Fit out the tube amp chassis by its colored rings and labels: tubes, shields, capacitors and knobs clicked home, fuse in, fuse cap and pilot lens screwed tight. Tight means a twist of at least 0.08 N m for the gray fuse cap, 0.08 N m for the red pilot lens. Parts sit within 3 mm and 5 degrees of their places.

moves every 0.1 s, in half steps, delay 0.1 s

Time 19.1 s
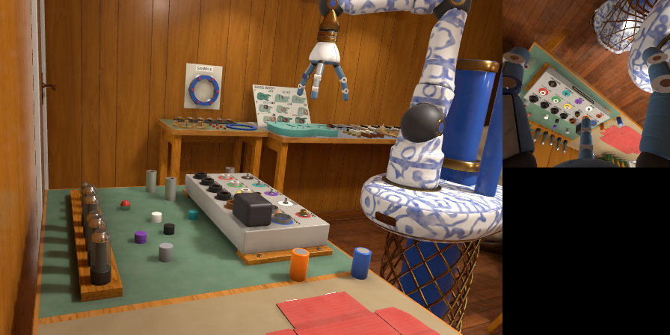C513 R555513559500600499564499423142t500418647i571541647m429541647e634444549

hold
R500494500
R500480500e500482500
R500464500e500464500
R500454500e500456500
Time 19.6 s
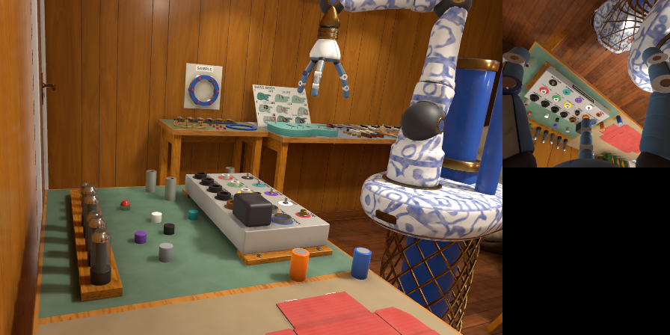C513 R555510559500600499564499423142t500418647i571541647m429541647e634443549

R500452500e500458500
R500458500e500458500
R500470500e499458499
hold
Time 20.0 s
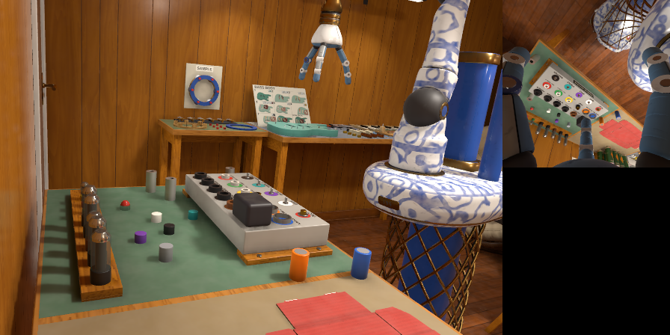C513 R555500559500600499564499423142t500418647i571541647m429541647e634431549

R500498500
hold
hold
hold
B501499499
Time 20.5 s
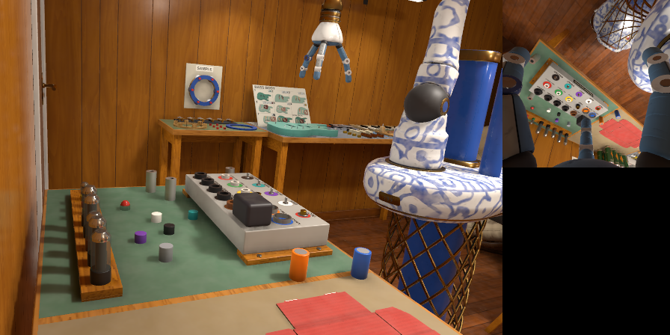C513 R555500559500600499564499423142t500418647i571541647m429541647e634431549

B506494493
B514484481
B524473468
B532463458
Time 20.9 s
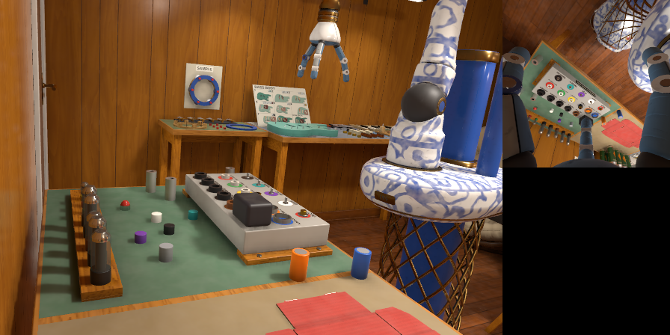C513 R550499563500600499561500420142t500418647i571541647m429541647e626431550

B536458452
B536457450
B534460453
B529466460
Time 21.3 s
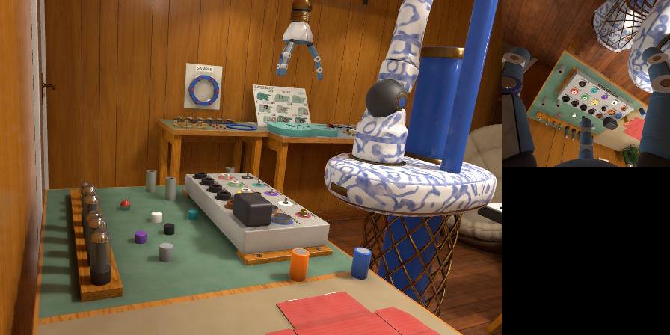C513 R530500580500600499548499412142t500418647i571541647m429541647e604431556

B521475471
B512487484
hold
hold
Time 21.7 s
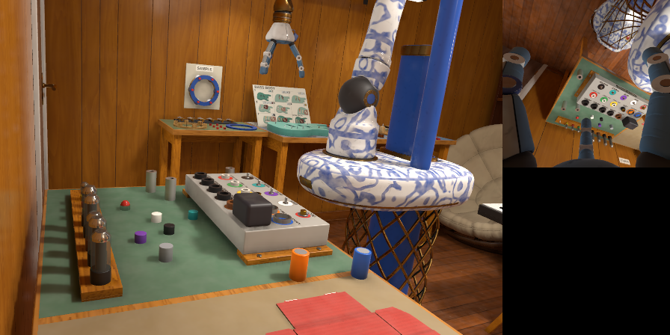C513 R522500590500600499542499409142t500418647i571541647m429541647e596431559

hold
hold
hold
hold
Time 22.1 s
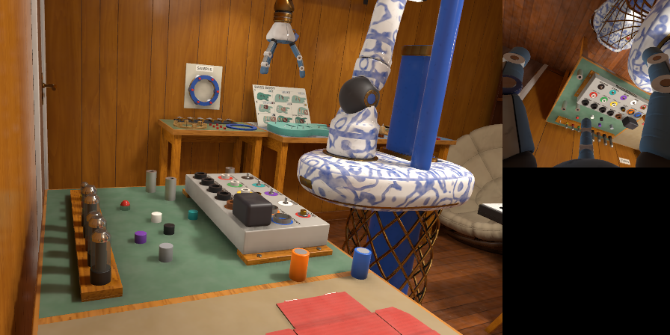C513 R522500589500600499542499409142t500418647i571541647m429541647e597431558

hold
hold
R495506493t500505500i495497500m505497500
R491512483t500511500i491495500m509495500
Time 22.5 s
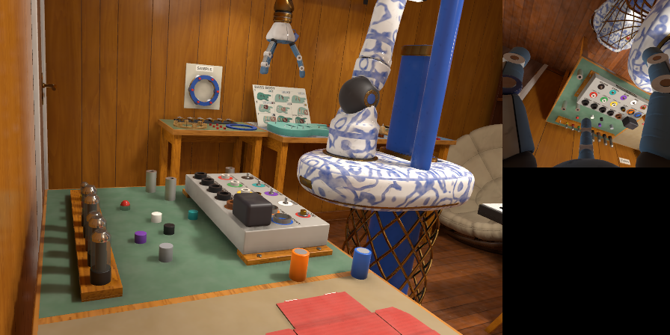C513 R522500589500600499542499409142t500419647i570540647m430540647e596431558

R485518472t500512500i490494500m510494500
R479524464t500510500i491495500m509495500
R472530453500498500500t500507500i491495500m509495500
R468536446t500505500i491495500m509495500
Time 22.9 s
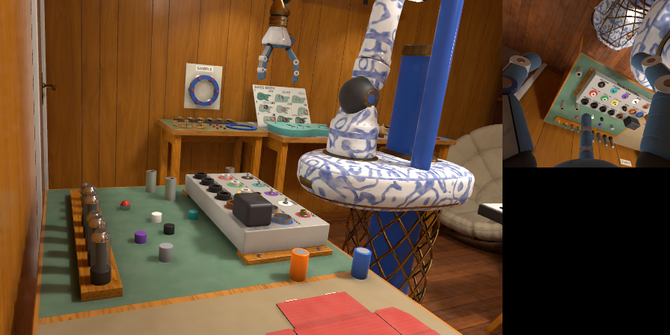C513 R518505581500600499542499409117t500433647i558533647m442533647e593430557

R466538442t500505500i491495500m509495500
R465540441t500506500i491495500m509495500
R465540441499498501500t500507500i491495500m509495500
R465540441t500508500i491494500m509495500
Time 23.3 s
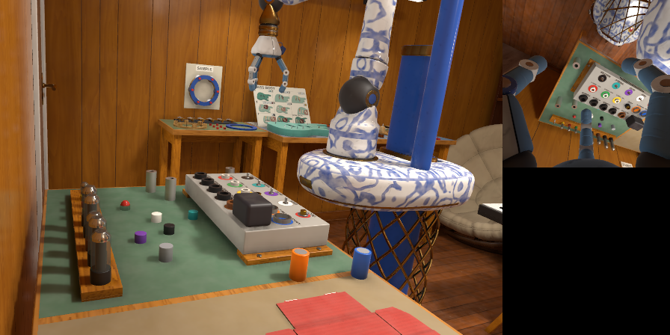C513 R510514568500600499543499410096t500440647i547527647m453527647e585428554

R465540441t500508500i490494500m510494500
R465540441t500508500i490494500m510494500
R465540441500498503500t500508500i489494500m510494500
R465540441t500508500i489494500m511494500
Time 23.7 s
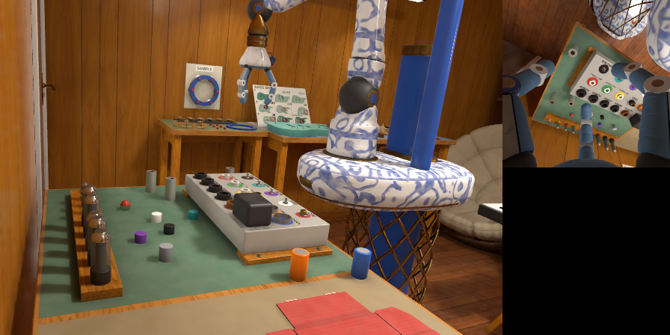C513 R502523555500600500544500410072t500450647i536520647m464521647e575427547

R465540441t500511500i489494500m511494500
R465540441t500512499i490494499m511494499
R465540441500498500500t500512499i495497499m505497499
R463540442t500513500i496498500m504497500
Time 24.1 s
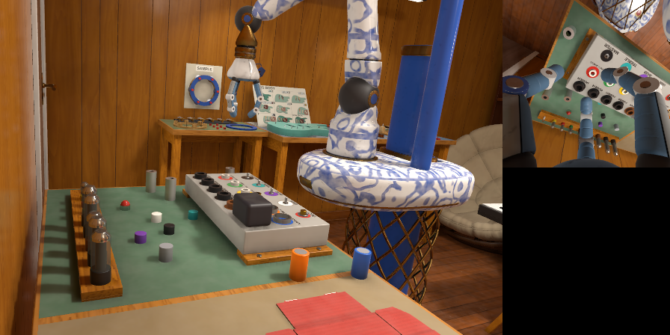C513 R495532542500600500544500410045t500463646i524514647m476514647e564428538

R465540441499498501500t500511500i498499500
R466540442t500508498i486492495m514492495
R466540442t500501500i499499500m501499500
R465542441t500507498i492496497m508496497
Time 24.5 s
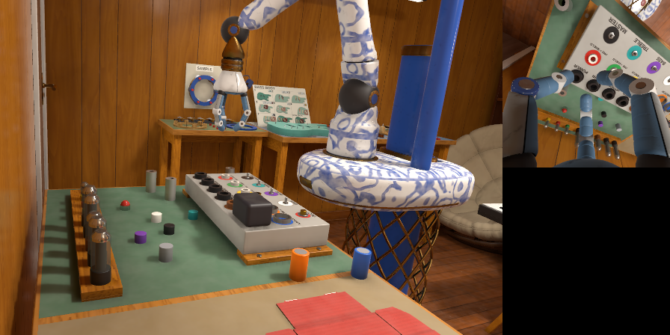C513 R487541529500600500545500411026t500474645i516509644m484509645e553432528

R465540441499498501500t500501501i506503502m494503502
R465540441
R465540441
R465540441499498501500e461534454
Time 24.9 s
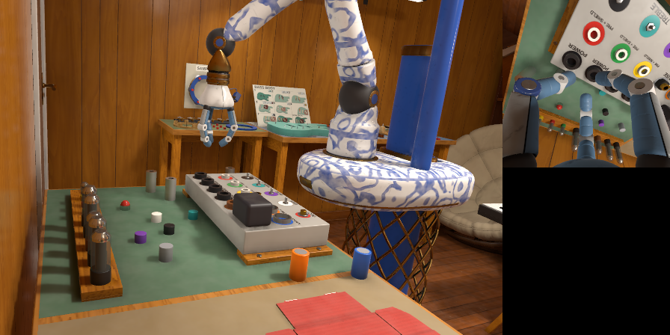C513 R480549517500600500546500411031t500476646i520512646m480511646e545437521

R466540442
R466540442t500499500
R466540442
R465540441500498500500
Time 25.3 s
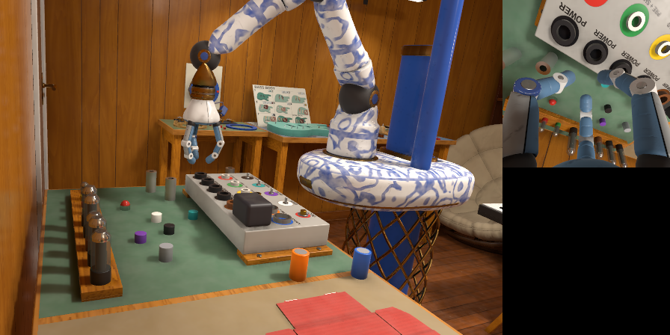C513 R472559503500600500546500411034t500475646i522512646m478512646e534447510

R465540441
R466542442
R466542442
R466540442499498501500
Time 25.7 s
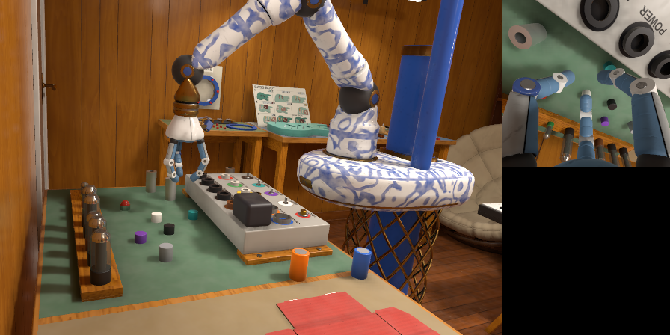C513 R464568489501600501547500412034t500475646i522512646m478512646e527458502

R468538443
R468536449
R474530457e485546475
R480524466
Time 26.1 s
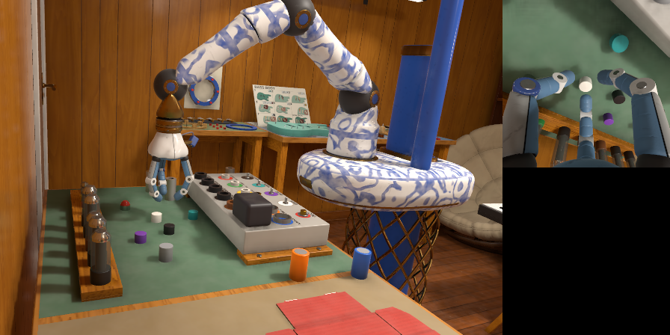C513 R457576478501600501548500412034t500475646i522512646m478512646e521470496

R486516474
R491510483499498501500
R495504493
R499500499
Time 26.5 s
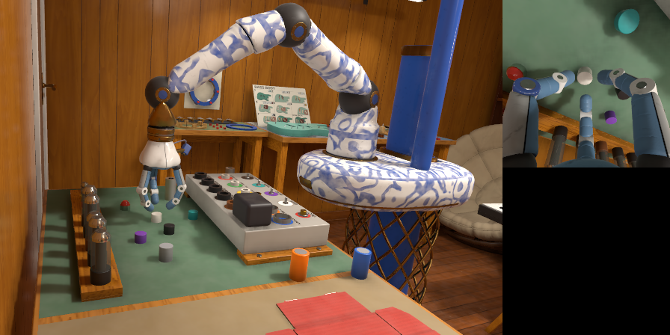C513 R455578474500600500548500413034t500475646i522512646m478512646e520474494

hold
R500500500
R500502500
R499516501
R497530503
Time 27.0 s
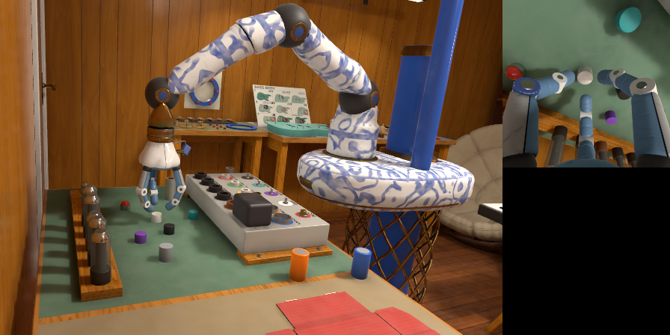C513 R455580474500600500549500413034t500475646i522512646m478512646e519475494

R499534501
R499526501
R500514503
hold
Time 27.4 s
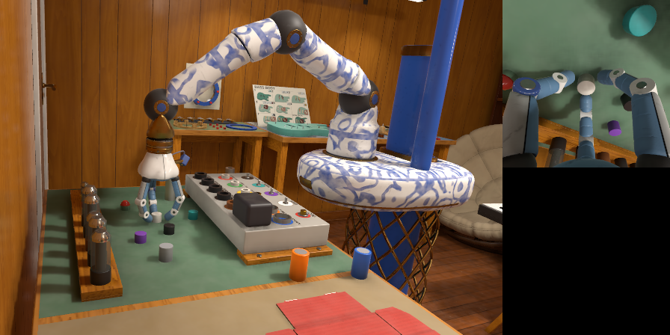C513 R454586474500600500549500413034t500475646i522512646m478512646e518478494

R500500500
hold
Rt500502500i498499500m502499500
Rt500504500i496498500m504498500
Rt500504500
Rt500504500i496498500m504498500
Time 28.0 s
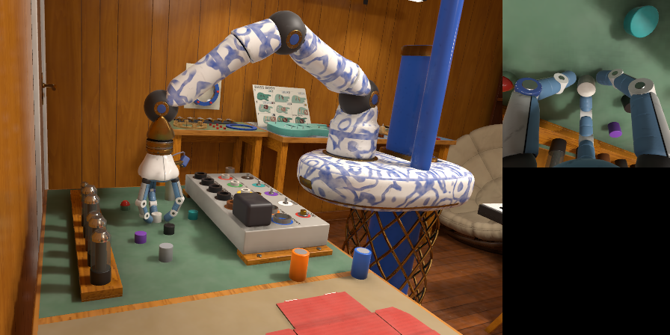C513 R454586474500600500549500413028t500478646i519511646m481511646e518478494

Rt500504500i496498500m504498500
Rt500504500i496498500m504498500
Rt500504500i496498500m504498500
Rt500501500i499500500m501500500
Rt500504498i494496497m507496497
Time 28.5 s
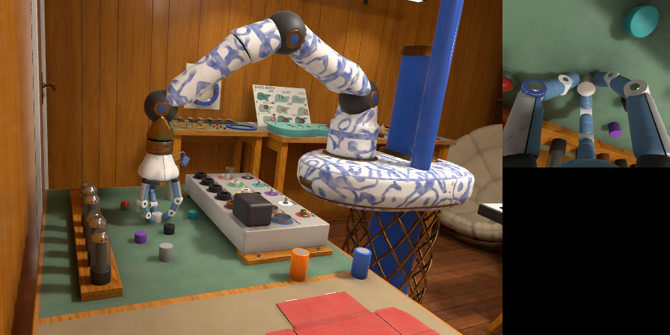C513 R454586474500600500549500413021t500482647i516509647m484509647e518478494

Rt500508496i488493493m512493493
Rt500511494i485491491m516491491
Rm514492492
Ri486493493
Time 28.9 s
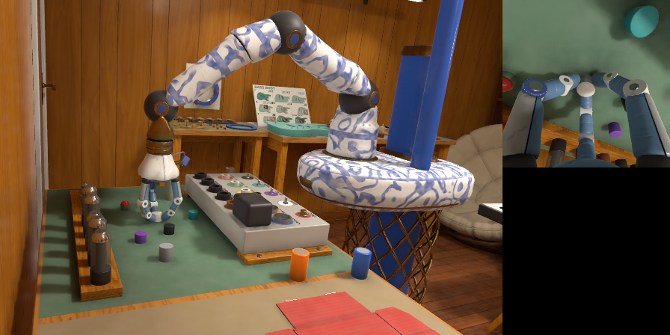C513 R454586474500600500549500413018t500483646i515508645m485508646e518478494

hold
hold
R508480500i487493493
R520460502
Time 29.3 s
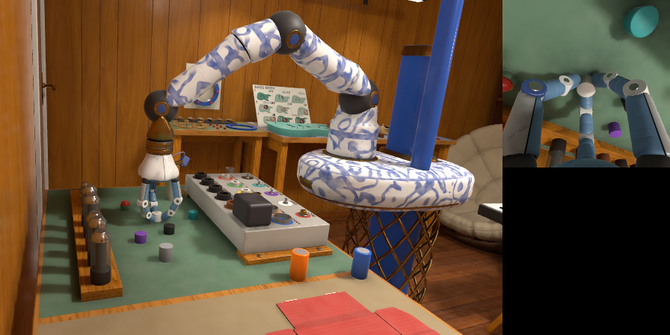C513 R455584474500600500549500413018t500483645i515508646m485508646e518476494

R547446505501500501500
R575438506
R594430507e578412504
R600426510503502500500
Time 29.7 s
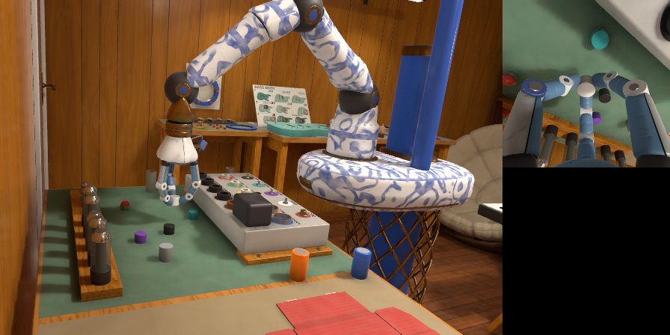C513 R470571476499600500549501413018t500483645i515508645m485508646e531460495

R602430510
R608436509503500500500
R615454510
R621472510504500498500
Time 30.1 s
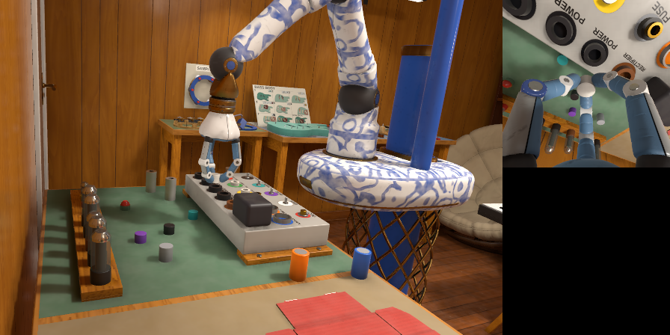C513 R493558478498600501548502412018t500483645i515508645m485508646e550443502

R624492510
R622506511503500500500
R615512510
R602514510e546484518
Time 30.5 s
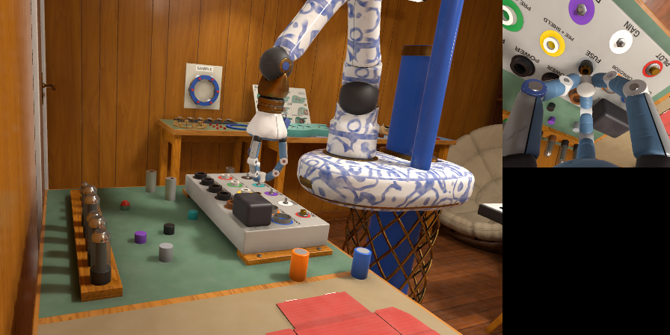C513 R516558481497600502548504413018t500483645i515508645m485508646e561436508

R570520507
R536524503
R513516501501500499500t500510496i487494493m513491492
hold
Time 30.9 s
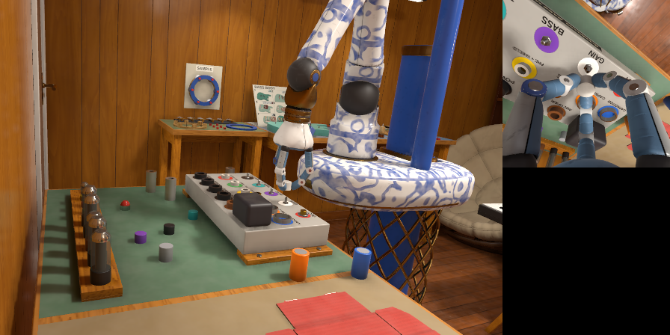C513 R529563482497600503548504412018t500483645i515508645m485508646e568435508

hold
hold
hold
R501504501503500500500
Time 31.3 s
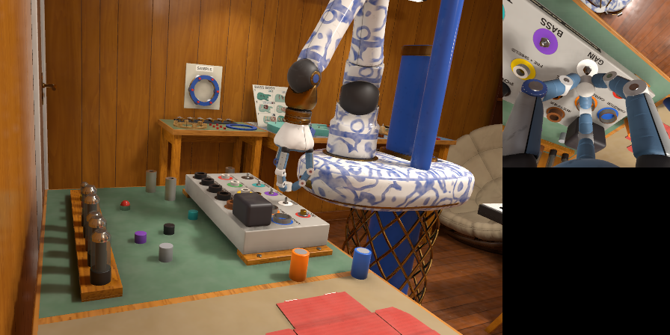C513 R530563482498600503548504413018t500483646i514508645m485507646e568435508

R503508503
R503508503503500500500
R502508504503500500500
R500508503503500500500
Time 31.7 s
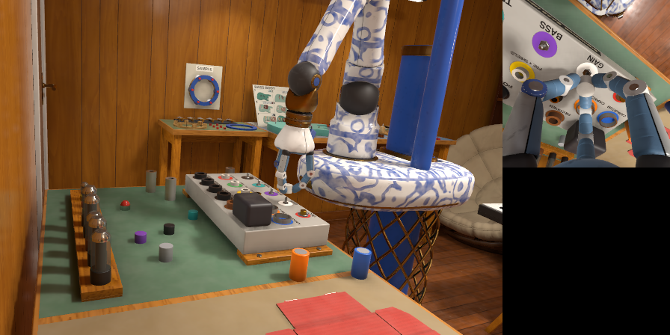C513 R530565483498600506548506413018t500483646i514508645m485507646e568436506

R500508500
R500508500
R501510501
R501510501
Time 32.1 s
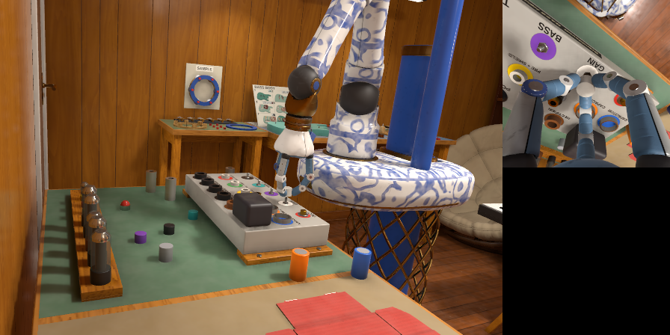C513 R530567483498600507548507413018t500483646i514508645m485507646e567437504

R500510500t500511495i488493494m514493493
R500508500
R500508500
R501510501
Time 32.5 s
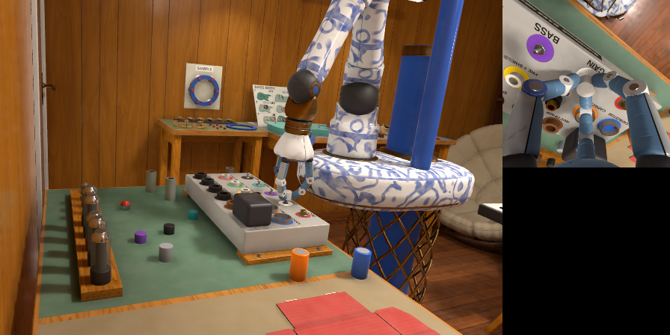C513 R530569483498600507548507413018t500483646i515508645m485508646e566438503

R501510501
hold
hold
hold
Rt500505498i494497498m507496497
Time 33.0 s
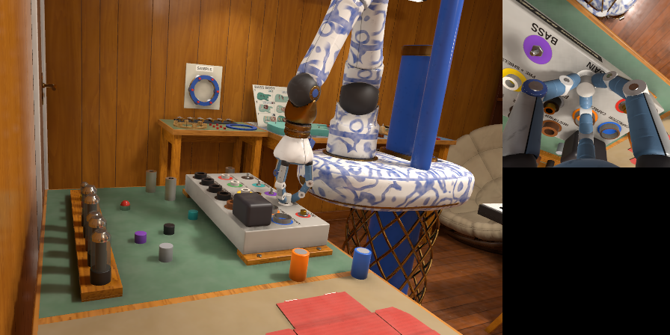C513 R530570483498600506548507413018t500483646i514508645m485508646e565438502

Rt500499500i500499500m501500500
Ri501500500m499500500
Rt500498500i501501500m499501500
Rt500498500i502501500m499501500
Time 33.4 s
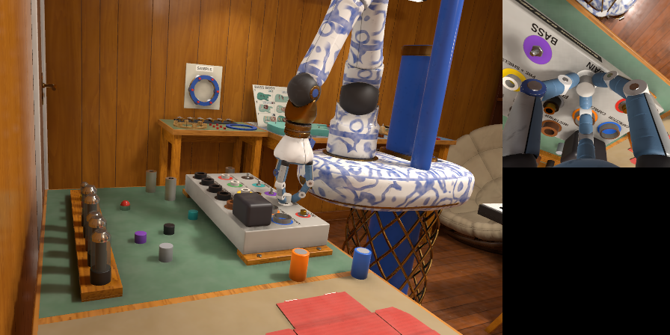C513 R530570483498600507548507413022t500481646i516509646m483509647e565438502

Rt500498500i502501500m499501500
Rm499501499
hold
hold
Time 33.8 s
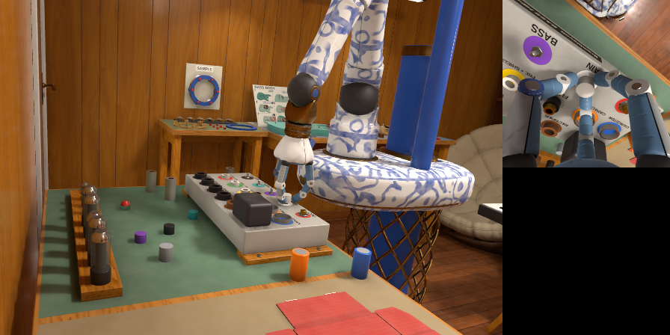C513 R530570483498600507548507413025t500479646i517510646m482510646e565438502

Rt500499500i501501500m499501500
R500494500497500500500i502501500m499501501
R499484501494500497500t500499500
R499476501491500498500t500501500i499500500m501500500
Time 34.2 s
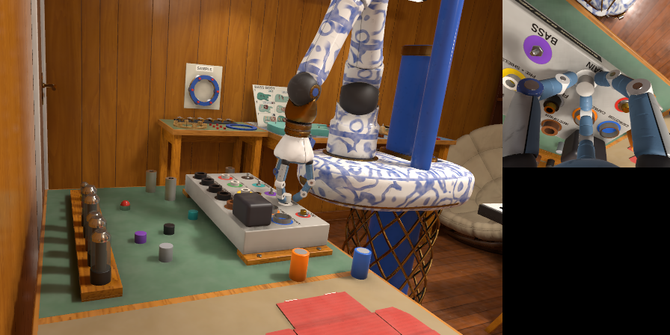C513 R530569483498600504548505412028t500478646i519510646m481511646e565437504

R499476501491500498500t500505499i494497498m506497498
R500482500494500497500t500501500i499500500m502499499
Rt500504499i494497498m507496498
Rt500498501i502501501m498501501
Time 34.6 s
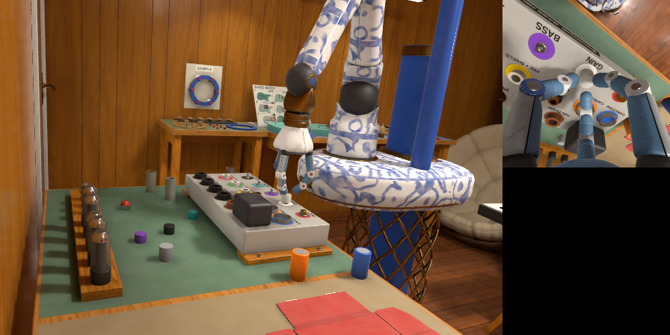C513 R530565483500600500548500412021t500481646i516509645m484509645e565435509

hold
Rt500503501i499499502m501500502
hold
Rt500505500m504498500
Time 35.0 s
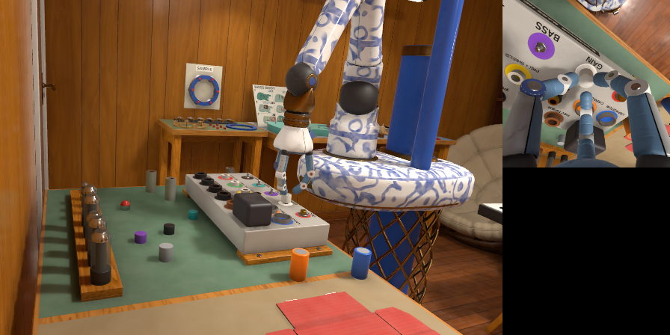C513 R530565483500600500548500412019t500483647i515509647m485509647e565435509

Rt500501499i498499499m502499499
Rt500505498i494497497m506496497
Rt500502500i498499500m502499500
Rt500502500i496498499m503498499
Rt500505497i492496496m507496496
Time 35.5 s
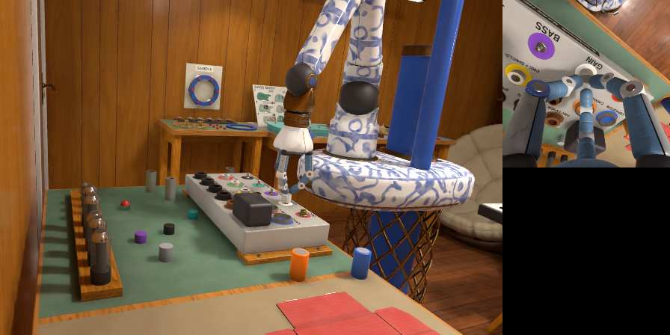C513 R530565483500600500548500412009t500487646i511506646m489506646e565435509

Rt500500501i500500501m499500501
Rt500502499i498499499m502498499
Rt500505498i494497497m506497497
Rt500498501i503502502m498502502
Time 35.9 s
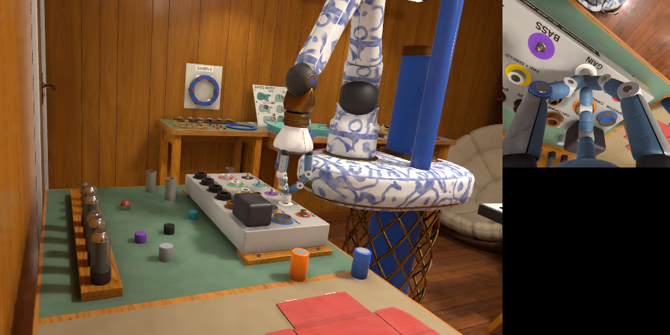C513 R530565483500600500548500412002t500490645i507504644m493504644e565435509

Rt500497502
hold
Ri502501501m498501501
R499504501
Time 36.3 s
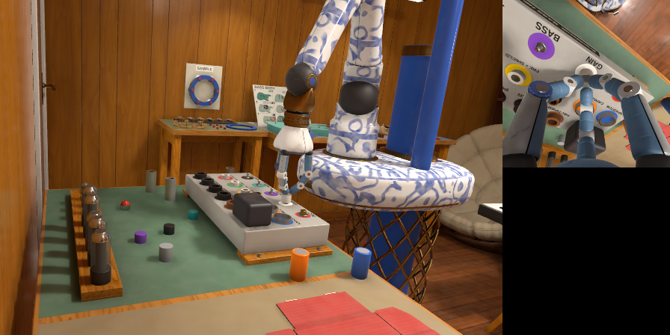C513 R530565483500600500548500412009t500487646i511507647m489507647e565435509

R499512501
R500516500
R501520501m498501501
R501522501m496502502
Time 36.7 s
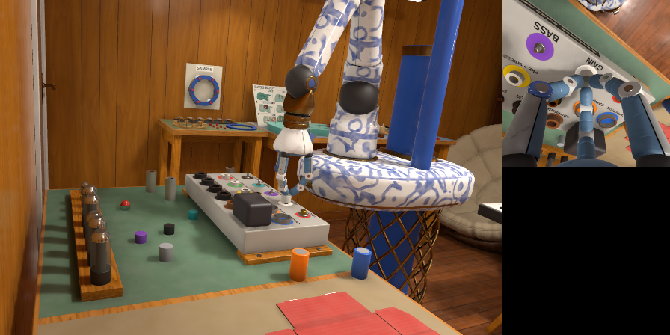C513 R530567483500600500548500412007t500487647i511506646m492505644e564435508

Rm496503503
R500520503m495503504
hold
Ri501500502m494504505
R500510500t500496500i504502501m491506505
R500496500t500495501i505502502m489507506
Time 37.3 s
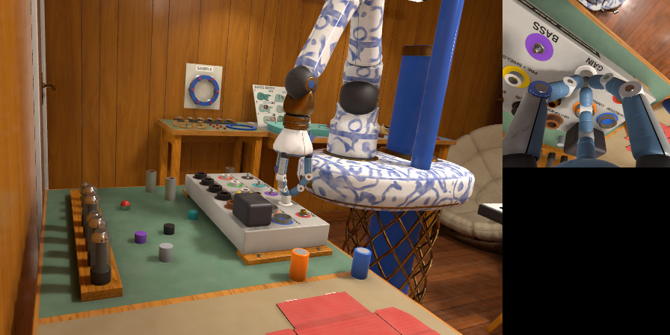C513 R530567483500600500548500412007t500487646i511506646m491505644e564436508

R487482494t500491500i509505501m485509505
R464472483t500489500i510506500m480512503
R435476470t500492500i507504500m491505499
R410486456m499500498e468526460
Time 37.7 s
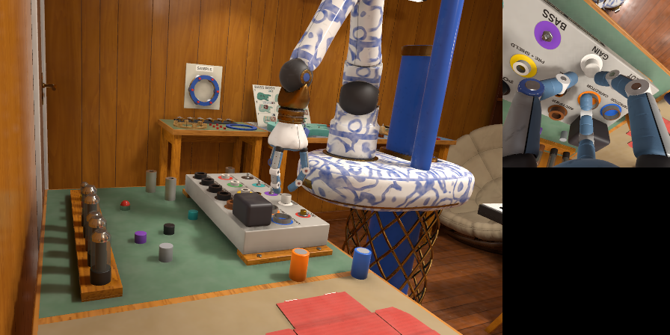C513 R523562479500600500548500412036t500476647i521512647m474515649e562436508

R396492448i501501500e458536448
R391496447m503498499e450542448
R390502448499502501500m502499499
R392510450
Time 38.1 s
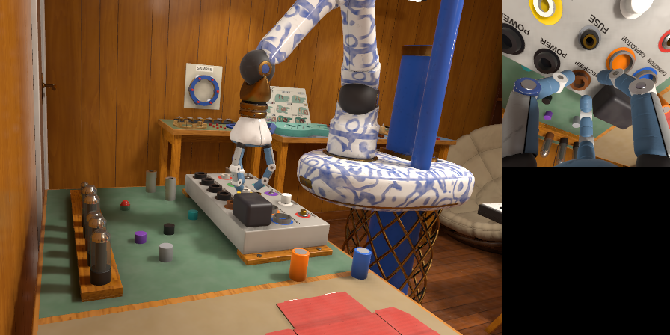C513 R502561469500600501548500412035t500474647i522513647m477513647e555442499

R394520447
R396532448
R397542449e432588462
R399548451e431598466
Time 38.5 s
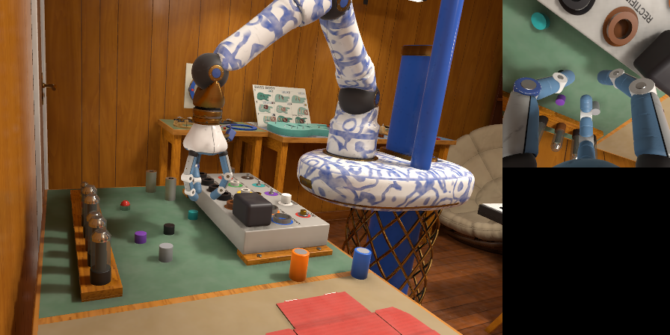C513 R476567456501600501547500412035t500474647i522513647m478513647e536462488

R404548453e431602478
R412544457e433606487
R429536465e447596495
R451526474
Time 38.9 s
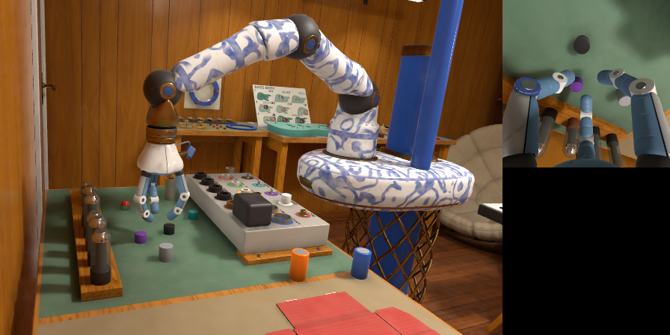C513 R457576447501600501547501412035t500474647i522513647m478513647e522485485

R471514484
R487504494499502501500
hold
R500500500
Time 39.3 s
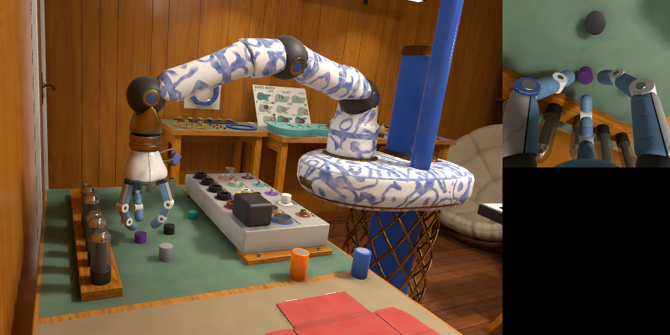C513 R453578445500600501546501411035t500474647i522513647m478513647e519492485

hold
R500510500
R499526499
R499536499
R499534499
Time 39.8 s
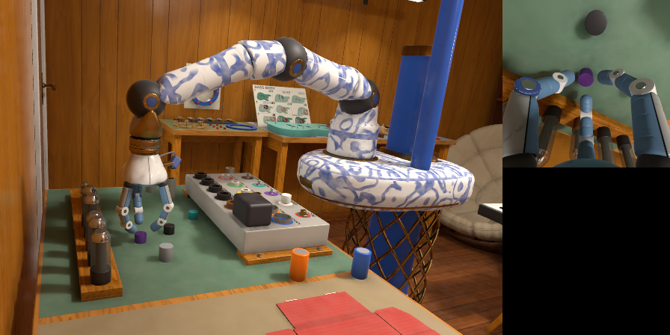C513 R453582445500600501546501411035t500474647i522513647m478513647e518495485

R500522500
R500510500
hold
hold
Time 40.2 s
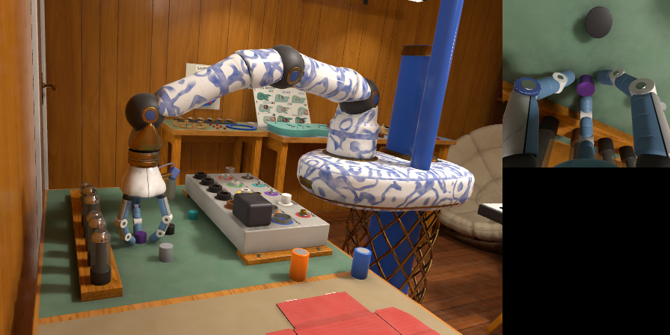C513 R453586445500600500546501411035t500474647i522513647m478513647e518497485

hold
Rt500506500i495497500m504498500
hold
Rt500506500m504498500
Rt500506500i495497500m504497500
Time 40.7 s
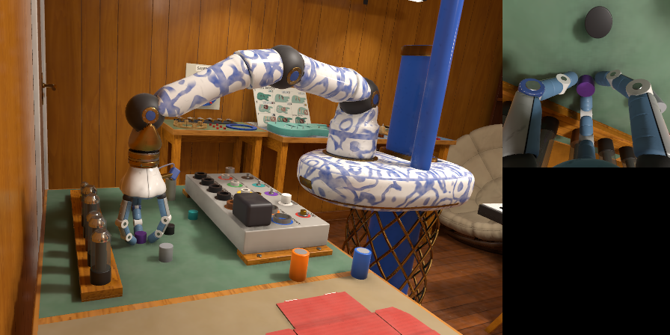C513 R453586445500600500546500411025t500480647i517510647m481511647e518497485

Rt500505500i495497500m504497500
Rt500506500i495497500m504497500
Rt500503498i496498498m503498498
Rt500507496i491494494m509495495
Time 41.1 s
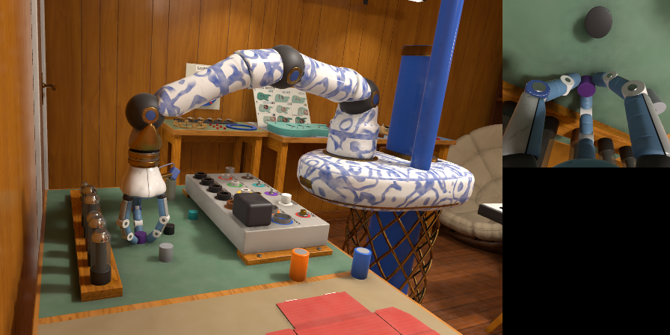C513 R453586445500600500546500411020t500483648i515509648m483510647e518497485

R500500500t500511494i485491491m515492492
Rt500512494i485491491m515492492
hold
hold
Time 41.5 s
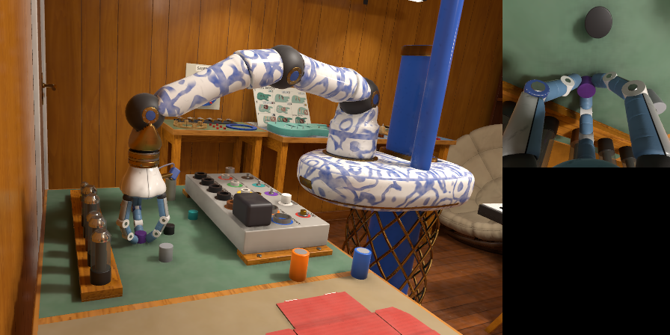C513 R453586445500600500546500411018t500484646i514509646m484509646e518497485

R506482505
R515464513
R537454531
R560454550
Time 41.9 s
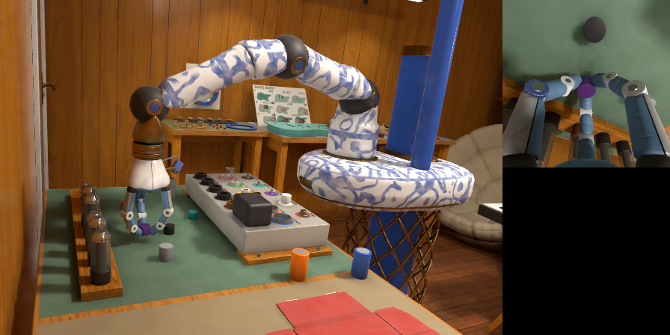C513 R457580448499600500546500411017t500484646i514509646m484509646e522486485

R576450562
R584446568500500497500e562388524
R587446568
R587448568
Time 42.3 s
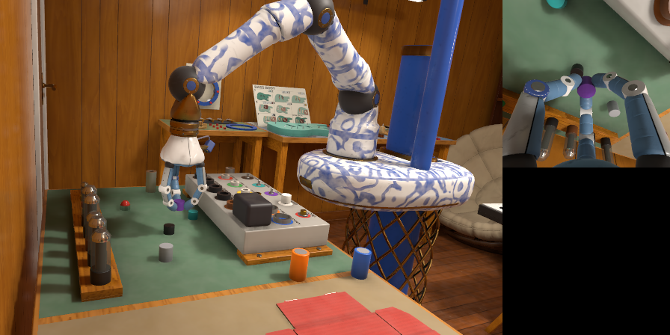C513 R475569462500600499547499412017t500484646i514509646m484509646e535461490

R587456571
R588464572
R591476572
R593484574
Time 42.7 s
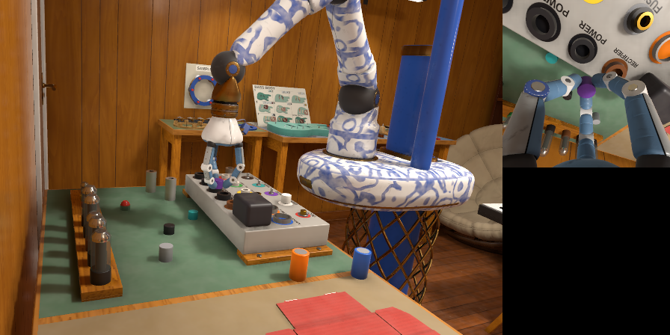C513 R492562476500600498547499412017t500484646i514509646m484509646e545447499

R594490575e555452553
R593494576e552458556
R587496571500500497500e545464557
R575498560
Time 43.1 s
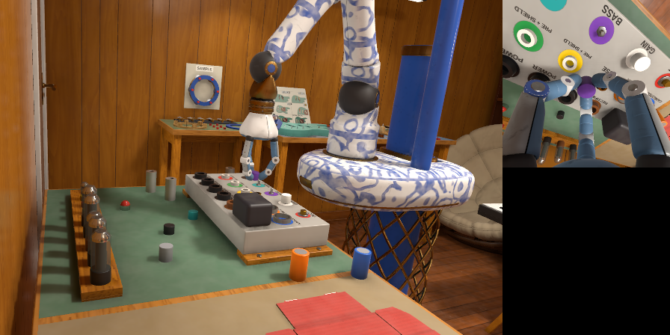C513 R514560494500600498547498412017t500484646i514509646m484509646e559434515

R550508540
R526518521
R509516508
hold
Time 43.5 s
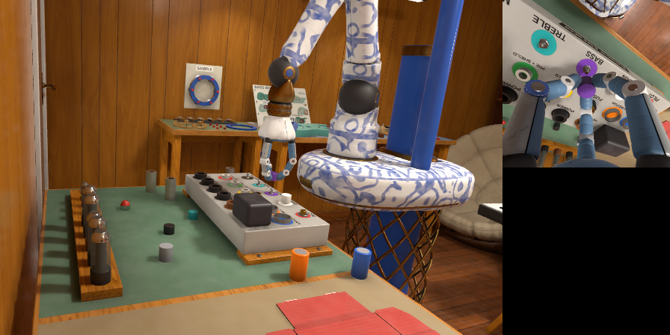C513 R522563500501600498547498412017t500484646i514509646m484509646e561432518

R500500500501500499500
hold
hold
hold
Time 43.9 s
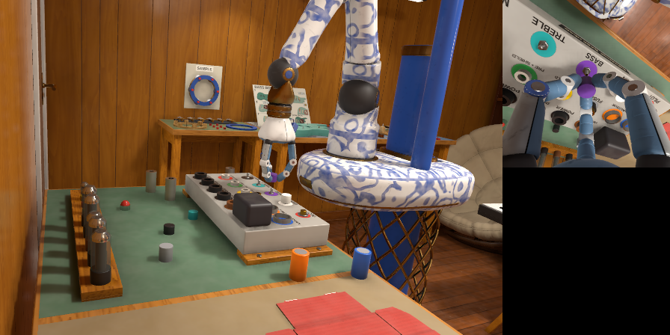C513 R522563499501600499547498412017t500484646i514509646m484509646e561433518

R501502501
R503508503497500500500
R503510503
R501508501499500499500
R501508501
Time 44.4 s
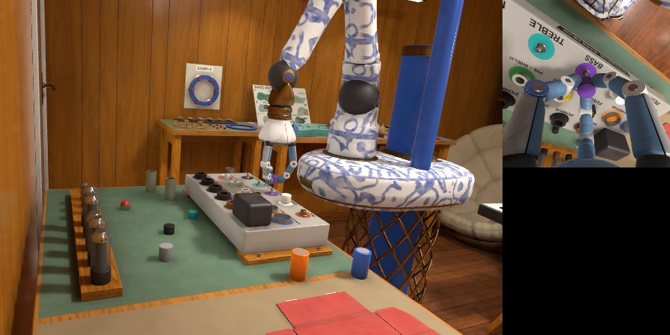C513 R522565500502600498547497412017t500484646i514509646m484509646e559433517

R501508501
R500510500
R500510500
R500510500
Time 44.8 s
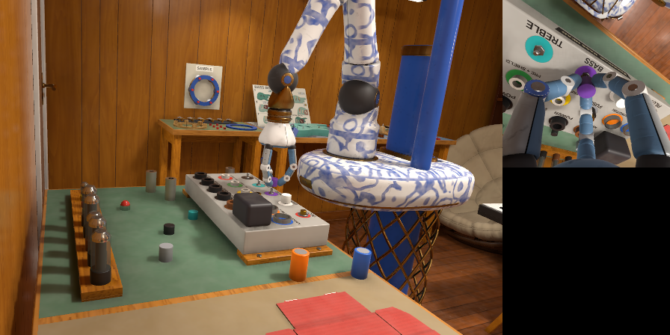C513 R522567500502600497547497412017t500484646i514509646m484509646e557434516

R500508500
R500508500
R500510500
R501510501
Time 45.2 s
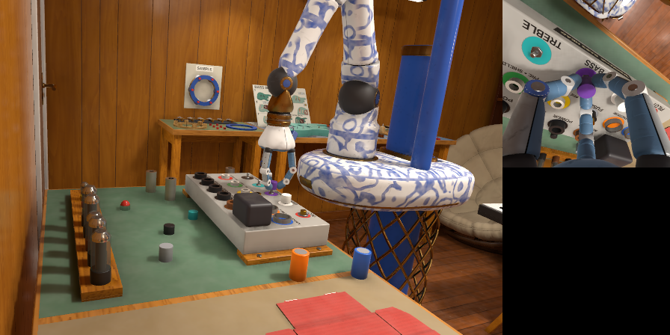C513 R522569500502600497547497412017t500484646i514509646m484509646e556435514

R500508503
R501506501
hold
hold
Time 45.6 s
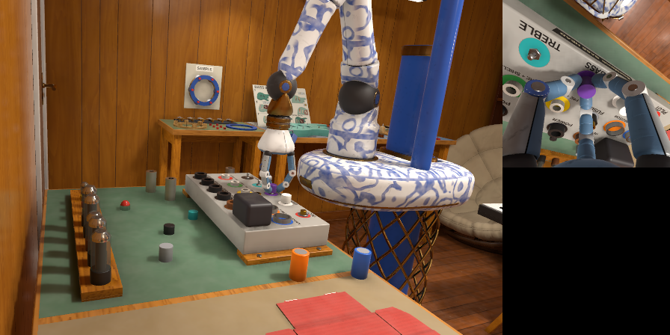C513 R522570500502600497547497412017t500485646i514509646m484509646e555436514

hold
Rt500505498i493495497m508496497
Rt500501500i500500501m501500500
Rt500499500i501500500m499500500
Rt500498500i501501500m499501500
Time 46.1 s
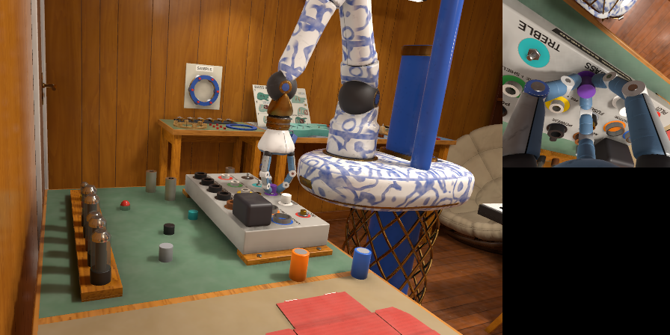C513 R522570500502600497547497412020t500484647i515510647m482510647e555435514

Rt500498499i502501499m499501499
Rt500497499i503501499m499501499
Rt500497500i503502500m497502500
Rm497502500
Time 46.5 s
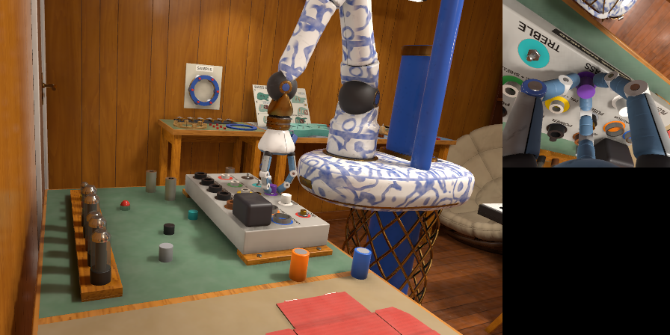C513 R522570500502600497547497412024t500481646i517510646m481511646e555436514

Rt500497500i502501500m499501500
Ri502501500m501500500
R499492499t500498500i502500500
R499482499501500501500
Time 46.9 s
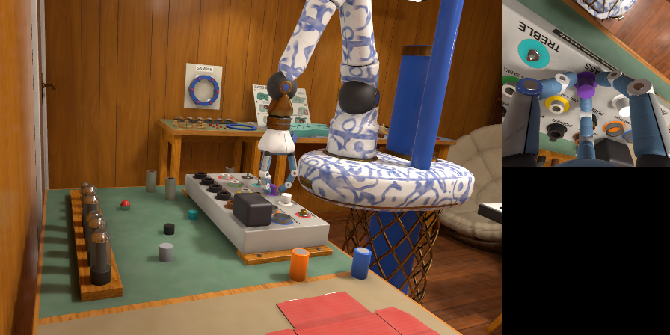C513 R522570500502600497547497412030t500478646i519512646m479512646e555435514

R499476499503500503500t500499501i500499500
R500478497504500504500t500503499i495497498m504497498
R500484497t500501500i499499500m501499500
R499492499t500503499i497498499m504498499
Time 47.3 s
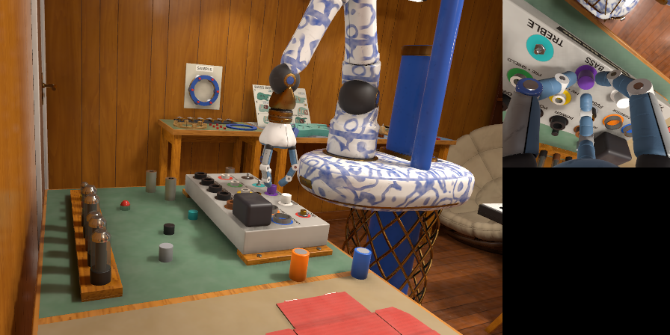C513 R522565500500600500547500412025t500479646i517510645m482510645e560433516

Rt500506498i493496497m508496497
Rt500499500i500500501m500501500
Rt500502500i496498499m503498499
Rt500498502i502501502m497501502
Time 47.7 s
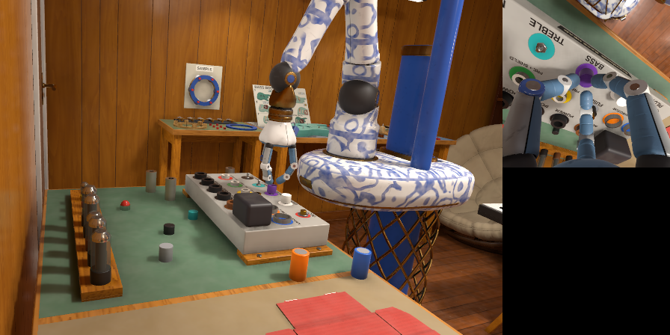C513 R522565500500600500547500412019t500481646i514508645m485509645e560433516

Rt500502501i498499501m500499502
Rt500503501m501500502
Rt500504501i497498501m503499501
Rt500504500m504498500
Rt500503499i496498498m504497498
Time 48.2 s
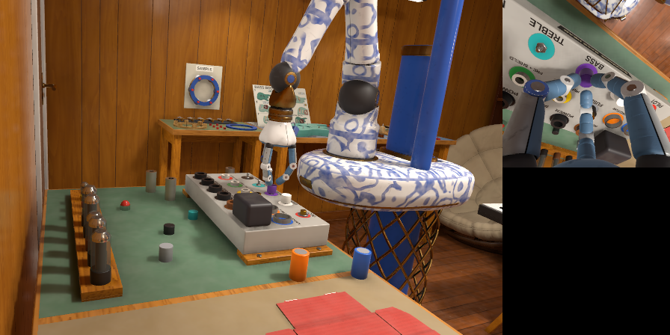C513 R522565500500600500547500412014t500484647i513507647m486508647e560433516

Rt500508496i490494495m510494495
Rt500502499i498499499m502499499
Rt500504499i495497498m505497498
Rt500506497i492495495m508496495
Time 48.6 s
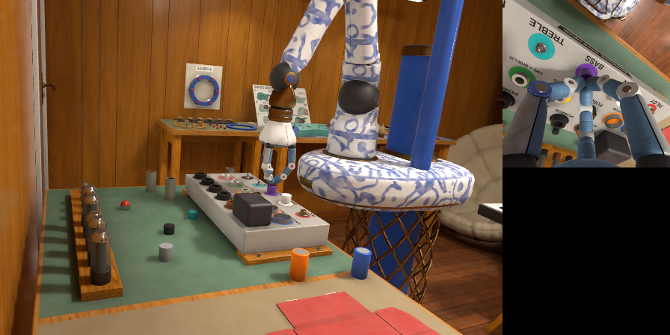C513 R522565500500600500547500412003t500489645i507504644m492505644e560433516

Rt500509496i489494494m511494494
Rt500496502i505503503m496503503
R500504500
R500512500
R500516500
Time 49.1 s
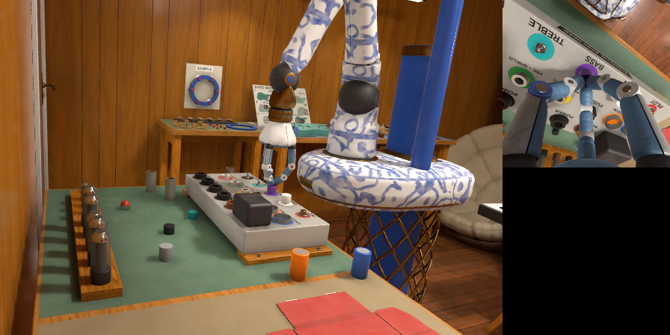C513 R522566499500600500547500412007t500487646i510505646m490506646e559434515

R501520501i502502501m498501501
R500522503
R500520503m498502502
Rt500503499i499500500m501500500
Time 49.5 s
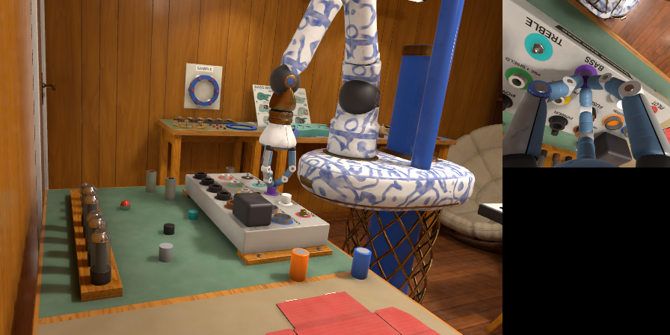C513 R522567499500600499547499412007t500487646i510505644m490505644e558434515

Rt500507497i493497497m507497497
Rt500511495i488494494m512494494
R501510501t500509496i490495496m510494496
R501492499t500502499i499500500m501499500
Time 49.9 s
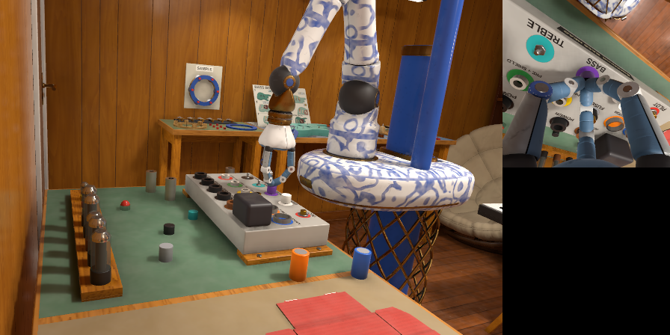C513 R522567500500600500547500412000t500491644i506503642m494503642e558434515

R491478495501504499500t500491502i509506504m491505504
R476470491501510499500t500484502i516510504m484510504
R453476484501516496500i515509503e493508480
R424486477503526494500
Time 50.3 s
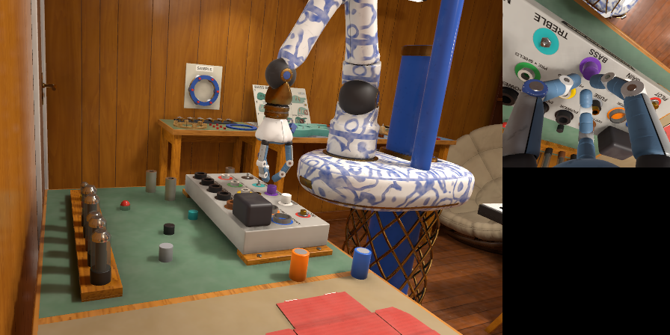C513 R517562498502600500541500409027t500477647i518510646m482510647e559434514

R404496469507532493500
R392504467507536493500
R391512465507538493500
R392518467505538494500
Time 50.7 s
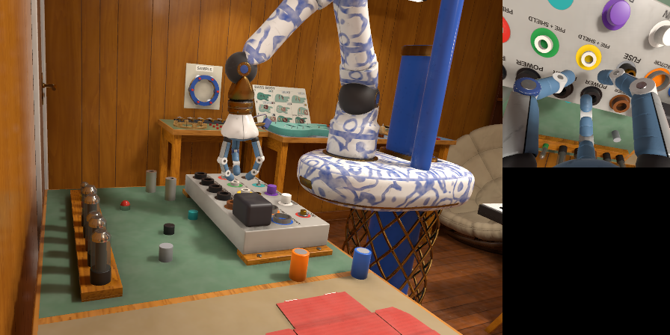C513 R494562491509599505515503401035t500475647i522513647m478513647e546445501

R404520469504534496500e434572453
R422520475504528496500
R443516483504520498500
R460512488503512500500
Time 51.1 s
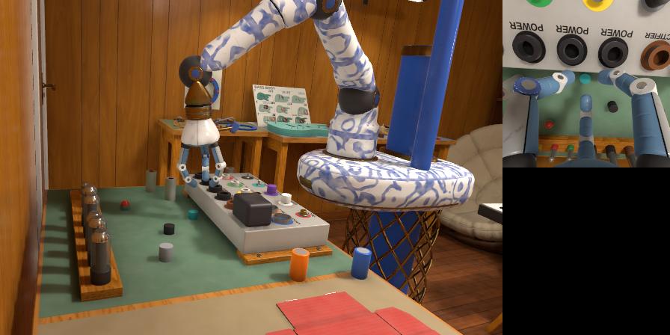C513 R477566485514599507494507400035t500475647i522513647m478513647e533460493

R477506493500508500500
hold
hold
hold
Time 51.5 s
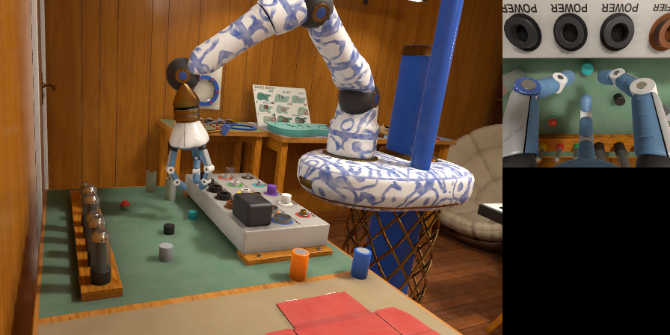C513 R474567484515599506490508401035t500475647i522513647m478513647e531462493

R500514497
R500532497
R500546497
R501552499
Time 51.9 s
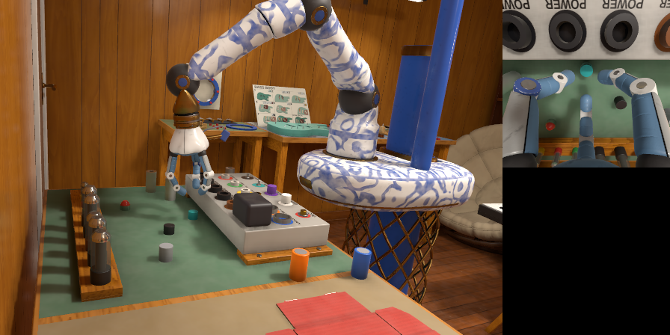C513 R474573483515599506490508401035t500475647i522513647m478513647e529465492

R500554500
R501550501
R501538501e492524488
R501526501e497518489
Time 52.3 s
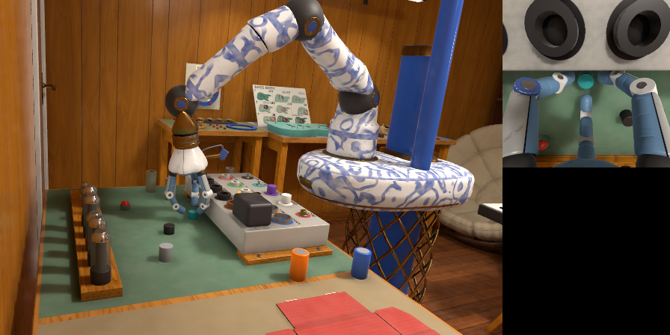C513 R474584483515599506490508401035t500475647i522513647m478513647e526471489

R500512500e498508496
R500504500e500502500
Re500500500
hold
Rt500503500i498499500m503498500
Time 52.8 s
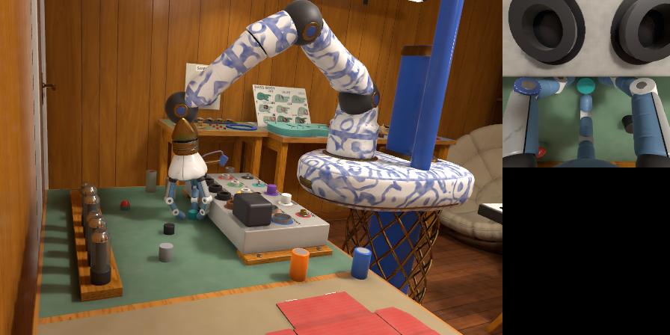C513 R474585483514599506490508401035t500475647i522513647m478513647e526472489

Rt500505500i496498500m505497500
Rt500505500
Rt500505500i496498500m505497500
Rt500505500i496497500m505497500
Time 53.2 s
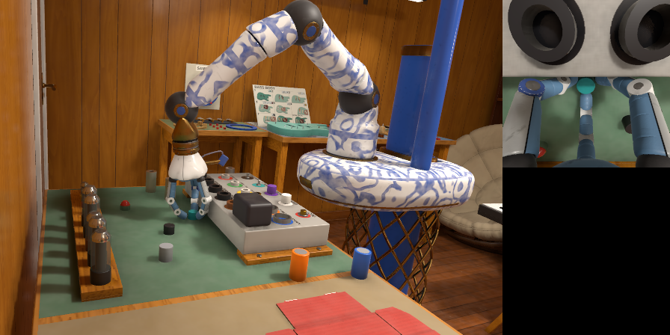C513 R474585483514599506490508401025t500480647i519511647m482510647e526472489

Rt500505500i496497500m505497500
Rt500501500i499500500m506497499
Rt500504497i494497497m506496496
Rt500509495i489494494m511493493
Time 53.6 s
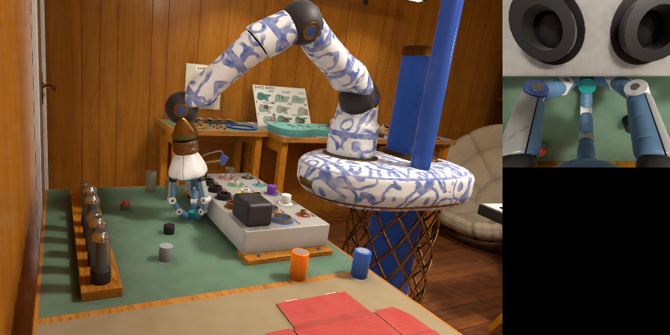C513 R474585483514599506490508401021t500482647i517510647m486508648e526472489

Rt500511495i486492493m513492492
Rt500508497i489494495m510494495
Rt500508497m510494495
hold
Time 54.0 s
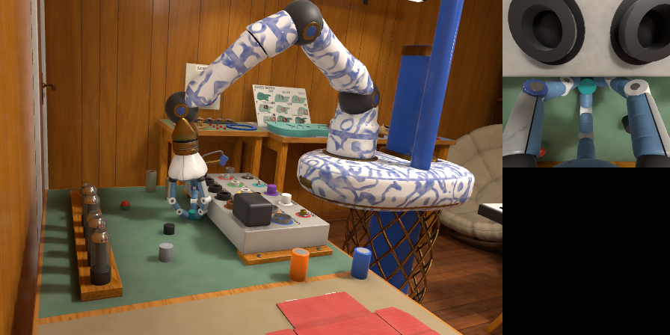C513 R474585483514599506490508401019t500483646i516509646m486508647e526472489

Rt500509496i489494494m511494494
hold
R500496500i488493494m512493494
R500482500
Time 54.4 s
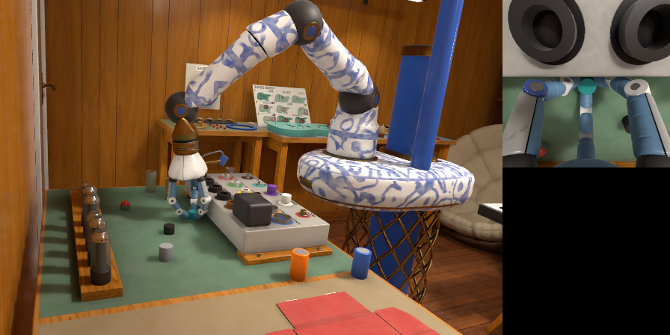C513 R474585483514599506490508401019t500483646i516509646m486508647e526472489

R500468500t500510496m512493493
R500458500m513493493
R499454501i487492494
R501450501t500510495i487492493
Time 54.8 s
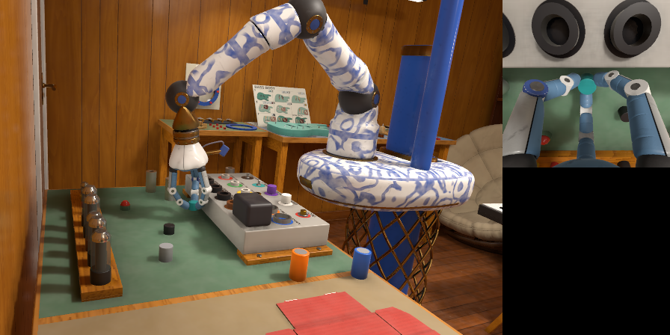C513 R474578483514599506490507401018t500483646i516509646m486508646e528469490

R504448504i486492493m513492493
R526438521501500501500t500511495
R550430543500500503500i485492492m514492492
R574436562499500504500t500511495i485491492
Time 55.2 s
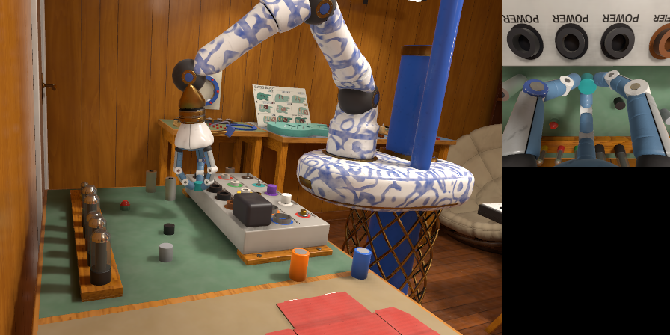C513 R480564488513599506490507401018t500483646i516509646m486508646e536455495

R587454574e572422549
R596476582499500501500e568432554
R600494583499500501500
R596502579500500503500
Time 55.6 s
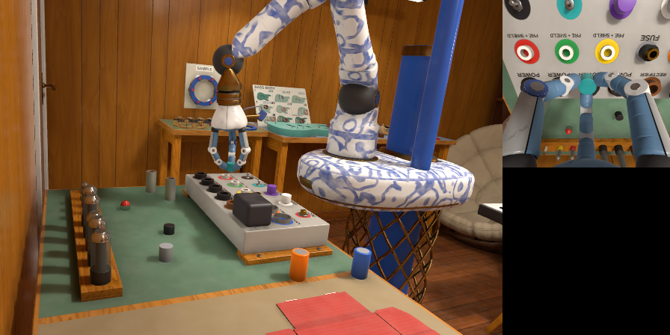C513 R500558505510599503490504401018t500483646i517509646m486508646e551439508

R584508571500500503500
R560516550
R532522527
R512518511
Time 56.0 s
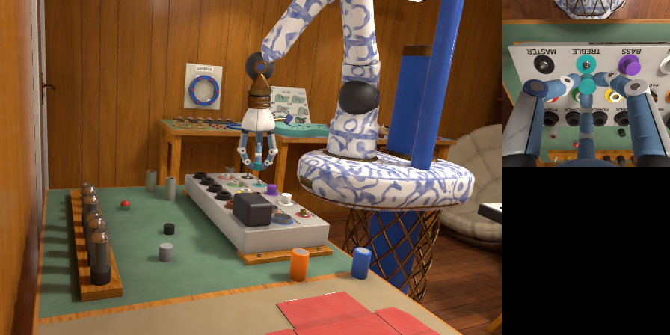C513 R513561516508600503490504401018t500483646i517509646m486508646e556434517

hold
hold
hold
hold
R500504500
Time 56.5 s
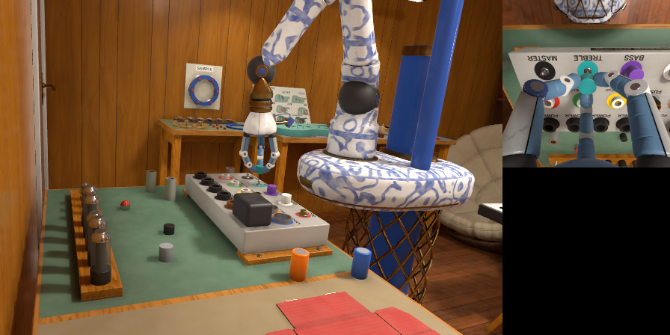C513 R513562516509600503490504401018t500483646i517509646m486508646e555435516

R503508500501500499500
R503510500
R500510500500500497500
R500512500
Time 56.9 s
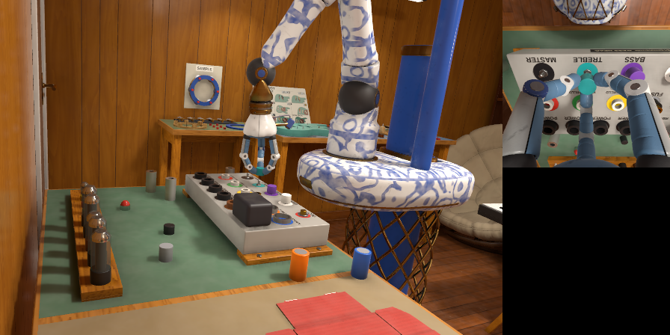C513 R514564516509599504490505401018t500483646i517509646m486508646e553436514

R500512500
R500510500
R501510501
R501510501
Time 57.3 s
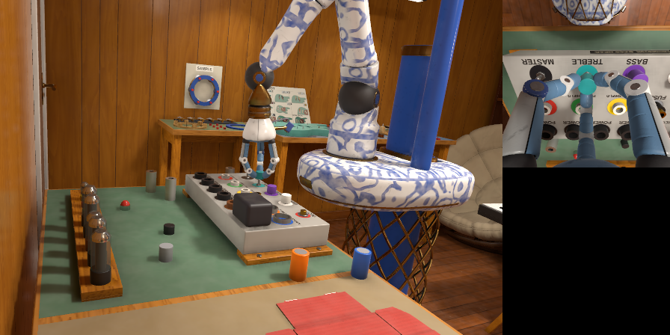C513 R514566516510599504490505401018t500483646i517509646m486508646e551437513

R500510500
R500510500
R500512500
hold
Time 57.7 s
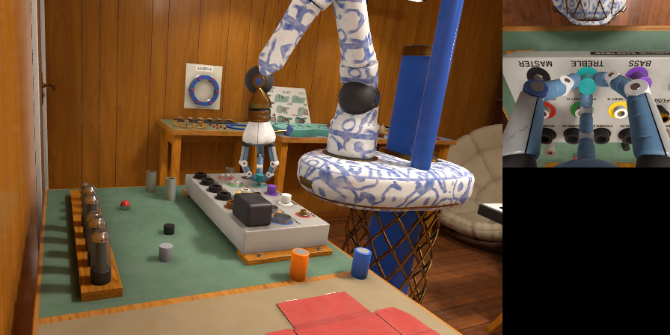C513 R514569516510599504490505401018t500483646i517509646m486508646e550438512

hold
hold
Rt500506498i492496497m507496497
Rt500499500i499500500m501500500
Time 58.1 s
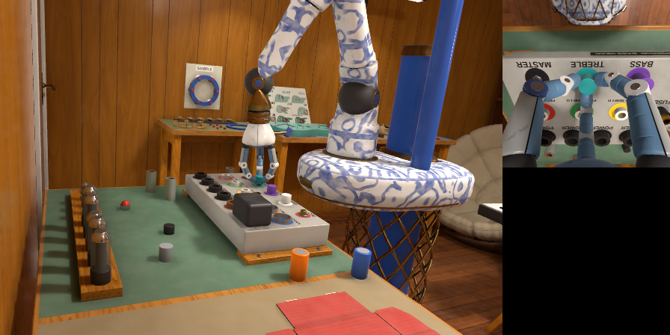C513 R514569516510599504490505401018t500483646i517509646m486508646e549438512

Ri501500500m499500500
Rt500498500i502500500m499501500
Rt500498499i502501499m499501499
Rt500497499i502501499m498501499
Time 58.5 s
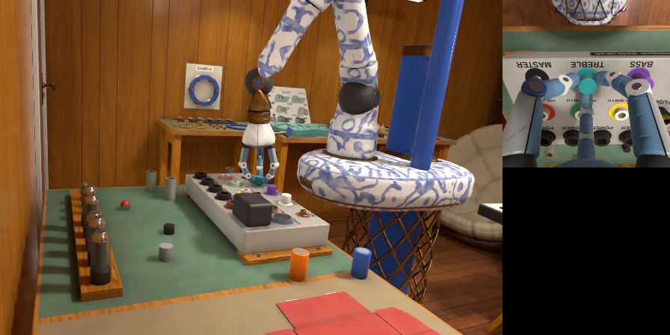C513 R514569516510599504490505401023t500481646i519510647m484510647e549438512

Rt500496500i504502500m494503499
Rt500496500i502501500m495502500
Rt500497501
hold
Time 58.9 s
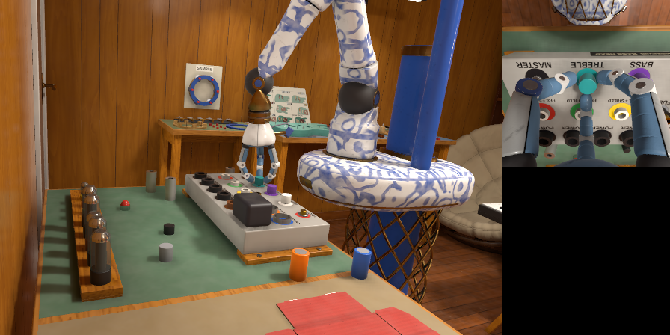C513 R514569516510599504490505401031t500477646i521512646m479512646e549438512

R500496500499500504500
R503486500496500510500
R504480501496500513500t500501500i499500500m501500500
R504480501496500513500t500505498i495498498m505497498
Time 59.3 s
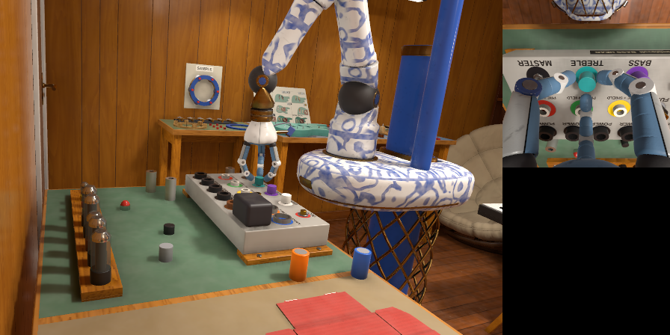C513 R514567516504600502490502401032t500476647i521512646m479512646e553435515

R501486499496500510500t500502500i499500500m501500500
Rt500503499i497499499m503499499
Rt500506498i493496497m507496497
Rt500500501i500500501m500500501
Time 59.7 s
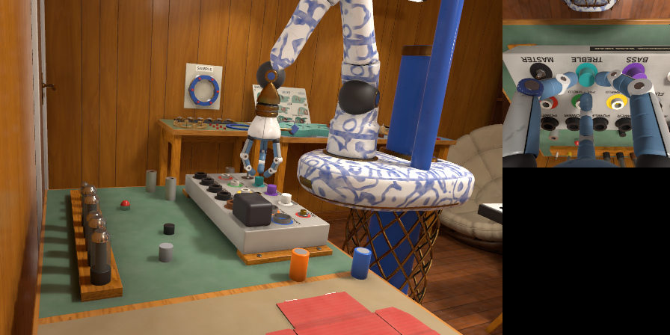C513 R514565516500600500490500401023t500480645i517510645m483510645e556434518

Rt500502499i497498499m503498499
Rt500498502i503502503m497502503
Rt500503501i499499502m501499502
hold
Rt500505500i496498500m504498500
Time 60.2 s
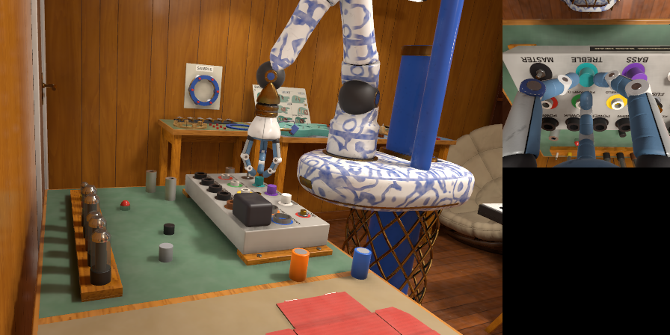C513 R514565516500600500490500401021t500482647i517510647m484510647e556434518

Rt500502499
Rt500505498i493496497m507496497
Rt500502500i498499500m502499500
Rt500502499i497498498m503498498
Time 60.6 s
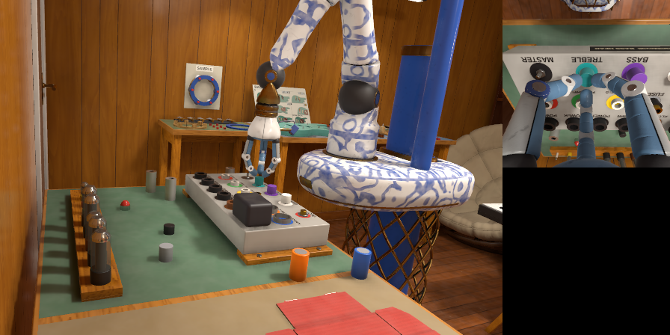C513 R514565516500600500490500401010t500487645i512507646m489507646e556434518

Rt500505498i493496496m507496496
Rt500500501i499499500m501499500
Rt500503499i496497498m505497498
Rt500506497i492495496m508495496
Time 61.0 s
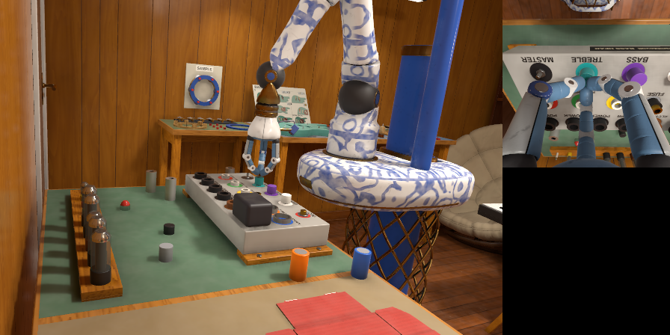C513 R514565516500600500490500401003t500489645i508505644m492504644e556434518

Rt500498501i503502502m496502502
Rm495503503
R501504501
R501512501
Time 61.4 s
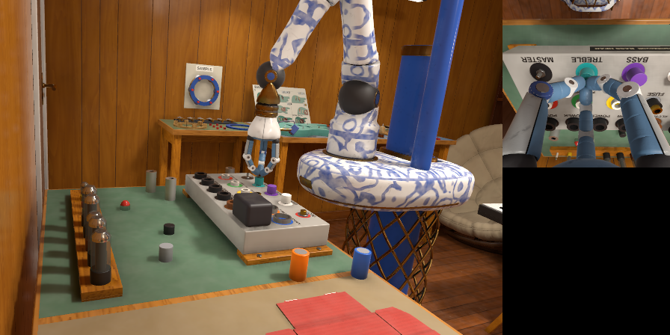C513 R514565516500600500490500401007t500488646i510506646m490505646e556434518

R500516500e487508485
R501520499e485510484
R501520499i502502502e482510487
R501518501i503503503m497503503e485510489
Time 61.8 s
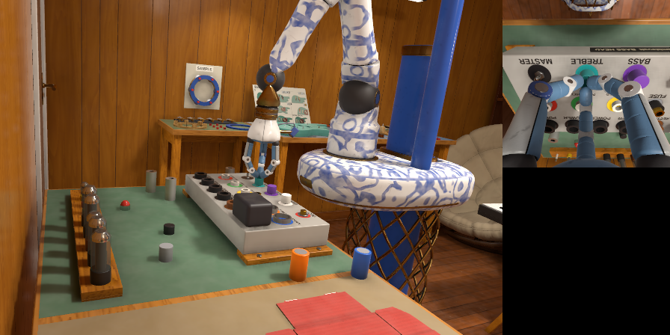C513 R514567516499600500490500401006t500487647i509504644m491504644e554434516

Rt500501500m497503503
Rt500506497i497499499m503499499
Rt500510495i492496496m509496496
R501508501t500508496i493497497m507497497
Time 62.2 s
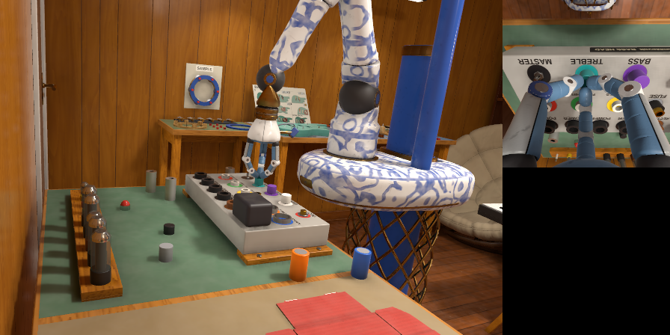C513 R514567516499600500490499401004t500488646i508504643m491504643e554435516

R501490499t500502499i500500501m501500501
R487476496500498500500t500492501i508505503m492505503
R464470495500496503500t500490502i510507504m490507504
R434476492500494506500t500491502i509506503m491506503
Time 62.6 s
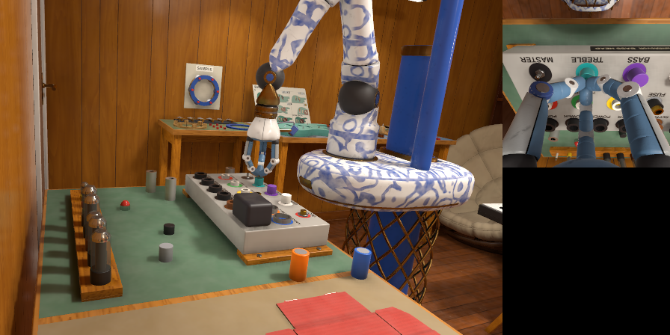C513 R512564516499600500491500400007t500487645i510505644m491505644e556434518

R403488487500492508500
R386496485501492511500
R382498487499490513500e446532470
R382498487499490513500
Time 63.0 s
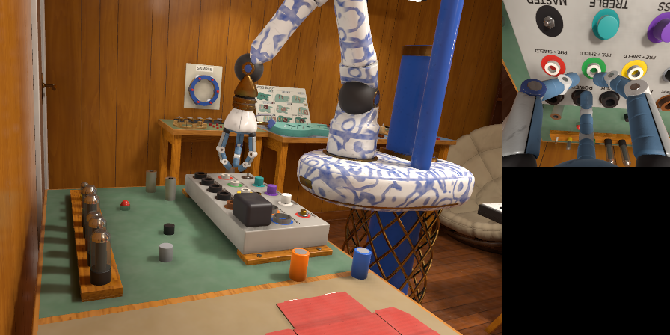C513 R491561513493600500496500400022t500481647i517510647m484510647e546439512

R380498486499490513500
R380500486499490513500
R380502486501490514500
R382508484501490514500
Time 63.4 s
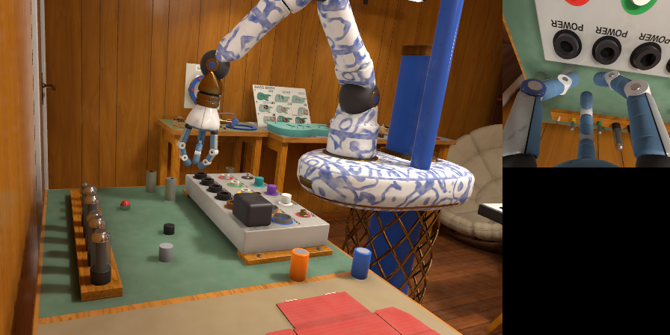C513 R464561510485599499504500400023t500481647i517510647m484510647e533448509

R382512484501490514500e439558487
R382516484501488514500e440564489
R382520484501490514500
R382520484501490514500
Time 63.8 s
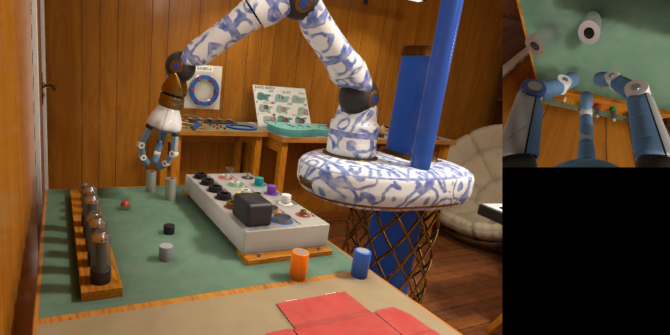C513 R438564506476597499512502401023t500481647i517510647m483510647e519463506

R380520486501490514500
R389520485501490514500
R399518486502492513500
R419514488501494511500
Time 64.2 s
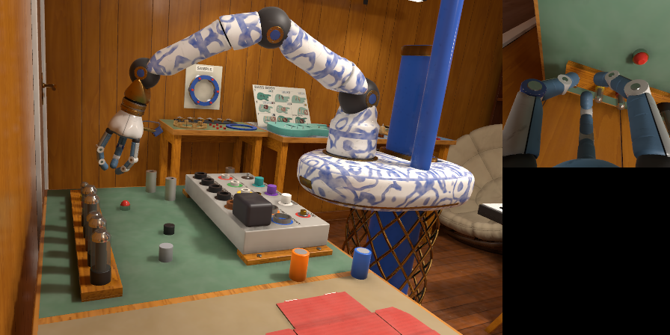C513 R413568503469595499518505402023t500481647i517510647m483510647e506482510

R443510491500496508500
R469504496500496506500
R487502499
hold
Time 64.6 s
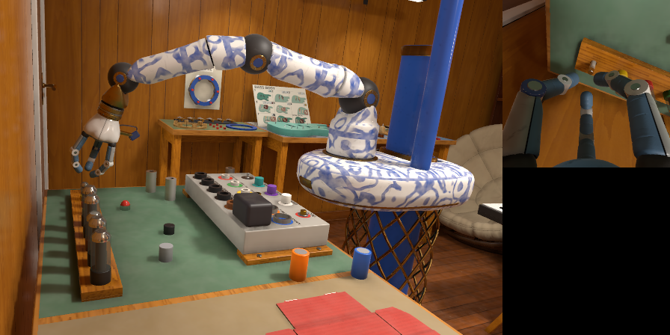C513 R402569502465594499521507402023t500481647i517510647m483510647e502491512

hold
R497512494
R494526492
R494536495
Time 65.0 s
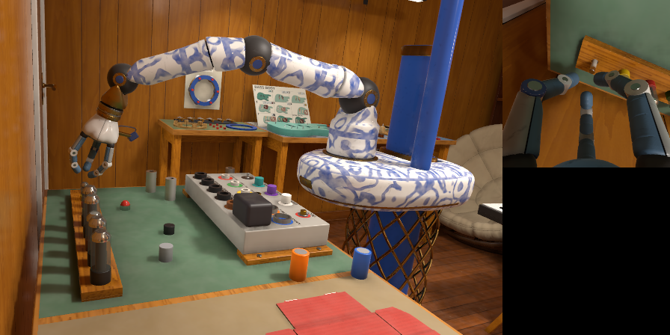C513 R401571501464593498521506402023t500481647i517510647m483510647e501494512

R497540497
R499534499
R500524500
R500510500
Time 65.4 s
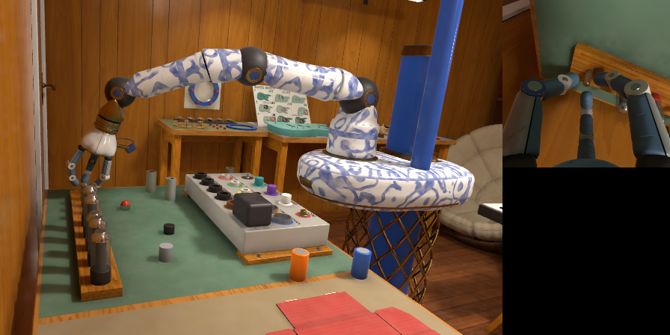C513 R401579501464593499521506402023t500481647i517510647m483510647e500499513

hold
hold
Rt500505500i496497500m505497500
hold
Rt500505500i495497500m505497500
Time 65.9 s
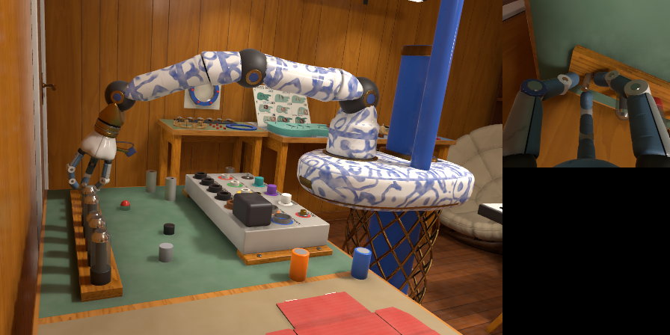C513 R401580501464593498521506402019t500483647i516509647m485509647e500499513

Rt500505500i495497500m505497500
Rt500505500i495497500m505497500
Rt500505500i495497500m505497500
Rt500501499i498499499m502498499
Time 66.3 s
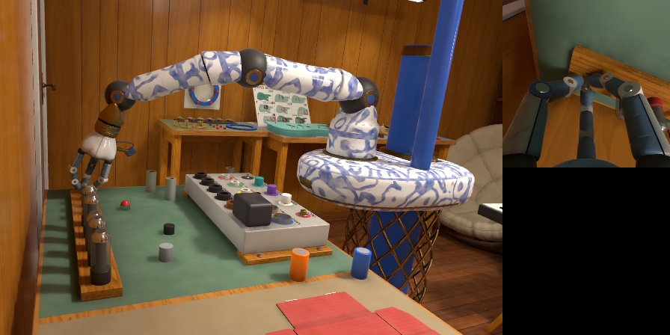C513 R401580501464593498521506402008t500488647i511506647m490506648e500499513

Rt500504497i494497496m506496496
Rt500508495i490494493m510494493
hold
hold
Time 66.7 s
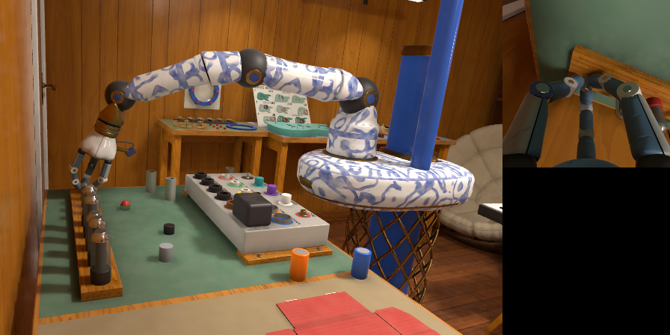C513 R401580501464593498521506402006t500489646i510505646m491505647e500499513

hold
R500484500
R503468500
R520460496e518452481
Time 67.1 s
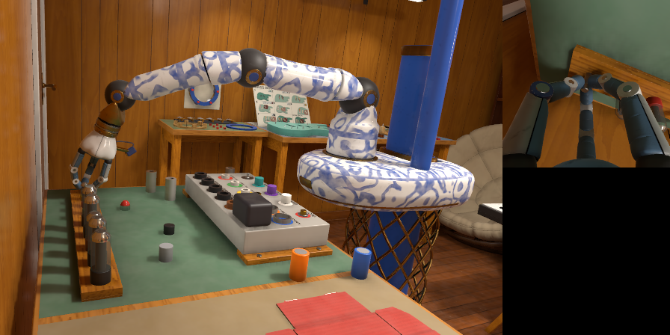C513 R401578501464593498521506402005t500489646i510505646m492505646e500497512

R543460491e534426466
R577466484500500497500
R605474482503502494500
R618476480503502494500
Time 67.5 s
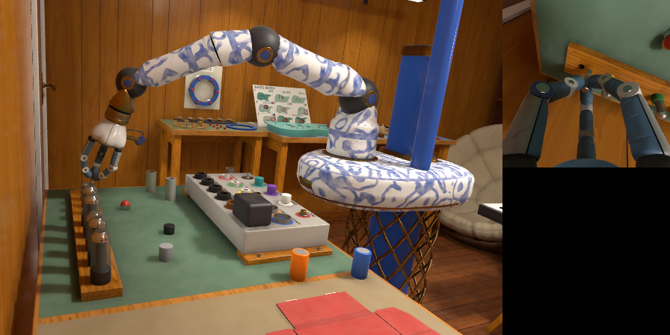C513 R413570498465594498521506402005t500489646i510505646m492505646e511477505

R621476478503500494500
R621478478501500493500
R619478476501500493500
R619478476504500493500e581442476
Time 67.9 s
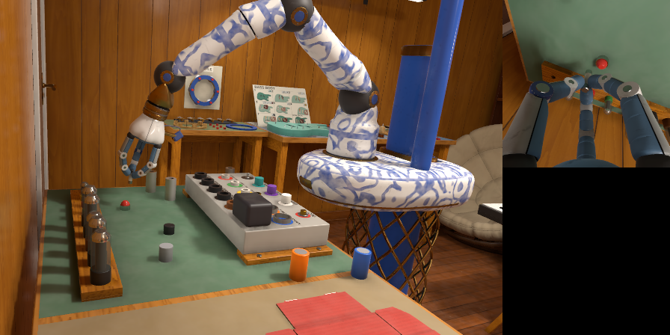C513 R440566494468595499521506402005t500489646i510505646m492505646e528458500

R619478476504500493500e584448479
R621478475e584450488
R619478476503502494500
R619478476502502491500
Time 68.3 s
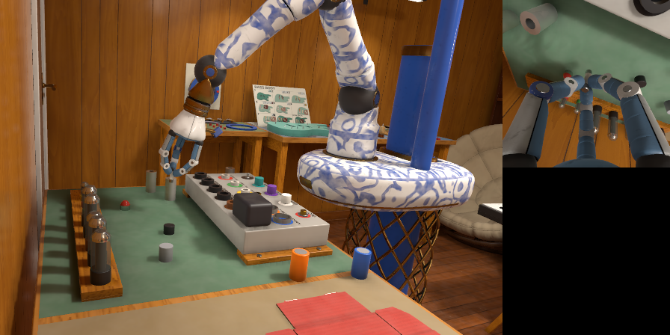C513 R467561489471596500522506403005t500489646i510505646m492505646e547447498

R619478476
R619478476503500494500
R618478475503500494500
R611480474503500494500
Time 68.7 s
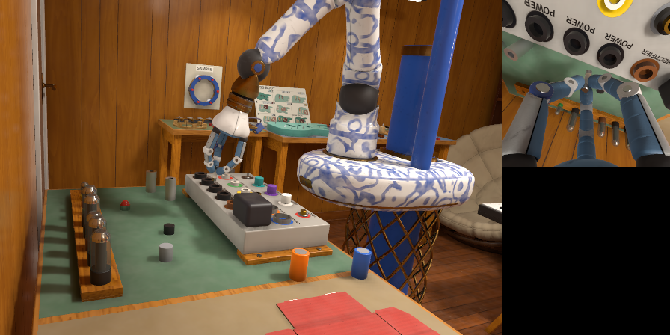C513 R493557484475597501522507403005t500489646i510505646m492505646e565439501

R598484479
R567498486501500496500
R535512491
R513512495i491493495m508495496
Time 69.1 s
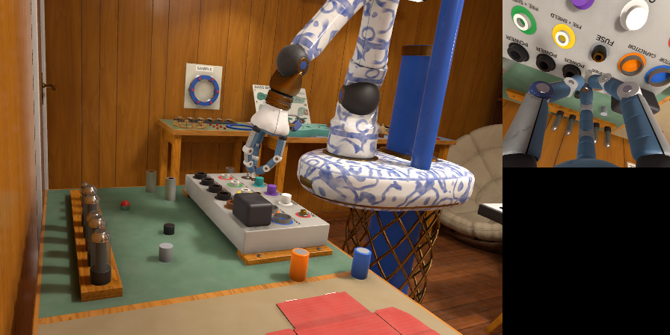C513 R511555480478597502522507403005t500489646i510505646m492505646e575436504

hold
hold
hold
R500500500
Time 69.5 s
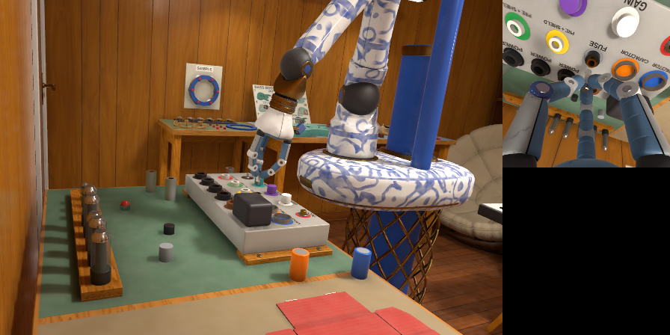C513 R512556480478598502522507403005t500489646i510505647m492505647e574436504

R501504501497500500500
R503508503494500503500
R504508504492500503500
R504508504492500503500
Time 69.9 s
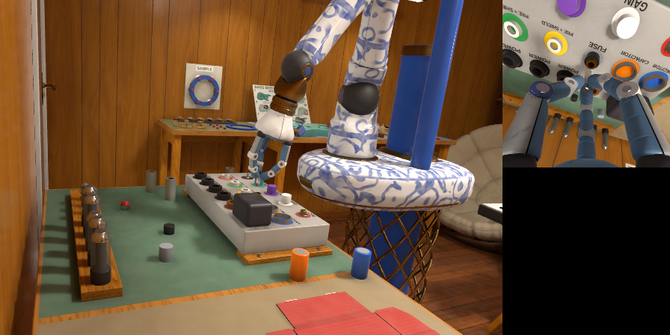C513 R513558480477597498522504403005t500489646i510505647m492505647e574435506

R502508504
R500510500
R501510499
R500510500
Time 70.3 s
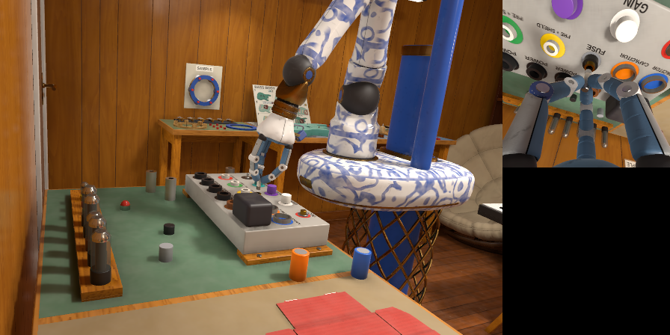C513 R513560480476597497522502402005t500489646i510505647m492505647e573436505

R500510500
R500510500
R499510501e500506492
R501510501e498506490
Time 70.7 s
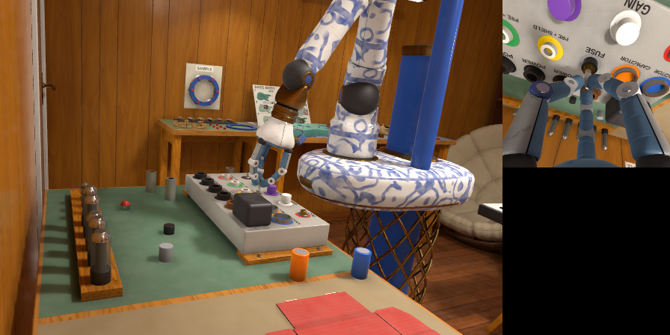C513 R513562481476597497522502402005t500489646i510505647m492505647e572437503

R500510500e495504493
R500510500e493504493
R500510500e494504495
R500510500m507494495e494504495
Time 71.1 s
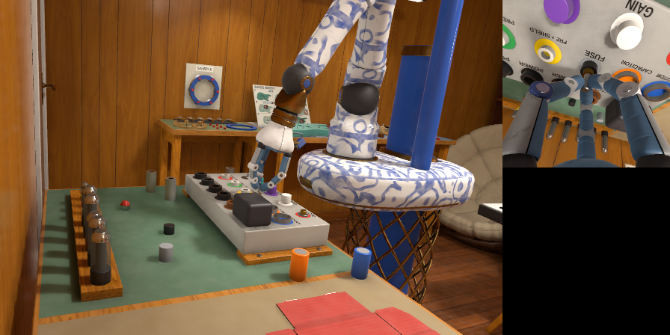C513 R513565481476597497522502402005t500489646i510505647m492505647e570438502

R500510500e493504493
R500508500e494502495
Re496502499
hold
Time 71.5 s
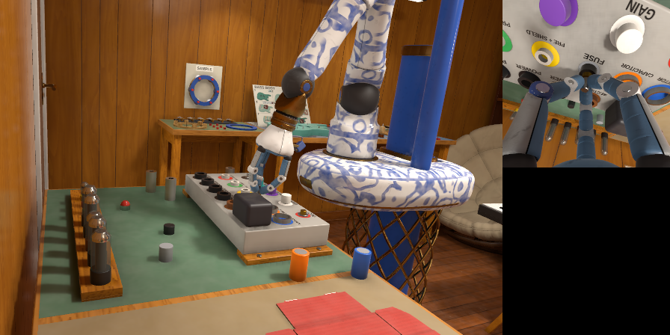C513 R513566480476597497522502402005t500488646i509505646m491504646e569438501

hold
hold
R500500500
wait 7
Rt500506497i494496496m505497497
R500500500t500502499i498499499m502499499
Rt500499500i501500500m499500500
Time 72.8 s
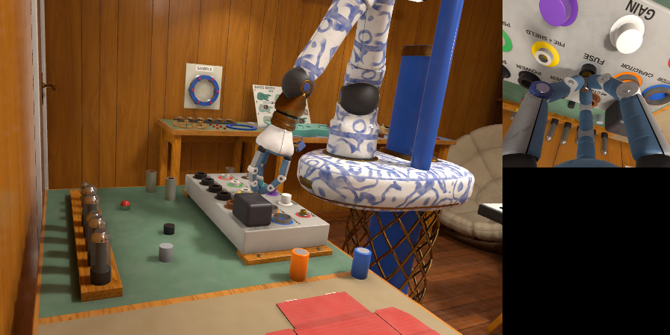C513 R513566480476597497522502402006t500488646i510505646m491505646e570438501

Rt500499500i501501500m499500500
Rt500498500i502501500m498501500
Rt500498500i502501500m498501500
Rt500496500i503502500m497502500
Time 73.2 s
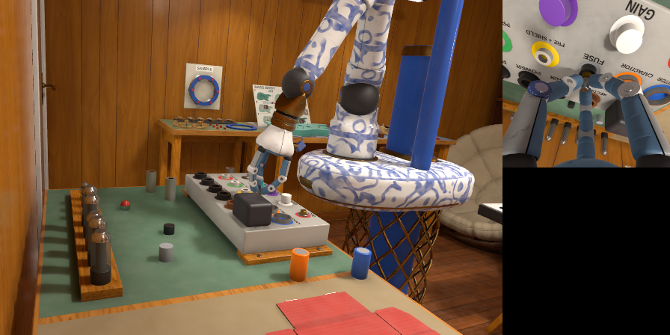C513 R513566480476597497522502402010t500486647i512506647m489505647e570438501

Rt500497500i503502500m496502500
Rm497502500
Rm498502500
Ri501501500
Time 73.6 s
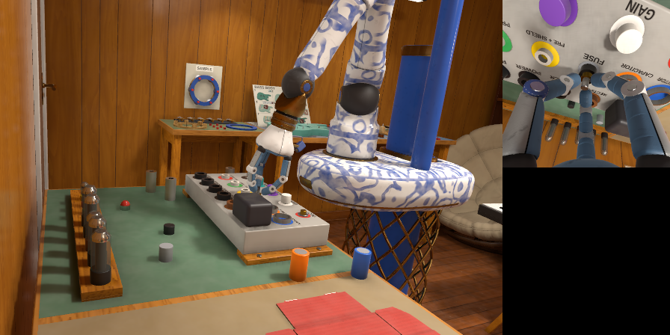C513 R513566480476597497522502402017t500483647i515508646m486508646e570438501

hold
hold
R500482500
R496464496500498500500t500497500i502502500m497501500
R484458482503490497500t500492500i507504500m493504500
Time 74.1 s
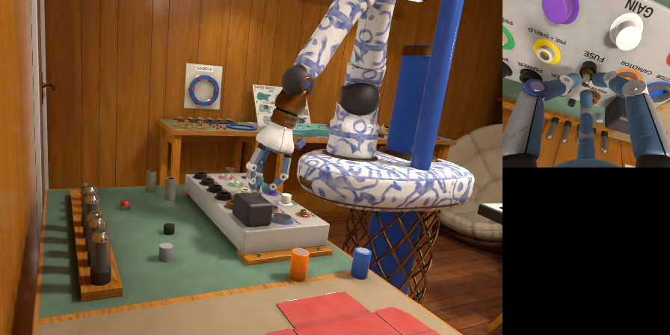C513 R513562480476597496523502403019t500482647i515509646m485509646e572437503

R469462463507478495500t500491500i507504500m492504500
R452468446508468494500t500494500
R443472432510460492500i503502500m497502500
R434470421511454491500e454530461
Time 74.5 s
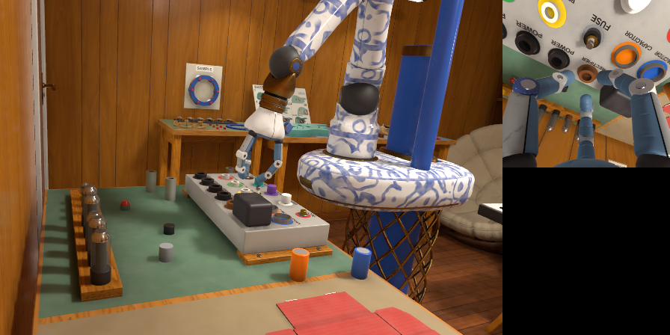C513 R504554469481598497544506410035t500474647i522513646m478513646e567439501

R430474414509450490500e445540453
R428498413508448488500e431554448
R428526415507448490500e422570445
R433552420504452490500e418584447
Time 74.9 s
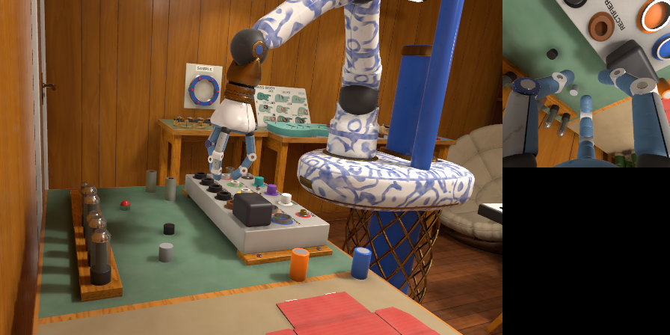C513 R488553450490599499575507435036t500474647i523513646m477513646e552451489

R439568425502456491500
R443572432501458493500
R448568439501460493500
R457558447500468494500
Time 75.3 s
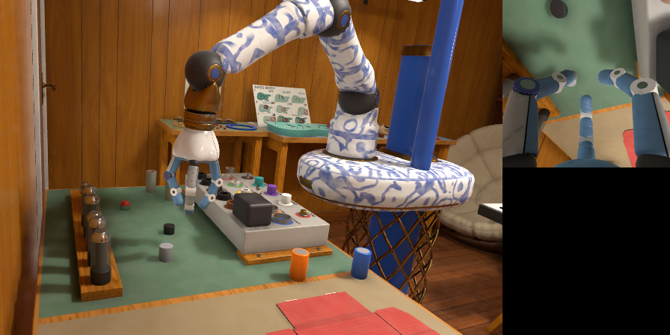C513 R476567435497600501593503462036t500474647i523513646m477513646e535473481

R465546455498476496500
R476532470497482497500
R485522481499488499500
R492510490
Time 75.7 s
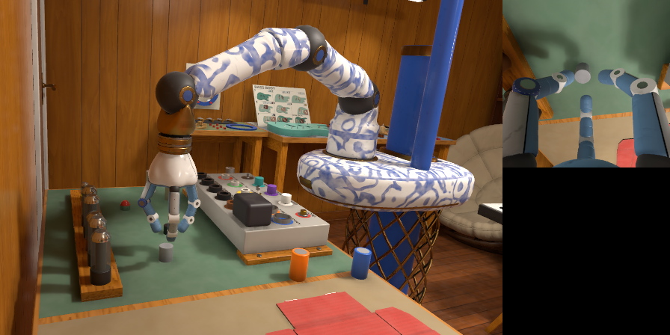C513 R470575428500600501597500476036t500474647i523513646m477513646e527489479

hold
hold
hold
R500520500
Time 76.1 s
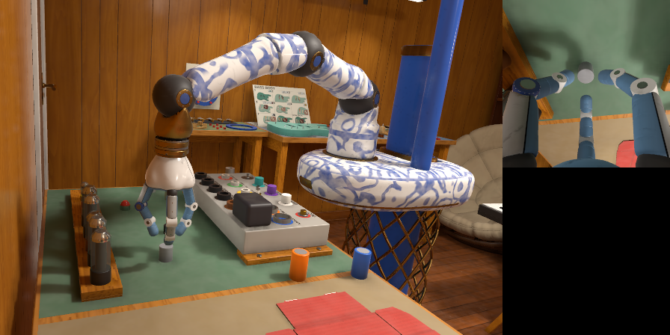C513 R470575427500600500597500477036t500474647i523513646m477513646e527489479

R499538501
R499540501
R499530501
R500518503
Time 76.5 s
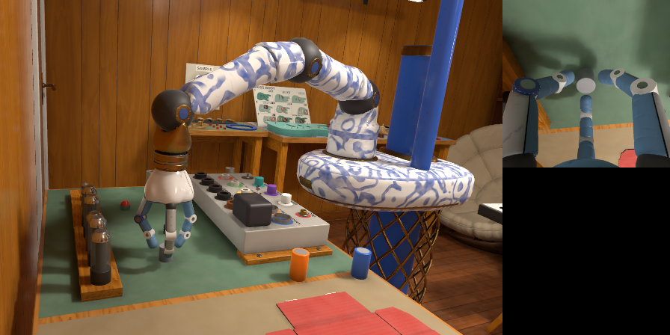C513 R469583427500600500597500476036t500474647i523513646m477513646e526494478

hold
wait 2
Rt500503500i498499500m502499500
Rt500505500i496498500m504498500
Rt500505500
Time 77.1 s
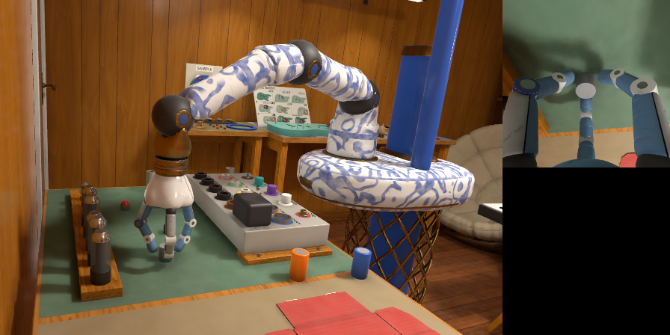C513 R469584428500600500597500476034t500475647i522513646m478513646e526494478

Rt500505500i496498500m504498500
Rt500505500i496497500m504498500
Rt500505500i496497500m504498500
Rt500505500i496497500m504497500
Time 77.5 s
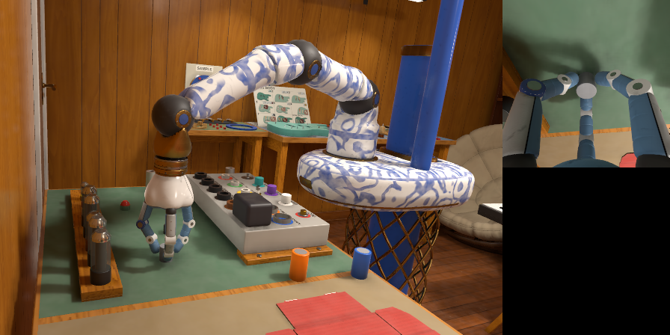C513 R469584428500600500597500476024t500481647i518510647m482511647e526494478

Rt500503499i497498499m503498499
Rt500507496i491495495m509494495
Rt500511494i486492492m514491492
Rt500512494i485491491m515491491
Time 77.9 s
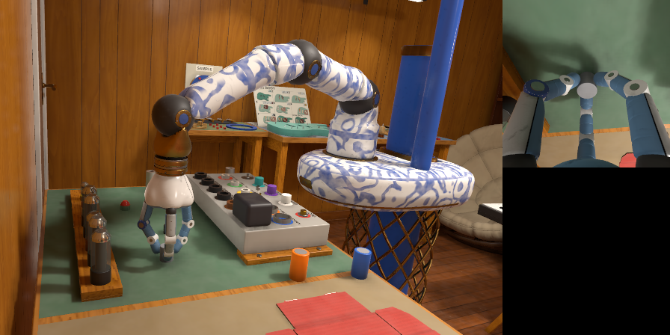C513 R469584428500600500597500476021t500483647i516509646m483510647e526494478

Ri486492492
hold
Ri487492493
hold
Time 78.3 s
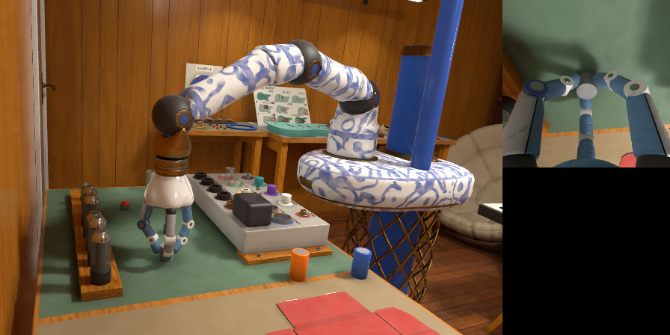C513 R469584428500600500597500476020t500483646i515509646m483509646e526494478

R500496500
R504480504499498499500
R509462511499494499500
R524448530500486500500
R538438548500478500500e539396519
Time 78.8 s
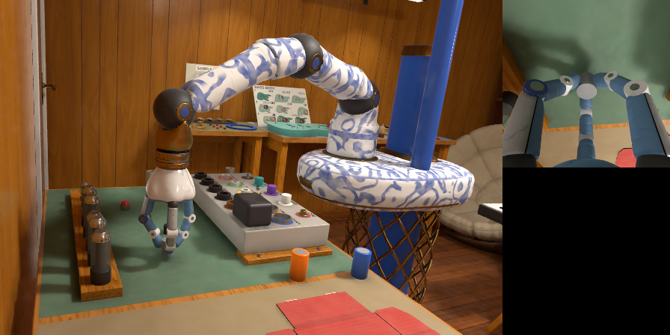C513 R471578430500600500598500480020t500483646i515509646m483509646e528484480

R551424563500472500500
R557416571500468500500
R561414575501464499500
R564420578501464499500
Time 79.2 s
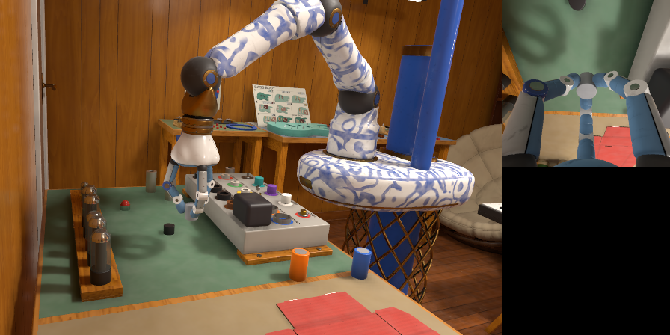C513 R482562444499600498600501502020t500483646i515509646m484509646e539458490

R568440586501462499500
R574464594501458499500e551426571
R578486596501456499500e546438572
R576500591501458499500i487491493m515493493e528450579
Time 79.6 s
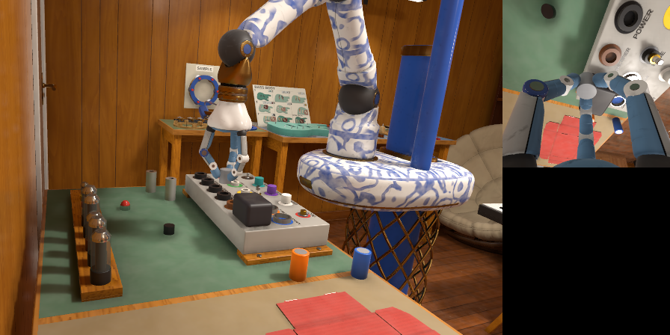C513 R498552463499600497595502531020t500483646i515509646m484509646e550440507

R565506581501464499500e516464574
R551508566501470499500e511476559
R534514539501480499500e499490534
R517520520501490499500e488500513
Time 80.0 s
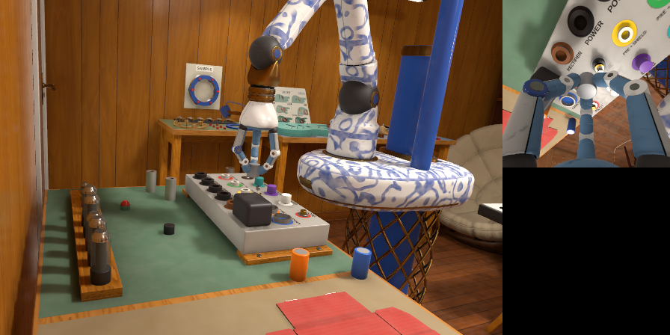C513 R511553479499600498584502554020t500483646i516509646m484510646e553434520

R505516507t500510495i489493494m512493493
R501506501t500508496i491494495m510495495
hold
hold
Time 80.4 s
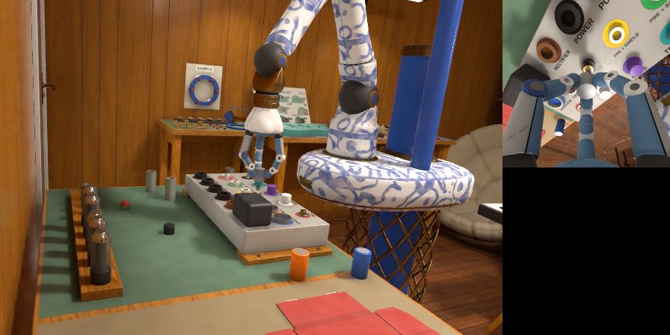C513 R512556480500600498582501557020t500483646i516509646m484510646e551435520

R497506503500500497500
R499514504501500496500
R499518504e480508501
R500518503
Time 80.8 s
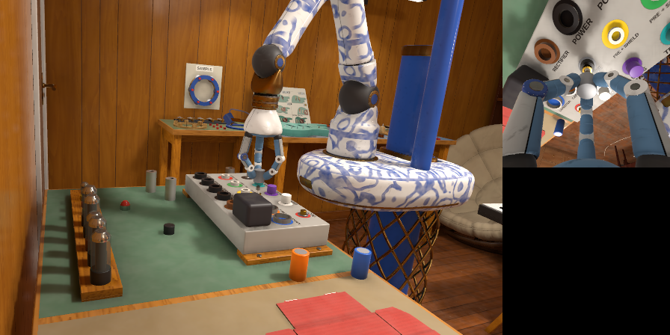C513 R512558481502600499582499557020t500483646i516509646m484510646e548436520

hold
hold
R500500500
hold
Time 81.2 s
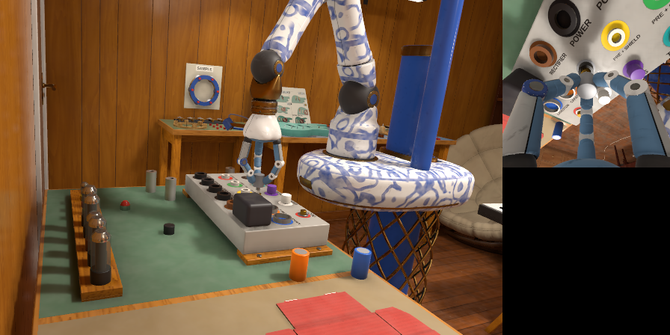C513 R512560481502600499582499557020t500483646i516509646m484510646e547436520

hold
R500498500
hold
R500502500e490502508
R500506500499500499500e485504508
R500510500e486504503
R501510499e489504501
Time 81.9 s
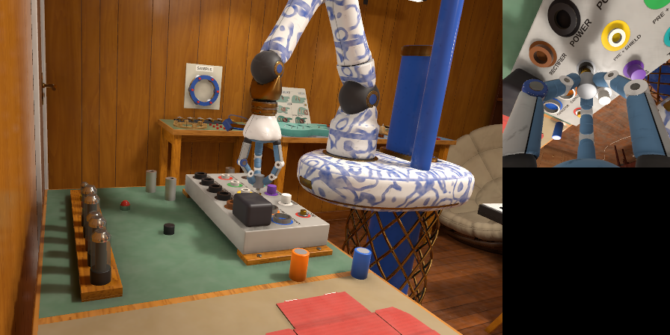C513 R512561481502600498582499557020t500483646i516509646m484510646e545437521

R500510500e489504501
R500510500i490495495m510494495e489504501
R500510500e489506503
R500508500e490504502
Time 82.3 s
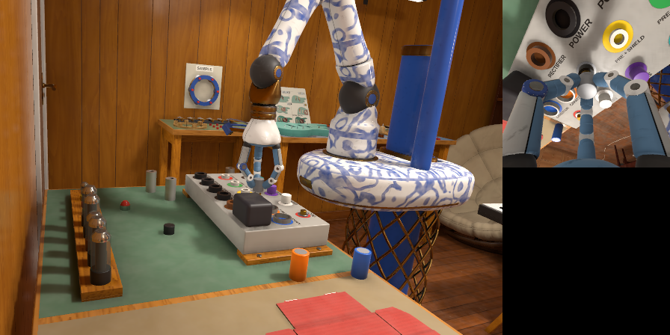C513 R512563481502600498582499557020t500483646i516509646m484510646e543438521

R500504500e494502500
Re499500501
hold
hold
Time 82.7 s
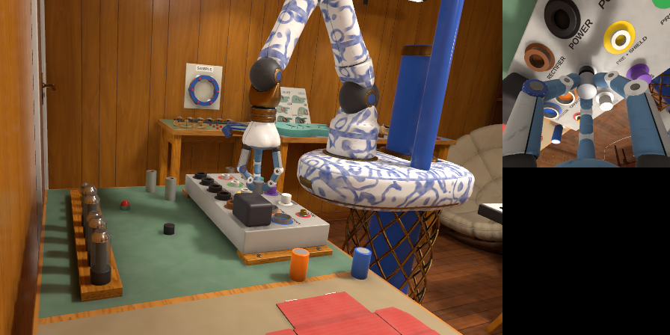C513 R512564481502600498582499557020t500483646i516509646m483510646e542438521

Rt500506498i493496497m508495497
Rt500502499i498498499m503498499
Rt500499500i501500500m500501500
Rt500499500i501501500m499501500
Rt500498500i501501500m499501500
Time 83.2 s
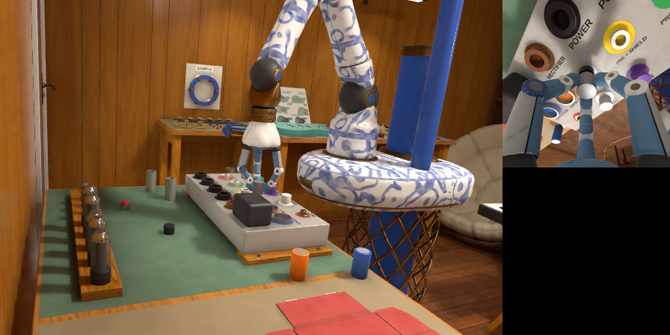C513 R512564481502600498582499557023t500481647i517510646m482510647e542438521

Rt500498500i502501500m498501500
Rt500496500i503502500m497502500
Rt500496500
Ri502501500
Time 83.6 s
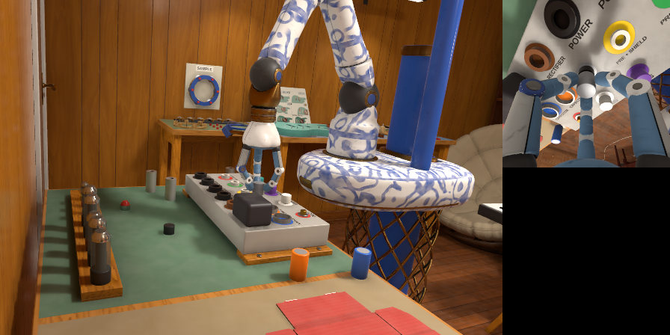C513 R512564481502600498582499557029t500478647i519511646m480512647e542438521

Rt500498500m499500500
Ri501500500
Rt500499500
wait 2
R503502500501500501500
R503502500504500504500t500503500i498499500m503498500
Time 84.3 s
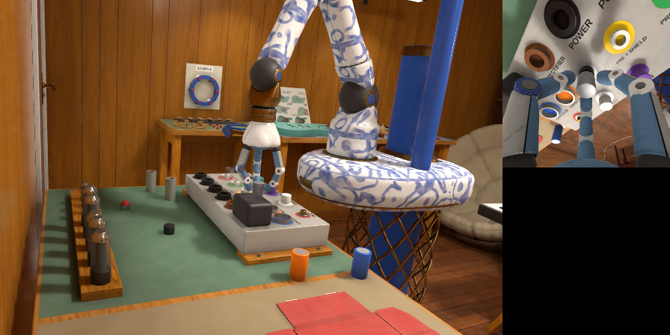C513 R512564481502600498582499557033t500475647i521512646m479512647e542438521

R503502500t500505500i496498500m505497500
Rt500505500
Rt500505500i496498500m505497500
Rt500503500i496497500m505497500
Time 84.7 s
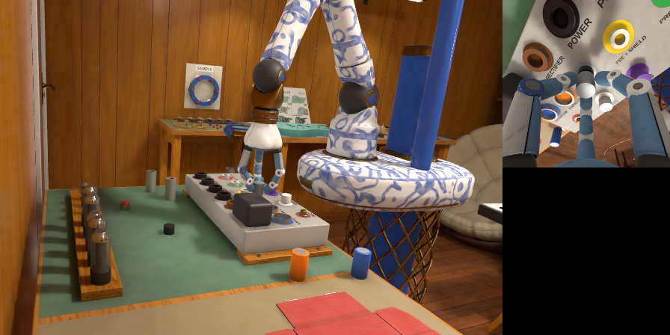C513 R512564481500600500582500557025t500480647i518510647m483510647e543438520

Rt500500499i496497500m501500500
Rt500503499i498499499m504498498
Rt500508497i492496496m510494495
Rt500511496i490495494m513493493
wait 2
Rm511493494
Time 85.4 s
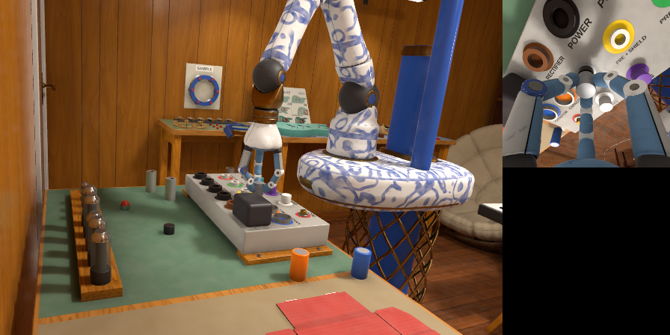C513 R512564481500600500582500557020t500481647i516509646m485509647e543438520

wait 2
R500498500500512500500i489494495m512492494
R499500501500536500500
R499500501500562500500
R499502501501584501500
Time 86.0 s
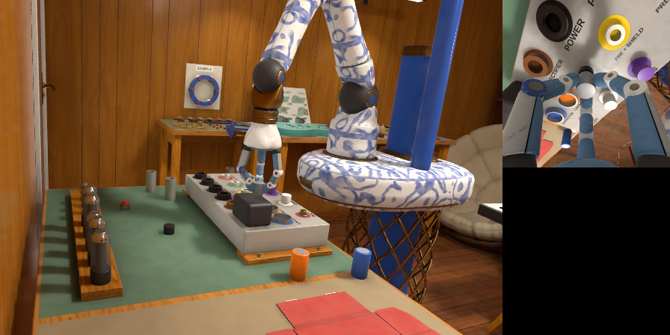C513 R512564481500600500594500533020t500481647i515509646m484509647e544438519

R500502500501598501500t500511495i488493493m514491492
R500502500500602500500t500512495i487492493m516490491
R499502501500604500500t500513494i485491492m517489490
R499502501501604501500
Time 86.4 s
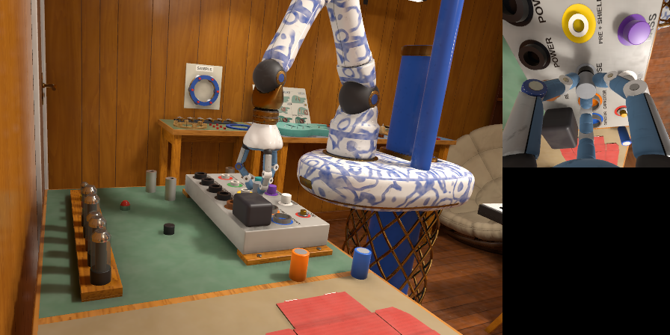C513 R512565481500600500591500459020t500482646i515509646m485509647e547438515

R499502501501602501500
R500500503500602500500i485491491
R501502501500604500500
R499502501500604500500
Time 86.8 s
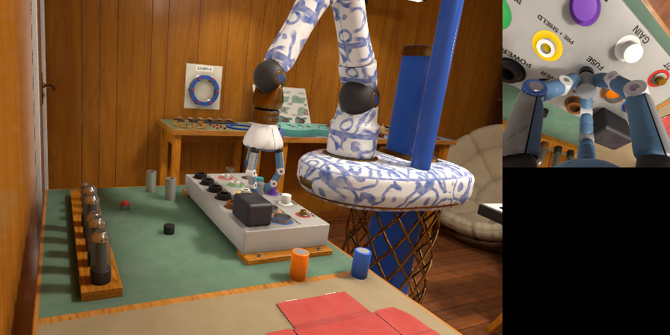C513 R512565481500600500535500406019t500482646i515509646m485509647e550438511

R499500501500602500500
R499500501500602500500
R500502503500602500500
R500502503500602500500
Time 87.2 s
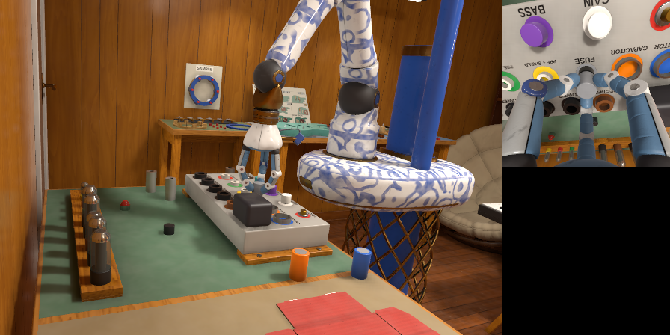C513 R512565481500600499459499409019t500482646i516509646m485509647e554439508

R499500501501602501500
R500500500501604501500
R501502501499604501500
R499500501499602501500
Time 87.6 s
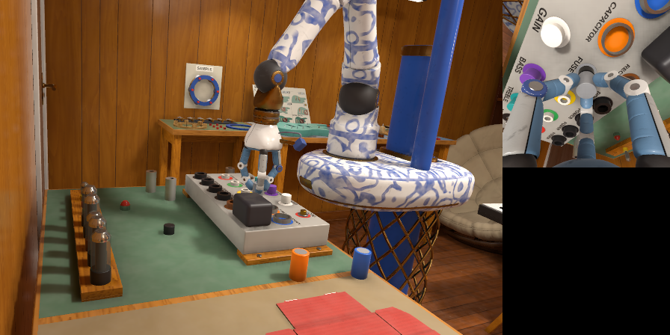C513 R513565481500600500407500464019t500482646i516509646m485509647e558440503

R499500501500602500500
R500502500500602500500
R500502500500602503500m515488491
R500500500500602503500
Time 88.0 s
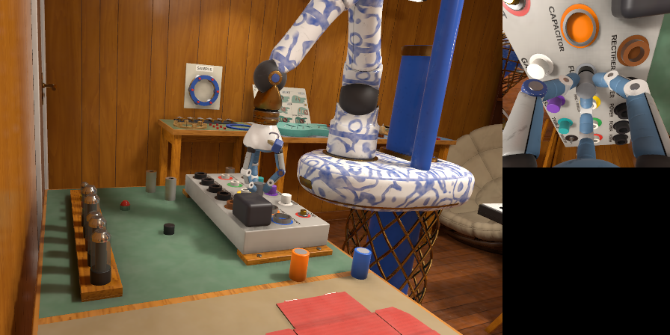C513 R513565481500600500408500540019t500482646i516509646m485509647e562441498

R499500501499602501500
R499502501499602501500
R499502501500604500500
R500500500500604500500
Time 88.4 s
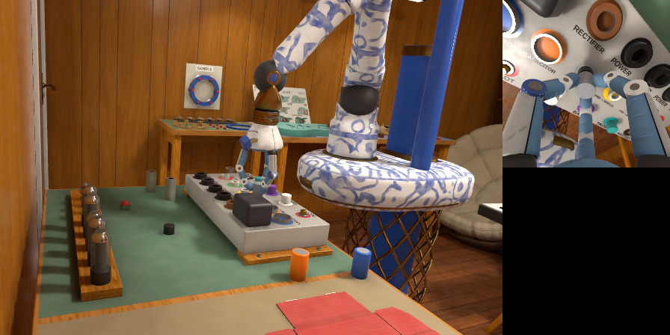C513 R513565481501600500464500593019t500481646i515509646m484508647e566444493

R500500500500602503500
R500502500500602503500
R500502500499602501500
R500502500499602501500
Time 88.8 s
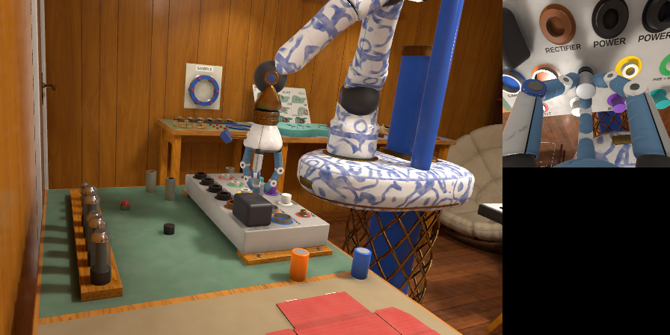C513 R513566481501600500540500592019t500482646i515509646m484508647e571448487

R500502500499602501500
R497502500499602501500
R499500501500592500500
R500500500500574500500
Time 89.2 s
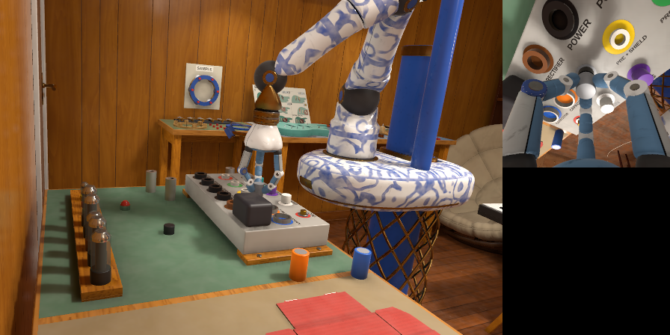C513 R513566481501600499592500540019t500482646i515509646m484508647e576453481

R500502500500548500500
R500502500500520500500
Rt500513494i486491492m517490490
hold
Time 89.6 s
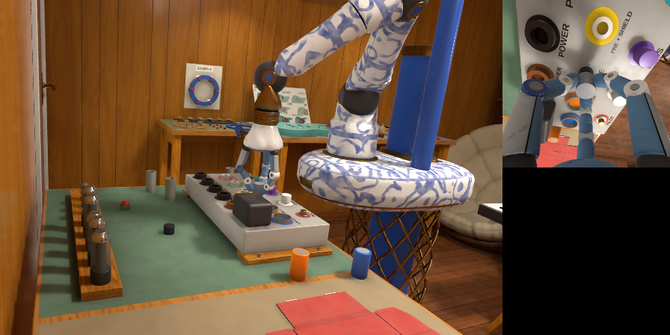C513 R513566480501600499598500518020t500482646i516509646m484509647e577455479

hold
R500500500500500500500t500507497i493495497m509494496
Rt500500501i499500500m500500501
Rt500499500i501501500m499500500
Rt500498500m499501500
Rt500498499i501501499m498501499
Rt500497499i502501499m498501499
Rt500495500i505503500m494503500
Rt500496500i505503501m496503500
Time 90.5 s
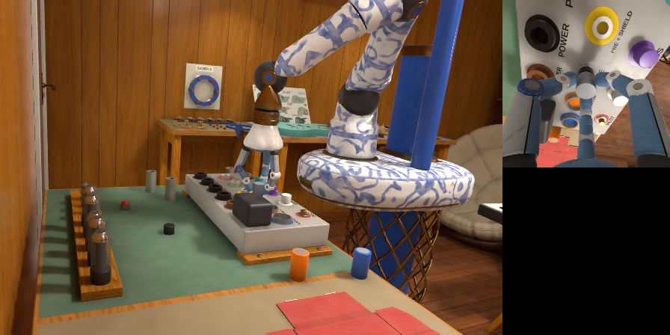C513 R513566480501600499598500519028t500477646i519511645m481511646e577455479

Ri503501501m497502500
hold
R499496501
R497494503501500501500
R497494503501486501500
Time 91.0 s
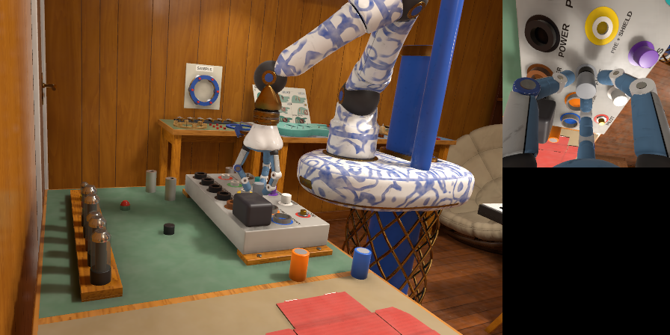C513 R513565481500600499598500519034t500475646i522512646m478512647e578455479

R500496500503464500500
R500498500503438500500
R499500501501414499500
R500500500501400499500
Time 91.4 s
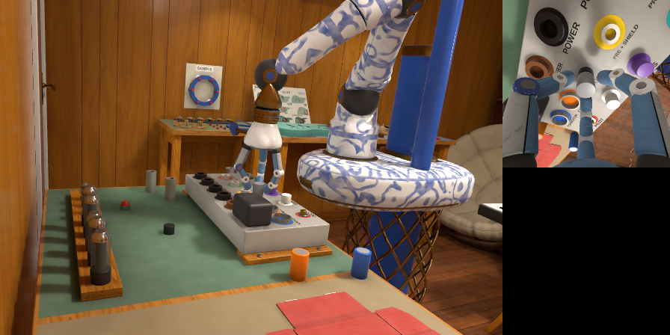C513 R513565481500600501586500552034t500475646i522512646m478512647e575451483

R500500500501396499500
R500500500501396499500
R500500500500396497500e474480528
R500500500500396497500
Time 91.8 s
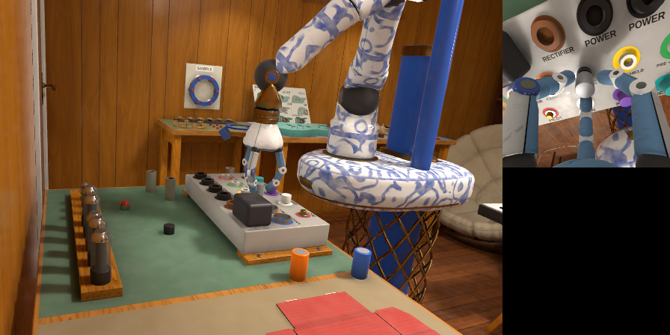C513 R512565481500600501524500597034t500475646i522512646m478513647e569446490

R500500500501396499500
R500500500501396499500
R500500500501396499500
R501500501501396499500
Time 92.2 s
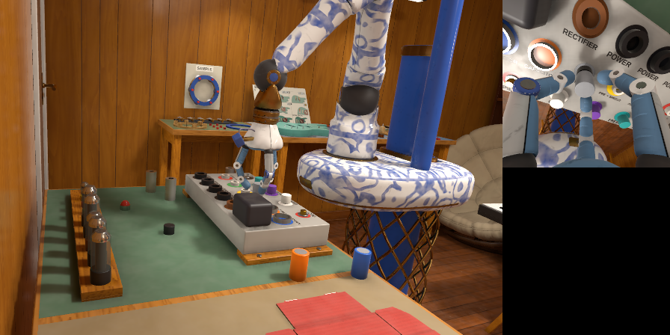C513 R512565481500600501447499585034t500475646i522512646m478513647e564442496

R500500500500396497500
R500500500500396497500
R500500500501396499500e482492519
R501500501501396499500
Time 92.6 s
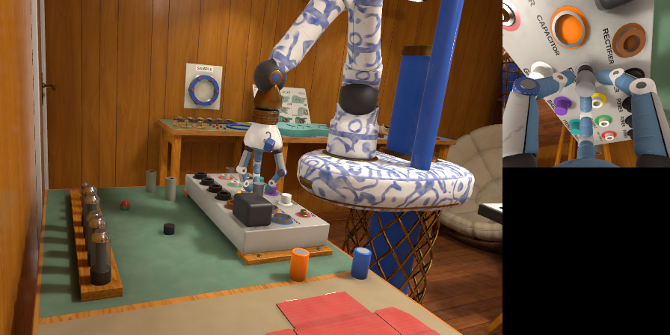C513 R512565481500600500402500521034t500475646i522512646m478513647e559440502

R500500500500396497500
R500500500500396497500
R500500500500396497500
R503500500501396499500
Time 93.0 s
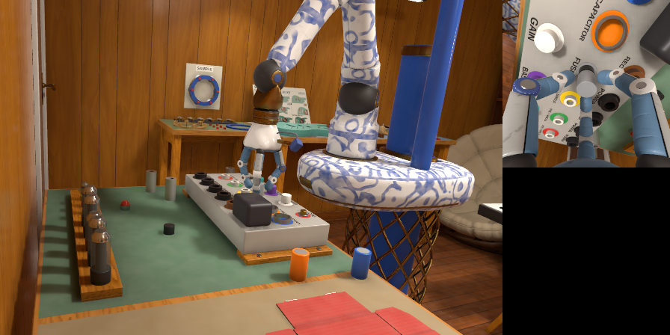C513 R512565481500600500417500445034t500475646i522512646m478513647e554439507

R500500500500396500500e488498516
R500500500499396499500
R500500500500396497500
R500500500501396499500
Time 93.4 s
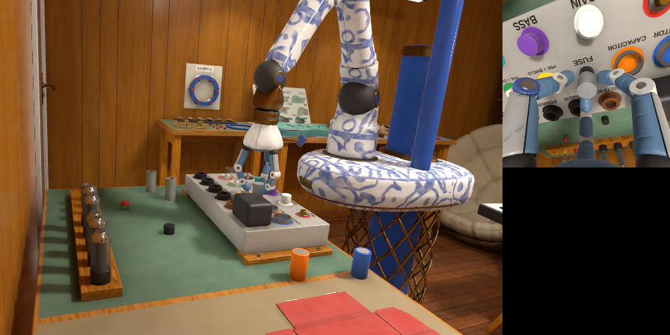C513 R512565481500600500481500402034t500475646i522512646m478513647e551438511

R501498499500396500500
R501498499499396499500
R500500500500396497500
R500500500500396500500e486500512
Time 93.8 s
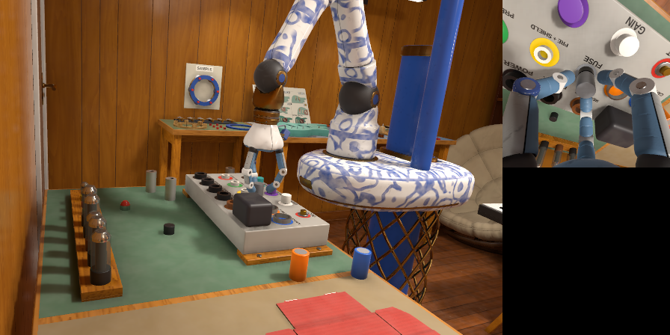C513 R512565481500600500557500418034t500475646i522512646m478513647e547438515

R500500500500396500500
R503500500499396499500
R500500500499396499500
R500500500500396500500
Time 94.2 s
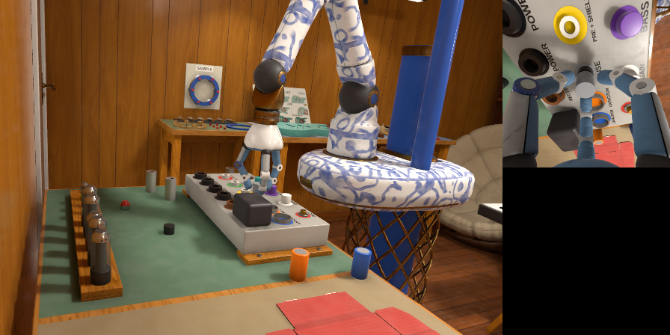C513 R512565481500600500599500483034t500475646i522512646m478513647e543438519

R500500500500396500500e487502515
R500500500499408499500
R501500501499426499500
R501498501500452500500
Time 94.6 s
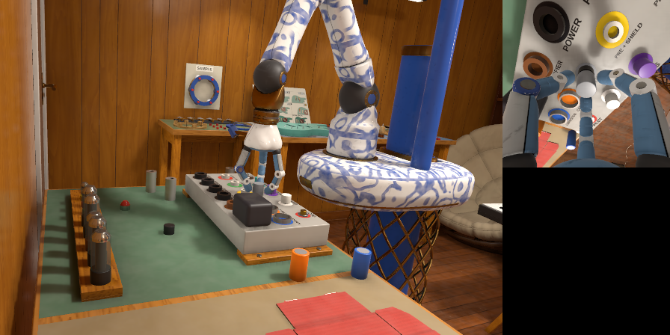C513 R512565481500600500585500553034t500475646i522512646m478513647e540439522

R500498500500480500500
hold
R500500500500500500500
hold
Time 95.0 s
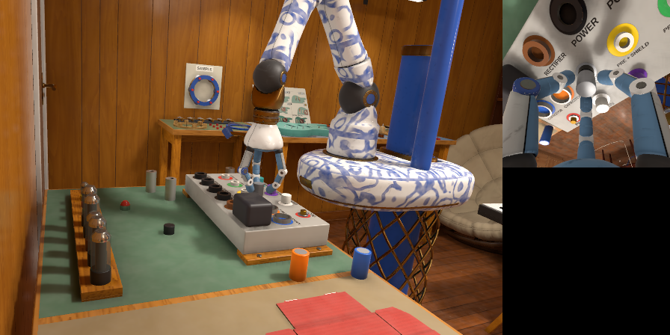C513 R512565481500600501575500566034t500475646i522512646m478513647e540439522

R500500500t500501500i499499500m502499500
R497502503t500505498i493496497m507496497
Rt500504500i496498500m504498500
Rt500504501m503498501
Rt500502501i499499501m502499501
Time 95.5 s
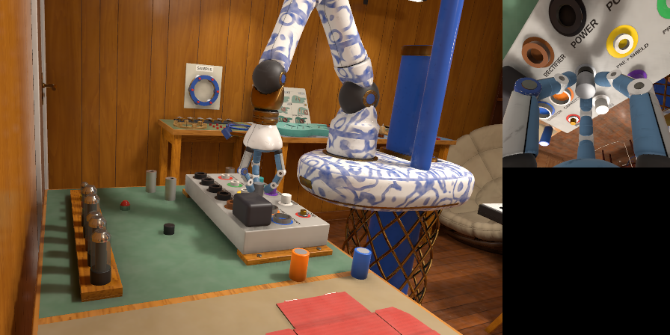C513 R512565481500600500576500566025t500478646i517510645m482510646e539439522

R500500500t500504501i497498501m503498501
Rt500501500m505497500
Ri496498500m501500500
Rt500505497i495497497m506496496
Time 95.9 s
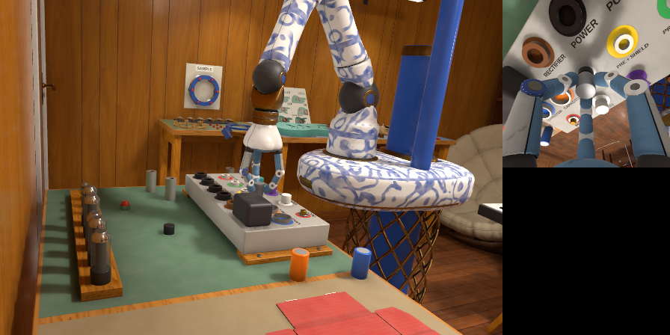C513 R512565481500600500576500565022t500480647i516509647m483509648e540439522

Rt500511495i489494493m512493493
Rt500513495i487493492m515491492
Rt500510496i490494494m512493494
R500500500500512500500i490494495
R500500500500536500500t500509496
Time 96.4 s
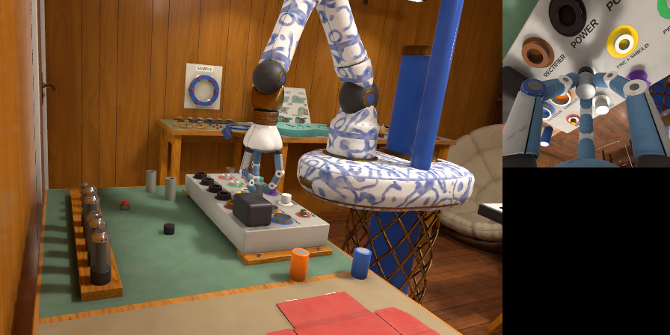C513 R512565481500600500576500565020t500481646i515509646m484509646e540439522

R500500500500564500500
R500500503500588500500
R500500503501600501500t500510496i488493494m513492493
R499500501501604501500t500511495i486493493m514491492
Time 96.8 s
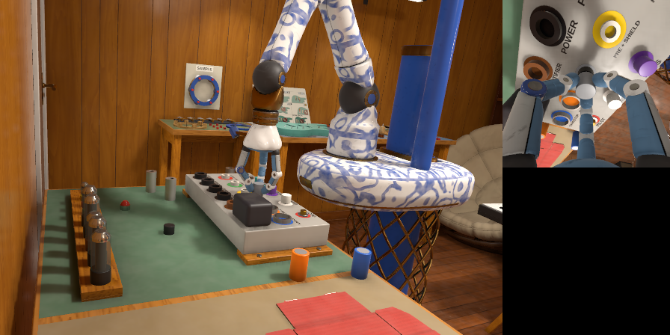C513 R512565481500600500599500516020t500481646i515509646m484509646e543439519

R499500501500604500500t500513494i485492492m516490491
R499500501500604500500
R499498501500604500500i485491492
R499498501500604500500t500511495m516489491
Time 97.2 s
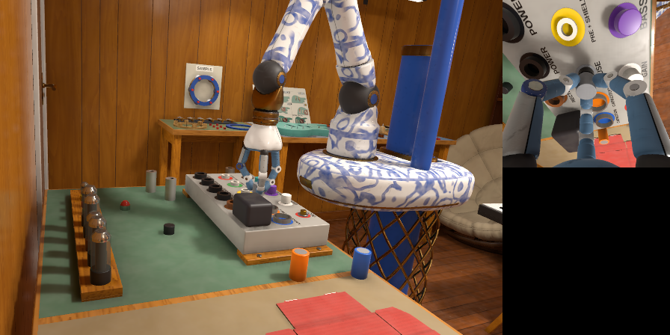C513 R512565481500600500581500441019t500482646i515509646m484510646e546438516

R499500501501604501500
R499498501501604501500
R499498501500604500500
R499498501500604500500
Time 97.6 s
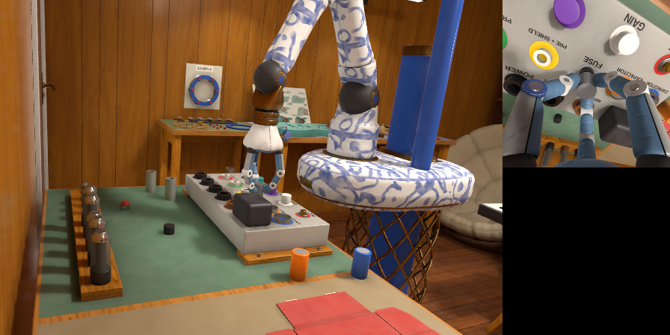C513 R512565481500600500515500401020t500482646i515509646m485510646e549438512

R499498501500604500500
R499498501499606501500
R500498500500606503500
R500498500501604501500i483491491
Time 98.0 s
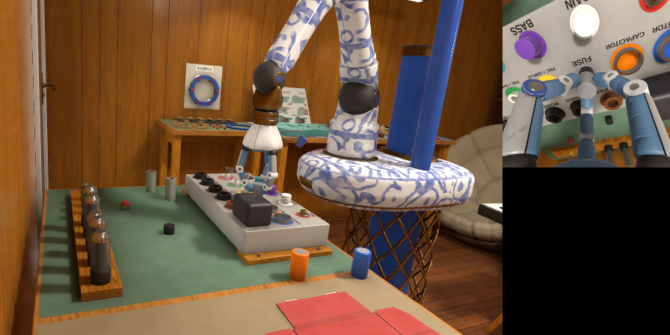C513 R512565481500600499439499421020t500482646i516509646m485510646e553439508

R500498500500604500500
R499498501499604501500
R500498503499604501500
R500496503499604501500
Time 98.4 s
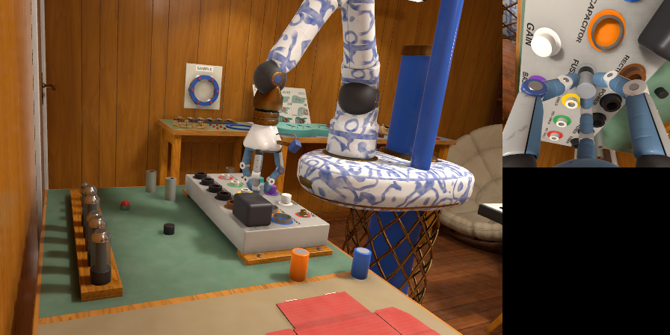C513 R512565481500600500402500478020t500482646i516508646m485509646e556439504

R499496501500604503500
R500496500500604503500
R500496500499604501500
R499496501499604501500
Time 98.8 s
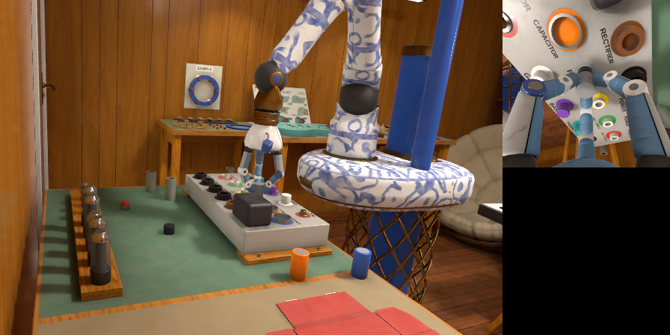C513 R513565481499600500422499562020t500481646i515508646m485509647e561441498

R499496501499604501500
R500496500499604501500
R500496500500604503500
R500496500500604503500
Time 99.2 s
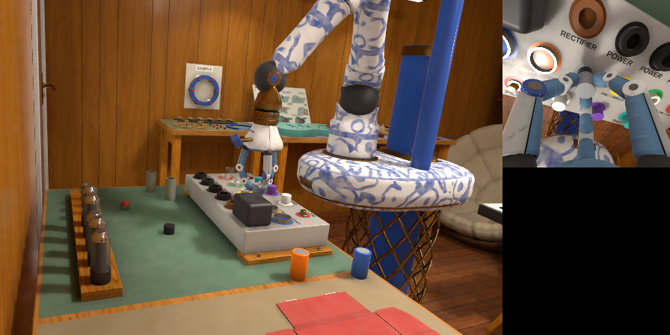C513 R513566481500600500490500599020t500481647i515508646m484509647e567444492

R500494500499604501500
R499494501499604501500
R497496500499604501500
R499496501499604501500
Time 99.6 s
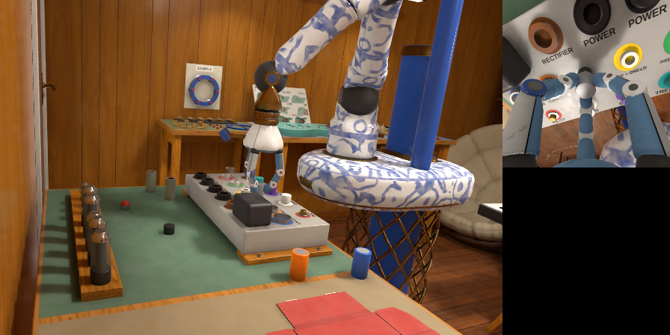C513 R513566481500600500564500577020t500481646i515509646m484509647e572449486

R499496501499594501500
R500496500500576500500
R499496501500550500500
hold
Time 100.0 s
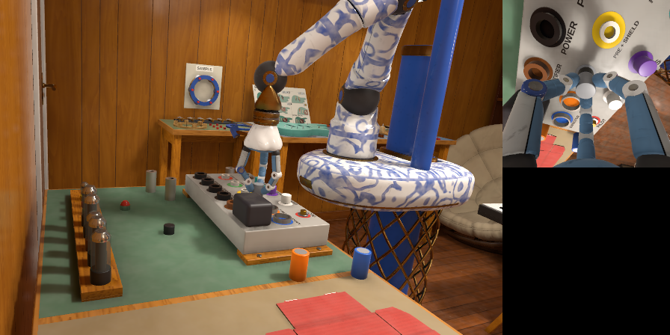C513 R513566481501600500597499523020t500482646i515509646m484509647e575453481

hold
R499496501500500500500
hold
hold
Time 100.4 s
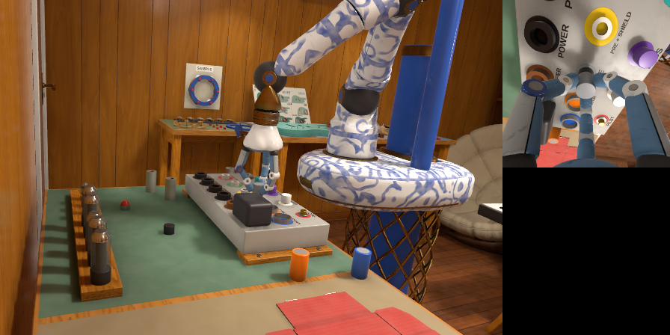C513 R513566481501600500598499518020t500482646i515509646m484509647e575453481

Rt500506498i492495496m508494496
Rt500499500i499500500m501500500
Ri501500500m499500500
Rt500498500i501501500m499501500
R500498500i502501499m499500499
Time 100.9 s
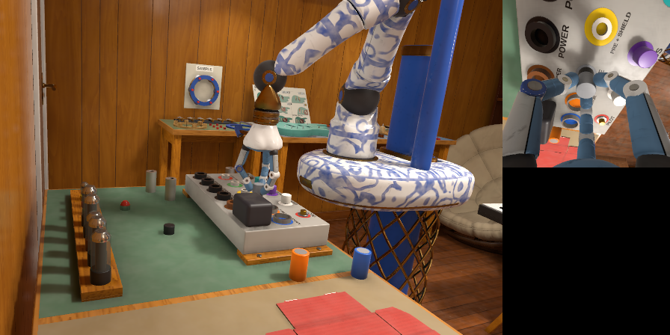C513 R513565481501600500598499518024t500480647i517510647m482511648e575453481

Rt500497500i502501499m498501499
Rt500495500i505503500m495503499
Ri505502500m496502500
hold
hold
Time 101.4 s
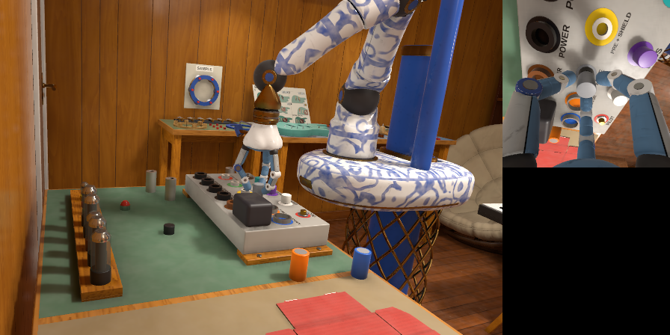C513 R513565481501600500598499518033t500475647i521512647m478513647e576453481

R499498501501500501500
R497494503
R499494501500486503500
R499496501500464500500
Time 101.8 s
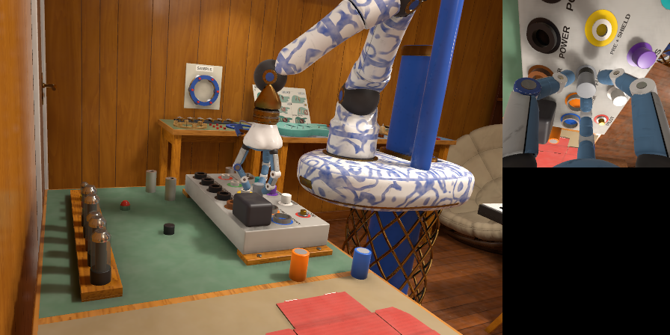C513 R512565481500600501598500520035t500475647i522513646m478513647e576452482

R499500501501438499500
R500500500501414499500
R500500500501400499500
R500500500501396499500
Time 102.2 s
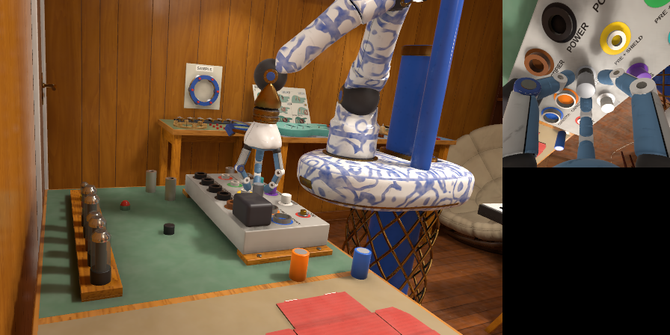C513 R512565481500600501574500567035t500475647i522513646m478513647e571447488

R500500500501396499500
R501500501501396499500
R501500501501396499500e479486526
R500500500501396499500
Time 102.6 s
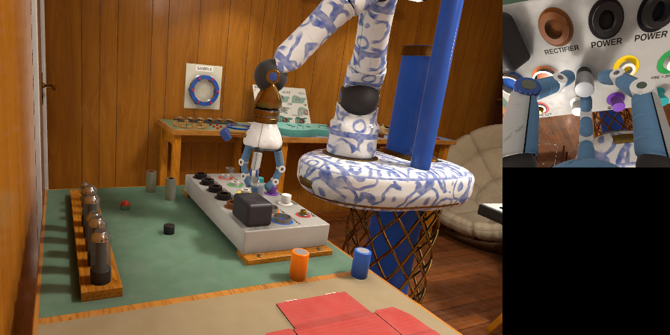C513 R512565481499600500504500600035t500475647i522513646m478513647e566443494

R501500499501396499500
R500498500500396497500
R500500500501396496500
R500500500501396499500
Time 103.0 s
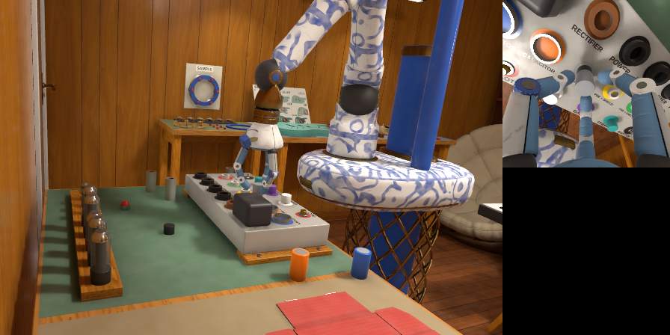C513 R512564481500600500432500573035t500475647i522513646m478513647e561441500

R500500500501394499500
R501498501501396499500
R500500500501396499500
R501500499500396497500e484496515
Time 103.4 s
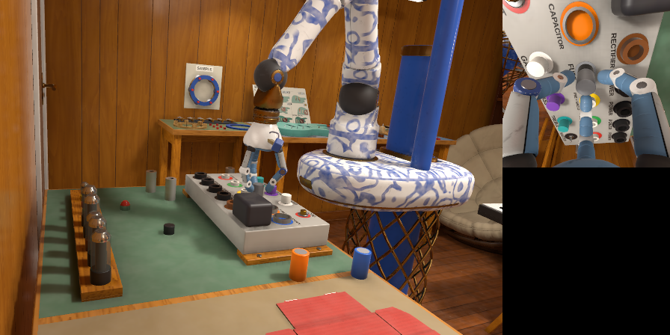C513 R512564481499600501400499502035t500475647i522513646m478513647e556439505

R500500500500396497500
R500500500501396499500
R500500500501396499500
R500500500500396497500
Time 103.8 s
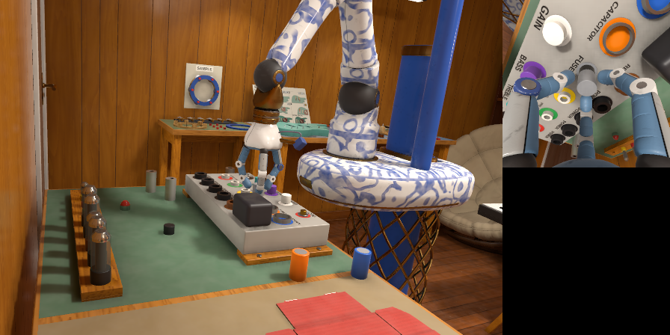C513 R512565481499600501429500430035t500475647i522513646m478513647e553438509

R500500500500396497500
R500500500500396500500
R500500500500396500500
R503500500501396499500
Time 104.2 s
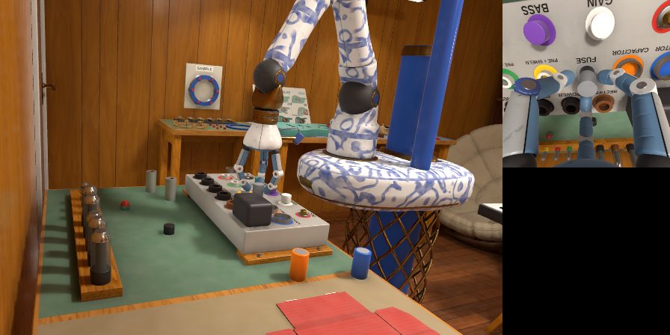C513 R512565481499600500501500400035t500475647i522513646m478513647e549438513

R501500501500396497500e488500513
R500500500499396499500
R500498500500396500500
R500498500500396500500
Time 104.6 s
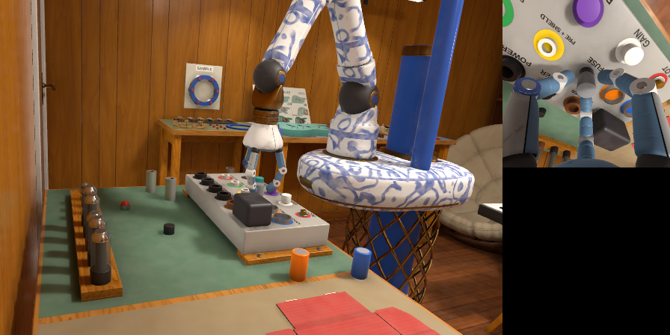C513 R512565481500600500572501431035t500475647i522513646m478513647e546438517

R501500499499396499500
R500500500499396499500
R500500500500396500500
R500500500500396500500
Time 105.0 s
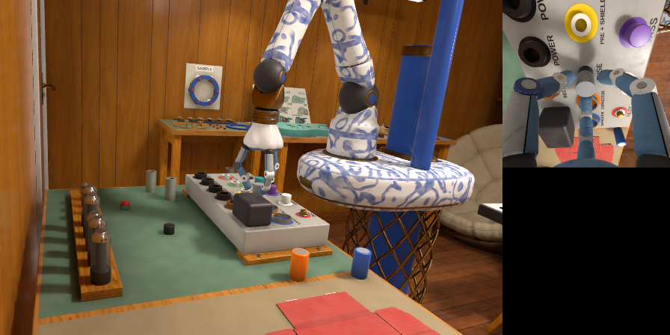C513 R512564481500600500600500503035t500475647i522513646m478513647e541439521

R500500500500406500500
R500500500500426500500
R501498501500452500500e497502506
R500498500500478500500
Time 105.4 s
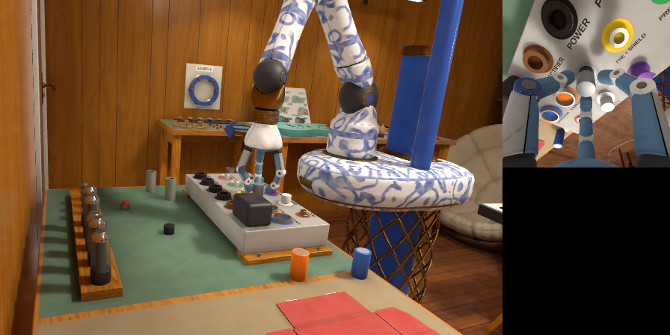C513 R512565481499600501579500562035t500475647i522513646m478513647e539439524

hold
R500500500
hold
R499502501t500502499i498499499m503499499
R497506503t500506498i493496498m508496497
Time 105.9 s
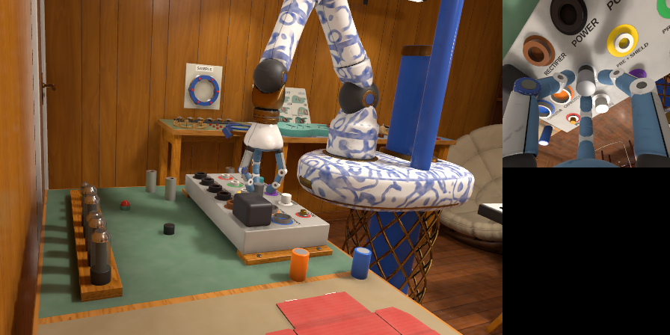C513 R512565481499600501575500566035t500475647i522513646m478513647e539439524

Rt500505500i496498500m505497500
R500502500
Rt500503501i498499501m498501501
Rt500504500i497498500
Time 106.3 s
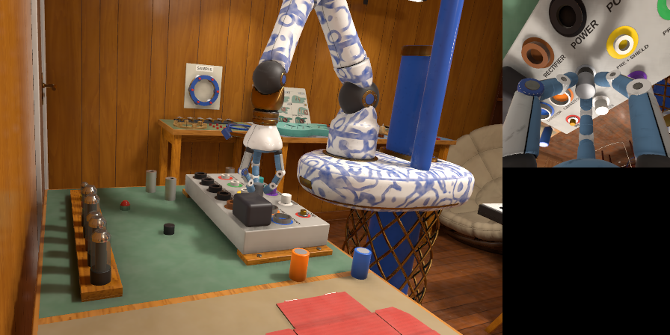C513 R512565481499600501575500566025t500479647i518510646m482510647e538440524

Rt500500499i496498500m498501500
Rt500499500i496498500
Rt500504499i497498499m504498499
Rt500510497i492495496m510494496
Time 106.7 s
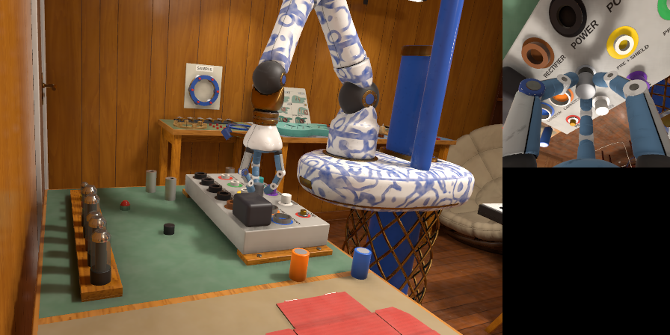C513 R512565481499600501575500566024t500480647i516509647m481511647e538440524

hold
Rt500507497i493496496m507496497
R501500501500514500500t500508496i492495495m508495496
R501500501500536500500t500510496i490494494m509494495
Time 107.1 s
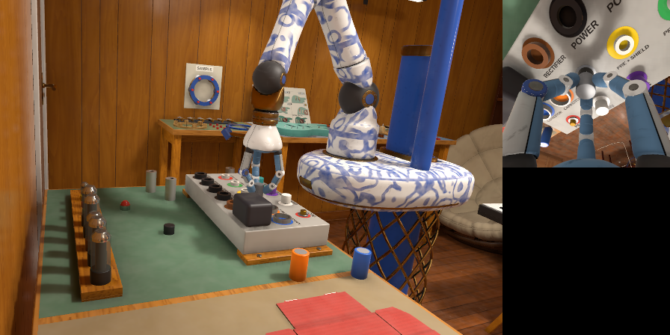C513 R512565481499600501578500563020t500482647i515509646m483510646e538440523

R501500501500562500500
R500500500500586500500
R499500501500598500500t500511495i489494494m510493495
R499498501500602500500t500512495i487492493m512492494
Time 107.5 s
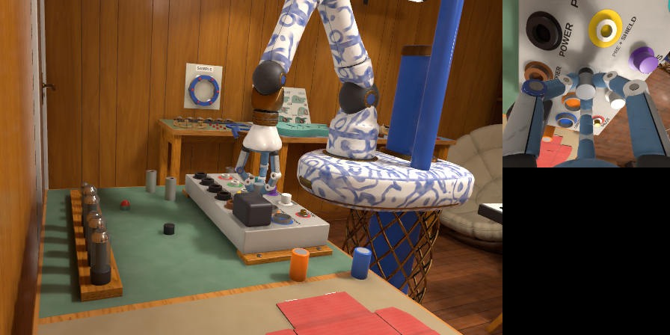C513 R512566481500600500600500508020t500482646i515509646m483510646e541439520

R500498500500604500500t500513494i486491492m514491492
R500500500501604501500m514490492
R499500501501602501500t500512494
R499498501500602500500
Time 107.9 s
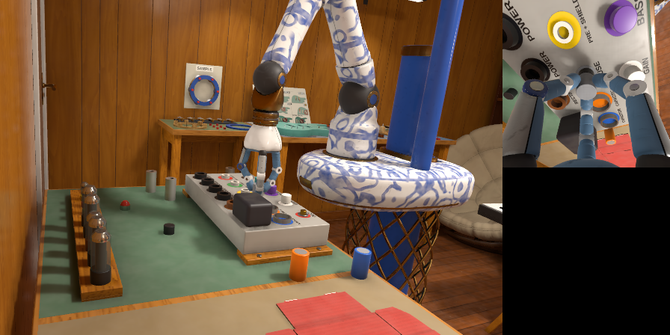C513 R512566481499600500576501435019t500483646i515509646m484510646e545439516

R499498501500604500500
R499498501501604501500
R499498501501602501500
R499498501499602501500
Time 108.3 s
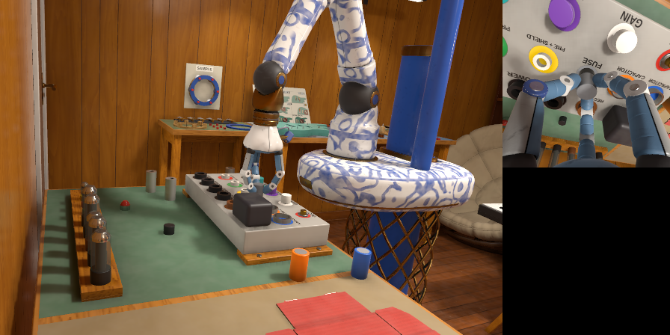C513 R512566481500600501518501402020t500483646i515509646m484511646e548439514

R499498501499604501500
R499498501500604500500
R499498501501602501500
R499498501500602503500
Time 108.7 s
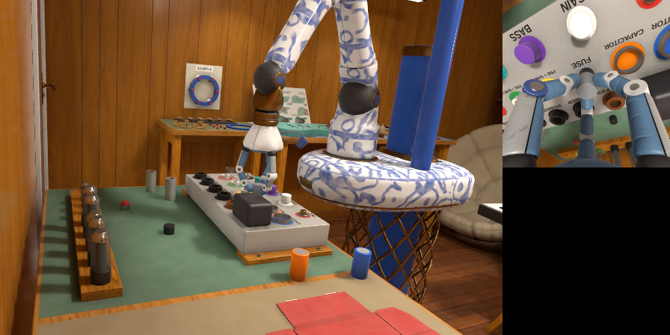C513 R513566481500600501435500424020t500483646i516509646m484510646e552439509

R499498501500604503500
R499498501499604501500
R499496501499604501500i484491491m512489493
R500496503499602501500
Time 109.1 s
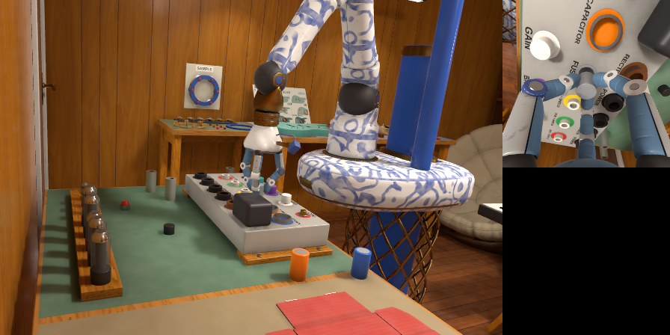C513 R513566481500600500401500483020t500483646i516508646m485510646e555439506

R500496503500602503500
R500496503501604501500
R499496501500604500500
R499496501499602501500
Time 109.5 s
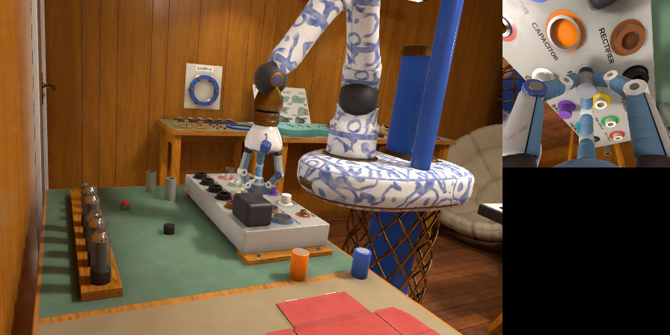C513 R513566480500600501424500565020t500482646i515508646m484510646e560441500

R500496503499598501500
R501496501499590501500
R500496500500576503500
R500496500501560501500t500509496i489495494m506492495
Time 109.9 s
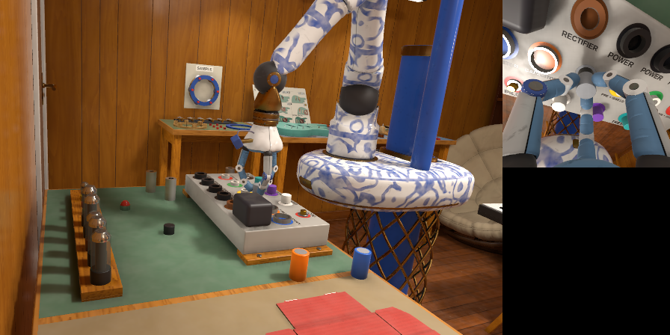C513 R513566480500600500482500598020t500482646i516507646m485510646e564443495

R500496500500548500500i488496494m507490495
R499496501499546501500t500511495i485495493m508488494
R501496501499538501500t501512495i483495492m509486493
R501496501500526500500t501513494i483496492m510485492
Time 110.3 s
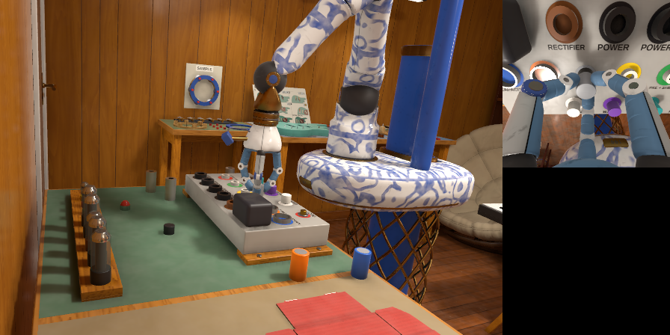C513 R513566480500600500516500599020t500482646i516506646m485512646e566444493

R500496500500518500500m510484492
R500500500500498500500t501513494i483498492m509484492
hold
Rt501513494i482499492m509482492
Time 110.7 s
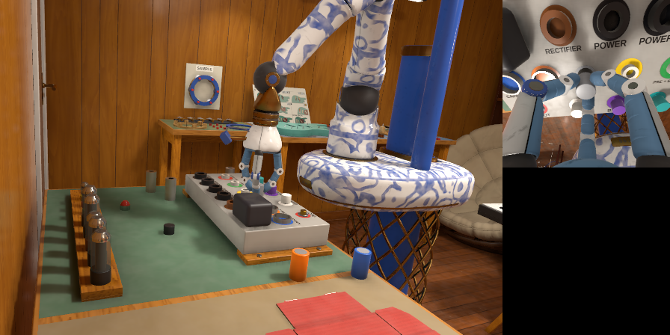C513 R512566480500600500518500598019t500482646i516505646m485512646e566444493

hold
R501498501
Rt501511495i485498493m508485493
Rt500505498i493500498m504494498
Rt500499500i501500500m500501500
Rt500499500i501501500m499501500
Rt500499500i501501500m498500500
Rt500498500i501502500m497500500
Rt500495500i503503500m495501500
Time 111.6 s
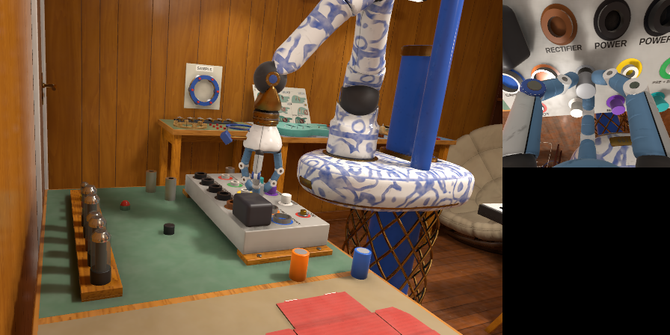C513 R513566481500600500519500598025t500480647i518506646m483513646e566444493

Rt500495500i504505500
Ri503505500m497500500
hold
Rm499499500
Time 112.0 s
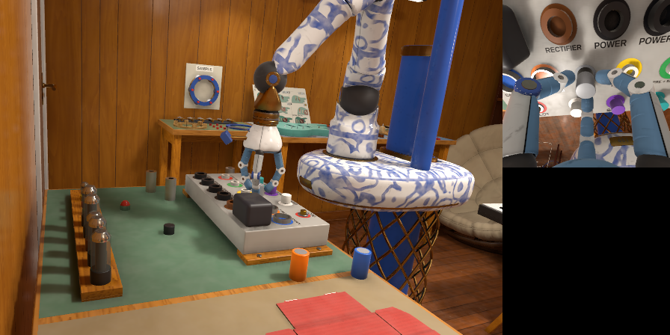C513 R513566481500600500519500598034t500475647i522512646m479513646e566444493

hold
hold
R499478499
R494454500500496500500m499500500
R478444504500484500500i500501500
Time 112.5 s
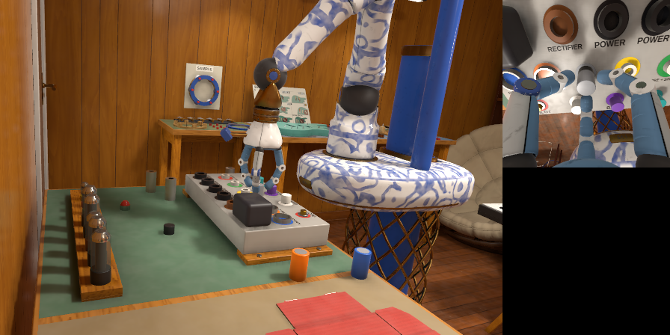C513 R512561481500600500517500598034t500475647i522512646m478513646e568442495

R459444506500470500500
R442440507501458499500
R430430509501448499500
R421424509500442500500
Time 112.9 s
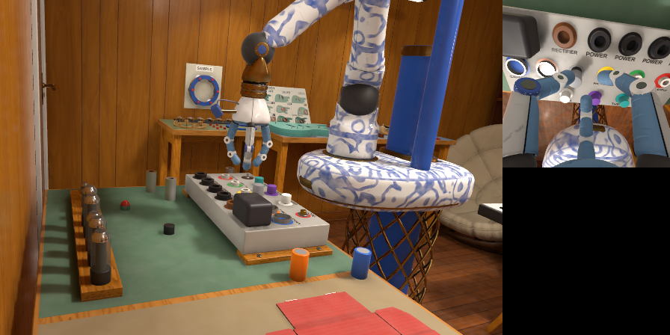C513 R500547482500600500487500599035t500475647i522513646m478513646e564439501

R417420511500438500500
R416418512501436499500
R417422511501436499500
R415440510500436500500
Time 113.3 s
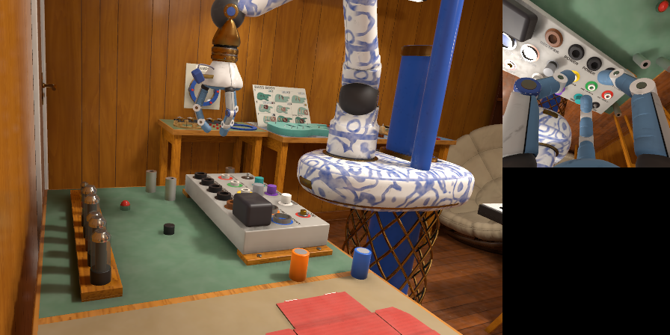C513 R482529484500600500443500582035t500475647i522513646m478513646e554440505

R415466510500436500500
R418522509500438500500
R420574511500442500500e424554479
R423602511500442500500e421562480
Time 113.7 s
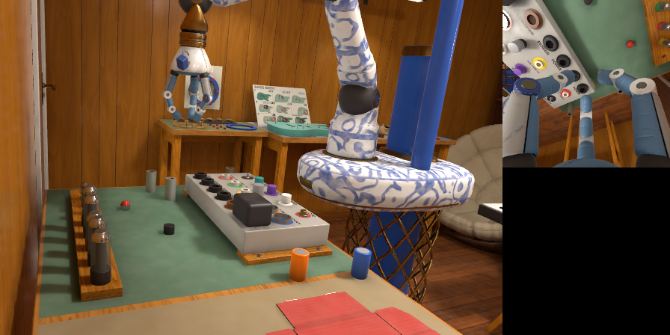C513 R464532487500600501412500547035t500475647i522513646m478513646e539448503

R425608510500442500500e419566488
R427610512499444501500e418572498
R428610510497446500500e421580506
R431606507497446500500
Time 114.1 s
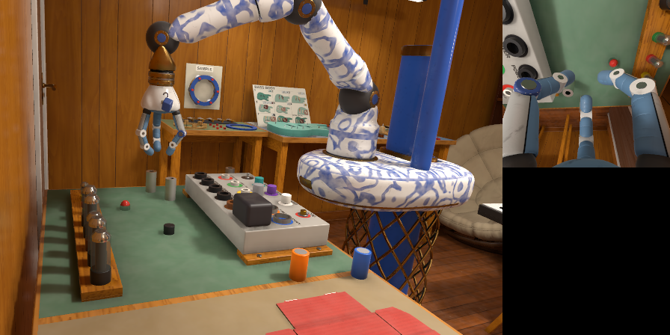C513 R447555489501600501400501506035t500475647i522513646m478513646e521465502

R435598509499450501500
R447584508499458501500
R458566505497466503500
R470546503497476503500
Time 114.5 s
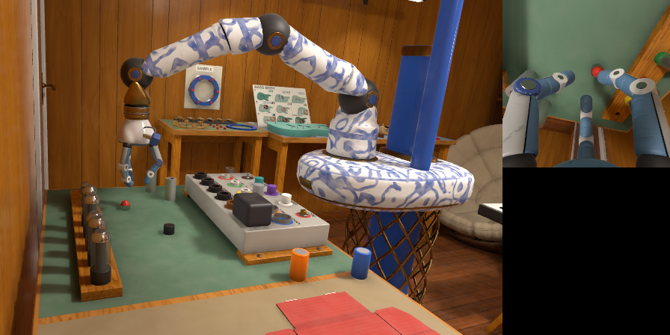C513 R435573490501600500404501473035t500475647i522513646m478513646e508482506

R483530501500486503500
R492514500
R497504500
hold
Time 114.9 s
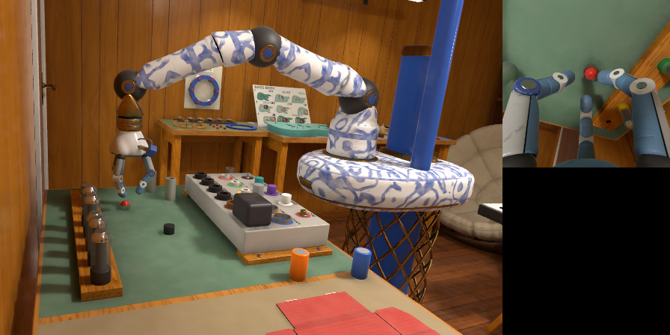C513 R432577491500600500405500467035t500475647i522513646m478513646e506486506

hold
R497510494499498499500
R495522490
R495532493
R498534496
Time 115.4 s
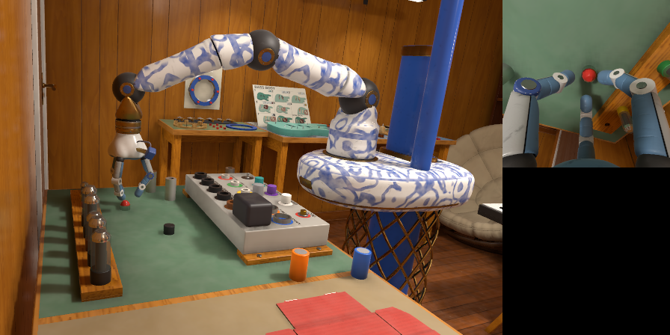C513 R432580489501600500406500467035t500475647i522513646m478513646e505490506

R500530497
R501522499
hold
R500502500
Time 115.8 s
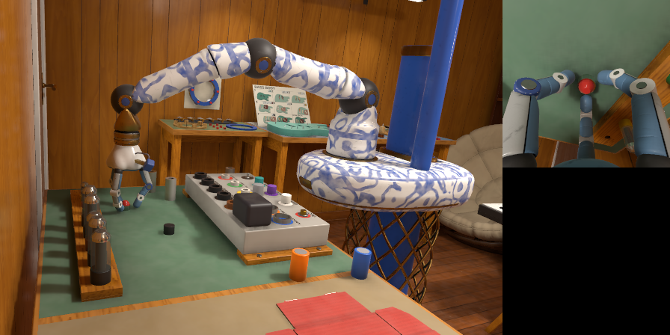C513 R431586489500600500406500467035t500475647i522513646m478513646e504493506

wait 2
Rt500503500i498499500m502499500
Rt500506500i496498500m504498500
hold
Rt500506500i496497500m504498500
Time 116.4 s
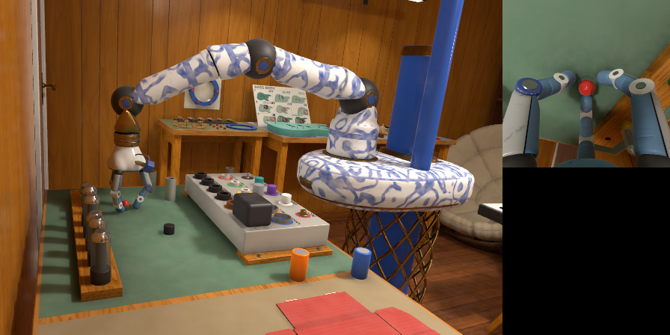C513 R431586489500600500406500467029t500478647i520512646m480512646e504493506

Rt500506500i496497500m504498500
Rt500505500i496497500m504498500
Ri496498500m504497500
Rt500504498i496498498m504497498
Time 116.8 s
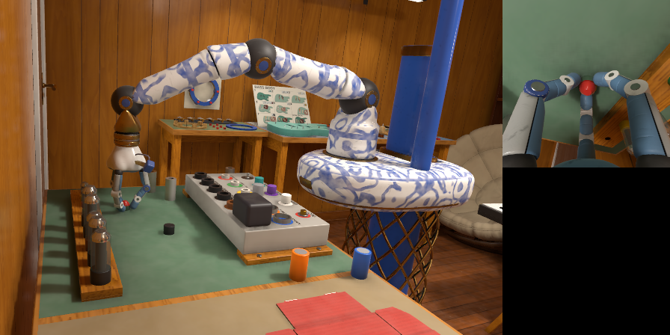C513 R431586489500600500406500467021t500483647i516510647m483510647e504493506

Rt500508496i490494495m509494495
Rt500512493i485491491m514492491
Rt500512494m514492492
hold
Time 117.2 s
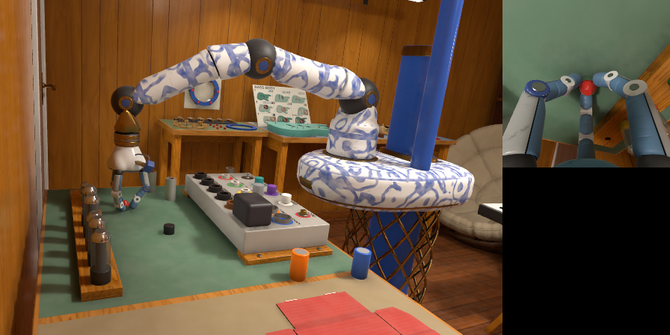C513 R431586489500600500406500467018t500485646i516509646m484509646e504493506

hold
R503484500500496500500
R507470498500490500500
R520470496500480500500
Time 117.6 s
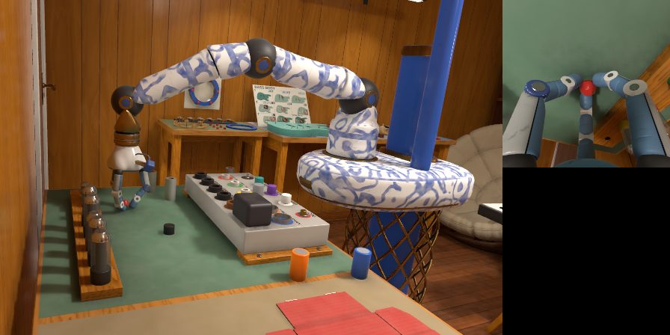C513 R432584489500600500407500464018t500485646i516509646m484509646e505490506

R531474493500468500500
R542472490500456500500
R552468488500448500500
R556466486501444499500
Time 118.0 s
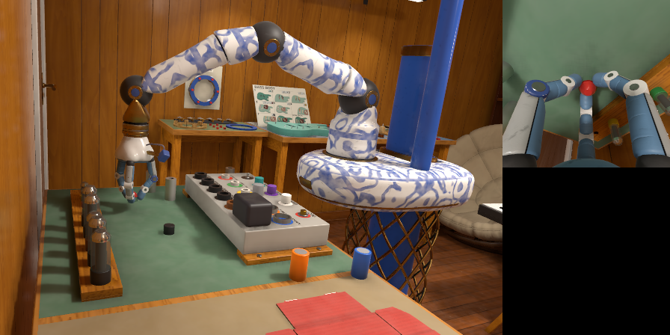C513 R439578487500600499420499440018t500485646i516509646m484509646e510478505

R559466486501442499500
R559466486501440499500e540442498
R560464485501440499500i485491491m514494493
R560466485501440499500
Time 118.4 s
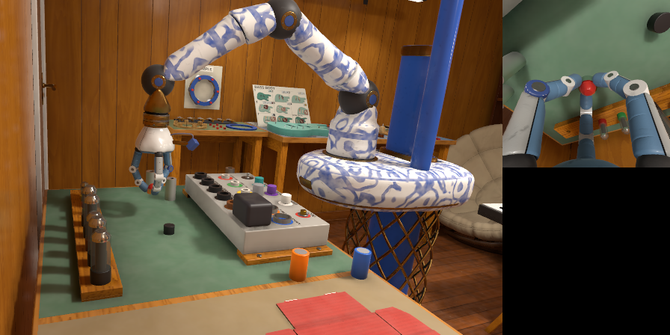C513 R453571484499600500454500411018t500485646i516509646m484509646e519464505

R557466485501440499500
R557464485501440499500
R559464486501440499500
R559466486501440499500
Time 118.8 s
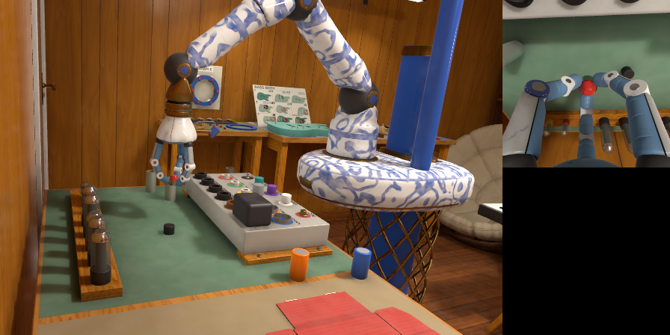C513 R466563481499600500499500400018t500485646i516509646m485509646e527453509

R559466486501440499500
R559466486501440499500
R559468483500440497500
R559476483500440497500
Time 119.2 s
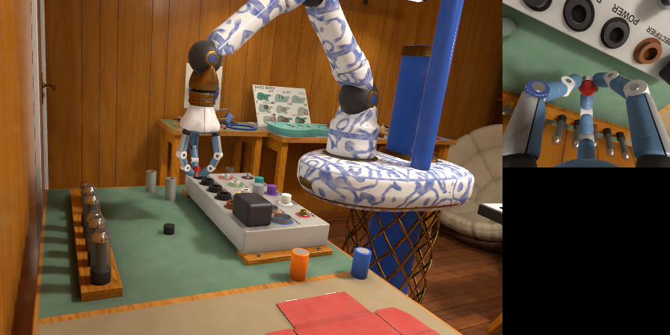C513 R479556478498600501544501410018t500485646i516509646m485510646e535445513

R559486486501440499500
R559496486501440499500
R560504485501440499500
R560508485501440499500
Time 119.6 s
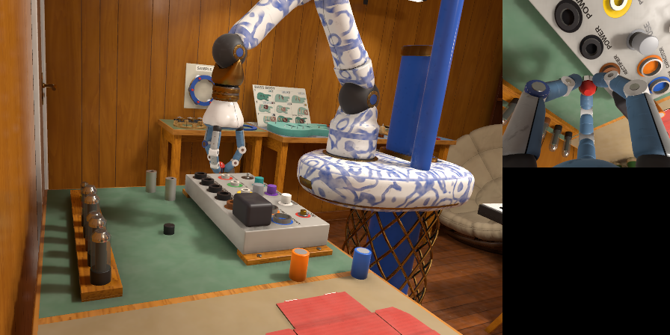C513 R492554475499600501579502439018t500485646i516509646m485510646e541441516

R560508485501440499500
R560510485500440497500
R560510485500440497500e518492498
R559508486500440500500
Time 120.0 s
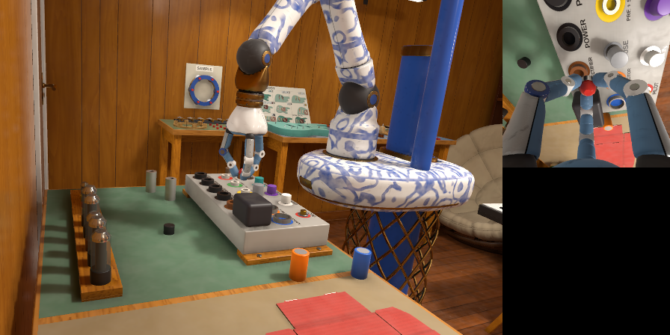C513 R504556472499600501597502476018t500485646i516509646m485510646e543439517

R560508485500440500500
R559508486501440499500
R559508486501440499500
R560508485501440499500
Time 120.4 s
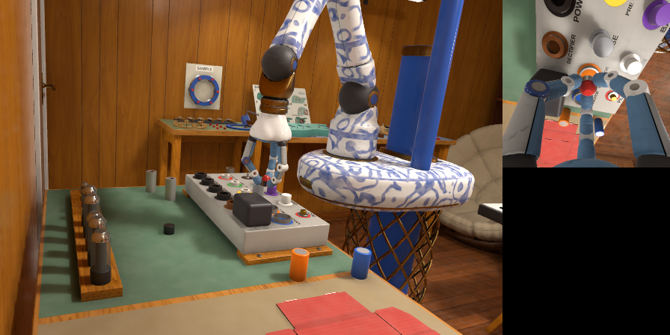C513 R518558468498600502596502527018t500485646i516509646m485510646e548438516

R560510485501440499500
R556510486500442497500
R553508486500446497500
R545506489501456499500
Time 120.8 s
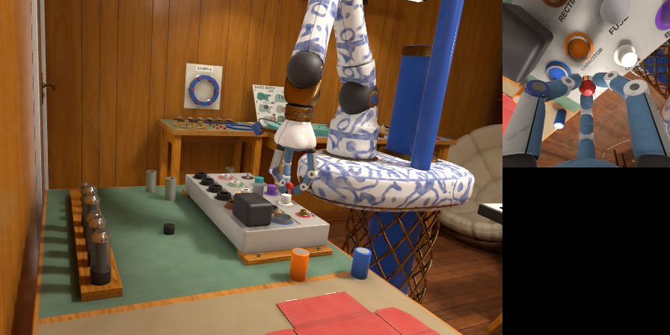C513 R531560465498600502575500567018t500485646i516509646m485510646e549437515

R536506493500466500500
R522514496499478499500
R511522497500488497500
R504516498
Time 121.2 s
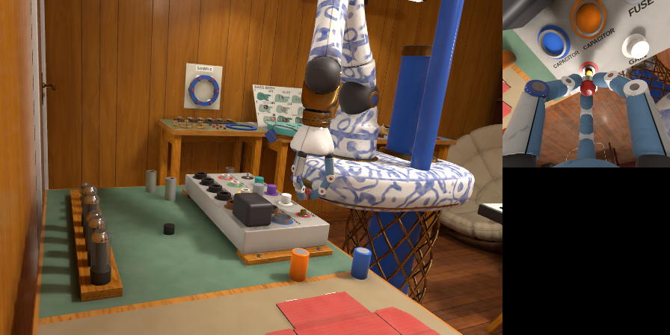C513 R538563464498600501557500582018t500485646i516509646m485510646e548439513

R500504500500500500500
hold
R500500500
hold
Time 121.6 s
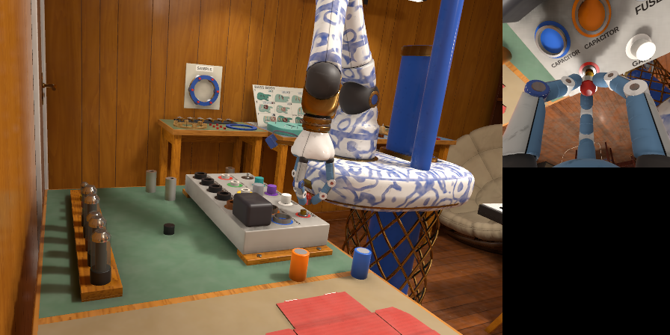C513 R538564463498600502556500583018t500485646i516509646m485510646e548439512

R500504503
R499506504499500501500
R497508506t501510495m513494494
R497508506
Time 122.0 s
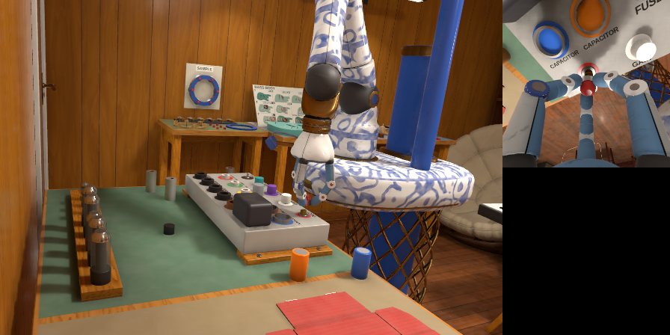C513 R538565464498600501556500583018t500485646i516509646m485510646e548439512

R499508504
R499510501
R500510500
R500510500
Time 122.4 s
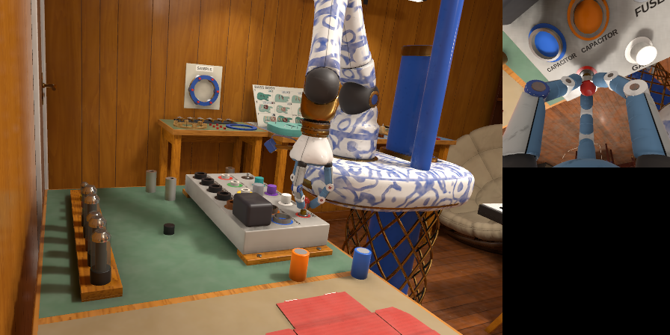C513 R537567465498600501556500583018t500485646i516509646m485510646e547440511

R500510500
R500510500
hold
hold
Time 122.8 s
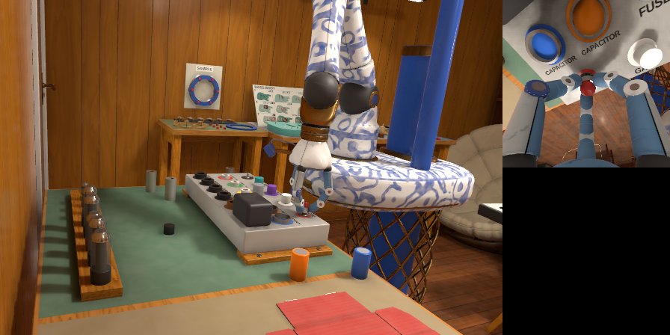C513 R537569464498600501556500583018t500485646i516509646m485509646e546441509

hold
Rt500505498i492495496m507497497
Rt500501500i499500500m501500500
Rt500499500i501500500m499501500
Rt500499500i501501500m499501500
Rt500498499i501501499m498501499
Rt500498500i502501500m498501500
Rt500493500i504503500m496502500
Rt500494500i503502500
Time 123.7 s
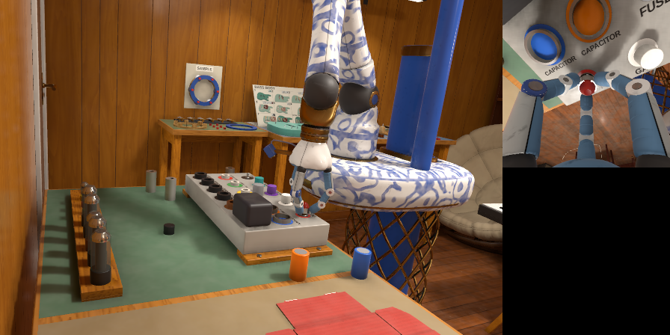C513 R537569465498600501556500583025t500481646i518510646m482511646e546441509

Rt500496500m498501501
hold
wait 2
R500500503499500499500
R500502506498500496500t500503500i499499501m503498500
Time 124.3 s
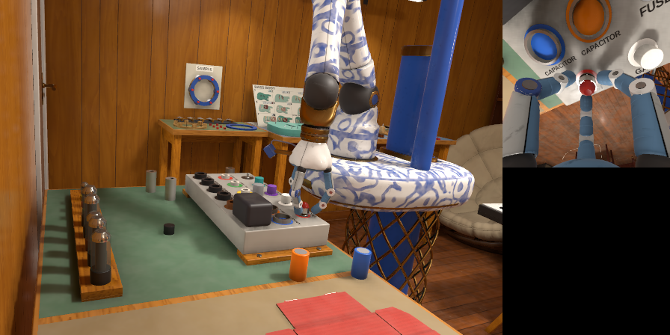C513 R537569465498600501556500583032t500476646i521512646m479512647e546441510

Rt500505500i497498501m505497500
Ri496498500
Rt500505500i495497500m505497500
Rt500499500i495497500m501499500
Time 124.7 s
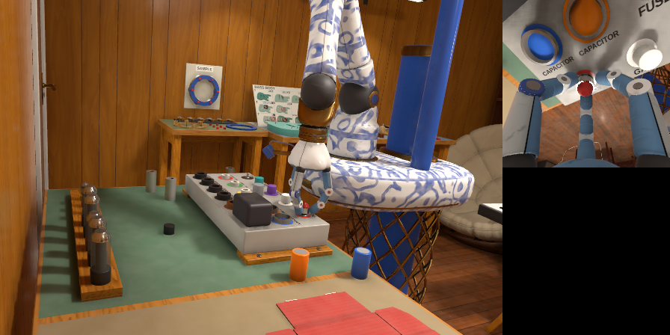C513 R537570465500600500556500583025t500480647i518510647m483510647e545441510

Rt500499500i495497500
Ri495497500
Rt500503499i497498498m505497498
Rt500508497i491495495m511494495
Rt500513495i486492492m516491492
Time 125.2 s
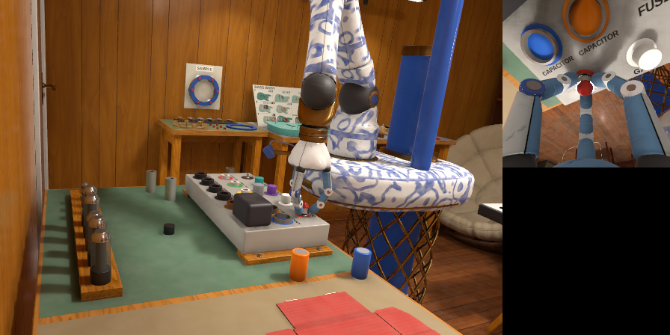C513 R537570465500600500556500583019t500481646i514508647m484509647e545441510

Rt500511495i487493492m515492492
Rt500508497i489494494m512493494
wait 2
R500500500500512500500
R500500500500536500500
R500500500500562500500t500509496i488494494m513493494
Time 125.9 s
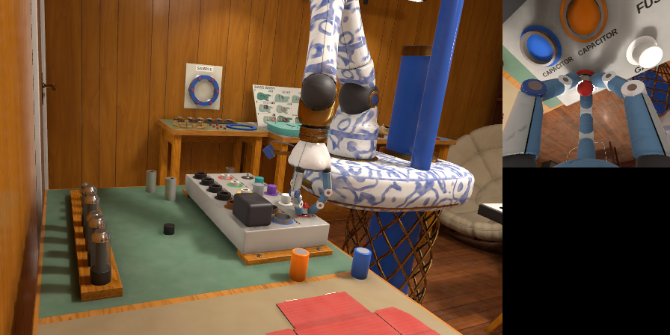C513 R538570465500600500566500575019t500481646i514507646m485509647e546441510

R500502500500586500500
R499502501500600500500t500510495i486494492m514492492
R499502501501602501500t500511495i485493491m515490491
R499502501501602501500t500512494i483492490m517489490
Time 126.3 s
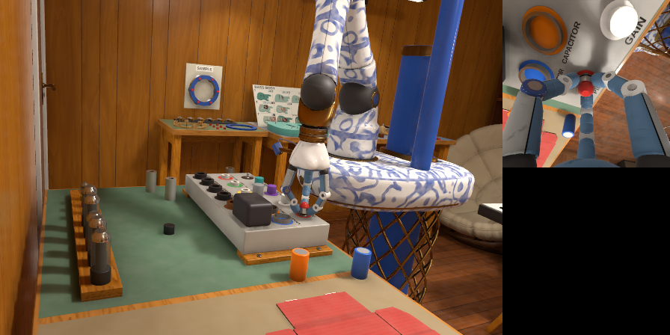C513 R538570465500600500599500514018t500482646i514508646m485510647e551440507

R499502501500604500500
R499500501500604500500t500512495i483492491
R500500500501602501500t500511495i484492492
R499502501501602501500
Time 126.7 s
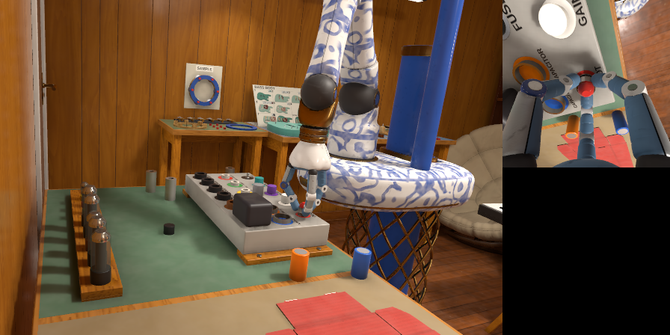C513 R538570465500600500580500440018t500482646i514508646m485510647e556440504

R499502501500604500500
R499500501500604500500
R499500501500602500500
R500502500500602500500
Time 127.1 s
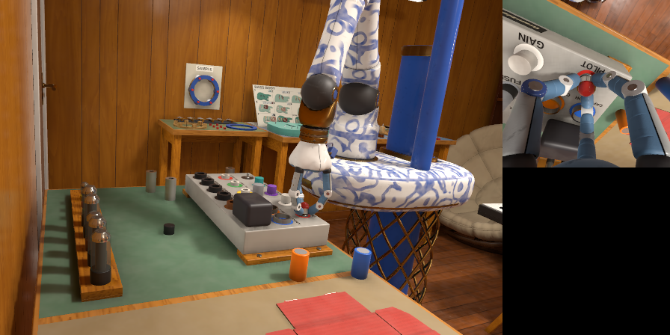C513 R538570465500600500513500401018t500482646i515508647m486510647e561440502

R499502501501604501500
R499500501501604501500i482493491
R500502500499604501500
R499502501499602501500
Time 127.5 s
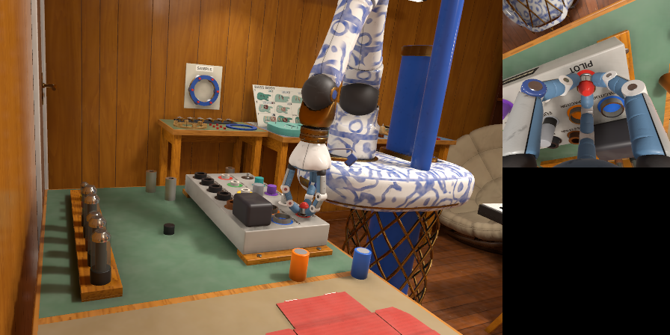C513 R538570465500600500439500421018t500482646i515508647m486510646e566440499

R499500501500602500500
R500502500500604500500
R500502500499604501500
R500500500499602501500
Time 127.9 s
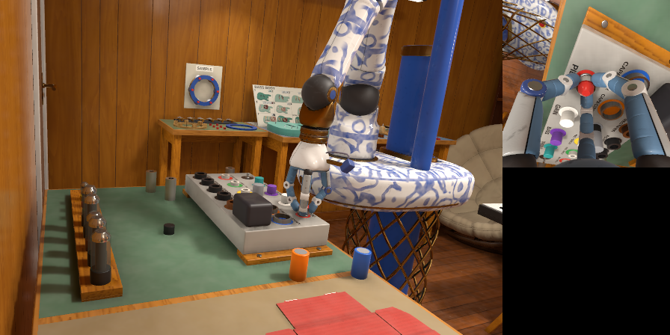C513 R538570465500600500402500478018t500482646i514508647m485509646e570441497

R499500501500602500500
R499502501500602500500
R499502499499604501500
R500502500499604501500
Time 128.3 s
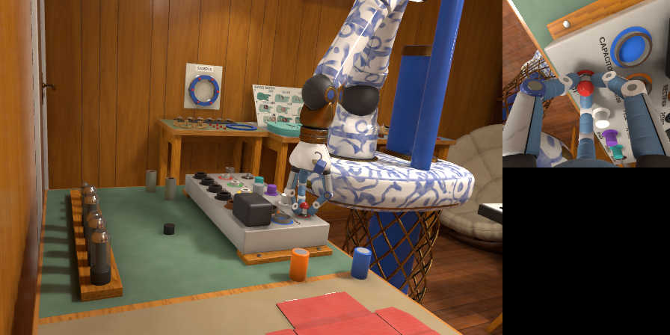C513 R538570465500600500421500561018t500482646i514508647m485509647e577443492

R500502500499602501500
R497502500500602500500
R499500499500602500500
R500502500499604501500
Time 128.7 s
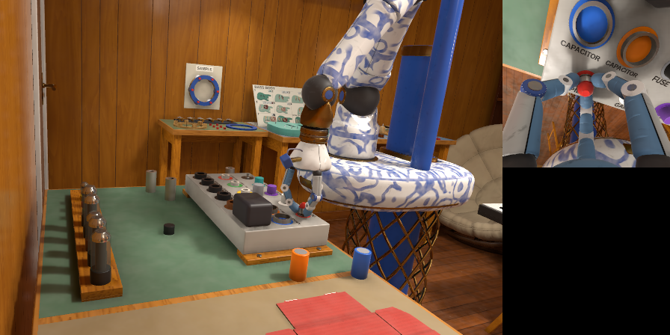C513 R538571465501600500487500599018t500482646i514508646m485509647e584447489

R500502500499604501500
R499500499499602501500t501512495m518491490
R499502499499602501500
R499502499499592501500
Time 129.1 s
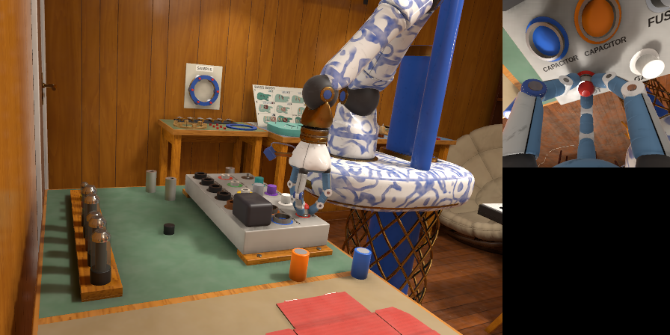C513 R538571465500600500561500579018t500483646i514508647m485510647e591451485

R500502500499574501500
R500502500500548500500
R500500500500520500500
R500500500500504500500
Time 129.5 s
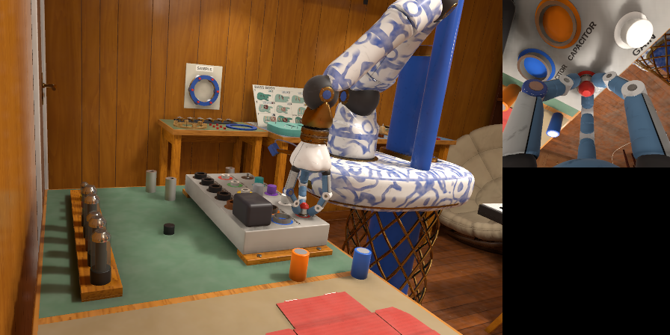C513 R538571465500600500587500550018t500483646i514508647m486511647e595454483

hold
Rt501507497i487497494m512491493
R500500500500500500500t501503498i493498497m506495497
Rt500501500i500499500m501500500
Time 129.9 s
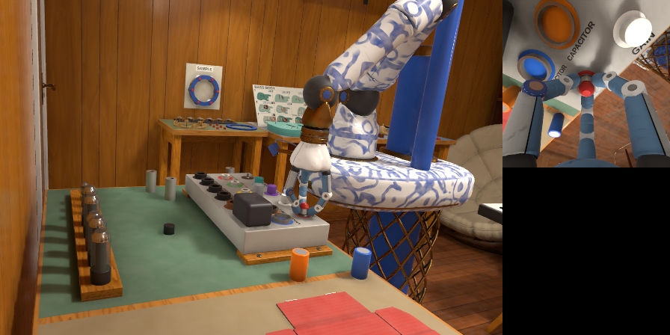C513 R538571465500600500587500550019t500482646i515509647m485510647e595454483

Rt500499500i501500500m500501500
Rt500499500i501501500m499501500
Rt500498500i501501500m498501500
Rt500497500i502501500
Rt500495500i506504500m495502500
Ri505503499
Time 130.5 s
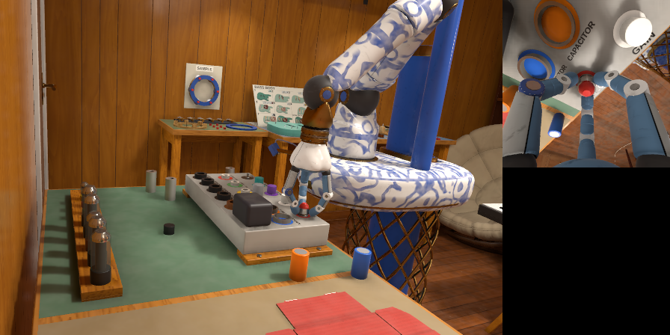C513 R538571465500600500587500550027t500478646i518511647m482512647e595454483

Rm497500499
hold
R499498501
R496494502m499500500
R496494502501486499500
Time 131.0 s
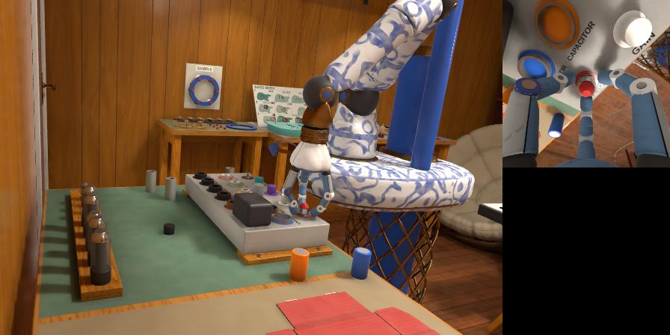C513 R538571465500600500587500550033t500475646i522513646m479512646e595453483

R499496501501464499500
R499500501500438500500
R499500501500414500500
R500500500501400499500
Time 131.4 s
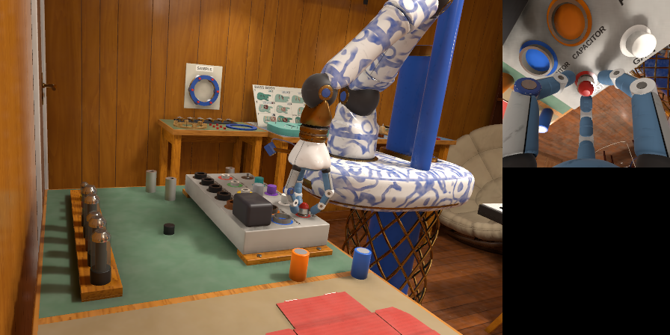C513 R538570465500600500564500577034t500475646i522513646m479512646e590450486

R500500500501396499500
R500500500500396500500
R500500500500396500500e471484517
R500500500501396499500
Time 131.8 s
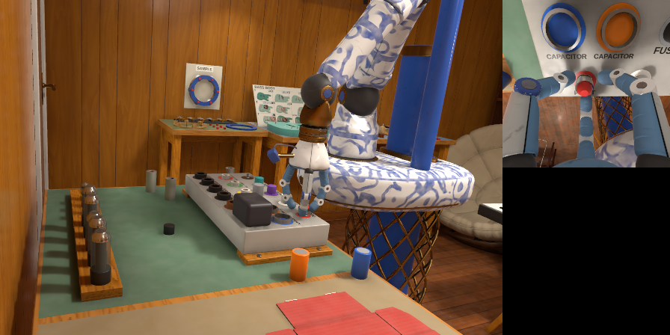C513 R538570465500600500490500600034t500475646i522513646m479512646e583445490

R500500500501396499500
R501500501501396499500
R501498501500396500500
R500500500500396500500
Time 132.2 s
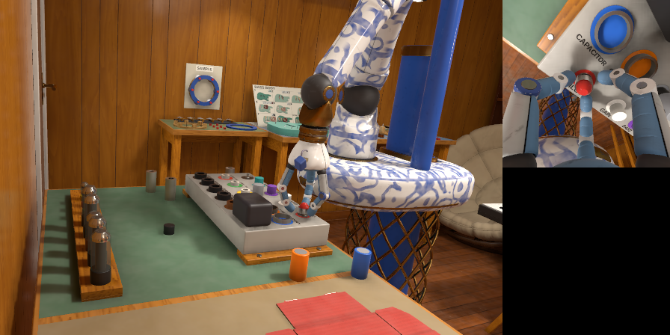C513 R538570465500600500422500563034t500475646i522513646m479512646e576442494

R499500501501396499500
R500500500501396499500
R500500500501396499500
R501500501501396499500e476496511
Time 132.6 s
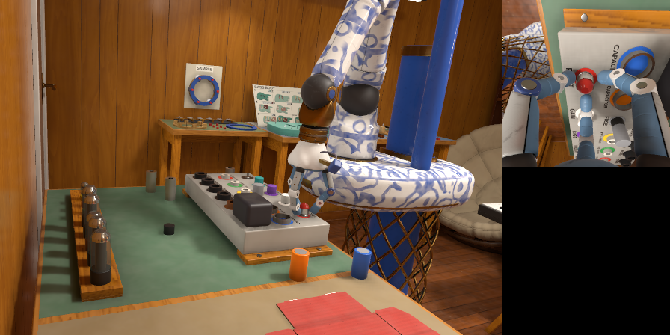C513 R538570465500600500401500488034t500475646i522513646m479512646e569441497

R501500499500396497500
R500500500500396497500
R500500500499396499500
R501500501500396500500
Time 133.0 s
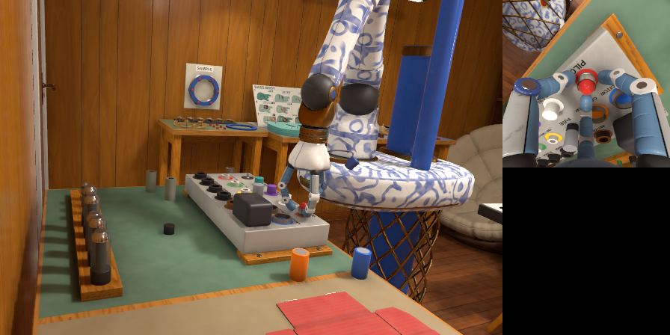C513 R538570465500600500439500421034t500475646i522513646m479512646e563440500

R501500501500396500500
R501500499501396499500e481500509
R500498500501396499500
R500500500499396499500
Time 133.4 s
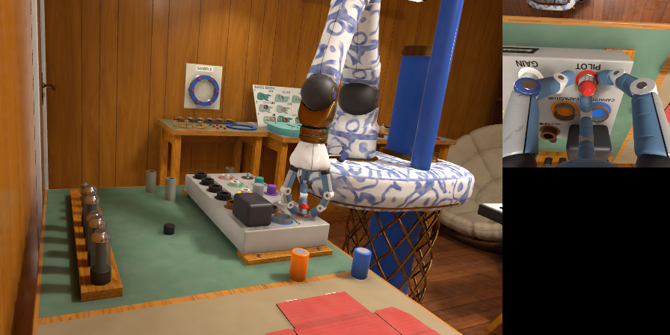C513 R538570465500600500515500401034t500475646i522513646m479512646e558440503

R500500500499396499500
R500500500500396500500
R501500499500396500500
R501500501499396499500e479502511
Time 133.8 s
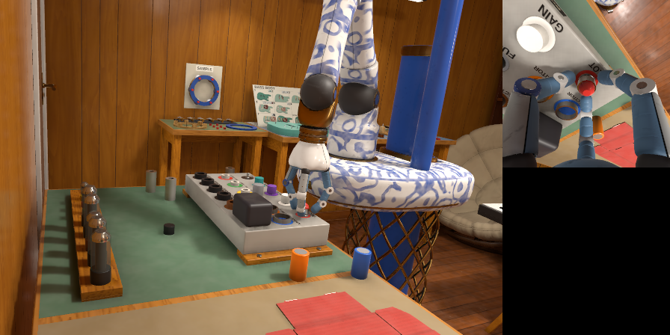C513 R538570465500600500581500441034t500475646i522513646m479512646e553440506

R501498501499396499500
R500498500500396500500
R500500500500396500500
R500500500499396499500
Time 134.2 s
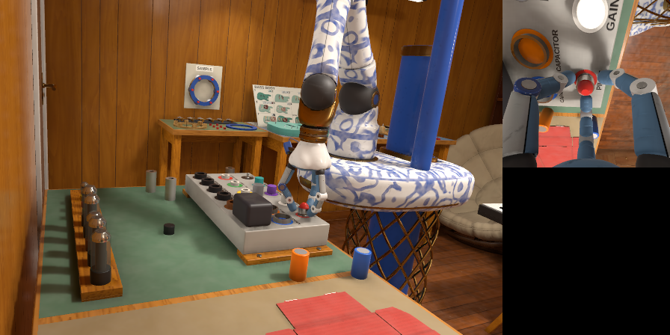C513 R538570465500600500599500517034t500475646i522513646m479512646e547441509

R500500500499396499500
R500500500497408500500
R501500499497426500500
R503500500500452500500
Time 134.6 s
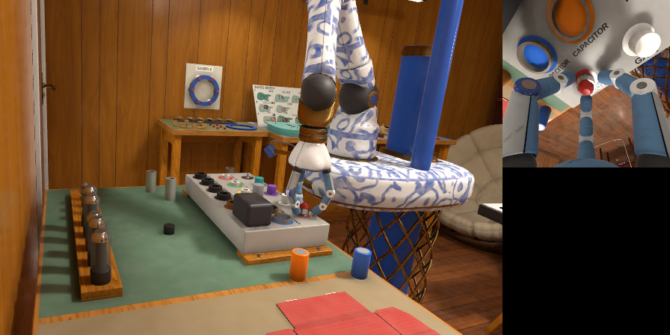C513 R538570465500600500562500578034t500475646i522513646m479512646e542442512

R500500500500480500500
hold
hold
Rt500502500i498499500m502499500
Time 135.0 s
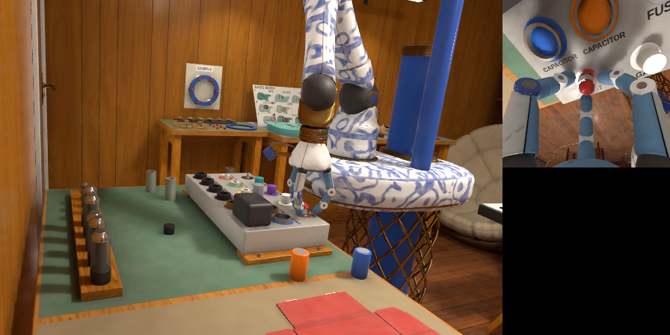C513 R538570465500600500550500587034t500476646i522513646m479512646e541442512

R499500501500500500500i498498499m502499499
R497500503t500506498i493496497m507496497
Rt500504500i497498500m503498500
Rt500504500i498499501m502499501
Rt500497501i499500502m501500502
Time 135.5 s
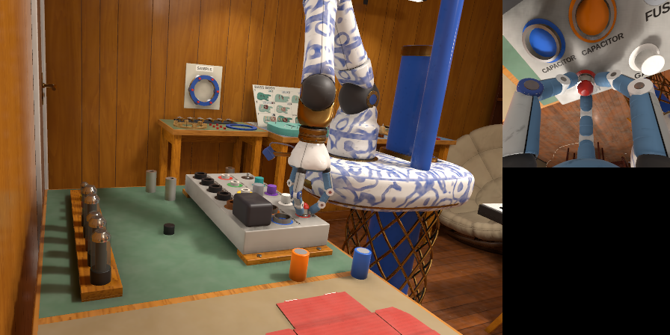C513 R537570465500600500550500587024t500480646i518510646m483510646e541442512

Ri497499501m502499501
Rt500497500i496498500m504498500
Ri496497500m504497500
Rt500501500i498499499m502499499
Rt500506498i493496496m507496496
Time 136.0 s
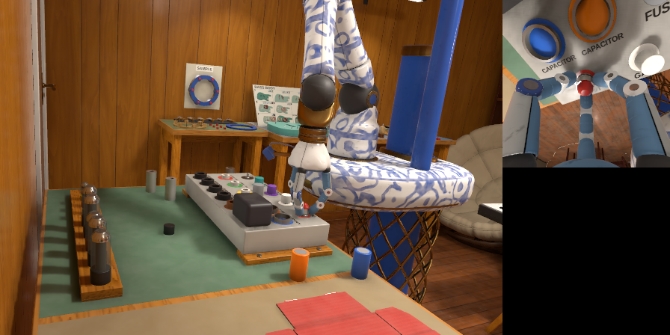C513 R538570465500600500550500587023t500477646i516509647m485509647e541442513

Rt500511496i487492492m513492492
Rt500512495i484491491m516491491
Ri484491491
R500498500500504500500
R500498500500524500500
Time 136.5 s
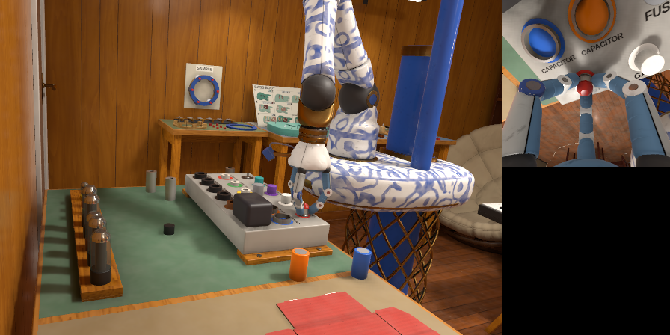C513 R538570465500600500550500587018t500481645i514508646m486508646e541442512

R499498499500550500500
R499498499500576500500
R497498500503594500500
R499498501503604500500
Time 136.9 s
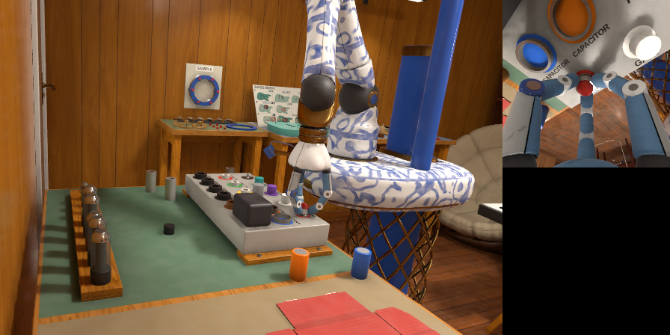C513 R538570465500600500582500557018t500481645i514508646m486509646e545441510

R499500501501606501500
R499498501501606501500
R499498501501606501500
R497500503501606501500
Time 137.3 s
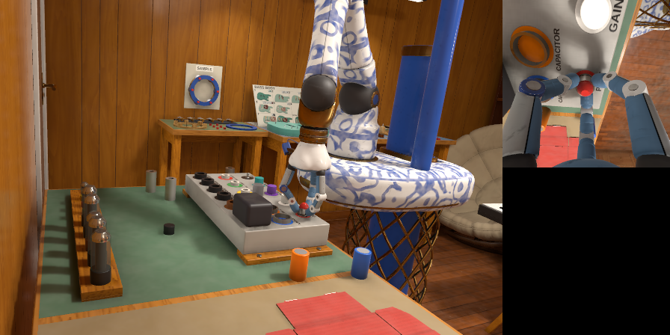C513 R538570465500600500598500481018t500482645i514508646m486509646e550440507

R499498504500604500500
R500498503500604500500i484492491m515489491
R500498503503606500500
R500498503503606500500
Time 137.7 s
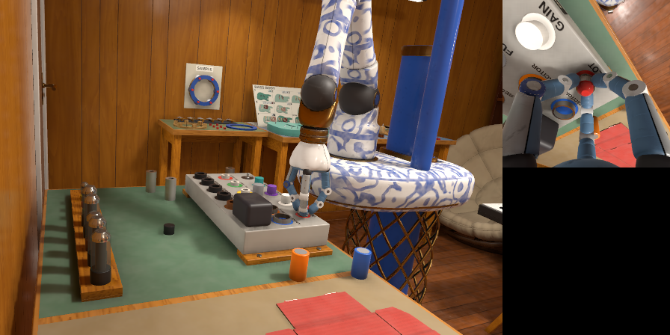C513 R538570465500600499556499417018t500482645i514509646m486509646e556440504

R499498504500606500500
R500498503500606500500
R500498503501606501500
R500498503501606501500
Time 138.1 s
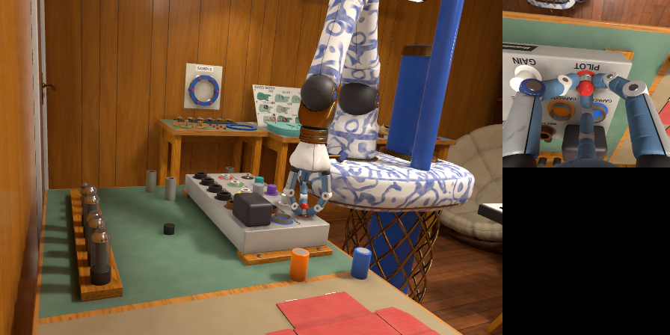C513 R538570464500600500479500402018t500482645i514509646m486509646e561440501

R500498503500604500500
R500498503500604500500
R500498503500606500500
R500496503500606500500
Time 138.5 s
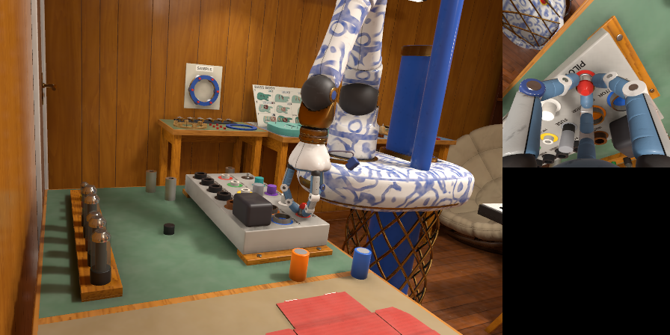C513 R538570464500600500416500446018t500482645i514509646m486509646e566441499

R500496503500604500500
R501496501501604501500
R501496501501606501500
R501496501499604501500
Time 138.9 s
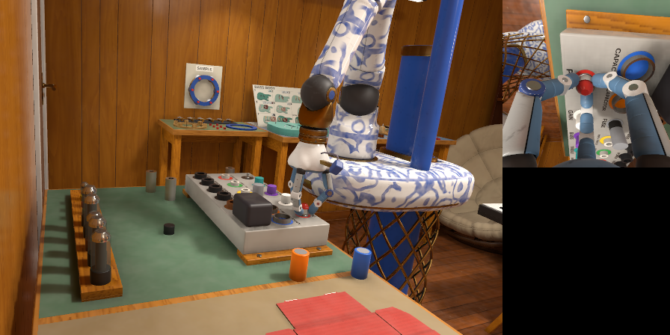C513 R538570465500600500403500523018t500481645i514509646m486509646e572442495

R501496501499604501500
R500496500499604501500
R500496500499604501500
R499496499500604500500
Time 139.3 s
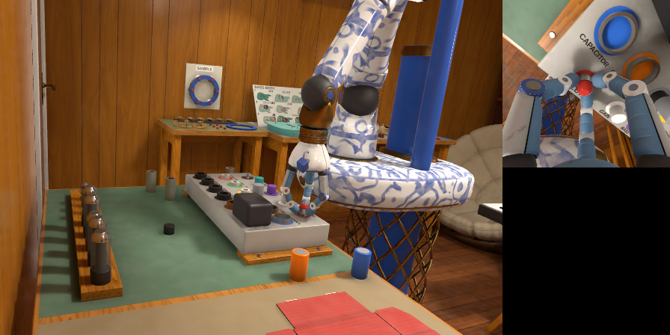C513 R538571465501600500449500586018t500481645i514509646m486509646e578444492

R499496499500604500500
R499494499499604501500
R499496501499604501500
R497496500499604501500
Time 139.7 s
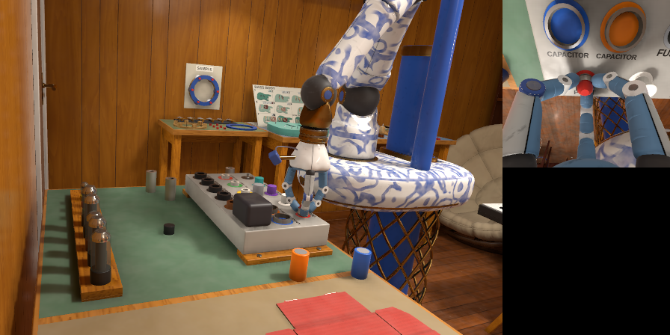C513 R538571465501600500525500597018t500481645i514509646m486509646e584447489

R497494500499602501500
R497494500499586501500
R499496501499564501500
R497496503499534501500
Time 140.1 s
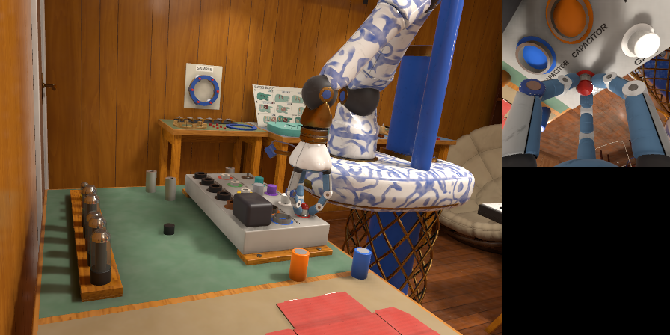C513 R539571465501600499581500558018t500482645i514509646m486509646e590450486

hold
hold
R500500500500500500500
hold
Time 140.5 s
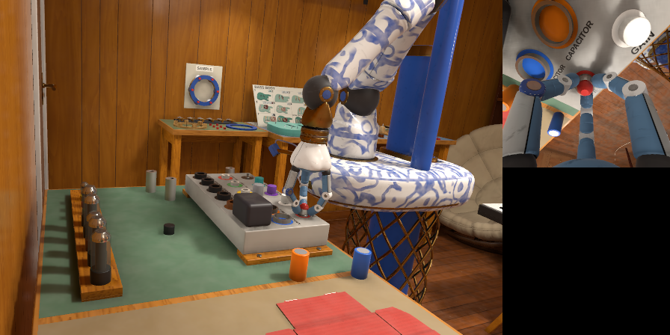C513 R539571465501600498587500550018t500481645i514509646m486509646e591450485

R499498501
hold
R500500500
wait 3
Rt500509496i485493492m514490491
Rt500504498i493496496m507495496
Rt500499500i500500501m500500501
Ri501501500m499501500
Rt500499500i501501500m499501500
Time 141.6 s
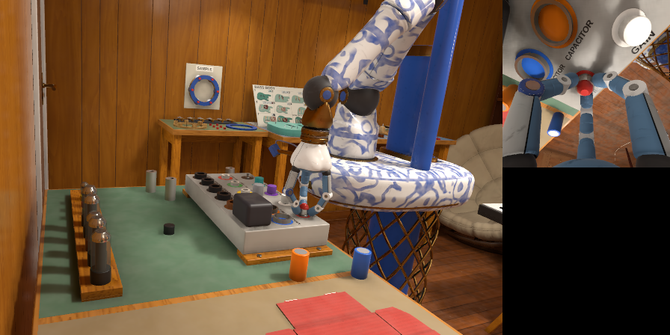C513 R539571465501600498587500550022t500479646i516510647m485510647e591450486

Rt500498500i501501499m498501499
Rt500497500i502502500m497501500
Rt500497500i503502500m497502500
Rt500499500i503502500m497502500
Rt500499500i504502500m496502500
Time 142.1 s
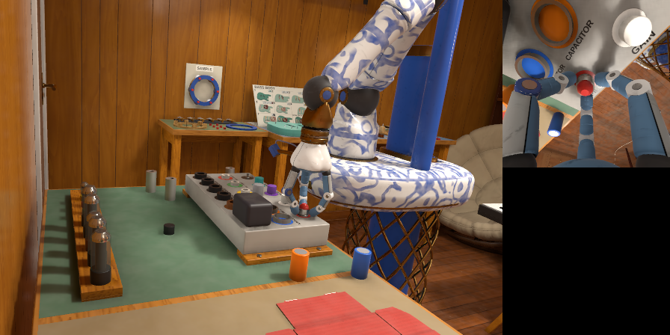C513 R539571465501600499587500550028t500477646i518511646m482511646e591450485

Ri503501500
R496496502
R493490502503500500500t500499501
R493490502504484501500
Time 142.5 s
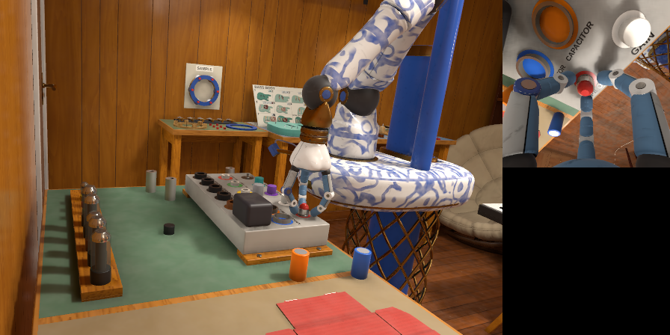C513 R538570465501600499587500550033t500476646i521512646m479513646e591450486

R497494500501460501500
R500498500500434500500
R499500501501412499500
R500500500503400500500
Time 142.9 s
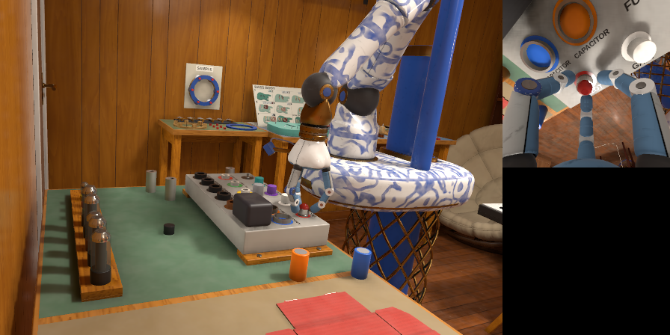C513 R538570465500600500555500584033t500475647i521512646m479513646e586447488

R500500500501396499500
R500500500501396499500
R500500500501396499500
R501500501501396499500
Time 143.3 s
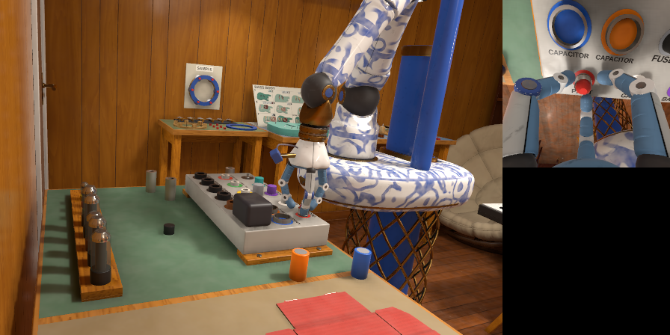C513 R538570465500600501478499598033t500475647i521512646m479513646e579444492

R500500500500396500500
R500500500501396499500
R500500500501396499500e475492512
R500500500500396497500
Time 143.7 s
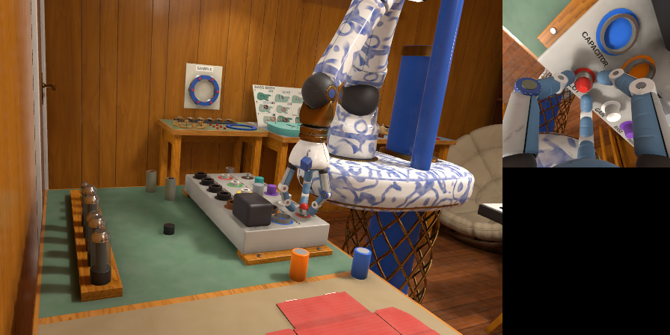C513 R538570465499600500415499553033t500475647i521512646m479513646e573441496

R501500501500396497500
R500500500501396499500
R500500500501396499500
R500500500501396499500
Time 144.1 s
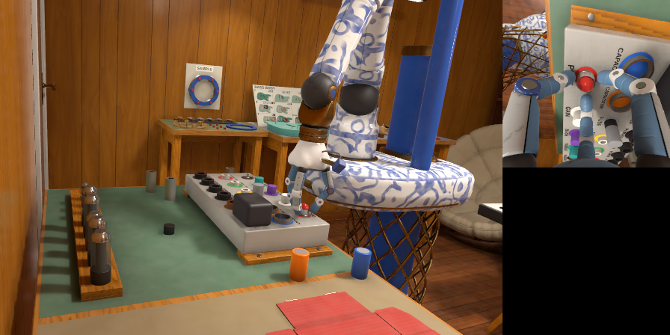C513 R538570465500600500403500476033t500475647i521512646m479513646e567440499

R500500500499396499500
R501500501499398499500
R501498501501396499500
R501498499501396499500e483500509
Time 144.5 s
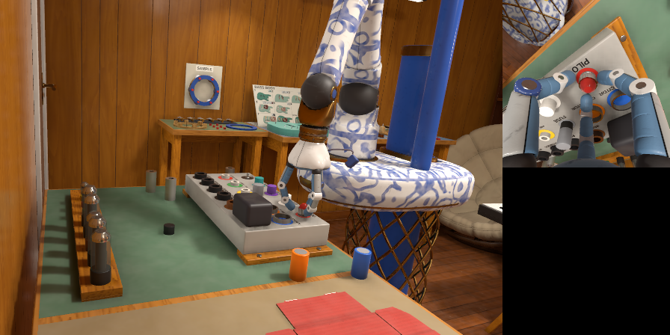C513 R538570465500600500449500414033t500475647i521512646m479513646e561439502

R500500500501396499500
R500500500500396500500
R500500500499396499500
R501500501500396497500
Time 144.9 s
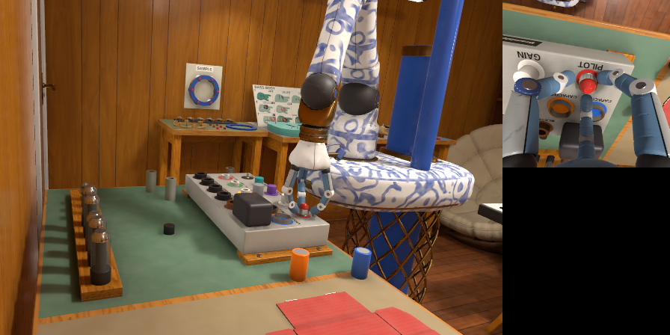C513 R538570465500600500526500403033t500475647i521512646m479513646e556439505

R500500500500396500500
R500500500500396500500
R501500501500396500500
R500498500499396499500
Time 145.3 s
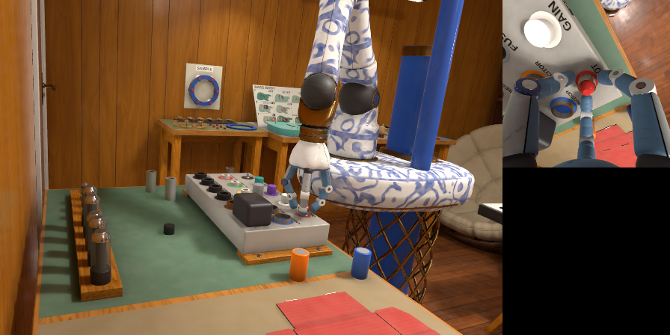C513 R538570465500600500587501451033t500475647i521512646m479513646e551440508

R501498499499398499500
R501500499500396500500e479504508
R500500500500396500500
R500500500499396499500
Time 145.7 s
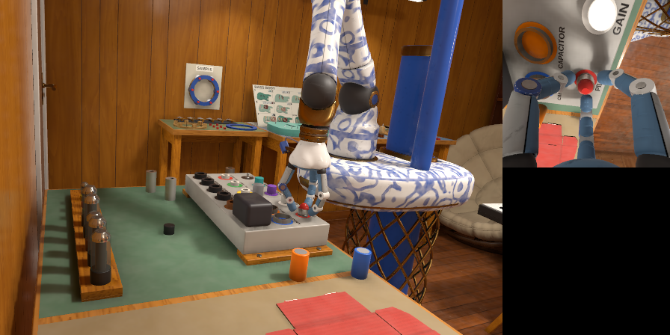C513 R538570465500600500596500528033t500475647i521512646m479513646e545441510

R500500500499396499500
R500500500500408500500
R500500500500428500500
R501500501499456499500
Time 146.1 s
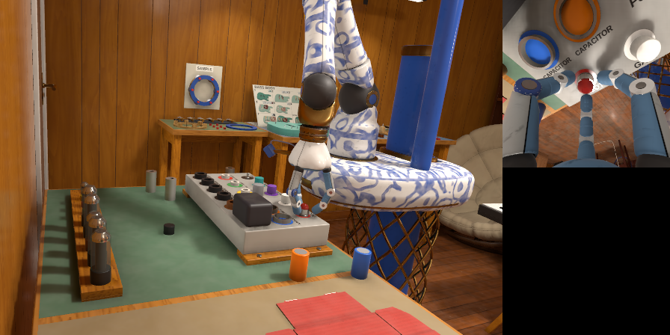C513 R538570465500600501556500583033t500475647i521512646m479513646e539443513

R501500501499482499500
hold
hold
Rt500502500i498499500m502498500
R497502500t500504499i496497499m504497499
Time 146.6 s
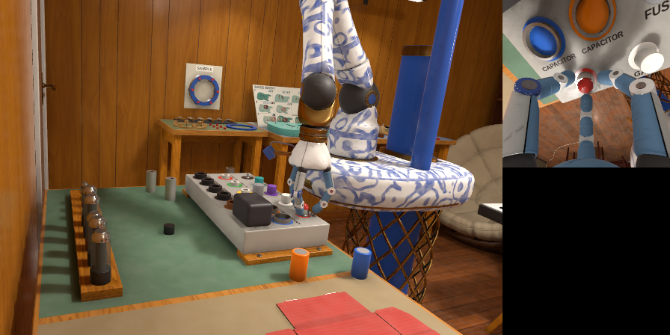C513 R538570465500600500550500587033t500476647i521512646m479513646e538443514

R497504500t500503500i498499500m502499500
R497502500t500505500i497498500m504498500
Ri497498501
Rt500505500m503498500
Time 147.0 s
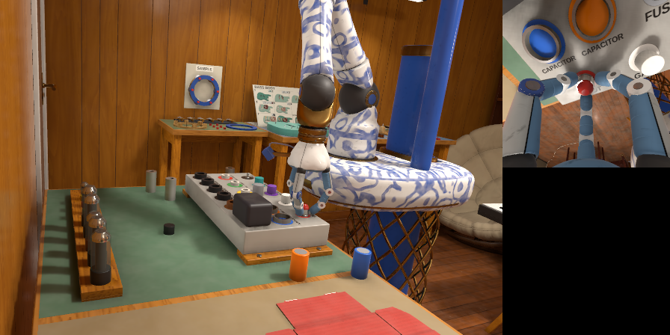C513 R537570465500600500550500587024t500480647i518510646m482510646e538443514

Rt500500499i496498500m499500500
Ri495497500m499500500
Rt500499500i495497500
Rt500504499i496498498m504497498
Rt500509497i492495495m510494496
Rt500512495i487492491m515492493
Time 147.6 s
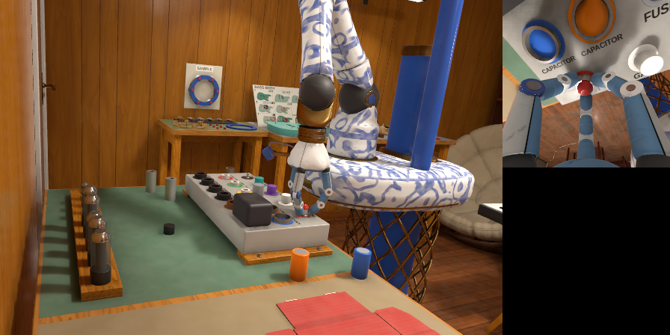C513 R537570465500600500550500587020t500481646i514508647m483510646e538443514

R501500499500506500500t500509496i489494493m511494495
R500500500500526500500
R500498500501550501500
R500498500501576501500
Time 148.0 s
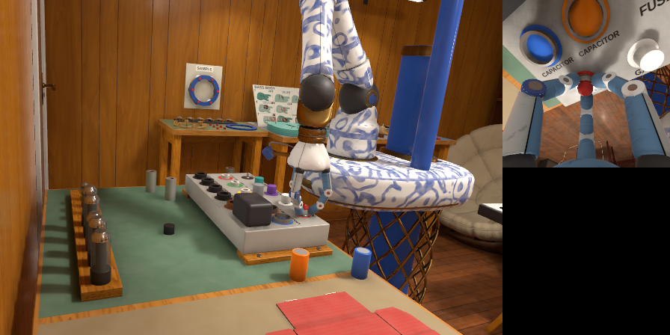C513 R537570465500600500566500575019t500482646i514508646m484510646e540443513

R500500500500594500500t500509496i488493494m510493495
R499500501500602500500t500510496i487492493m512491494
R499498501501604501500t500512495i485491492m513491493
R499498501501602501500i485491491m515490492
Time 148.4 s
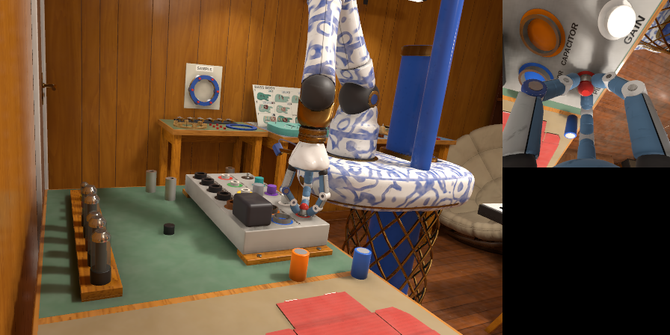C513 R538570465500600500599500510019t500483646i513508646m484510646e545441510

R497500500500602500500i485490491
R500498500500602500500
R500498500501602501500
R499500501501602501500
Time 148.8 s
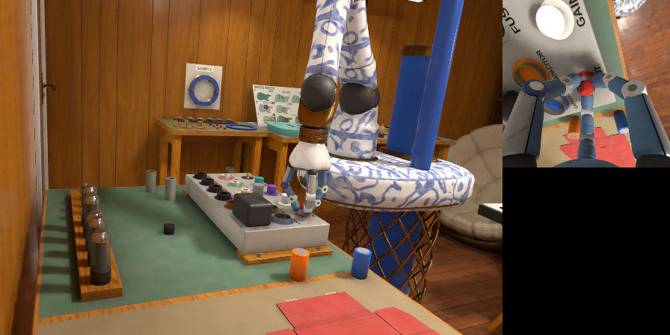C513 R538570465500600499584500445018t500483646i514508646m485511646e550440508

R499498501500602500500
R499498501500602500500
R499498501500602500500
R499498501501602501500t500511494i485491491m514489491
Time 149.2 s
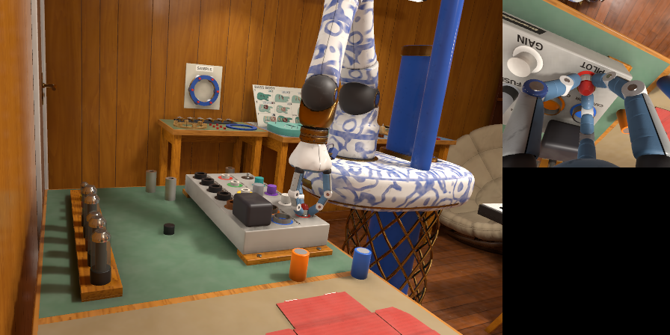C513 R538570465500600500512500401018t500483646i514508646m485511646e556440504

R499498501501604501500i484491490
R499498501500604500500
R499498501500602500500
R499496501500602500500
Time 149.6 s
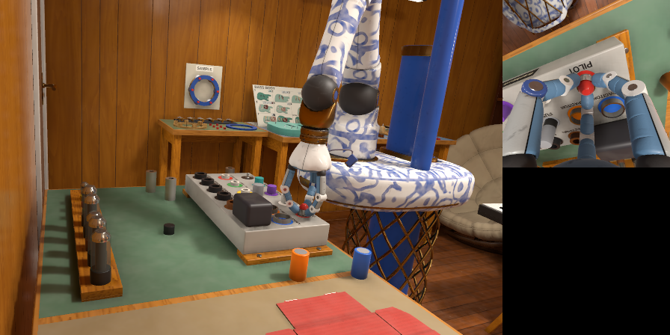C513 R538570465500600500438500422018t500483646i514508646m485510646e561440501

R499496501500602500500
R500496503500602500500
R500496503500602503500
R500496503500602503500t501513494i484492491m513490492
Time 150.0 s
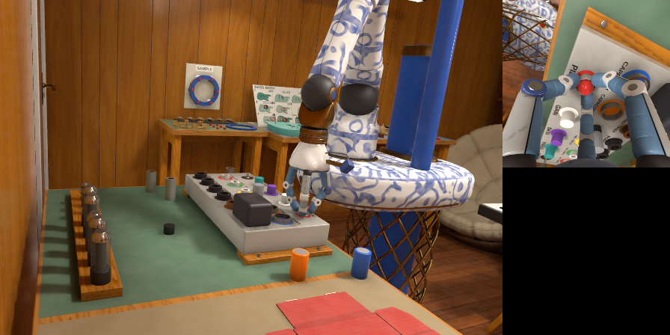C513 R538570465500600500402500479018t500482646i514508646m485510646e565440499

R500496503499602501500
R499496501500602500500
R499496501500600500500
R500496503499592501500
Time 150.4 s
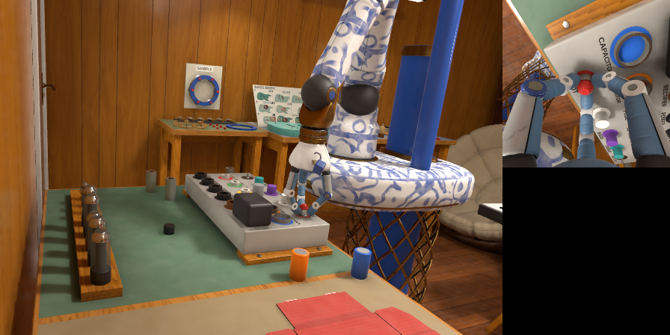C513 R538571465501600500421500561018t500482646i514508646m485510646e572442495

R500496503499582501500
R500496500499566501500
R500496500499552501500t501511495i487495494m510491494
R500496500500546500500t501510496i488496495m509491495
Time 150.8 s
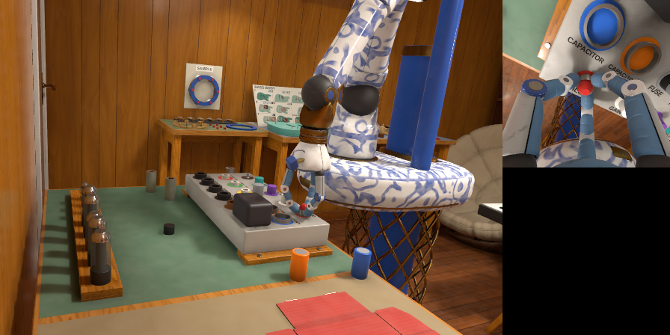C513 R538571465500600499462501592019t500482646i515507646m485511646e576443493

R499494501500546500500t501511495i486495493m510490494
R499496501499546501500t501513494i483495492m511488493
R499496501499544501500t501513494i482495491m512487492
R500496500500532500500t501511495i485498493m510488493
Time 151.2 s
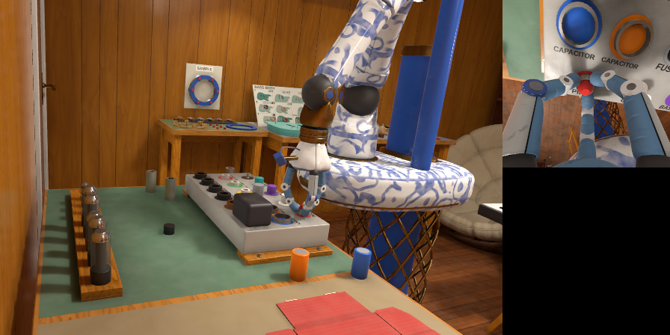C513 R538570465500600499495501600018t500483646i515505646m486511646e579444492

R500496500500520500500t501512494i484499492m511486492
R501496501500516500500t501512494i482499492m511485492
R501496501500516500500t501512494m511484491
R500496500500516500500t501512494i482500491
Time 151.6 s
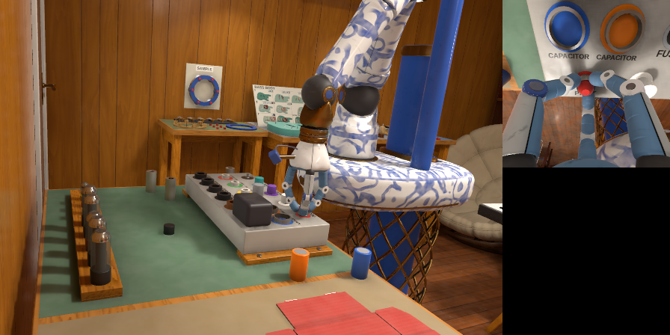C513 R538570465500600499509501600017t500483646i515505646m486512646e580444491

R500500500500500500500t502512494m511483491
Rt502512494i481501491
R501498501t502511494m510483491
R501498501t502511494i482501492m511483491
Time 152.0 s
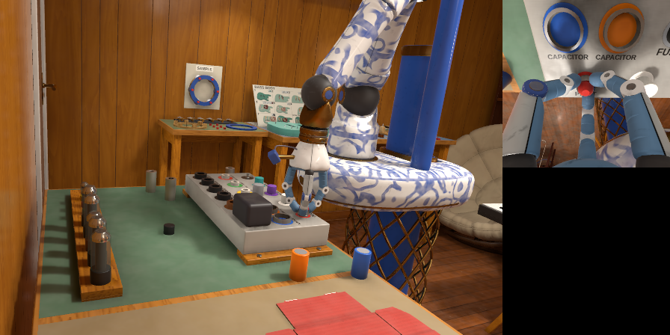C513 R538571465500600499509501600018t500483646i515505646m486512646e580444491

Rt502512494
Rt501510495i485498493m512487492
Rt501505498i493500497m505493497
Rt500499500i500501500m499500500
Ri501501500m499500500
Rt500499500m498500500
Rt500498500i501502500m498501500
Rt500497500i502502500m497501500
Rm498501500
Rt500499500i502502500m499500500
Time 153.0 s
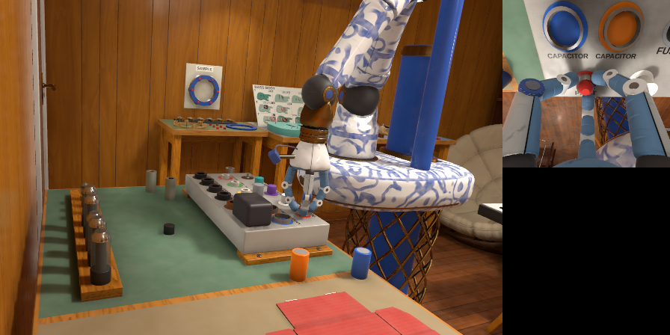C513 R538570465500600499509501600026t500479646i518507647m482514646e580444491

Rt500499500i503503500m499499500
Rt500499500i502503500m498499500
Rt500498500i501503500m498499500
hold
hold
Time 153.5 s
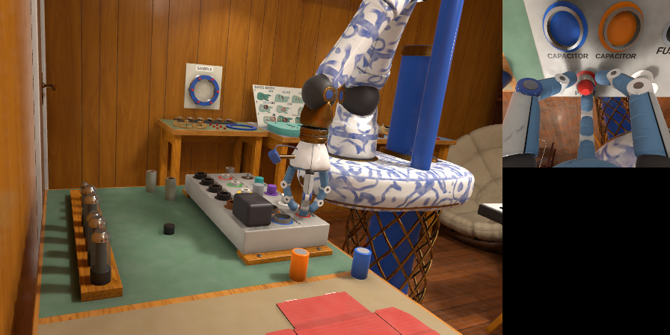C513 R538570465500600499509501600030t500477646i520511647m480512646e580444491

hold
R500476500500498500500
R501456496500494500500t500496500i503502500m497501500
R508462488500480500500t500494500i505503500m495502500
R515476478500466500500i505503500
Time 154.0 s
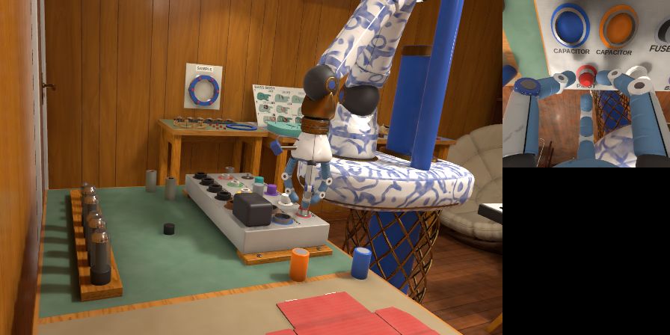C513 R539564464500600499502501600035t500474646i522512647m478513646e582441496

R521484468500452500500
R524486462501442501500
R527486462503438500500
R528486461501438499500
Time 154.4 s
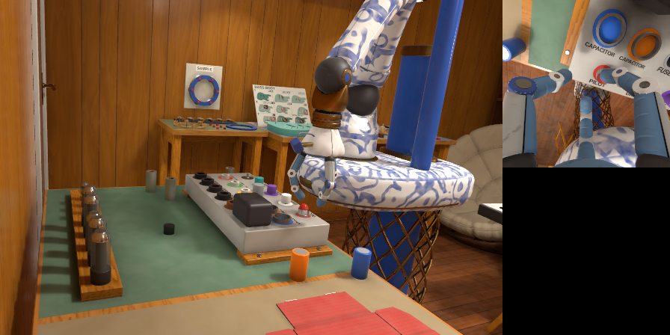C513 R544561456500600500462500592042t500471646i525514647m475514646e583441497

R526486459499438499500
R526488459500436500500
R526494459500436500500
R526502459501436499500
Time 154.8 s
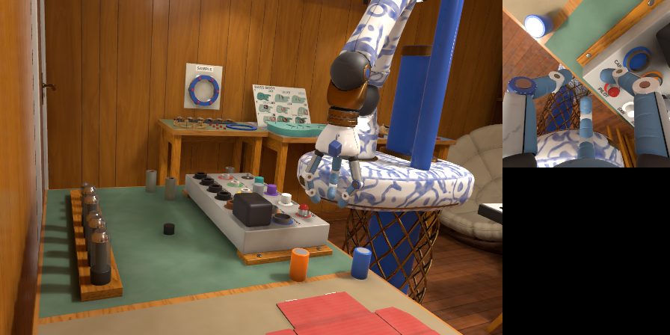C513 R550558447500600500423500564042t500471646i525514647m475514646e583441496

R527512462501438499500
R527522462499438499500
R528526461499436499500
R527526462500438500500
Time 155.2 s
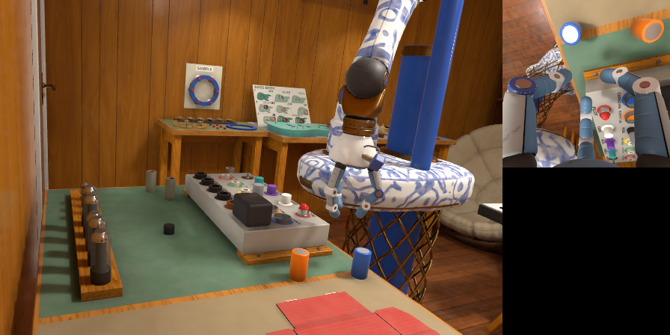C513 R556562438500600500402500520042t500471646i525514647m475514646e581445491

R525526461500440500500e500524470
R524524462499442499500e499522472
R521520468499450499500e495518479
R517516475499460499500
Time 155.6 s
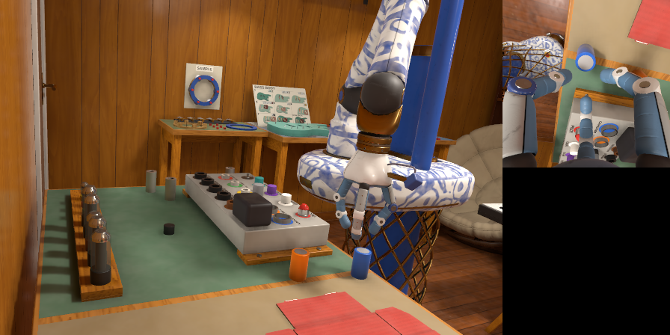C513 R561567430500600500403500477042t500471646i525514647m475514646e581449485

R512510484500472500500
R507506490500482500500
R504502496
R501500499499498499500
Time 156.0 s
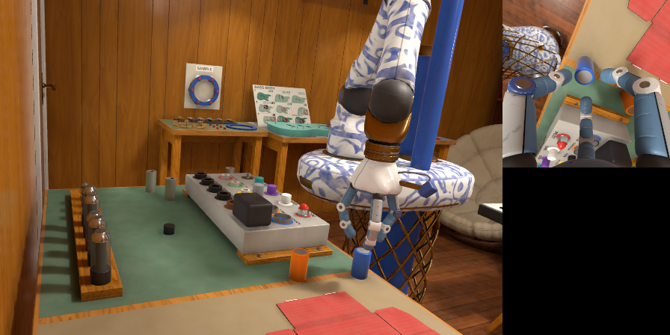C513 R563569428500600500407500462042t500471646i525514647m475514646e580451483

hold
R499500501500500500500
R499502501
R499512504
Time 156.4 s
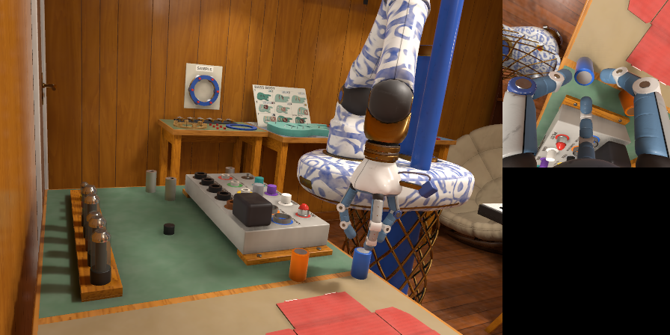C513 R563569428500600500408500462042t500471646i525514647m475514646e580451483

R499524507
R499534507
R500538506
R500532503
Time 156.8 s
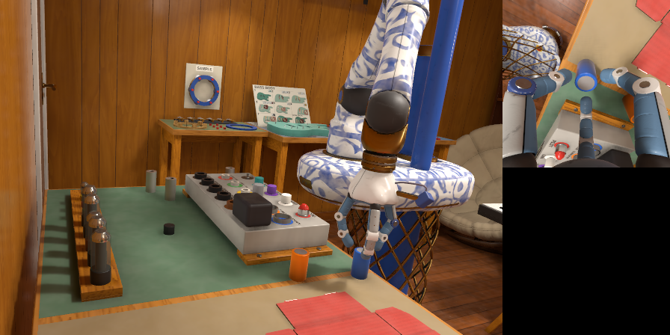C513 R563576429500600500408500462042t500471646i525514647m475514646e579454480

R500522500
R500512500
hold
hold
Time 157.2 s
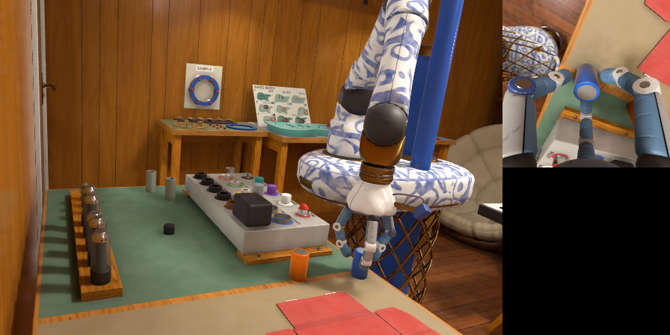C513 R563579429500600500407500462042t500471646i525514647m475514646e579456479

hold
Rt500504500i496498500m504498500
hold
Ri496498500
Rt500504500i495497500m504498500
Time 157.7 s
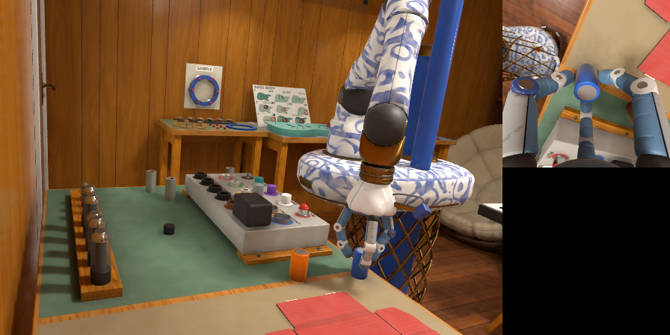C513 R563579429500600500407500462034t500474646i522513647m478513646e579456479

hold
Rt500504501i495497500m504498501
Rt500501501i499500500m501499501
Rt500503498i494497497m505497497
Rt500508496i488493494m511494494
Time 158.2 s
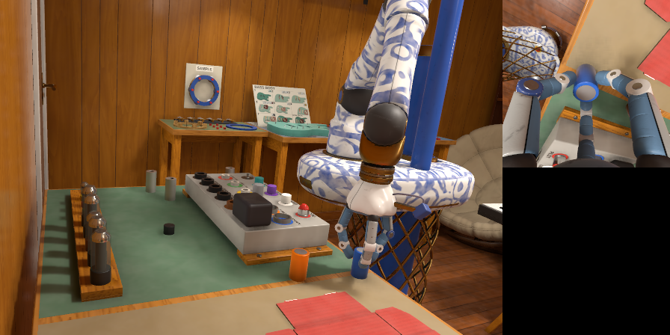C513 R563579429500600500407500462029t500477647i519511647m480511648e579456479

Rt500511494i484491491m515491491
Ri485492493m514492493
Rt500510496i486492493
hold
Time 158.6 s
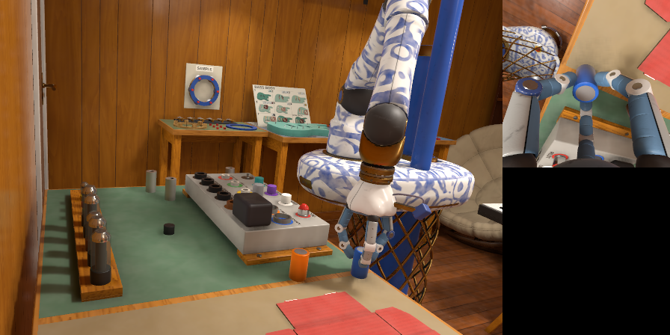C513 R563579429500600500407500462026t500478645i518510646m482510646e579456479

hold
R497480503
R490458505
R474438517
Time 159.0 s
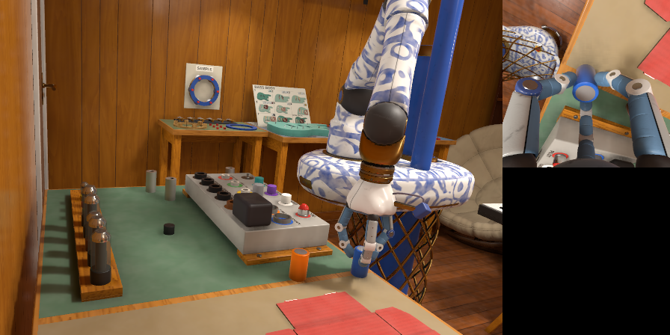C513 R562577429500600500407500462026t500478646i518510646m482510646e579453481

R453426528
R433428541
R419440550
R409458558501500501500
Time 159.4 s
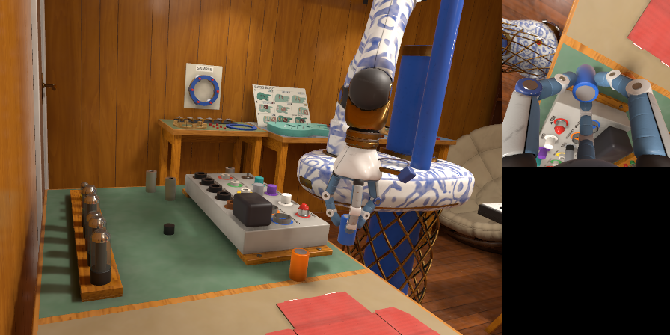C513 R551562436500600499407500462026t500478646i518510646m482510646e573444492

R405470560
R411478556
R422484550
R446500532
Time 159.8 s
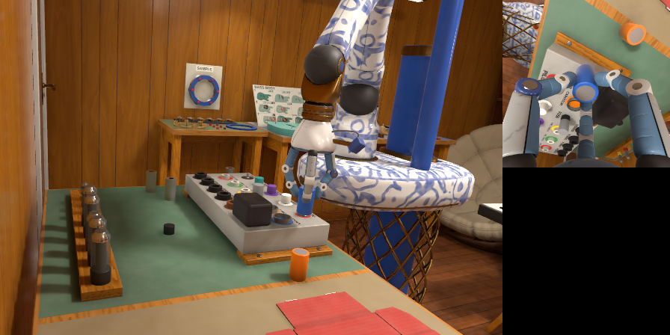C513 R531556449500600499408500462026t500478646i518510646m482510646e565440499

R471514517
R489512506
hold
hold
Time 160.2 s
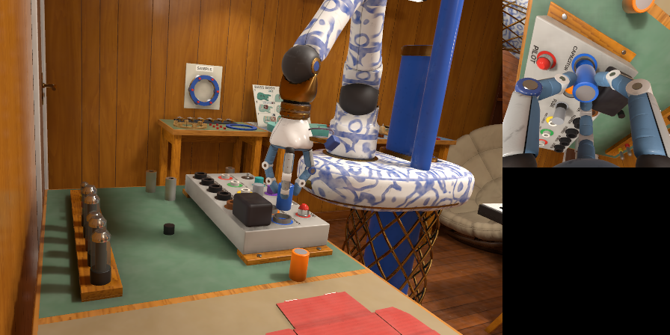C513 R525557452500600500408500462026t500478646i518510646m482510646e563441498

hold
R500500500
R500504503
R500508503
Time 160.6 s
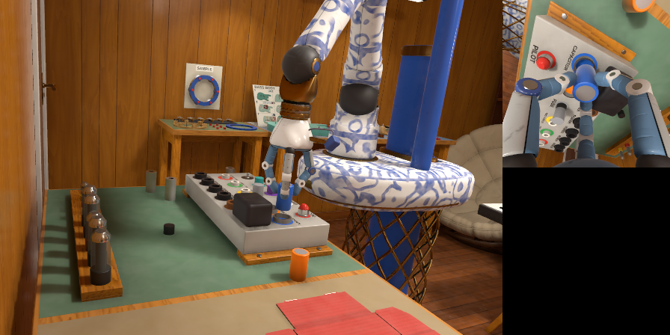C513 R525558452500600500408499462026t500478646i518510646m482510646e563441498

R500510503
R502510504500500497500
R500508503t500511496i487491494
R500508500
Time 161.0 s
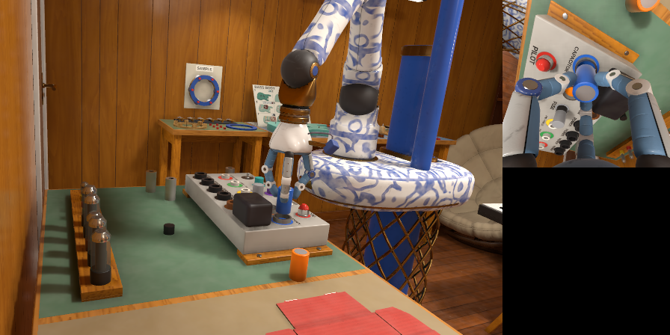C513 R525560453501600500408501462026t500478646i518510646m482510646e562442497

R501510499
R501510501e505506491
R501510501
R500508500
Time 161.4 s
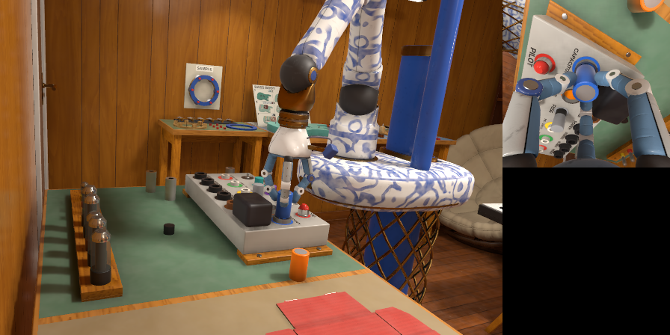C513 R526562453501600500408501462026t500478646i518510646m482511646e562443496

R500510500
R500510500
hold
hold
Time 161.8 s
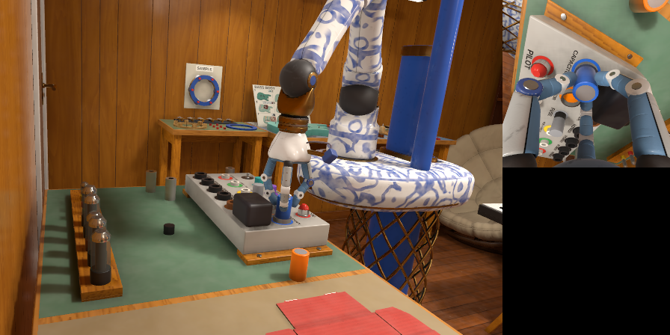C513 R525564453501600500408501462026t500478646i518510646m482511646e562444495

Rt500508497i490494495m510494496
Rt500503499i496498499m503498499
Rt500499500i501500500m499500500
Rt500499500i501500500m499501500
Rt500498500i502501500m499501500
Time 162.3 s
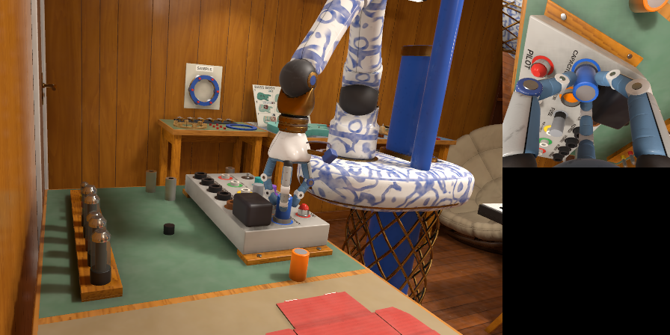C513 R525564453501600500408501462030t500476646i520511647m480512646e562444495

Rt500498500i502501500m498501500
Rt500497500i502501500
Rt500499500
Rt500499500i503502500m499501500
R499500501m499501500
R499498501t500499500m498501500
R500486500
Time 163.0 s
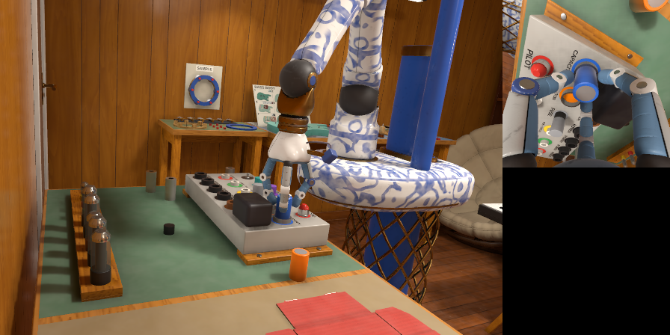C513 R525564453501600500408501462037t500474646i524513647m478513646e562444495

R501472501501500501500t500502500i498499499m501499500
R501470501t500503499i494497498m505497499
R503474500t500501500i498499500m501499500
R500484500t500503499i496498499m504498499
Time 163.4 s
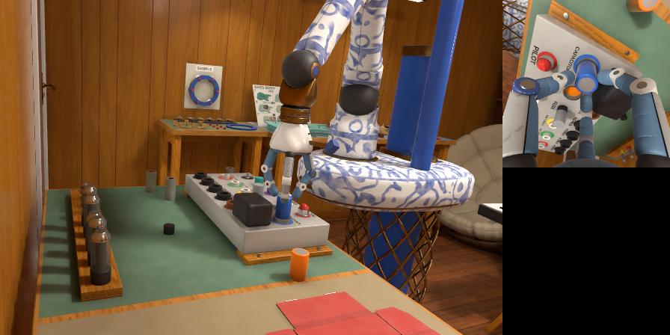C513 R526558453500600500408500462031t500475646i520511646m480512646e564441498

Rt500507498i492495497m508495497
Rt500500501i501501501m499501501
Rt500499501i500500501m500500501
Rt500501502i499500502m501500502
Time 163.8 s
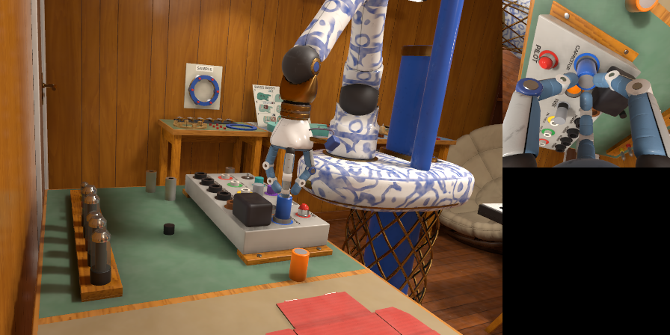C513 R526557453500600500408500462027t500477646i518510646m482511646e564441498

hold
Rt500504500i496498500m504498500
Ri498499499m502499499
Rt500506498i493496497m507496497
Rt500501500i499499500m501499500
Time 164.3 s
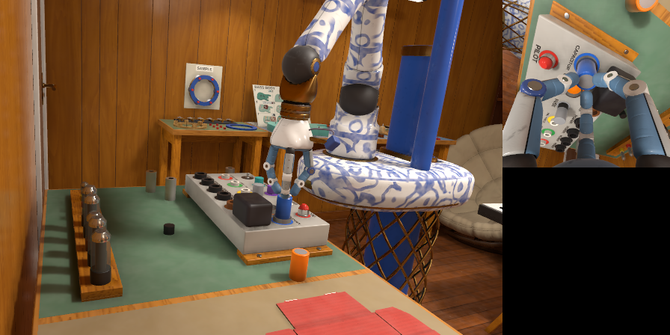C513 R526557453500600500408500462019t500481646i515509646m485509646e564441498

Rt500505498i494497498m506496498
Rt500500501i502501502m498501502
Rt500503499i497498499m503498499
Rt500498501i503502501m497502501
hold
Rt500498501i503502501m497502501
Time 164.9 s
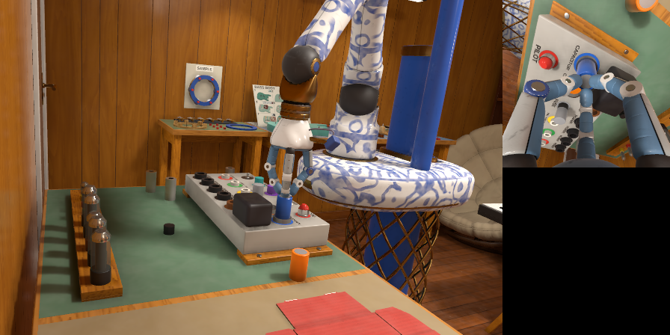C513 R526557453500600500408500462012t500485646i512507645m488507646e564441498

hold
R500506500
R500514500
R500520500
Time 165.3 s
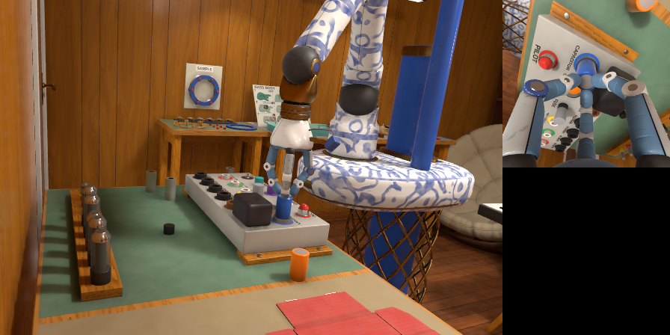C513 R526558453500600500408500462016t500483646i514508646m486508646e564441498

R501526501i501501501
R503526503t500501500
Rt500506498i495498499m506498499
Rt500510495i489495495m511495495
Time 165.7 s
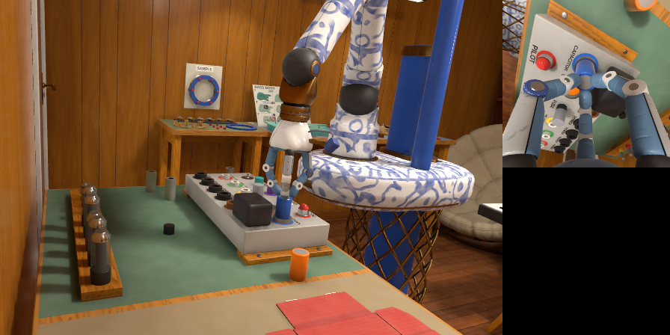C513 R525558453499600499408499462016t500483646i514507645m486507645e564442497

Rt500512494i487493494m513493494
R501520501t500510495i489494495m511494495
R496502499t500504499i498499500m502499500
R494486495t500496502i506504504m494504504
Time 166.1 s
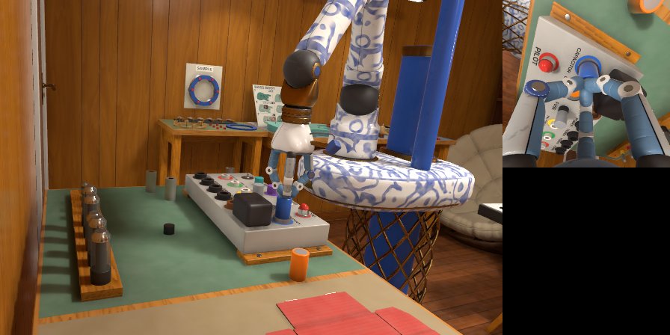C513 R526559453500600500408501462000t500489643i506502641m494503641e564442497

R499472483499498501500t500486503i516511505m485510505
R506466467499492501500t500483502i518512504m482511504
R511476440500484500500
R517494416500478500500
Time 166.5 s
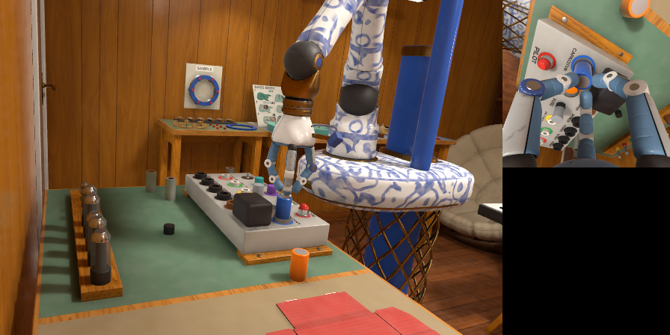C513 R527554448500600500409500458032t500474646i520512646m480511646e565442497

R518528409500476500500
R516554414500476500500
R514564429499480499500i501500500
R513560444497486500500
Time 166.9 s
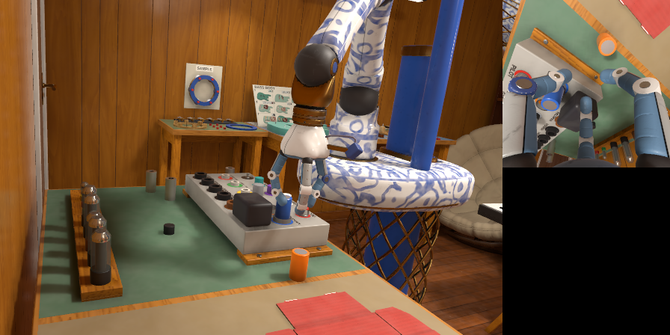C513 R530561429500600501418501443042t500471646i525515646m475514646e563453483

R507544463497490500500
R505528477
R501514490500496500500
hold
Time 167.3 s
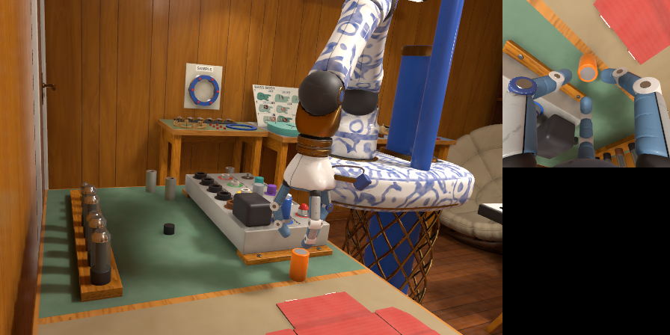C513 R532569421500600501422501438042t500471646i525515646m475514646e562459478

R500500500
hold
R500502500
R501512501
R500526503
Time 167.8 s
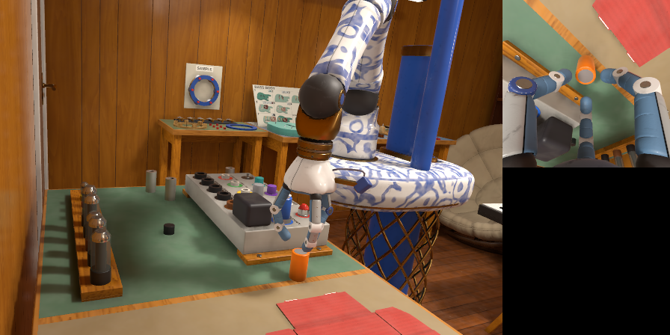C513 R532569421500600501422501437042t500471646i525515646m475514646e562460478

R500534503
R501536501
R501530501
R500520500
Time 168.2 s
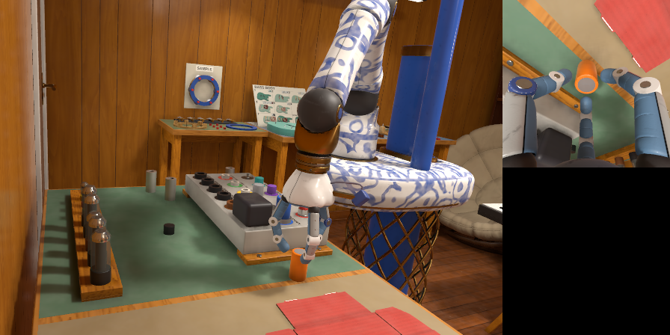C513 R532577421500600501422501437042t500471646i525515646m475514646e561464475

R500510500497500500500
hold
hold
hold
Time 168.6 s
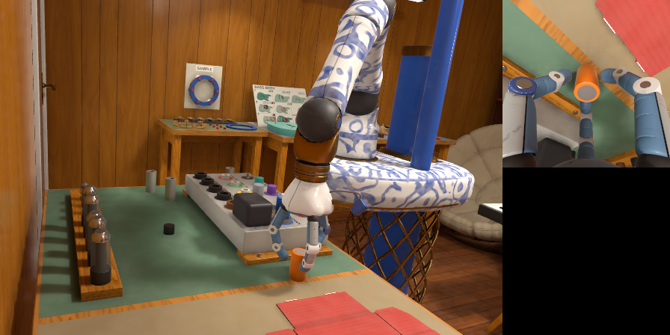C513 R532579421500600500422500437042t500471646i525515646m475514646e560464475

Rt500502500i498499500m502499500
Rt500505500i496498500m504498500
Rm504498500
Rt500505500i496498500m504498500
Rt500505500i496498500m504498500
Rt500505500i496498500m504498500
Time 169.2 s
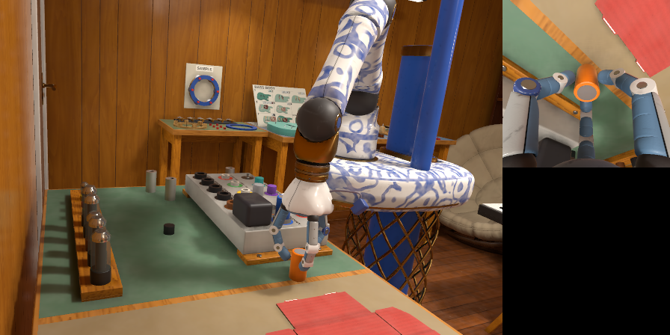C513 R532579421500600500422500437032t500476646i521512646m479512647e560464475

Rt500505500i496498500m504498500
Rt500502499i497498499m503498499
Rt500506497i492495496m508495496
Rt500510495i486491493m514492493
Rt500512495i485491492m515491492
hold
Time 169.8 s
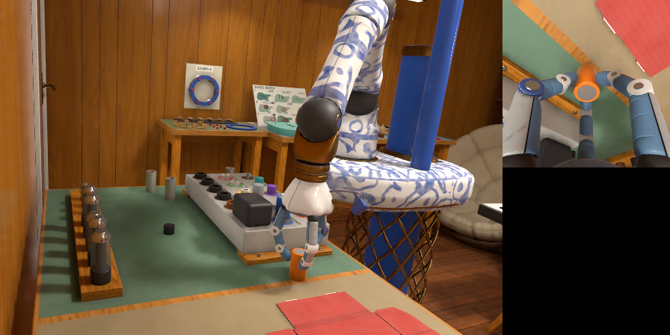C513 R532579421500600500422500437027t500479646i519511646m481511646e560464475

Rm514492493
hold
hold
R499480504500502500500
R496460510
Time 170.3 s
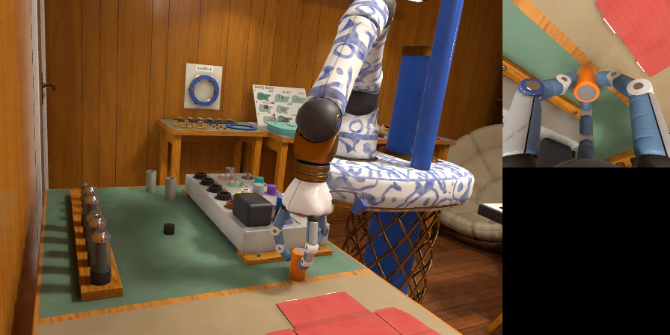C513 R532579421500600500422500437026t500479646i519511646m482511646e560463476

R493438526500504500500
R488422543500508500500
R484408556501510499500
R482402562503512500500e517438562
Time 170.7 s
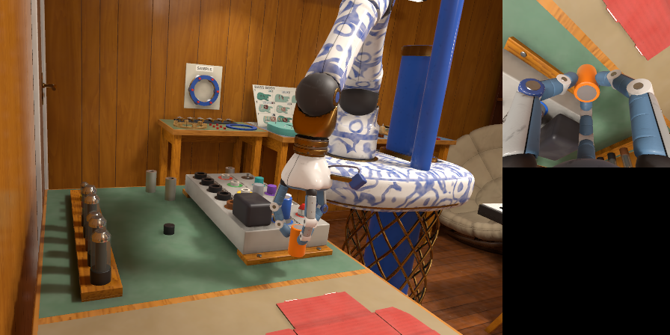C513 R530564428500600499420499440026t500479646i519511646m482511646e562451486

R482402565503512500500
R480408569503512500500
R475426583501516499500
R472452596501518499500
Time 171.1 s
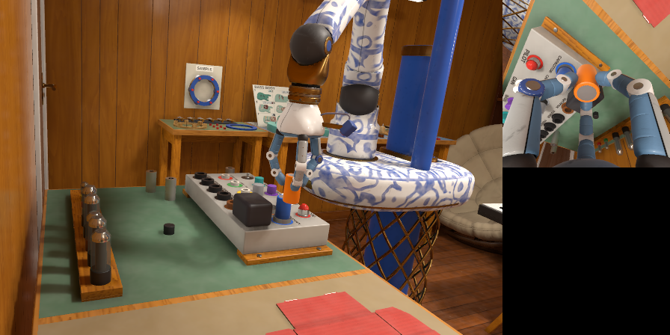C513 R526544443500600499414500448026t500479646i519511646m482511646e565439502

R471488603503518500500
R472522599503516500500
R482556567503512500500
R492576533
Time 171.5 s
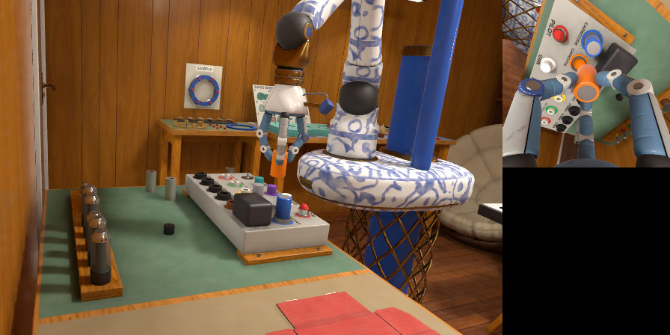C513 R520545464501600500409500459026t500480646i519511646m482511646e564435510

R496566510
R499544504
R500522503
hold
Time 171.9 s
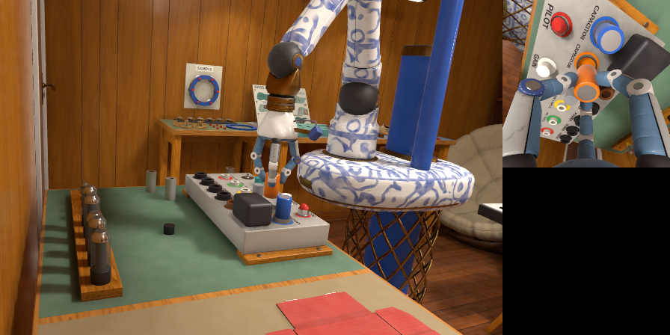C513 R520557467501600501408501461026t500479646i519511646m482511646e560438505

hold
hold
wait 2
R500502500
R500506500
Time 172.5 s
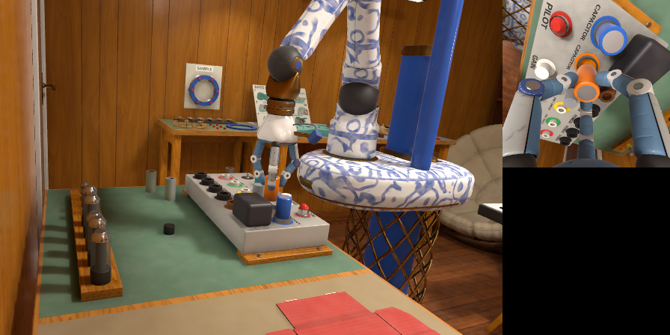C513 R519558466501600501408501461026t500479646i519511646m482511646e560438505

R501510501
R501510501
R500510500
R500510500
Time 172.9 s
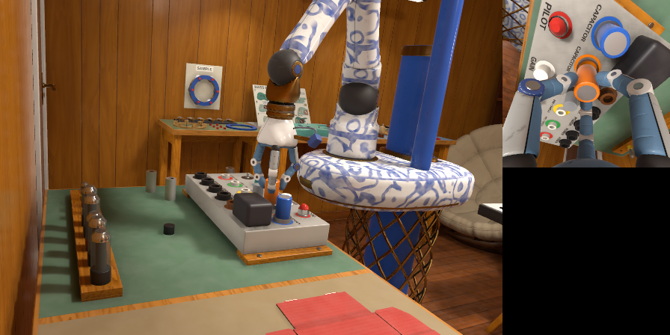C513 R520560467500600501408501461026t500479646i519511646m482511646e560439503

R500508500
R500508500
R500508500
R500508500
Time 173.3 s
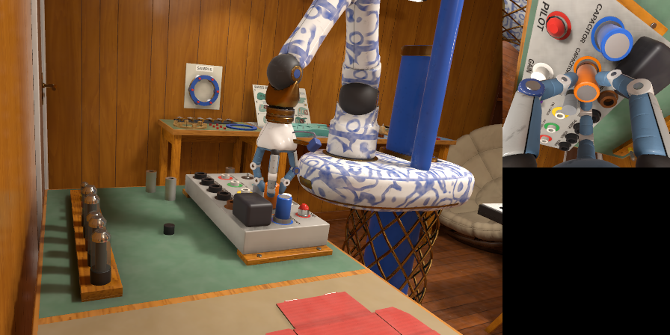C513 R519562466501600501408501461026t500479646i519511646m482511646e559440502

R500510500
R501510501
hold
hold
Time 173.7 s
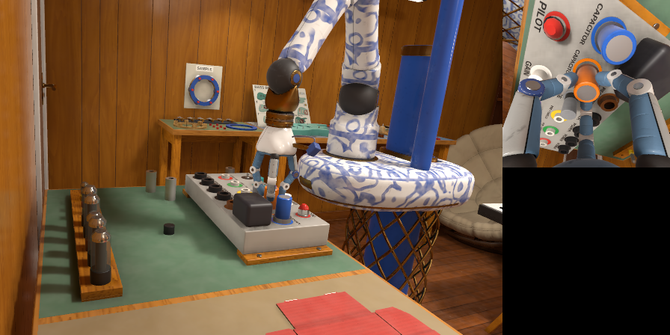C513 R520564466501600501408501461026t500480646i519511646m482511646e558441501

hold
R500500500t500508496i489494495m510493495
Rt500503499i496498499m504498499
Rt500499500i501500500m499500500
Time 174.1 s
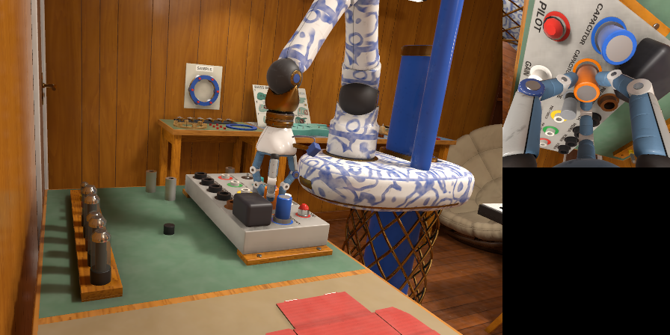C513 R520564466500600501408501461027t500479646i519511646m481511646e558441501

Rt500499500i501501500m499501500
Rt500498500i502501500m499501500
Rt500498500m498501500
Rt500496500i503501500m497502500
hold
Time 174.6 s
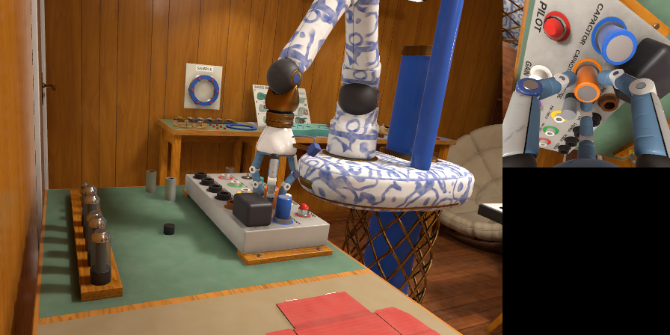C513 R520564466501600501408501461033t500476646i522513647m479513647e558441501

Rt500497500
hold
R500496500t500499500m499500500
R500486500
R500474500499502501500t500502500i498499500m501499500
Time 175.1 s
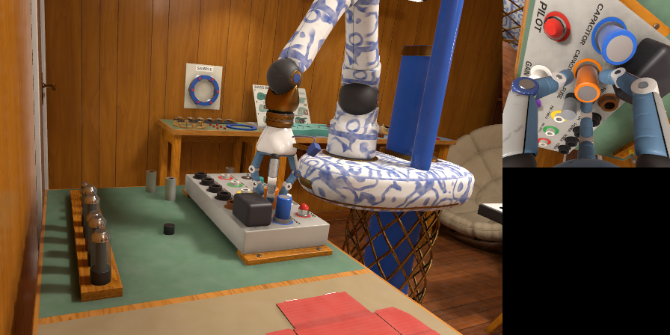C513 R520563466501600501408501461038t500473647i523513647m477514647e559440502

R500470500t500504499i496497498m505497498
R500474500t500502500i498499500m502499500
R499486499t500503499i495497498m505497498
Rt500499501i501501501m499501501
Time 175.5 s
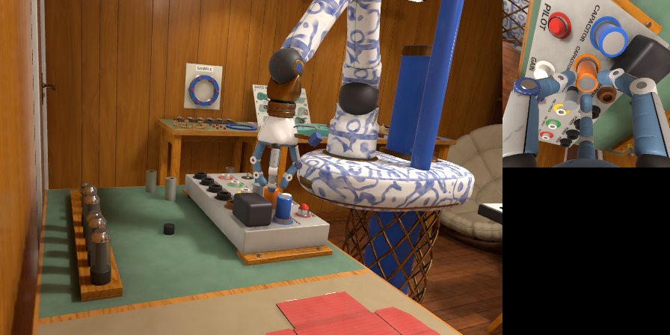C513 R520558466500600500408500461032t500476646i521512646m479512646e561438505

hold
Rt500501500i500500501m500500501
Rt500505500i497498501m503498501
Ri496498500
Rt500505500i496498500m504497500
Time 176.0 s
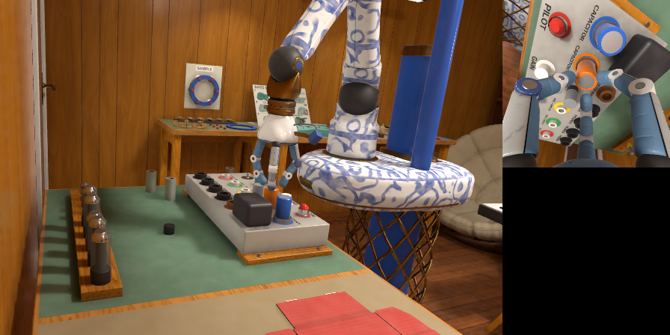C513 R519558466500600500408500461028t500478646i519511647m481511647e561438505

Rt500501499i499499499m502499499
Rt500504498i494497497m506496497
Rt500502500i498499500m502499500
Rt500502500i497499499m503498499
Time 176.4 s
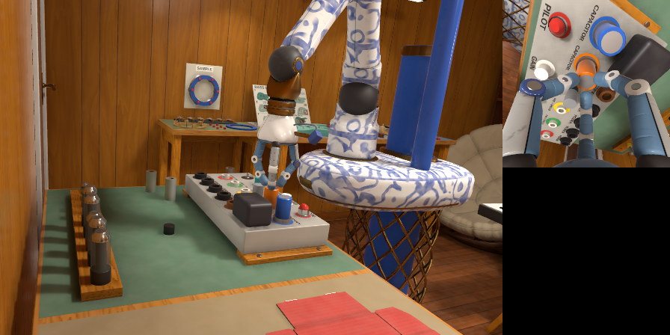C513 R519558466500600500408500461019t500482645i515509645m485508645e561438505

Rt500505498i494496497m507496497
Rt500500501i500500501m500500501
Rt500501500i499499500m502499500
Rt500504499i495497498m505497498
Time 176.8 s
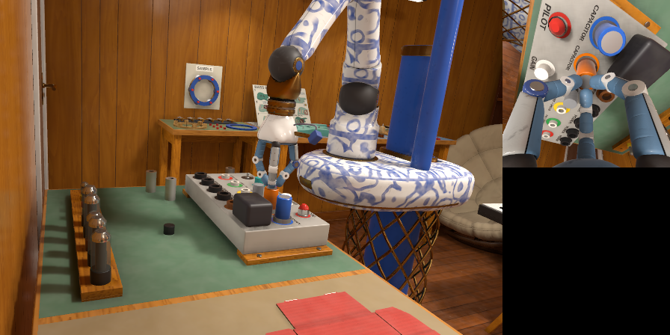C513 R519558466500600500408500461012t500485645i512507645m488506645e561438505

Rt500499501i502501501m498501501
hold
hold
R499506501m497502501
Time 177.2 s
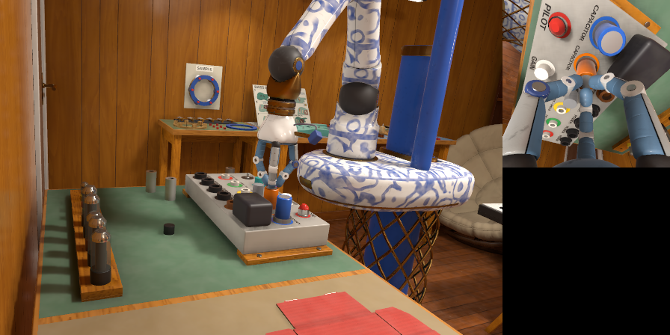C513 R519558466500600500408500461014t500484646i513508646m488507646e561438505

R499514501
R501520501i500500501
R501526501
R503526503m499502502
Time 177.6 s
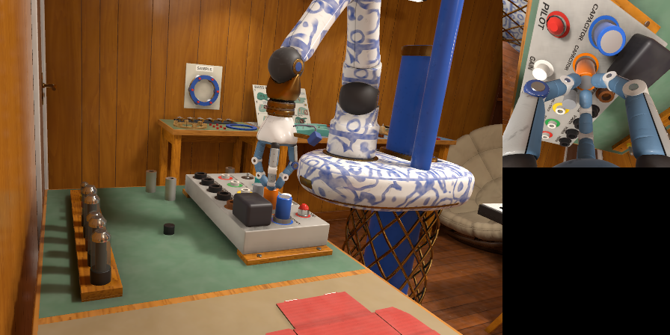C513 R519558466499600499408499461016t500484647i514508645m486507645e560438504

R503524503i501501502
Rt500504499i498499500m502500500
Rt500508496i492496497m508497497
R503522503t500510495i490495495m510495495
R501508501t500506497i493496497m507497497
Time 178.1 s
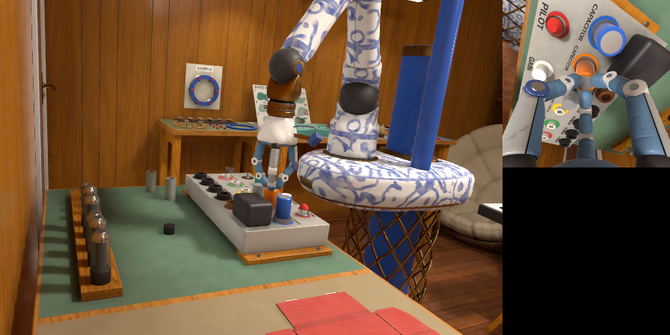C513 R519559466499600499408499461012t500485646i513508644m489506644e560438504

R494488500501498499500t500497501i503501502m496503502
R479474497500494500500t500486503i515508505m484509505e505494507
R463470496499488501500t500483502i517510504m483510504e497498503
R440480491497478503500t500488501
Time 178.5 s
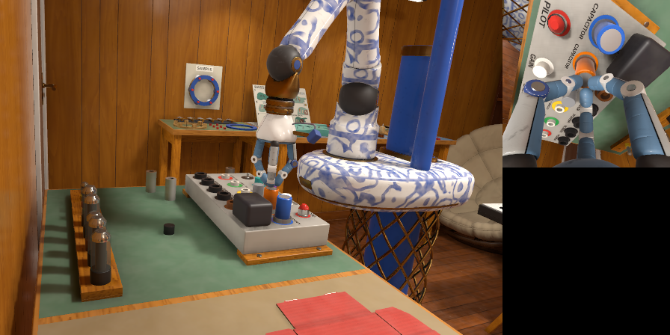C513 R517556466500600500409500458021t500480646i515509645m485509645e560438505

R416488488496470504500m493504501
R396492486496464507500
R386494485496460507500
R383502483496458507500
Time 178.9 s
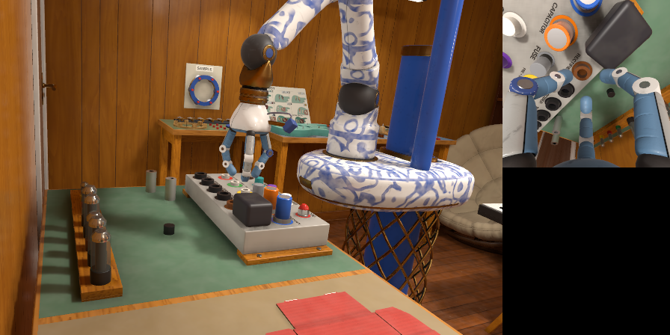C513 R497553463497600497422495438041t500472646i525514646m475514646e549443503

R383510483498458509500
R387516484496460510500
R396520486496462510500
R410518489498468509500
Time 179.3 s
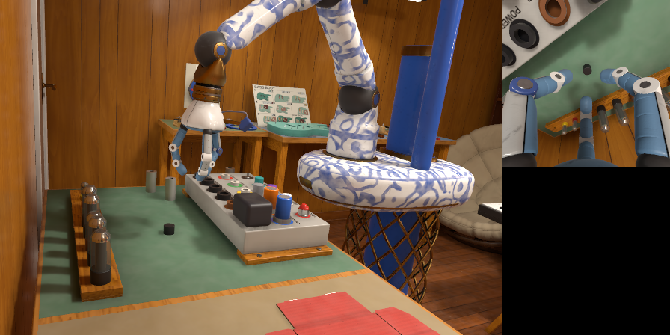C513 R472555459493599493445490417041t500472646i525514646m475514647e533454500

R429514489499476507500
R452510494497482506500
R471508496499488504500
R486504498
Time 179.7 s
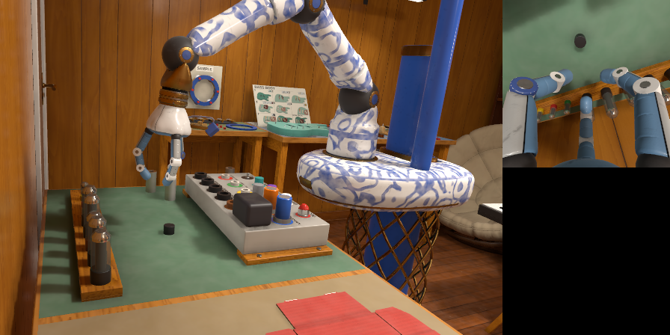C513 R458557457490599491461488409041t500472646i525515646m475514647e526461500

hold
hold
hold
B502504500
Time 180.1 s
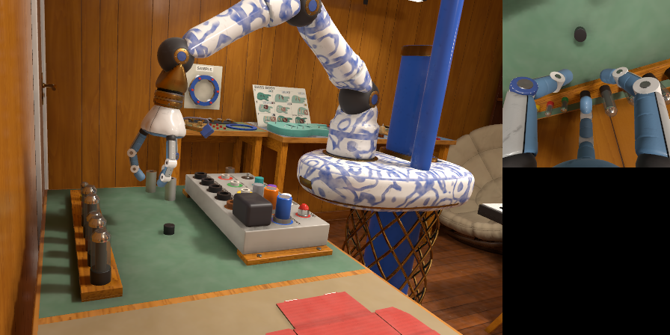C513 R457558457489599491462487408041t500472646i525514646m475514647e525461500

B506515500
B511529499
R501502496500500500500 B516541499
R500500497 B518546500
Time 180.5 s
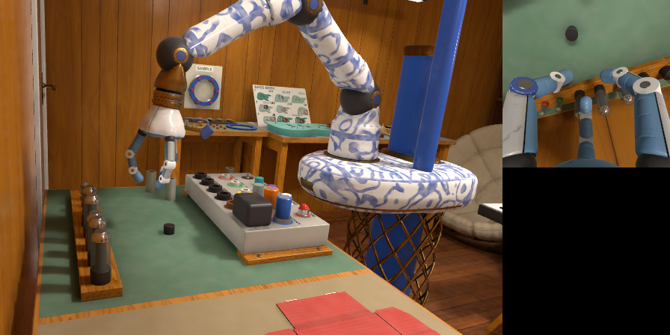C513 R457558448489599491462487409041t500472646i525514646m475514647e526461488

B517543500
B513534499
B508520499
hold
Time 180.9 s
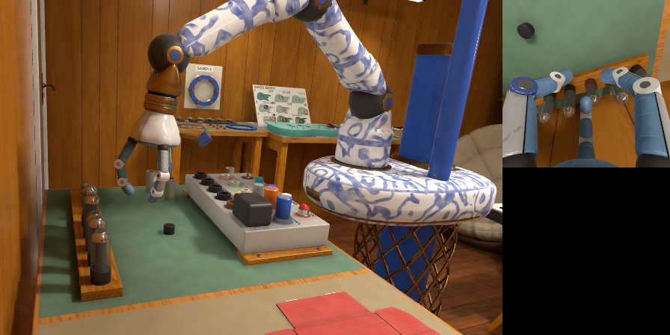C513 R458558429489599491461487409041t500472646i525515646m475514647e527461472

hold
hold
hold
hold
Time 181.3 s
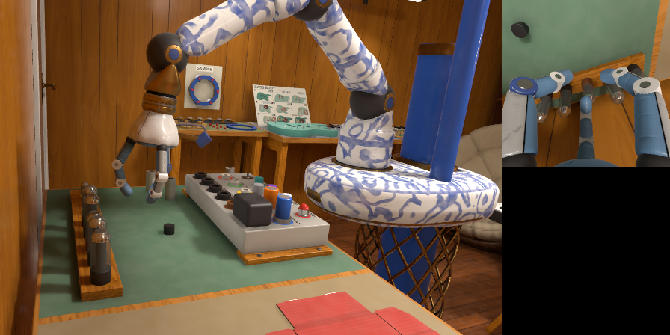C513 R458558429489599491461487409041t500472646i525515646m475514647e527461472

hold
R487500499500496500500
R471502496500490503500
R453504492499482504500
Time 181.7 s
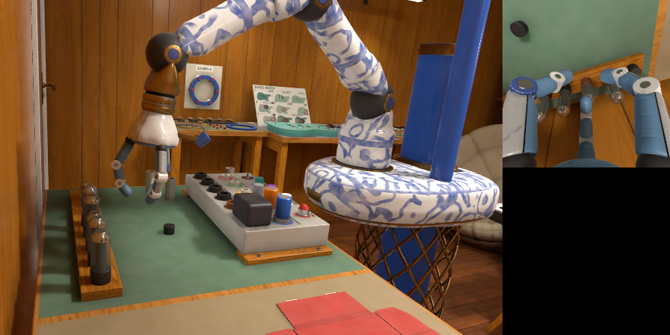C513 R456558429489599490464487408041t500472646i525515646m475514647e525463472

R440504489499478504500
R434504489500476506500
R439504490499478507500
R454502494499484507500
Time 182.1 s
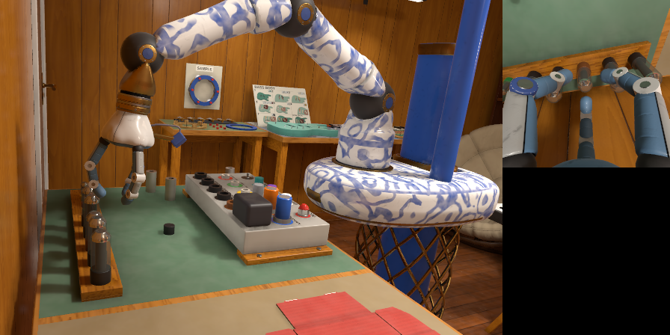C513 R443558426488599489480486403041t500472646i525515646m475514647e516474473

R470502494499490504500
R486502495499494501500
hold
hold
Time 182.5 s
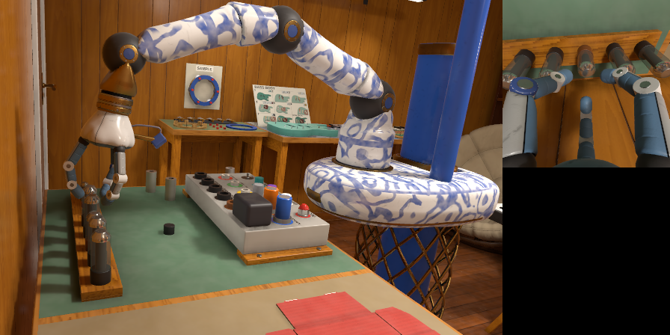C513 R437559425486598487487485402041t500472646i525515646m475514647e514479473

hold
hold
R500516497501500501500
R500532494
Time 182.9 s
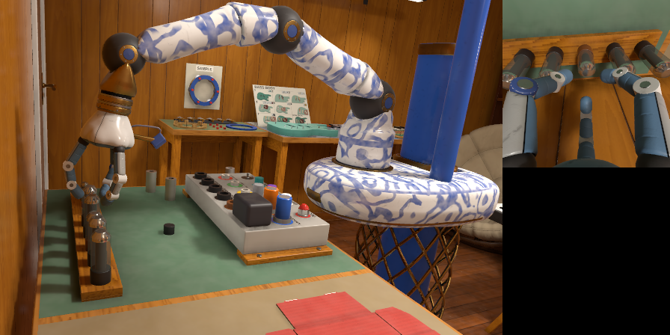C513 R437559425486598487487485402041t500472646i525515646m475514647e514479473

R500546494
R500552497
R500542500
R501530501
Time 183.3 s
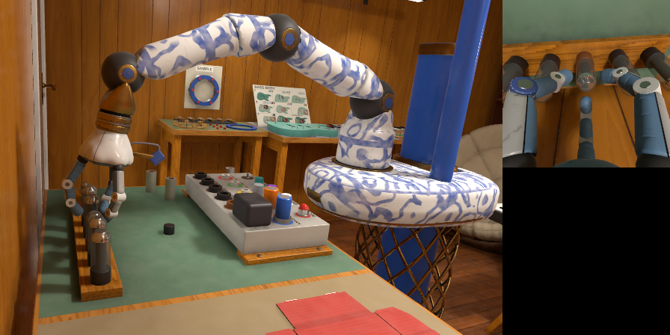C513 R437569424486598488487486402041t500472646i525515646m475514647e512484471

R501514501
hold
hold
Rt500503500i498499500m502499500
Rt500505500i496498500m504498500
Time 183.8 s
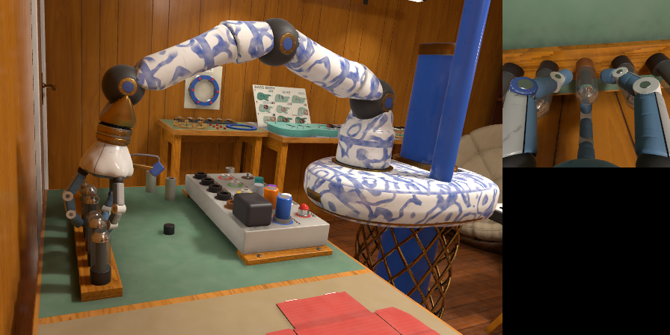C513 R437572424486598487487486402041t500472646i525514646m475514647e512485471

hold
Rt500505500i496498500m504498500
Rt500505500i496498500m504498500
Rt500505500i496498500m504498500
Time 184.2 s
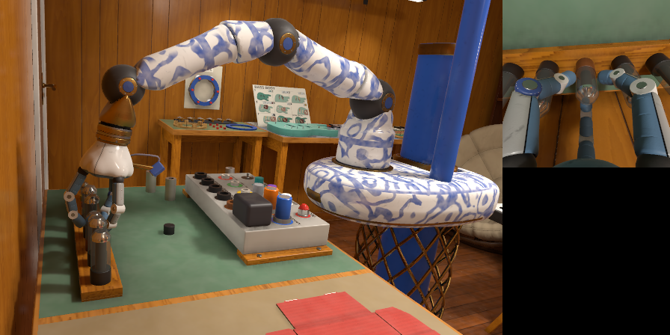C513 R437572424486598487487486402031t500478646i521512646m479512647e512485471

Rt500505500i496498500m505497500
Rt500501500i500499500m501499500
Rt500504498i494496498m507496497
Rt500509495i489493494m512492493
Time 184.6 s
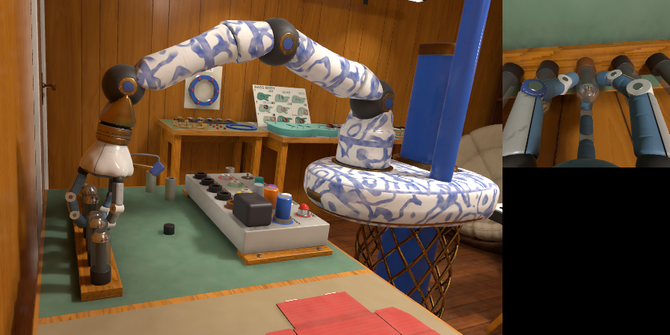C513 R437572424486598487487486402027t500480647i519511647m481511647e512485471

Rt500512494i484491492m516490491
Ri485492492m515491492
Rt500508497i490495496m510494496
hold
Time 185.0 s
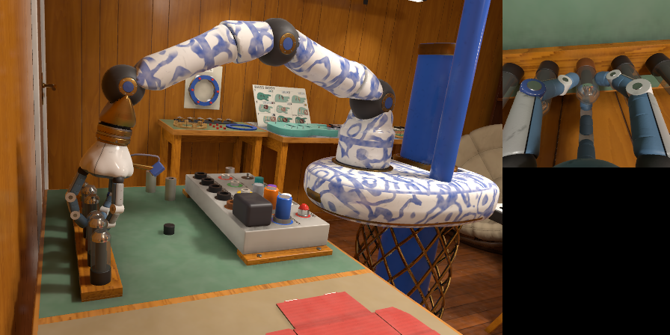C513 R437572424486598487487486402024t500481646i518511646m482510646e512485471

hold
R500482500i490494495m510494495
R501464501
R518450513
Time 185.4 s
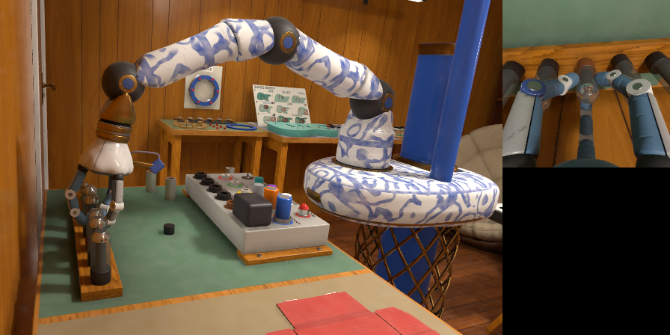C513 R437568424486598487487486402025t500481646i518511646m482511646e513483472

R539446528i489494495m511494495
R569454546501500499500t500510496i488493494m512493494
R592468565t500511495i486492493m514492493
R602474572
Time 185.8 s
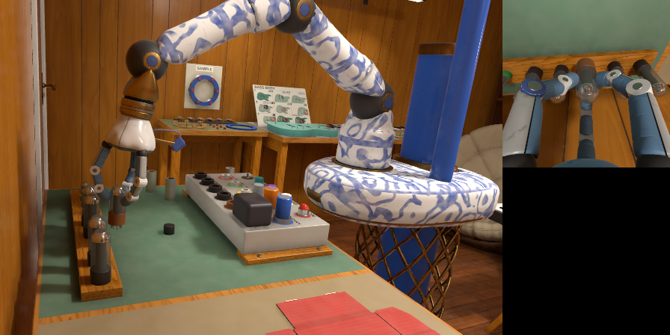C513 R451559434485598488487486402024t500481646i518510646m482510646e522461478

R604474573501500496500
R604474573t500511495
R604474573504500496500e574430541
R604474573
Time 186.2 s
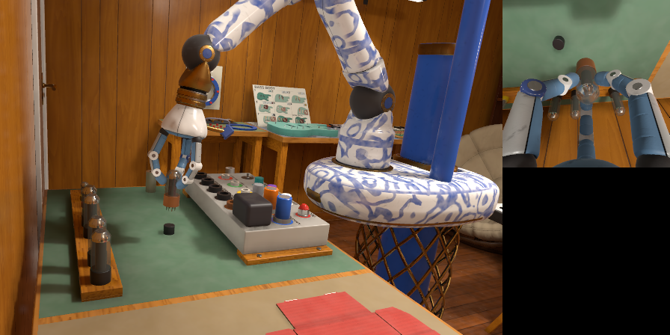C513 R474554450486598488487486402024t500481646i518510646m482511646e538443488

R604476570
R598476568501500496500
R586480560503500494500
R560498541
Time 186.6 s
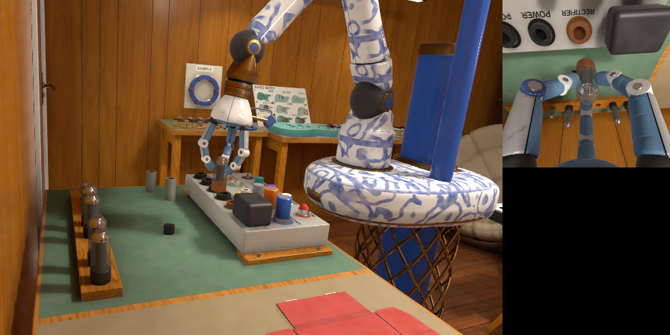C513 R495549465488599489487487402024t500481646i518510646m482511646e554433499

R531512523
R510512509t500509496i488493494m512493495
R503504503t500508497i490494495m509494496
hold
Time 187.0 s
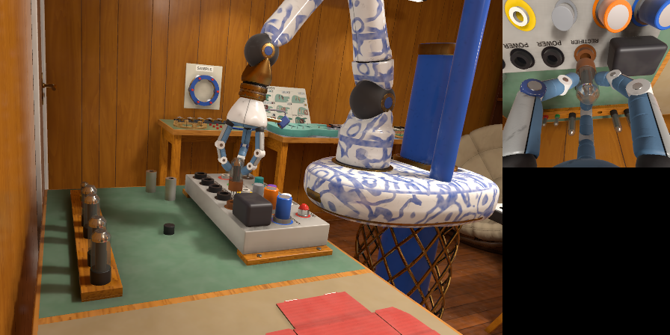C513 R499552468489599490487488402025t500481646i518510646m482511646e556432500

hold
hold
R500504500
R500508500501500501500
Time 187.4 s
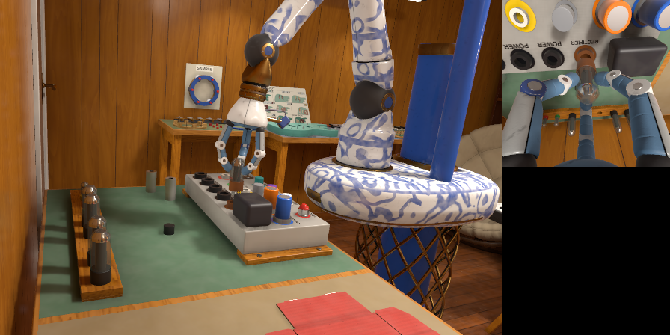C513 R499552468489599490487488402025t500481647i518510646m482510646e556432500

R501508499
R501508499
R500510500
R500510500
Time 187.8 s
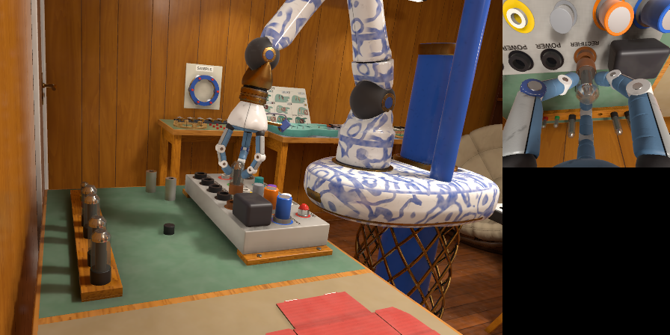C513 R500554468488599490487489401025t500481647i518510646m482510646e555432499

R500510500499500501500
R500508500
R500508500
R500510500
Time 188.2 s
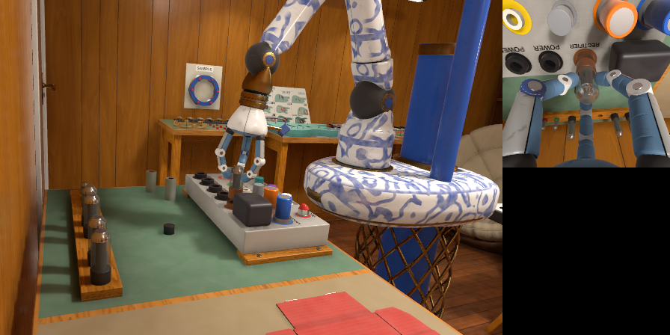C513 R500556468488599490487488402025t500481647i518510646m482510646e553433498

R500510500
R500508500
hold
hold
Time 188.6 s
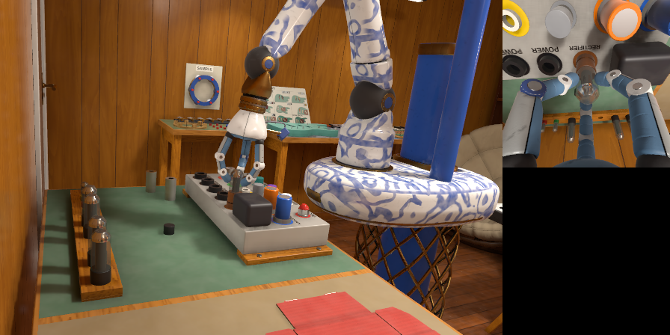C513 R499558468488599490487488402025t500481647i518510646m482510646e552434498

hold
Rt500504498i495497498m505498498
Rt500501500i499500500m501500500
Rt500499500i501500500m499500500
Rt500498500i501501500m499500500
Rt500498500i502501500m498501500
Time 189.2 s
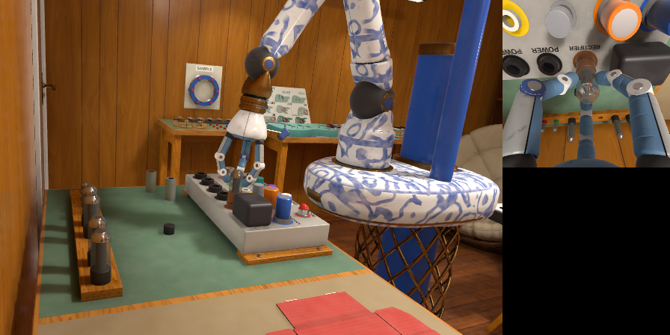C513 R500558468488599490487488402028t500479647i520511647m480511647e552434498

Rt500497500i502501500m498501500
Rt500495500i504502500m496502500
Ri502501500m497502500
Rm499501500
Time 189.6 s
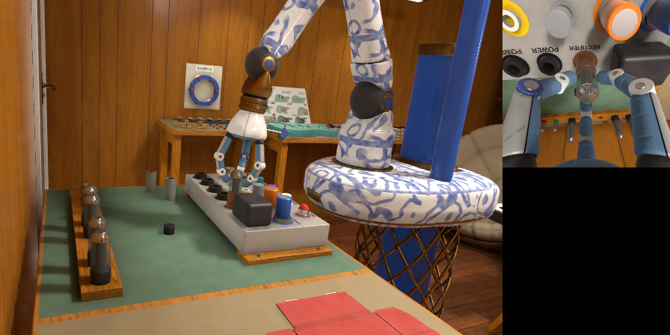C513 R500558468488599490487488402035t500475647i522513647m478512647e552434498

hold
R500496500501500499500
R500488500505500494500
R499478499509500490500
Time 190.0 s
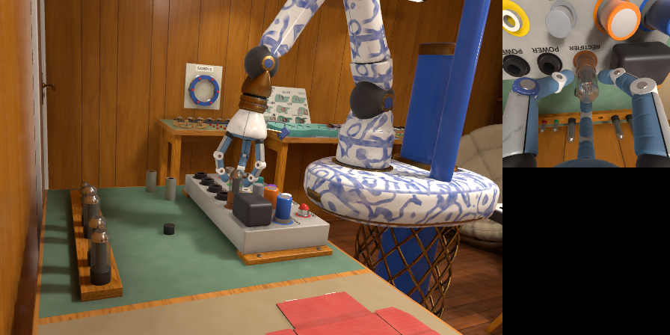C513 R500557468490599492487490401037t500473647i523513647m477513647e552434497

R498470496512500487500
R498470496511500485500t500503499i497498499m503498499
R497476497508500488500t500507498i492496497m508495497
R497486500505500494500t500503499i497498499m503498499
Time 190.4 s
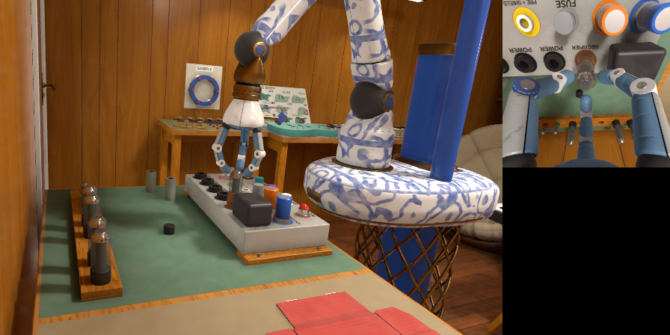C513 R499551467499600499486499401031t500476646i520512646m480511646e552434496

R500494500t500506498i493496497m507496497
Rt500498501i503502502m497502502
hold
Rt500502502i499500502m501500502
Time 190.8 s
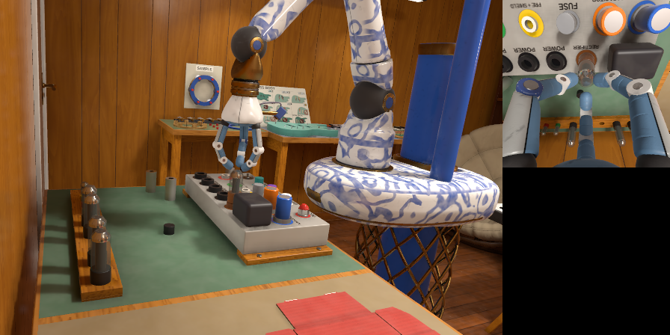C513 R499550467500600500486500401028t500477646i519511646m481511646e552434496

Rt500509501i492496501m508496501
Rt500502500i497498499m504498499
Rt500506497i491495496m509495496
Rt500504500i497498500m503498500
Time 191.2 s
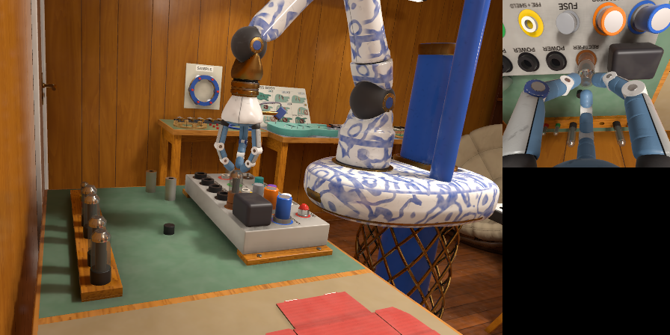C513 R499550467500600500486500401016t500482646i514508646m487508646e552434496

Rt500504499i496498499m504498499
Rt500506498i493496497m507496497
Rt500501501i500500501m500500501
Rt500502499i498498499m503498499
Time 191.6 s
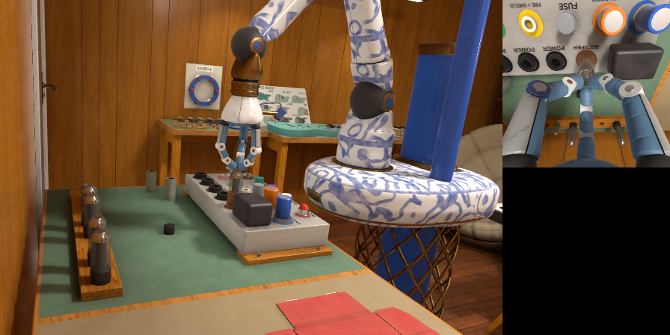C513 R499550467500600500486500401003t500489645i508505644m492504644e552434496

Rt500498502i503502503m497502503
Rt500499501
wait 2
Rm499500500
hold
R500504500
R500510500
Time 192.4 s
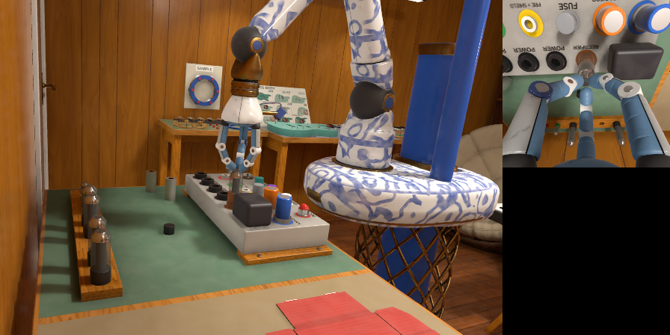C513 R499550467500600500486500401009t500487647i511507647m489506647e552434496

R500514500
R501516501
R501520501
R500524500
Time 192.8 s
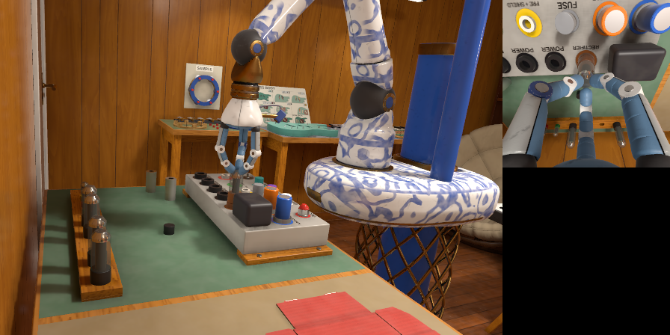C513 R499552467499600500486500401011t500488646i512508647m487507647e551434495

R500524500i499498499
Rm503498499
Rt500502499i494495497m507496497
Rt500504498i491494495m509495495
hold
R503512500t500502500i495497498m505497498
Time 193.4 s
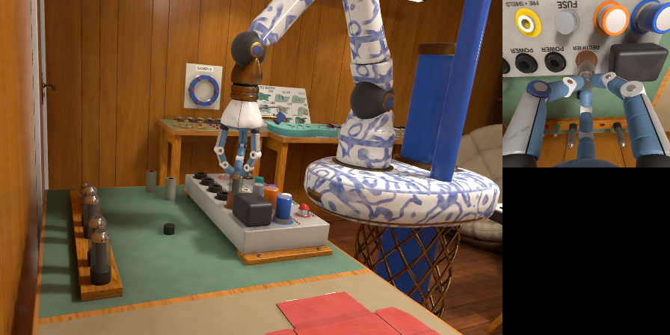C513 R499552467499600500486500401013t500488645i513508647m486508647e551435495

R501494499t500500501i500500501m500500501
R487478496t500497501i502501501m498501501
R464466492500498500500t500497500i504502500m497502500
R433480485500496500500t500492501i506503500m494504500
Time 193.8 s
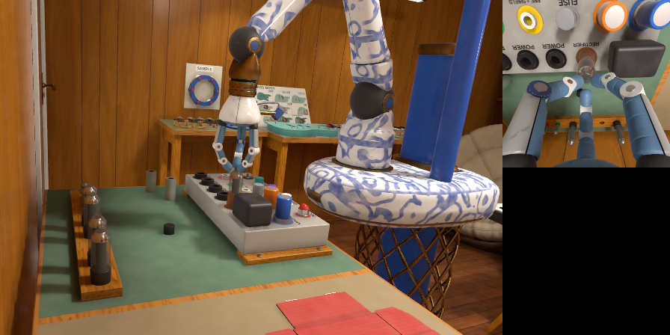C513 R496548466500600500487500401016t500486646i514509647m485508647e551435496

R403508479500494500500t500490500i508504499m492505499
R398548478t500491501
R419586482500496500500m496502500
R437606486e420572460
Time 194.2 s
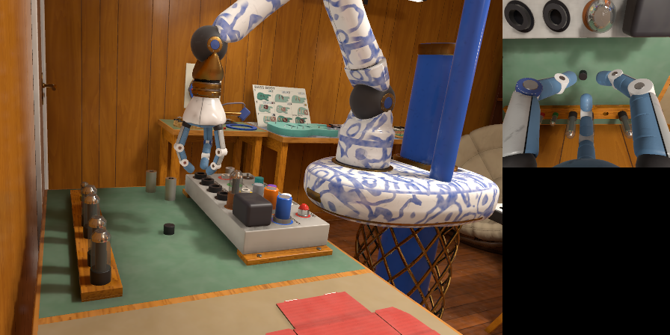C513 R476557462501600501490501400033t500476647i521513646m478513647e534446488

R446608488499496501500t500499500e430574464
R457590491e444564476
R470564494
R483536495
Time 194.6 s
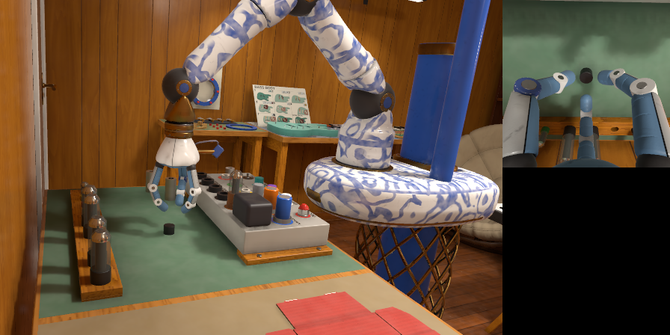C513 R466576460501600500492501400035t500475647i522513646m478513647e521460483

R494514497
hold
hold
R500500500
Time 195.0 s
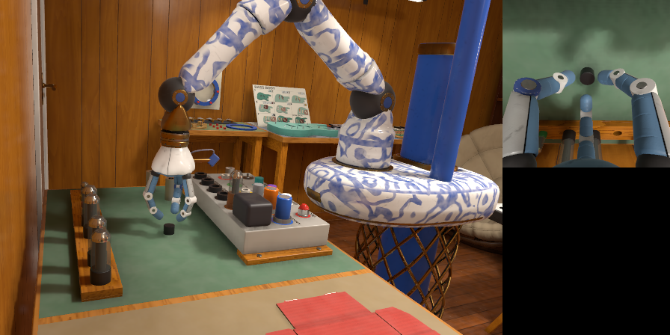C513 R465578459500600500492500400035t500475647i522513646m478513647e520461482

R499510499
R496528496
R496538496
R497534497
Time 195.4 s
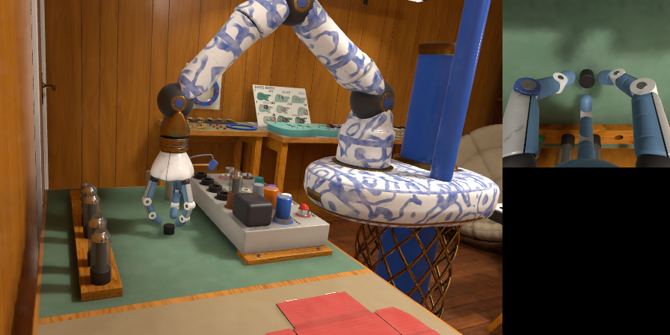C513 R465583459501600500492500400035t500475647i522513646m478513647e518465481

R500522500
R501510501
hold
hold
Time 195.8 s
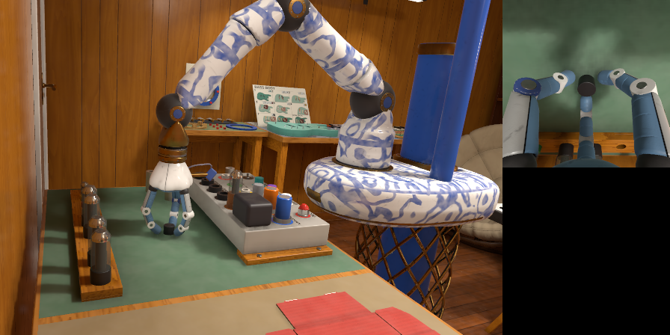C513 R465586459500600500492500400035t500475647i522513646m478513647e516466481

hold
Rt500505500i496498500m505497499
hold
Rt500505500i496497500m505497500
Rt500505500i496497500m504498500
Rt500505500i496497500m504498500
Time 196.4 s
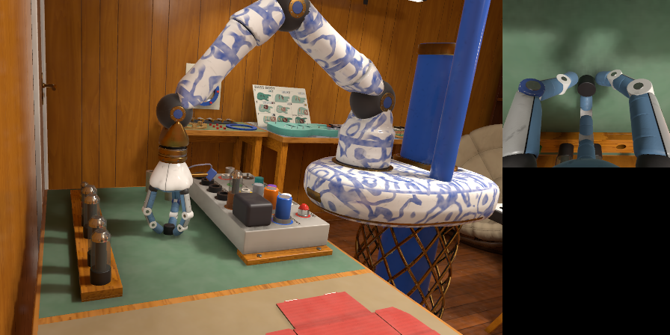C513 R465586459500600500492500400025t500480647i518511646m482510647e517466481

Rt500505500i496498500m505497500
Rt500502499i498499499m503498499
Rt500506497i492495496m508495496
Rt500510494i487492492m513492492
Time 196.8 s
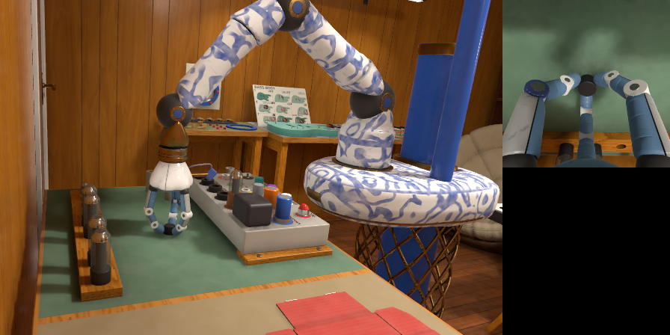C513 R465586459500600500492500400020t500483647i517510647m484509647e517466481

Rt500512494i485491492m515491491
Rm514492492
hold
hold
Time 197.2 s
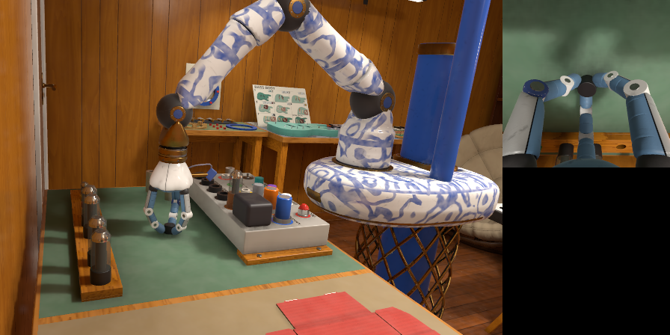C513 R465586459500600500492500400017t500484646i515509646m485508646e516466481

R503482506
R508464515
R523454540501498501500
R538450568
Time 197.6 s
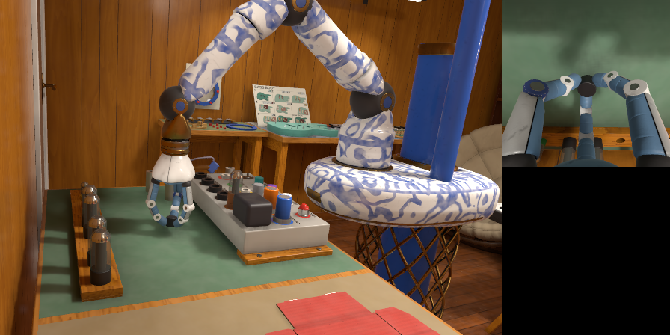C513 R467580463500600500492500400017t500484646i515509646m485508646e520460484

R546444583
R549440591
R551442593
R552444594
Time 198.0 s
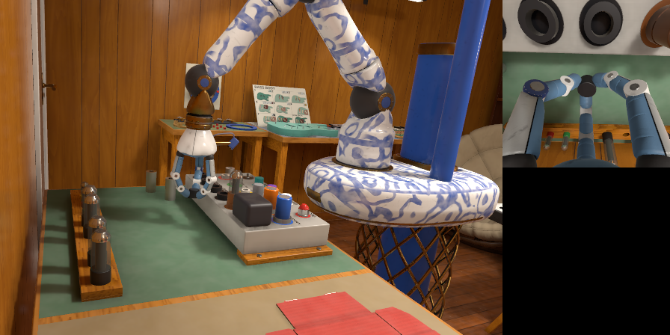C513 R478567482499600500493500400017t500484646i515509646m485508646e530445496

R554452595504500498500
R555462599
R557476604
R557490606
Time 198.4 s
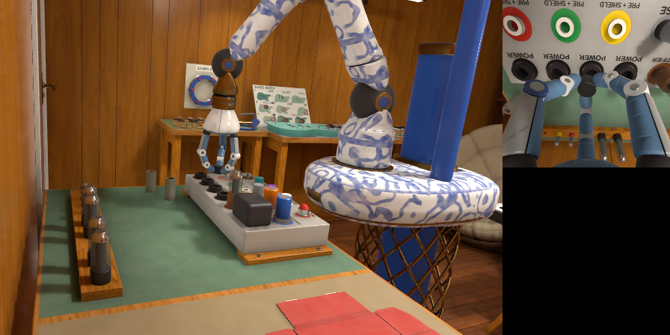C513 R490559504499600502493501400017t500484646i515509646m485508646e543436507

R559498605503502500500
R559502605
R555504599
R548506587503500497500
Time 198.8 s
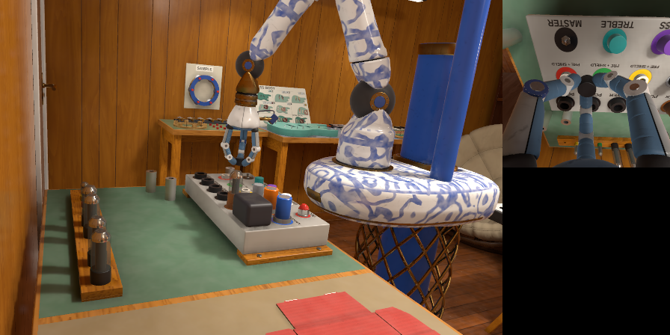C513 R502560526498600502492502400017t500484646i515509646m485508646e550432516

R532514557
R515520528
R505516510
hold
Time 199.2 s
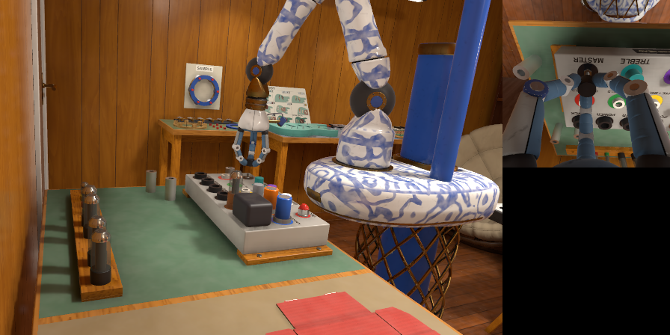C513 R507563534499600503492503400017t500484646i515509646m485508646e549433518

hold
Ri487491493m514494493
R499500501
R497504500
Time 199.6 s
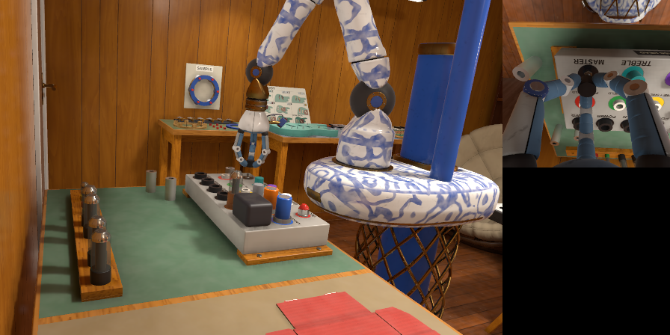C513 R507563534499600503492503400017t500484646i516508646m486509646e549433518

R497508497501500501500
R496508496
R496508496
R497510497
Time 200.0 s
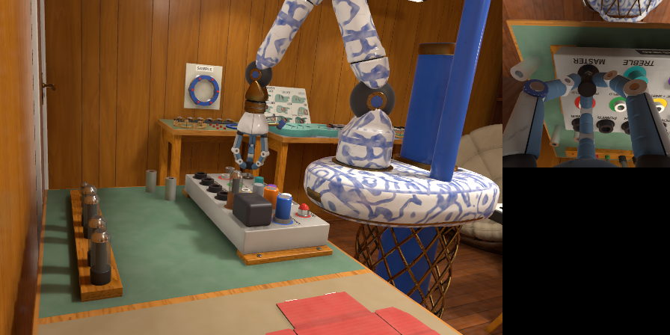C513 R506565534499600504492504400017t500484646i516508646m486509646e547434518

R499510499e488506495
R500510500e488506495
R501510501e490506499
R501510501
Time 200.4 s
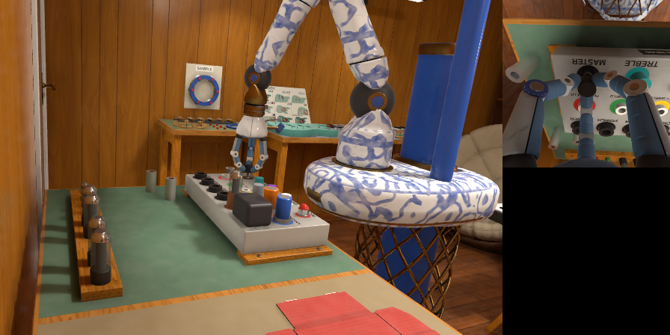C513 R506567533499600504492504400017t500484646i516508646m486509646e544435518

R500510500
R500512500i486493493m513492493
R500514500
hold
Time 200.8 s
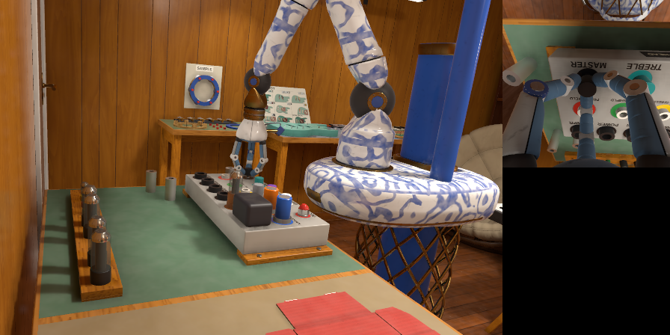C513 R505570533499600504492504400017t500484646i515509646m486508646e542436518

hold
hold
Rt500505498i493496497m507496497
Rt500499500i500499500m501500500
Ri501500500m499500500
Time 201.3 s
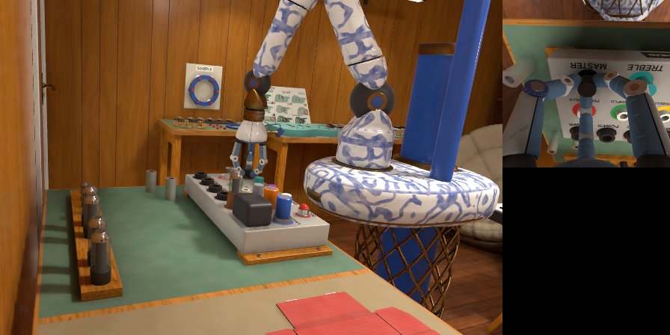C513 R505570533499600504492504400018t500484646i515509646m485508646e542436518

Rt500499500i501501500m499501500
Rt500498499i502501499m499501499
Rt500497500i502501500m498501500
Ri502501500m498501500
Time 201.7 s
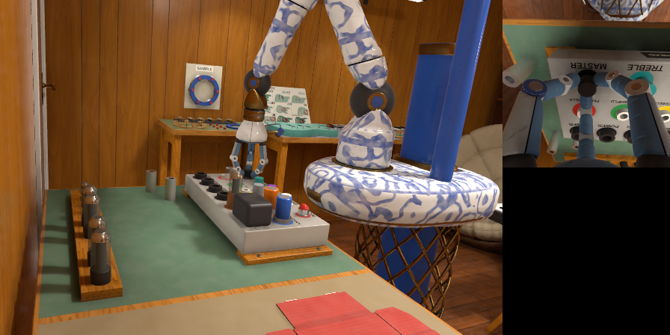C513 R505570533499600504492504400023t500481646i518510646m483510646e542436518

Rt500498500m498501500
R500494500499500499500t500498500
R500484500496500499500m499501500
R501476499496500499500t500501500i499499500m502499500
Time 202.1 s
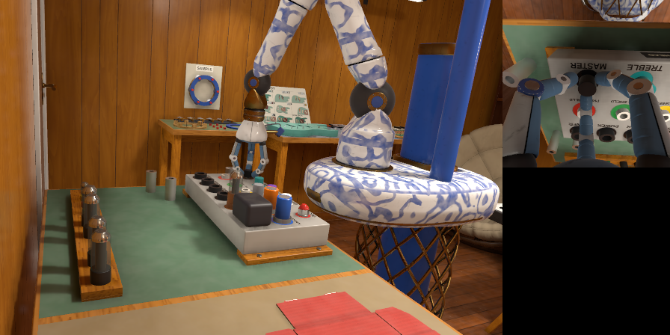C513 R505569533499600503492503400027t500478646i519511646m482511646e543436519

R501476499496500499500t500505498i494496497m507496497
R500484500t500501500i499500500m501499500
Rt500504499i494497498m505497498
R500498500t500498502i502501502m497502502
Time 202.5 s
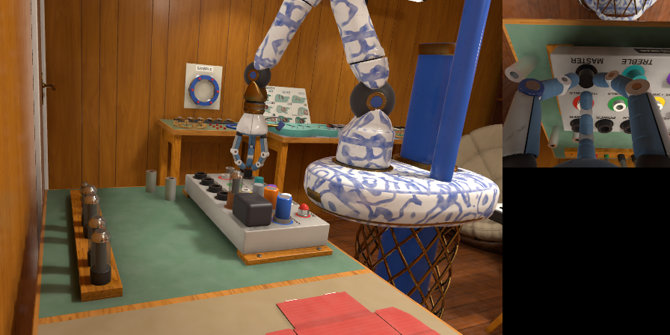C513 R506565533500600501492501400021t500481645i516509645m485509645e546434519

Rt500501499i498499499m503498499
Rt500499501i501501501m499501501
Rt500504501i498499501m503498501
Rt500502501
Rt500504501i497498501m503498501
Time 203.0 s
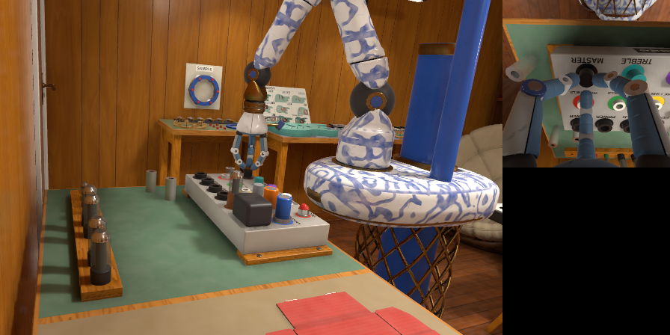C513 R506565533500600501492501400017t500483647i515509646m486508647e546434519

Rt500502499i499499499m501499499
Rt500506497i493496496m507496496
Rt500502500i498499500m501500500
Rt500503499i496498499m504498499
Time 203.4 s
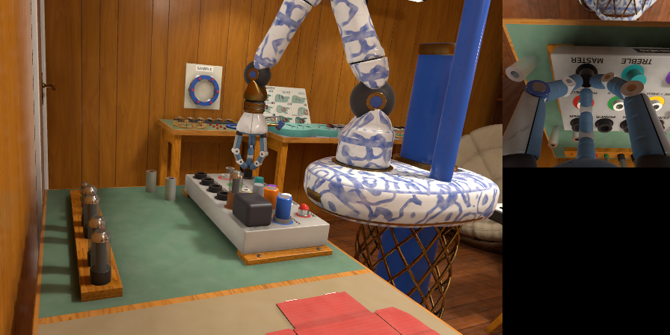C513 R506565533500600501492501400007t500488645i510506645m491505645e546434519

Rt500506498i493496497m507496497
Rt500511495i487492492m513492492
Rt500498502i503501502m496502502
hold
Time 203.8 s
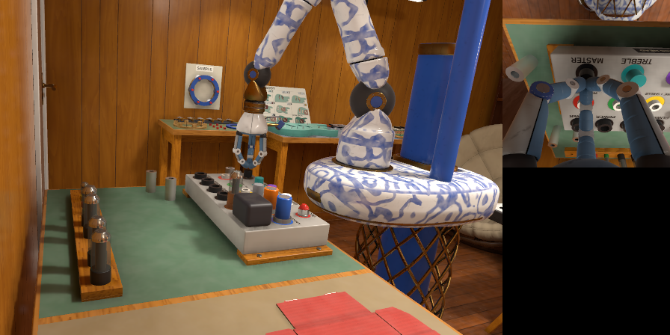C513 R506565533500600501492501400000t500491644i507503644m494503644e546434519

hold
hold
R500508500t500499500
R500516500
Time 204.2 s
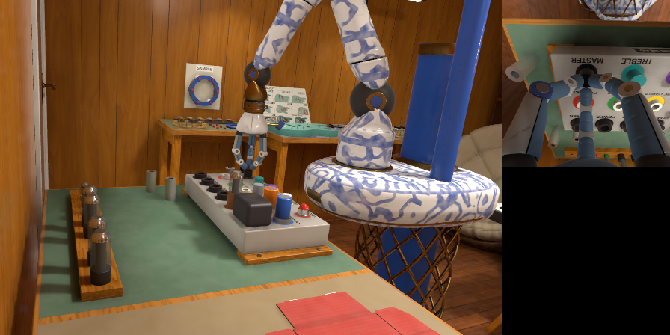C513 R506566533500600501492501400009t500487647i511506646m489506647e546435519

R500518500
R501522501i501502501
R501522501499500499500i503503503
Rm496503503
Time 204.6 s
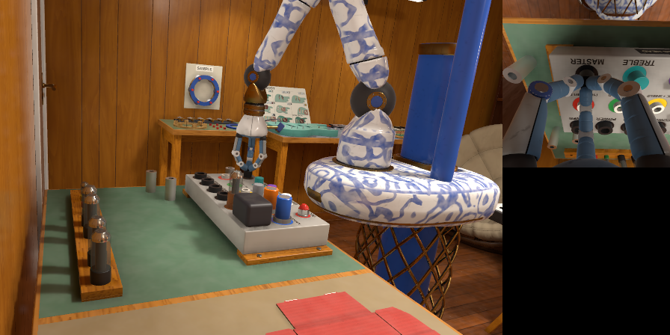C513 R506567533499600500492500400005t500487646i508504644m491504644e545435519

Ri504505504m496504504
Ri505505505m495504505
R500516500t500496500i509507505m492506505
R501502499t500495500i510508505m490507505
R497486497t500495500i511509505m489508505
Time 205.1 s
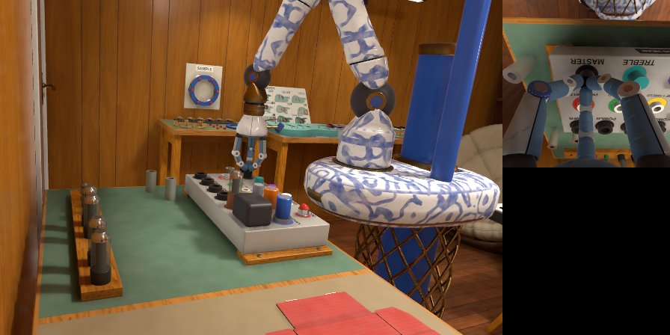C513 R506566533500600500492500400009t500485646i510505645m491505645e545435520

R474478487499498501500t500493500i517512504m483511504
R444478476497496506500t500492500i509505500m491505500
R413488464495494509500t500494500i503501498m497501498
R393498454492494509500i499498498
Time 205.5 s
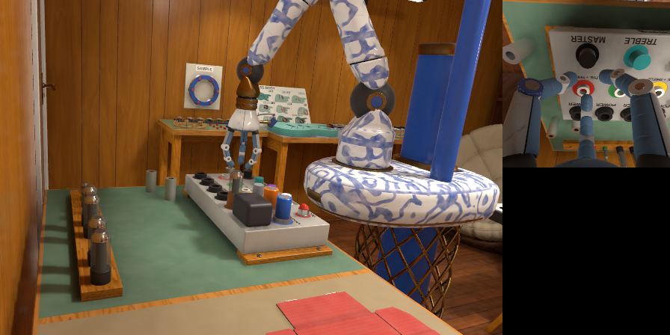C513 R494562528496600498495497400036t500476646i523514648m477514648e543436518

R386504450493492510500i498498499
R384504449492492512500
R383504447492494512500m501499500
R383504450492494512500e443540488
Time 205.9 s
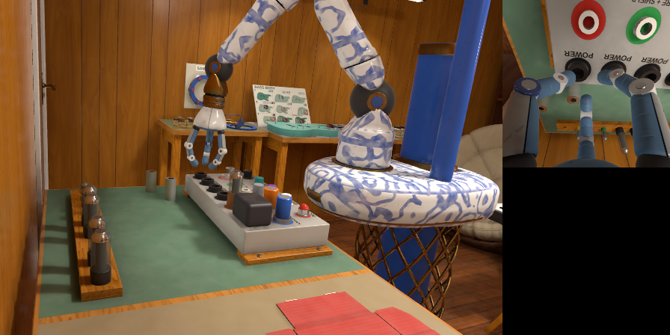C513 R469563517490599492501492400033t500476646i521513647m478513647e530443517

R382504449492492515500e446544488
R383504450492492515500
R383502450494492513500
R384502449494492513500
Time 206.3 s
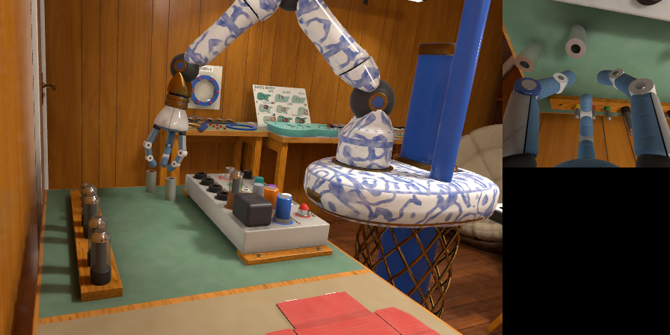C513 R443563505483598486508487401033t500476646i521513647m479512647e518454514

R383504450492494515500
R385504451492494515500
R392504453494494513500
R405504459495494512500
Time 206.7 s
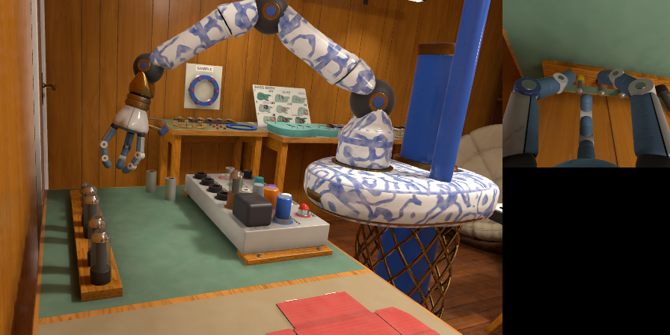C513 R418564494476595480514483402033t500476646i521513647m479512647e506471512

R429502471496496510500
R452500481498498509500
R477500490
R493500496
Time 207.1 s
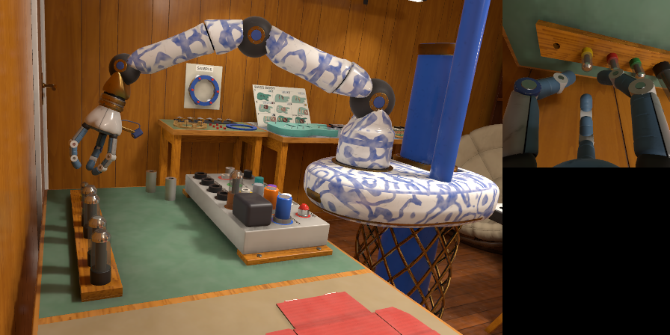C513 R407564489472594478517482403033t500476646i521513647m479512647e501481510

hold
hold
R501518499
R501536496
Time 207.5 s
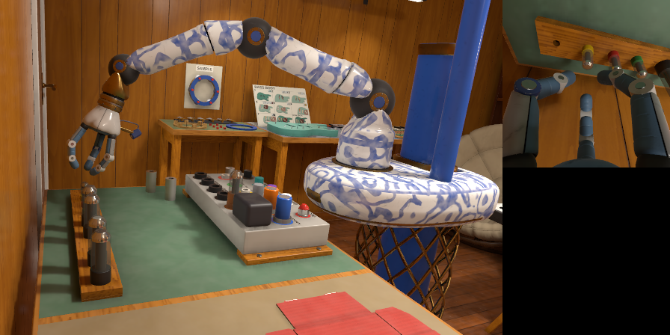C513 R407566489472593478517482403033t500476646i521513647m479512647e501482510

R500548497
R500552500
R501544501
R501530501
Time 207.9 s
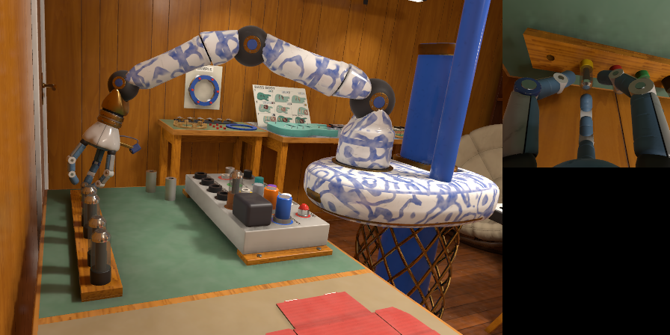C513 R407576489472593478517482403033t500476646i521513647m479512647e499487510

R500514500
hold
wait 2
Rt500504500i495497500m505497500
hold
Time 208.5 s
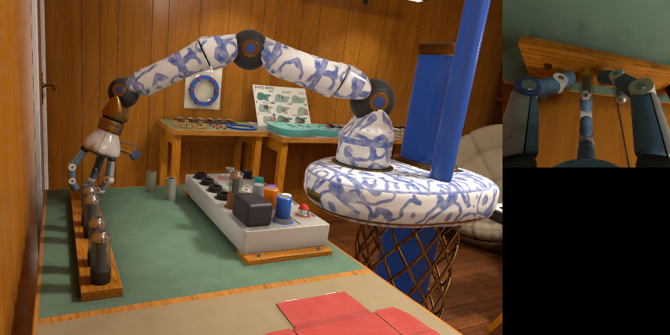C513 R407578489472593478517482403032t500476646i521513647m479512647e499488510

Rt500504501i495497500m505497500
Rt500504501i495497500m505497500
Rt500505500i495497500m505497500
Rt500506500i495497500m505497500
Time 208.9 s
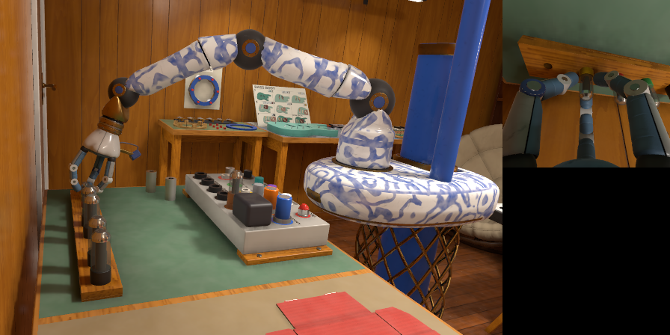C513 R407578489472593478517482403020t500481647i515509647m485509647e499488510

Rt500506499i497498499
Rt500503498i496497497m505497497
Rt500506497i491495495m509495495
Rt500508496i489493494m512493493
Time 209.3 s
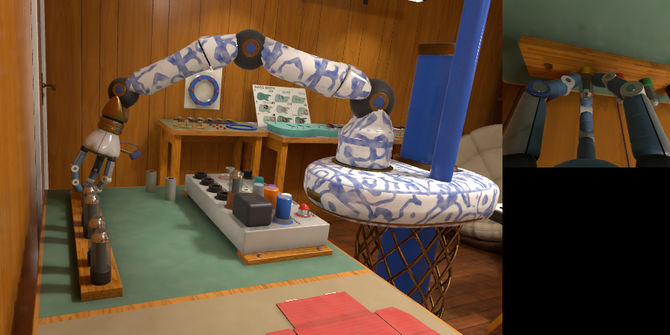C513 R407578489472593478517482403016t500483647i514508647m487508647e499488510

Rm510494494
hold
Rt500508496
Rm509495495
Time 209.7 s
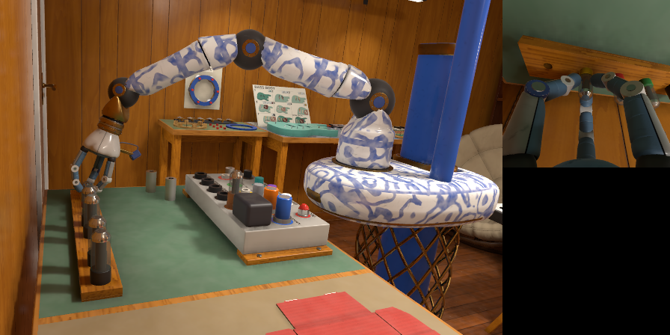C513 R407578489472593478517482403014t500484647i513508647m488507646e499488510

hold
R500490500
R501472501
R520462502500496500500
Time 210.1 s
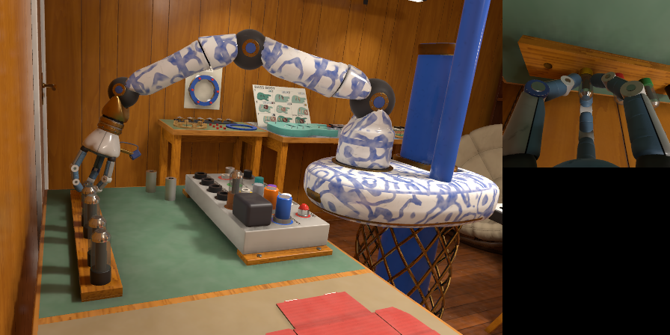C513 R407576489472593478517482403014t500484647i513508647m488507646e499487510

R551462503503490500500e528424502
R581464506504484498500
R602464507506478497500
R614464509505476494500
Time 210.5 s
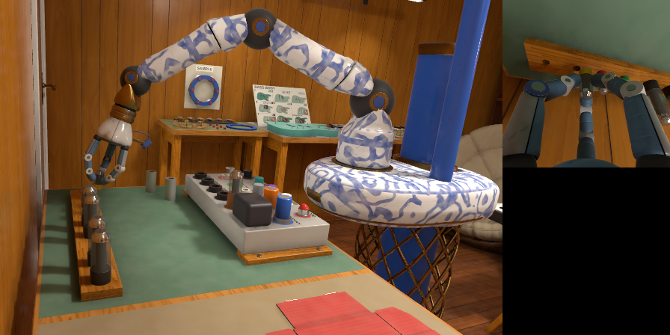C513 R420569490474594478525484405014t500484647i513508647m488507646e508467512

R616462509505476494500
R616462509505476494500
R616466509505476494500
R618472507504476496500
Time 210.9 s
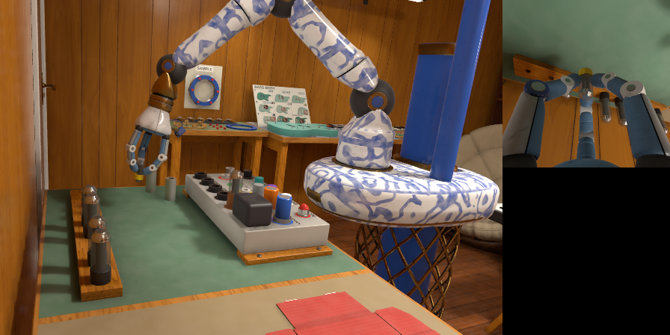C513 R446561492480595478542488410014t500484647i513508647m488507646e523450517

R619478506504474496500
R621486507504474496500e568452505
R619492509503474494500
R619494509503474494500
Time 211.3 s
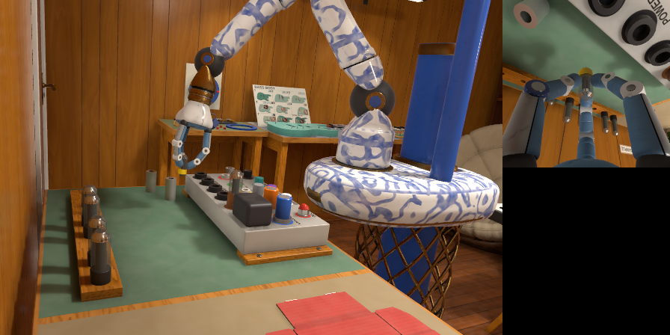C513 R472557494485596478557490419014t500484647i513508647m488507646e538438519

R619494509503474494500
R612494505503476494500
R598496505501478496500
R572504504501484496500
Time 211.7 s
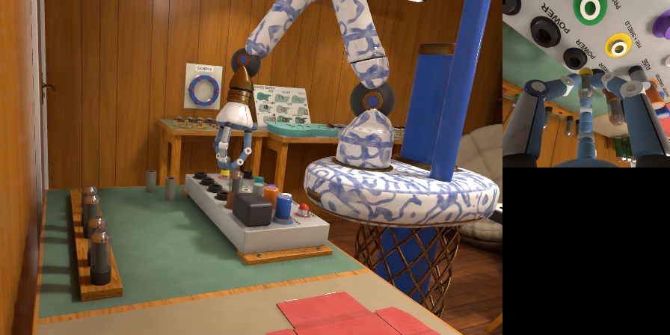C513 R497556495491597478571490430014t500484647i513508647m488507646e553432519

R541516502501492496500
R518518501500496497500
hold
hold
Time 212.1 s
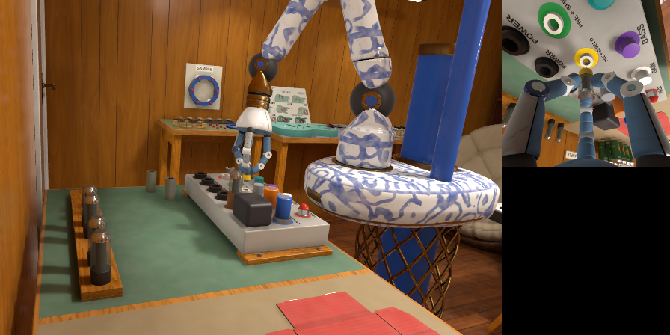C513 R506559496494597478575489435014t500484647i513508647m488507646e553432519

R500500500
hold
R499502501
R499506501500500497500
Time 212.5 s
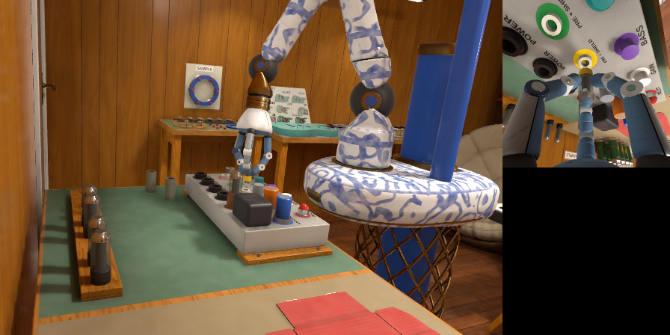C513 R506559496494597478575489435014t500484647i513508647m488507646e553432520

R499510501
R499512499
R500510500
R500510500
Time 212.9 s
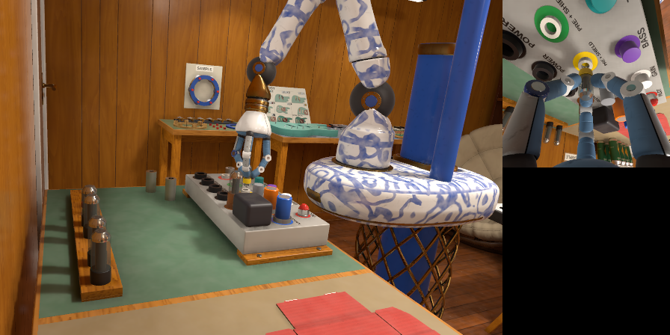C513 R505562496496597478575488435014t500484647i513508647m488507646e550433520

R500512500
R500512500
R500510500
R500510500
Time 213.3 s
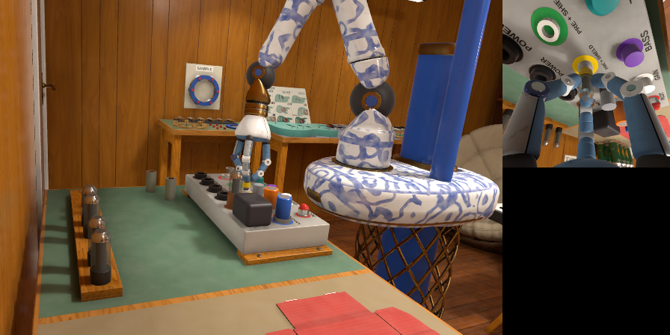C513 R505564496496597478575488435014t500484647i513508647m488507646e547434521

R500508500
hold
hold
Rt500506497i492495496m507497497
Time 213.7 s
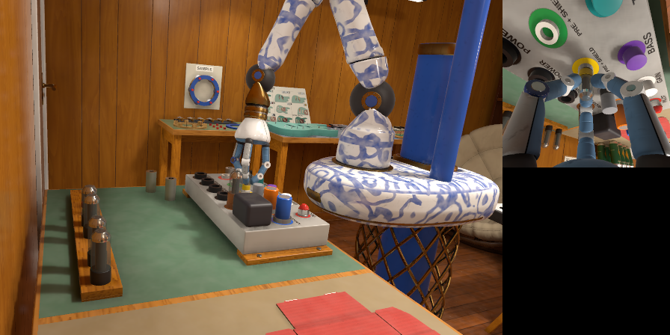C513 R505565496496597478575488435014t500484646i513508647m488507646e546434522

Rt500502499i497498499m502499499
Rt500499500i501500500m499500500
Rt500499500i501501500m499501500
Rt500498500i502501500m499501500
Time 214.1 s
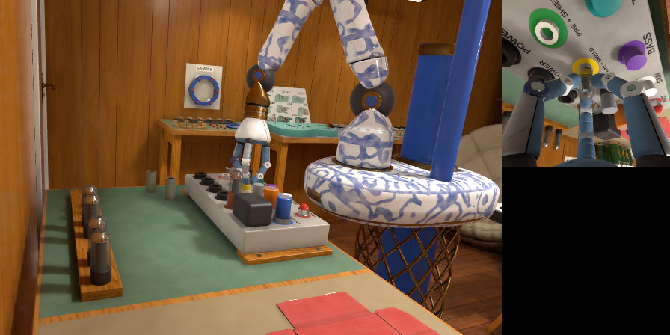C513 R505565496496597478575488435017t500483647i514508647m486508647e546434522

Rt500498500i502501500m498501500
Rt500495500i505502500m495503500
Rt500497500
Rt500498500
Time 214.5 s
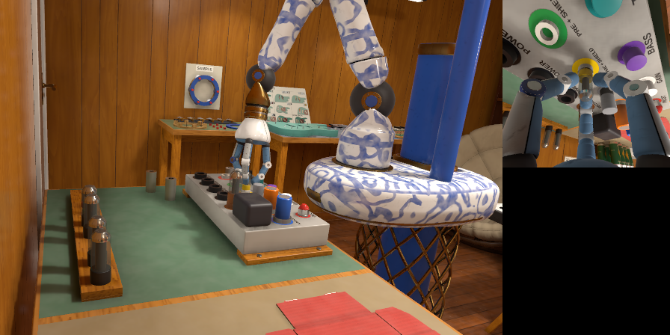C513 R505565496496597478575488435025t500478647i518510647m482510647e546434522

hold
hold
R500494500507500498500
R501484499514500497500
R501474496521500495500
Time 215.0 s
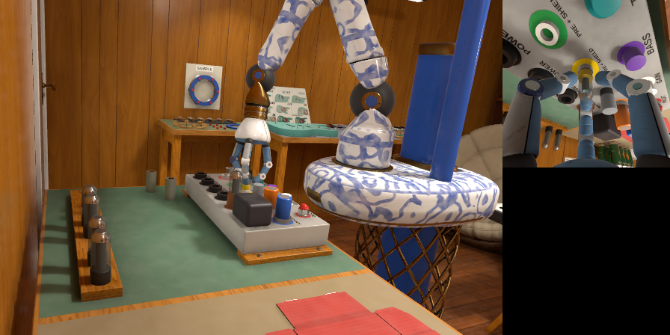C513 R505565496496598481575490434028t500478647i519511647m481511647e548434518

R498470496527500495500t500502500i498499500m502499500
R497474497524500495500t500504499i495497498m505497498
R499482499517500496500t500502500i498499500m502499500
R500492500508500500500t500503499i496498498m504498498
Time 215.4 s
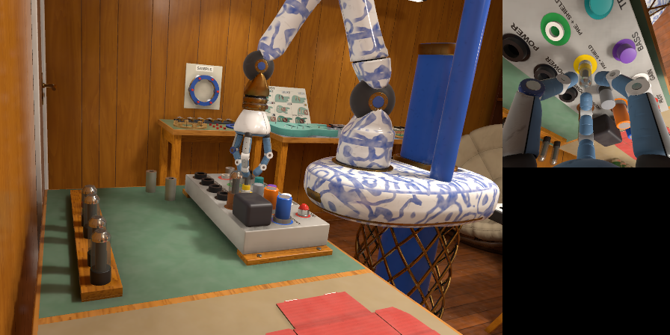C513 R505559496500600497574498433022t500481646i516509646m483510646e552432511

Rt500499501i501501501m499500501
Rt500499500
Rt500502501i499499501m501500501
Rt500505500i496498500m504498500
Ri495497500m505498500
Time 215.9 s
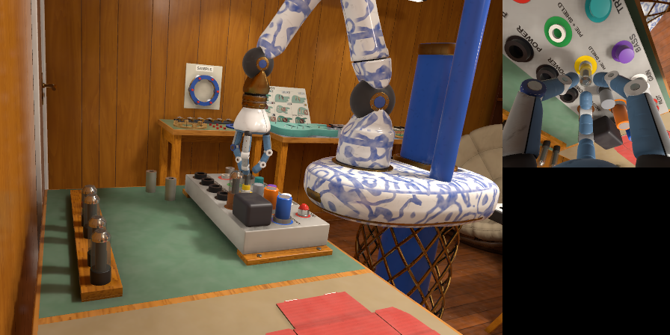C513 R505558496500600500574500433021t500482647i516509647m484509647e552432511

Rt500506500i495497500m505497500
Ri496497500m504497500
Rt500503499i496498498m504498498
Rt500506497i492495496m508495496
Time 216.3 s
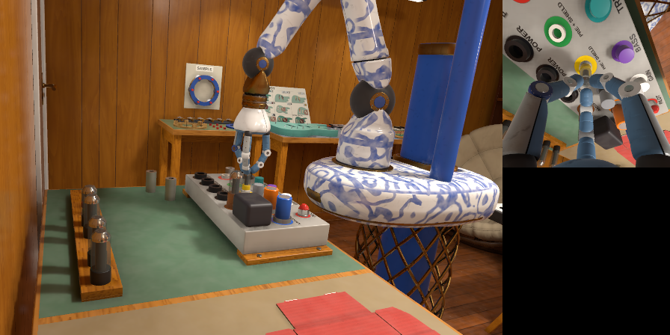C513 R505558496500600500574500433008t500488647i510506647m489506647e552432511

Rt500501500i499500500m501500500
hold
Rt500498501i502501501
hold
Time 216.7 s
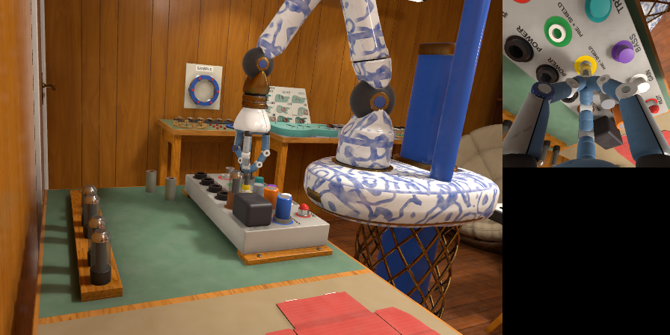C513 R505558496500600500574500433004t500490646i509505646m491505646e552432511

Ri501500500
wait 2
R500506500
R500510500
R500514500
R501516501m500499500
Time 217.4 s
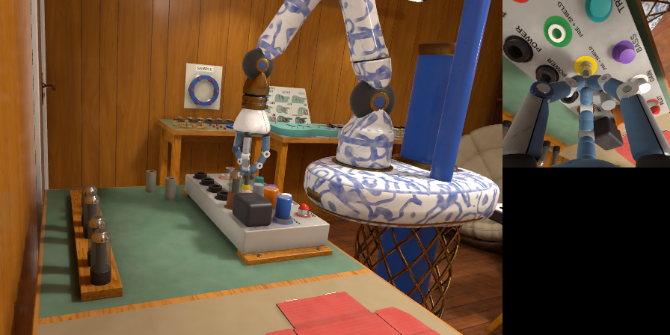C513 R505559496499600500574500433006t500489646i509505646m491506646e551432511

R501520501t500500501
R501524501i499500501
R501522501
Rm501498501
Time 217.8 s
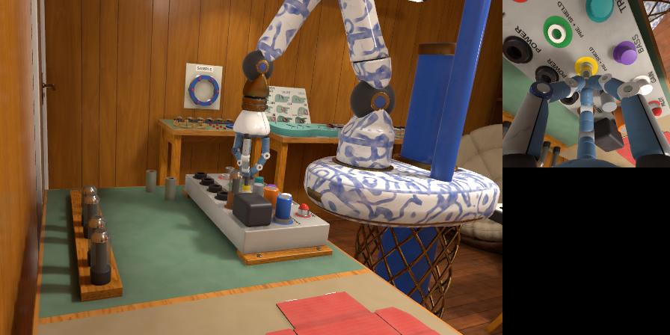C513 R505560496499600500574501433006t500490646i509506646m490507646e550432511

hold
Rt500499502m501497501
R503520500t500496502i503501501m498499501
R503506500t500495502
R500490500t500494502m497499501
R486472495500504500500t500490501i508504501m492503500
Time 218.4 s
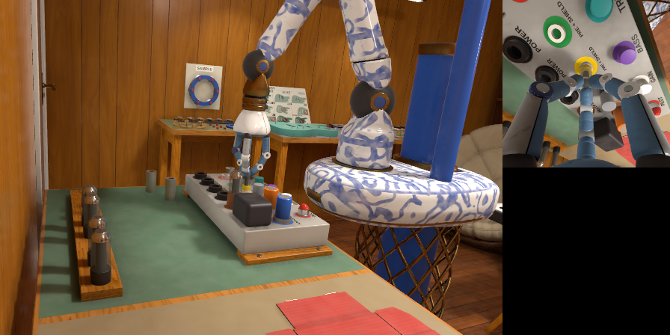C513 R505559496499600500574500433011t500486648i512507647m489506647e552432511

R468460490499510501500t500489500i509505500m489505500
R440472480497518503500t500493499m492506500
R410490472497526506500m496504500
R394500465497530506500t500500499
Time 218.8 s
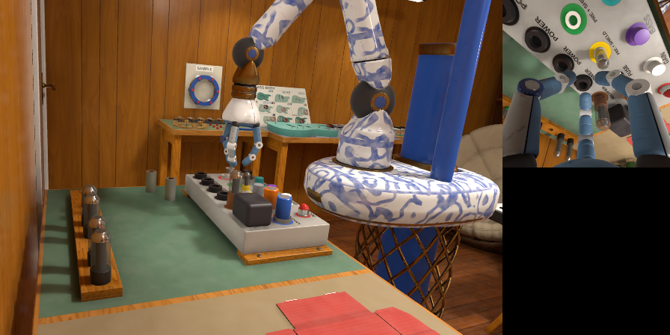C513 R495553493498600499567501426029t500476647i519511647m480511647e551432510

R388502463495532506500
R385504463493534507500
R385506463493534510500
R385512463493534510500
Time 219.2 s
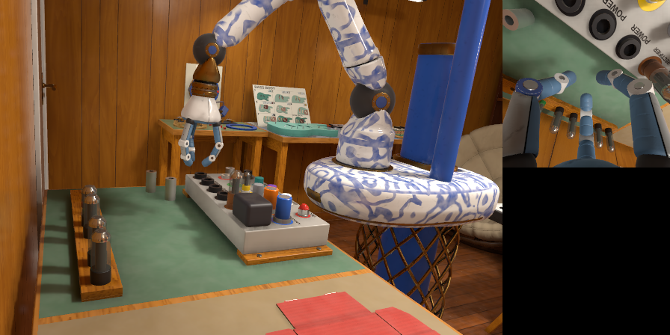C513 R470553484493600496547500412031t500477647i520512647m480512647e536440507

R385518463492534509500
R386524461493534507500
R388530463492534509500e435574465
R391532462490532508500e439580466
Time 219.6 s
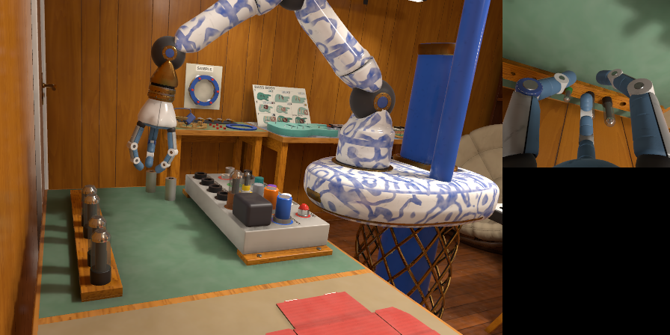C513 R442558475487599493520496402031t500476647i520512647m480512647e517457499

R395530464490530508500
R407528469490526508500
R424524474493522507500
R445516483495516506500
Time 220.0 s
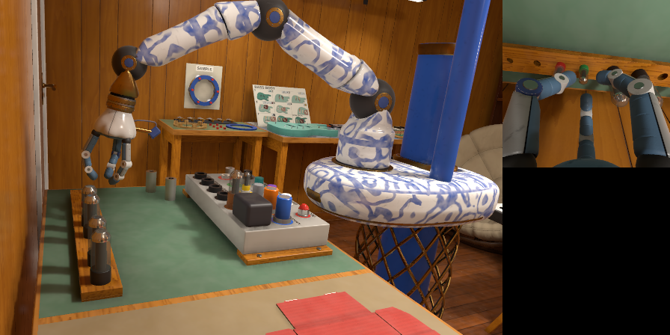C513 R422564468482598491500491400031t500476647i520512647m480512647e506475494

R465508487496510504500
R483504495497506503500
hold
hold
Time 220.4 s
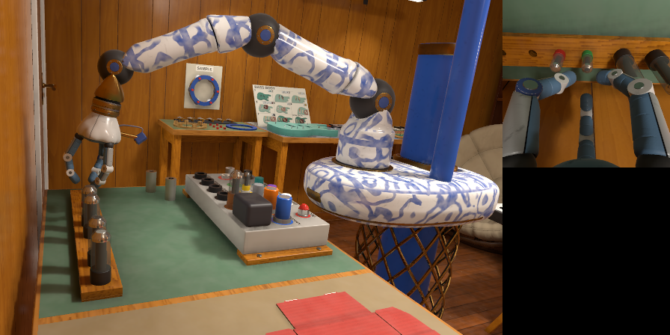C513 R417565466480597490495489401031t500476647i520512647m480512647e504481493

hold
R503516500
R504534498
R504546498
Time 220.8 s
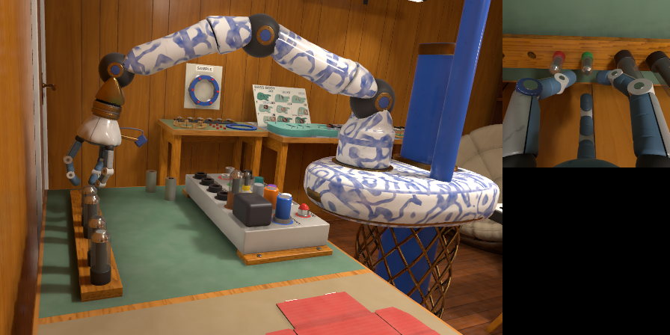C513 R417569466480597490495489401031t500476647i520512647m480512647e504482493

R500548500
R500540500
R500526500
R501514501
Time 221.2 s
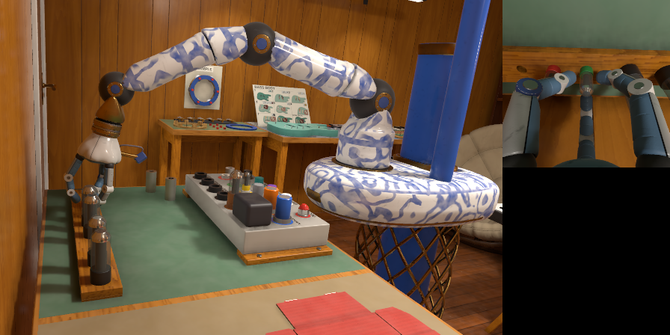C513 R417577466480597490495489401031t500476647i520512647m480512647e502486492

hold
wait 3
Rt500503500i497498500m503498500
Rt500505500i495497500m505497500
Rt500505500i495497500
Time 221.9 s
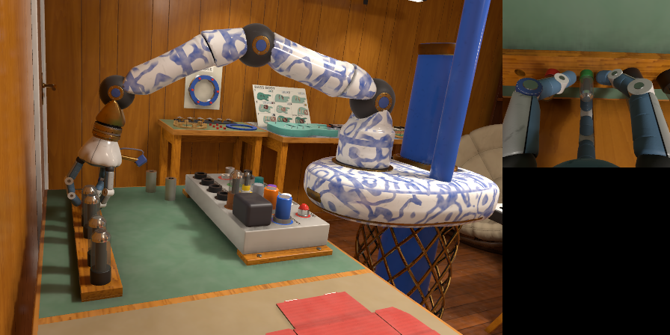C513 R417578466480597490495489401028t500478647i519511647m481511647e502486493

Rt500505500i495497500m505497500
Rt500505500i495497500m505497500
Rt500505500i495497500m505497500
Rt500503500i499499499m501499499
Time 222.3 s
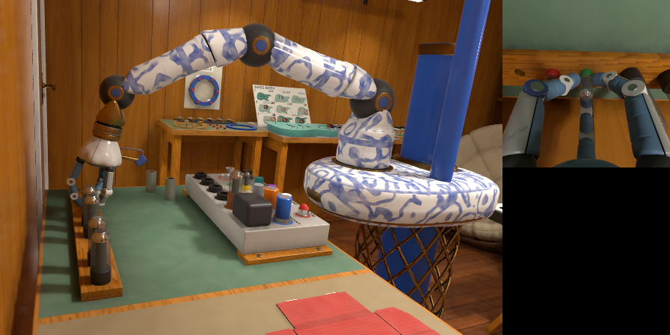C513 R417578466480597490495488401017t500484647i514508648m486508648e502486492

Rt500503498i494497496m506497496
Rt500506496i490495494m510494494
Rt500507496i488494494m512493494
Ri489494495m510494495
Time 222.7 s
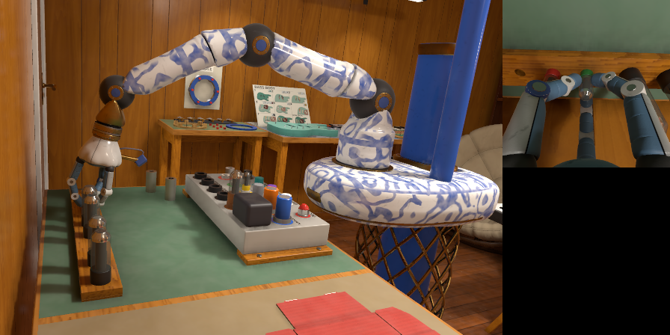C513 R417578466480597490495489401014t500485646i513507647m487508646e502486493

Rt500507497
hold
hold
R500480500
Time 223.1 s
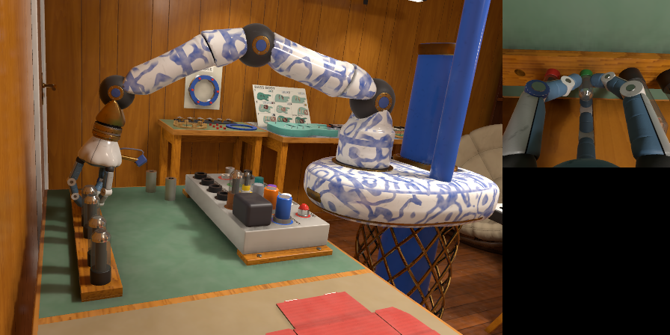C513 R417578466480597490495489401014t500485646i513507647m487507646e502486493

R507462504
R538458521501500499500
R571464541
R593466552503500497500
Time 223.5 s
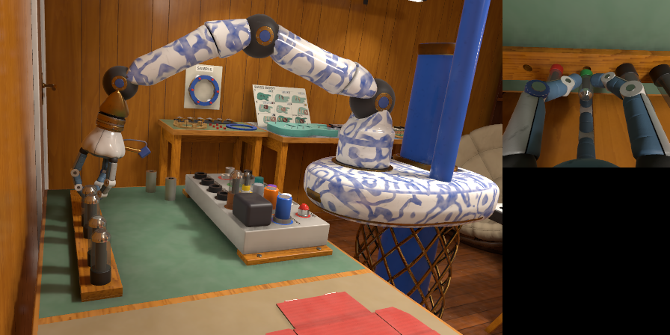C513 R423571469480597490495489401014t500485646i513507647m487507646e507472495

R602466558
R605468560503500494500
R607468560
R607472560503500494500
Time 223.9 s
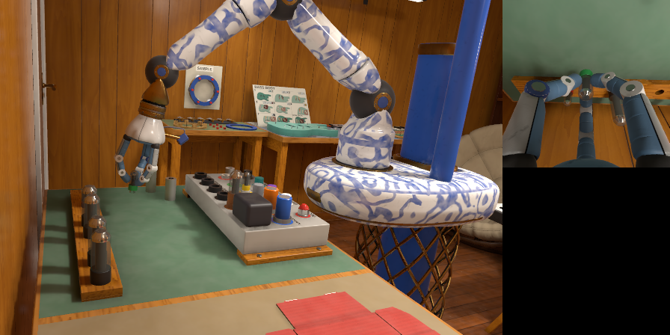C513 R445564482481598491495490401014t500485646i513507647m487507646e521452502

R609474562
R609480562503500494500
R609484562503500494500
R609486562503500494500
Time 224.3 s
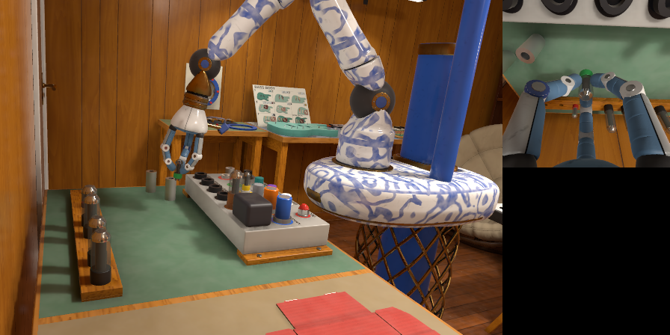C513 R469560495483598493495492400014t500485646i513507647m487507646e537439510

R609486562503500494500
R602488558504500496500
R589492551
R562506535501500496500i491493495
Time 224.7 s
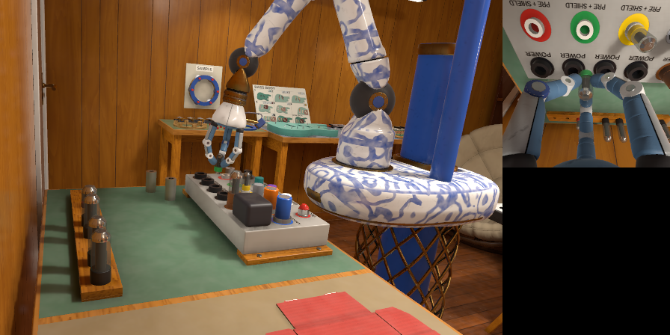C513 R492557508484599495495494400014t500484646i513507647m487507646e553432515

R533518520
R512514508
hold
R501500501501500499500
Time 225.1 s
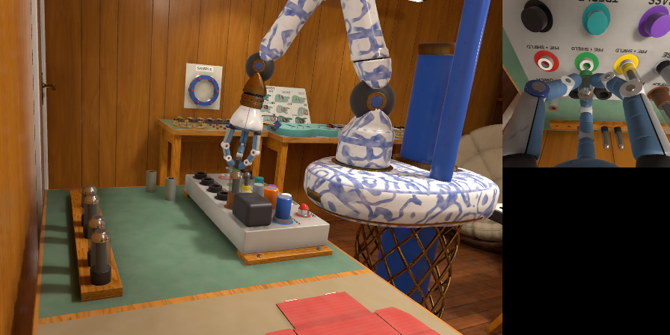C513 R498559512486599495495494400014t500484646i513507647m487507646e553432516

hold
hold
hold
R499504499503500497500
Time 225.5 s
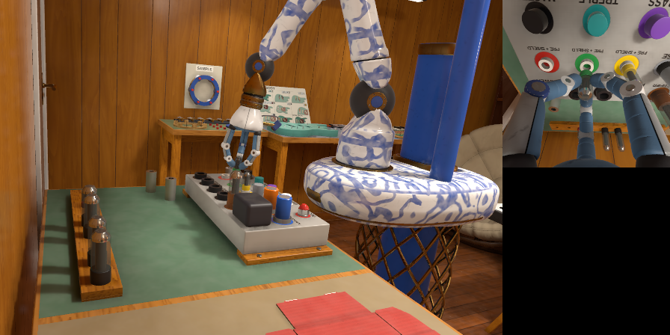C513 R498560512486599495495494400014t500484646i513507647m487507646e553432515

R496508499503500494500
R496510499503500494500
R497510500501500496500
R499510499
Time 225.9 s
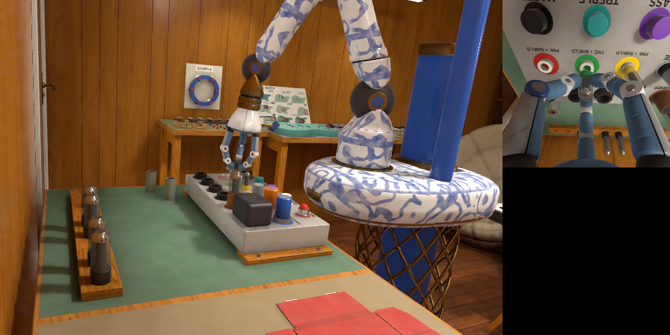C513 R498561512490599497494496400014t500484646i513507647m487507646e549433515

R499512499
R500512500e490506491
R500510500e491504492
R501510499
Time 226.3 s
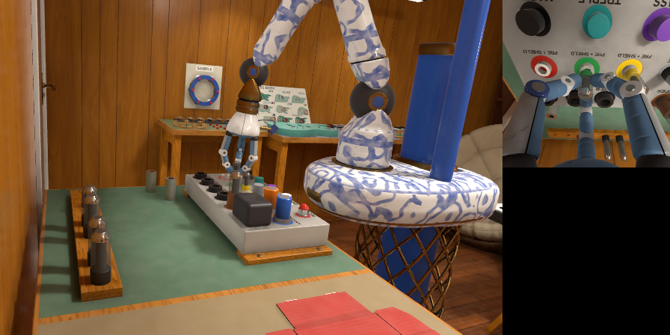C513 R498564512491599497494496400014t500484646i513507647m487507646e547434514

R501510501
Rt500508496m508494496
hold
hold
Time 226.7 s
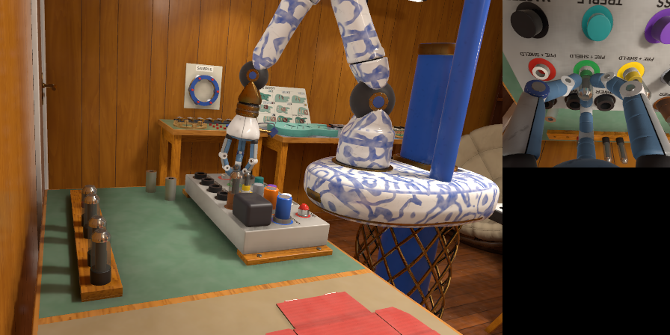C513 R498565512490599497494496400014t500484646i513507647m487507646e546434514

Rt500506497i493495496m506496497
Rt500502499i498498499m502498499
Rt500499500i501500500m499500500
Rt500499500i501501500m499501500
Rt500498500i502501500m498501500
Rt500498500i502501500m498501500
Rt500495500i505503500m495503500
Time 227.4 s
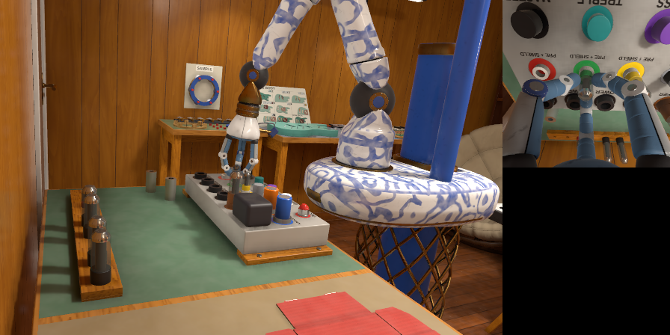C513 R498565512490599497494496400019t500482646i515509647m485509647e546434514

Rt500496500m496502500
hold
hold
R500500500501500499500
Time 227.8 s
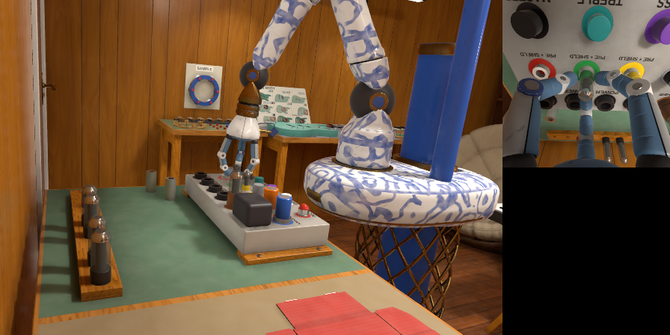C513 R498565512490599497494496400028t500478646i519511647m481511647e546434514

R500492500501500496500
R499482499503500494500
R499474501502500491500
R499470501504500490500t500502500i498499500m502499500
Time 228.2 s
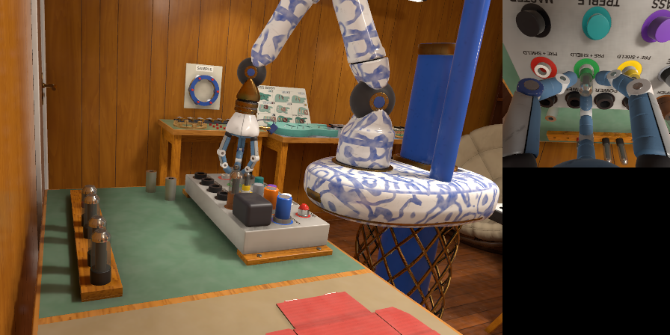C513 R498562512495600498494498400028t500478646i519511647m481511647e547434513

R497474500502500491500t500503499i495497498m504498498
R499482499501500493500t500502500i498499500m502499500
R500492500t500502500i496498499m503498499
Rt500504498i494496497m506496497
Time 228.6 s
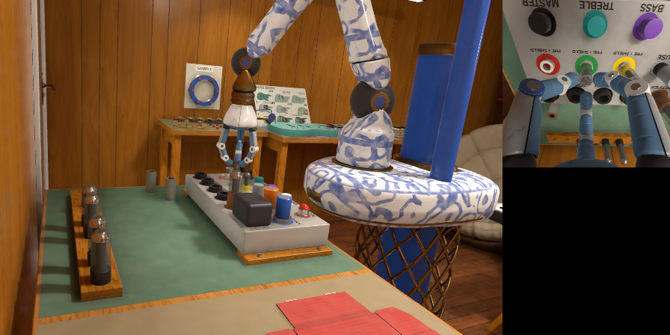C513 R498558512500600500494500400022t500481646i516509646m484509646e549433512

Rt500500501i501500500m499500500
Rt500503501i497499501m502499501
Ri499500502
Rt500505500
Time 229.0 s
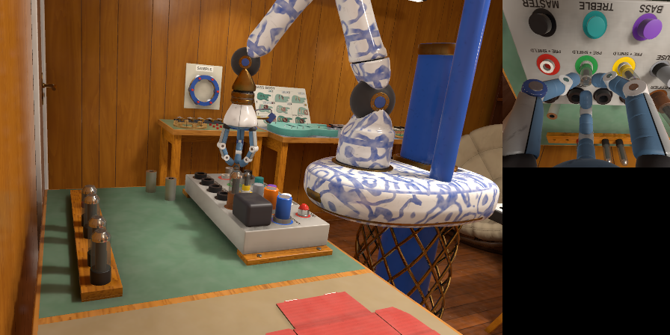C513 R498558512500600500494500400016t500483647i513508647m486508646e549433512

Rt500505500i496497500m504498500
Rt500505500m504498500
Rt500503499i496497498m504498498
Rt500502500i498499500m502499500
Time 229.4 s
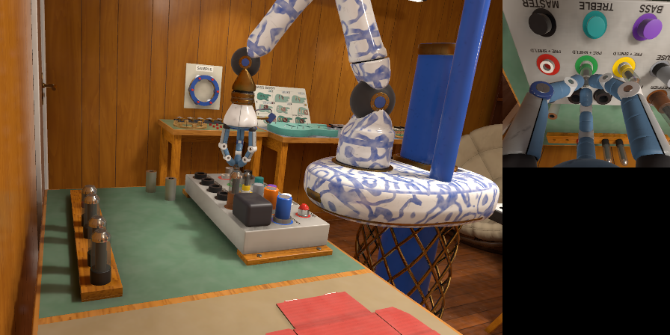C513 R498558512500600500494500400006t500489647i510505646m490506646e549433512

hold
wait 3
R500504500
R500510500
R500514500
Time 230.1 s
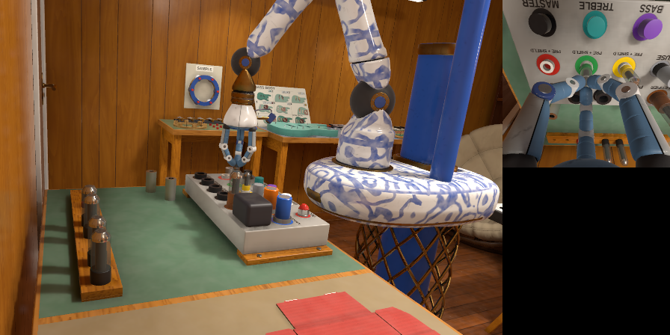C513 R498559512500600500494500400005t500490647i509505647m490505647e548433512

R500516500m501500500
R500520500t500499500
R500522500m501499500
R500522500
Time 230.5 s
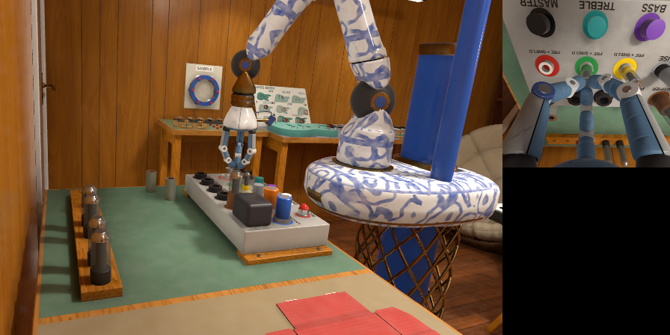C513 R498560512499600500494500400006t500490646i510506647m490506646e547434512

hold
Rt500501500i497498499m503498499
Rt500504498i493496496m507496496
R500518500t500503499i495497498m505497498
R500504500t500501500i498499500m502499500
R497488500t500498501i501501501m499501501
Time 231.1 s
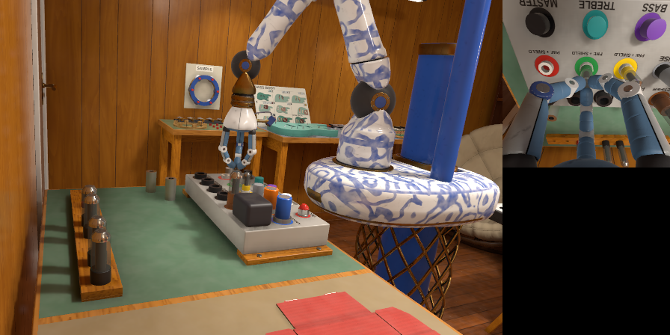C513 R498560512499600500494500400006t500490645i510506646m490506646e547434512

R479476502t500497500i502501500m498501500
R455468505t500497500i503502500m497502500
R421478509500498500500t500492500i507504500m493504500
R394494512500496500500t500487501i511506500m489506500
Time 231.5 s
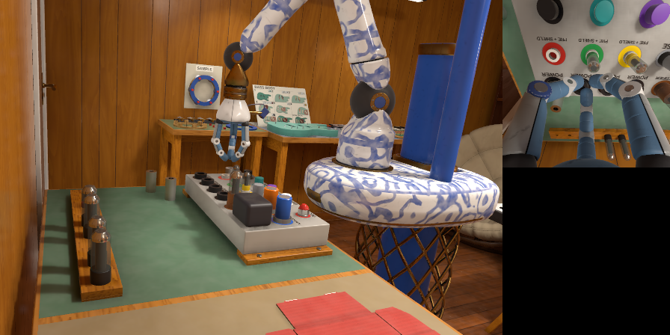C513 R488554513500600500495500400013t500486646i513507647m487508646e545435513

R386518512t500486501i511506500m489506500
R392538512501496501500i508505500
R403552511
R417554511500498503500m498501500
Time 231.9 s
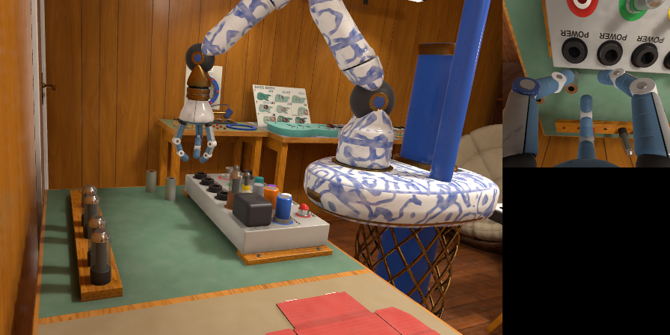C513 R464561515501600500497500400038t500472647i523513646m477513646e525447513

R439544507
R462528503
R483514501
hold
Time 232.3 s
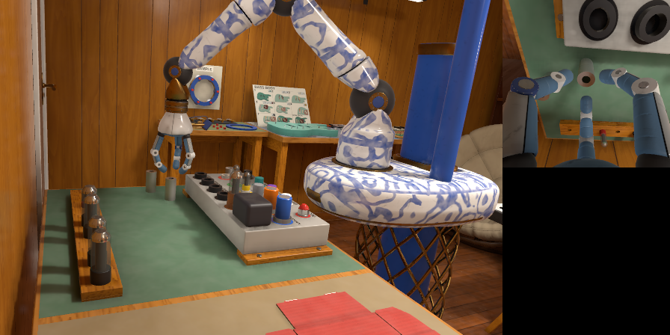C513 R455568516500600500498500400039t500472647i524514647m476514646e517455514

R500500500
R500498500500498500500
hold
R500500500500500500500
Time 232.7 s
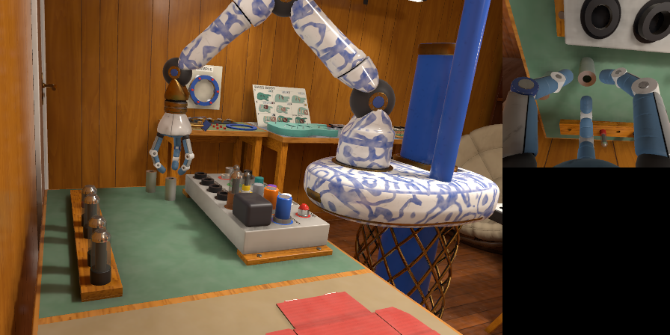C513 R455568516500600500499500400039t500472647i524514647m476514646e517455514

R500502500
R499514499
R496526496
R497534494
R500538497
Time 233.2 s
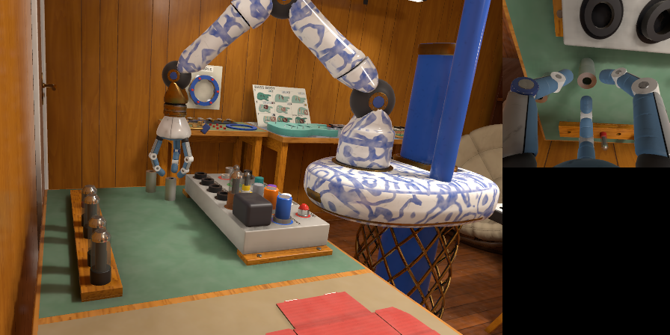C513 R454571516500600500498500400039t500472647i524514647m476514646e515458514

R500532500
R499522501
R500512500
hold
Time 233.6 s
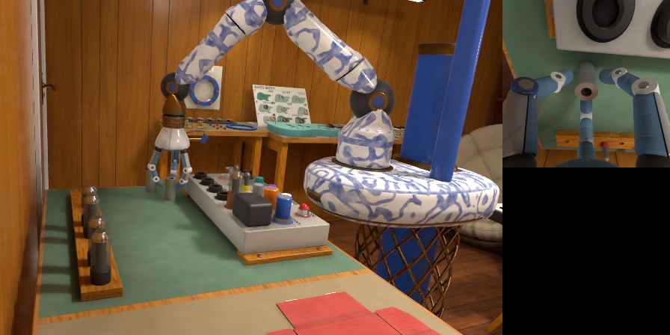C513 R454578515500600500498500400039t500472647i524514647m476514646e512461514

hold
hold
Rt500505500i496497500m504498500
hold
Rt500505500m504498500
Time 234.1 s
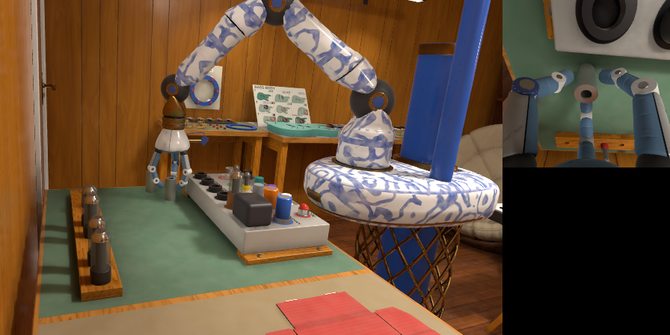C513 R454578515500600500498500400033t500476647i522512647m479513646e512461514

Rt500505500i496498500m504498500
Rt500505500i496498500m504497500
Rt500505500i496498500
Rt500501500i499499500m501499500
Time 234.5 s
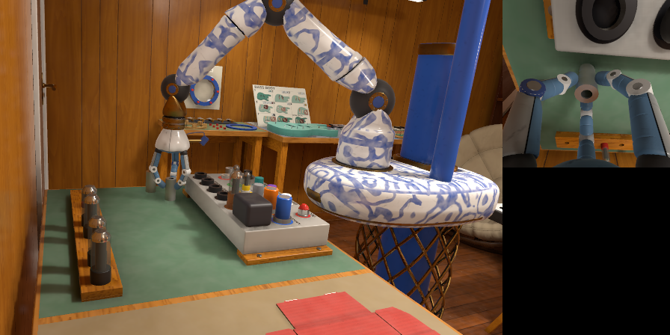C513 R454578515500600500498500400026t500480647i518511647m481511647e512461514

Rt500505497i493496497m506496497
Rt500510495i488493494m512493494
Rt500513494i485491492m515491492
hold
Rt500511495
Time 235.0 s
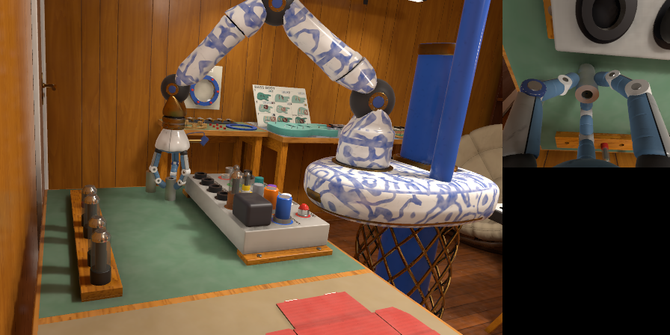C513 R454578515500600500498500400023t500481646i517510646m482511646e512461514

hold
hold
R504480498
R511456497
R528432490
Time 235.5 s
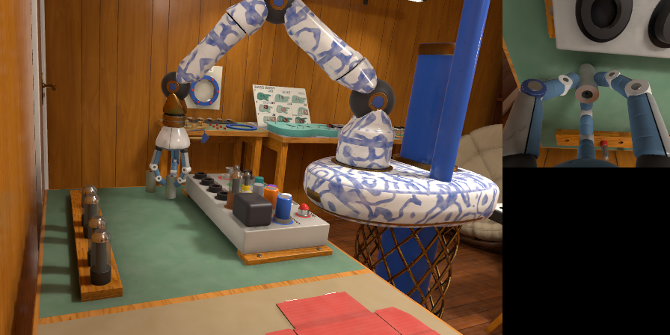C513 R455573515500600500498500400023t500482646i517510646m482510646e515457514

R543414482
R558406475
R572410471
R588430466499500499500
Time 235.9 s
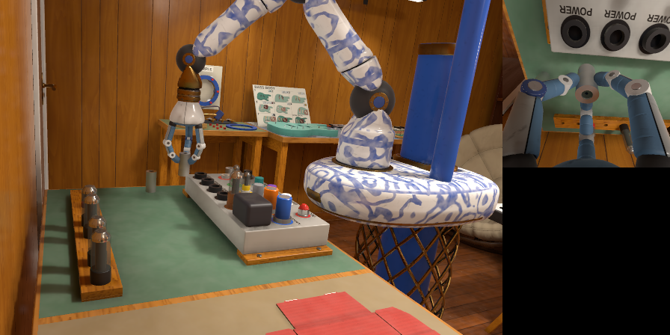C513 R467554510499600500499500400023t500482646i517510646m482510646e531443512

R602450460
R610466457
R613476457
R606482458498500496500i485492492m515492492
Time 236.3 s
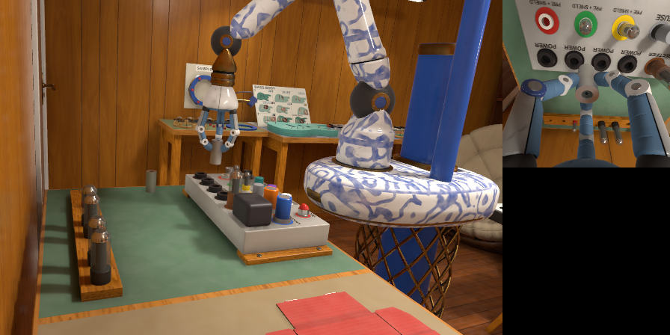C513 R491546502499600500498500400023t500482646i517510646m482510646e552432510

R593486463
R563498476
R532510486
R511510494
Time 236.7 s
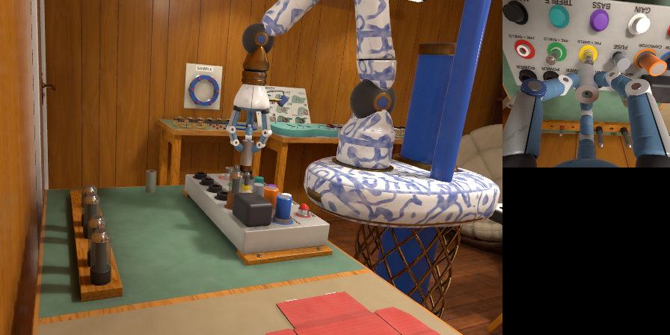C513 R505546496500600499498499400023t500481646i517510646m483511646e563429510

hold
hold
hold
R500508503
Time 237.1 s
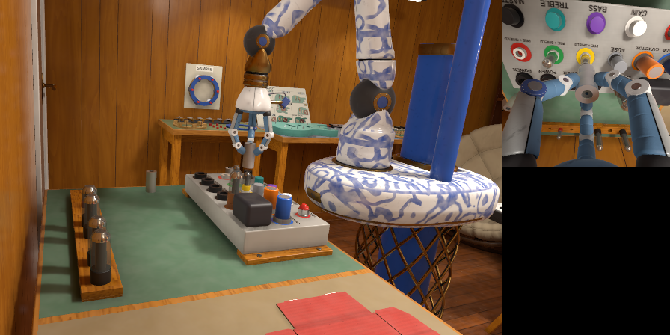C513 R505546496500600499498499400023t500481646i517510646m483511646e562429510

R500518503
R500526503501500499500
R500532503
R500536500
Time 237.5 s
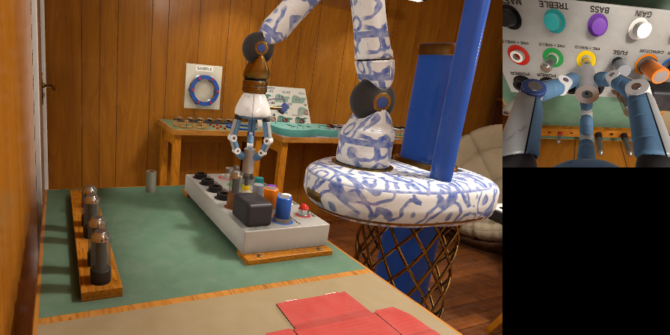C513 R505552496501600500498500400023t500481646i517510646m483511646e558430510

R500538500
R500534500
R500528500
R500516500
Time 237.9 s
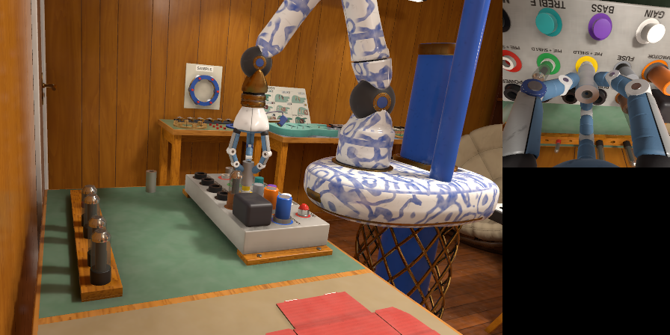C513 R505559496501600500498500400023t500481646i517510646m483511646e551432508

hold
R501500501
Ri484493492
R500500500
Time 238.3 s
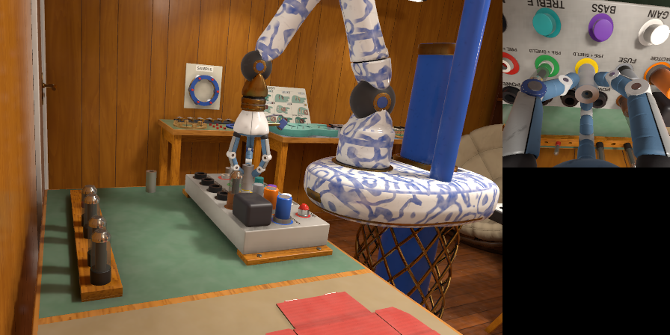C513 R505560497501600500498500400023t500482646i517510646m483511646e551433508

R499502499
R499506499
R500508500
R500510500
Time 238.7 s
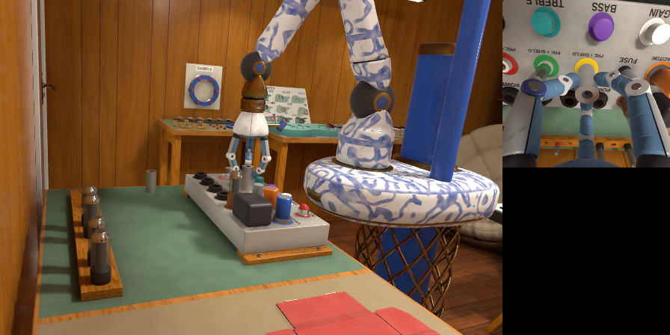C513 R505561496501600500498500400023t500482646i517510646m483511646e550433508

R500510500
R500508500
hold
hold
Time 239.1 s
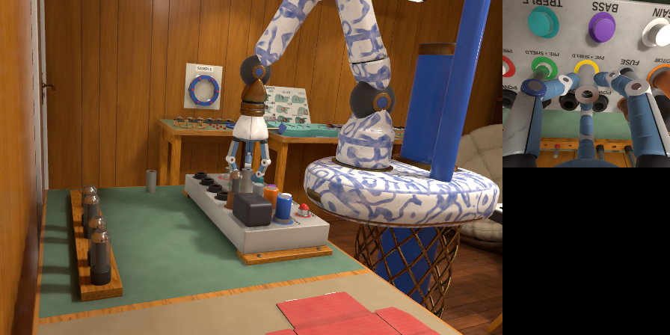C513 R505563496501600500498500400023t500482646i517510646m483511646e548434508

Rt500508497i488494494m511494495
Rt500503499i496498498m504498498
Rt500499500i501500500m499500500
Rt500499500i501501500m499501500
Rt500498500i501501500m499501500
Rt500498500i502501500m498501500
Rt500496500i503502500m497502500
Rm498501500
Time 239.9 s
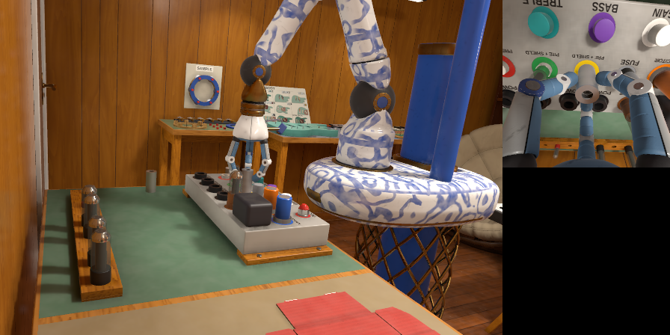C513 R505563496501600500498500400030t500478647i520512647m479513646e548434508

Rt500497500i502501500
R500500500t500498500
R500498500
R500486500
R501472499501500501500t500502500i498499500m502499500
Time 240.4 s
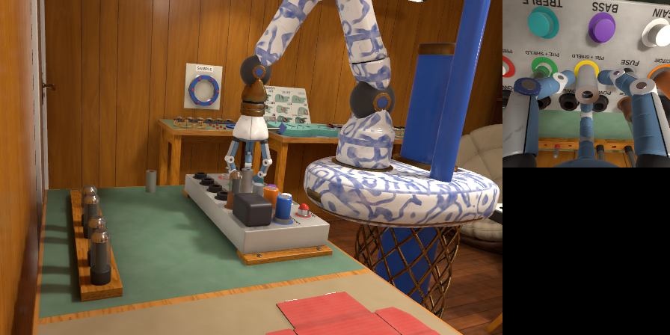C513 R505562496501600500498500400035t500475647i522513647m478513646e549433508

R500468497t500503499i496497499m503497499
R500470497t500502500i498499500m501499500
R500482500t500503499i496497499m504497499
Rt500500501i501500501m500500501
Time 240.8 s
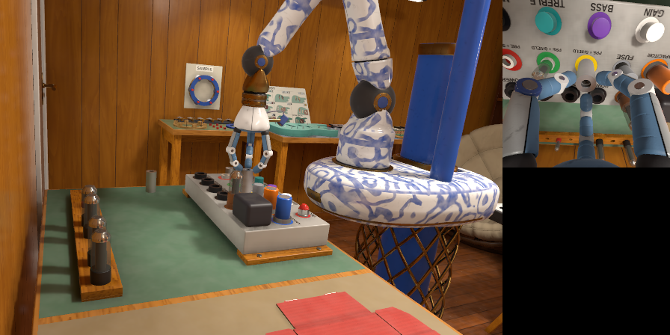C513 R505556496500600500498500400029t500477646i519511646m480511646e555431509

R500500500500500500500
Rt500501501i499499501m501500501
Rt500505500i495497500m504498500
Rt500506500m505497500
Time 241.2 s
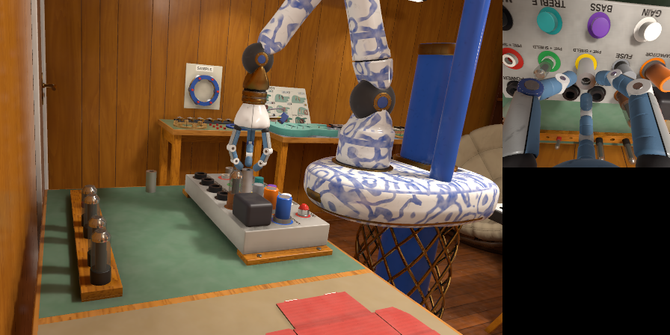C513 R505556496500600500498500400026t500479647i518510647m482511647e555431509

Rt500502499i498499499m502499499
Rt500505498i494496497m506496497
Rt500502500i499499500m502499500
Rt500504499i495497498m505497498
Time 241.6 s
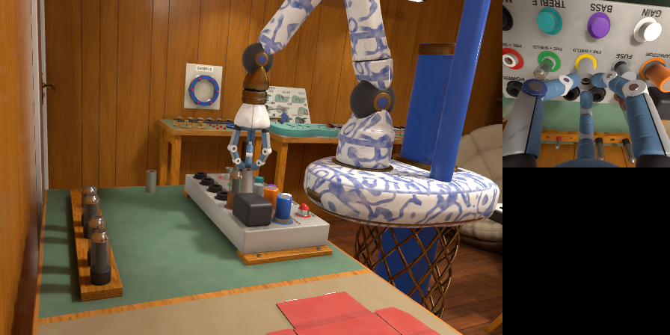C513 R505556496500600500498500400014t500484646i513507645m487507645e555431509

Rt500507497i491495496m508495496
Rt500499501i501501501m499501501
hold
hold
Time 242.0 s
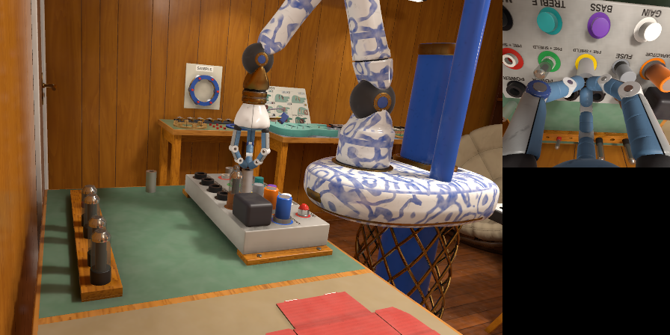C513 R505556496500600500498500400010t500486646i511506645m489507645e555431509

hold
R500506500
R500512500
R500514500
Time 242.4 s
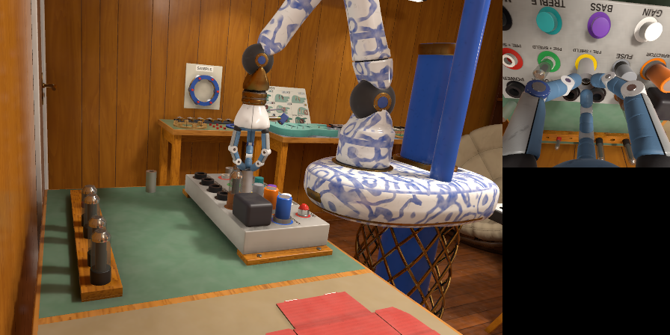C513 R505556496500600500498500400014t500484647i514508647m488507645e554431508

R501518501500500500500
R503522503m498501502
R503526503m497501503
R501528501i500501501
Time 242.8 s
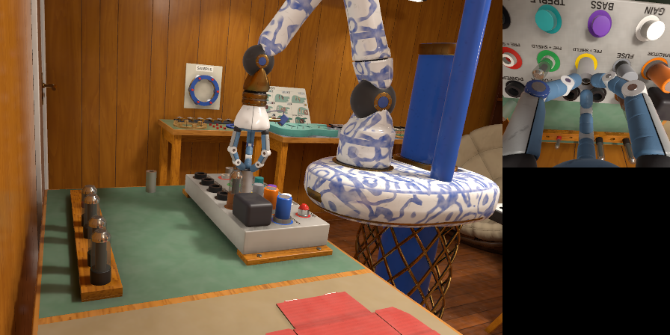C513 R505557496499600500498500400015t500484647i514508646m488508644e553431508

Rm497501504
hold
Rt500504498i497499499m500499501
R503522503t500506498i494497498m503498500
R503510503t500504498i496498498m501499500
R499492501t500498500i500501500m497501502
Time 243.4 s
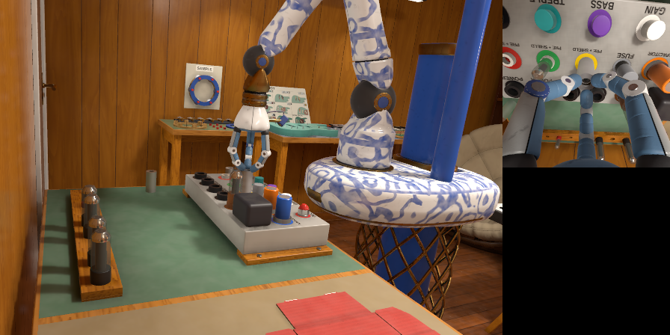C513 R505557496499600500498500400013t500486646i514508646m488508644e554432508

R486470498500500500500t500490501i506504501m492504502
R463454493500502503500i507504501
R429466486497502506500
R399488481496504507500
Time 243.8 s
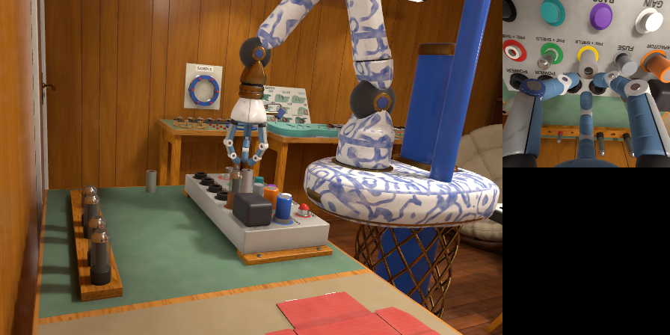C513 R499550495498600500498500400028t500477647i519511647m481511646e554432509

R386500477496504510500
R383502477495504512500
R383504477495504512500
R383506477495504512500
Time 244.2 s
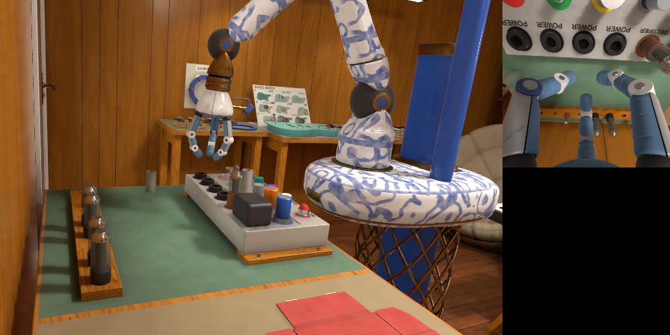C513 R474550490492600496495496400031t500476647i520512647m480512646e538439506

R383514477495504512500e431546480
R384522478495504512500
R386528477496504513500
R386534477496504513500
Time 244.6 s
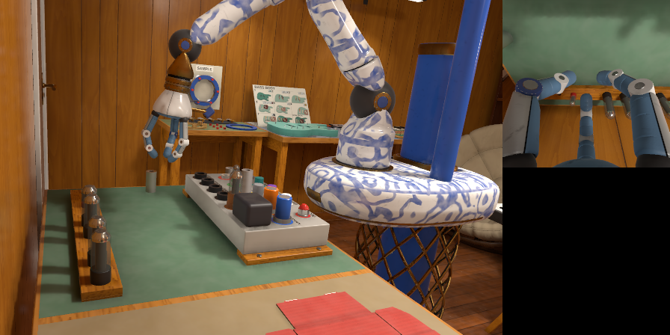C513 R449553484485599493492492401031t500476647i520512647m480512646e523451502

R389536477494504513500
R390538478494504513500
R397534479495504512500
R410530480496504510500
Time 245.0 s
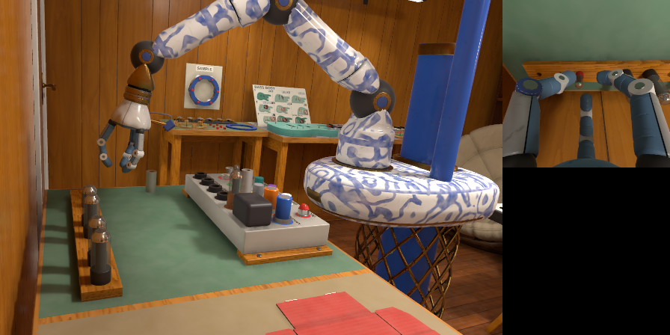C513 R424560479478597491490488401031t500476647i520512647m480512646e508469500

R434522486495502509500
R457516491496502507500
R479506497
R493502499
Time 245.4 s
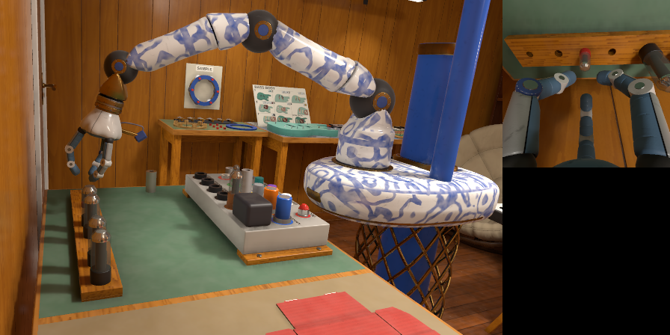C513 R411565476474596489489485402031t500476647i520512647m480512646e503480499

hold
R500500500
R500502500
R506516503
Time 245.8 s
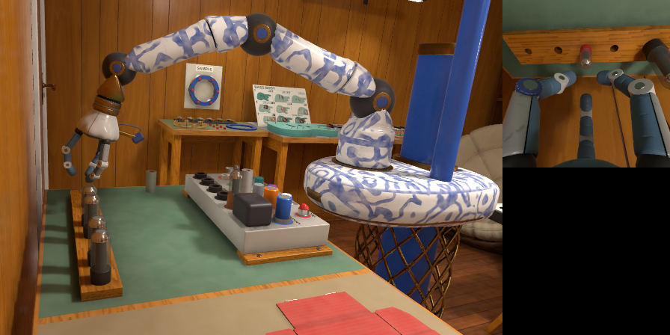C513 R411565476473596489489485402031t500476647i520512647m480512646e503480499

R509532505
R507546504
R504552501
R501544501
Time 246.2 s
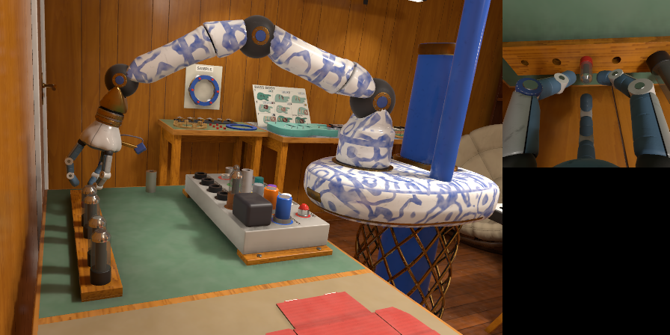C513 R412574477473596489489485402031t500476647i520512647m480512646e502483500

R500530500
R500514500
hold
hold
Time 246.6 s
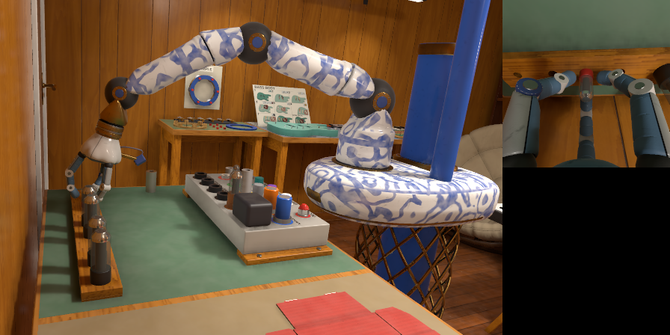C513 R412578477473596489489485402031t500476647i520512647m480512646e501485500

Rt500503500i497498500m502499500
R500500500t500505500i496497500m504498500
Rt500505500i496497500
Rt500505500i495497500m504497500
Rt500505500i495497500m504497500
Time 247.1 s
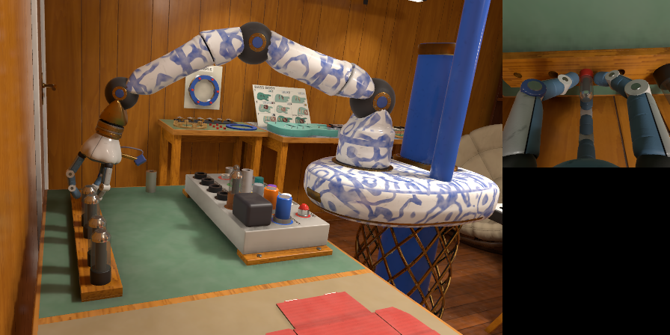C513 R412578477473596489489485402021t500482647i516509647m483510647e501485500

Rt500505500i495497500m504497500
Rt500505500i495497500m504498500
Rt500503498i496498498m503498498
Rt500506497i492496495m507496496
Rt500508495i489494493m511494494
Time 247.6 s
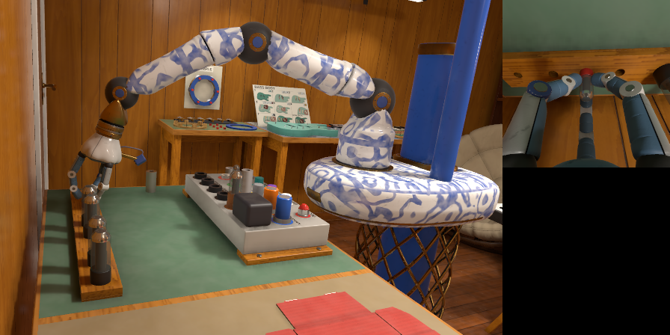C513 R412578477473596489489485402016t500485647i513508648m485508647e501485500

Ri490494494m510495495
hold
Rt500507497
hold
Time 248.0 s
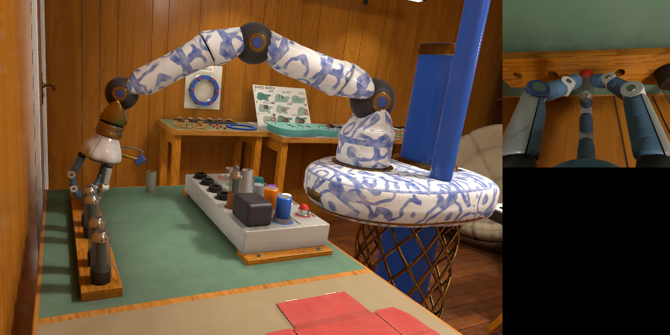C513 R412578477473596489489485402014t500485646i513508647m486508646e501485500

hold
R501480501
R507462504
R534456523
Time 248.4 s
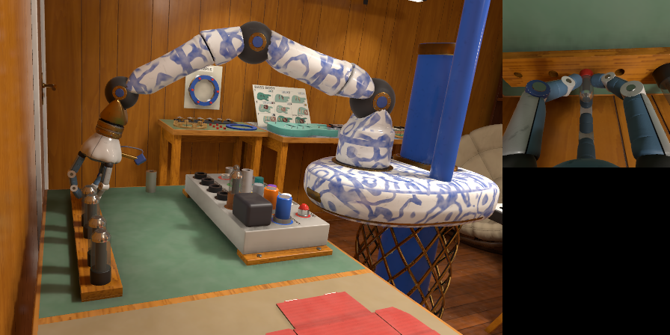C513 R412577477473596489489485402014t500485646i513508647m486508646e501484500

R566458544501500499500
R590458558
R599460563500500497500
R602460566
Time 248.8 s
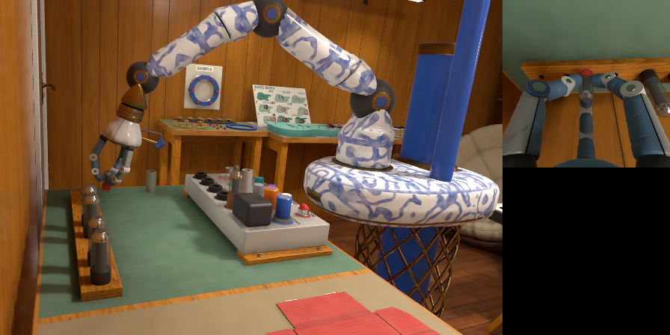C513 R428567487472596489489486402014t500485646i513508647m486508646e513460507

R602460566501500496500
R605466566e571432532
R606474567500500494500e571440532
R608482569500500494500
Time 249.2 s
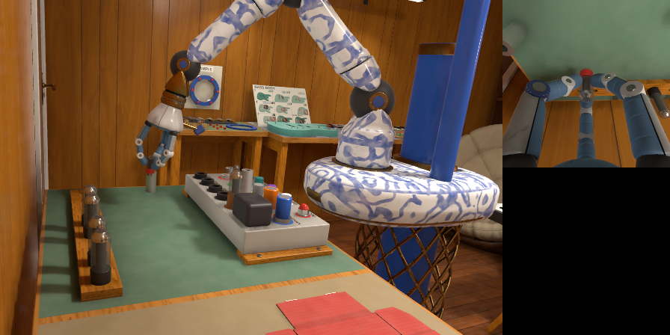C513 R450559502473596489489486402014t500485646i513508647m486508646e529444515

R607488570
R608492569501498496500
R608494569
R601496565501500496500
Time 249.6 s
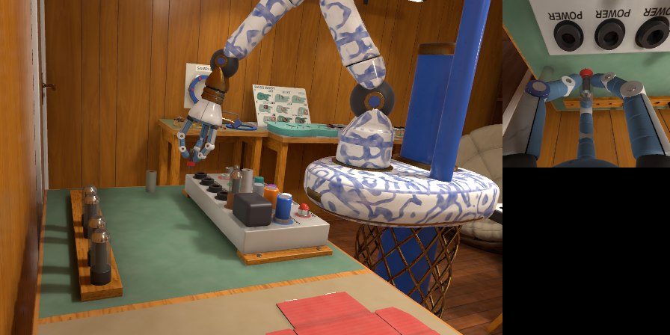C513 R474557517475596490489486402014t500485646i513508647m486508646e545435523

R590500558
R561510540
R532518521500500497500
R513516509
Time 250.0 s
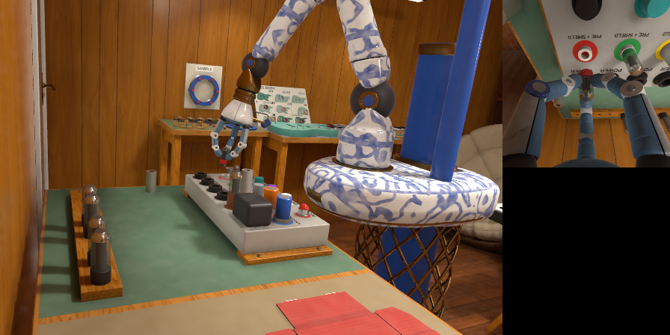C513 R490558527476597490489487402014t500485646i513508647m486508646e552433527

hold
hold
hold
hold
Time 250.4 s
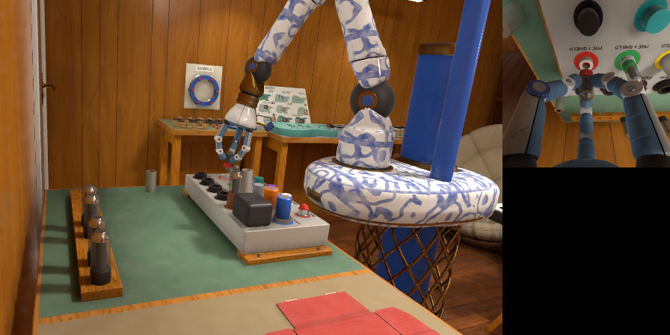C513 R491560528477597490488487402014t500485646i513508647m486508646e551433527

R497504500501500499500
R497508500
R496510499
R499510499
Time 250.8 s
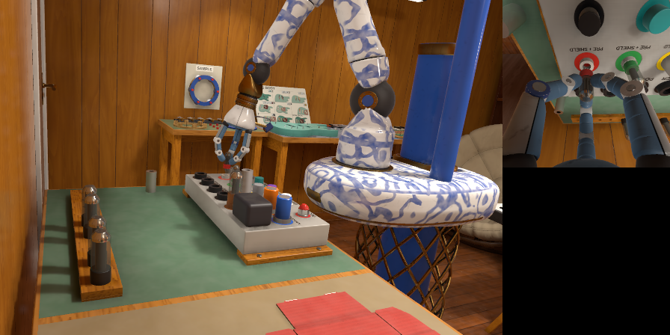C513 R491561528478597491488488401014t500485646i513508647m486508646e550434528

R500510500
R500510500i491493495m508495496
R500510500
R500510500
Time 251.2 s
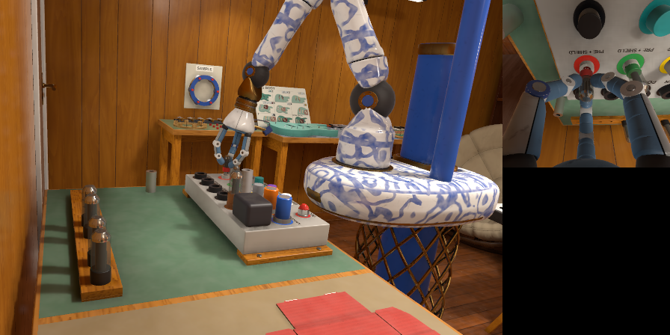C513 R491564528478597491488488401014t500485646i513507647m486508646e548435529

R500512500
R500510500
R500506500
hold
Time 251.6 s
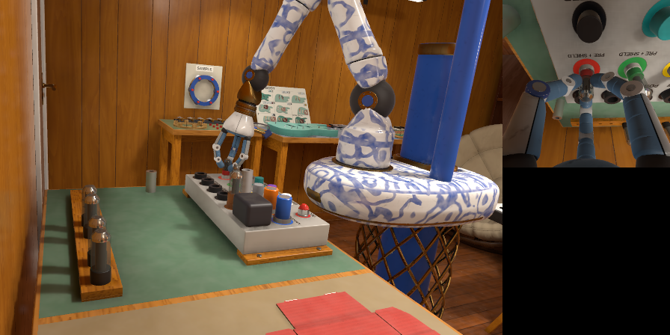C513 R491565528477597491488488401014t500485646i513507647m486508646e546436530

hold
R500500500
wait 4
R500500500
hold
hold
Rt500505497i493496496m506496497
Rt500502499i498499499m502499499
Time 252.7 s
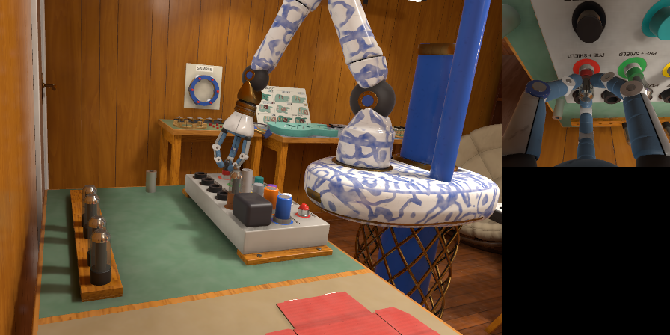C513 R491565528477597491488488401014t500485646i513507647m486508646e546436529

Rt500499500i501500500m499500500
Rt500499500i501500500m499501500
Rt500498500i502501500m498501500
Rt500497500i502501500m498501500
Rt500495500i505503500m496502500
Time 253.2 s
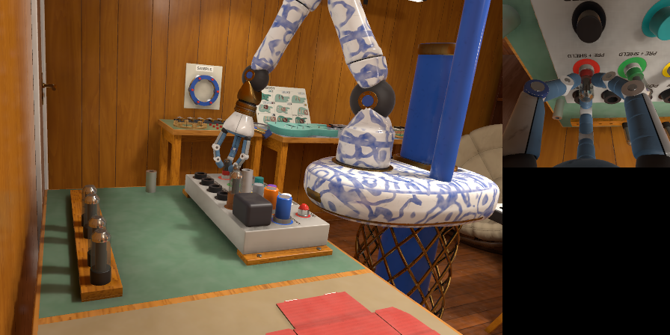C513 R491565528478597491488488401019t500483646i515508647m484509646e546436529

Ri504502500m497502500
Rm498501500
hold
R500498500501500499500
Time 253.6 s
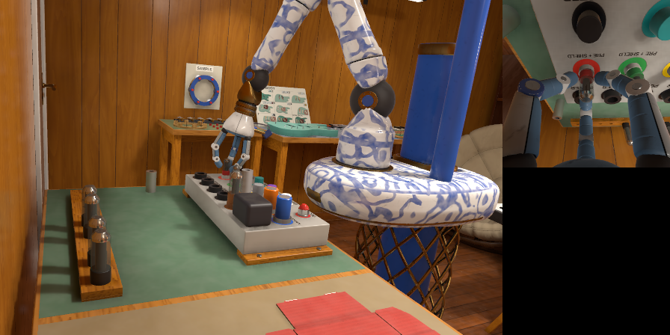C513 R491565528478597491488488401027t500478647i519511647m481511646e546436530

R499492499502500491500
R497484497505500486500
R497476497509500478500
R496470499511500473500t500502500i498499500m502499500
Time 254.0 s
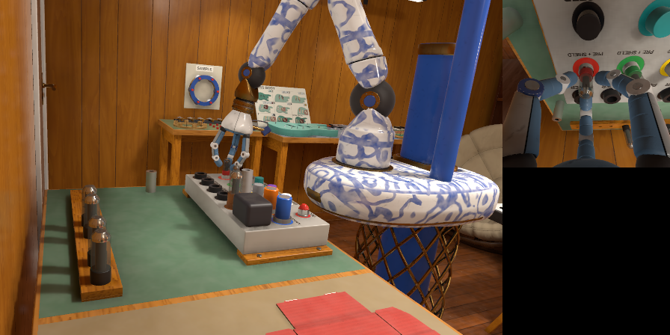C513 R490563527485599493488491401027t500478647i519511647m481511646e545435523

R496474499510500477500t500503499i495497498m504498499
R497484500508500485500t500502500i498499500m502499500
R500492500504500493500t500503499i496498498m503499499
Rt500505498i493496497m506497497
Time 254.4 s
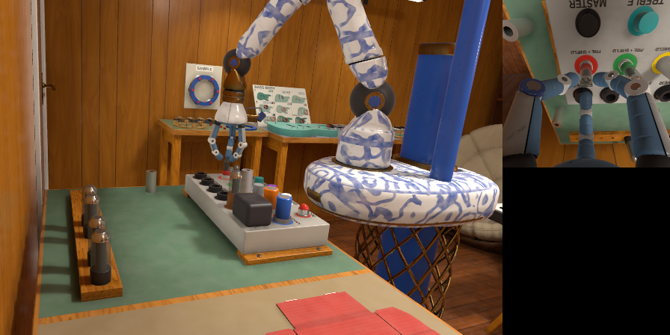C513 R490558527499600500487500401022t500481646i516509646m483509646e543436520

Rt500500501i501501501m500500501
Rt500501501i500500501m500500501
Rt500502501i499500502m501500502
Rt500504501m503498501
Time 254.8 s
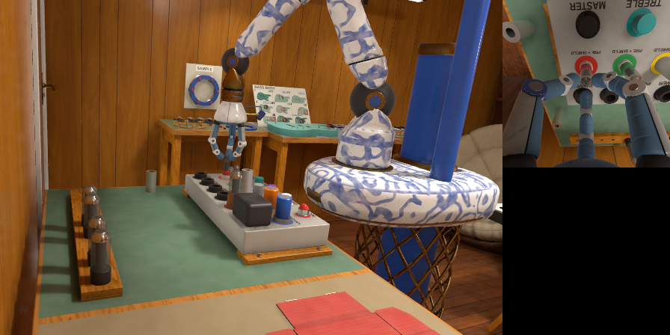C513 R490558527500600500487500401017t500483646i514508646m485509646e543436520

Rt500505500i496498500m504498500
Rt500505500i496498500m505497500
Rt500503498i496497498m504497498
Rt500506497i492495496m508495496
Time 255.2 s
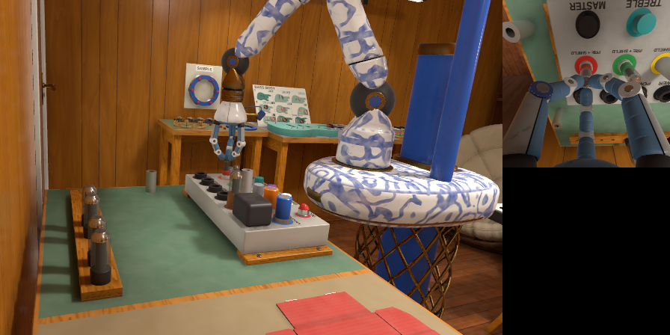C513 R490558527500600500487500401006t500489646i510506646m490506647e543436520

Rt500501499i499499499m502499499
Rt500503499i497498498m504498498
Rt500501500i499500500m501500500
Rt500504498i495497497m506497497
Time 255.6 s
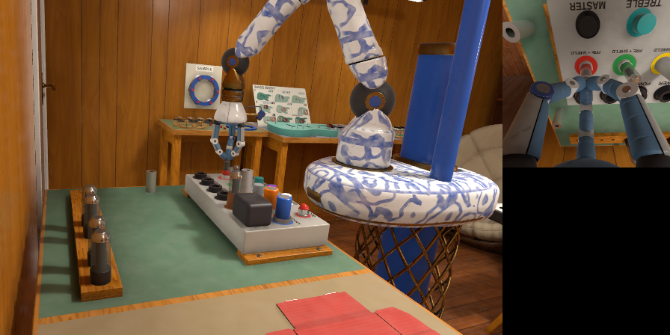C513 R490558527500600500487500401001t500491645i507504645m493504645e543436520

Rt500505498i494497497m506496496
Rt500503499i496498498m504498498
Rt500498501i501501501m499501501
R500506500t500499500i499500500m501500500
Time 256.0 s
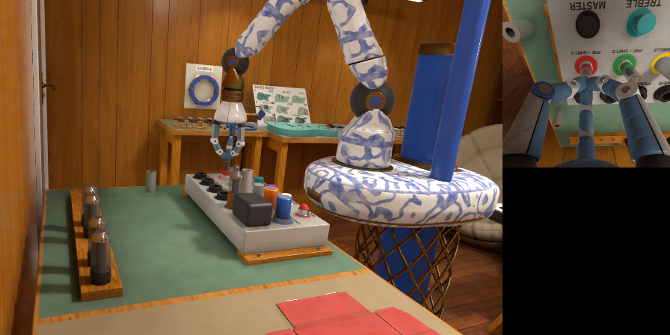C513 R490558527500600500487500401000t500492645i507504645m493504645e543436520

R500512500
R500514500t500498502i502501502m498501502
R501520501
R501524501
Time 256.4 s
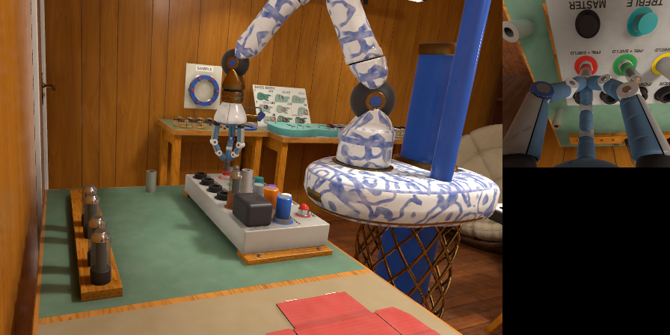C513 R490559528499600500487500401004t500492645i509506647m491506647e542436520

R501526499t500496503
hold
Rt500495504
Rt500494504
Ri500498500m500498500
R501522499t500491504i503499500m497499500
R501510499t500490504
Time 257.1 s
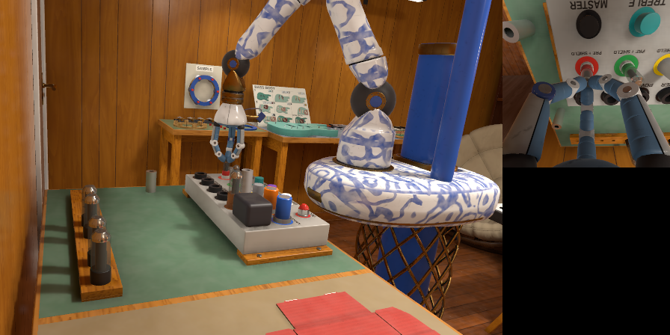C513 R490559527499600500487500401005t500492645i509507647m491507647e542436520

R501496501t500489504m497499500
R502480513500498497500
R503476530500496500500t500499499i503501500m497501500
R504494555500492500500t500497498i507505500m493504500
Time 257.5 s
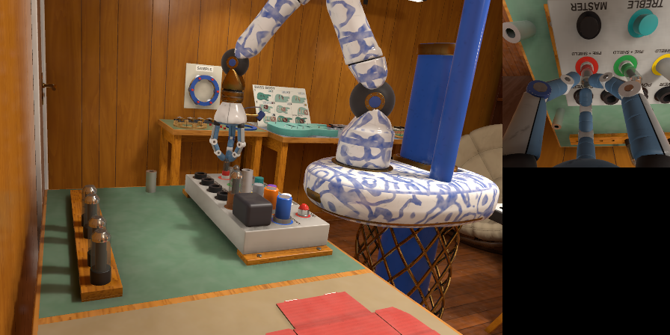C513 R490557529500600500488500401014t500481649i512506647m488506647e545435521

R506514579500488500500t500492498i511507500m489507500
R507530593500486500500t500491498i510507500m490507500
R507536593500486500500
R507538582500488500500
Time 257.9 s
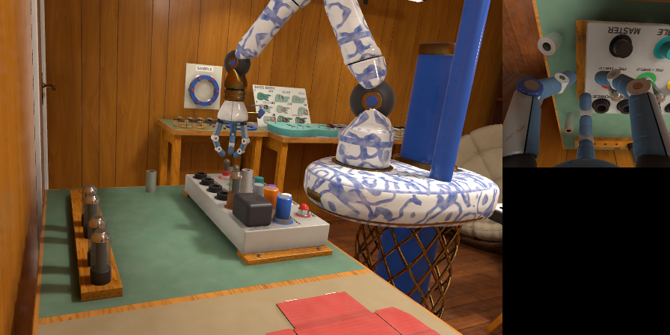C513 R492561547500600499497499400035t500474647i522512647m478512647e540439530

R506534565501490501500
R505524545503494500500
R503514530503496500500
hold
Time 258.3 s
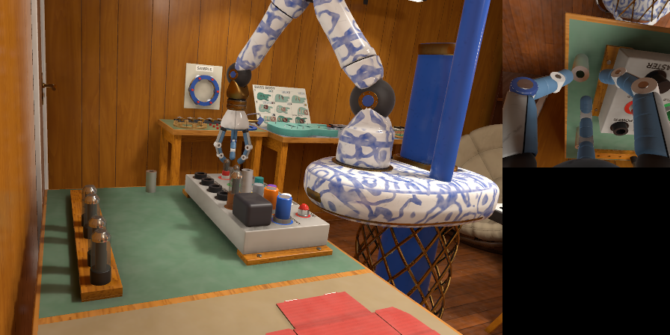C513 R492567559500600500503500400039t500472646i524514647m476514647e537442537

R500502503
hold
hold
R497512497
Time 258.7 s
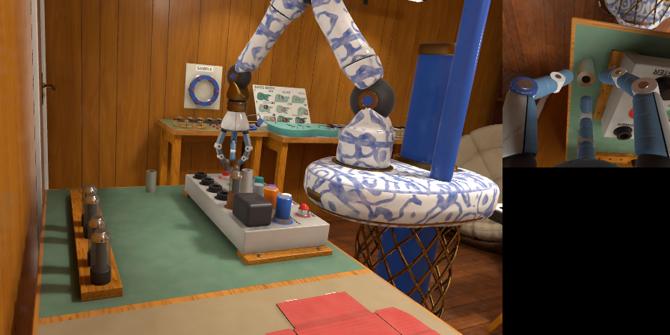C513 R493568560500600500504500400039t500472646i524514647m476514647e537442537

R493526496
R494538497
R499540499
R501534499
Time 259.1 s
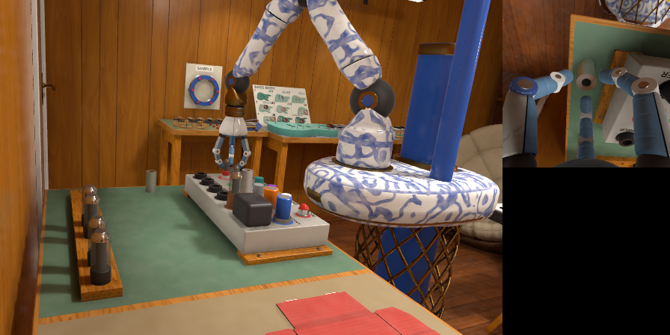C513 R492574560500600500504500400039t500472646i524514647m476514647e532446539

R500524500
R500512500
hold
hold
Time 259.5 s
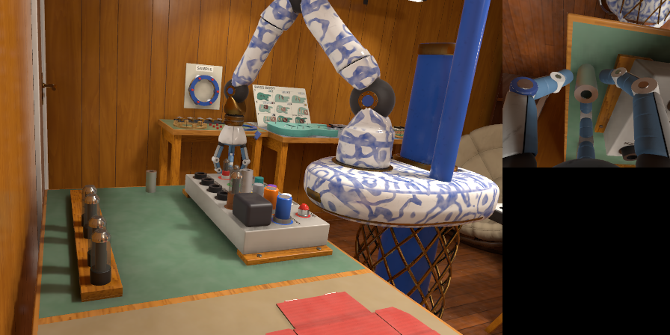C513 R491578560500600500504500400039t500472646i524514647m476514647e530448540

hold
Rt500502500i498499500m503499500
Rt500504500i496498500m505498500
Rm504497500
Rt500504500i496497500m504497500
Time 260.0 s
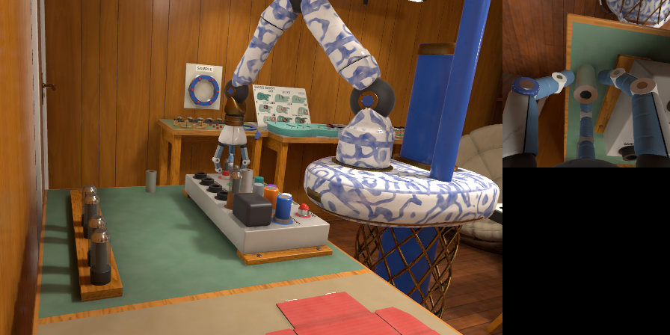C513 R492578560500600500504500400034t500475646i522513647m479513647e530448540

Rt500504500i496497500m504497500
Rt500504500i496497500m505497500
Rt500504500i495498500m505497500
Rt500501500i497499499m503498499
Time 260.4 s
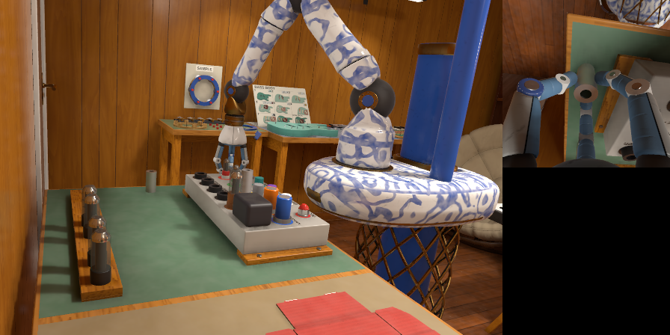C513 R492578560500600500504500400026t500478647i518510647m482510648e530448540

Rt500506497i491496495m509495495
Rt500510495i486492492m514492492
Rt500512494i485491492m516491491
Rm515492492
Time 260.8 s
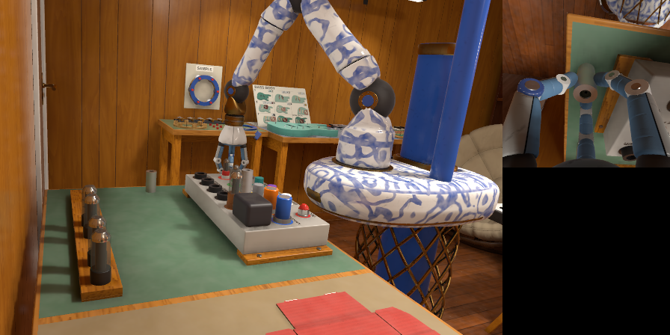C513 R492578560500600500504500400023t500479646i517510646m483509647e530448540

Rt500511495
hold
hold
R499482499
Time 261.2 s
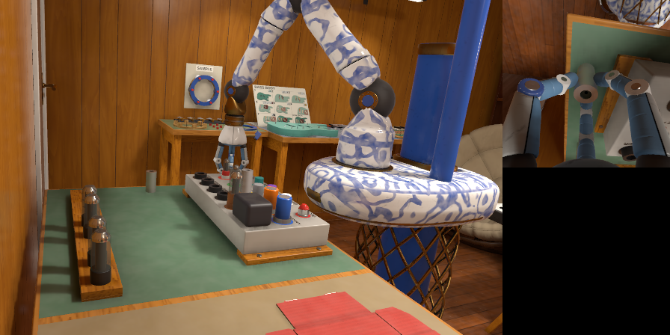C513 R492578560500600500504500400023t500480646i517509646m484510646e530448540

R498462493
R499442477
R498426460
R498412449
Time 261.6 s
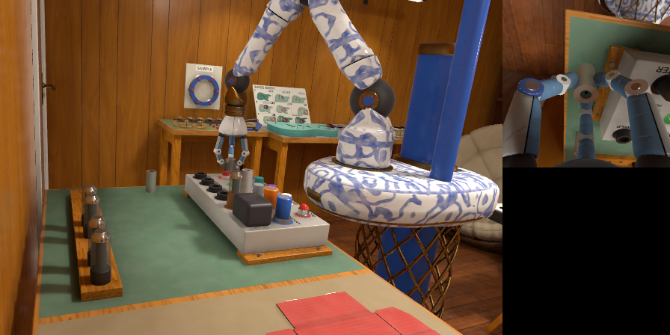C513 R491566555500600500504500400023t500480646i517509646m484510646e537441534

R497408441
R498416431
R496428421
R495448417499500501500
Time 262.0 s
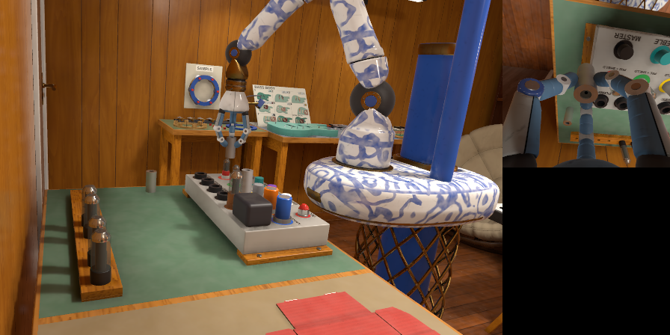C513 R491548540500600501504501400023t500480646i517509646m484510646e550433523

R496470421i486491493m514490492
R499496445
R499514472
R498512490
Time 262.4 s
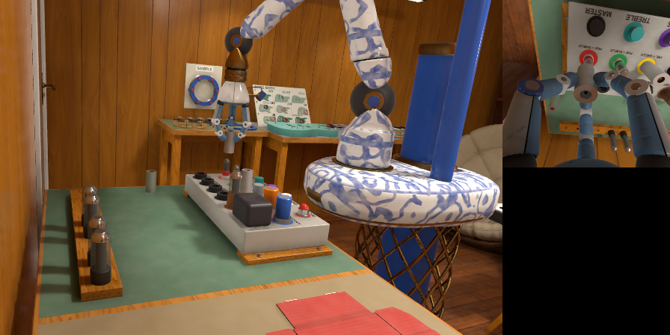C513 R491546528499600501504501400023t500479646i517509646m483509646e552432520

hold
hold
hold
R499508499
R497516497
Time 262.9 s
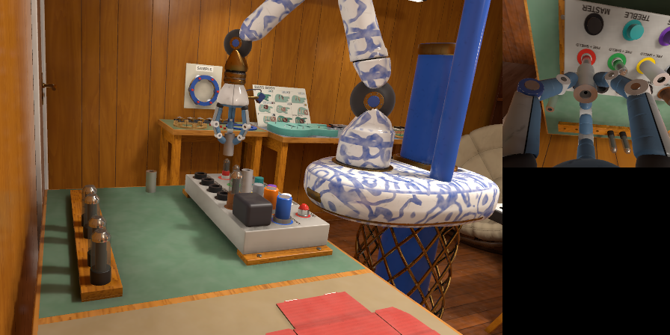C513 R491547528499600500504500400023t500479646i517509646m483509646e552432520

R497526497
R499534499
R500536500
R500536500
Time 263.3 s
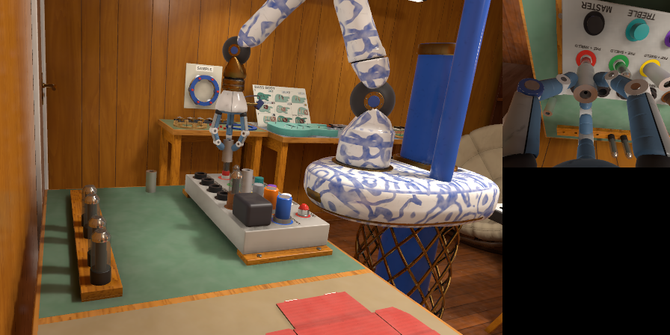C513 R490553527499600500504500400023t500479646i517509646m483509646e547434521

R501534501
R501528501500500500500
R500516500
hold
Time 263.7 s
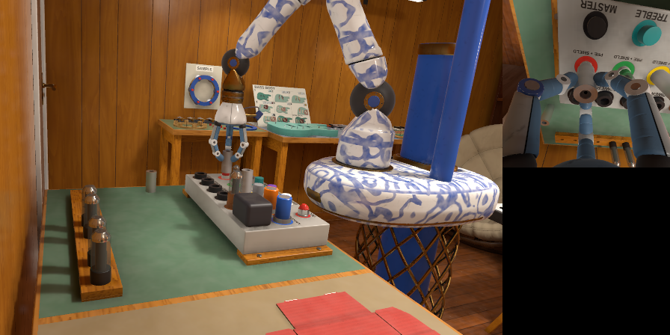C513 R490560527499600500504500400023t500479646i517509646m483509646e542436521

R500500500
hold
hold
R500504500i487491493m515492492
R500506500
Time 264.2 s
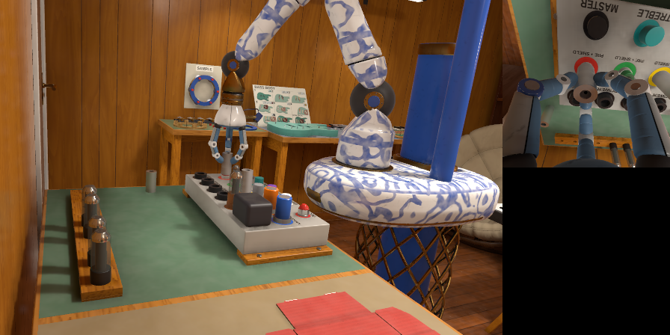C513 R490561527499600500504500400023t500479646i517509646m483509646e542436521

R500508500
R500508500
R500508500t500509496i489492494m512492493
R500508500t500507497i491494496m509493495
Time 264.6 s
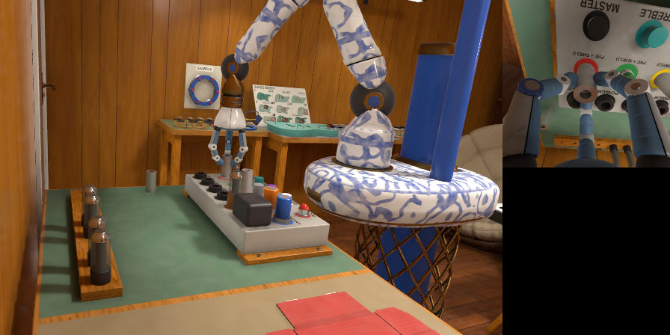C513 R490562527499600500504500400023t500479646i517509646m484509646e541437522

hold
Rt500508497
Rt500510496i490494495m511493494
hold
Rt500507497i492495496m508495496
Rt500502499i497498499m503498499
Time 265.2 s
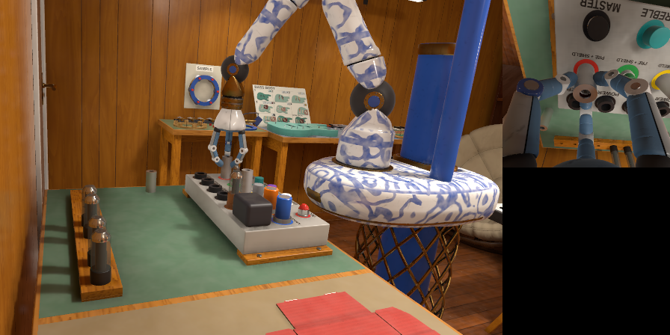C513 R490563527499600500504500400024t500478646i517509646m483509646e540437522

Rt500499500i501500500m499500500
Rt500499500i501501500m499501500
R500502500t500498500i502501500m498501500
Rt500498500i502501500m498501500
Rt500497500i503501500m497501500
Rt500498500i503502500m497502500
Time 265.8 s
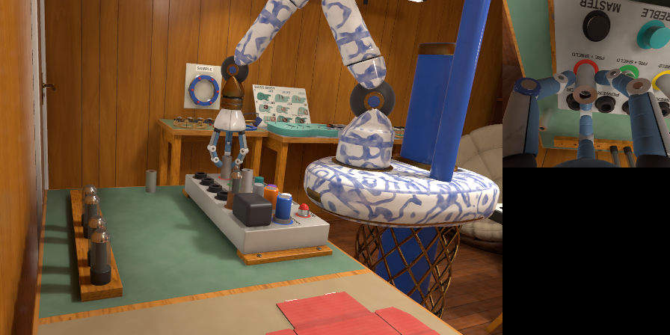C513 R490563527499600500504500400030t500475646i520510646m480511647e540437522

Rt500499500i502502500m497502500
Ri501502500
R500496500
R500484500
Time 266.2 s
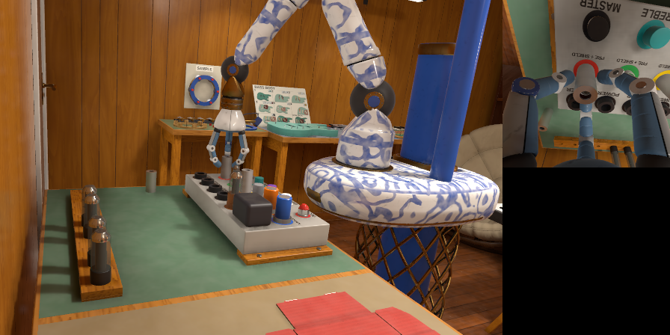C513 R490563527499600500504500400035t500474646i522512646m478512647e540437522

R500472500t500502500i498500500m502499500
R499466501i497498499m504498499
R499470501500500497500t500506498i492495497m509496497
R499482501t500501500i499499500m502500500
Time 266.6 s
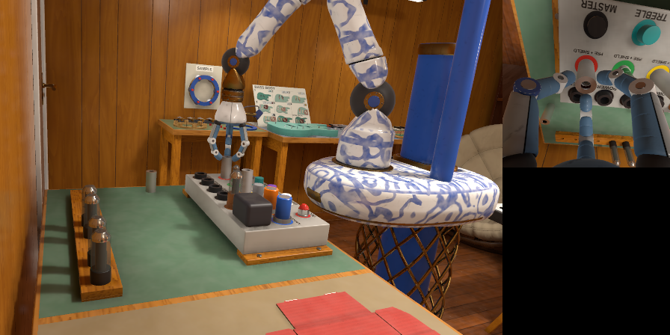C513 R490556527500600500504500400029t500477646i519511646m481511646e545435521

Rt500504499i494497498m505497498
Rt500498502i503502502m496502502
Rt500500501i500500501m500500501
Rt500503501i499499502m501499502
Rt500505500
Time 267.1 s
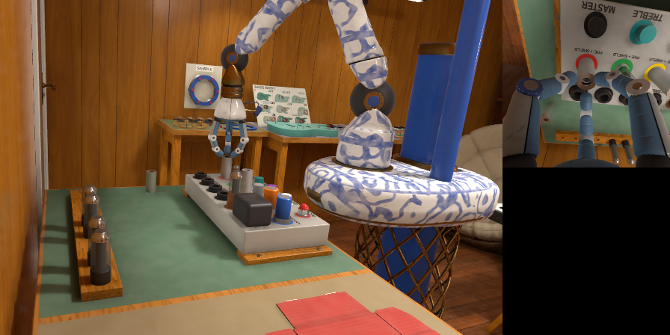C513 R490556528500600500504500400025t500478647i518510646m482510647e545435521

Rt500505500i496498500m504498500
Rt500502499i497499498m503498498
Rt500506498i492496496m508495496
Rt500501499i498499499m502499499
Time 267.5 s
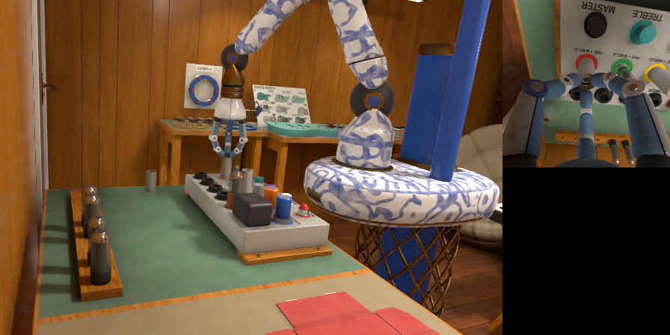C513 R490556528500600500504500400015t500484646i513507645m487507645e545435521

Rt500505499i494496498m506497498
Rt500507497i491495496m509495496
Rt500509496i489493494m511493494
Rt500496502i506503503m494503503
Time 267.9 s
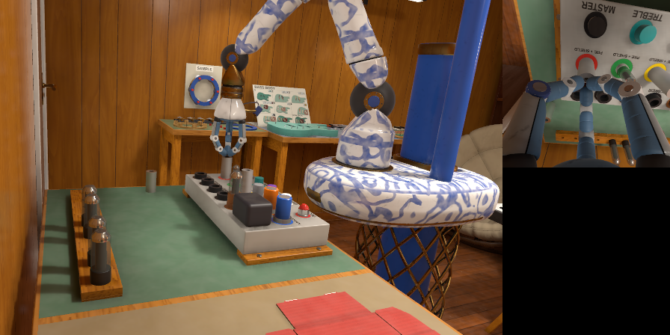C513 R490556528500600500504500400001t500490644i507504643m493504643e545435521

hold
R500506500i507505504
R500510500
R501514499
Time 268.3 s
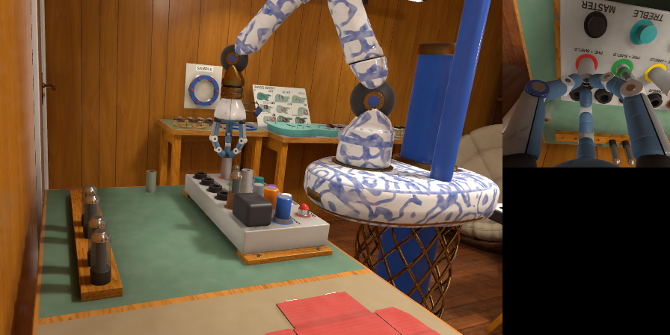C513 R490556527500600500504500400012t500484646i512506646m488506645e544435521

R500520500i502502501m498502501
R501524501500500500500i503503502m498503502
R501528501m498503503
R501528501t500501500i503503502m498503502
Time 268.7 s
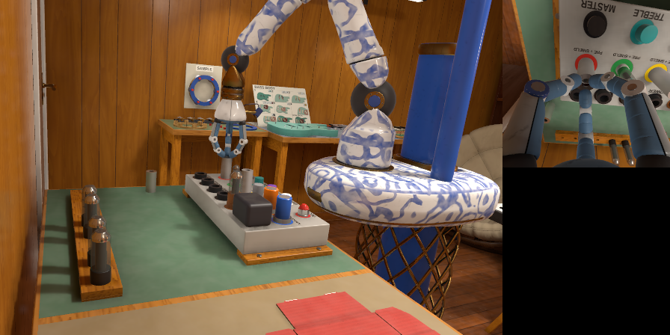C513 R490557527499600500504500400013t500484646i513506644m488506644e544435521

Rt500505498i496499500m504499500
Rt500510495i491496496m509496496
Rt500511495i488494495m512494495
R501522501m511495495
R501506496t500503499i498499499m503497499
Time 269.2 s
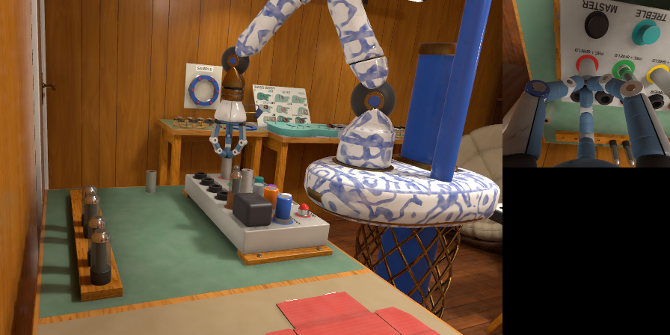C513 R490558528499600500504500400001t500489643i505503641m492505642e544436521

R498492496t500496502i507505504m496501503
R481476497t500486503i516511506m485508505
R459466500t500482503i517511505m483510504
R427474503500498500500t500487502
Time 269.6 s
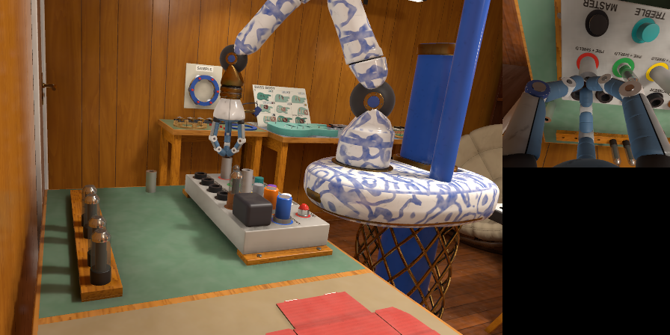C513 R487554528500600500504500400018t500481646i514508645m486508645e544436521

R401488504t500494500
R388504506
R388518506499498501500
R393538505
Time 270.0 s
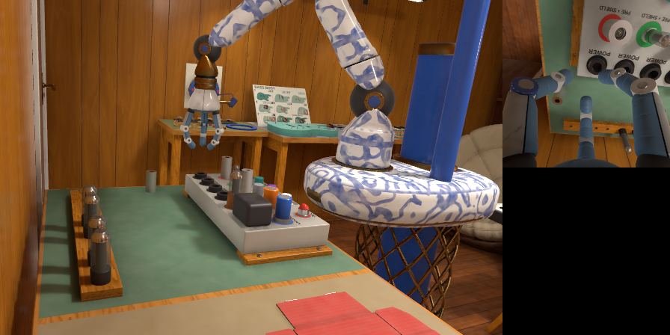C513 R466552529501600500505500400039t500472646i523514647m476514646e528445523

R398554505500498503500e416576500
R410558504
R424554503
R445540504
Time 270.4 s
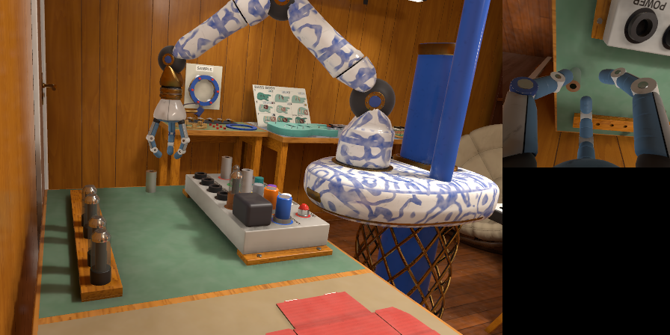C513 R445563529501600500506500400040t500472646i524514647m476514646e512462524

R465526503
R483512501
R494504500501498501500
hold
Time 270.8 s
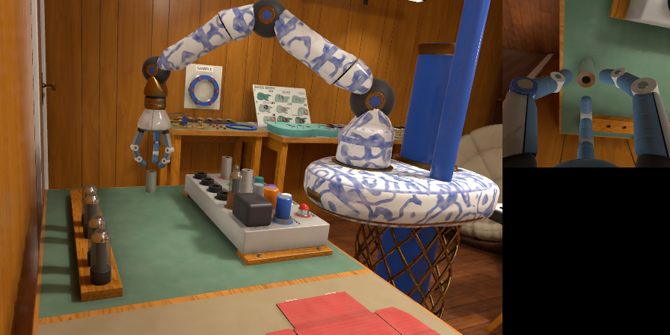C513 R438568530500600500506500400040t500472646i524514647m476514646e508468524

hold
R499512499
R497526494
R497536494
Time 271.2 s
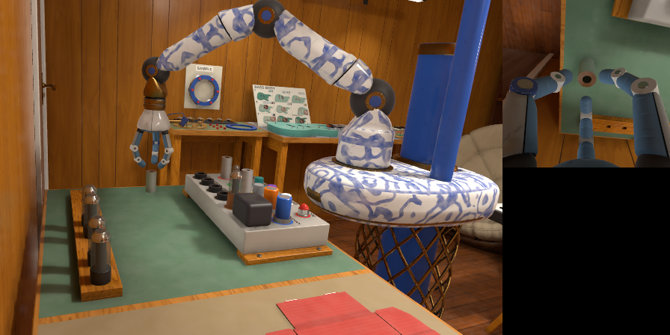C513 R438569530500600500507500400040t500472646i524514647m476514646e508468524

R499538499
R501532501
R501522501
R500510500
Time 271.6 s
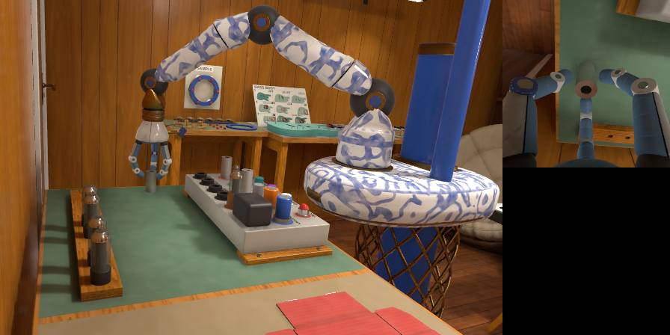C513 R437577529500600500507500400040t500472646i524514647m476514646e505473524

hold
hold
hold
Rt500505500i495497500m504498500
hold
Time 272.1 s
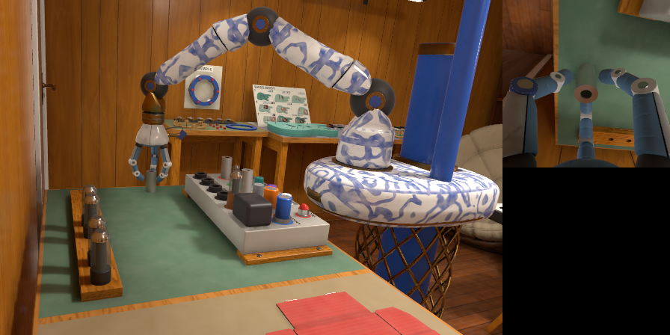C513 R437578529500600500507500400038t500473646i523513647m476514646e505473524

Rm504498500
Rt500505500i495497500m504498500
Ri495497500m504498500
Rt500505500i495497500m504498500
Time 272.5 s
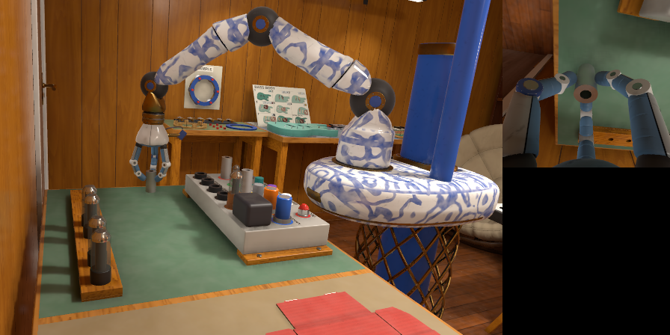C513 R437578529500600500507500400026t500479647i517510647m481511647e505473524

Rt500501500i498499499m501499500
Rt500505498i493496496m506496497
Rt500509496i488493493m512493494
Rt500512494i484491491m515491492
Ri486491492
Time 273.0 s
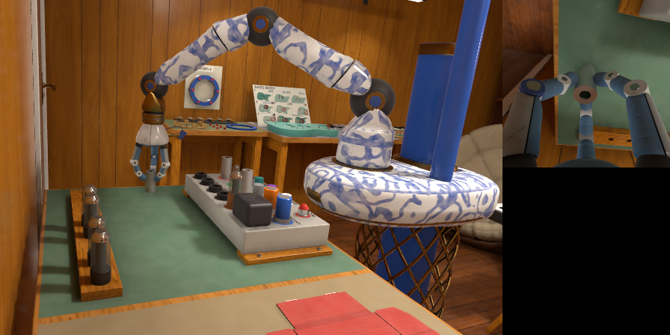C513 R437578529500600500507500400024t500480647i516509646m482510646e505473524

hold
hold
R507482498500502500500
R521462495
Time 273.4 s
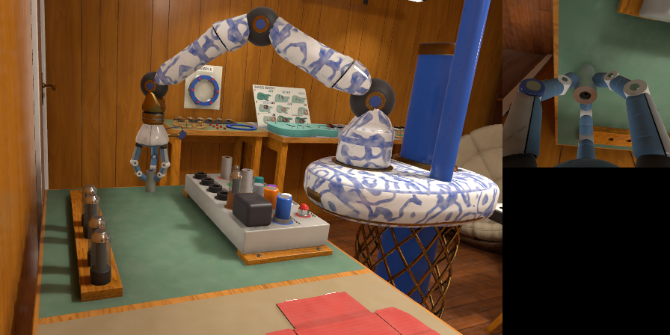C513 R437577529500600500507500400023t500480646i516509646m482510646e506472524

R549446485500504500500
R575438477500506500500
R592432473500506500500
R601430470500506500500
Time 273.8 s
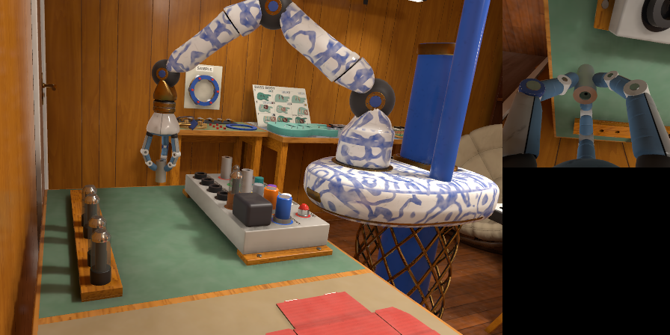C513 R450566525499600500503500400023t500480646i516509646m482510646e518454521

R605434468500506500500
R606440467501508499500
R612446467500508497500
R613454465500508497500
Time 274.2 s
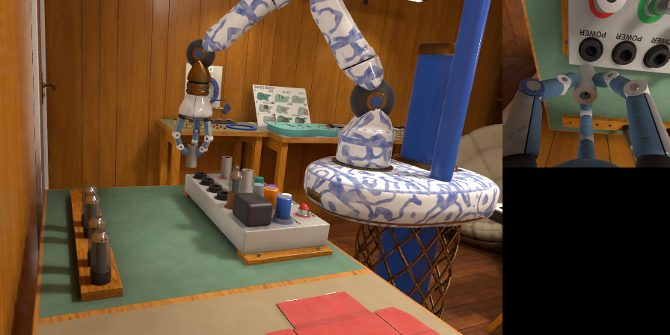C513 R473552519498600501498501400023t500480646i516509646m482510646e539437516

R608460468500508497500
R595468470500506497500
R567490480499504499500
R538508488
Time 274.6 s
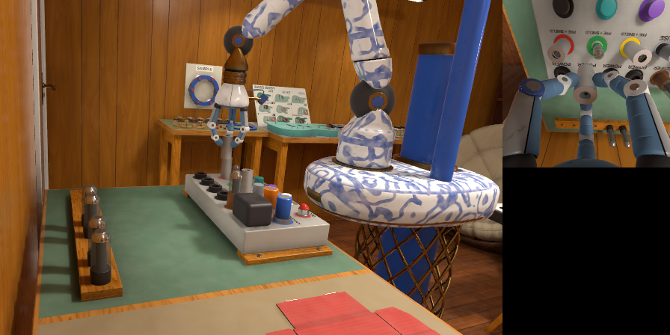C513 R495545512497600502493501400023t500480646i516509646m482510646e558430514

R514510494
hold
R500500500
hold
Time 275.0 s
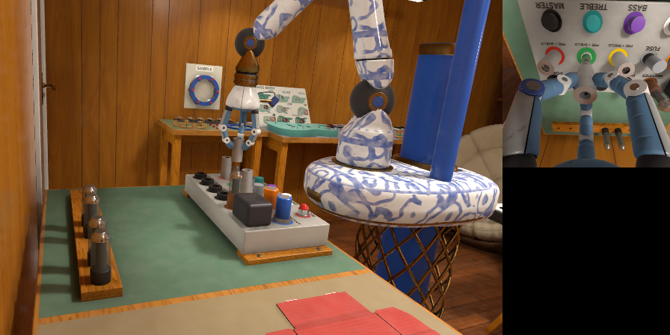C513 R498547511498600501493501400023t500480646i516509646m482510646e558430514

hold
R501508501
R501516501
R500526503
R500534500
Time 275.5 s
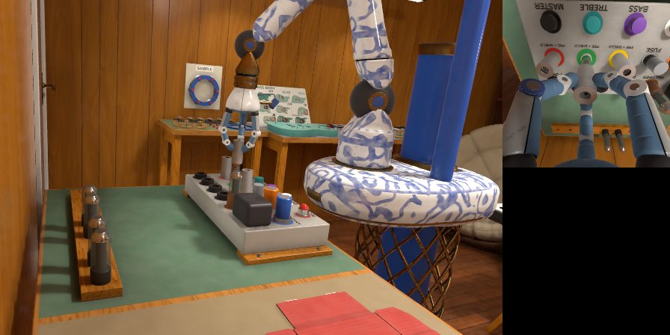C513 R498549512498600501493501400023t500480646i516509646m482510646e556431514

R500536500
R500536500i487492493
R501534501
R500528500
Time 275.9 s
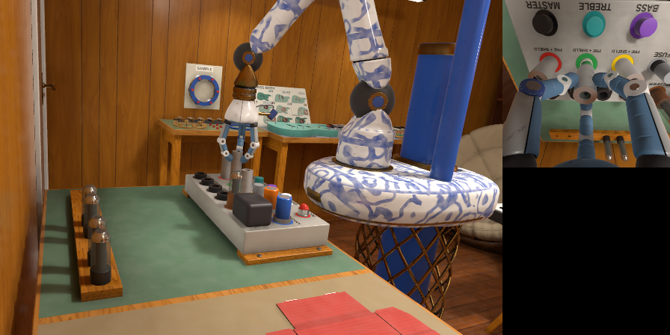C513 R498557512498600501493501400023t500480646i516509646m482510646e549433514

R500516500
hold
hold
hold
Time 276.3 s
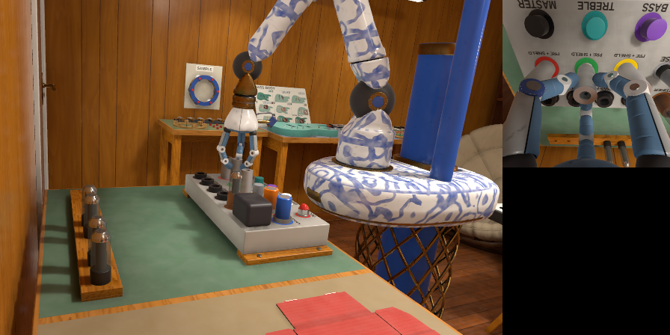C513 R498560512498600501493501400023t500480646i516509646m482511646e548434514

R500500500
R500504500
R500508500
R500510500
R500508500
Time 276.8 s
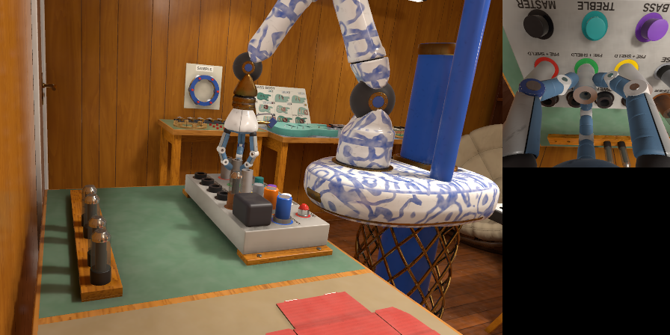C513 R498561512498600501493501400023t500480646i516509646m482511646e546434514

R500508500
R500506500
hold
hold
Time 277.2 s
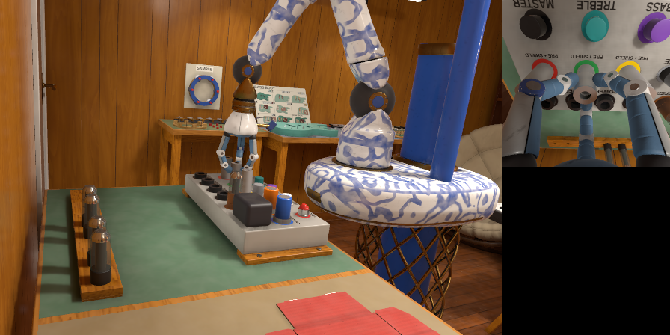C513 R498563512498600501493501400023t500480646i516509646m482511646e545435514

Rt500506498i493496497m507495497
Rt500501500i499500500m501500500
Rt500499500i501500500m499500500
Rt500498500i501501500m499501500
Rt500498499i502501499m498501499
Rt500497500i502501500m498501500
Rt500496500i506503500m496502500
Rm497501500
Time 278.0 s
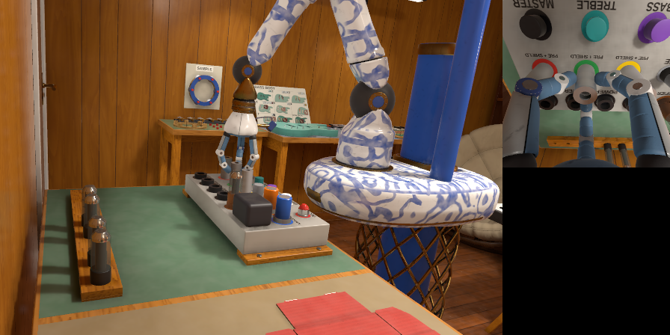C513 R498563512498600501493501400031t500476646i519511646m479512646e545435514

Rm498501500
Rt500499500
R500492500500500497500
R499478501t500499500
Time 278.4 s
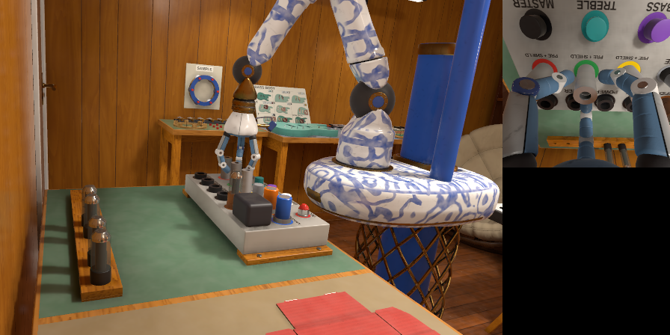C513 R498562512499600501493501400037t500474646i523513646m477513646e545434514

R497468500499500499500t500501500i499500500m501500500
R497468500t500504499i494497498m505497498
R497476500499500499500t500501500i498499500m501499500
Rt500502499i497498499m503498499
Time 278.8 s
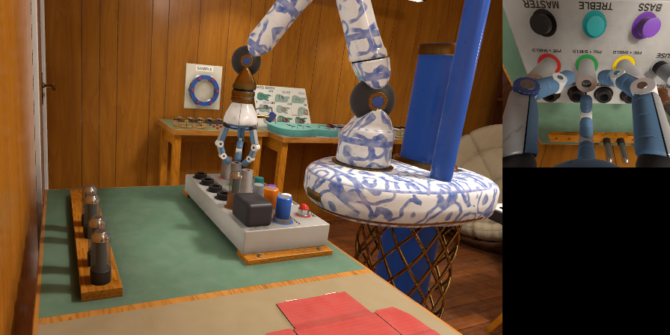C513 R498556512500600500493500400031t500476646i520512646m479512645e550433514

R500498500t500506498i493496497m507496497
Rt500501500i499500500m501500500
Rt500503500i496498499m503498499
Rt500500502i501500503m499501503
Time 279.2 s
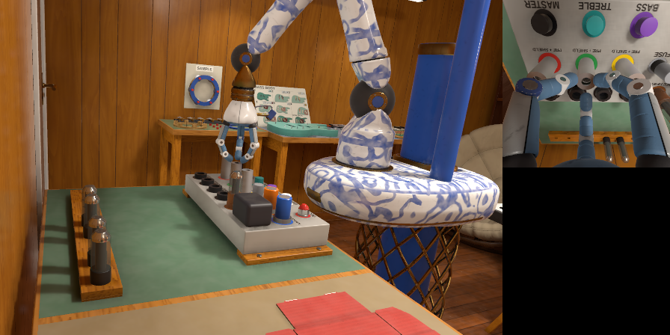C513 R498556512500600500493500400024t500479646i517510645m482510645e550433514

Rt500502501i499499502m500500502
Rt500503501i499499502m501500502
Rt500504500i497498500m503498500
Rt500502500i499499500m502499500
Rt500504498i493496497m506496497
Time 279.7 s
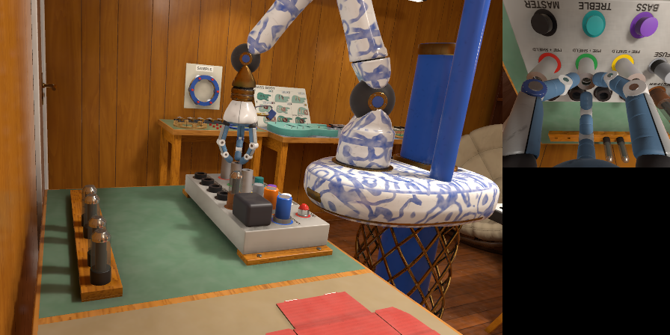C513 R498556512500600500493500400019t500483646i515509647m484509646e550433514

Rt500501500i499499500m501499500
Rt500502499i496498498m503498499
Rt500505498i493496496m507496497
Rt500500501i501501501m500500501
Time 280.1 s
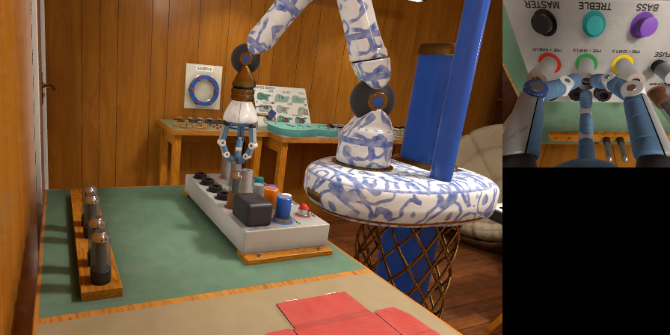C513 R498556512500600500493500400011t500485645i511506645m488507645e550433514

Rt500501500i498499500m502499500
Rt500504498i495497497m506497497
Rt500498501i503502501m498502501
Ri505503502
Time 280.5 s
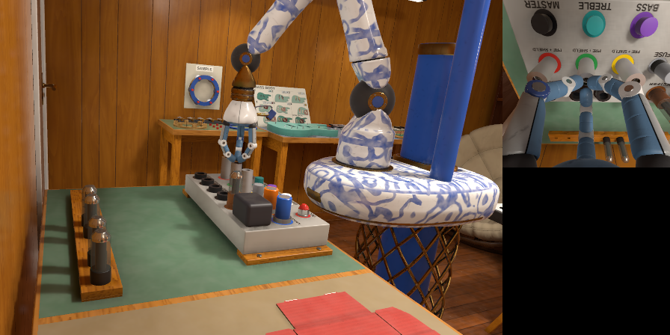C513 R498556512500600500493500400004t500488644i507504643m492505644e550433514

R500502500
R500508500
R500512500
R501516501
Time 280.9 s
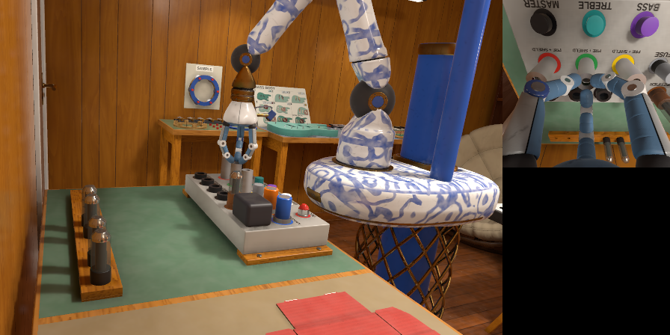C513 R497556512500600500493500400014t500484647i513507645m487507645e549433514

R501522501m498501502
R501526501i501501502
R501526501t500502500i501502502m498501502
Rt500506498i495499499m504498499
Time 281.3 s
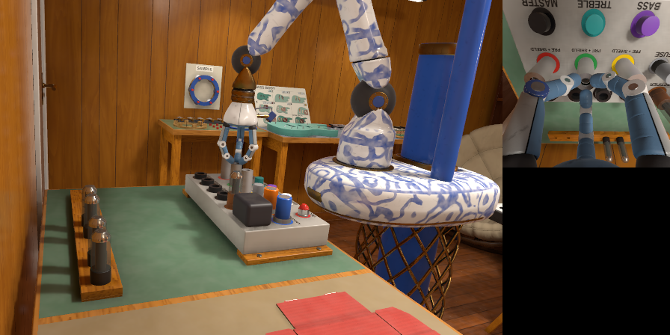C513 R497557511499600499493499400014t500484647i513506644m487507645e549433515

Rt500511495i490496496m510495496
Rt500512494i487494494m512493494
R501524501
R501512496t500506498i496497498m505496498
R501496496t500501500i503502502m500499501
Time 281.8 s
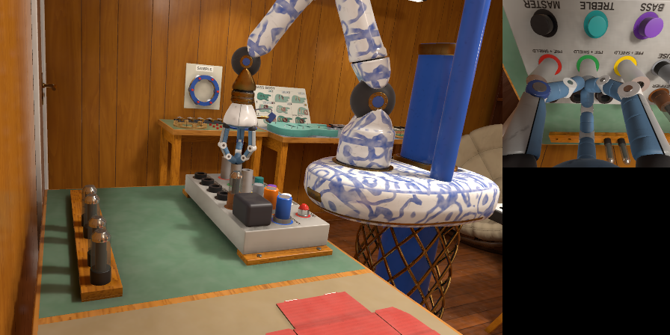C513 R497558512499600500493500400001t500489644i505502641m493506642e549433514

R492482488499502499500t500491502i512508505m490504504
R477472471499504501500t500483502i518512505m482510504
R457476452499506504500t500483502i517510504
R436490431497508506500
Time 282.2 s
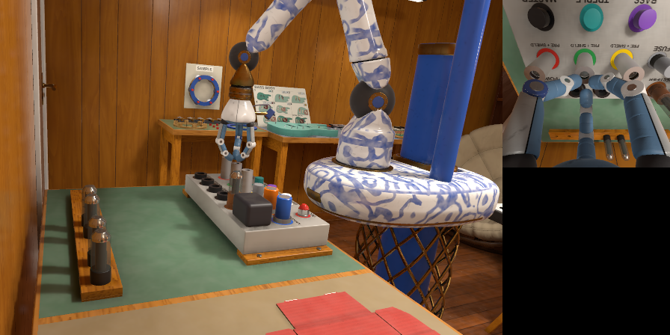C513 R494553508499600500491500400026t500478646i518510646m482510646e549433513

R423498416496510507500
R419500410496512507500t500499500
R418500409498512509500
R418500409498510509500
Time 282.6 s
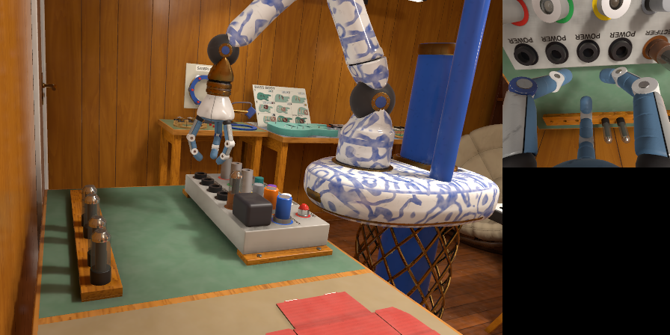C513 R477552490494600498483497402041t500471647i525514647m475514646e538439506

R418500409495510509500
R419504410495512509500
R419506410496512510500
R417508410496510510500
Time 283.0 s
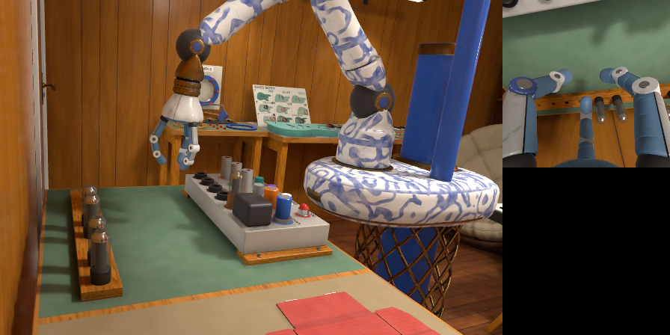C513 R459553470489599497475494403042t500471646i525514647m475514646e527448496

R417508410495510509500
R417508410493512510500
R424508414493510510500
R430508422495510509500
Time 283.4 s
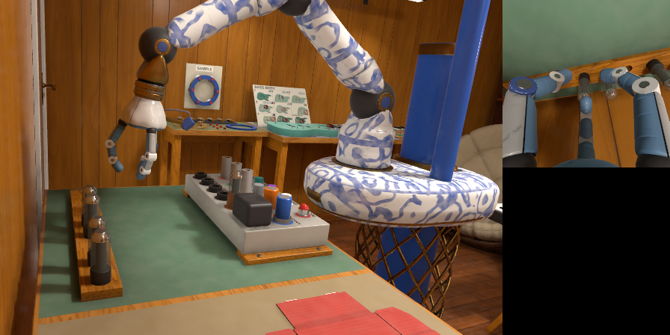C513 R441554450483598495467490406042t500471646i525514647m475514646e517463485

R442508439496508507500
R458506457497504506500
R476502476
R490500491497502503500
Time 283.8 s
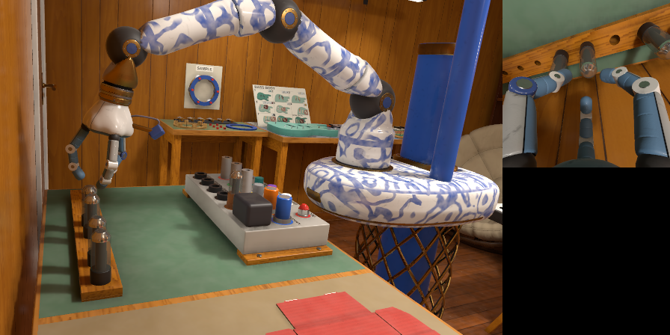C513 R431555437480598494463487408042t500471646i525514647m475514646e512476479

R499500499
hold
hold
R503516503
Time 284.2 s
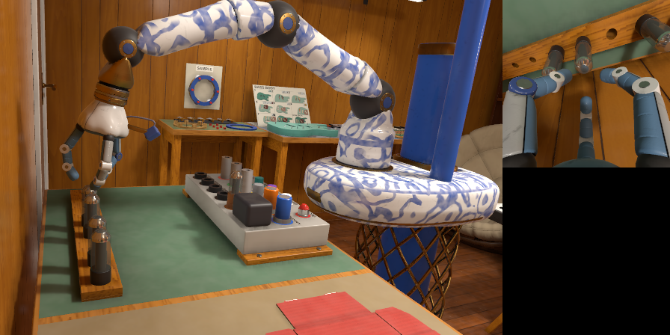C513 R430555437479597493463485408042t500471646i525514647m475514646e512475479

R506534505
R504548504
R503554503
R501544501
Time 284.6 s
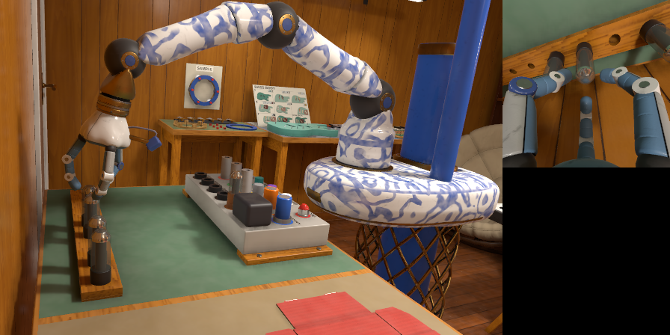C513 R431563437479597493463485408042t500471646i525514647m475514646e511478478

R501530501
R500516500
hold
hold
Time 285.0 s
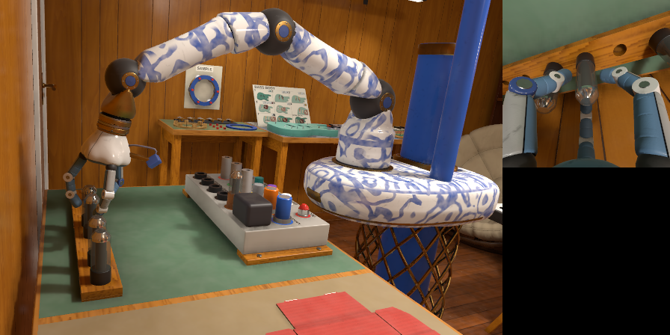C513 R431569438479597493463485408042t500471646i525514647m475514646e510480478

hold
Rt500505500i495498500m504498500
hold
Rt500505500i495498500m504498500
Rt500505500i495497500m504498500
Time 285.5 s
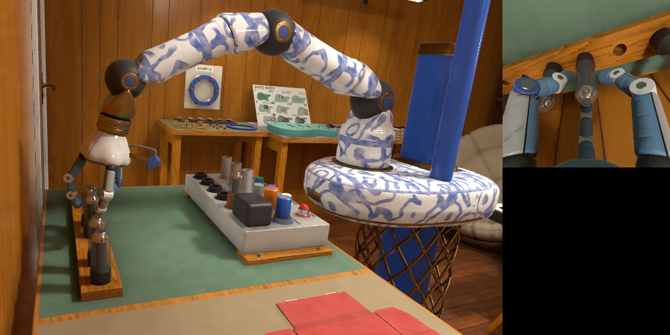C513 R431569438479597493463485408033t500476646i521512647m479512646e510480478

Rt500505500i495497500m504498500
Rt500505500i495497500m504498500
Rt500501500i498499499m501499500
Rt500505498i493496496m507496497
Rt500509496i487492493m513493494
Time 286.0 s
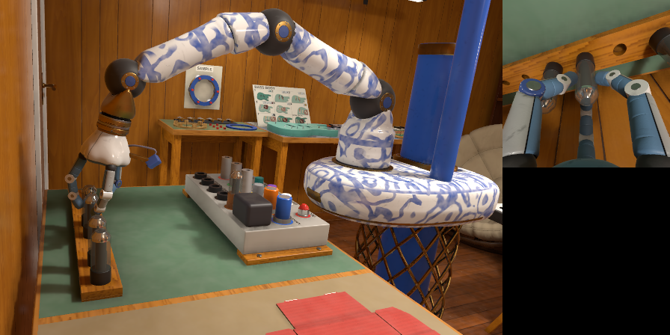C513 R431569438479597493463485408027t500479647i518511647m480512647e510480478

Rt500512494i484491491m516491491
Ri485491492m515492492
Rm514492493
hold
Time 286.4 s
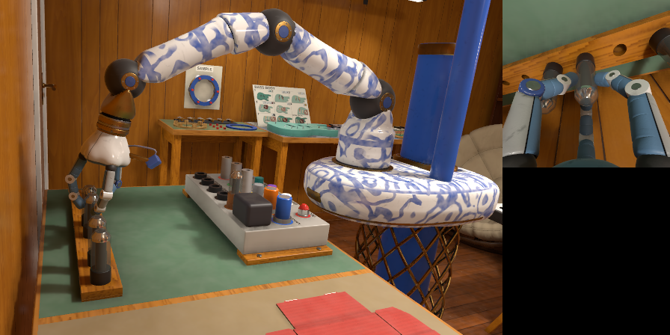C513 R431569438479597493463485408024t500480646i517510646m482511646e510480478

hold
R500482500
R502464504
R514452521
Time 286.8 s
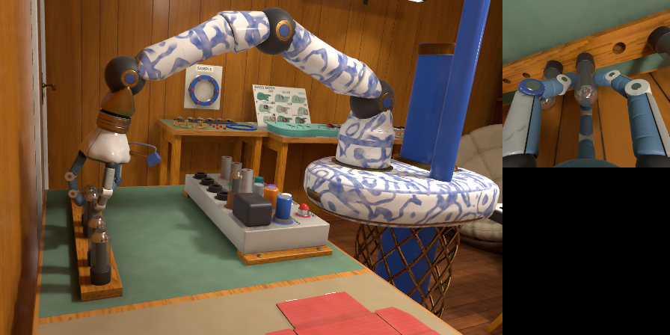C513 R431567438479597493463485408024t500480646i517510646m482511646e510479478

R529450543
R547458570
R562472589501500499500
R570478599
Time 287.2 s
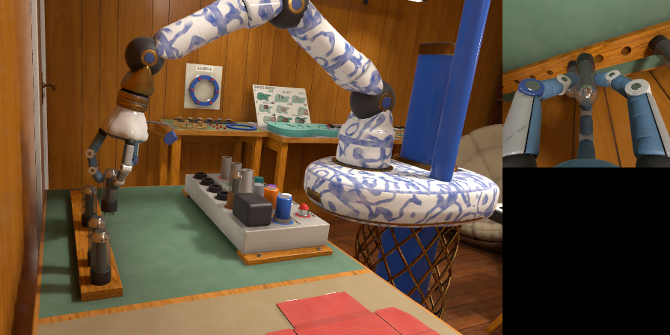C513 R440557452478597493463485408024t500480646i517510646m482511646e519460487

R570478602
R570478602
R570478602503500497500
R570478602
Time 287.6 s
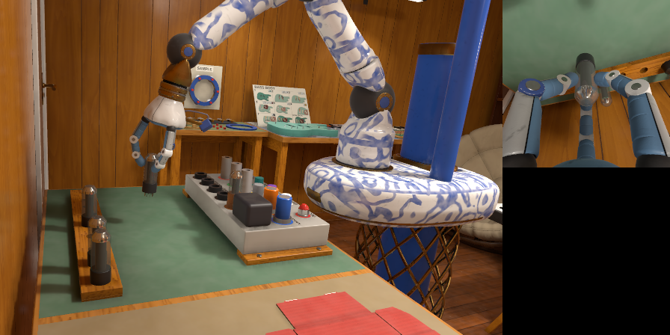C513 R456553474478597494463486408024t500480646i517510646m482511646e531444500

R570478602
R570480602
R568480600
R565480595
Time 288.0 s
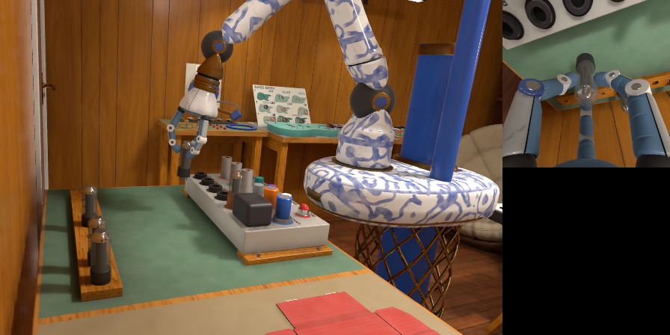C513 R471548496478597494463486408024t500480646i517510646m482511646e544435511

R556484584
R538500556503500497500
R518514530
R506512511
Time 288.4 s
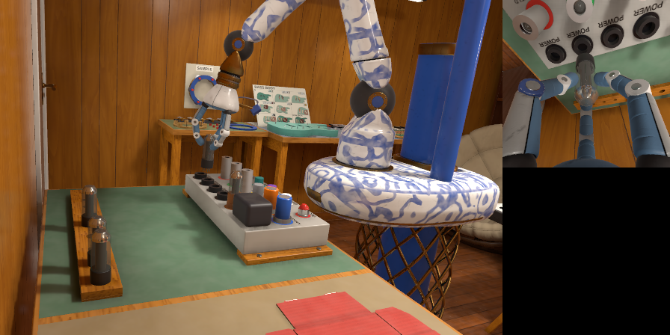C513 R480548509479598495463487408024t500480646i517510646m482511646e551432515

hold
hold
hold
R500502500
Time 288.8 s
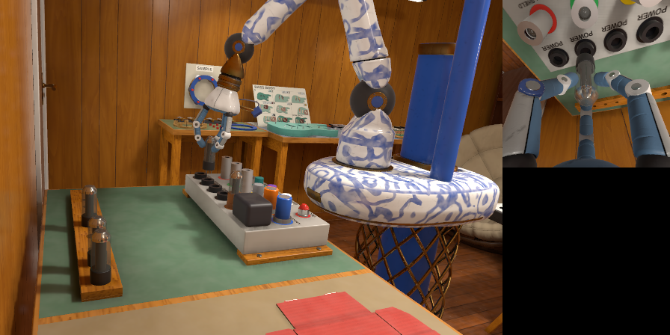C513 R480549509479598495463488408024t500480646i517510646m482511646e551432515

R500504500
R500508500500500497500
R500508500
R500508500
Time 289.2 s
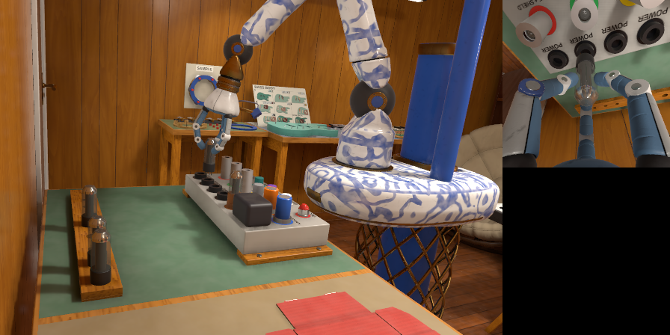C513 R480550509481598495463488408024t500480646i517510646m482511646e550433515

R501510501
R500510500
R500510500
R500510500
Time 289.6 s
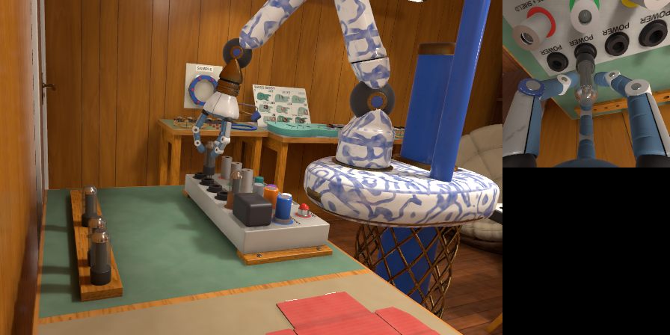C513 R480553509481598495463488408024t500480646i517510646m482511646e548433515

R500508500
R500508500
R500510500
R500510500
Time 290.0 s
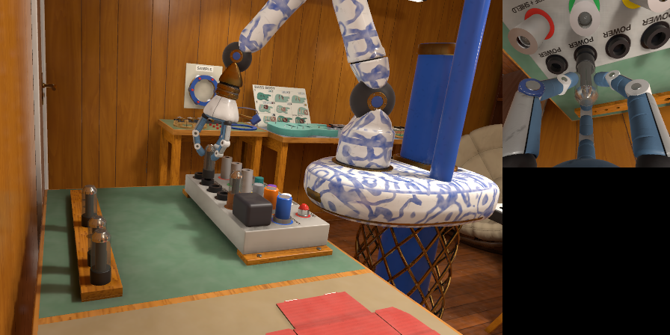C513 R480555509481598495463488408024t500480646i517510646m482511646e546434515

hold
hold
Rt500508496i490493495m510493495
Rt500503499i496498499m503498499
Rt500499500i501500500m500501500
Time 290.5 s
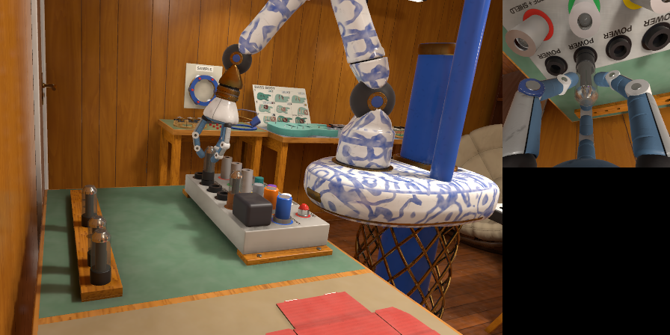C513 R480555509481598495463488408025t500479646i517510646m482510646e546434515

Rt500499500i501501500m499501500
Rt500498500i502501500m499501500
Rt500498500i502501500m498501500
Rt500497500i503501500m498501500
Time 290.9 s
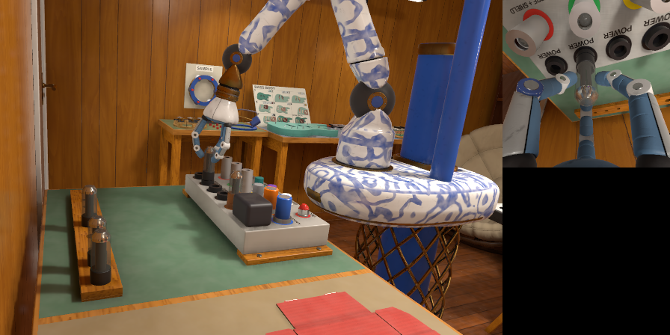C513 R480555509481598495463488408029t500477646i519511647m480512646e546434515

Rt500498500i502501500
Ri502501500
Rt500499500
R500498500t500499500i501501500m499500500
R499492499500500494500e499500489
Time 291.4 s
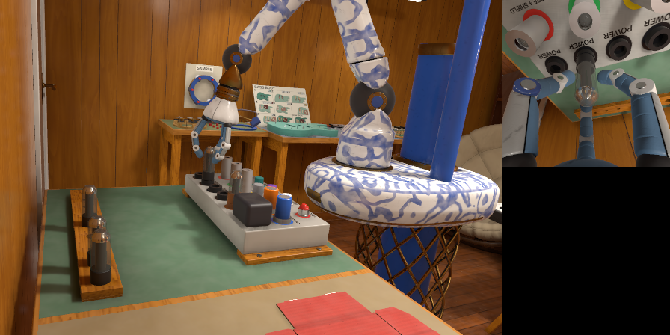C513 R480555509481598495463488408035t500475646i522513647m478513646e546434515

R499482499502500489500t500499500e498502487
R496472499506500481500i501500500
R494466500507500477500t500502500i498499500m502499500
R496470499505500480500t500503499i496497498m504498499
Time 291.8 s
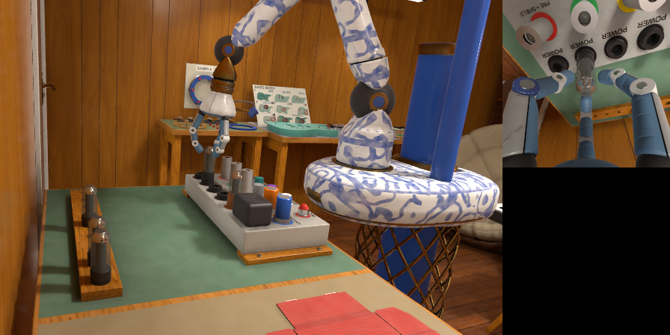C513 R480550509493600498462496408035t500474646i522513647m478513646e545435513

R497480500502500486500t500501500i498499500m501499500
R500490500501500493500t500503499i496497498m504498498
Rt500507498i491495497m509495497
Rt500501500i498499500m502499500
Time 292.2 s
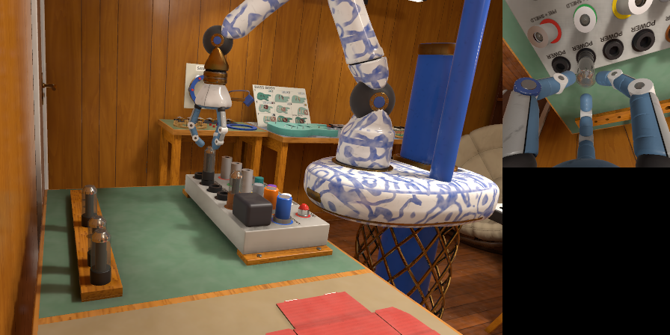C513 R480547509500600500461500408025t500478645i517510645m482510645e543435512

Rt500503499i495497498m505497498
Rt500500502i501501502m499501502
Rt500507502i499500502m501500502
Rt500507501i500500502m500500502
Rt500505500i497498501m502498501
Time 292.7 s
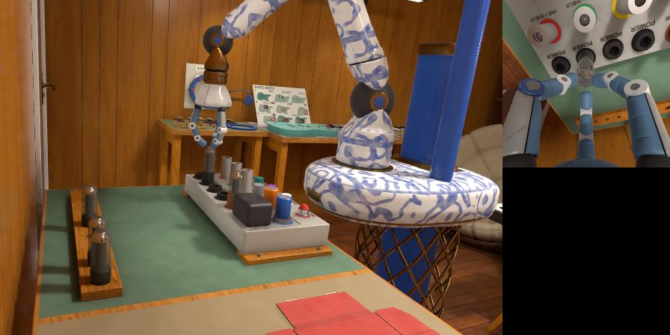C513 R480547509500600500461499408019t500483647i515509646m485509646e543435512

Rt500503500i496498500m504498500
Rt500501500i498499500m502499500
Rt500505498i495497497m505497497
Rt500501500i499499500m502499500
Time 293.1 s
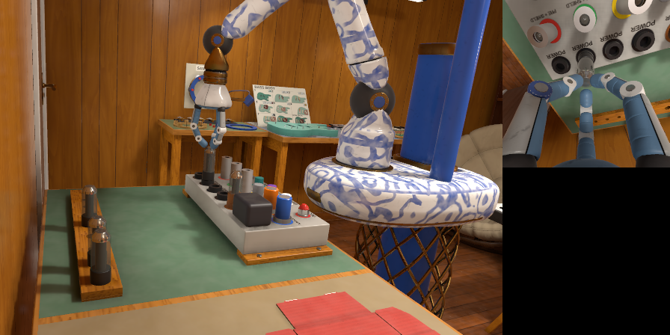C513 R480547509500600500461499408012t500487647i512507647m487507646e543435512

Rt500503498i496498498m504498498
Rt500506497i492495496m508496496
Rt500498501i501500501m500500501
Rt500498501i502501501m498501501
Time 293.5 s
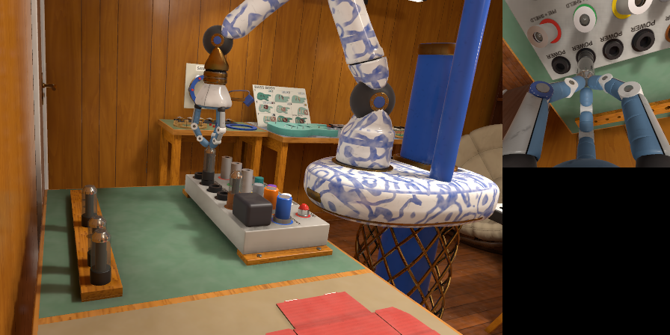C513 R480547509500600499461499408001t500492644i507504644m493504644e543435512

Rt500496502i504502502m497502502
Ri503502502m497501502
R500506500i501501501m498501502
R500512500m497501502
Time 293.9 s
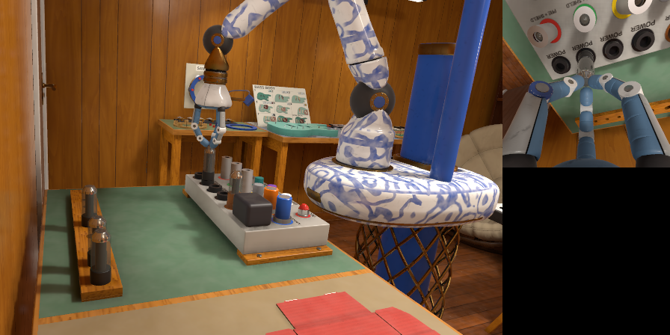C513 R480547509500600499461499408007t500488646i511506646m491505645e543435512

R501518501501500499500
R501522501m495503504
R501526501m494503504
R504530501m494503505
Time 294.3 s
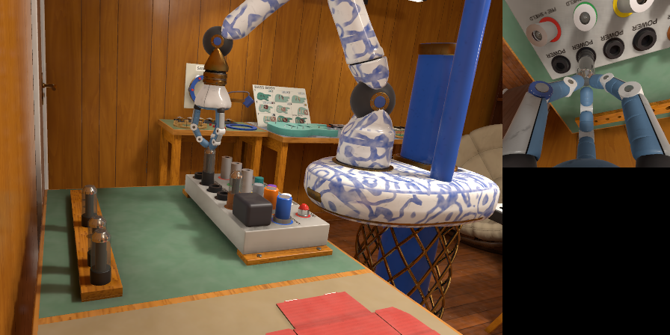C513 R479548509499600500462500408007t500488646i511507647m492505644e543436512

R504532501m493503506
Rt500499501m492504507
Ri498499500m491504507
hold
R504528501t500495501i501500500m487506508
R504516501m485507508
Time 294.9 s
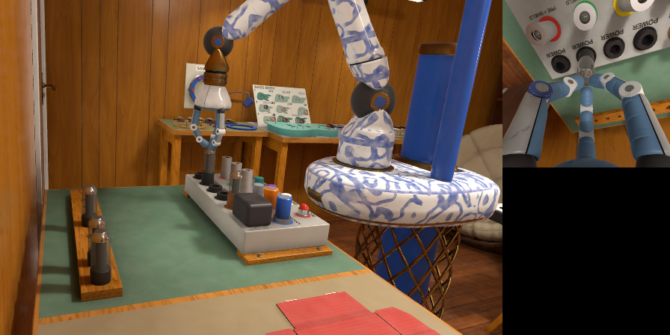C513 R479548509498600500461499408007t500488646i512507647m492505643e543436512

R503500500t500494501m484508508
R492484490499498499500i502501500m483508509
R475470474499494501500i503502500m495503501
R452468451497490503500t500494500i507504500m500501497
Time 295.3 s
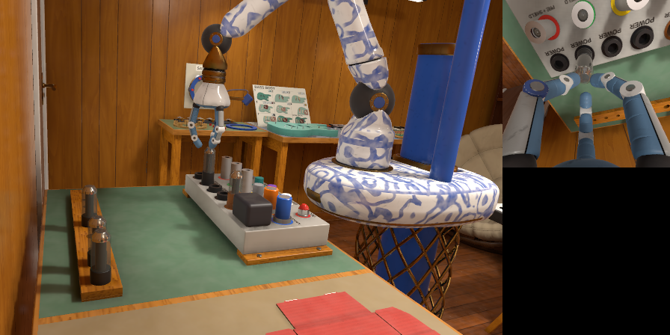C513 R478545507499600499463499407023t500482647i513507647m477512652e543436512

R430478431497486506500t500489500i511507500m498502495
R420484419496482507500
R418484417496482507500
R418492415495482509500
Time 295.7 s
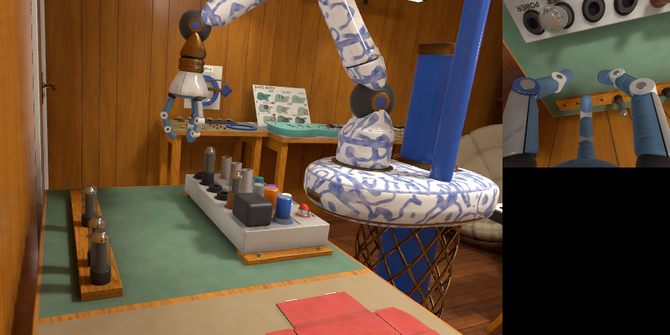C513 R461540489495600497475496403040t500472647i524514647m476514647e534441507

R418506415496482510500
R418522417496482510500
R420536419496482510500
R421546420496482510500
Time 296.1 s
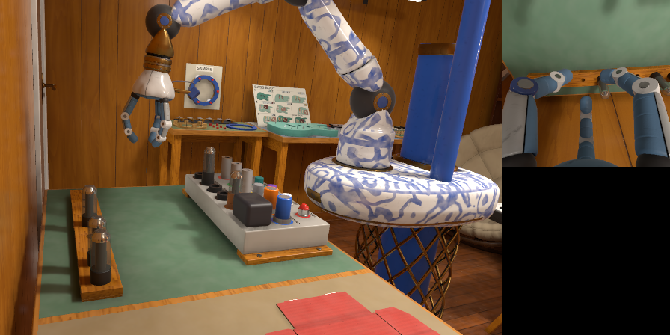C513 R443543471490599494489492401041t500471647i525514647m475514647e520454500

R424550423498482511500
R432546429499484510500
R442540442498488509500
R457530458498492509500
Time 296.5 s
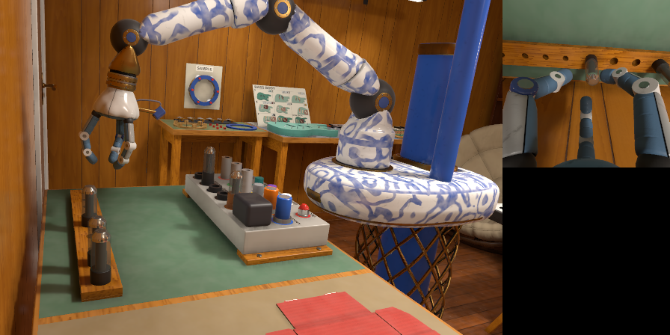C513 R428553455486599491501491400041t500471647i525514647m475514647e509472492

R472518474497494506500
R485508487
hold
R500500500
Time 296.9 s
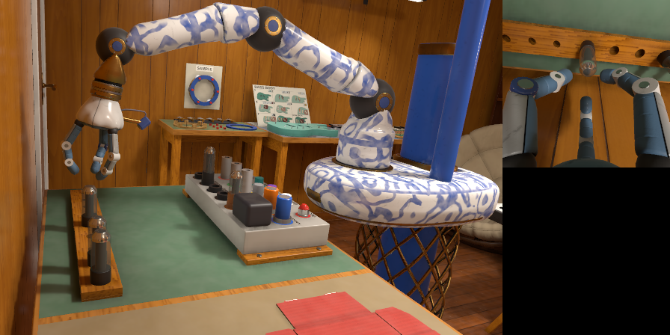C513 R424555452484598490504490401041t500471647i525514647m475514647e506477490

hold
R500502500
R501516499
R501532496
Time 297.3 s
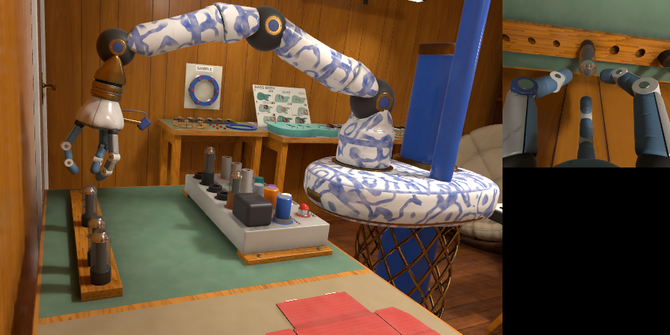C513 R424557452484598490503490401041t500471647i525514647m475514647e506478490

R503546497
R501552499
R500542500
R500530500
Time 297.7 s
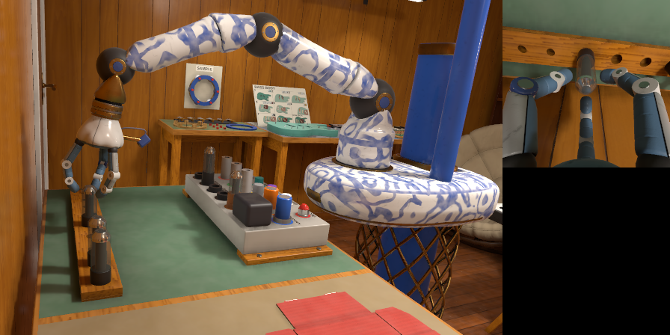C513 R424567451484598490503490401041t500471647i525514647m475514647e505482489

R501514501
hold
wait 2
Rt500506500i495497500m505497500
hold
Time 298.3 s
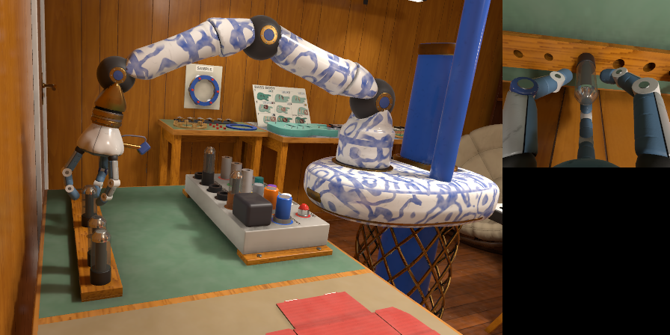C513 R424569451484598490503490401041t500471647i525514647m475514647e505482489

Rt500506500
Rt500506500i495497500m505497500
Rt500506500i495497500m505497500
Rt500504500i495497500m502499500
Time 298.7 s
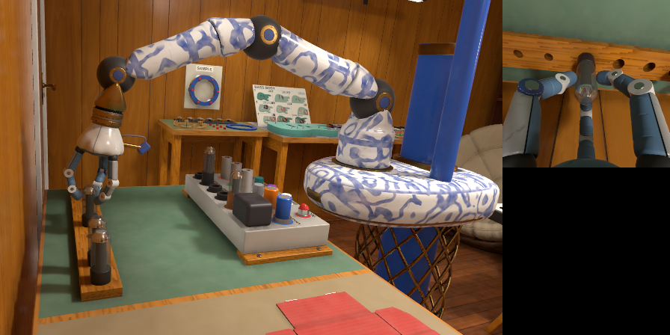C513 R424569451484598490503490401028t500479647i519511647m480511647e505482489

Rt500504498i496498498m504497498
Rt500508496i491494495m510494495
Rt500512494i487492492m515491492
Rt500509496i489493494m512493494
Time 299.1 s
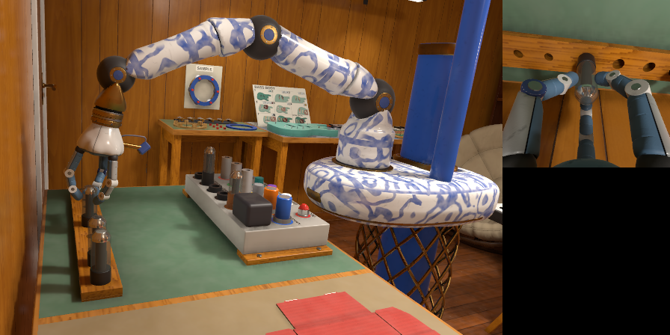C513 R424569451484598490503490401025t500480647i518511647m481511647e505482489

Ri490494495
hold
hold
R500482500
R502462504
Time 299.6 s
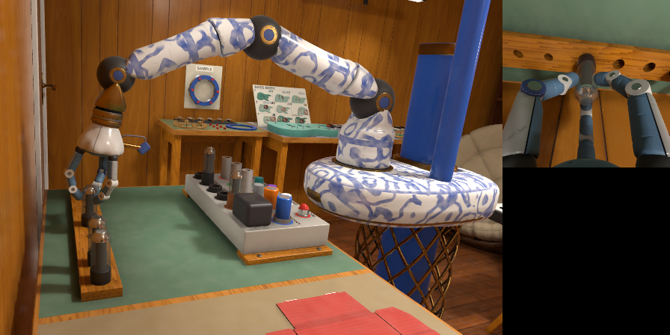C513 R424568451484598490503490401025t500480647i517510646m481511647e505482489

R515450525500498500500
R533444549501496499500
R549438571501496499500t500510496i488493494m513493494
R558438585501496499500t500511495i487492493m515492493
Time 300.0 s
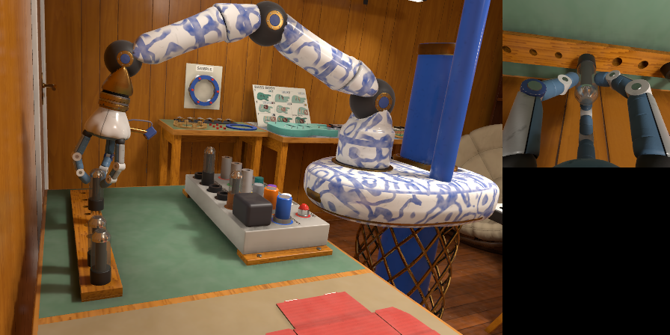C513 R429557459484598490505491401025t500480647i517510646m481511647e511466496

R562436592501494499500t500512494i485491492m516491492
R564438593501494499500
R567446596500494497500
R570458599500494497500t500512495
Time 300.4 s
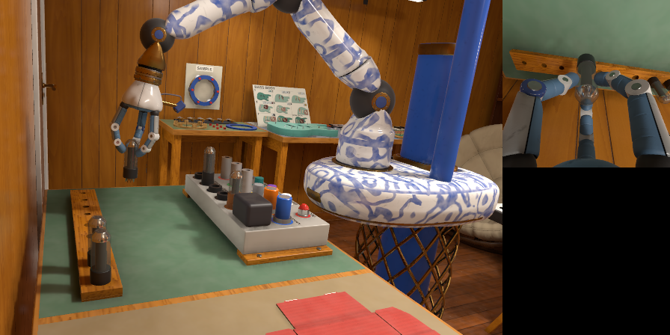C513 R443544478484598489509491401024t500481646i517510646m482511647e525448509

R570478602500494497500
R571496603501494496500
R571510606503494497500
R570516604501494499500
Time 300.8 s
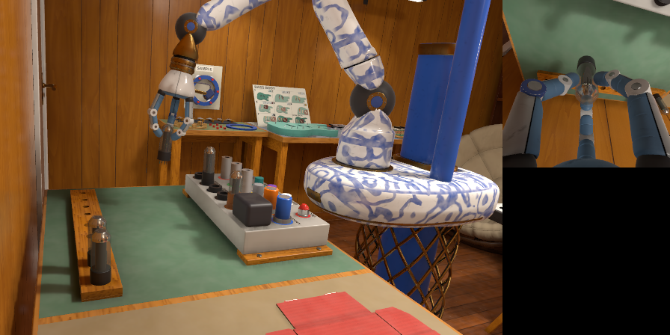C513 R458541501485598489513491401024t500481646i518509646m482511647e538439519

R567518599501494499500i484493492m516490491
R559518587
R541522556500498497500
R520526529500498497500
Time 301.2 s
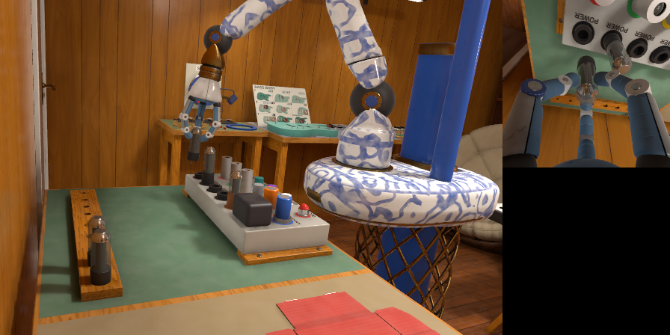C513 R472546521486598489517491402024t500481646i517510646m482511647e545436525

R506518511
hold
Rt500511495i484494493m515490492
hold
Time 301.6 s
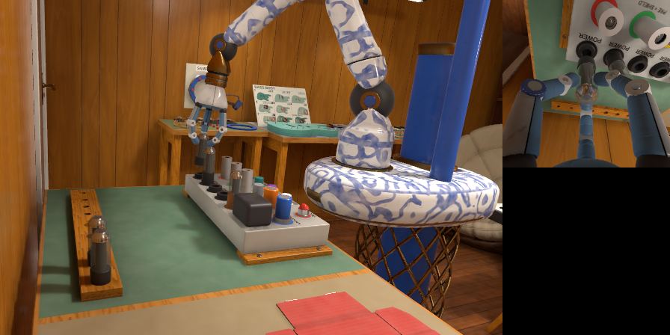C513 R474549523487598489517491402024t500481646i517510646m482511647e544436526

R500500500501500499500
R501504501503500497500
R501508501504500498500
R501508499503500497500
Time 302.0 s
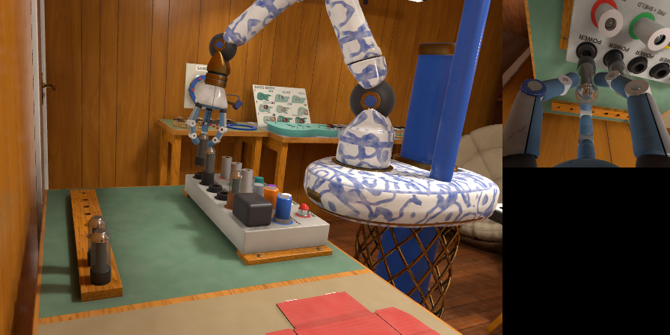C513 R474549523488599490517492402024t500481646i517510646m481510647e543436526

R501508499504500496500
R500510500
R500510500
R501508501
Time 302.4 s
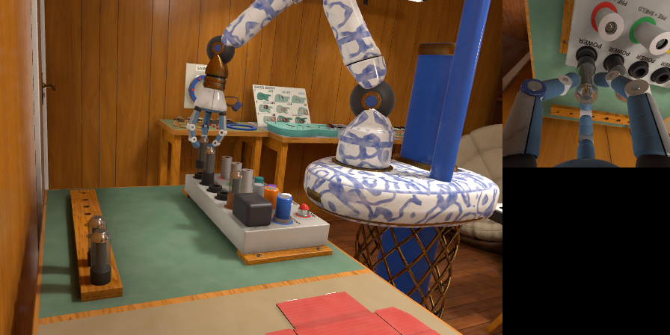C513 R474551523490599492517494402024t500481646i517510646m481510647e541437525

R501508501
R500510500
R500510500
R500508500
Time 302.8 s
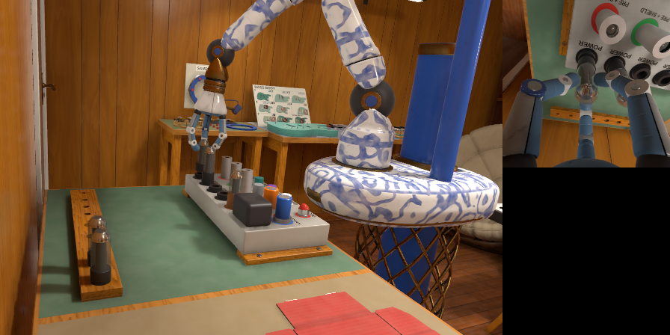C513 R474554523490599492517494402024t500481646i517510646m481510647e540438526

R500508500m517491491
hold
hold
Rt500508497i489495495m513493494
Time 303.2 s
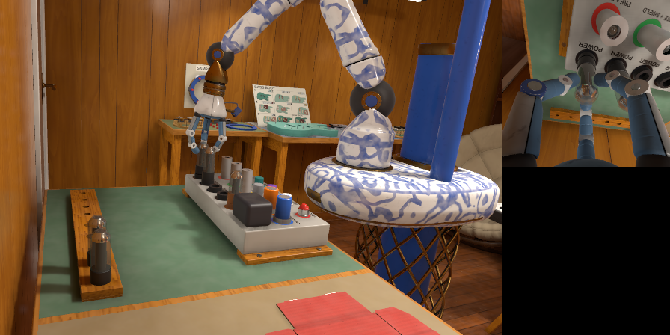C513 R474555523490599492517494402024t500481646i517510646m481511647e539438526

Rt500503499i496498498m505498498
Rt500499500i501500500m499500500
Rt500499500i501501500m499500500
Rt500498500i501501500m499500500
Rt500498500i502501500m499501500
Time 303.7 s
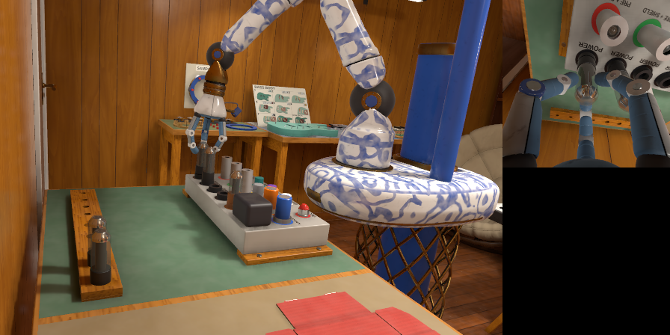C513 R474555523490599492517494402028t500479646i518511646m479512647e539438526

Rt500495500i504502500m497502500
Rt500495500i504502500m497502499
hold
Rm500501500
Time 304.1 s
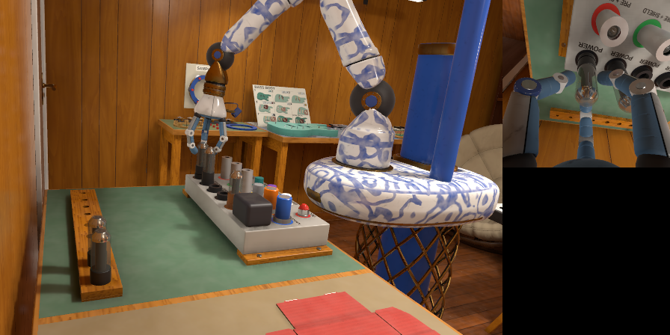C513 R474555523490599492517494402037t500474647i522513646m476513646e539438526

R500498500m501500500
R499492499503500497500
R497482497505500494500
R497472497507500490500
R496466496509500487500t500502500i498498500m502499500
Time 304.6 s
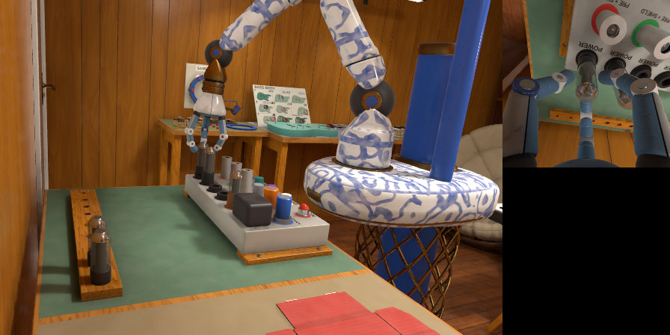C513 R474552523493600495517496402037t500474646i522514646m477513647e539438524

R497472497509500490500t500503499i497498499m503498499
R497482497505500494500t500506498i492495497m508495497
R499490499503500497500t500501500i499499500m501499500
Rt500504499i495497498m505497498
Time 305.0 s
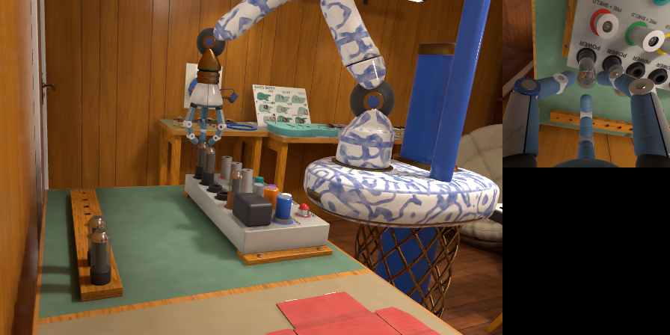C513 R473547522499600500517500401030t500477646i519511645m480512646e539438522

Rt500498502i503502502m497502502
Rt500500501i501500501m500500501
Rt500505501i497498502m504498502
Ri497498501m504498501
Rt500504498i495497498m505497498
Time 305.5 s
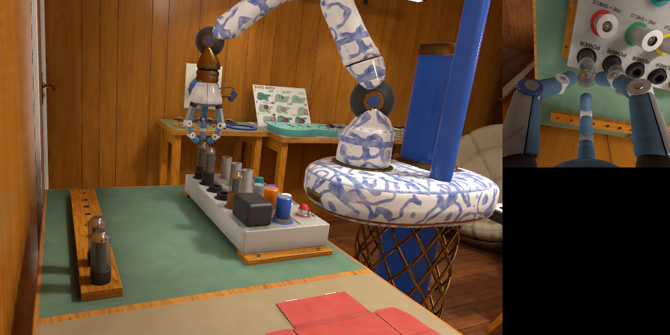C513 R473547522500600500517500401023t500480647i517510647m483510647e539438522

Rt500502500i498499500m502499500
Rt500504500i496498500m504498500
Rt500503501
Rt500500501i499500500m501500500
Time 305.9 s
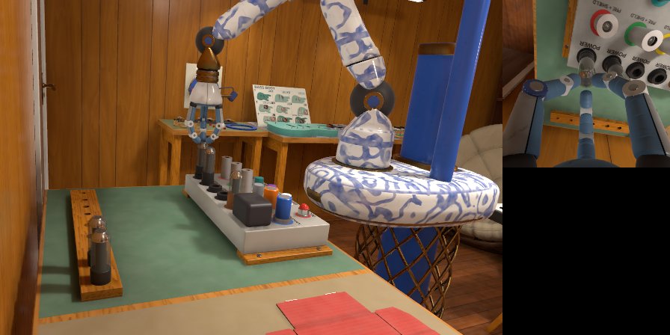C513 R473547522500600500517500401015t500485646i513508647m486508647e539438522

Rt500505498i493496497m507496497
Rt500502500i499499500m501499500
Rt500504498i495497498m505497498
Rt500503499i496497498m505497498
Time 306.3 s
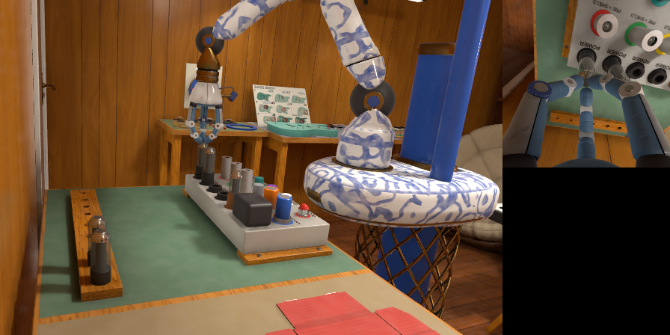C513 R473547522500600500517500401006t500488646i509506645m490506645e539438522

Rt500499501i501501501m499501501
hold
Ri503502502m497502502
Ri501501501m498501501
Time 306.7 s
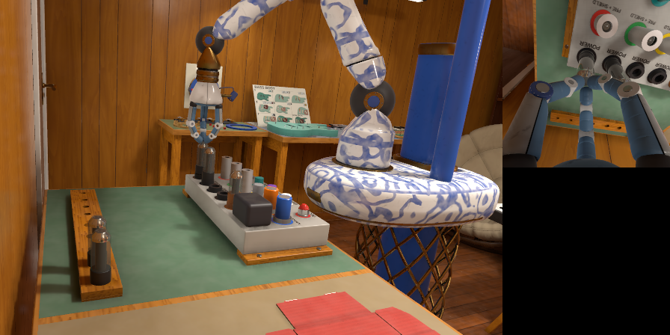C513 R473547522500600500517500401007t500488647i510506646m490506646e539438522

hold
R500506500
R500512500
R500516500
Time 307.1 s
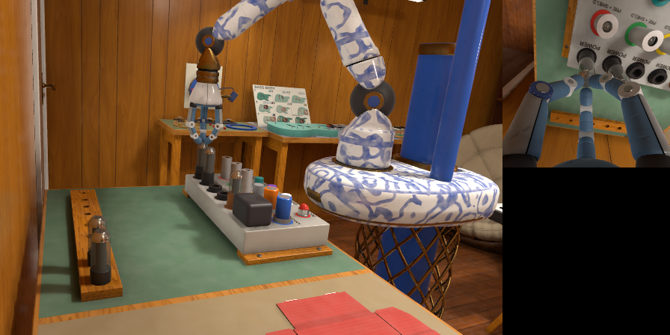C513 R473547522499600500517500401009t500488647i511507647m489506647e539438522

R500520500m501500500
R500524500
R501528499i498498499
Rm503498499
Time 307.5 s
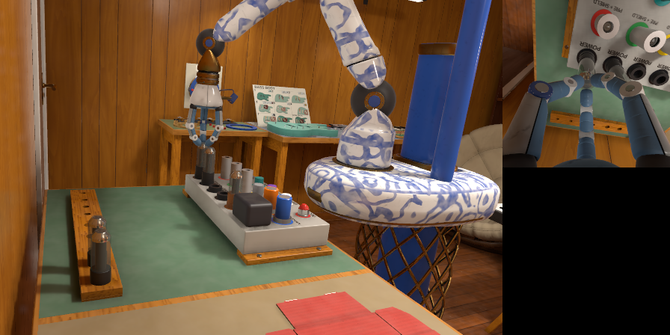C513 R473548522499600500517501401013t500488646i513508648m487508647e538438522

Rt500499501
Rt500502500i493496497m507496497
Rt500504498i491494495m509494495
R500522500t500503499i493496497m507496497
R500508500t500501500i498498499m502498499
R498492496t500498501i501501500m499501500
R496474480499502499500t500497500i503501500m498501500
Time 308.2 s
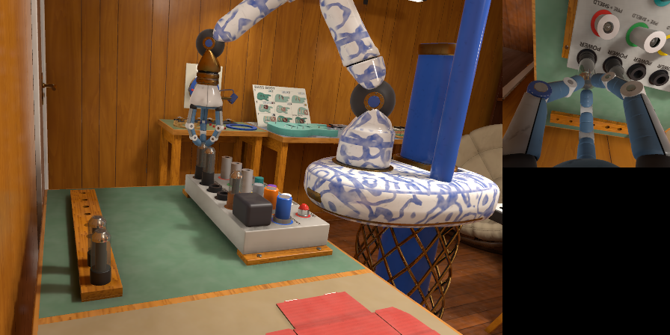C513 R473548522499600500517500401013t500488645i513508647m487508647e538438522

R492462458497504503500t500497500i503502500m497502500
R487474426496508504500t500492500i506503500m494503500
R480490398495512506500t500487501i509505500m491505500
R475498382496514507500t500486501i510506500m490506500
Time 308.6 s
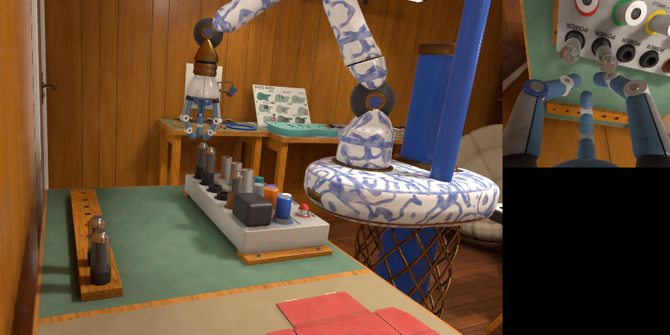C513 R470542507497600498511498401026t500480646i519511647m481511647e540437517

R476500378495514509500i507504500
R479502378493512507500m496502500
R478500379493512507500
R476502378493514507500
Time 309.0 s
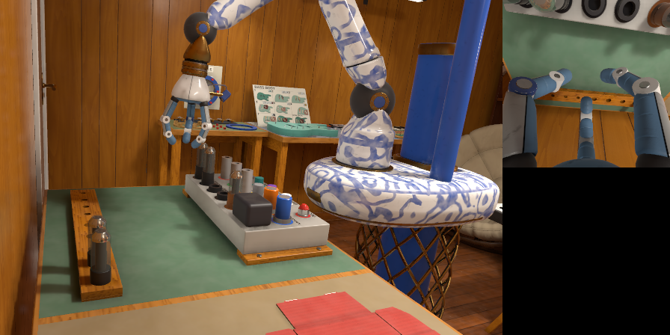C513 R465542480491599495501495400043t500470647i526515647m474515647e536440508

R476504378492514509500
R478508379492514509500
R476512381492514506500
R476518381492512506500
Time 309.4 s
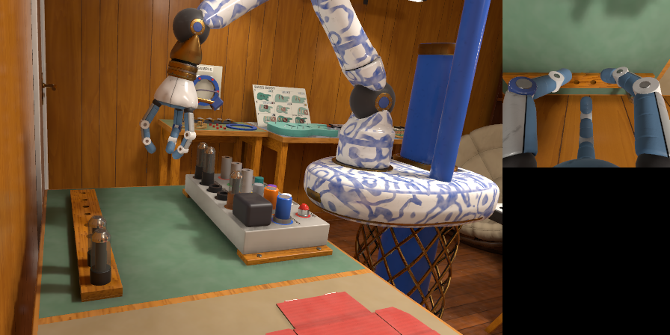C513 R460544453485598491490490401043t500470647i526515647m474515647e530446496

R478522382492512509500
R478522382492512509500
R478524382490512508500
R475526382490514508500
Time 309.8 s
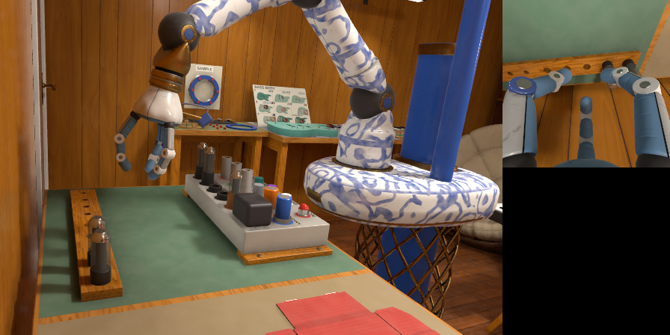C513 R455548427480597487482483403043t500470647i526515647m474515647e525456481

R475524385492514509500
R478522393493510507500
R482520407492508506500
R486514433493508505500
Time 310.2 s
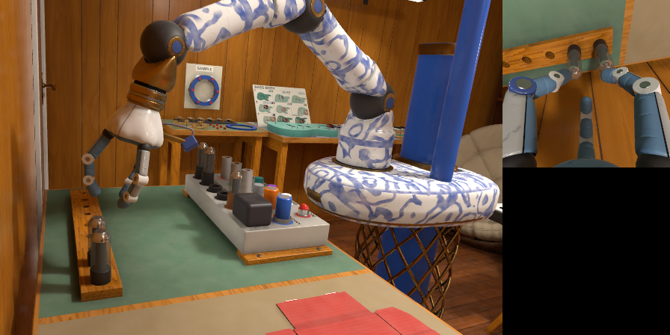C513 R450553403474595484474478406043t500470647i526515647m474515647e522472467

R490508458496506504500
R493504480
hold
hold
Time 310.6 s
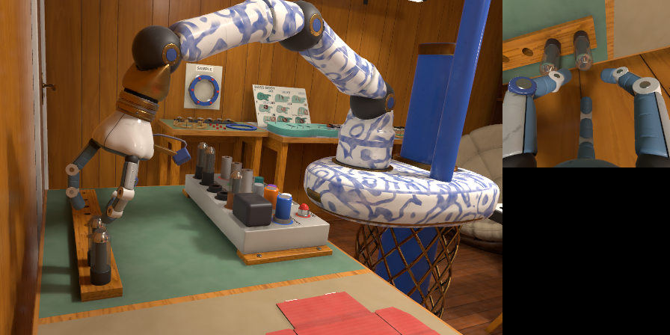C513 R449554397472595484472476407043t500470647i526515647m474515647e522477463

hold
hold
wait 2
R497498500
hold
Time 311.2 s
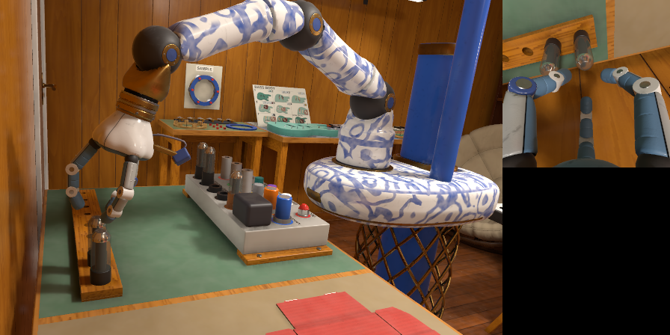C513 R449554397472595483472475407043t500470647i526515647m474515647e522477463

R500500500
hold
hold
R506518500
R508536500
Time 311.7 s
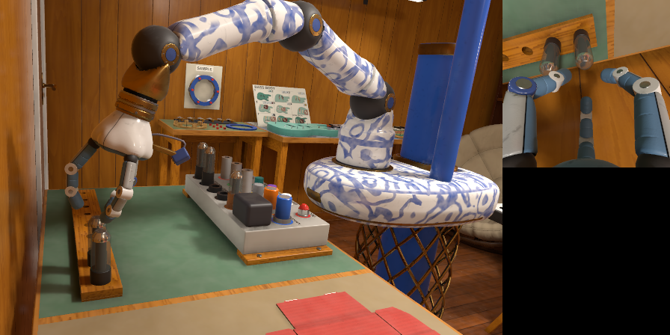C513 R449556397472595483472476407043t500470647i526515647m474515647e522477463

R506550500
R501556501
R500548500
R500532500
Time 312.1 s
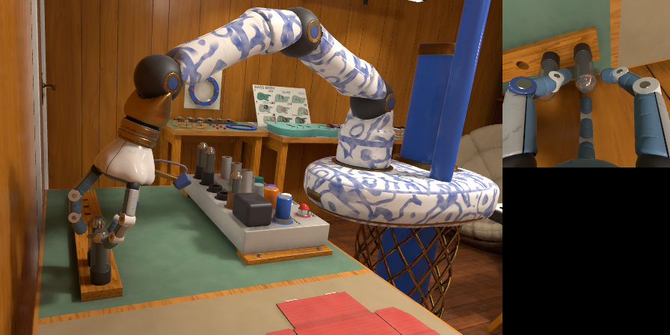C513 R450567397472595484472476407043t500470647i526515647m474515647e521481461

R501514501
hold
R500500500
hold
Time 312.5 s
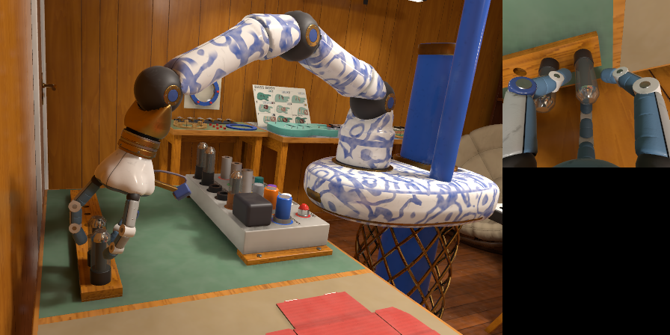C513 R450569397472595483472475407043t500470647i526515647m474515647e521482461

Rt500503500i497498500m503498500
Rt500505500i495497500m505497500
Rt500505500
Rt500505500i495497500m505497500
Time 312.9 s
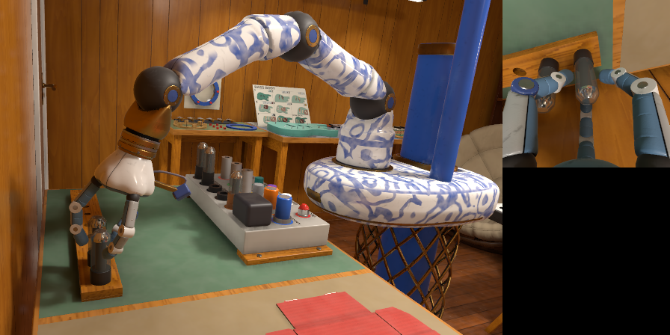C513 R450569397472595483472475407035t500474647i522513647m478513647e521482461

Rt500505500i495497500m505497500
Rt500505500i495497500m505497500
Rt500505500i495497500m503498500
Rt500504498i494496497m507496497
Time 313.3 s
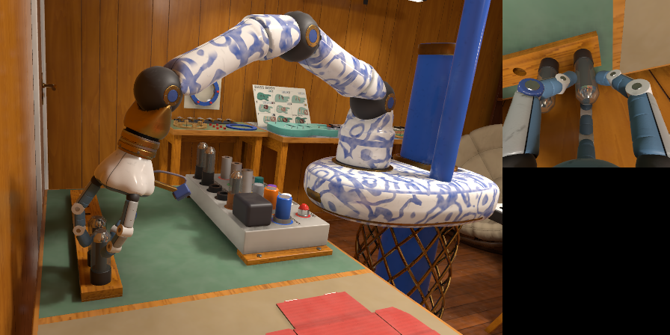C513 R450569397472595483472475407028t500478647i519511648m481511648e521482461

Rt500508496i488493493m512493493
Rt500512494i484490490m517490490
Ri485491491
Ri485492492m515492492
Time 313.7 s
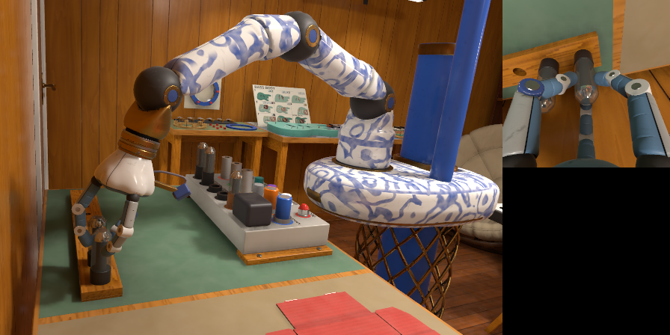C513 R450569397472595483472476407025t500479646i518510646m483510646e521482461

hold
hold
R500482500
R500466503
R508454518499496501500
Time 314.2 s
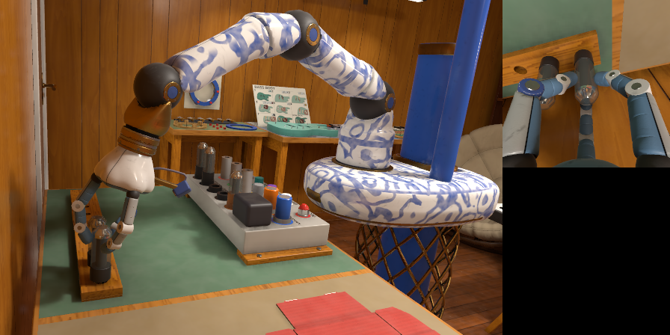C513 R450566397472595484472476407025t500479646i518510646m483510646e521482461

R520452540500494500500
R534460569501492499500
R547472591501488499500
R551478604503484497500
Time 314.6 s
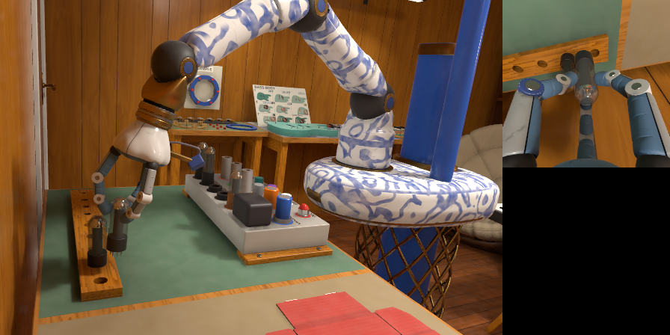C513 R457557411473594482478475406025t500479646i518510646m483510646e526462472

R552480607503484497500m514492493
R553482605503486497500
R553482605503486497500
R553480608503484497500e540444569
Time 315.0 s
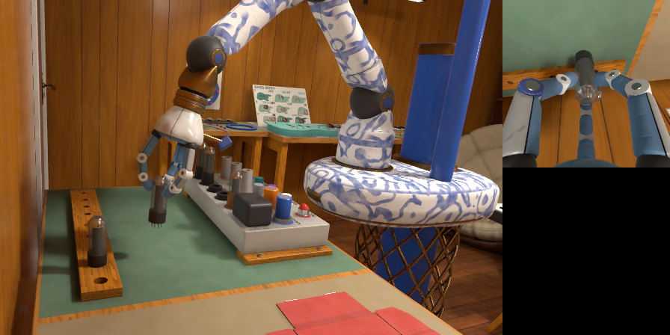C513 R468553434475595480489477403025t500479646i518510646m483510646e533446489

R553480608503484497500e543450569
R553480605503486497500
R553480605501486499500
R553480605501484499500
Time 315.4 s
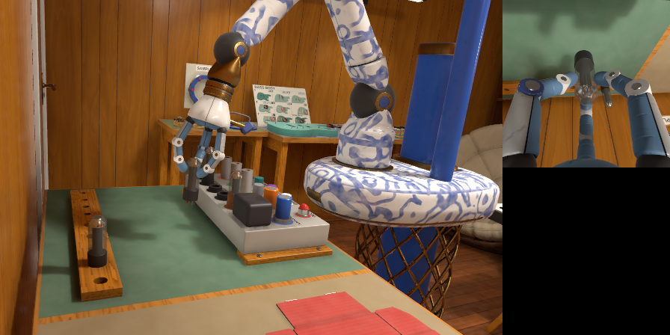C513 R480549458478595478500478402025t500479646i518510646m483510646e543436504

R551480604503484497500
R545482596503486497500
R539488582501488499500
R527502554501492499500
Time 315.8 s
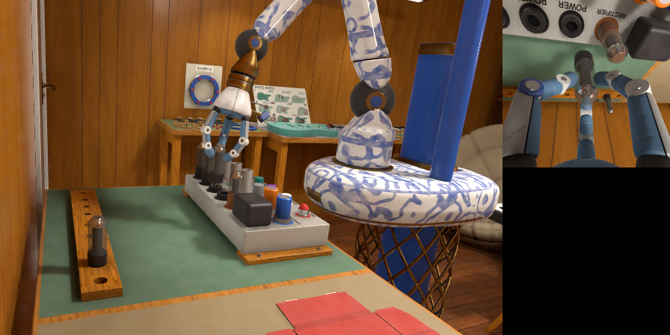C513 R490546478480595477511479403025t500479646i518510646m483510646e556430514

R514514526
R505514510
Rt500512494m513491493
hold
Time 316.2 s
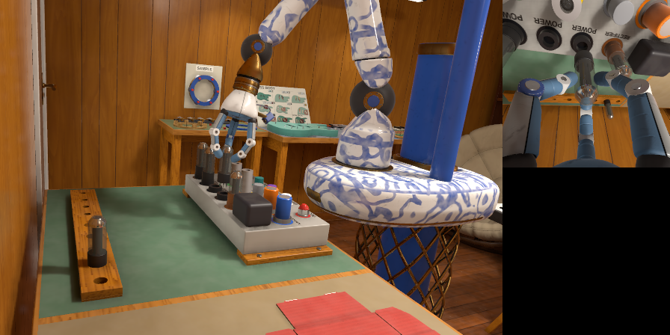C513 R492548482481596478512480403025t500479646i518510646m483510646e556430515

hold
hold
R500504500501500499500
R501508501503500497500
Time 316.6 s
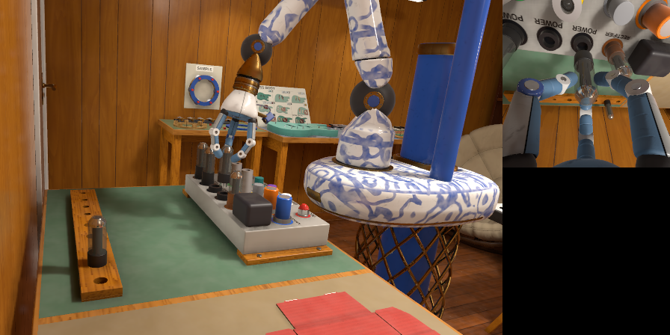C513 R492549482482596478512480403025t500479646i518510646m482509646e556431515

R501508501503500497500
R501508501
R501510501501500499500
R500512503
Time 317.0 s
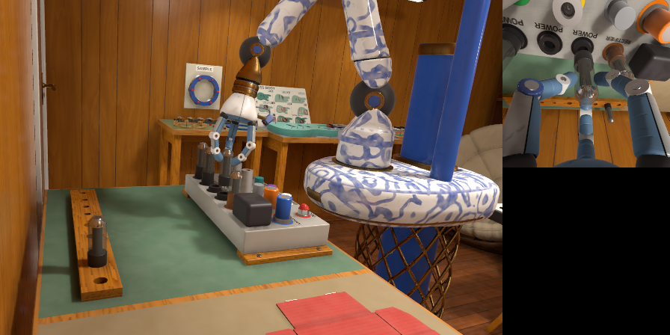C513 R493551482484596479512481402025t500479646i518510646m482509646e554431515

R499510501
R500510500
R501510499
R501510499
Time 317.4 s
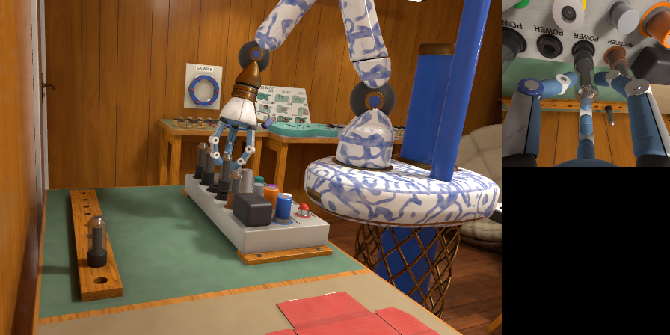C513 R492553482484597480512481402025t500479646i517510646m482510646e552432515

R501512501i487491493m514492493
R500498500
hold
hold
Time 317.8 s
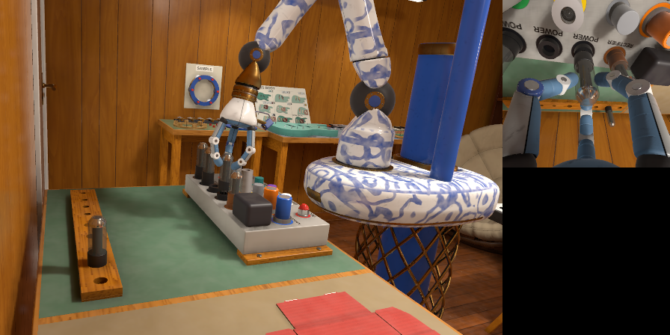C513 R492553482483597480512481402025t500480645i517510646m482510646e552432515

hold
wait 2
R501496501
R501492501
hold
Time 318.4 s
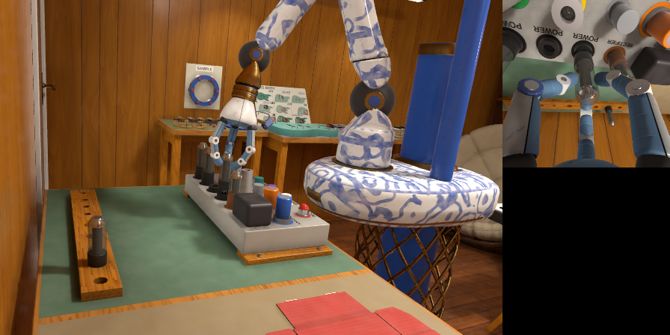C513 R493552482484597480512481402025t500479645i518510646m482510646e552432515

hold
hold
R499500501
R499504501496500499500
R500508503
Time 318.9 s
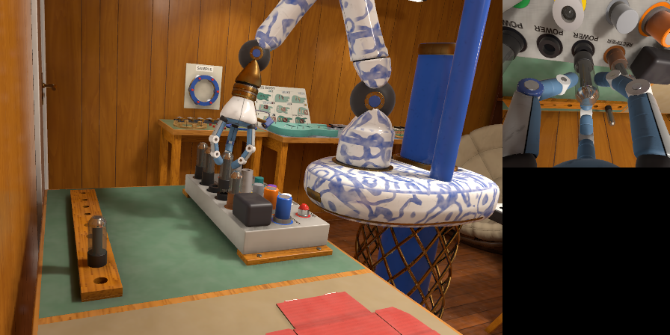C513 R493553482484596478512480403025t500479645i518510646m482510646e552432516

R500510503
R500510500
R500510500
R500508500
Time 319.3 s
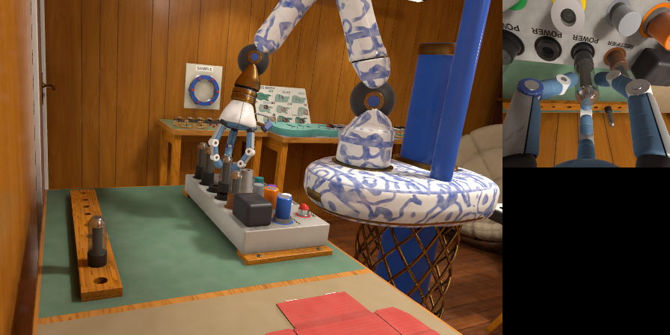C513 R492555482484596478512479403025t500479645i518510646m482510646e550433516

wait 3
Rt500506498i493495497m507495497
Rt500501500i499500500m501500500
Rt500499500i501500500m499501500
Rt500499500i501501500m499501500
Rt500498499i502501499m498501499
Rt500497500i502501500
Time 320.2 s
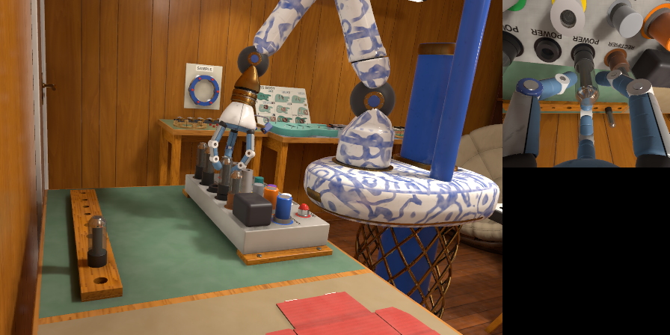C513 R492555482484596478512479403029t500477646i519512646m480512647e549433516

Rt500497500i503501500m497501500
Rt500499500i502501500m498501500
hold
Rt500499500i502501500m498501500
R500498500503500497500
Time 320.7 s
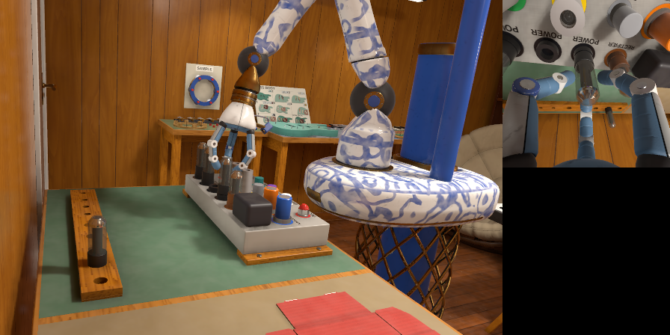C513 R493555482484596478512479403034t500475646i522513646m478513646e549433516

R500492500507500495500t500498501
R500484497511498491500
R498476496516498488500
R497474497521500486500
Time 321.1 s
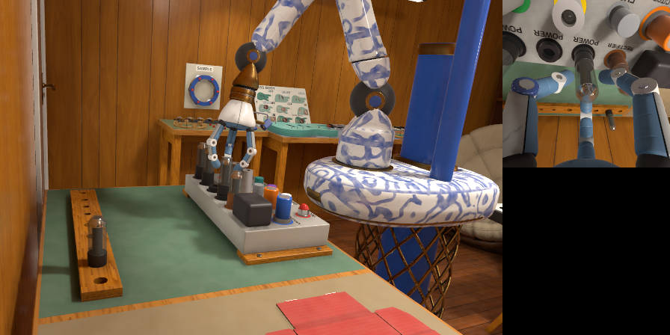C513 R493553482489598484511485402038t500473647i523514646m477513646e550432513

R497474497521500486500
R497478497518500486500t500501500i499499500m501499500
R499484499514500491500t500506498i494496498m506497498
R500490500508500497500t500501500i499499500m501500500
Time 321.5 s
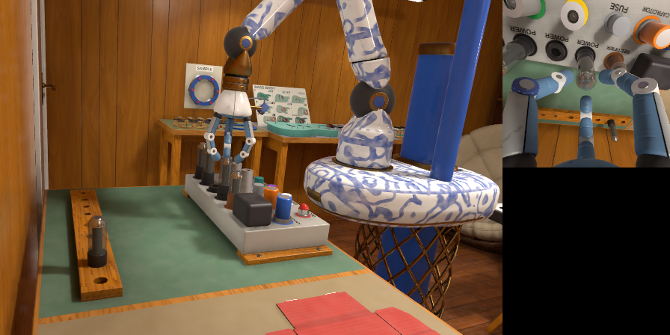C513 R492548482499600498510498401037t500474647i523513646m477513646e548433509

R500496500t500505498i494496498m506497498
Rt500499501i501501501m499501501
Rt500499501
Rt500502501i498499501m501499501
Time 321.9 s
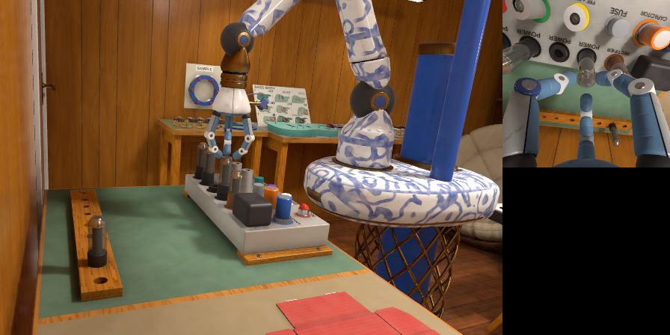C513 R492547482499600500510500401029t500477646i519511646m481511645e548433509

Rt500509501i492496501m507496501
Rt500511500i491495500m509494500
Rt500503499i497498499m503498499
Rt500507497i491495496m509495496
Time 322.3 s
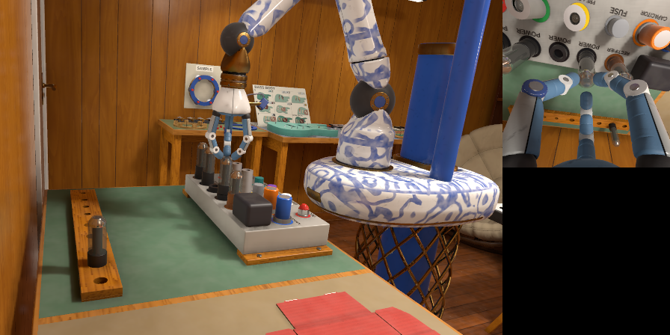C513 R492547482499600500510500401015t500485647i514508647m486508647e548433509

Rt500502500i498499500m503498500
Rt500504499i496497499m504498499
Rt500506497i493496496m507496496
Rt500511495i487492492m512493492
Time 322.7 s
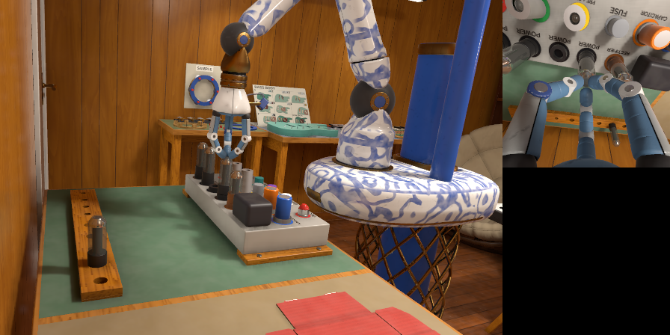C513 R492547482499600500510500401007t500488645i510505645m490506645e549433509

Rt500507497i492495495m508495495
Rt500502500i497498499m503499499
Rt500495503i505503504m495503504
Rt500497502i502502502m497502503
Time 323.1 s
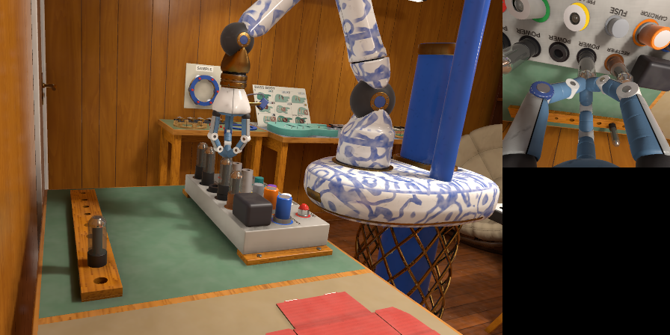C513 R492547482499600500510500401000t500492644i506503644m493504643e549433509

Rt500496502i504503503m497502503
Rt500498501i504503503m498501502
hold
Ri504502502m498501501
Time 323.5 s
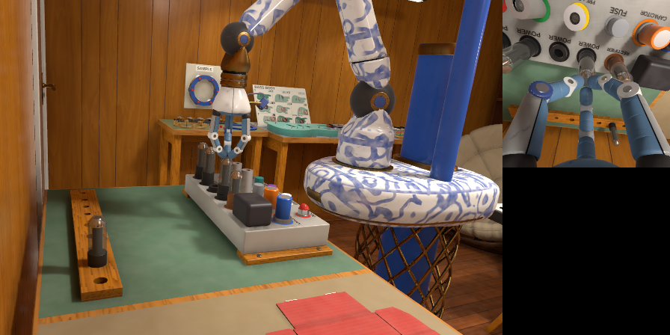C513 R492547482499600500510500401008t500487647i511507647m490505646e549433509

Ri501500500
R500504500m497502501
R500510500i499499499
R500516500m499501501
R501518501500500497500
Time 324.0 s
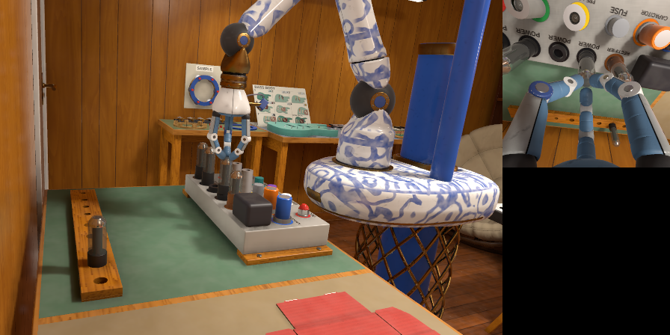C513 R492548482499600500510500401010t500487647i512506647m488507647e548433509

R501522501
R500526500i498499499
R503526500i496498499m503498499
Rt500501500i495498498m505496498
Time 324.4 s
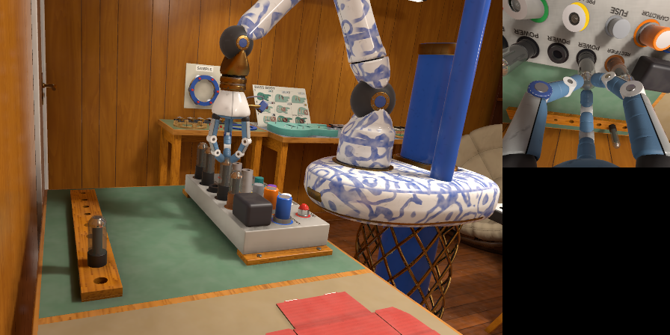C513 R492549482500600500510500401014t500487646i514508647m486509648e547434509

Rt500505498i490494495m510493494
R501522499m510493495
hold
R501512499t500502500i495497498m505496498
R501496499t500500501i500500501m500500501
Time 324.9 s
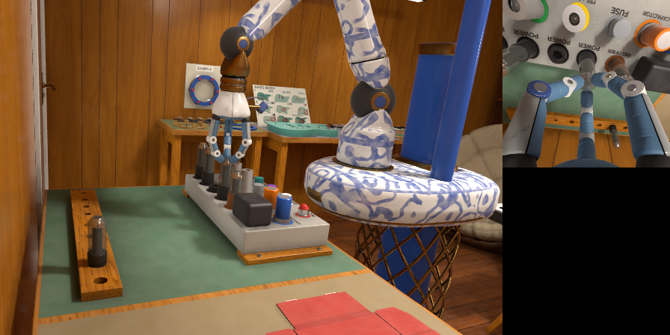C513 R492549482500600500510500401014t500488645i514508647m486509647e547434509

R494482489500500500500t500498500i501501500m499501500
R483472474499496501500t500498499i503502500m498502500
R465474449496492504500t500497500i503502500m497502500
R446486423495488506500t500491501i507504500m493503500
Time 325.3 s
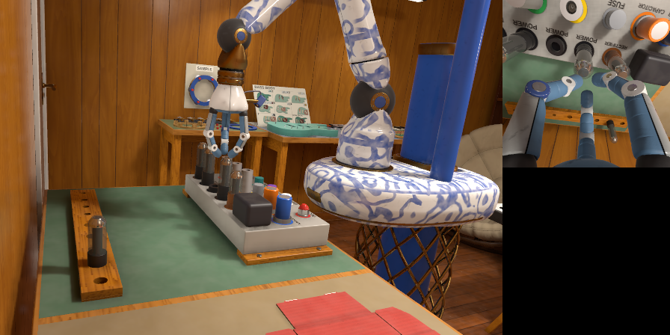C513 R490545478499600499512499401017t500486645i515509647m485510648e548434509

R433496407493486507500t500486501i510506499m490505499
R430498398492486509500
R429500397492484509500m495503499
R429506397492484509500t500497500i502501500
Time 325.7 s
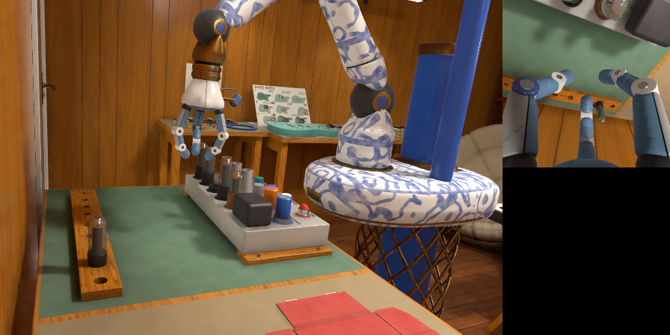C513 R473543455494600494524495403041t500472646i525515646m475515647e534442501

R429514397492486512500m499500500
R430522398492486512500
R432530400492484512500
R430534401492484512500
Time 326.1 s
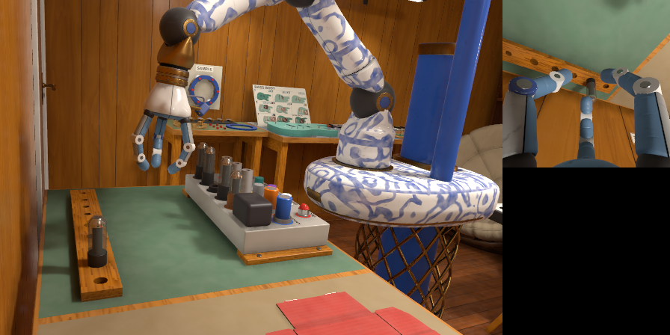C513 R458547432489599488536492407042t500471646i525515646m475515647e521456490

R435534405492486512500
R441530413493488510500
R452524431495490509500
R465518452496492507500
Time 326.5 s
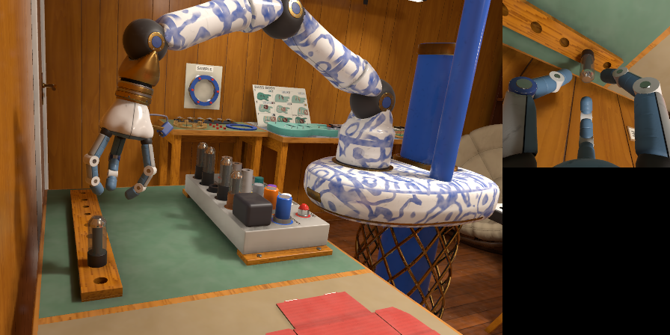C513 R445554413485597483545491411042t500471646i525515646m475515647e513475478

R482508473497496506500
R491502489
hold
R500500500499500501500
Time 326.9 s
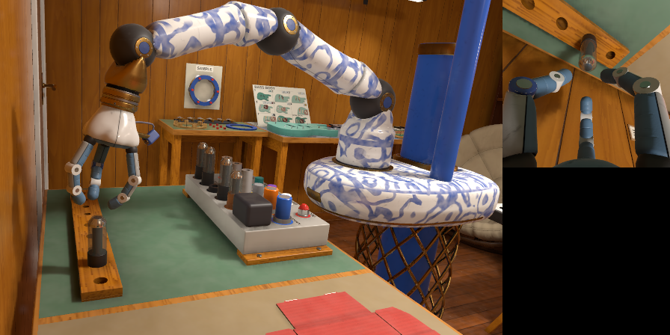C513 R443555410483597481547491412042t500471646i525515646m475515647e512480475

hold
hold
R503516506
R506534508
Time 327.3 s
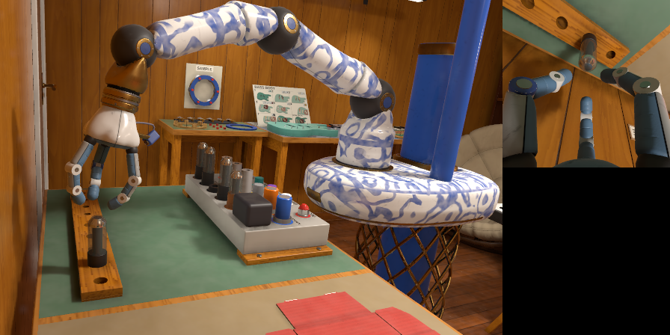C513 R443556410482597481547491412042t500471646i525515646m475515647e512479475

R504548504
R501554501
R501546501
R501530501
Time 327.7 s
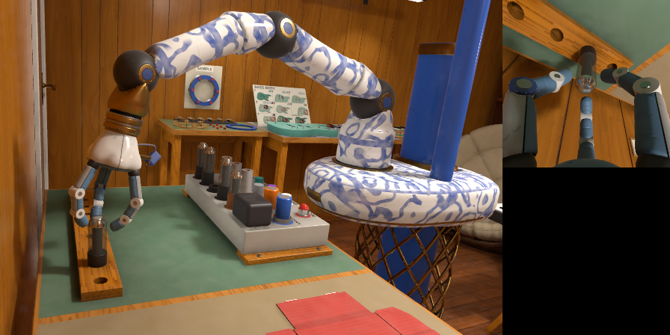C513 R444567410483597481547491412042t500471646i525515646m475515647e511482475

R500514500
hold
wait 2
Rt500505500i496498500m504497500
hold
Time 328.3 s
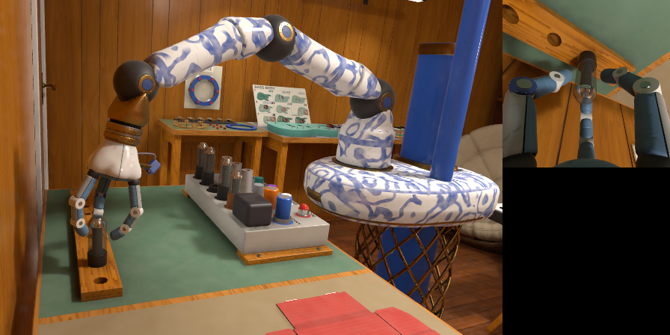C513 R443569410482597481547491412042t500471646i525515646m475515647e510483475

Rt500505500i496497500m504497500
Rt500505500i496497500m505498500
Rt500505500i496497500m505498500
Rt500505500i496498500m505498500
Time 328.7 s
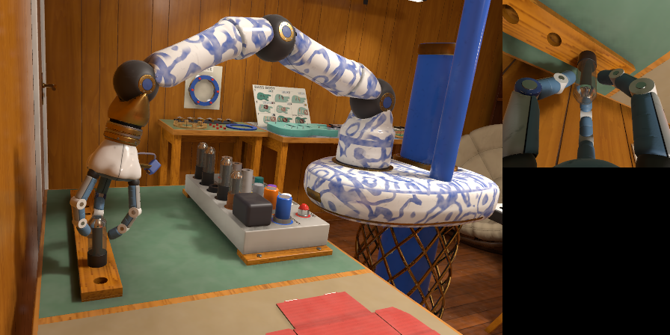C513 R443569410482597481547491412030t500477647i520512647m480512647e510483475

Rt500499500i496498500m500499500
Rt500503499i496498498m504497498
Rt500508497i491495496m510493495
Rt500512495i488493493m515492492
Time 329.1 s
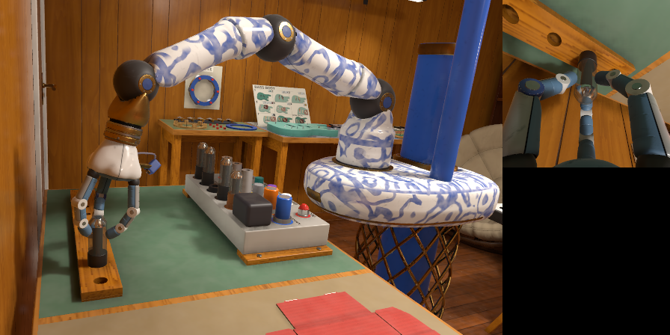C513 R443569410482597481547491412027t500478647i518510647m481511647e510483475

Rt500509496i490494495m512494494
Rm511494495
hold
hold
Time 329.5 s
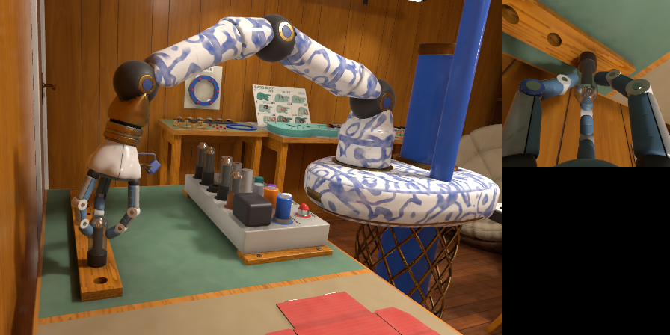C513 R443569410482597481547491412025t500480646i518510646m482511646e510483475

R500482500
R502462504
R510446522500504500500
R520436543500508500500i489494495m511493495
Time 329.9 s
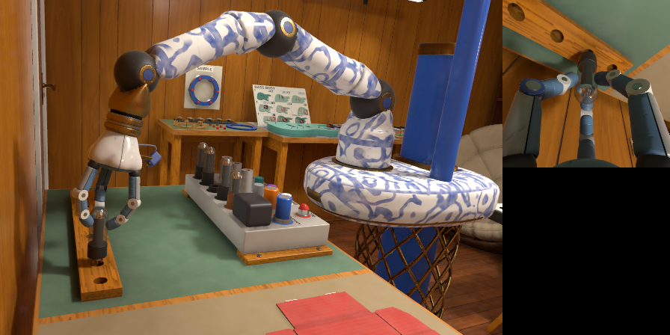C513 R444562412482597481546491412025t500480646i518510646m482511646e512477477

R531426564500512497500t500510496i488493494m512492494
R540420577500516497500t500511495i486492493m514491493
R546428588500518497500t500512495
R551442598501518496500
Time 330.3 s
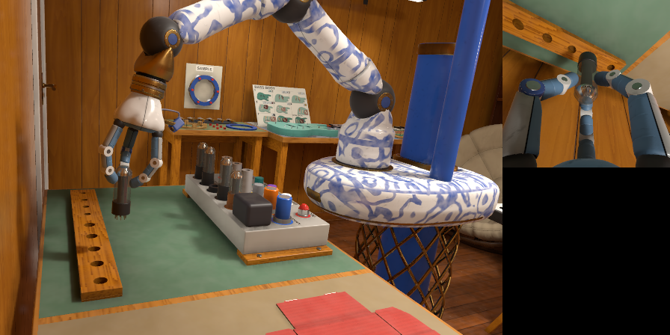C513 R453546429480597483535490407025t500480646i518510646m482510646e521456489

R554464607503520497500
R556482611503520497500
R557492612501520496500
R557496612501522496500
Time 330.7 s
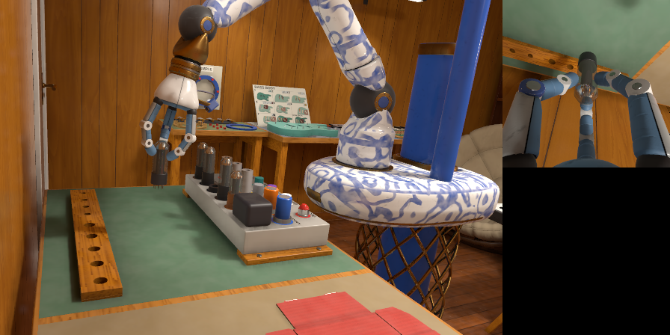C513 R465541453479597486521491403025t500480646i518510646m482510646e535441502

R557498612503522497500
R557498612503522497500
R557498612500522497500
R556502611501520499500
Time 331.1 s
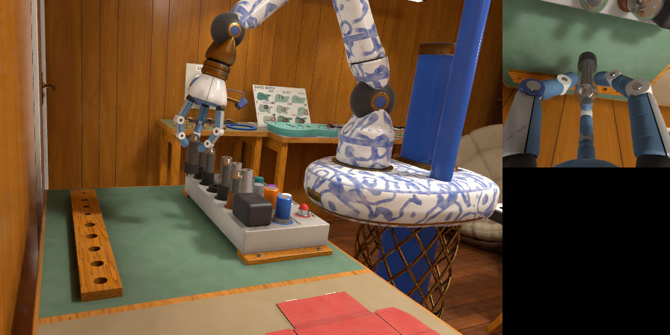C513 R477541477478597490504490401025t500480646i518510646m482510646e550433510

R551510601501518499500
R542520582501516499500
R526530551501510499500
R511534524
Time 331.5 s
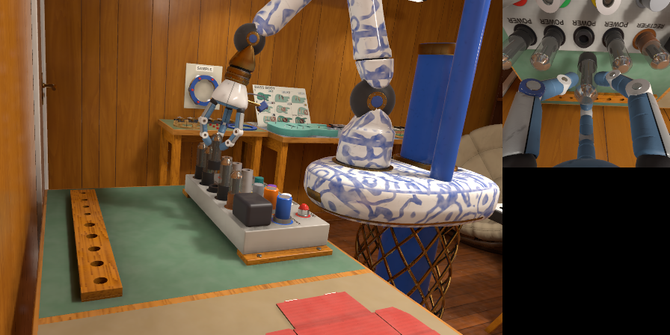C513 R486545495477597492493491401025t500480646i518510646m482510646e558430514

R503522508
hold
hold
hold
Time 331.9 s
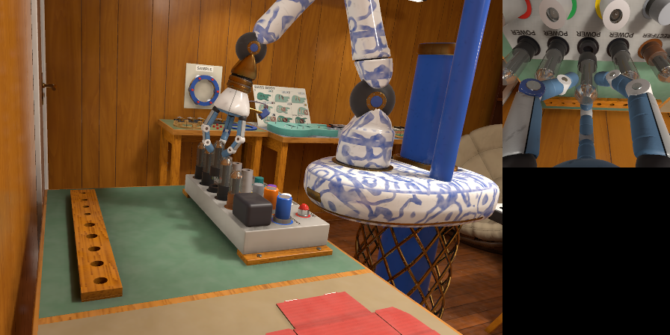C513 R486548496477597493493491401025t500480646i518510646m482510646e556431514

hold
R500504500501500499500
R500508500
R500510500501500499500
R501508501
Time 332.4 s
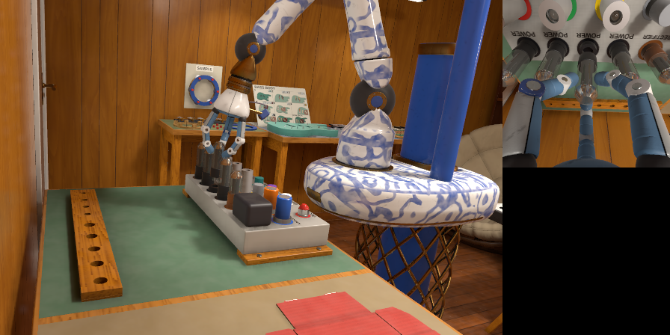C513 R486549496478597493493492401025t500480646i518510646m482510646e554431514

R501508501i486491492m514492493
R500510500
R500510500
R500510500t500508496i491494495m509494496
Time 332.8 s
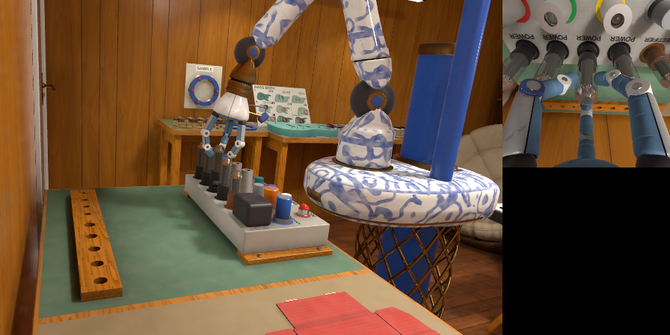C513 R487552496479597494493492401025t500480646i518510646m482511646e553432514

R500510500
R500510500
R501508501t500508497
R501508501
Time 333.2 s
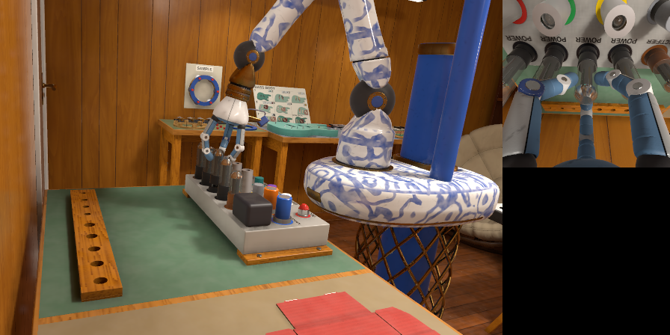C513 R486554496479597494493492401025t500480646i518510646m482511646e551432514

hold
hold
hold
hold
hold
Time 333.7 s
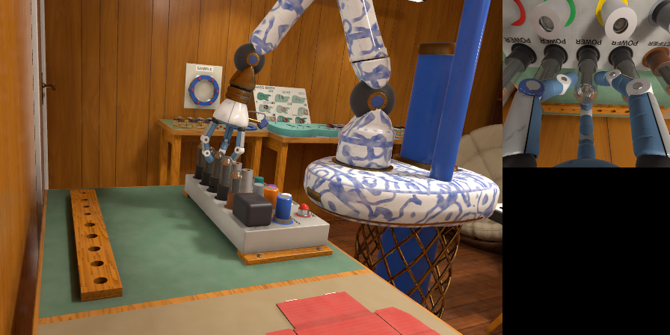C513 R487555496478597494493492401026t500478646i519510646m482511646e550432513

Rt500504498i495497498m505497498
R500500500t500499500i499500500m501500500
Ri501500500m499500500
Rt500499500i501501500m498501500
Rt500498500i502501500m498501500
Rt500497500i502501500m498501500
Rt500496500i503502500m497502500
Rm497502500
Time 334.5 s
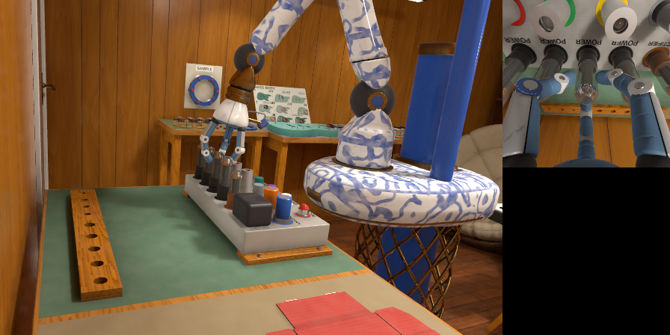C513 R487555496479597494493492401032t500475647i521511646m479512647e550432513

hold
Rt500499500i501501500
R500494500501500496500i501501500
R499486499504500490500
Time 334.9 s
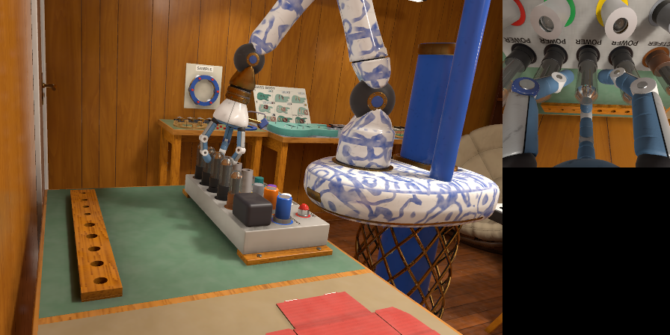C513 R487555496479598494493492401037t500473647i523513646m477514647e550432513

R496478499505500483500
R494470497506500476500
R496470499506500476500t500502499i498499499m502499499
R497478500505500483500t500506498i493496497m507496497
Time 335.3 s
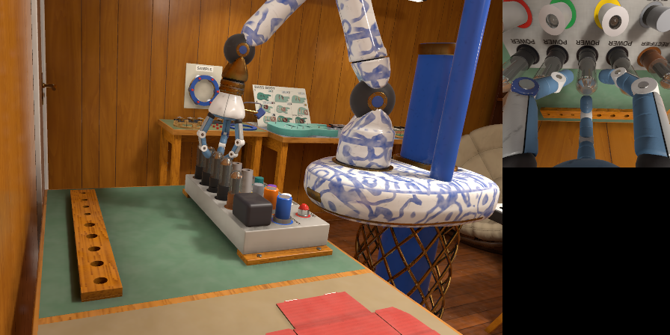C513 R486549496493600498492497400038t500473647i524513646m477514647e548433513

R499486499504500490500t500501500i499500500m501499500
Rt500504499i495497498m505497498
R500500500500500497500t500499501i502501502m498501502
Rt500503499i497498499m503498499
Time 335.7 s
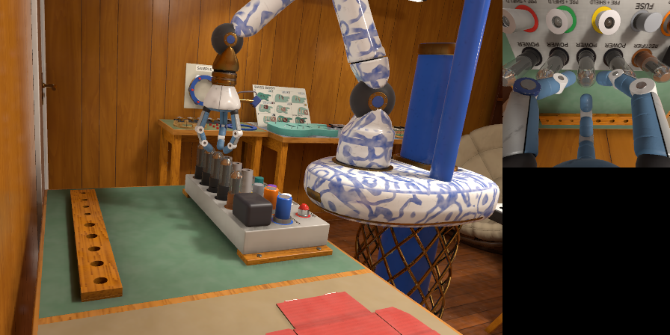C513 R486547495500600500492500400031t500476646i520512645m480512645e547434513

Rt500500501i501501502m499501502
Rt500505501i496498501m504497501
Rt500509501i492496501m508495501
Rt500502500i497499499m503498499
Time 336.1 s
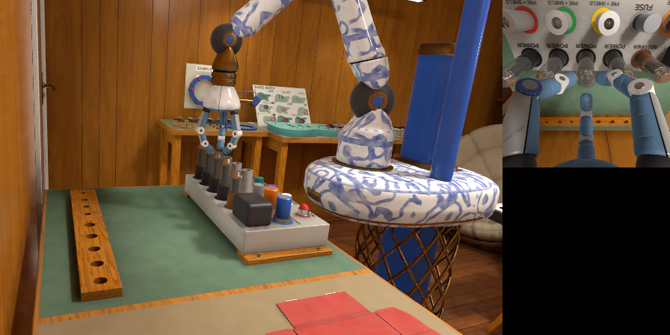C513 R486547496500600500492500400026t500479647i519511647m482510647e546434513

Rt500507497i491495496m509495496
Rt500504500i497498500m503498500
Rt500503499i498498499m503499499
Rt500504498i495497497m506497497
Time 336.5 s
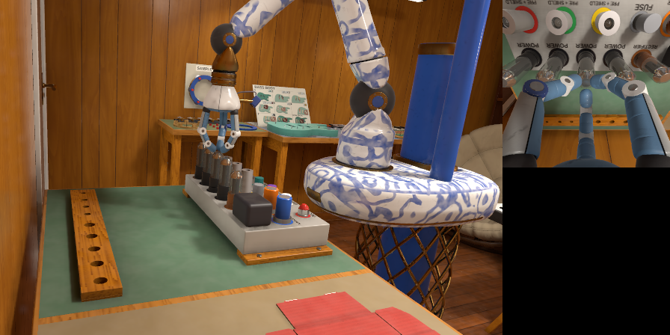C513 R486547496500600500492500400010t500487646i511507645m489506645e546434513

Rt500501501i499500501m500500501
Rt500502500i498499500m502498500
Rt500505498i494497497m506496497
Rt500498500i502501501m498501501
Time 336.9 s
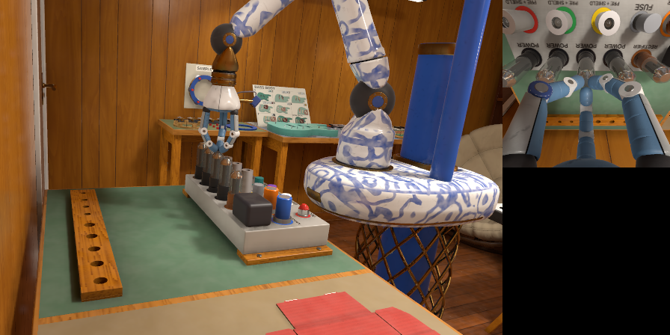C513 R486547496500600500492500400003t500490645i508505644m492504644e546434513

Rt500502499i498499499m502499499
Rt500505498i494496497m506497497
Rt500498501i502501501m499501501
Rt500501500i497498499m503498499
Rt500497502i503502502m497502502
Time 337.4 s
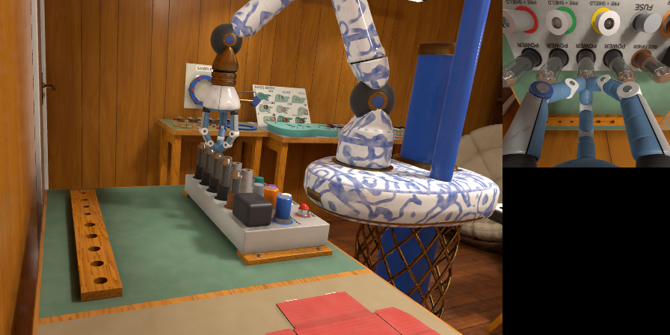C513 R486547496500600500492500400002t500490645i508504644m493504644e546434513

R500502500t500503499i496498498m503498498
R500508500t500498502i503502503m496503503
R500514500i503502502m495504503
R500518500m493505504
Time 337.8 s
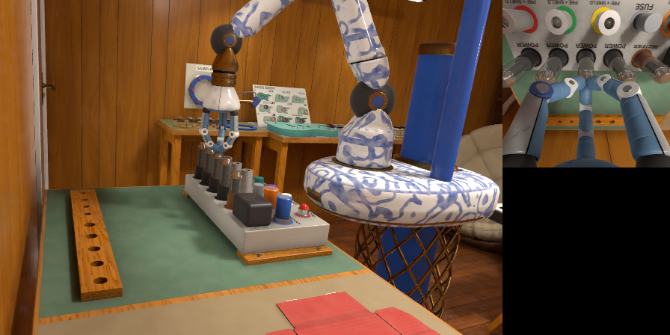C513 R486547495500600500492500400002t500489646i508504645m494503644e546434513

R501524501m493505504
R501528501t500499500i505503503m492506505
R501530501i505504504m491506506
Ri506505505m490507507
R501530501t500503498i502502502m497503503
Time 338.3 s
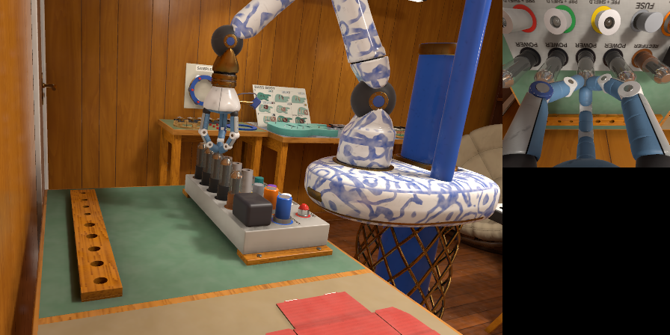C513 R486548495499600499492499400002t500489646i508504643m493503642e545434513

Rt500508497i496498499m503499500
R500530503501500499500t500512494i490495495m508496496
Rt500510495i491496496
Rt500505498i497499500m502499501
R500522500t500504499i499500502m500500502
R500512500t500499500i503502503m497502503
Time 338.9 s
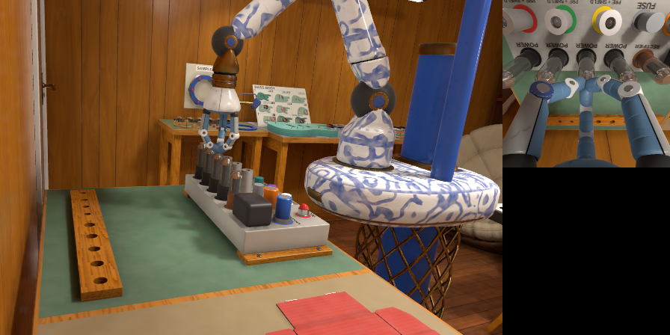C513 R486548496499600500492500400000t500490645i506503641m494503641e546434513

R500502500t500495501i507504505m493504505
R500488500t500493501i508505505m492505505
R507474504t500490501i511507504m488507504
R520462508t500488501i512507502m488507502
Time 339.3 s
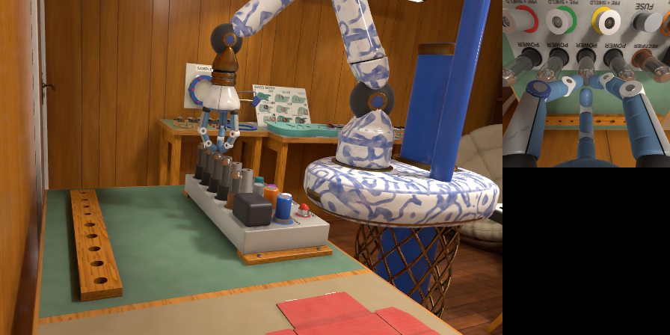C513 R487545496500600500492500400015t500484646i514508646m487508646e548433513

R535456515t500485500i513508500m486508500
R548452522t500487500i512507500m488507500
R553450524
R553450524m496502500
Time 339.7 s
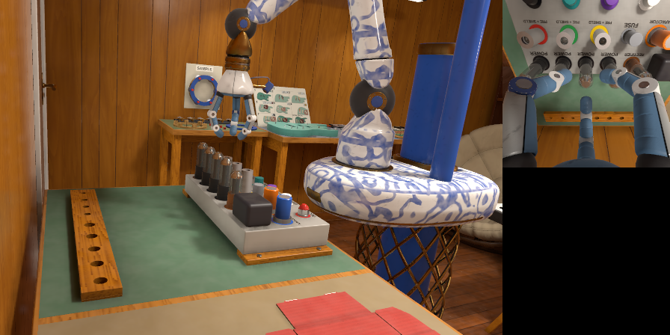C513 R496535500499600500492500400047t500468646i527516647m473516646e563429513

R548456522
R540464518
R530472514
R519480509
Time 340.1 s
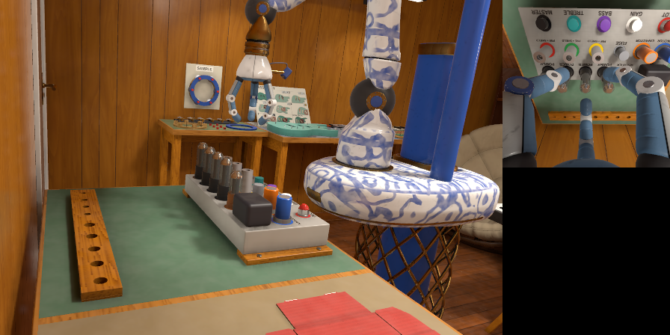C513 R505527504499600500492500400050t500467646i529517647m471516646e576427512

R510490507
hold
hold
hold
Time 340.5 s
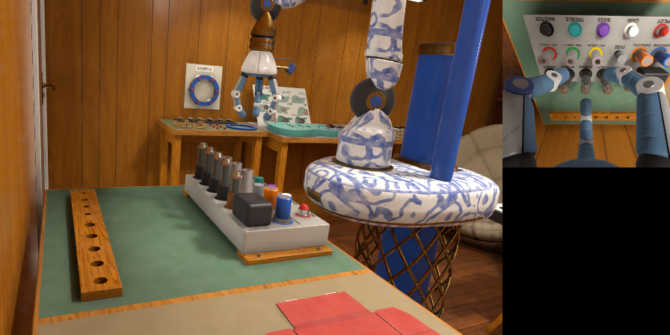C513 R507525505500600500492500400050t500467646i529517647m471516646e578427512

hold
hold
hold
hold
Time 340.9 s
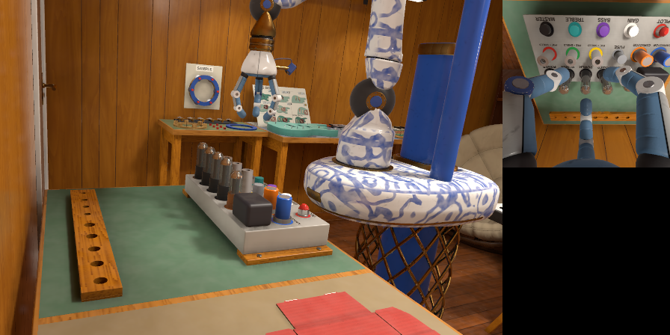C513 R507525505500600500492500400050t500467646i529517647m471516646e578427512

hold
hold
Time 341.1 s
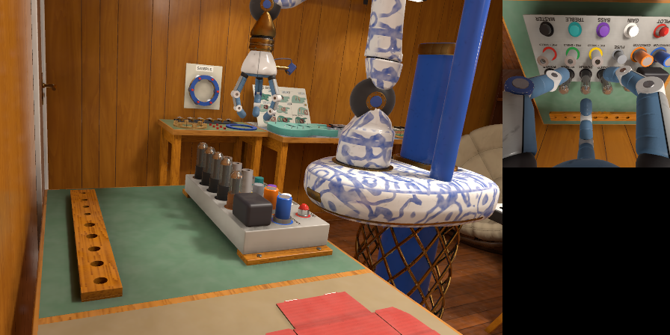C513 R507525505500600500492500400050t500467646i529517647m471516646e578427512

hold
hold
hold
hold
hold
hold
hold
hold
R500498500
done
